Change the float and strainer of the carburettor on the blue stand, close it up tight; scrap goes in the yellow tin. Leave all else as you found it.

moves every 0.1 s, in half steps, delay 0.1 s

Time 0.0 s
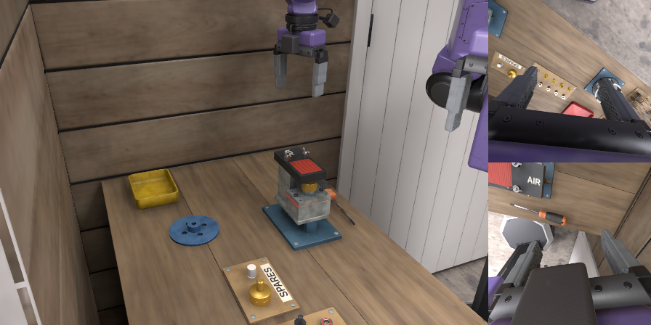C527 R528574486500600500429500570094e607505459 L578558379500600500571500430094e659523370

hold
R500496500 L500496500
R500488500e500488500 L500488500e500488500
R500474500e500472500 L500474500e500472500
R500458500e500456500 L500458500e502456499
R502446499e500450500 L503446501e499448503
R502438499e504448502 L500438500e499446505
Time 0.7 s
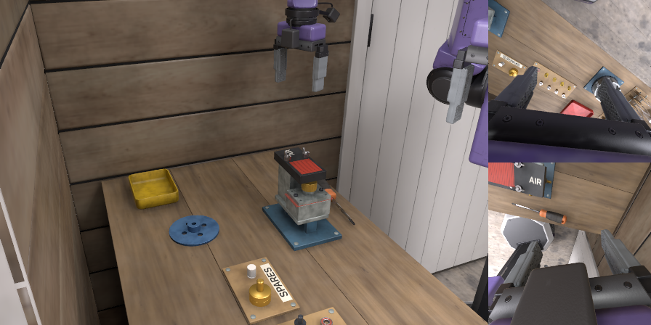C527 R528569486500600500429500570094e607499459 L578552379500600500571500430094e659517370

R500438500e504448502 L500438500e499448505
R501442502e501448502 L500442500e498448504
R500448500e500450500 L500448500e500448500
R500448500e500448500 L500450500e500448500
R500448500e500448500 L500450500e500448500
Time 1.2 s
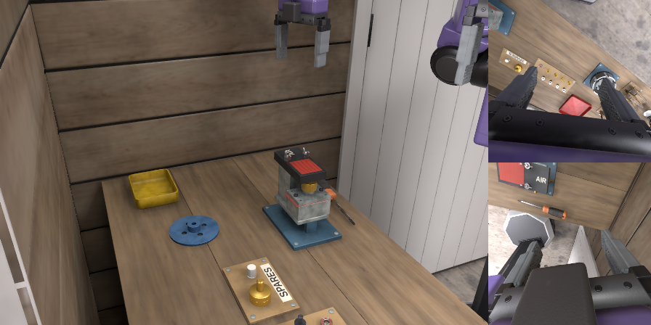C527 R528556486500600500429500570094e607487460 L578539379500600500571500430094e659505371

R500448500e500448500 L500448500e500448500
R500450500e500448500 L500450500e501450497
R500450500e500448500 L500448500e501450497
R500450500e500448500 L502450499e501448497
R500448500e500448500 L502448499e500448500
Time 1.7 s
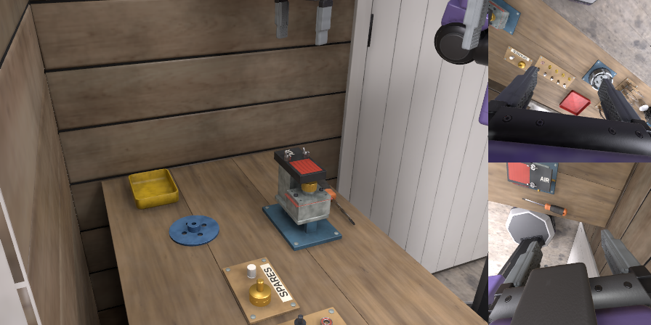C527 R528545486500600500429500570094e607476460 L578528379500600500571500430094e659494371

R500450500e500450500 L502450499e500448500
R500452500e499450498 L500452500e500450500
R500460500e498452497 L500460500e501452495
R500474500e498462497 L500474500e502464492
L500488500
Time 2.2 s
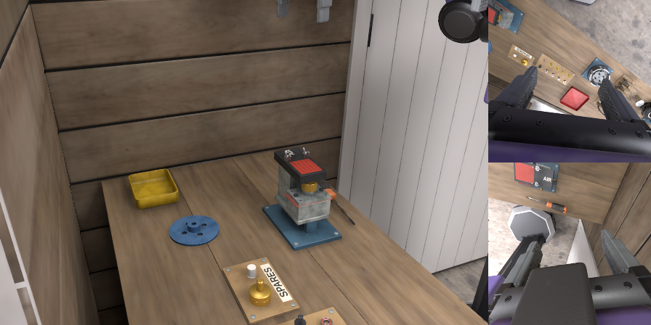C527 R528535486500600500429500570094e607467460 L579518379500600500571500430094e659485371

hold
hold
hold
hold
R513516490500488500500
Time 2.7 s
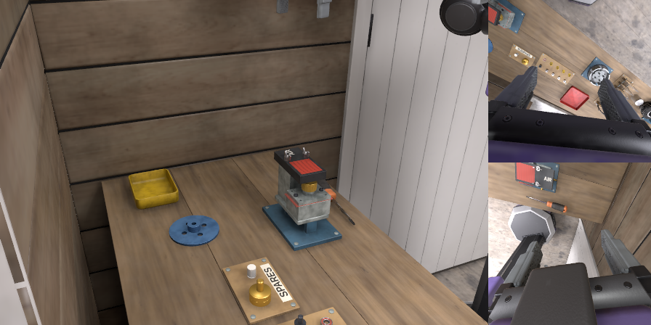C527 R528534486500600500429500570094e607464459 L578517379500600500571500430094e659483370

R523538476500474500500
R538568458500456500500
R547588446500444500500e533496501
R555604436500434500500e531496505
R557612432500430500500e524494509
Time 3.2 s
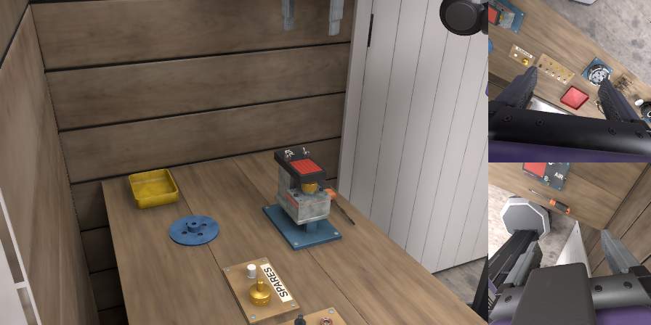C527 R533544480500600500415500553094e611464458 L578517379500600500571500430094e659482370

R559614431500428500500e510492520
R559612431500428500500
R556608435497430499500
R552600440497434499500
R542580451497448499500
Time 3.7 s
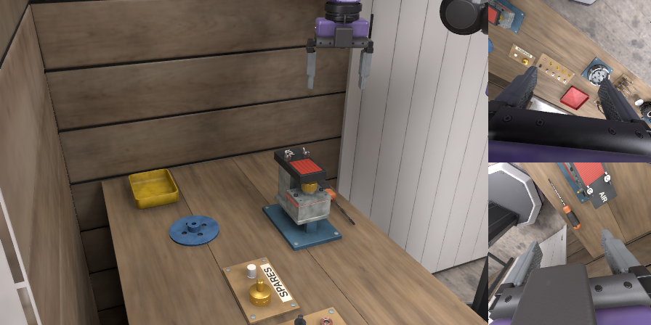C527 R547571463500600500400500496094e611463461 L578517379500600500571500430094e659483370

R531558462500462500500
R518532480500480500500
hold
R502502499498498501500
hold
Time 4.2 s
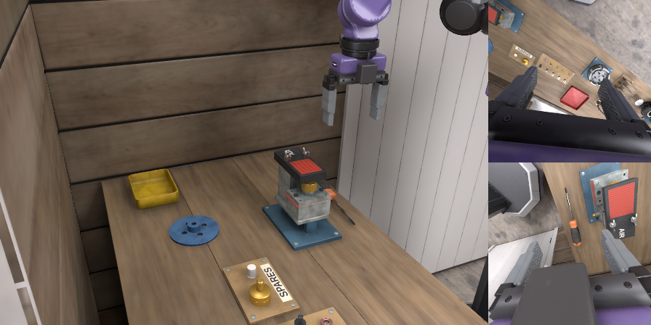C527 R553581457500600500404500474094e608463461 L578517379500600500571500430094e659482370

hold
B500500499
B504500493
B511500482
B520499467
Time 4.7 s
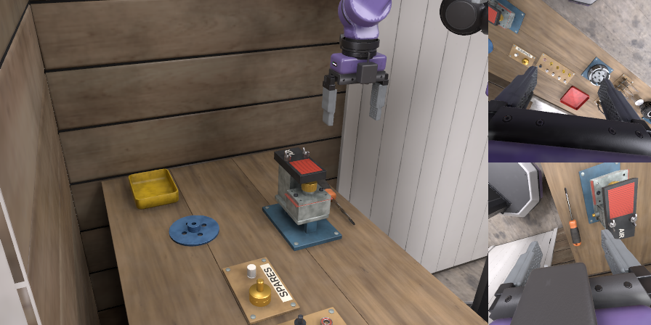C527 R552581458500600500403499474094e607463461 L578517380500600500571500429094e657482369

R496502500 L493502500 B528499453
B535498441
B541498433
B545497425
L498500501 B548497421
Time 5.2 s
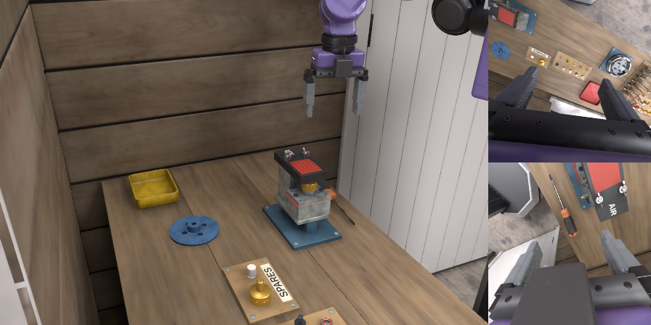C527 R542581470500600500400500493094e595463463 L552517389500600500556500417094e625482363

B549496417
R499502503 B548496419
L499500503 B547496422
R502500503 B543497429
R503498501 B539497436
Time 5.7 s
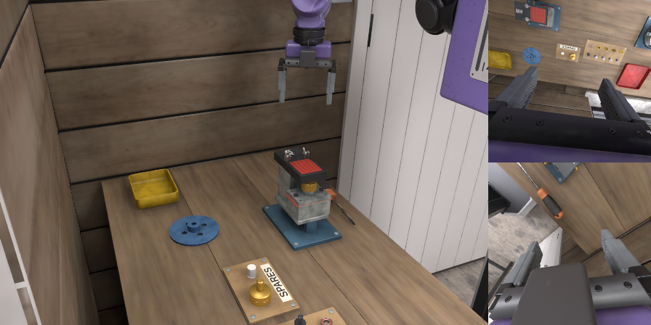C527 R531582491500600500402500521094e581463470 L518517411500600500531500405094e582483366

B532498446
L504498500 B526498458
R502498499 B517499473
L505498497 B509499486
R502498496500500500500
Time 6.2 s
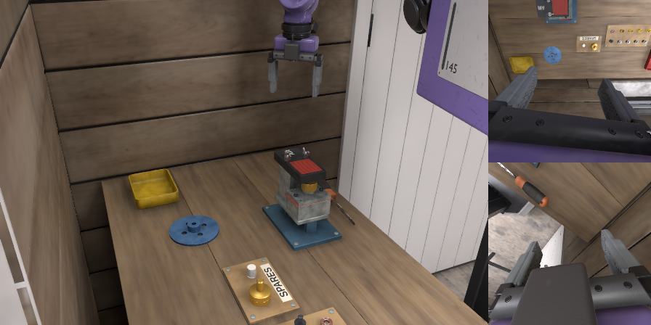C527 R527582504500600500407500536094e575463475 L502517427500600500516500401094e562483371

hold
L503498498
hold
hold
hold
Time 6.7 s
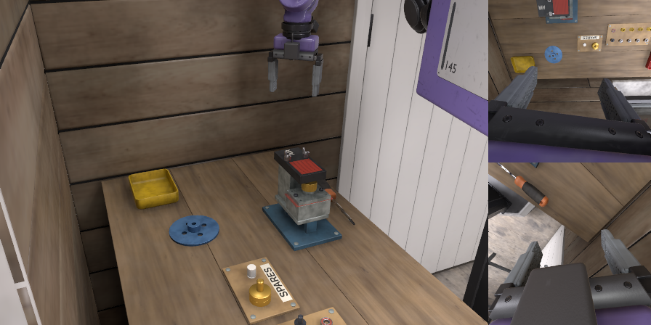C527 R528581504500600500407500536094e575463474 L502517426500600500515500401094e562483370

hold
hold
L508516509500482500460 B500500500
L514538519500460500460
L523574533500432500460
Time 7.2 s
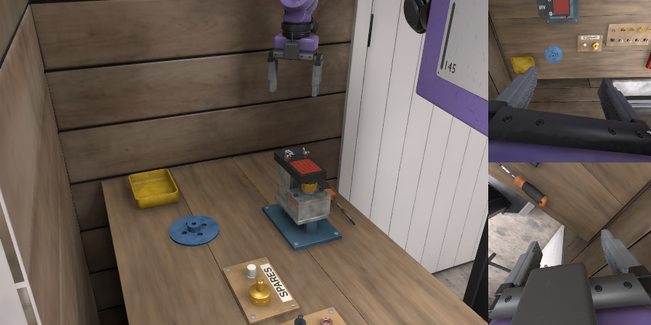C527 R528581504500600500407500536094e575463475 L503518427500600500521500402068e561483370

L529598541500414500477
L534618547500402500500
L537624550500398500500
L536628551500396500500
L536630551501396502500
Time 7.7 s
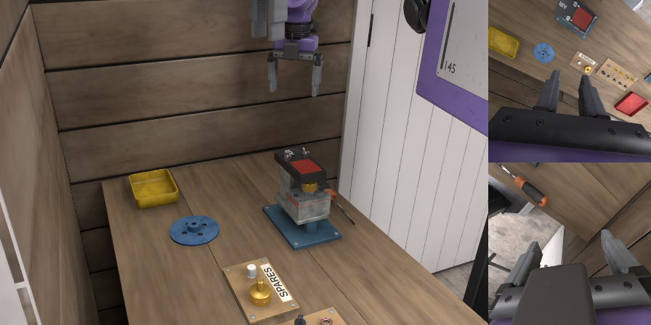C527 R528581504500600500407500536094e575463475 L510541436500600499577499436031e555491367

L535632549501396502500
L536630548501398502500
L534624545503404501500
L532616541503412501500
L524594532502430499500
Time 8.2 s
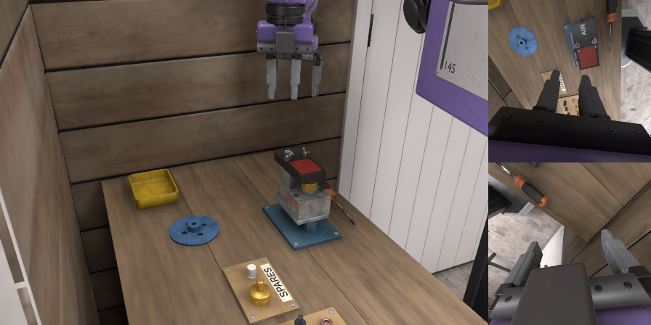C527 R528581504500600500407500536094e575463474 L518570447500600500600500507031e549504371

L517568525500450500500
L507536512500472500500
L505516504
hold
hold
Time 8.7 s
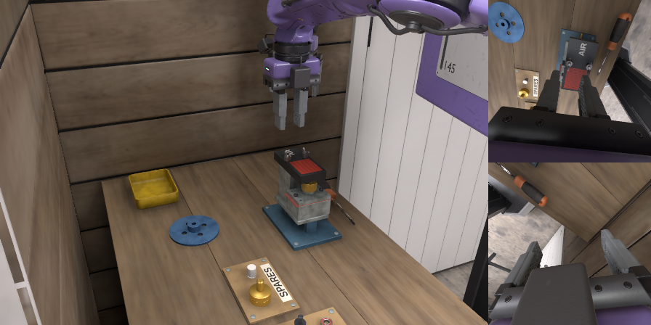C527 R528581504500600500407500536094e575463474 L521582451500600500593500536031e547509374

hold
L498518501500502500500
L498536501
L498548501500502500500
L497548499501502502500
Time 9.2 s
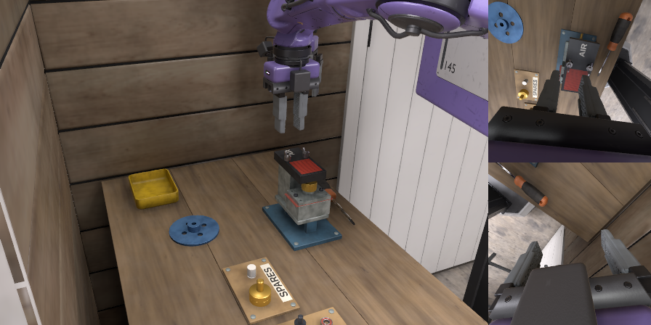C527 R528581504500600500407500536094e575463475 L520586451500600500593500536031e546512374

L497550499
L500554500
L500550500
L500544500
L500530500
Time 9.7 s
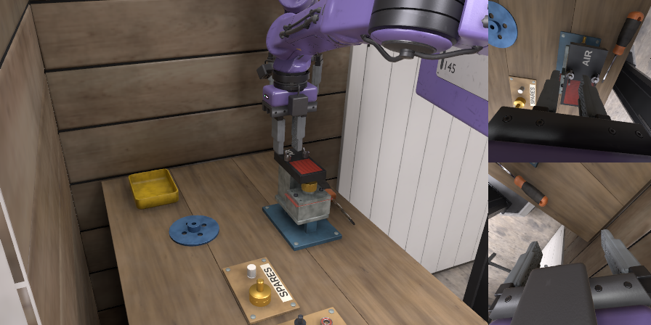C527 R528581504500600500407500536094e575463475 L520597451500600500594500535031e545517375

L500518500
hold
L500502500500500500469
hold
hold
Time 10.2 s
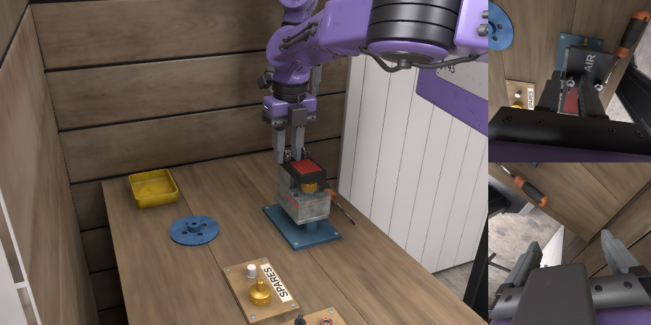C527 R528581504500600500407500536094e575463475 L520600451500600500594500535012e545519375

hold
L499500498500492500500
L499500498500450500500
L499498498500404500500e500498500
L500498500500368500500
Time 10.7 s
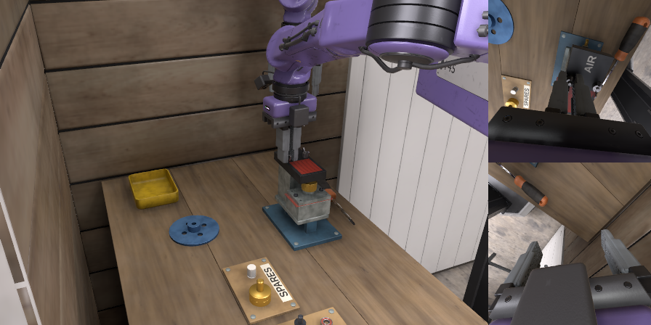C527 R528581504500600500407500536094e575463475 L520600451500600500587500549012e545519375

L498498501500358500500
L498498501498354501500
L497498499498354501500
L497498499500354500500
L497498499500356500500
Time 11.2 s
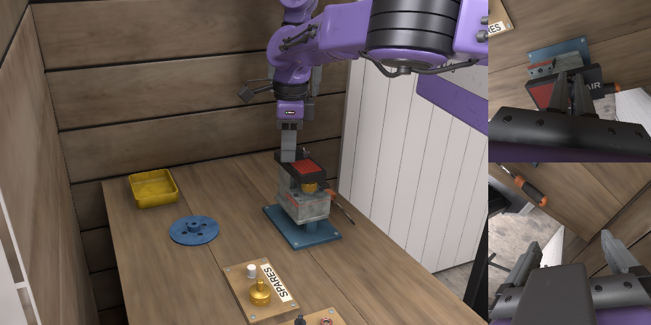C527 R528581504500600500407500536094e575463475 L520600451500600500487500599011e545521375

L497498499500356500500
L497498499500356500500
L499498498500354500500
L499498498500354500500
L499498498500354500500
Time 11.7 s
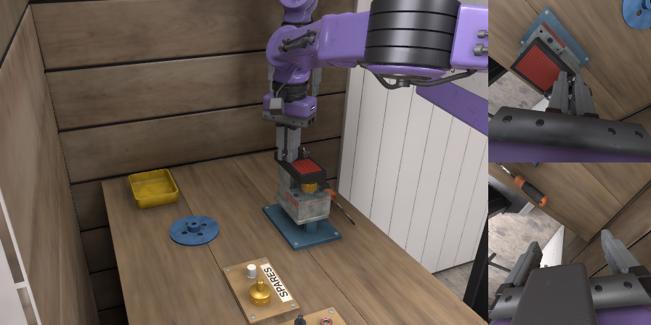C527 R528581504500600500407500536094e575463475 L520600451500600500406500533011e544524373

L499498498500360500500e500508496
L499498498500388500500
L501500497500420500500
L501500497500444500500
Re500500500 L502498499500454500500e498560489
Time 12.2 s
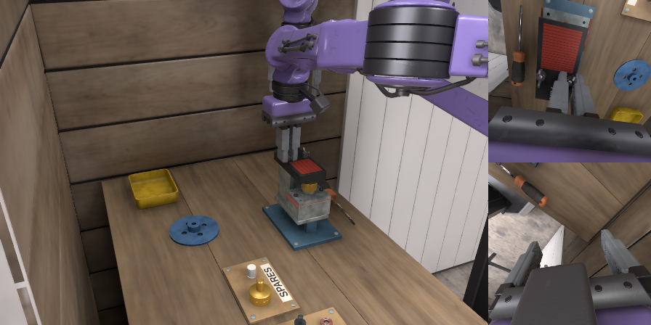C527 R528581504500600500407500536094e575463475 L520600451500600500411501455011e544526373

L502498499500454500500e505616485
L502498499500452500500e515650493
L502498499502438499500e532662511
L502498499502424499500
L502498499502414499500
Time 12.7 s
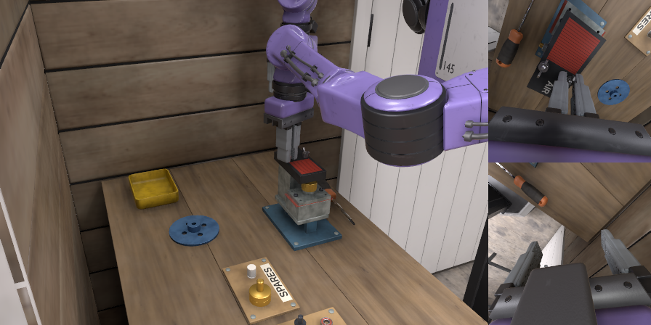C527 R528582504500600500407500536094e575463474 L520600451500600499432499427011e546548372

L502500499503430498500
L502500499504460500500
hold
hold
hold
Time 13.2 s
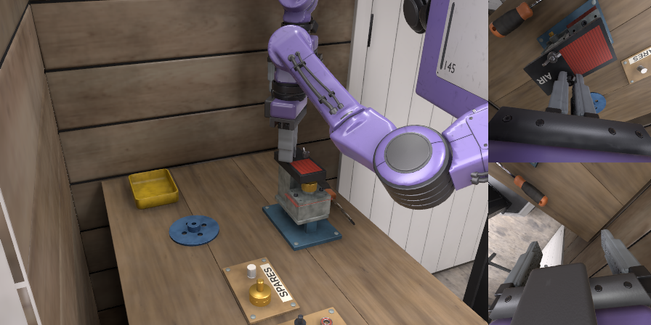C527 R528581504500600500407500536094e575463475 L520600451500600500464500407011e555567378

L502500499500500500520
hold
L502498499500502500500
L501498502500538500500
L501498502500586500500
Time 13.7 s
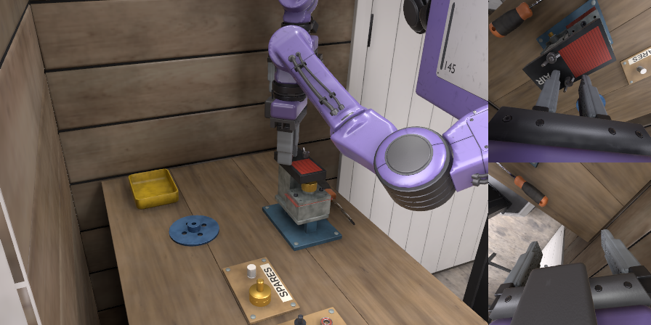C527 R528581504500600500407500536094e575463474 L520600451500600500460500408031e554567378

L500500500500626500500
L499500498500642500500
L499500498500646500500
L500500500500648500500
L500500500499646498500
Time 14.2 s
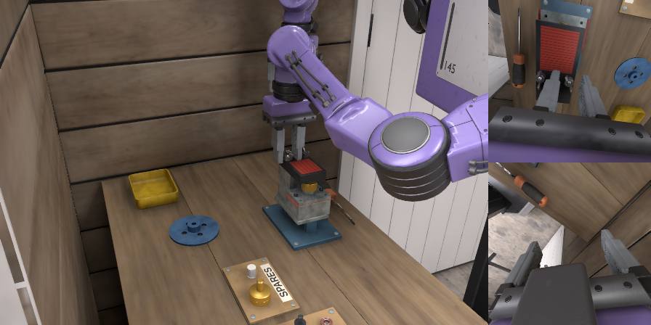C527 R528581504500600500407500536094e575463474 L520600451500600500401500488031e550559374

L500500500499646498500e487466489
L500498500500646500500
L500498500500646500500
L500498500500646500500
L500500500500646500500
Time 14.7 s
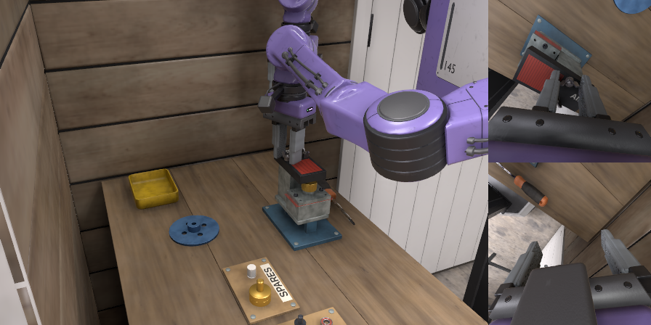C527 R528581504500600500407500536094e575463474 L520600451500600499446500584031e547551372

L500500500502646499500
L500500500500646500500
L500498500500646500500
L500498500500646500500e495470496
L500498500500646500500
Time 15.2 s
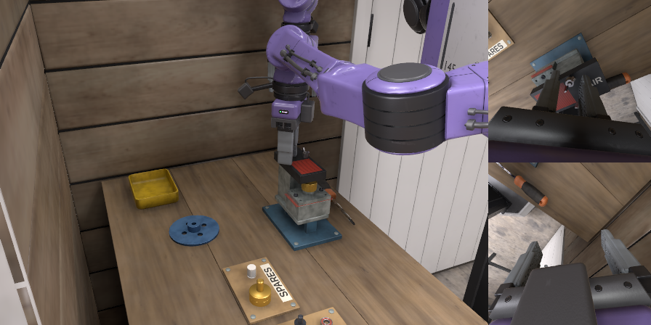C527 R528581504500600500407500536094e575463474 L520600451499600500552501585031e545542371

L500500500500646500500
L500500500500648500500
L500500500499648498500
L500500500499646498500
L500498500500646500500
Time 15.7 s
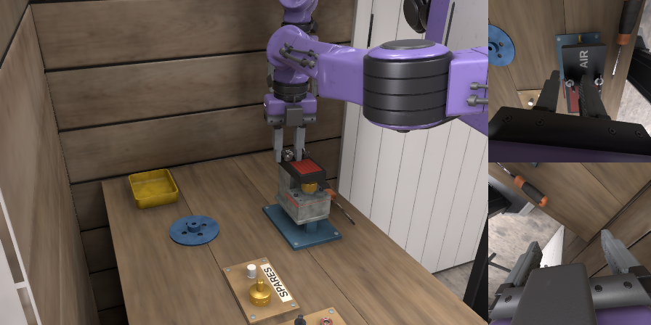C527 R528581504500600500407500536094e575463475 L520600451500600500599500490031e544535372

L500500500502646499500
L502498499500646500500e498478501
L500500500500646500500
L500500500500646500500
L500500500500648500500
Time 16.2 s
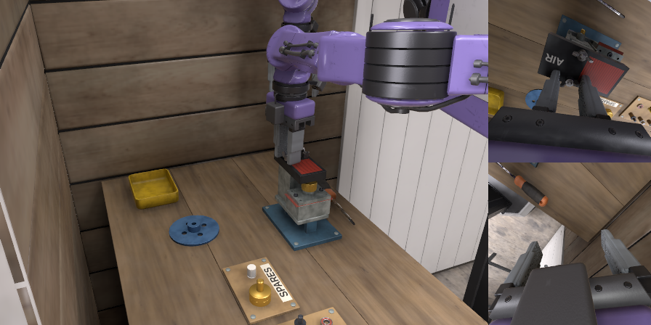C527 R528581504500600500407500536094e575464474 L520600451500600500534501406031e544530372

L500500500499646498500
L502498499500612500500
L500498500500562500469
hold
L500500500
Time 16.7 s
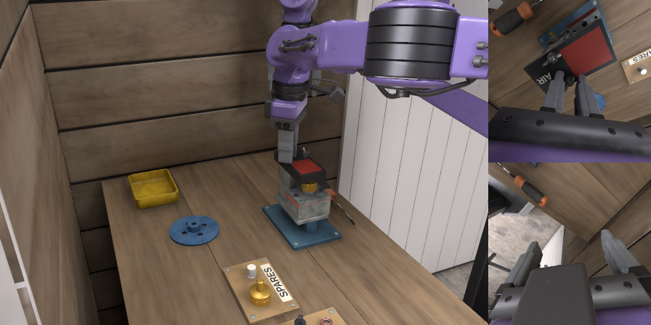C527 R528581504500600500407500536094e575464474 L520600451500600501464501407012e544526373

hold
hold
L500500500500464500500
L500500500500416500500
L500500500500374500500e499524494
L500500500500358500500
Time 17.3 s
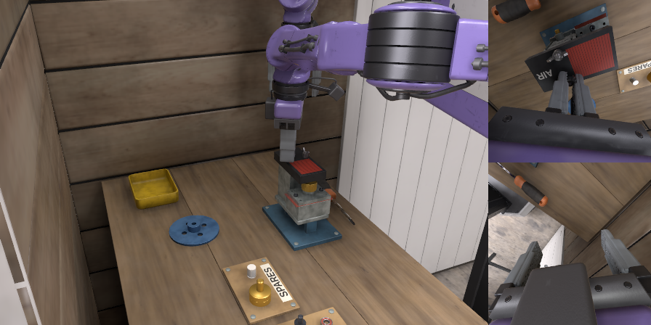C527 R528581504500600500407500536094e575464474 L520600451500600500503500400011e544528372

L500500500500354500500
L500500500500352500500
L500500500500352500500
L500500500500352500500
L500500500500354500500
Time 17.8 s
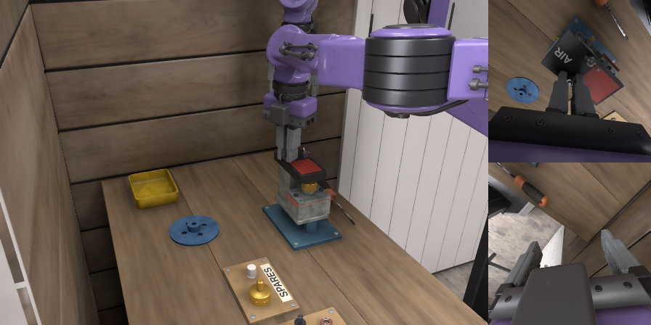C527 R528581504500600500407500536094e575463475 L520600451500600500586500449011e544532372

L500500500500354500500e502532496
L500500500500354500500
L500500500500352500500
L500500500500352500500
L500500500500352500500e506536499
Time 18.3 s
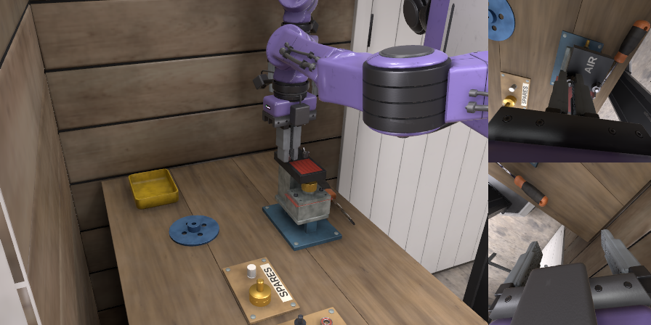C527 R528581504500600500407500536094e575464474 L520600451500600499577501564011e544540371

L500500500501354502500
L500500500501354502500
L500500500501354502500
L500500500501354502500
L500500500500354500500e512542504
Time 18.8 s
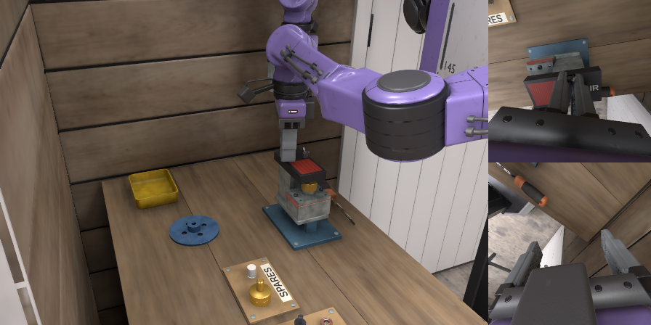C527 R528581504500600500407500536094e575463474 L520599451500600499476501597011e546548372

L500500500500354500500
L500500500500352500500
L500500500500352500500
L500500500500352500500
L500500500500354500500
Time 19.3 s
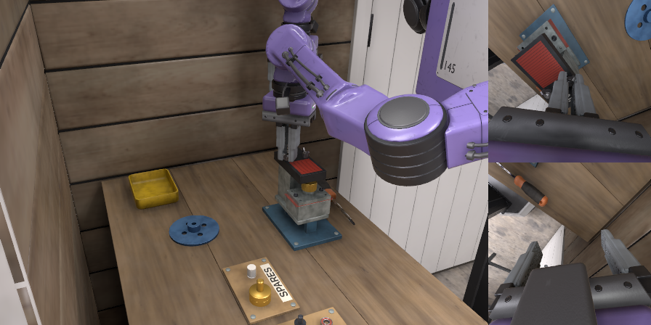C527 R528581504500600500407500536094e575463474 L520599451500600500402500520011e549556373

L500500500500354500500
L500500500501354502500
L500500500501354502500
L500500500501356502500e525544522
L500500500500390500500
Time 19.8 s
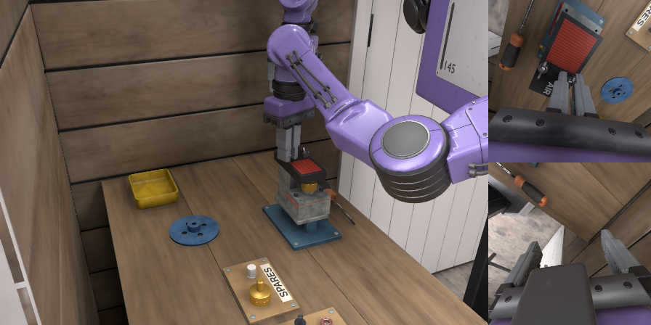C527 R528581504500600500407500536094e575463474 L520599451500600500439500420011e553565377

L500500500502438499500
hold
hold
L500500500500500500500
L500500500500500500520
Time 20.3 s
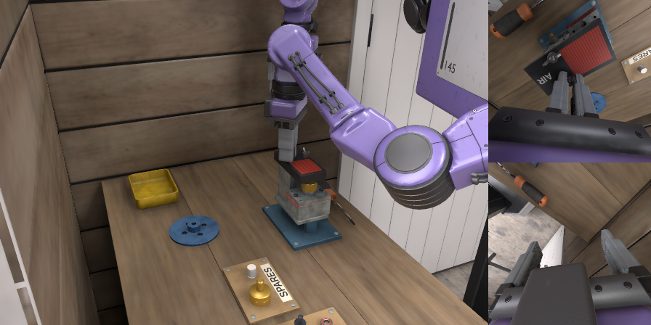C527 R528581504500600500407500536094e575463475 L520599451501600500463500407011e555567378

hold
L500500500500502500500
L500500500500536500500
L500500500500584500500
L502500499500626500500
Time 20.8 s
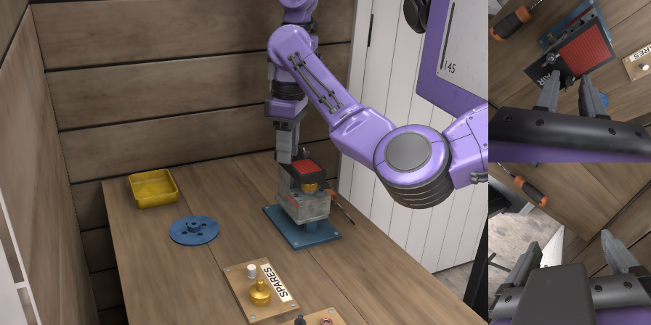C527 R528581504500600500407500536094e575463475 L520600451500600500446500416031e554566378

L500500500500642500500
L499500498500646500500
L499498498502646499500
L500498500502646499500
L502498499500646500500
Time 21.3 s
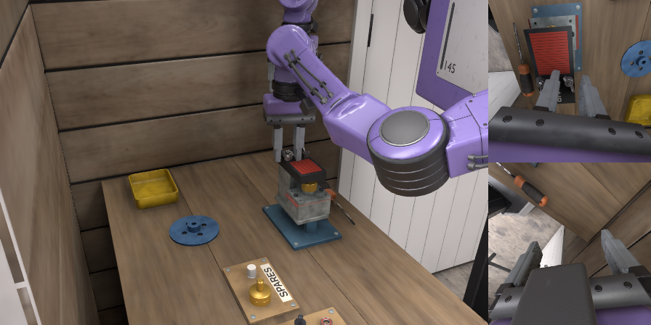C527 R528581504500600500407500536094e575463475 L520599451500600500400500499031e550559374

L500500500500646500500
L500500500500646500500
L500500500500646500500e489466493
L500500500500646500500
L502500499500646500500
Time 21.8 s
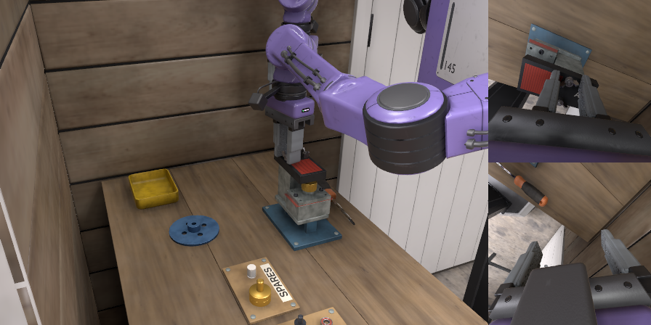C527 R528581504500600500407500536094e575463475 L520600451500600500456500590031e547550372

L500498500500646500500
L500498500500646500500
L500498500500646500500
L500500500500646500500e496472498
L500500500500648500500
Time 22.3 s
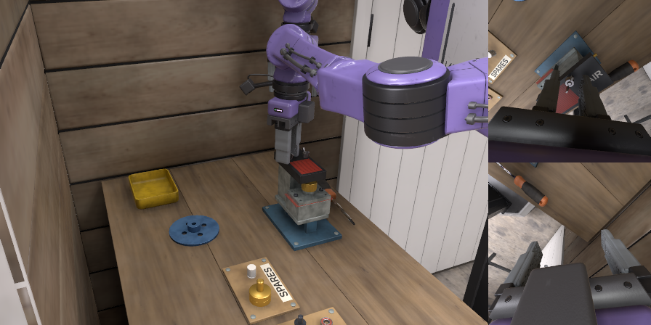C527 R528581504500600500407500536094e575463474 L520599451499600500570501572031e545541371

L500500500500648500500
L499500498500646500500
L502500499499646498500
L500498500499646498500
L500498500500646500500
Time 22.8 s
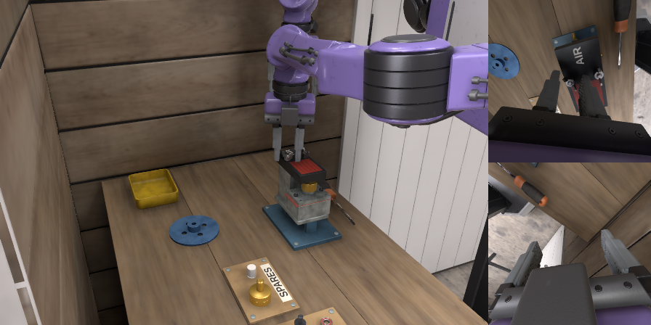C527 R528581504500600500407500536094e574463475 L520600451500600500595500468031e544534371

L500500500500646500500e498476504
L500500500500646500500
L500500500499648498500
L500498500499648498500
L502500499500646500500
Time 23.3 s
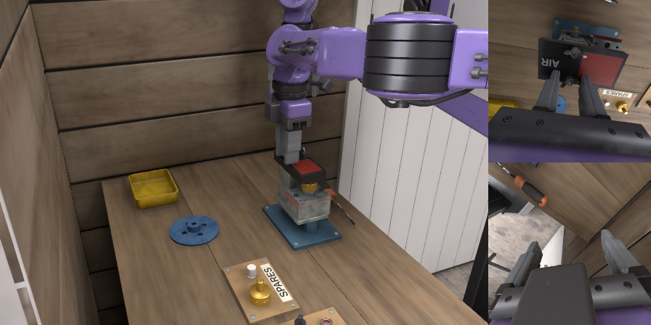C527 R528581504500600500407500536094e575463474 L520599451500600500512500401031e544528372

L500500500500610500500
L500500500500562500469
hold
hold
hold
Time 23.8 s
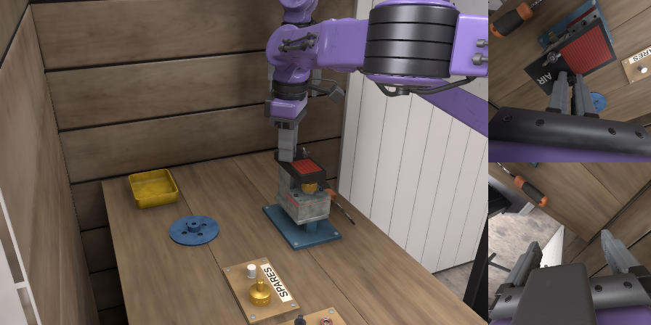C527 R528581504500600500407500536094e575463474 L520599451500600500463500407011e544526373

L500500500500498500500
L500500500500464500500
L500500500500416500500e499520494
Re498498501 L500500500500374500500
L500500500500356500500
L500500500500354500500
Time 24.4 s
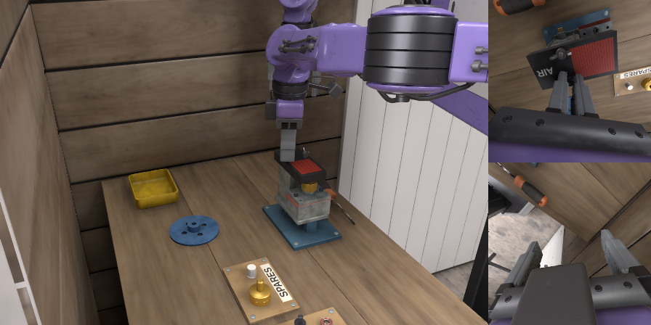C527 R528581504500600500407500536094e574463475 L520599451500600500514500401011e544530372

L500500500500354500500
L500500500500354500500
L500500500500352500500
L500500500501352502500
L500500500501352502500
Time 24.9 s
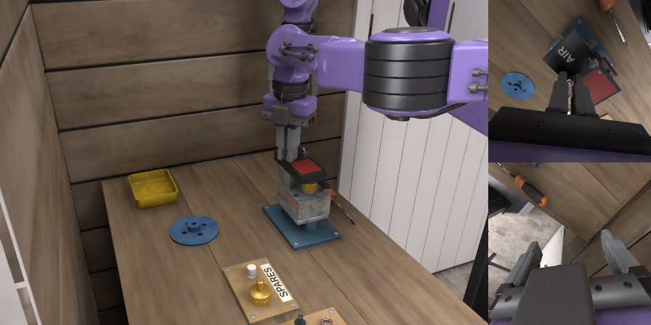C527 R528581504500600500407500536094e575463475 L520599451500600500591500459011e544534371

L500500500500354500500
L500500500500354500500
L500500500500354500500e504536500
L500500500500352500500
L500500500501352502500
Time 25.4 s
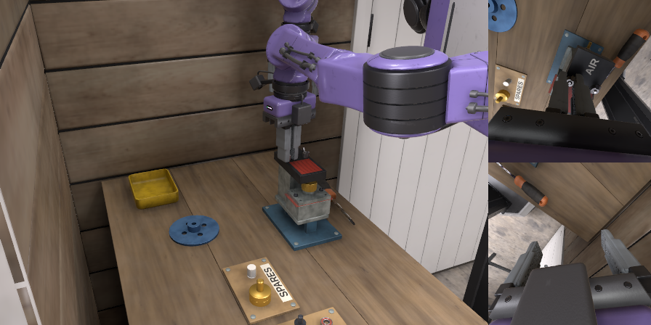C527 R528581504500600500407500536094e575463475 L520599451500600500569500572011e545541371

L498500501501352502500
L498500501500354500500
L499500498500354500500e510542505
L499500498500354500500
L499500498500354500500
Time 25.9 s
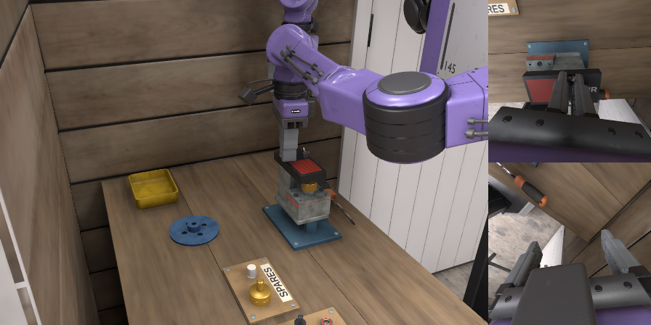C527 R528581504500600500407500536094e575463475 L520599451500600500465500594011e547550372

L499500498500354500500
L499500498500354500500
L499500498500352500500
L499498498500352500500
L499500498500354500500
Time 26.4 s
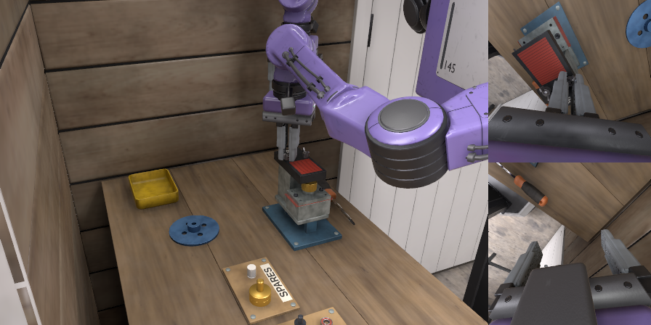C527 R528581504500600500407500536094e575463475 L520599451500600500400500509011e550558374

L499500498500354500500
L499500498500354500500
L500500500500354500500e524542523
L502500499500388500500
L502500499500438500500
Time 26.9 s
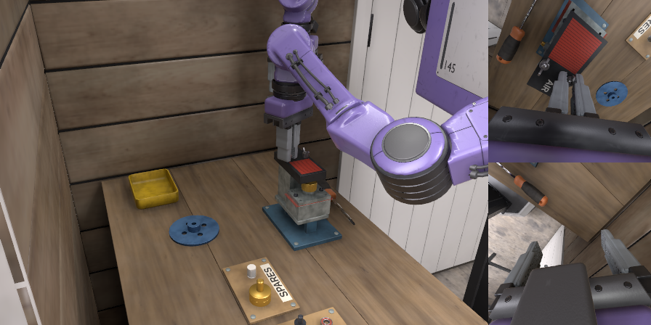C527 R528581504500600500407500536094e575463475 L520599451500600500448500414011e554566378

hold
hold
hold
L502500499500500500520
hold
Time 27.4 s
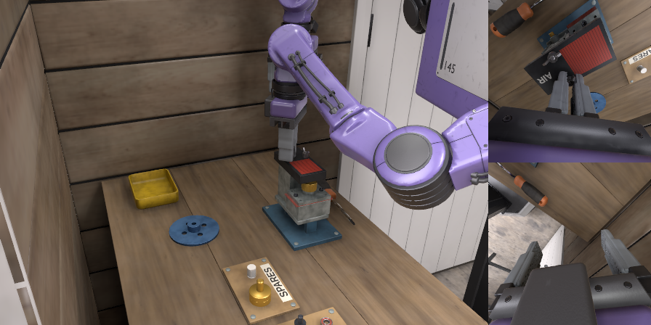C527 R528581504500600500407500536094e575463474 L520599451500600500464500407011e555567378

hold
hold
L500498500500516500500
L500498500500562500500
L500500500500608500500
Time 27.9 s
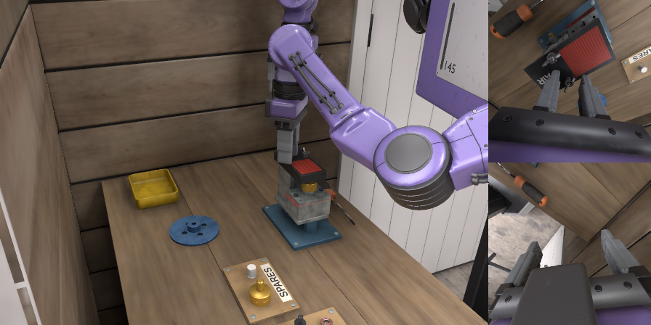C527 R528581504500600500407500536094e575463474 L520599451500600500454500411031e554566377

L500500500500638500500
L500500500500644500500
L500498500500646500500
L500500500500646500500
L499500498500646500500
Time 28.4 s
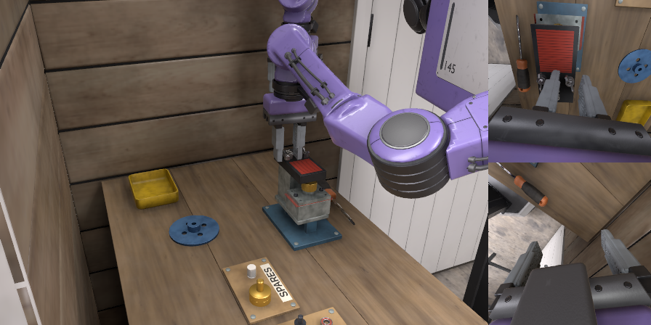C527 R528581504500600500407500536094e575463474 L520599451500600500401500488031e550560375

L499500498500646500500
L500498500500646500500e488466491
L500498500500646500500
L500500500500646500500
L500500500500646500500
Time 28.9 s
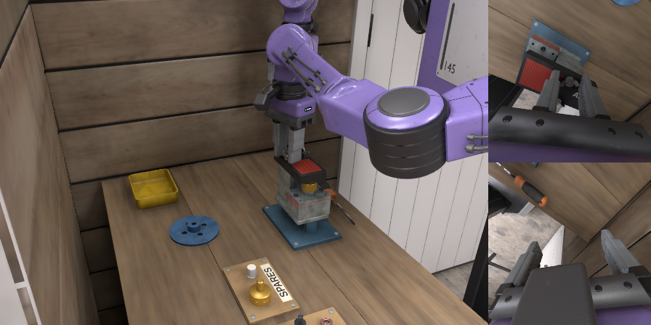C527 R528581504500600500407500536094e575463474 L520599451500600500456500590031e547550372

L500500500500646500500
L500498500500646500500
L500500500500646500500
L500500500500646500500e495468499
L500500500500646500500
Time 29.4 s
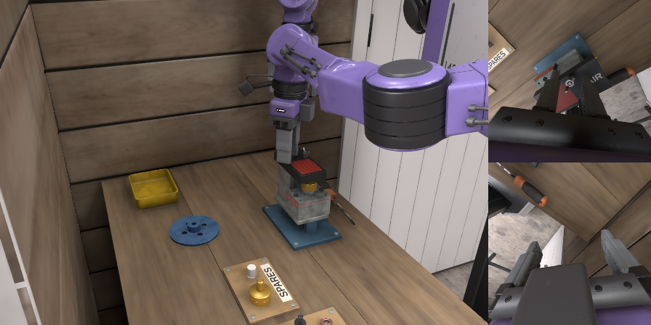C527 R528581504500600500407500536094e575463474 L520599451499600500562500579031e545541371

L500498500500646500500
L500498500500646500500
L500500500500648500500
L500500500500648500500e498476501
L500500500500646500500
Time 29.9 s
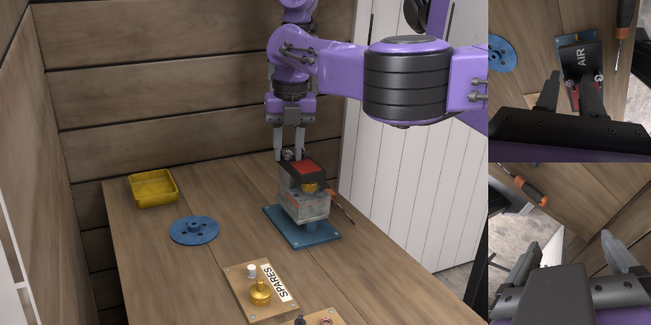C527 R528581504500600500407500536094e575463475 L520599451499600500598501478031e544534371

L500498500500646500500
L502500499499646498500
L500500500500646500500
L500500500500646500500
L500498500500646500500
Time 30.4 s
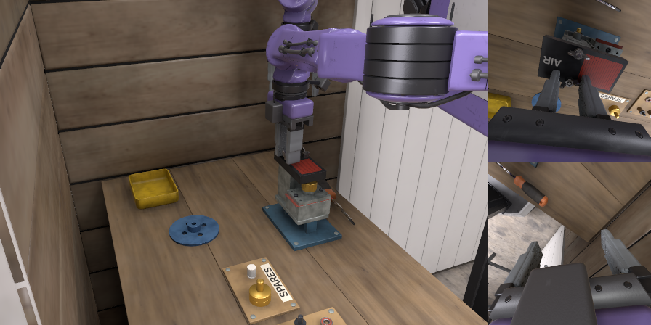C527 R528581504500600500407500536094e575463474 L520599451500600501524501403031e544528372

L502500499500632500500
L500500500500588500500
L500500500500542500469
hold
hold
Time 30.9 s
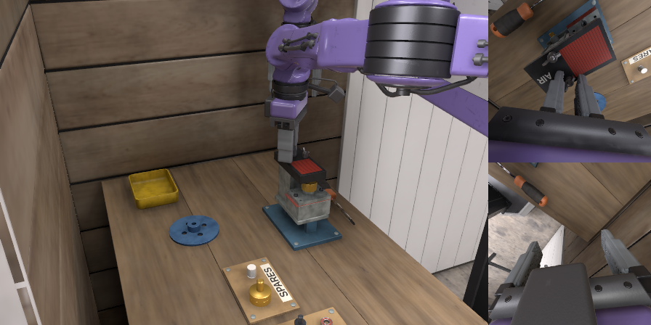C527 R528581504500600500407500536094e575463474 L520599451500600500463500407011e544526373

hold
L500498500500484500500
L500498500500440500500e499512498
L500498500500392500500
L500498500500362500500
L500498500500354500500
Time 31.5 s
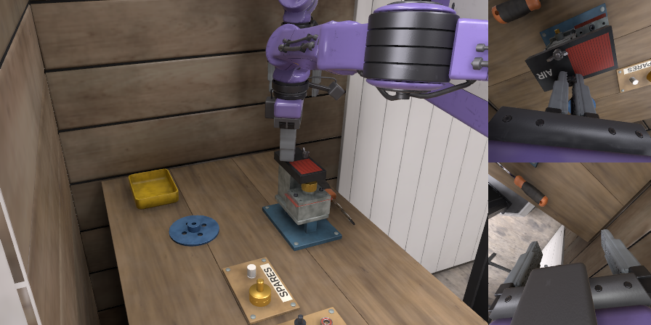C527 R528581504500600500407500536094e575463474 L520599451500600500503500400011e544528372

Re500498500 L500498500500354500500e500528496
L500498500500354500500
L500498500500354500500
L500498500500352500500
L500498500500352500500
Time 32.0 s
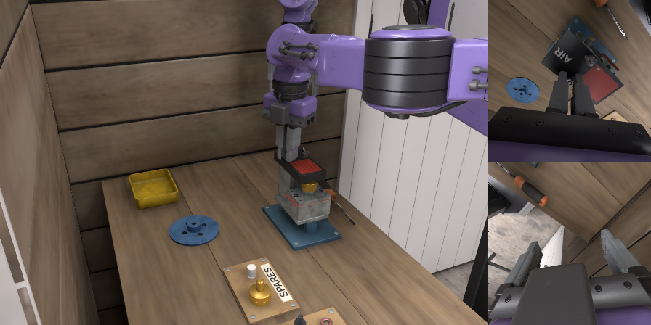C527 R528581504500600500407500536094e575463475 L520599451500600500591500459011e544534371

L500498500500352500500
L500498500500354500500e503534498
L500498500500354500500
L500498500500354500500
L500498500500352500500
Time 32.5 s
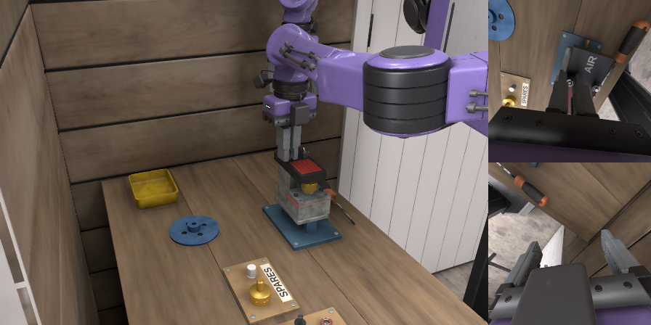C527 R528581504500600500407500536094e575463475 L520599451500600500583500555011e544539371

L500498500500352500500
L500498500500354500500
L500498500500354500500e509540504
L499498498500354500500
L499498498500352500500
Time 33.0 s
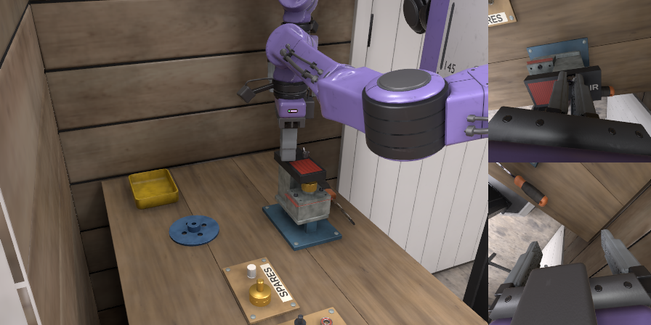C527 R528581504500600500407500536094e575463475 L520599451500600500476500597011e546549372

L499498498500354500500
L499498498500354500500
L499498498500354500500
L500498500498352501500
L500498500498352501500
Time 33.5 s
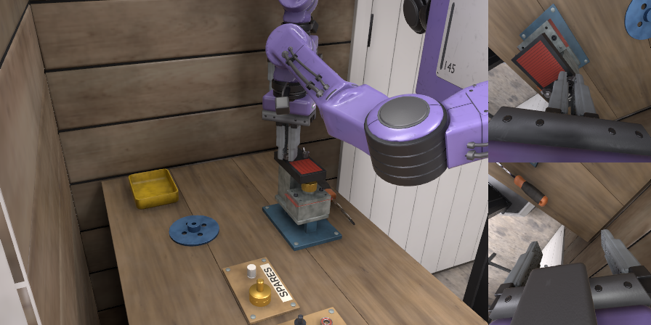C527 R528581504500600500407500536094e575463475 L520599451501600500402501520011e549557373

L500498500500354500500
L500498500500354500500e522542517
L500498500500354500500
L500498500500368500500
L500498500500414500500
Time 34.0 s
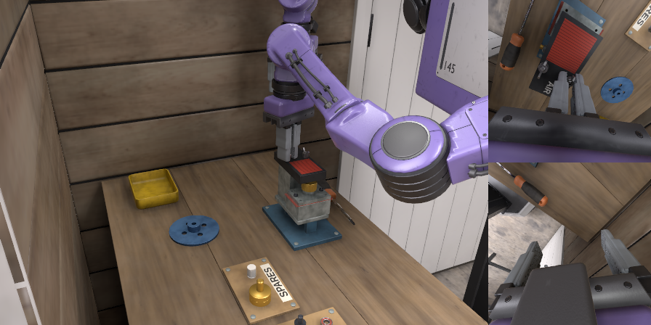C527 R528581504500600500407500536094e575463475 L520599451500600500440500420011e554565377

L500498500500460500500
hold
hold
L500498500500500500520
hold
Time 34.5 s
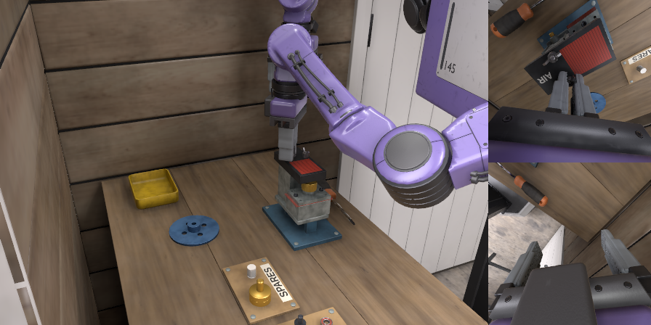C527 R528581504500600500407500536094e575463475 L520599451500600500464500407011e554567378

hold
hold
L502500499500502500500
L502500499500536500500
L500500500500586500500
L500500500500626500500
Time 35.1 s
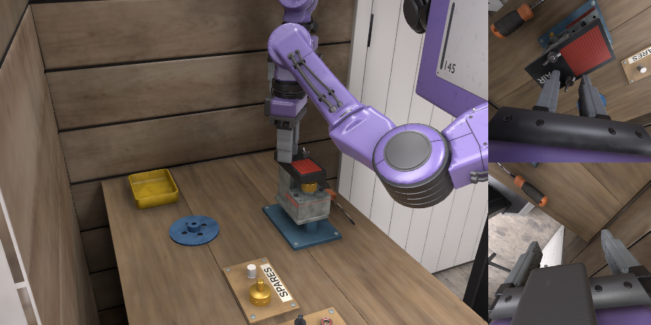C527 R528581504500600500407500536094e575463475 L520599451500600500454500411031e553565377

L500500500500642500500
L499500498500646500500
L499500498502646499500
L500500500500646500500e485468488
L500500500500646500500
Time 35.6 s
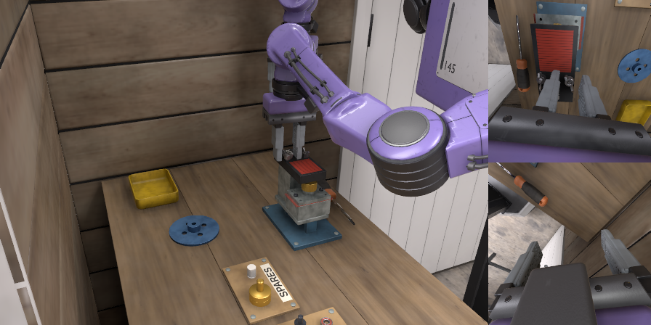C527 R528581504500600500407500536094e575463475 L520599451500600500400500499031e549557374

L500498500500646500500
L500498500500646500500
L500500500500646500500
L500500500500646500500
L501500497500646500500
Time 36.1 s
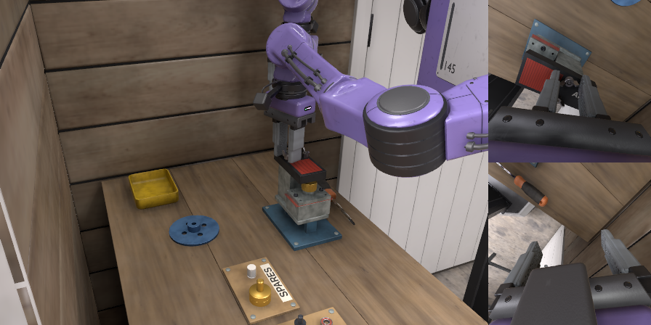C527 R528581504500600500407500536094e575463475 L520599451500600500456500590031e546549372

L499498498500646500500
L500498500500646500500e493468497
L500498500499646498500
L501500502499648498500
L500500500500648500500
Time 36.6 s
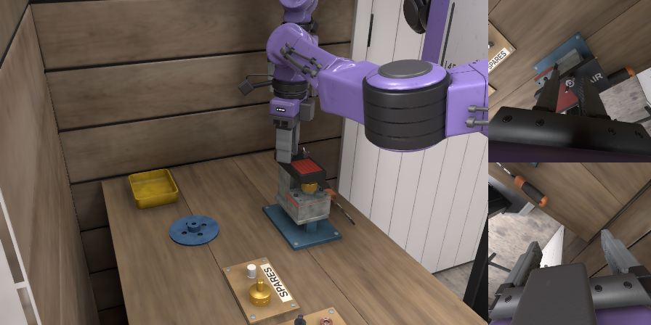C527 R528581504500600500407500536094e575463475 L520599451500600500552501585031e545542371

L500500500502646499500
L501500497502646499500
L500500500500646500500
L500498500500646500500e498474501
Re500500500 L501498502500646500500
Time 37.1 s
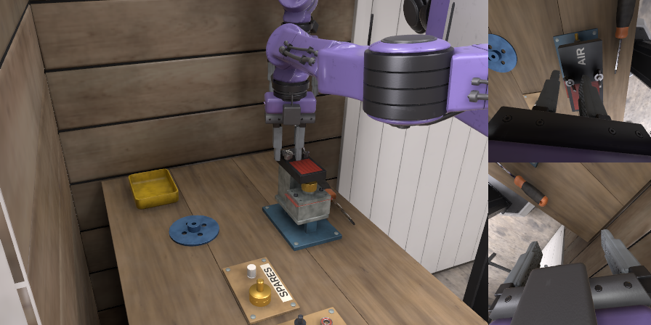C527 R528581504500600500407500536094e575463475 L520599451500600500598500479031e544533371

L500500500500646500500
L500498500500648500500
L502502499500646500500e499484503
Re500500500 L500498500500646500500
L502500499499644498500
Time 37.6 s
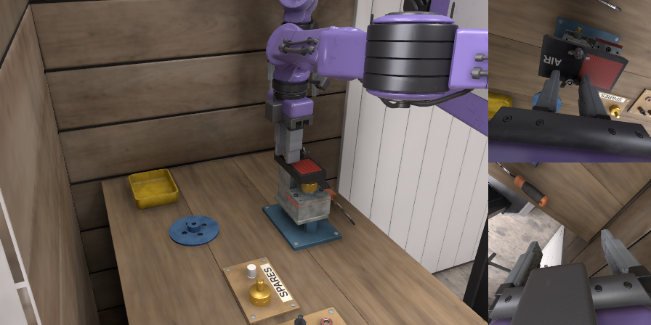C527 R528581504500600500407500536094e574463475 L520599451500600501523501403031e544528372

L500500500500612500500
L500498500500564500469
hold
hold
hold
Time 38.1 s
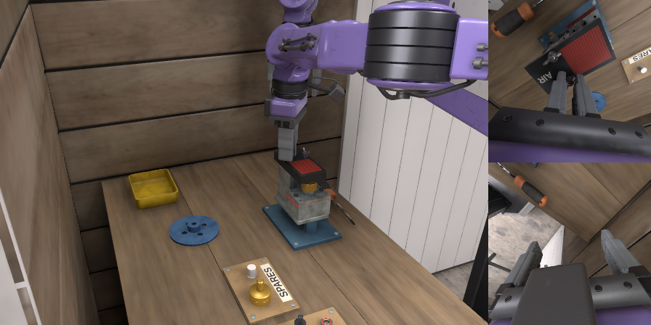C527 R528581504500600500407500536094e575463475 L520599451500600501463501407011e544526372

L500500500500498500500
L500500500500464500500
L500500500500418500500
L500500500500380500500
L500500500500364500500
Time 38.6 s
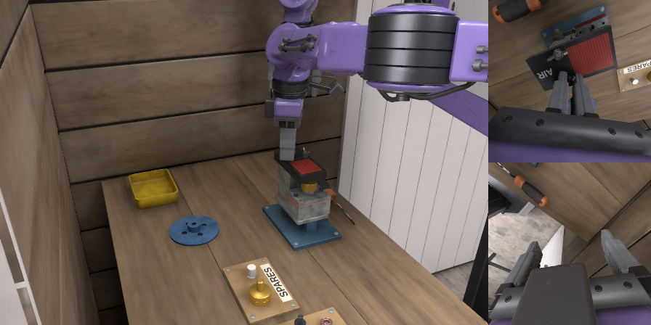C527 R528581504500600500407500536094e575463475 L520599451500600501491501400011e544527372

L500500500500360500500
L500500500500360500500
L500500500500360500500
L500500500500360500500e501530497
L500500500500358500500
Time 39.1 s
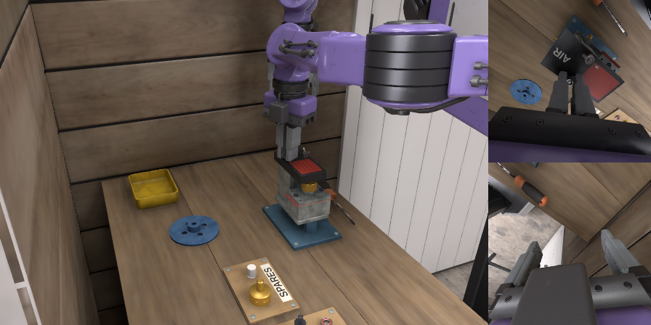C527 R528581504500600500407500536094e575463475 L520599451500600500588500453011e544532371

L500500500500358500500
L500500500500360500500
L500500500500360500500
L500500500500360500500
L500500500500360500500
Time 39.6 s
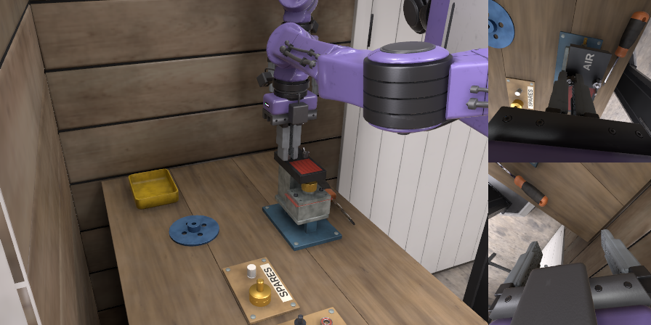C527 R528581504500600500407500536094e575463475 L520599451500600499583501555011e544539371

L500500500500360500500e505536501
L500500500500360500500
L500496500500394500500
L500490500501440502500
L500488500
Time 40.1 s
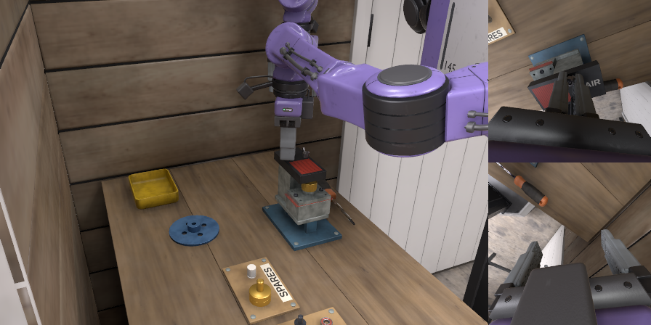C527 R528581504500600500407500536094e575463475 L520598451500600500510500600011e545545371

hold
hold
hold
L494484494499496498500
L486472485500490500500
L464474461500472500500
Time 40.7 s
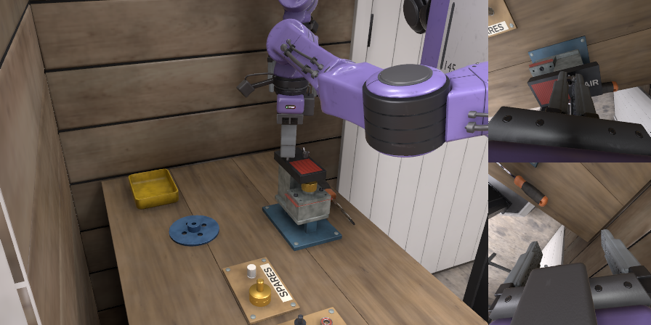C527 R528581504500600500407500536094e575463475 L520596451500600500507500600011e545543371

L446494439500456500500
L431532422500444500500
L429568422500444500500
L439602434500452500500
L453622449500462500500
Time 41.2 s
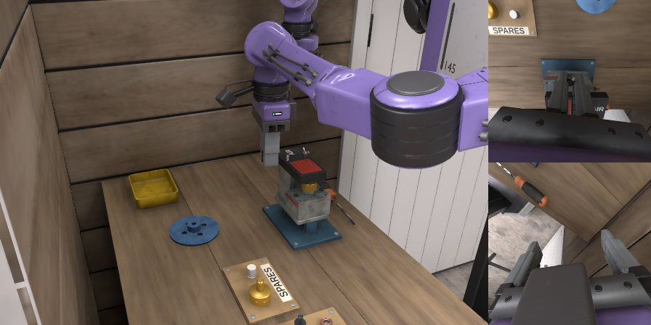C527 R528581504500600500407500536094e575463475 L507601437500600500472500596011e546548363

L470634467498476501500
L483634480498486501500e526572515
L492618491
L498598497501498502500
L500568500
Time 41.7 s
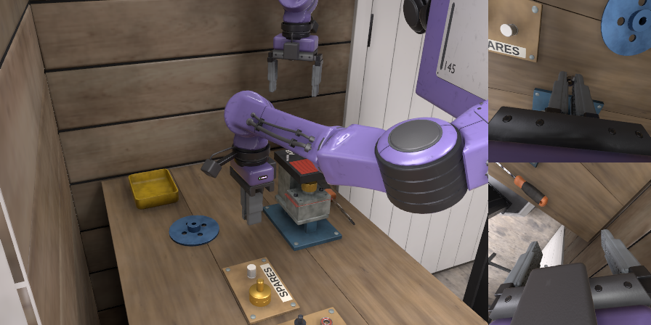C527 R528581504500600500407500536094e575463474 L501628431501600499458501591011e551562365

L501546502
L501522502
L501510502
hold
hold
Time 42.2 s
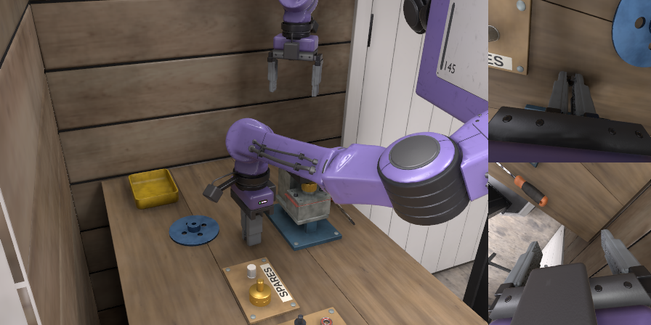C527 R528581504500600500407500536094e575463474 L501636431500600500458500591011e553565367

L500502500500500500520
hold
hold
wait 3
L501494502
L501472502
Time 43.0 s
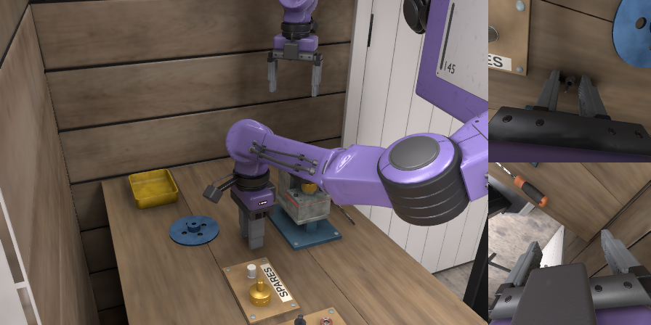C527 R528581504500600500407500536094e575463475 L501636431500600500458500591031e553565367

L501442502
L505404504500508500500
L511374510500520500500
L524358520500540500500
L538354531499562498500
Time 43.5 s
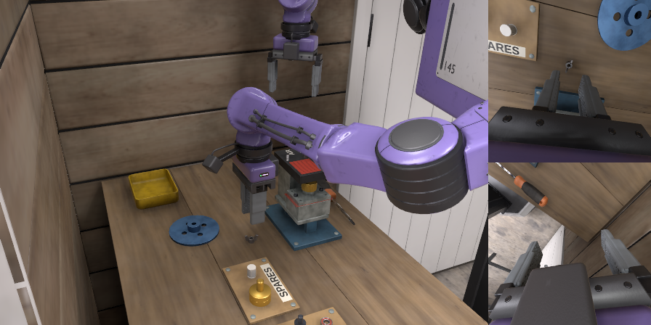C527 R528581504500600500407500536094e575463475 L502619432499600500464500593031e550558363

L556362546499590498500
L568374557499612498500
L578396567499628498500e487430524
L581420568499634498500e490440534
L579448569499632498500
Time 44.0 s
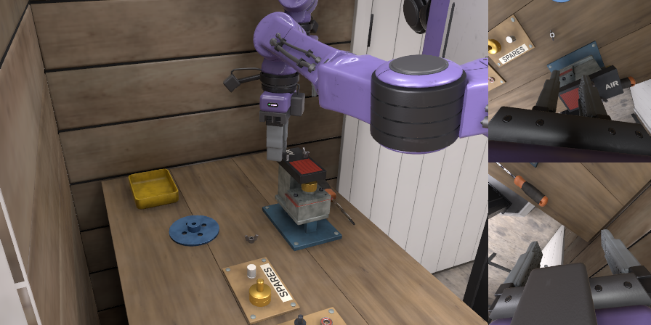C527 R528581504500600500407500536094e575463475 L518589445499600500548500588031e544538365

L574472563499624498500
L559500551500598500500
L542518535502570499500
L522520517502536499500
L509512506
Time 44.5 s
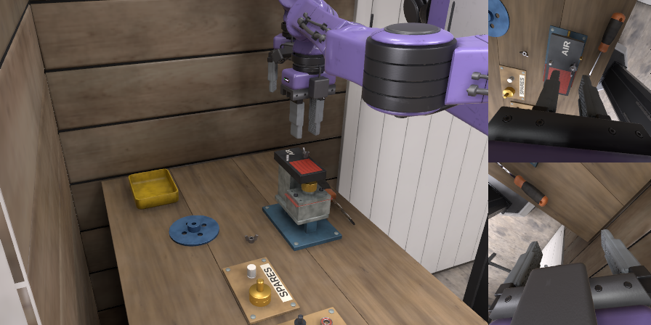C527 R528581504500600500407500536094e574463475 L530588455500600500593500537031e544533372

hold
L500500500500500500500
hold
hold
L500526500
L500550500
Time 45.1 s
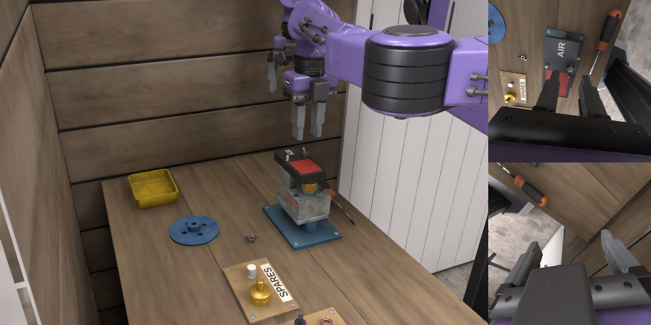C527 R528581504500600500407500536094e574463475 L530589455500600500593500536031e544533372

L500562500
L500550500
L503532501
L503516501
L500506500
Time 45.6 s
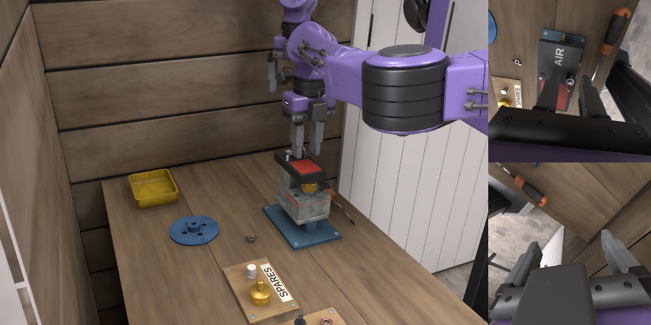C527 R528581504500600500407500536094e574463475 L530599455500600500593500536031e544539372

L500502500500500500469
hold
hold
hold
L500500500500492500500
L500500500500452500500
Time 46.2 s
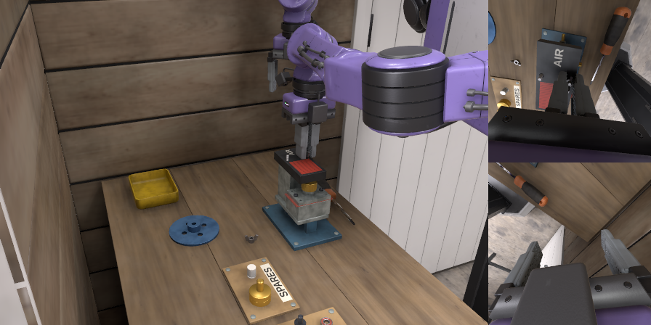C527 R528581504500600500407500536094e574463475 L530600455500600500593500536012e545539373

L500500500500404500500
L500500500500370500500
L500500500500360500500e507542500
L500500500500358500500
L500500500500358500500
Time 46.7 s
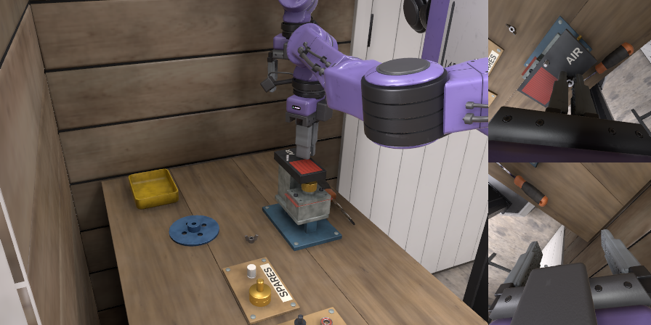C527 R528581504500600500407500536094e575463475 L530600455500600500542500591011e546546373

L500500500500358500500
L500500500500358500500
L500500500500358500500
L500500500501358502500
L500500500501358502500
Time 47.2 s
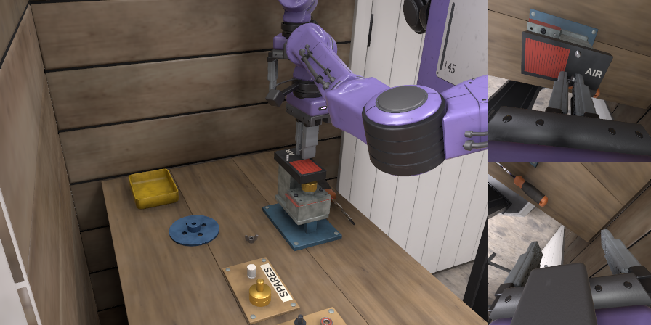C527 R528581504500600500407500536094e575463475 L530600455500600500439501579011e548554374

L500500500500360500500e521548511
L500500500500360500500
L500500500502358499500
L500500500503358501500
L500500500501358502500
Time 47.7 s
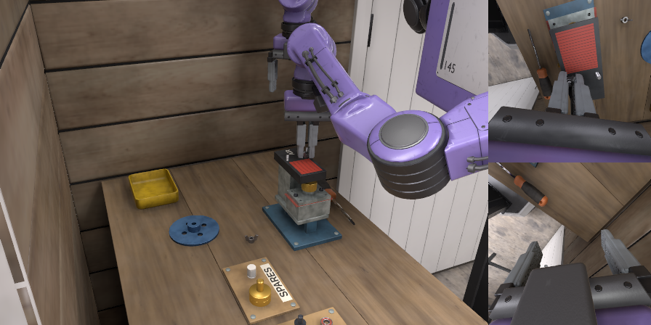C527 R528581504500600500407500536094e575463475 L530600455500600499400500494011e551562376

L500500500501358502500
L500500500500366500500
L500500500502406499500
hold
hold
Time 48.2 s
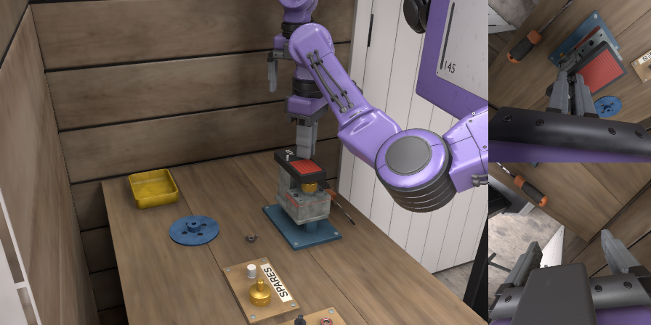C527 R528581504500600500407500536094e575463475 L530600455500600500455500410011e556570379

hold
L500500500500500500520
hold
hold
hold
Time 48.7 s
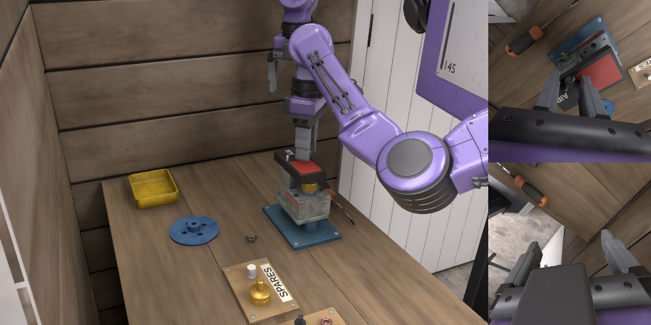C527 R528581504500600500407500536094e575463475 L530600455500600500457500410031e556570379

L500500500501508502500
L500500500500550500500
L500500500500598500500
L500498500500634500500
L500500500500644500500
L502500499500646500500
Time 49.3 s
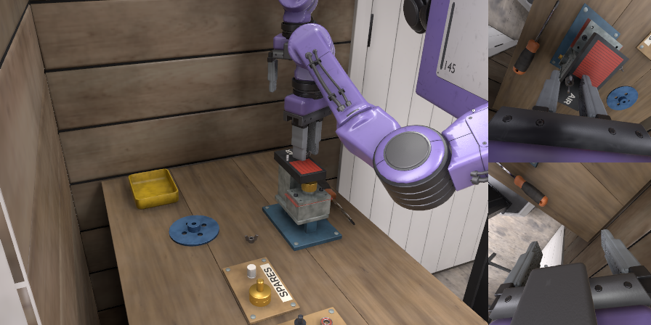C527 R528581504500600500407500536094e575463475 L530600455500600500421500439031e554566378

L502500499500646500500
L500498500500646500500
L500498500500646500500
L499500498500646500500
L499500498499646498500
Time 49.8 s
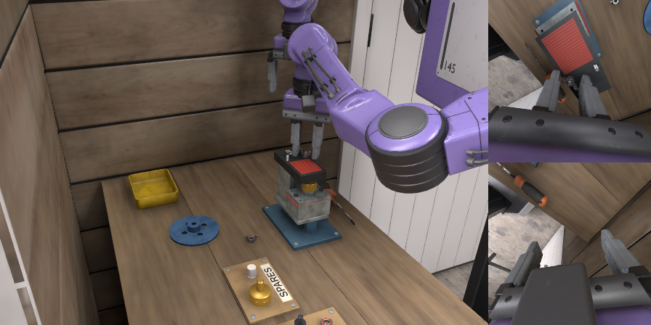C527 R528581504500600500407500536094e575463475 L530600455500600500416500554031e548555374

L500500500500646500500
L500498500500646500500
L500498500500646500500e490462495
L500498500500646500500
L500500500500646500500
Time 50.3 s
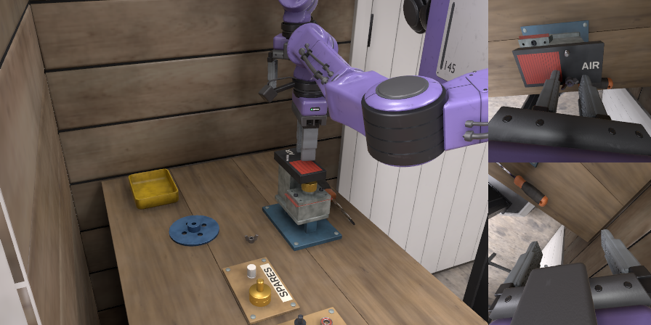C527 R528581504500600500407500536094e575463475 L530600455500600500512500599031e546546373

L500500500500646500500
L500500500499646498500
L500498500499648498500
L500500500499648498500e497470499
L500500500502646499500
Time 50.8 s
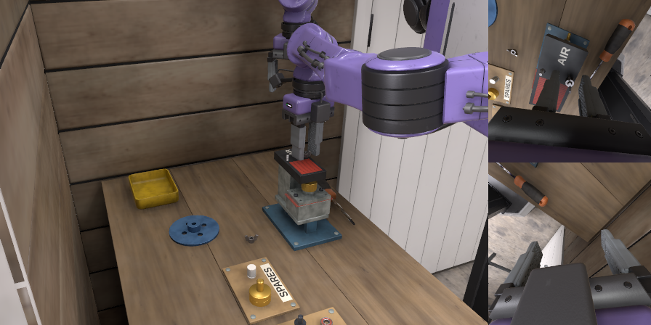C527 R528581504500600500407500536094e575463475 L530600455500600499595500532031e544537373

L500500500502646499500
L500498500500646500500
L500498500500646500500
L502500499500646500500
L500500500500646500500
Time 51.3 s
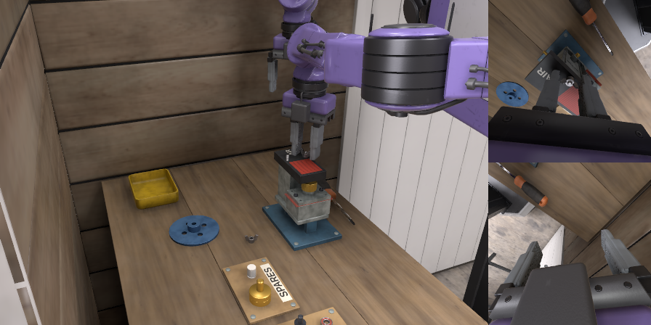C527 R528581504500600500407500536094e575463475 L530600455500600500570500428031e544530373

L500500500500648500500
L500500500500646500500e501480509
L500500500500638500500
L502500499499596498500
L500498500500550500469
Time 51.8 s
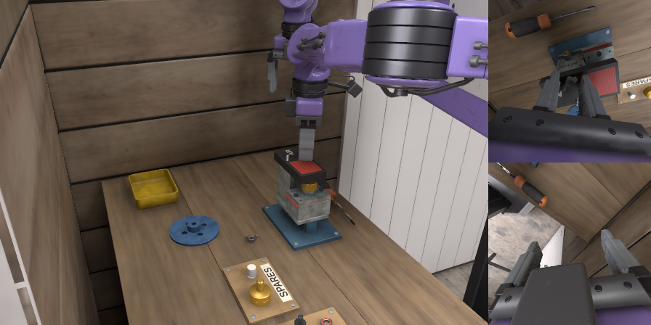C527 R528581504500600500407500536094e575464474 L530600455500600500469500405031e544525374

hold
hold
hold
L500500500500490500500
L500500500500450500500
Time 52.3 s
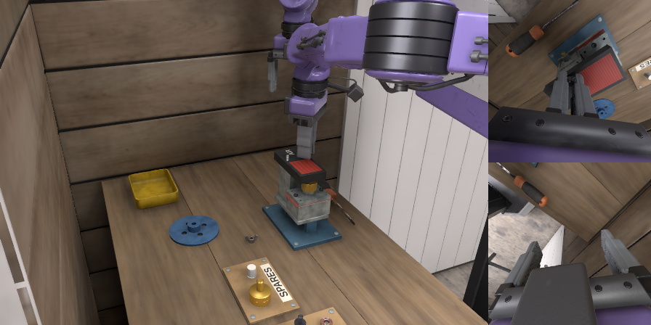C527 R528581504500600500407500536094e575464474 L530600455500600500458500409011e544525374

L500500500500402500500
L500500500500366500500
L500500500500356500500e497530495
L500500500500354500500
L500500500500354500500
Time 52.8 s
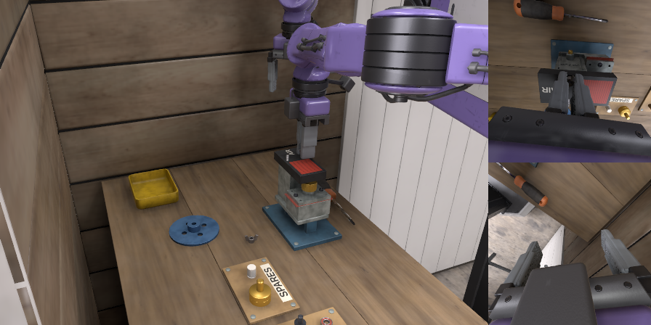C527 R528581504500600500407500536094e575463475 L530600455500600500545500411011e544530373

L500500500500352500500
L500500500500352500500
L500500500500352500500
L500500500500354500500
L500500500500354500500e503538498
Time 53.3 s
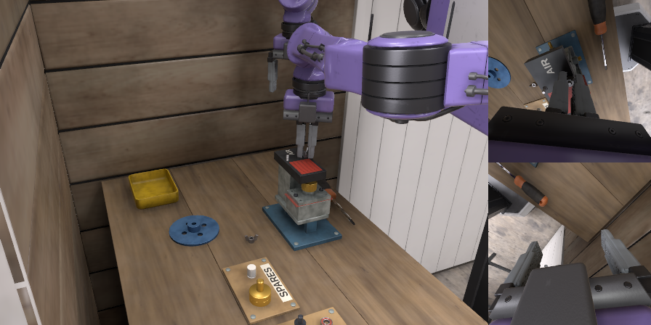C527 R528581504500600500407500536094e574463475 L530600455500600500600500503011e544536373

L500500500500354500500
L500500500500352500500
L500500500500352500500
L500500500500354500500
L500500500501354502500
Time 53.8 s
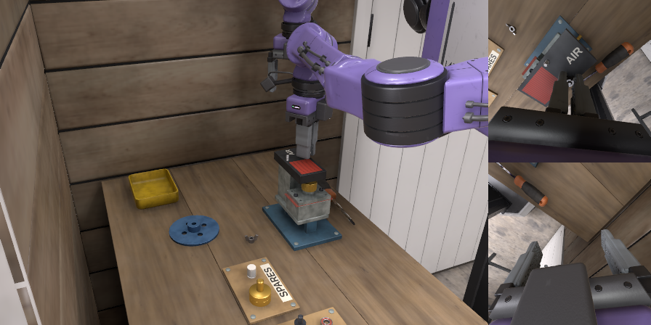C527 R528581504500600500407500536094e575463475 L530600455500600499541500591011e545544373

L500500500501354502500e511546503
L500500500501352502500
L500500500500354500500
L500500500500354500500
L500500500500354500500
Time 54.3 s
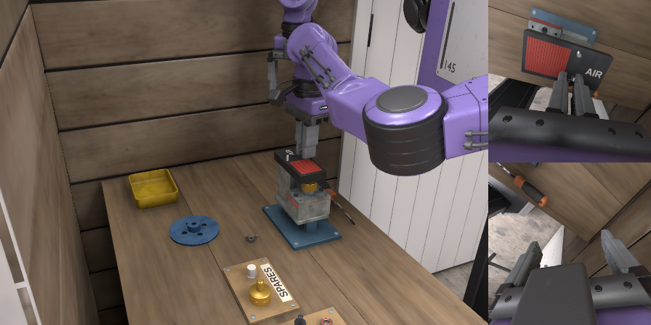C527 R528581504500600500407500536094e575463475 L530599455500600500436500577011e548553374

L500500500500352500500
L500500500501354502500
L500500500501354502500
L500500500500354500500
L500500500500354500500
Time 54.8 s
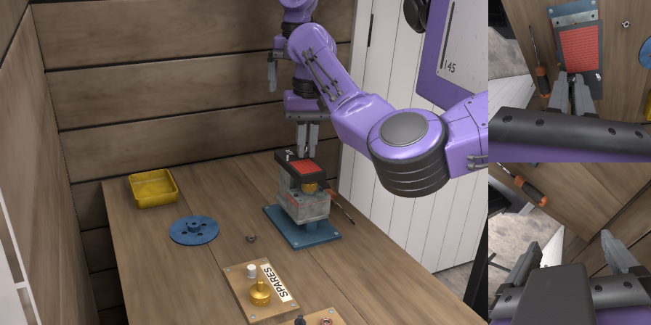C527 R528581504500600500407500536094e575463475 L530599455500600500403500475011e552562376

L500500500500354500500
L500500500501362502500e529546520
L500500500501402502500
hold
L500500500503486501500
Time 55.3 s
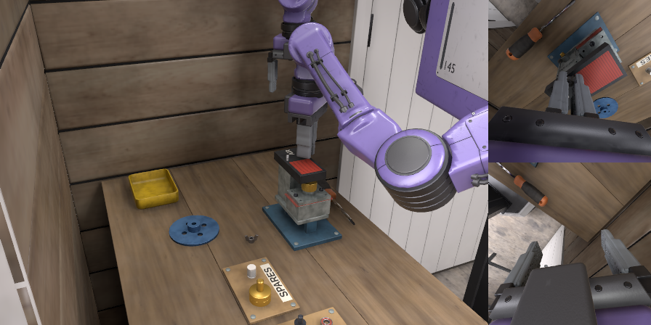C527 R528581504500600500407500536094e575463475 L530599455500600499457499410011e556569380

hold
hold
L500500500500502500520
hold
hold
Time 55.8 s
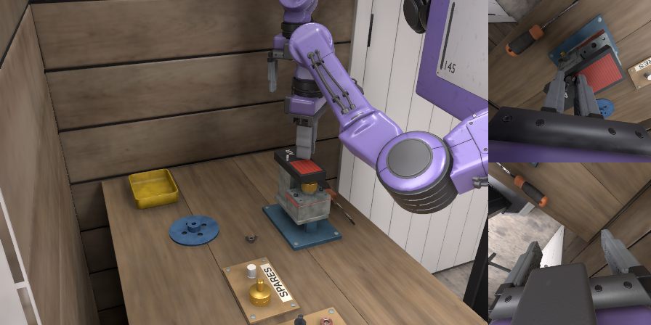C527 R528581504500600500407500536094e575463475 L530599455500600500457500410031e556570379

hold
L500500500500508500500
L500500500500550500500
L500500500500598500500
L500500500500634500500
L500498500500644500500
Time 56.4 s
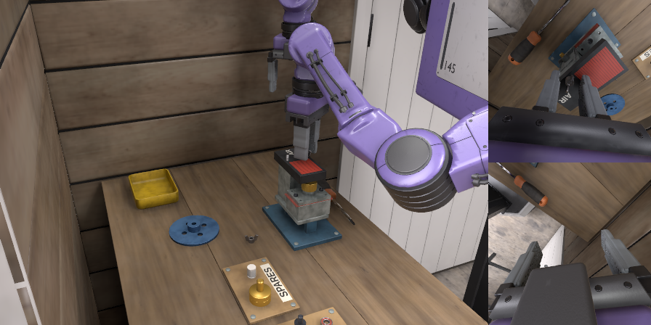C527 R528581504500600500407500536094e575463475 L530600455500600500428500431031e554566378

L502498499500646500500
L502498499500646500500
L500500500500646500500
L500500500500646500500
L499500498499646498500
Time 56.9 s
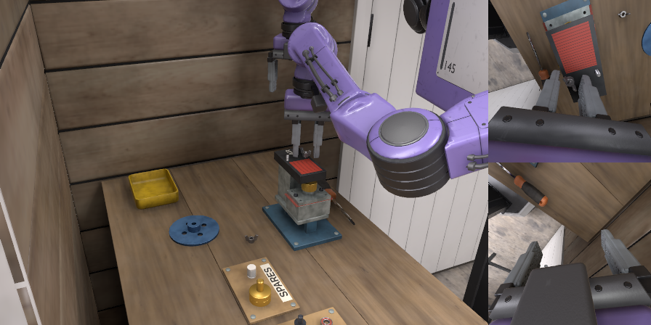C527 R528581504500600500407500536094e575463475 L530599455500600500403500524031e550559375

L499500498499646498500
L500498500500646500500
L500500500500646500500
L500498500500646500500
L500500500500646500500e492468495
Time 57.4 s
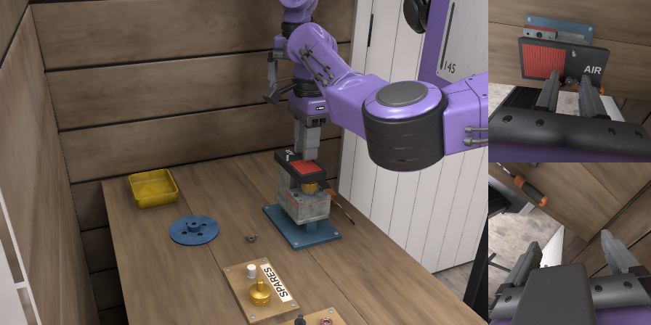C527 R528581504500600500407500536094e575463475 L530599455500600500490500600031e546547373

L500498500502646499500
L500500500502646499500
L500498500500646500500
L500500500500646500500
L502500499500646500500
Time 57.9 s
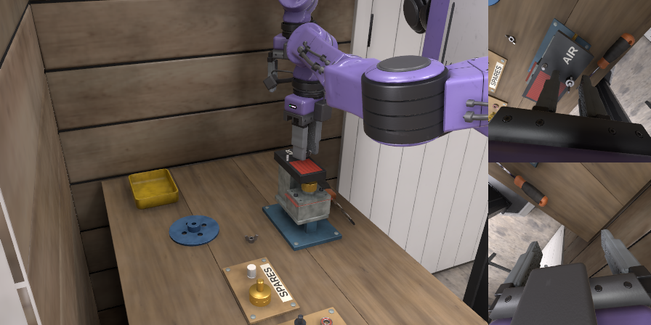C527 R528581504500600500407500536094e575463475 L530599455500600500579500561031e545541372

L500500500500646500500
L500498500500646500500
L500498500500646500500e498472508
L500498500500646500500
L500500500500648500500
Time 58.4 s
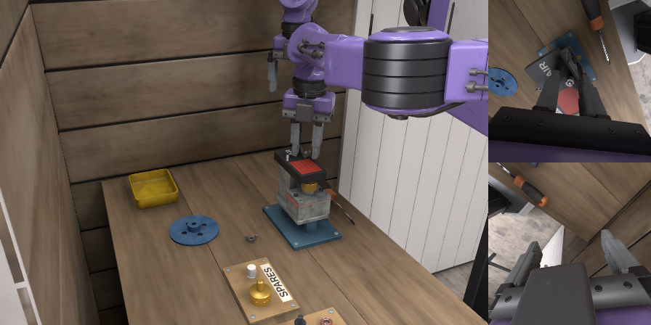C527 R528581504500600500407500536094e575463475 L530599455500600500584500446031e544532373

L500500500500648500500
L500500500499646498500
L500500500499646498500
L500500500500638500500
L502500499500598500500
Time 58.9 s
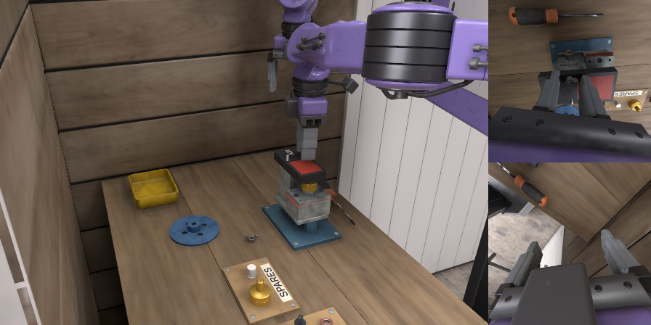C527 R528581504500600500407500536094e574463475 L530599455500600500499500400031e544526374

L502498499500550500469
hold
L500500500
hold
L500500500500490500500
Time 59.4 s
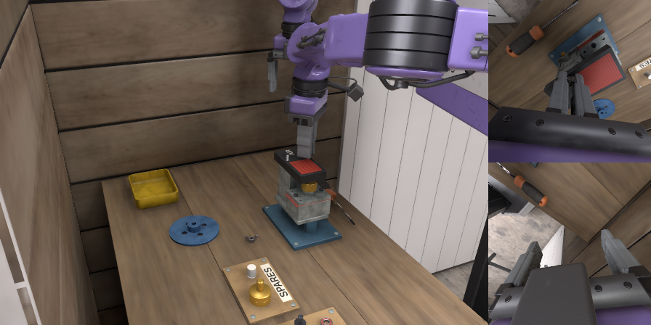C527 R528581504500600500407500536094e574463475 L530599455500600500457500410011e544524375

L500500500500448500500e499514498
L500500500500402500500
L500500500500366500500
L500500500500356500500
L500500500500354500500
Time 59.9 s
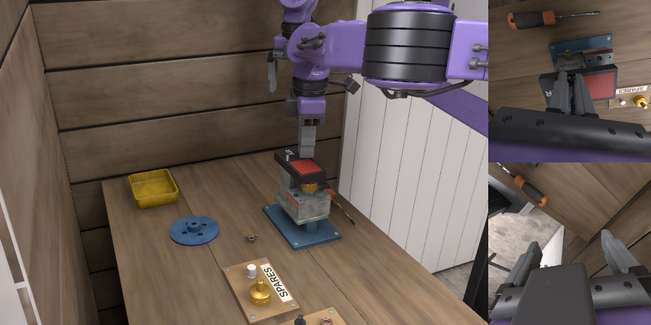C527 R528581504500600500407500536094e575463474 L530599455500600500525500403011e544528374

L500500500500354500500e501532495
L500500500500352500500
L500500500500352500500
L500500500500352500500
L500500500500354500500
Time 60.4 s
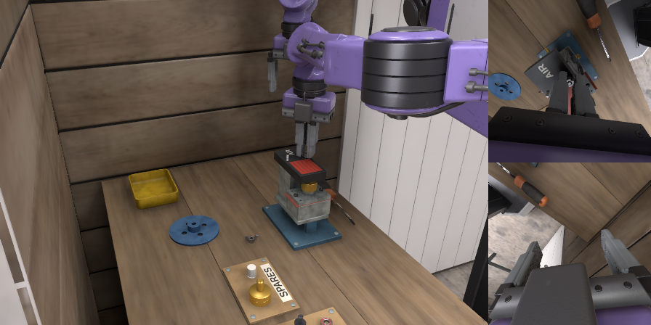C527 R528581504500600500407500536094e575464474 L530599455500600500595500469011e544533373

L500500500500354500500e503536498
L500500500500354500500
L500500500500352500500
L500500500500352500500
L500500500500354500500e509546499
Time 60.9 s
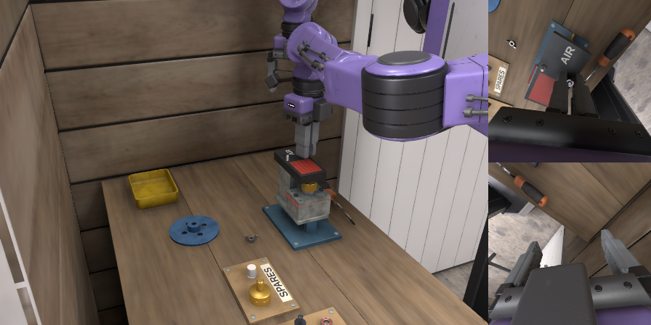C527 R528581504500600500407500536094e575463475 L530599455500600500569500572011e545540373

L500500500500354500500
L500500500500354500500
L500500500500352500500
L500500500501354502500
L500500500501354502500
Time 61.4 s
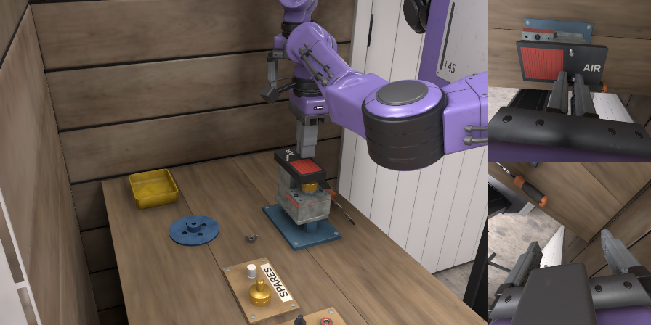C527 R528581504500600500407500536094e575463475 L530599455500600500464500593011e547550373

L500500500500354500500
L500500500500352500500
L500500500500352500500
L500500500500354500500
L500500500500354500500
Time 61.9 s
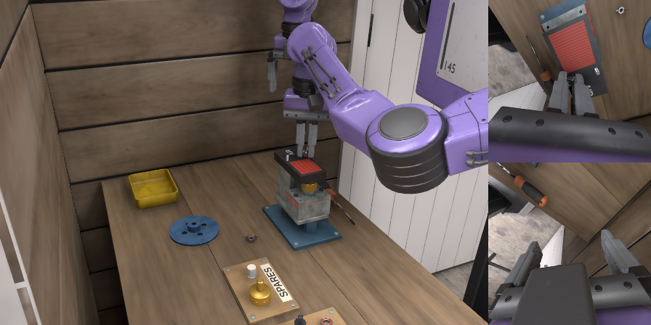C527 R528581504500600500407500536094e575463475 L530599455500600500400500497011e551560375

L500500500500354500500
L500500500500354500500
L500500500501362502500e529544520
L500500500501404502500
L500500500501450502500
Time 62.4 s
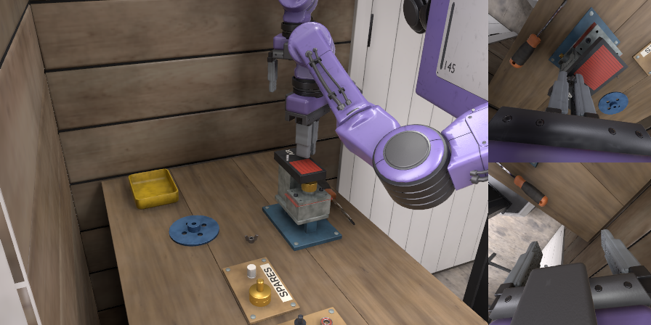C527 R528581504500600500407500536094e575463475 L530599455500600499452500412011e556569379

hold
hold
hold
L500500500500502500520
hold
hold
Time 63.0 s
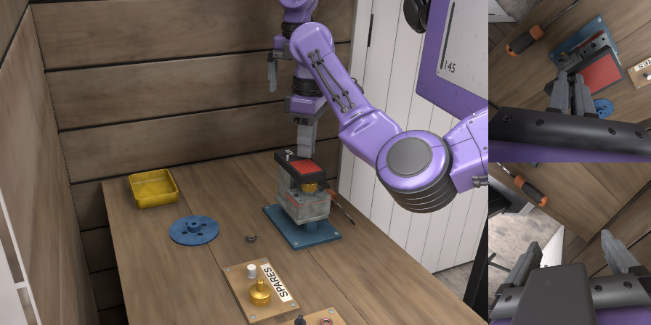C527 R528581504500600500407500536094e575463475 L530599455500600500457500410031e556569379

hold
L500500500500508500500
L500500500500550500500
L500500500500598500500
L500500500500634500500
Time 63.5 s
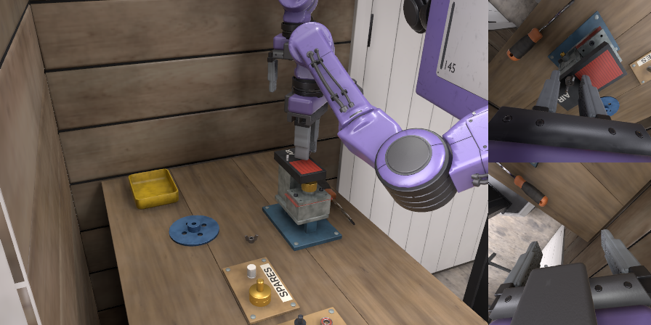C527 R528581504500600500407500536094e575463475 L530599455500600500436500423031e555568379

L500498500502644499500
L500498500502646499500
L500500500500646500500
L500500500500646500500
L502500499500646500500
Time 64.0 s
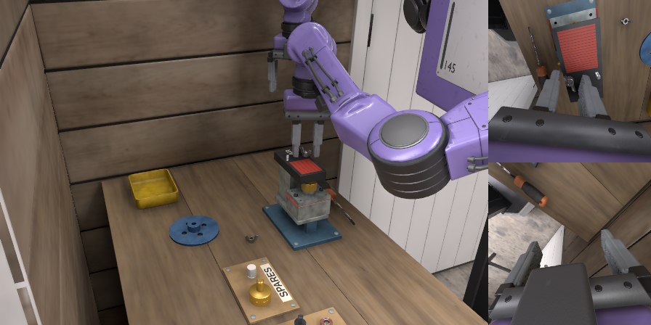C527 R528581504500600500407500536094e575463475 L530599455500600500401500513031e551561375

L499498498500646500500
L499498498500646500500
L500498500500646500500
L500500500500646500500e490466495
L500500500500646500500
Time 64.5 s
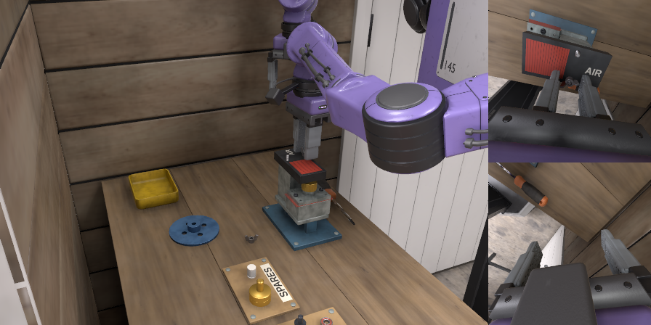C527 R528581504500600500407500536094e575463475 L530599455500600500479500598031e546549373

L500500500500646500500
L500500500500646500500
L500500500500646500500
L502498499500646500500
L500498500500646500500
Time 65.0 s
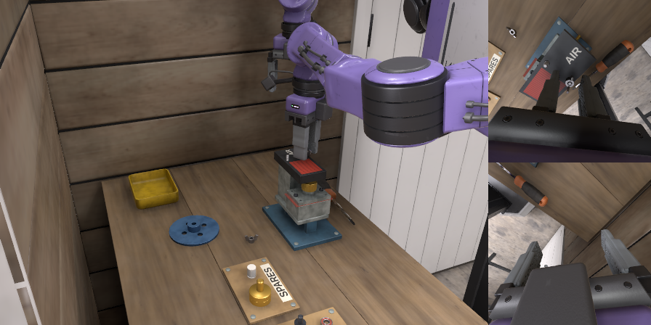C527 R528581504500600500407500536094e575463475 L530599455499600500579501561031e545540372

L500500500499646498500
L500500500499646498500e498472504
L500500500499646498500
L500498500502646499500
L500498500502648499500
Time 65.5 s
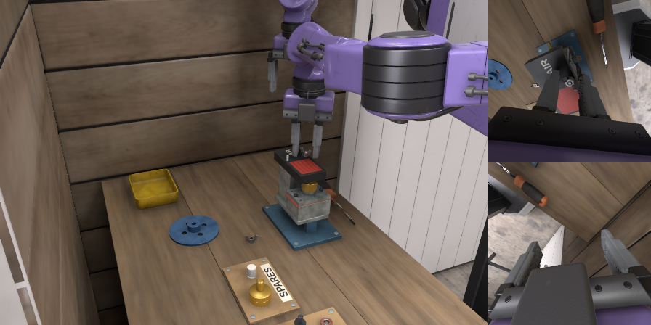C527 R528581504500600500407500536094e575463475 L530599455500600500590500456031e544533373

L500500500500648500500
L500500500500648500500
L500500500500646500500
L500498500500646500500
L502500499500638500500
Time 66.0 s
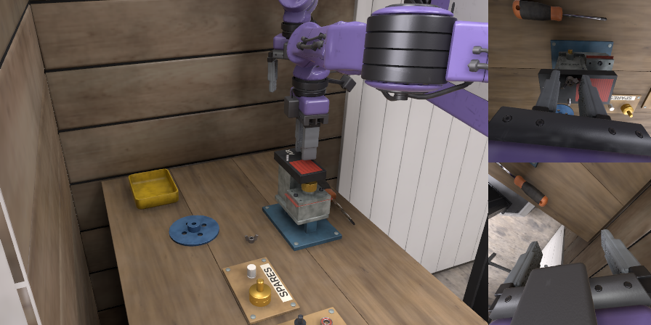C527 R528581504500600500407500536094e575463475 L530599455500600500510500400031e544527374

L502500499500596500500
L502500499500548500469
hold
L500500500
hold
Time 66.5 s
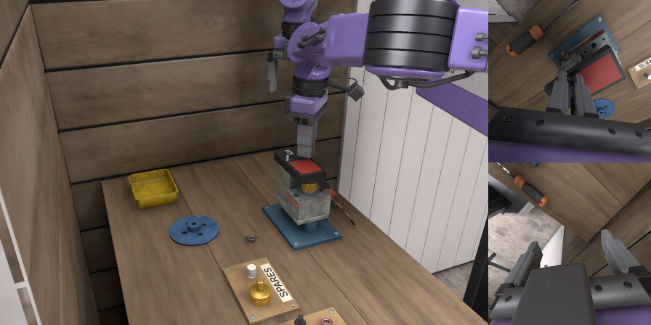C527 R528581504500600500407500536094e575463475 L530599455500600500457500410011e544524374

L500500500499492498500
L500500500500450500500e499512498
L500500500500402500500
L500500500500366500500
L500500500500356500500
L500500500500354500500e499530494
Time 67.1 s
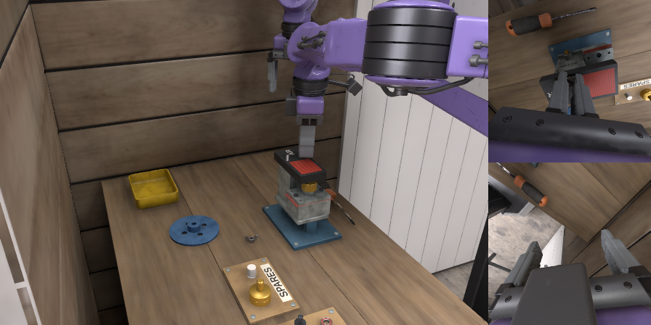C527 R528581504500600500407500536094e575463475 L530599455500600500514500401011e544527374

L500500500500354500500
L500500500500354500500
L500500500500352500500
L500500500500352500500
L500500500500352500500e503538493
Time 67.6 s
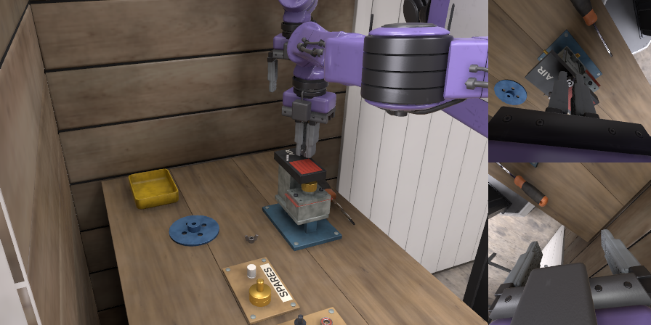C527 R528581504500600500407500536094e575464474 L530599455500600500595500469011e544534373

L500500500500354500500
L500500500500354500500
L500500500500354500500
L500500500501354502500
L500500500501354502500
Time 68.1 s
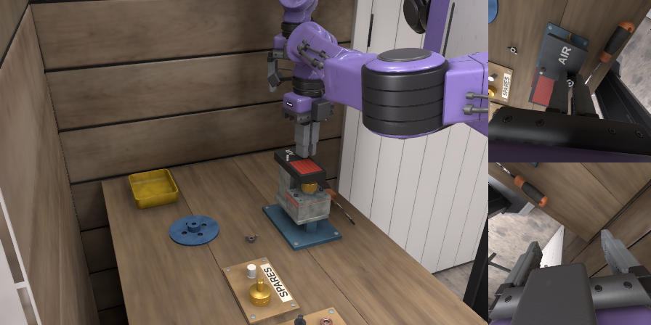C527 R528581504500600500407500536094e575463475 L530599455500600499569500572011e545542373

L500500500501354502500e509542499
L500500500500352500500
L500500500500352500500
L500500500500352500500
L500500500500354500500
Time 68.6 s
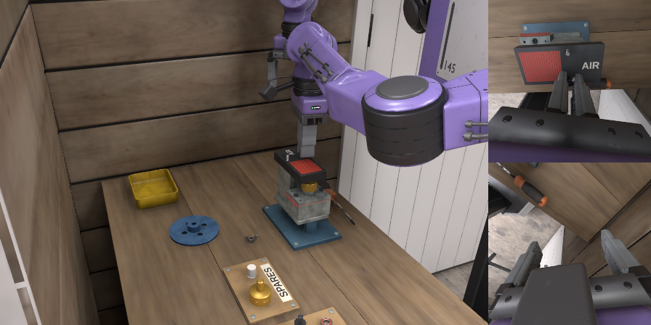C527 R528581504500600500407500536094e575463475 L530599455500600500465500594011e547551373

L500500500500354500500e517546508
L500500500500354500500
L500500500500354500500
L500500500500354500500
L500500500500354500500
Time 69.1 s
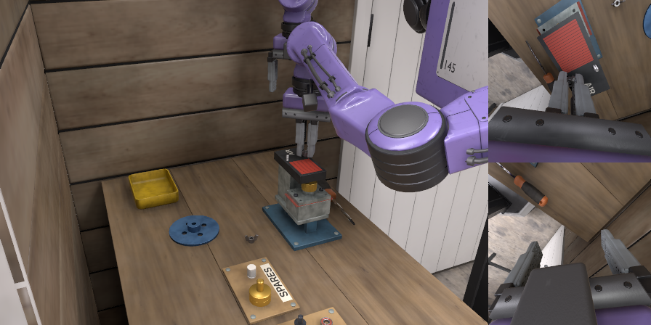C527 R528581504500600500407500536094e575463475 L530599455500600500400500509011e551560375

L500500500500354500500
L500500500500354500500
L500500500500360500500
L500500500500402500500
hold
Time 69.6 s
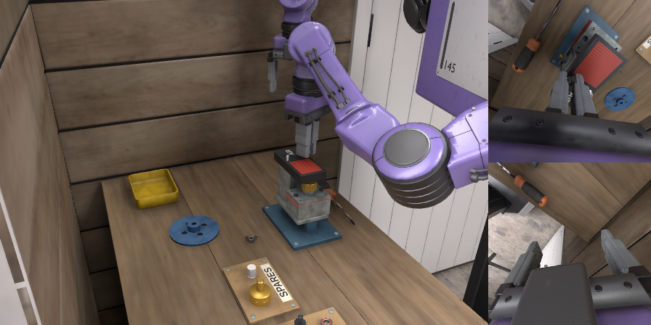C527 R528581504500600500407500536094e575463475 L530599455500600500447500415011e555568379

L500500500500488500500
hold
hold
L500500500500500500520
hold
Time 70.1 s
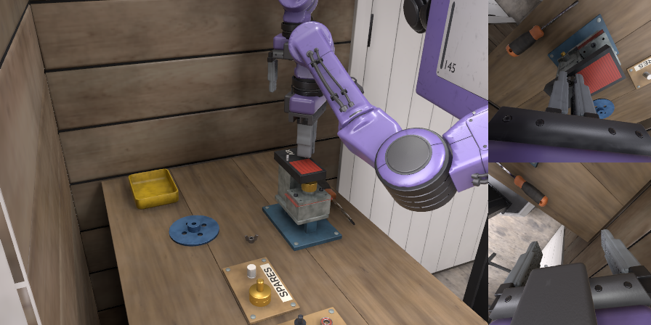C527 R528581504500600500407500536094e575463475 L530599455500600500457500410011e556569379

hold
hold
L500500500500508500500
L500500500500550500500
L500500500500598500500
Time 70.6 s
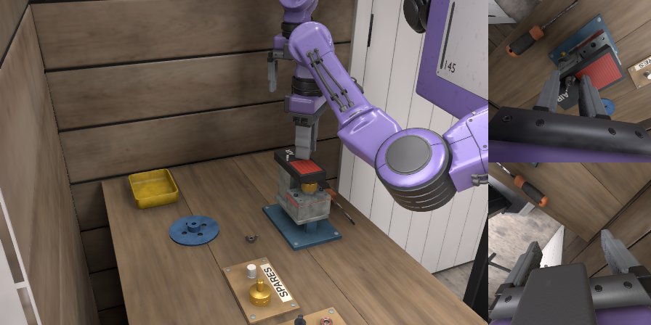C527 R528581504500600500407500536094e575463475 L530599455500600500450500413031e555568379

L500498500500634500500
L500498500500644500500
L500498500502646499500
L502500499502646499500e482468485
L502500499500646500500
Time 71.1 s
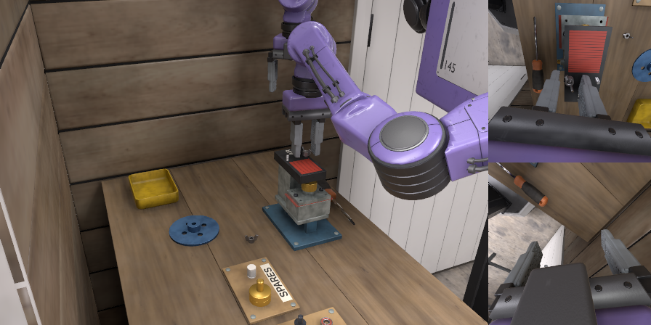C527 R528581504500600500407500536094e575463475 L530599455500600500400500501031e551560375

L502500499500646500500
L499498498500646500500
L499500498500646500500
L500500500500646500500
L500500500500646500500
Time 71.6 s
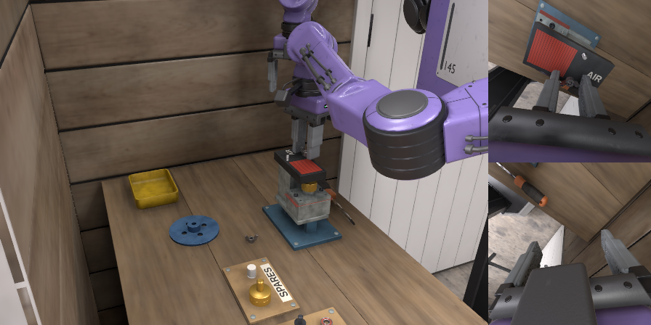C527 R528581504500600500407500536094e575463474 L530599455500600500458500591031e547551373

L500498500500646500500
L500498500500646500500e492466495
L500498500500646500500
L500500500500648500500
L500500500499646498500
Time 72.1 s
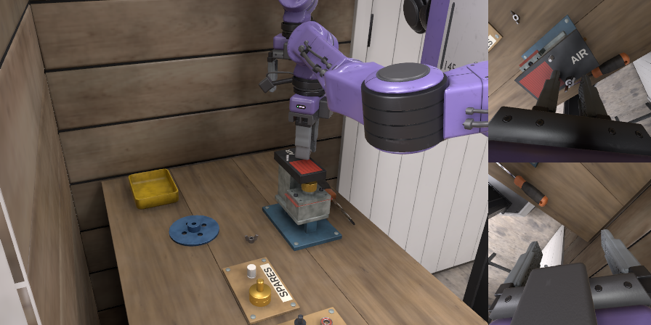C527 R528581504500600500407500536094e575463475 L530599455499600500563501577031e545542372

L500500500499646498500
L500500500499646498500
L500500500502646499500
L500500500502646499500
L500498500500646500500e499474498
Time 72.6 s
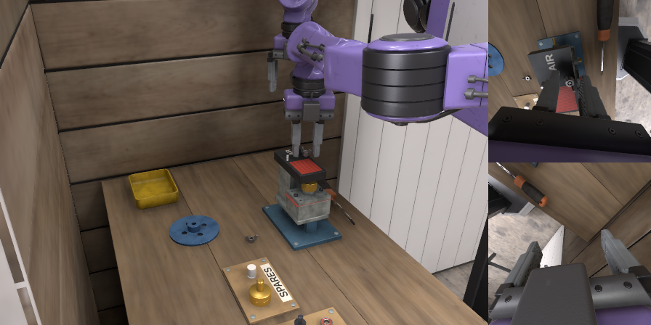C527 R528581504500600500407500536094e575463475 L530599455500600500597500477031e544534373

Re500500500 L500498500500648500500
L502500499500648500500
L500498500500646500500
L500500500500646500500
L500500500500646500500
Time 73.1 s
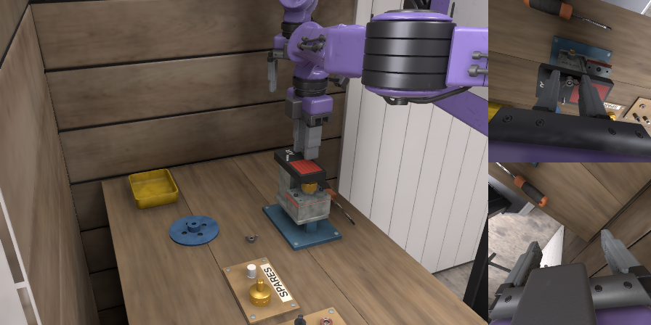C527 R528581504500600500407500536094e575463475 L530599455500600500521500402031e544527374

L500500500499638498500
L502500499499596498500
L500498500500550500469
hold
L500500500
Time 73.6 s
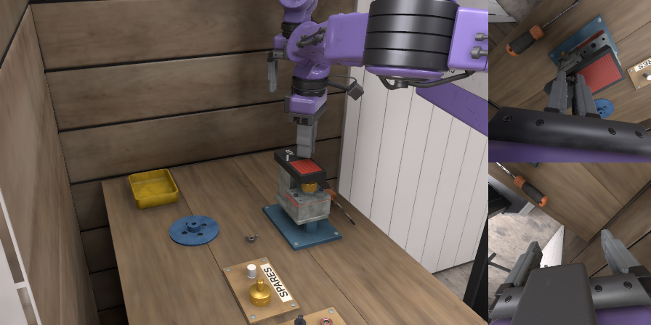C527 R528581504500600500407500536094e575463475 L530599455500600500457500410011e544524375

hold
L500500500500490500500
L500500500500450500500e499512498
L500500500500404500500
L500500500500370500500
L500500500500358500500
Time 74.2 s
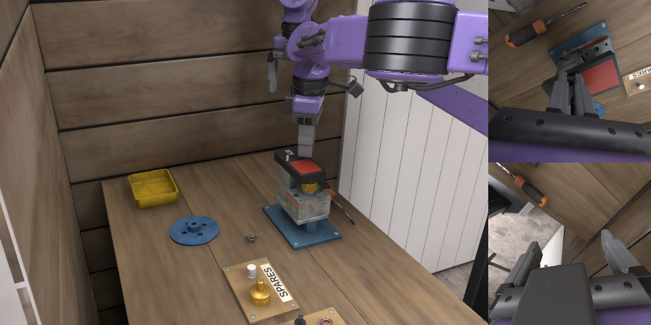C527 R528581504500600500407500536094e575463474 L530599455500600500491500400011e544526374

L500500500500356500500e498530492
L500500500500356500500
L500500500500356500500
L500500500500356500500
L500500500500356500500
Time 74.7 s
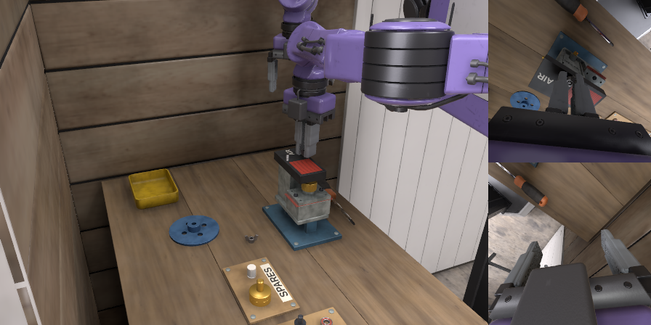C527 R528581504500600500407500536094e575463475 L530599455500600500578500437011e544531373

L500500500500356500500
L500500500500356500500e503540498
L500500500500356500500
L500500500500356500500
L500500500500356500500
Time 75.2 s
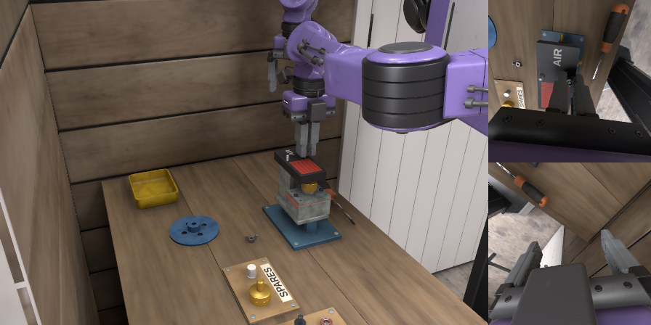C527 R528581504500600500407500536094e575463475 L530599455500600500591500541011e544539373

L500500500500356500500
L500498500500366500500
L500494500500406500500
L500488500
L502488499498486501500
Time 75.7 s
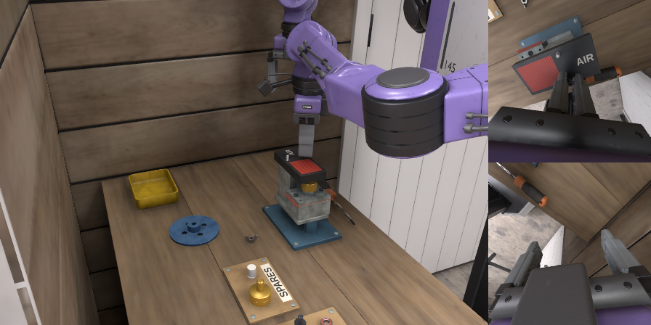C527 R528581504500600500407500536094e574463475 L530598455500600500509500600011e546546372

hold
hold
hold
L507484496500510500500
L519472489500524500500
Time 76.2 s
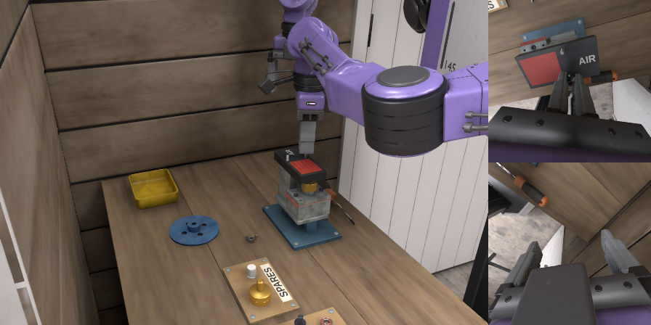C527 R528581504500600500407500536094e575463475 L530597455500600499506501600011e545545373

L546472472500556500500
L572488453500588500500
L596518439500614500500e503496432
L605548434499626498500
L601586438498618497500
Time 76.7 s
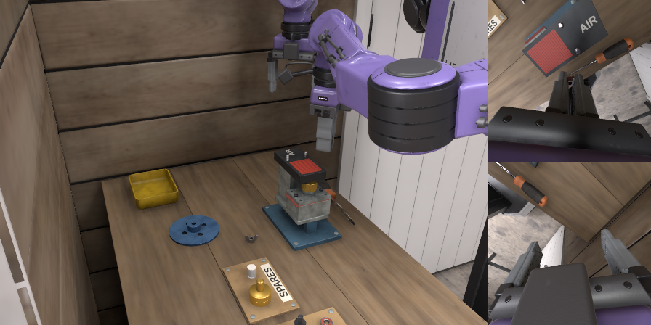C527 R528581504500600500407500536094e574463475 L541594448499600500551501586011e545541364

L587614447498602497500
L563636461499574498500
L543642474502550499500
L524632485502528499500
L511612491
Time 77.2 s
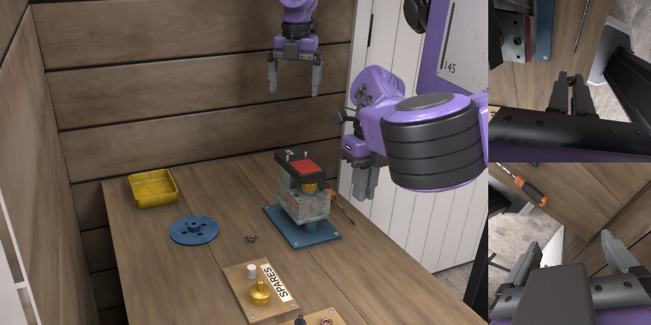C527 R528581504500600500407500536094e575463475 L558618437500600500595500532011e548549355

L503580498500504500500
L500554500
L500528500
hold
hold
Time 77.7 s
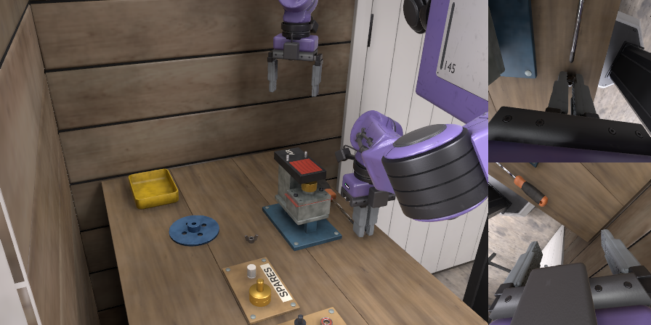C527 R528581504500600500407500536094e575463475 L559636436500600500596500526011e550557356

L500500500500500500520
hold
hold
hold
L500496500
L500476500e500496496
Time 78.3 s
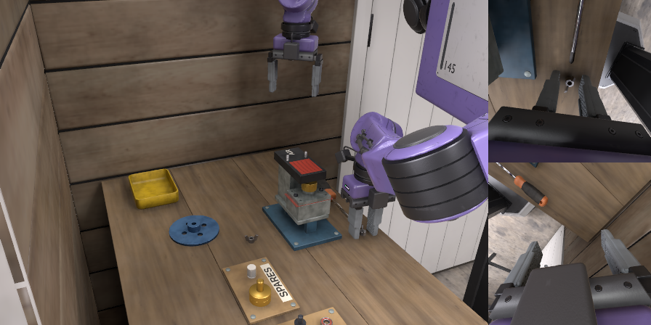C527 R528581504500600500407500536094e575463475 L559636436500600500596500526031e550557356

L500450500
L498414501
L498388501500500500540
L492366502500500500540
L489358505500500500540
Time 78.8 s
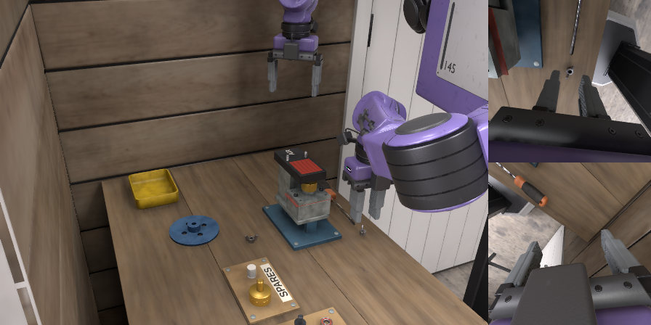C527 R528581504500600500407500536094e575463475 L559623436500600500596500526033e549552355

L479356508500498500516
L471358513
L453368519499496498500
L435384528497494499500
L412422537499492498500e492456537
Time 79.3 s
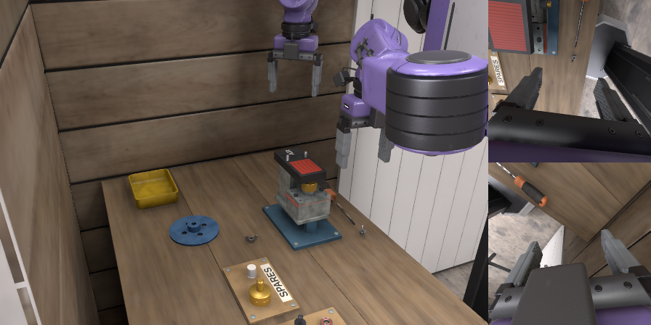C527 R528581504500600500407500536094e575463475 L553590439500600500596500528080e545531356

L398464544500490500500e493480542
L393512544500490500500e493508549
L398544541500492500500
L421558532500494500500
L447554521501496502500
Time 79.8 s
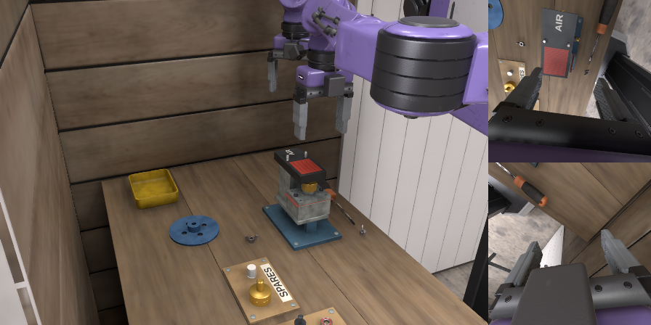C527 R528581504500600500407500536094e575463475 L531587448501600500594499534080e544531366

L473534509
hold
hold
L500500500
hold
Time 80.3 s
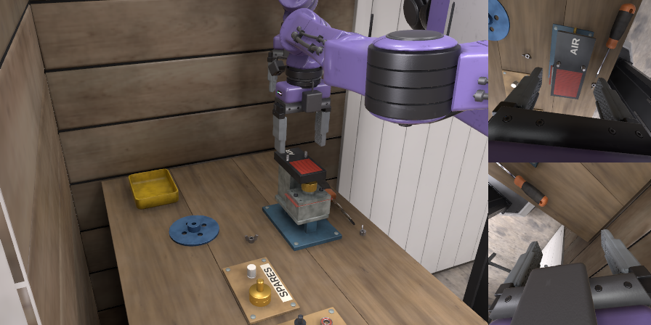C527 R528581504500600500407500536094e575463475 L526593450500600500593500536080e544534368

L498504501
L500528500
L500554500500498500500
L501562502
L500552500
L501532502
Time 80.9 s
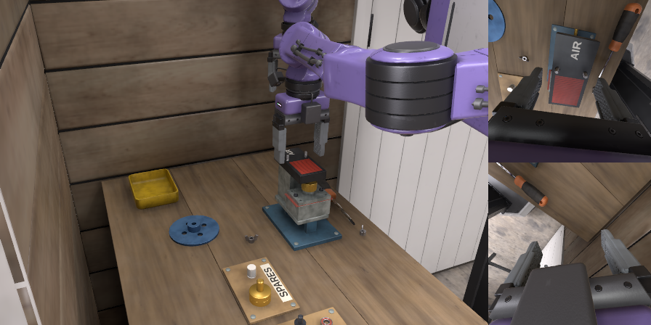C527 R528581504500600500407500536094e575463475 L526601450500600500593500536080e544539369

L500518500
hold
L499502498500500500471
hold
hold
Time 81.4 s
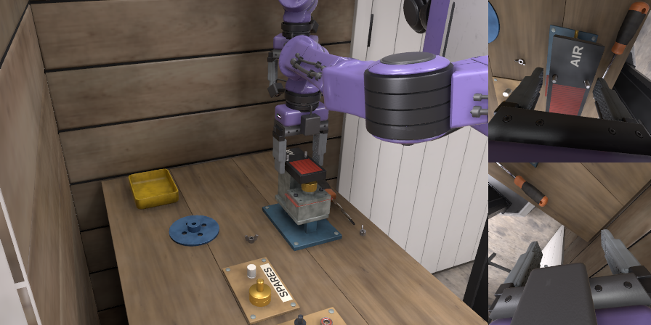C527 R528581504500600500407500536094e575463475 L526604450500600500593500536057e545540369

L500500500
L500496500
L500476500
L502452499500502500504
L504434495500506500500
L513430487500516500500
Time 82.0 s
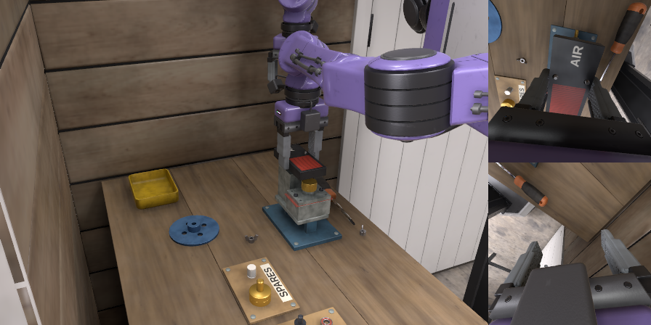C527 R528581504500600500407500536094e575463475 L526599450500600500593500536058e544536368

L537450461500542500500
L562474432500572500500
L582510408500598500500
L591534395497612499500
L595558395497616499500e527500402
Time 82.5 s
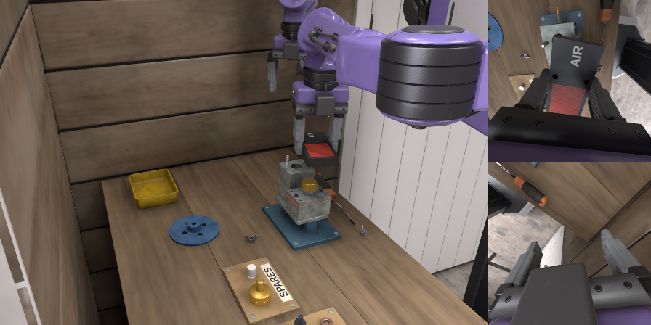C527 R528581504500600500407500536094e575463475 L537593438499600501600501491058e546530352

L592574397496612498500e531508406
L585590406498604497500e533516419
L579604414499594498500e530520435
L565618430499578498500e524534455
L551626445499560498500
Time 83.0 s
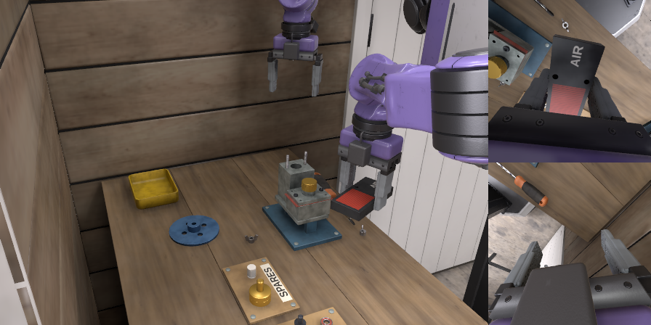C527 R528581504500600500407500536094e575463475 L555611417499600500562501422058e552533335

L531618467499538498500
L516602483500520500500
L506574494
L502550499
L500524500
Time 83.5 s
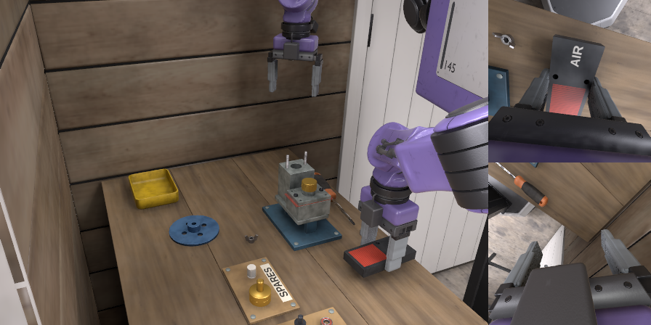C527 R528581504500600500407500536094e575463475 L560634411500600500543500410058e553543336

hold
L500500500
hold
hold
L500500500500500500522
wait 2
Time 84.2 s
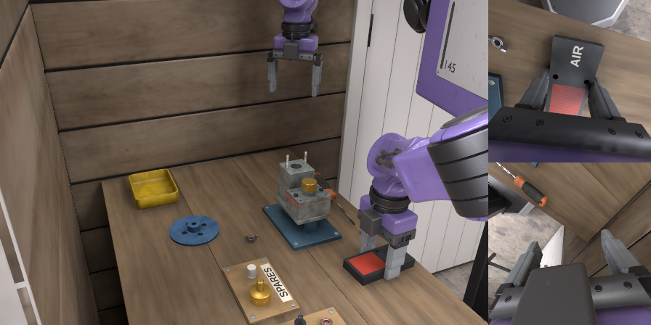C527 R528581504500600500407500536094e575463475 L561636411500600500543500410077e553543336

hold
L500488500
L500466500
L491438508500510500500
L475418525500528500500e488450507
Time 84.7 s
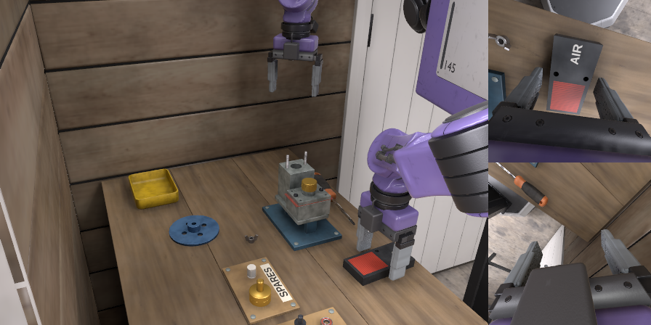C527 R528581504500600500407500536094e575463475 L560631411500600500542500409080e553540336

L453406543500550500460
L434406561500572500460
L421408574500588500460
L414414581500598500500
L412420582500600500500
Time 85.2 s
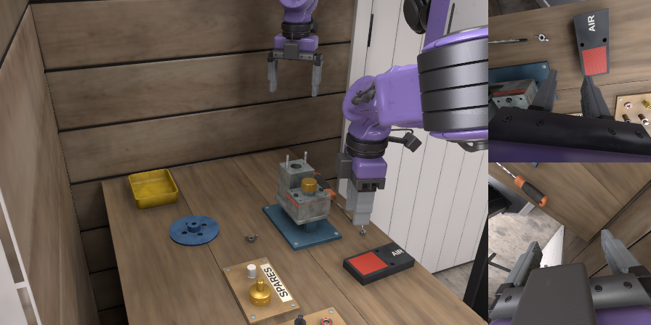C527 R528581504500600500407500536094e575463474 L546611424500600500489500401035e548525346

L414428581500598500500
L424444572500586500500
L441460557500570500500
L461478536500546500500
L480490517501524502500
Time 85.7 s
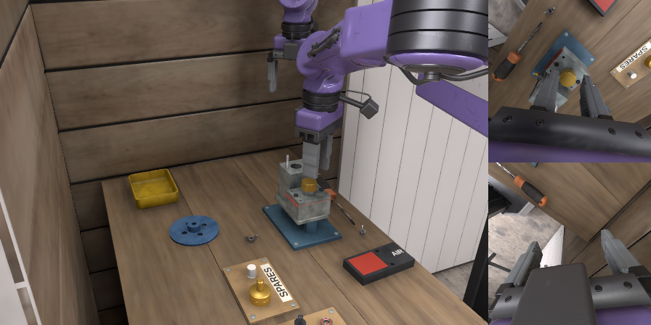C527 R528581504500600500407500536094e575463474 L532600438501600500437500423035e546518359

hold
hold
hold
hold
L500526500500502500500
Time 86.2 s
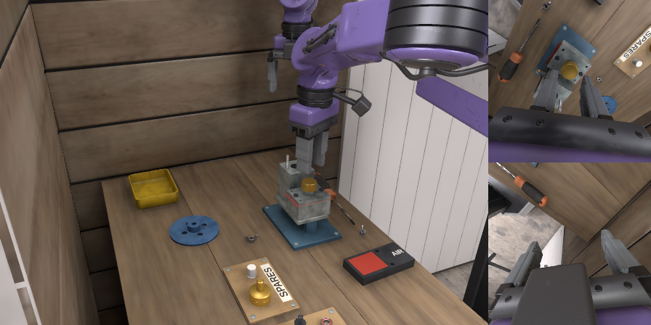C527 R528581504500600500407500536094e575463474 L530599440500600500432500427035e546517361

L500548500500504500500
L500558500
L500548500
L500530500
L500518500
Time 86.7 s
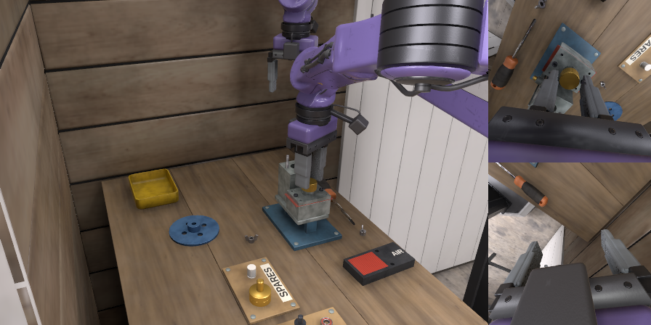C527 R528581504500600500407500536094e575463474 L530608440500600500430500428035e545522363

hold
L500502500500500500465
hold
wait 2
L500500500500494500500
L500500500500454500500e499516491
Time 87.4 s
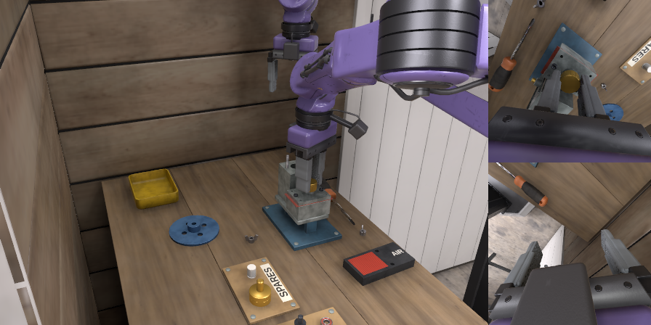C527 R528581504500600500407500536094e575463474 L530609440500600500431500428029e545523363

L500500500500406500500
L500500500502370499500
L500500500502360499500
L500500500500358500500
L500500500500360500500
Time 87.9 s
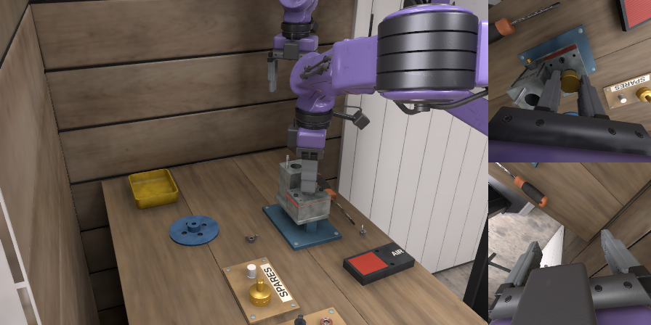C527 R528581504500600500407500536094e574463475 L530609440500600500489500401029e544527362

L500500500500360500500
L501500502501360502500
L501500502501358502500
L501500502501358502500e504538491
L501500502501360502500
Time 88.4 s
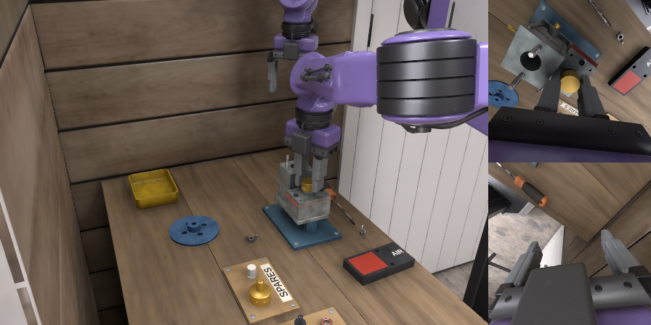C527 R528581504500600500407500536094e574463475 L530609439500600499588500452029e545534360

L501500502501360502500
L499500503501360502500
L499500503501358502500
L499500503501360502500
L498500501501360502500
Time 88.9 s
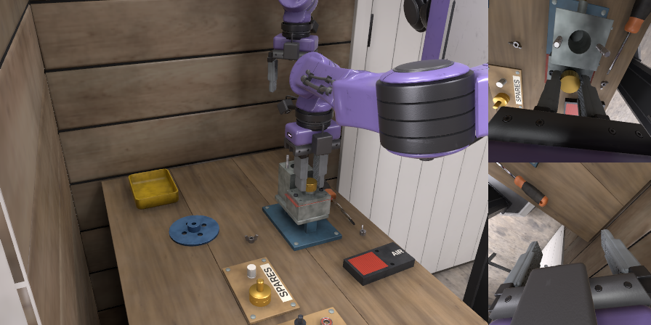C527 R528581504500600500407500536094e574463475 L530609439500600499584500555029e546542358

L498500501501360502500e509544495
L498500501501358502500
L498500501501358502500
L498500501500360500500
L498500501500360500500
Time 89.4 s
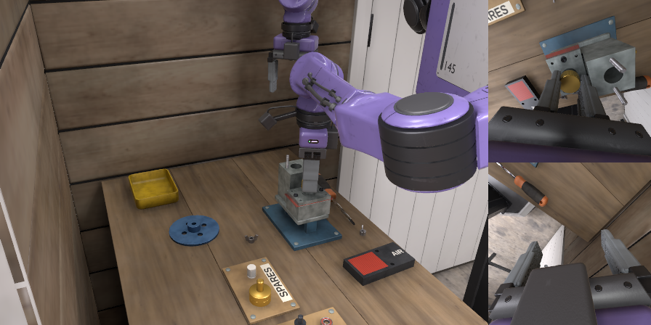C527 R528581504500600500407500536094e575463475 L530609440500600500502500600029e547549358

L498500501500360500500e516548504
L498500501500358500500
L498500501500358500500
L500500500500360500500
L500500500500360500500
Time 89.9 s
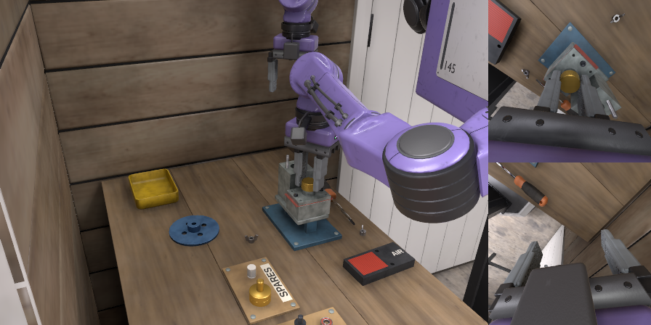C527 R528581504500600500407500536094e575463475 L530609440500600500408500539029e552561359

L500500500500360500500
L500500500500360500500
L500500500500360500500
L500500500501368502500e534554521
L500500500501406502500
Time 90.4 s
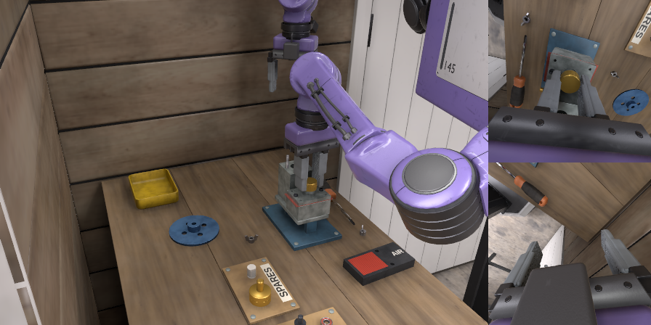C527 R528581504500600500407500536094e575463475 L530609440500600500415500447029e555568361

hold
hold
hold
hold
L500500500500500500510
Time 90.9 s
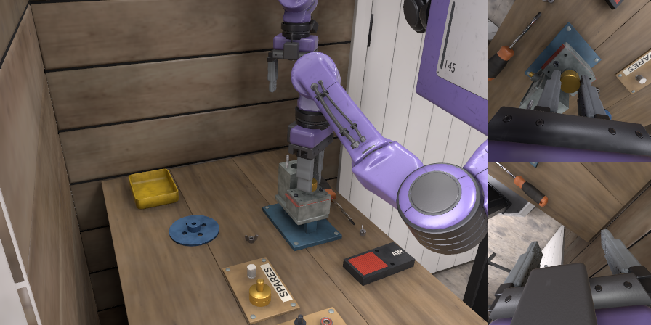C527 R528581504500600500407500536094e574463475 L530609440500600500444500417029e559574363

L500500500500500500506
hold
hold
L500496500502502499500
L502480499500516500500
L502464499500536500500
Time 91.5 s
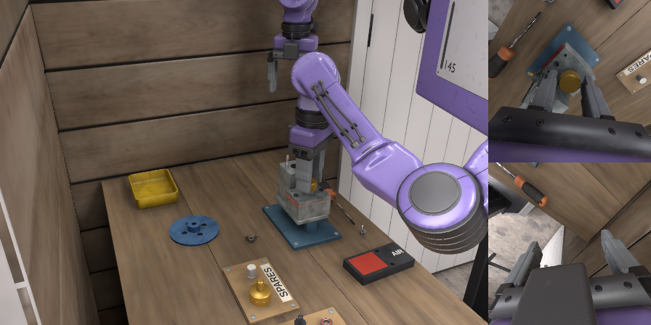C527 R528581504500600500407500536094e574463475 L530608440500600500442500418035e558573363

L500466500500576500500
L500480500500610500500
L500494500500636500500
L500500500500642500500
L500500500499644498500
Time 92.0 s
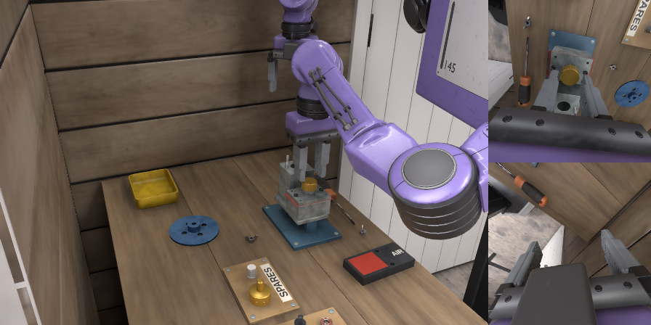C527 R528581504500600500407500536094e575463475 L530604440500600500401500485035e553564360

L500500500500644500500
L500498500500644500500e483460492
L500500500500644500500
L500500500500644500500
L499500498500644500500
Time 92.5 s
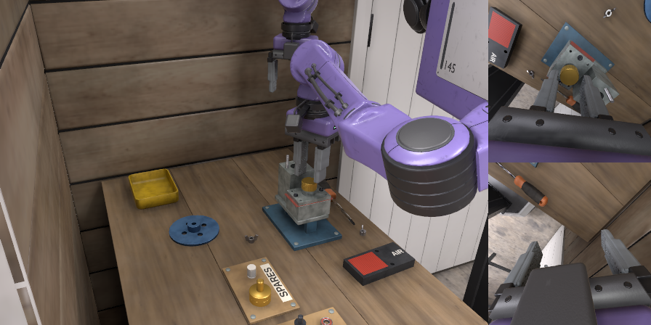C527 R528581504500600500407500536094e575463475 L530604440500600500442500582035e549554358

L499498498500642500500
L500498500500642500500
L500500500500644500500
L500500500500644500500
L500500500500644500500e493462500
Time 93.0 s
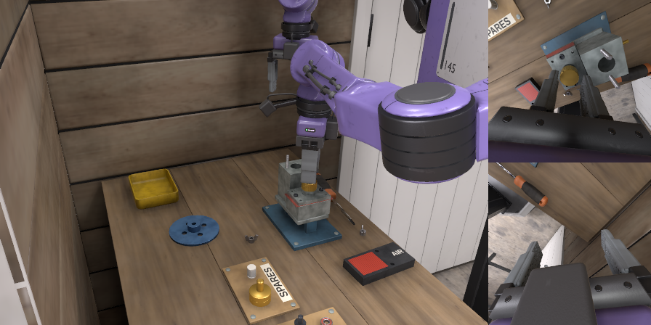C527 R528581504500600500407500536094e575463475 L530604440499600500547501588035e546543358

L500498500499644498500
L500498500499644498500
L500498500500644500500
L500500500502644499500e497468499
L502500499502644499500
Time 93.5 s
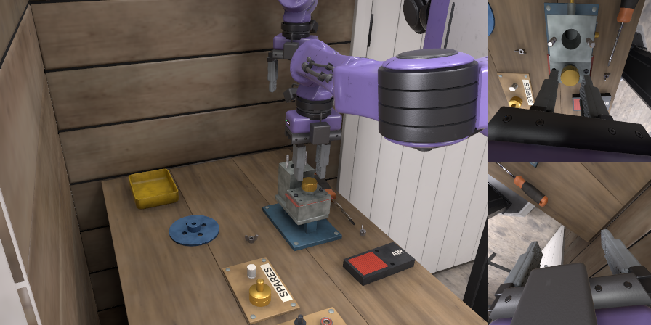C527 R528581504500600500407500536094e575463475 L530604440499600500600501498035e545535358

L502500499499644498500
L500498500500644500500
L500500500500644500500
L500500500500644500500
L500500500500644500500e500476507
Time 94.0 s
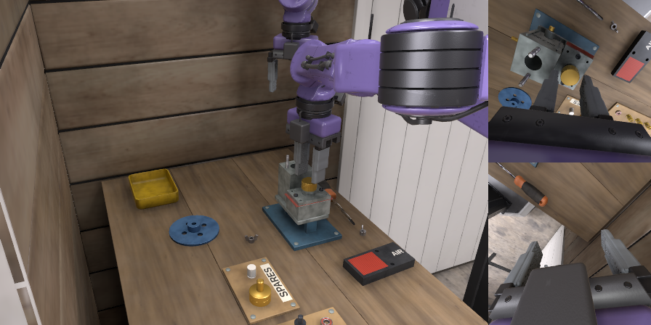C527 R528581504500600500407500536094e575464474 L530604440500600500544500410035e545528360

L500500500500644500500
L500498500500644500500
L500502500500638500500
L500520500500610500500
L500536500500576500500
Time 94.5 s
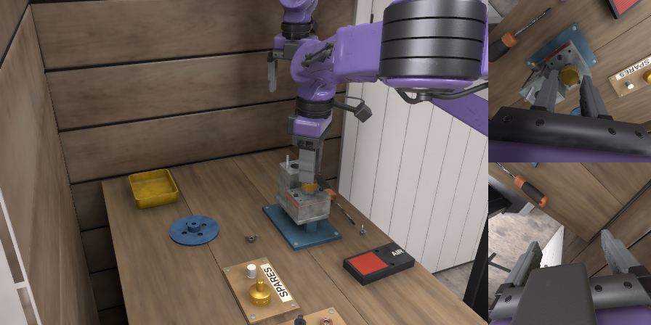C527 R528581504500600500407500536094e575463475 L530605440500600500444500417035e545523361

L502536499500540500500
L500518500500516500465
L500504500
hold
hold
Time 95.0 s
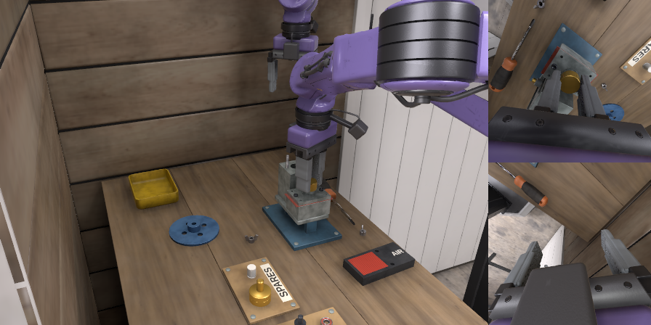C527 R528581504500600500407500536094e575463475 L530609440500600500430500428029e544524362

L500498500500492500500
L500498500500452500500
L500498500500406500500e500518493
Re500500500 L500498500500372500500
L500498500500362500500e500530488
L500498500500358500500
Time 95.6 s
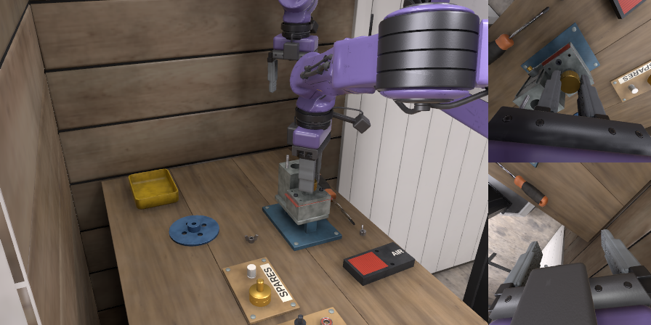C527 R528582504500600500407500536094e575464474 L530609440500600500468500405029e544527361

L500498500500358500500
L500498500500358500500
L500498500500360500500
L500498500500360500500
L500498500500360500500e504536491
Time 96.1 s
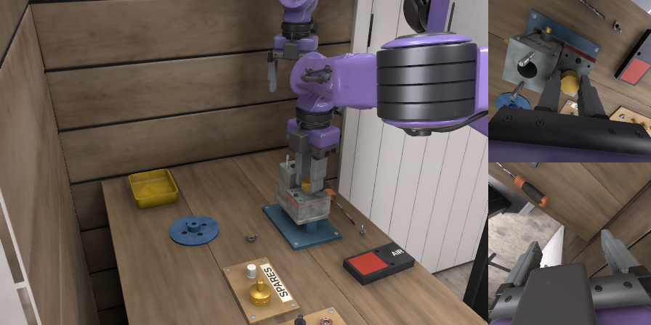C527 R528581504500600500407500536094e575463475 L530609440500600500569500427029e545533360

L500498500500358500500
L500498500500358500500
L500498500500358500500
L500498500500360500500e508542498
L500498500500360500500
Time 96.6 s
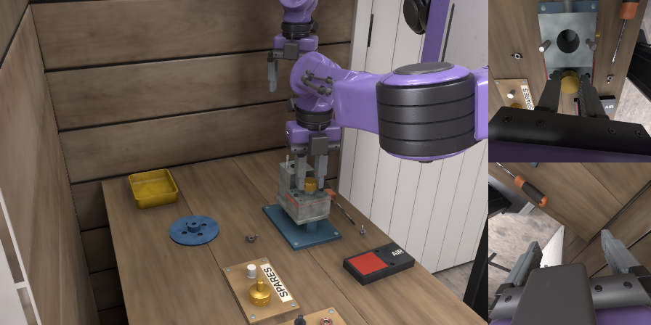C527 R528581504500600500407500536094e575464474 L530609439500600500597500526029e545541358

L500498500500358500500
L500498500501358502500
L500498500501358502500
L498498501500360500500
L500498500500360500500
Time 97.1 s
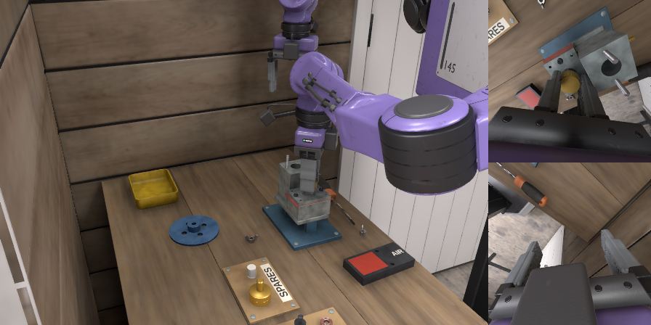C527 R528581504500600500407500536094e575463475 L530609440500600500512500599029e548552358

L500498500500360500500e516548507
L500498500500358500500
L500498500500358500500
L500498500500360500500
L500498500500360500500
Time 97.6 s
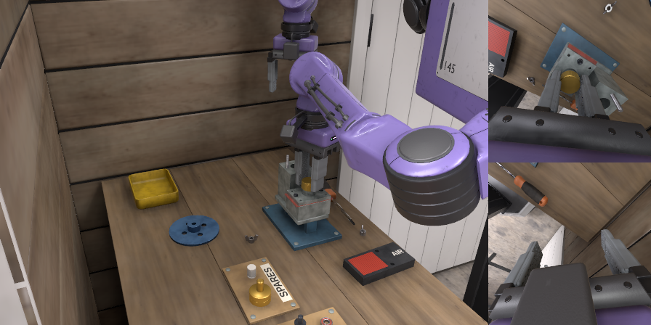C527 R528581504500600500407500536094e575463475 L530609440500600500418500557029e552562359

L500498500500360500500
L500498500500358500500
L500498500500360500500
L500498500501360502500
L500498500501368502500
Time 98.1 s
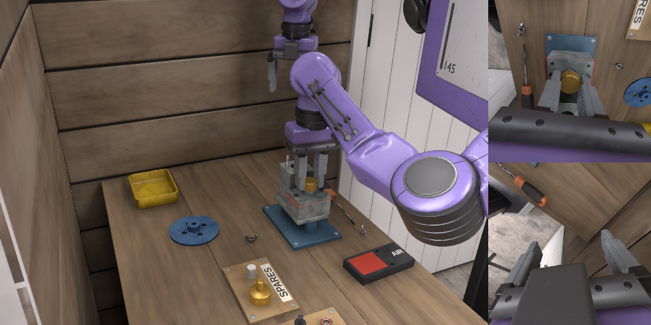C527 R528581504500600500407500536094e575463475 L530609440500600500411500455029e557571362

L500498500501406502500
hold
L500498500500488500500
hold
hold
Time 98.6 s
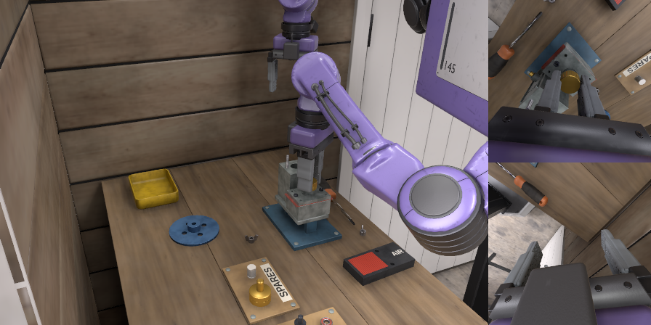C527 R528581504500600500407500536094e575463475 L530609440500600500445500416029e559574363

L500500500500500500510
L500500500500500500506
L500496500500502500500
L501480502500516500500
L501462502500536500500
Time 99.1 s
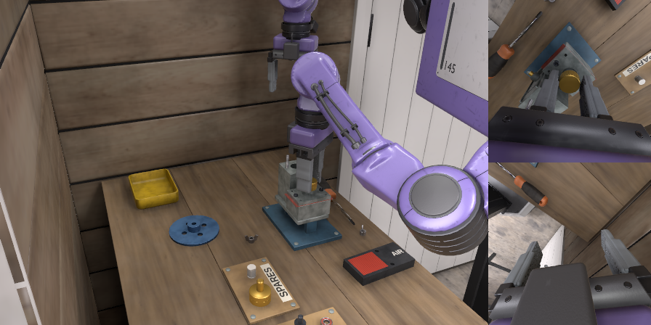C527 R528581504500600500407500536094e575463475 L530609440500600500445500416035e559574363

L500466500500576500500
L502480499500612500500
L502496499500636500500
L500498500500642500500
L499500498500644500500
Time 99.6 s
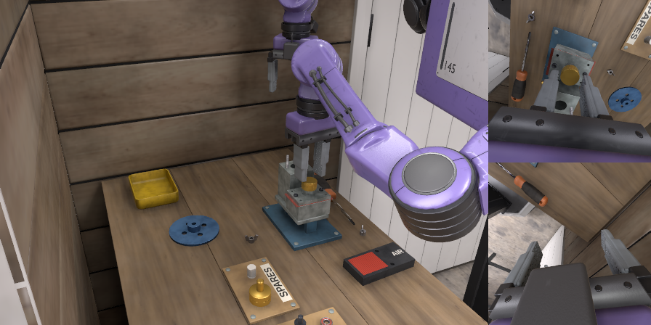C527 R528581504500600500407500536094e575463475 L530604440500600500407500463035e554566361

L499500498500644500500
L500500500499644498500e485462491
L500500500500644500500
L500500500500644500500
L500500500500644500500
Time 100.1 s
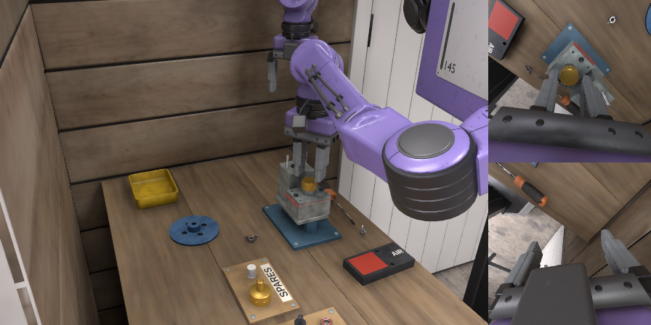C527 R528581504500600500407500536094e575463475 L530604440500600500433500574035e549555358

L500498500500644500500
L500498500500644500500
L500498500500644500500
L500500500500644500500
L500500500500644500500
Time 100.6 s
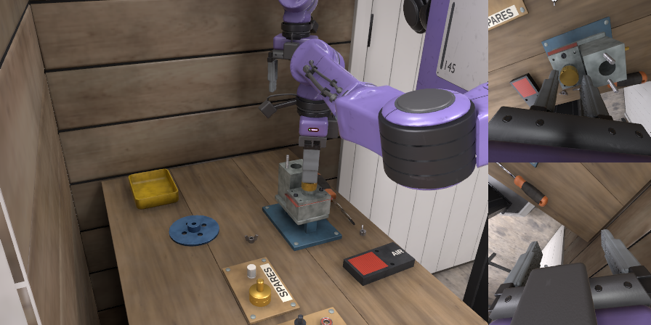C527 R528581504500600500407500536094e575463475 L530604440500600500536501593035e546544358

L500500500500644500500e494466501
L500498500499644498500
L502498499499644498500
L500498500500644500500
L500500500502644499500
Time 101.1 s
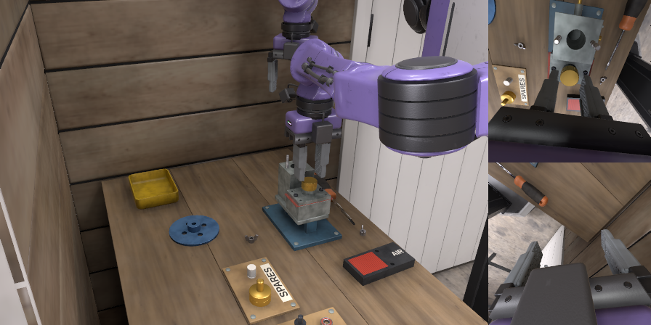C527 R528581504500600500407500536094e575463475 L530604440500600499599500510035e545536358

L500500500500646500500
L500500500500646500500e498470504
L500500500500646500500
L500500500499644498500
L500500500500644500500
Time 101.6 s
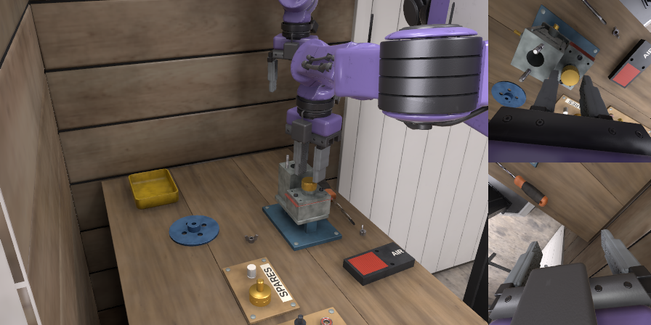C527 R528581504500600500407500536094e575463475 L530604440500600500553500415035e545528359

L500500500500644500500
L500498500500644500500
L502502499500638500500e501480509
L502520499500610500500
L502536499500576500500
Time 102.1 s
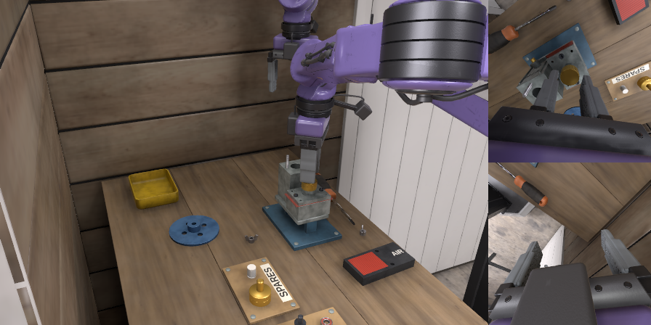C527 R528581504500600500407500536094e575464474 L530604440500600501450500413035e545523361

L500534500500540500500
L500518500500516500465
hold
L500500500500500500500
hold
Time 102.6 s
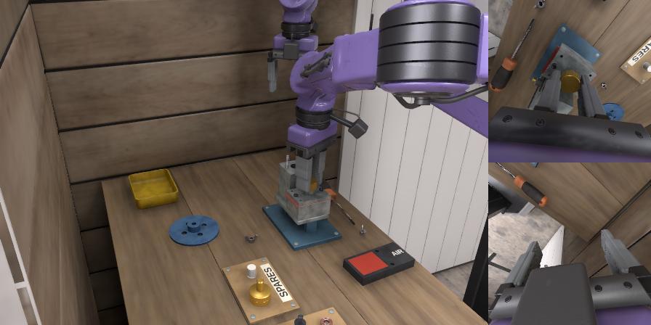C527 R528581504500600500407500536094e575464474 L530609440500600500430500429029e544525362

L500500500500492500500
L500500500500452500500
L500500500500406500500
L500500500500372500500e499528491
L500500500500360500500
L500500500500358500500
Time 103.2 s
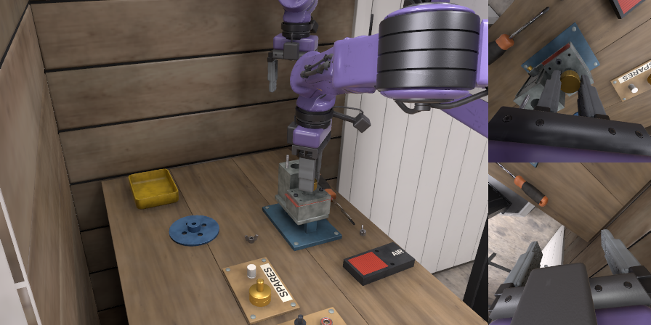C527 R528581504500600500407500536094e575463475 L530609440500600500478500402029e544529361

L500500500500358500500
L500500500500360500500
L500500500500360500500
L500500500500360500500e504538491
L500500500500358500500
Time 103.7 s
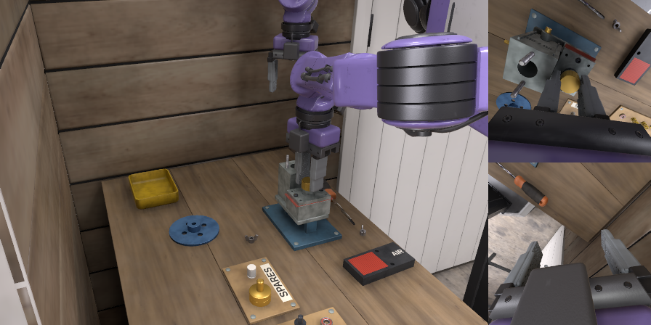C527 R528581504500600500407500536094e575463475 L530609439500600500576500435029e545535359

L500500500500358500500
L500500500500358500500
L500500500500360500500
L498500501501360502500
L498500501501360502500e510544496
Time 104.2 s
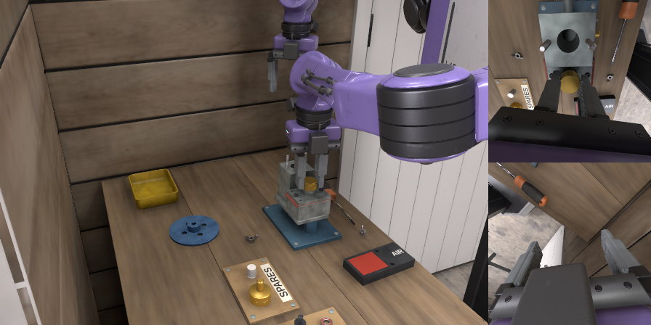C527 R528581504500600500407500536094e575463475 L530609439500600499597500526029e546541358

L498500501501358502500
L498500501501358502500
L498500501500358500500
L498500501500360500500
L498500501500360500500
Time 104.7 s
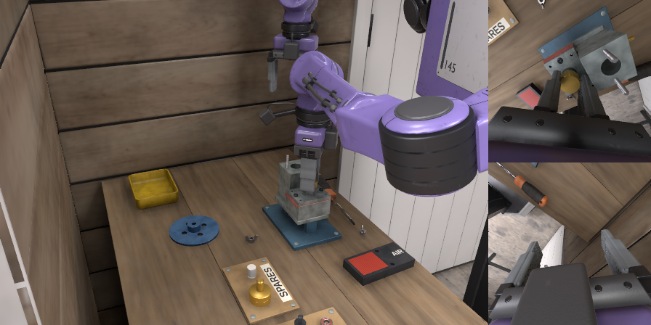C527 R528581504500600500407500536094e575463475 L530609440500600500512500599029e548552358

L498500501501360502500e516548504
L498500501500358500500
L500500500500358500500
L500500500500358500500
L500500500500360500500
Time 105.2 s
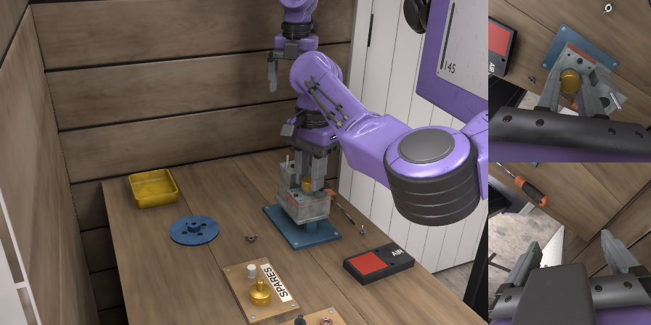C527 R528581504500600500407500536094e575463475 L530609440500600500425500566029e551560359

L500500500500360500500
L500500500500360500500
L500500500500360500500
L500500500500360500500
L500498500501366502500
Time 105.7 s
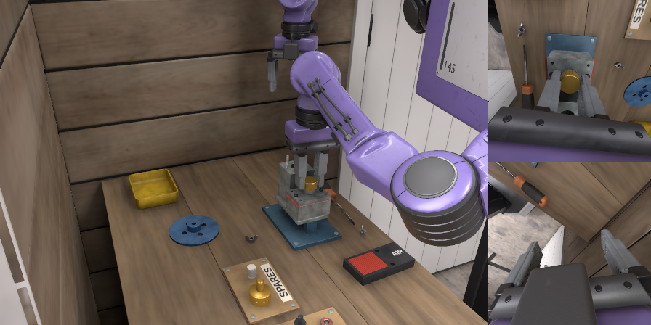C527 R528581504500600500407500536094e575463475 L530609440500600500411500455029e557571362

L501494502501406502500
L501488502
L500488500500488500500
hold
hold
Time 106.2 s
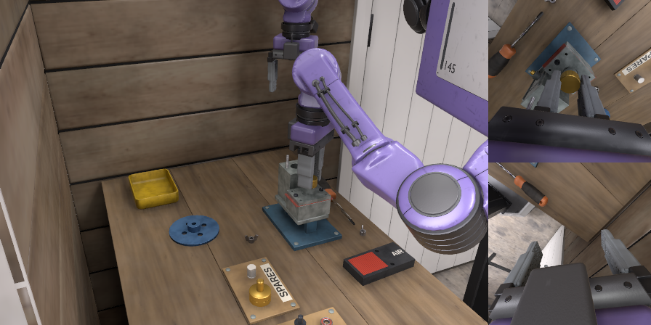C527 R528581504500600500407500536094e575463475 L530607440500600500445500416029e559574364

hold
L502480499500502500500
L501462495500506500500
L501458478500522500500
L502478457499544498500
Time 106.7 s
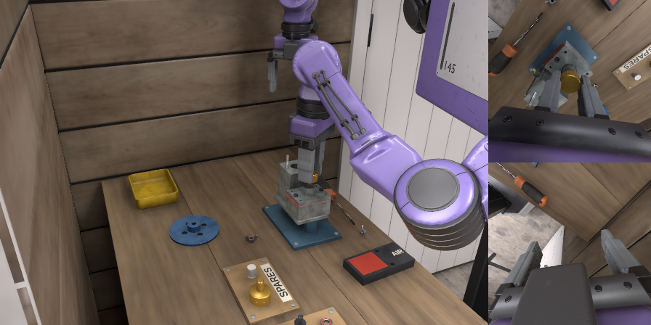C527 R528581504500600500407500536094e575463475 L530602439500600500442500419029e557571362

L505512427499572498500
L505544405499592498500e530506407
L505572394500602500500e547514396
L506590395500602500500
L506604407500592500500
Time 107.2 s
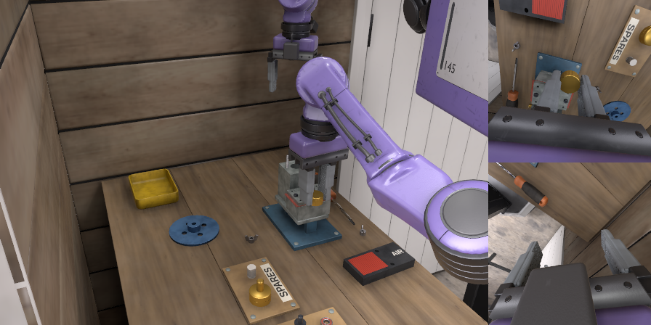C527 R528581504500600500407500536094e575463475 L531610421500600500407500464029e560571347

L505608424500576500500
L503602451500550500500
L500586474500526500500
L502564492
L501542497
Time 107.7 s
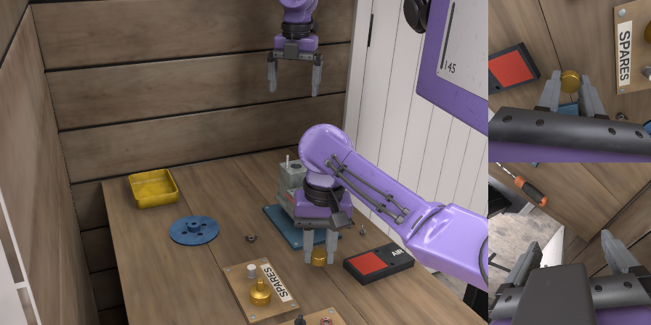C527 R528581504500600500407500536094e575463475 L531633408501600500400501508029e572576335

L500522500
hold
hold
hold
R500498474500482500460 L500502500500500500515
R502498442500460500460 L500498500
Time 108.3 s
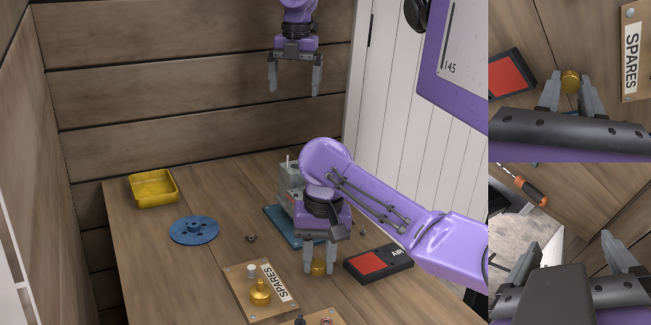C527 R528581504500600500407500536094e575463474 L532635408500600500400500508029e572577335

R504504399500432500460 L500480500
R507514369500412500463e526494496 L500458496
R509524349500398500500e510496505 L492438479
R509530342500392500500e489500509 L483428461
R508536340497392499500e467508508 L472416440
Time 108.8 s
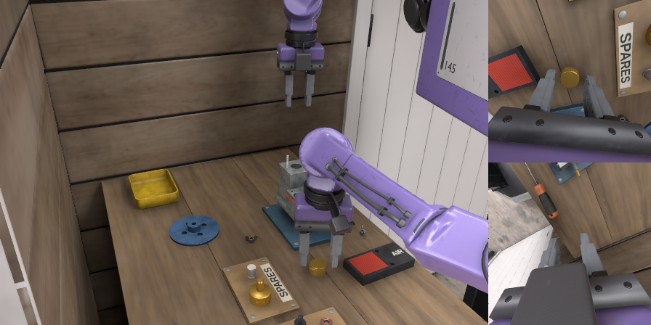C527 R529584479500600501402500479027e579462473 L531628406500600500400500508044e571572332

R506540341497392499500e450518495 L469414430
R507548346497398499500e437528485 L473426432
R507552358497406499500e431536474 L479448447
R505556389497426499500e432540473 L487472468
R504552425497450499500e447538474
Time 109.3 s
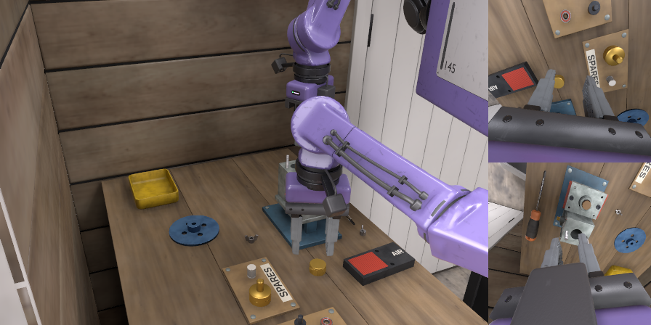C527 R530593449500600501440501420027e569467470 L525613394500600501400500508044e571564324

R501534464498474501500
R501516486
R501502497498498501500
R502500499
hold
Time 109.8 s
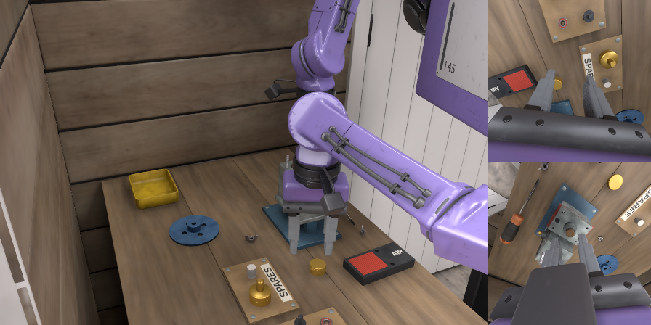C527 R530600440500600501460501408027e563472466 L525612392500600500400500508044e572563323

R500504500
R500520500
R500538500
R500546500
R497542499
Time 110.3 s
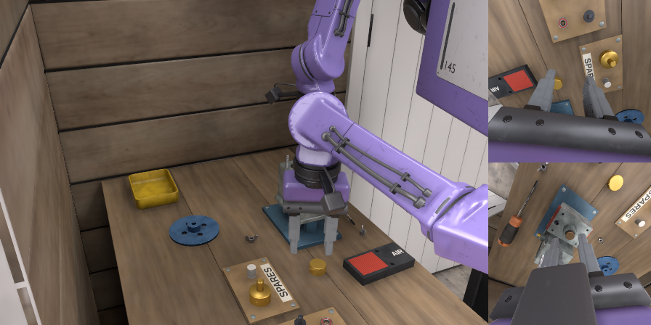C527 R530604439500600500460500409027e559475464 L525612392500600500400500508044e571563323

R497530499e476520496
R500518500
hold
R501502502498500501485
hold
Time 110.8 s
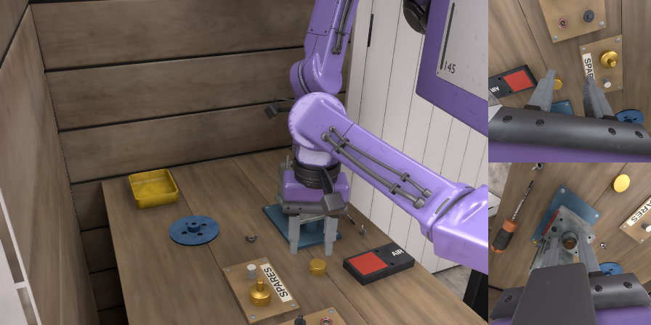C527 R530609439500600500460500409025e556478463 L525612392500600500400500508044e571563323

R500500500
hold
R500496500
R500476500
R498450501
R479428508501494502500
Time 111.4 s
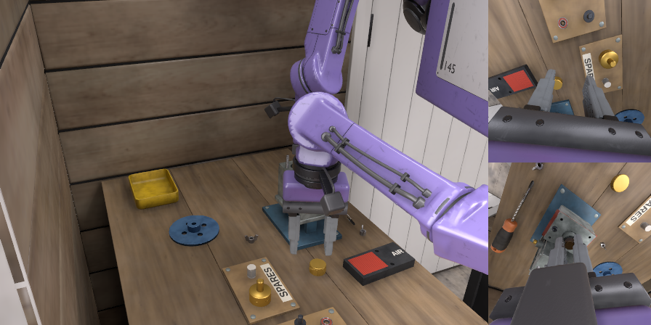C527 R530607439500600500460500408015e558475465 L525612392500600500400500508044e571563323

R458422519499486503500
R418440534500474504500
R384468548500466507500
R362500558501460509500
R356520560502458511500e429546548
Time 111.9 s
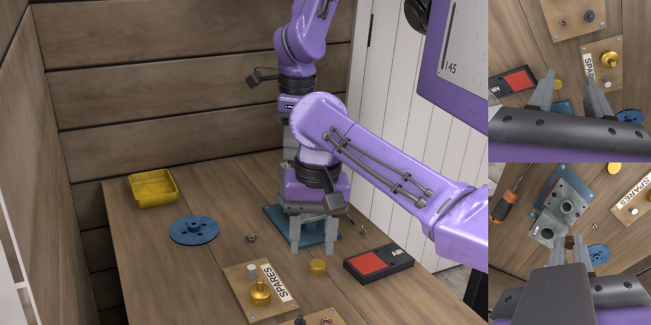C527 R515594446496600499475498403015e555473479 L525612392500600500400500508044e572563323

R359536560503458512500e426558543
R359544558503458512500e426568540
R361550557503458512500e427578545
R361556557503458512500e430588543
R362560558504458514500
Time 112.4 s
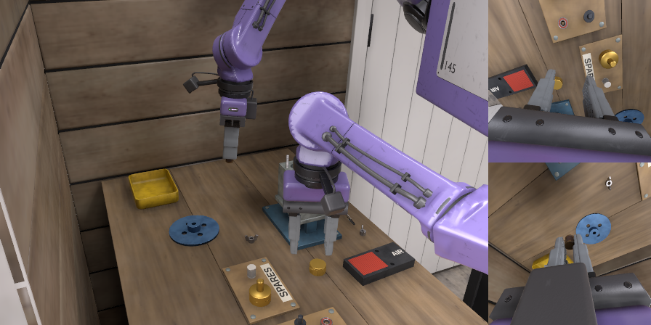C527 R484602459489599499507499400015e538489490 L525612392500600500400500508044e572563323

R366564556506460513500
R370564551506462513500
R380562545505464511500
R404554538504470510500
R431544528502480508500e483586518
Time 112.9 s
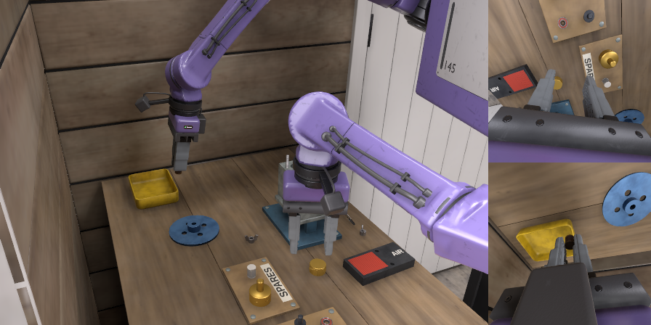C527 R456616471482598498536505407015e527513497 L525612392500600500400500508044e572563323

R462526514501490506500
hold
R496502498499498503500
hold
hold
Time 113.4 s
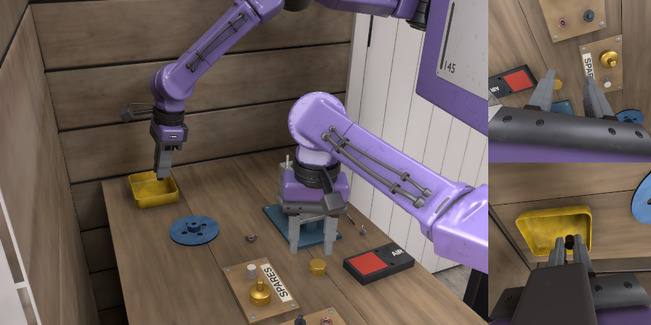C527 R449620475480598498542507409015e526520498 L525612392500600500400500508044e572563323

R509512511e500504516
R517524525e502508529
R518542526
R510550517
R506548506
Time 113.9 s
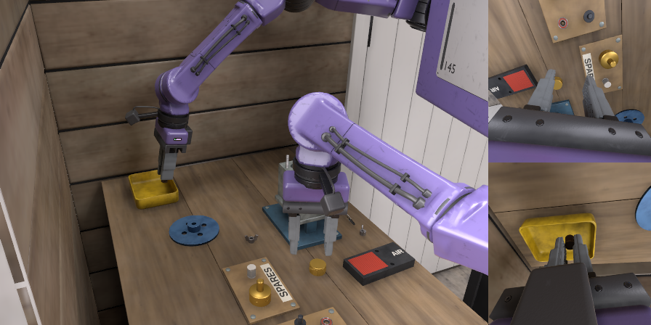C527 R451625478479598498542507409015e526523502 L525612392500600500400500508044e571563323

R501538502
R500528500
hold
hold
hold
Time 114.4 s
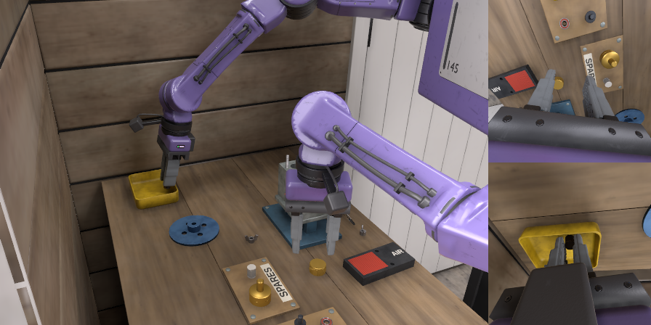C527 R452628478479598497542507409015e526525502 L525611392500600500400500508044e571563323

hold
R499510498
R499494494
R492496479
R484502465
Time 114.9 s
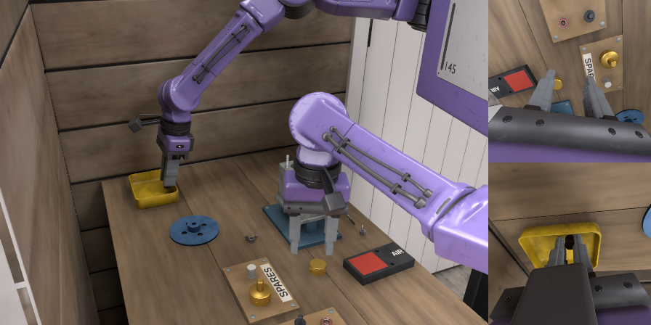C527 R451628477480598498542506410015e526524501 L524612393500600500400500508044e571564323

R487516468
R492524484
R498522497
hold
hold
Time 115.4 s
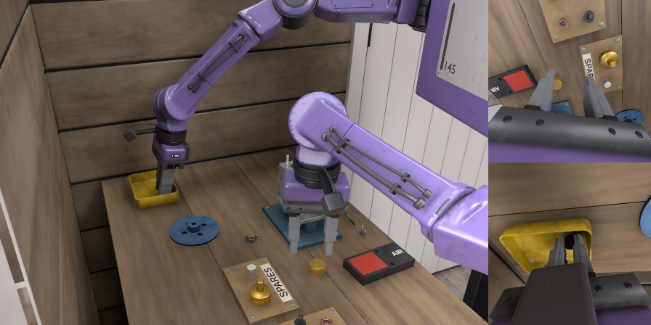C527 R449632474480598498542507409015e525529497 L525612392500600500400500508044e571563323

hold
hold
R500500500500500500509
hold
R501498502
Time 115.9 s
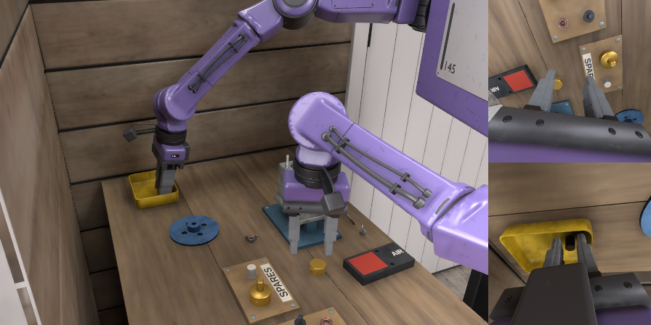C527 R449632474479598498542507410024e525529497 L525612392500600500400500508044e571563323

R505480501
R513460502500506500500
R526456508495530499500
R540466515488558496532
R557478524481592493500
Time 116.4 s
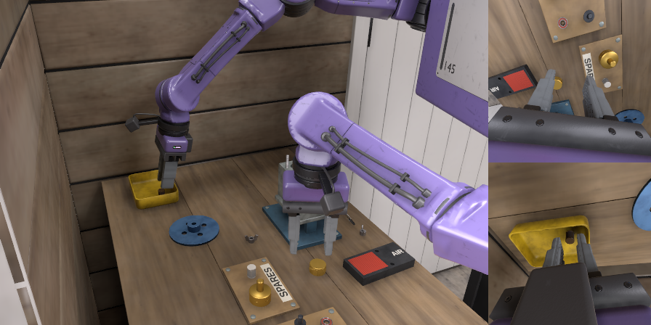C527 R453625475480598498528504404041e526520500 L525612392500600500400500508044e571563323

R569484526479616492500
R579486526476630491500
R583488529478636490500
R583488529478636490500
R585490528480636491500
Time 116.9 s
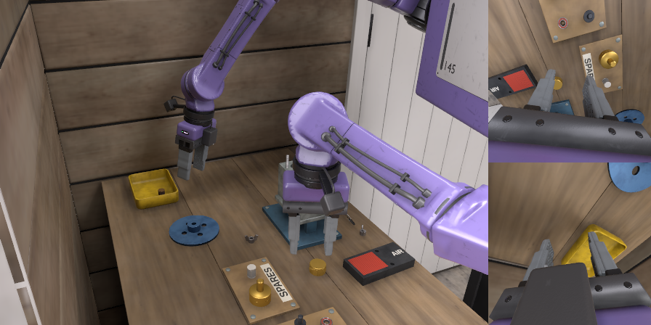C527 R470622481484599498438488423056e531504497 L525612392500600500400500508044e571563323

R586492525480636491500
R585492523482636490500
R585492521483638492500
R585492521485638491500
R587494520486638492500
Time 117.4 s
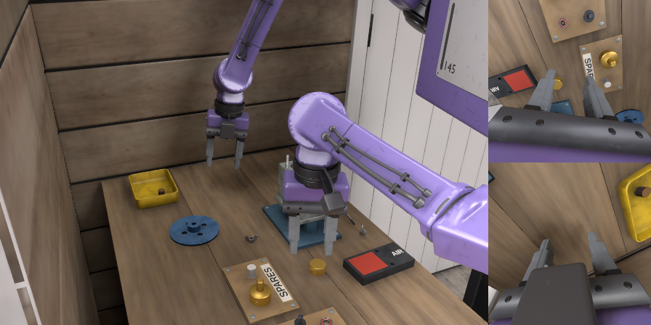C527 R489620485488599499402488517056e536492490 L525612392500600500400500508044e571563323

R588494517488636491500
R590496513488636491500
R591496510489636490500
R591498507490636492500
R592498505493636493500
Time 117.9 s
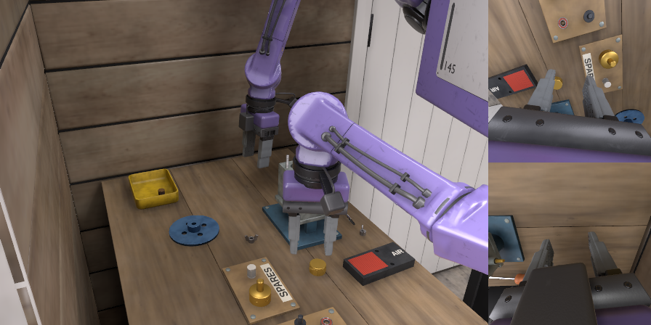C527 R508619488493600500467498594056e541485484 L525612392500600500400500508044e571563323

R597502497493636493500
R598502492493636493500
R603506481494638494500
R606508470496636493500
R611514451499624494500e489504544
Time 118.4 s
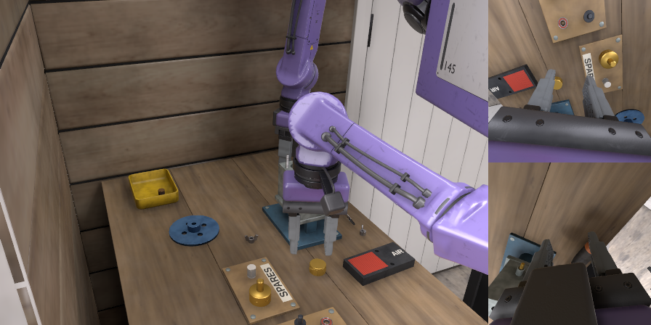C527 R530620485497600500566502575056e544482484 L525612392500600500400500508044e571563323

R605518434499606494500e474526579
R584520430500572496500e465540577
R557516440499540498500e468542548
R526510463e481526514
R511504479e490512504
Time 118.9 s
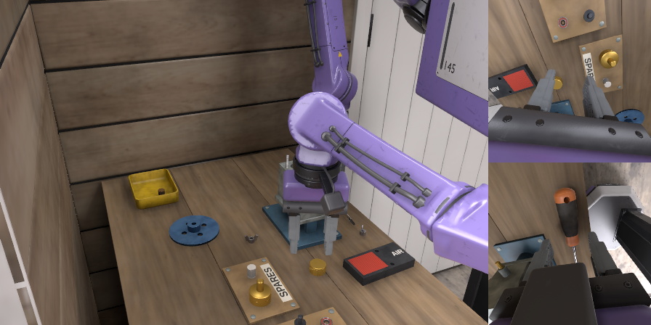C527 R547623472500600500595500531056e539488495 L525612393500600500400500508044e572563323

Re499504503
hold
R498500501499500498500
hold
hold
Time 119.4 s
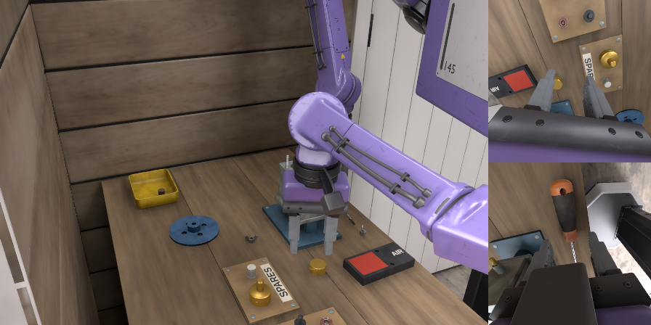C527 R547624472500600500595500531056e539488495 L525612392500600500400500508044e571563323

hold
R502530499 L496492505504524502508
R503558498500502500500 L489484509510550505500
R503570498500502500500 L480472517518584510500
R499554498 L475466520523606514500
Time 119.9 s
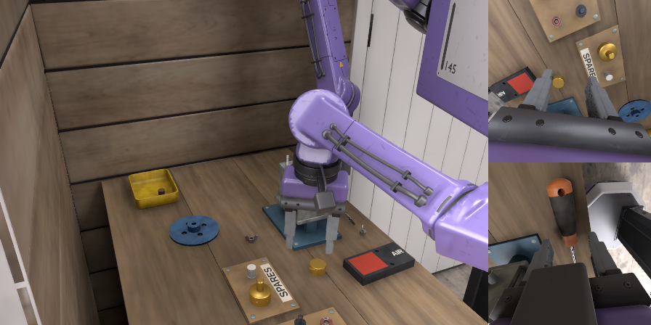C527 R548631471501600500595499530056e533498497 L523609394498600506406497533052e571562322

R499532498 L472460524525622522500e507482484
R502516499 L472456524527630528500
L473456526525632537500
R500502500500500500460 L471456525523630542500
R498500501500500500460 L472456527523628549500
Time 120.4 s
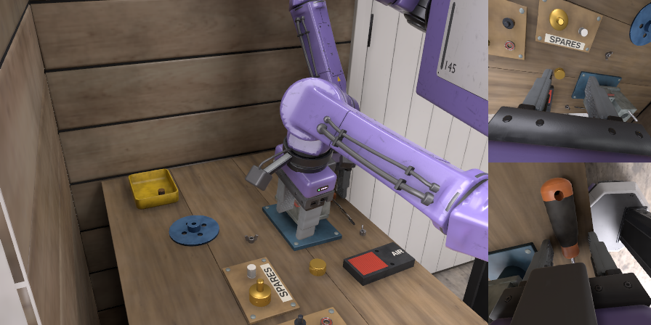C527 R548636471500600500595500530056e531503498 L517600399493596529477471593052e572557318

R498496501500500500460 L471456525522626555500e507490489
R499480503500498500500 L471454525520624563500e508494490
R496462509498492501460 L472456524518622568500e507496493
R484448531496468500473 L472456524517618574500e507496493
R470442554489438502500 L472456524516614579500e506498494
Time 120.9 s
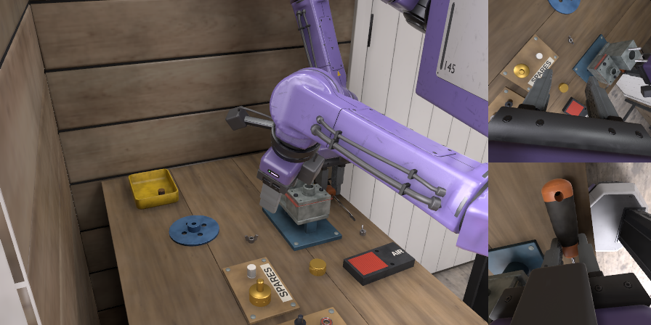C527 R546630473500600499593500536027e534496499 L511590405489585552573471562052e574554316

R450438568485406502500 L471456525514608585500e505502497
R439434565480384505500 L471454525513606590500e502502499
R430432550480372510500 L472456524512600596500e503506501
R426434529481368514500 L472458524510598601500e502512503
R422438503479368520500 L471460522510592604500
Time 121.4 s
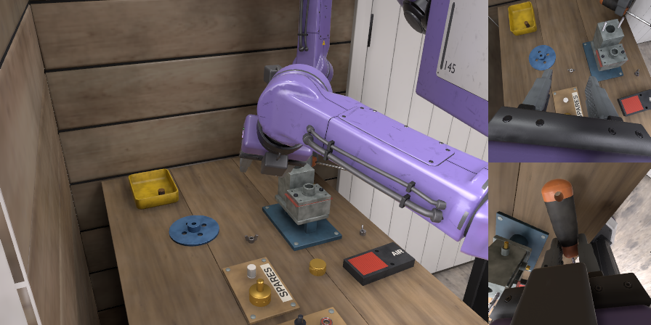C527 R533616485501599485534514593027e547479500 L504581410485569571594533488052e574555316

R420438484477368524500 L471462522507586608500
R417440460476370526500 L473466521508578610500
R414440440475370532500 L475470520506570606500
R413442415475374536500 L480482517506554590500
R413442396473376540500 L486494511504538568500
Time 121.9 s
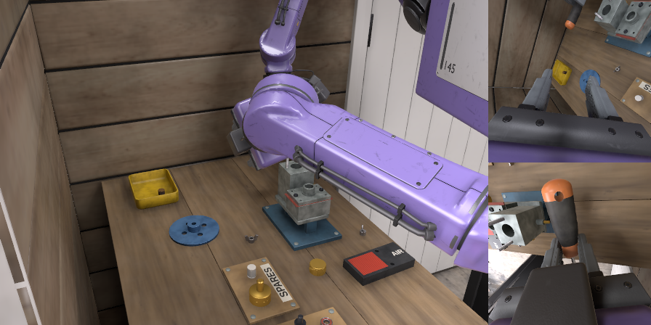C527 R515603476504595470436526573027e551478511 L499573415483551585524585454052e574559318

R415446381476384541500e473536521 L491502505502520538500
R420450373476394541500e462542507
R427456369477408540500 L498500501500502504500
R436460373480422536500
R453470393484442528500
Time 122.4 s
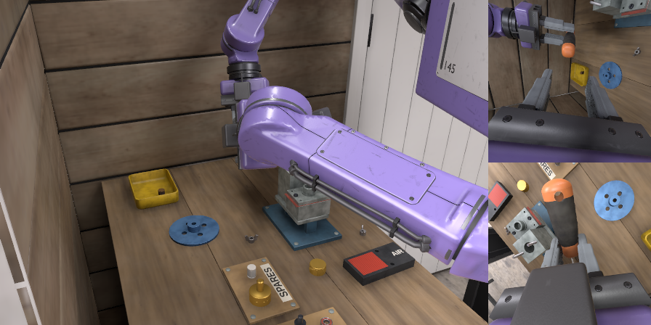C527 R497592449505590457400506500027e544487512 L497573416482546587505589454052e574561319

R466478418488460519500
R484490451492480510500
hold
hold
hold
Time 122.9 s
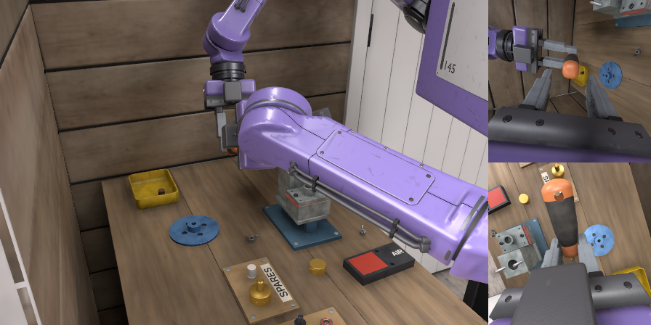C527 R493589439505588454402496482027e540490510 L497574416482546587505589454052e574561319

R500500500500500500500
hold
L500506507
L497516523503500501500
L491528543
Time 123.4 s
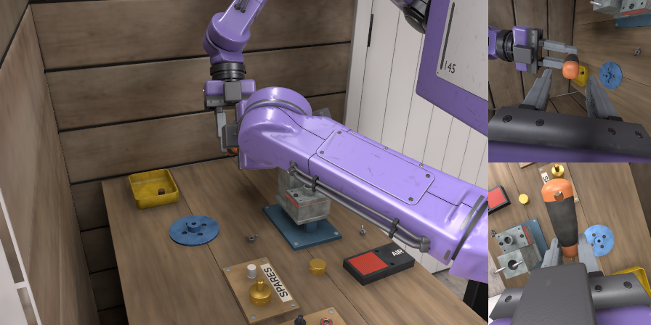C527 R493589438505588454402496482027e540491509 L497574417482546587505589454052e574561320

L487536559503500501500
L483538569503500501500e472530550
L485538575
L485532568
L488526554
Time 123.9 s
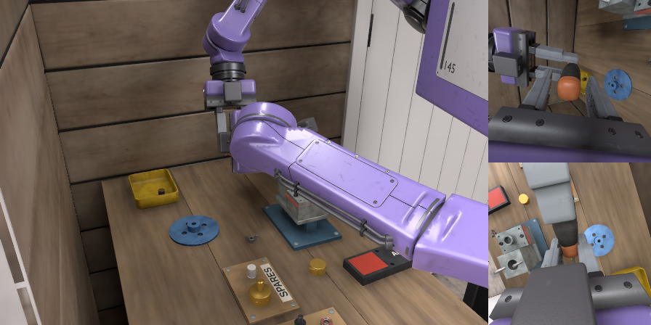C527 R493589439505588454402496482027e540490509 L494582430482544588505590456052e569566328

L493518535
hold
L500502504500500500460
L499498498500500500460
L500498500500500500460
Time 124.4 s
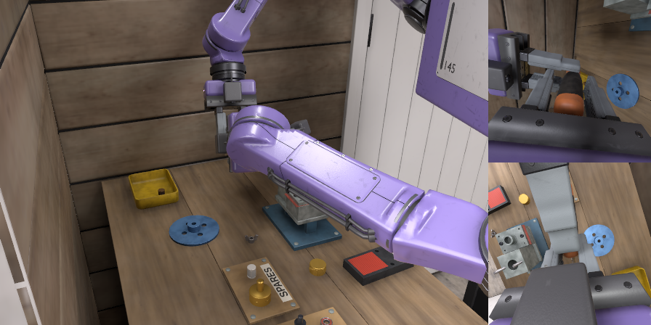C527 R493589439505588453402496482027e540490510 L493585436482544588505590456032e566568333

L500498500500500500490
L500498500501500502490
L500498500501500502490
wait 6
L500496500
hold
hold
R503502501500500500525
hold
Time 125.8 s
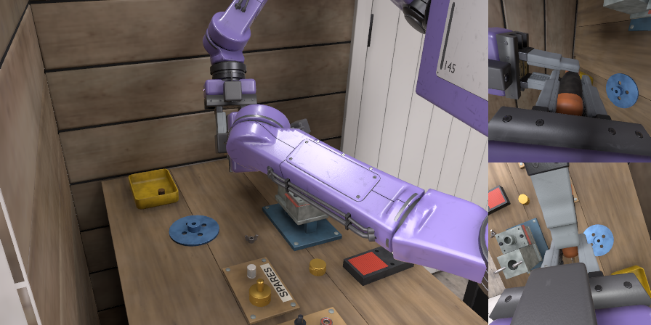C527 R492589439505588453402496482027e540490510 L493585436482545588505589455031e566568333

hold
hold
R499486505
R497462518
R493442530501496502500
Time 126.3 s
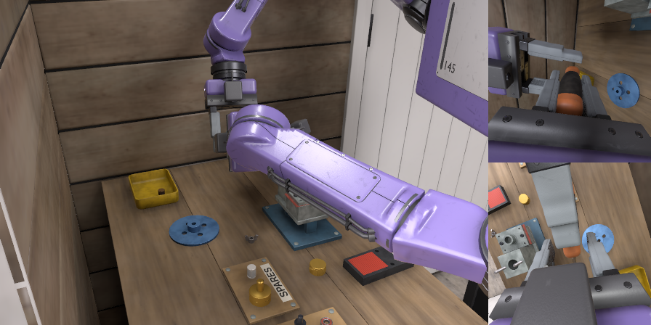C527 R493588439505588454402496482052e540490510 L493585436482544588504590456031e566568333

R488436538505490504500
R470440547516472514500 L508488502494502501500
R440448560530444526500 L517472501482504504500
R414454574544418534500 L538452505457514510500
R398456583553400533500 L562438506428524513500
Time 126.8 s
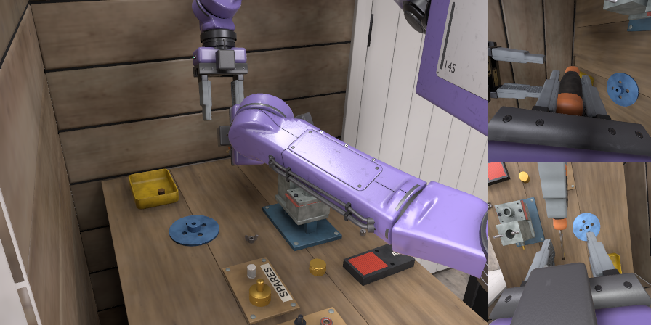C527 R486576450504593465409489461052e545485512 L495582436482549585502587450031e565566332

R404464580553402526500 L585434509404536516500
R420476568545418517500 L599436505391546513500
R448488546531446509500 L602450501389550507500e430314597
R472496524516472504500 L595462498397552500500
L578484497415544496500
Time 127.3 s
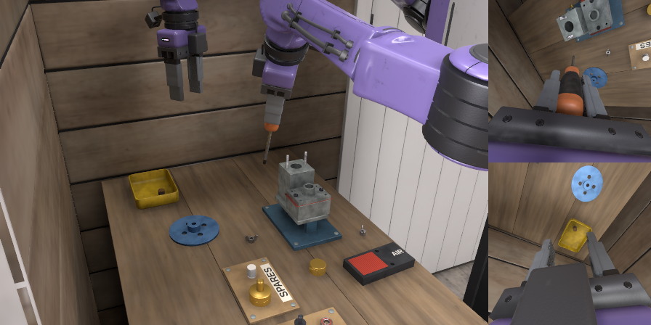C527 R468569465501600500451500413052e539490502 L516569437495596528469525408031e549525344

L556504496440532494500
L533516496465518493500
L515514498485508495500
hold
hold
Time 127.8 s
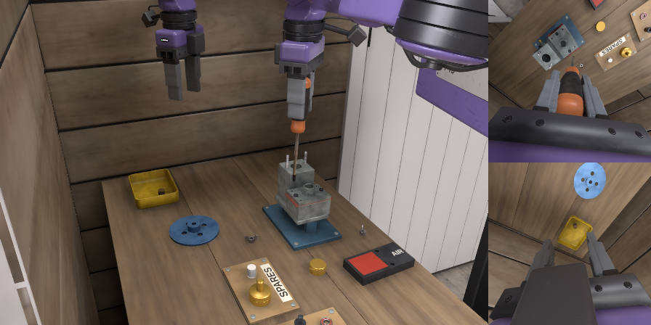C527 R468569465500600500452500412052e539490502 L523570437500600500456500410031e547514356

hold
hold
hold
hold
L503502501
hold
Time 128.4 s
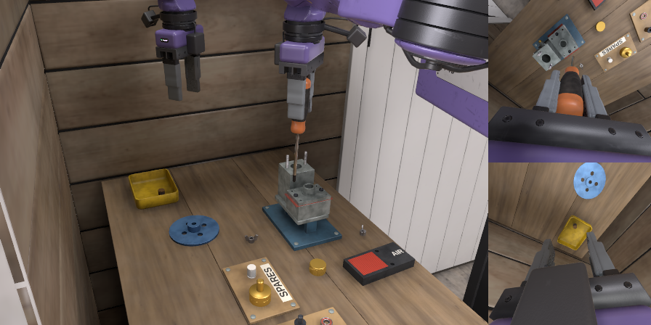C527 R468569465500600500452500412052e539490502 L523570437501600500456500410031e547514356

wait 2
L500498500
hold
L500502500
L500518500505500497500
L498534501509500492500
L498536501509500492500
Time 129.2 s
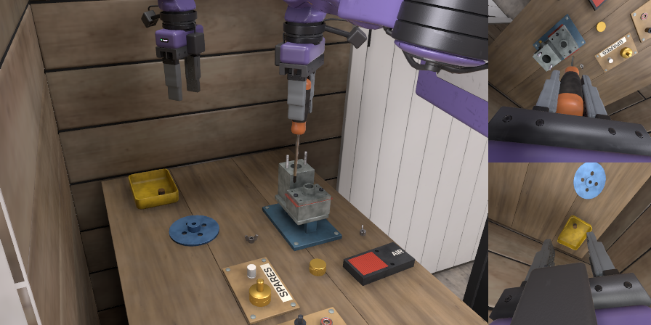C527 R468569465500600500452500412052e539490502 L524572437501600502456502410031e547517355

L497530499
L500524500
L503522501500494500500
L501516502500454500500
L500508500500408500500
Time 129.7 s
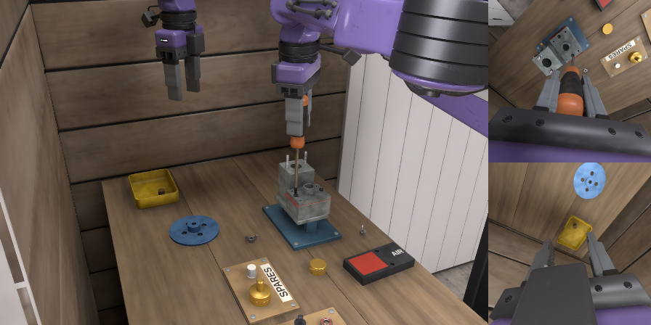C527 R468569465500600500452500412052e539490502 L523579437504600505458506410031e546521354

L497504499500374500500e500528488
L497504499500364500500
L497504499500362500500
L497502499500360500500e497534499
L499502498501360502500
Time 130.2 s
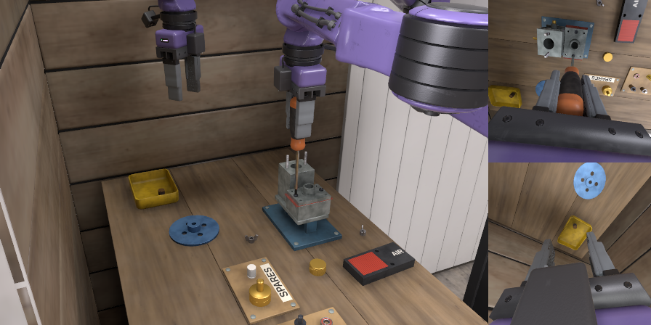C527 R468569465500600500452500412052e539490502 L523579437499600506548506412031e546526353

L499502498501360502500
L499502498503362501500
L497502499503362501500
L498502501503362501500
L498502501501362502500e498530515
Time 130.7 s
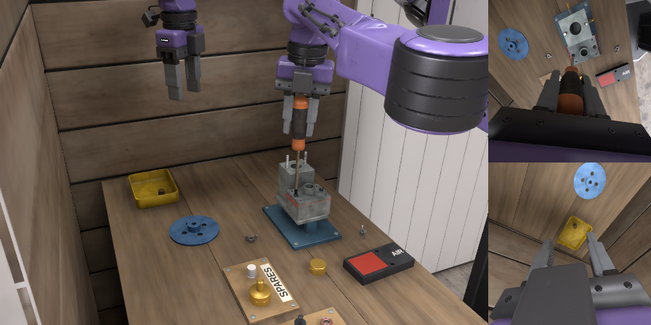C527 R468569465500600500452500412052e538489502 L523579437494600501600506499031e545532355

L498502501502362503500
L497502499499362503500
L497502499499362503500
L499502498499362503500e500532516
L499502498499362503500
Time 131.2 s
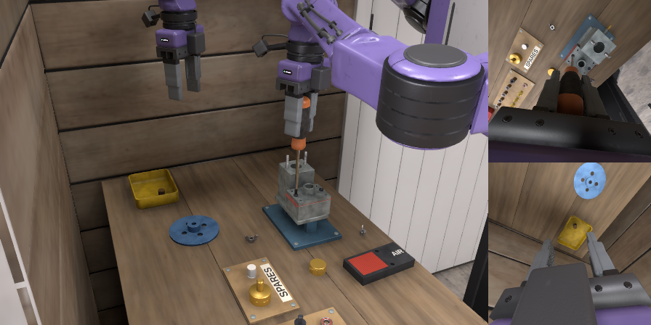C527 R468569465500600500452500412052e539490502 L523579437497600495550506587031e545538359

L499502498499362503500
L499502498499362503500
L499502498499362503500
L499502498498362501500e508544514
L499502498500362500500e508538509
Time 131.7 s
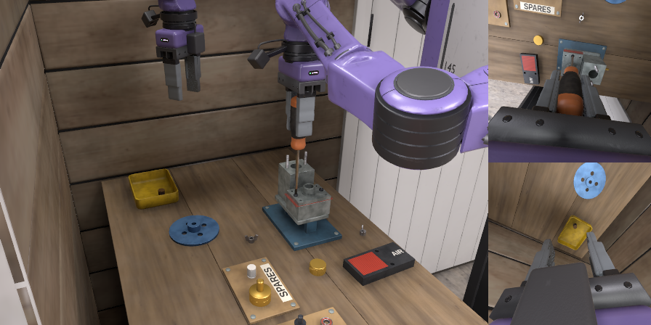C527 R468569465500600500452500412052e539490502 L523579437502600494449506586031e546546362

L502502499500362500500e506526506
L503502501500362500500
L503502501500362500500e506522499
L501502502499362498500e508524498
L501502502502362499500
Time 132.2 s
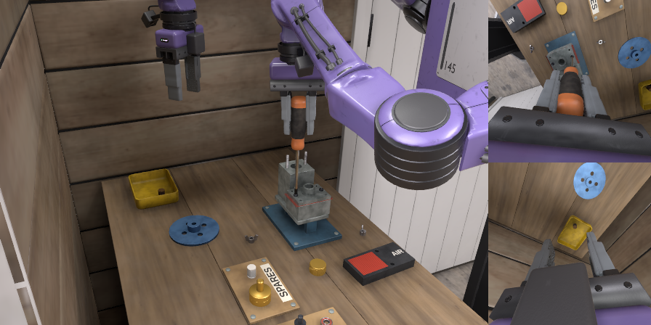C527 R468569465500600500452500412052e539490502 L524579437506600498400506498031e547551363

L499502503502362499500
L499502503502362499500
L499500503502370499500
L499488503502408499500
L499474503502462499500
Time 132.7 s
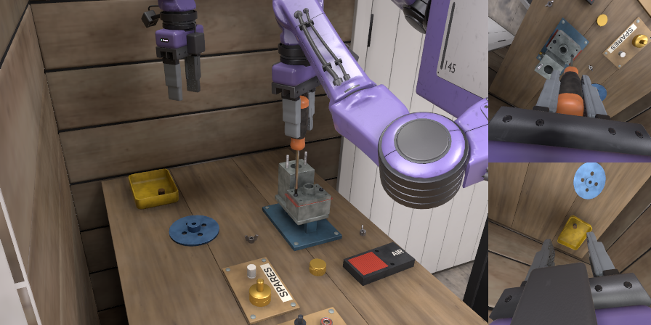C527 R468569465500600500452500412052e539490502 L523579437505600504443506418031e550558364

L501464502502534499500
L502466499500590500500
L501472497501624502500e478428483
L501478497500634500500e480422482
L501486497500636500500e484430486
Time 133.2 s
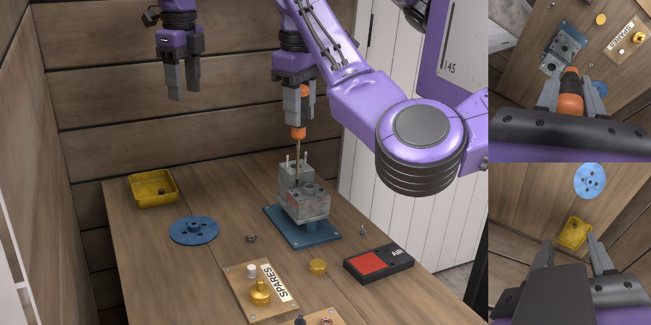C527 R468569465500600500452500412052e539489502 L523573437506600503425507434031e547552364

L502492499500636500500
L501496497500636500500
L499498498500636500500
L499498498500636500500
L499500498500636500500
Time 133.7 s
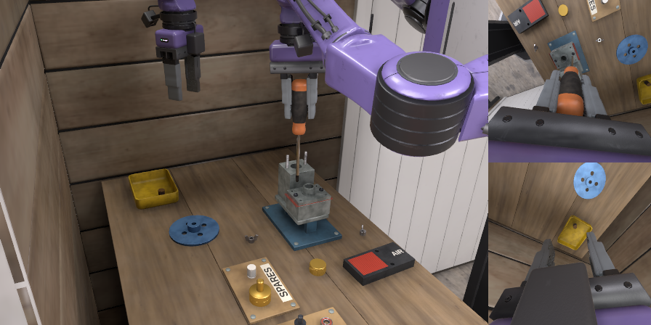C527 R468569465500600500452500412052e539489502 L523571437505600496409507541031e545536361

L499500498500636500500
L499500498500636500500
L500498500502636499500
L498498501502636499500
L498498501500636500500
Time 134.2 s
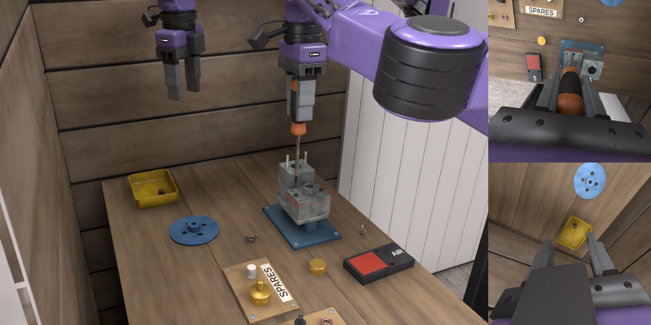C527 R468569465500600500452500412052e539489502 L523571437499600493490507599031e545527359

L498498501500636500500e505474485
L498498501500638500500
L498500501500638500500
L498498501500636500500
L501500502500636500500
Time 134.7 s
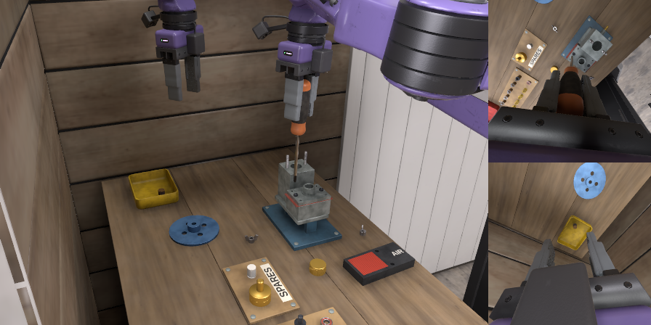C527 R468569465500600500452500412052e539490502 L523571437494600497575507566031e545522357

L501498502502636499500e504490484
L501498502500636500500
L500498500500636500500
L503500501500636500500
L503500501500636500500
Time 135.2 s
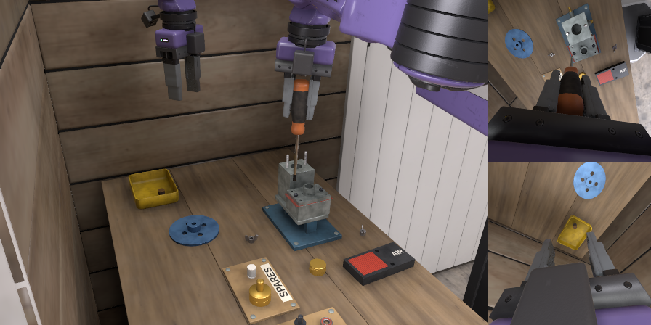C527 R468569465500600500452500412052e539489502 L523571437494600503595507469031e547518354

L503500501500636500500
L500498500500636500500
L503498501500636500500e501488506
L503500501500638500500
L503500501500630500500
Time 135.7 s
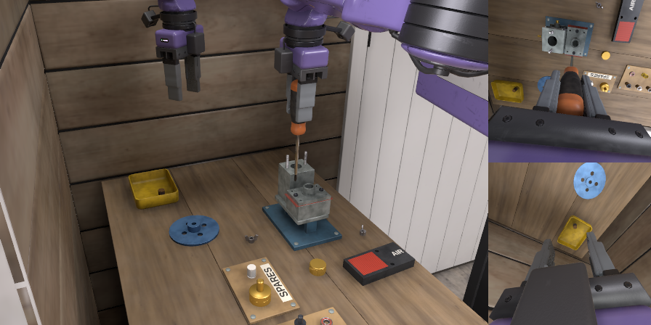C527 R468569465500600500452500412052e539490502 L523571437501600507511507401031e547514354

L500498500500592500500
hold
hold
L502500499
hold
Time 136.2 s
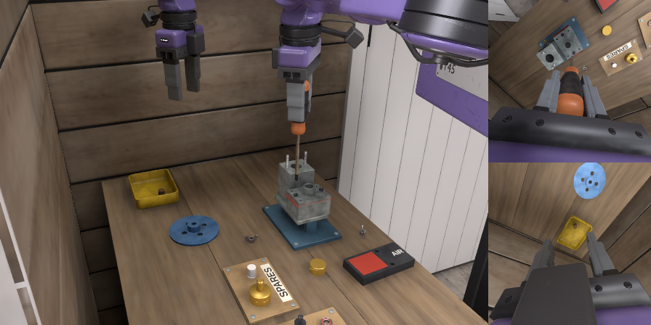C527 R468569465500600500452500412052e539490502 L523571437504600506461507408031e548513355

L502502499498500501500
L502514499
L502526499497502502500
L502532499
L501528497
L501524497
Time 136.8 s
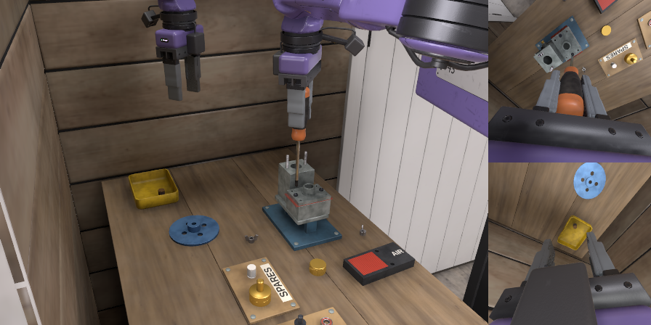C527 R468569465500600500452500412052e539490502 L524575437503600504460505408031e547514355

L502522499500492500500
L500516500500452500500
L498508501500408500500
L498504501500376500500e498524489
L497504499500364500500
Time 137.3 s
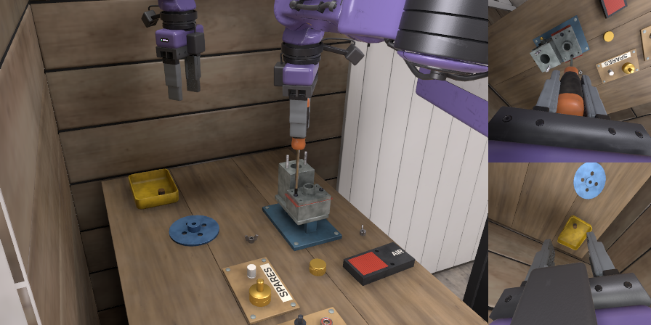C527 R468569465500600500452500412052e539490502 L524579437502600505483505402031e547516355

L499504498500362500500
L499504498502362499500
L499504498500362500500e496528500
L499504498500362500500
L499504498500362500500
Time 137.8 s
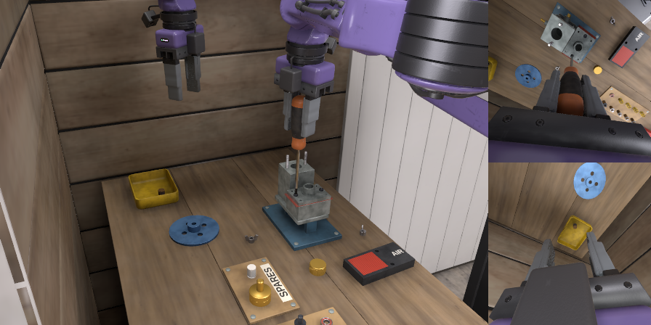C527 R468569465500600500452500412052e538489502 L523578437497600504582505443031e546522354

L499504498502362499500
L500504500500362500500
L500504500500362500500
L500504500501362502500
L499504498501362502500
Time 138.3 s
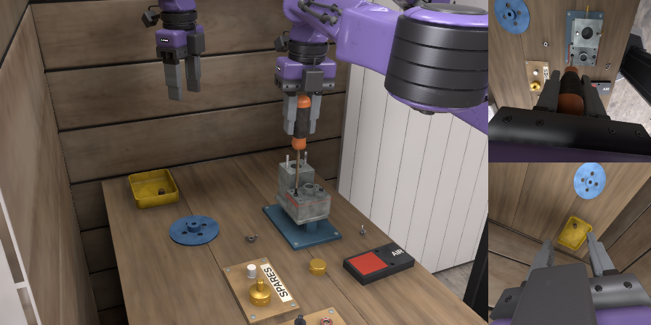C527 R468569465500600500452500412052e538489502 L523578437495600499590505542031e545527356

Re500502500 L499504498501362502500e497536511
L497502499500362500500
L499502498500362500500
L499502498501362502500
L499502498499362503500
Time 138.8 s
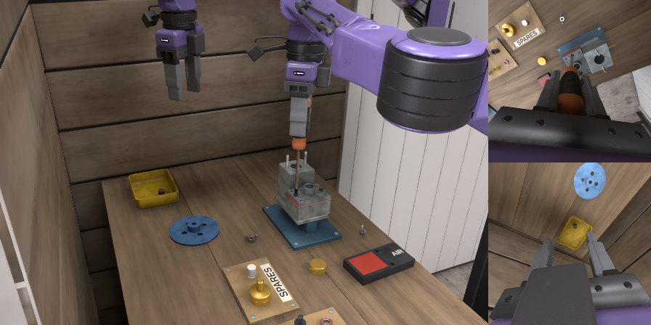C527 R468569465500600500452500412052e539489502 L524579437498600495519505598031e545532358

L499502498498362501500
L499502498498362501500
L499502498498362501500
L501502497498362501500
L502502499500362500500e508552509
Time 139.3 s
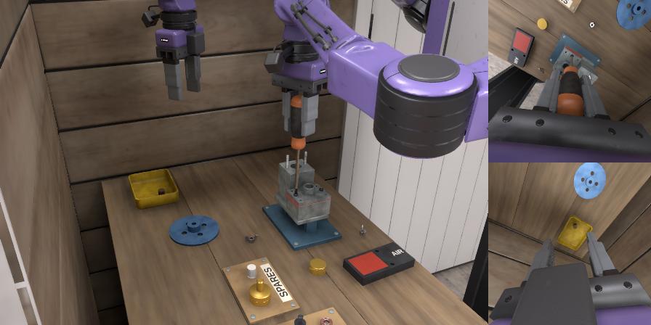C527 R468569465500600500452500412052e539489502 L524579437503600496418505557031e545542360

L502502499500362500500
L503502501502364499500
L501502502502364499500
L501502502502364499500
L501502502502362499500
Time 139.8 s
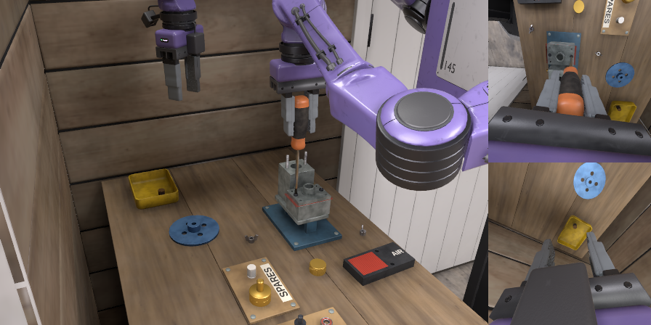C527 R468569465500600500452500412052e539490502 L524579437504600500410504457030e548552362

L501500502502370499500
L501488502502410499500
L500474500502462499500
L500464500502534499500
L500466500500590500500
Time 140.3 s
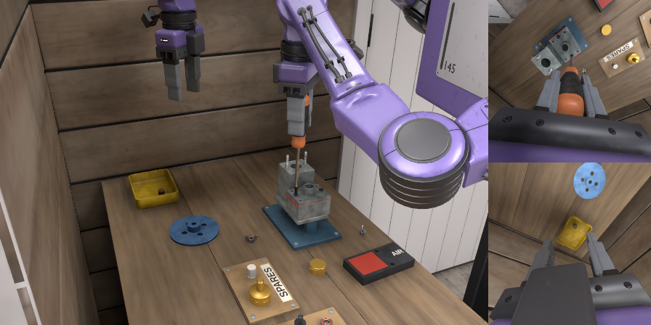C527 R468569465500600500452500412052e539490502 L524577437503600504459505409030e549557364

L500472500500624500500
L500478500500634500500e484432489
L501486497500636500500e487436487
L501492497500636500500e490438487
L501498497500636500500e493450493
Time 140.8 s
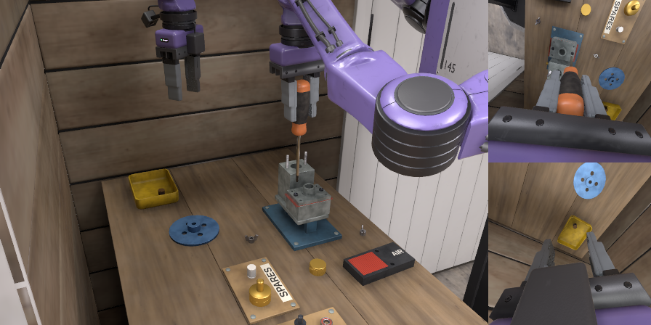C527 R468569465500600500452500412052e539490502 L524571437505600499402505480030e545541361

L499498498500636500500
L500498500500636500500
L500498500500636500500
L500500500500636500500
L499500498500636500500
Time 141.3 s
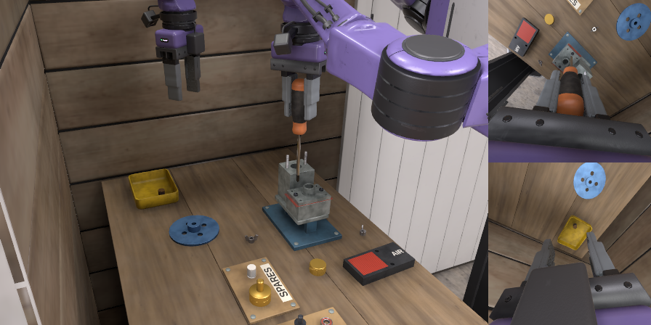C527 R468569465500600500452500412052e539490502 L524571437502600495434505575030e545531360

L497500499500636500500
L498498501500636500500
L500498500500636500500
L500498500500636500500
L500498500502638499500e505478485
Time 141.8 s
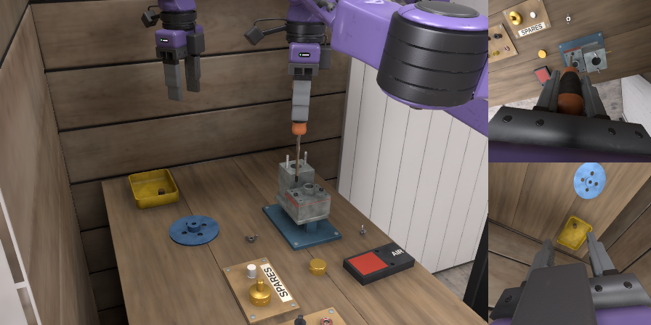C527 R468569465500600500452500412052e539490502 L523571437497600495531505595030e545523358

L500500500502638499500
L500500500500636500500
L501500502500636500500
L501498502500636500500
L501498502500636500500e504486491
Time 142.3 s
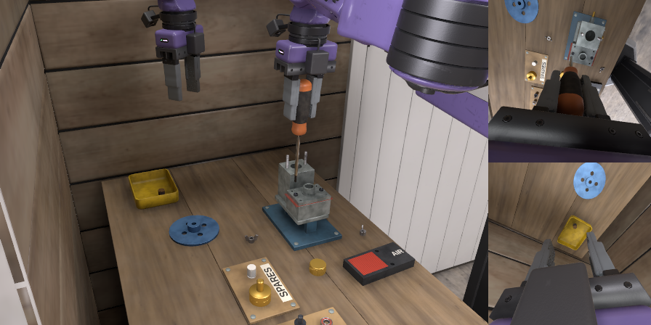C527 R468569465500600500452500412052e539490502 L523571437495600501598505520030e546519355

L500498500500636500500
L500500500500636500500
L500500500500636500500
L502498499500636500500
L503498501500636500500
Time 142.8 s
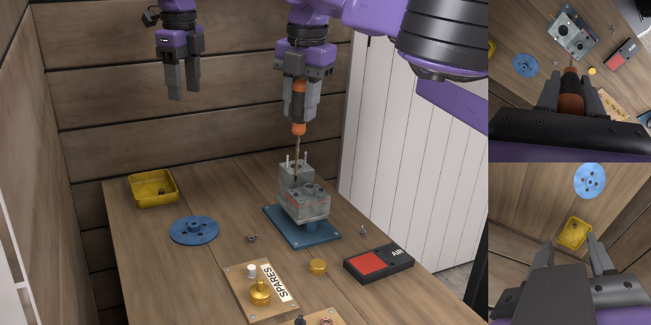C527 R468569465500600500452500412052e539490502 L523571437498600505567505426030e547515353

L502498499500638500500
L502500499500638500500e501488509
L502500499500630500500
L500500500500590500500
L500498500500546500500
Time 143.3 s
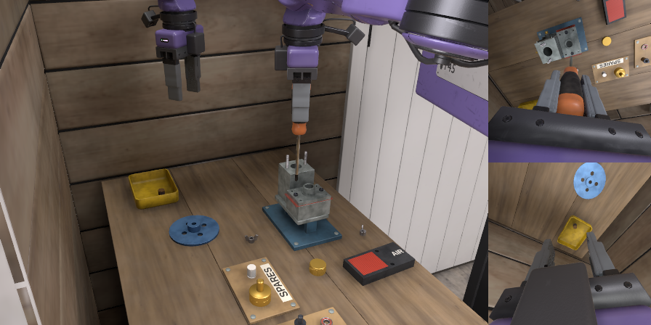C527 R468569465500600500452500412052e539490502 L524571437503600505471505404030e548512355

hold
hold
hold
L500514500497500499500
L501528502496500500500
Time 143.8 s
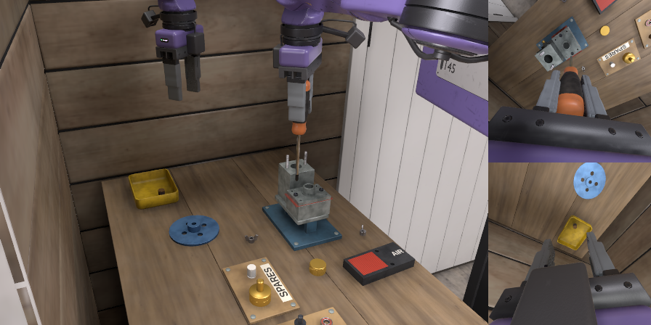C527 R468569465500600500452500412052e539490502 L524571437504600504461505408030e548512355

L501534502
L501528502
L502524499
L502522499500492500500
L500516500500454500500
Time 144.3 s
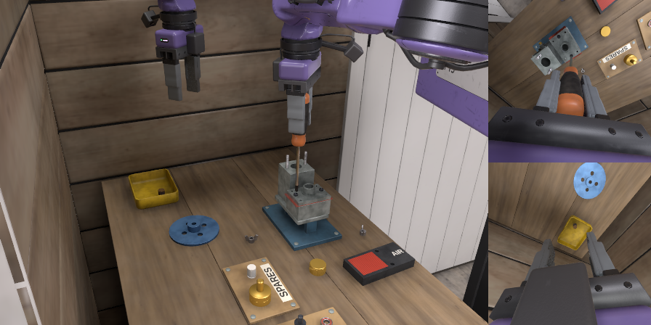C527 R468569465500600500452500412052e539490502 L524578437504600502461503408030e547515356

L500508500500410500500
L500502500500376500500
L500502500500364500500e497530488
L500502500502362499500
L499502498502362499500
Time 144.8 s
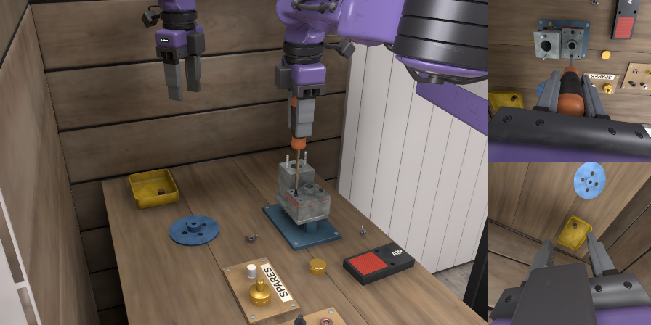C527 R468569465500600500452500412052e539489502 L524579437500600503543503410030e546519355

L499502498502362499500
L500502500502362499500
L500502500500362500500
L500502500500364500500
L500502500500362500500
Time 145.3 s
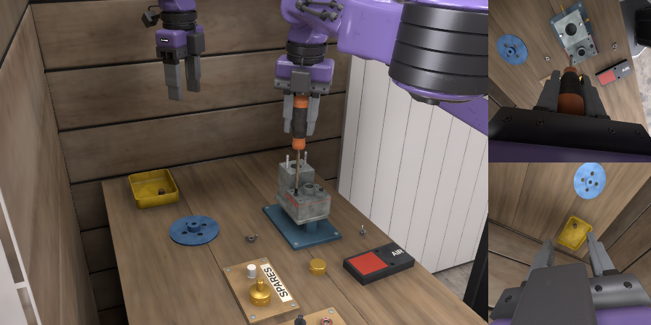C527 R468569465500600500452500412052e538489502 L523578437497600502600504492030e546523354

L500502500500362500500e497528507
L500502500502362499500
L500502500503362501500
L500502500503362501500
Re500498500 L500502500500362500500e497534511
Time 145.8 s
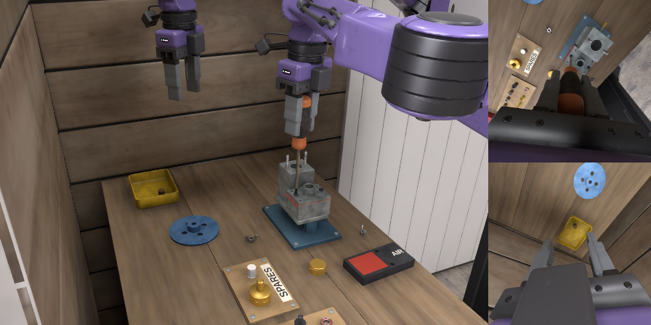C527 R468569465500600500452500412052e539490502 L524578437496600499565504576030e545527356

L500502500500362500500
R500500500 L500502500500362500500
L499502498500362500500
L499502498500364500500
L499502498500364500500
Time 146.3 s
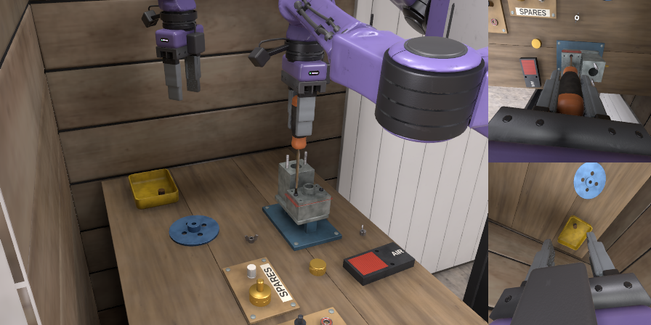C527 R468569465500600500452500412052e539490502 L524578437499600496466504594030e545534358

L499502498500362500500
L501502497500362500500
L502502499500362500500e508552509
L502502499500364500500
L503502501500364500500
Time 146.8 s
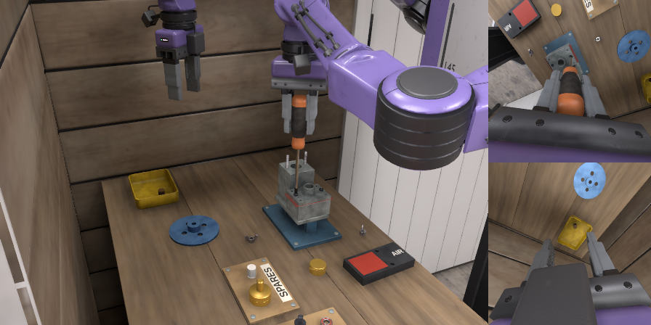C527 R468569465500600500452500412052e539490502 L524578437502600497402503518030e545542360

L503502501502364499500
L501502502502362499500
L501502502502362499500
L501500502502370499500
L501488502502410499500
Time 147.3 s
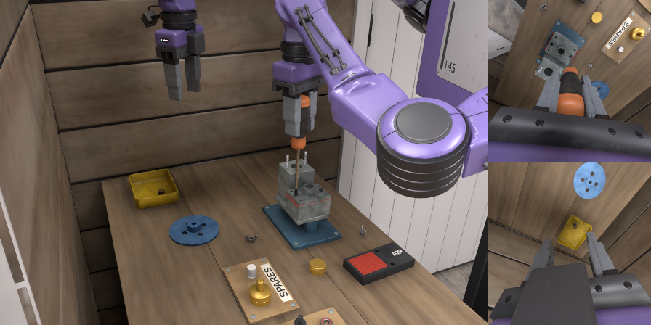C527 R468569465500600500452500412052e539489502 L524578437503600501443502418030e548554363

L500474500502462499500
L500466500502534499500
L500466500500590500500
L500472500500626500500
L500478500500636500500
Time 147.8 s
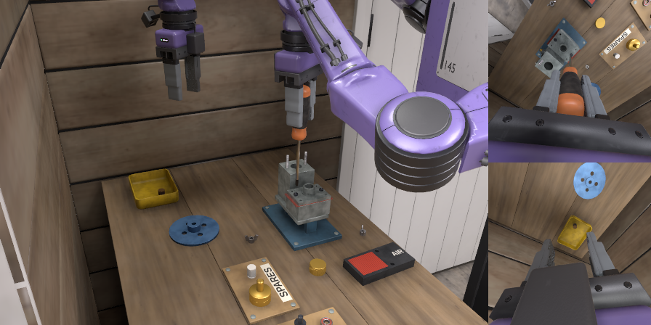C527 R468569465500600500452500412052e539489502 L524573437504600500425503434030e546548363

L499486498500636500500
L499492498500634500500
L499496498500636500500
L500498500500636500500
L500498500500636500500
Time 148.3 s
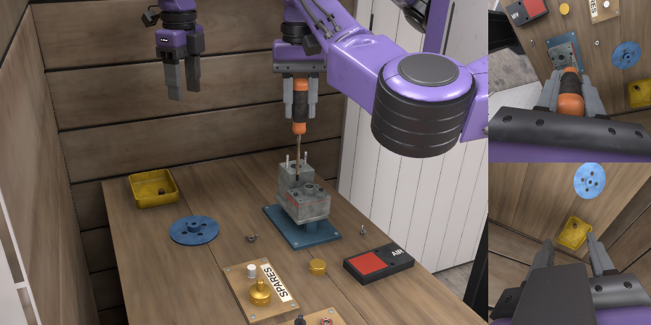C527 R468569465500600500452500412052e539489502 L524571437503600497402503521030e545539361

L500500500500636500500
L500500500500636500500
L500500500500636500500
L500498500500636500500
L500498500500636500500
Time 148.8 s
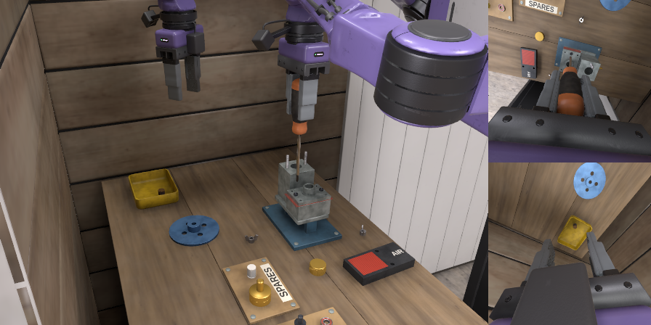C527 R468569465500600500452500412052e539489502 L523571437498600496480504598030e545529359

L500498500500636500500
L500498500500636500500e504476488
L500498500500636500500
L500500500500636500500
L500498500500638500500
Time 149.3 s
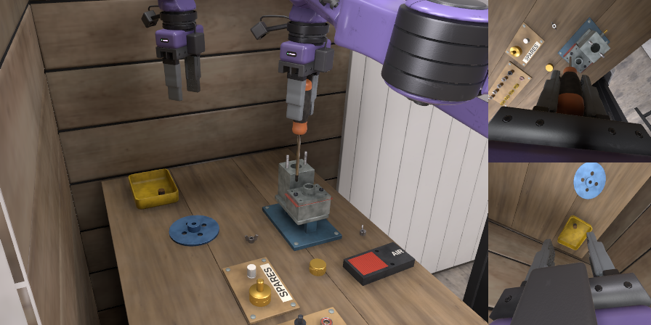C527 R468569465500600500452500412052e539490502 L523571437496600499574504567030e546522356

L501500502502638499500
L500498500500636500500
L500500500500636500500e503486493
L502498499500636500500
L503500501499638498500
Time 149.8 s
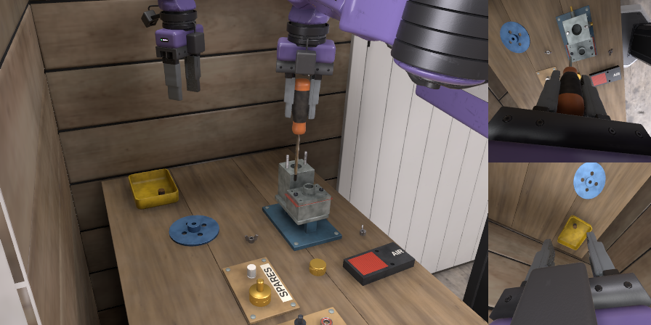C527 R468569465500600500452500412052e539490502 L523571437497600503598504479030e547518354

L502498499500636500500
L500500500500636500500
L500498500500636500500
L500500500500638500500
L500498500500638500500
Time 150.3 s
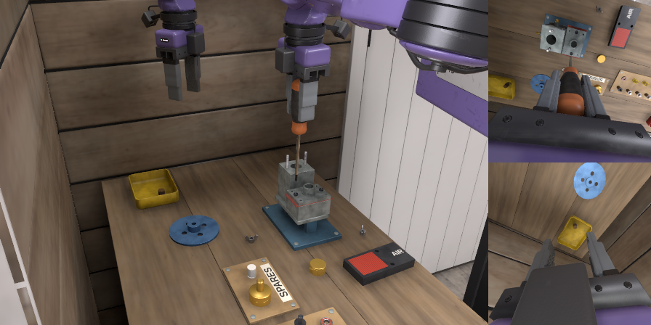C527 R468569465500600500452500412052e539490502 L524571437502600504521504402030e547513355

L502500499500630500500e501488509
L502498499500590500500
hold
L500498500500512500500
L500500500
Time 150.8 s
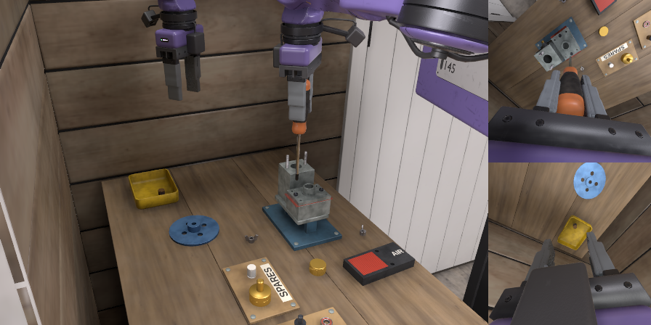C527 R468569465500600500452500412052e539489502 L524571437504600502461504408030e548512356

hold
L500502500
L500514500498500501500
L500526500497500499500
L500532500
L500528500
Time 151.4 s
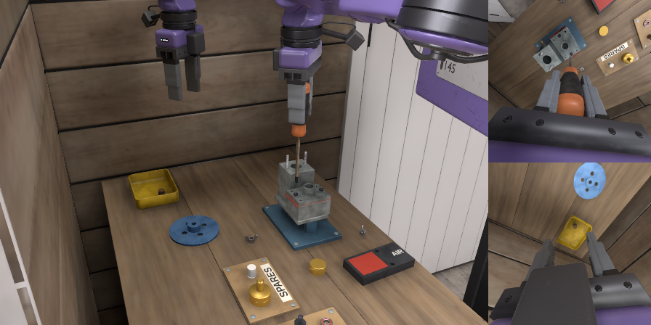C527 R468569465500600500452500412052e539489502 L524574437504600501461503408030e547513357

L500524500
L502522499498492501500
L502516499498454501500
L500508500500410500500
L500504500500376500500
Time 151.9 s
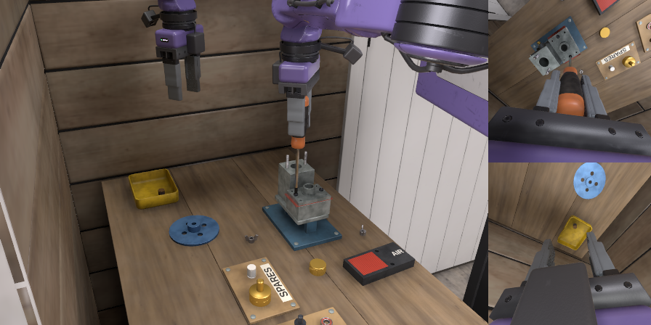C527 R468569465500600500452500412052e539489502 L524578437503600501474502403030e547516356

L500502500502364499500
L500502500500362500500e496532490
L500502500502362499500
L500502500502362499500
L500502500502362499500
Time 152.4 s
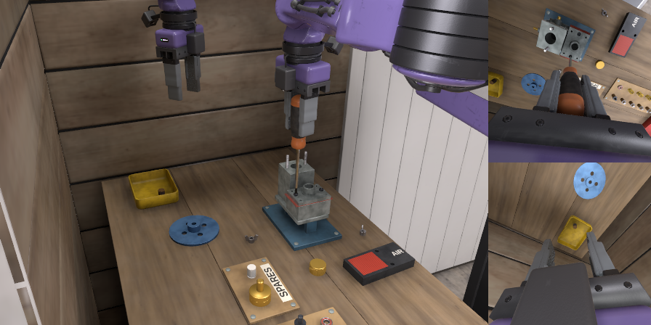C527 R468569465500600500452500412052e539489502 L524578437501600503569502427030e546521354

L500502500500362500500
L498502501500362500500
L498502501500362500500
L500502500501362502500
L500502500501362502500e498532504
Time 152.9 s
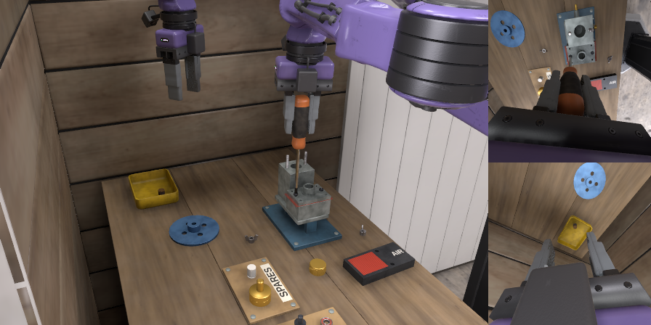C527 R468569465500600500452500412052e539489502 L523578437497600502597502523030e545525355

L500502500501362502500
L497502499503362501500
L497502499503362501500
L497502499501362502500
L500502500500362500500
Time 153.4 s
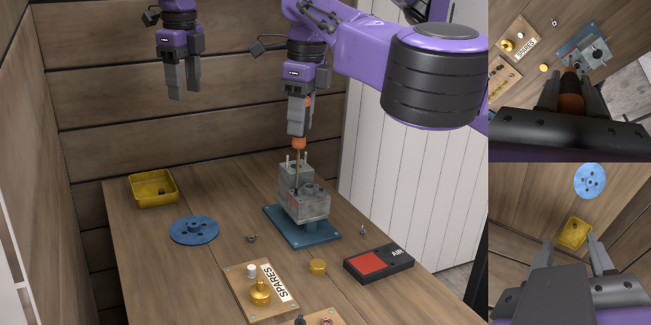C527 R468569465500600500452500412052e539490502 L523578437497600499528502596030e545532357

L500502500500362500500e499538514
L499502498500362500500
L499502498500362500500
L499502498500364500500
L502502499500364500500
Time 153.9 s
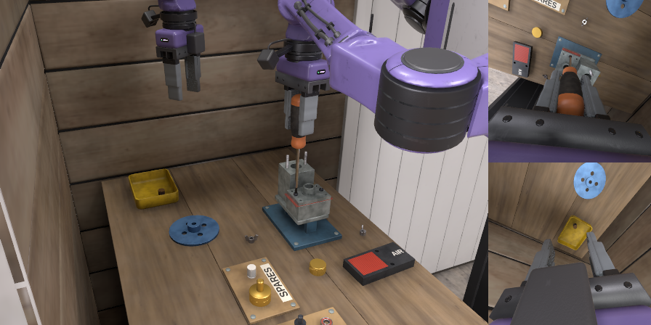C527 R468569465500600500452500412052e539490502 L523578437499600496431502572030e545539360

L502502499500362500500
L502502499500362500500
L502502499502362499500
L502502499502364499500
L501502502502364499500
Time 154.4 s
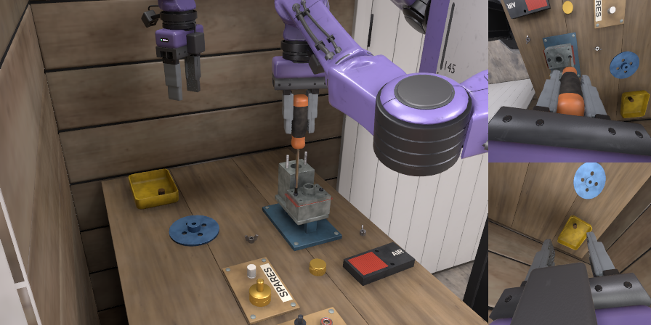C527 R468569465500600500452500412052e539490502 L523578437502600497401502487030e546546361

L501502502502362499500
L501500502502370499500
L501488502502408499500
L501474502502462499500
L500464500502532499500
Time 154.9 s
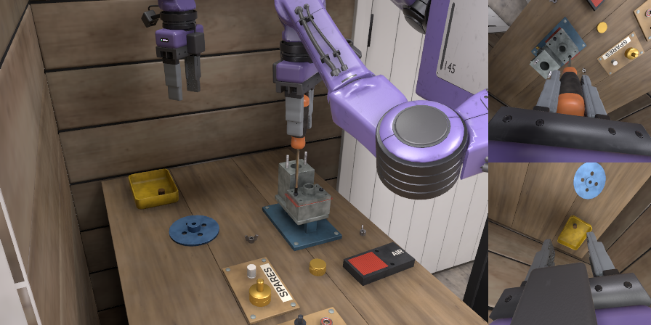C527 R468569465500600500452500412052e539490502 L524577437504600500458502409030e548554364

L500466500500584500500
L499472498500616500500
L500478500500626500500
L500486500500628500500
L500492500500628500500
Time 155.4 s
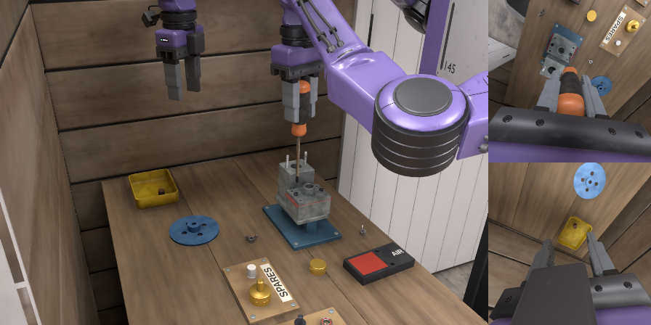C527 R468569465500600500452500412052e539490502 L523571437504600498415503447030e546545363

L499498498500626500500
L499498498500626500500
L499500498500628500500e499474491
L500498500500628500500
L500500500500628500500
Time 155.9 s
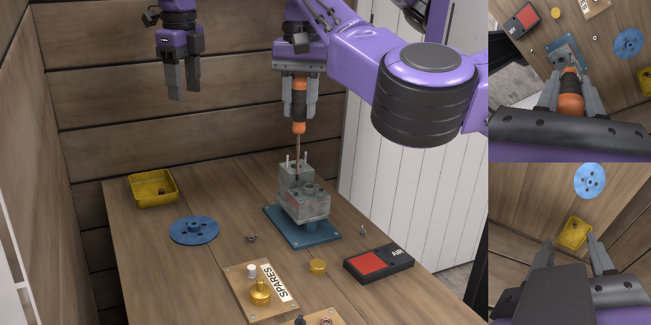C527 R468569465500600500452500412052e538489502 L523571437501600496413503550030e545535360

L501500502500628500500
L500498500502628499500
L500498500502628499500
L500498500500628500500
L503500501500620500500
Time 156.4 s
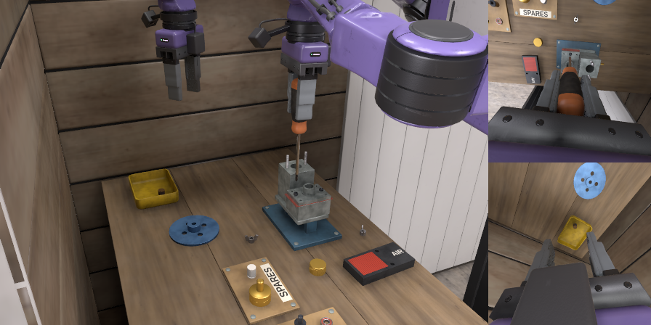C527 R468569465500600500452500412052e538489502 L523571437497600498493502600030e545528358

L500498500500584500500
L500498500
hold
hold
L500514500503500501500
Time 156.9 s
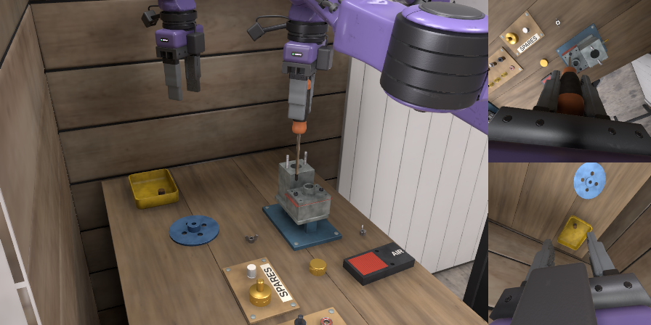C527 R468569465500600500452500412052e538489502 L523571437496600499539502592030e545526357

L502528499
L502534499
L502528499
L500524500
L500522500500494500500
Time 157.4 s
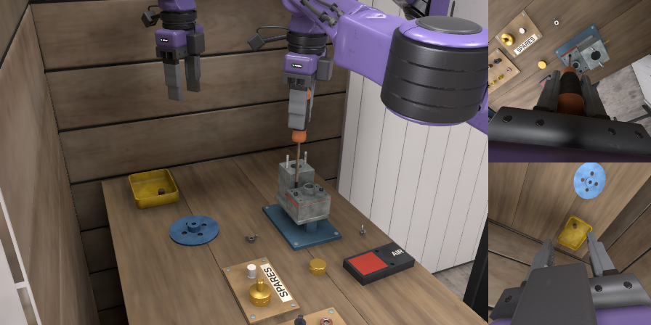C527 R468569465500600500452500412052e538489502 L523576437496600500539501592030e545529356

L500516500500456500500
L500508500500414500500
L501502497500382500500e499532510
L501502497500372500500
L501502497500370500500
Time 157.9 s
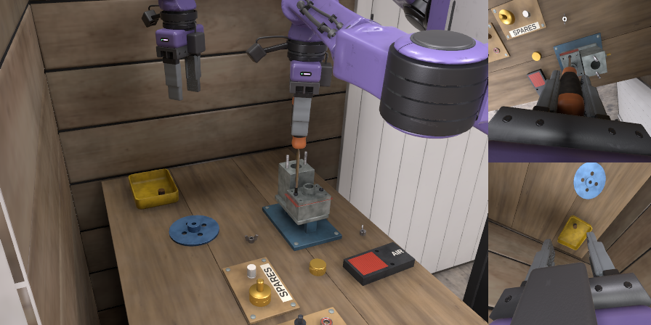C527 R468569465500600500452500412052e538489502 L523578437496600499500501600030e545533357

L502502499500368500500
L502502499500368500500
L500502500500368500500
L500502500500370500500
L500502500500370500500
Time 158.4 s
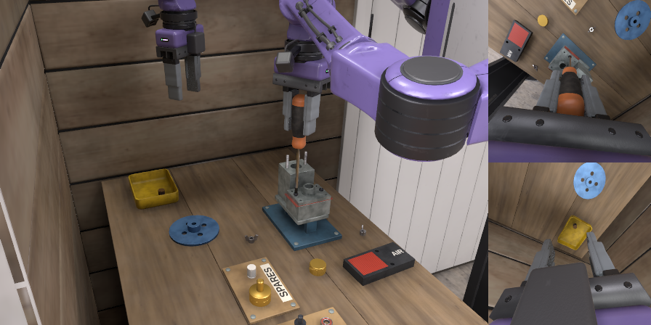C527 R468569465500600500452500412052e539490502 L524578437499600496411501545030e545541360

L502502499500370500500
L502502499500376500500
L501502502500414500500
L501502502500456500500
hold
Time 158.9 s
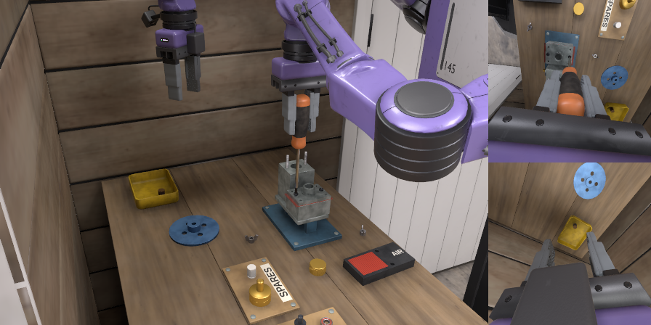C527 R468569465500600500452500412052e539490502 L524578437502600497407501462030e546547362

hold
hold
L500482500
L500462500502506499500
L503458501502528499500
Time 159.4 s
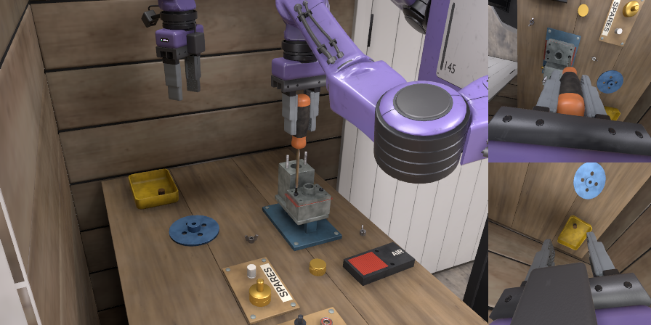C527 R468569465500600500452500412052e539490502 L524577437502600497409501460030e546546362

L505470501502558499500
L508484502502592496500
L509490504502614496500e497472495
L509492504504626495500
L512494504505632497500
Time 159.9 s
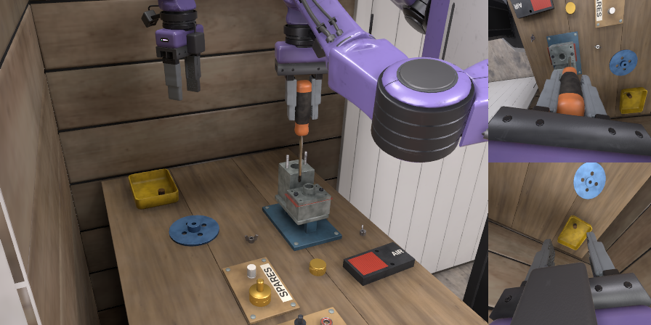C527 R468569465500600500452500412052e539489502 L525572437503600497401503516030e545539361

L512494504505634497500
L512496504503636498500
L512496504503634498500
L510496505505634497500
L512496504504634495500
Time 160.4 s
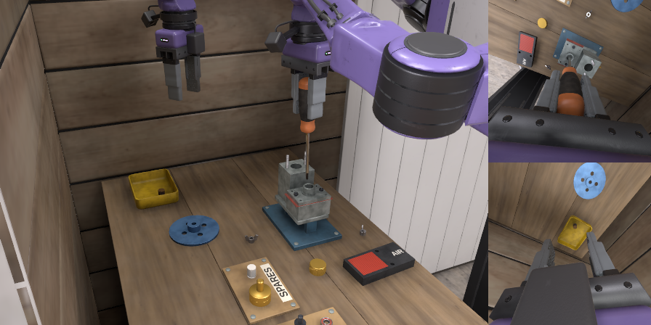C527 R468569465500600500452500412052e539489502 L527571438502600497454503589030e545532360

L511496503504636495500
L511496503505636497500
L512498504505636497500e502474499
L512498504505634497500e502478499
L512498504505634497500
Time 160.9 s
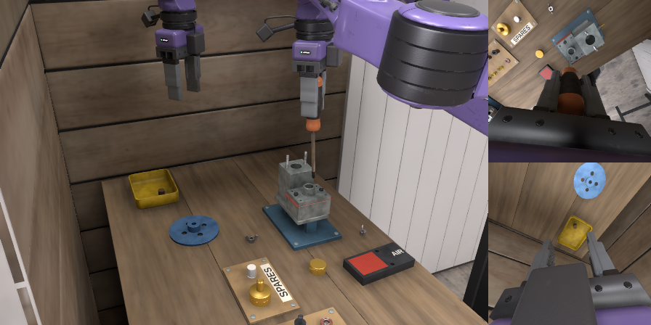C527 R468569465500600500452500412052e539489502 L530570439503600498561500579030e545524359

L510496505505634497500
L512498504505636497500
L512498504505636497500
L512500504505636497500
L509498504505636497500
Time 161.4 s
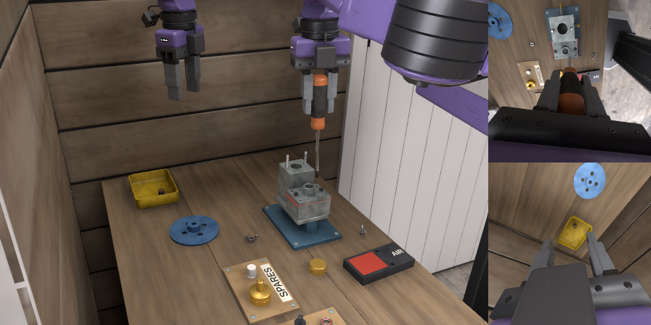C527 R468569465500600500452500412052e538489502 L532570440503600498600496498030e546519359

L509500504505636497500e504480502
L512498504505634497500e504482502
L512500504505634497500e504484502
L512500504504634500500e503484505
L510502505506636499500
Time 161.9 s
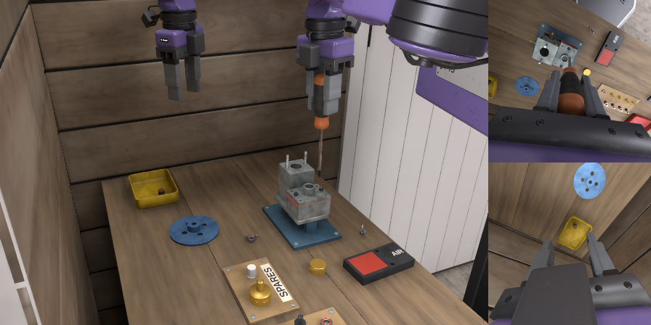C527 R468569465500600500452500412052e539489502 L535570441504600498549497413030e546514359

L512502504504630500500
L509504504503622498500
L508506502503600498500
L505506501503574498500
L503504501502542499500
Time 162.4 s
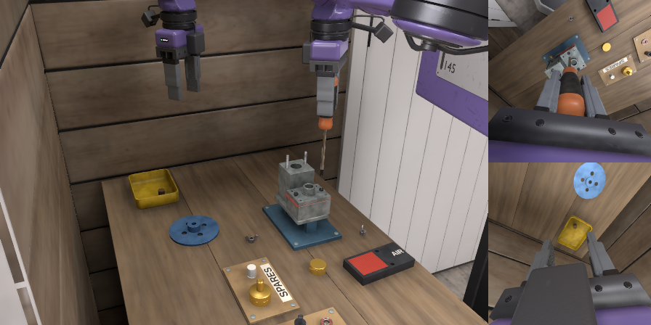C527 R468569465500600500452500412052e539489502 L537571442504600499452501412030e547510360

hold
L500500500500506500500
hold
hold
L502516499
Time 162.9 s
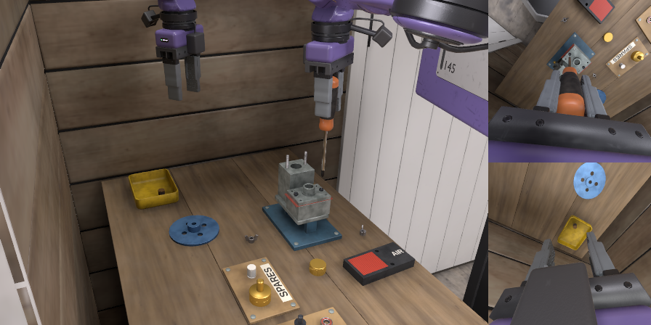C527 R468569465500600500452500412052e539489502 L537571442504600499441501420030e547510360

L500530500
L500536500
L501528502
L501524502
L502524499500492500500
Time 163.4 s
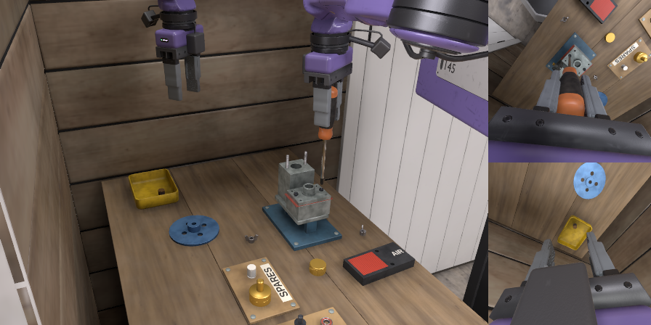C527 R468569465500600500452500412052e539489502 L537577442504600499441501420030e546513360

L500516500500454500500
L500508500500408500500
L500508500500376500500
L500508500500364500500e495536489
L500508500502362499500e495540489
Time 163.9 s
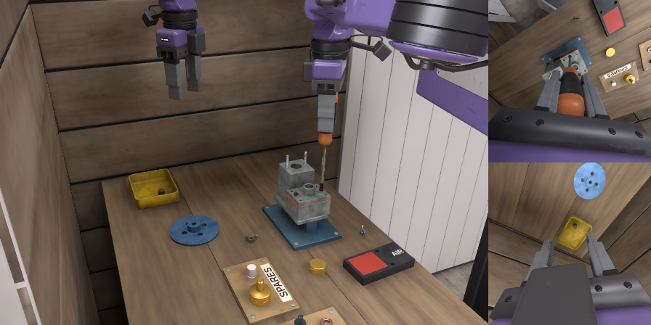C527 R468569465500600500452500412052e539489502 L537579442503600500490501400030e546517359

L500508500502360499500e496542486
L500506500502362499500e497536488
L500506500502362499500
L500506500502362499500
L498506501502360499500
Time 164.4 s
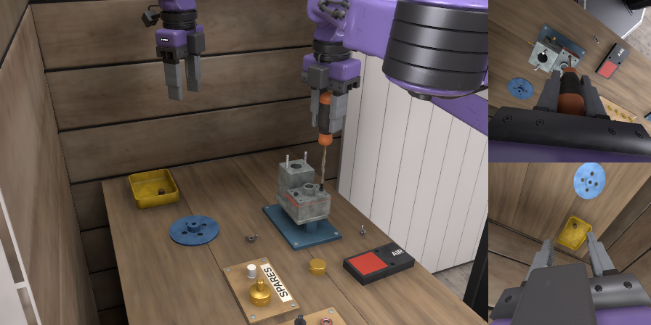C527 R468569465500600500452500412052e539489502 L537579442501600503575501434030e545523357

L498506501502360499500
L499506503502362499500e497540502
L501506502502362499500
L500506500502362499500
L500506500500362500500
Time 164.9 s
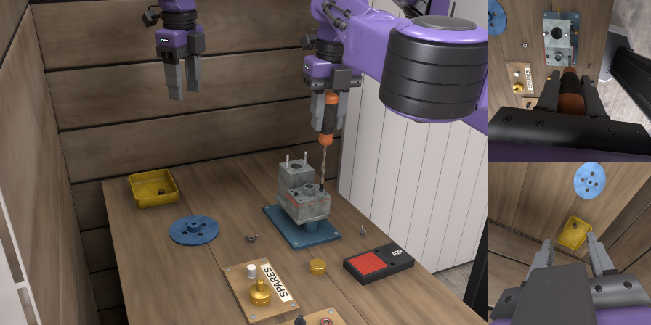C527 R468569465500600500452500412052e539489502 L537579443498600503595501532030e545529358

L500506500500362500500e500540512
L500506500500362500500
L499506498502360499500
L499506498502362499500
L499506498502362499500
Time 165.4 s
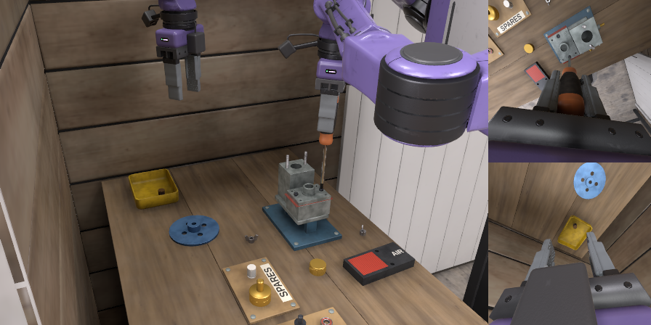C527 R468569465500600500452500412052e539489502 L537579442496600499509501600030e545538360

L500506500502362499500
L500506500502360499500
L500506500502360499500
L500506500502362499500
L502506499502362499500
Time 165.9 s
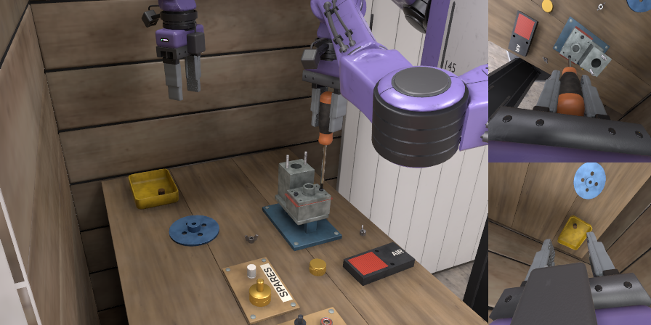C527 R468569465500600500452500412052e539489502 L537579442498600496424501565030e546544363

L502506499502362499500
L502506499500362500500
L501506502500362500500
L501506502502362499500
L501504502502368499500
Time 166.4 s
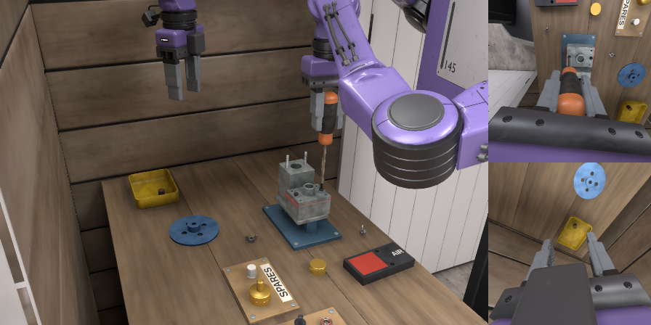C527 R468569465500600500452500412052e539489502 L537579442502600496409500458030e548554367

L500492500502408499500
L500478500502460499500
L500468500502532499500
L502466499500588500500
L500472500500624500500e480432486
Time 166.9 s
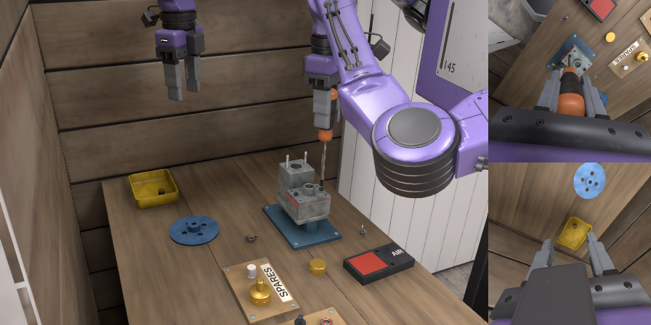C527 R468569465500600500452500412052e539489502 L537575442503600498431501428030e547552367

L500478500500634500500e482430483
L498486501500636500500
L500492500500636500500
L500496500500636500500
L500498500500636500500
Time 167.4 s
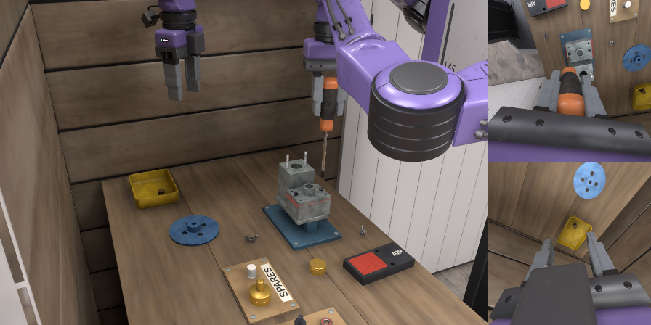C527 R468569465500600500452500412052e539490502 L537572442500600496402501521030e545539364

L500498500500636500500
L500500500500636500500
L500500500500636500500
L500500500500636500500
L500498500500636500500
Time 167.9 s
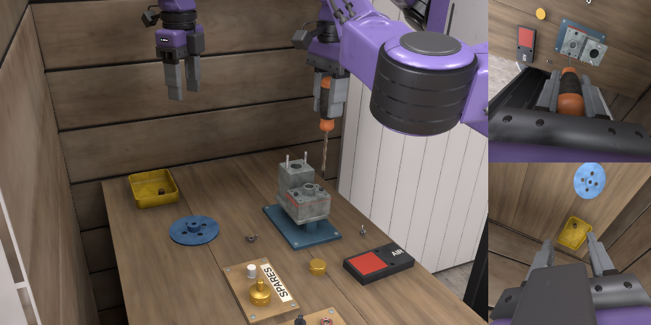C527 R468569465500600500452500412052e539490502 L537572442497600498470501595030e544531361

L500498500500636500500
L500500500500636500500
L500500500500638500500e503480489
L500500500500638500500
L501498502500636500500
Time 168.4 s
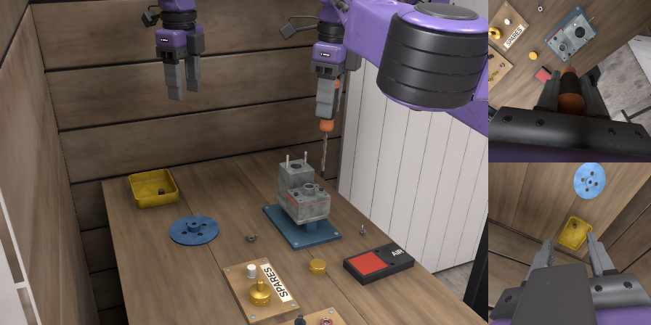C527 R468569465500600500452500412052e539489502 L537572442497600502567501574030e545525358

L501498502500636500500
L503498501500636500500
L502498499500636500500
L502500499500636500500
L500500500499636498500
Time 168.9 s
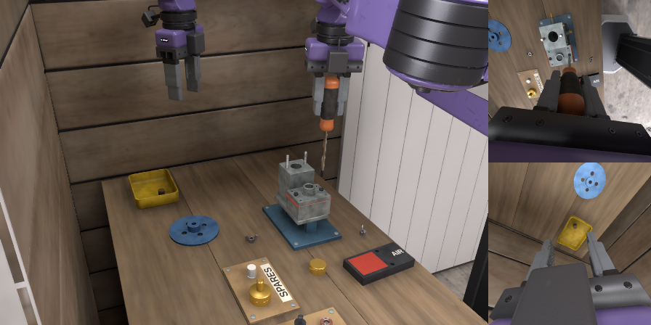C527 R468569465500600500452500412052e539489502 L537572443499600504599501489030e546520357

L500500500500636500500
L502498499500636500500e503480505
L501498497500638500500
L501498497500638500500
L499500498500638500500
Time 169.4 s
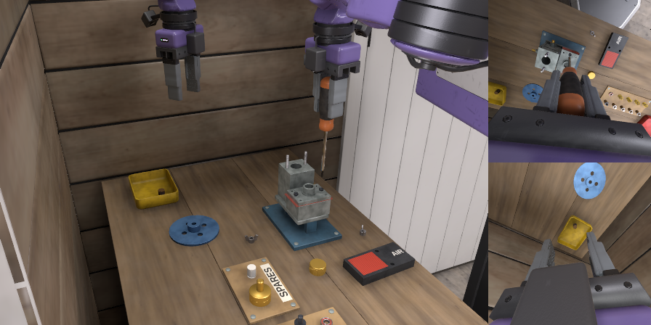C527 R468569465500600500452500412052e539489502 L537572442503600502531501405030e547513358

L500500500500636500500
L500498500500628500500
L500498500498590501500
L502500499500546500500
hold
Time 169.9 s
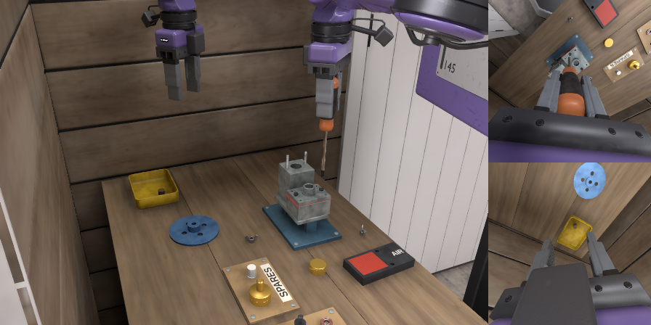C527 R468569465500600500452500412052e539489502 L537572442503600499444501417030e548509360

L500500500500502500500
hold
L500498500
L500502500
L499514498
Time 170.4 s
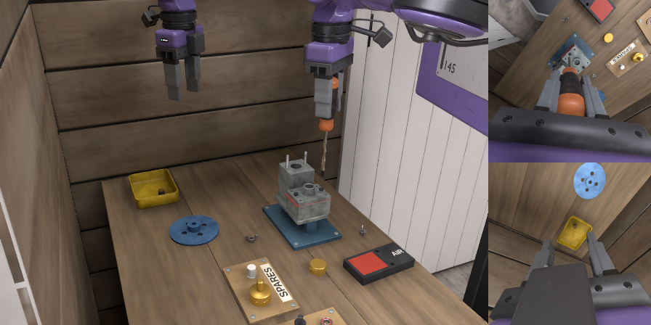C527 R468569465500600500452500412052e539489502 L537572442503600498442501418030e548509360

L499526498
L499530498
L500528500
L500524500
L502522499500492500500
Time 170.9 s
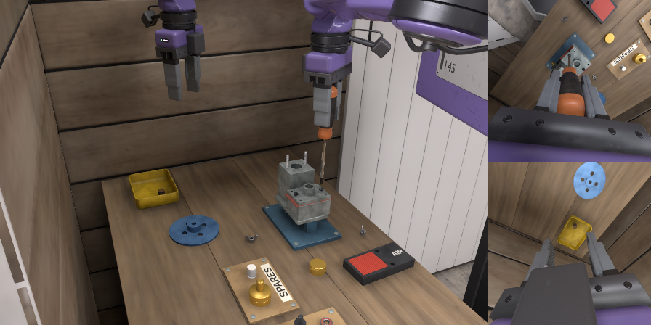C527 R468569465500600500452500412052e539489502 L537576442503600498442501418030e547511361

L502516499500454500500e495522496
L500508500500410500500e495528491
L500506500500376500500
L500506500500364500500
L500506500500362500500
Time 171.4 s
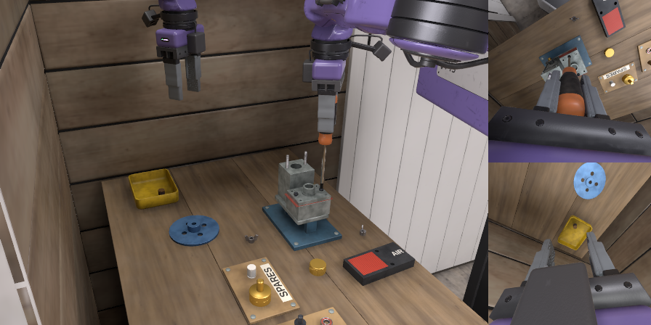C527 R468569465500600500452500412052e539489502 L537579442504600500492500400030e546516359

L500506500500362500500
L500506500500362500500
L498506501502362499500e496538490
L498506501502362499500
L498506501502362499500
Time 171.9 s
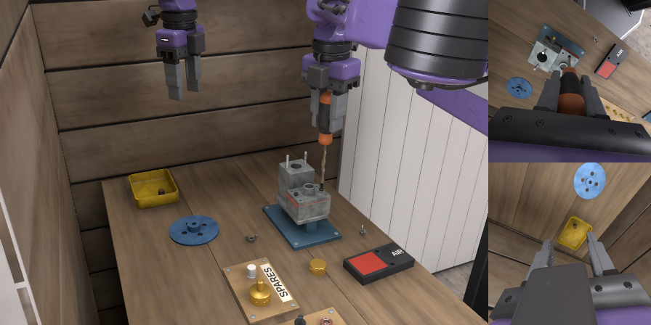C527 R468569465500600500452500412052e539489502 L537579442502600503582500443030e545522357

L500506500502362499500
L500506500503362501500
L498506501503362501500e498540504
L498506501500362500500
L498506501500362500500
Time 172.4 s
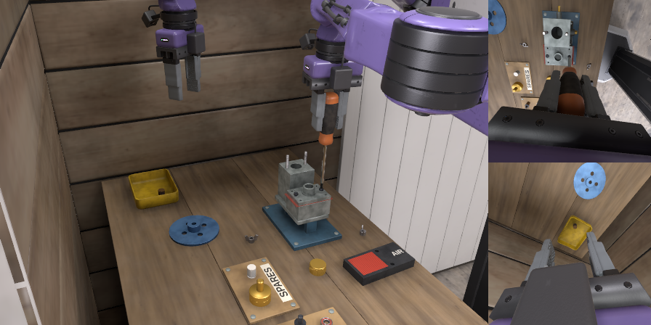C527 R468569465500600500452500412052e539489502 L537579442498600503594501533030e545527357

L498506501500362500500
L497506499503362501500
L497506499503362501500
L497506499503362501500e501542513
L497506499500362500500
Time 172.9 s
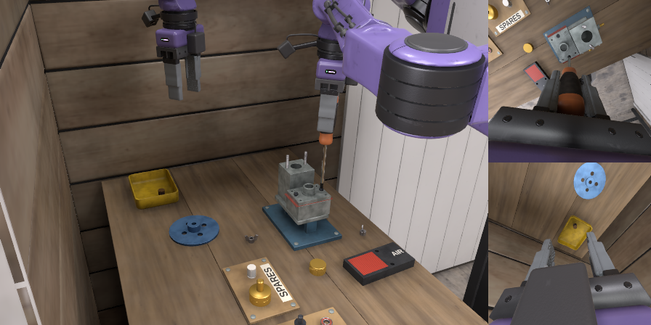C527 R468569465500600500452500412052e539489502 L537579442496600500519500598030e545534359

L497506499500362500500
L499506498500360500500
L499506498501360502500
L499506498503362501500
L499506498502362499500
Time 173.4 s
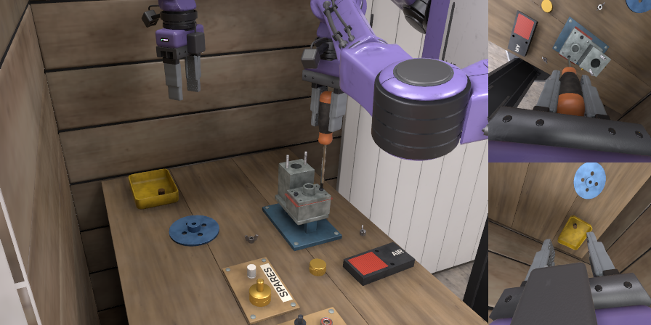C527 R468569465500600500452500412052e539489502 L537579442498600496418500557030e545543363

L500506500502362499500
L501506502502362499500
L501506502502362499500
L500506500503362501500
L500504500502370499500
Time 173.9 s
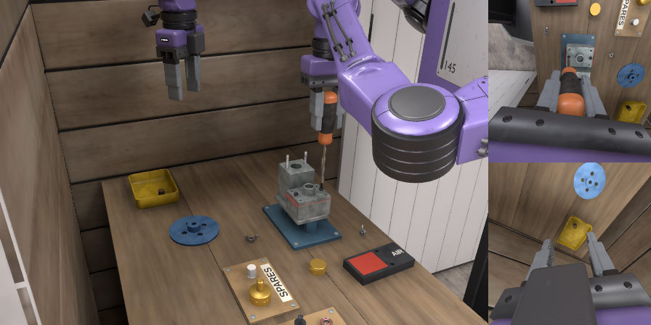C527 R468569465500600500452500412052e539489502 L537579442501600496406500467030e547550365

L500492500500408500500
L500478500502460499500
L500468500503532501500
L500466500501588502500
L500472500498624501500
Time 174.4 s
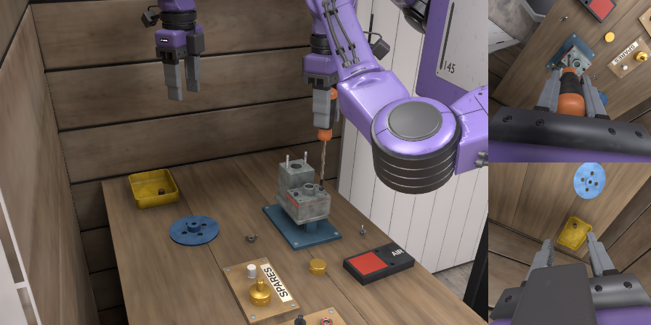C527 R468569465500600500452500412052e539489502 L537575442503600498431501428030e547551366

L500476500498634501500
L500486500499636498500
L500492500500636500500
L500498500500636500500
L498498501500636500500
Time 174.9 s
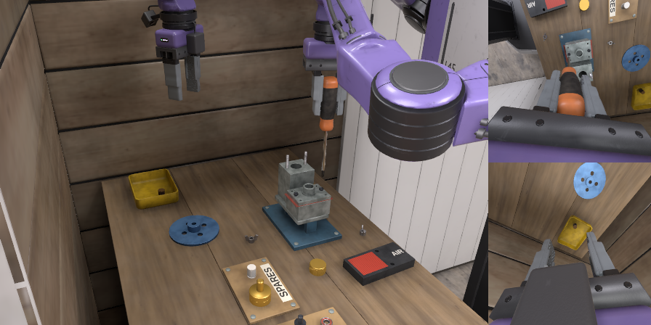C527 R468569465500600500452500412052e539489502 L537571442499600496402500521030e545539364

L498500501500636500500
L501500502500636500500
L501500502500636500500
L502498499500636500500
L500498500500636500500
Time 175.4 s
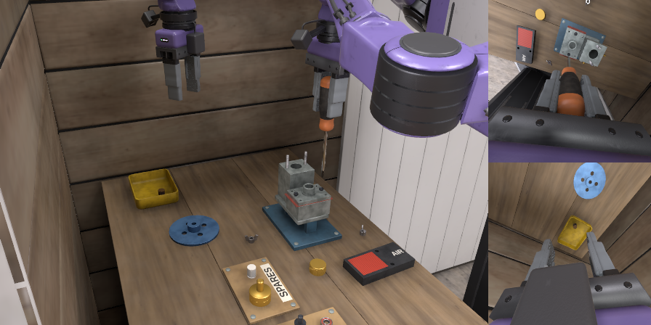C527 R468569465500600500452500412052e539489502 L537572442496600498469500595030e544531361

L500498500500636500500
L501500502500636500500
L501500502500636500500
L503498501500636500500
L502498499500638500500
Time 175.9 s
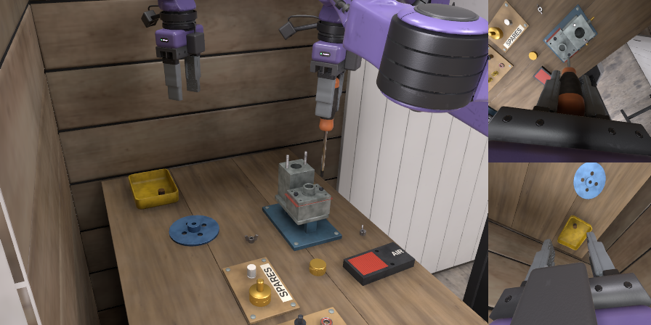C527 R468569465500600500452500412052e539489502 L537572443497600502567500574030e545524358

L502498499500638500500
L500500500500636500500
L500500500500636500500e503480501
L500500500499636498500
L502498499500638500500
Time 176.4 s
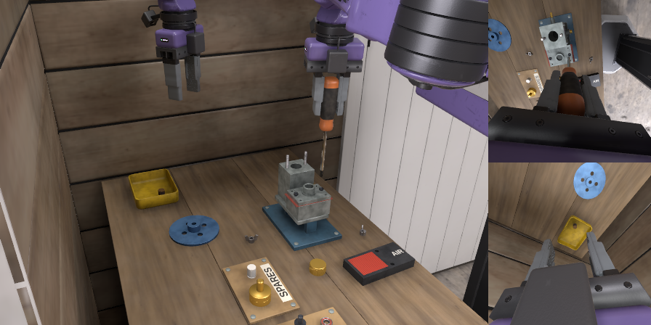C527 R468569465500600500452500412052e539489502 L537572443500600504599501490030e546519357

L502498499500636500500
L501498497500636500500
L501500497500636500500
L499500498500638500500
L500500500500638500500
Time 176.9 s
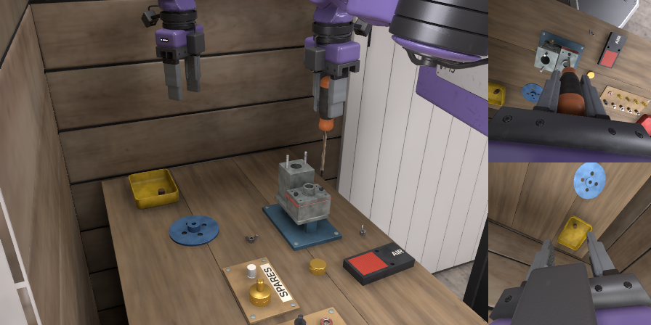C527 R468569465500600500452500412052e539489502 L537572442503600502531500405030e547512358

L500498500500636500500e505478511
L500498500500628500500
L500498500500590500500
L499498498498546501500
hold
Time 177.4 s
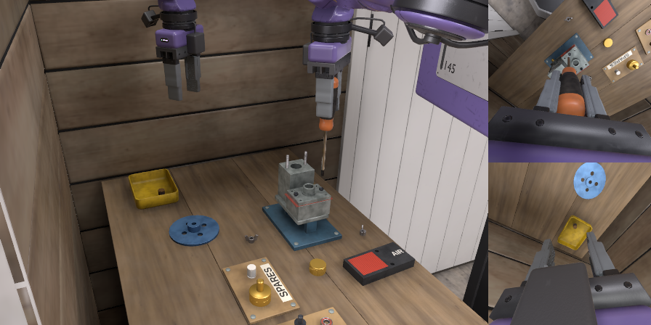C527 R468569465500600500452500412052e539490502 L537571442504600499447501415030e548509360

L502500499500502500500
hold
L500502500
L500514500
L502526499498500501500
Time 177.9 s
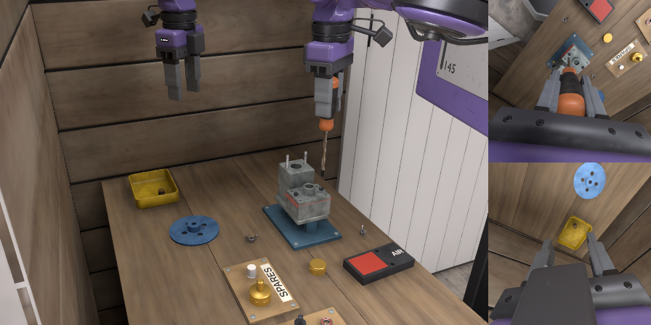C527 R468569465500600500452500412052e539490502 L537572442503600498442500418030e548509360

L503532501
L503528501
L501524502
L500522500500492500500
L500516500500454500500
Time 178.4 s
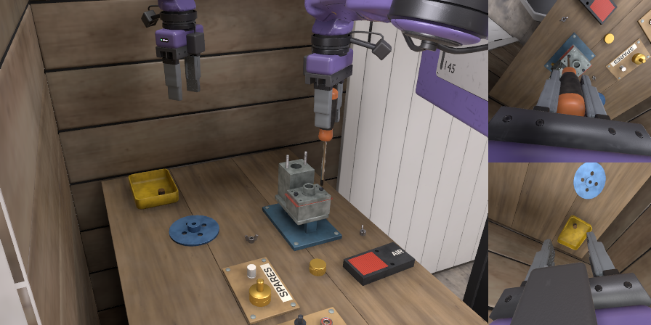C527 R468569465500600500452500412052e539490502 L537577442503600497442499418030e547511361

L502508499500410500500e495526491
L502506499502376499500
L502506499502364499500
L500506500501362497500
L501506502501362497500
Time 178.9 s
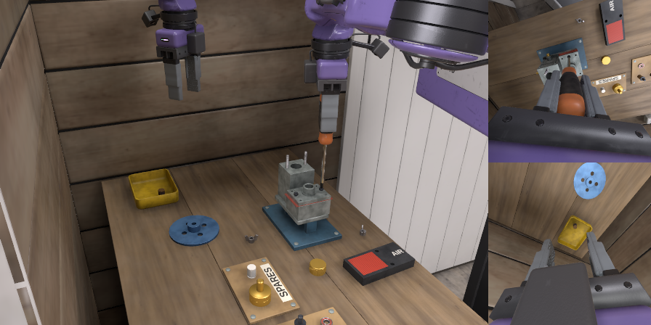C527 R468569465500600500452500412052e539489502 L537579442503600500513500401030e546517359

L501506502502362499500
L501506502502362499500e496538490
L501506502502362499500
L501506502502362499500
L501506502502362499500
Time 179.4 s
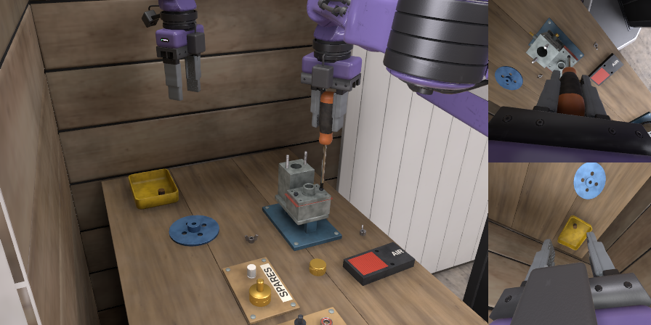C527 R468569465500600500452500412052e539490502 L537579442502600503588500452030e545522358

L501506502502362499500e497540499
L498506501502362499500
L498506501502362499500
L498506501502362499500
L500506500502362499500
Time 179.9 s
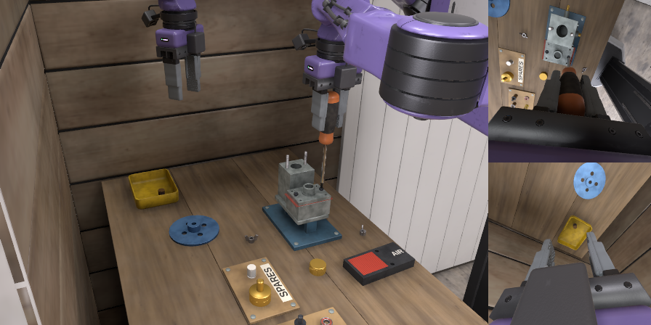C527 R468569465500600500452500412052e539489502 L537579443497600503580500560030e545530358

L499506498502362499500
L499506498502362499500
L499506498502362499500e500544516
L500506500502360499500
L499506498502360499500
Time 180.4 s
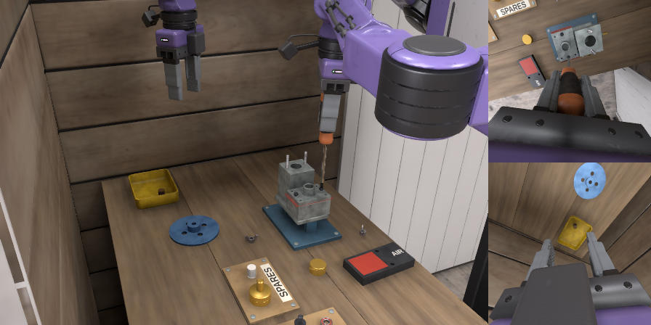C527 R468569465500600500452500412052e539490502 L537579443495600499488500599030e545537360

L499506498502362499500
L499506498502362499500
L502506499502362499500
L502506499502362499500
L502506499502362499500
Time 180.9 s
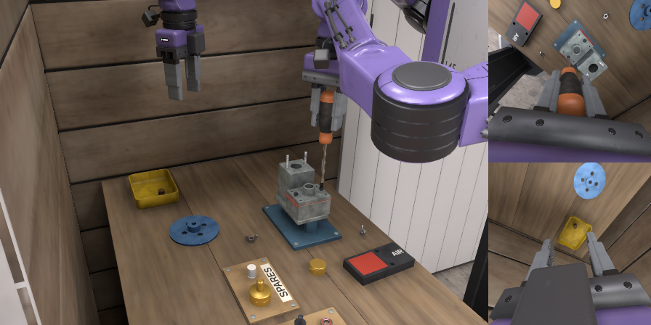C527 R468569465500600500452500412052e539490502 L537578442497600496408499539030e545544364

L502506499502362499500
L502506499502362499500
L502506499502362499500
L502504499502368499500
L501492502502408499500
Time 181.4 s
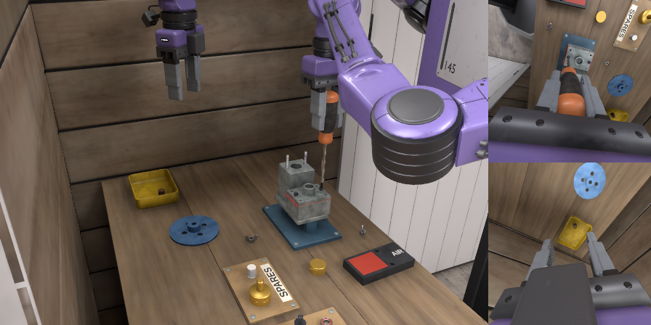C527 R468569465500600500452500412052e539490502 L537578442501600496420498440030e547552366

L501478502502460499500
L500468500502532499500
L499466498502588499500
L499472498500624500500
L500478500500634500500
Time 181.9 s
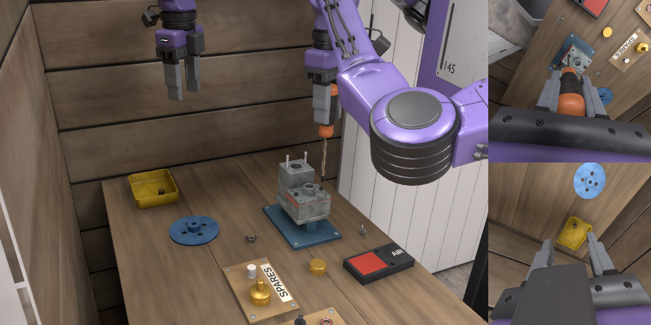C527 R468569465500600500452500412052e539490502 L537574442502600496419500442030e546547366

L500486500500636500500
L498492501500636500500
L498496501500636500500
L500498500500636500500
L501500502500636500500
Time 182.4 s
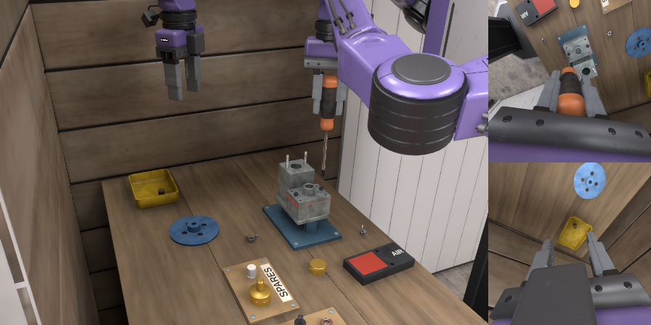C527 R468569465500600500452500412052e539490502 L537571442498600496409499541030e544537363

L501500502500636500500
L499500503500636500500
L500498500500636500500
L501498502500636500500e502476487
L503498501500636500500
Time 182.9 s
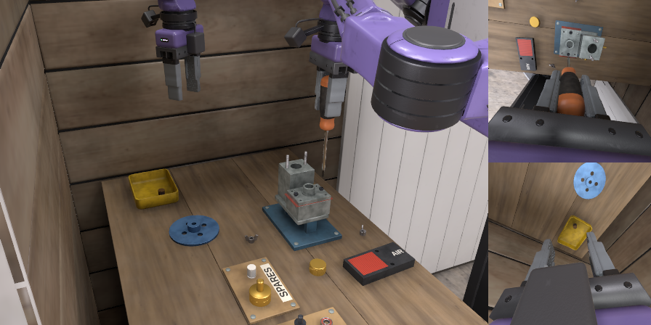C527 R468569465500600500452500412052e539490502 L537571443496600500490500600030e545530360

L503500501500636500500
L502500499500636500500
L502500499500636500500
L502498499500636500500
L502498499500636500500
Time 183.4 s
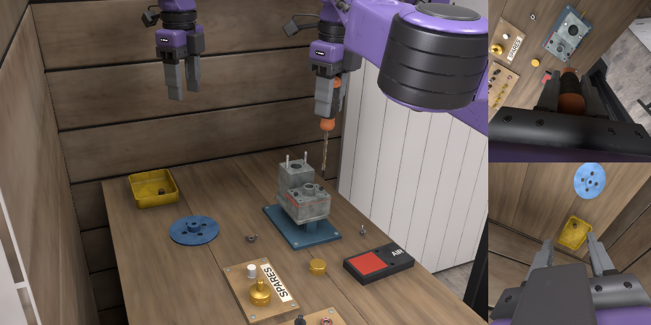C527 R468569465500600500452500412052e539489502 L537571443497600503574500567030e545525358

L500498500500636500500
L500500500500638500500e503478501
L502500499500638500500
L502500499499638498500
L501498497499636498500
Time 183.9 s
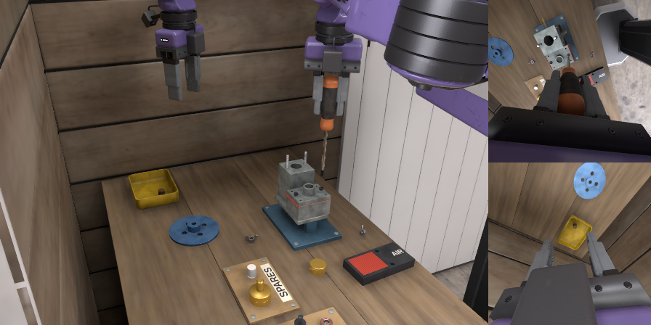C527 R468569465500600500452500412052e539489502 L538571443502600504591500459030e546518357

L499498498499636498500
L501498497500636500500
L501500497500636500500
L500500500500638500500e504480510
L500500500500638500500
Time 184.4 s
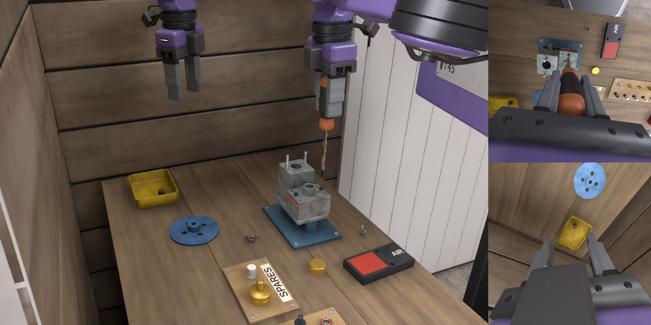C527 R468569465500600500452500412052e539489502 L538571442504600500521499402030e547513359

L500498500500630500500
L499498498500590500500
hold
L500500500500512500500
hold
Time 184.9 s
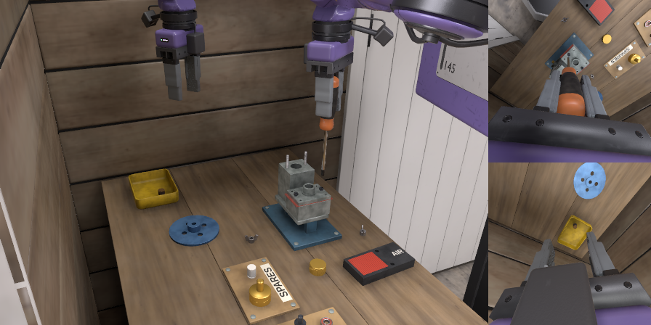C527 R468569465500600500452500412052e539489502 L537571442503600497443500418030e548509361

hold
L500512500
L502526499499500498500
L502532499
L502528499
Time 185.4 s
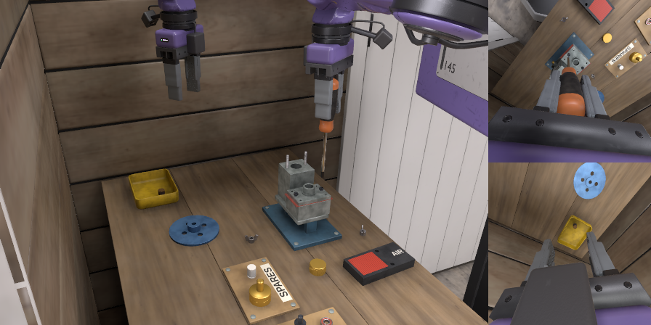C527 R468569465500600500452500412052e539489502 L537574442503600497442499418030e547511361

L500524500
L500522500500494500500
L500516500500454500500
L502508499500408500500
L503506501500376500500
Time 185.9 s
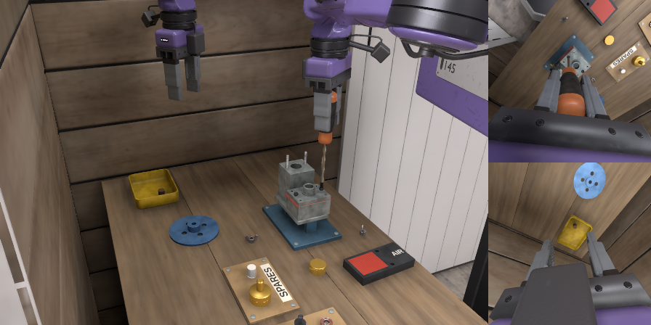C527 R468569465500600500452500412052e539489502 L537578442503600497448499415030e546513361

L503506501500364500500e495536484
L501506502502362499500
L500506500502362499500
L500506500502362499500
L500506500502362499500
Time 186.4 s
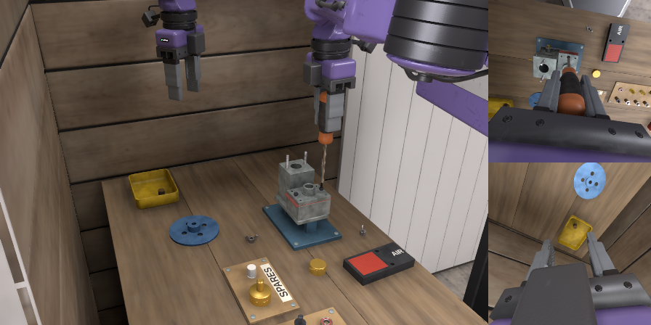C527 R468569465500600500452500412052e539490502 L537578442504600501552499415030e546520358

L501506502502362499500
L501506502502362499500e498542492
L499506503502362499500
L498506501502362499500
L498506501502362499500
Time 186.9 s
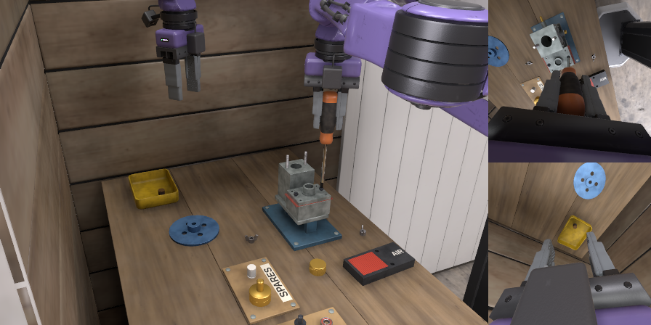C527 R468569465500600500452500412052e539490502 L538578443500600504600500492030e545525357

L498506501502362499500
L498506501502362499500
L497506499502362499500e500544507
L499506498502362499500
L499506498502360499500
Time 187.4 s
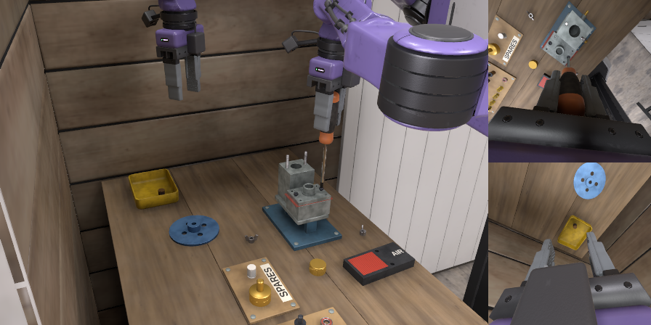C527 R468569465500600500452500412052e539489502 L537578443496600502548500588030e545534358

L499506498502360499500
L499506498502362499500
L499506498502362499500
L499506498502362499500
L499506498502362499500
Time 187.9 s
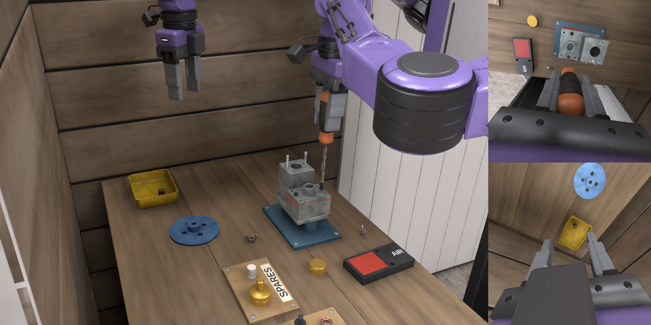C527 R468569465500600500452500412052e539489502 L537578442495600498448499585030e545540362

L499506498502362499500
L501506497502362499500
L501506497502362499500
L502506499502362499500
L502506499502362499500
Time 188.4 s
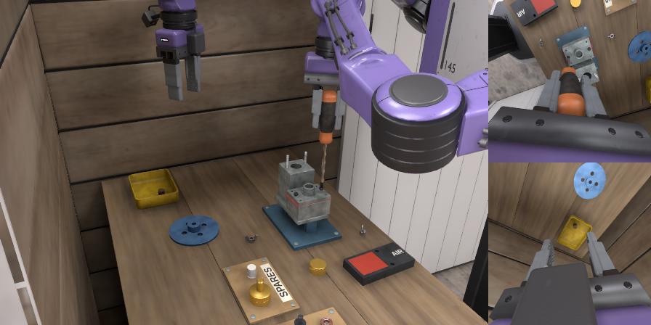C527 R468569465500600500452500412052e539489502 L537578442498600495400499509030e546546364

L502506499502360499500
L502504499502368499500
L500490500502408499500
L500478500502460499500
L500468500502530499500
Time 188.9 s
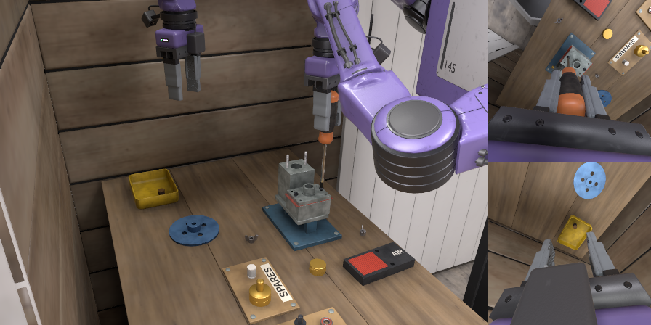C527 R468569465500600500452500412052e539489502 L537578442503600496440499420030e548554367

L500468500500582500500
L500472500500616500500
L497476499500626500500
L497484499500628500500e491448485
L498492501500628500500e492448484
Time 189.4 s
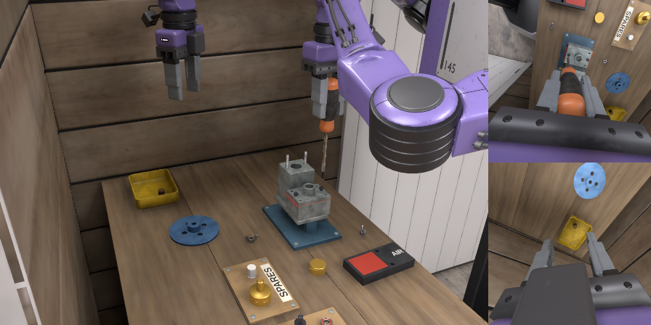C527 R468569465500600500452500412052e539489502 L537572442501600496406499466030e546545366

L501498502500628500500e495458484
L501500502500626500500
L500498500500626500500
L500500500500628500500
L500498500500628500500
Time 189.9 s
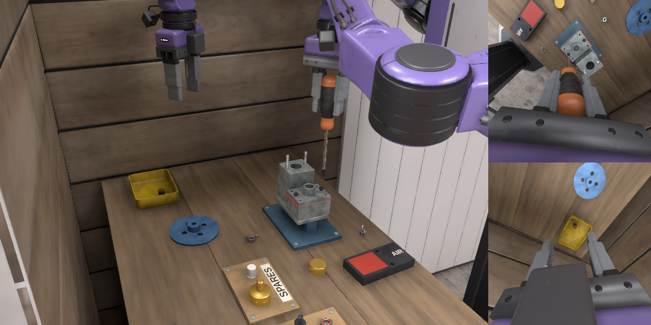C527 R468569465500600500452500412052e539490502 L537571442496600497425499567030e544535362

L501500502500628500500
L501498502500628500500
L501500502500628500500
L501498502500628500500
L503498501500620500500
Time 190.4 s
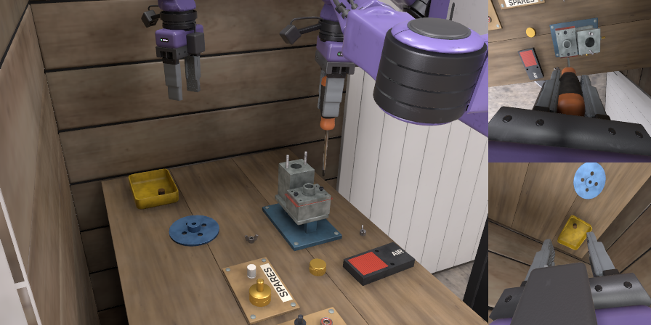C527 R468569465500600500452500412052e539490502 L537571443496600501514499599030e545528359

L503498501500584500500
L500500500
hold
hold
L500500500500500500500
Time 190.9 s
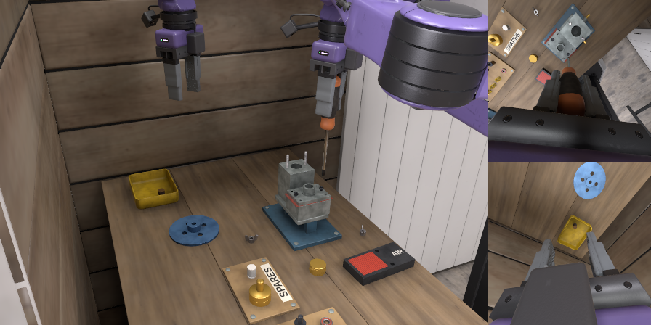C527 R468569465500600500452500412052e539490502 L537571443497600503557499582030e545525358

L502502499
L502514499
L500526500501500502500
L500530500e499528498
L500526500e500526496
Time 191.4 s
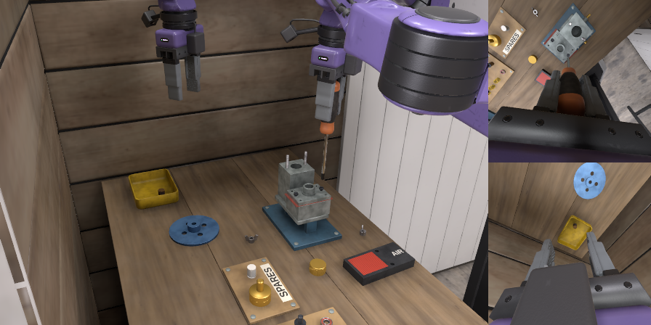C527 R468569465500600500452500412052e539490502 L537575443496600503558499582030e545528358

L500524500e500520500
L500524500500494500500
L500516500500456500500
L499508498500412500500
L499506498500380500500
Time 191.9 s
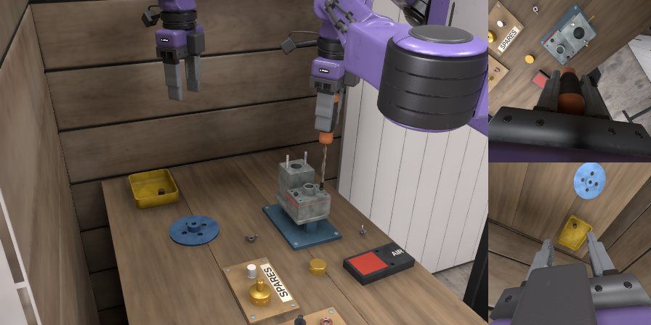C527 R468569465500600500452500412052e539489502 L537578443496600503546499589030e545531358

L496506498502370499500
L496506498500368500500
L499506498500366500500
L499506498500366500500
L501506497500366500500
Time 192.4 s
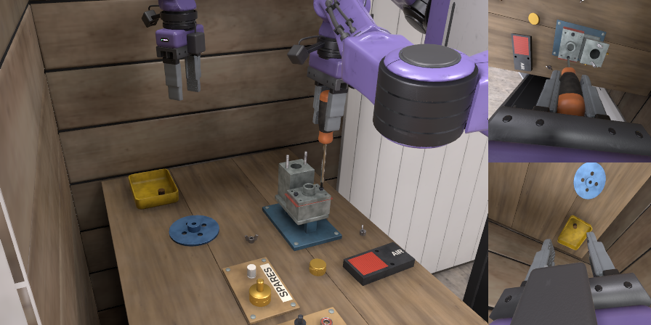C527 R468569465500600500452500412052e539489502 L537578442495600498452499587030e545536360

L499506498500366500500
L501506497500366500500e506546517
L501506497500366500500
L501506497500374500500
L502506499500412500500
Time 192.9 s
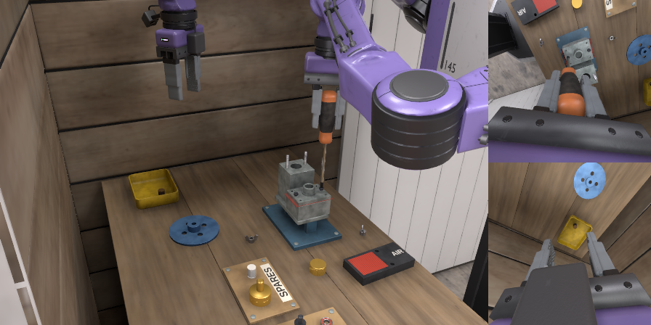C527 R468569465500600500452500412052e539489502 L537578442499600495400498496030e546546364

hold
L500506500502488499500
hold
hold
R521506492500506500479 L500482500
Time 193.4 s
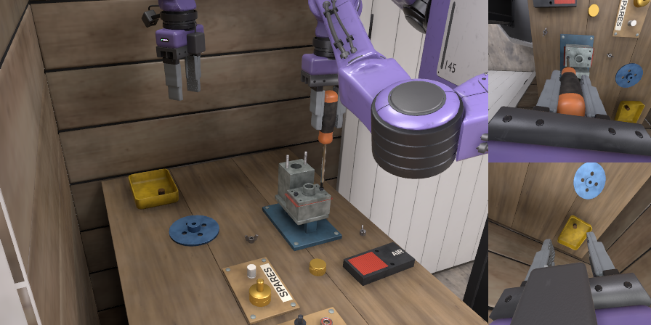C527 R468569464500600500452500412052e539489502 L537578442500600495403499477030e546548365

R545512482500514500500 L497460495
R577526469500526500500 L485444472500510500500
R603538461500532500500 L471448441500522500500
R619552453500538500500 L454460402502538499500
R624558450500538500500 L437472374503550498500
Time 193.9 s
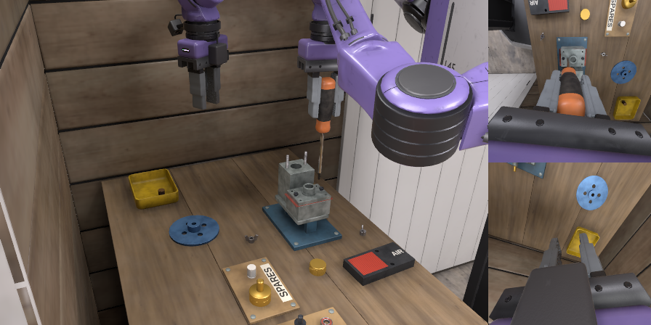C527 R485576458500600500436500423031e545481501 L532569434500600495401499488030e546541357

R626562449500540500500 L430484358503556498500
R627564451500540500500 L425490354503558498500
R627566451500540500500 L427496354502558499500
R623566453499540498500 L427500354502558499500
R617564454499538498500 L430504358502556499500
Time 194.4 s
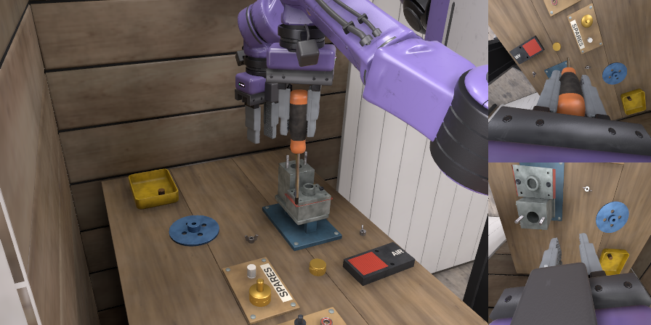C527 R512590447499600500416499446031e552474488 L516567402500600499405501531030e555535332

R608562458499534498500 L432508366503552501500
R588554467500526500500 L442508390501544502500
R564542478500520500500 L458510420501532502500
R535524488 L478506457498518501500
L490504483500508500500
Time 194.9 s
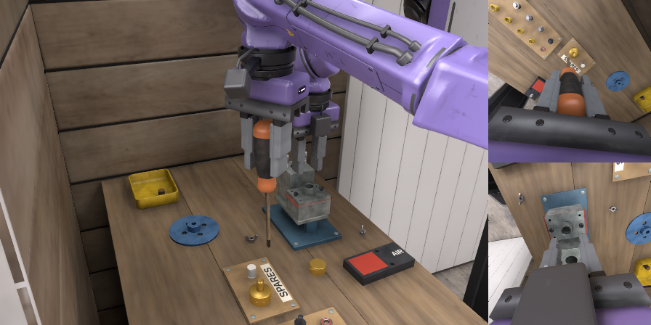C527 R529601440499600501407499463031e556473474 L505569380500600500418500558030e562532322

hold
hold
hold
R500520500
R500540500
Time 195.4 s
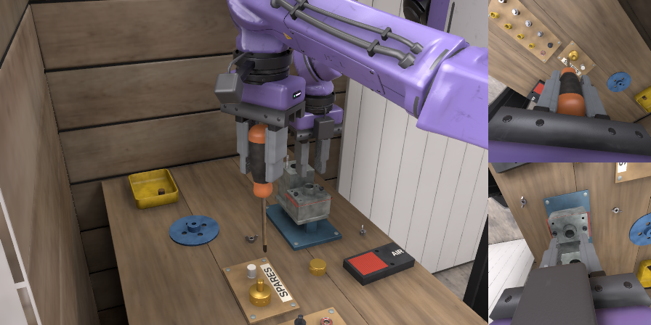C527 R530602439500600500407500464031e556474472 L504569379500600500419500559030e562532321

R500550500
R500544500
R500530500
R501518502 L503498501
hold
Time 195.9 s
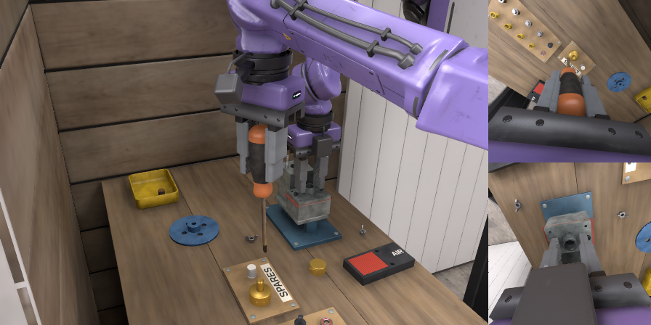C527 R530611439500600500407500464031e552479467 L504569379500600500419500559030e562532321

R500502500500500500469
R500500500
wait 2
R500498500
R500490500
R500482500
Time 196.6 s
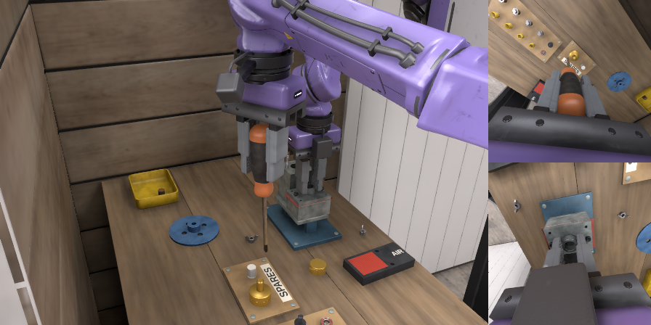C527 R530611439500600500407500464023e552479467 L504569379500600500419500559030e562532321

R500482500
hold
hold
hold
R501482497500496500500
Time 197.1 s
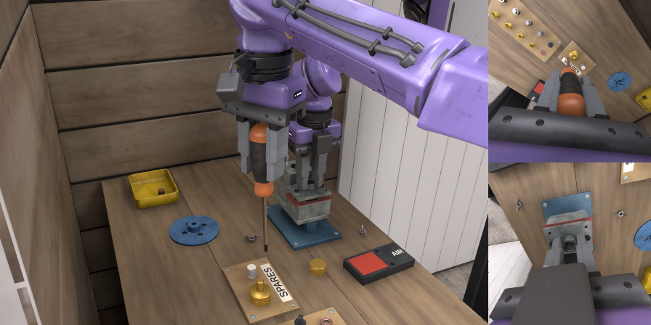C527 R530608439500600500407500464023e553478468 L504569379500600500419500559030e562532321

R500468493500490500500
R502466476500466500500
R504480457500440500500
R504496434500410500500
R504506418499392498500
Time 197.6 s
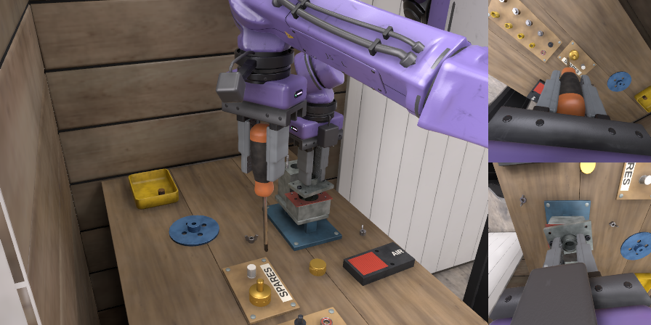C527 R531604434500600500418500443023e553476471 L504569379500600500419500559030e562532321

R504514411499382498500
R506522410497378499500
R506530414498382501500
R505538420498392501500
R503544440498418501500
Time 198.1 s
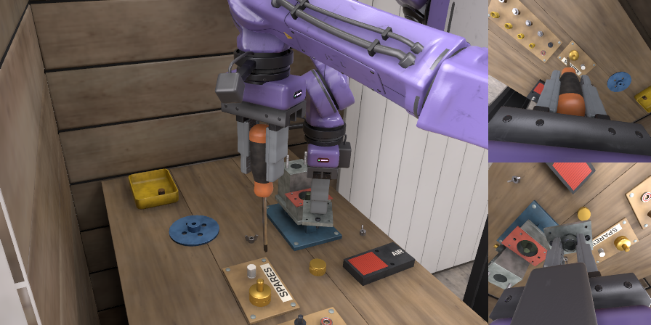C527 R531609414500600500502500400023e542490467 L504569379500600500419500559030e562532321

R501544460498446501500
R503532482498472501500
hold
hold
hold
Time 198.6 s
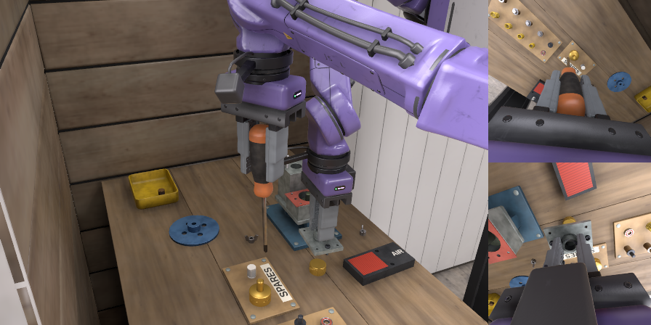C527 R532615408500600500527500404023e539498464 L504569379500600500419500559030e562532321

hold
R498518501
R497538499
R498558501
R500560500
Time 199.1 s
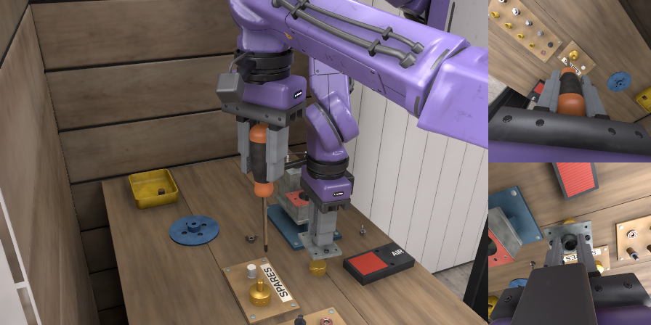C527 R531621408500600500527500404023e538501462 L504569379500600500419500559030e562532321

R498550501e488540488
R500534500e487534498
R500518500
R501506502
hold
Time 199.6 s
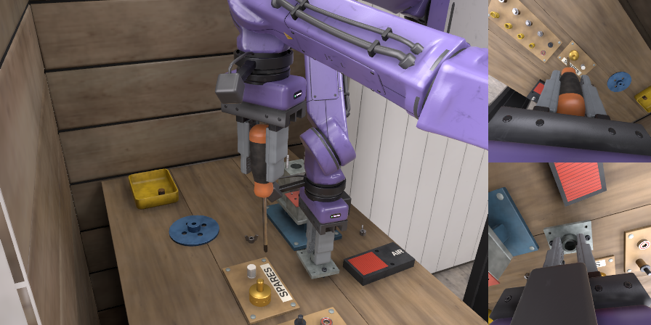C527 R531628408500600500527500404023e536507460 L504569379500600500419500559030e562532321

hold
hold
R500500500500500500510
R500500500500500500508
R500496500
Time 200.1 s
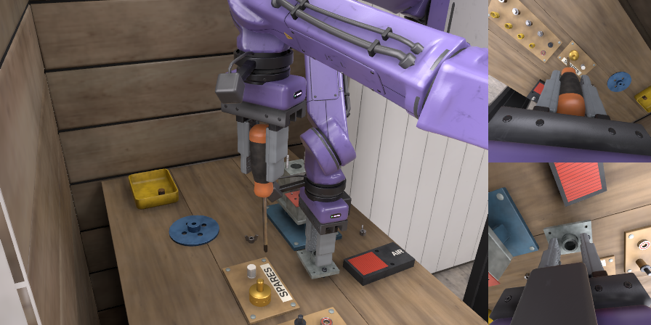C527 R531628408500600500527500404031e536507460 L504569379500600500419500559030e562532321

R501476502500502500500
R501452509500510500500
R499428536500538500500
R497416565500572500497
R495418592500602500500
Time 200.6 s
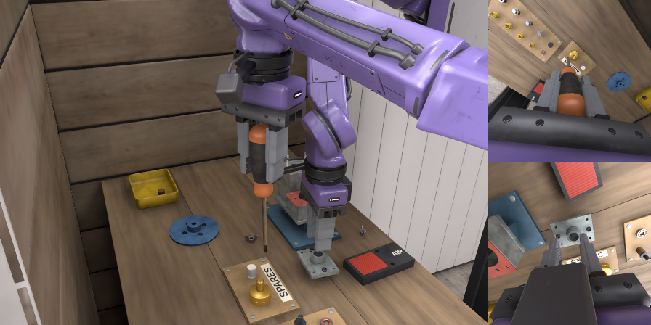C527 R531618413499600499508499400028e539497465 L504569379500600500419500559030e562532321

R496428605502618499500
R496446608501620497500
R496458601501614497500
R496474582502592499500
R499488559502568499500
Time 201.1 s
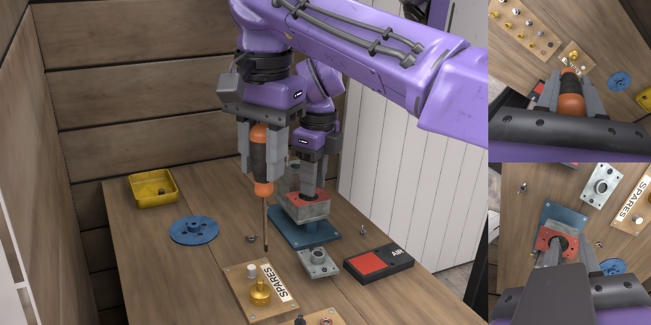C527 R530605435500600499430499428028e549479475 L504569379500600500419500559030e562532321

R499498533502538499500
R499500514
hold
hold
hold
R501520502
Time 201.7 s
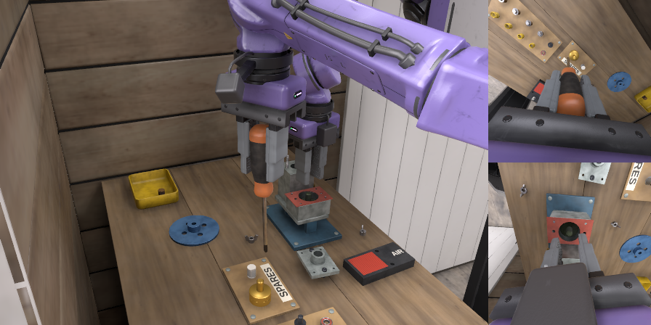C527 R530605439500600500419500441028e550477476 L504569379500600500419500559030e562532321

R499540503
R499552503
R501544502
R501530502
R501516502
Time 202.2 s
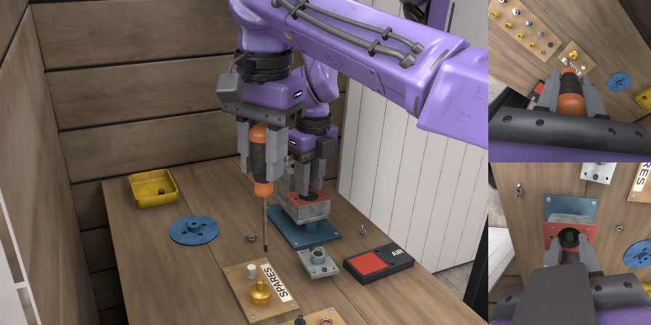C527 R530613439500600500419500441028e547482470 L504569379500600500419500559030e562532321

R500506500
R500502500500500500481
hold
hold
hold
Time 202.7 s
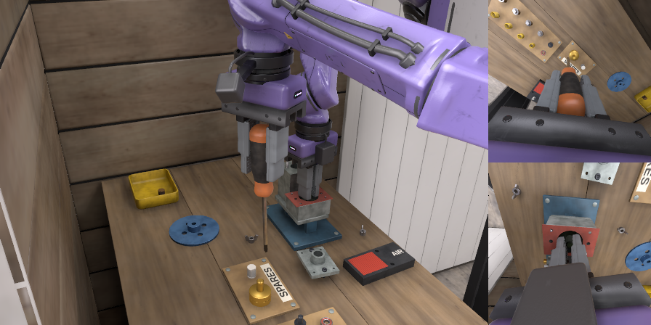C527 R530615440500600500419500441011e547483470 L504569379500600500419500559030e562532321

R502496499
R502476499
R500450500
R498416501
R493394504500504500500
R479376508499510503500
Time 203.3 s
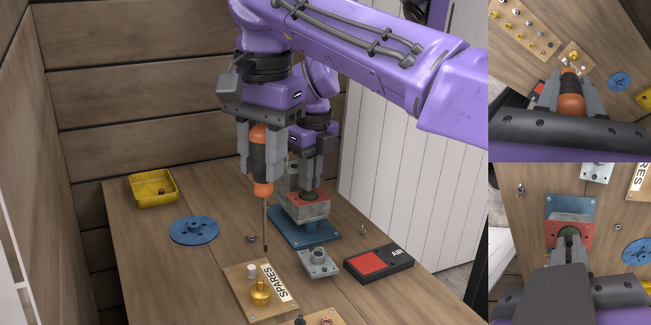C527 R530605440500600500419500441011e552476478 L504569379500600500419500559030e562532321

R458370519499520503500
R425388531500534504500
R394416546499548505500
R369458554498558508500
R358488559496564509500
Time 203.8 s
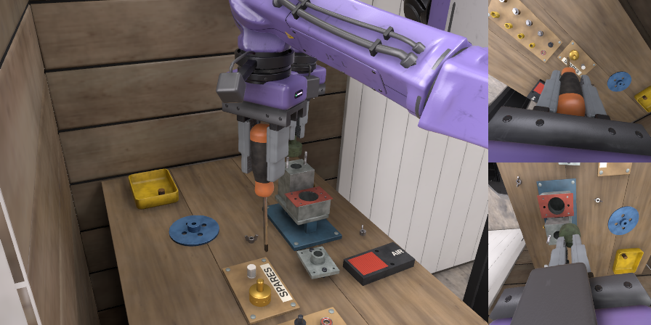C527 R516581446496600499408497461011e559469492 L504569379500600500419500559030e562532321

R356518560496564509500
R359534560496564509500
R361550559495562510500
R362558558495562510500
R366566556492560510500
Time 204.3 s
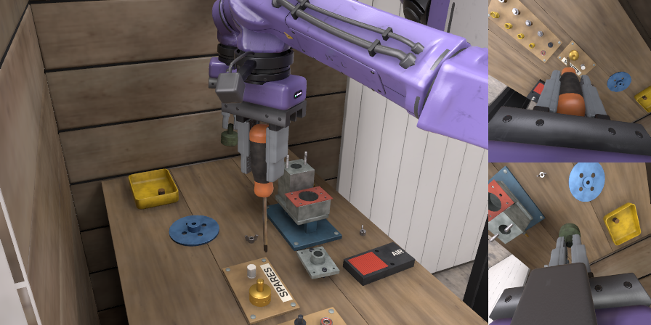C527 R488585458491600499400491503011e549476490 L504569379500600500419500559030e562532321

R367570555492560510500
R370576556492558510500
R374578554492556510500
R380580550490554511500
R390578546490550511500
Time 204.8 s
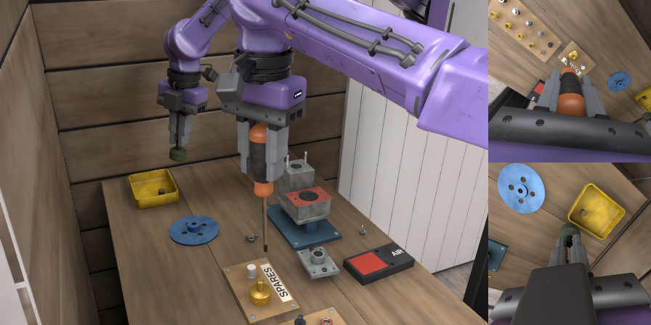C527 R457602471484599499415487550011e531502489 L504569379500600500419500559030e562532321

R412568537494540509500
R437552527494528506500
R463532513
R484514505498506504500
hold
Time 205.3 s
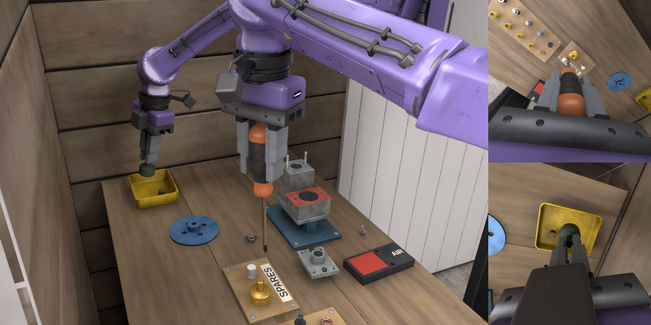C527 R441613478480598498429487570011e526520489 L504569379500600500419500559030e562532321

hold
hold
R499518498
R499536498
R502552499
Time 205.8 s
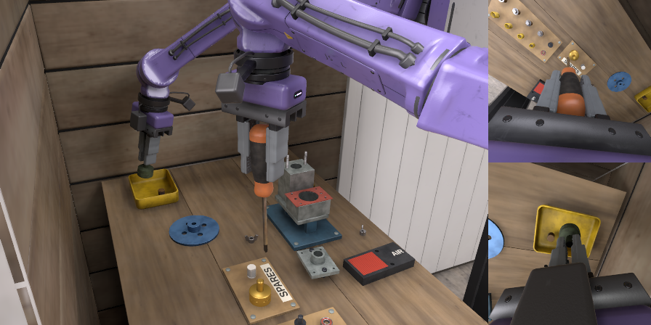C527 R441615478479598498430486570011e526523489 L504569379500600500419500559030e562532321

R500554500
R500544500
R500532500
R500516500
hold
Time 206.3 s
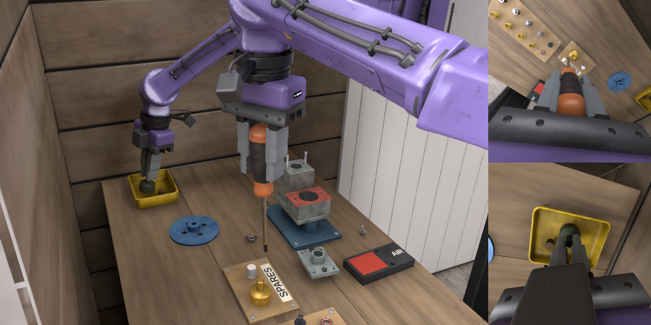C527 R441625478479598498430486570011e525531488 L504569379500600500419500559030e562532321

hold
hold
R500500500500500500513 L503494482500484500500
R502496499 L507490458500464500500
R506478499 L511490423500436500500
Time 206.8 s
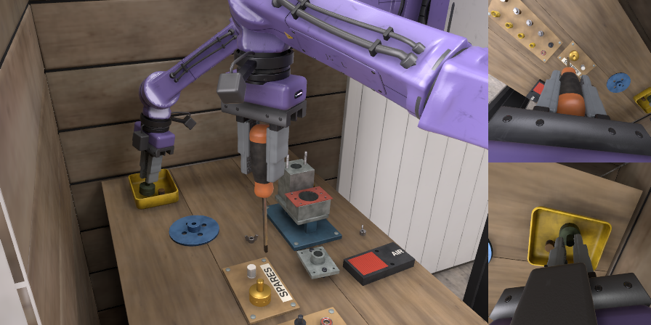C527 R441626478479598498430486570024e525531488 L504569376500600500415500552030e564532319

R511458495502498499500 L517494401500418500500
R527456474504480500500 L518498388500406500500
R543466448510458496504 L519502390499408498500
R563480415514430496500 L516506411499424498500e547518469
R575486393517410494500 L511508434497444499500e534516479
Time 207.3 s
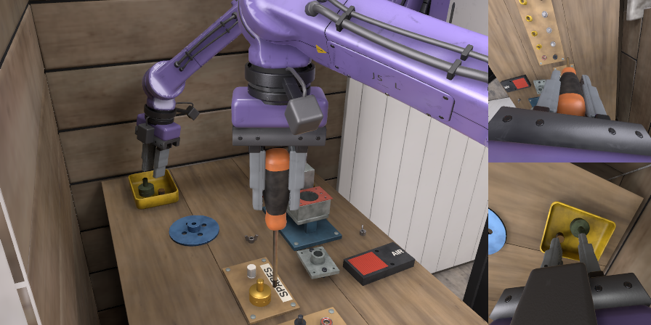C527 R447618470481598499417484553028e526518486 L508568354500600500401500490030e576534309

R586490380519398493500 L506506464498468501500e519510489
R592492374518394491500 L502504485
R592492374516394492500 L499498498500498500500
R591492372514392492500
R591496372514392492500
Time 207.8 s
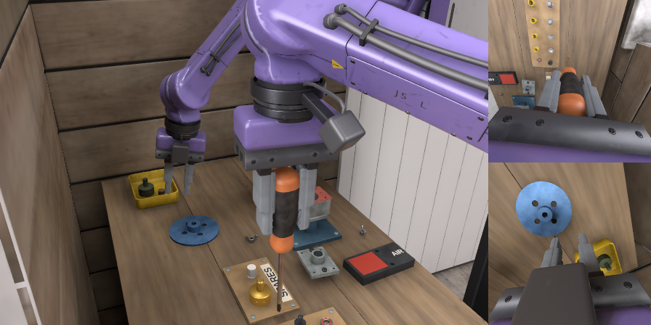C527 R466616443487599499404487475028e530509476 L508569349500600500403500476030e578536308

R591496372514392492500
R591496372511394491500
R592496371509394492500
R591498372506392491500
R592500374506392491500
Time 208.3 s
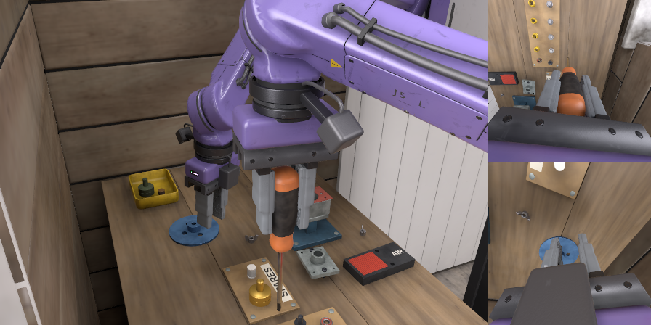C527 R486616414493600500454497411028e533510465 L508569349500600500403500477030e578536308

R588502379504396491500
R582502384502404492500
R566504405500422493500e509548464
R550506432500442496500e503546477
R527504464499468498500
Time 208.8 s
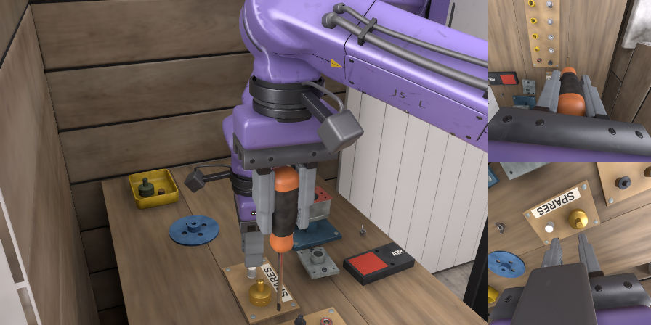C527 R503616390500600500521500402028e535520456 L508569349500600500403500477030e578535308

L501500502
R501500497500498500500
hold
hold
hold
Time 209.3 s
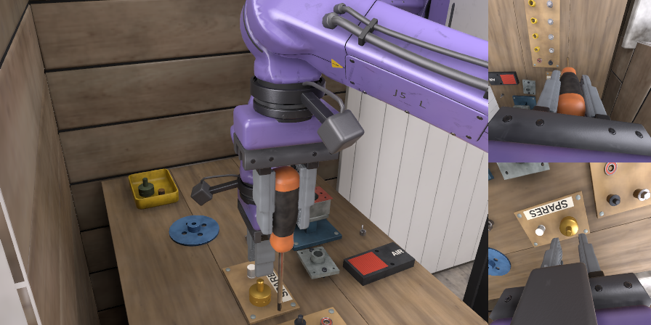C527 R504617388500600500527500404028e535521455 L508569349500600500403500477030e578536308

R501518502
R502536503e496530500
R502548503e493544504
R501544502
R498532501
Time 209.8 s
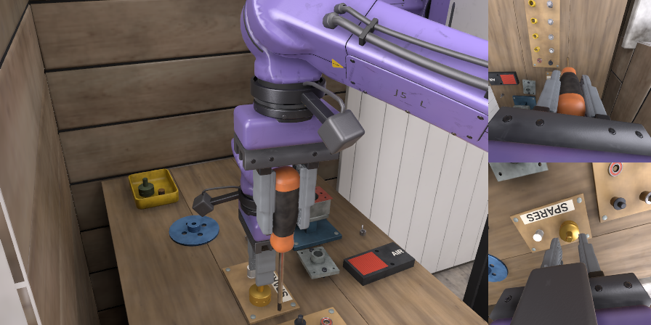C527 R504623389500600500526500404028e535527455 L508569349500600500403500477030e578535308

R500518500
hold
R501502502500500500481
hold
hold
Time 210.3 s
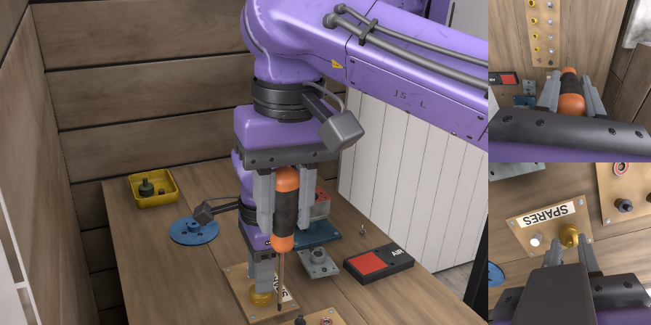C527 R504626389500600500526500404011e535529455 L508569349500600500403500477030e578535308

hold
R500496500
R501482502500502500500
R505464509500508500500
R513452529500528500500
R526446554500552500500
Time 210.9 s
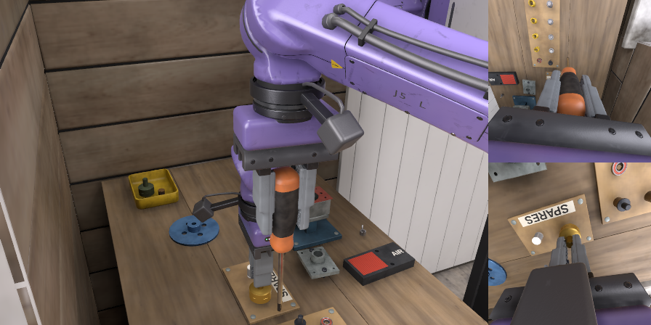C527 R505622390500600500524500403011e534524457 L508569349500600500403500477030e578535308

R541442583500578500500
R551438602500598500500
R558438614500610500500
R560440618502616499500
R561444620501616497500
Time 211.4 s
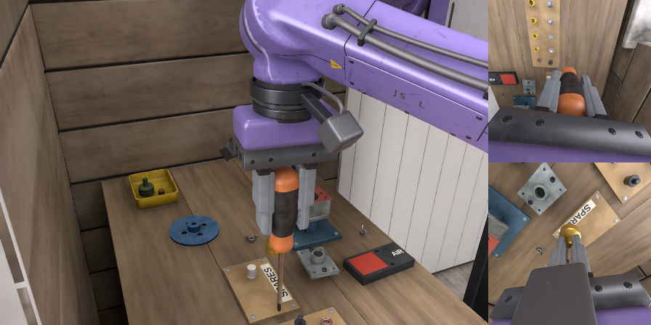C527 R513611406499600499468499405011e536501466 L508569349500600500403500477030e578535308

R561448622501618497500
R559458619501614497500
R555468609502606499500
R543488586502584499500
R529504559502560499500
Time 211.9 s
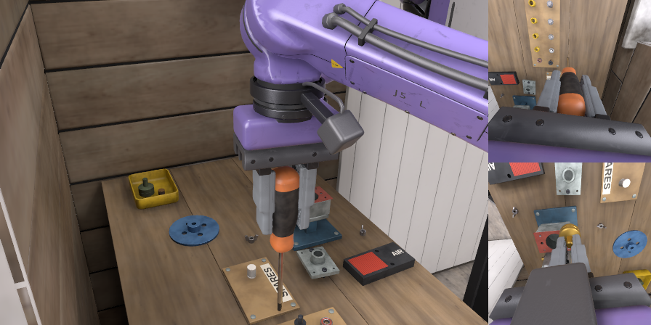C527 R526600432499600499407499463011e551477475 L508569349500600500403500477030e578535308

R515512533502532499500
hold
hold
hold
hold
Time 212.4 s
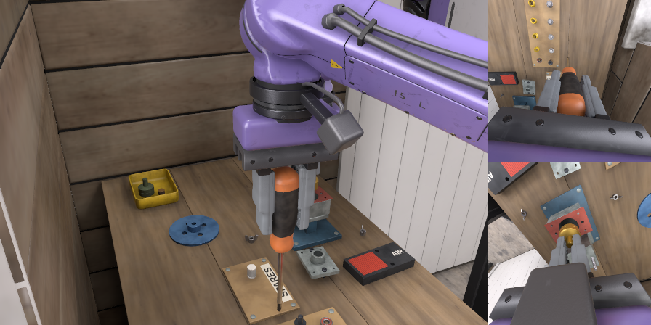C527 R530601440499600500401499489011e555474475 L508569349500600500403500477030e578535308

R503518501
R502538499
R503556501
R500560500
R500554500
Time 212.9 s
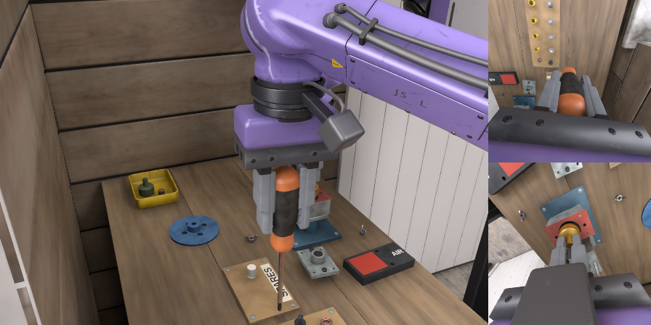C527 R530608439500600500401500489011e551479469 L508569349500600500403500477030e578535308

R500542500
R502524499
hold
hold
hold
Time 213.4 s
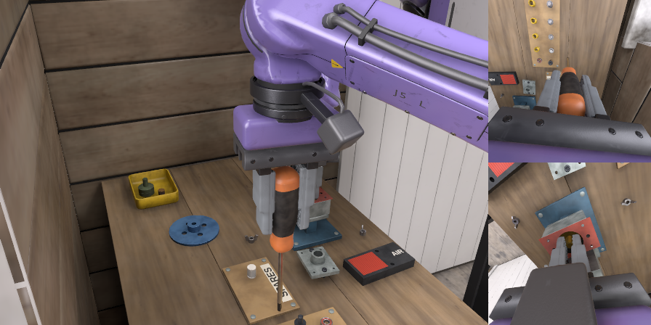C527 R530615439500600500401500489011e549482466 L508569349500600500403500477030e578535308

R500500500499500498515
hold
hold
hold
R500490500500498500500
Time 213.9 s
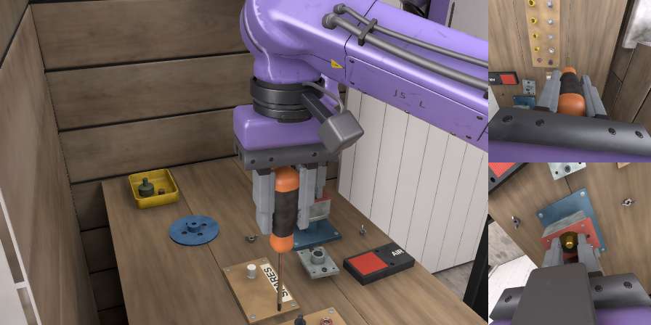C527 R530615439500600500401500489026e549482467 L508569349500600500403500477030e578535308

R500474496500494500500
R501466483500472500500
R501472464500442500500
R502484442500408500505
R502496426500384500500
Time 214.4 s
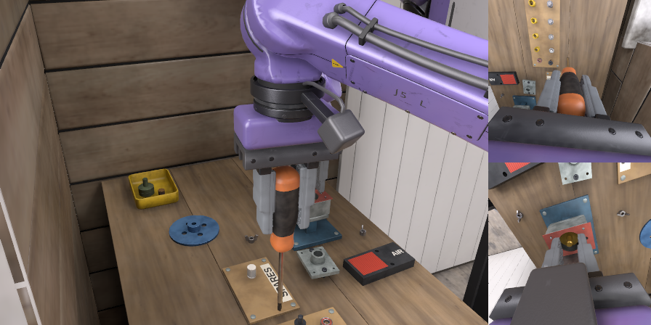C527 R531610434500600500408500460027e549481470 L509569349500600500403500477030e578535308

R503504416500368500500
R503510414500364500500
R504518415498364501500
R504526418498368501500e452578494
R504534430497388499500e458578488
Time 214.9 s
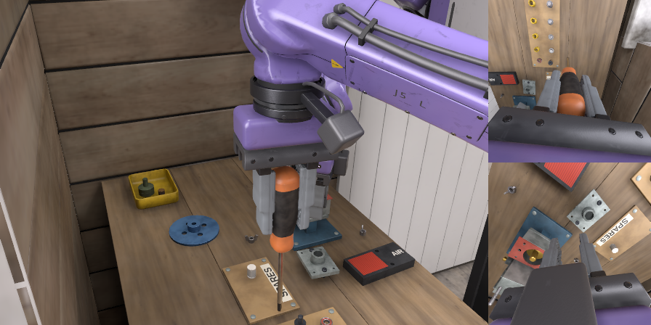C527 R531612416500600500486500401031e539493469 L508569349500600500403500477030e578535308

R501542448500416500500e469570484
R500538469500450500500
R501524486498476501500
R502508496
hold
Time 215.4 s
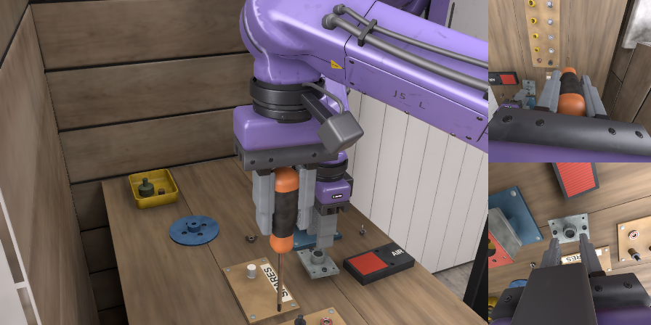C527 R531619408500600500526500404031e535504467 L508569349500600500403500477030e578535308

R501500502500500500500
R500500500
hold
hold
R500520500
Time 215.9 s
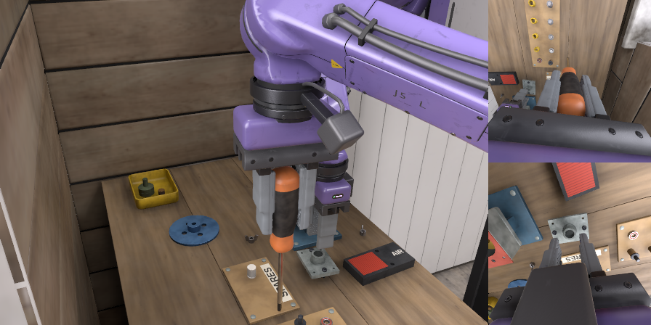C527 R531619408500600500527500404031e535504467 L508569349500600500403500477030e578535308

R500538500
R500550500
R500544500
R500530500
R500516500
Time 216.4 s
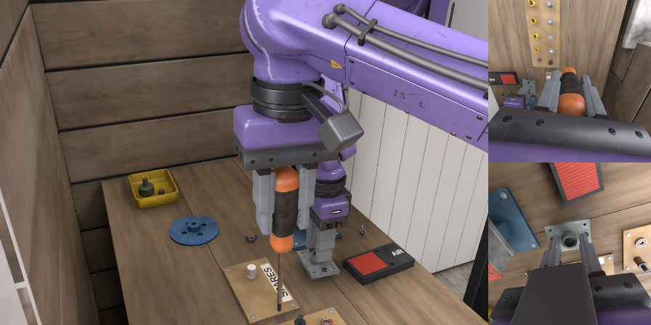C527 R531627408500600500527500404031e534509464 L508569349500600500403500477030e578535308

R500506500
R500502500500500500469
hold
hold
hold
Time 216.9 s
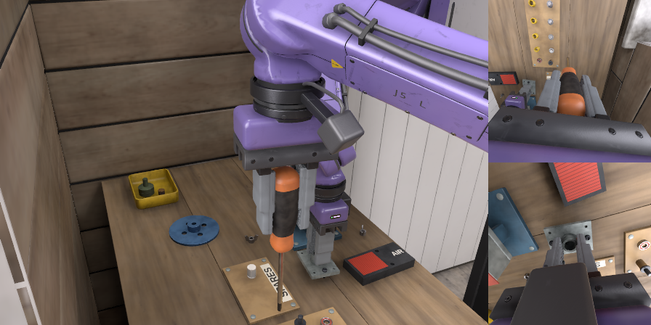C527 R531628408500600500527500404023e534510463 L508569349500600500403500477030e578535308

R500496500
R500478500
R500452504498506501500
R500424523500530500500
R500406547500560500500
R498404569500592500500
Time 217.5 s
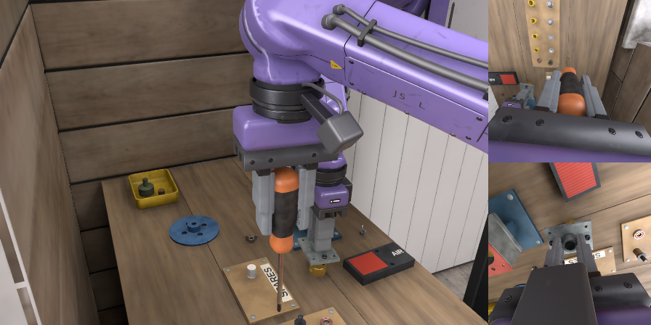C527 R531617411500600500512500401023e536500468 L508569349500600500403500477030e578535308

R497410584500612500500
R496424594502624499500
R497436595502626499500
R499454590502620499500
R498470581502608499500
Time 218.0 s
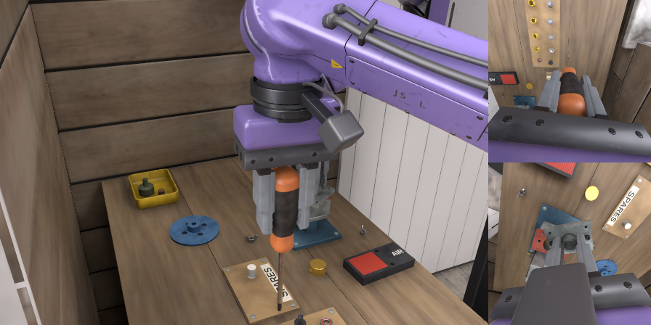C527 R531601430499600500430499428023e549478478 L508569349500600500403500477030e578535308

R498494562502584499500
R497510542500558500500
R499514522500530500500
hold
hold
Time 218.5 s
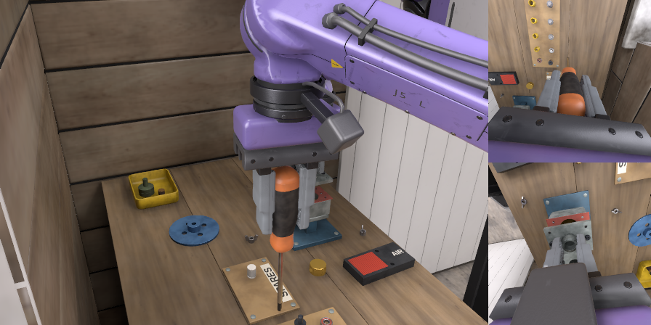C527 R530601439500600500407500464023e553475478 L508569349500600500403500477030e578535308

R501500502
R501500502500500500500
R500502500
R500514500500502500500
R500530500500504500500
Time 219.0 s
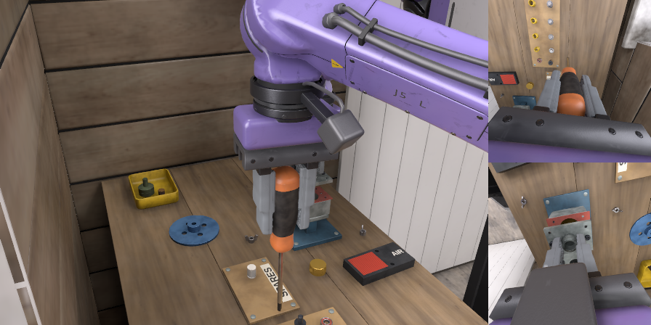C527 R530602439500600500407500464023e552475477 L508569349500600500403500477030e578535308

R500536500
R500532500
R497524499
R500518500
R500510500
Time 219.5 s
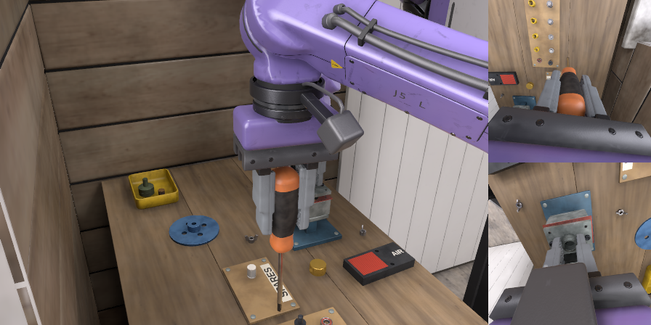C527 R530608439500600500406500466023e550479473 L508569349500600500403500477030e578535308

hold
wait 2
R501502502
R501504502
R501506502
R500504500500498500500
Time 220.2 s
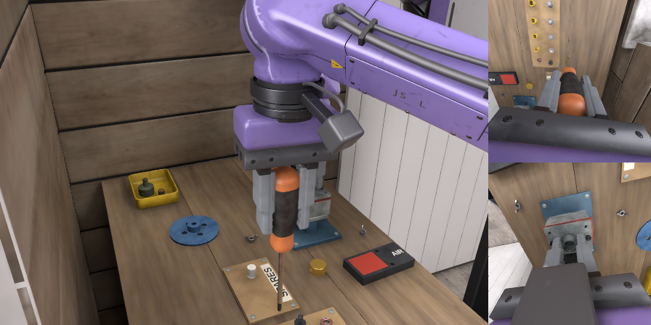C527 R530610440500600500406500466023e549480472 L508569349500600500403500477030e578535308

hold
R501502502
R501504502500498500500
R501504502
hold
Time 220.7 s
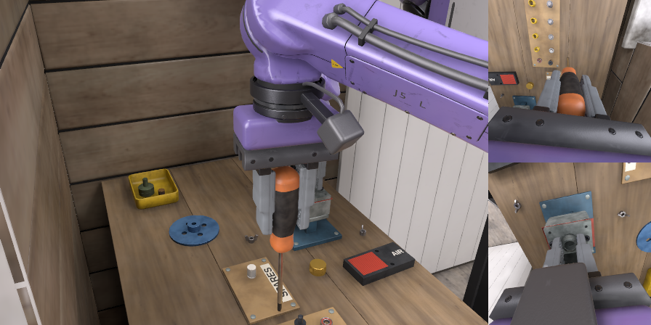C527 R530611440500600500407500464023e549480472 L508569349500600500403500477030e578535308

hold
R500502500500500500510 L503494524500492500500
R500498500500500500503 L508490551500484500500
R500478500 L515488589499474498500
R499448505 L520490617499466498500
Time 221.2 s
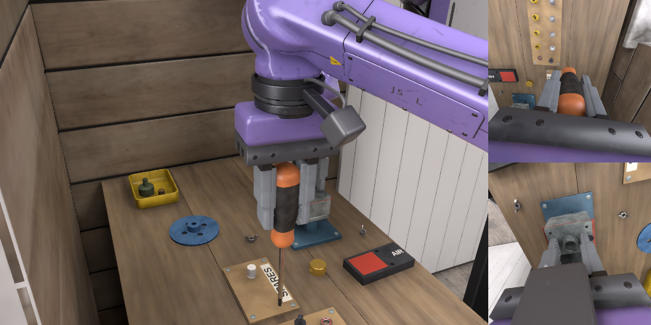C527 R530611439500600500407500464026e549480472 L509568354500600500404500471030e575536310

R493414519500508500500 L523494638499460498500
R485398537500518500500 L524496647499458498500
R472412569500534500500 L525498649499456498500
R459444598500548500500e531470589 L525500649499456498500
R450488622502560499500 L525502649499456498500
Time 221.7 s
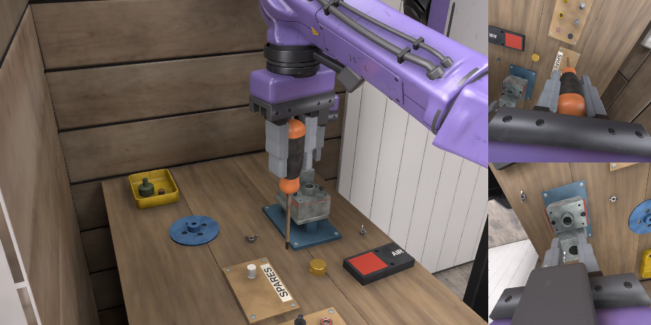C527 R527593447500600500403499477026e557470489 L515567385502600498418501443030e560539324

R445520632502564499500 L524504650499456498500
R446548634502564499500 L524504650499456498500
R445564629500564500500 L524504647499456498500
R450574622501560502500 L524506642497458499500
R454574613501554502500 L522508632497460499500
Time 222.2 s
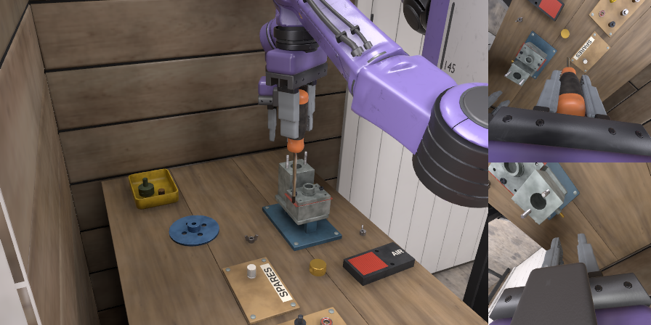C527 R517598472500600499402501519026e554472498 L520568414503600498439500421030e550542344

R464566590503542501500 L518512606498468501500
R474552565503530501500 L514512576500476500500
R486530534503518501500 L508508540
R494512513
L501500502
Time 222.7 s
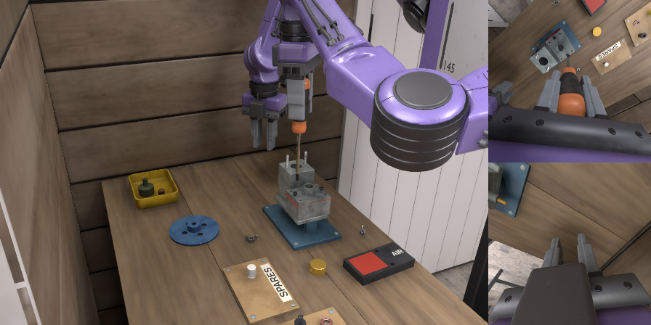C527 R509612491500600500412500548026e545482503 L524570437505600497458499409030e546545364

hold
L500500500
L500500500500498500500
hold
L498506497
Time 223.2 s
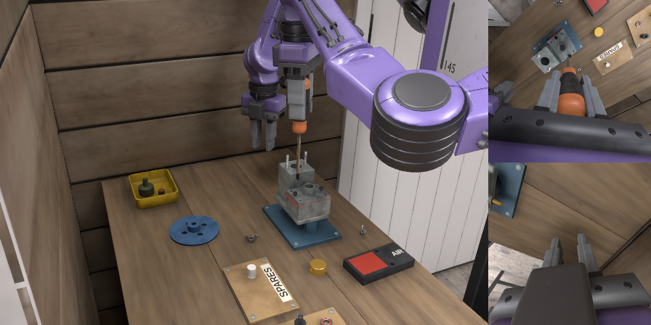C527 R509612491500600500413500549026e545482503 L524570437505600497459499409030e546545364

L494520494
L493530493499500503500
L494532494
L499524498
L500520500
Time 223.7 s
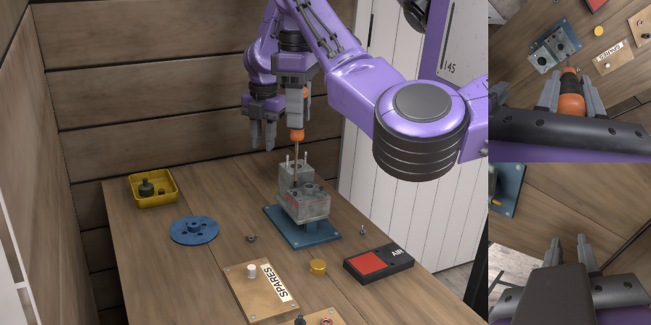C527 R509612491500600500413500549026e545482503 L523575436504600497459499409030e546548363

L501514502
L502510503
L503506505
L503506505
L503506505
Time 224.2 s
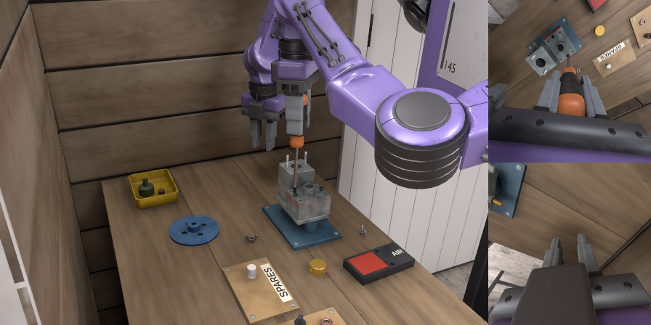C527 R509612491500600500413500549026e545482503 L523578436503600497459498409030e547550363

hold
hold
hold
hold
hold
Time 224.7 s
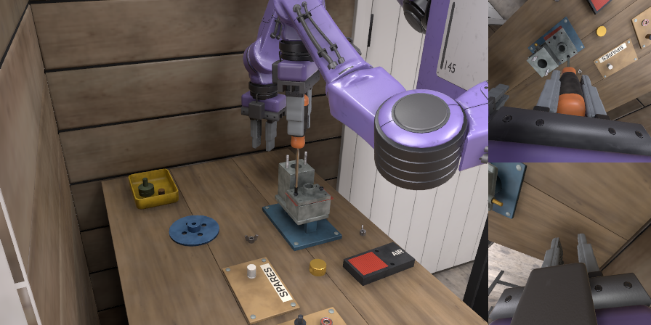C527 R509612491500600500413500549026e545482503 L523578437504600497459499409030e547550363

hold
hold
hold
R504476491500494500540 L500480500
R510452475500488500540 L502464496500502500500
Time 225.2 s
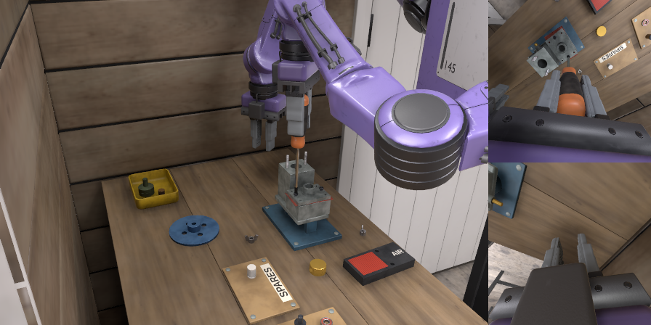C527 R509612491500600500413500549026e545481503 L523578437504600497459499409030e547550363

R525430440500472500540 L513460478500504500500
R540428408500456500527 L527476453500508500500
R553438379500442500500 L543496420500514500500
R559456363500434500500 L553510395500520500500
R561478355499430498500 L560518379499522498500
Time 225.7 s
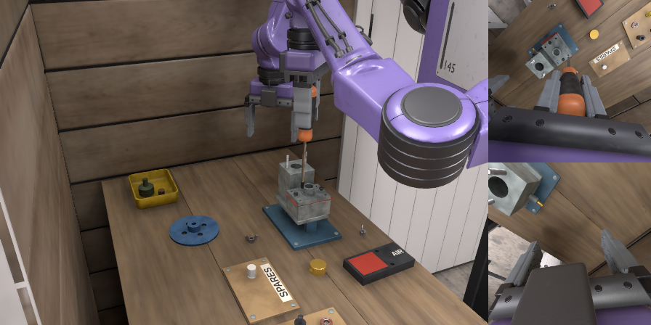C527 R515599477500600500404500527093e554473499 L527573430503600497455499411030e547548356

R561496355499428498500 L564522374499524498500
R559522363499432498500 L564524379499522498500
R555542375499438498500 L560524388499522498500
R541556409497456499500 L550520409499516498500
R525558445497474499500 L536514433499512498500
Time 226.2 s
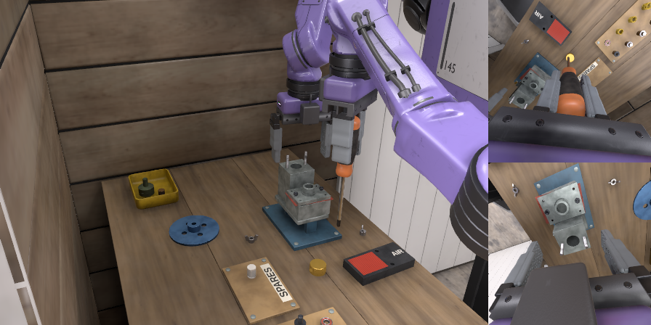C527 R529600444500600501404500471093e552475479 L541578402502600497439499420030e563553326

R510542478 L520508464497506499500
L508502486497504499500
hold
L500500500
hold
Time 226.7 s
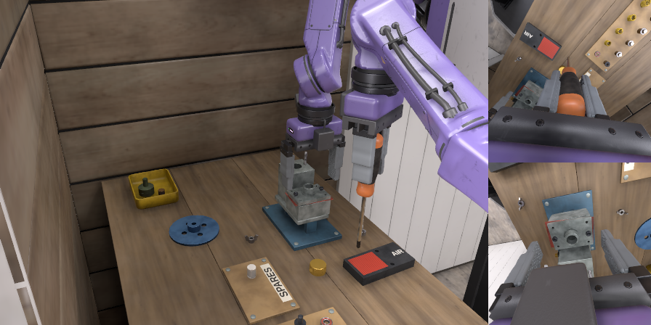C527 R531607440500600500407500464093e550478474 L545579395502600496436498423030e567552322

hold
hold
R499520498500498500500
R498540497
R498552497
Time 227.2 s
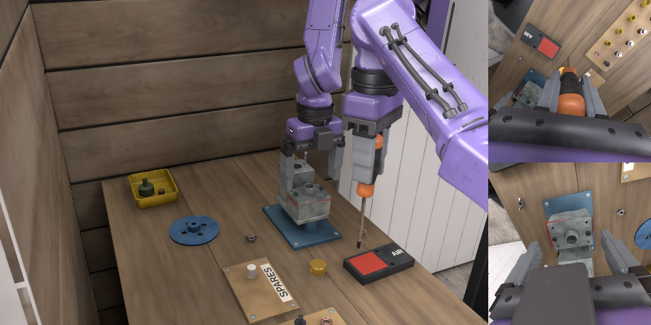C527 R531609440500600500407500464093e549480473 L545579395502600496436498423030e567553322

R499546498500500500492
R499528498
R500512500500500500495
hold
hold
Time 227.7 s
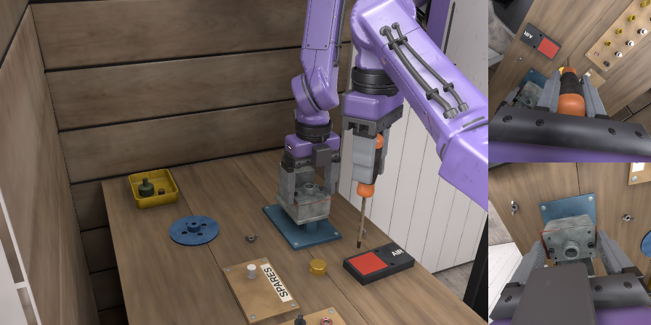C527 R531615439501600501407501464082e546484469 L545579395502600496436498423030e567553322

hold
hold
hold
hold
hold
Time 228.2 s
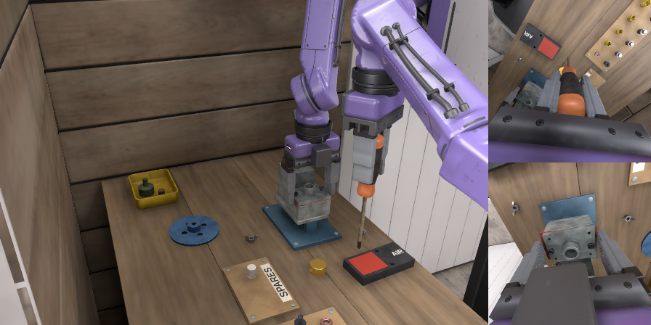C527 R531615439501600501407502464082e546484470 L545579395502600496436498423030e567553322

hold
R497502499
R497498499
hold
R497498499498500504511
R497498499
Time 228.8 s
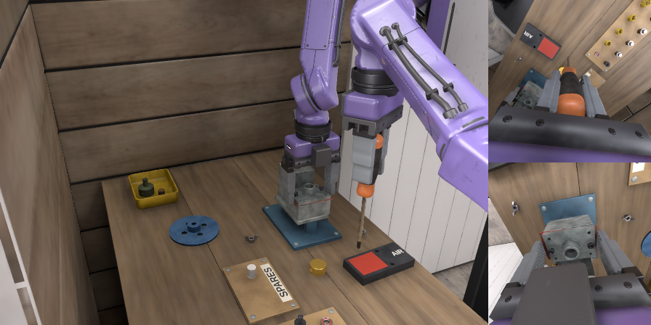C527 R530615439501600500407501464082e546483470 L545580395502600496436498423030e567553322

hold
hold
hold
R501502502
R503506501
R503508501
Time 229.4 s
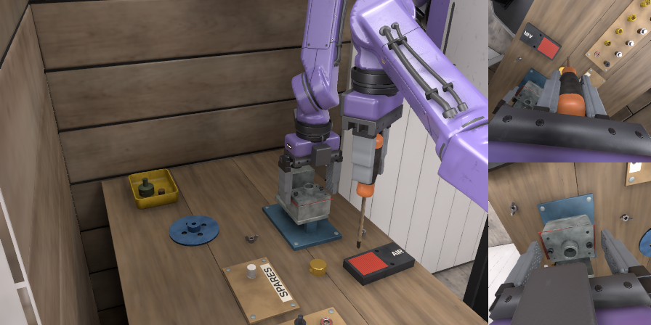C527 R530615439500600500407500464093e547483469 L545579395502600496436498423030e567553322

R503508501
hold
hold
hold
R500500500500500500492
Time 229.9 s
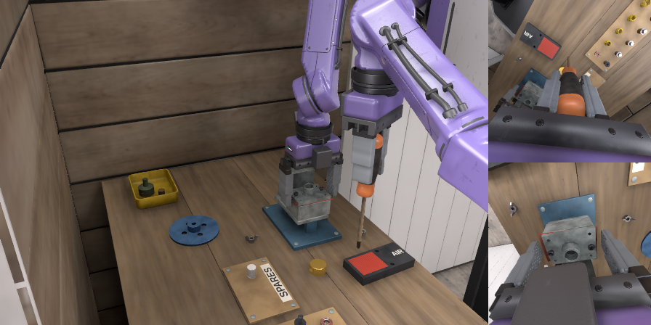C527 R531616439500600500407500464093e547484468 L545580395502600496436498423030e567553322

hold
hold
hold
R500500500500500500495
hold
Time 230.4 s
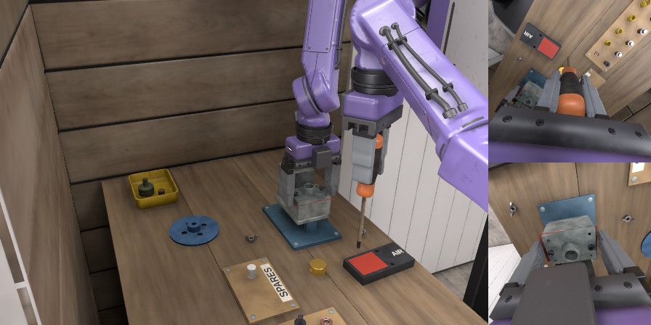C527 R530616439500600500407500464085e547484468 L545580395502600496436498423030e567553322

R497500499
hold
hold
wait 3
R497500499500500500495
hold
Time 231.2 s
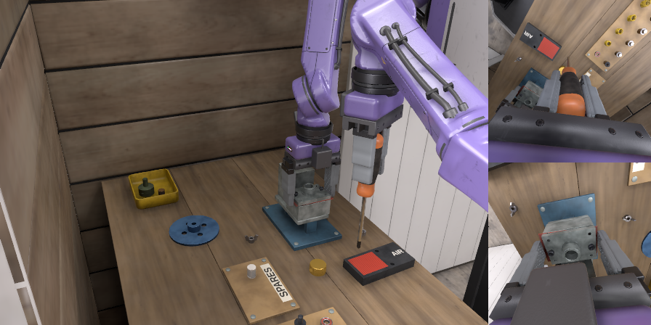C527 R531616439500600500407500464082e546484468 L545579395502600496436498423030e567553322

hold
hold
R496500498
hold
R493500497
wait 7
R496500498500500500500
R499500498501504502500
R499498498504504502500
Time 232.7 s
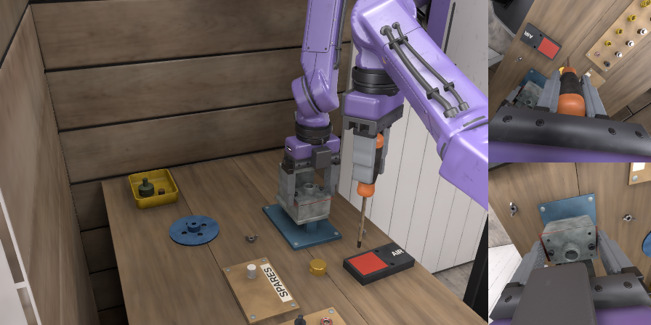C527 R531616439500600500406500465082e546484469 L545579395502600496436498423030e567553322

R500496500508504505500
R500494500510502505500
R500494500512500504500
hold
hold
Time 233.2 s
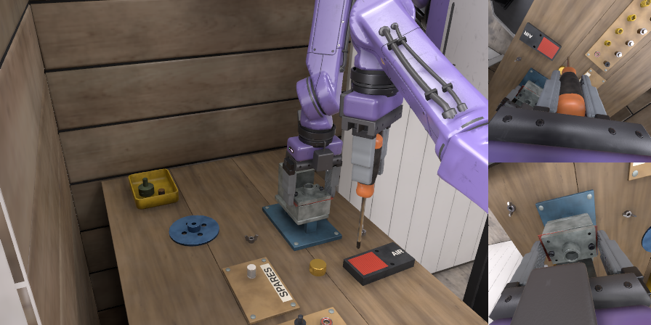C527 R530616439497600507406499467082e550484462 L545580395503600496436498423030e567553322

hold
R499494498
R499494498502496499500
R498494497502494499500
hold
R498494497500494500500
hold
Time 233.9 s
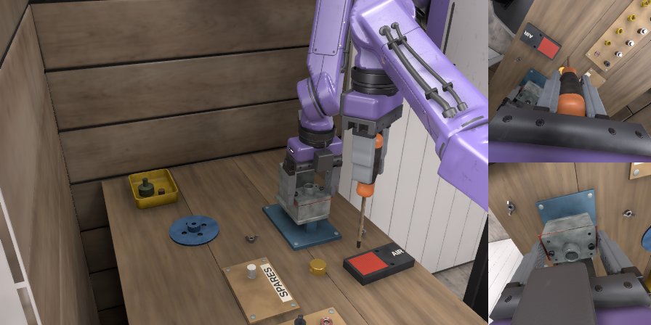C527 R530616439497600507406500466082e550484462 L545579395502600496436498423030e567553322

R498494497500494500500
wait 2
R499498498491498496500
R499500498485500495510
R500502500485502495500
R500502500
hold
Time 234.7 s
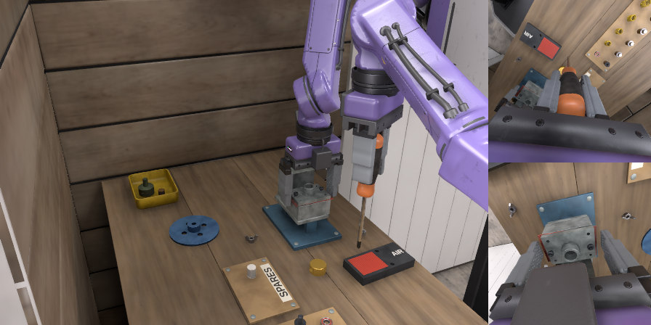C527 R530616439500600501406500467092e547484467 L545580395502600496436498423030e567553322

L501498502500504500500
L496492509502520499500
R500494500 L487486522502544499500
R500472500 L479482539503576498500
R499442503 L474480549504600500500
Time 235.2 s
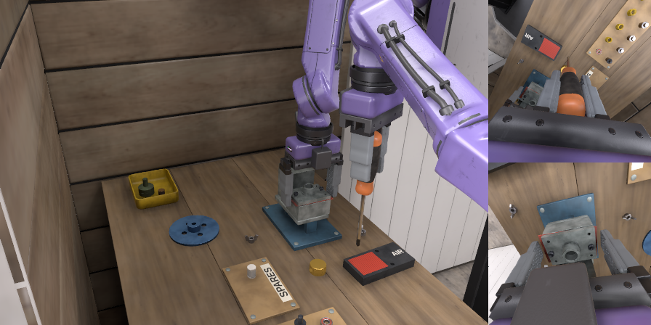C527 R530616439500600500406500467092e547483468 L543578397502600496425499434030e563550324

R495406510500504500500 L472480557506618499500
R483388527500512500500 L471480560506626499500
R461400559499530498500 L470482563504630500500
R440432593499546498500 L469484564505630501500e464464545
R421474621499560498500 L466486563504630502500
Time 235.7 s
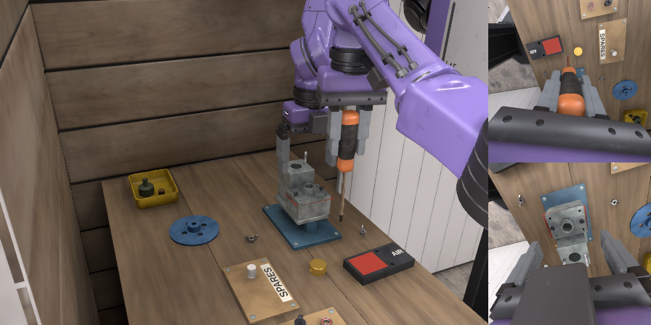C527 R526596445500600500403500477092e555472487 L537574410501600498402502520030e554540333

R413504633502566499500 L468488562504630502500
R412530636502568499500 L468488562504632502500
R414546635503568501500 L469488561505632504500
R418560627503564501500 L469488561503632505500
R424568617501558502500 L469488561503630505500
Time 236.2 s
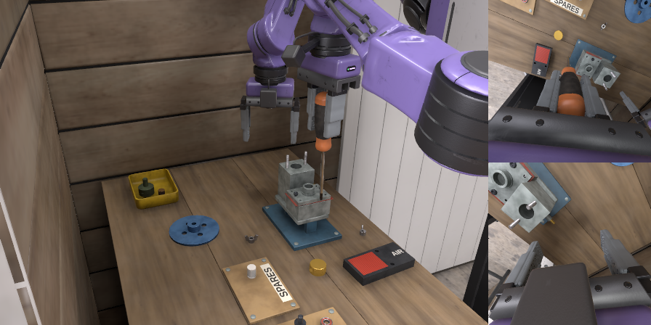C527 R508599474500600499403501526092e549477499 L530572424499600501464499593030e549531344

R443570591501544502500 L468490559501624506500
R463562562501530502500 L471494555501616506500
R481540530 L478498544500594504500
R491518512503506501500 L485502530502570503500
L492502517501540502500
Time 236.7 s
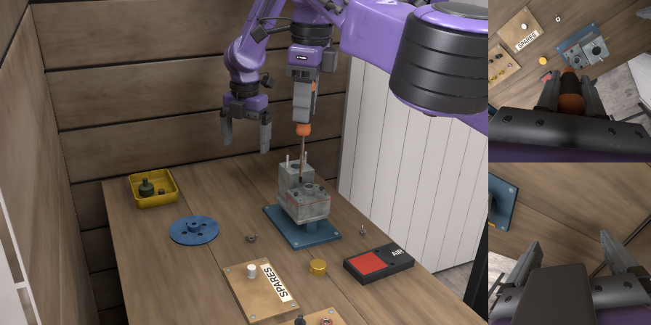C527 R498612490500600499414501550092e541486503 L524571436497600503549499587030e546524354

hold
hold
hold
L502516499500500500500e499518498
L503530498499500498500
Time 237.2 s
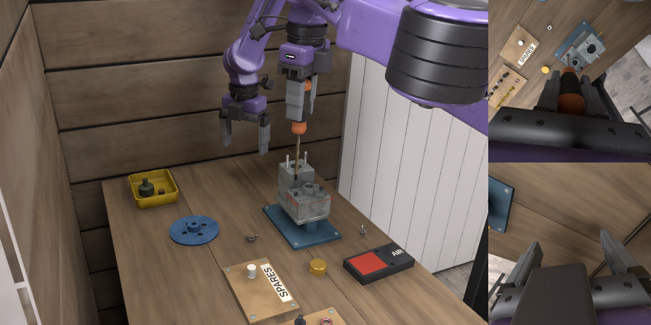C527 R498612490500600500414500551092e541486503 L523571438497600504559499581030e546524355

L503536498
L501528497
L500524500
L500522500500508500500
L500516500500550500500
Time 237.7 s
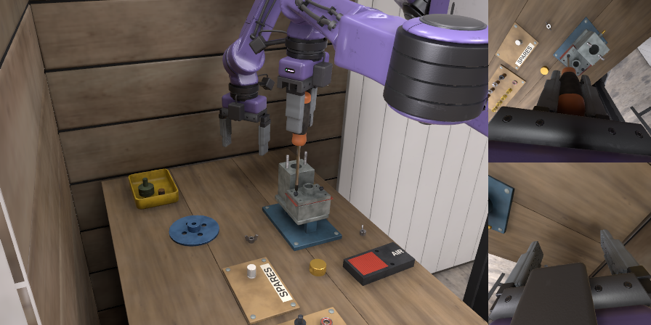C527 R498612490500600500414500551092e541486503 L524578437498600503559499581030e545529354

L502508499500596500500
L502508499500632500500
L502508499500644500500
L502508499500646500500
L502508499500646500500e500482507
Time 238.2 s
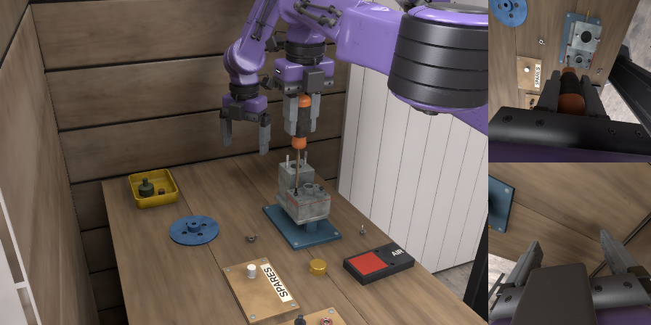C527 R498612490500600500414500550092e541486503 L524578437500600504597499526030e546524354

Re501500509 L500508500500646500500
L500508500500648500500
L499508498500648500500
L500508500500648500500
L499508498500646500500
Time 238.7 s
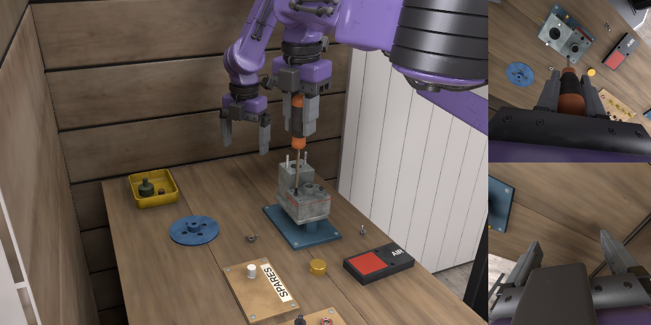C527 R498612490500600500414500550092e541486504 L524578437504600501557499418030e546517356

L500508500500646500500
L500508500500646500500
L498508501500640500500
L498508501500598500500
L500508500499544498500
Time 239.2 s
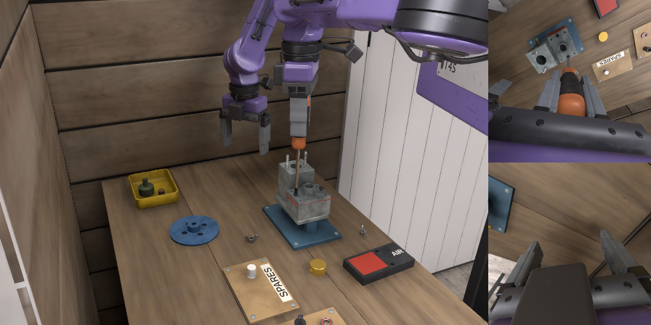C527 R498612490500600500414500550092e541486504 L524578437502600497455499411030e547511359

L500508500500466500500
L500508500502406499500e495528491
L500508500502366499500
L500508500502354499500
L500508500502352499500
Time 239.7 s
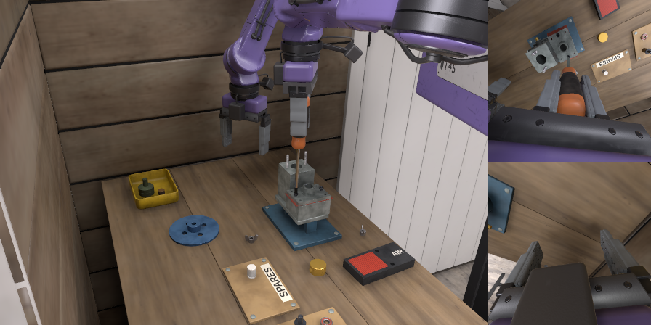C527 R498612490500600500414500550092e541486504 L524578437503600498486498401030e547514358

L501508502500352500500
L501508502500352500500
L501508502500352500500
L500508500502352499500e498538485
L498508501502354499500e497542488
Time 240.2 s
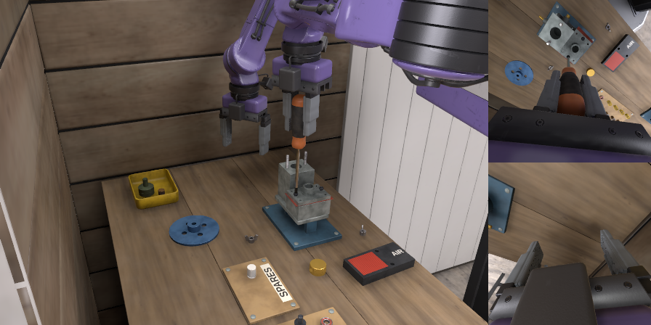C527 R498612490500600500414500551092e541486504 L524578437502600502589499454030e546520355

L497508499502352499500
L497508499502352499500
L499508498500352500500
L500508500500352500500
L499508498500352500500
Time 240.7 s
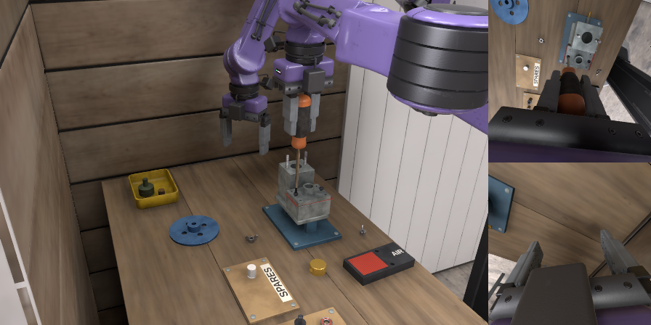C527 R498612490500600500414500551092e541486504 L524578437498600504581499559030e546527354

L499508498500352500500
L499508498500354500500e499542510
L499508498500352500500e498540513
L499508498499352498500
L498508497501352497500
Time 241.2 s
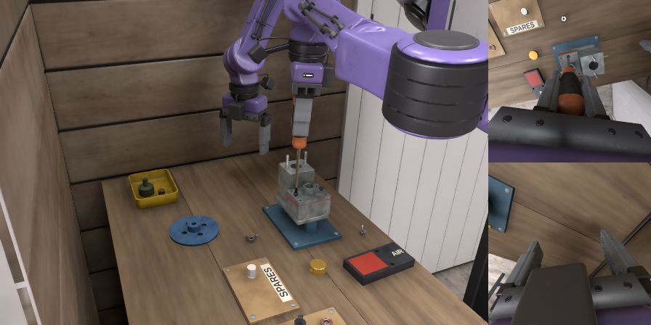C527 R498612490500600500414500550092e541486504 L524578437495600501482499598030e545534356

L499508498502352499500
L501508497500352500500
L501508497500352500500
L501508497502352499500
L501508497501352497500
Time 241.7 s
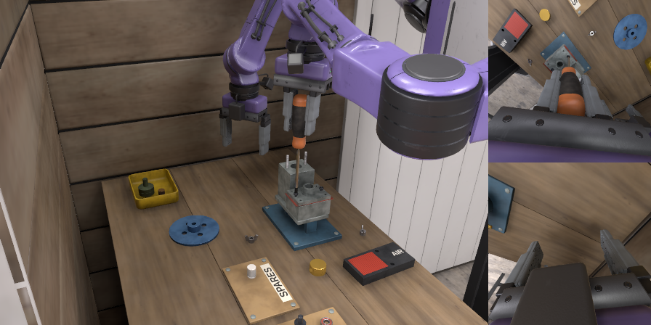C527 R498612490500600500414500550092e541486504 L524578437497600497404498527030e545541359

L502508499501352497500
L502508499501352497500
L502508499500362500500
L500508500500402500500
L500508500
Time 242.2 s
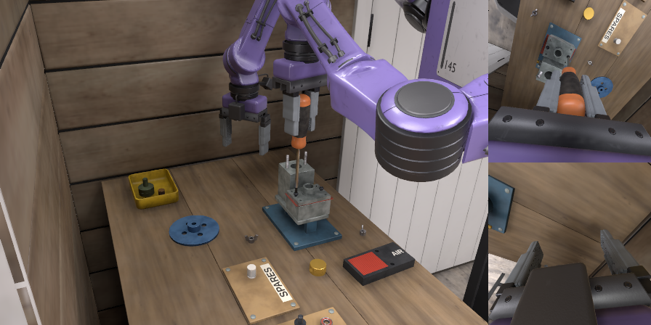C527 R498612490500600500414500550092e541486504 L524578437501600496425498434030e546547362

L500508500501484497500
hold
hold
L500486500
L502468499500504500500
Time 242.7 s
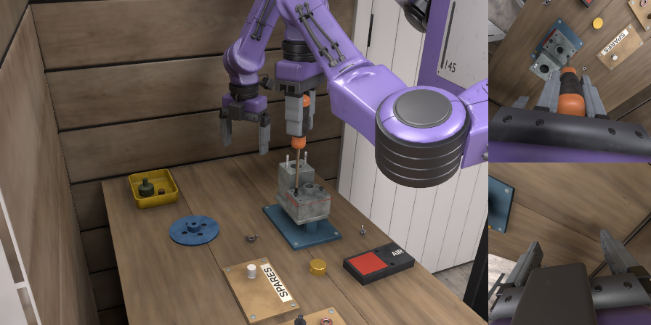C527 R498612490500600500414500550092e541486504 L524578437502600497441498419030e547549363

L504460502502526499500
L509468504502556499500
L513480506503590498500
L518486506503612498500
L518490506504626500500
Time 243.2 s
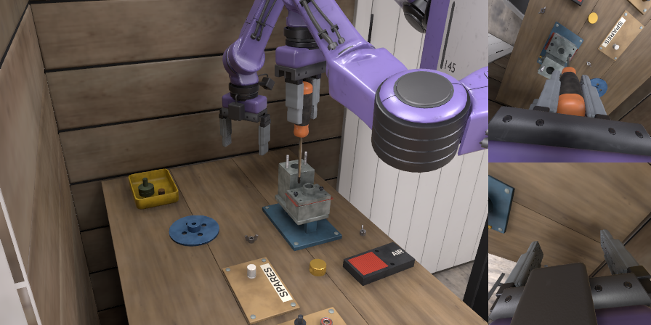C527 R498612490500600500414500550092e541486504 L525572438502600497416500446030e545542362

L519490507504630500500
L520492509504632500500
L520492509504632500500
L519494507503632501500
L519496507503632501500e499472491
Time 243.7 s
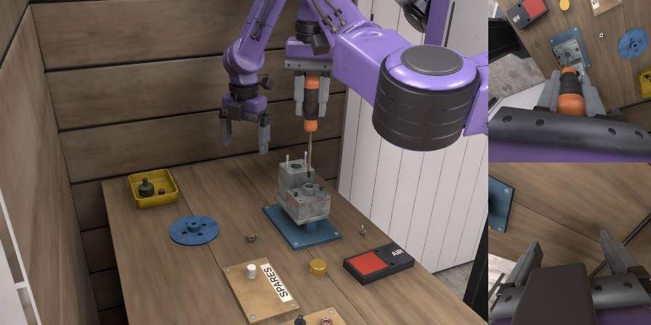C527 R498612490500600500414500551092e541486504 L530570439501600499409501542030e545535359

L519496507502632503500e500474496
L520496509502634503500
L520496509502634503500
L520498509502632503500
L519500507502626503500
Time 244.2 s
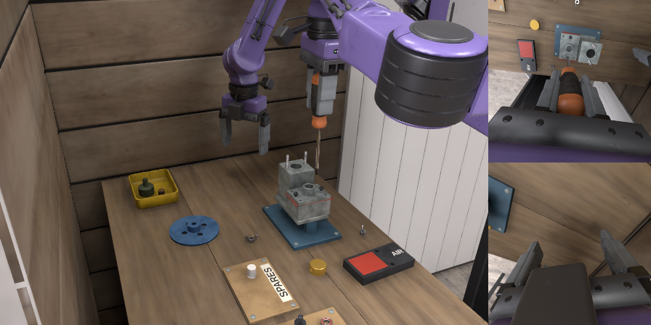C527 R498612490500600500414500551092e541486504 L533570441499600501479499598030e545529358

L516502507502618503500
L515506505499598503500
L509506504499572503500
L507504503499542503500
L503502501
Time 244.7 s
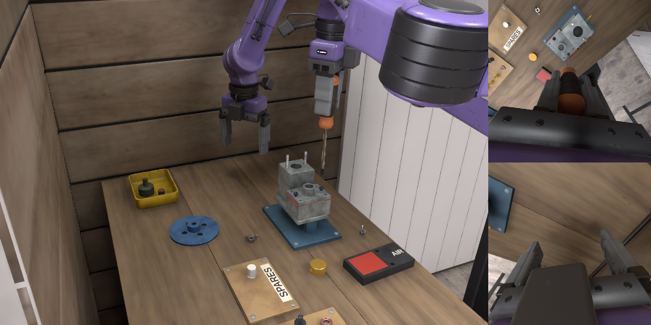C527 R498612490500600500414500550092e541486504 L537571442498600503558499581030e545524358

hold
hold
hold
L501516502
L503530501
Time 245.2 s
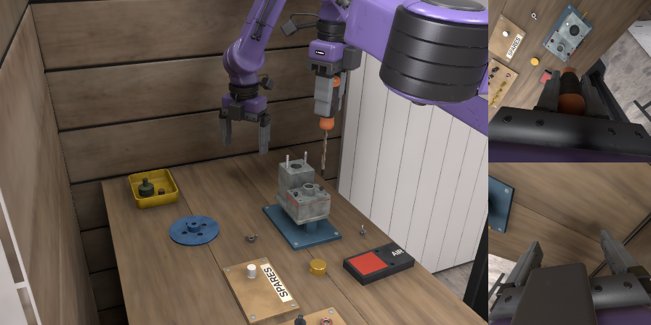C527 R498612490500600500414500550092e541486504 L537571442498600503564499576030e545524357

L503536501
L502530499
L500524500
L500524500500508500500
L502516499500544500500
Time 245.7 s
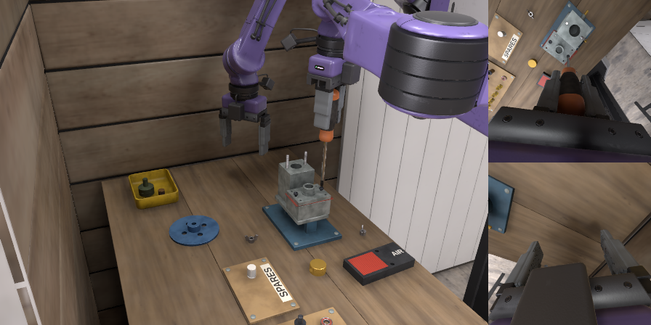C527 R498612490500600500414500550092e541486504 L537578443498600503565499576030e545528357

L502510499500586500500e501496497
L502510499500618500500
L502510499499630498500
L499508498499632498500
R500500500 L502508499500632500500
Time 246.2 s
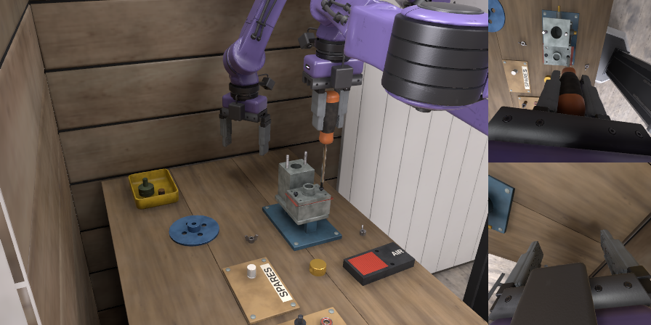C527 R498612490500600500414500550092e541486504 L537578442501600504600499506030e545524357

L502508499500630500500
L502508499500630500500
L499508498500630500500
L499508498500632500500
L499508498500632500500e502482511
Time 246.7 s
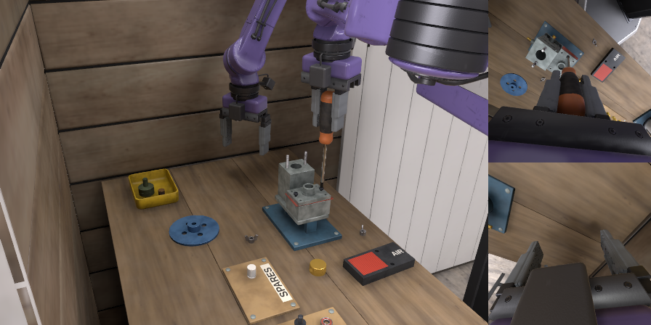C527 R498612490500600500414500550092e541486504 L538578442504600502560499420030e546517358

L500508500500632500500e502484511
L498508501500632500500
L498508501500632500500
L498508501500630500500
L498508501500624500500
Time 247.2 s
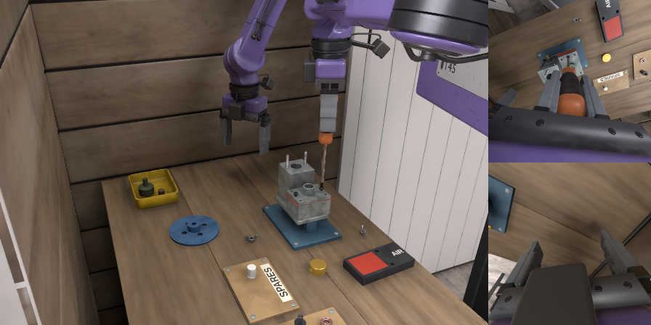C527 R498612490500600500414500550092e541486504 L537578442503600497466499406030e547512361

L500508500500586500500
L500508500502538499500
L500508500502464499500
L501508502502406499500
L501508502502368499500
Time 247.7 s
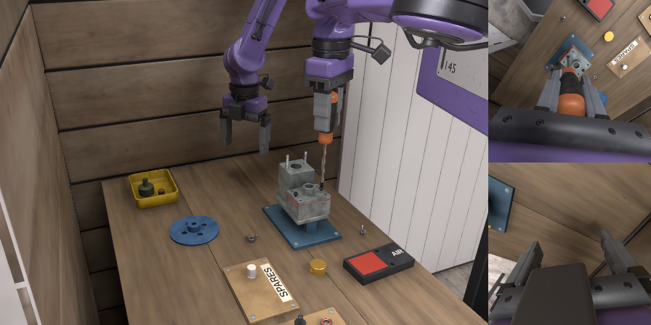C527 R498612490500600500414500550092e541486504 L537578442502600497445499417030e547510361

L501508502502356499500e493536485
L501508502502352499500e493540485
L501508502502352499500e494542483
L501508502502352499500
L501508502500354500500
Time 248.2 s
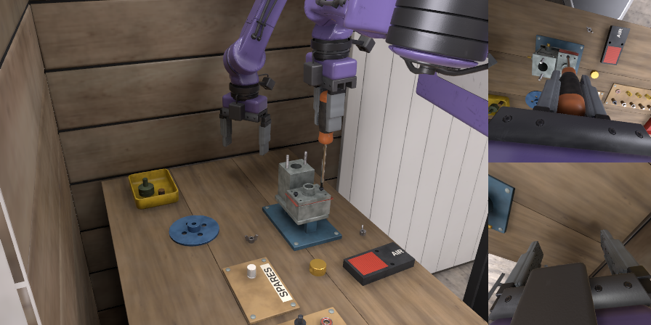C527 R498612490500600500414500551092e541486504 L538578442504600501558499418030e546518358

L501508502500352500500
L499508503500352500500
L498508501502352499500
L498508501502352499500e497542495
L497508499500352500500
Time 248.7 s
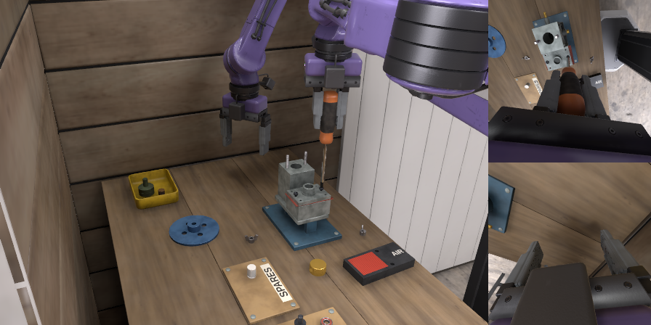C527 R498612490500600500414500551092e541486504 L537578443500600504599499516030e545524357

L498508501500352500500
L498508501500354500500
L499508498500354500500
L499508498500352500500
L499508498502352499500e500544507
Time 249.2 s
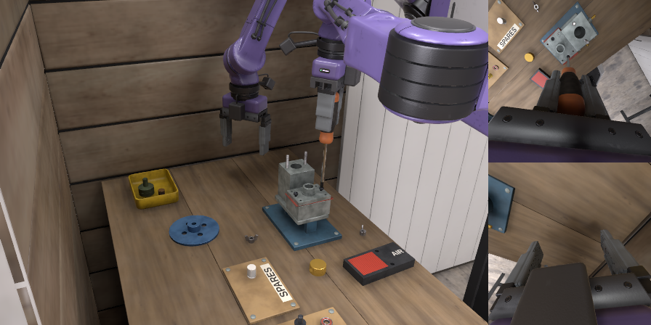C527 R498612490500600500414500551092e541486504 L537578443496600502529499596030e545530358

L497508499500352500500e499544514
L499508498500352500500
L499508498500352500500
L499508498502352499500
L499508498502354499500
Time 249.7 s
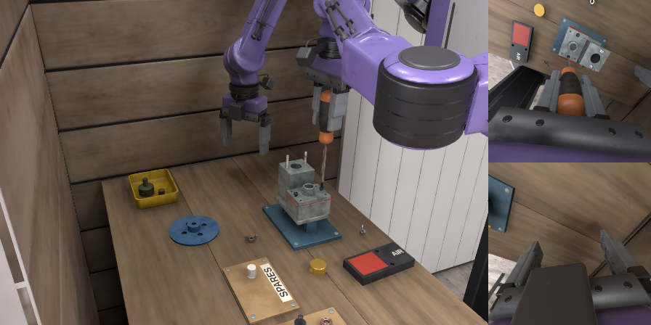C527 R498612490500600500414500550092e541486504 L537578442496600498427499568030e545539361

L499508498502354499500
L501508497500352500500
L501508497502352499500
L502508499502352499500
L502508499502360499500
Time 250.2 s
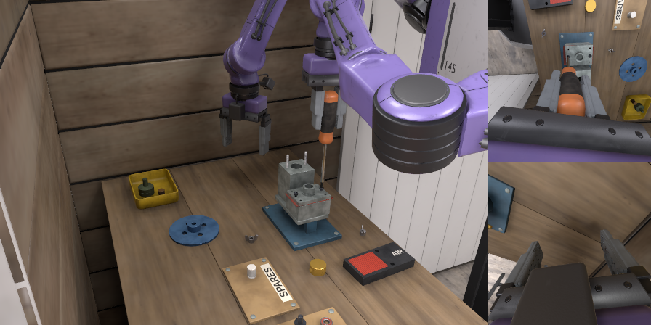C527 R498612490500600500414500550092e541486504 L537578442500600496406498465030e546547364

L500508500501402497500
L500508500501450497500
hold
hold
hold
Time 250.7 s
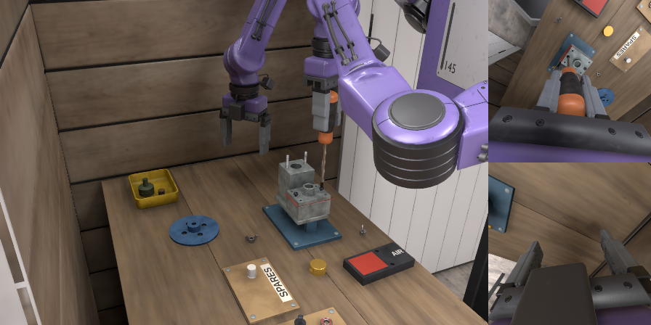C527 R498612490500600500414500550092e541486504 L537578442502600497430499429030e547551365

R503480493500498500460 L500484500
R509456485500492500460 L496464498500502500500
R524432459500480500460 L475450490500514500500
R543424436500466500475 L450456476502530499500
R560430410500454500500 L411472458502552499500
R567442396500446500500 L379488445504568500500
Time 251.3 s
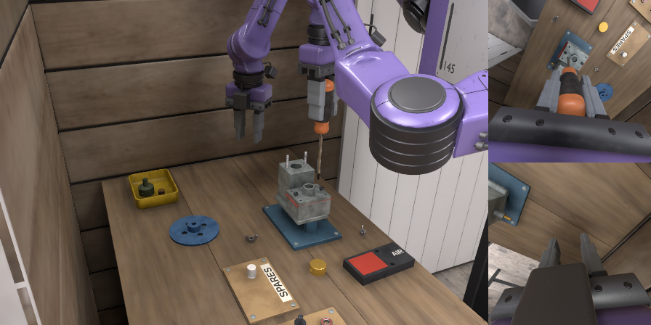C527 R503600482500600500408500538031e550477502 L532571440502600497422500437030e545543363

R573458385499442498500 L360500436503580501500
R576470383499440498500 L354508434503582501500
R580484381499438498500 L354514434504584502500
R581496383499438498500 L356518438504584502500
R574516387499442498500 L361522437504582502500
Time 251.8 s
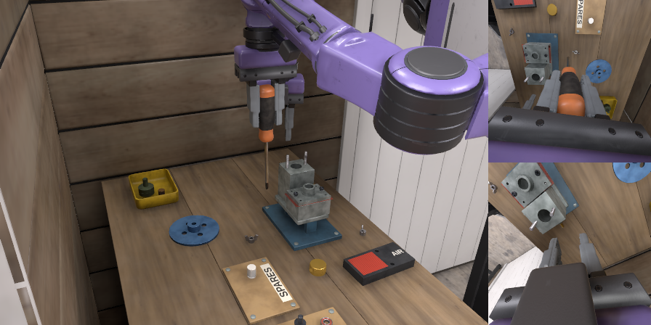C527 R519592457500600500400500494031e556471492 L501572426502600499400502492030e545535359

R563534400499448498500 L368524442502576503500
R545548428497464499500 L393524451502562503500
R528550457497478499500 L423520465500546504500
R513536483 L456512482499526503500
R506518494
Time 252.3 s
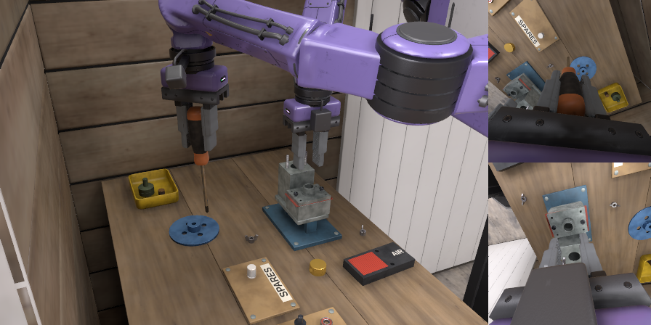C527 R530600440500600500406500465031e552475479 L477577415500600500408500540030e544531366

hold
hold
hold
R500520500
R500540500
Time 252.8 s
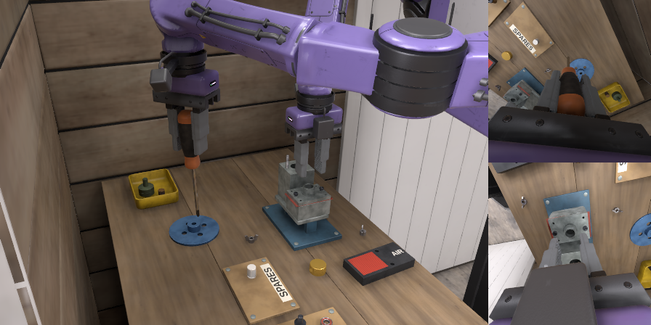C527 R530602439500600500407500464031e552476478 L476577415500600500409500542030e544531367

R500550500
R499544498
R499530498
R502516499
R501506502
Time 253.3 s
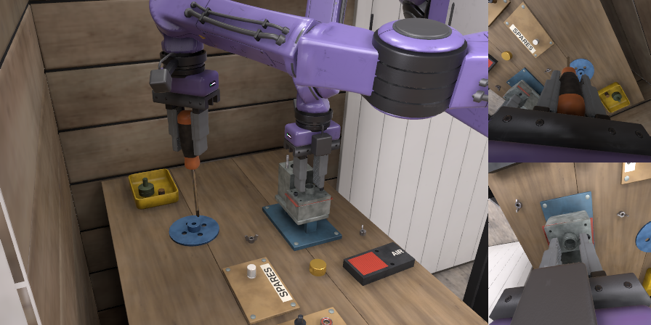C527 R530610439500600500407500464031e548481473 L476577415500600500409500542030e544531367

R501502502500500500469
hold
hold
hold
R500498500
R500490500
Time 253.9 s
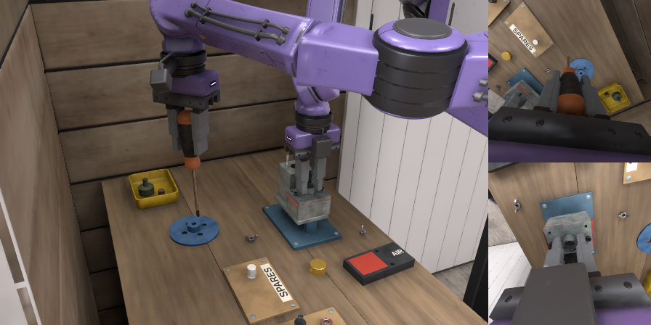C527 R530611439500600500407500464023e548481473 L476577415500600500409500542030e544531367

R500482500
R502482499
hold
hold
R500498500
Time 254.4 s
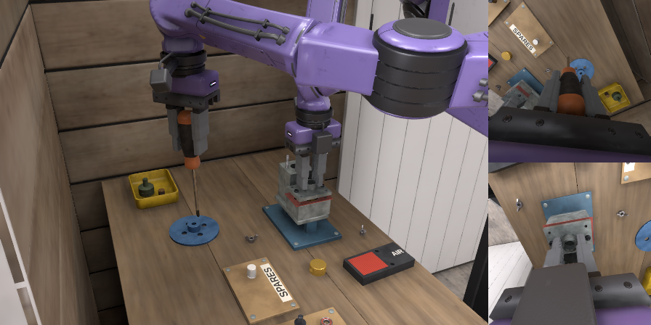C527 R530608439500600500407500464023e549479474 L476577415500600500409500542030e544531367

hold
hold
R498500501
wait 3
R500504500
R500506500
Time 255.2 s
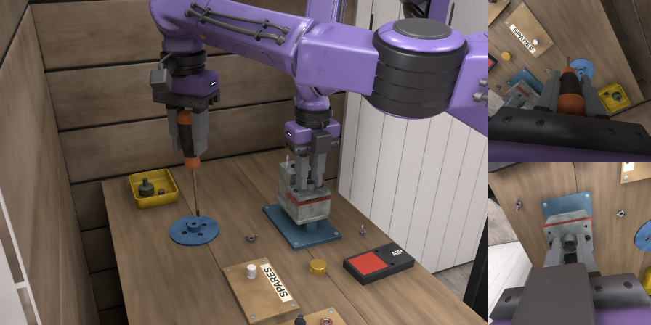C527 R530609440500600500407500464023e549479474 L476577415500600500409500542030e544531367

R500506500
hold
hold
hold
R502502499
R502504499
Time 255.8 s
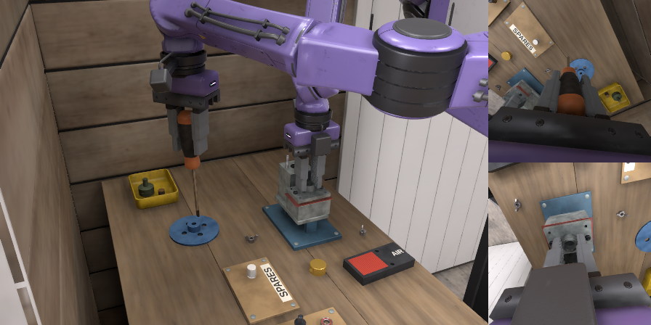C527 R530610440500600500407500464023e548480474 L476577415500600500409500542030e544531367

hold
R500502500
R500504500
hold
R500506500
R500508500
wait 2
R500504500
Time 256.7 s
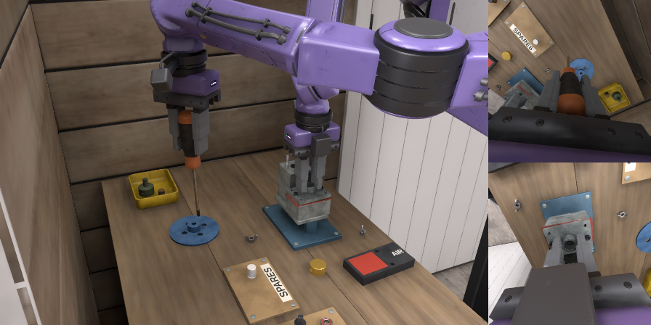C527 R530610439500600500407500464023e548480473 L476577415500600500409500542030e544531367

R500500500501502502500
R500496500500504500500
R500496500501506502500
hold
R500500500
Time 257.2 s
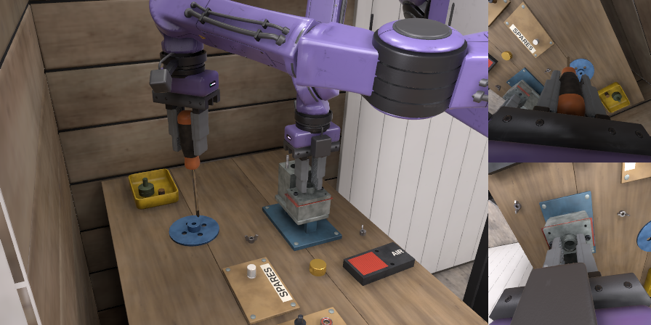C527 R530610439500600500406500467023e549480472 L476577415500600500409500542030e544531367

R500502500
hold
R500504500
hold
hold
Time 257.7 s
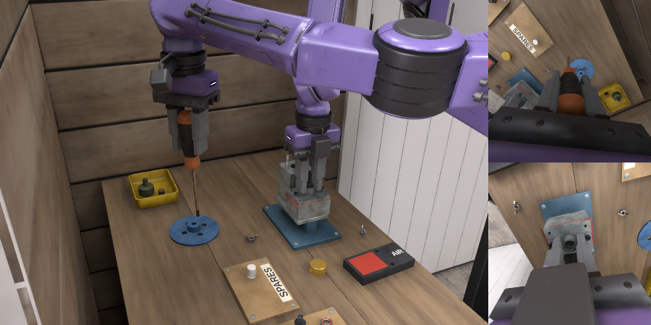C527 R530611439500600500406500467023e549480472 L476577415500600500409500542030e544531367

hold
R502504499
hold
hold
hold
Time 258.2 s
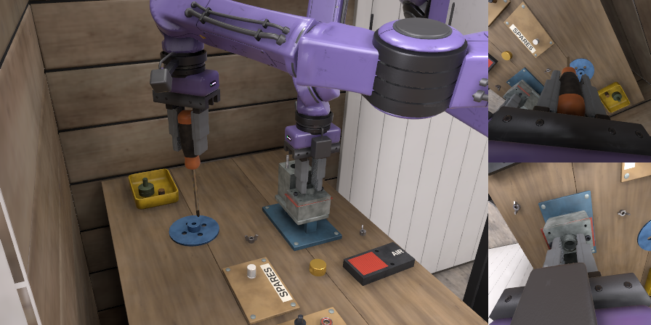C527 R530611439500600500406500467023e549481472 L476577415500600500409500542030e544531367

R502504499499498498510
R502504499499498498504
R502490499
R500462500
R496430509500506500500 L513494506500490500500
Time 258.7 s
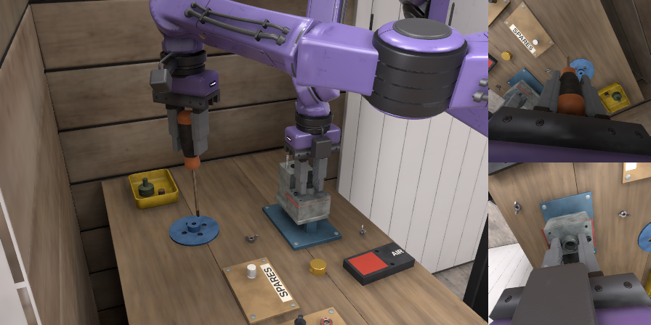C527 R530610439500600500406500466027e548481472 L476577415500600500409500542030e544531367

R490402525500512500500 L535484516500468500500
R478402553500526500500 L569476533500436500500
R467424584500540500500 L602474548499404498500e505526459
R456466611500554500500 L627476558498380497500e506540468
R447504628502562499500 L640478564498368497500e506544482
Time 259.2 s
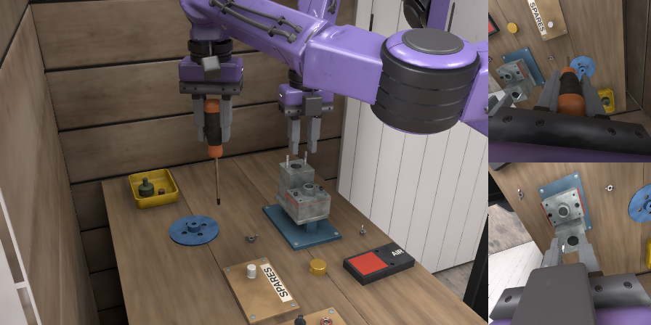C527 R525592452500600499401500488027e557470491 L491573422500600499400500492030e545535360

R444536635502566499500 L641482566496364498500
R444556635502566499500 L640484564496368498500
R447570628503562501500 L623492556496382498500
R452576621503558501500 L597498544496408498500
R459572602503548501500 L563504530499440498500
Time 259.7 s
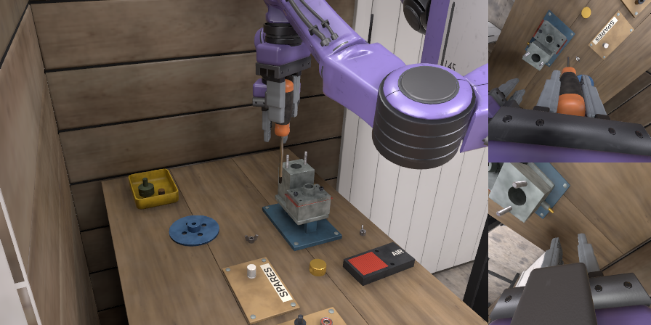C527 R514603480500600499406501535027e551475500 L520570435502600498447499415030e546544362

R470560577501536502500 L533504515499470498500
R481542549501524502500
R491522524
hold
hold
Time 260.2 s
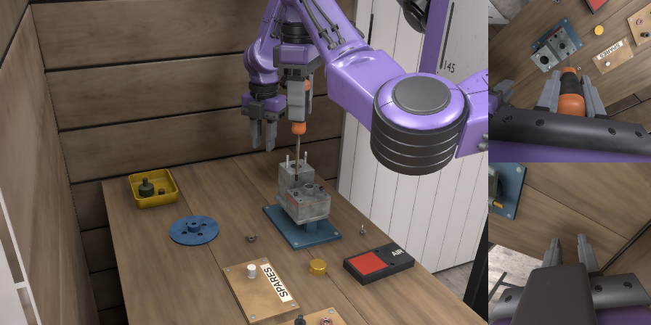C527 R509612491500600499414500551027e545482503 L523571437503600497459499409030e546546363

hold
hold
L500516500
L501530502
L502536499
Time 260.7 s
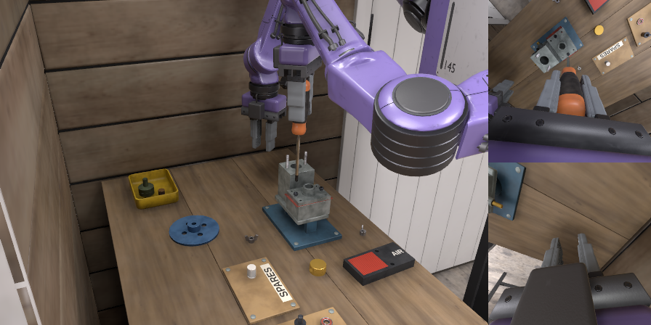C527 R509612491500600500414500551027e545482503 L524573437503600497458499409030e546547363

L500530500
L500524500
L500524500500506500500
L500516500500546500500
L500510500500590500500
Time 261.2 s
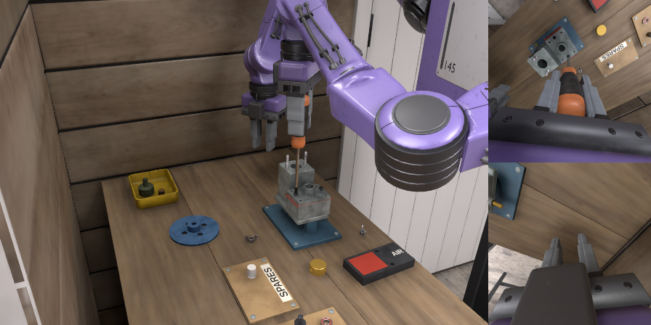C527 R510612491500600500414500551027e545482503 L524578437502600497457499410030e547551363

R498500501 L500510500500624500500
L497508499499634498500
L497508499499638498500
L497508499497638499500
L498508501498638501500
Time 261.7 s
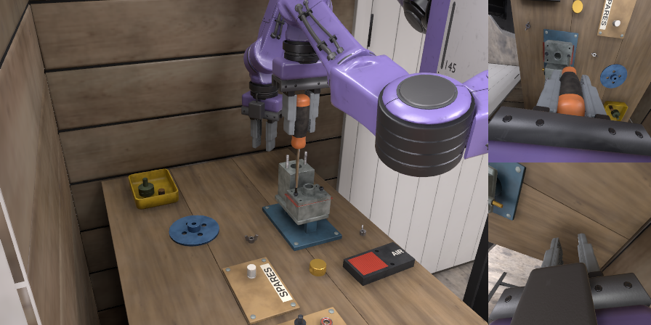C527 R510612491500600500414500551027e545482503 L524578437499600497400499491030e546543360

L497508499498638501500
L497508499498638501500
L497508499498638501500
L498508501499636503500
L498508501499636503500
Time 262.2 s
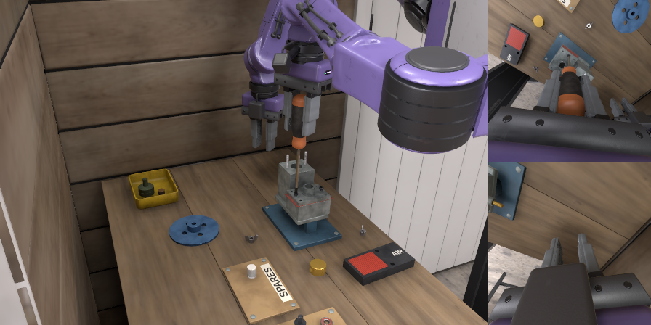C527 R510612491500600500414500551027e545482503 L524578437497600499434499575030e545537358

L498508501501638502500e502480487
L498508501501638502500
L498508501501638502500
L498508501501638502500
L498508501501638502500
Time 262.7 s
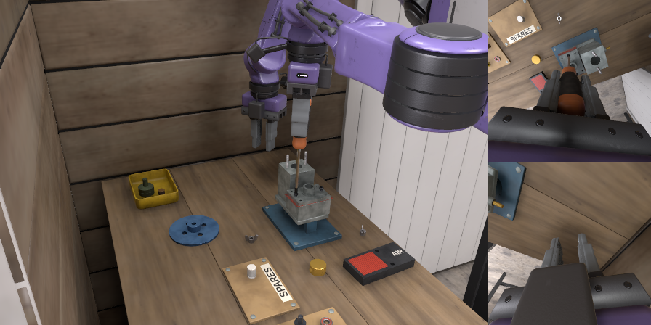C527 R510612491500600500414500551027e545481503 L524578437498600502541499591030e545529355

L499508503502638499500
L499508503502638499500
L501508502502638499500e502484499
L500508500502638499500
L502508499502638499500
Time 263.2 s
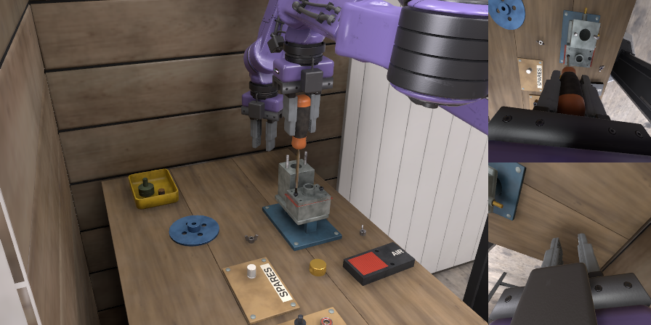C527 R510612491500600500414500551027e545482503 L524579437501600503600499510030e546523355

L500508500502638499500
L500508500502638499500
L500508500502638499500
L500508500502638499500
L500508500500638500500
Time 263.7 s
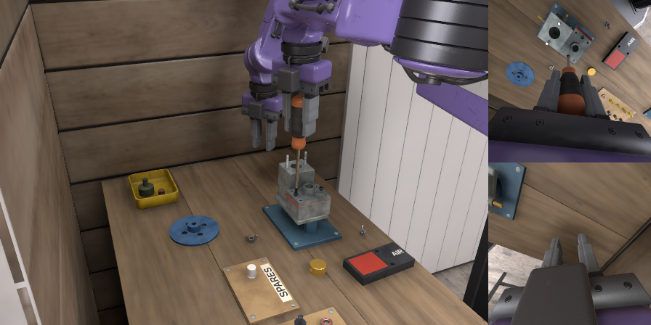C527 R510612491500600500414500551027e545482503 L524579437503600501567499425030e546518356

L500508500499638498500
L500508500499638498500e500490512
L500506500501630497500e501490509
L500494500501590497500
L500480500501538497500
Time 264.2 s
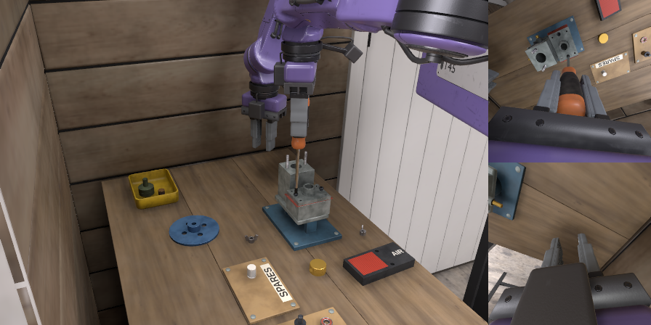C527 R509612491500600500414500551027e545482503 L524579437502600497466498406030e547512359

L502468499500468500500
L503464501500412500500
L503472501500376500500
L501478502500364500500
L500486500500364500500
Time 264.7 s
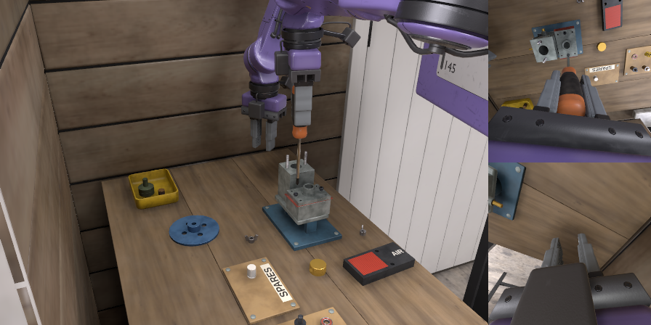C527 R509612491500600500414500551027e545482503 L524572437504600499524498403030e547511358

L500492500500364500500
L501498502500364500500e496528486
L501500502500364500500
L501500502500364500500
L500500500501364502500
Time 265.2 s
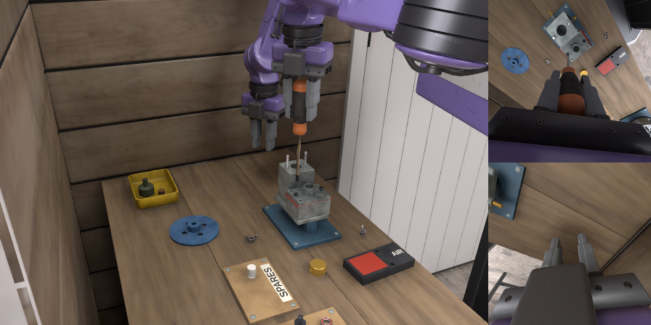C527 R509612491500600500414500551027e545481503 L524571437503600503596498471030e547516355

L500500500500362500500
L498500501500362500500
L498500501500362500500
L498500501500364500500e497526502
L500500500500364500500
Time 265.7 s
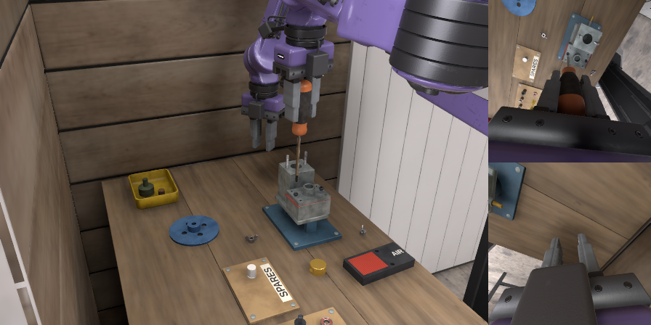C527 R509612491500600500414500551027e545482503 L523571437499600504572498569030e546521354

L500500500500364500500
L500498500498364501500
L500500500498364501500
L500500500500362500500e496528512
L499500498500362500500
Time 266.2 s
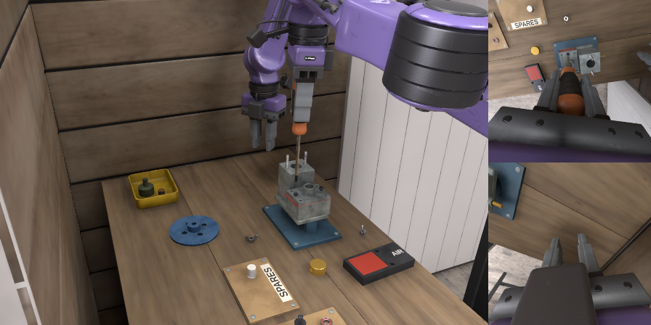C527 R509612491500600500414500551027e545482503 L523572437496600501487499599030e545525356

L499500498500362500500
L499500498500364500500
L502500499500364500500
L502500499500364500500
L502500499500364500500
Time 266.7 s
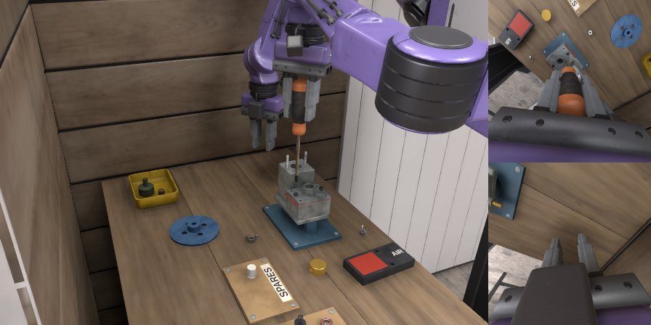C527 R509612491500600500414500551027e545482503 L523572437497600497408499538030e545531358

L502500499500364500500
L502500499500364500500
L502500499500364500500
L502500499500370500500
L502498499500376500500e507548515
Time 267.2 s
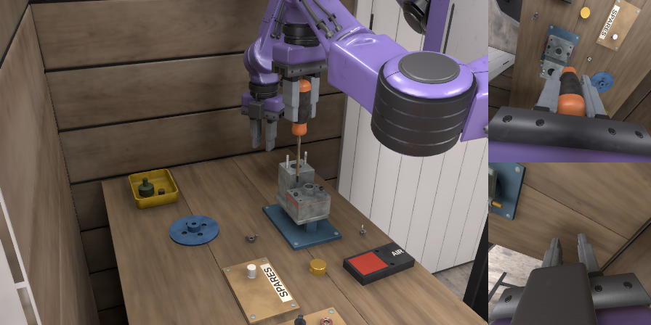C527 R509612491500600500414500551027e545482503 L523572437501600497427499432030e545540361

L502498499500408500500
L503500501500448500500
hold
hold
L500498500
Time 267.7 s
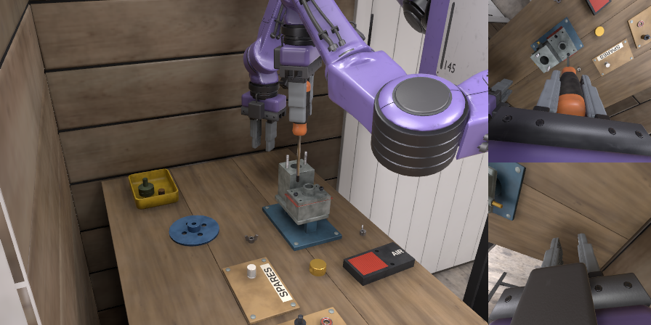C527 R509612491500600500414500551027e545482503 L524572437503600497461499408030e546546363

hold
hold
hold
L499500498
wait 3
L502512499
L502526499501500502500
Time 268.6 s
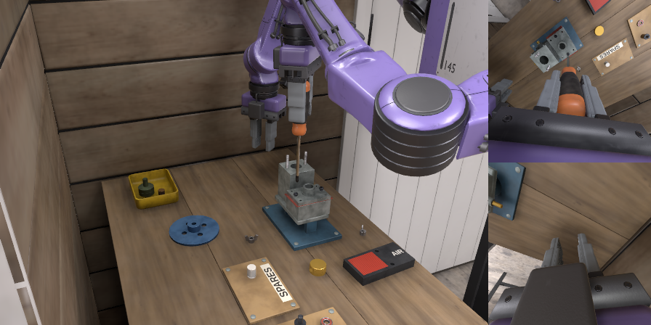C527 R509612491500600500414500551027e545482503 L524572437503600497460499408030e546546363

L502532499
L500528500
L500524500
L500524500500508500500
L500516500498546501500
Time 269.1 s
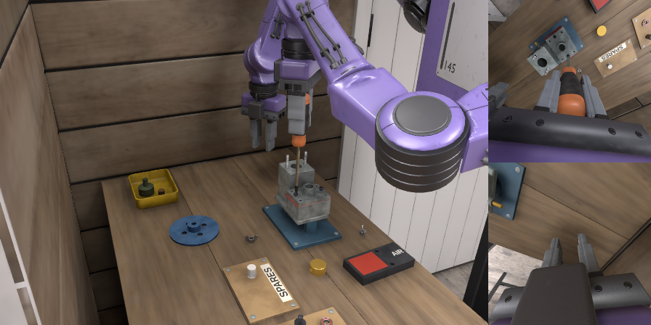C527 R509612491500600500414500551027e545482503 L524578437502600498460499408030e547551363

L500508500500592500500
L499506498500624500500
L497506499499636498500
L498506501497638499500
L498506501496638500500
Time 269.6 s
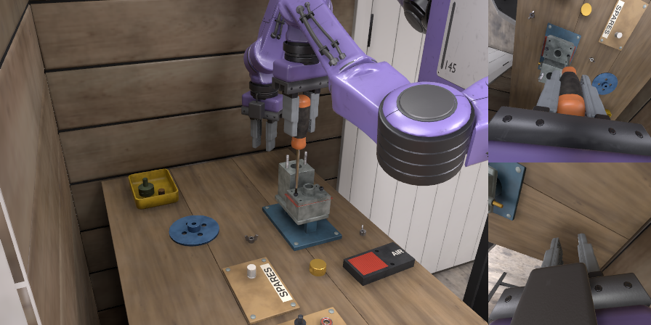C527 R509612491500600500414500551027e545482503 L523579437500600498405499469030e546545360

L500506500498638501500e496470486
L499506498498638501500
L499506498498638501500
L498506501498638501500
L498506501498638501500
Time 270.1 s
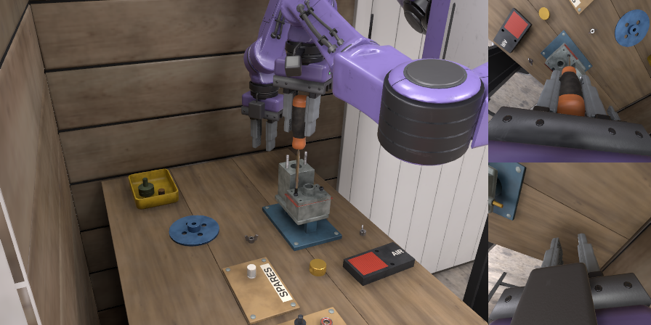C527 R510612491500600500414500551027e545482503 L524579437498600500426498567030e545538357

L498506501498638501500
L500506500499638503500
L500506500499638503500
L500506500501638502500e501476490
L498506501500638500500
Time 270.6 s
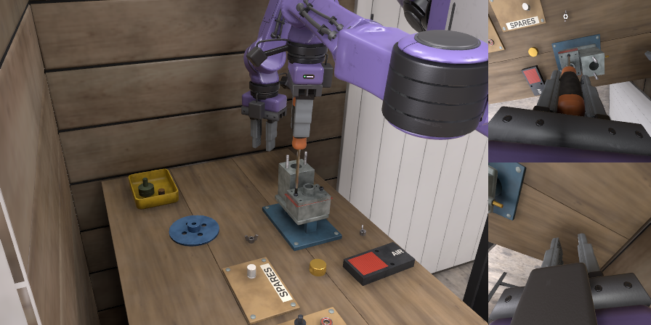C527 R510612491500600500414500551027e545482503 L524579437498600502521498598030e545531355

L498506501500638500500
L501506502500638500500
L501506502500638500500
L503506501500638500500
L502506499502638499500e501482502
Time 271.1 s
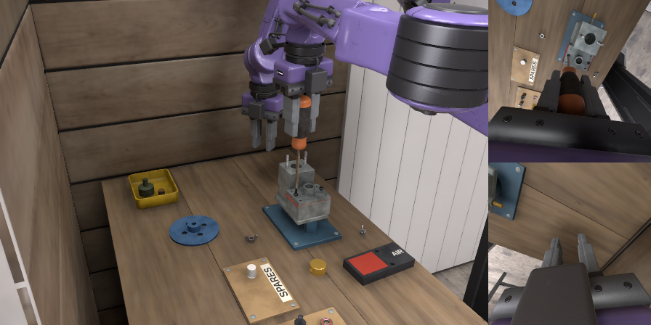C527 R510612491500600500414500551027e545482503 L524579437500600502595499531030e546524355

L502506499502638499500
L502506499501638497500
L502506499499638498500
L502506499499638498500
L502506499499638498500
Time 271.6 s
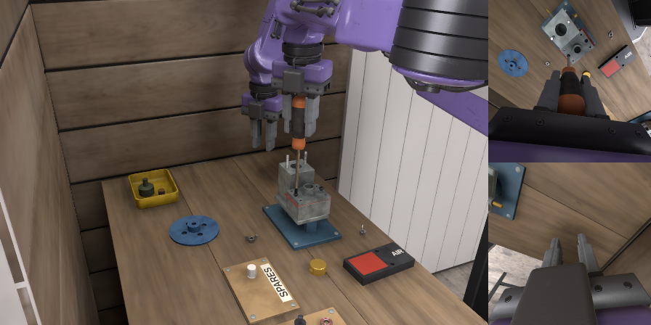C527 R509612491500600500414500551027e545482503 L524579437502600501575499433030e546518356

L501506497499638498500
L501506497499638498500
L501506497499640498500e500488512
L500504500497632499500
L500492500497592499500
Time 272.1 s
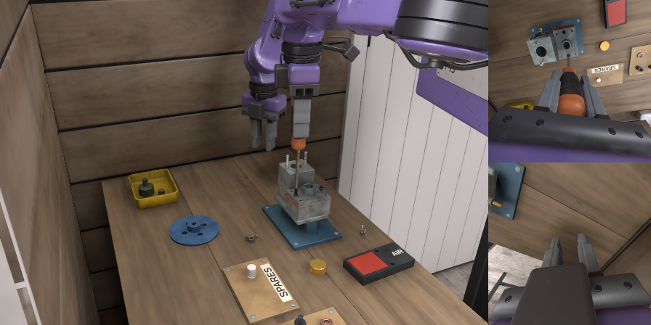C527 R509612491500600500414500551027e545482503 L524579437502600499480499402030e547514357

L502478499499538498500
L501468497499466498500
L502466499500412500500
L502472499500376500500
L501478502500366500500
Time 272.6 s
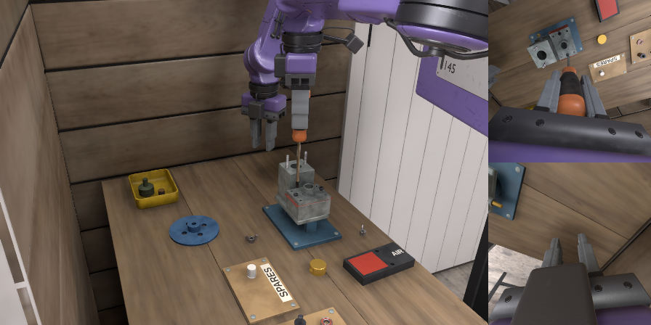C527 R509612491500600500414500551027e545482503 L524574436502600498493499400030e547511358

L501486502500364500500
L501492502500364500500
L501498502500364500500
L501500502500364500500
L501500502500364500500e496528490
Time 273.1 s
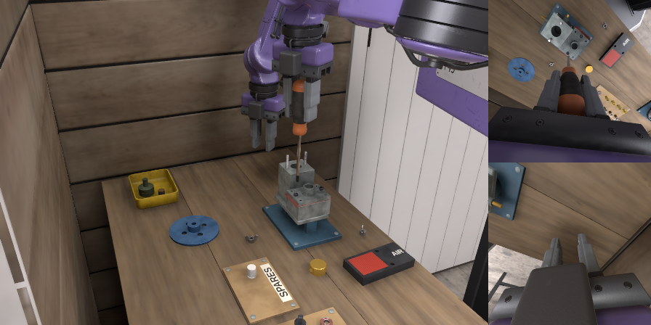C527 R509612491500600500414500551027e545482503 L524572437503600501588498452030e547515356

L500500500500362500500
L500500500500362500500
L498500501500364500500
L501500502500364500500
L498500501501364502500e496532500
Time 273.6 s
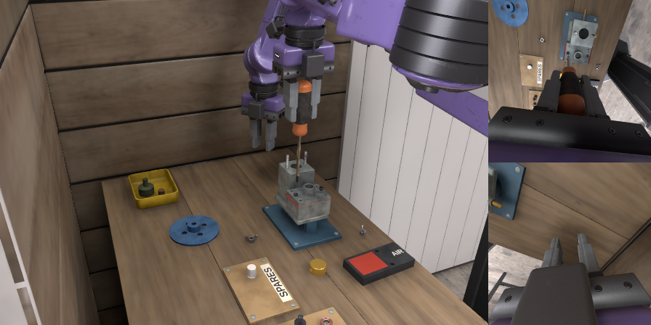C527 R509612491500600500414500551027e545482503 L524572437500600503585498552030e546520355

L500500500500362500500
L498500501500362500500
L500500500500364500500
L500500500500364500500
L499498498500364500500
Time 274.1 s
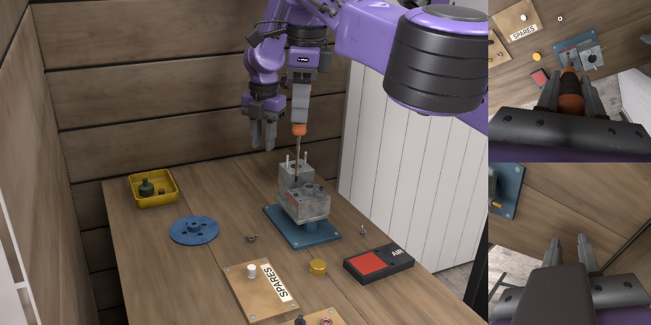C527 R509612491500600500414500551027e545482503 L523572437497600502498498600030e545527355

L499500498500362500500
L499500498499364498500
L502500499499364498500
L502500499500364500500
L502500499498362501500
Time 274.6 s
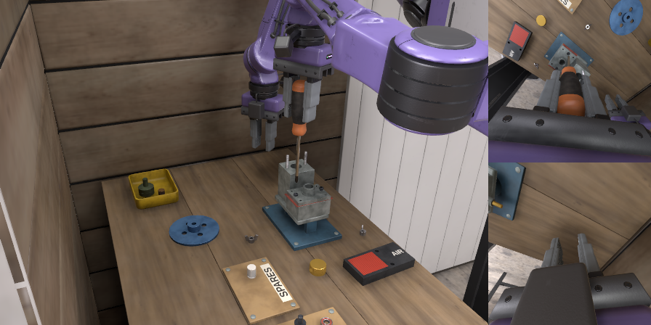C527 R509612491500600500414500551027e545481503 L523572437498600499412499548030e545532358

L501500497500362500500
L500498500500364500500
L502500499500364500500e502542515
L502500499500364500500
L502500499500364500500
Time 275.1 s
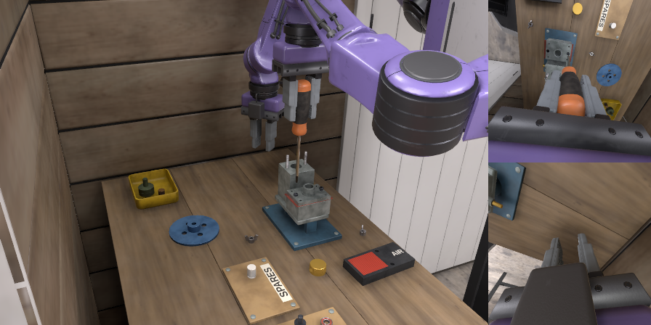C527 R509612491500600500414500551027e545482503 L523572436500600497415498448030e545541361

L502498499500372500500
L503500501500410500500
L500500500500454500500
hold
hold
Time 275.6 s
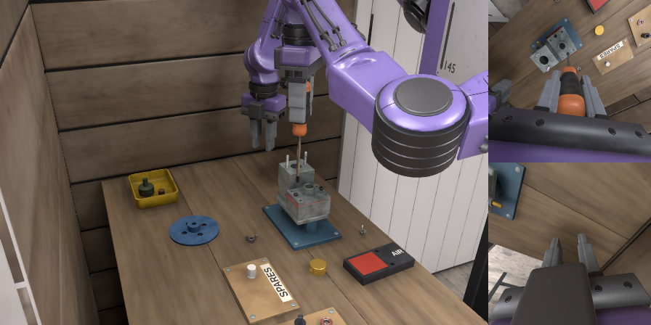C527 R509612491500600500414500551027e545482503 L524572436502600498461499408030e546546363

hold
L500514500
L501528502501500502500
L501534502
L500528500
L500522500
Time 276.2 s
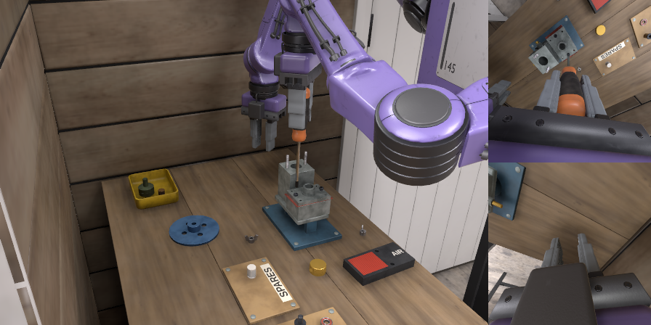C527 R509612491500600500414500551027e545482503 L524576437501600498460499408030e547549363

L500522500500508500500
L500516500500546500500
L500508500500592500500
L499506498500624500500
L499506498499636498500
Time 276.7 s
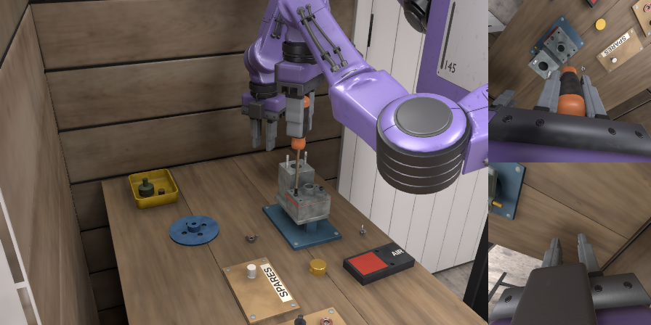C527 R510612491500600500414500551027e545482503 L524579437500600498440499420030e547551362

L498506501497638499500
L498506501498638501500
L500506500498638501500e495470489
L499506498498638501500
L497506499498638501500
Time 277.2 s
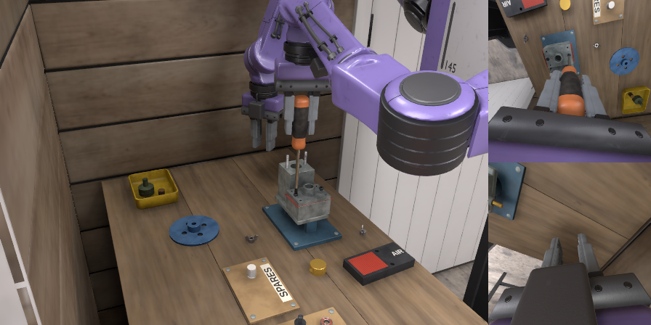C527 R510612491500600500414500551027e545482503 L524579437499600499401499510030e546543359

L497506499498638501500
L498506501499638503500
L498506501499638503500
L498506501499638503500
L498506501501638502500
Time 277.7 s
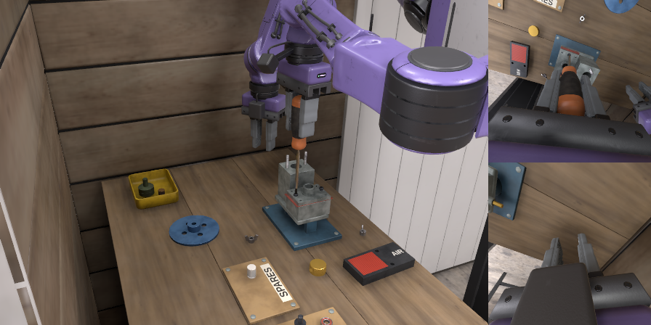C527 R510612491500600500414500551027e545482503 L524579437499600501459499591030e545535356

L498506501501638502500
L498506501501638502500e502476492
L500506500501638502500
L500506500501638502500
L500506500503638501500
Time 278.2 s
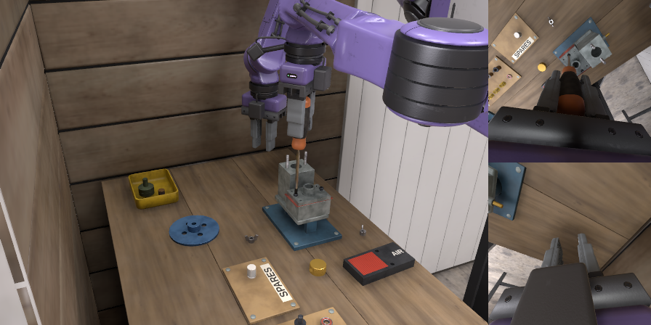C527 R510612491500600500414500551027e545482503 L524579437500600501559499581030e545528355

L500506500502638499500
L500506500502638499500
L501506502500638500500
L501506502500640500500e500484507
L500506500500640500500
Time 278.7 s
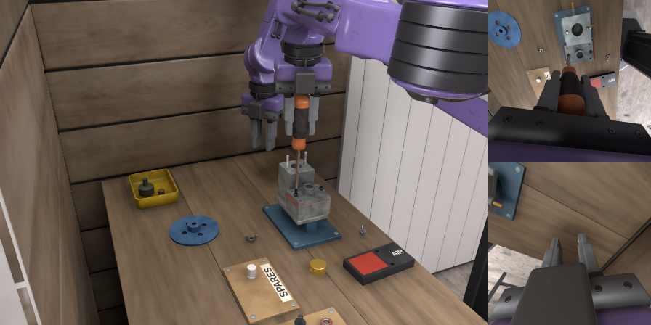C527 R509612491500600500414500551027e545482503 L524579437501600501598499480030e546520356

L500506500501638497500
L499506498501638497500
L500506500499638498500
L500506500500638500500
L500506500500638500500
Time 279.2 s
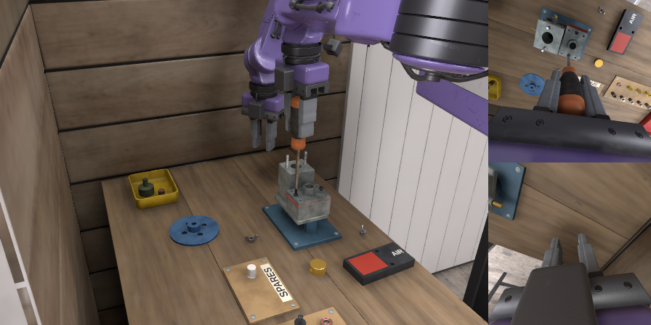C527 R509612491500600500414500551027e545482503 L524579437502600499531499405030e546515357

L500504500499630498500
L500492500499592498500
L500478500499540498500
L502468499500468500500
L502466499500412500500
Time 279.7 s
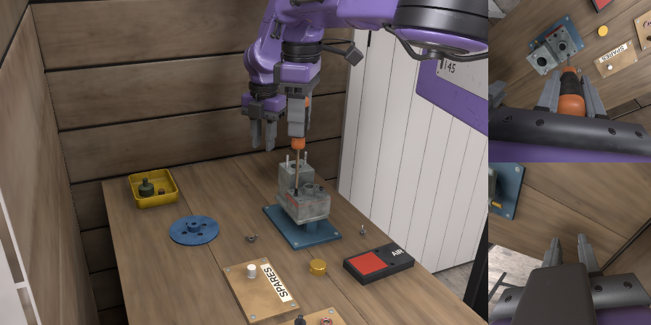C527 R509612491500600500414500551027e545482503 L523577437502600498463499407030e547511358

L502472499500376500500e499510491
L500478500500364500500
L500486500500362500500
L501494502500364500500
L503498501500364500500
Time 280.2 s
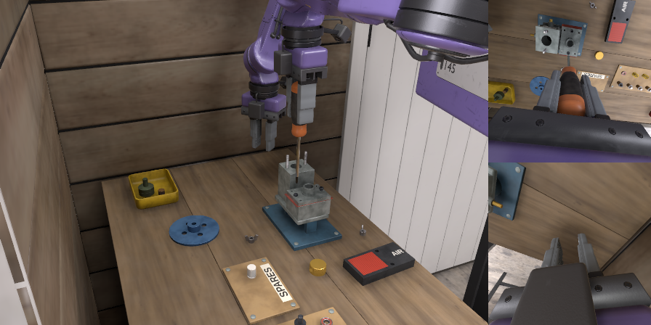C527 R509612491500600500414500551027e545482503 L524572437502600500553498415030e547513357

L501500502500364500500
L501500502500364500500
L501500502500364500500
L500500500500364500500e495532496
L500500500500362500500
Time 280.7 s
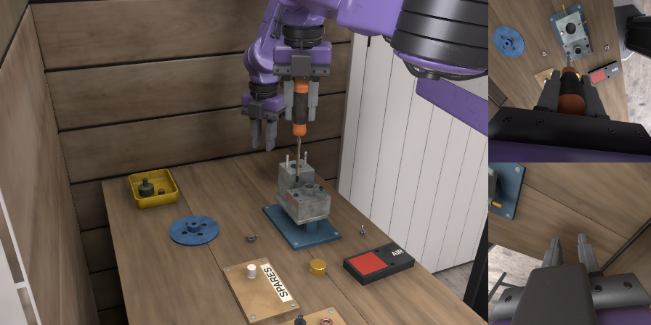C527 R509612491500600500414500551027e545482503 L524572437502600502600498502030e546518355

L500500500500362500500
L500498500498362501500
L498498501498364501500
L498498501500364500500
L498500501500364500500
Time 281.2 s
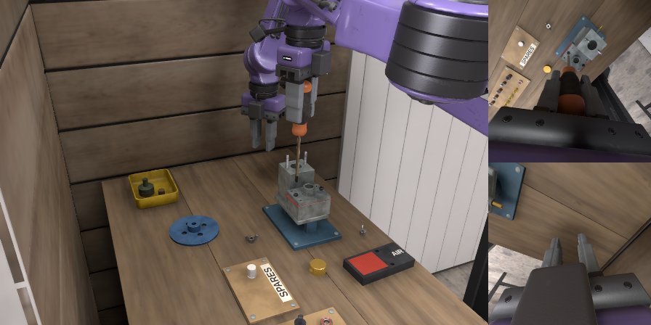C527 R509612491500600500414500551027e545482503 L524572437499600502548499588030e545524355

L500500500500364500500
L499500498498364501500
L499500498500364500500e496534509
L500500500500362500500
L502500499500362500500
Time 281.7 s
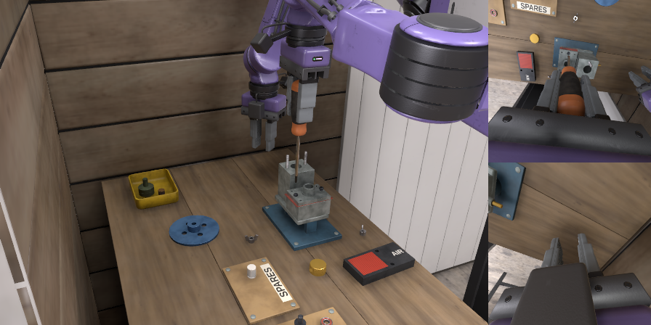C527 R509612491500600500414500551027e545482503 L523572437498600500457499590030e545529356

L502500499498364501500
L501500497500364500500
L502500499500364500500
L500500500500362500500
L502500499500364500500
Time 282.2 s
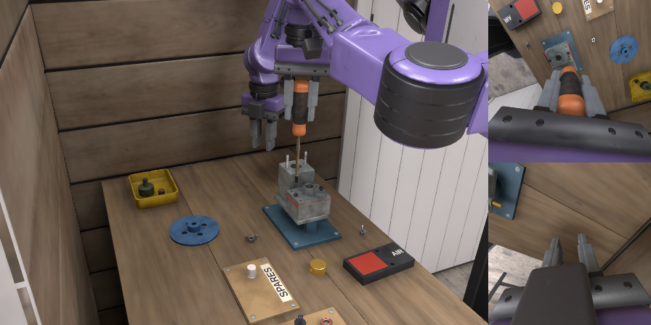C527 R509612491500600500414500551027e545482503 L523572437499600498400499497030e545538359

L502500499500364500500
L502498499500364500500
L502500499500370500500e507546519
L501500502500410500500
L500500500500454500500
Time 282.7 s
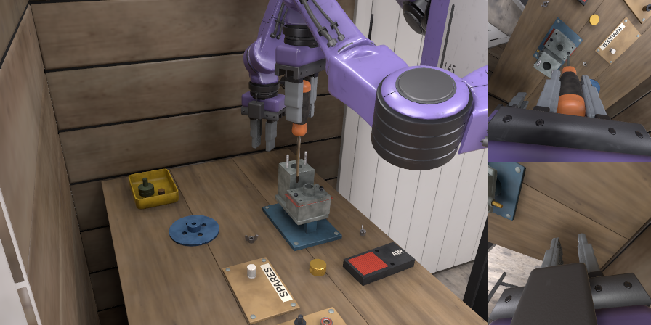C527 R509612491500600500414500551027e545482503 L523572437501600498443499418030e546544362

L500500500
hold
hold
L500514500
L500526500
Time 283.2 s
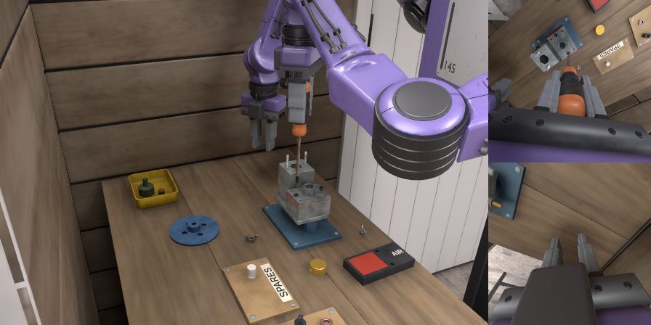C527 R509612491500600500414500551027e545482503 L524572437501600498461499408030e546547363

L500532500501500502500
L500528500
L500524500
L500522500500508500500
L500516500500550500500
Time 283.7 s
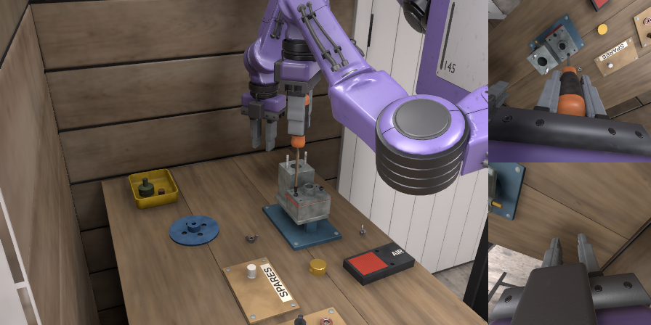C527 R509612491500600500414500551027e545482503 L523578437501600498461499408030e547552363

L500508500500596500500
L500506500500630500500
L500506500498642501500
L500506500497644499500
L497506499498644501500
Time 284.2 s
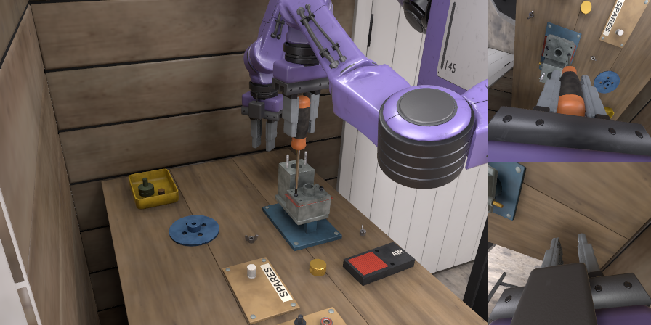C527 R509612491500600500414500551027e545482503 L524579437499600500404499473030e546546360

L497506499498644501500e495468489
L497506499498644501500
L497506499498644504500
L497506499499644503500
L498506501499644503500
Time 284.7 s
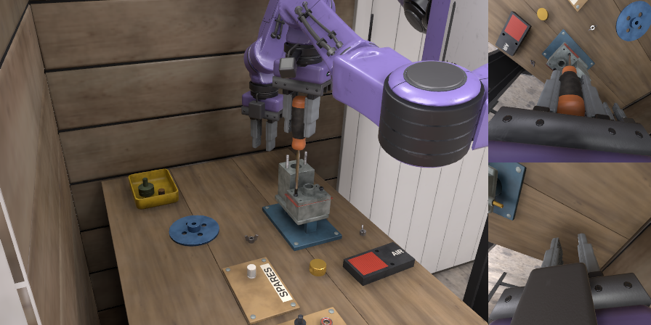C527 R510612491500600500414500551027e545482503 L524579437499600500424499565030e546540358

L498506501499644503500
L498506501499644503500
L498506501501644502500
L498506501501644502500e500476496
L498506501501644502500
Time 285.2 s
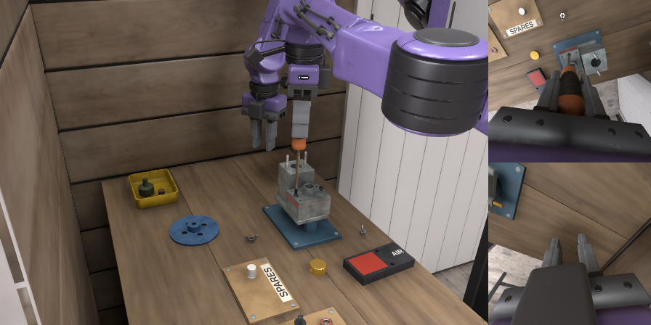C527 R510612491500600500414500551027e545482503 L524579437500600501533499594030e545530356

L498506501501644502500
L498506501503644501500
L500506500502646499500
L500506500502646499500
L500506500500644500500
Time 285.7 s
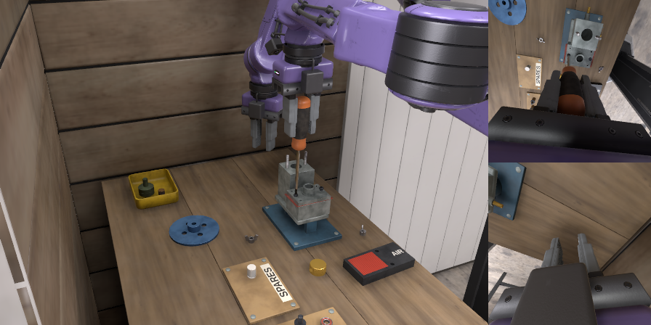C527 R509612491500600500414500551027e545482503 L524579437501600501599499513030e546523355

L500506500500644500500
L500506500500644500500e501480506
L500506500500644500500
L499506498500644500500
L499506498500644500500
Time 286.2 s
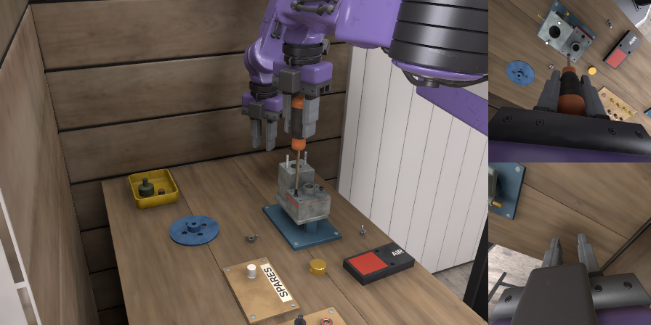C527 R509612491500600500414500551027e545482503 L524579437501600500558499418030e546517357

L499506498499644498500
L500504500499636498500
L500492500499596498500
L500478500500542500500
L502468499500468500500
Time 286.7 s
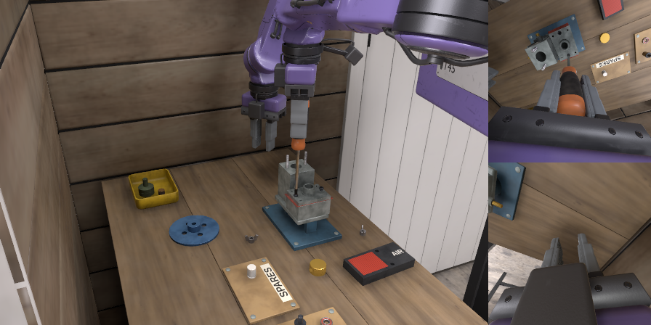C527 R509612491500600500414500551027e545482503 L523578437501600499477499403030e547512358

L502466499500410500500e501500497
L503472501500374500500e498510497
L501478502500362500500
L501486502500360500500
L500494500500360500500
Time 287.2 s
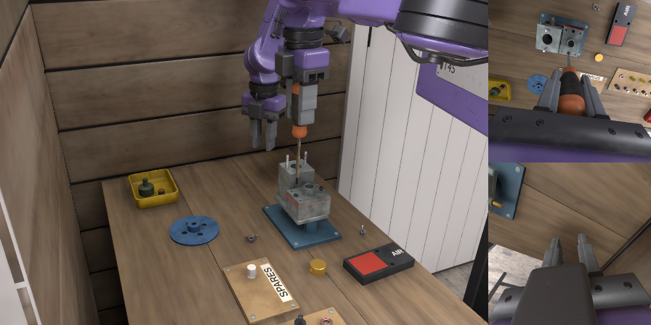C527 R509612491500600500414500551027e545482503 L524573437502600500549499413030e547513357

L500498500500360500500
L500500500500360500500
L501500502500360500500
L501500502500360500500e495532496
L501500502500360500500
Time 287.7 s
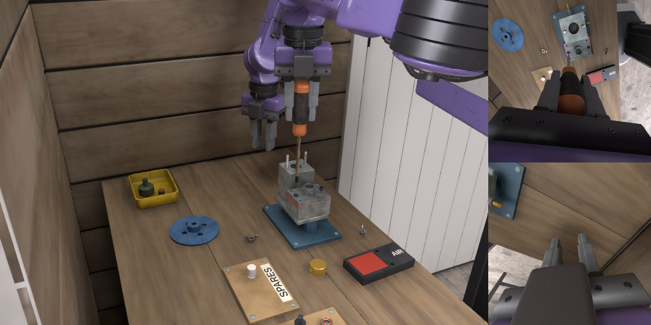C527 R509612491500600500414500551027e545482503 L524572437501600501600499502030e546517356

L500498500500360500500
L500498500500360500500
L498500501500360500500
L498500501500360500500
L498500501498360501500
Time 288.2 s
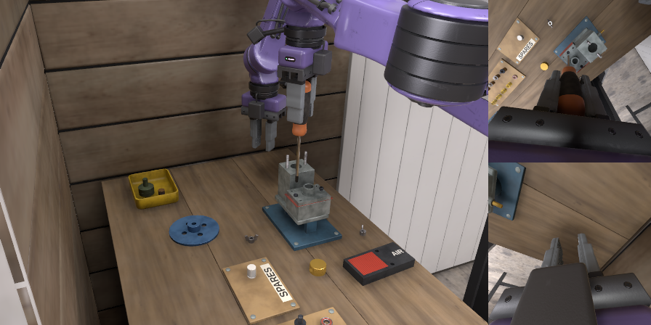C527 R509612491500600500414500551027e545482503 L524572437500600502537498593030e545525355

L499500498498360501500e497532507
L500500500498362501500
L500500500500360500500
L500500500500360500500
L501500497500360500500
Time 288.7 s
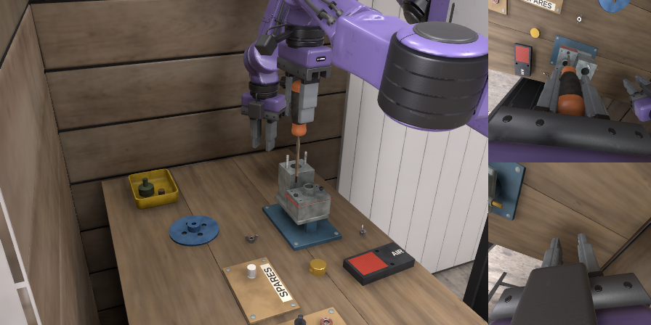C527 R509612491500600500414500551027e545482503 L523572437498600500436499577030e545532357

L501500497500368500500
L502500499500408500500
L500500500500454500500
hold
L500498500
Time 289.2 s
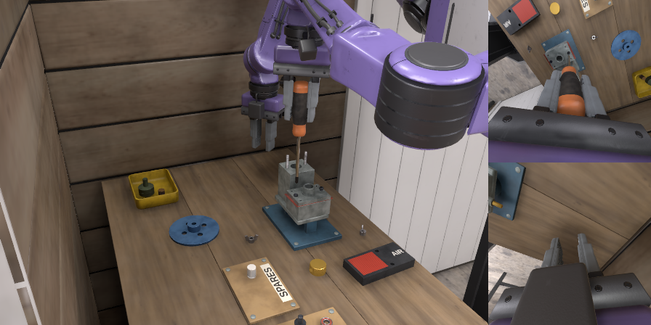C527 R509612491500600500414500551027e545482503 L523572437499600499403499525030e545536358

L500498500500500500500
L500500500
L501514502
L501528502
L503532501501500502500
L502528499
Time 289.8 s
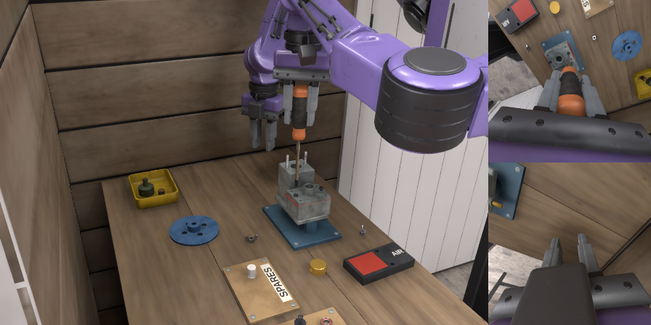C527 R509612491500600500414500551027e545482503 L523576437499600499403499525030e545538358

L502524499
L500522500500502500500
L500516500500508500500
L498508501500518500500
L500506500500540500500
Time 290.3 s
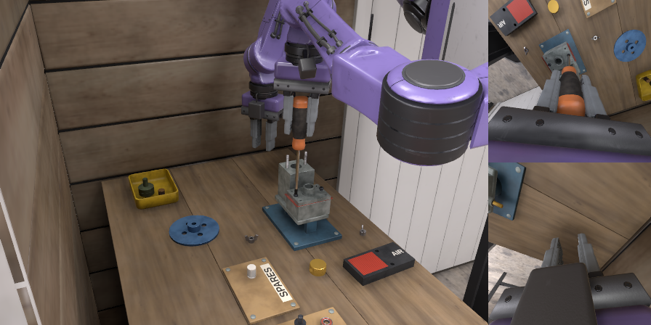C527 R510612491500600500414500551027e545482503 L524579437498600499404498529030e545540358

L498506501500560500500
L500506500500574500500
L500506500500580500500
L500506500500582500500
L498506501500582500500
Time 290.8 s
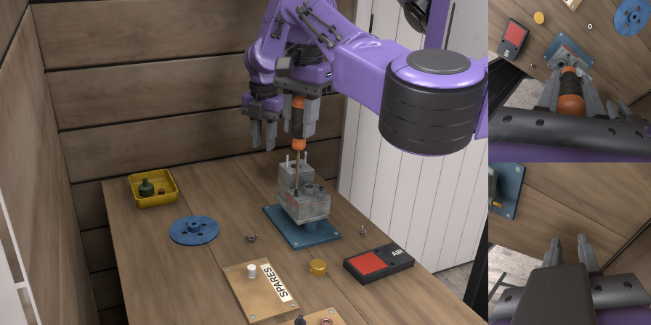C527 R510612491500600500414500551027e545482503 L524579437498600500431498572030e545536356

L498506501500582500500
L498506501500576500500
L498506501500554500500
L498506501500530500500
hold
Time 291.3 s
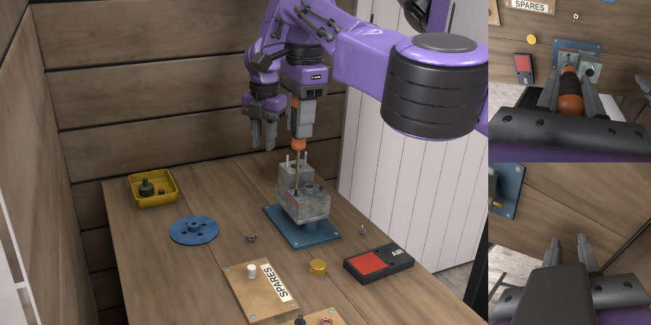C527 R510612491500600500414500551027e545482503 L524579437499600501471499596030e545532356

hold
L500506500
L500506500501506502500
L500506500501530502500e501504497
L500506500500558500500
L498506501500580500500
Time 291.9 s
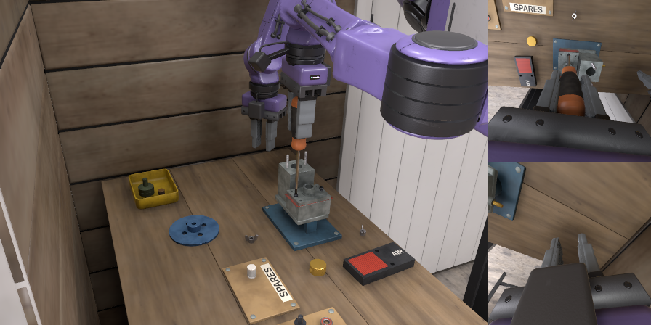C527 R510612491500600500414500551027e545482503 L524579437499600501481499598030e545532356

L498506501500586500500
L500506500500580500500
L500506500500570500500
L500506500500564500500
L500506500502560499500
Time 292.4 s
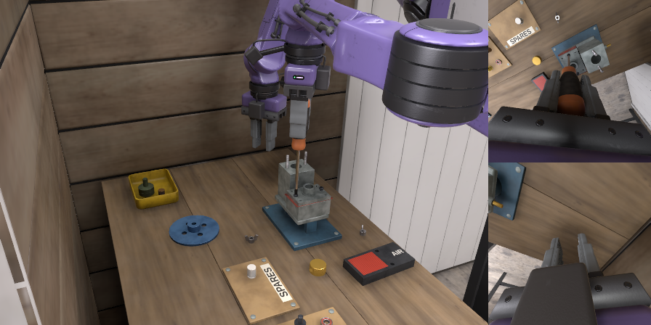C527 R510612491500600500414500551027e545482503 L524579437499600501531499595030e545529355

L498506501502544499500
hold
hold
L501506502
hold
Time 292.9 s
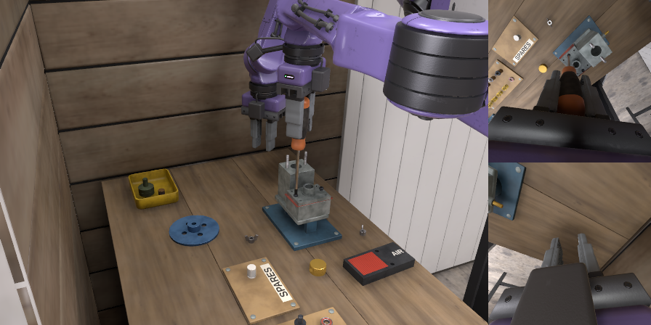C527 R509612491500600500414500551027e545482503 L523579437500600501554499584030e545527355

L501506502501508502500
L500506500502524499500
L500506500502544499500
L500506500502558499500
L501506502500562500500
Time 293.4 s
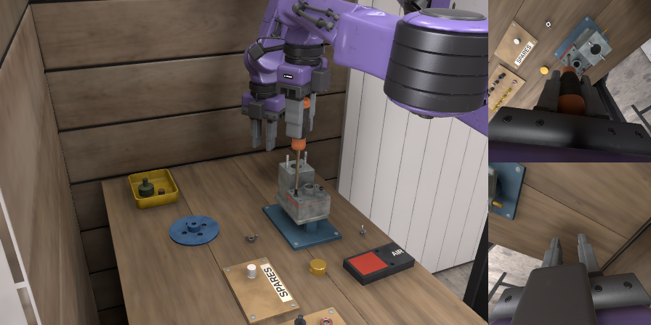C527 R509612491500600500414500551027e545482503 L524579437500600502562499578030e545526355

L501506502500562500500
L501506502500560500500
L500506500502544499500
L500506500502526499500
hold
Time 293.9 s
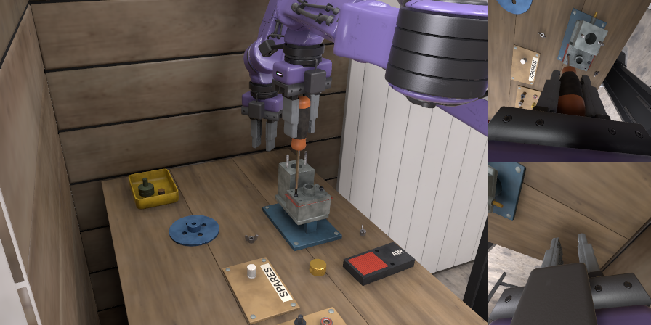C527 R510612491500600500414500551027e545482503 L524579437501600501588499547030e546523356

hold
L501502502500498500500
L501498502500490500500
L501480502502488499500
L501462502502484499500
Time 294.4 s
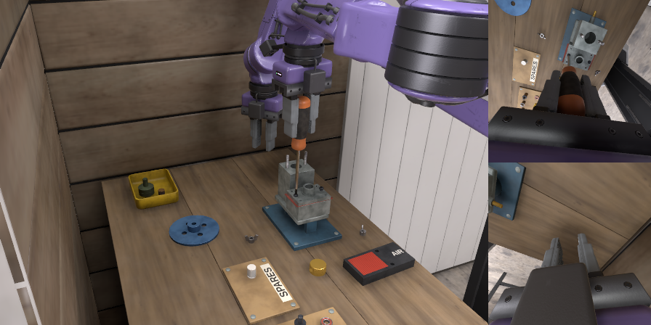C527 R509612491500600500414500551027e545482503 L524579437501600501587499549030e546523356

L504458502502466499500e500494500
L508472502499440498500
L512484504497410499500
L515490505497388499500
L516490507497376499500
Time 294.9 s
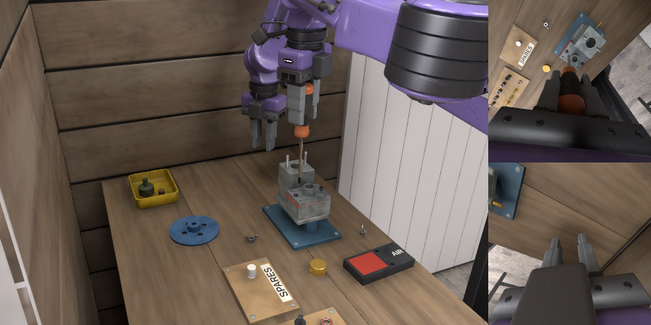C527 R509612491500600500414500551027e545481503 L525573438501600501560498580030e545523356

L518492506497370499500
L519492507497370499500
L518492506497370499500
L518494506498370501500
L518496506498370501500
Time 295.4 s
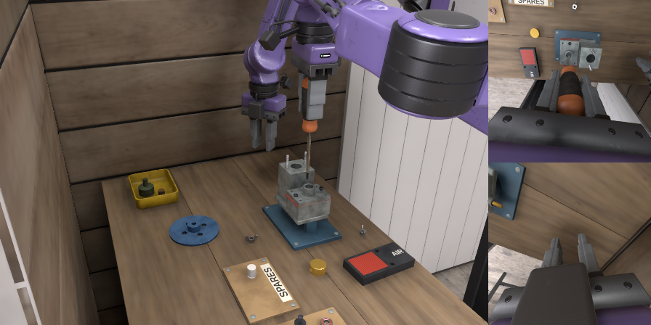C527 R509612491500600500414500551027e545481503 L529571439500600500457500590030e545529358

L518496506498368501500e499540510
L518496506500368500500
L518496506500368500500
L516496507498370501500
L518498506497370499500
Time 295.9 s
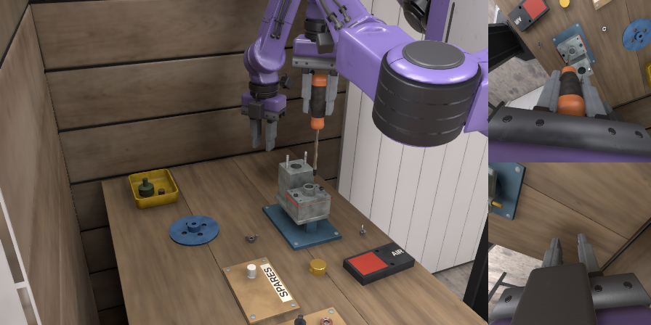C527 R509612491500600500414500551027e545482503 L533570440500600500401500512030e545537360

L518500506498372501500
L518500506498376501500
L515502505498384501500
L512504504498404501500
L509506504498430501500
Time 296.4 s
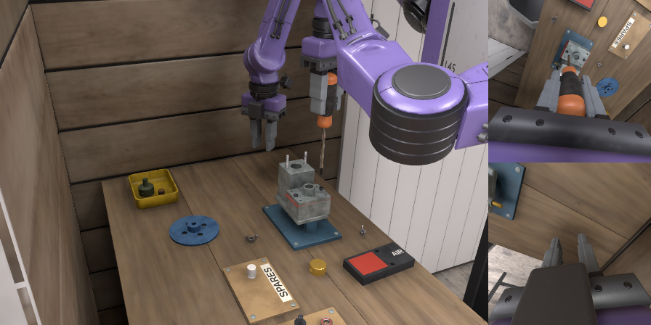C527 R509612491500600500414500551027e545482503 L536570442500600498430499429030e545544364

L505506501500460500500
L503504501500482500500
hold
hold
hold
L501514502501500502500
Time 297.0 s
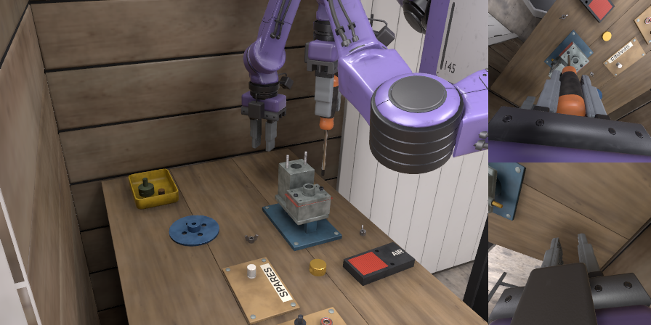C527 R509612491500600500414500551027e545482503 L537571442500600498444499417030e546546365

L499530503
L501536502
L500530500
L500524500
L500522500500508500500
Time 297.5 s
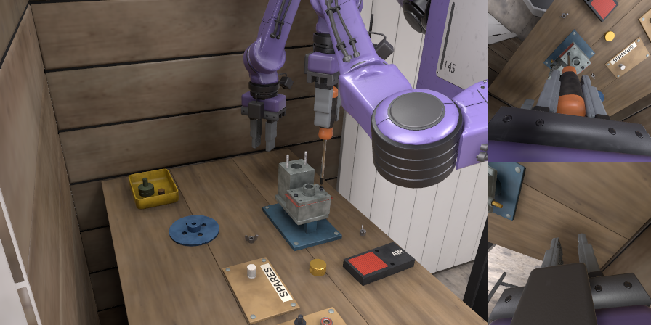C527 R509612491500600500414500551027e545482503 L537577442500600498444499417030e547551365

L500516500500548500500
L500510500501592502500
L499508498500624500500
L497508499500636500500
L497508499498638501500
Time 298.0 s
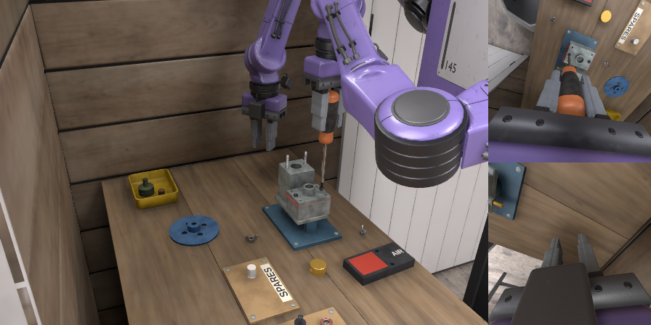C527 R510612491500600500414500551027e545482503 L537579442499600500405499467030e546548363

L497508499498638501500
L497508499499638503500
L497508499499638503500e496468486
L497508499499638503500e496468490
L496508500499638503500e498470492
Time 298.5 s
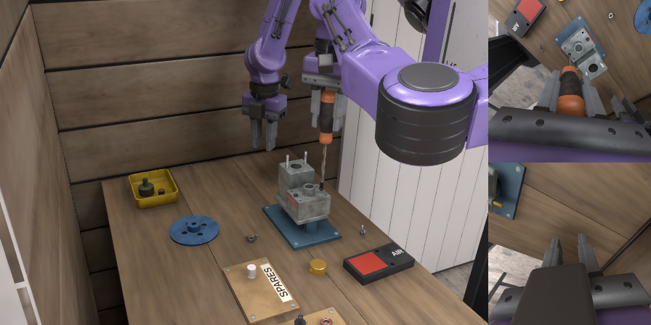C527 R510612491500600500414500551027e545482503 L537579442500600501418499557030e545541360

L496508500499640503500
L497508502501640502500
L498508501501638502500
L498508501501638502500
L498508501501638502500
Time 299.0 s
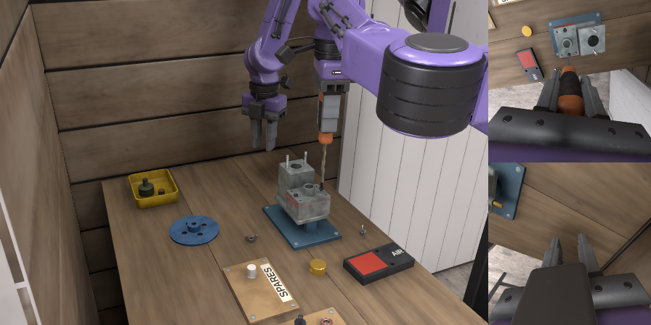C527 R510612491500600500414500551027e545481503 L537579442501600501519499598030e545531359

L498508501501640502500
L498508501501638502500
L498508501502638499500
L498508501500638500500e502474503
L498508501500640500500e502476503
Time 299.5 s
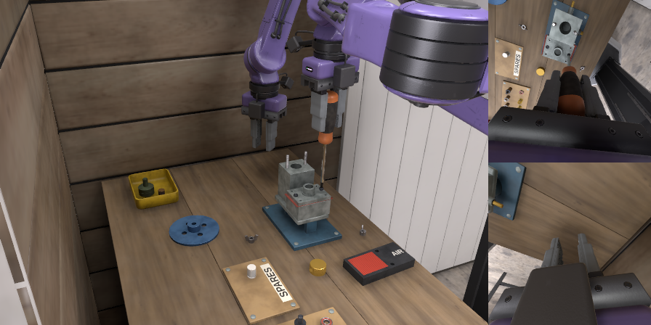C527 R510612491500600500414500551027e545482503 L537579442502600501595498532030e545523359

L500508500500640500500e502478503
L500508500500638500500
L500508500500638500500
L500508500500638500500
L497508499500640500500
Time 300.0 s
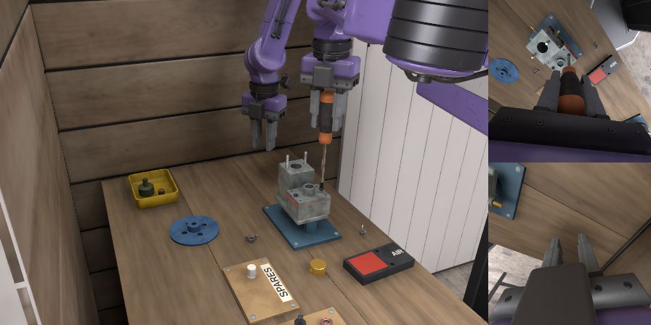C527 R510612491500600500414500551027e545482503 L537579442501600499575498434030e546517360

L497508499500638500500
L497508499500638500500
L500508500500638500500
L500508500500640500500
L500506500500632500500
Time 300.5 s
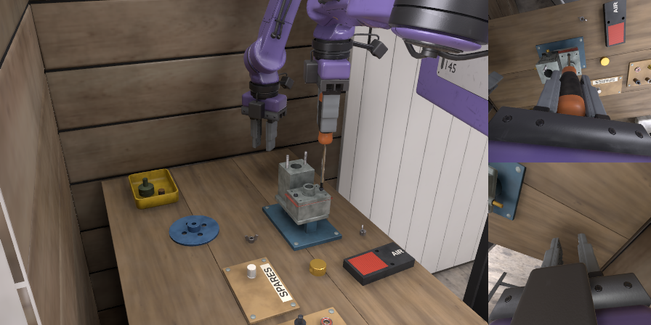C527 R510612491500600500414500551027e545482503 L537579442500600499490499400030e547512361

L500492500500592500500
L500480500500540500500
L500468500500468500500e502494496
L500466500500412500500
L500472500500376500500
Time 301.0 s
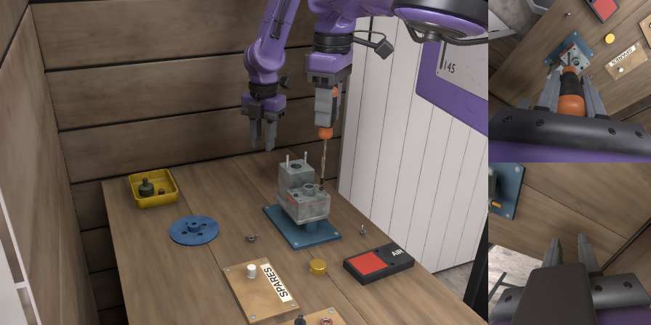C527 R509612491500600500414500551027e545482503 L537575442500600499463499407030e548509360

L500478500500364500500
L500486500500362500500
L500494500500364500500
L500498500500364500500
L500500500500364500500e494526494
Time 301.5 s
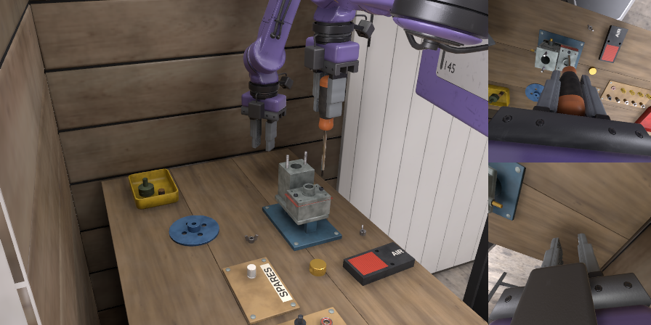C527 R509612491500600500414500551027e545482503 L537572442502600499561498421030e547511360

L500500500500364500500
L500500500500364500500
L500500500500364500500
L500500500500362500500
L503500501500362500500
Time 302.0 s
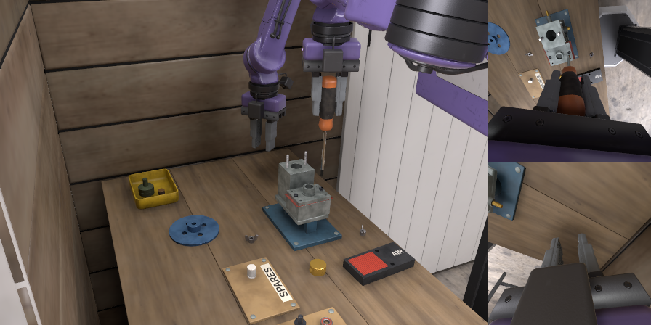C527 R509612491500600500414500551027e545482503 L537572442502600501599498513030e546517358

L502500499498364501500e495534499
L500500500498364501500
L500500500500364500500
L500500500500362500500
L502500499500364500500
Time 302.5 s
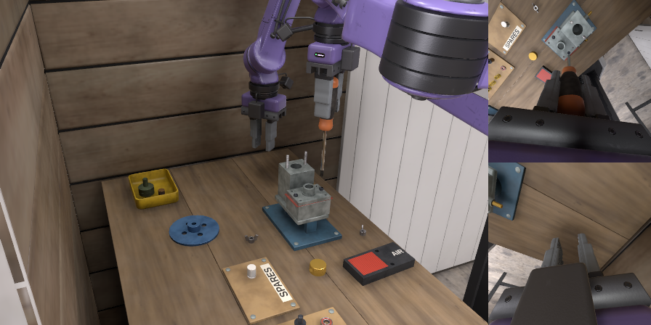C527 R509612491500600500414500551027e545481503 L537572442500600502548498588030e545523358

L500500500500364500500
L500500500500364500500
L500500500500362500500
L500500500500362500500
L500498500500364500500
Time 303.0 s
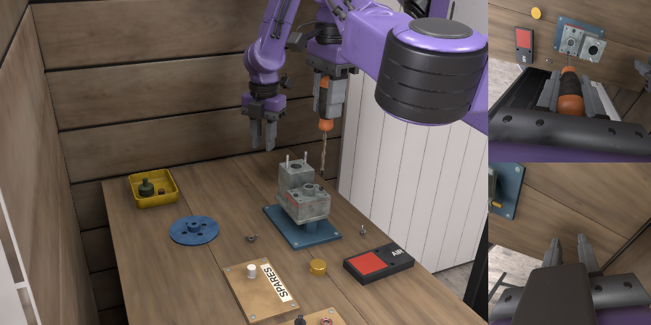C527 R509612491500600500414500551027e545481503 L537572442499600501439498579030e545531359

L502498499500364500500
L502500499500364500500
L500500500500364500500
L500500500500364500500
L501500502500364500500
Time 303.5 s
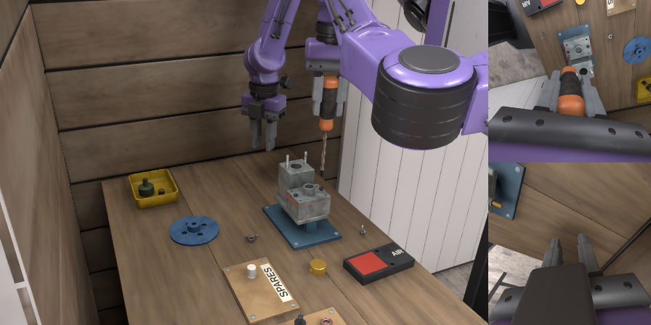C527 R509612491500600500414500551027e545481503 L537572442498600500401498487030e545538362

L500500500500366500500
L500500500500372500500e506548522
L502500499499408498500
L503500501
L500498500500486500500
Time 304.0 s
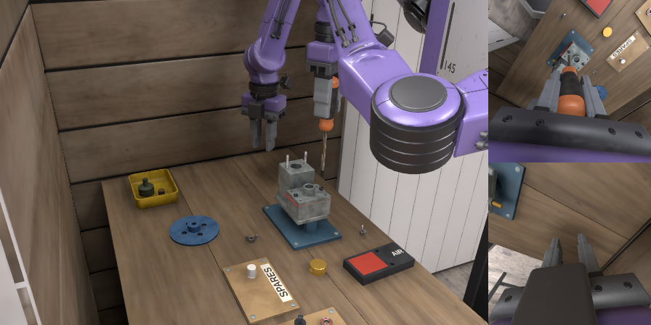C527 R509612491500600500414500551027e545482503 L537572442500600498440499420030e546546365

hold
hold
L502514499
L502528499
L502534499
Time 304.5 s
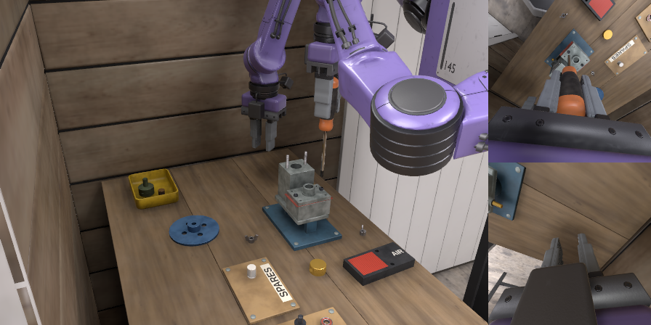C527 R509612491500600500414500551027e545482503 L537574442500600498442499418030e546548365

L500528500
L500524500
L500524500503508501500
L500516500503548501500
L500508500500592500500
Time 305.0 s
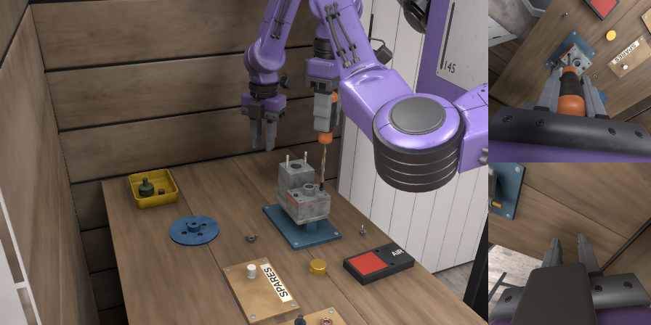C527 R509612491500600500414500551027e545482503 L537579442499600499437499423030e547552364

L498508501500624500500
L498508501498634501500
L498508501498638501500
L497508499498638501500
L497508499498638501500e495468491
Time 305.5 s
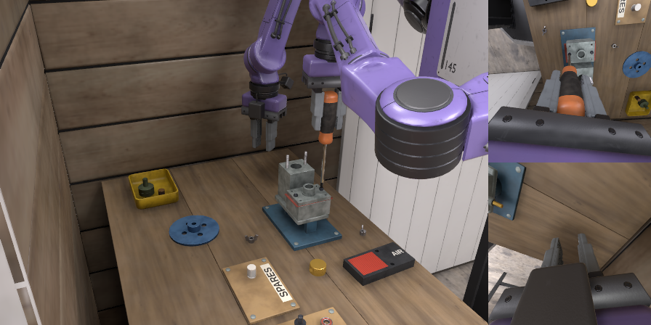C527 R510612491500600500414500551027e545482503 L537579442500600501401500511030e546544361

L497508499499638503500
L497508499499638503500
L497508499499638503500
L498508501501638502500
L498508501501638502500
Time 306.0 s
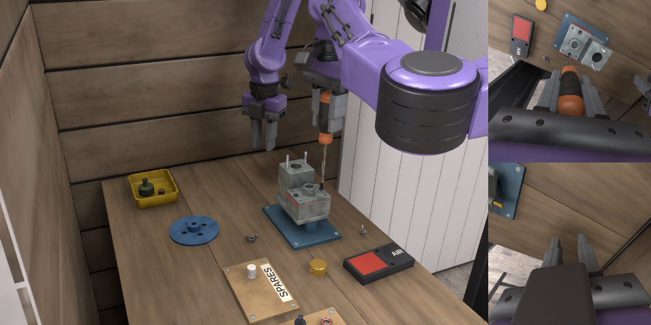C527 R510612491500600500414500551027e545482503 L537579442500600501450499586030e545538360

L498508501501638502500
L498508501501638502500
L498508501501638502500
L498508501501640502500
L498508501501640502500
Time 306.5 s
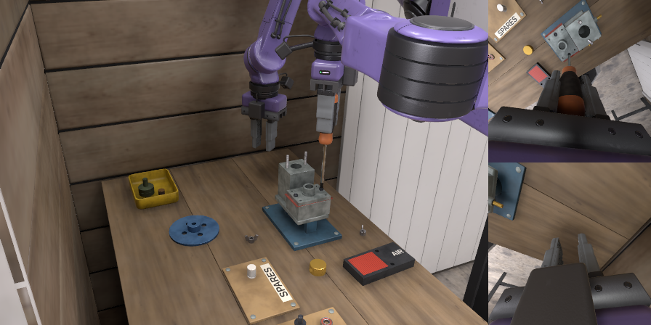C527 R510612491500600500414500551027e545482503 L537579442501600501559499581030e545527358

L498508501500638500500e501478502
L498508501500638500500e502478499
L498508501500638500500
L500508500500638500500
L500508500500638500500
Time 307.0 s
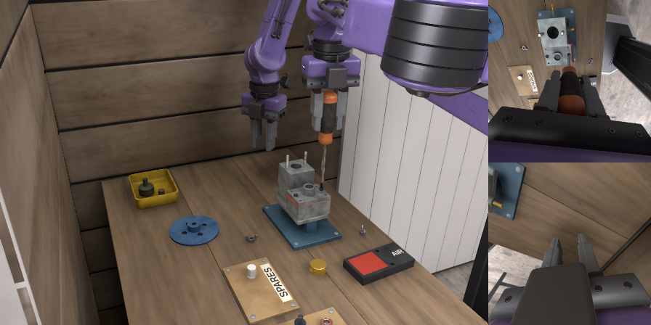C527 R510612491500600500414500551027e545481503 L537579442501600500599499490030e545520359

L500508500500638500500
L500508500500638500500
L498508501500638500500
L498508501500638500500
L497508499500640500500e504486502
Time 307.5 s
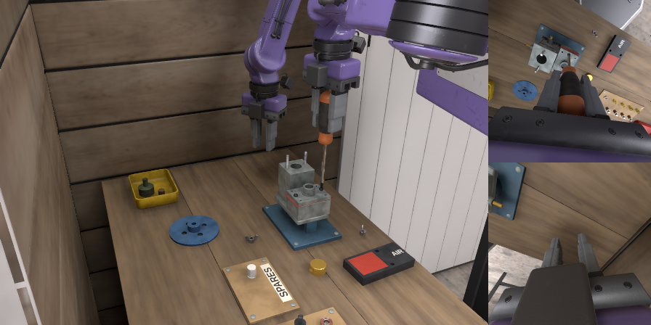C527 R510612491500600500414500551027e545481503 L537579442501600499541499409030e546514360

L497508499500640500500
L497508499500638500500
L498506501500630500500
L500494500500592500500
L500480500500540500500
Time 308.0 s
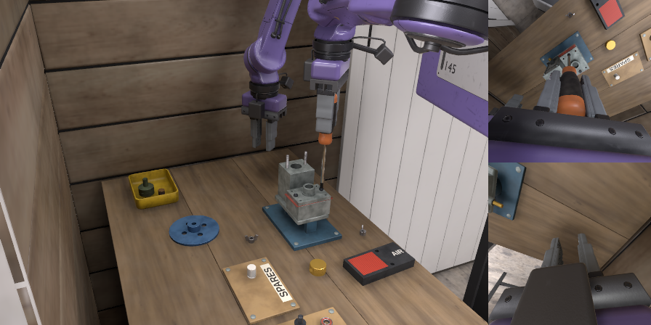C527 R509612491500600500414500551027e545482503 L537579442500600499447499415030e547510361

L500468500500468500500
L500466500500410500500
L502472499500376500500
L502478499500366500500
L500486500500364500500e495516496
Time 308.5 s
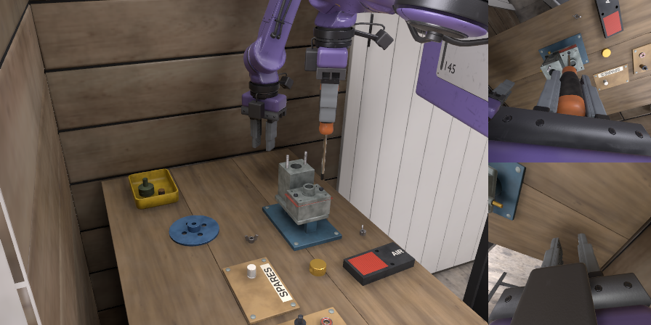C527 R509612491500600500414500551027e545482503 L537573442500600499493499400030e548509360

L500494500500364500500
L500498500500364500500
L502500499500364500500
L501500502500364500500
L501500502500362500500
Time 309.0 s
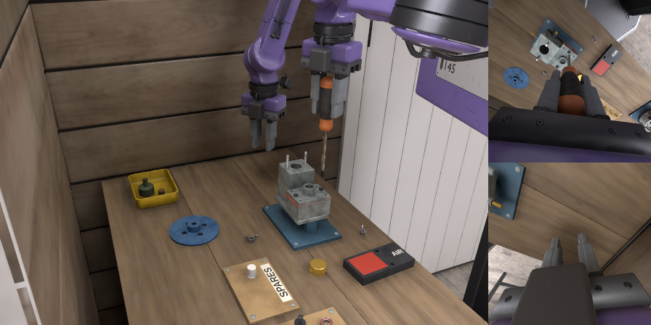C527 R509612491500600500414500551027e545482503 L537572442501600500588499452030e547513359

L501500502500362500500
L500500500500362500500e495528499
L500500500498364501500
L500500500498364501500
L501500502498364501500
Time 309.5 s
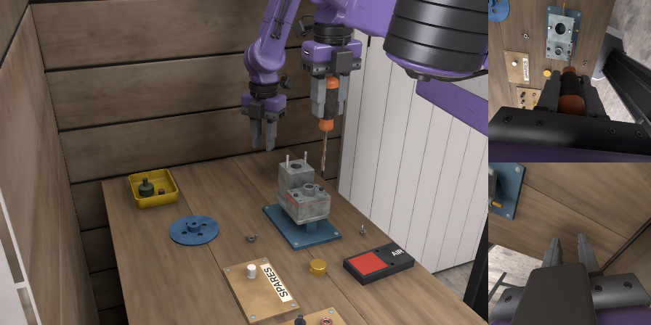C527 R509612491500600500414500551027e545482503 L537572442501600500585499552030e546519359

L501500502500364500500
L500500500500364500500e496540500
L500498500500364500500
L502500499500362500500
L500500500500362500500
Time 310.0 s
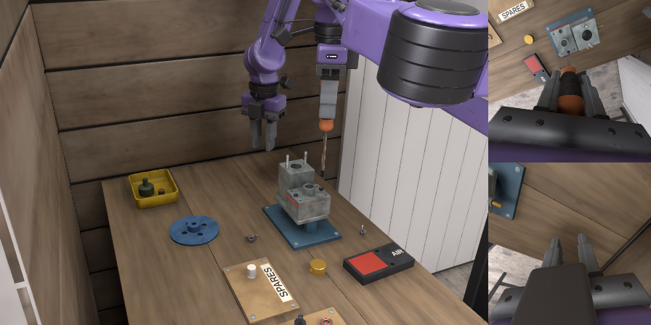C527 R509612491500600500414500551027e545482503 L537572442500600501498499600030e545527359

L500500500500364500500
L500500500500364500500
L500500500498364501500
L500500500498362501500
L499498498500362500500
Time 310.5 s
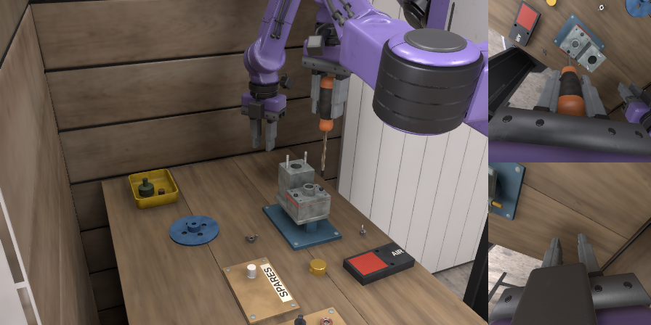C527 R509612491500600500414500551027e545482503 L537572442499600500412499548030e545534360

L502500499500364500500
L502500499500364500500
L502500499500364500500
L500500500500368500500
L500500500500374500500e508550516
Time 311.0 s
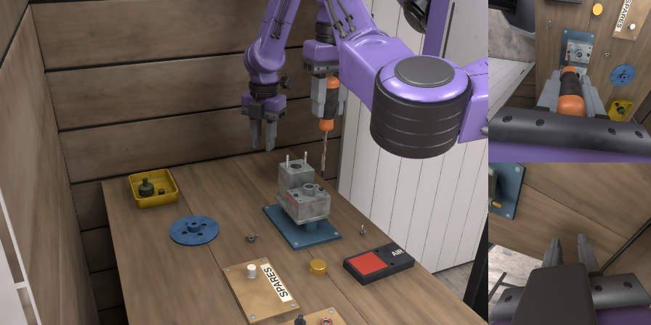C527 R509612491500600500414500551027e545482503 L537572442499600499415499448030e545542363

L502500499500410500500
L502500499500450500500
hold
hold
hold
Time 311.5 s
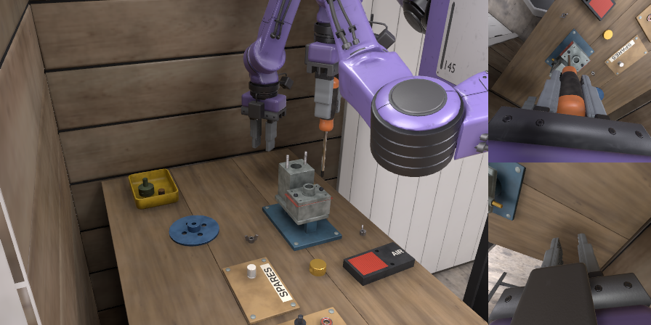C527 R509612491500600500414500551027e545482503 L537572442500600499443499418030e546547365

L500514500
L500526500
L502532499
L502526499
L500524500
L500524500501508502500
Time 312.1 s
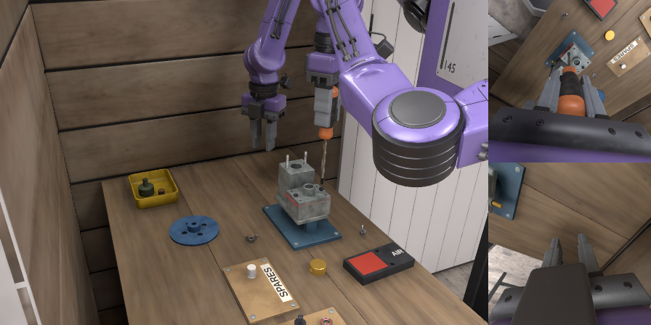C527 R509612491500600500414500551027e545482503 L537577442500600499442499418030e547551364

L500516500500546500500
L500508500500592500500
L500508500500624500500
L498508501499636498500
L498508501497638499500e494472490
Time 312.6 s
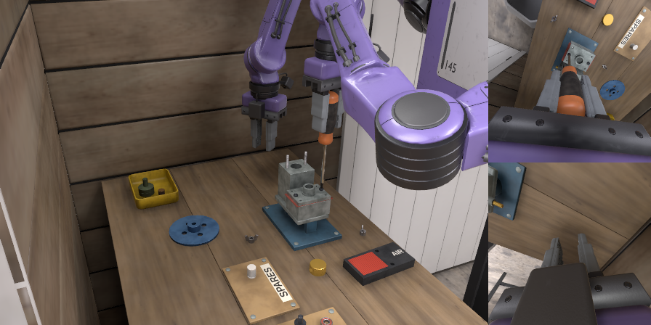C527 R510612491500600500414500551027e545482503 L537579442499600500413499450030e547550363

L498508501498638501500e494468490
L500508500498638501500e494466487
L499508498498638501500
L497508499498638501500
L497508499498638501500
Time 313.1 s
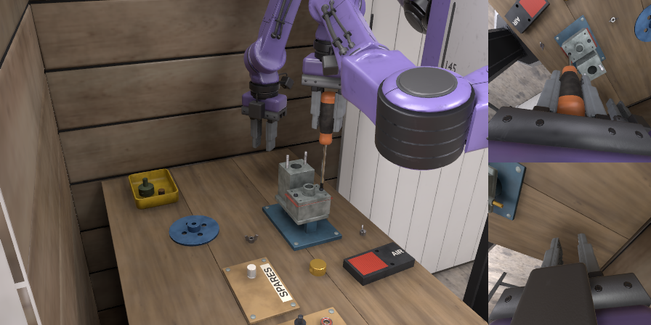C527 R510612491500600500414500551027e545482503 L537579442500600501413499550030e545542360

L498508501499638503500
L498508501501638502500
L498508501501638502500
L498508501501638502500
L498508501501638502500
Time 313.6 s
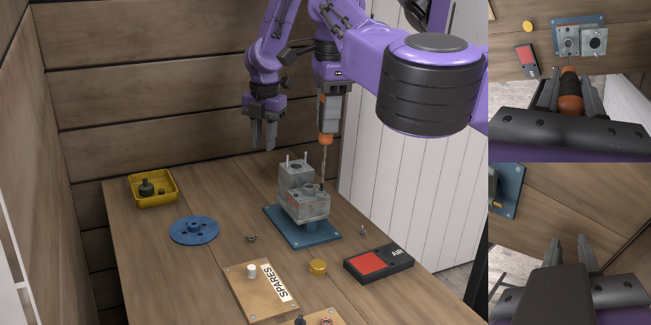C527 R510612491500600500414500551027e545482503 L537579442501600500510500599030e545530359

L498508501501638502500e501472495
L500508500500640500500e501474502
L500508500500640500500
L500508500500638500500
L500508500500638500500
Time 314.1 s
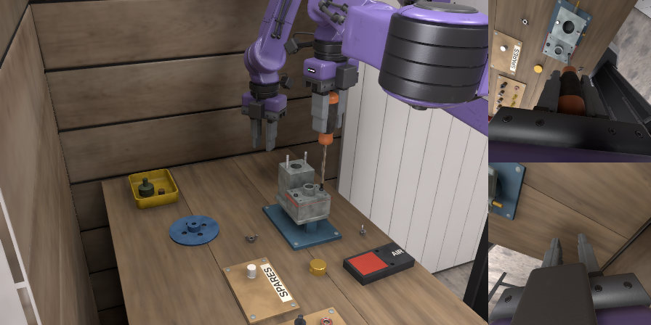C527 R510612491500600500414500551027e545482503 L537579442501600500591499540030e545523359

L500508500500638500500
L500508500500638500500
L500508500500638500500
L500508500500638500500
L498508501500640500500
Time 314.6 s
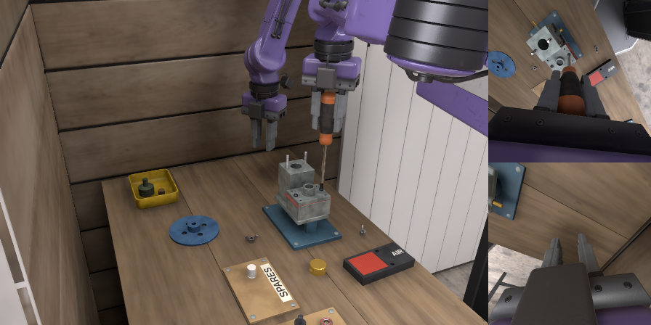C527 R510612491500600500414500551027e545482503 L537579442500600499581500442030e546516359

L498508501499640498500e502486503
L498508501499638498500
L500508500500638500500
L499508498500638500500
L500504500500630500500
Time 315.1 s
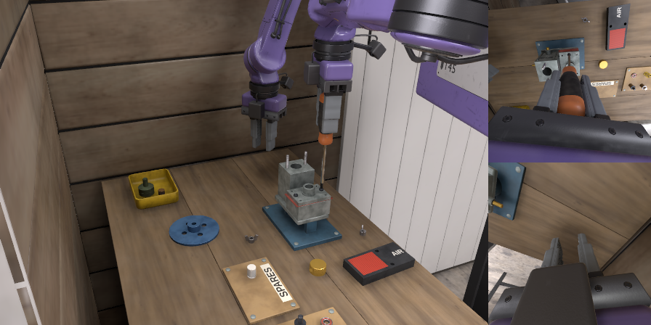C527 R509612491500600500414500551027e545482503 L537579442499600499490499401030e547512360

L498492501499592498500
L500478500500540500500
L500468500500468500500
L502466499500410500500
L502472499500376500500
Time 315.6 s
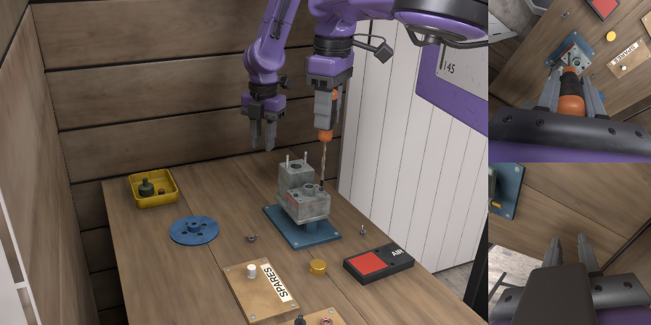C527 R509612491500600500414500551027e545482503 L537576442499600500454499411030e548509360

L500478500500366500500
L500486500500364500500e495518496
L500494500500364500500e493522497
L502500499500362500500
L502500499500364500500
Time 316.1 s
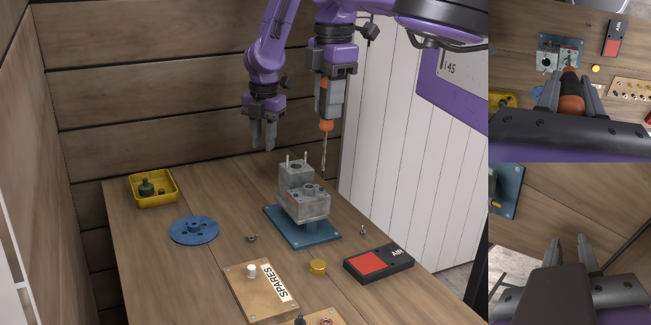C527 R509612491500600500414500551027e545482503 L537572442500600499543499410030e547511359

L503500501500364500500
L501500502500364500500
L501500502500364500500
L501500502501362502500
L500498500501364502500
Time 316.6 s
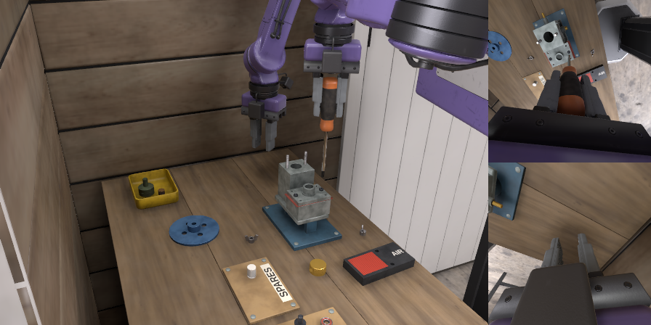C527 R509612491500600500414500551027e545481503 L537572442501600500600499502030e546516359

L500500500500364500500e496530500
L500500500500364500500
L500500500500362500500
L500500500500362500500
L500500500500362500500
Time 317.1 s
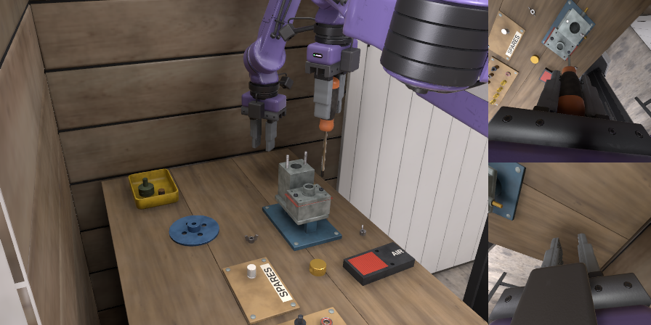C527 R509612491500600500414500551027e545482503 L537572442500600501557499582030e545522358

L500500500500364500500e497538502
L500500500500364500500
L500500500500364500500
L500500500499364498500
L500500500500364500500
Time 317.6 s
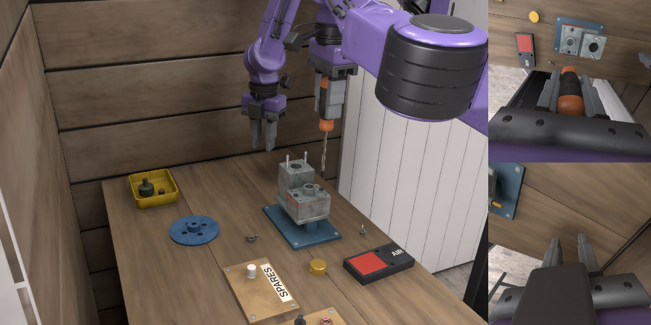C527 R509612491500600500414500551027e545482503 L537572442499600501448499585030e545531359

L500500500500362500500
L500500500500362500500
L500500500500364500500
L500500500500364500500
L502500499500364500500
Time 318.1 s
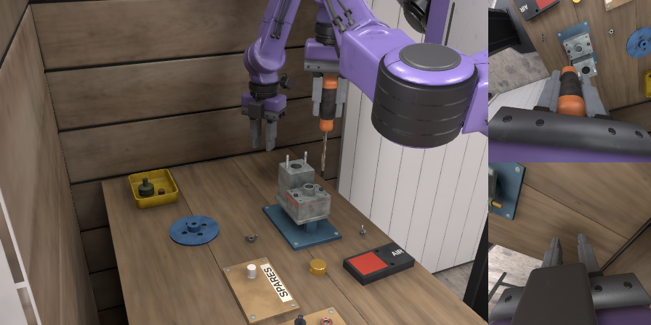C527 R509612491500600500414500551027e545482503 L537572442499600500400499508030e545537361

L502498499500368500500
L502498499500374500500e507548519
L500500500500408500500
hold
L500500500500486500500
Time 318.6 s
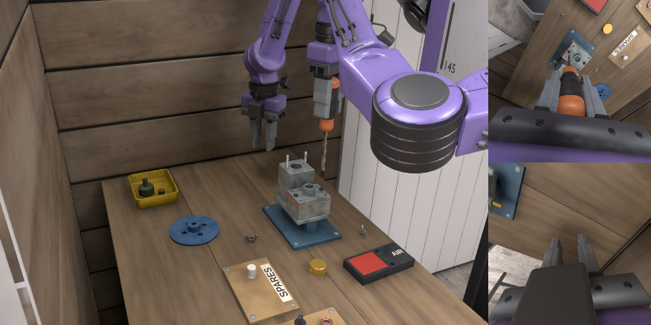C527 R509612491500600500414500551027e545482503 L537572442500600499440499420030e546547365

hold
hold
L502514499
L502528499
L501534497
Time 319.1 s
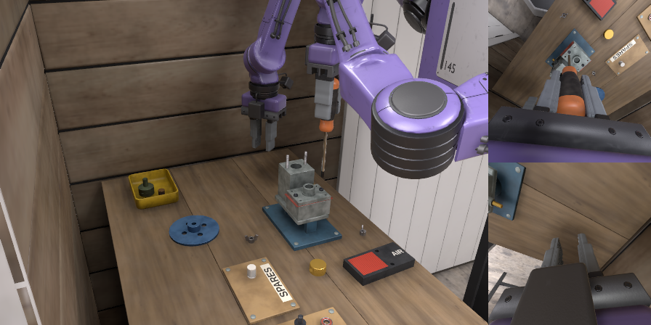C527 R509612491500600500414500551027e545482503 L537574442500600499442499419030e547549364

L499528498
L500524500
L500522500500508500500e507522500
L502516499500548500500
L502508499500594500500
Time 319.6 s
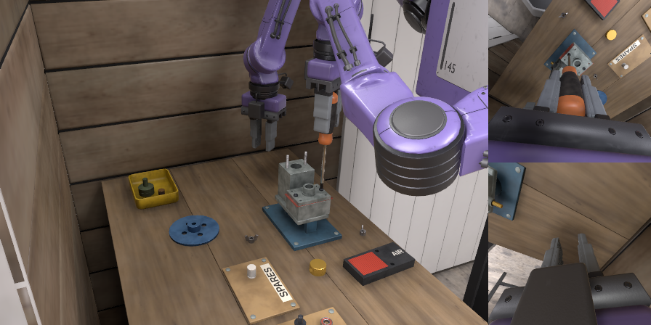C527 R509612491500600500414500551027e545482503 L537579442499600500436499423030e548553364

L502508499500628500500
L500508500498640501500
L500508500498644501500
L500508500498644501500
L500508500498644501500
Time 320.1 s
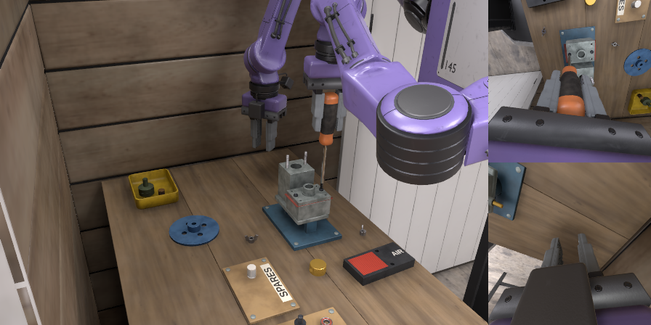C527 R510612491500600500414500551027e545482503 L537579442499600502401499515030e546546361

L499508498498644501500
L497508499498644501500
L497508499498644501500
L498508501499644503500
L498508501499644503500
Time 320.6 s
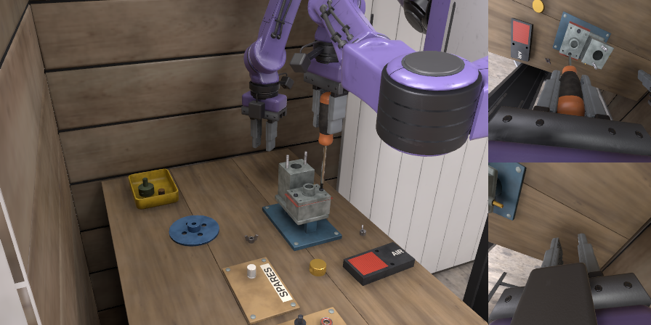C527 R510612491500600500414500551027e545482503 L537579442501600501457499590030e545538359

L498508501499642503500
L498508501501642502500
L498508501501644502500e501470497
L498508501500644500500e501472502
L500508500500644500500
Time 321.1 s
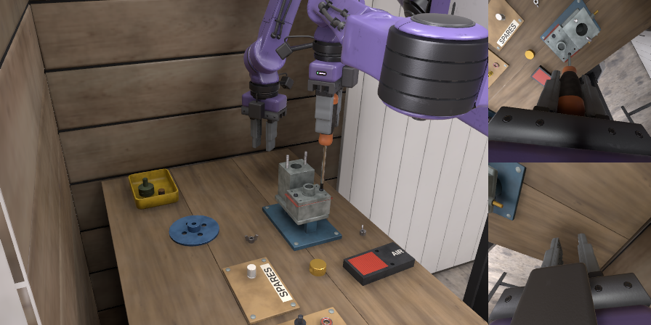C527 R510612491500600500414500551027e545482503 L537579442501600500568499573030e545527358

L500508500500644500500
L500508500502644499500
L500508500502644499500
L500508500499644498500
L500508500500644500500
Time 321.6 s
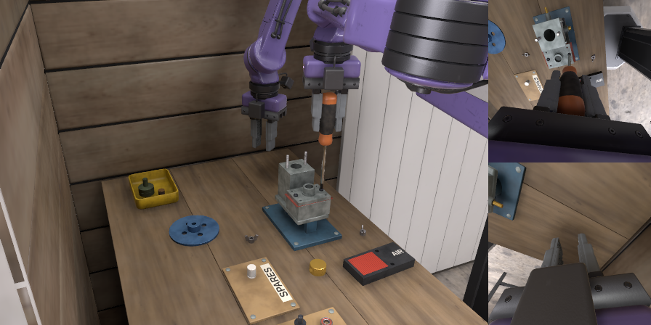C527 R510612491500600500414500551027e546482503 L537579442501600500599499484030e545521359

L500508500499644498500
L500508500499644498500
L500508500499644498500
L502506499500644500500
L502508499500644500500e502484503
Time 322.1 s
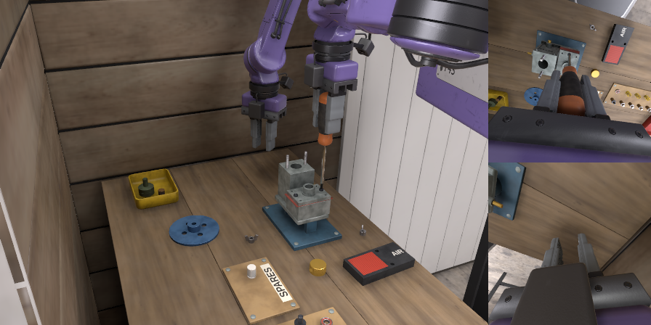C527 R509612491500600500414500551027e546482503 L537579442500600499521500402030e547513360

L502504499498636501500e501488502
L500492500497594499500
L500478500497540499500
L500468500499466498500
L502466499500410500500
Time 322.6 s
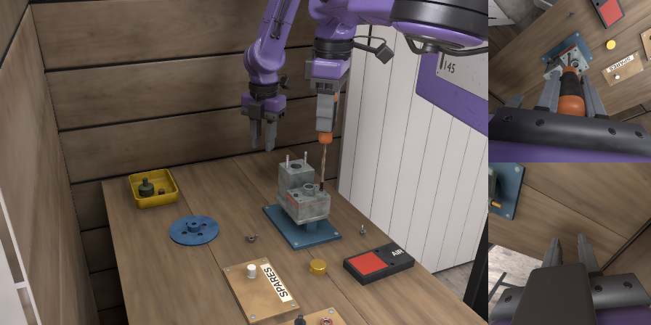C527 R509612491500600500414500551027e545482503 L537577442499600499466499406030e547510360

L502472499500374500500
L502478499500362500500
L500486500500360500500
L500494500500360500500
L500498500500360500500
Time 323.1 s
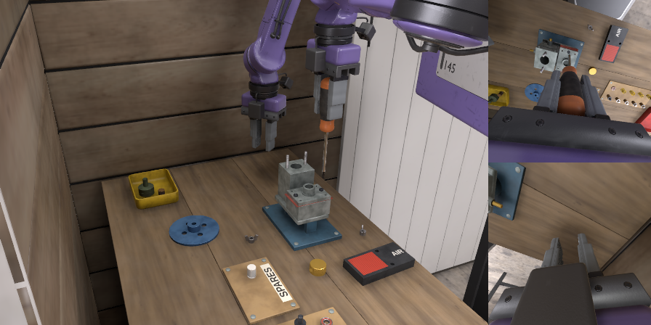C527 R509612491500600500414500551027e545482503 L537572442500600499553499415030e547511360

L502500499500360500500
L500500500501360502500
L500500500500362500500e494534494
L500500500500362500500
L502500499500360500500
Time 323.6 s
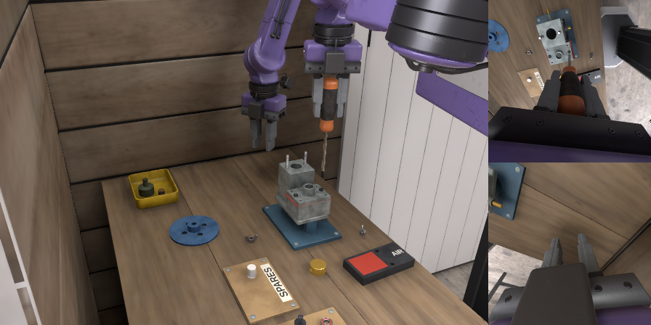C527 R509612491500600500414500551027e545482503 L537572442501600500600499505030e546516359

L500500500498360501500
L503500501500360500500
L501500502500360500500
L500500500500360500500
L500500500500360500500
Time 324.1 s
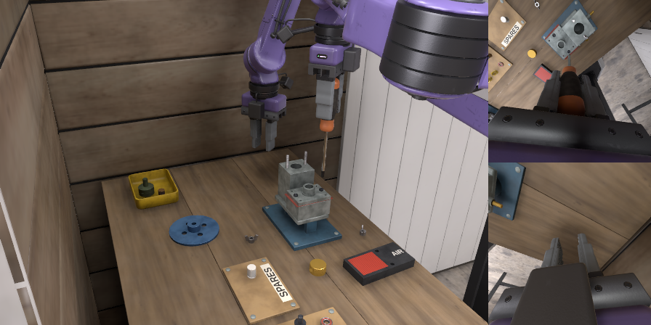C527 R509612491500600500414500551027e545482503 L537572442501600501543499590030e545523358

L500498500500360500500
L500500500500360500500e496540505
L500500500500360500500
L500500500500360500500
L500500500500368500500
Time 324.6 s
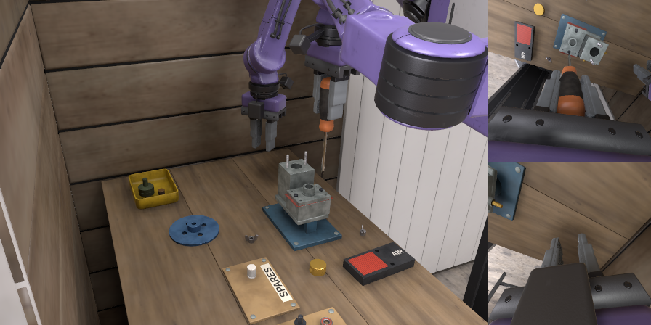C527 R509612491500600500414500551027e545482503 L537572442499600501433499574030e545532359

L500500500500408500500
L502500499500454500500
hold
hold
L500500500499500498500
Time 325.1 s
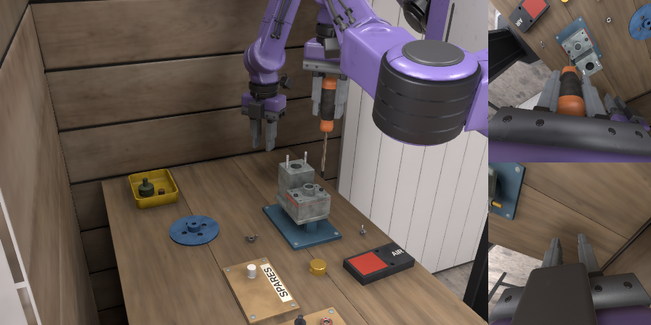C527 R509612491500600500414500551027e545482503 L537572442499600501409499541030e545535360

hold
hold
L501514502
L501526502
L503532501
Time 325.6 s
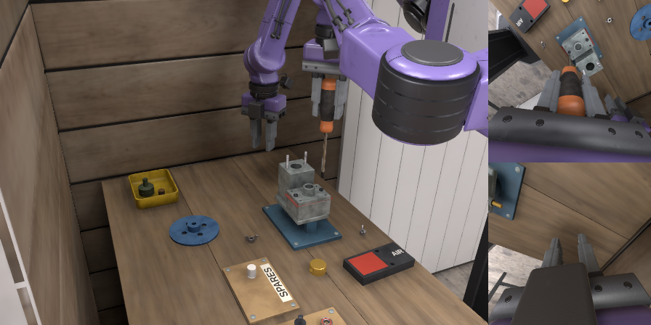C527 R509612491500600500414500551027e545482503 L537574442500600501409499541030e545535360

L500528500
L500524500
L500524500
L500516500501506502500
L502508499500518500500
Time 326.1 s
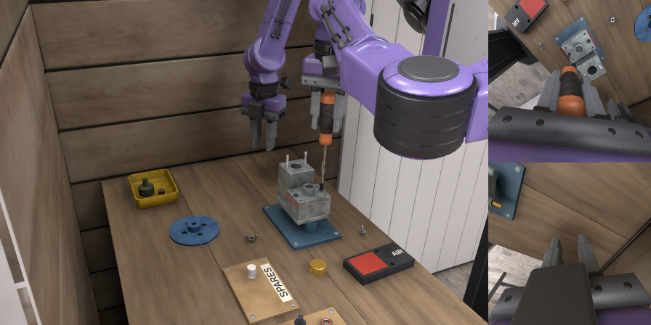C527 R509612491500600500414500551027e545482503 L537580442499600501409499542030e545539360

L502506499500540500500
L500506500500562500500
L500506500500576500500
L500506500500582500500
L500506500500582500500
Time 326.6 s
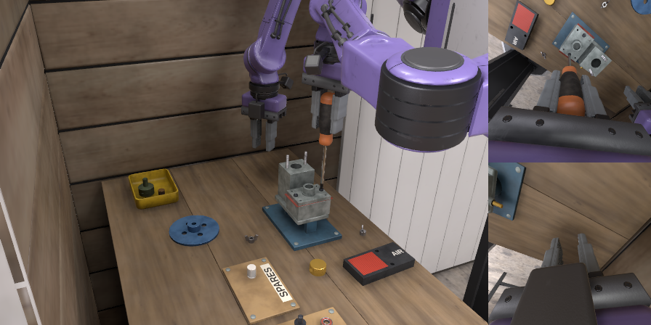C527 R509612491500600500414500551027e545482503 L537580442500600501435499576030e545536359

L500506500500582500500
L500506500500582500500
L500506500500578500500
L500506500500556500500
L498506501500532500500
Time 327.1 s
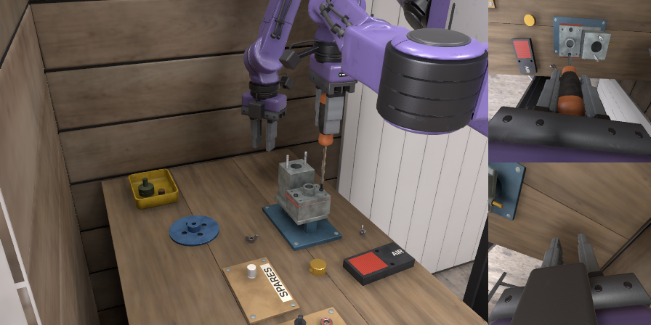C527 R509612491500600500414500551027e545482503 L537580442500600501485499599030e545531358

hold
hold
hold
L500506500500522500500
L500506500500542500500
L500506500500558500500
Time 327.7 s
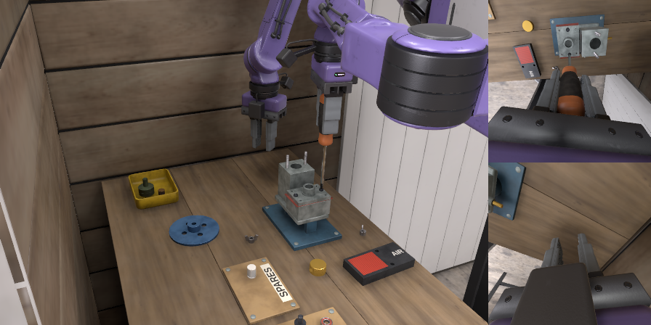C527 R509612491500600500414500551027e545482503 L537580442501600501494499600030e545530358

L500506500500562500500
L500506500500562500500
L500506500500558500500
L501506502500542500500
hold
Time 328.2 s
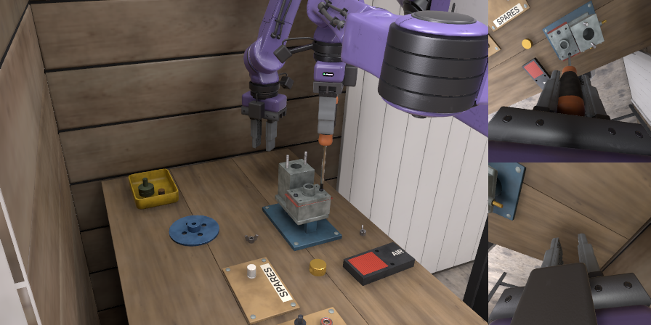C527 R509612491500600500414500551027e545482503 L537580442501600500531499595030e545527358

L501506502500512500500
hold
hold
L500506500502526499500
L500506500502544499500
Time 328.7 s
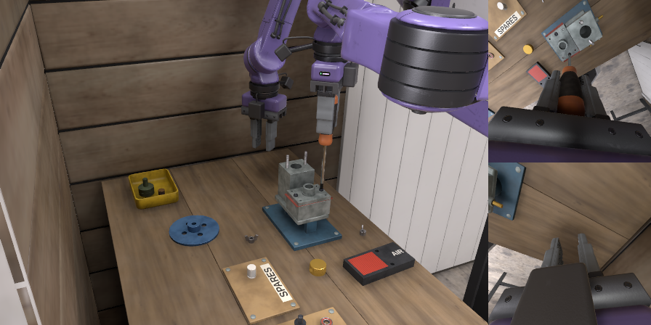C527 R509612491500600500414500551027e545482503 L537580442501600500539500592030e545526359

L500506500502560499500
L501506502500562500500
L501506502500564500500
L501506502500562500500
L500506500500546500500e499502503
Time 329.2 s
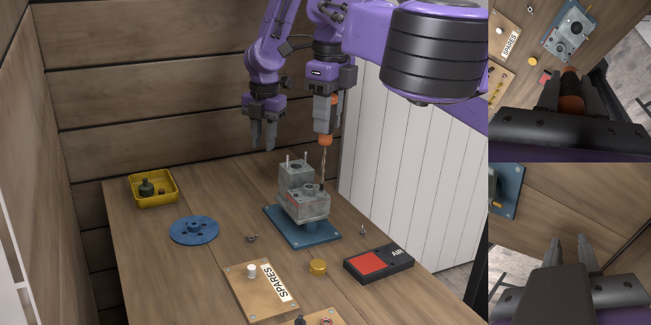C527 R509612491500600500414500551027e545482503 L537580442501600500571499570030e545523359

hold
hold
hold
L501504502502498499500
L501498502502490499500
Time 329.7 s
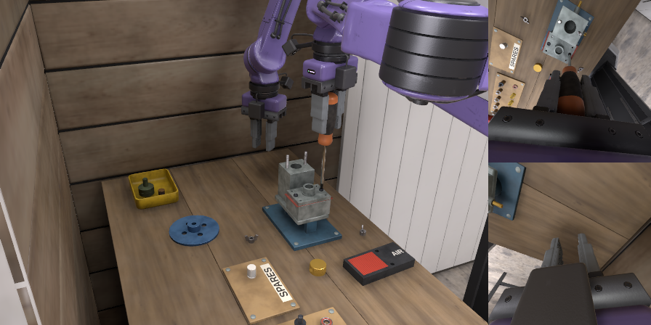C527 R509612491500600500414500551027e545482503 L537580442501600500579499561030e545524359

L501478502502490499500
L498454501504492500500
L485426495517490497500
R502494499500500500525 L466414486531484490500
R499472491 L433424475556474480500
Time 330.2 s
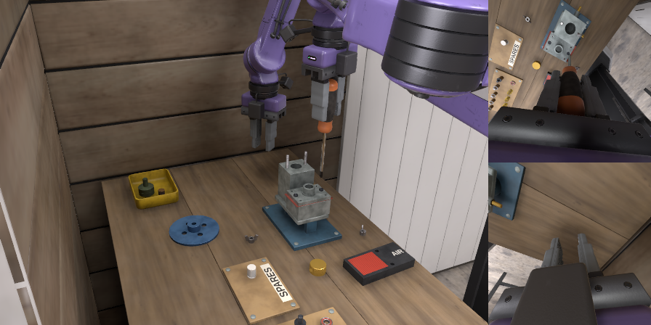C527 R509612492500600500414500551031e545482503 L536571442502600505574495567030e545522357

R497444480498498501500 L406444466578464471500
R492410453493494504500 L387474457591458461500
R488390423488488507500 L381498451596458453500
R483388391483484510500 L386526452592464451500
R481396373480480510500 L393548455585470451500
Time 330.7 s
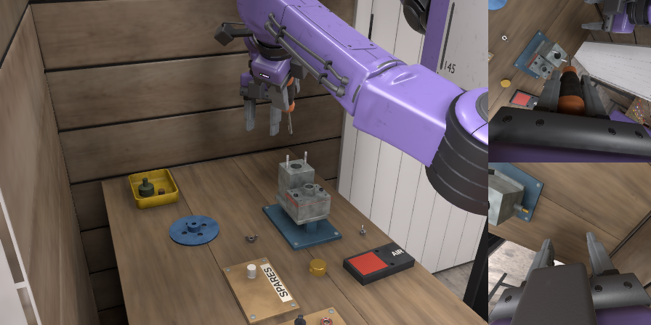C527 R507593480496600494411499546052e556472505 L512563433519570568542431559030e555547335

R479410358477478512500 L409570462570478457500
R476418350476478515500 L428584471554484465500
R477430348475478517500 L457582484533490477500
R478438352477480516500 L480566494516496488500
R482452375481482514500 L495540499507498496500
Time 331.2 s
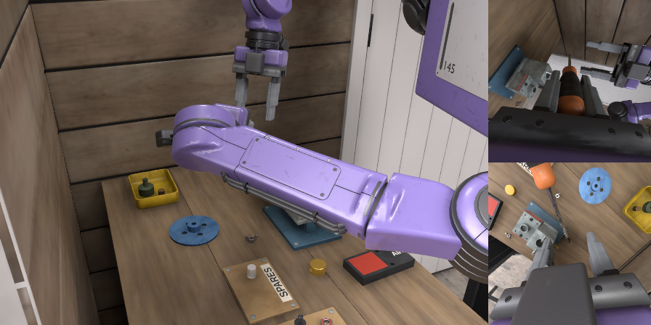C527 R503577451488597478406496533052e560469503 L498577427523535591516407532030e560563338

R487466405483488510500
R492484444490492506500
hold
hold
hold
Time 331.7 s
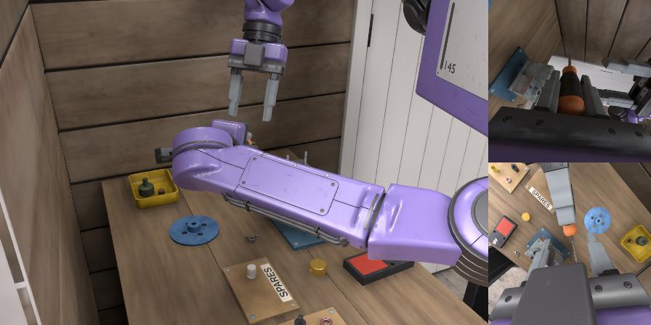C527 R500571435484594469404492526052e558470499 L497581427523533592515406531030e560565340

hold
hold
R496518493500502500500
R493536485
R489558478
R488566477
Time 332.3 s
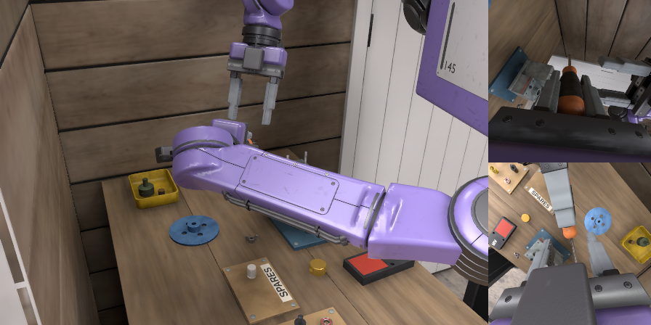C527 R500574434484594469404493527052e556471498 L497581427523533591515406531030e560565340

R490560480
R493546485
R498526492
R500510496498500501460
R500502500500500500460
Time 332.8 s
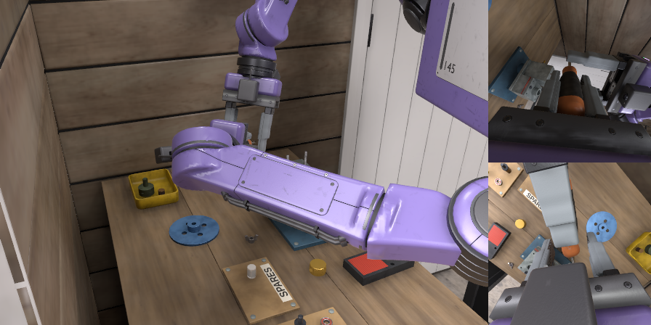C527 R498585430484594469404493527052e549476491 L497581427523533591515406531030e560565340

R500498500500500500460
R500500500500500500490
R500500500500500500490
R500500500500500500490
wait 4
L500498500500500500522
hold
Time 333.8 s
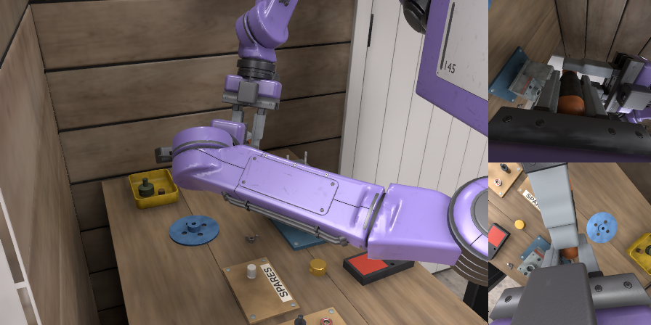C527 R498586430484594469404493527027e549477491 L497581427523533592515406531030e560565340

hold
hold
L499496487
L491488463
L485476434
L478466410
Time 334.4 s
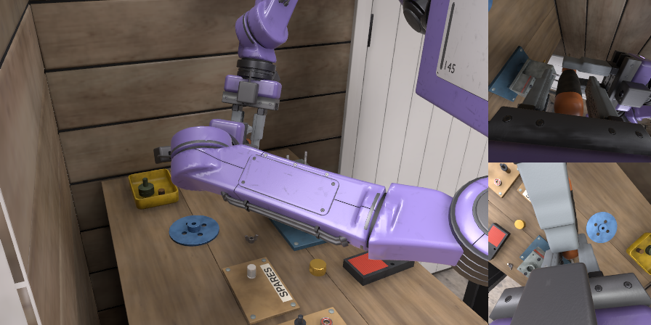C527 R497586430484594469404493527027e549477491 L496580423523533592515406531052e560563337

L485464406490500504500
L495464419474500507500
R506502513500512496500 L513472426443502514500
R516508535500530488500 L530480418409502520500e508408441
R530518564498558478500 L538506402385502526500
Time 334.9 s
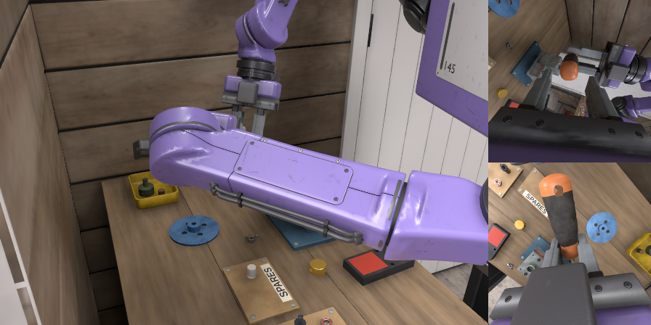C527 R498586431484594469405494530027e549476491 L495573405520553583520415549052e561550327

R544528591498584471500 L543538390375500529500
R555536609499606463500 L536580394385500526500
R561544620500618462500 L529616410404500523500
R565548617503624463500 L519640435431500517500
R567552614504628465500 L513650459455500511500
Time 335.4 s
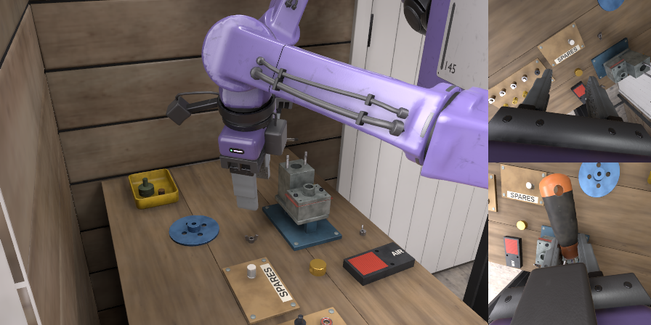C527 R509593452488597477449514585027e555471491 L503586383504599516531484594052e564537320

R570554607506628468500 L507634477475500506500e501548509
R574558602507628473500 L505608490
R578564593509628476500 L502570496496500500500
R583570583511630479500 L502536499
R592578559512626481500
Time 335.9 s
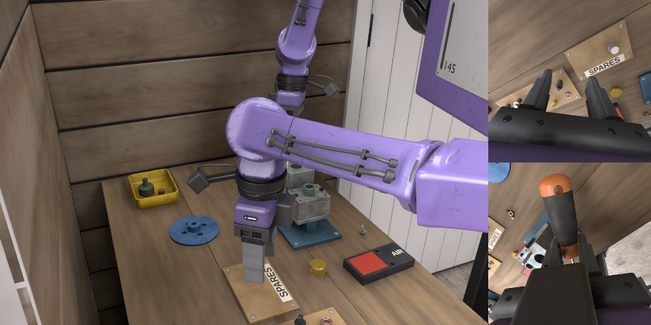C527 R525606475495599490546512588027e553473487 L504611379500600500531500595052e564545322

R597588528512618485500
R594590492510594489500
R578580459509562495500
R556568449503534498500
R532560457
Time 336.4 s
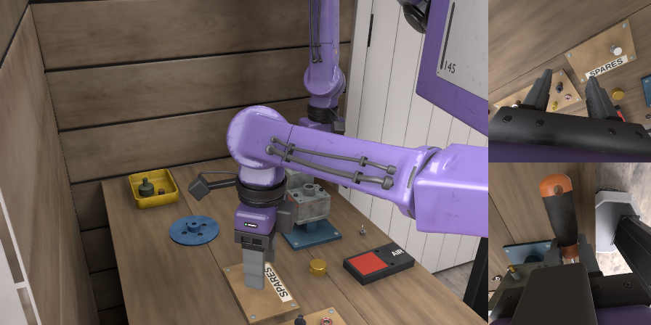C527 R544625476500600500594500534027e539488484 L504612379500600500531500595052e564545322

R516554476
R505544490
R501530497
R500516500500500500500
R500504500
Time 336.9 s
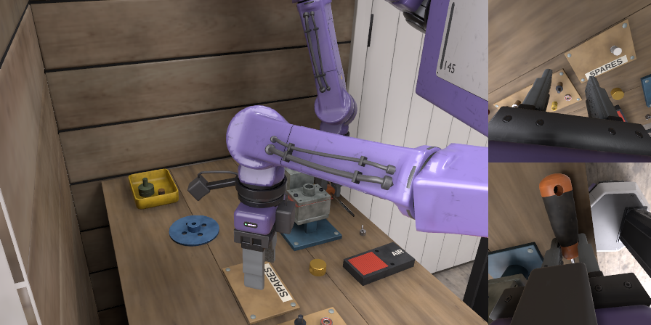C527 R547635472500600500595500530027e532499486 L504612379500600500531500595052e564545322

hold
hold
hold
R500500500500500500521
hold
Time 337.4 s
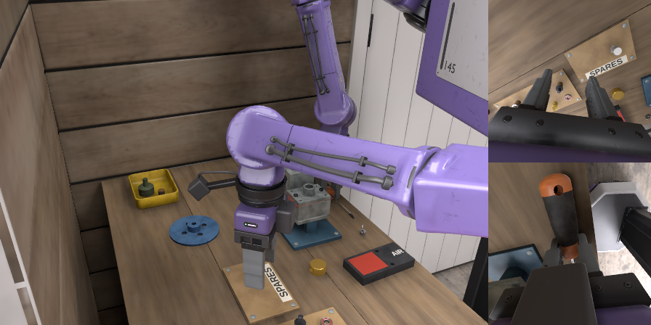C527 R547636472500600500595500530038e532499485 L504612379500600500531500595052e564545322

hold
hold
hold
hold
hold
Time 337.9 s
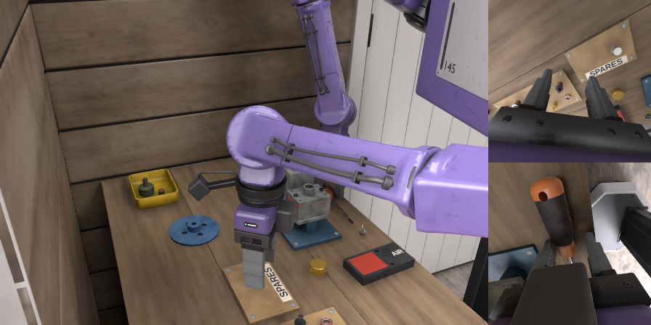C527 R547636472500600500595500530048e532499485 L504612379500600500531500595052e564545322

hold
R500474500 L498498515500484500476
R498450501500498500500 L496500535500466500500
R496434505500494500500 L492512564500438500500
R491436512500484500500 L490526583500418500500
R474446527500456500500 L487540594498408501500
R455456546500426500500 L488544592498410501500
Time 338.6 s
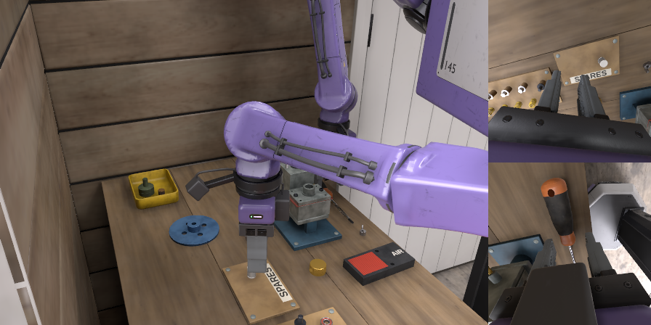C527 R546625473500600500593500536048e542485482 L503614390501600500493500600028e558550331

R439464565500396500500 L491542573500426500500
R429466576500380500500 L494536551501446502500e490540546
R425466584502372499500 L496522528501470502500
R425466584502372499500
R427468580503376501500
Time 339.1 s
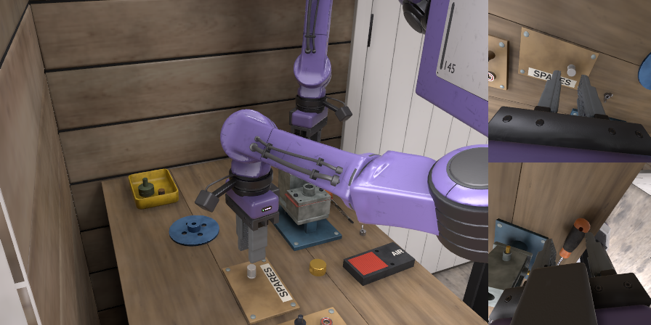C527 R532616488500600499537501593048e547478489 L501622403500600500450500586028e556557341

R431472575501384502500
R444482562501406502500
R457490545500430500500
R478498525502462499500
hold
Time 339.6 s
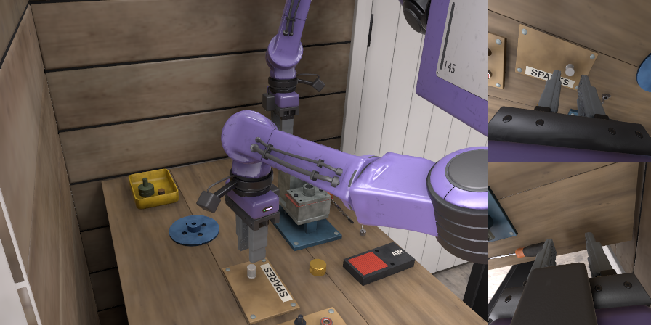C527 R519612502500600499463501593048e548478503 L501622403500600500449500586028e556557340

hold
R501498497501500502500
hold
R500500500
L500504500
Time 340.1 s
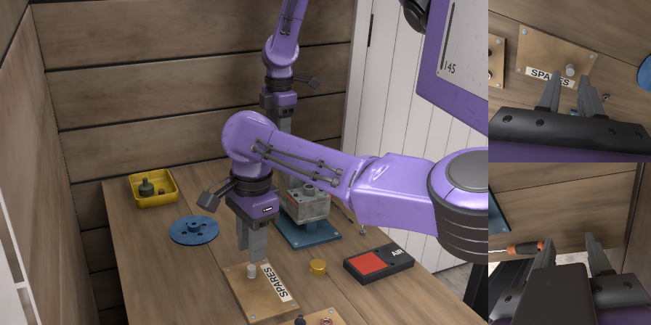C527 R519612503500600500460500592048e548478502 L501622403500600500450500586028e556557340

L501520502
L501540502
L501548502
L501544502
L501530502
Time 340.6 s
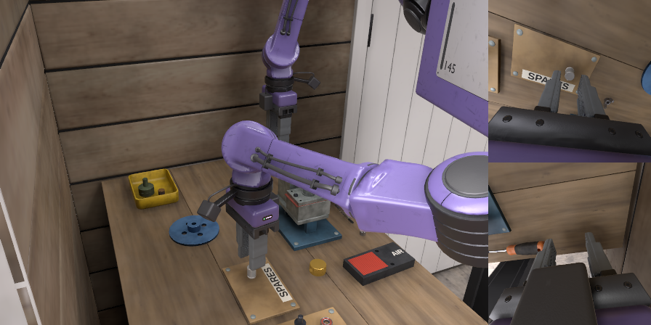C527 R519612503500600500460500592048e548478502 L501627403500600500450500586028e556560342

L501518502
hold
L500502500500500500484
hold
hold
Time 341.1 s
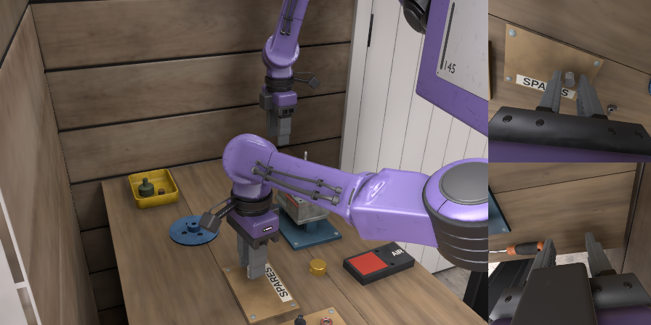C527 R519612503500600500460500592048e548478502 L501632404500600500449500586015e557562343

hold
L500496500
L501478502
L506454506500496500500
L521430527500482500500
L540418550500464500500
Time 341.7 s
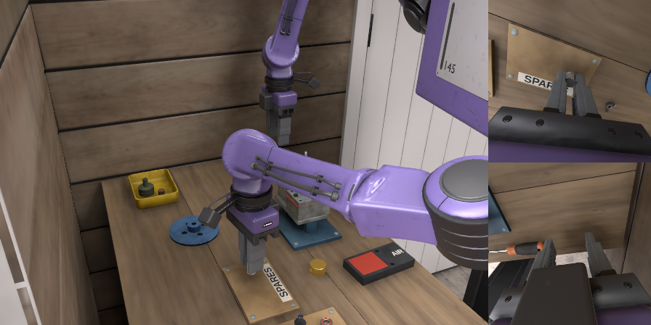C527 R519612503500600500460500592048e548478502 L501628404500600500449500586015e556560342

L559416574500448500500
L570420588500438500500
L579426599499432498500e484502543
L580434601499430498500e484508554
L579440599501430497500
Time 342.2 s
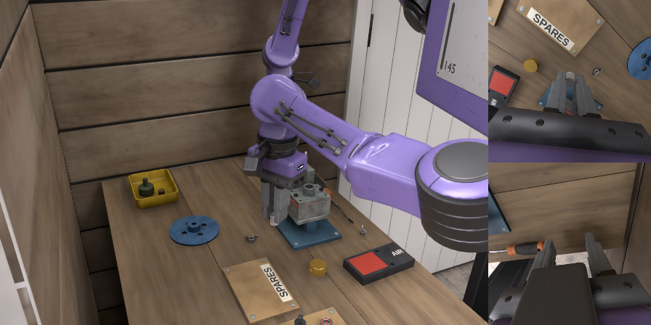C527 R519612503500600500460500592048e548478502 L515609421500600500418500557015e553557348

L575450592502434499500
L561462577500446500500
L546478556500460500500
L526490531500478500500
hold
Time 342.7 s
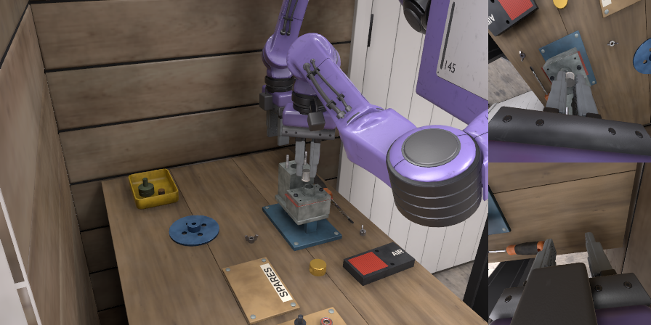C527 R519612503500600500460500592048e548478502 L530600439500600500402500518015e551559359

hold
L500500500
hold
L500502500503500498500
L500512500517500497500
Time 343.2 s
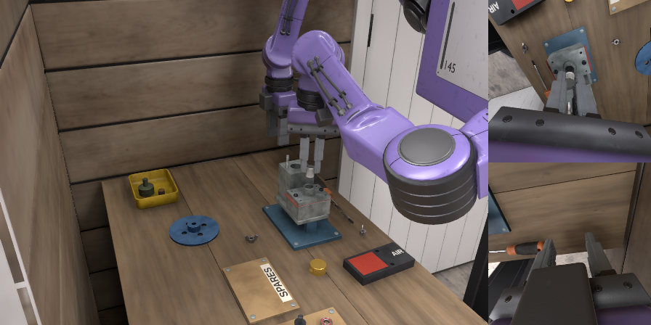C527 R519612503500600500460500592048e548478502 L530600440500600500401500516015e551559359

L501524497532500495500
L500528496535500495500
L500524496528500497500
L499518498
L501512502
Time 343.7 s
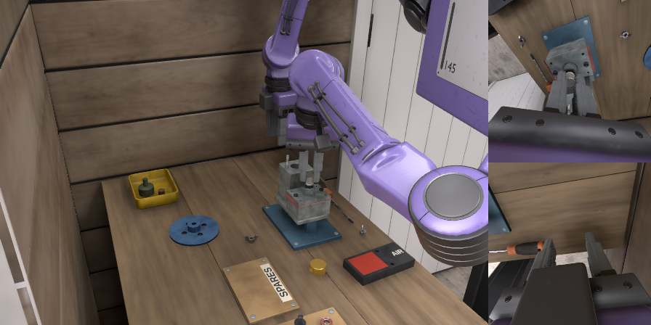C527 R519612502500600500460500592048e548478502 L530605439503598520401500516015e557569353

L500508500
L500504496497500499500
L500502496489500502500
L499502498479500504500
L500502504468500505500
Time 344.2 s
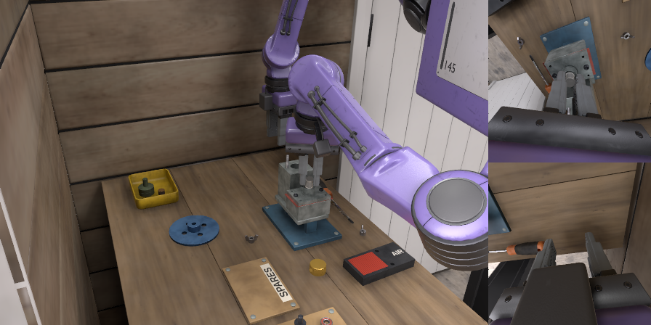C527 R519612503500600500460500592048e548478502 L530606439502599515401500516015e557569353

L500504504467500504500
L500506504476500503500
L501512502
L501512502
L500512500
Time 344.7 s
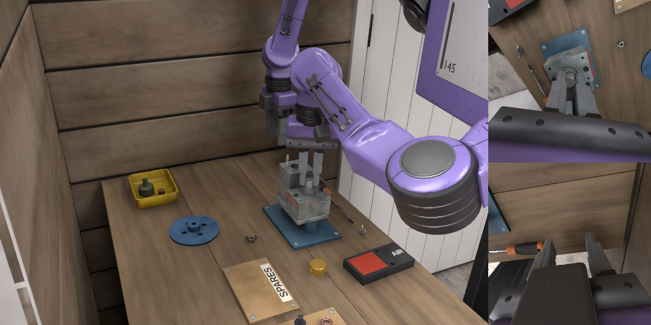C527 R519612503500600500460500592048e548478502 L530608440500600500401500516015e553563360

hold
hold
hold
hold
L500500500500500500511
hold
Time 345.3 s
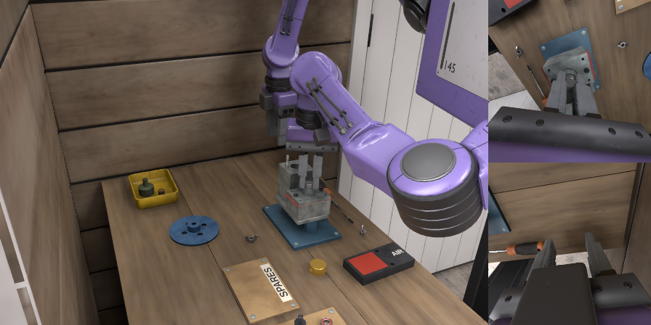C527 R519612503500600500460500592048e548478502 L530609440500600500401500516016e553564360

hold
hold
L502490499500498500500
L502472496500496500500
L503466477500480500500
L503478447500454500500
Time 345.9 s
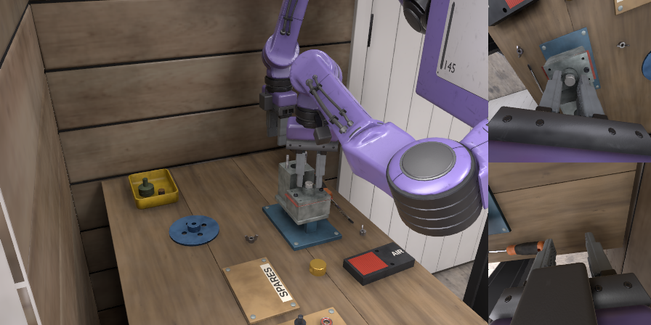C527 R519612503500600500460500592048e548478502 L530606439500600500401500514026e552562359

L503506409500422500518
L504534380500396500500
L506560372500390500500
L505582385500398500500
L505588412500424500500
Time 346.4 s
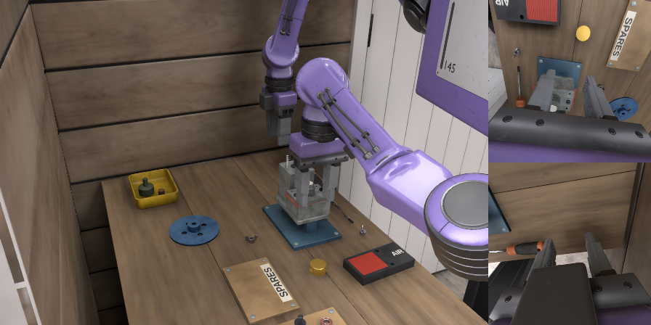C527 R519612503500600500460500592048e548478502 L531611418500600501413500451044e565572340

L504582449499454498500
L502558476497478499500
L500532493
hold
hold
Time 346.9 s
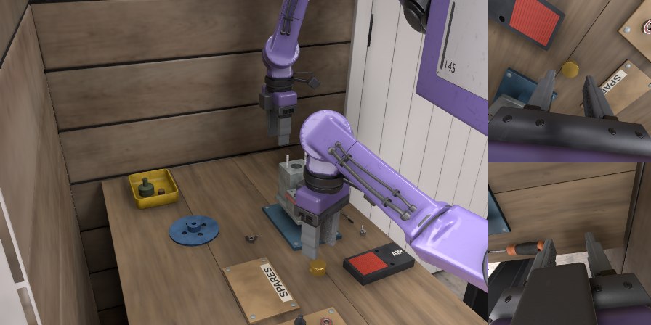C527 R519612503500600500460500592048e548478502 L531625408501600500430500428044e573578337

hold
L500524500
L502546499
L502558499
L502548499501500502500
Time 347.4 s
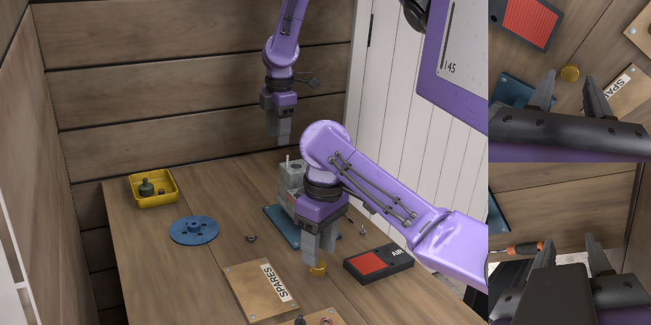C527 R519612503500600500460500592048e548478502 L531630408500600500430500428044e574580337

L500532500
L500518500
hold
L500502500500500500460
L500500500500500500460
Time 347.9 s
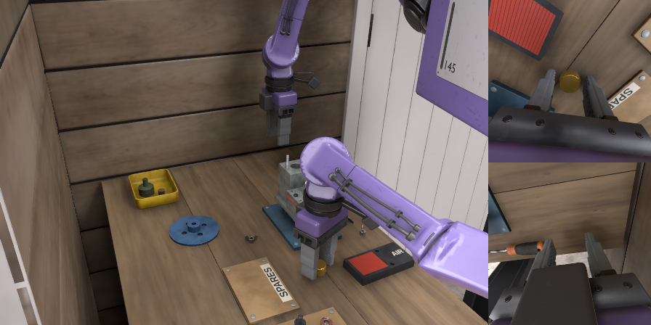C527 R519612503500600500460500592048e548478502 L531635408500600500430500428029e577582338

L500500500500500500471
hold
L500494500
L500472500e495496499
L499442503
L499406517500498500500
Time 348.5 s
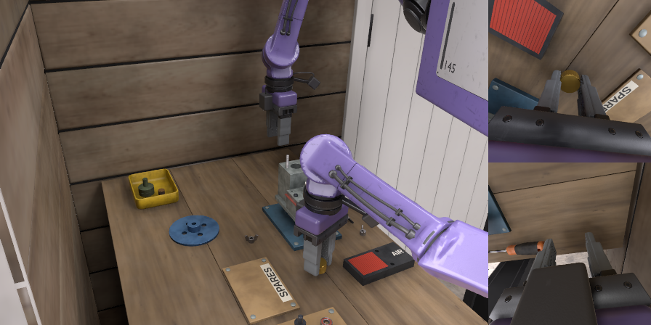C527 R519612503500600500460500592048e548478502 L531631408500600500430500428029e576582338

L500380535500494500500
L497372565499488498500
L497380591499484498500
L495404615499480498500
L495426622500480500500
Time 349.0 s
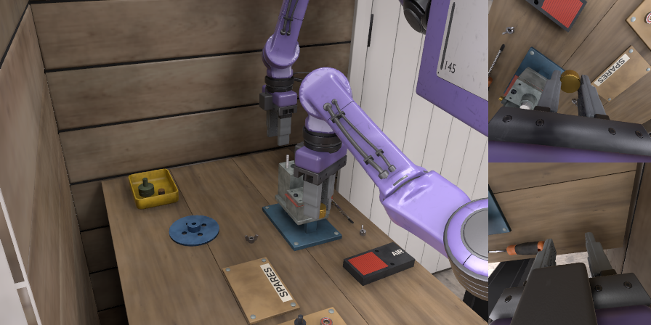C527 R519612503500600500460500592048e548478502 L531606423500600499437500422029e561572348

L496456608503482501500
L497478584503486501500
L499496548
hold
hold
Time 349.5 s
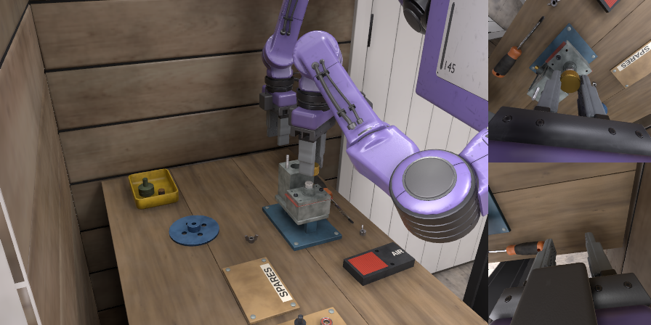C527 R519612503500600500460500592048e548478502 L530600440500600500445500417029e555569363

hold
hold
L499514498
L498530497
L497538495
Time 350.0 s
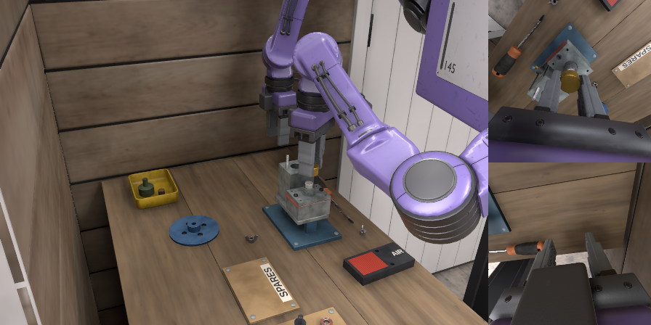C527 R519612503500600500460500592048e548478502 L530602440500600500445500417029e556570363

L498532497
L499522498
L500518500
L500514500
L500512500e508512505
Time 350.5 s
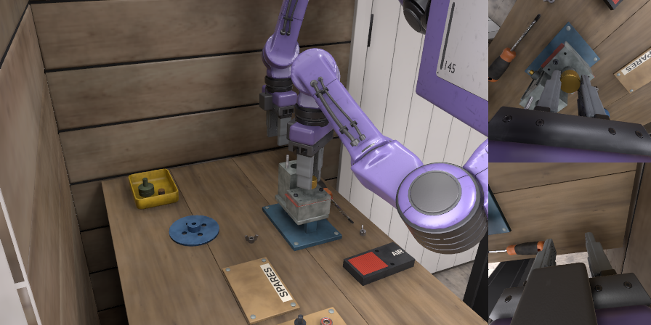C527 R519612503500600500460500592048e548478502 L530608439500600500445500417029e558573363

L500508500e508510505
hold
hold
hold
L500508500498546501500
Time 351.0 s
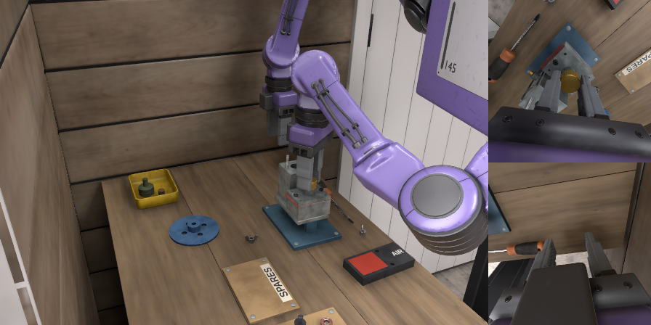C527 R519612503500600500460500592048e548478502 L530608439500600501445501417029e559574363

L500508500498594501500
L500508500498632501500
L499504498500640500500
L499504498500642500500
L499504498500642500500
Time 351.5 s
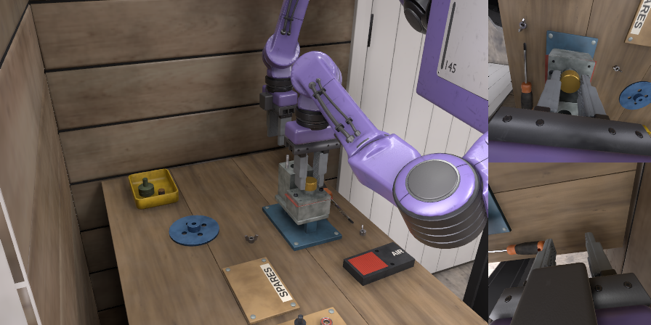C527 R519612503500600500460500592048e548478502 L530609440500600501401500489029e555567360

L498504497498642501500
L496504498498642501500
L496504498498642501500
L496504498498642501500
L496504498498642501500e485460495
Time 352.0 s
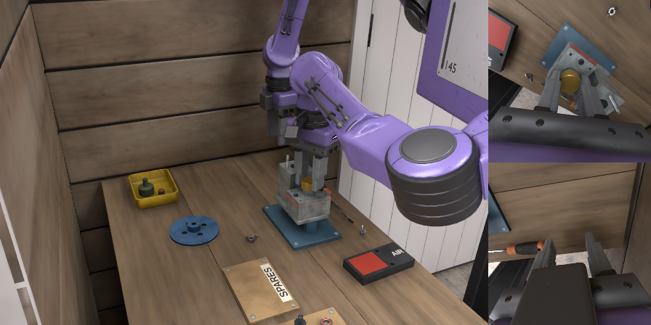C527 R519612503500600500460500592048e548478502 L530609440501600501443500582029e550557358

L496504498499642503500
L496504498499640503500
L495504499501642502500
L495504499500642500500
L496504500500642500500
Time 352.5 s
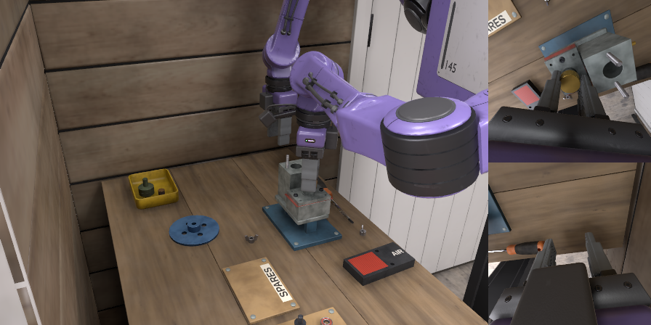C527 R519612503500600500460499592048e548478502 L530609439501600500535500594029e548550357

L496504500499642503500
L496504500501642502500e492462502
L496504500501642502500
L496504500500642500500
L496504500498642501500
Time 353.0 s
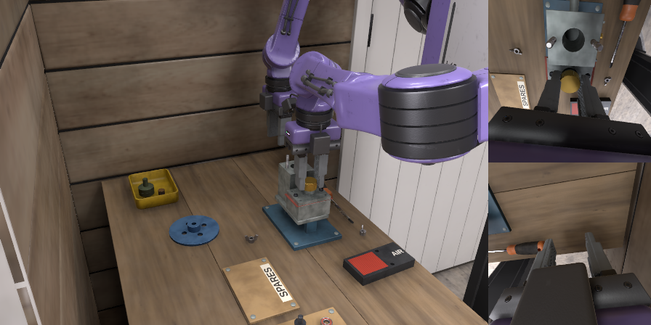C527 R519612503500600500460500592048e548478502 L530609439500600500599500513029e546540358

L497504499498642501500e496472509
L497504499501642502500
L498504501500642500500
L498504501500642500500
L498504501500642500500
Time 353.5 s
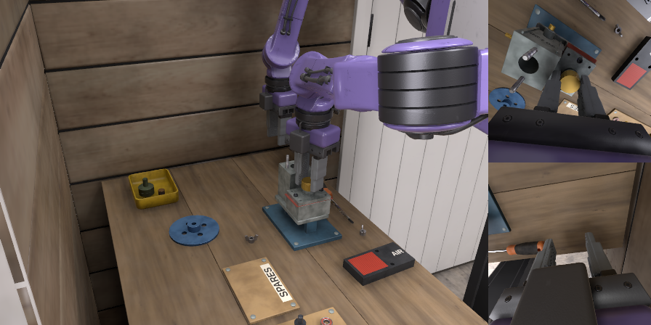C527 R519612503500600500460500592048e548478502 L530609439500600500559500419029e545533359

L498504501500642500500
L497504499500642500500
L499504498500642500500
L499504498501634502500e500484504
L499504498501594502500
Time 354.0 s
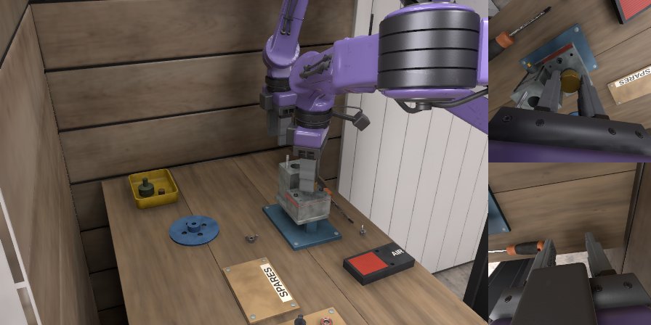C527 R519612503500600500460500592048e548478502 L530609439500600500457500410029e544526362

L499502498500548500500
hold
hold
hold
L499504498500500500510
L499504498500500500506
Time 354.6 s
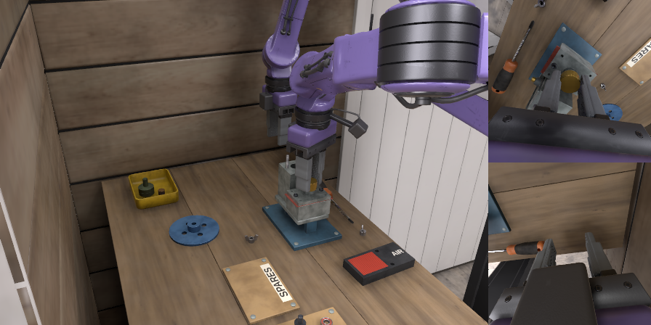C527 R519612503500600500460500592048e548478502 L530609440500600500431500427029e544525362

hold
hold
L500496500500498500500
L500478500500484500500
L500462500500464500500
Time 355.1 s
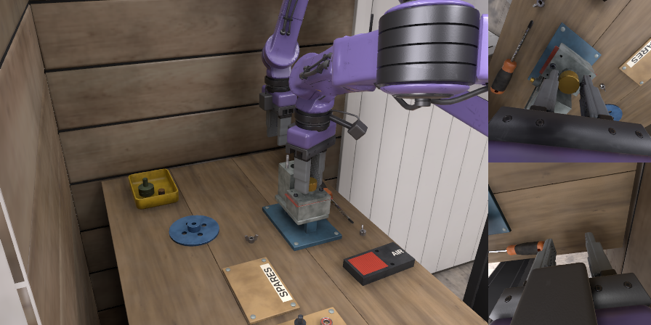C527 R519612503500600500460500592048e548478502 L530609439500600500432500427035e544525362

L500464500500426500500
L502480499500390500500
L500496500500366500500
L500500500500356500500
L500500500500356500500
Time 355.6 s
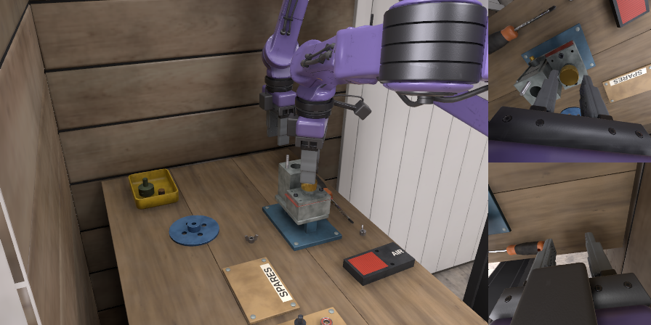C527 R519612503500600500460500592048e548478502 L530604439500600500495500400035e545525360

L500500500500356500500e499534491
L500500500500356500500
L500502500500354500500
L500502500500356500500
L502502499500356500500
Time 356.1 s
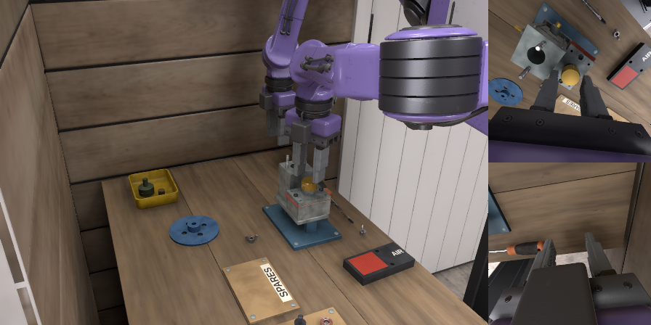C527 R519612503500600500460500592048e548478502 L530604439500600500587500451035e545532359

L500500500500356500500
L502500499500356500500
L500500500500356500500e505542497
L500500500498356501500
L500500500498356501500
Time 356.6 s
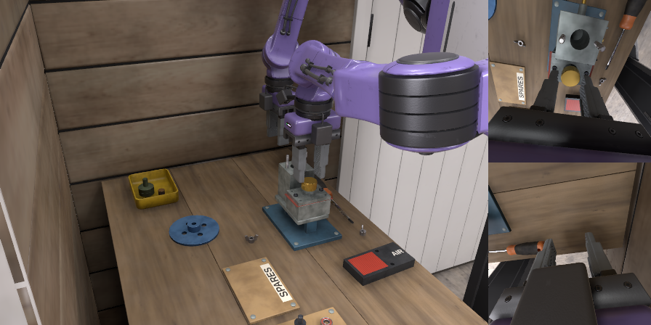C527 R519612503500600500460500592048e548478502 L530604439501600500583499555035e546541357

L500500500498356501500
L500500500501356502500
L500500500501356502500
L500500500500356500500e511546503
L500500500500356500500
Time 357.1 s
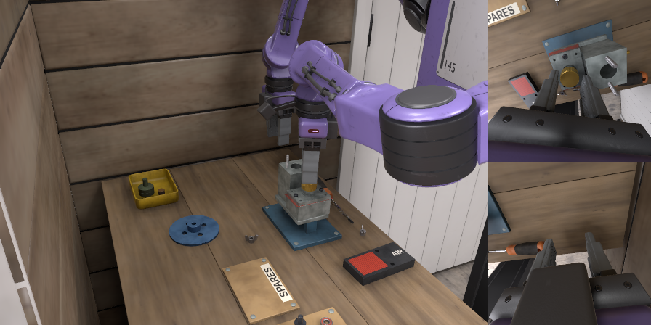C527 R519612503500600500460500592048e548478502 L530604439500600500499500600035e547547357

L501500502500356500500
L503500501500356500500
L503500501500356500500
L500500500500356500500
L500500500500356500500e520548514
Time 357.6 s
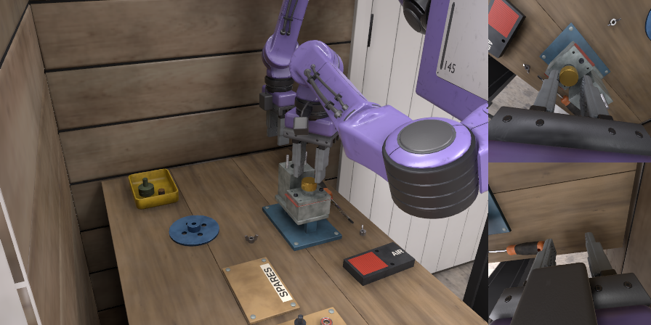C527 R519612503500600500460500592048e548478502 L530604439500600500406500534035e551559358

L500500500500356500500
L500500500500356500500
L500504500500362500500
L500520500500390500500
L502538499500424500500e530548515
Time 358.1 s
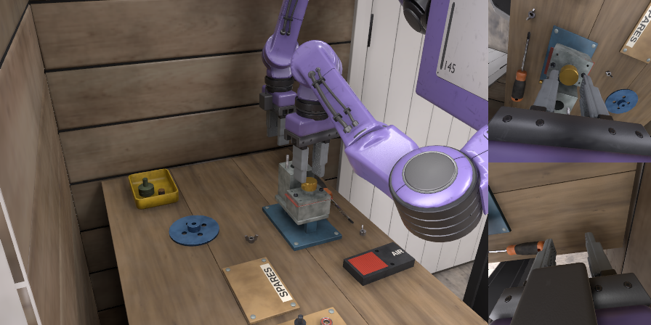C527 R519612503500600500460500592048e548478502 L530604439500600500420500440035e555567361

L502534499500462500500e523536511
L500520500500484500465e514520508
L500504500e504504502
Le501500502
hold
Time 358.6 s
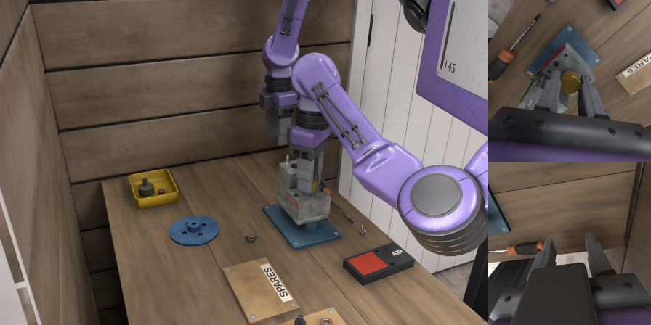C527 R519612503500600500460500592048e548478502 L530609439500600500446500416029e559574363

L499500498500510500500
L497500499500548500500
L497500499500594500500
L497500499498626501500
L497500499498638501500
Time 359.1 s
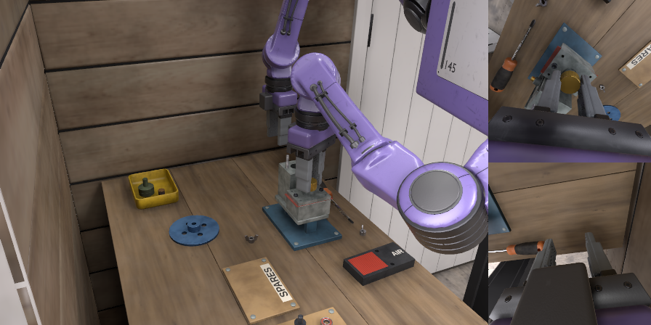C527 R519612503500600500460500592048e548478502 L530609439500600501421501439029e557570361

L497500499500640500500
L497500499500642500500
L497500499500642500500
L497500499498642501500
L496500498499640503500
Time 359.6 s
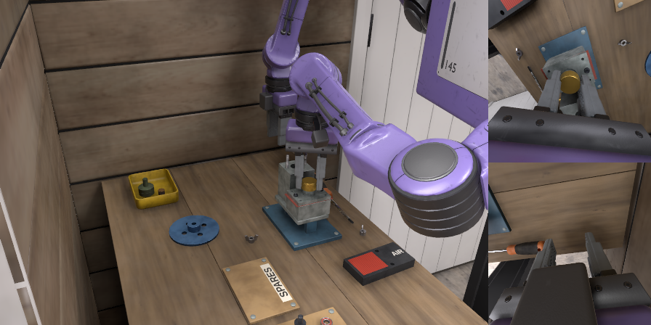C527 R519612503500600500460500592048e548478502 L530609439501600500408501540029e552560359

L496500498501640502500
L496500498501640502500e484458493
L497500499500640500500
L497500499501642502500
L497500499501642502500
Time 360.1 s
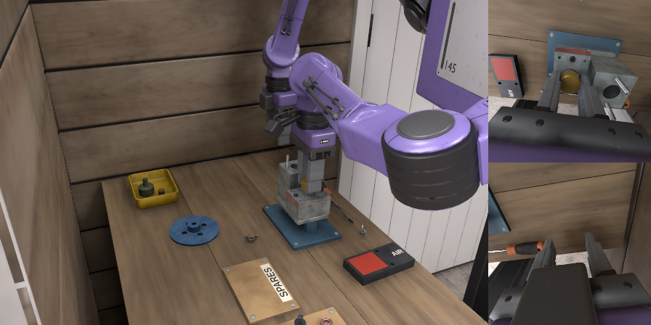C527 R519612503500600500460500592048e548478502 L530609439501600500490500599029e548551358

L497500499501642502500
L497500499501640502500e491462501
L497500499501640502500
L497500499500640500500
L497500499500640500500
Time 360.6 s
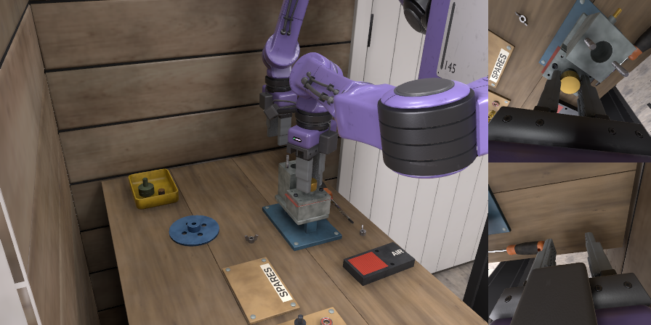C527 R519612503500600500460500592048e548478502 L530609439500600500582500557029e546542358

L497500499500642500500
L497500499500642500500e496470505
L497500499500642500500
L497500499500640500500
L497500499500640500500
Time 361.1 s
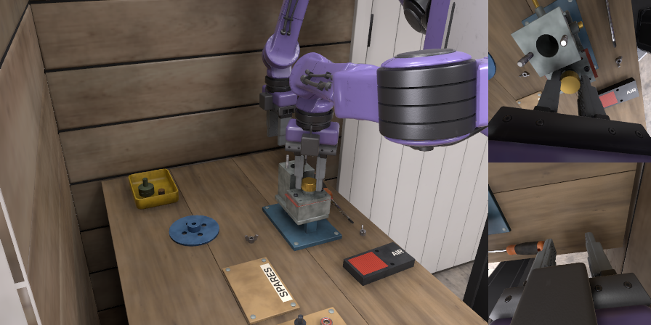C527 R519612503500600500460500592048e548478502 L530610439500600500590500456029e545535359

L497500499500640500500
L497500499500640500500
L497500499500642500500
L497500499500642500500
L497500499500642500500
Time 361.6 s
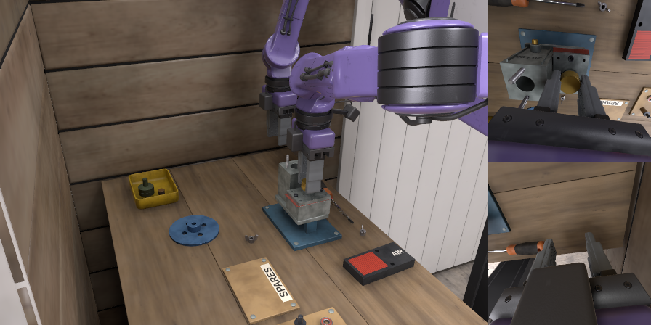C527 R519612503500600500460500592048e548478502 L530610439500600500505500400029e544527361

L497500499500632500500
L497500499500592500500
L497500499500548500500
hold
hold
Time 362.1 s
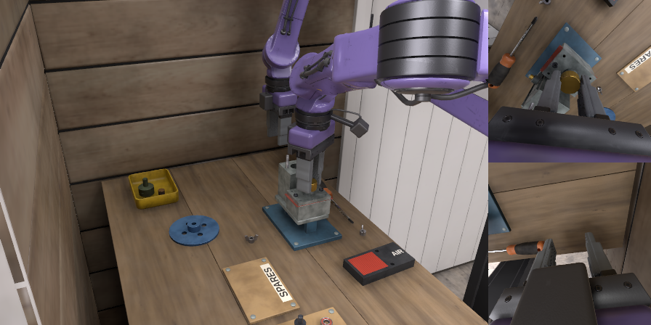C527 R519612503500600500460500592048e548478502 L530610439500600500437500422029e544524363

hold
L497500499500500500510
L497500499500500500506
L499500498
hold
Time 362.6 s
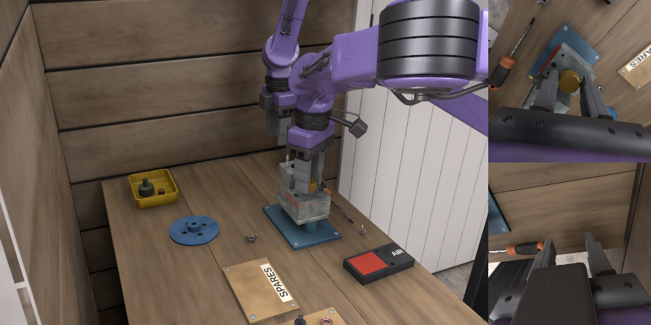C527 R519612503500600500460500592048e548478502 L530610439500600500437500423035e544524363

L502496499500498500500
L502480499500484500500
L500464500500464500500e503490489
L500466500500424500500e502500487
L500480500500390500500
L500494500500364500500
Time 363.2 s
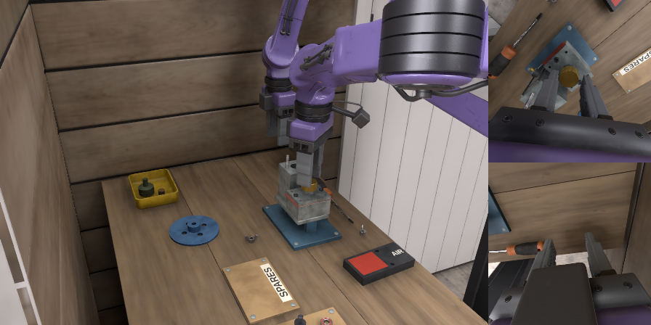C527 R519612503500600500460500592048e548478502 L530605439500600500461500408035e545524361

L500500500500356500500
L500500500500354500500
L500502500500356500500
L500500500500356500500e499534491
L500500500500356500500
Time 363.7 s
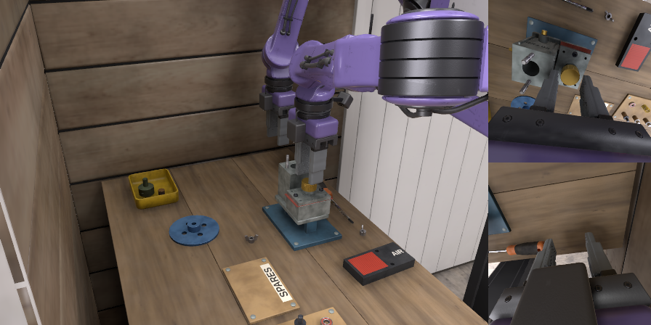C527 R519612503500600500460500592048e548478502 L530604439500600500564500423035e545529359

L500500500500354500500
L500500500498354501500
L500500500498354501500
L500500500498356501500e504538495
L500500500501356502500
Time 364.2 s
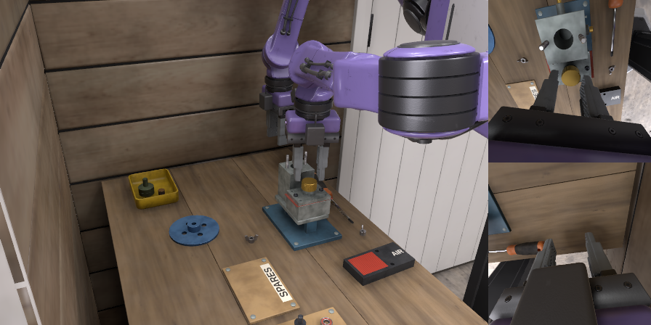C527 R519612503500600500460500592048e549478502 L530604439500600500599500512035e545535358

L502502499501354502500
L502502499500354500500
L502500499500354500500
L500500500500356500500
L500500500500356500500e510544501
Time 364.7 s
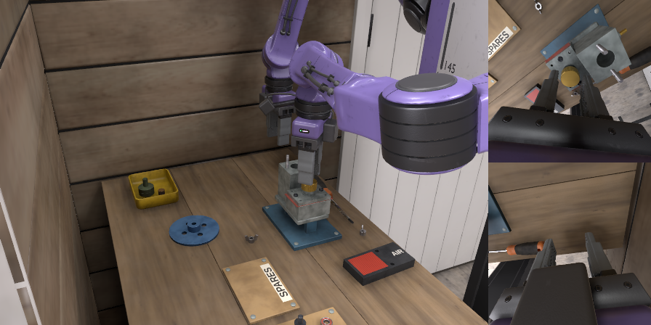C527 R519612503500600500460500592048e548478502 L530604439500600500533500594035e546544357

L501500502500356500500
L501500502500354500500
L500500500498354501500
L500504500500360500500
L500520500500390500500e519550507
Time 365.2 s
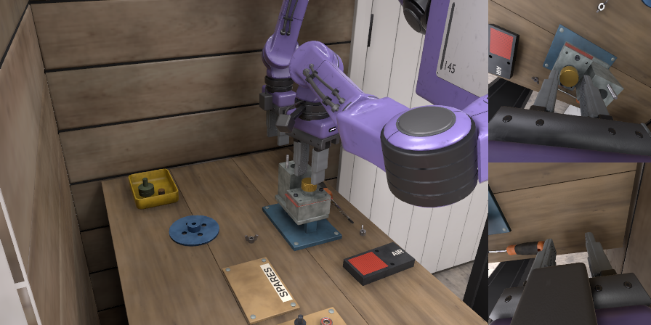C527 R519612503500600500460500592048e548478502 L530604439500600500422500563035e549555358

L500536500500424500500
L501538497497462499500
L497538495496484498466
hold
hold
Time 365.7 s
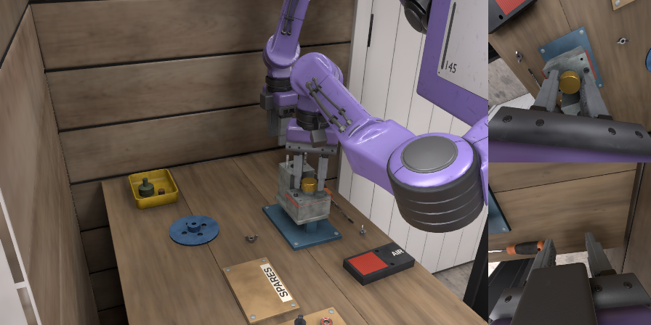C527 R519612503500600500460500592048e548478502 L530610439501600500403501523029e552562359

hold
L498500501500508500500
L498500501500546500500
L498500501501592502500
L498500501501626502500
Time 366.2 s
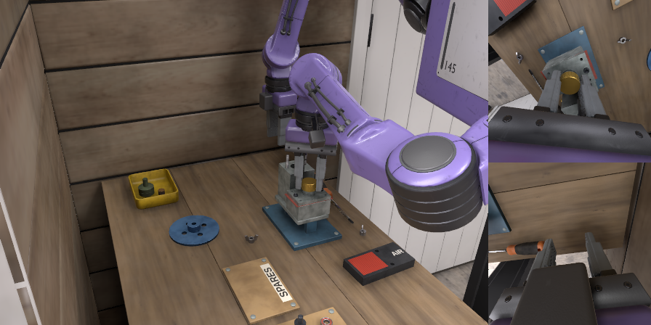C527 R519612503500600500460500592048e548478502 L530610439500600500407501536029e551559358

L498500501500638500500
L498500501500640500500
L498500501500640500500
L497500499500638500500
L497500499500638500500
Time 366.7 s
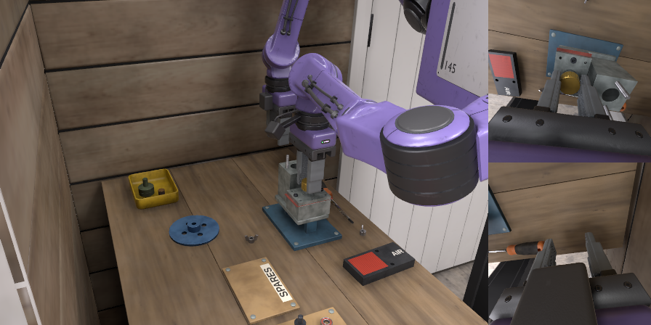C527 R519612503500600500460500592048e548478502 L530610439500600500474500596029e548551358

L499500498500638500500e491464501
L499500498500638500500
L499500498500638500500
L499500498500638500500
L499500498500638500500
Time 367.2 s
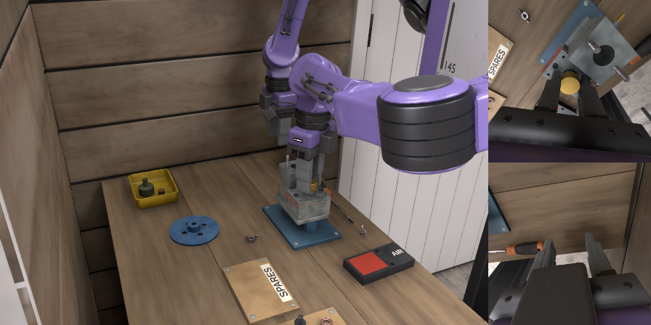C527 R519612503500600500460500592048e548478502 L530610440500600500578500563029e546541358

L499500498500638500500
L499500498500638500500
L496500498500638500500e497470507
L496500498500638500500
L496500498500638500500
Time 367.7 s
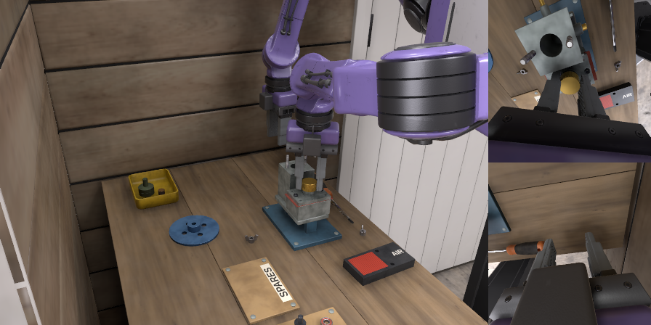C527 R519612503500600500460500592048e548478502 L530610440500600500593500463029e545533360

L496500498500638500500
L496500498500638500500
L496500498500638500500
L496500498500638500500e500480507
L496500498498638501500
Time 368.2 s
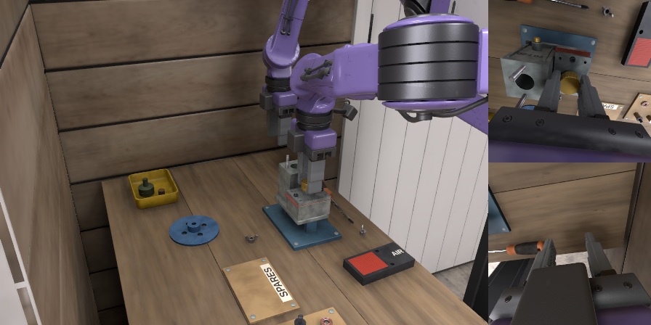C527 R519612503500600500460500592048e548478502 L530610439500600500524500403029e544528361

L495500499501630502500
L495500499500590500500
L496500500500546500500
hold
hold
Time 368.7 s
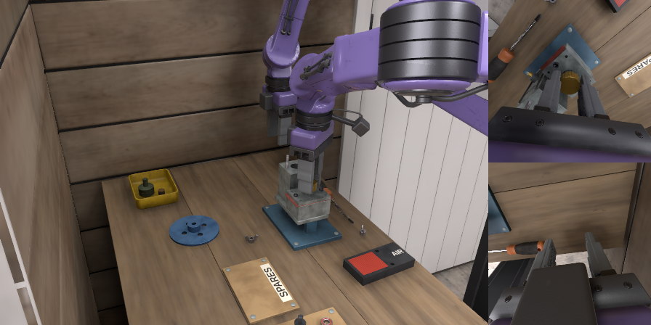C527 R519612503500600500460500592048e548478502 L530610439501600500445500416029e544524362

hold
L496500500501500502510
L496500500501500502506
L497500499
hold
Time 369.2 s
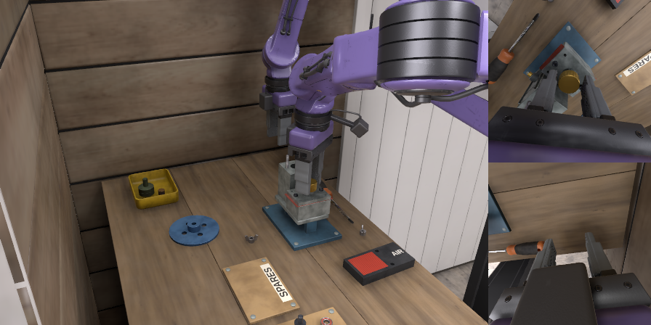C527 R519612503500600500460500592048e548478502 L530610439500600500444500417035e544524362

L502496499500496500500
L502478499500484500500
L500462500500464500500
L500466500500426500500
L500482500500390500500
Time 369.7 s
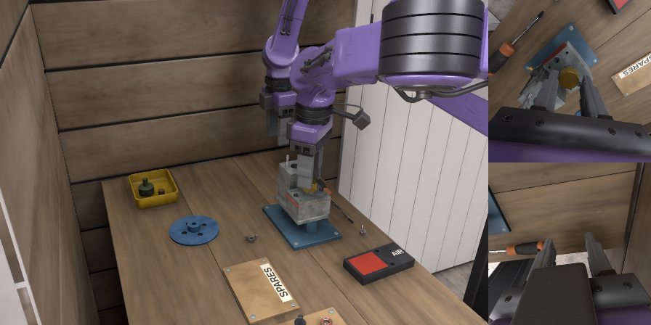C527 R519612503500600500460500592048e548478502 L530605439500600501462500407035e545522361

L500496500500366500500
L498498501500358500500
L500500500500358500500
L500500500500358500500e499534491
L502500499500358500500
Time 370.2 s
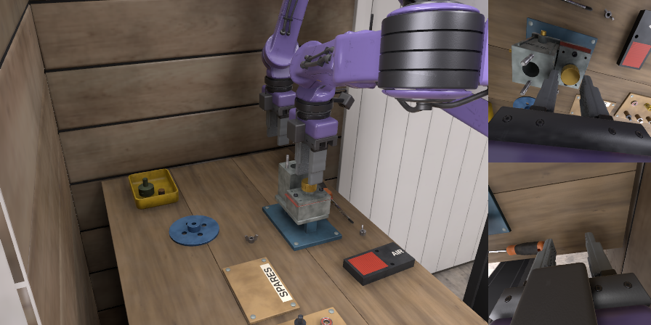C527 R519612503500600500460500592048e548478502 L530604439500600500561500421035e545527360

L500502500500358500500
L500502500500358500500
L500500500500358500500
L500500500500358500500
L500500500500358500500
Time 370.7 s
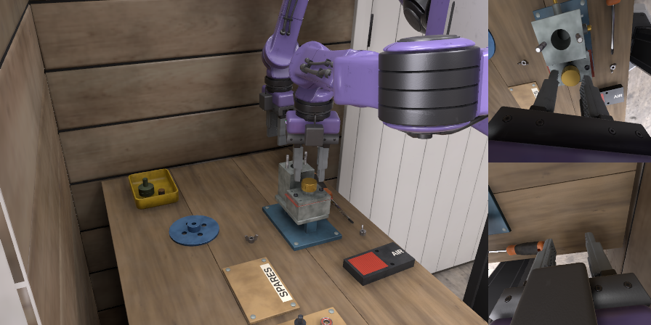C527 R519612503500600500460500592048e548478502 L530605439500600500600500507035e545533359

L502500499500358500500
L502500499500358500500
L500500500500358500500e506540494
L500500500500358500500
L500500500498358501500
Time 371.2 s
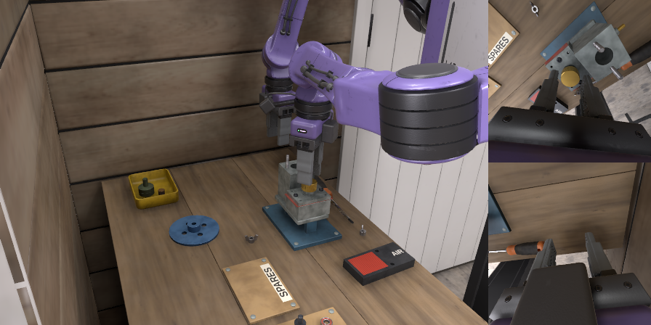C527 R519612503500600500460500592048e548478502 L530605439501600500530500595035e546542357

L500500500498358501500
L501500502498358501500e511546503
L501500502500358500500
L500500500500358500500
L500504500500364500500
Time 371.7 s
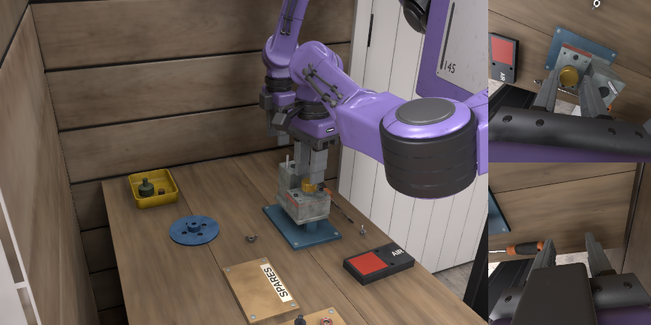C527 R519612503500600500460500592048e548478502 L530604439500600500437500578035e548550357

L500520500500392500500
L502536499500426500500
L501540497498460501500
L496540493496482498466
hold
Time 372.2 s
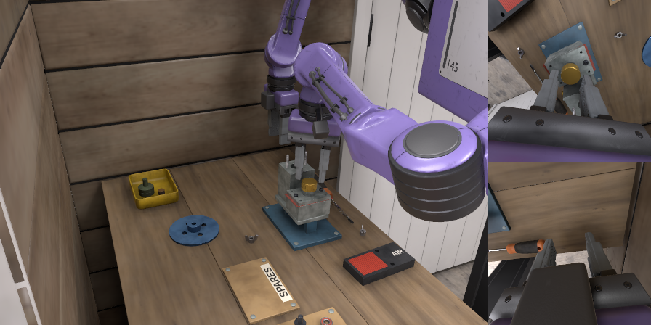C527 R520611503499600500460499592048e548478502 L530605441496600503403496524032e551558358

hold
L497500499501500502511
hold
L491494501503500505500
L489492502
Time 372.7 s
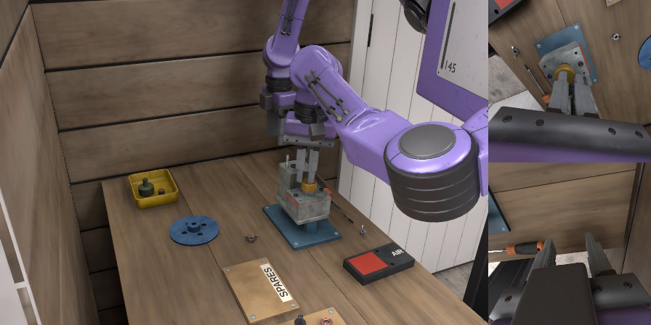C527 R519612503500600500460500592048e548478502 L528606441497600502403497522013e550558358

R499500498
hold
L502492503500502500500
L501486502500498500526
L508482498500468496500
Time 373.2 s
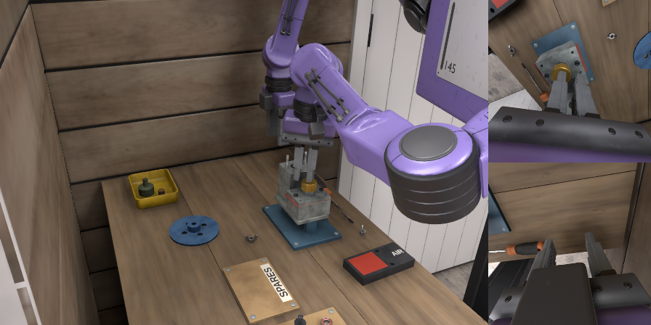C527 R519612503500600500460500592048e548478502 L527605441495600503403495522014e551558358

L517484490496432490500
L518490491496428490500
L511496495497448495500
L502498499499476498500
hold
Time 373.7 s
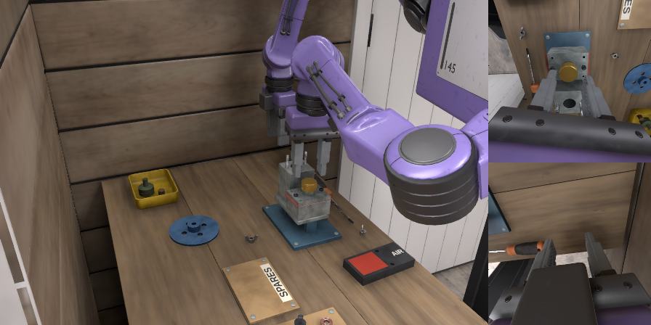C527 R519612503500600500460500592048e548478502 L530602440499600501402499482040e551559359

L499500498
L501502497500500500500
hold
hold
L503506498500498500500
L506514499499498498500
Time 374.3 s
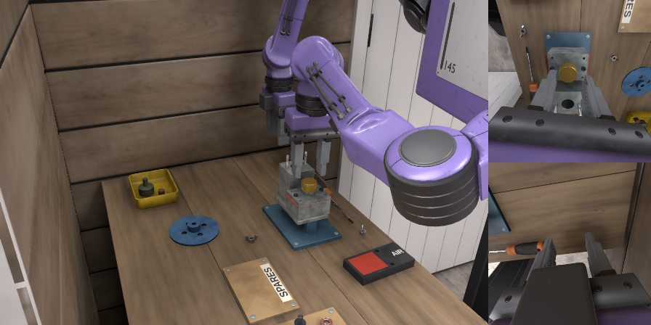C527 R519612503500600500460500592048e548478502 L530602439499600501402499481040e551559359

L506524499
L503532498
L502532499
L500528500
L500518500
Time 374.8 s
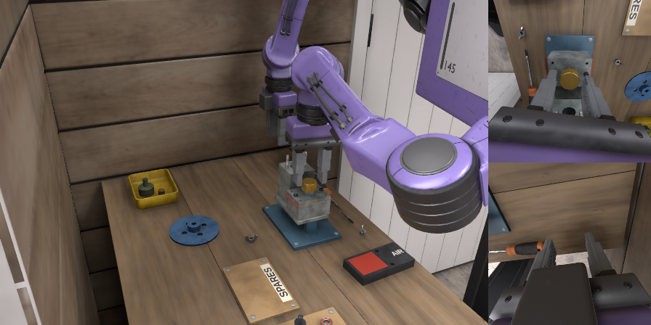C527 R519612503500600500460500592048e548478502 L530607439500600500402500480040e552562359

L500508500500500500460
hold
hold
hold
L500500500500506500500
L500500500500544500500
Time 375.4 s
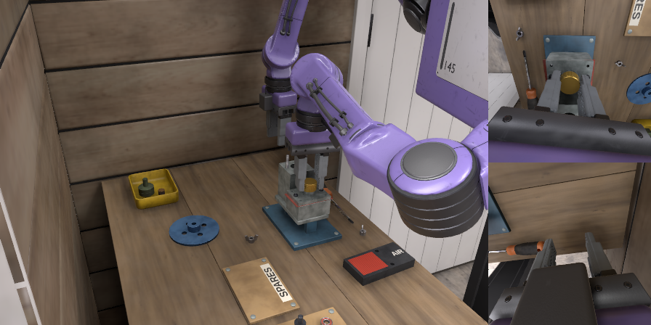C527 R519612503500600500460500592048e548478502 L530610439500600500402500481029e553563359

L500500500500592500500
L500500500500630500500
L503500501500644500500
L503500501500646500500
L503500501500646500500
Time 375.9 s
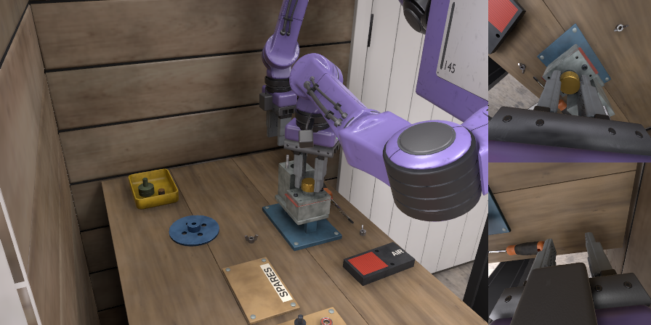C527 R519612503500600500460500592048e548478502 L530610439500600501416500555029e550557357

L503500501500646500500
L503500501500646500500
L502500499500648500500e489460502
L502500499500642500500
L502500499500604500500
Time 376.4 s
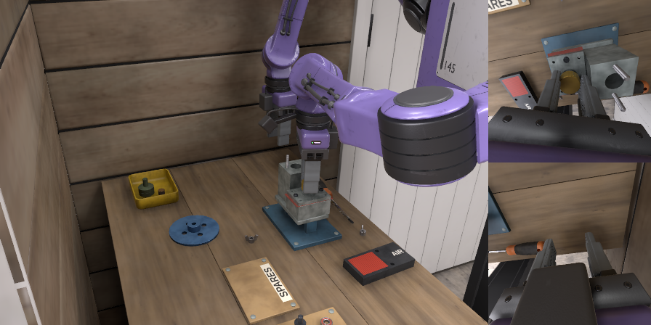C527 R519612503500600500460500592048e548478502 L530610439501600500522500598030e546545358

hold
L501498497
hold
L499498498500504500500
hold
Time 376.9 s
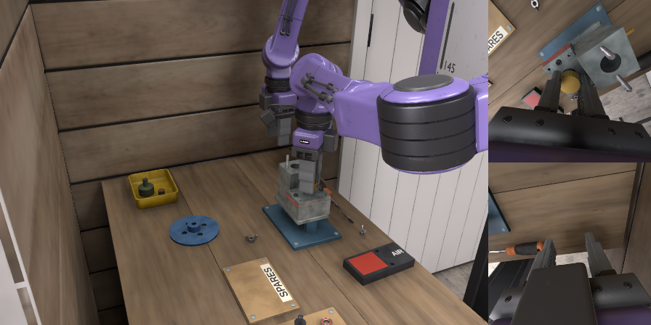C527 R519612503500600500460500592048e548478502 L530610439500600500543500590029e546543358

hold
L499498498500518500500
L499498498500530500500
L501498497500528500500
hold
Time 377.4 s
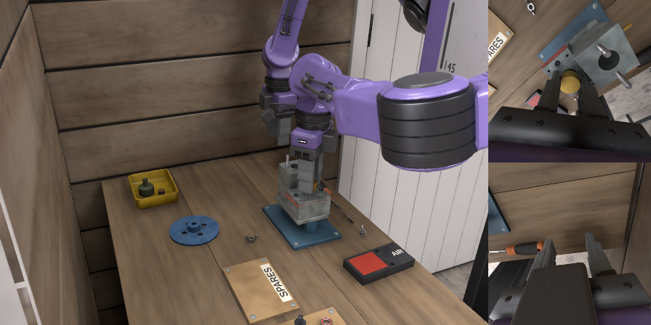C527 R519612503500600500460500592048e548478502 L530610439501600500554500584029e546542358

hold
hold
L499498498500502500510
L499498498500502500506
hold
L502500499
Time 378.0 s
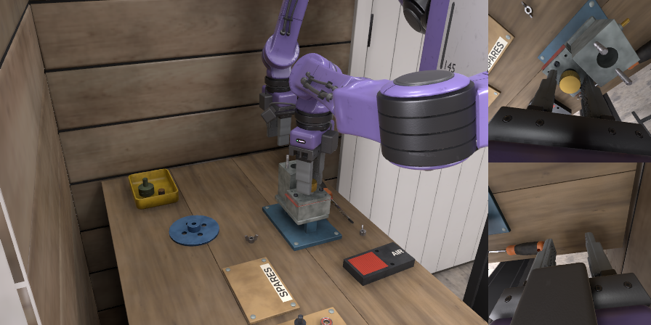C527 R519612503500600500460500592048e548478502 L530610439501600500556500583035e546542358

L501488502
L501468502
L507456493500492500500
L524466478500478500500
L548492456500454500540
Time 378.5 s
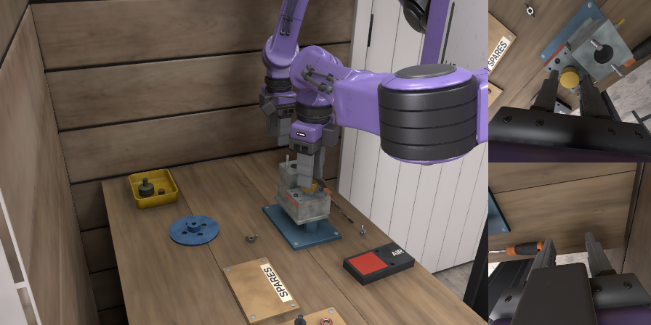C527 R519612503500600500460500592048e548478502 L531604439501600500554500584035e546539356

L573518435500430500540
L590540417500414500540
L599554409500404500516e553564407
L597564410500406500500e564570409
L591572419499412498500
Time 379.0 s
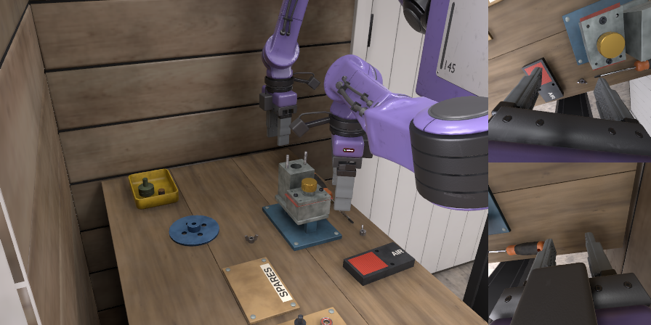C527 R519612503500600500460500592048e548478502 L546609425500600501507499600080e552546341

L574572434499428498500
L550564455499450498500
L528546476500472500500
L511526491
hold
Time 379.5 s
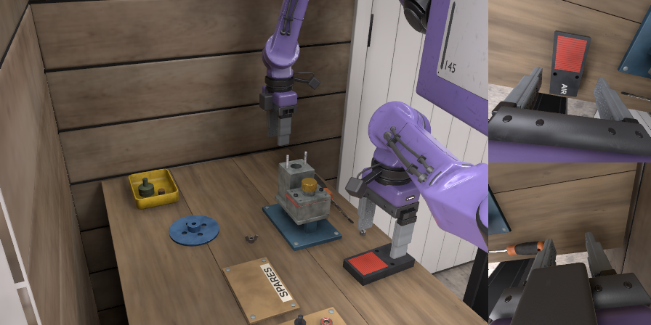C527 R519612503500600500460500592048e548478502 L560624411500600501457499590080e565559327

hold
hold
L501500497
hold
L499514498
L499540498497502499500
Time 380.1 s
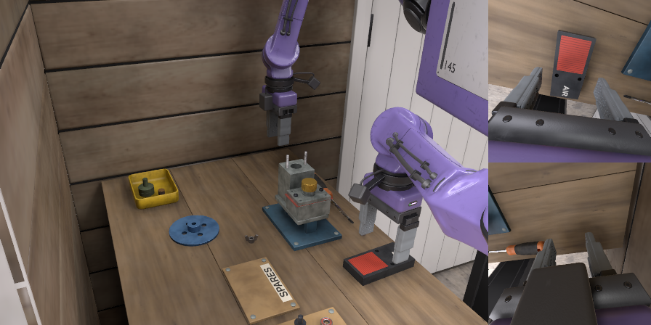C527 R519612503500600500460500592048e548478502 L561625411500600501457499590080e565559327

L499558498
L500558500
L500542500
L500524500
L500512500
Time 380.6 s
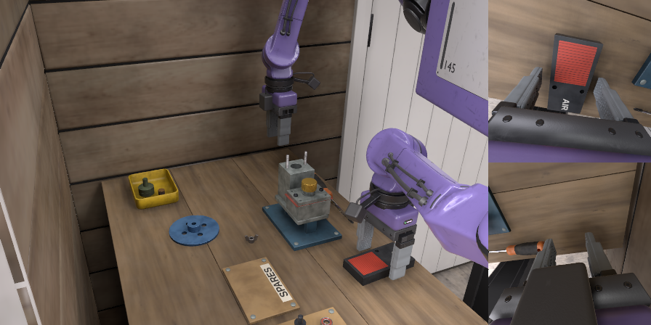C527 R519612503500600500460500592048e548478502 L560635411500600499458501591080e566563329

hold
L500500500500500500471
hold
hold
hold
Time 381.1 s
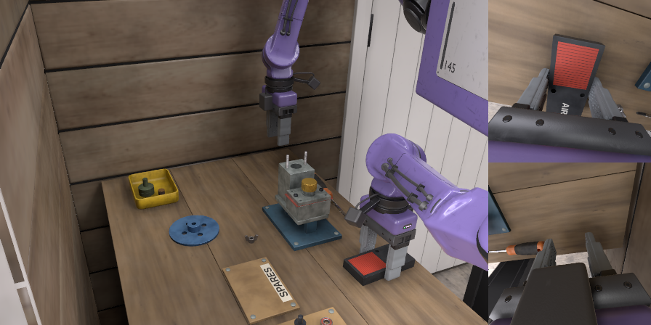C527 R519612503500600500460500592048e548478502 L560636411500600500458501591057e566563329

L500486500
L498462501
L492428510501492502500
L482398520500478500500
L467380539500458500500
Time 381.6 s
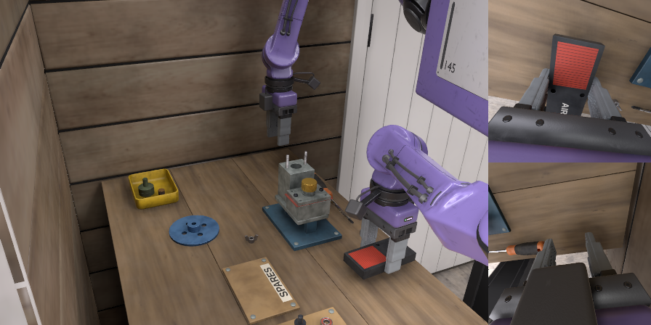C527 R519612503500600500460500592048e548478502 L560628411500600500456500590058e564559329

L452376555500438500500
L436386572500422500500
L427396584500410500500
L418408592500400500500
L414420597500392500500
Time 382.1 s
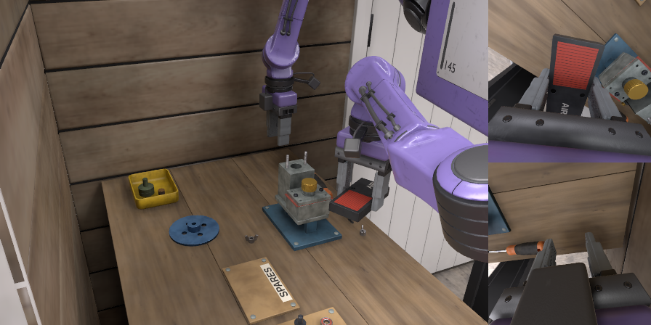C527 R519612503500600500460500592048e548478502 L548603425500600499416500555058e553554345

L411434599501390502500
L412450598501390502500
L422472587501404502500
L442498566501426502500
L464514541501456502500
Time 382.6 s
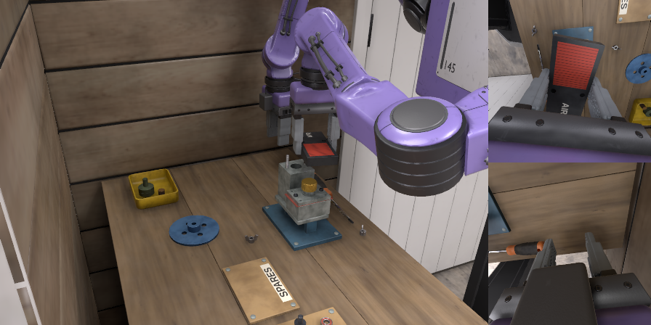C527 R519612503500600500460500592048e548478502 L529591446501600499403501477058e547552368

L483514518502478503500
L495508503501494502500
L499502498
hold
hold
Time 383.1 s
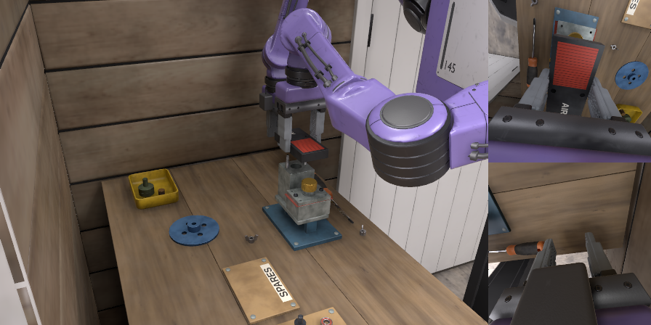C527 R519612503500600500460500592048e548478502 L526593450500600500407500464058e548554371

L500512500
L499524498
L499530498
L500528500
L500532500
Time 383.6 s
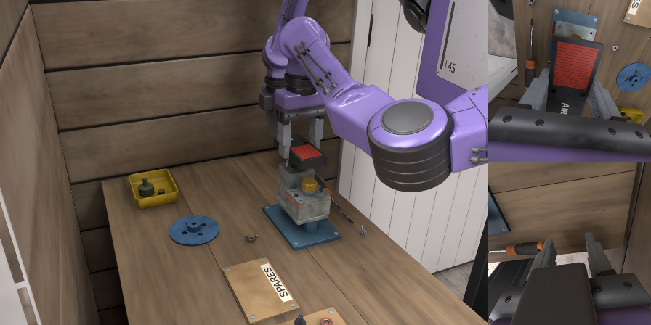C527 R519612503500600500460500592048e548478502 L526597450500600500407500464058e548555371

L502540499
L502550499
L500540500
L499520498
L501508497
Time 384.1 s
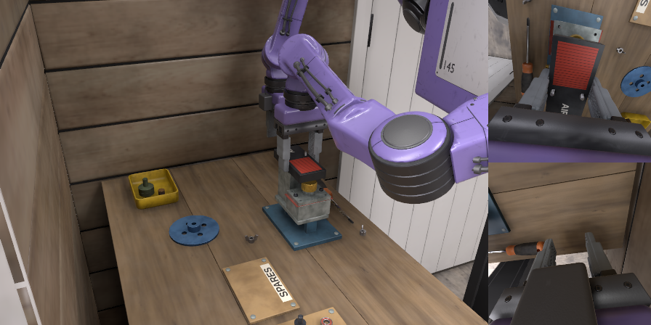C527 R519612503500600500460500592048e548478502 L526604450501600500407500464058e550560371

hold
hold
L501502497500500500522
hold
hold
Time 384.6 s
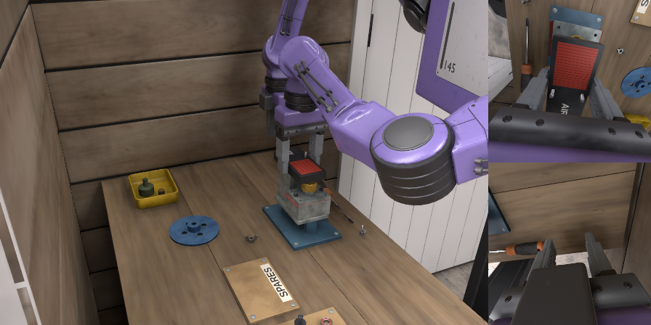C527 R519612503500600500460500592048e548478502 L526605450500600500407500464077e550560370

hold
L499494503
L499472503
L497446499500506500500
L487430489500530500500
L472432477500560500460
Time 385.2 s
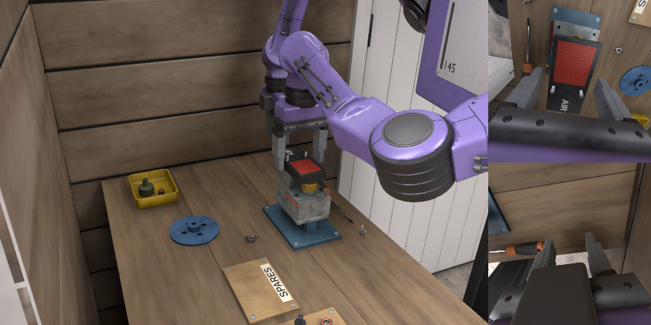C527 R519612503500600500460500592048e548478502 L526599450500600500406500466080e549556370

L455458464500594500460
L444488454500618500460
L438522449500632500487e495474465
L435544448500638500500
L435572448500640500500
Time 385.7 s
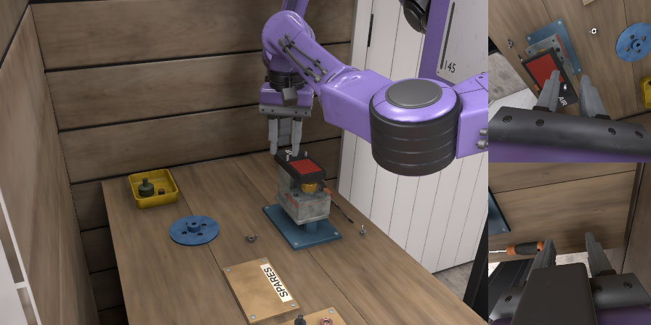C527 R519612503500600500460500592048e548478502 L516593443500600500405500533031e546547365

L436592450500636500500
L444614454500620500500
L455622464501596502500
L472612477501562502500
L487586487501534502500
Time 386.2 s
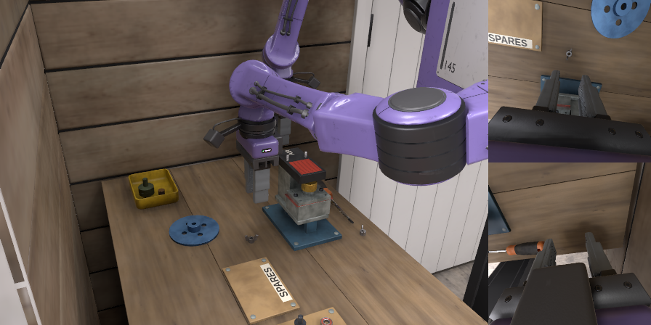C527 R519612503500600500460500592048e548478502 L502616432501600500478500598031e547551362

L497550495
hold
L499504503
hold
hold
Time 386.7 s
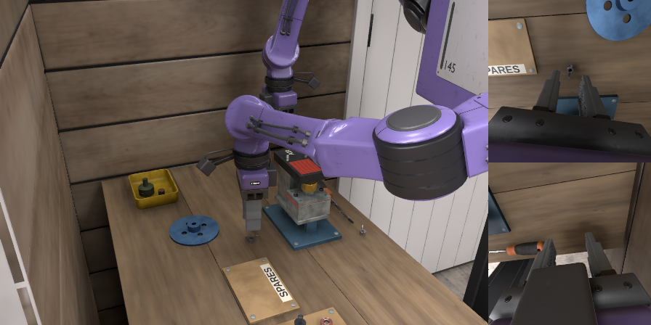C527 R519612503500600500460500592048e548478502 L501625431500600500487500599031e548554363

L500524500500506500500
L501548502500510500500
L501560502
L501550502
L500532500
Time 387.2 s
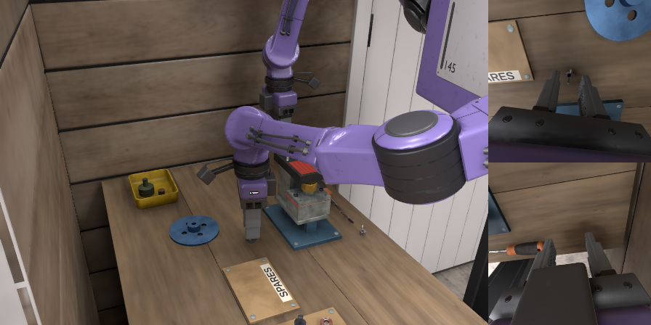C527 R519612503500600500460500592048e548478502 L501633431500600500492500600031e550558366

L500518500
hold
L500502500500500500469
hold
hold
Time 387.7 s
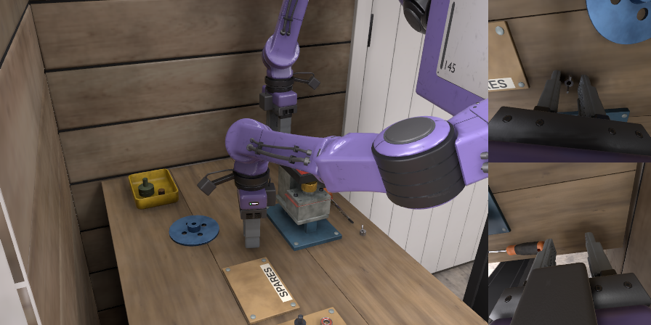C527 R519612503500600500460500592048e548478502 L501636431500600500492500600012e550559367

hold
L502496499
L503474501500498500500
L504448502500490500500
L508416509500460500500
L516396518500426500500e491472485
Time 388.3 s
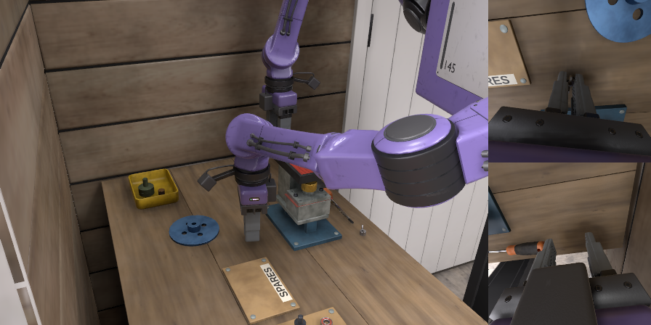C527 R519612503500600500460500592048e548478502 L502632431500600500490500599012e549557365

L524394528500394500500
L528402530499378498500
L530416531499370498500
L530424531499370498500
L531434532500370500500
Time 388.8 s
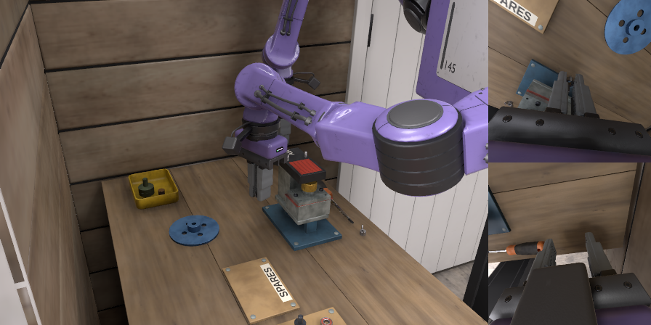C527 R519612503500600500460500592048e548478502 L506611436500600500425500566012e548552363

L530438533500368500500
L530444533500368500500
L529446532500368500500
L529452532500370500500
L530458531500370500500
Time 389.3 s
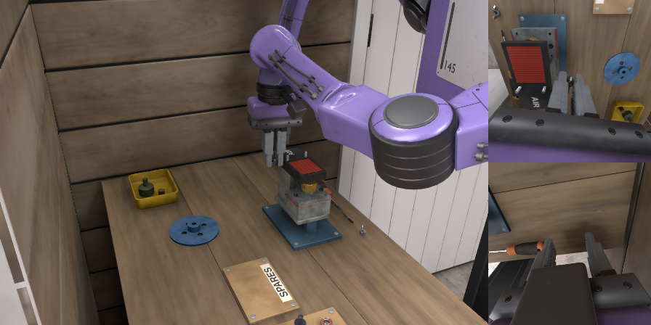C527 R519612503500600500460500592048e548478502 L513596444500600500407500462012e548553369

L529466532500378500500e510526536
L527476528500388500500e525554548
L521492522500410500500e535570554
L517506516500432500500e538568547
L508510509500462500500e526542531
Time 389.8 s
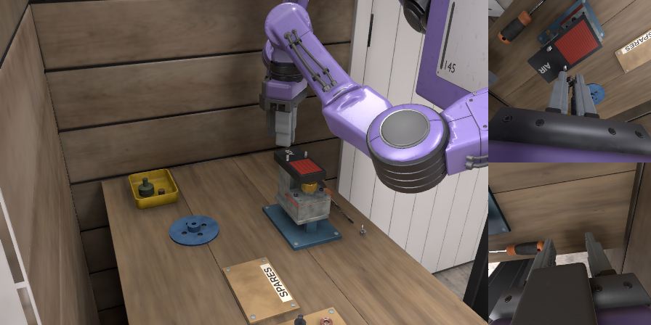C527 R519612503500600500460500592048e548478502 L519590450500600500467500406012e553564379

hold
L500502500500496500500
hold
hold
L500516500
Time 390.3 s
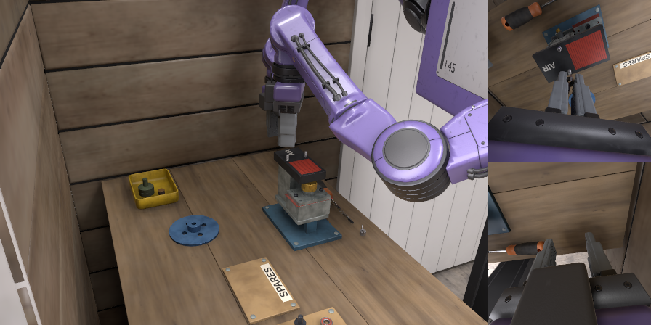C527 R519612503500600500460500592048e548478502 L520591451500600500479500402012e554566381

L500530500
L502534499
L502526499
L500518500
L500516500
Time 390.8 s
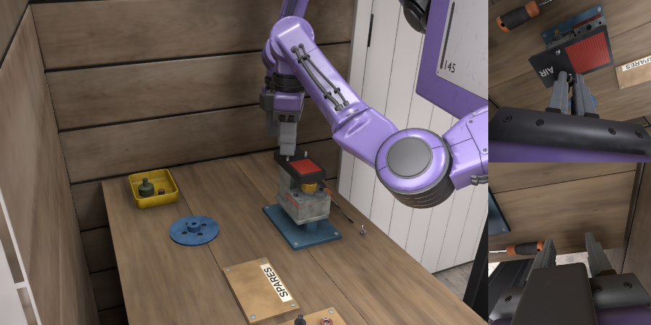C527 R519612503500600500460500592048e548478502 L520596451500600500479500402012e556569381

L500512500
L500510500
L499506498
hold
hold
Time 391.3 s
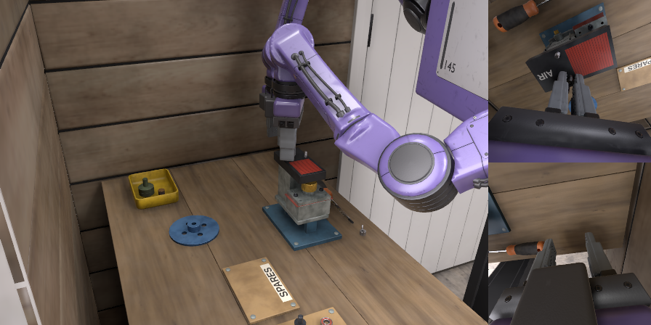C527 R519612503500600500460500592048e548478502 L520599451500600500479500402012e558571381

L499502498500548500500
L499502498501596502500
L499502498501632502500
L499502498498640501500
L499502498498642501500
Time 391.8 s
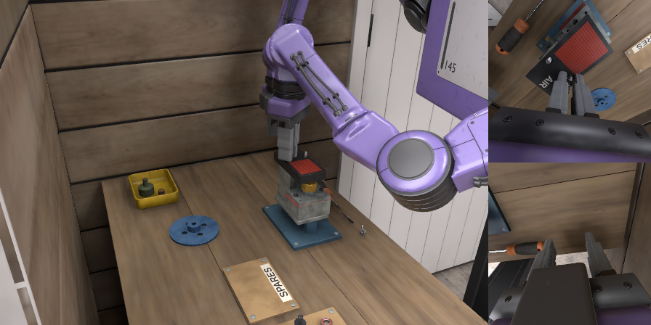C527 R519612503500600500460500592048e548478502 L520599451500600501431501428012e555567378

L499502498498642501500e481470484
L499502498498642501500
L499502498498642501500
L499502498498642501500
R500500500 L500502500498640501500
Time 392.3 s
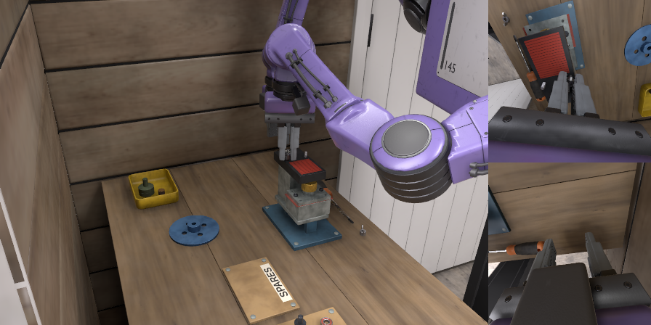C527 R519612503500600500460500592048e548478502 L520599451500600501404500527012e550560374

L502502499498640501500
L501502497500640500500
L501502497500642500500
L501502497500642500500
L501502497498640501500e490466495
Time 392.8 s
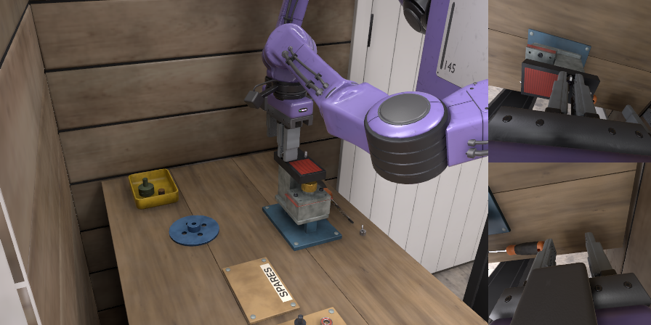C527 R519612503500600500460500592048e548478502 L520599451500600500467500594012e548553372

L501502497498640501500
L501502497498640501500
L501502497500642500500
L501502497500640500500
L501502497500640500500
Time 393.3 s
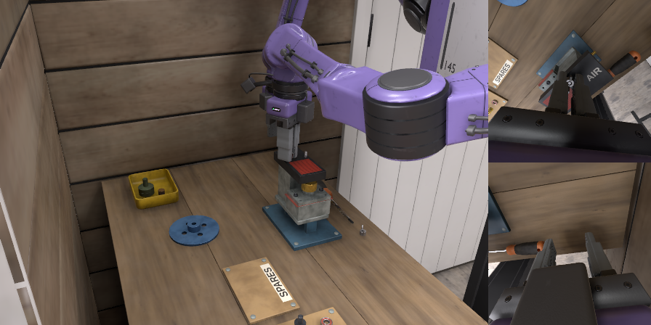C527 R519612503500600500460500592048e548478502 L520599451500600500575500566012e545543371

L501502497498640501500e496470500
L501502497498642501500
R499500498 L501502497498642501500
L501502497498640501500
L501502497498640501500
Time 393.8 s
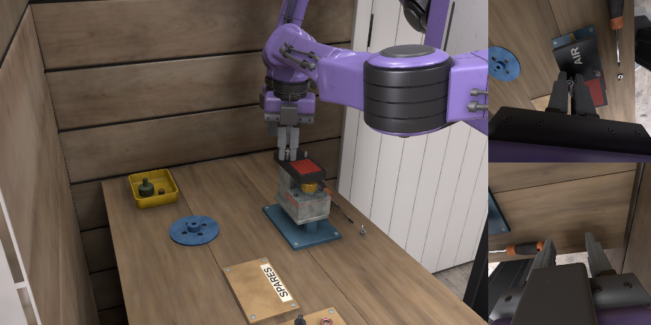C527 R519612503500600500460500592048e548478502 L520599451500600501594500466012e544536371

L501502497498640501500
L501502497498642501500e499478503
L501502497498642501500
L499502498497642499500
L499502498497632499500
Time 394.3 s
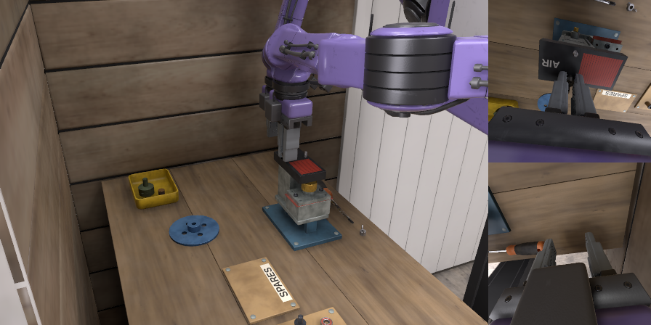C527 R519612503500600500460500592048e548478502 L520599451500600501525501403012e544531371

L499502498500592500500
L499502498500546500500
R500500500
hold
hold
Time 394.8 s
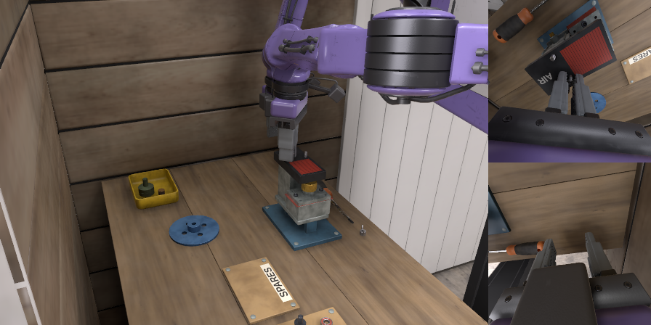C527 R519612503500600500460500592048e547478502 L520599451500600501463501407012e544528372

L499502498498500501519
hold
hold
hold
L503500501500472500500
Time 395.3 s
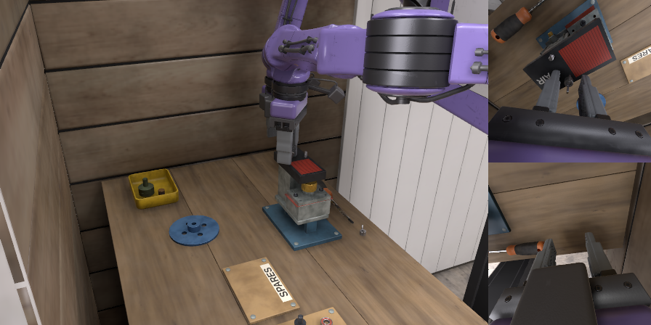C527 R519612503500600500460500592048e547478502 L520600451500600500463500407031e544528372

L503500501500424500500
L502500499502382499500e500524496
L500500500500360500500
L499500498500354500500
L500500500500352500500
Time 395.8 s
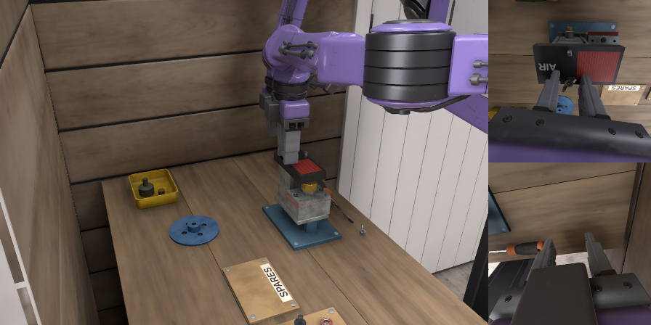C527 R519612503500600500460500592048e547478502 L520599451500600500542500409031e544532372

L500500500501352502500e501534495
L500500500500354500500
L500500500500354500500
L500498500500354500500
L500500500500354500500
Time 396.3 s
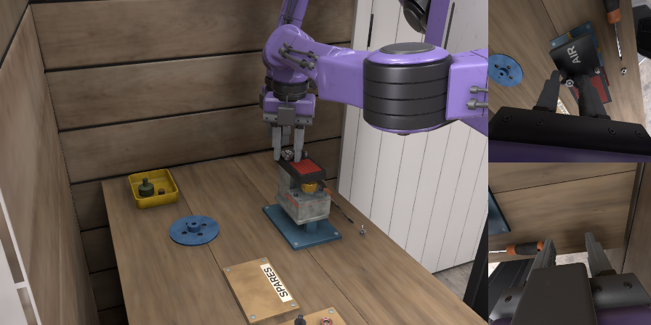C527 R519612503500600500460500592048e548478502 L520599451500600500599500487031e544538371

L500500500500354500500e506538499
L500500500500354500500
L502500499498352501500
L502500499498352501500
L502500499498354501500
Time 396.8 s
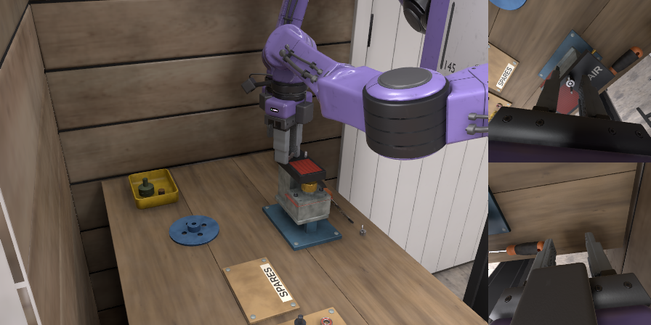C527 R519612503500600500460500592048e548478502 L520599451500600500555500584031e545545371

L500500500500354500500e512542504
L500500500500354500500
L500502500500354500500
L500500500498354501500
L500500500500354500500
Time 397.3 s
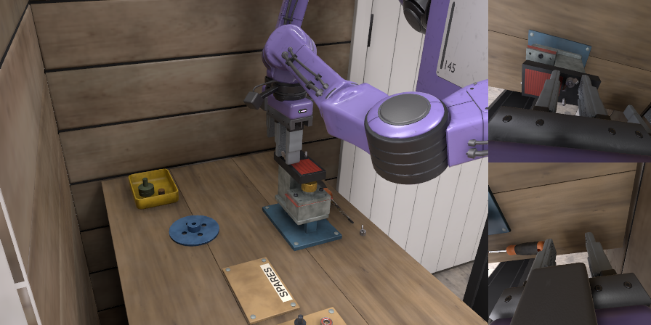C527 R519612503500600500460500592048e548478502 L520599451500600500439500579031e548555373

L501500502500354500500
L501500502500354500500e519542516
L500500500500354500500
L500500500500354500500
L500500500500354500500
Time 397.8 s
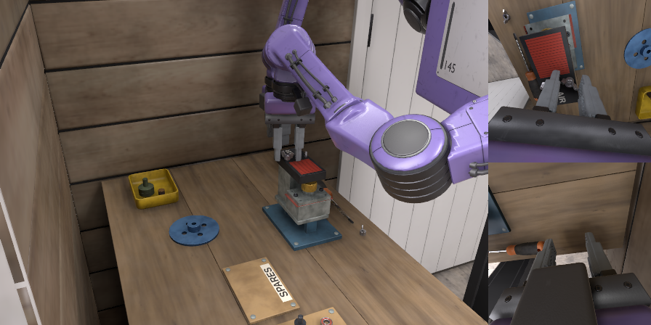C527 R519612503500600500460500592048e548478502 L520599451500600501400500491031e552562375

L501500502500354500500
L502500499500354500500
L502500499500380500500
L500500500500428500500
L500500500498472501469
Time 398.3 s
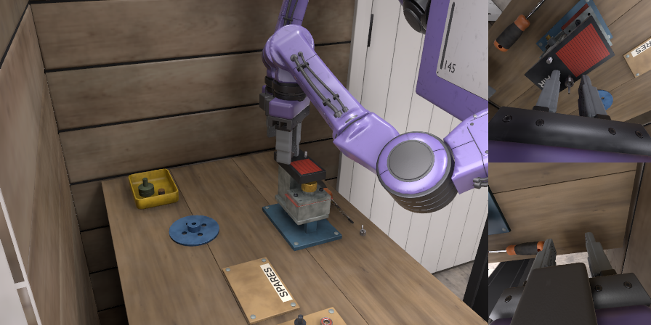C527 R519612503500600500460500592048e548478502 L520599451500600501458500409031e556570379

hold
hold
L499500498
L499500498500528500500
L499500498500576500500
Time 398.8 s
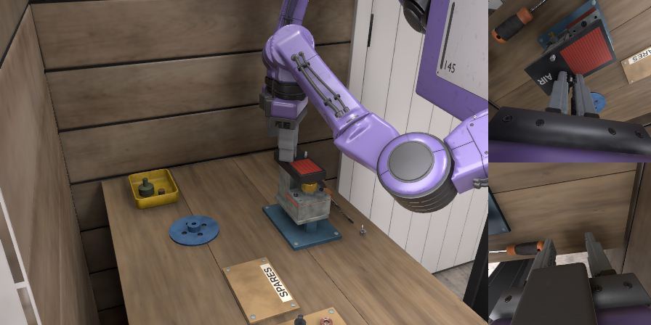C527 R519612503500600500460500592048e548478502 L520599451500600500461500408012e557570380

L499500498500618500500
L499500498500640500500
L499500498500646500500
L499500498498648501500
L500500500498650501500
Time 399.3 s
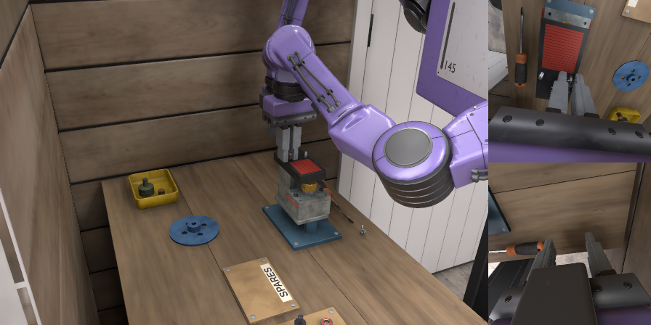C527 R519612503500600500460500592048e548478502 L520599451500600501404500471012e553565376

L500500500498648501500e483464487
L500500500498648501500
L500500500498646501500
L502500499498648501500
L502500499500648500500
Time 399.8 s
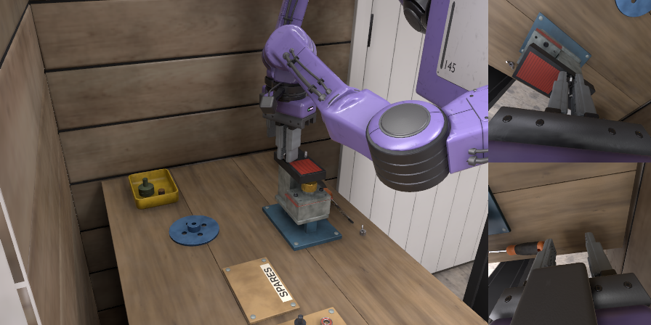C527 R519612503500600500460500592048e548478502 L520599451500600500433500574012e549557373

L502500499500648500500
L502500499500646500500
L501500497500646500500e490466495
L501500497500646500500
L501500497500646500500
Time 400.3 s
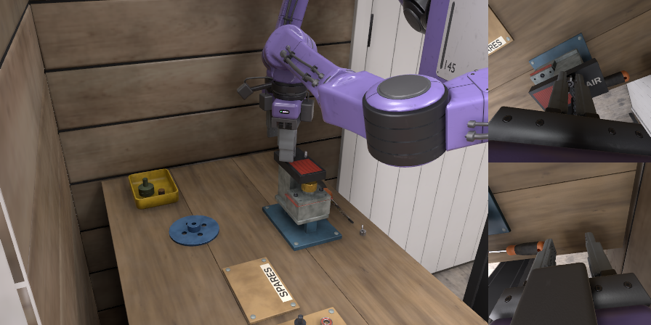C527 R519612503500600500460500592048e548478502 L520600451500600500548500587012e546546371

L501500497500646500500
L501500497500646500500
L501500497500646500500
L501500497500646500500e497472499
L501500497498646501500
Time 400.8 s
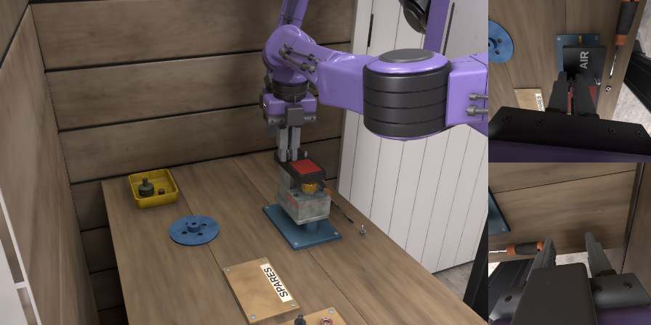C527 R519612503500600500460500592048e548478502 L520600451500600500600500506012e544539371

L501500497498648501500
L501500497500648500500
L500500496500646500500
L500500496500646500500
L500500496498646501500e498478504
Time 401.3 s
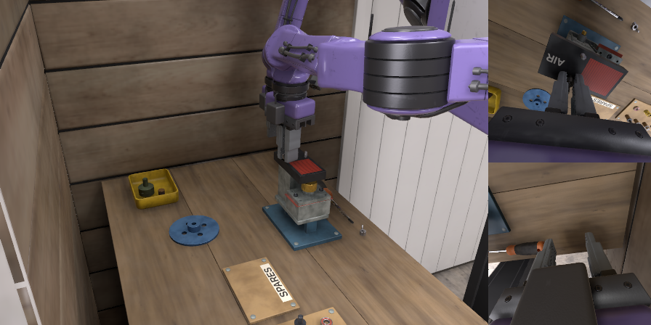C527 R519612503500600500460500592048e548478502 L520600451500600500549500413012e544533371

L498500497498648501500
L499500498498620501500
L499500498500572500500
hold
hold
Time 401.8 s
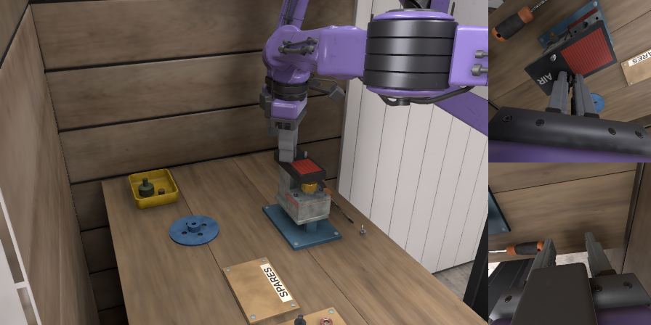C527 R519612503500600500460500592048e548478502 L520600451500600500464500407012e544528372

hold
L499500498500500500519
hold
hold
hold
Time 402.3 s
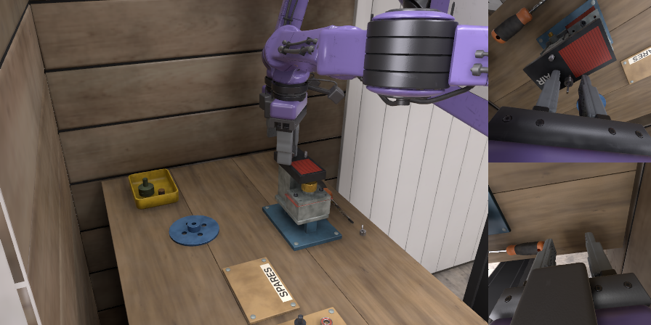C527 R519612503500600500460500592048e548478502 L520600451500600500463500407031e544528372

L501500502500492500500
L500500500500450500500
L500500500500402500500
L500500500500366500500
L502500499500356500500
L502500499498354501500e501528495
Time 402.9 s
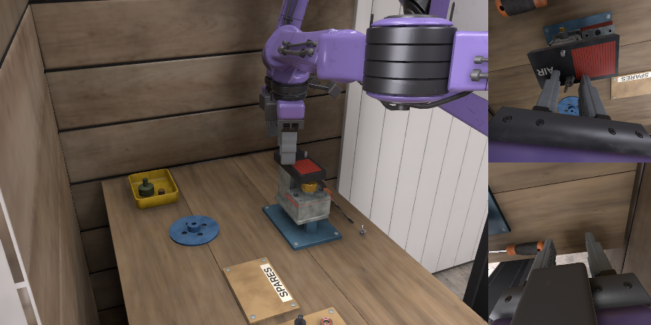C527 R519612503500600500460500592048e548478502 L520600451500600500521500402031e544531372

L500500500498354501500
L500500500500352500500
L500500500500352500500
L500500500500354500500
L500500500500354500500e505538497
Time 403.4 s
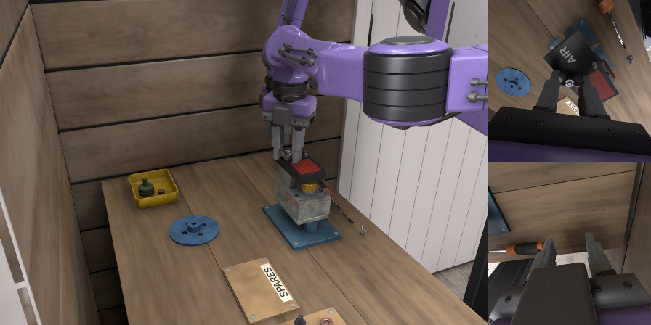C527 R519612503500600500460500592048e548478502 L520600451500600500597500476031e544537371

L500500500501354502500
L501500497500352500500
L499500498498354501500
L500500500500354500500
L501500502498354501500
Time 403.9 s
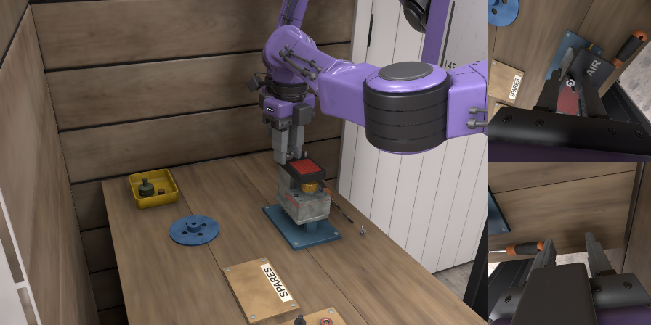C527 R519612503500600500460500592048e548478502 L520600451500600500564500577031e546545371

L503500501500354500500e510542505
L502500499500354500500
L500500500500354500500
L500500500500354500500
L501500502500354500500
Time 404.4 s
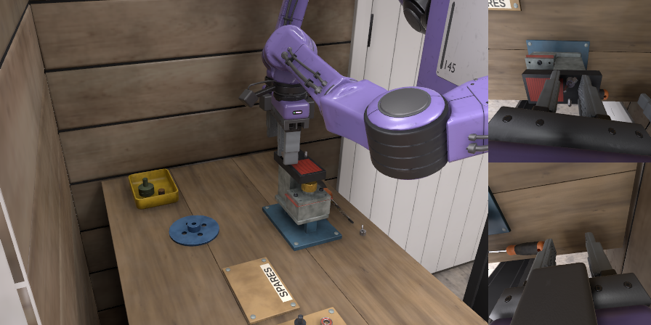C527 R519612503500600500460500592048e548478502 L520600451500600500458500591031e548554372

L500500500500354500500
L500500500500354500500e518542517
L500500500500354500500
L501500502500354500500
L500500500500354500500
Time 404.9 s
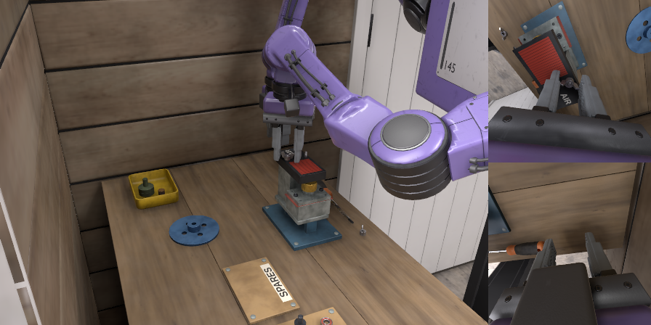C527 R519612503500600500460500592048e548478502 L520600451500600501400500502031e552563375

L500500500499354498500
L502500499499354498500
L502500499500362500500
L500502500498402501500
L500500500500450500469
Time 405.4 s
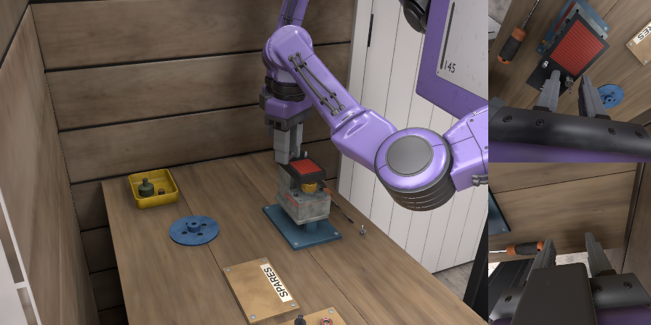C527 R519612503500600500460500592048e548478502 L520600451500600500453500412031e556570379

hold
L500500500500500500500
hold
L499500498500510500500
L499500498500550500500
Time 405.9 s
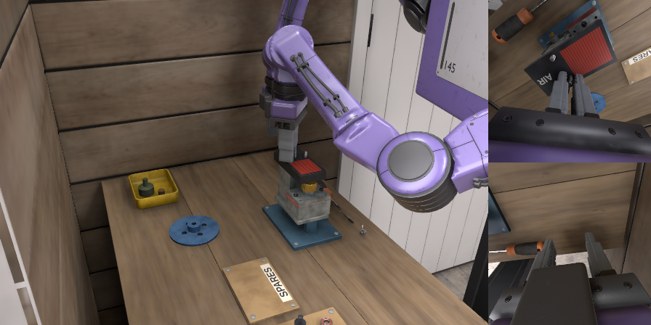C527 R519612503500600500460500592048e548478502 L520600451500600500464500407012e557570380

L499500498500598500500
L499500498500634500500
L499500498500646500500
L499500498498648501500
L499500498498648501500
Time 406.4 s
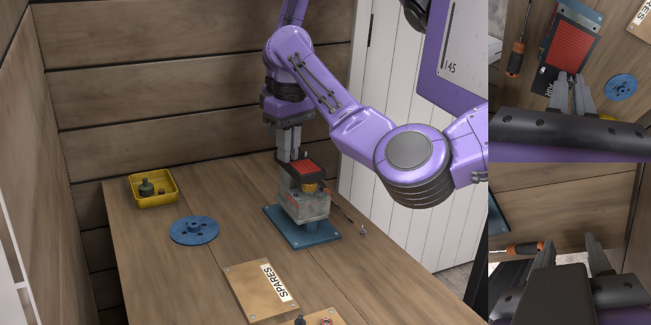C527 R519612503500600500460500592048e548478502 L520600451500600501408501461012e553564376

L500500500498648501500
L500500500500650500500
L500500500500650500500e485466488
L500500500500648500500
L502500499500646500500
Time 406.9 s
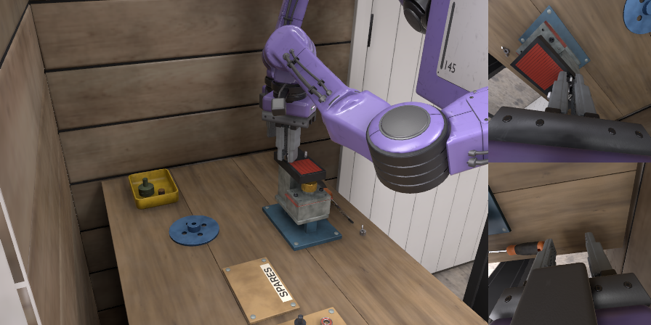C527 R519612503500600500460500592048e548478502 L520600451500600500425500567012e549556373

L502500499500646500500
L501500497500646500500
L501500497500646500500
L501500497500646500500
L501500497500646500500
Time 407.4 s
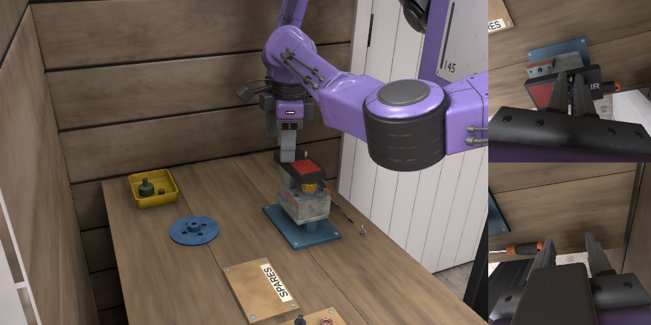C527 R519612503500600500460500592048e548478502 L520600451501600500517500599012e546548371

L501500497500648500500e493468497
L501500497500648500500
L501500497500646500500
L501500497501646502500
L501500497500646500500
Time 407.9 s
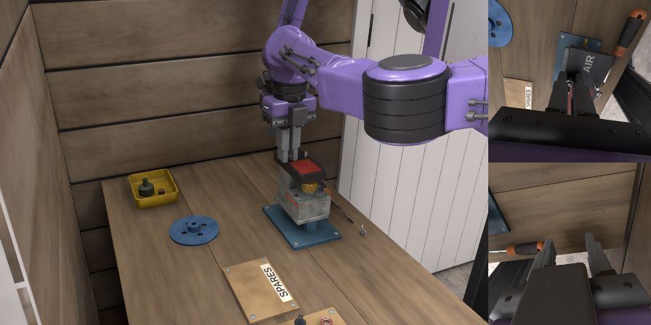C527 R519612503500600500460500592048e548478502 L520600451500600500599500517012e544539371

L501500497500648500500
L501500497498646501500
L501500497498646501500e499478503
L501500497498646501500
L501500497500648500500
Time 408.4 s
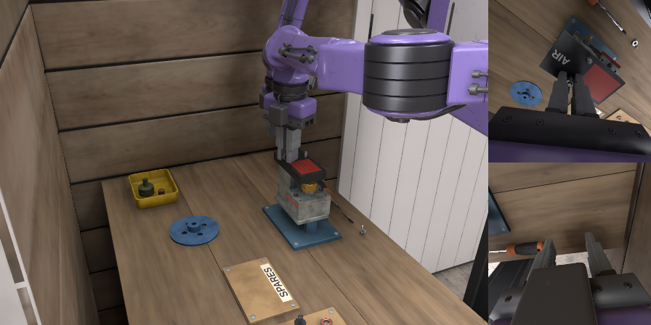C527 R519612503500600500460500592048e548478502 L520600451500600500558500419012e544533371

L501500497500648500500
L499500498500638500500
L499500498498596501500
L499500498498550501500
hold
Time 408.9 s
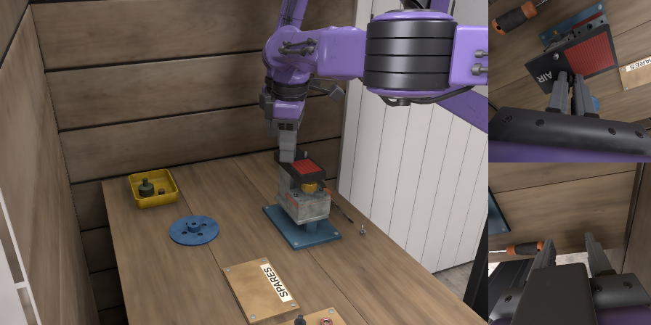C527 R519612503500600500460500592048e547478502 L520600451500600500466500406012e544528372

hold
hold
L499500498500500500519
hold
hold
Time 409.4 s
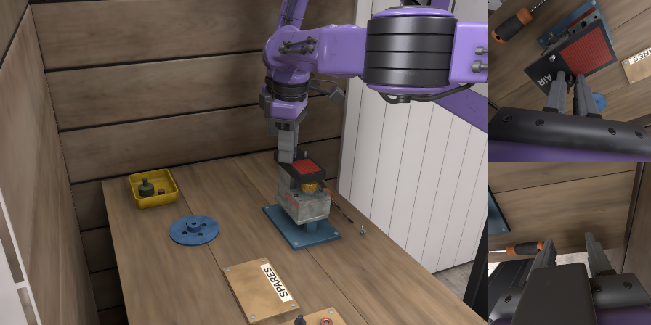C527 R519612503500600500460500592048e547478502 L520600451500600500463500407031e544528372

hold
L503500501500490500500
L501500502500450500500
L500500500500402500500
L499500498500368500500
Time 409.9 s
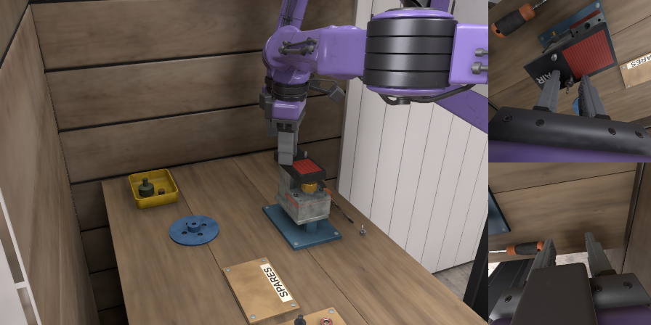C527 R519612503500600500460500592048e547478502 L520600451500600500488500401031e544529372

L502500499500356500500e500528496
L502500499500354500500
L500500500500352500500
L499498498500352500500
L500500500500352500500e503534498
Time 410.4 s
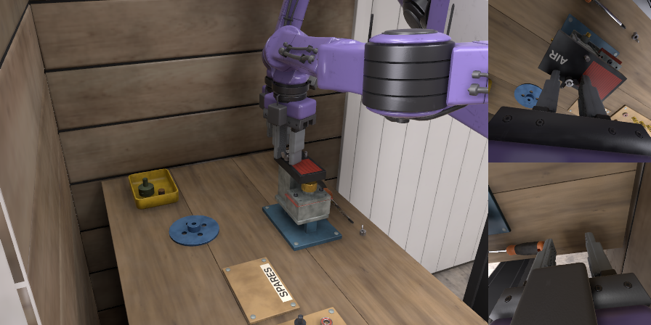C527 R519612503500600500460500592048e549478502 L520600451500600500584500445031e544534371

L500500500500354500500
L500500500500354500500
L500502500500354500500
L502500499500354500500
L502500499500354500500
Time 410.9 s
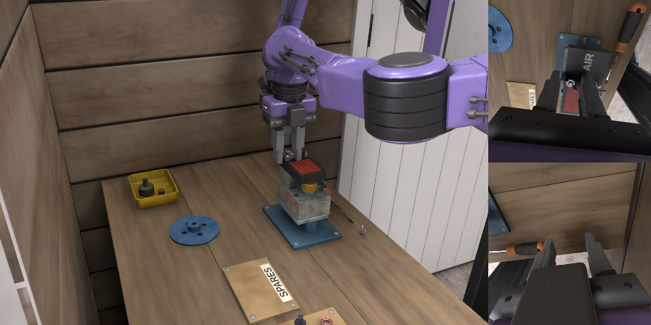C527 R519612503500600500460500592048e548478502 L520600451500600500591500542031e545540371

L500500500498354501500e508540505
L500500500498352501500
L501500502500352500500
L500500500500354500500
L500500500500354500500
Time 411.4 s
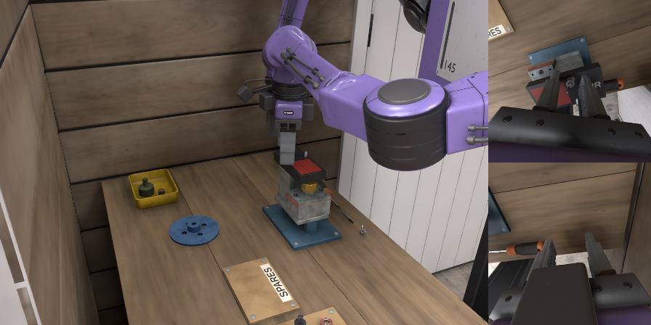C527 R519612503500600500460500592048e548478502 L520600451500600500490500600031e547550371

L500500500500354500500
L500500500500354500500
L503500501500354500500
L502500499500354500500e518544515
L503500501500354500500
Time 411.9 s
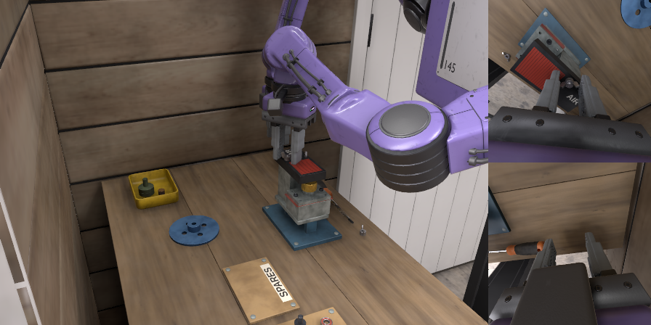C527 R519612503500600500460500592048e548478502 L520600451500600501406500535031e550559373

L500500500500354500500
L500500500499354498500
L500500500499354498500
L500500500500354500500
L500500500498362501500
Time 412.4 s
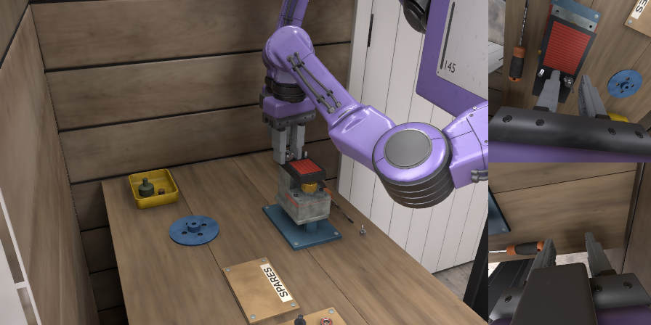C527 R519612503500600500460500592048e548478502 L520600451500600500428500431031e554567378

L500500500500404500500
L501500502500452500469
hold
hold
hold
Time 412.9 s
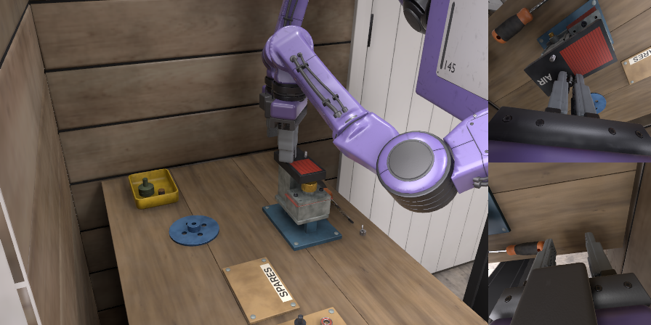C527 R519612503500600500460500592048e548478502 L520600451500600500464500407012e556570379

L499500498500508500500
L499500498500550500500
L499500498500598500500
L499500498500634500500
R500500500 L499500498500646500500
L499500498498648501500
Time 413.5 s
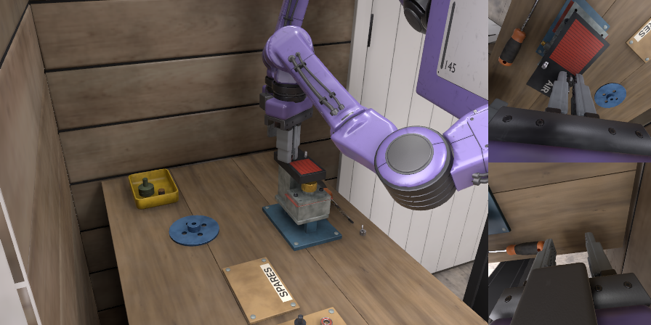C527 R519612503500600500460500592048e548478502 L520600451500600500426500433012e554567377

L499500498498648501500
L499500498498648501500
L499500498500648500500
L499500498500648500500e485466488
L501502497500648500500
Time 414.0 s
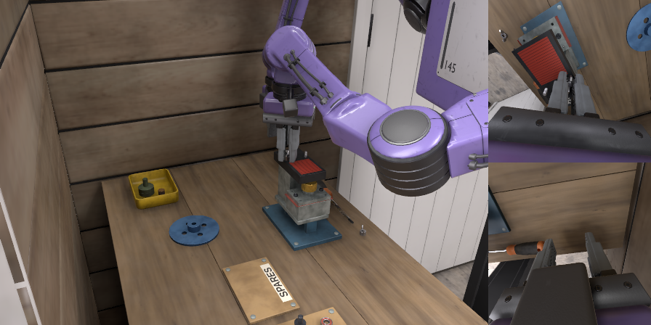C527 R519612503500600500460500592048e548478502 L520600451500600500412500548012e549557373

L501500497500648500500
L501500497500648500500
R499500498 L501500497500648500500
L501500497500648500500
L501500497501648502500
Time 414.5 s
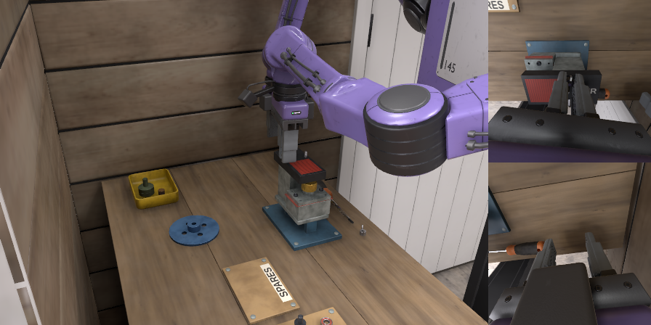C527 R519612503500600500460500592048e548478502 L520600451501600500505500600012e546548371

L501500497501648502500
L501500497498648501500e493464497
L501500497498648501500
L501500497498648501500
L501500497500648500500
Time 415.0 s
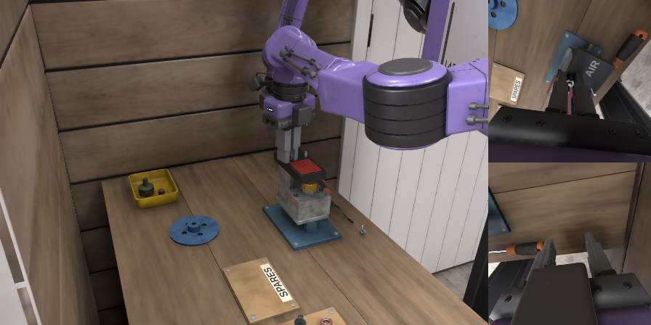C527 R519612503500600500460500592048e548478502 L520600451500600500592500539012e545540371

L501500497500648500500
L501500497498648501500e498474504
L501500497498648501500
L501502497498650501500
L501500497500648500500
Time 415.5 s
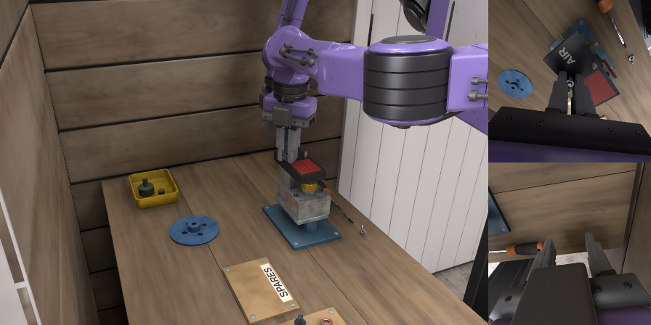C527 R519612503500600500460500592048e547478502 L520600451500600500575500434012e544534371

L501500497500648500500
L499500498500648500500
L499500498498640501500
L499500498498598501500
L501500497498550501500
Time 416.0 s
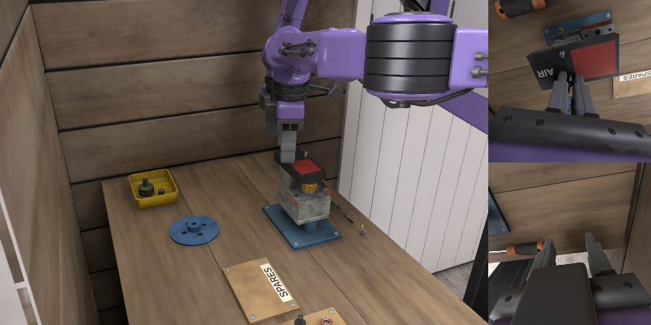C527 R519612503500600500460500592048e548478502 L520600451500600501476500403012e544528372

hold
hold
R502498499
L501500497499500498520
hold
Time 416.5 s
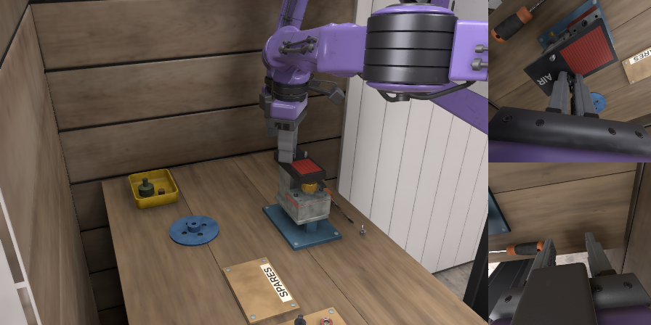C527 R519612503500600500460500592048e548478502 L520600451500600500464500407011e544527372

hold
hold
L501500502500492500500
L501500502500452500500
L500500500500404500500e498522497
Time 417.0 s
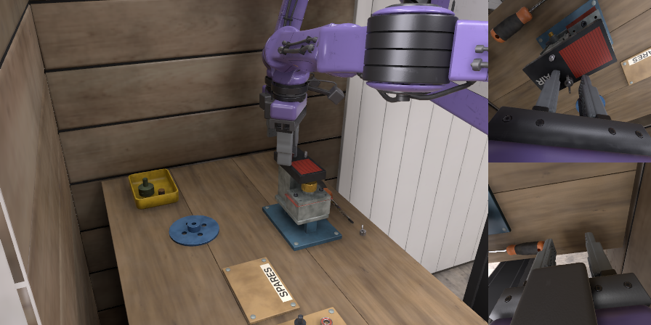C527 R519612503500600500460500592048e548478502 L520600451500600500471500404031e544528373

R500500500 L502500499500366500500
L502500499500354500500
L500500500500354500500
L500500500500354500500
L500500500498354501500e502532496
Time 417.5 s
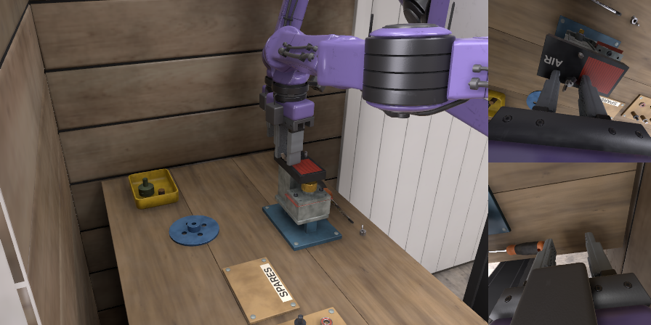C527 R519612503500600500460500592048e548478502 L520600451500600500569500428031e544533371

L500500500498352501500
L500500500500352500500
L500500500501354502500
L500500500501354502500
L502500499500354500500
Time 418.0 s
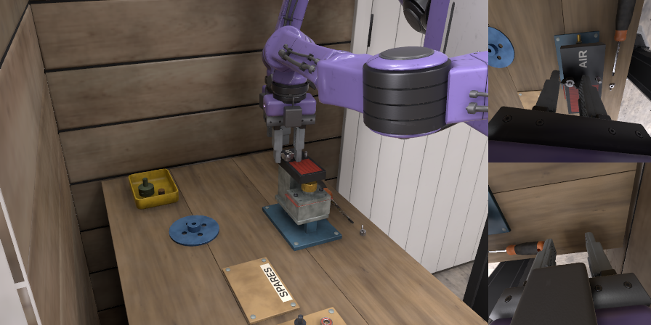C527 R519612503500600500460500592048e548478502 L520600451500600500595500531031e545540371

L499500498500352500500
L502500499500362500500e507538503
L500500500498404501500
L500500500500452500469
L500500500
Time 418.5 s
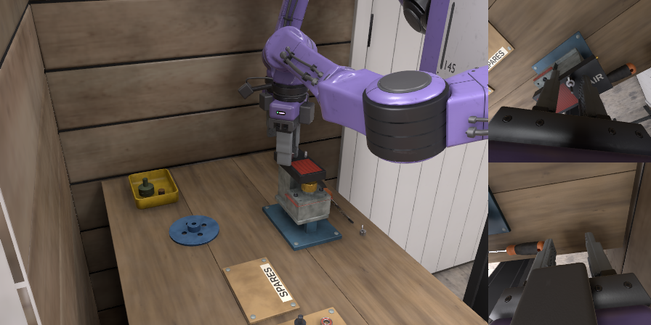C527 R519612503500600500460500592048e548478502 L520600451500600500539500592031e546546371

L500500500500498500500
hold
L501500497500502500500
L501500497500510500500
L501500497500522500500
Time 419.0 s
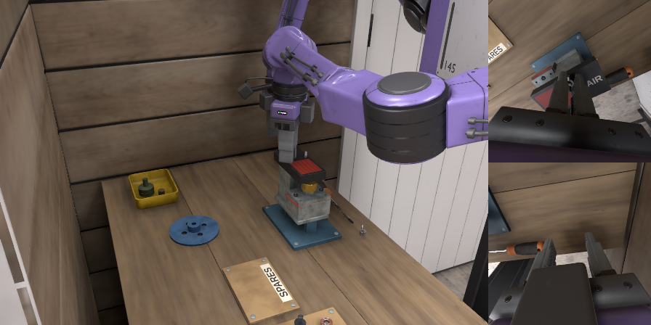C527 R519612503500600500460500592048e548478502 L520600451500600500536500593011e546547371

L501500497500546500500
L501500497500564500500
L501500497498578501500
L501500497498582501500
L501500497498584501500
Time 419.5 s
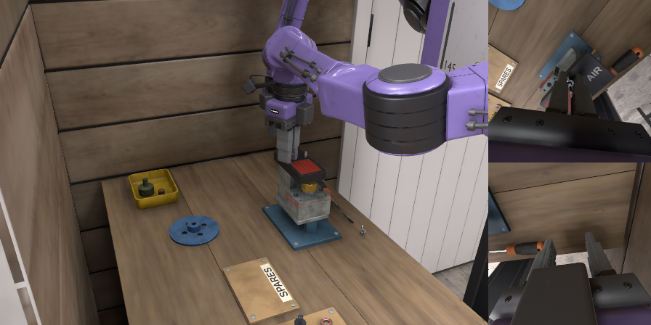C527 R519612503500600500460500592048e548478502 L520600451500600500573500569011e545543371

L499500498500584500500
L499500498500586500500
L499500498500582500500
L499500498500560500500
hold
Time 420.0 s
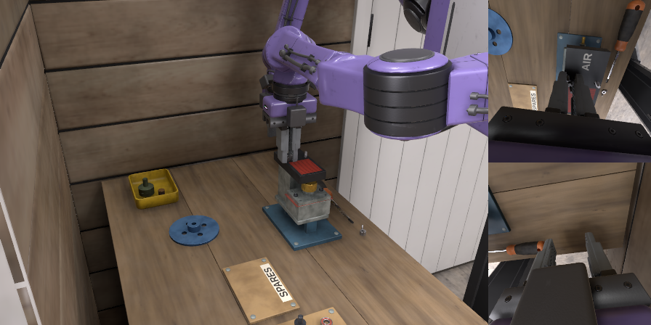C527 R519612503500600500460500592048e548478502 L520600451500600500598500520012e544539371

hold
hold
L499500498498508501512
hold
hold
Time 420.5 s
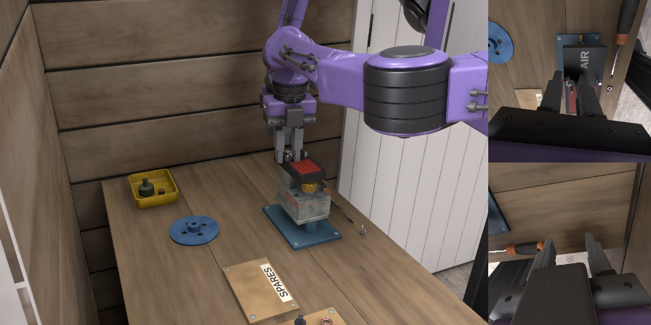C527 R519612503500600500460500592048e548478502 L520600451500600500599500515024e544538371

L502500499500504500500
L503496501
L502472499
L502448499500494500500
L513436494500468500500e499480487
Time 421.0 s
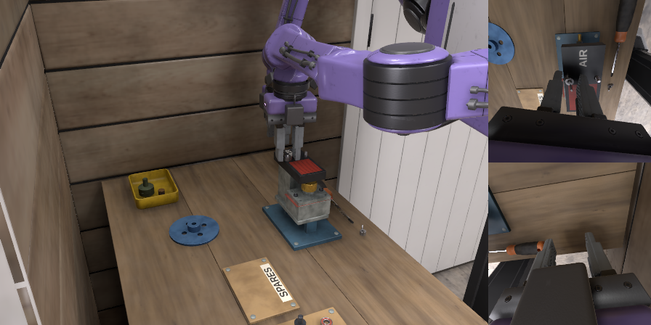C527 R519612503500600500460500592048e548478502 L520596451500600500599500514024e544536371

L531444490500436500507
L548468482500400500500
L557492479500378500500
L563516476500364500500
L565530476500358500500
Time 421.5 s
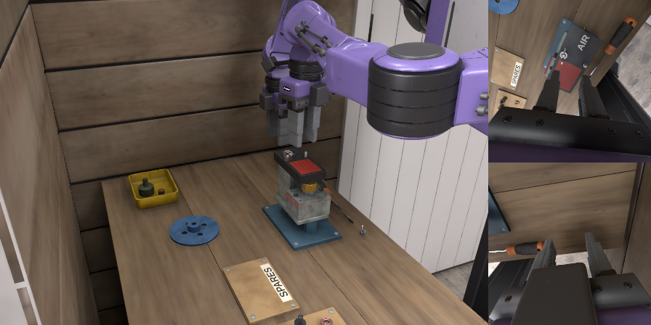C527 R519612503500600500460500592048e548478502 L528590448500600500573500569031e544537366

L567540475500356500500e518578472
L567546475500356500500e525588475
L565552476500356500500
L565558476499358498500
L565566476499358498500
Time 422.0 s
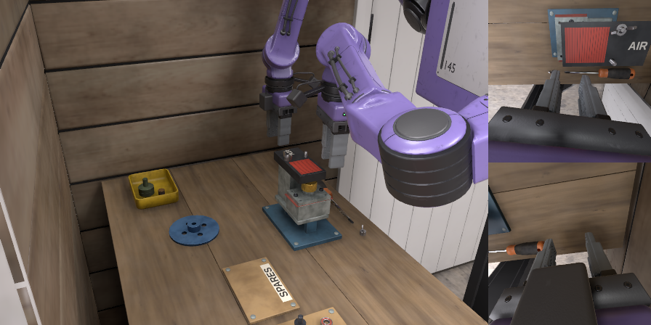C527 R519612503500600500460500592048e548478502 L544600442500600500462500592031e550558359

L565574476500358500500
L564588478500360500500
L560594480500370500500
L546590484500402500500
L530576488500438500500
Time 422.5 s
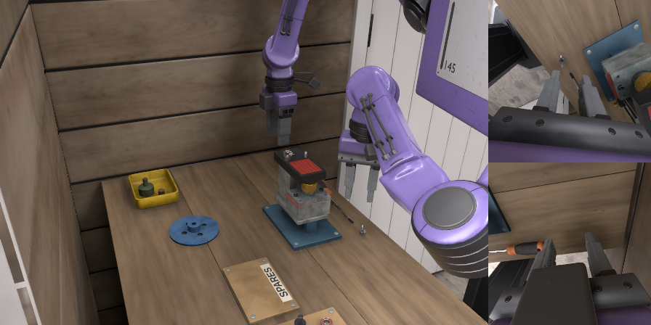C527 R519612503500600500460500592048e548478502 L558619437500600500401500517031e565579354

L513548494500472500500
hold
L500504500
hold
hold
R476494496 L499526503500504500500
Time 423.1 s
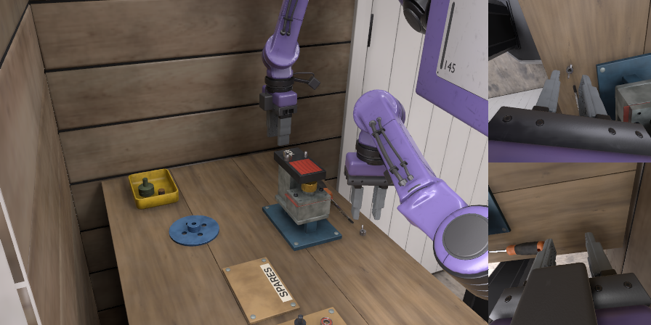C527 R519612503500600500460500592048e548478502 L559625436500600500400500505031e569583354

R450490491 L499550503500506500500e525522503
R414490487 L501562502
R396496484 L500550500
R402504485 L500532500
R423508486 L500518500
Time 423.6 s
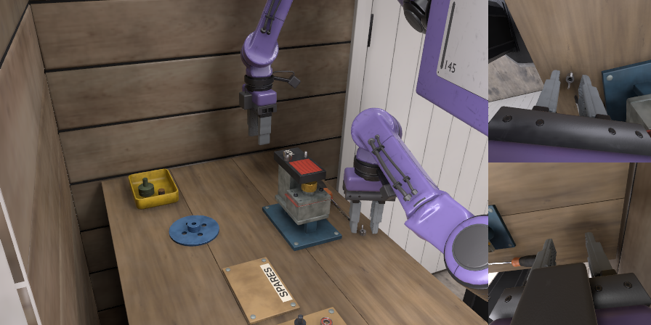C527 R504611501500600500460500592048e545481502 L559635436500600500400500508031e573586354

R457508491 L500506500
L500500500500500500469
hold
hold
hold
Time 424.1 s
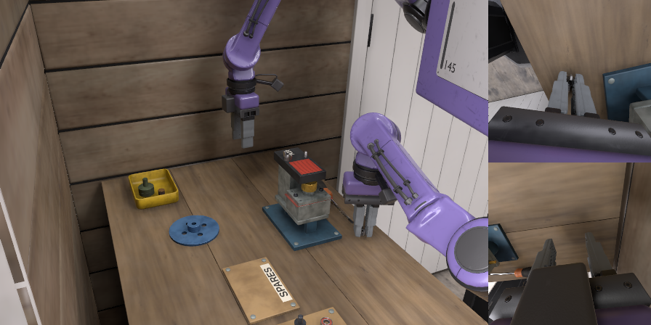C527 R497612499500600500460500592048e541486501 L559636436500600500400500507012e574587354

L500496500
L500472500
L498440501500496500500
L486400508500482500500
L473374517500462500500
L452362529500436500500
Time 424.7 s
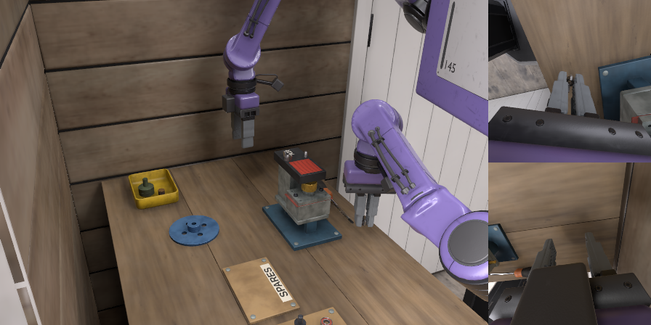C527 R497612499500600500460500592048e541485501 L558624437500600500400500502012e568582356

L437362539500412500500
L420372549500388500500
L410384555500374500500
L406408557500370500500
L410434555500376500500
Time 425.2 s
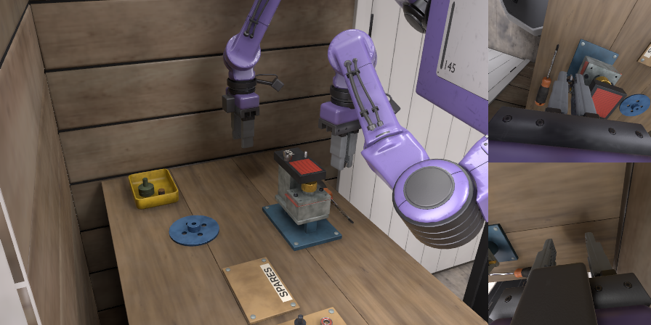C527 R497612499500600500460500592048e541485501 L542596447500600500427500432012e556570372

L430470543501402502500
L449500529501432502500
L475512513501464502500
L489510505
hold
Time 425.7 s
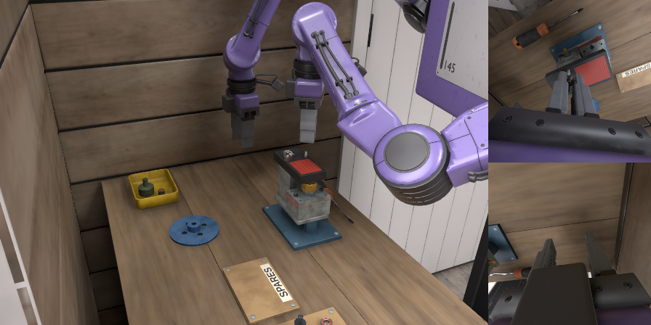C527 R497612499500600500460500592048e541485501 L530591455501600500478500402012e556569382

hold
hold
hold
L500516500
L500530500
L501536502
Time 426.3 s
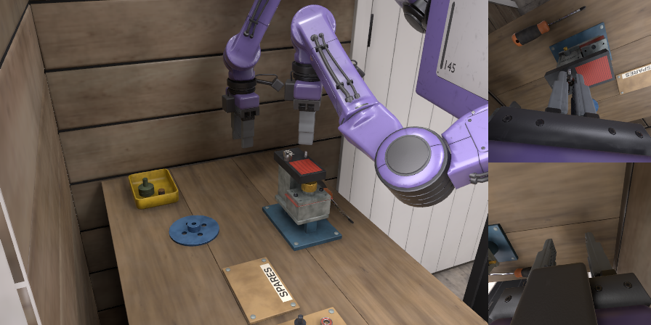C527 R497612499500600500460500592048e541485501 L530593455500600500478500402012e557569382

L501528502
L500518500
L500514500
L502512499
L502510499
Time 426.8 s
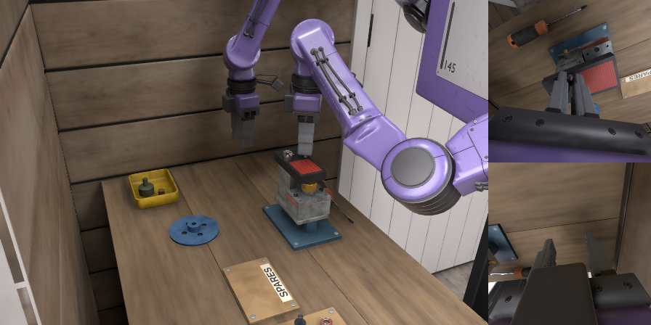C527 R497612499500600500460500592048e541485501 L530598455500600500478500402012e560574383

L500506500
hold
hold
hold
L500502500500548500500
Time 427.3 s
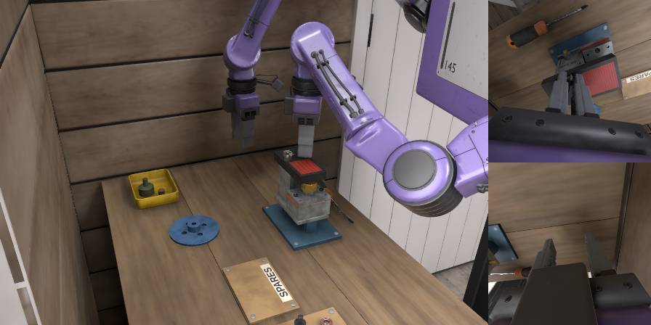C527 R497612499500600500460500592048e541485501 L530599455500600500478500402012e560574383

L500502500500596500500
L500502500500634500500
L500502500500640500500
L499502498498642501500
L499502498498642501500e480470482
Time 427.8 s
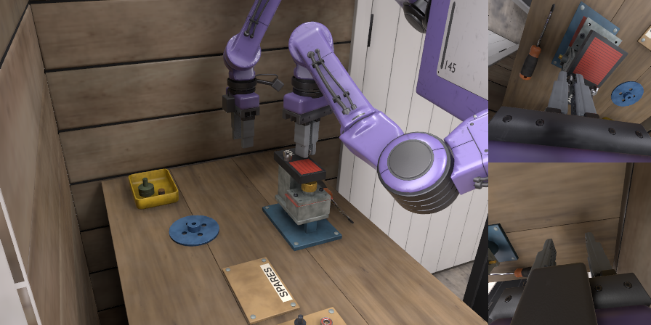C527 R497612499500600500460500592048e541485501 L530599455500600501411500455012e556569379

L499502498498642501500
L499502498498642501500
L499502498500642500500
L499502498500642500500
L498502497500642500500
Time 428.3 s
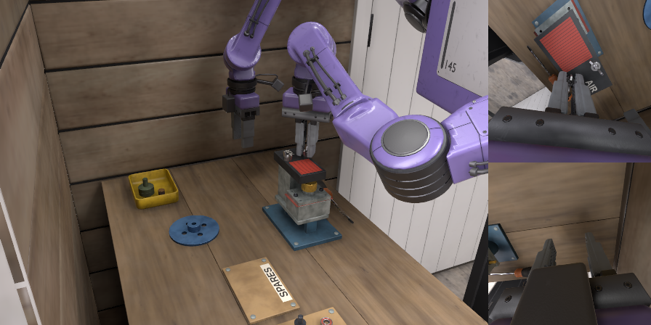C527 R497612499500600500460500592048e541485501 L530599455501600501418500558012e551561376

L498502497499642503500
L496502498499642503500
L496502498499642503500e485462491
L496502498498642501500
L497502499500642500500
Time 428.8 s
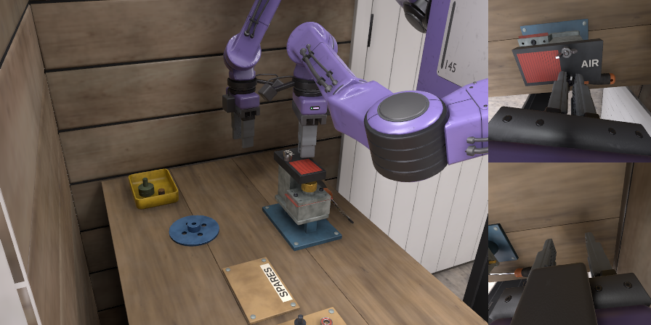C527 R497612499500600500460500592048e541485501 L530599455500600500502500600012e548554374

L497502499500642500500
L497502499501642502500
L497502499501642502500
L498502501501642502500e493466500
L498502501498642501500
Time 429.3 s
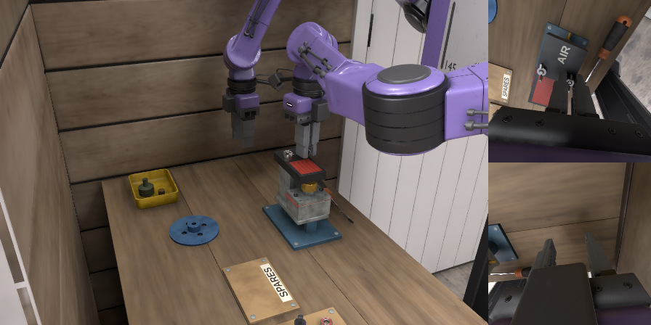C527 R497612499500600500460500592048e541485501 L530599455500600500594500535012e545543372

L498502501498642501500
L498502501500642500500
L498502501500642500500
L498502501500642500500e498474504
L498502501500642500500
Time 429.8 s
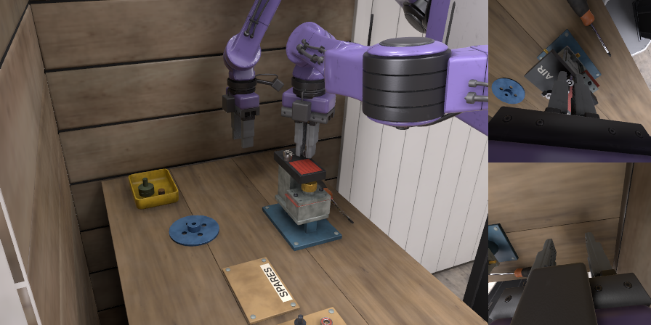C527 R497612499500600500460500592048e541485501 L530599455500600500582500442012e544536373

L500502500500642500500
L500502500500642500500
L500502500500642500500
L500502500500634500500
L499502498500594500500
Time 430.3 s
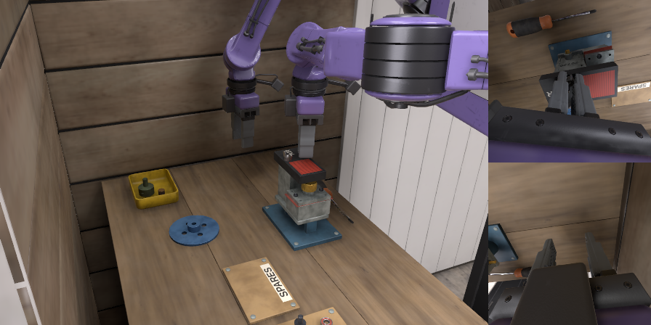C527 R497612499500600500460500592048e541485501 L530599455500600500477500403012e544529374

L499502498500548500500
hold
hold
hold
L499502498500498500519
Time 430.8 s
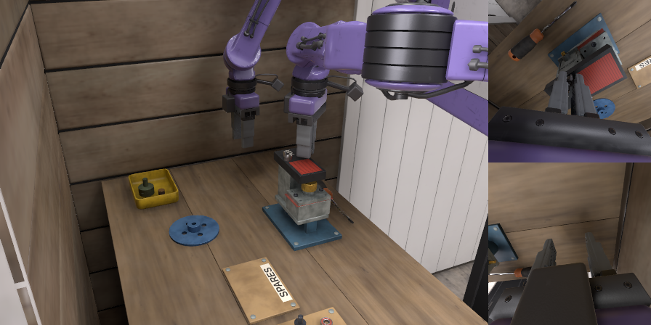C527 R497612499500600500460500592048e541485501 L530599455500600500457500410012e544527374

hold
hold
hold
L502498499500474500500
L501500502500426500500e498520497
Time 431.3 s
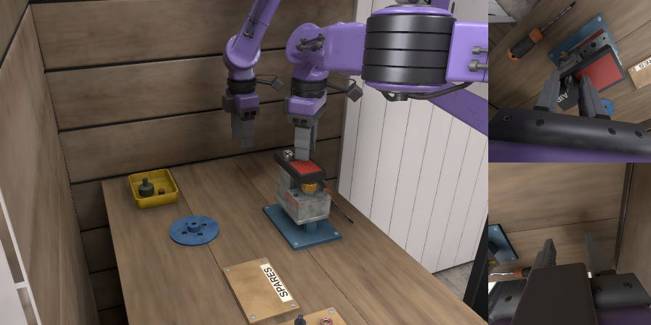C527 R497612499500600500460500592048e541485501 L530599455500600500460500408031e544528374

L501500502500382500500
L500500500500358500500
L500500500500354500500
L502500499500354500500
L500500500500354500500e502536496
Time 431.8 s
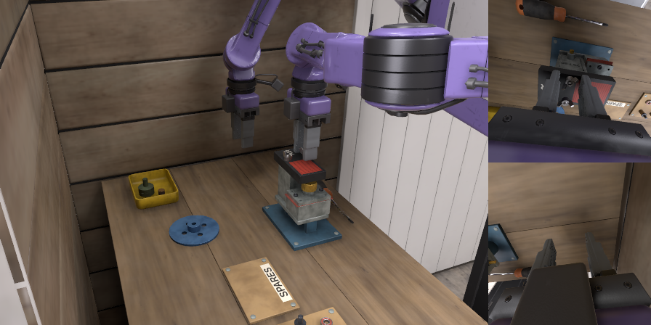C527 R497612499500600500460500592048e541485501 L530599455500600500546500411031e544532373

L502500499500354500500
L500500500500352500500
L500500500500354500500
L500500500498354501500
L500500500498354501500e507540500
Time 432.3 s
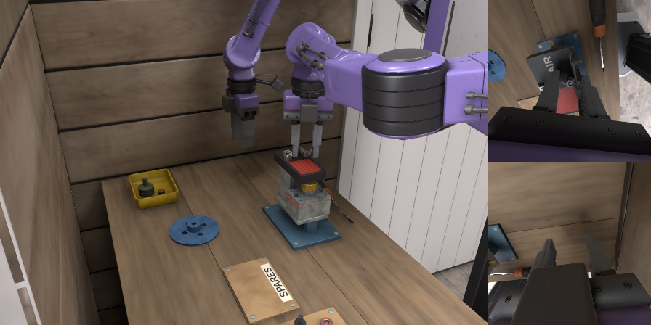C527 R497612499500600500460500592048e541485501 L530599455500600500600500502031e545540372

L502500499500352500500
L500500500500352500500
L500500500500354500500
L500500500498354501500
L502500499498354501500e513542506
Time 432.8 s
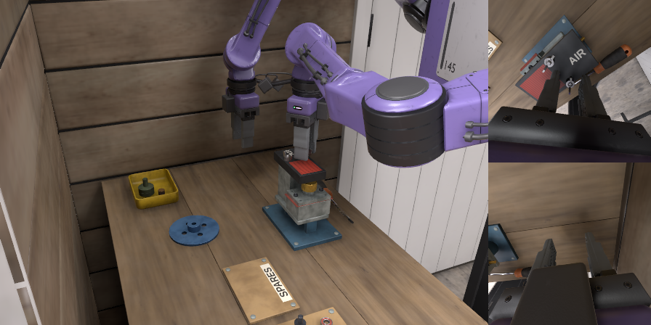C527 R497612499500600500460500592048e541485501 L530599455501600500541500591031e546548373

L502500499500354500500
L501502502500354500500
L500500500500354500500
L500500500498354501500
L500500500498354501500e521544515
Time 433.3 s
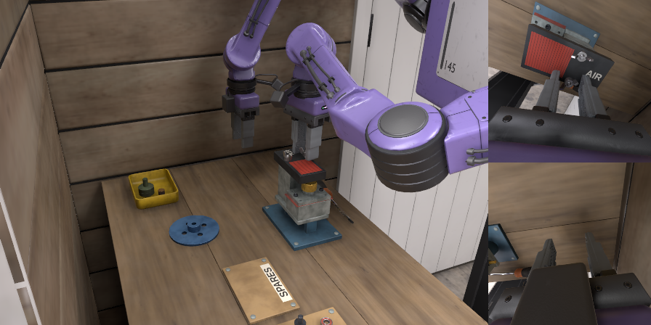C527 R497612499500600500460500592048e541485501 L530599455501600500436500577031e550558374

L501500502500354500500
L501500502500354500500
L500500500500354500500
L502500499500354500500
L502502499500354500500
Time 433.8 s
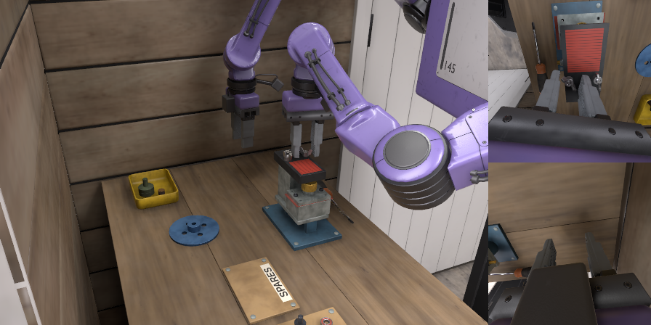C527 R497612499500600500460500592048e541485501 L530599455500600500406500465031e555568379

L500500500500354500500
L500500500498380501500
L500500500500428500500
L500500500500474500469
L499500498500496500500
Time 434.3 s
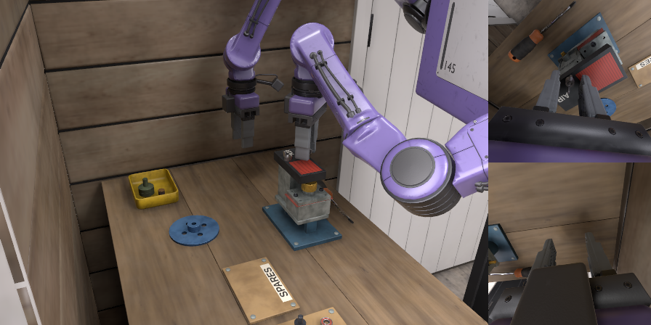C527 R497612499500600500460500592048e541485501 L530599455500600500457500410031e559573382

hold
hold
L500500500500528500500
L499500498500574500500
L499500498500618500500
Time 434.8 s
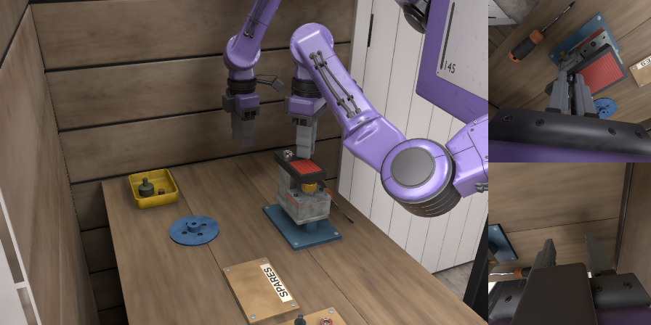C527 R497612499500600500460500592048e541485501 L530599455500600500444500417012e558572381

L499500498498640501500
L499500498498648501500
L499500498498648501500
L499500498498648501500
L499500498498648501500
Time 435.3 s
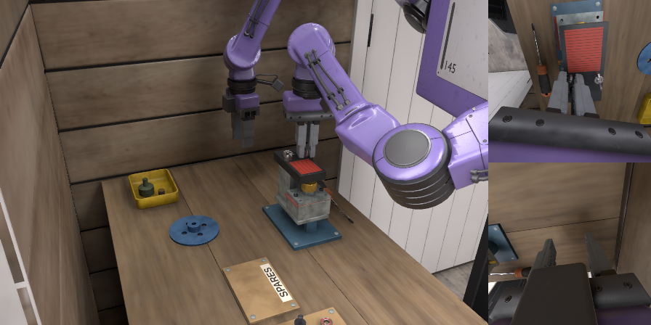C527 R497612499500600500460500592048e541485501 L530600455500600500400500501012e554566378

L499500498500648500500
L499500498500648500500e483462487
L499500498501648502500
L497500499501648502500
L497500499501648502500
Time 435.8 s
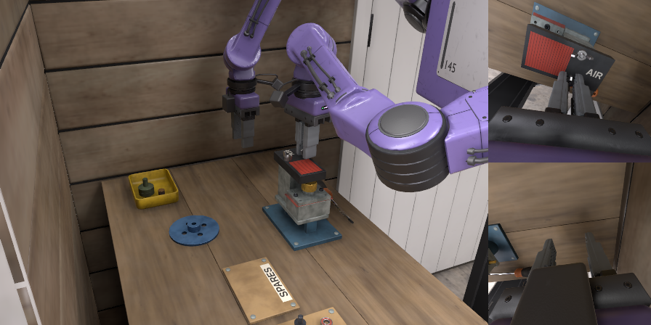C527 R497612499500600500460500592048e541485501 L530600455501600500468500595012e549556374

L497500499498648501500
L497500499499648503500
L497500499501648502500e488460496
L497500499501648502500
L497500499500648500500
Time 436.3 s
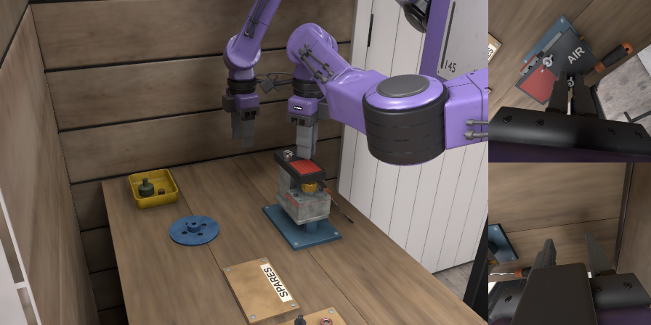C527 R497612499500600500460500592048e541485501 L530600455500600500571500570012e546546373

L498500501500648500500
L498500501500648500500
L498500501500648500500e496466500
L498500501500648500500
L498500501500648500500
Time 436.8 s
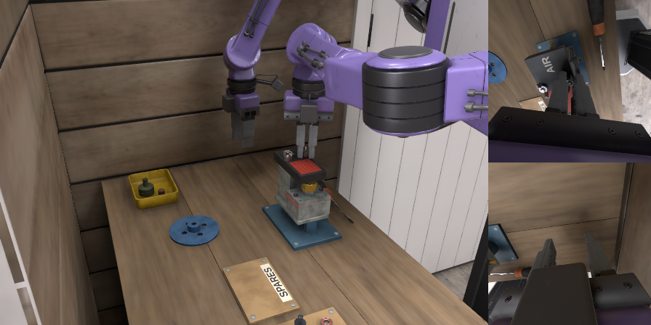C527 R497612499500600500460500592048e541485501 L530600455500600500594500466012e544538373

L498500501500648500500
L500500500500648500500
L500500500500646500500
L500500500500646500500e499476503
L500500500500646500500
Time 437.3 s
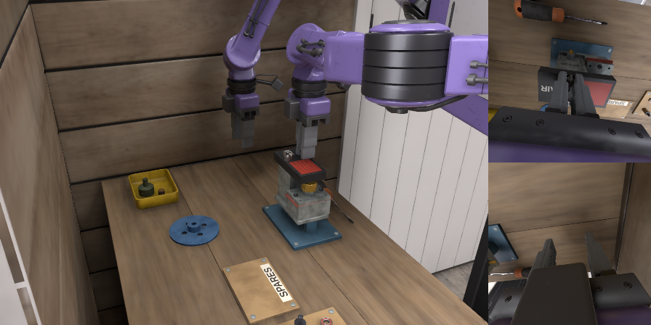C527 R497612499500600500460500592048e541485501 L530600455500600500521500402012e544531373

L500500500500620500500
L499500498500572500500
hold
L499500498500506500500
hold
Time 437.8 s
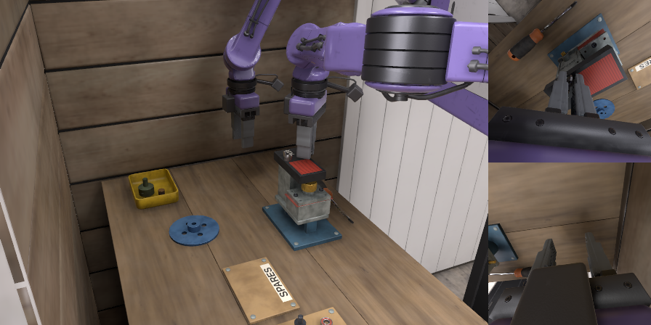C527 R497612499500600500460500592048e541485501 L530600455500600500457500410012e544528374

hold
hold
L499500498500500500519
hold
hold
hold
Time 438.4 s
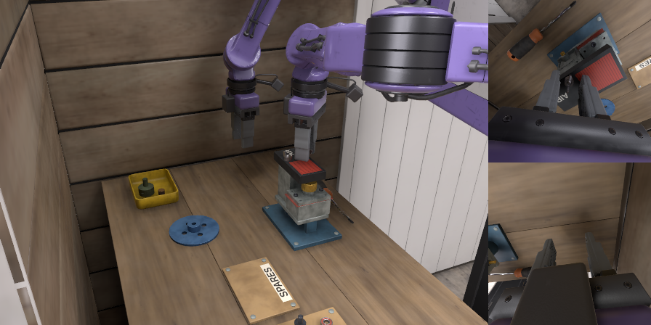C527 R497612499500600500460500592048e541485501 L530600455500600500457500410031e544528374

L503500501500472500500
L501500502500424500500
L501500502500382500500
L500500500500360500500
L502500499500354500500e500530493
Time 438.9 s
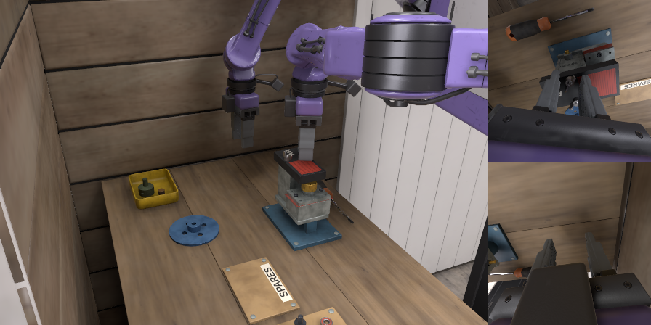C527 R497612499500600500460500592048e541485501 L530600455500600500513500401031e544530374

L500500500500352500500
L502500499500354500500
L500498500500354500500e503536493
L500500500500354500500
L500500500500352500500
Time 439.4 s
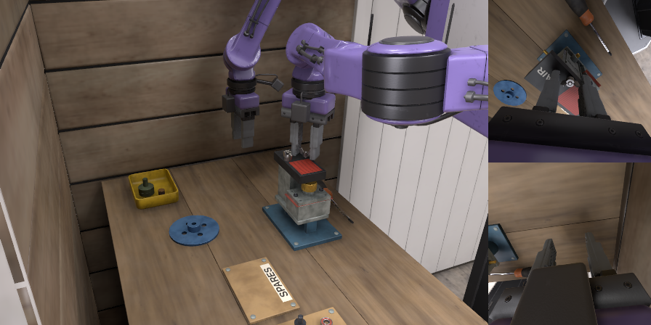C527 R497612499500600500460500592048e541486501 L530600455500600500591500459031e544536373

L500502500498354501500
L500500500498354501500e507540500
L500500500500354500500
L500500500500354500500
L502500499500354500500
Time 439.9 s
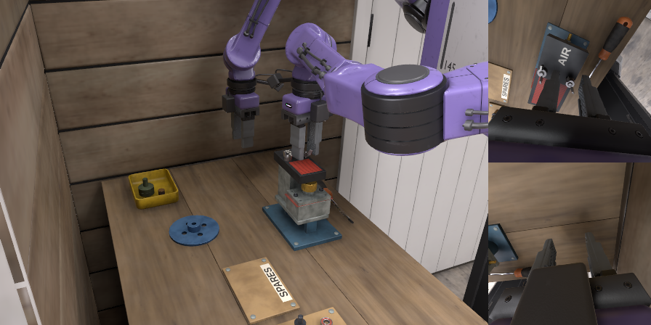C527 R497612499500600500460500592048e541485501 L530600455501600500577500564031e545545373

L502500499498354501500
L500500500498352501500
L500500500498352501500e515546509
L500500500500354500500
L501500502500354500500
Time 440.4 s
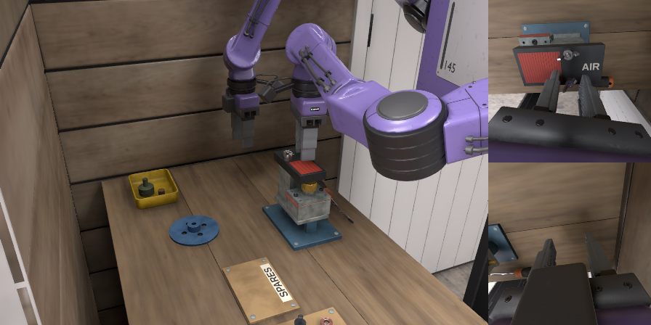C527 R497612499500600500460500592048e541485501 L530600455500600500475500597031e548553373

L500500500500354500500
L500500500500354500500
L502500499500354500500
L503500501498354501500
L501500502498354501500
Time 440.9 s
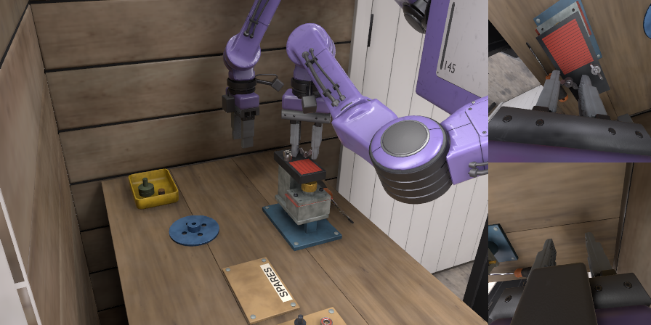C527 R497612499500600500460500592048e541485501 L530600455500600500400500509031e553565376

L500500500500354500500
L500502500500354500500
L502502499500354500500
L500500500500382500500
L500500500500428500500
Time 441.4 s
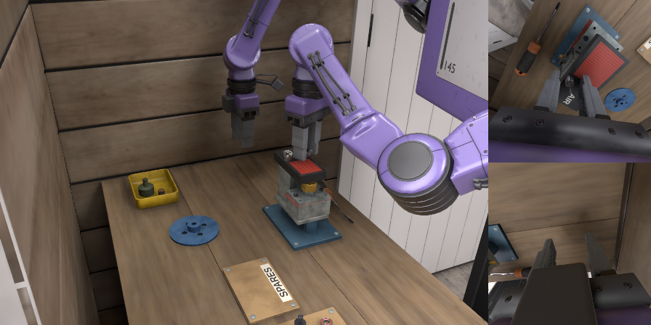C527 R497612499500600500460500592048e541485501 L530600455500600500440500420031e557571380

L500498500500472500469
hold
hold
hold
L500500500500528500500
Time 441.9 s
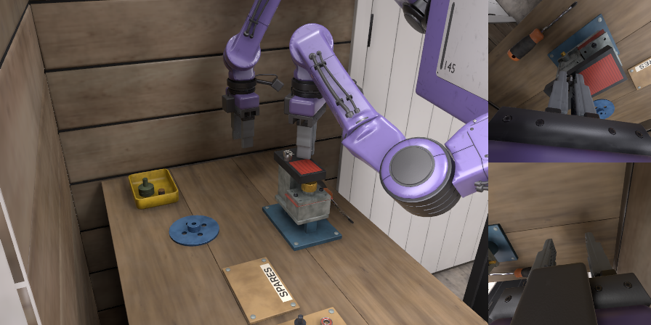C527 R497612499500600500460500592048e541485501 L530600455500600500458500409012e559573381

L499500498500576500500
L499500498500620500500
L500500500500642500500e480472482
L499500498500646500500
L499500498498648501500
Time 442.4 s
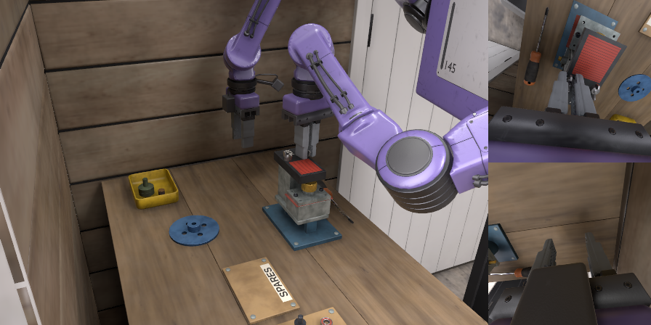C527 R497612499500600500460500592048e541485501 L530600455500600500405501468012e555568378

L499500498498648501500
L499500498498648501500
L499500498500648500500
L499500498500646500500
L499500498500648500500
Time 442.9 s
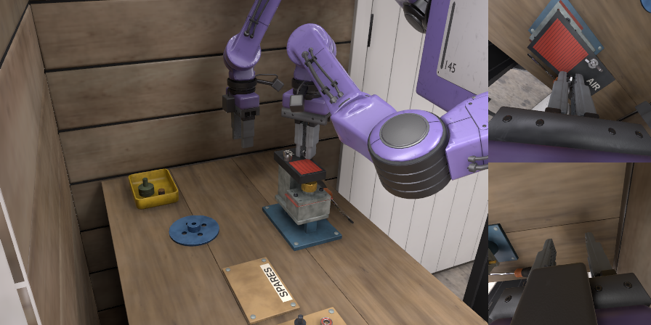C527 R497612499500600500460500592048e541485501 L530600455501600500430500572012e550559375

L497500499500646500500
L497500499501648502500e484458493
L497500499501646502500
L497500499501648502500
L497500499501648502500
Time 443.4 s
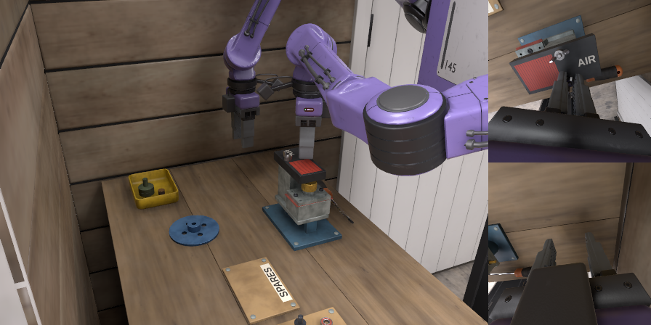C527 R497612499500600500460500592048e541485501 L530600455501600500534500594012e547549373

L497500499501648502500e491462496
L497500499501648502500
L498500501499648503500
L498500501498648501500
L498500501500646500500
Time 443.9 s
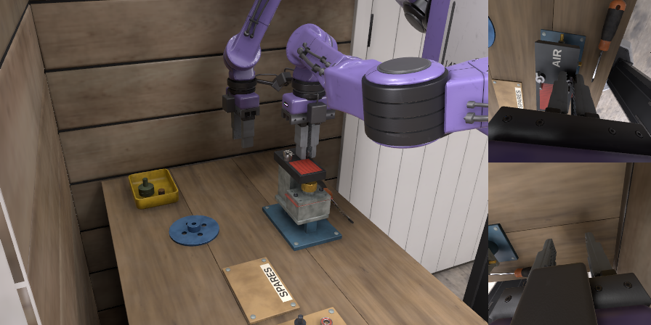C527 R497612499500600500460500592048e541485501 L530600455500600500600500510012e545540373

L498500501500646500500e497470502
L498500501500646500500
L498500501500648500500
L498500501500648500500
L500500500500648500500
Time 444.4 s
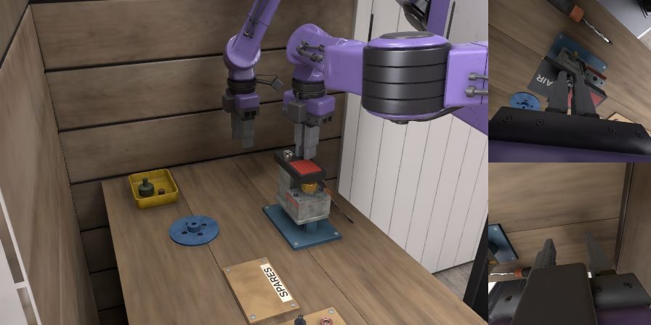C527 R497612499500600500460500592048e541485501 L530600455500600500561500421012e544535373

L500500500500646500500
L500500500500646500500
L500500500500620500500
L500500500500572500500
L499500498
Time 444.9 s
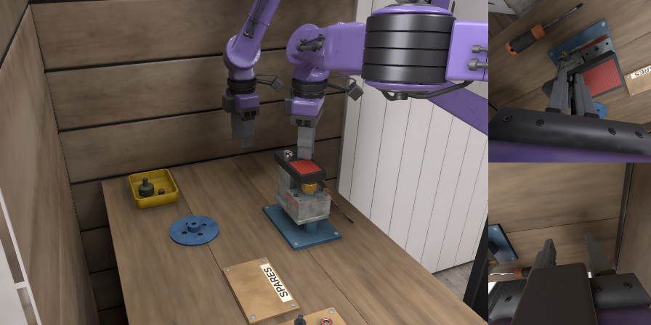C527 R497612499500600500460500592048e541485501 L530600455500600500459500409012e544527374

hold
hold
L499500498500500500519
hold
hold
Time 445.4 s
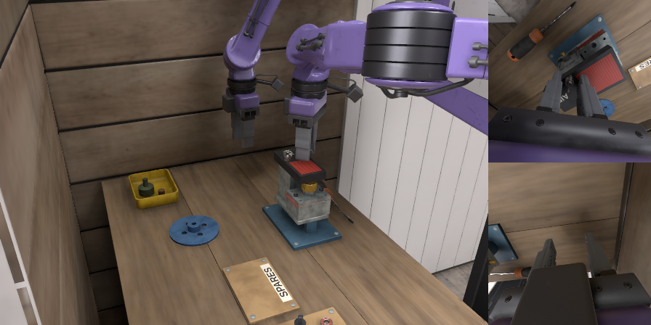C527 R497612499500600500460500592048e541485501 L530600455500600500457500410031e544527374

hold
L500500500500492500500e500510496
L500500500500450500500
L500500500500402500500
L501500502500366500500
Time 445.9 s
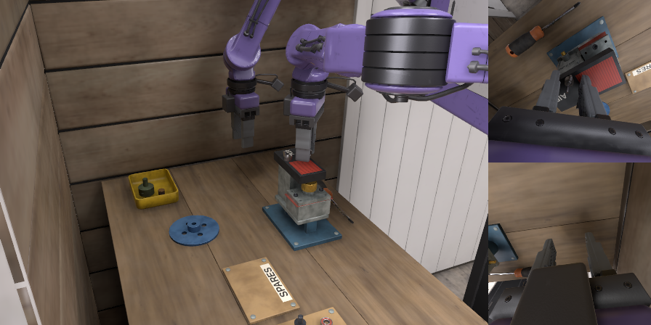C527 R497612499500600500460500592048e541485501 L530600455500600500472500404031e544528374

L500500500501356502500
L500500500500354500500
L500498500500354500500e501534495
L502500499500354500500
L502500499500354500500
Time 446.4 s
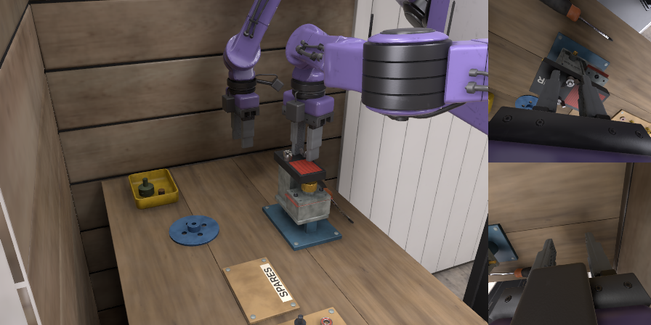C527 R497612499500600500460500592048e541485501 L530600455500600500572500431031e544534373

L502500499500354500500
L500500500500352500500
L501500502498352501500e507542503
L500500500498354501500
L501500502500354500500
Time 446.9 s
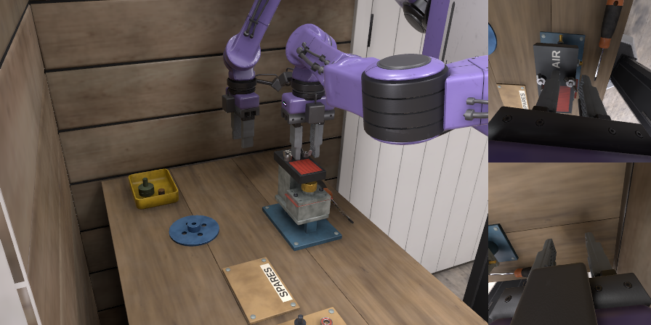C527 R497612499500600500460500592048e541485501 L530600455500600500589500546031e545544373

L500500500500354500500
L500500500500354500500
L500500500500354500500
L500500500498354501500
L503500501500354500500e515546509
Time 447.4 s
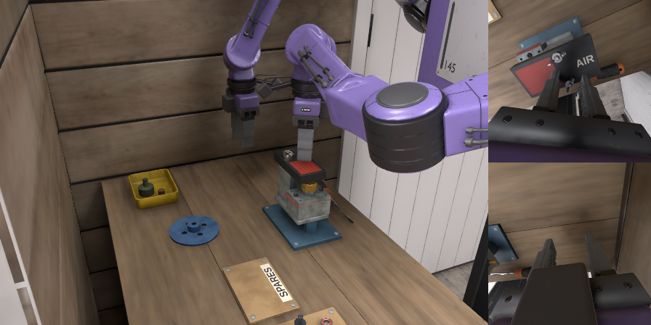C527 R497612499500600500460500592048e541485501 L530600455500600500498500600031e547552373

L502500499498354501500
L502500499500354500500
L500500500498354501500
L500500500500354500500
L500500500500354500500
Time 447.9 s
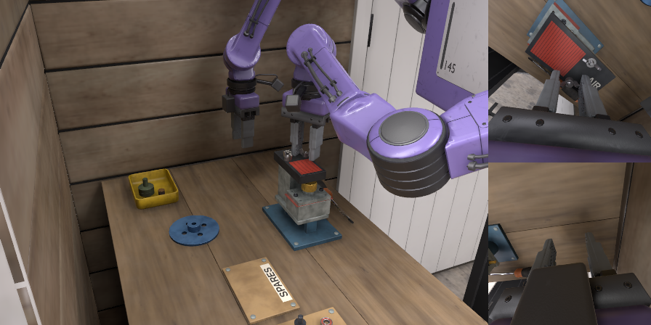C527 R497612499500600500460500592048e541485501 L530600455500600500409500541031e551561376

L500500500500354500500
L500500500500354500500
L500500500500354500500
L500500500500354500500
L500500500500362500500
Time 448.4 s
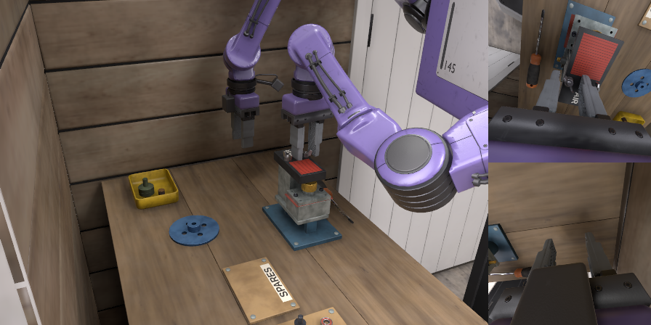C527 R497612499500600500460500592048e541485501 L530600455500600501423500436031e556570379

L502500499500402500500
L500502500500450500469
L500500500
hold
hold
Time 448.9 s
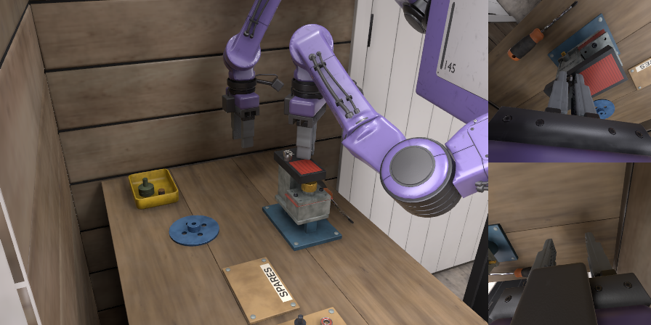C527 R497612499500600500460500592048e541485501 L530600455500600501458500409012e559572381

L499500498498510501500
L499500498498550501500
L499500498500598500500
L499500498500632500500e481474484
L499500498500644500500
L499500498498648501500
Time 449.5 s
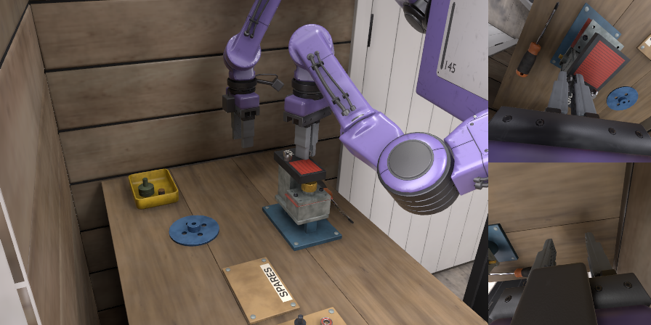C527 R497612499500600500460500592048e541485501 L530600455500600501415501447012e556569378

L499500498498648501500
L499500498498648501500
L499500498498646501500
L499500498498648501500
L499500498500648500500
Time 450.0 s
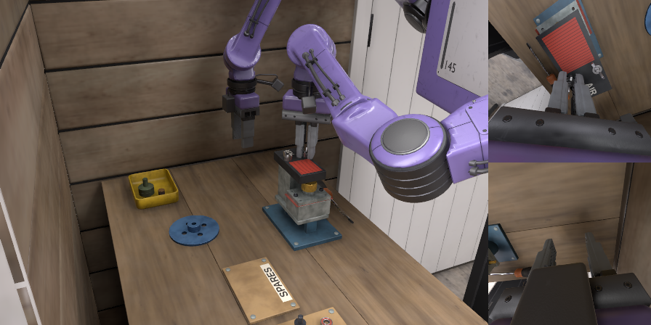C527 R497612499500600500460500592048e541485501 L530600455500600500415500552012e550560375

L497500499500648500500
L497500499500646500500
L497500499501646502500e486460492
L497500499501646502500
L497500499501648502500
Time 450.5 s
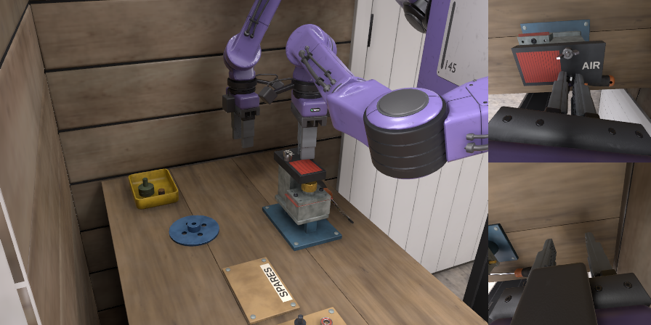C527 R497612499500600500460500592048e541485501 L530600455501600500509500600012e547550373

L497500499501648502500
L497500499501648502500e491460496
L497500499501648502500
L498500501501648502500
L498500501500646500500
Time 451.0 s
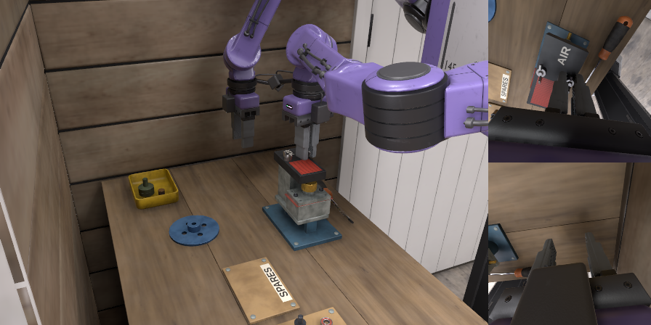C527 R497612499500600500460500592048e541485501 L530600455501600500594499535012e545541372

L498500501500646500500e496468505
L498500501500646500500
L498500501500646500500
L498500501500646500500
L500500500501646502500
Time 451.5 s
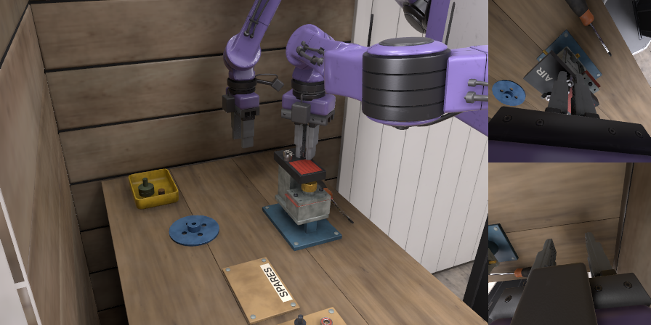C527 R497612499500600500460500592048e541485501 L530600455501600500573500432012e544534373

L500500500501646502500
L500500500500646500500
L500500500498638501500
L500500500498596501500
L499500498500548500500
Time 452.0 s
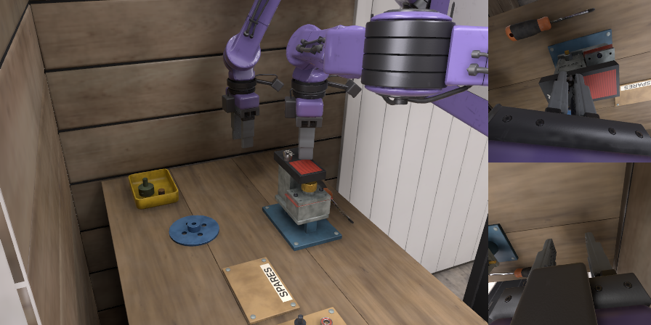C527 R497612499500600500460500592048e541485501 L530600455500600500473500404012e544527374

L499500498500514500500
hold
hold
L499500498500500500519
hold
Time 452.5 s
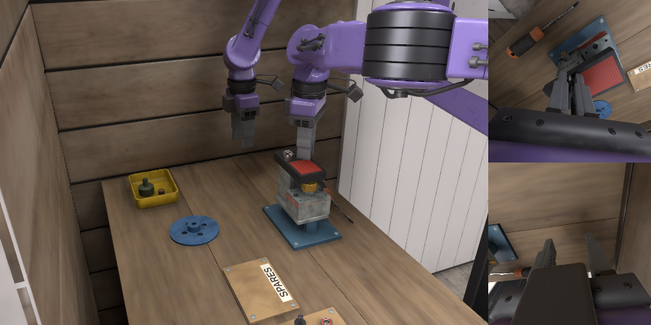C527 R497612499500600500460500592048e541485501 L530600455500600500461500408012e544527374

hold
L502500499
L502500499500490500500e500508496
L502500499500450500500e499514498
L501500502500402500500
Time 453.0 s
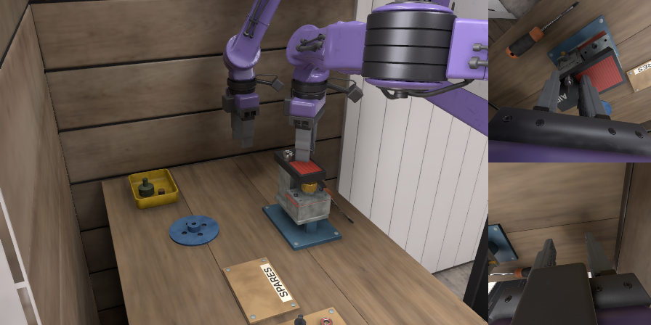C527 R497612499500600500460500592048e541485501 L530600455500600500465500407031e544528374

L499500503500368500500
L501500502500356500500e500530500
L500500500500354500500
L500500500500352500500
L499500498500352500500
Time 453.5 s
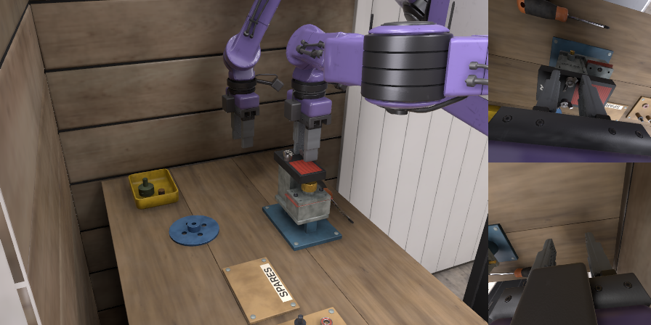C527 R497612499500600500460500592048e541485501 L530600455500600500559500419031e544534373

L500500500500352500500e503536493
L502500499500354500500
L502500499500354500500
L500500500498354501500
L500500500500354500500e507540500
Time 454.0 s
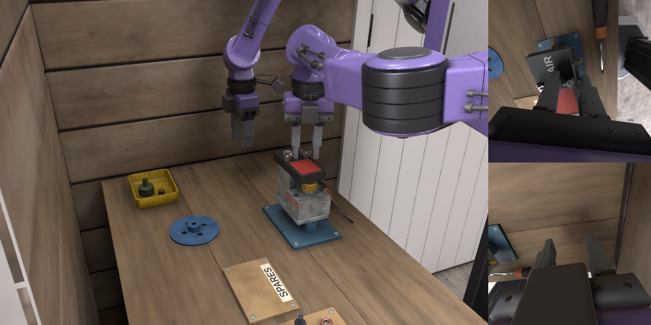C527 R497612499500600500460500592048e541485501 L530600455500600500598500519031e545541372

L501500502500354500500
L500500500500362500500
L500500500498402501500
L500500500498450501469
hold
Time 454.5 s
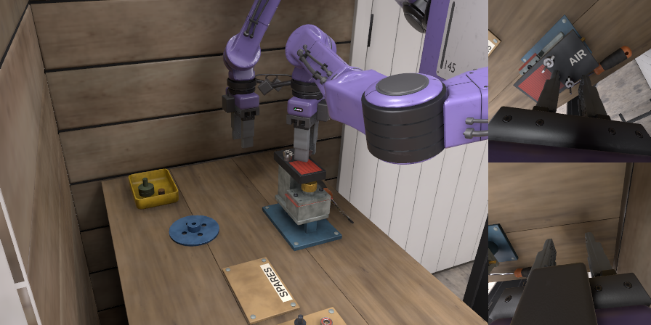C527 R497612499500600500460500592048e541485501 L530600455500600500540500592031e546548373

hold
hold
L499500498500502500500
L499500498500508500500
L500500500500520500500
L499500498500542500500
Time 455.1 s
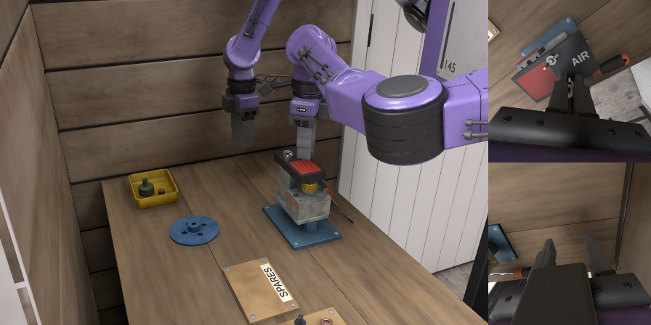C527 R497612499500600500460500592048e541485501 L530600455500600500539500592012e546548373

L501500497500562500500
L501500497500574500500
L501500497500578500500e496484498
L501500497500580500500
L501500497500582500500
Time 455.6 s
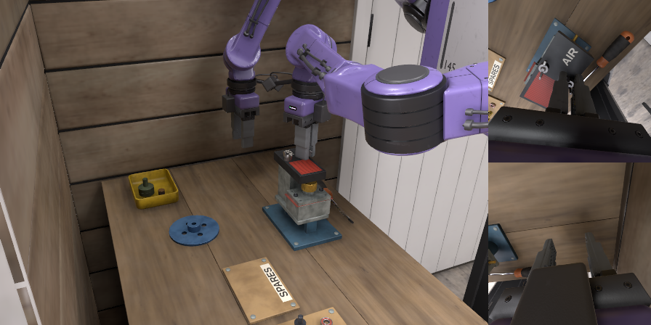C527 R497612499500600500460500592048e541485501 L530600455500600500574500568011e545545373

L501500497500584500500
L500500496500580500500
L500500496500558500500
hold
hold
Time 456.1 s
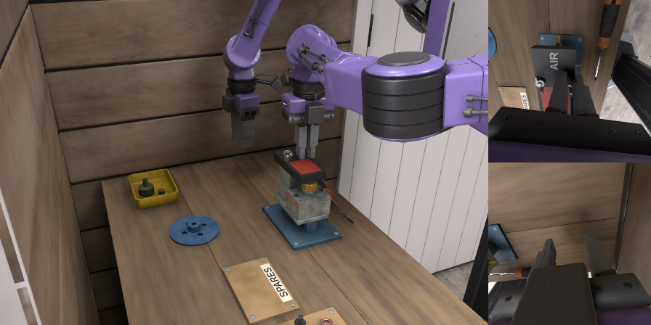C527 R497612500500600500460500592048e541485501 L530600455500600500599500517012e545540373

hold
L500500496500522500500
L500500496500540500500
L500500496500554500500
L498500497498554501500
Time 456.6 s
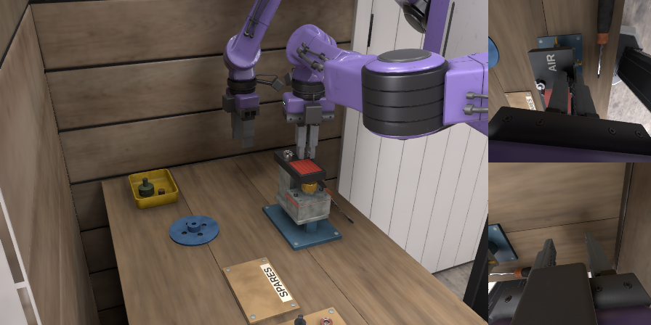C527 R497612499500600500460500592048e541485501 L530600455500600500600500507012e545540373

L498500497498540501500
hold
L498500497500512500500
hold
hold
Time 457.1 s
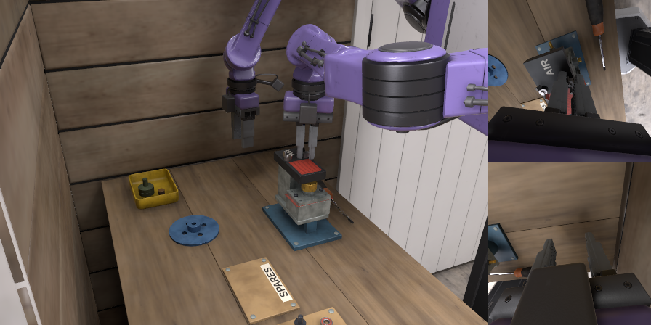C527 R497612499500600500460500592048e541485501 L530600455500600500599500485013e544538373

L498500497500506500511
hold
hold
hold
L501496502
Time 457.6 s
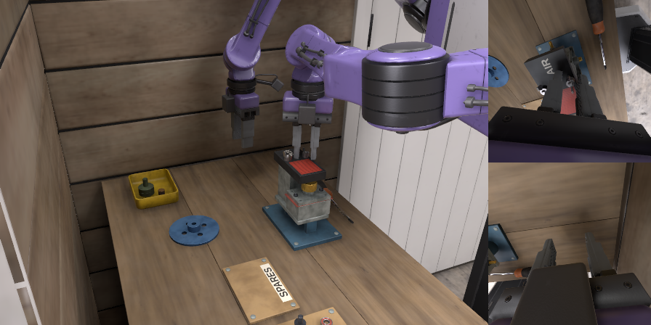C527 R497612499500600500460500592048e541485501 L530600455500600500599500483024e544538373

L501474502
L502450496500498500500
L506426475500478500500
L512416446500454500540e500468442
L518414411500424500540e505478412
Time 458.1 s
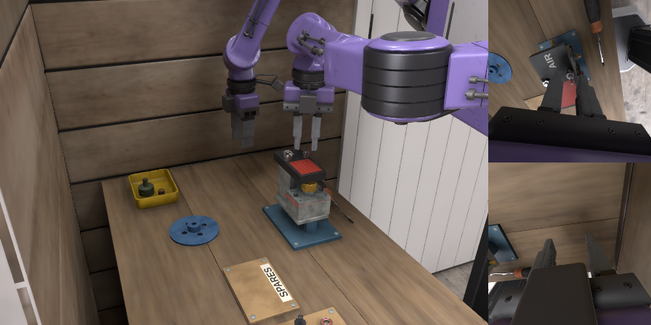C527 R497612499500600500460500592048e541486501 L530591453500600500599500489024e544532368

L523418385500402500540e513488391
L525428372500390500514
L525440372499390498500
L522454395499408498500
L518468421499432498500
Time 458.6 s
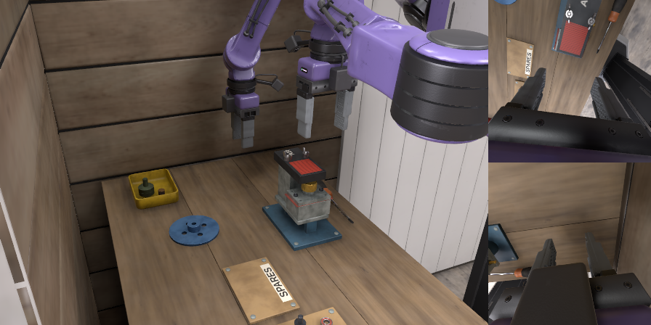C527 R497612499500600500460500592048e541485501 L535575428500600501581500558070e549531344

L511484456497460499500
L505494481
hold
hold
hold
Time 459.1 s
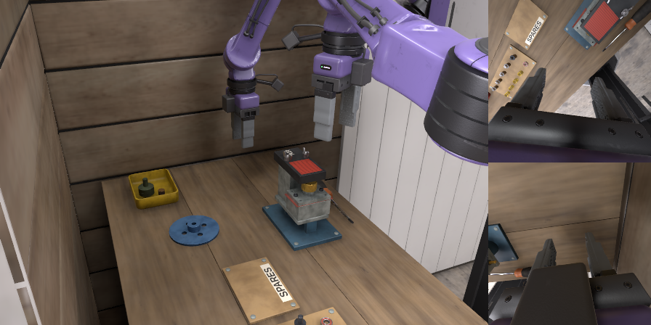C527 R497612499500600500460500592048e541485501 L536572420500600500565500576070e551530339

hold
hold
hold
L500500500
hold
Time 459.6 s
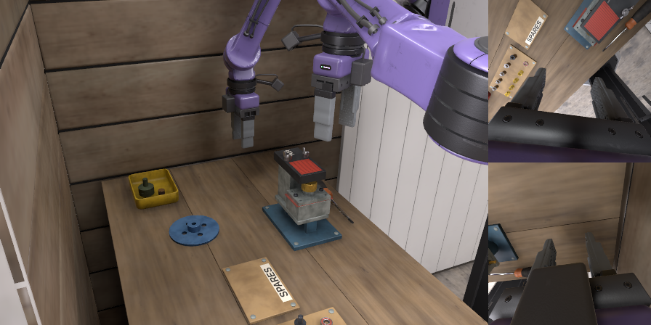C527 R497612499500600500460500592048e541485501 L536572420500600500565500576070e551530339

hold
hold
hold
hold
hold
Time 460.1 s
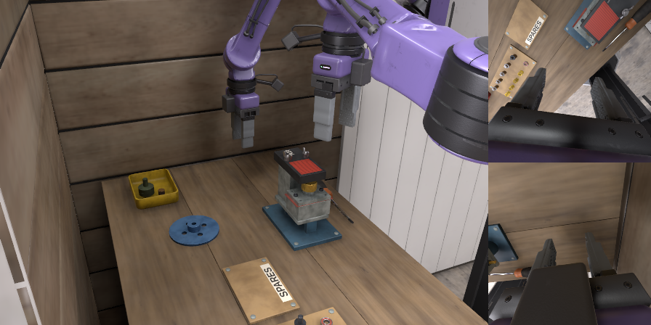C527 R497612499500600500460500592048e541485501 L536572420500600500565500576070e551530339

done
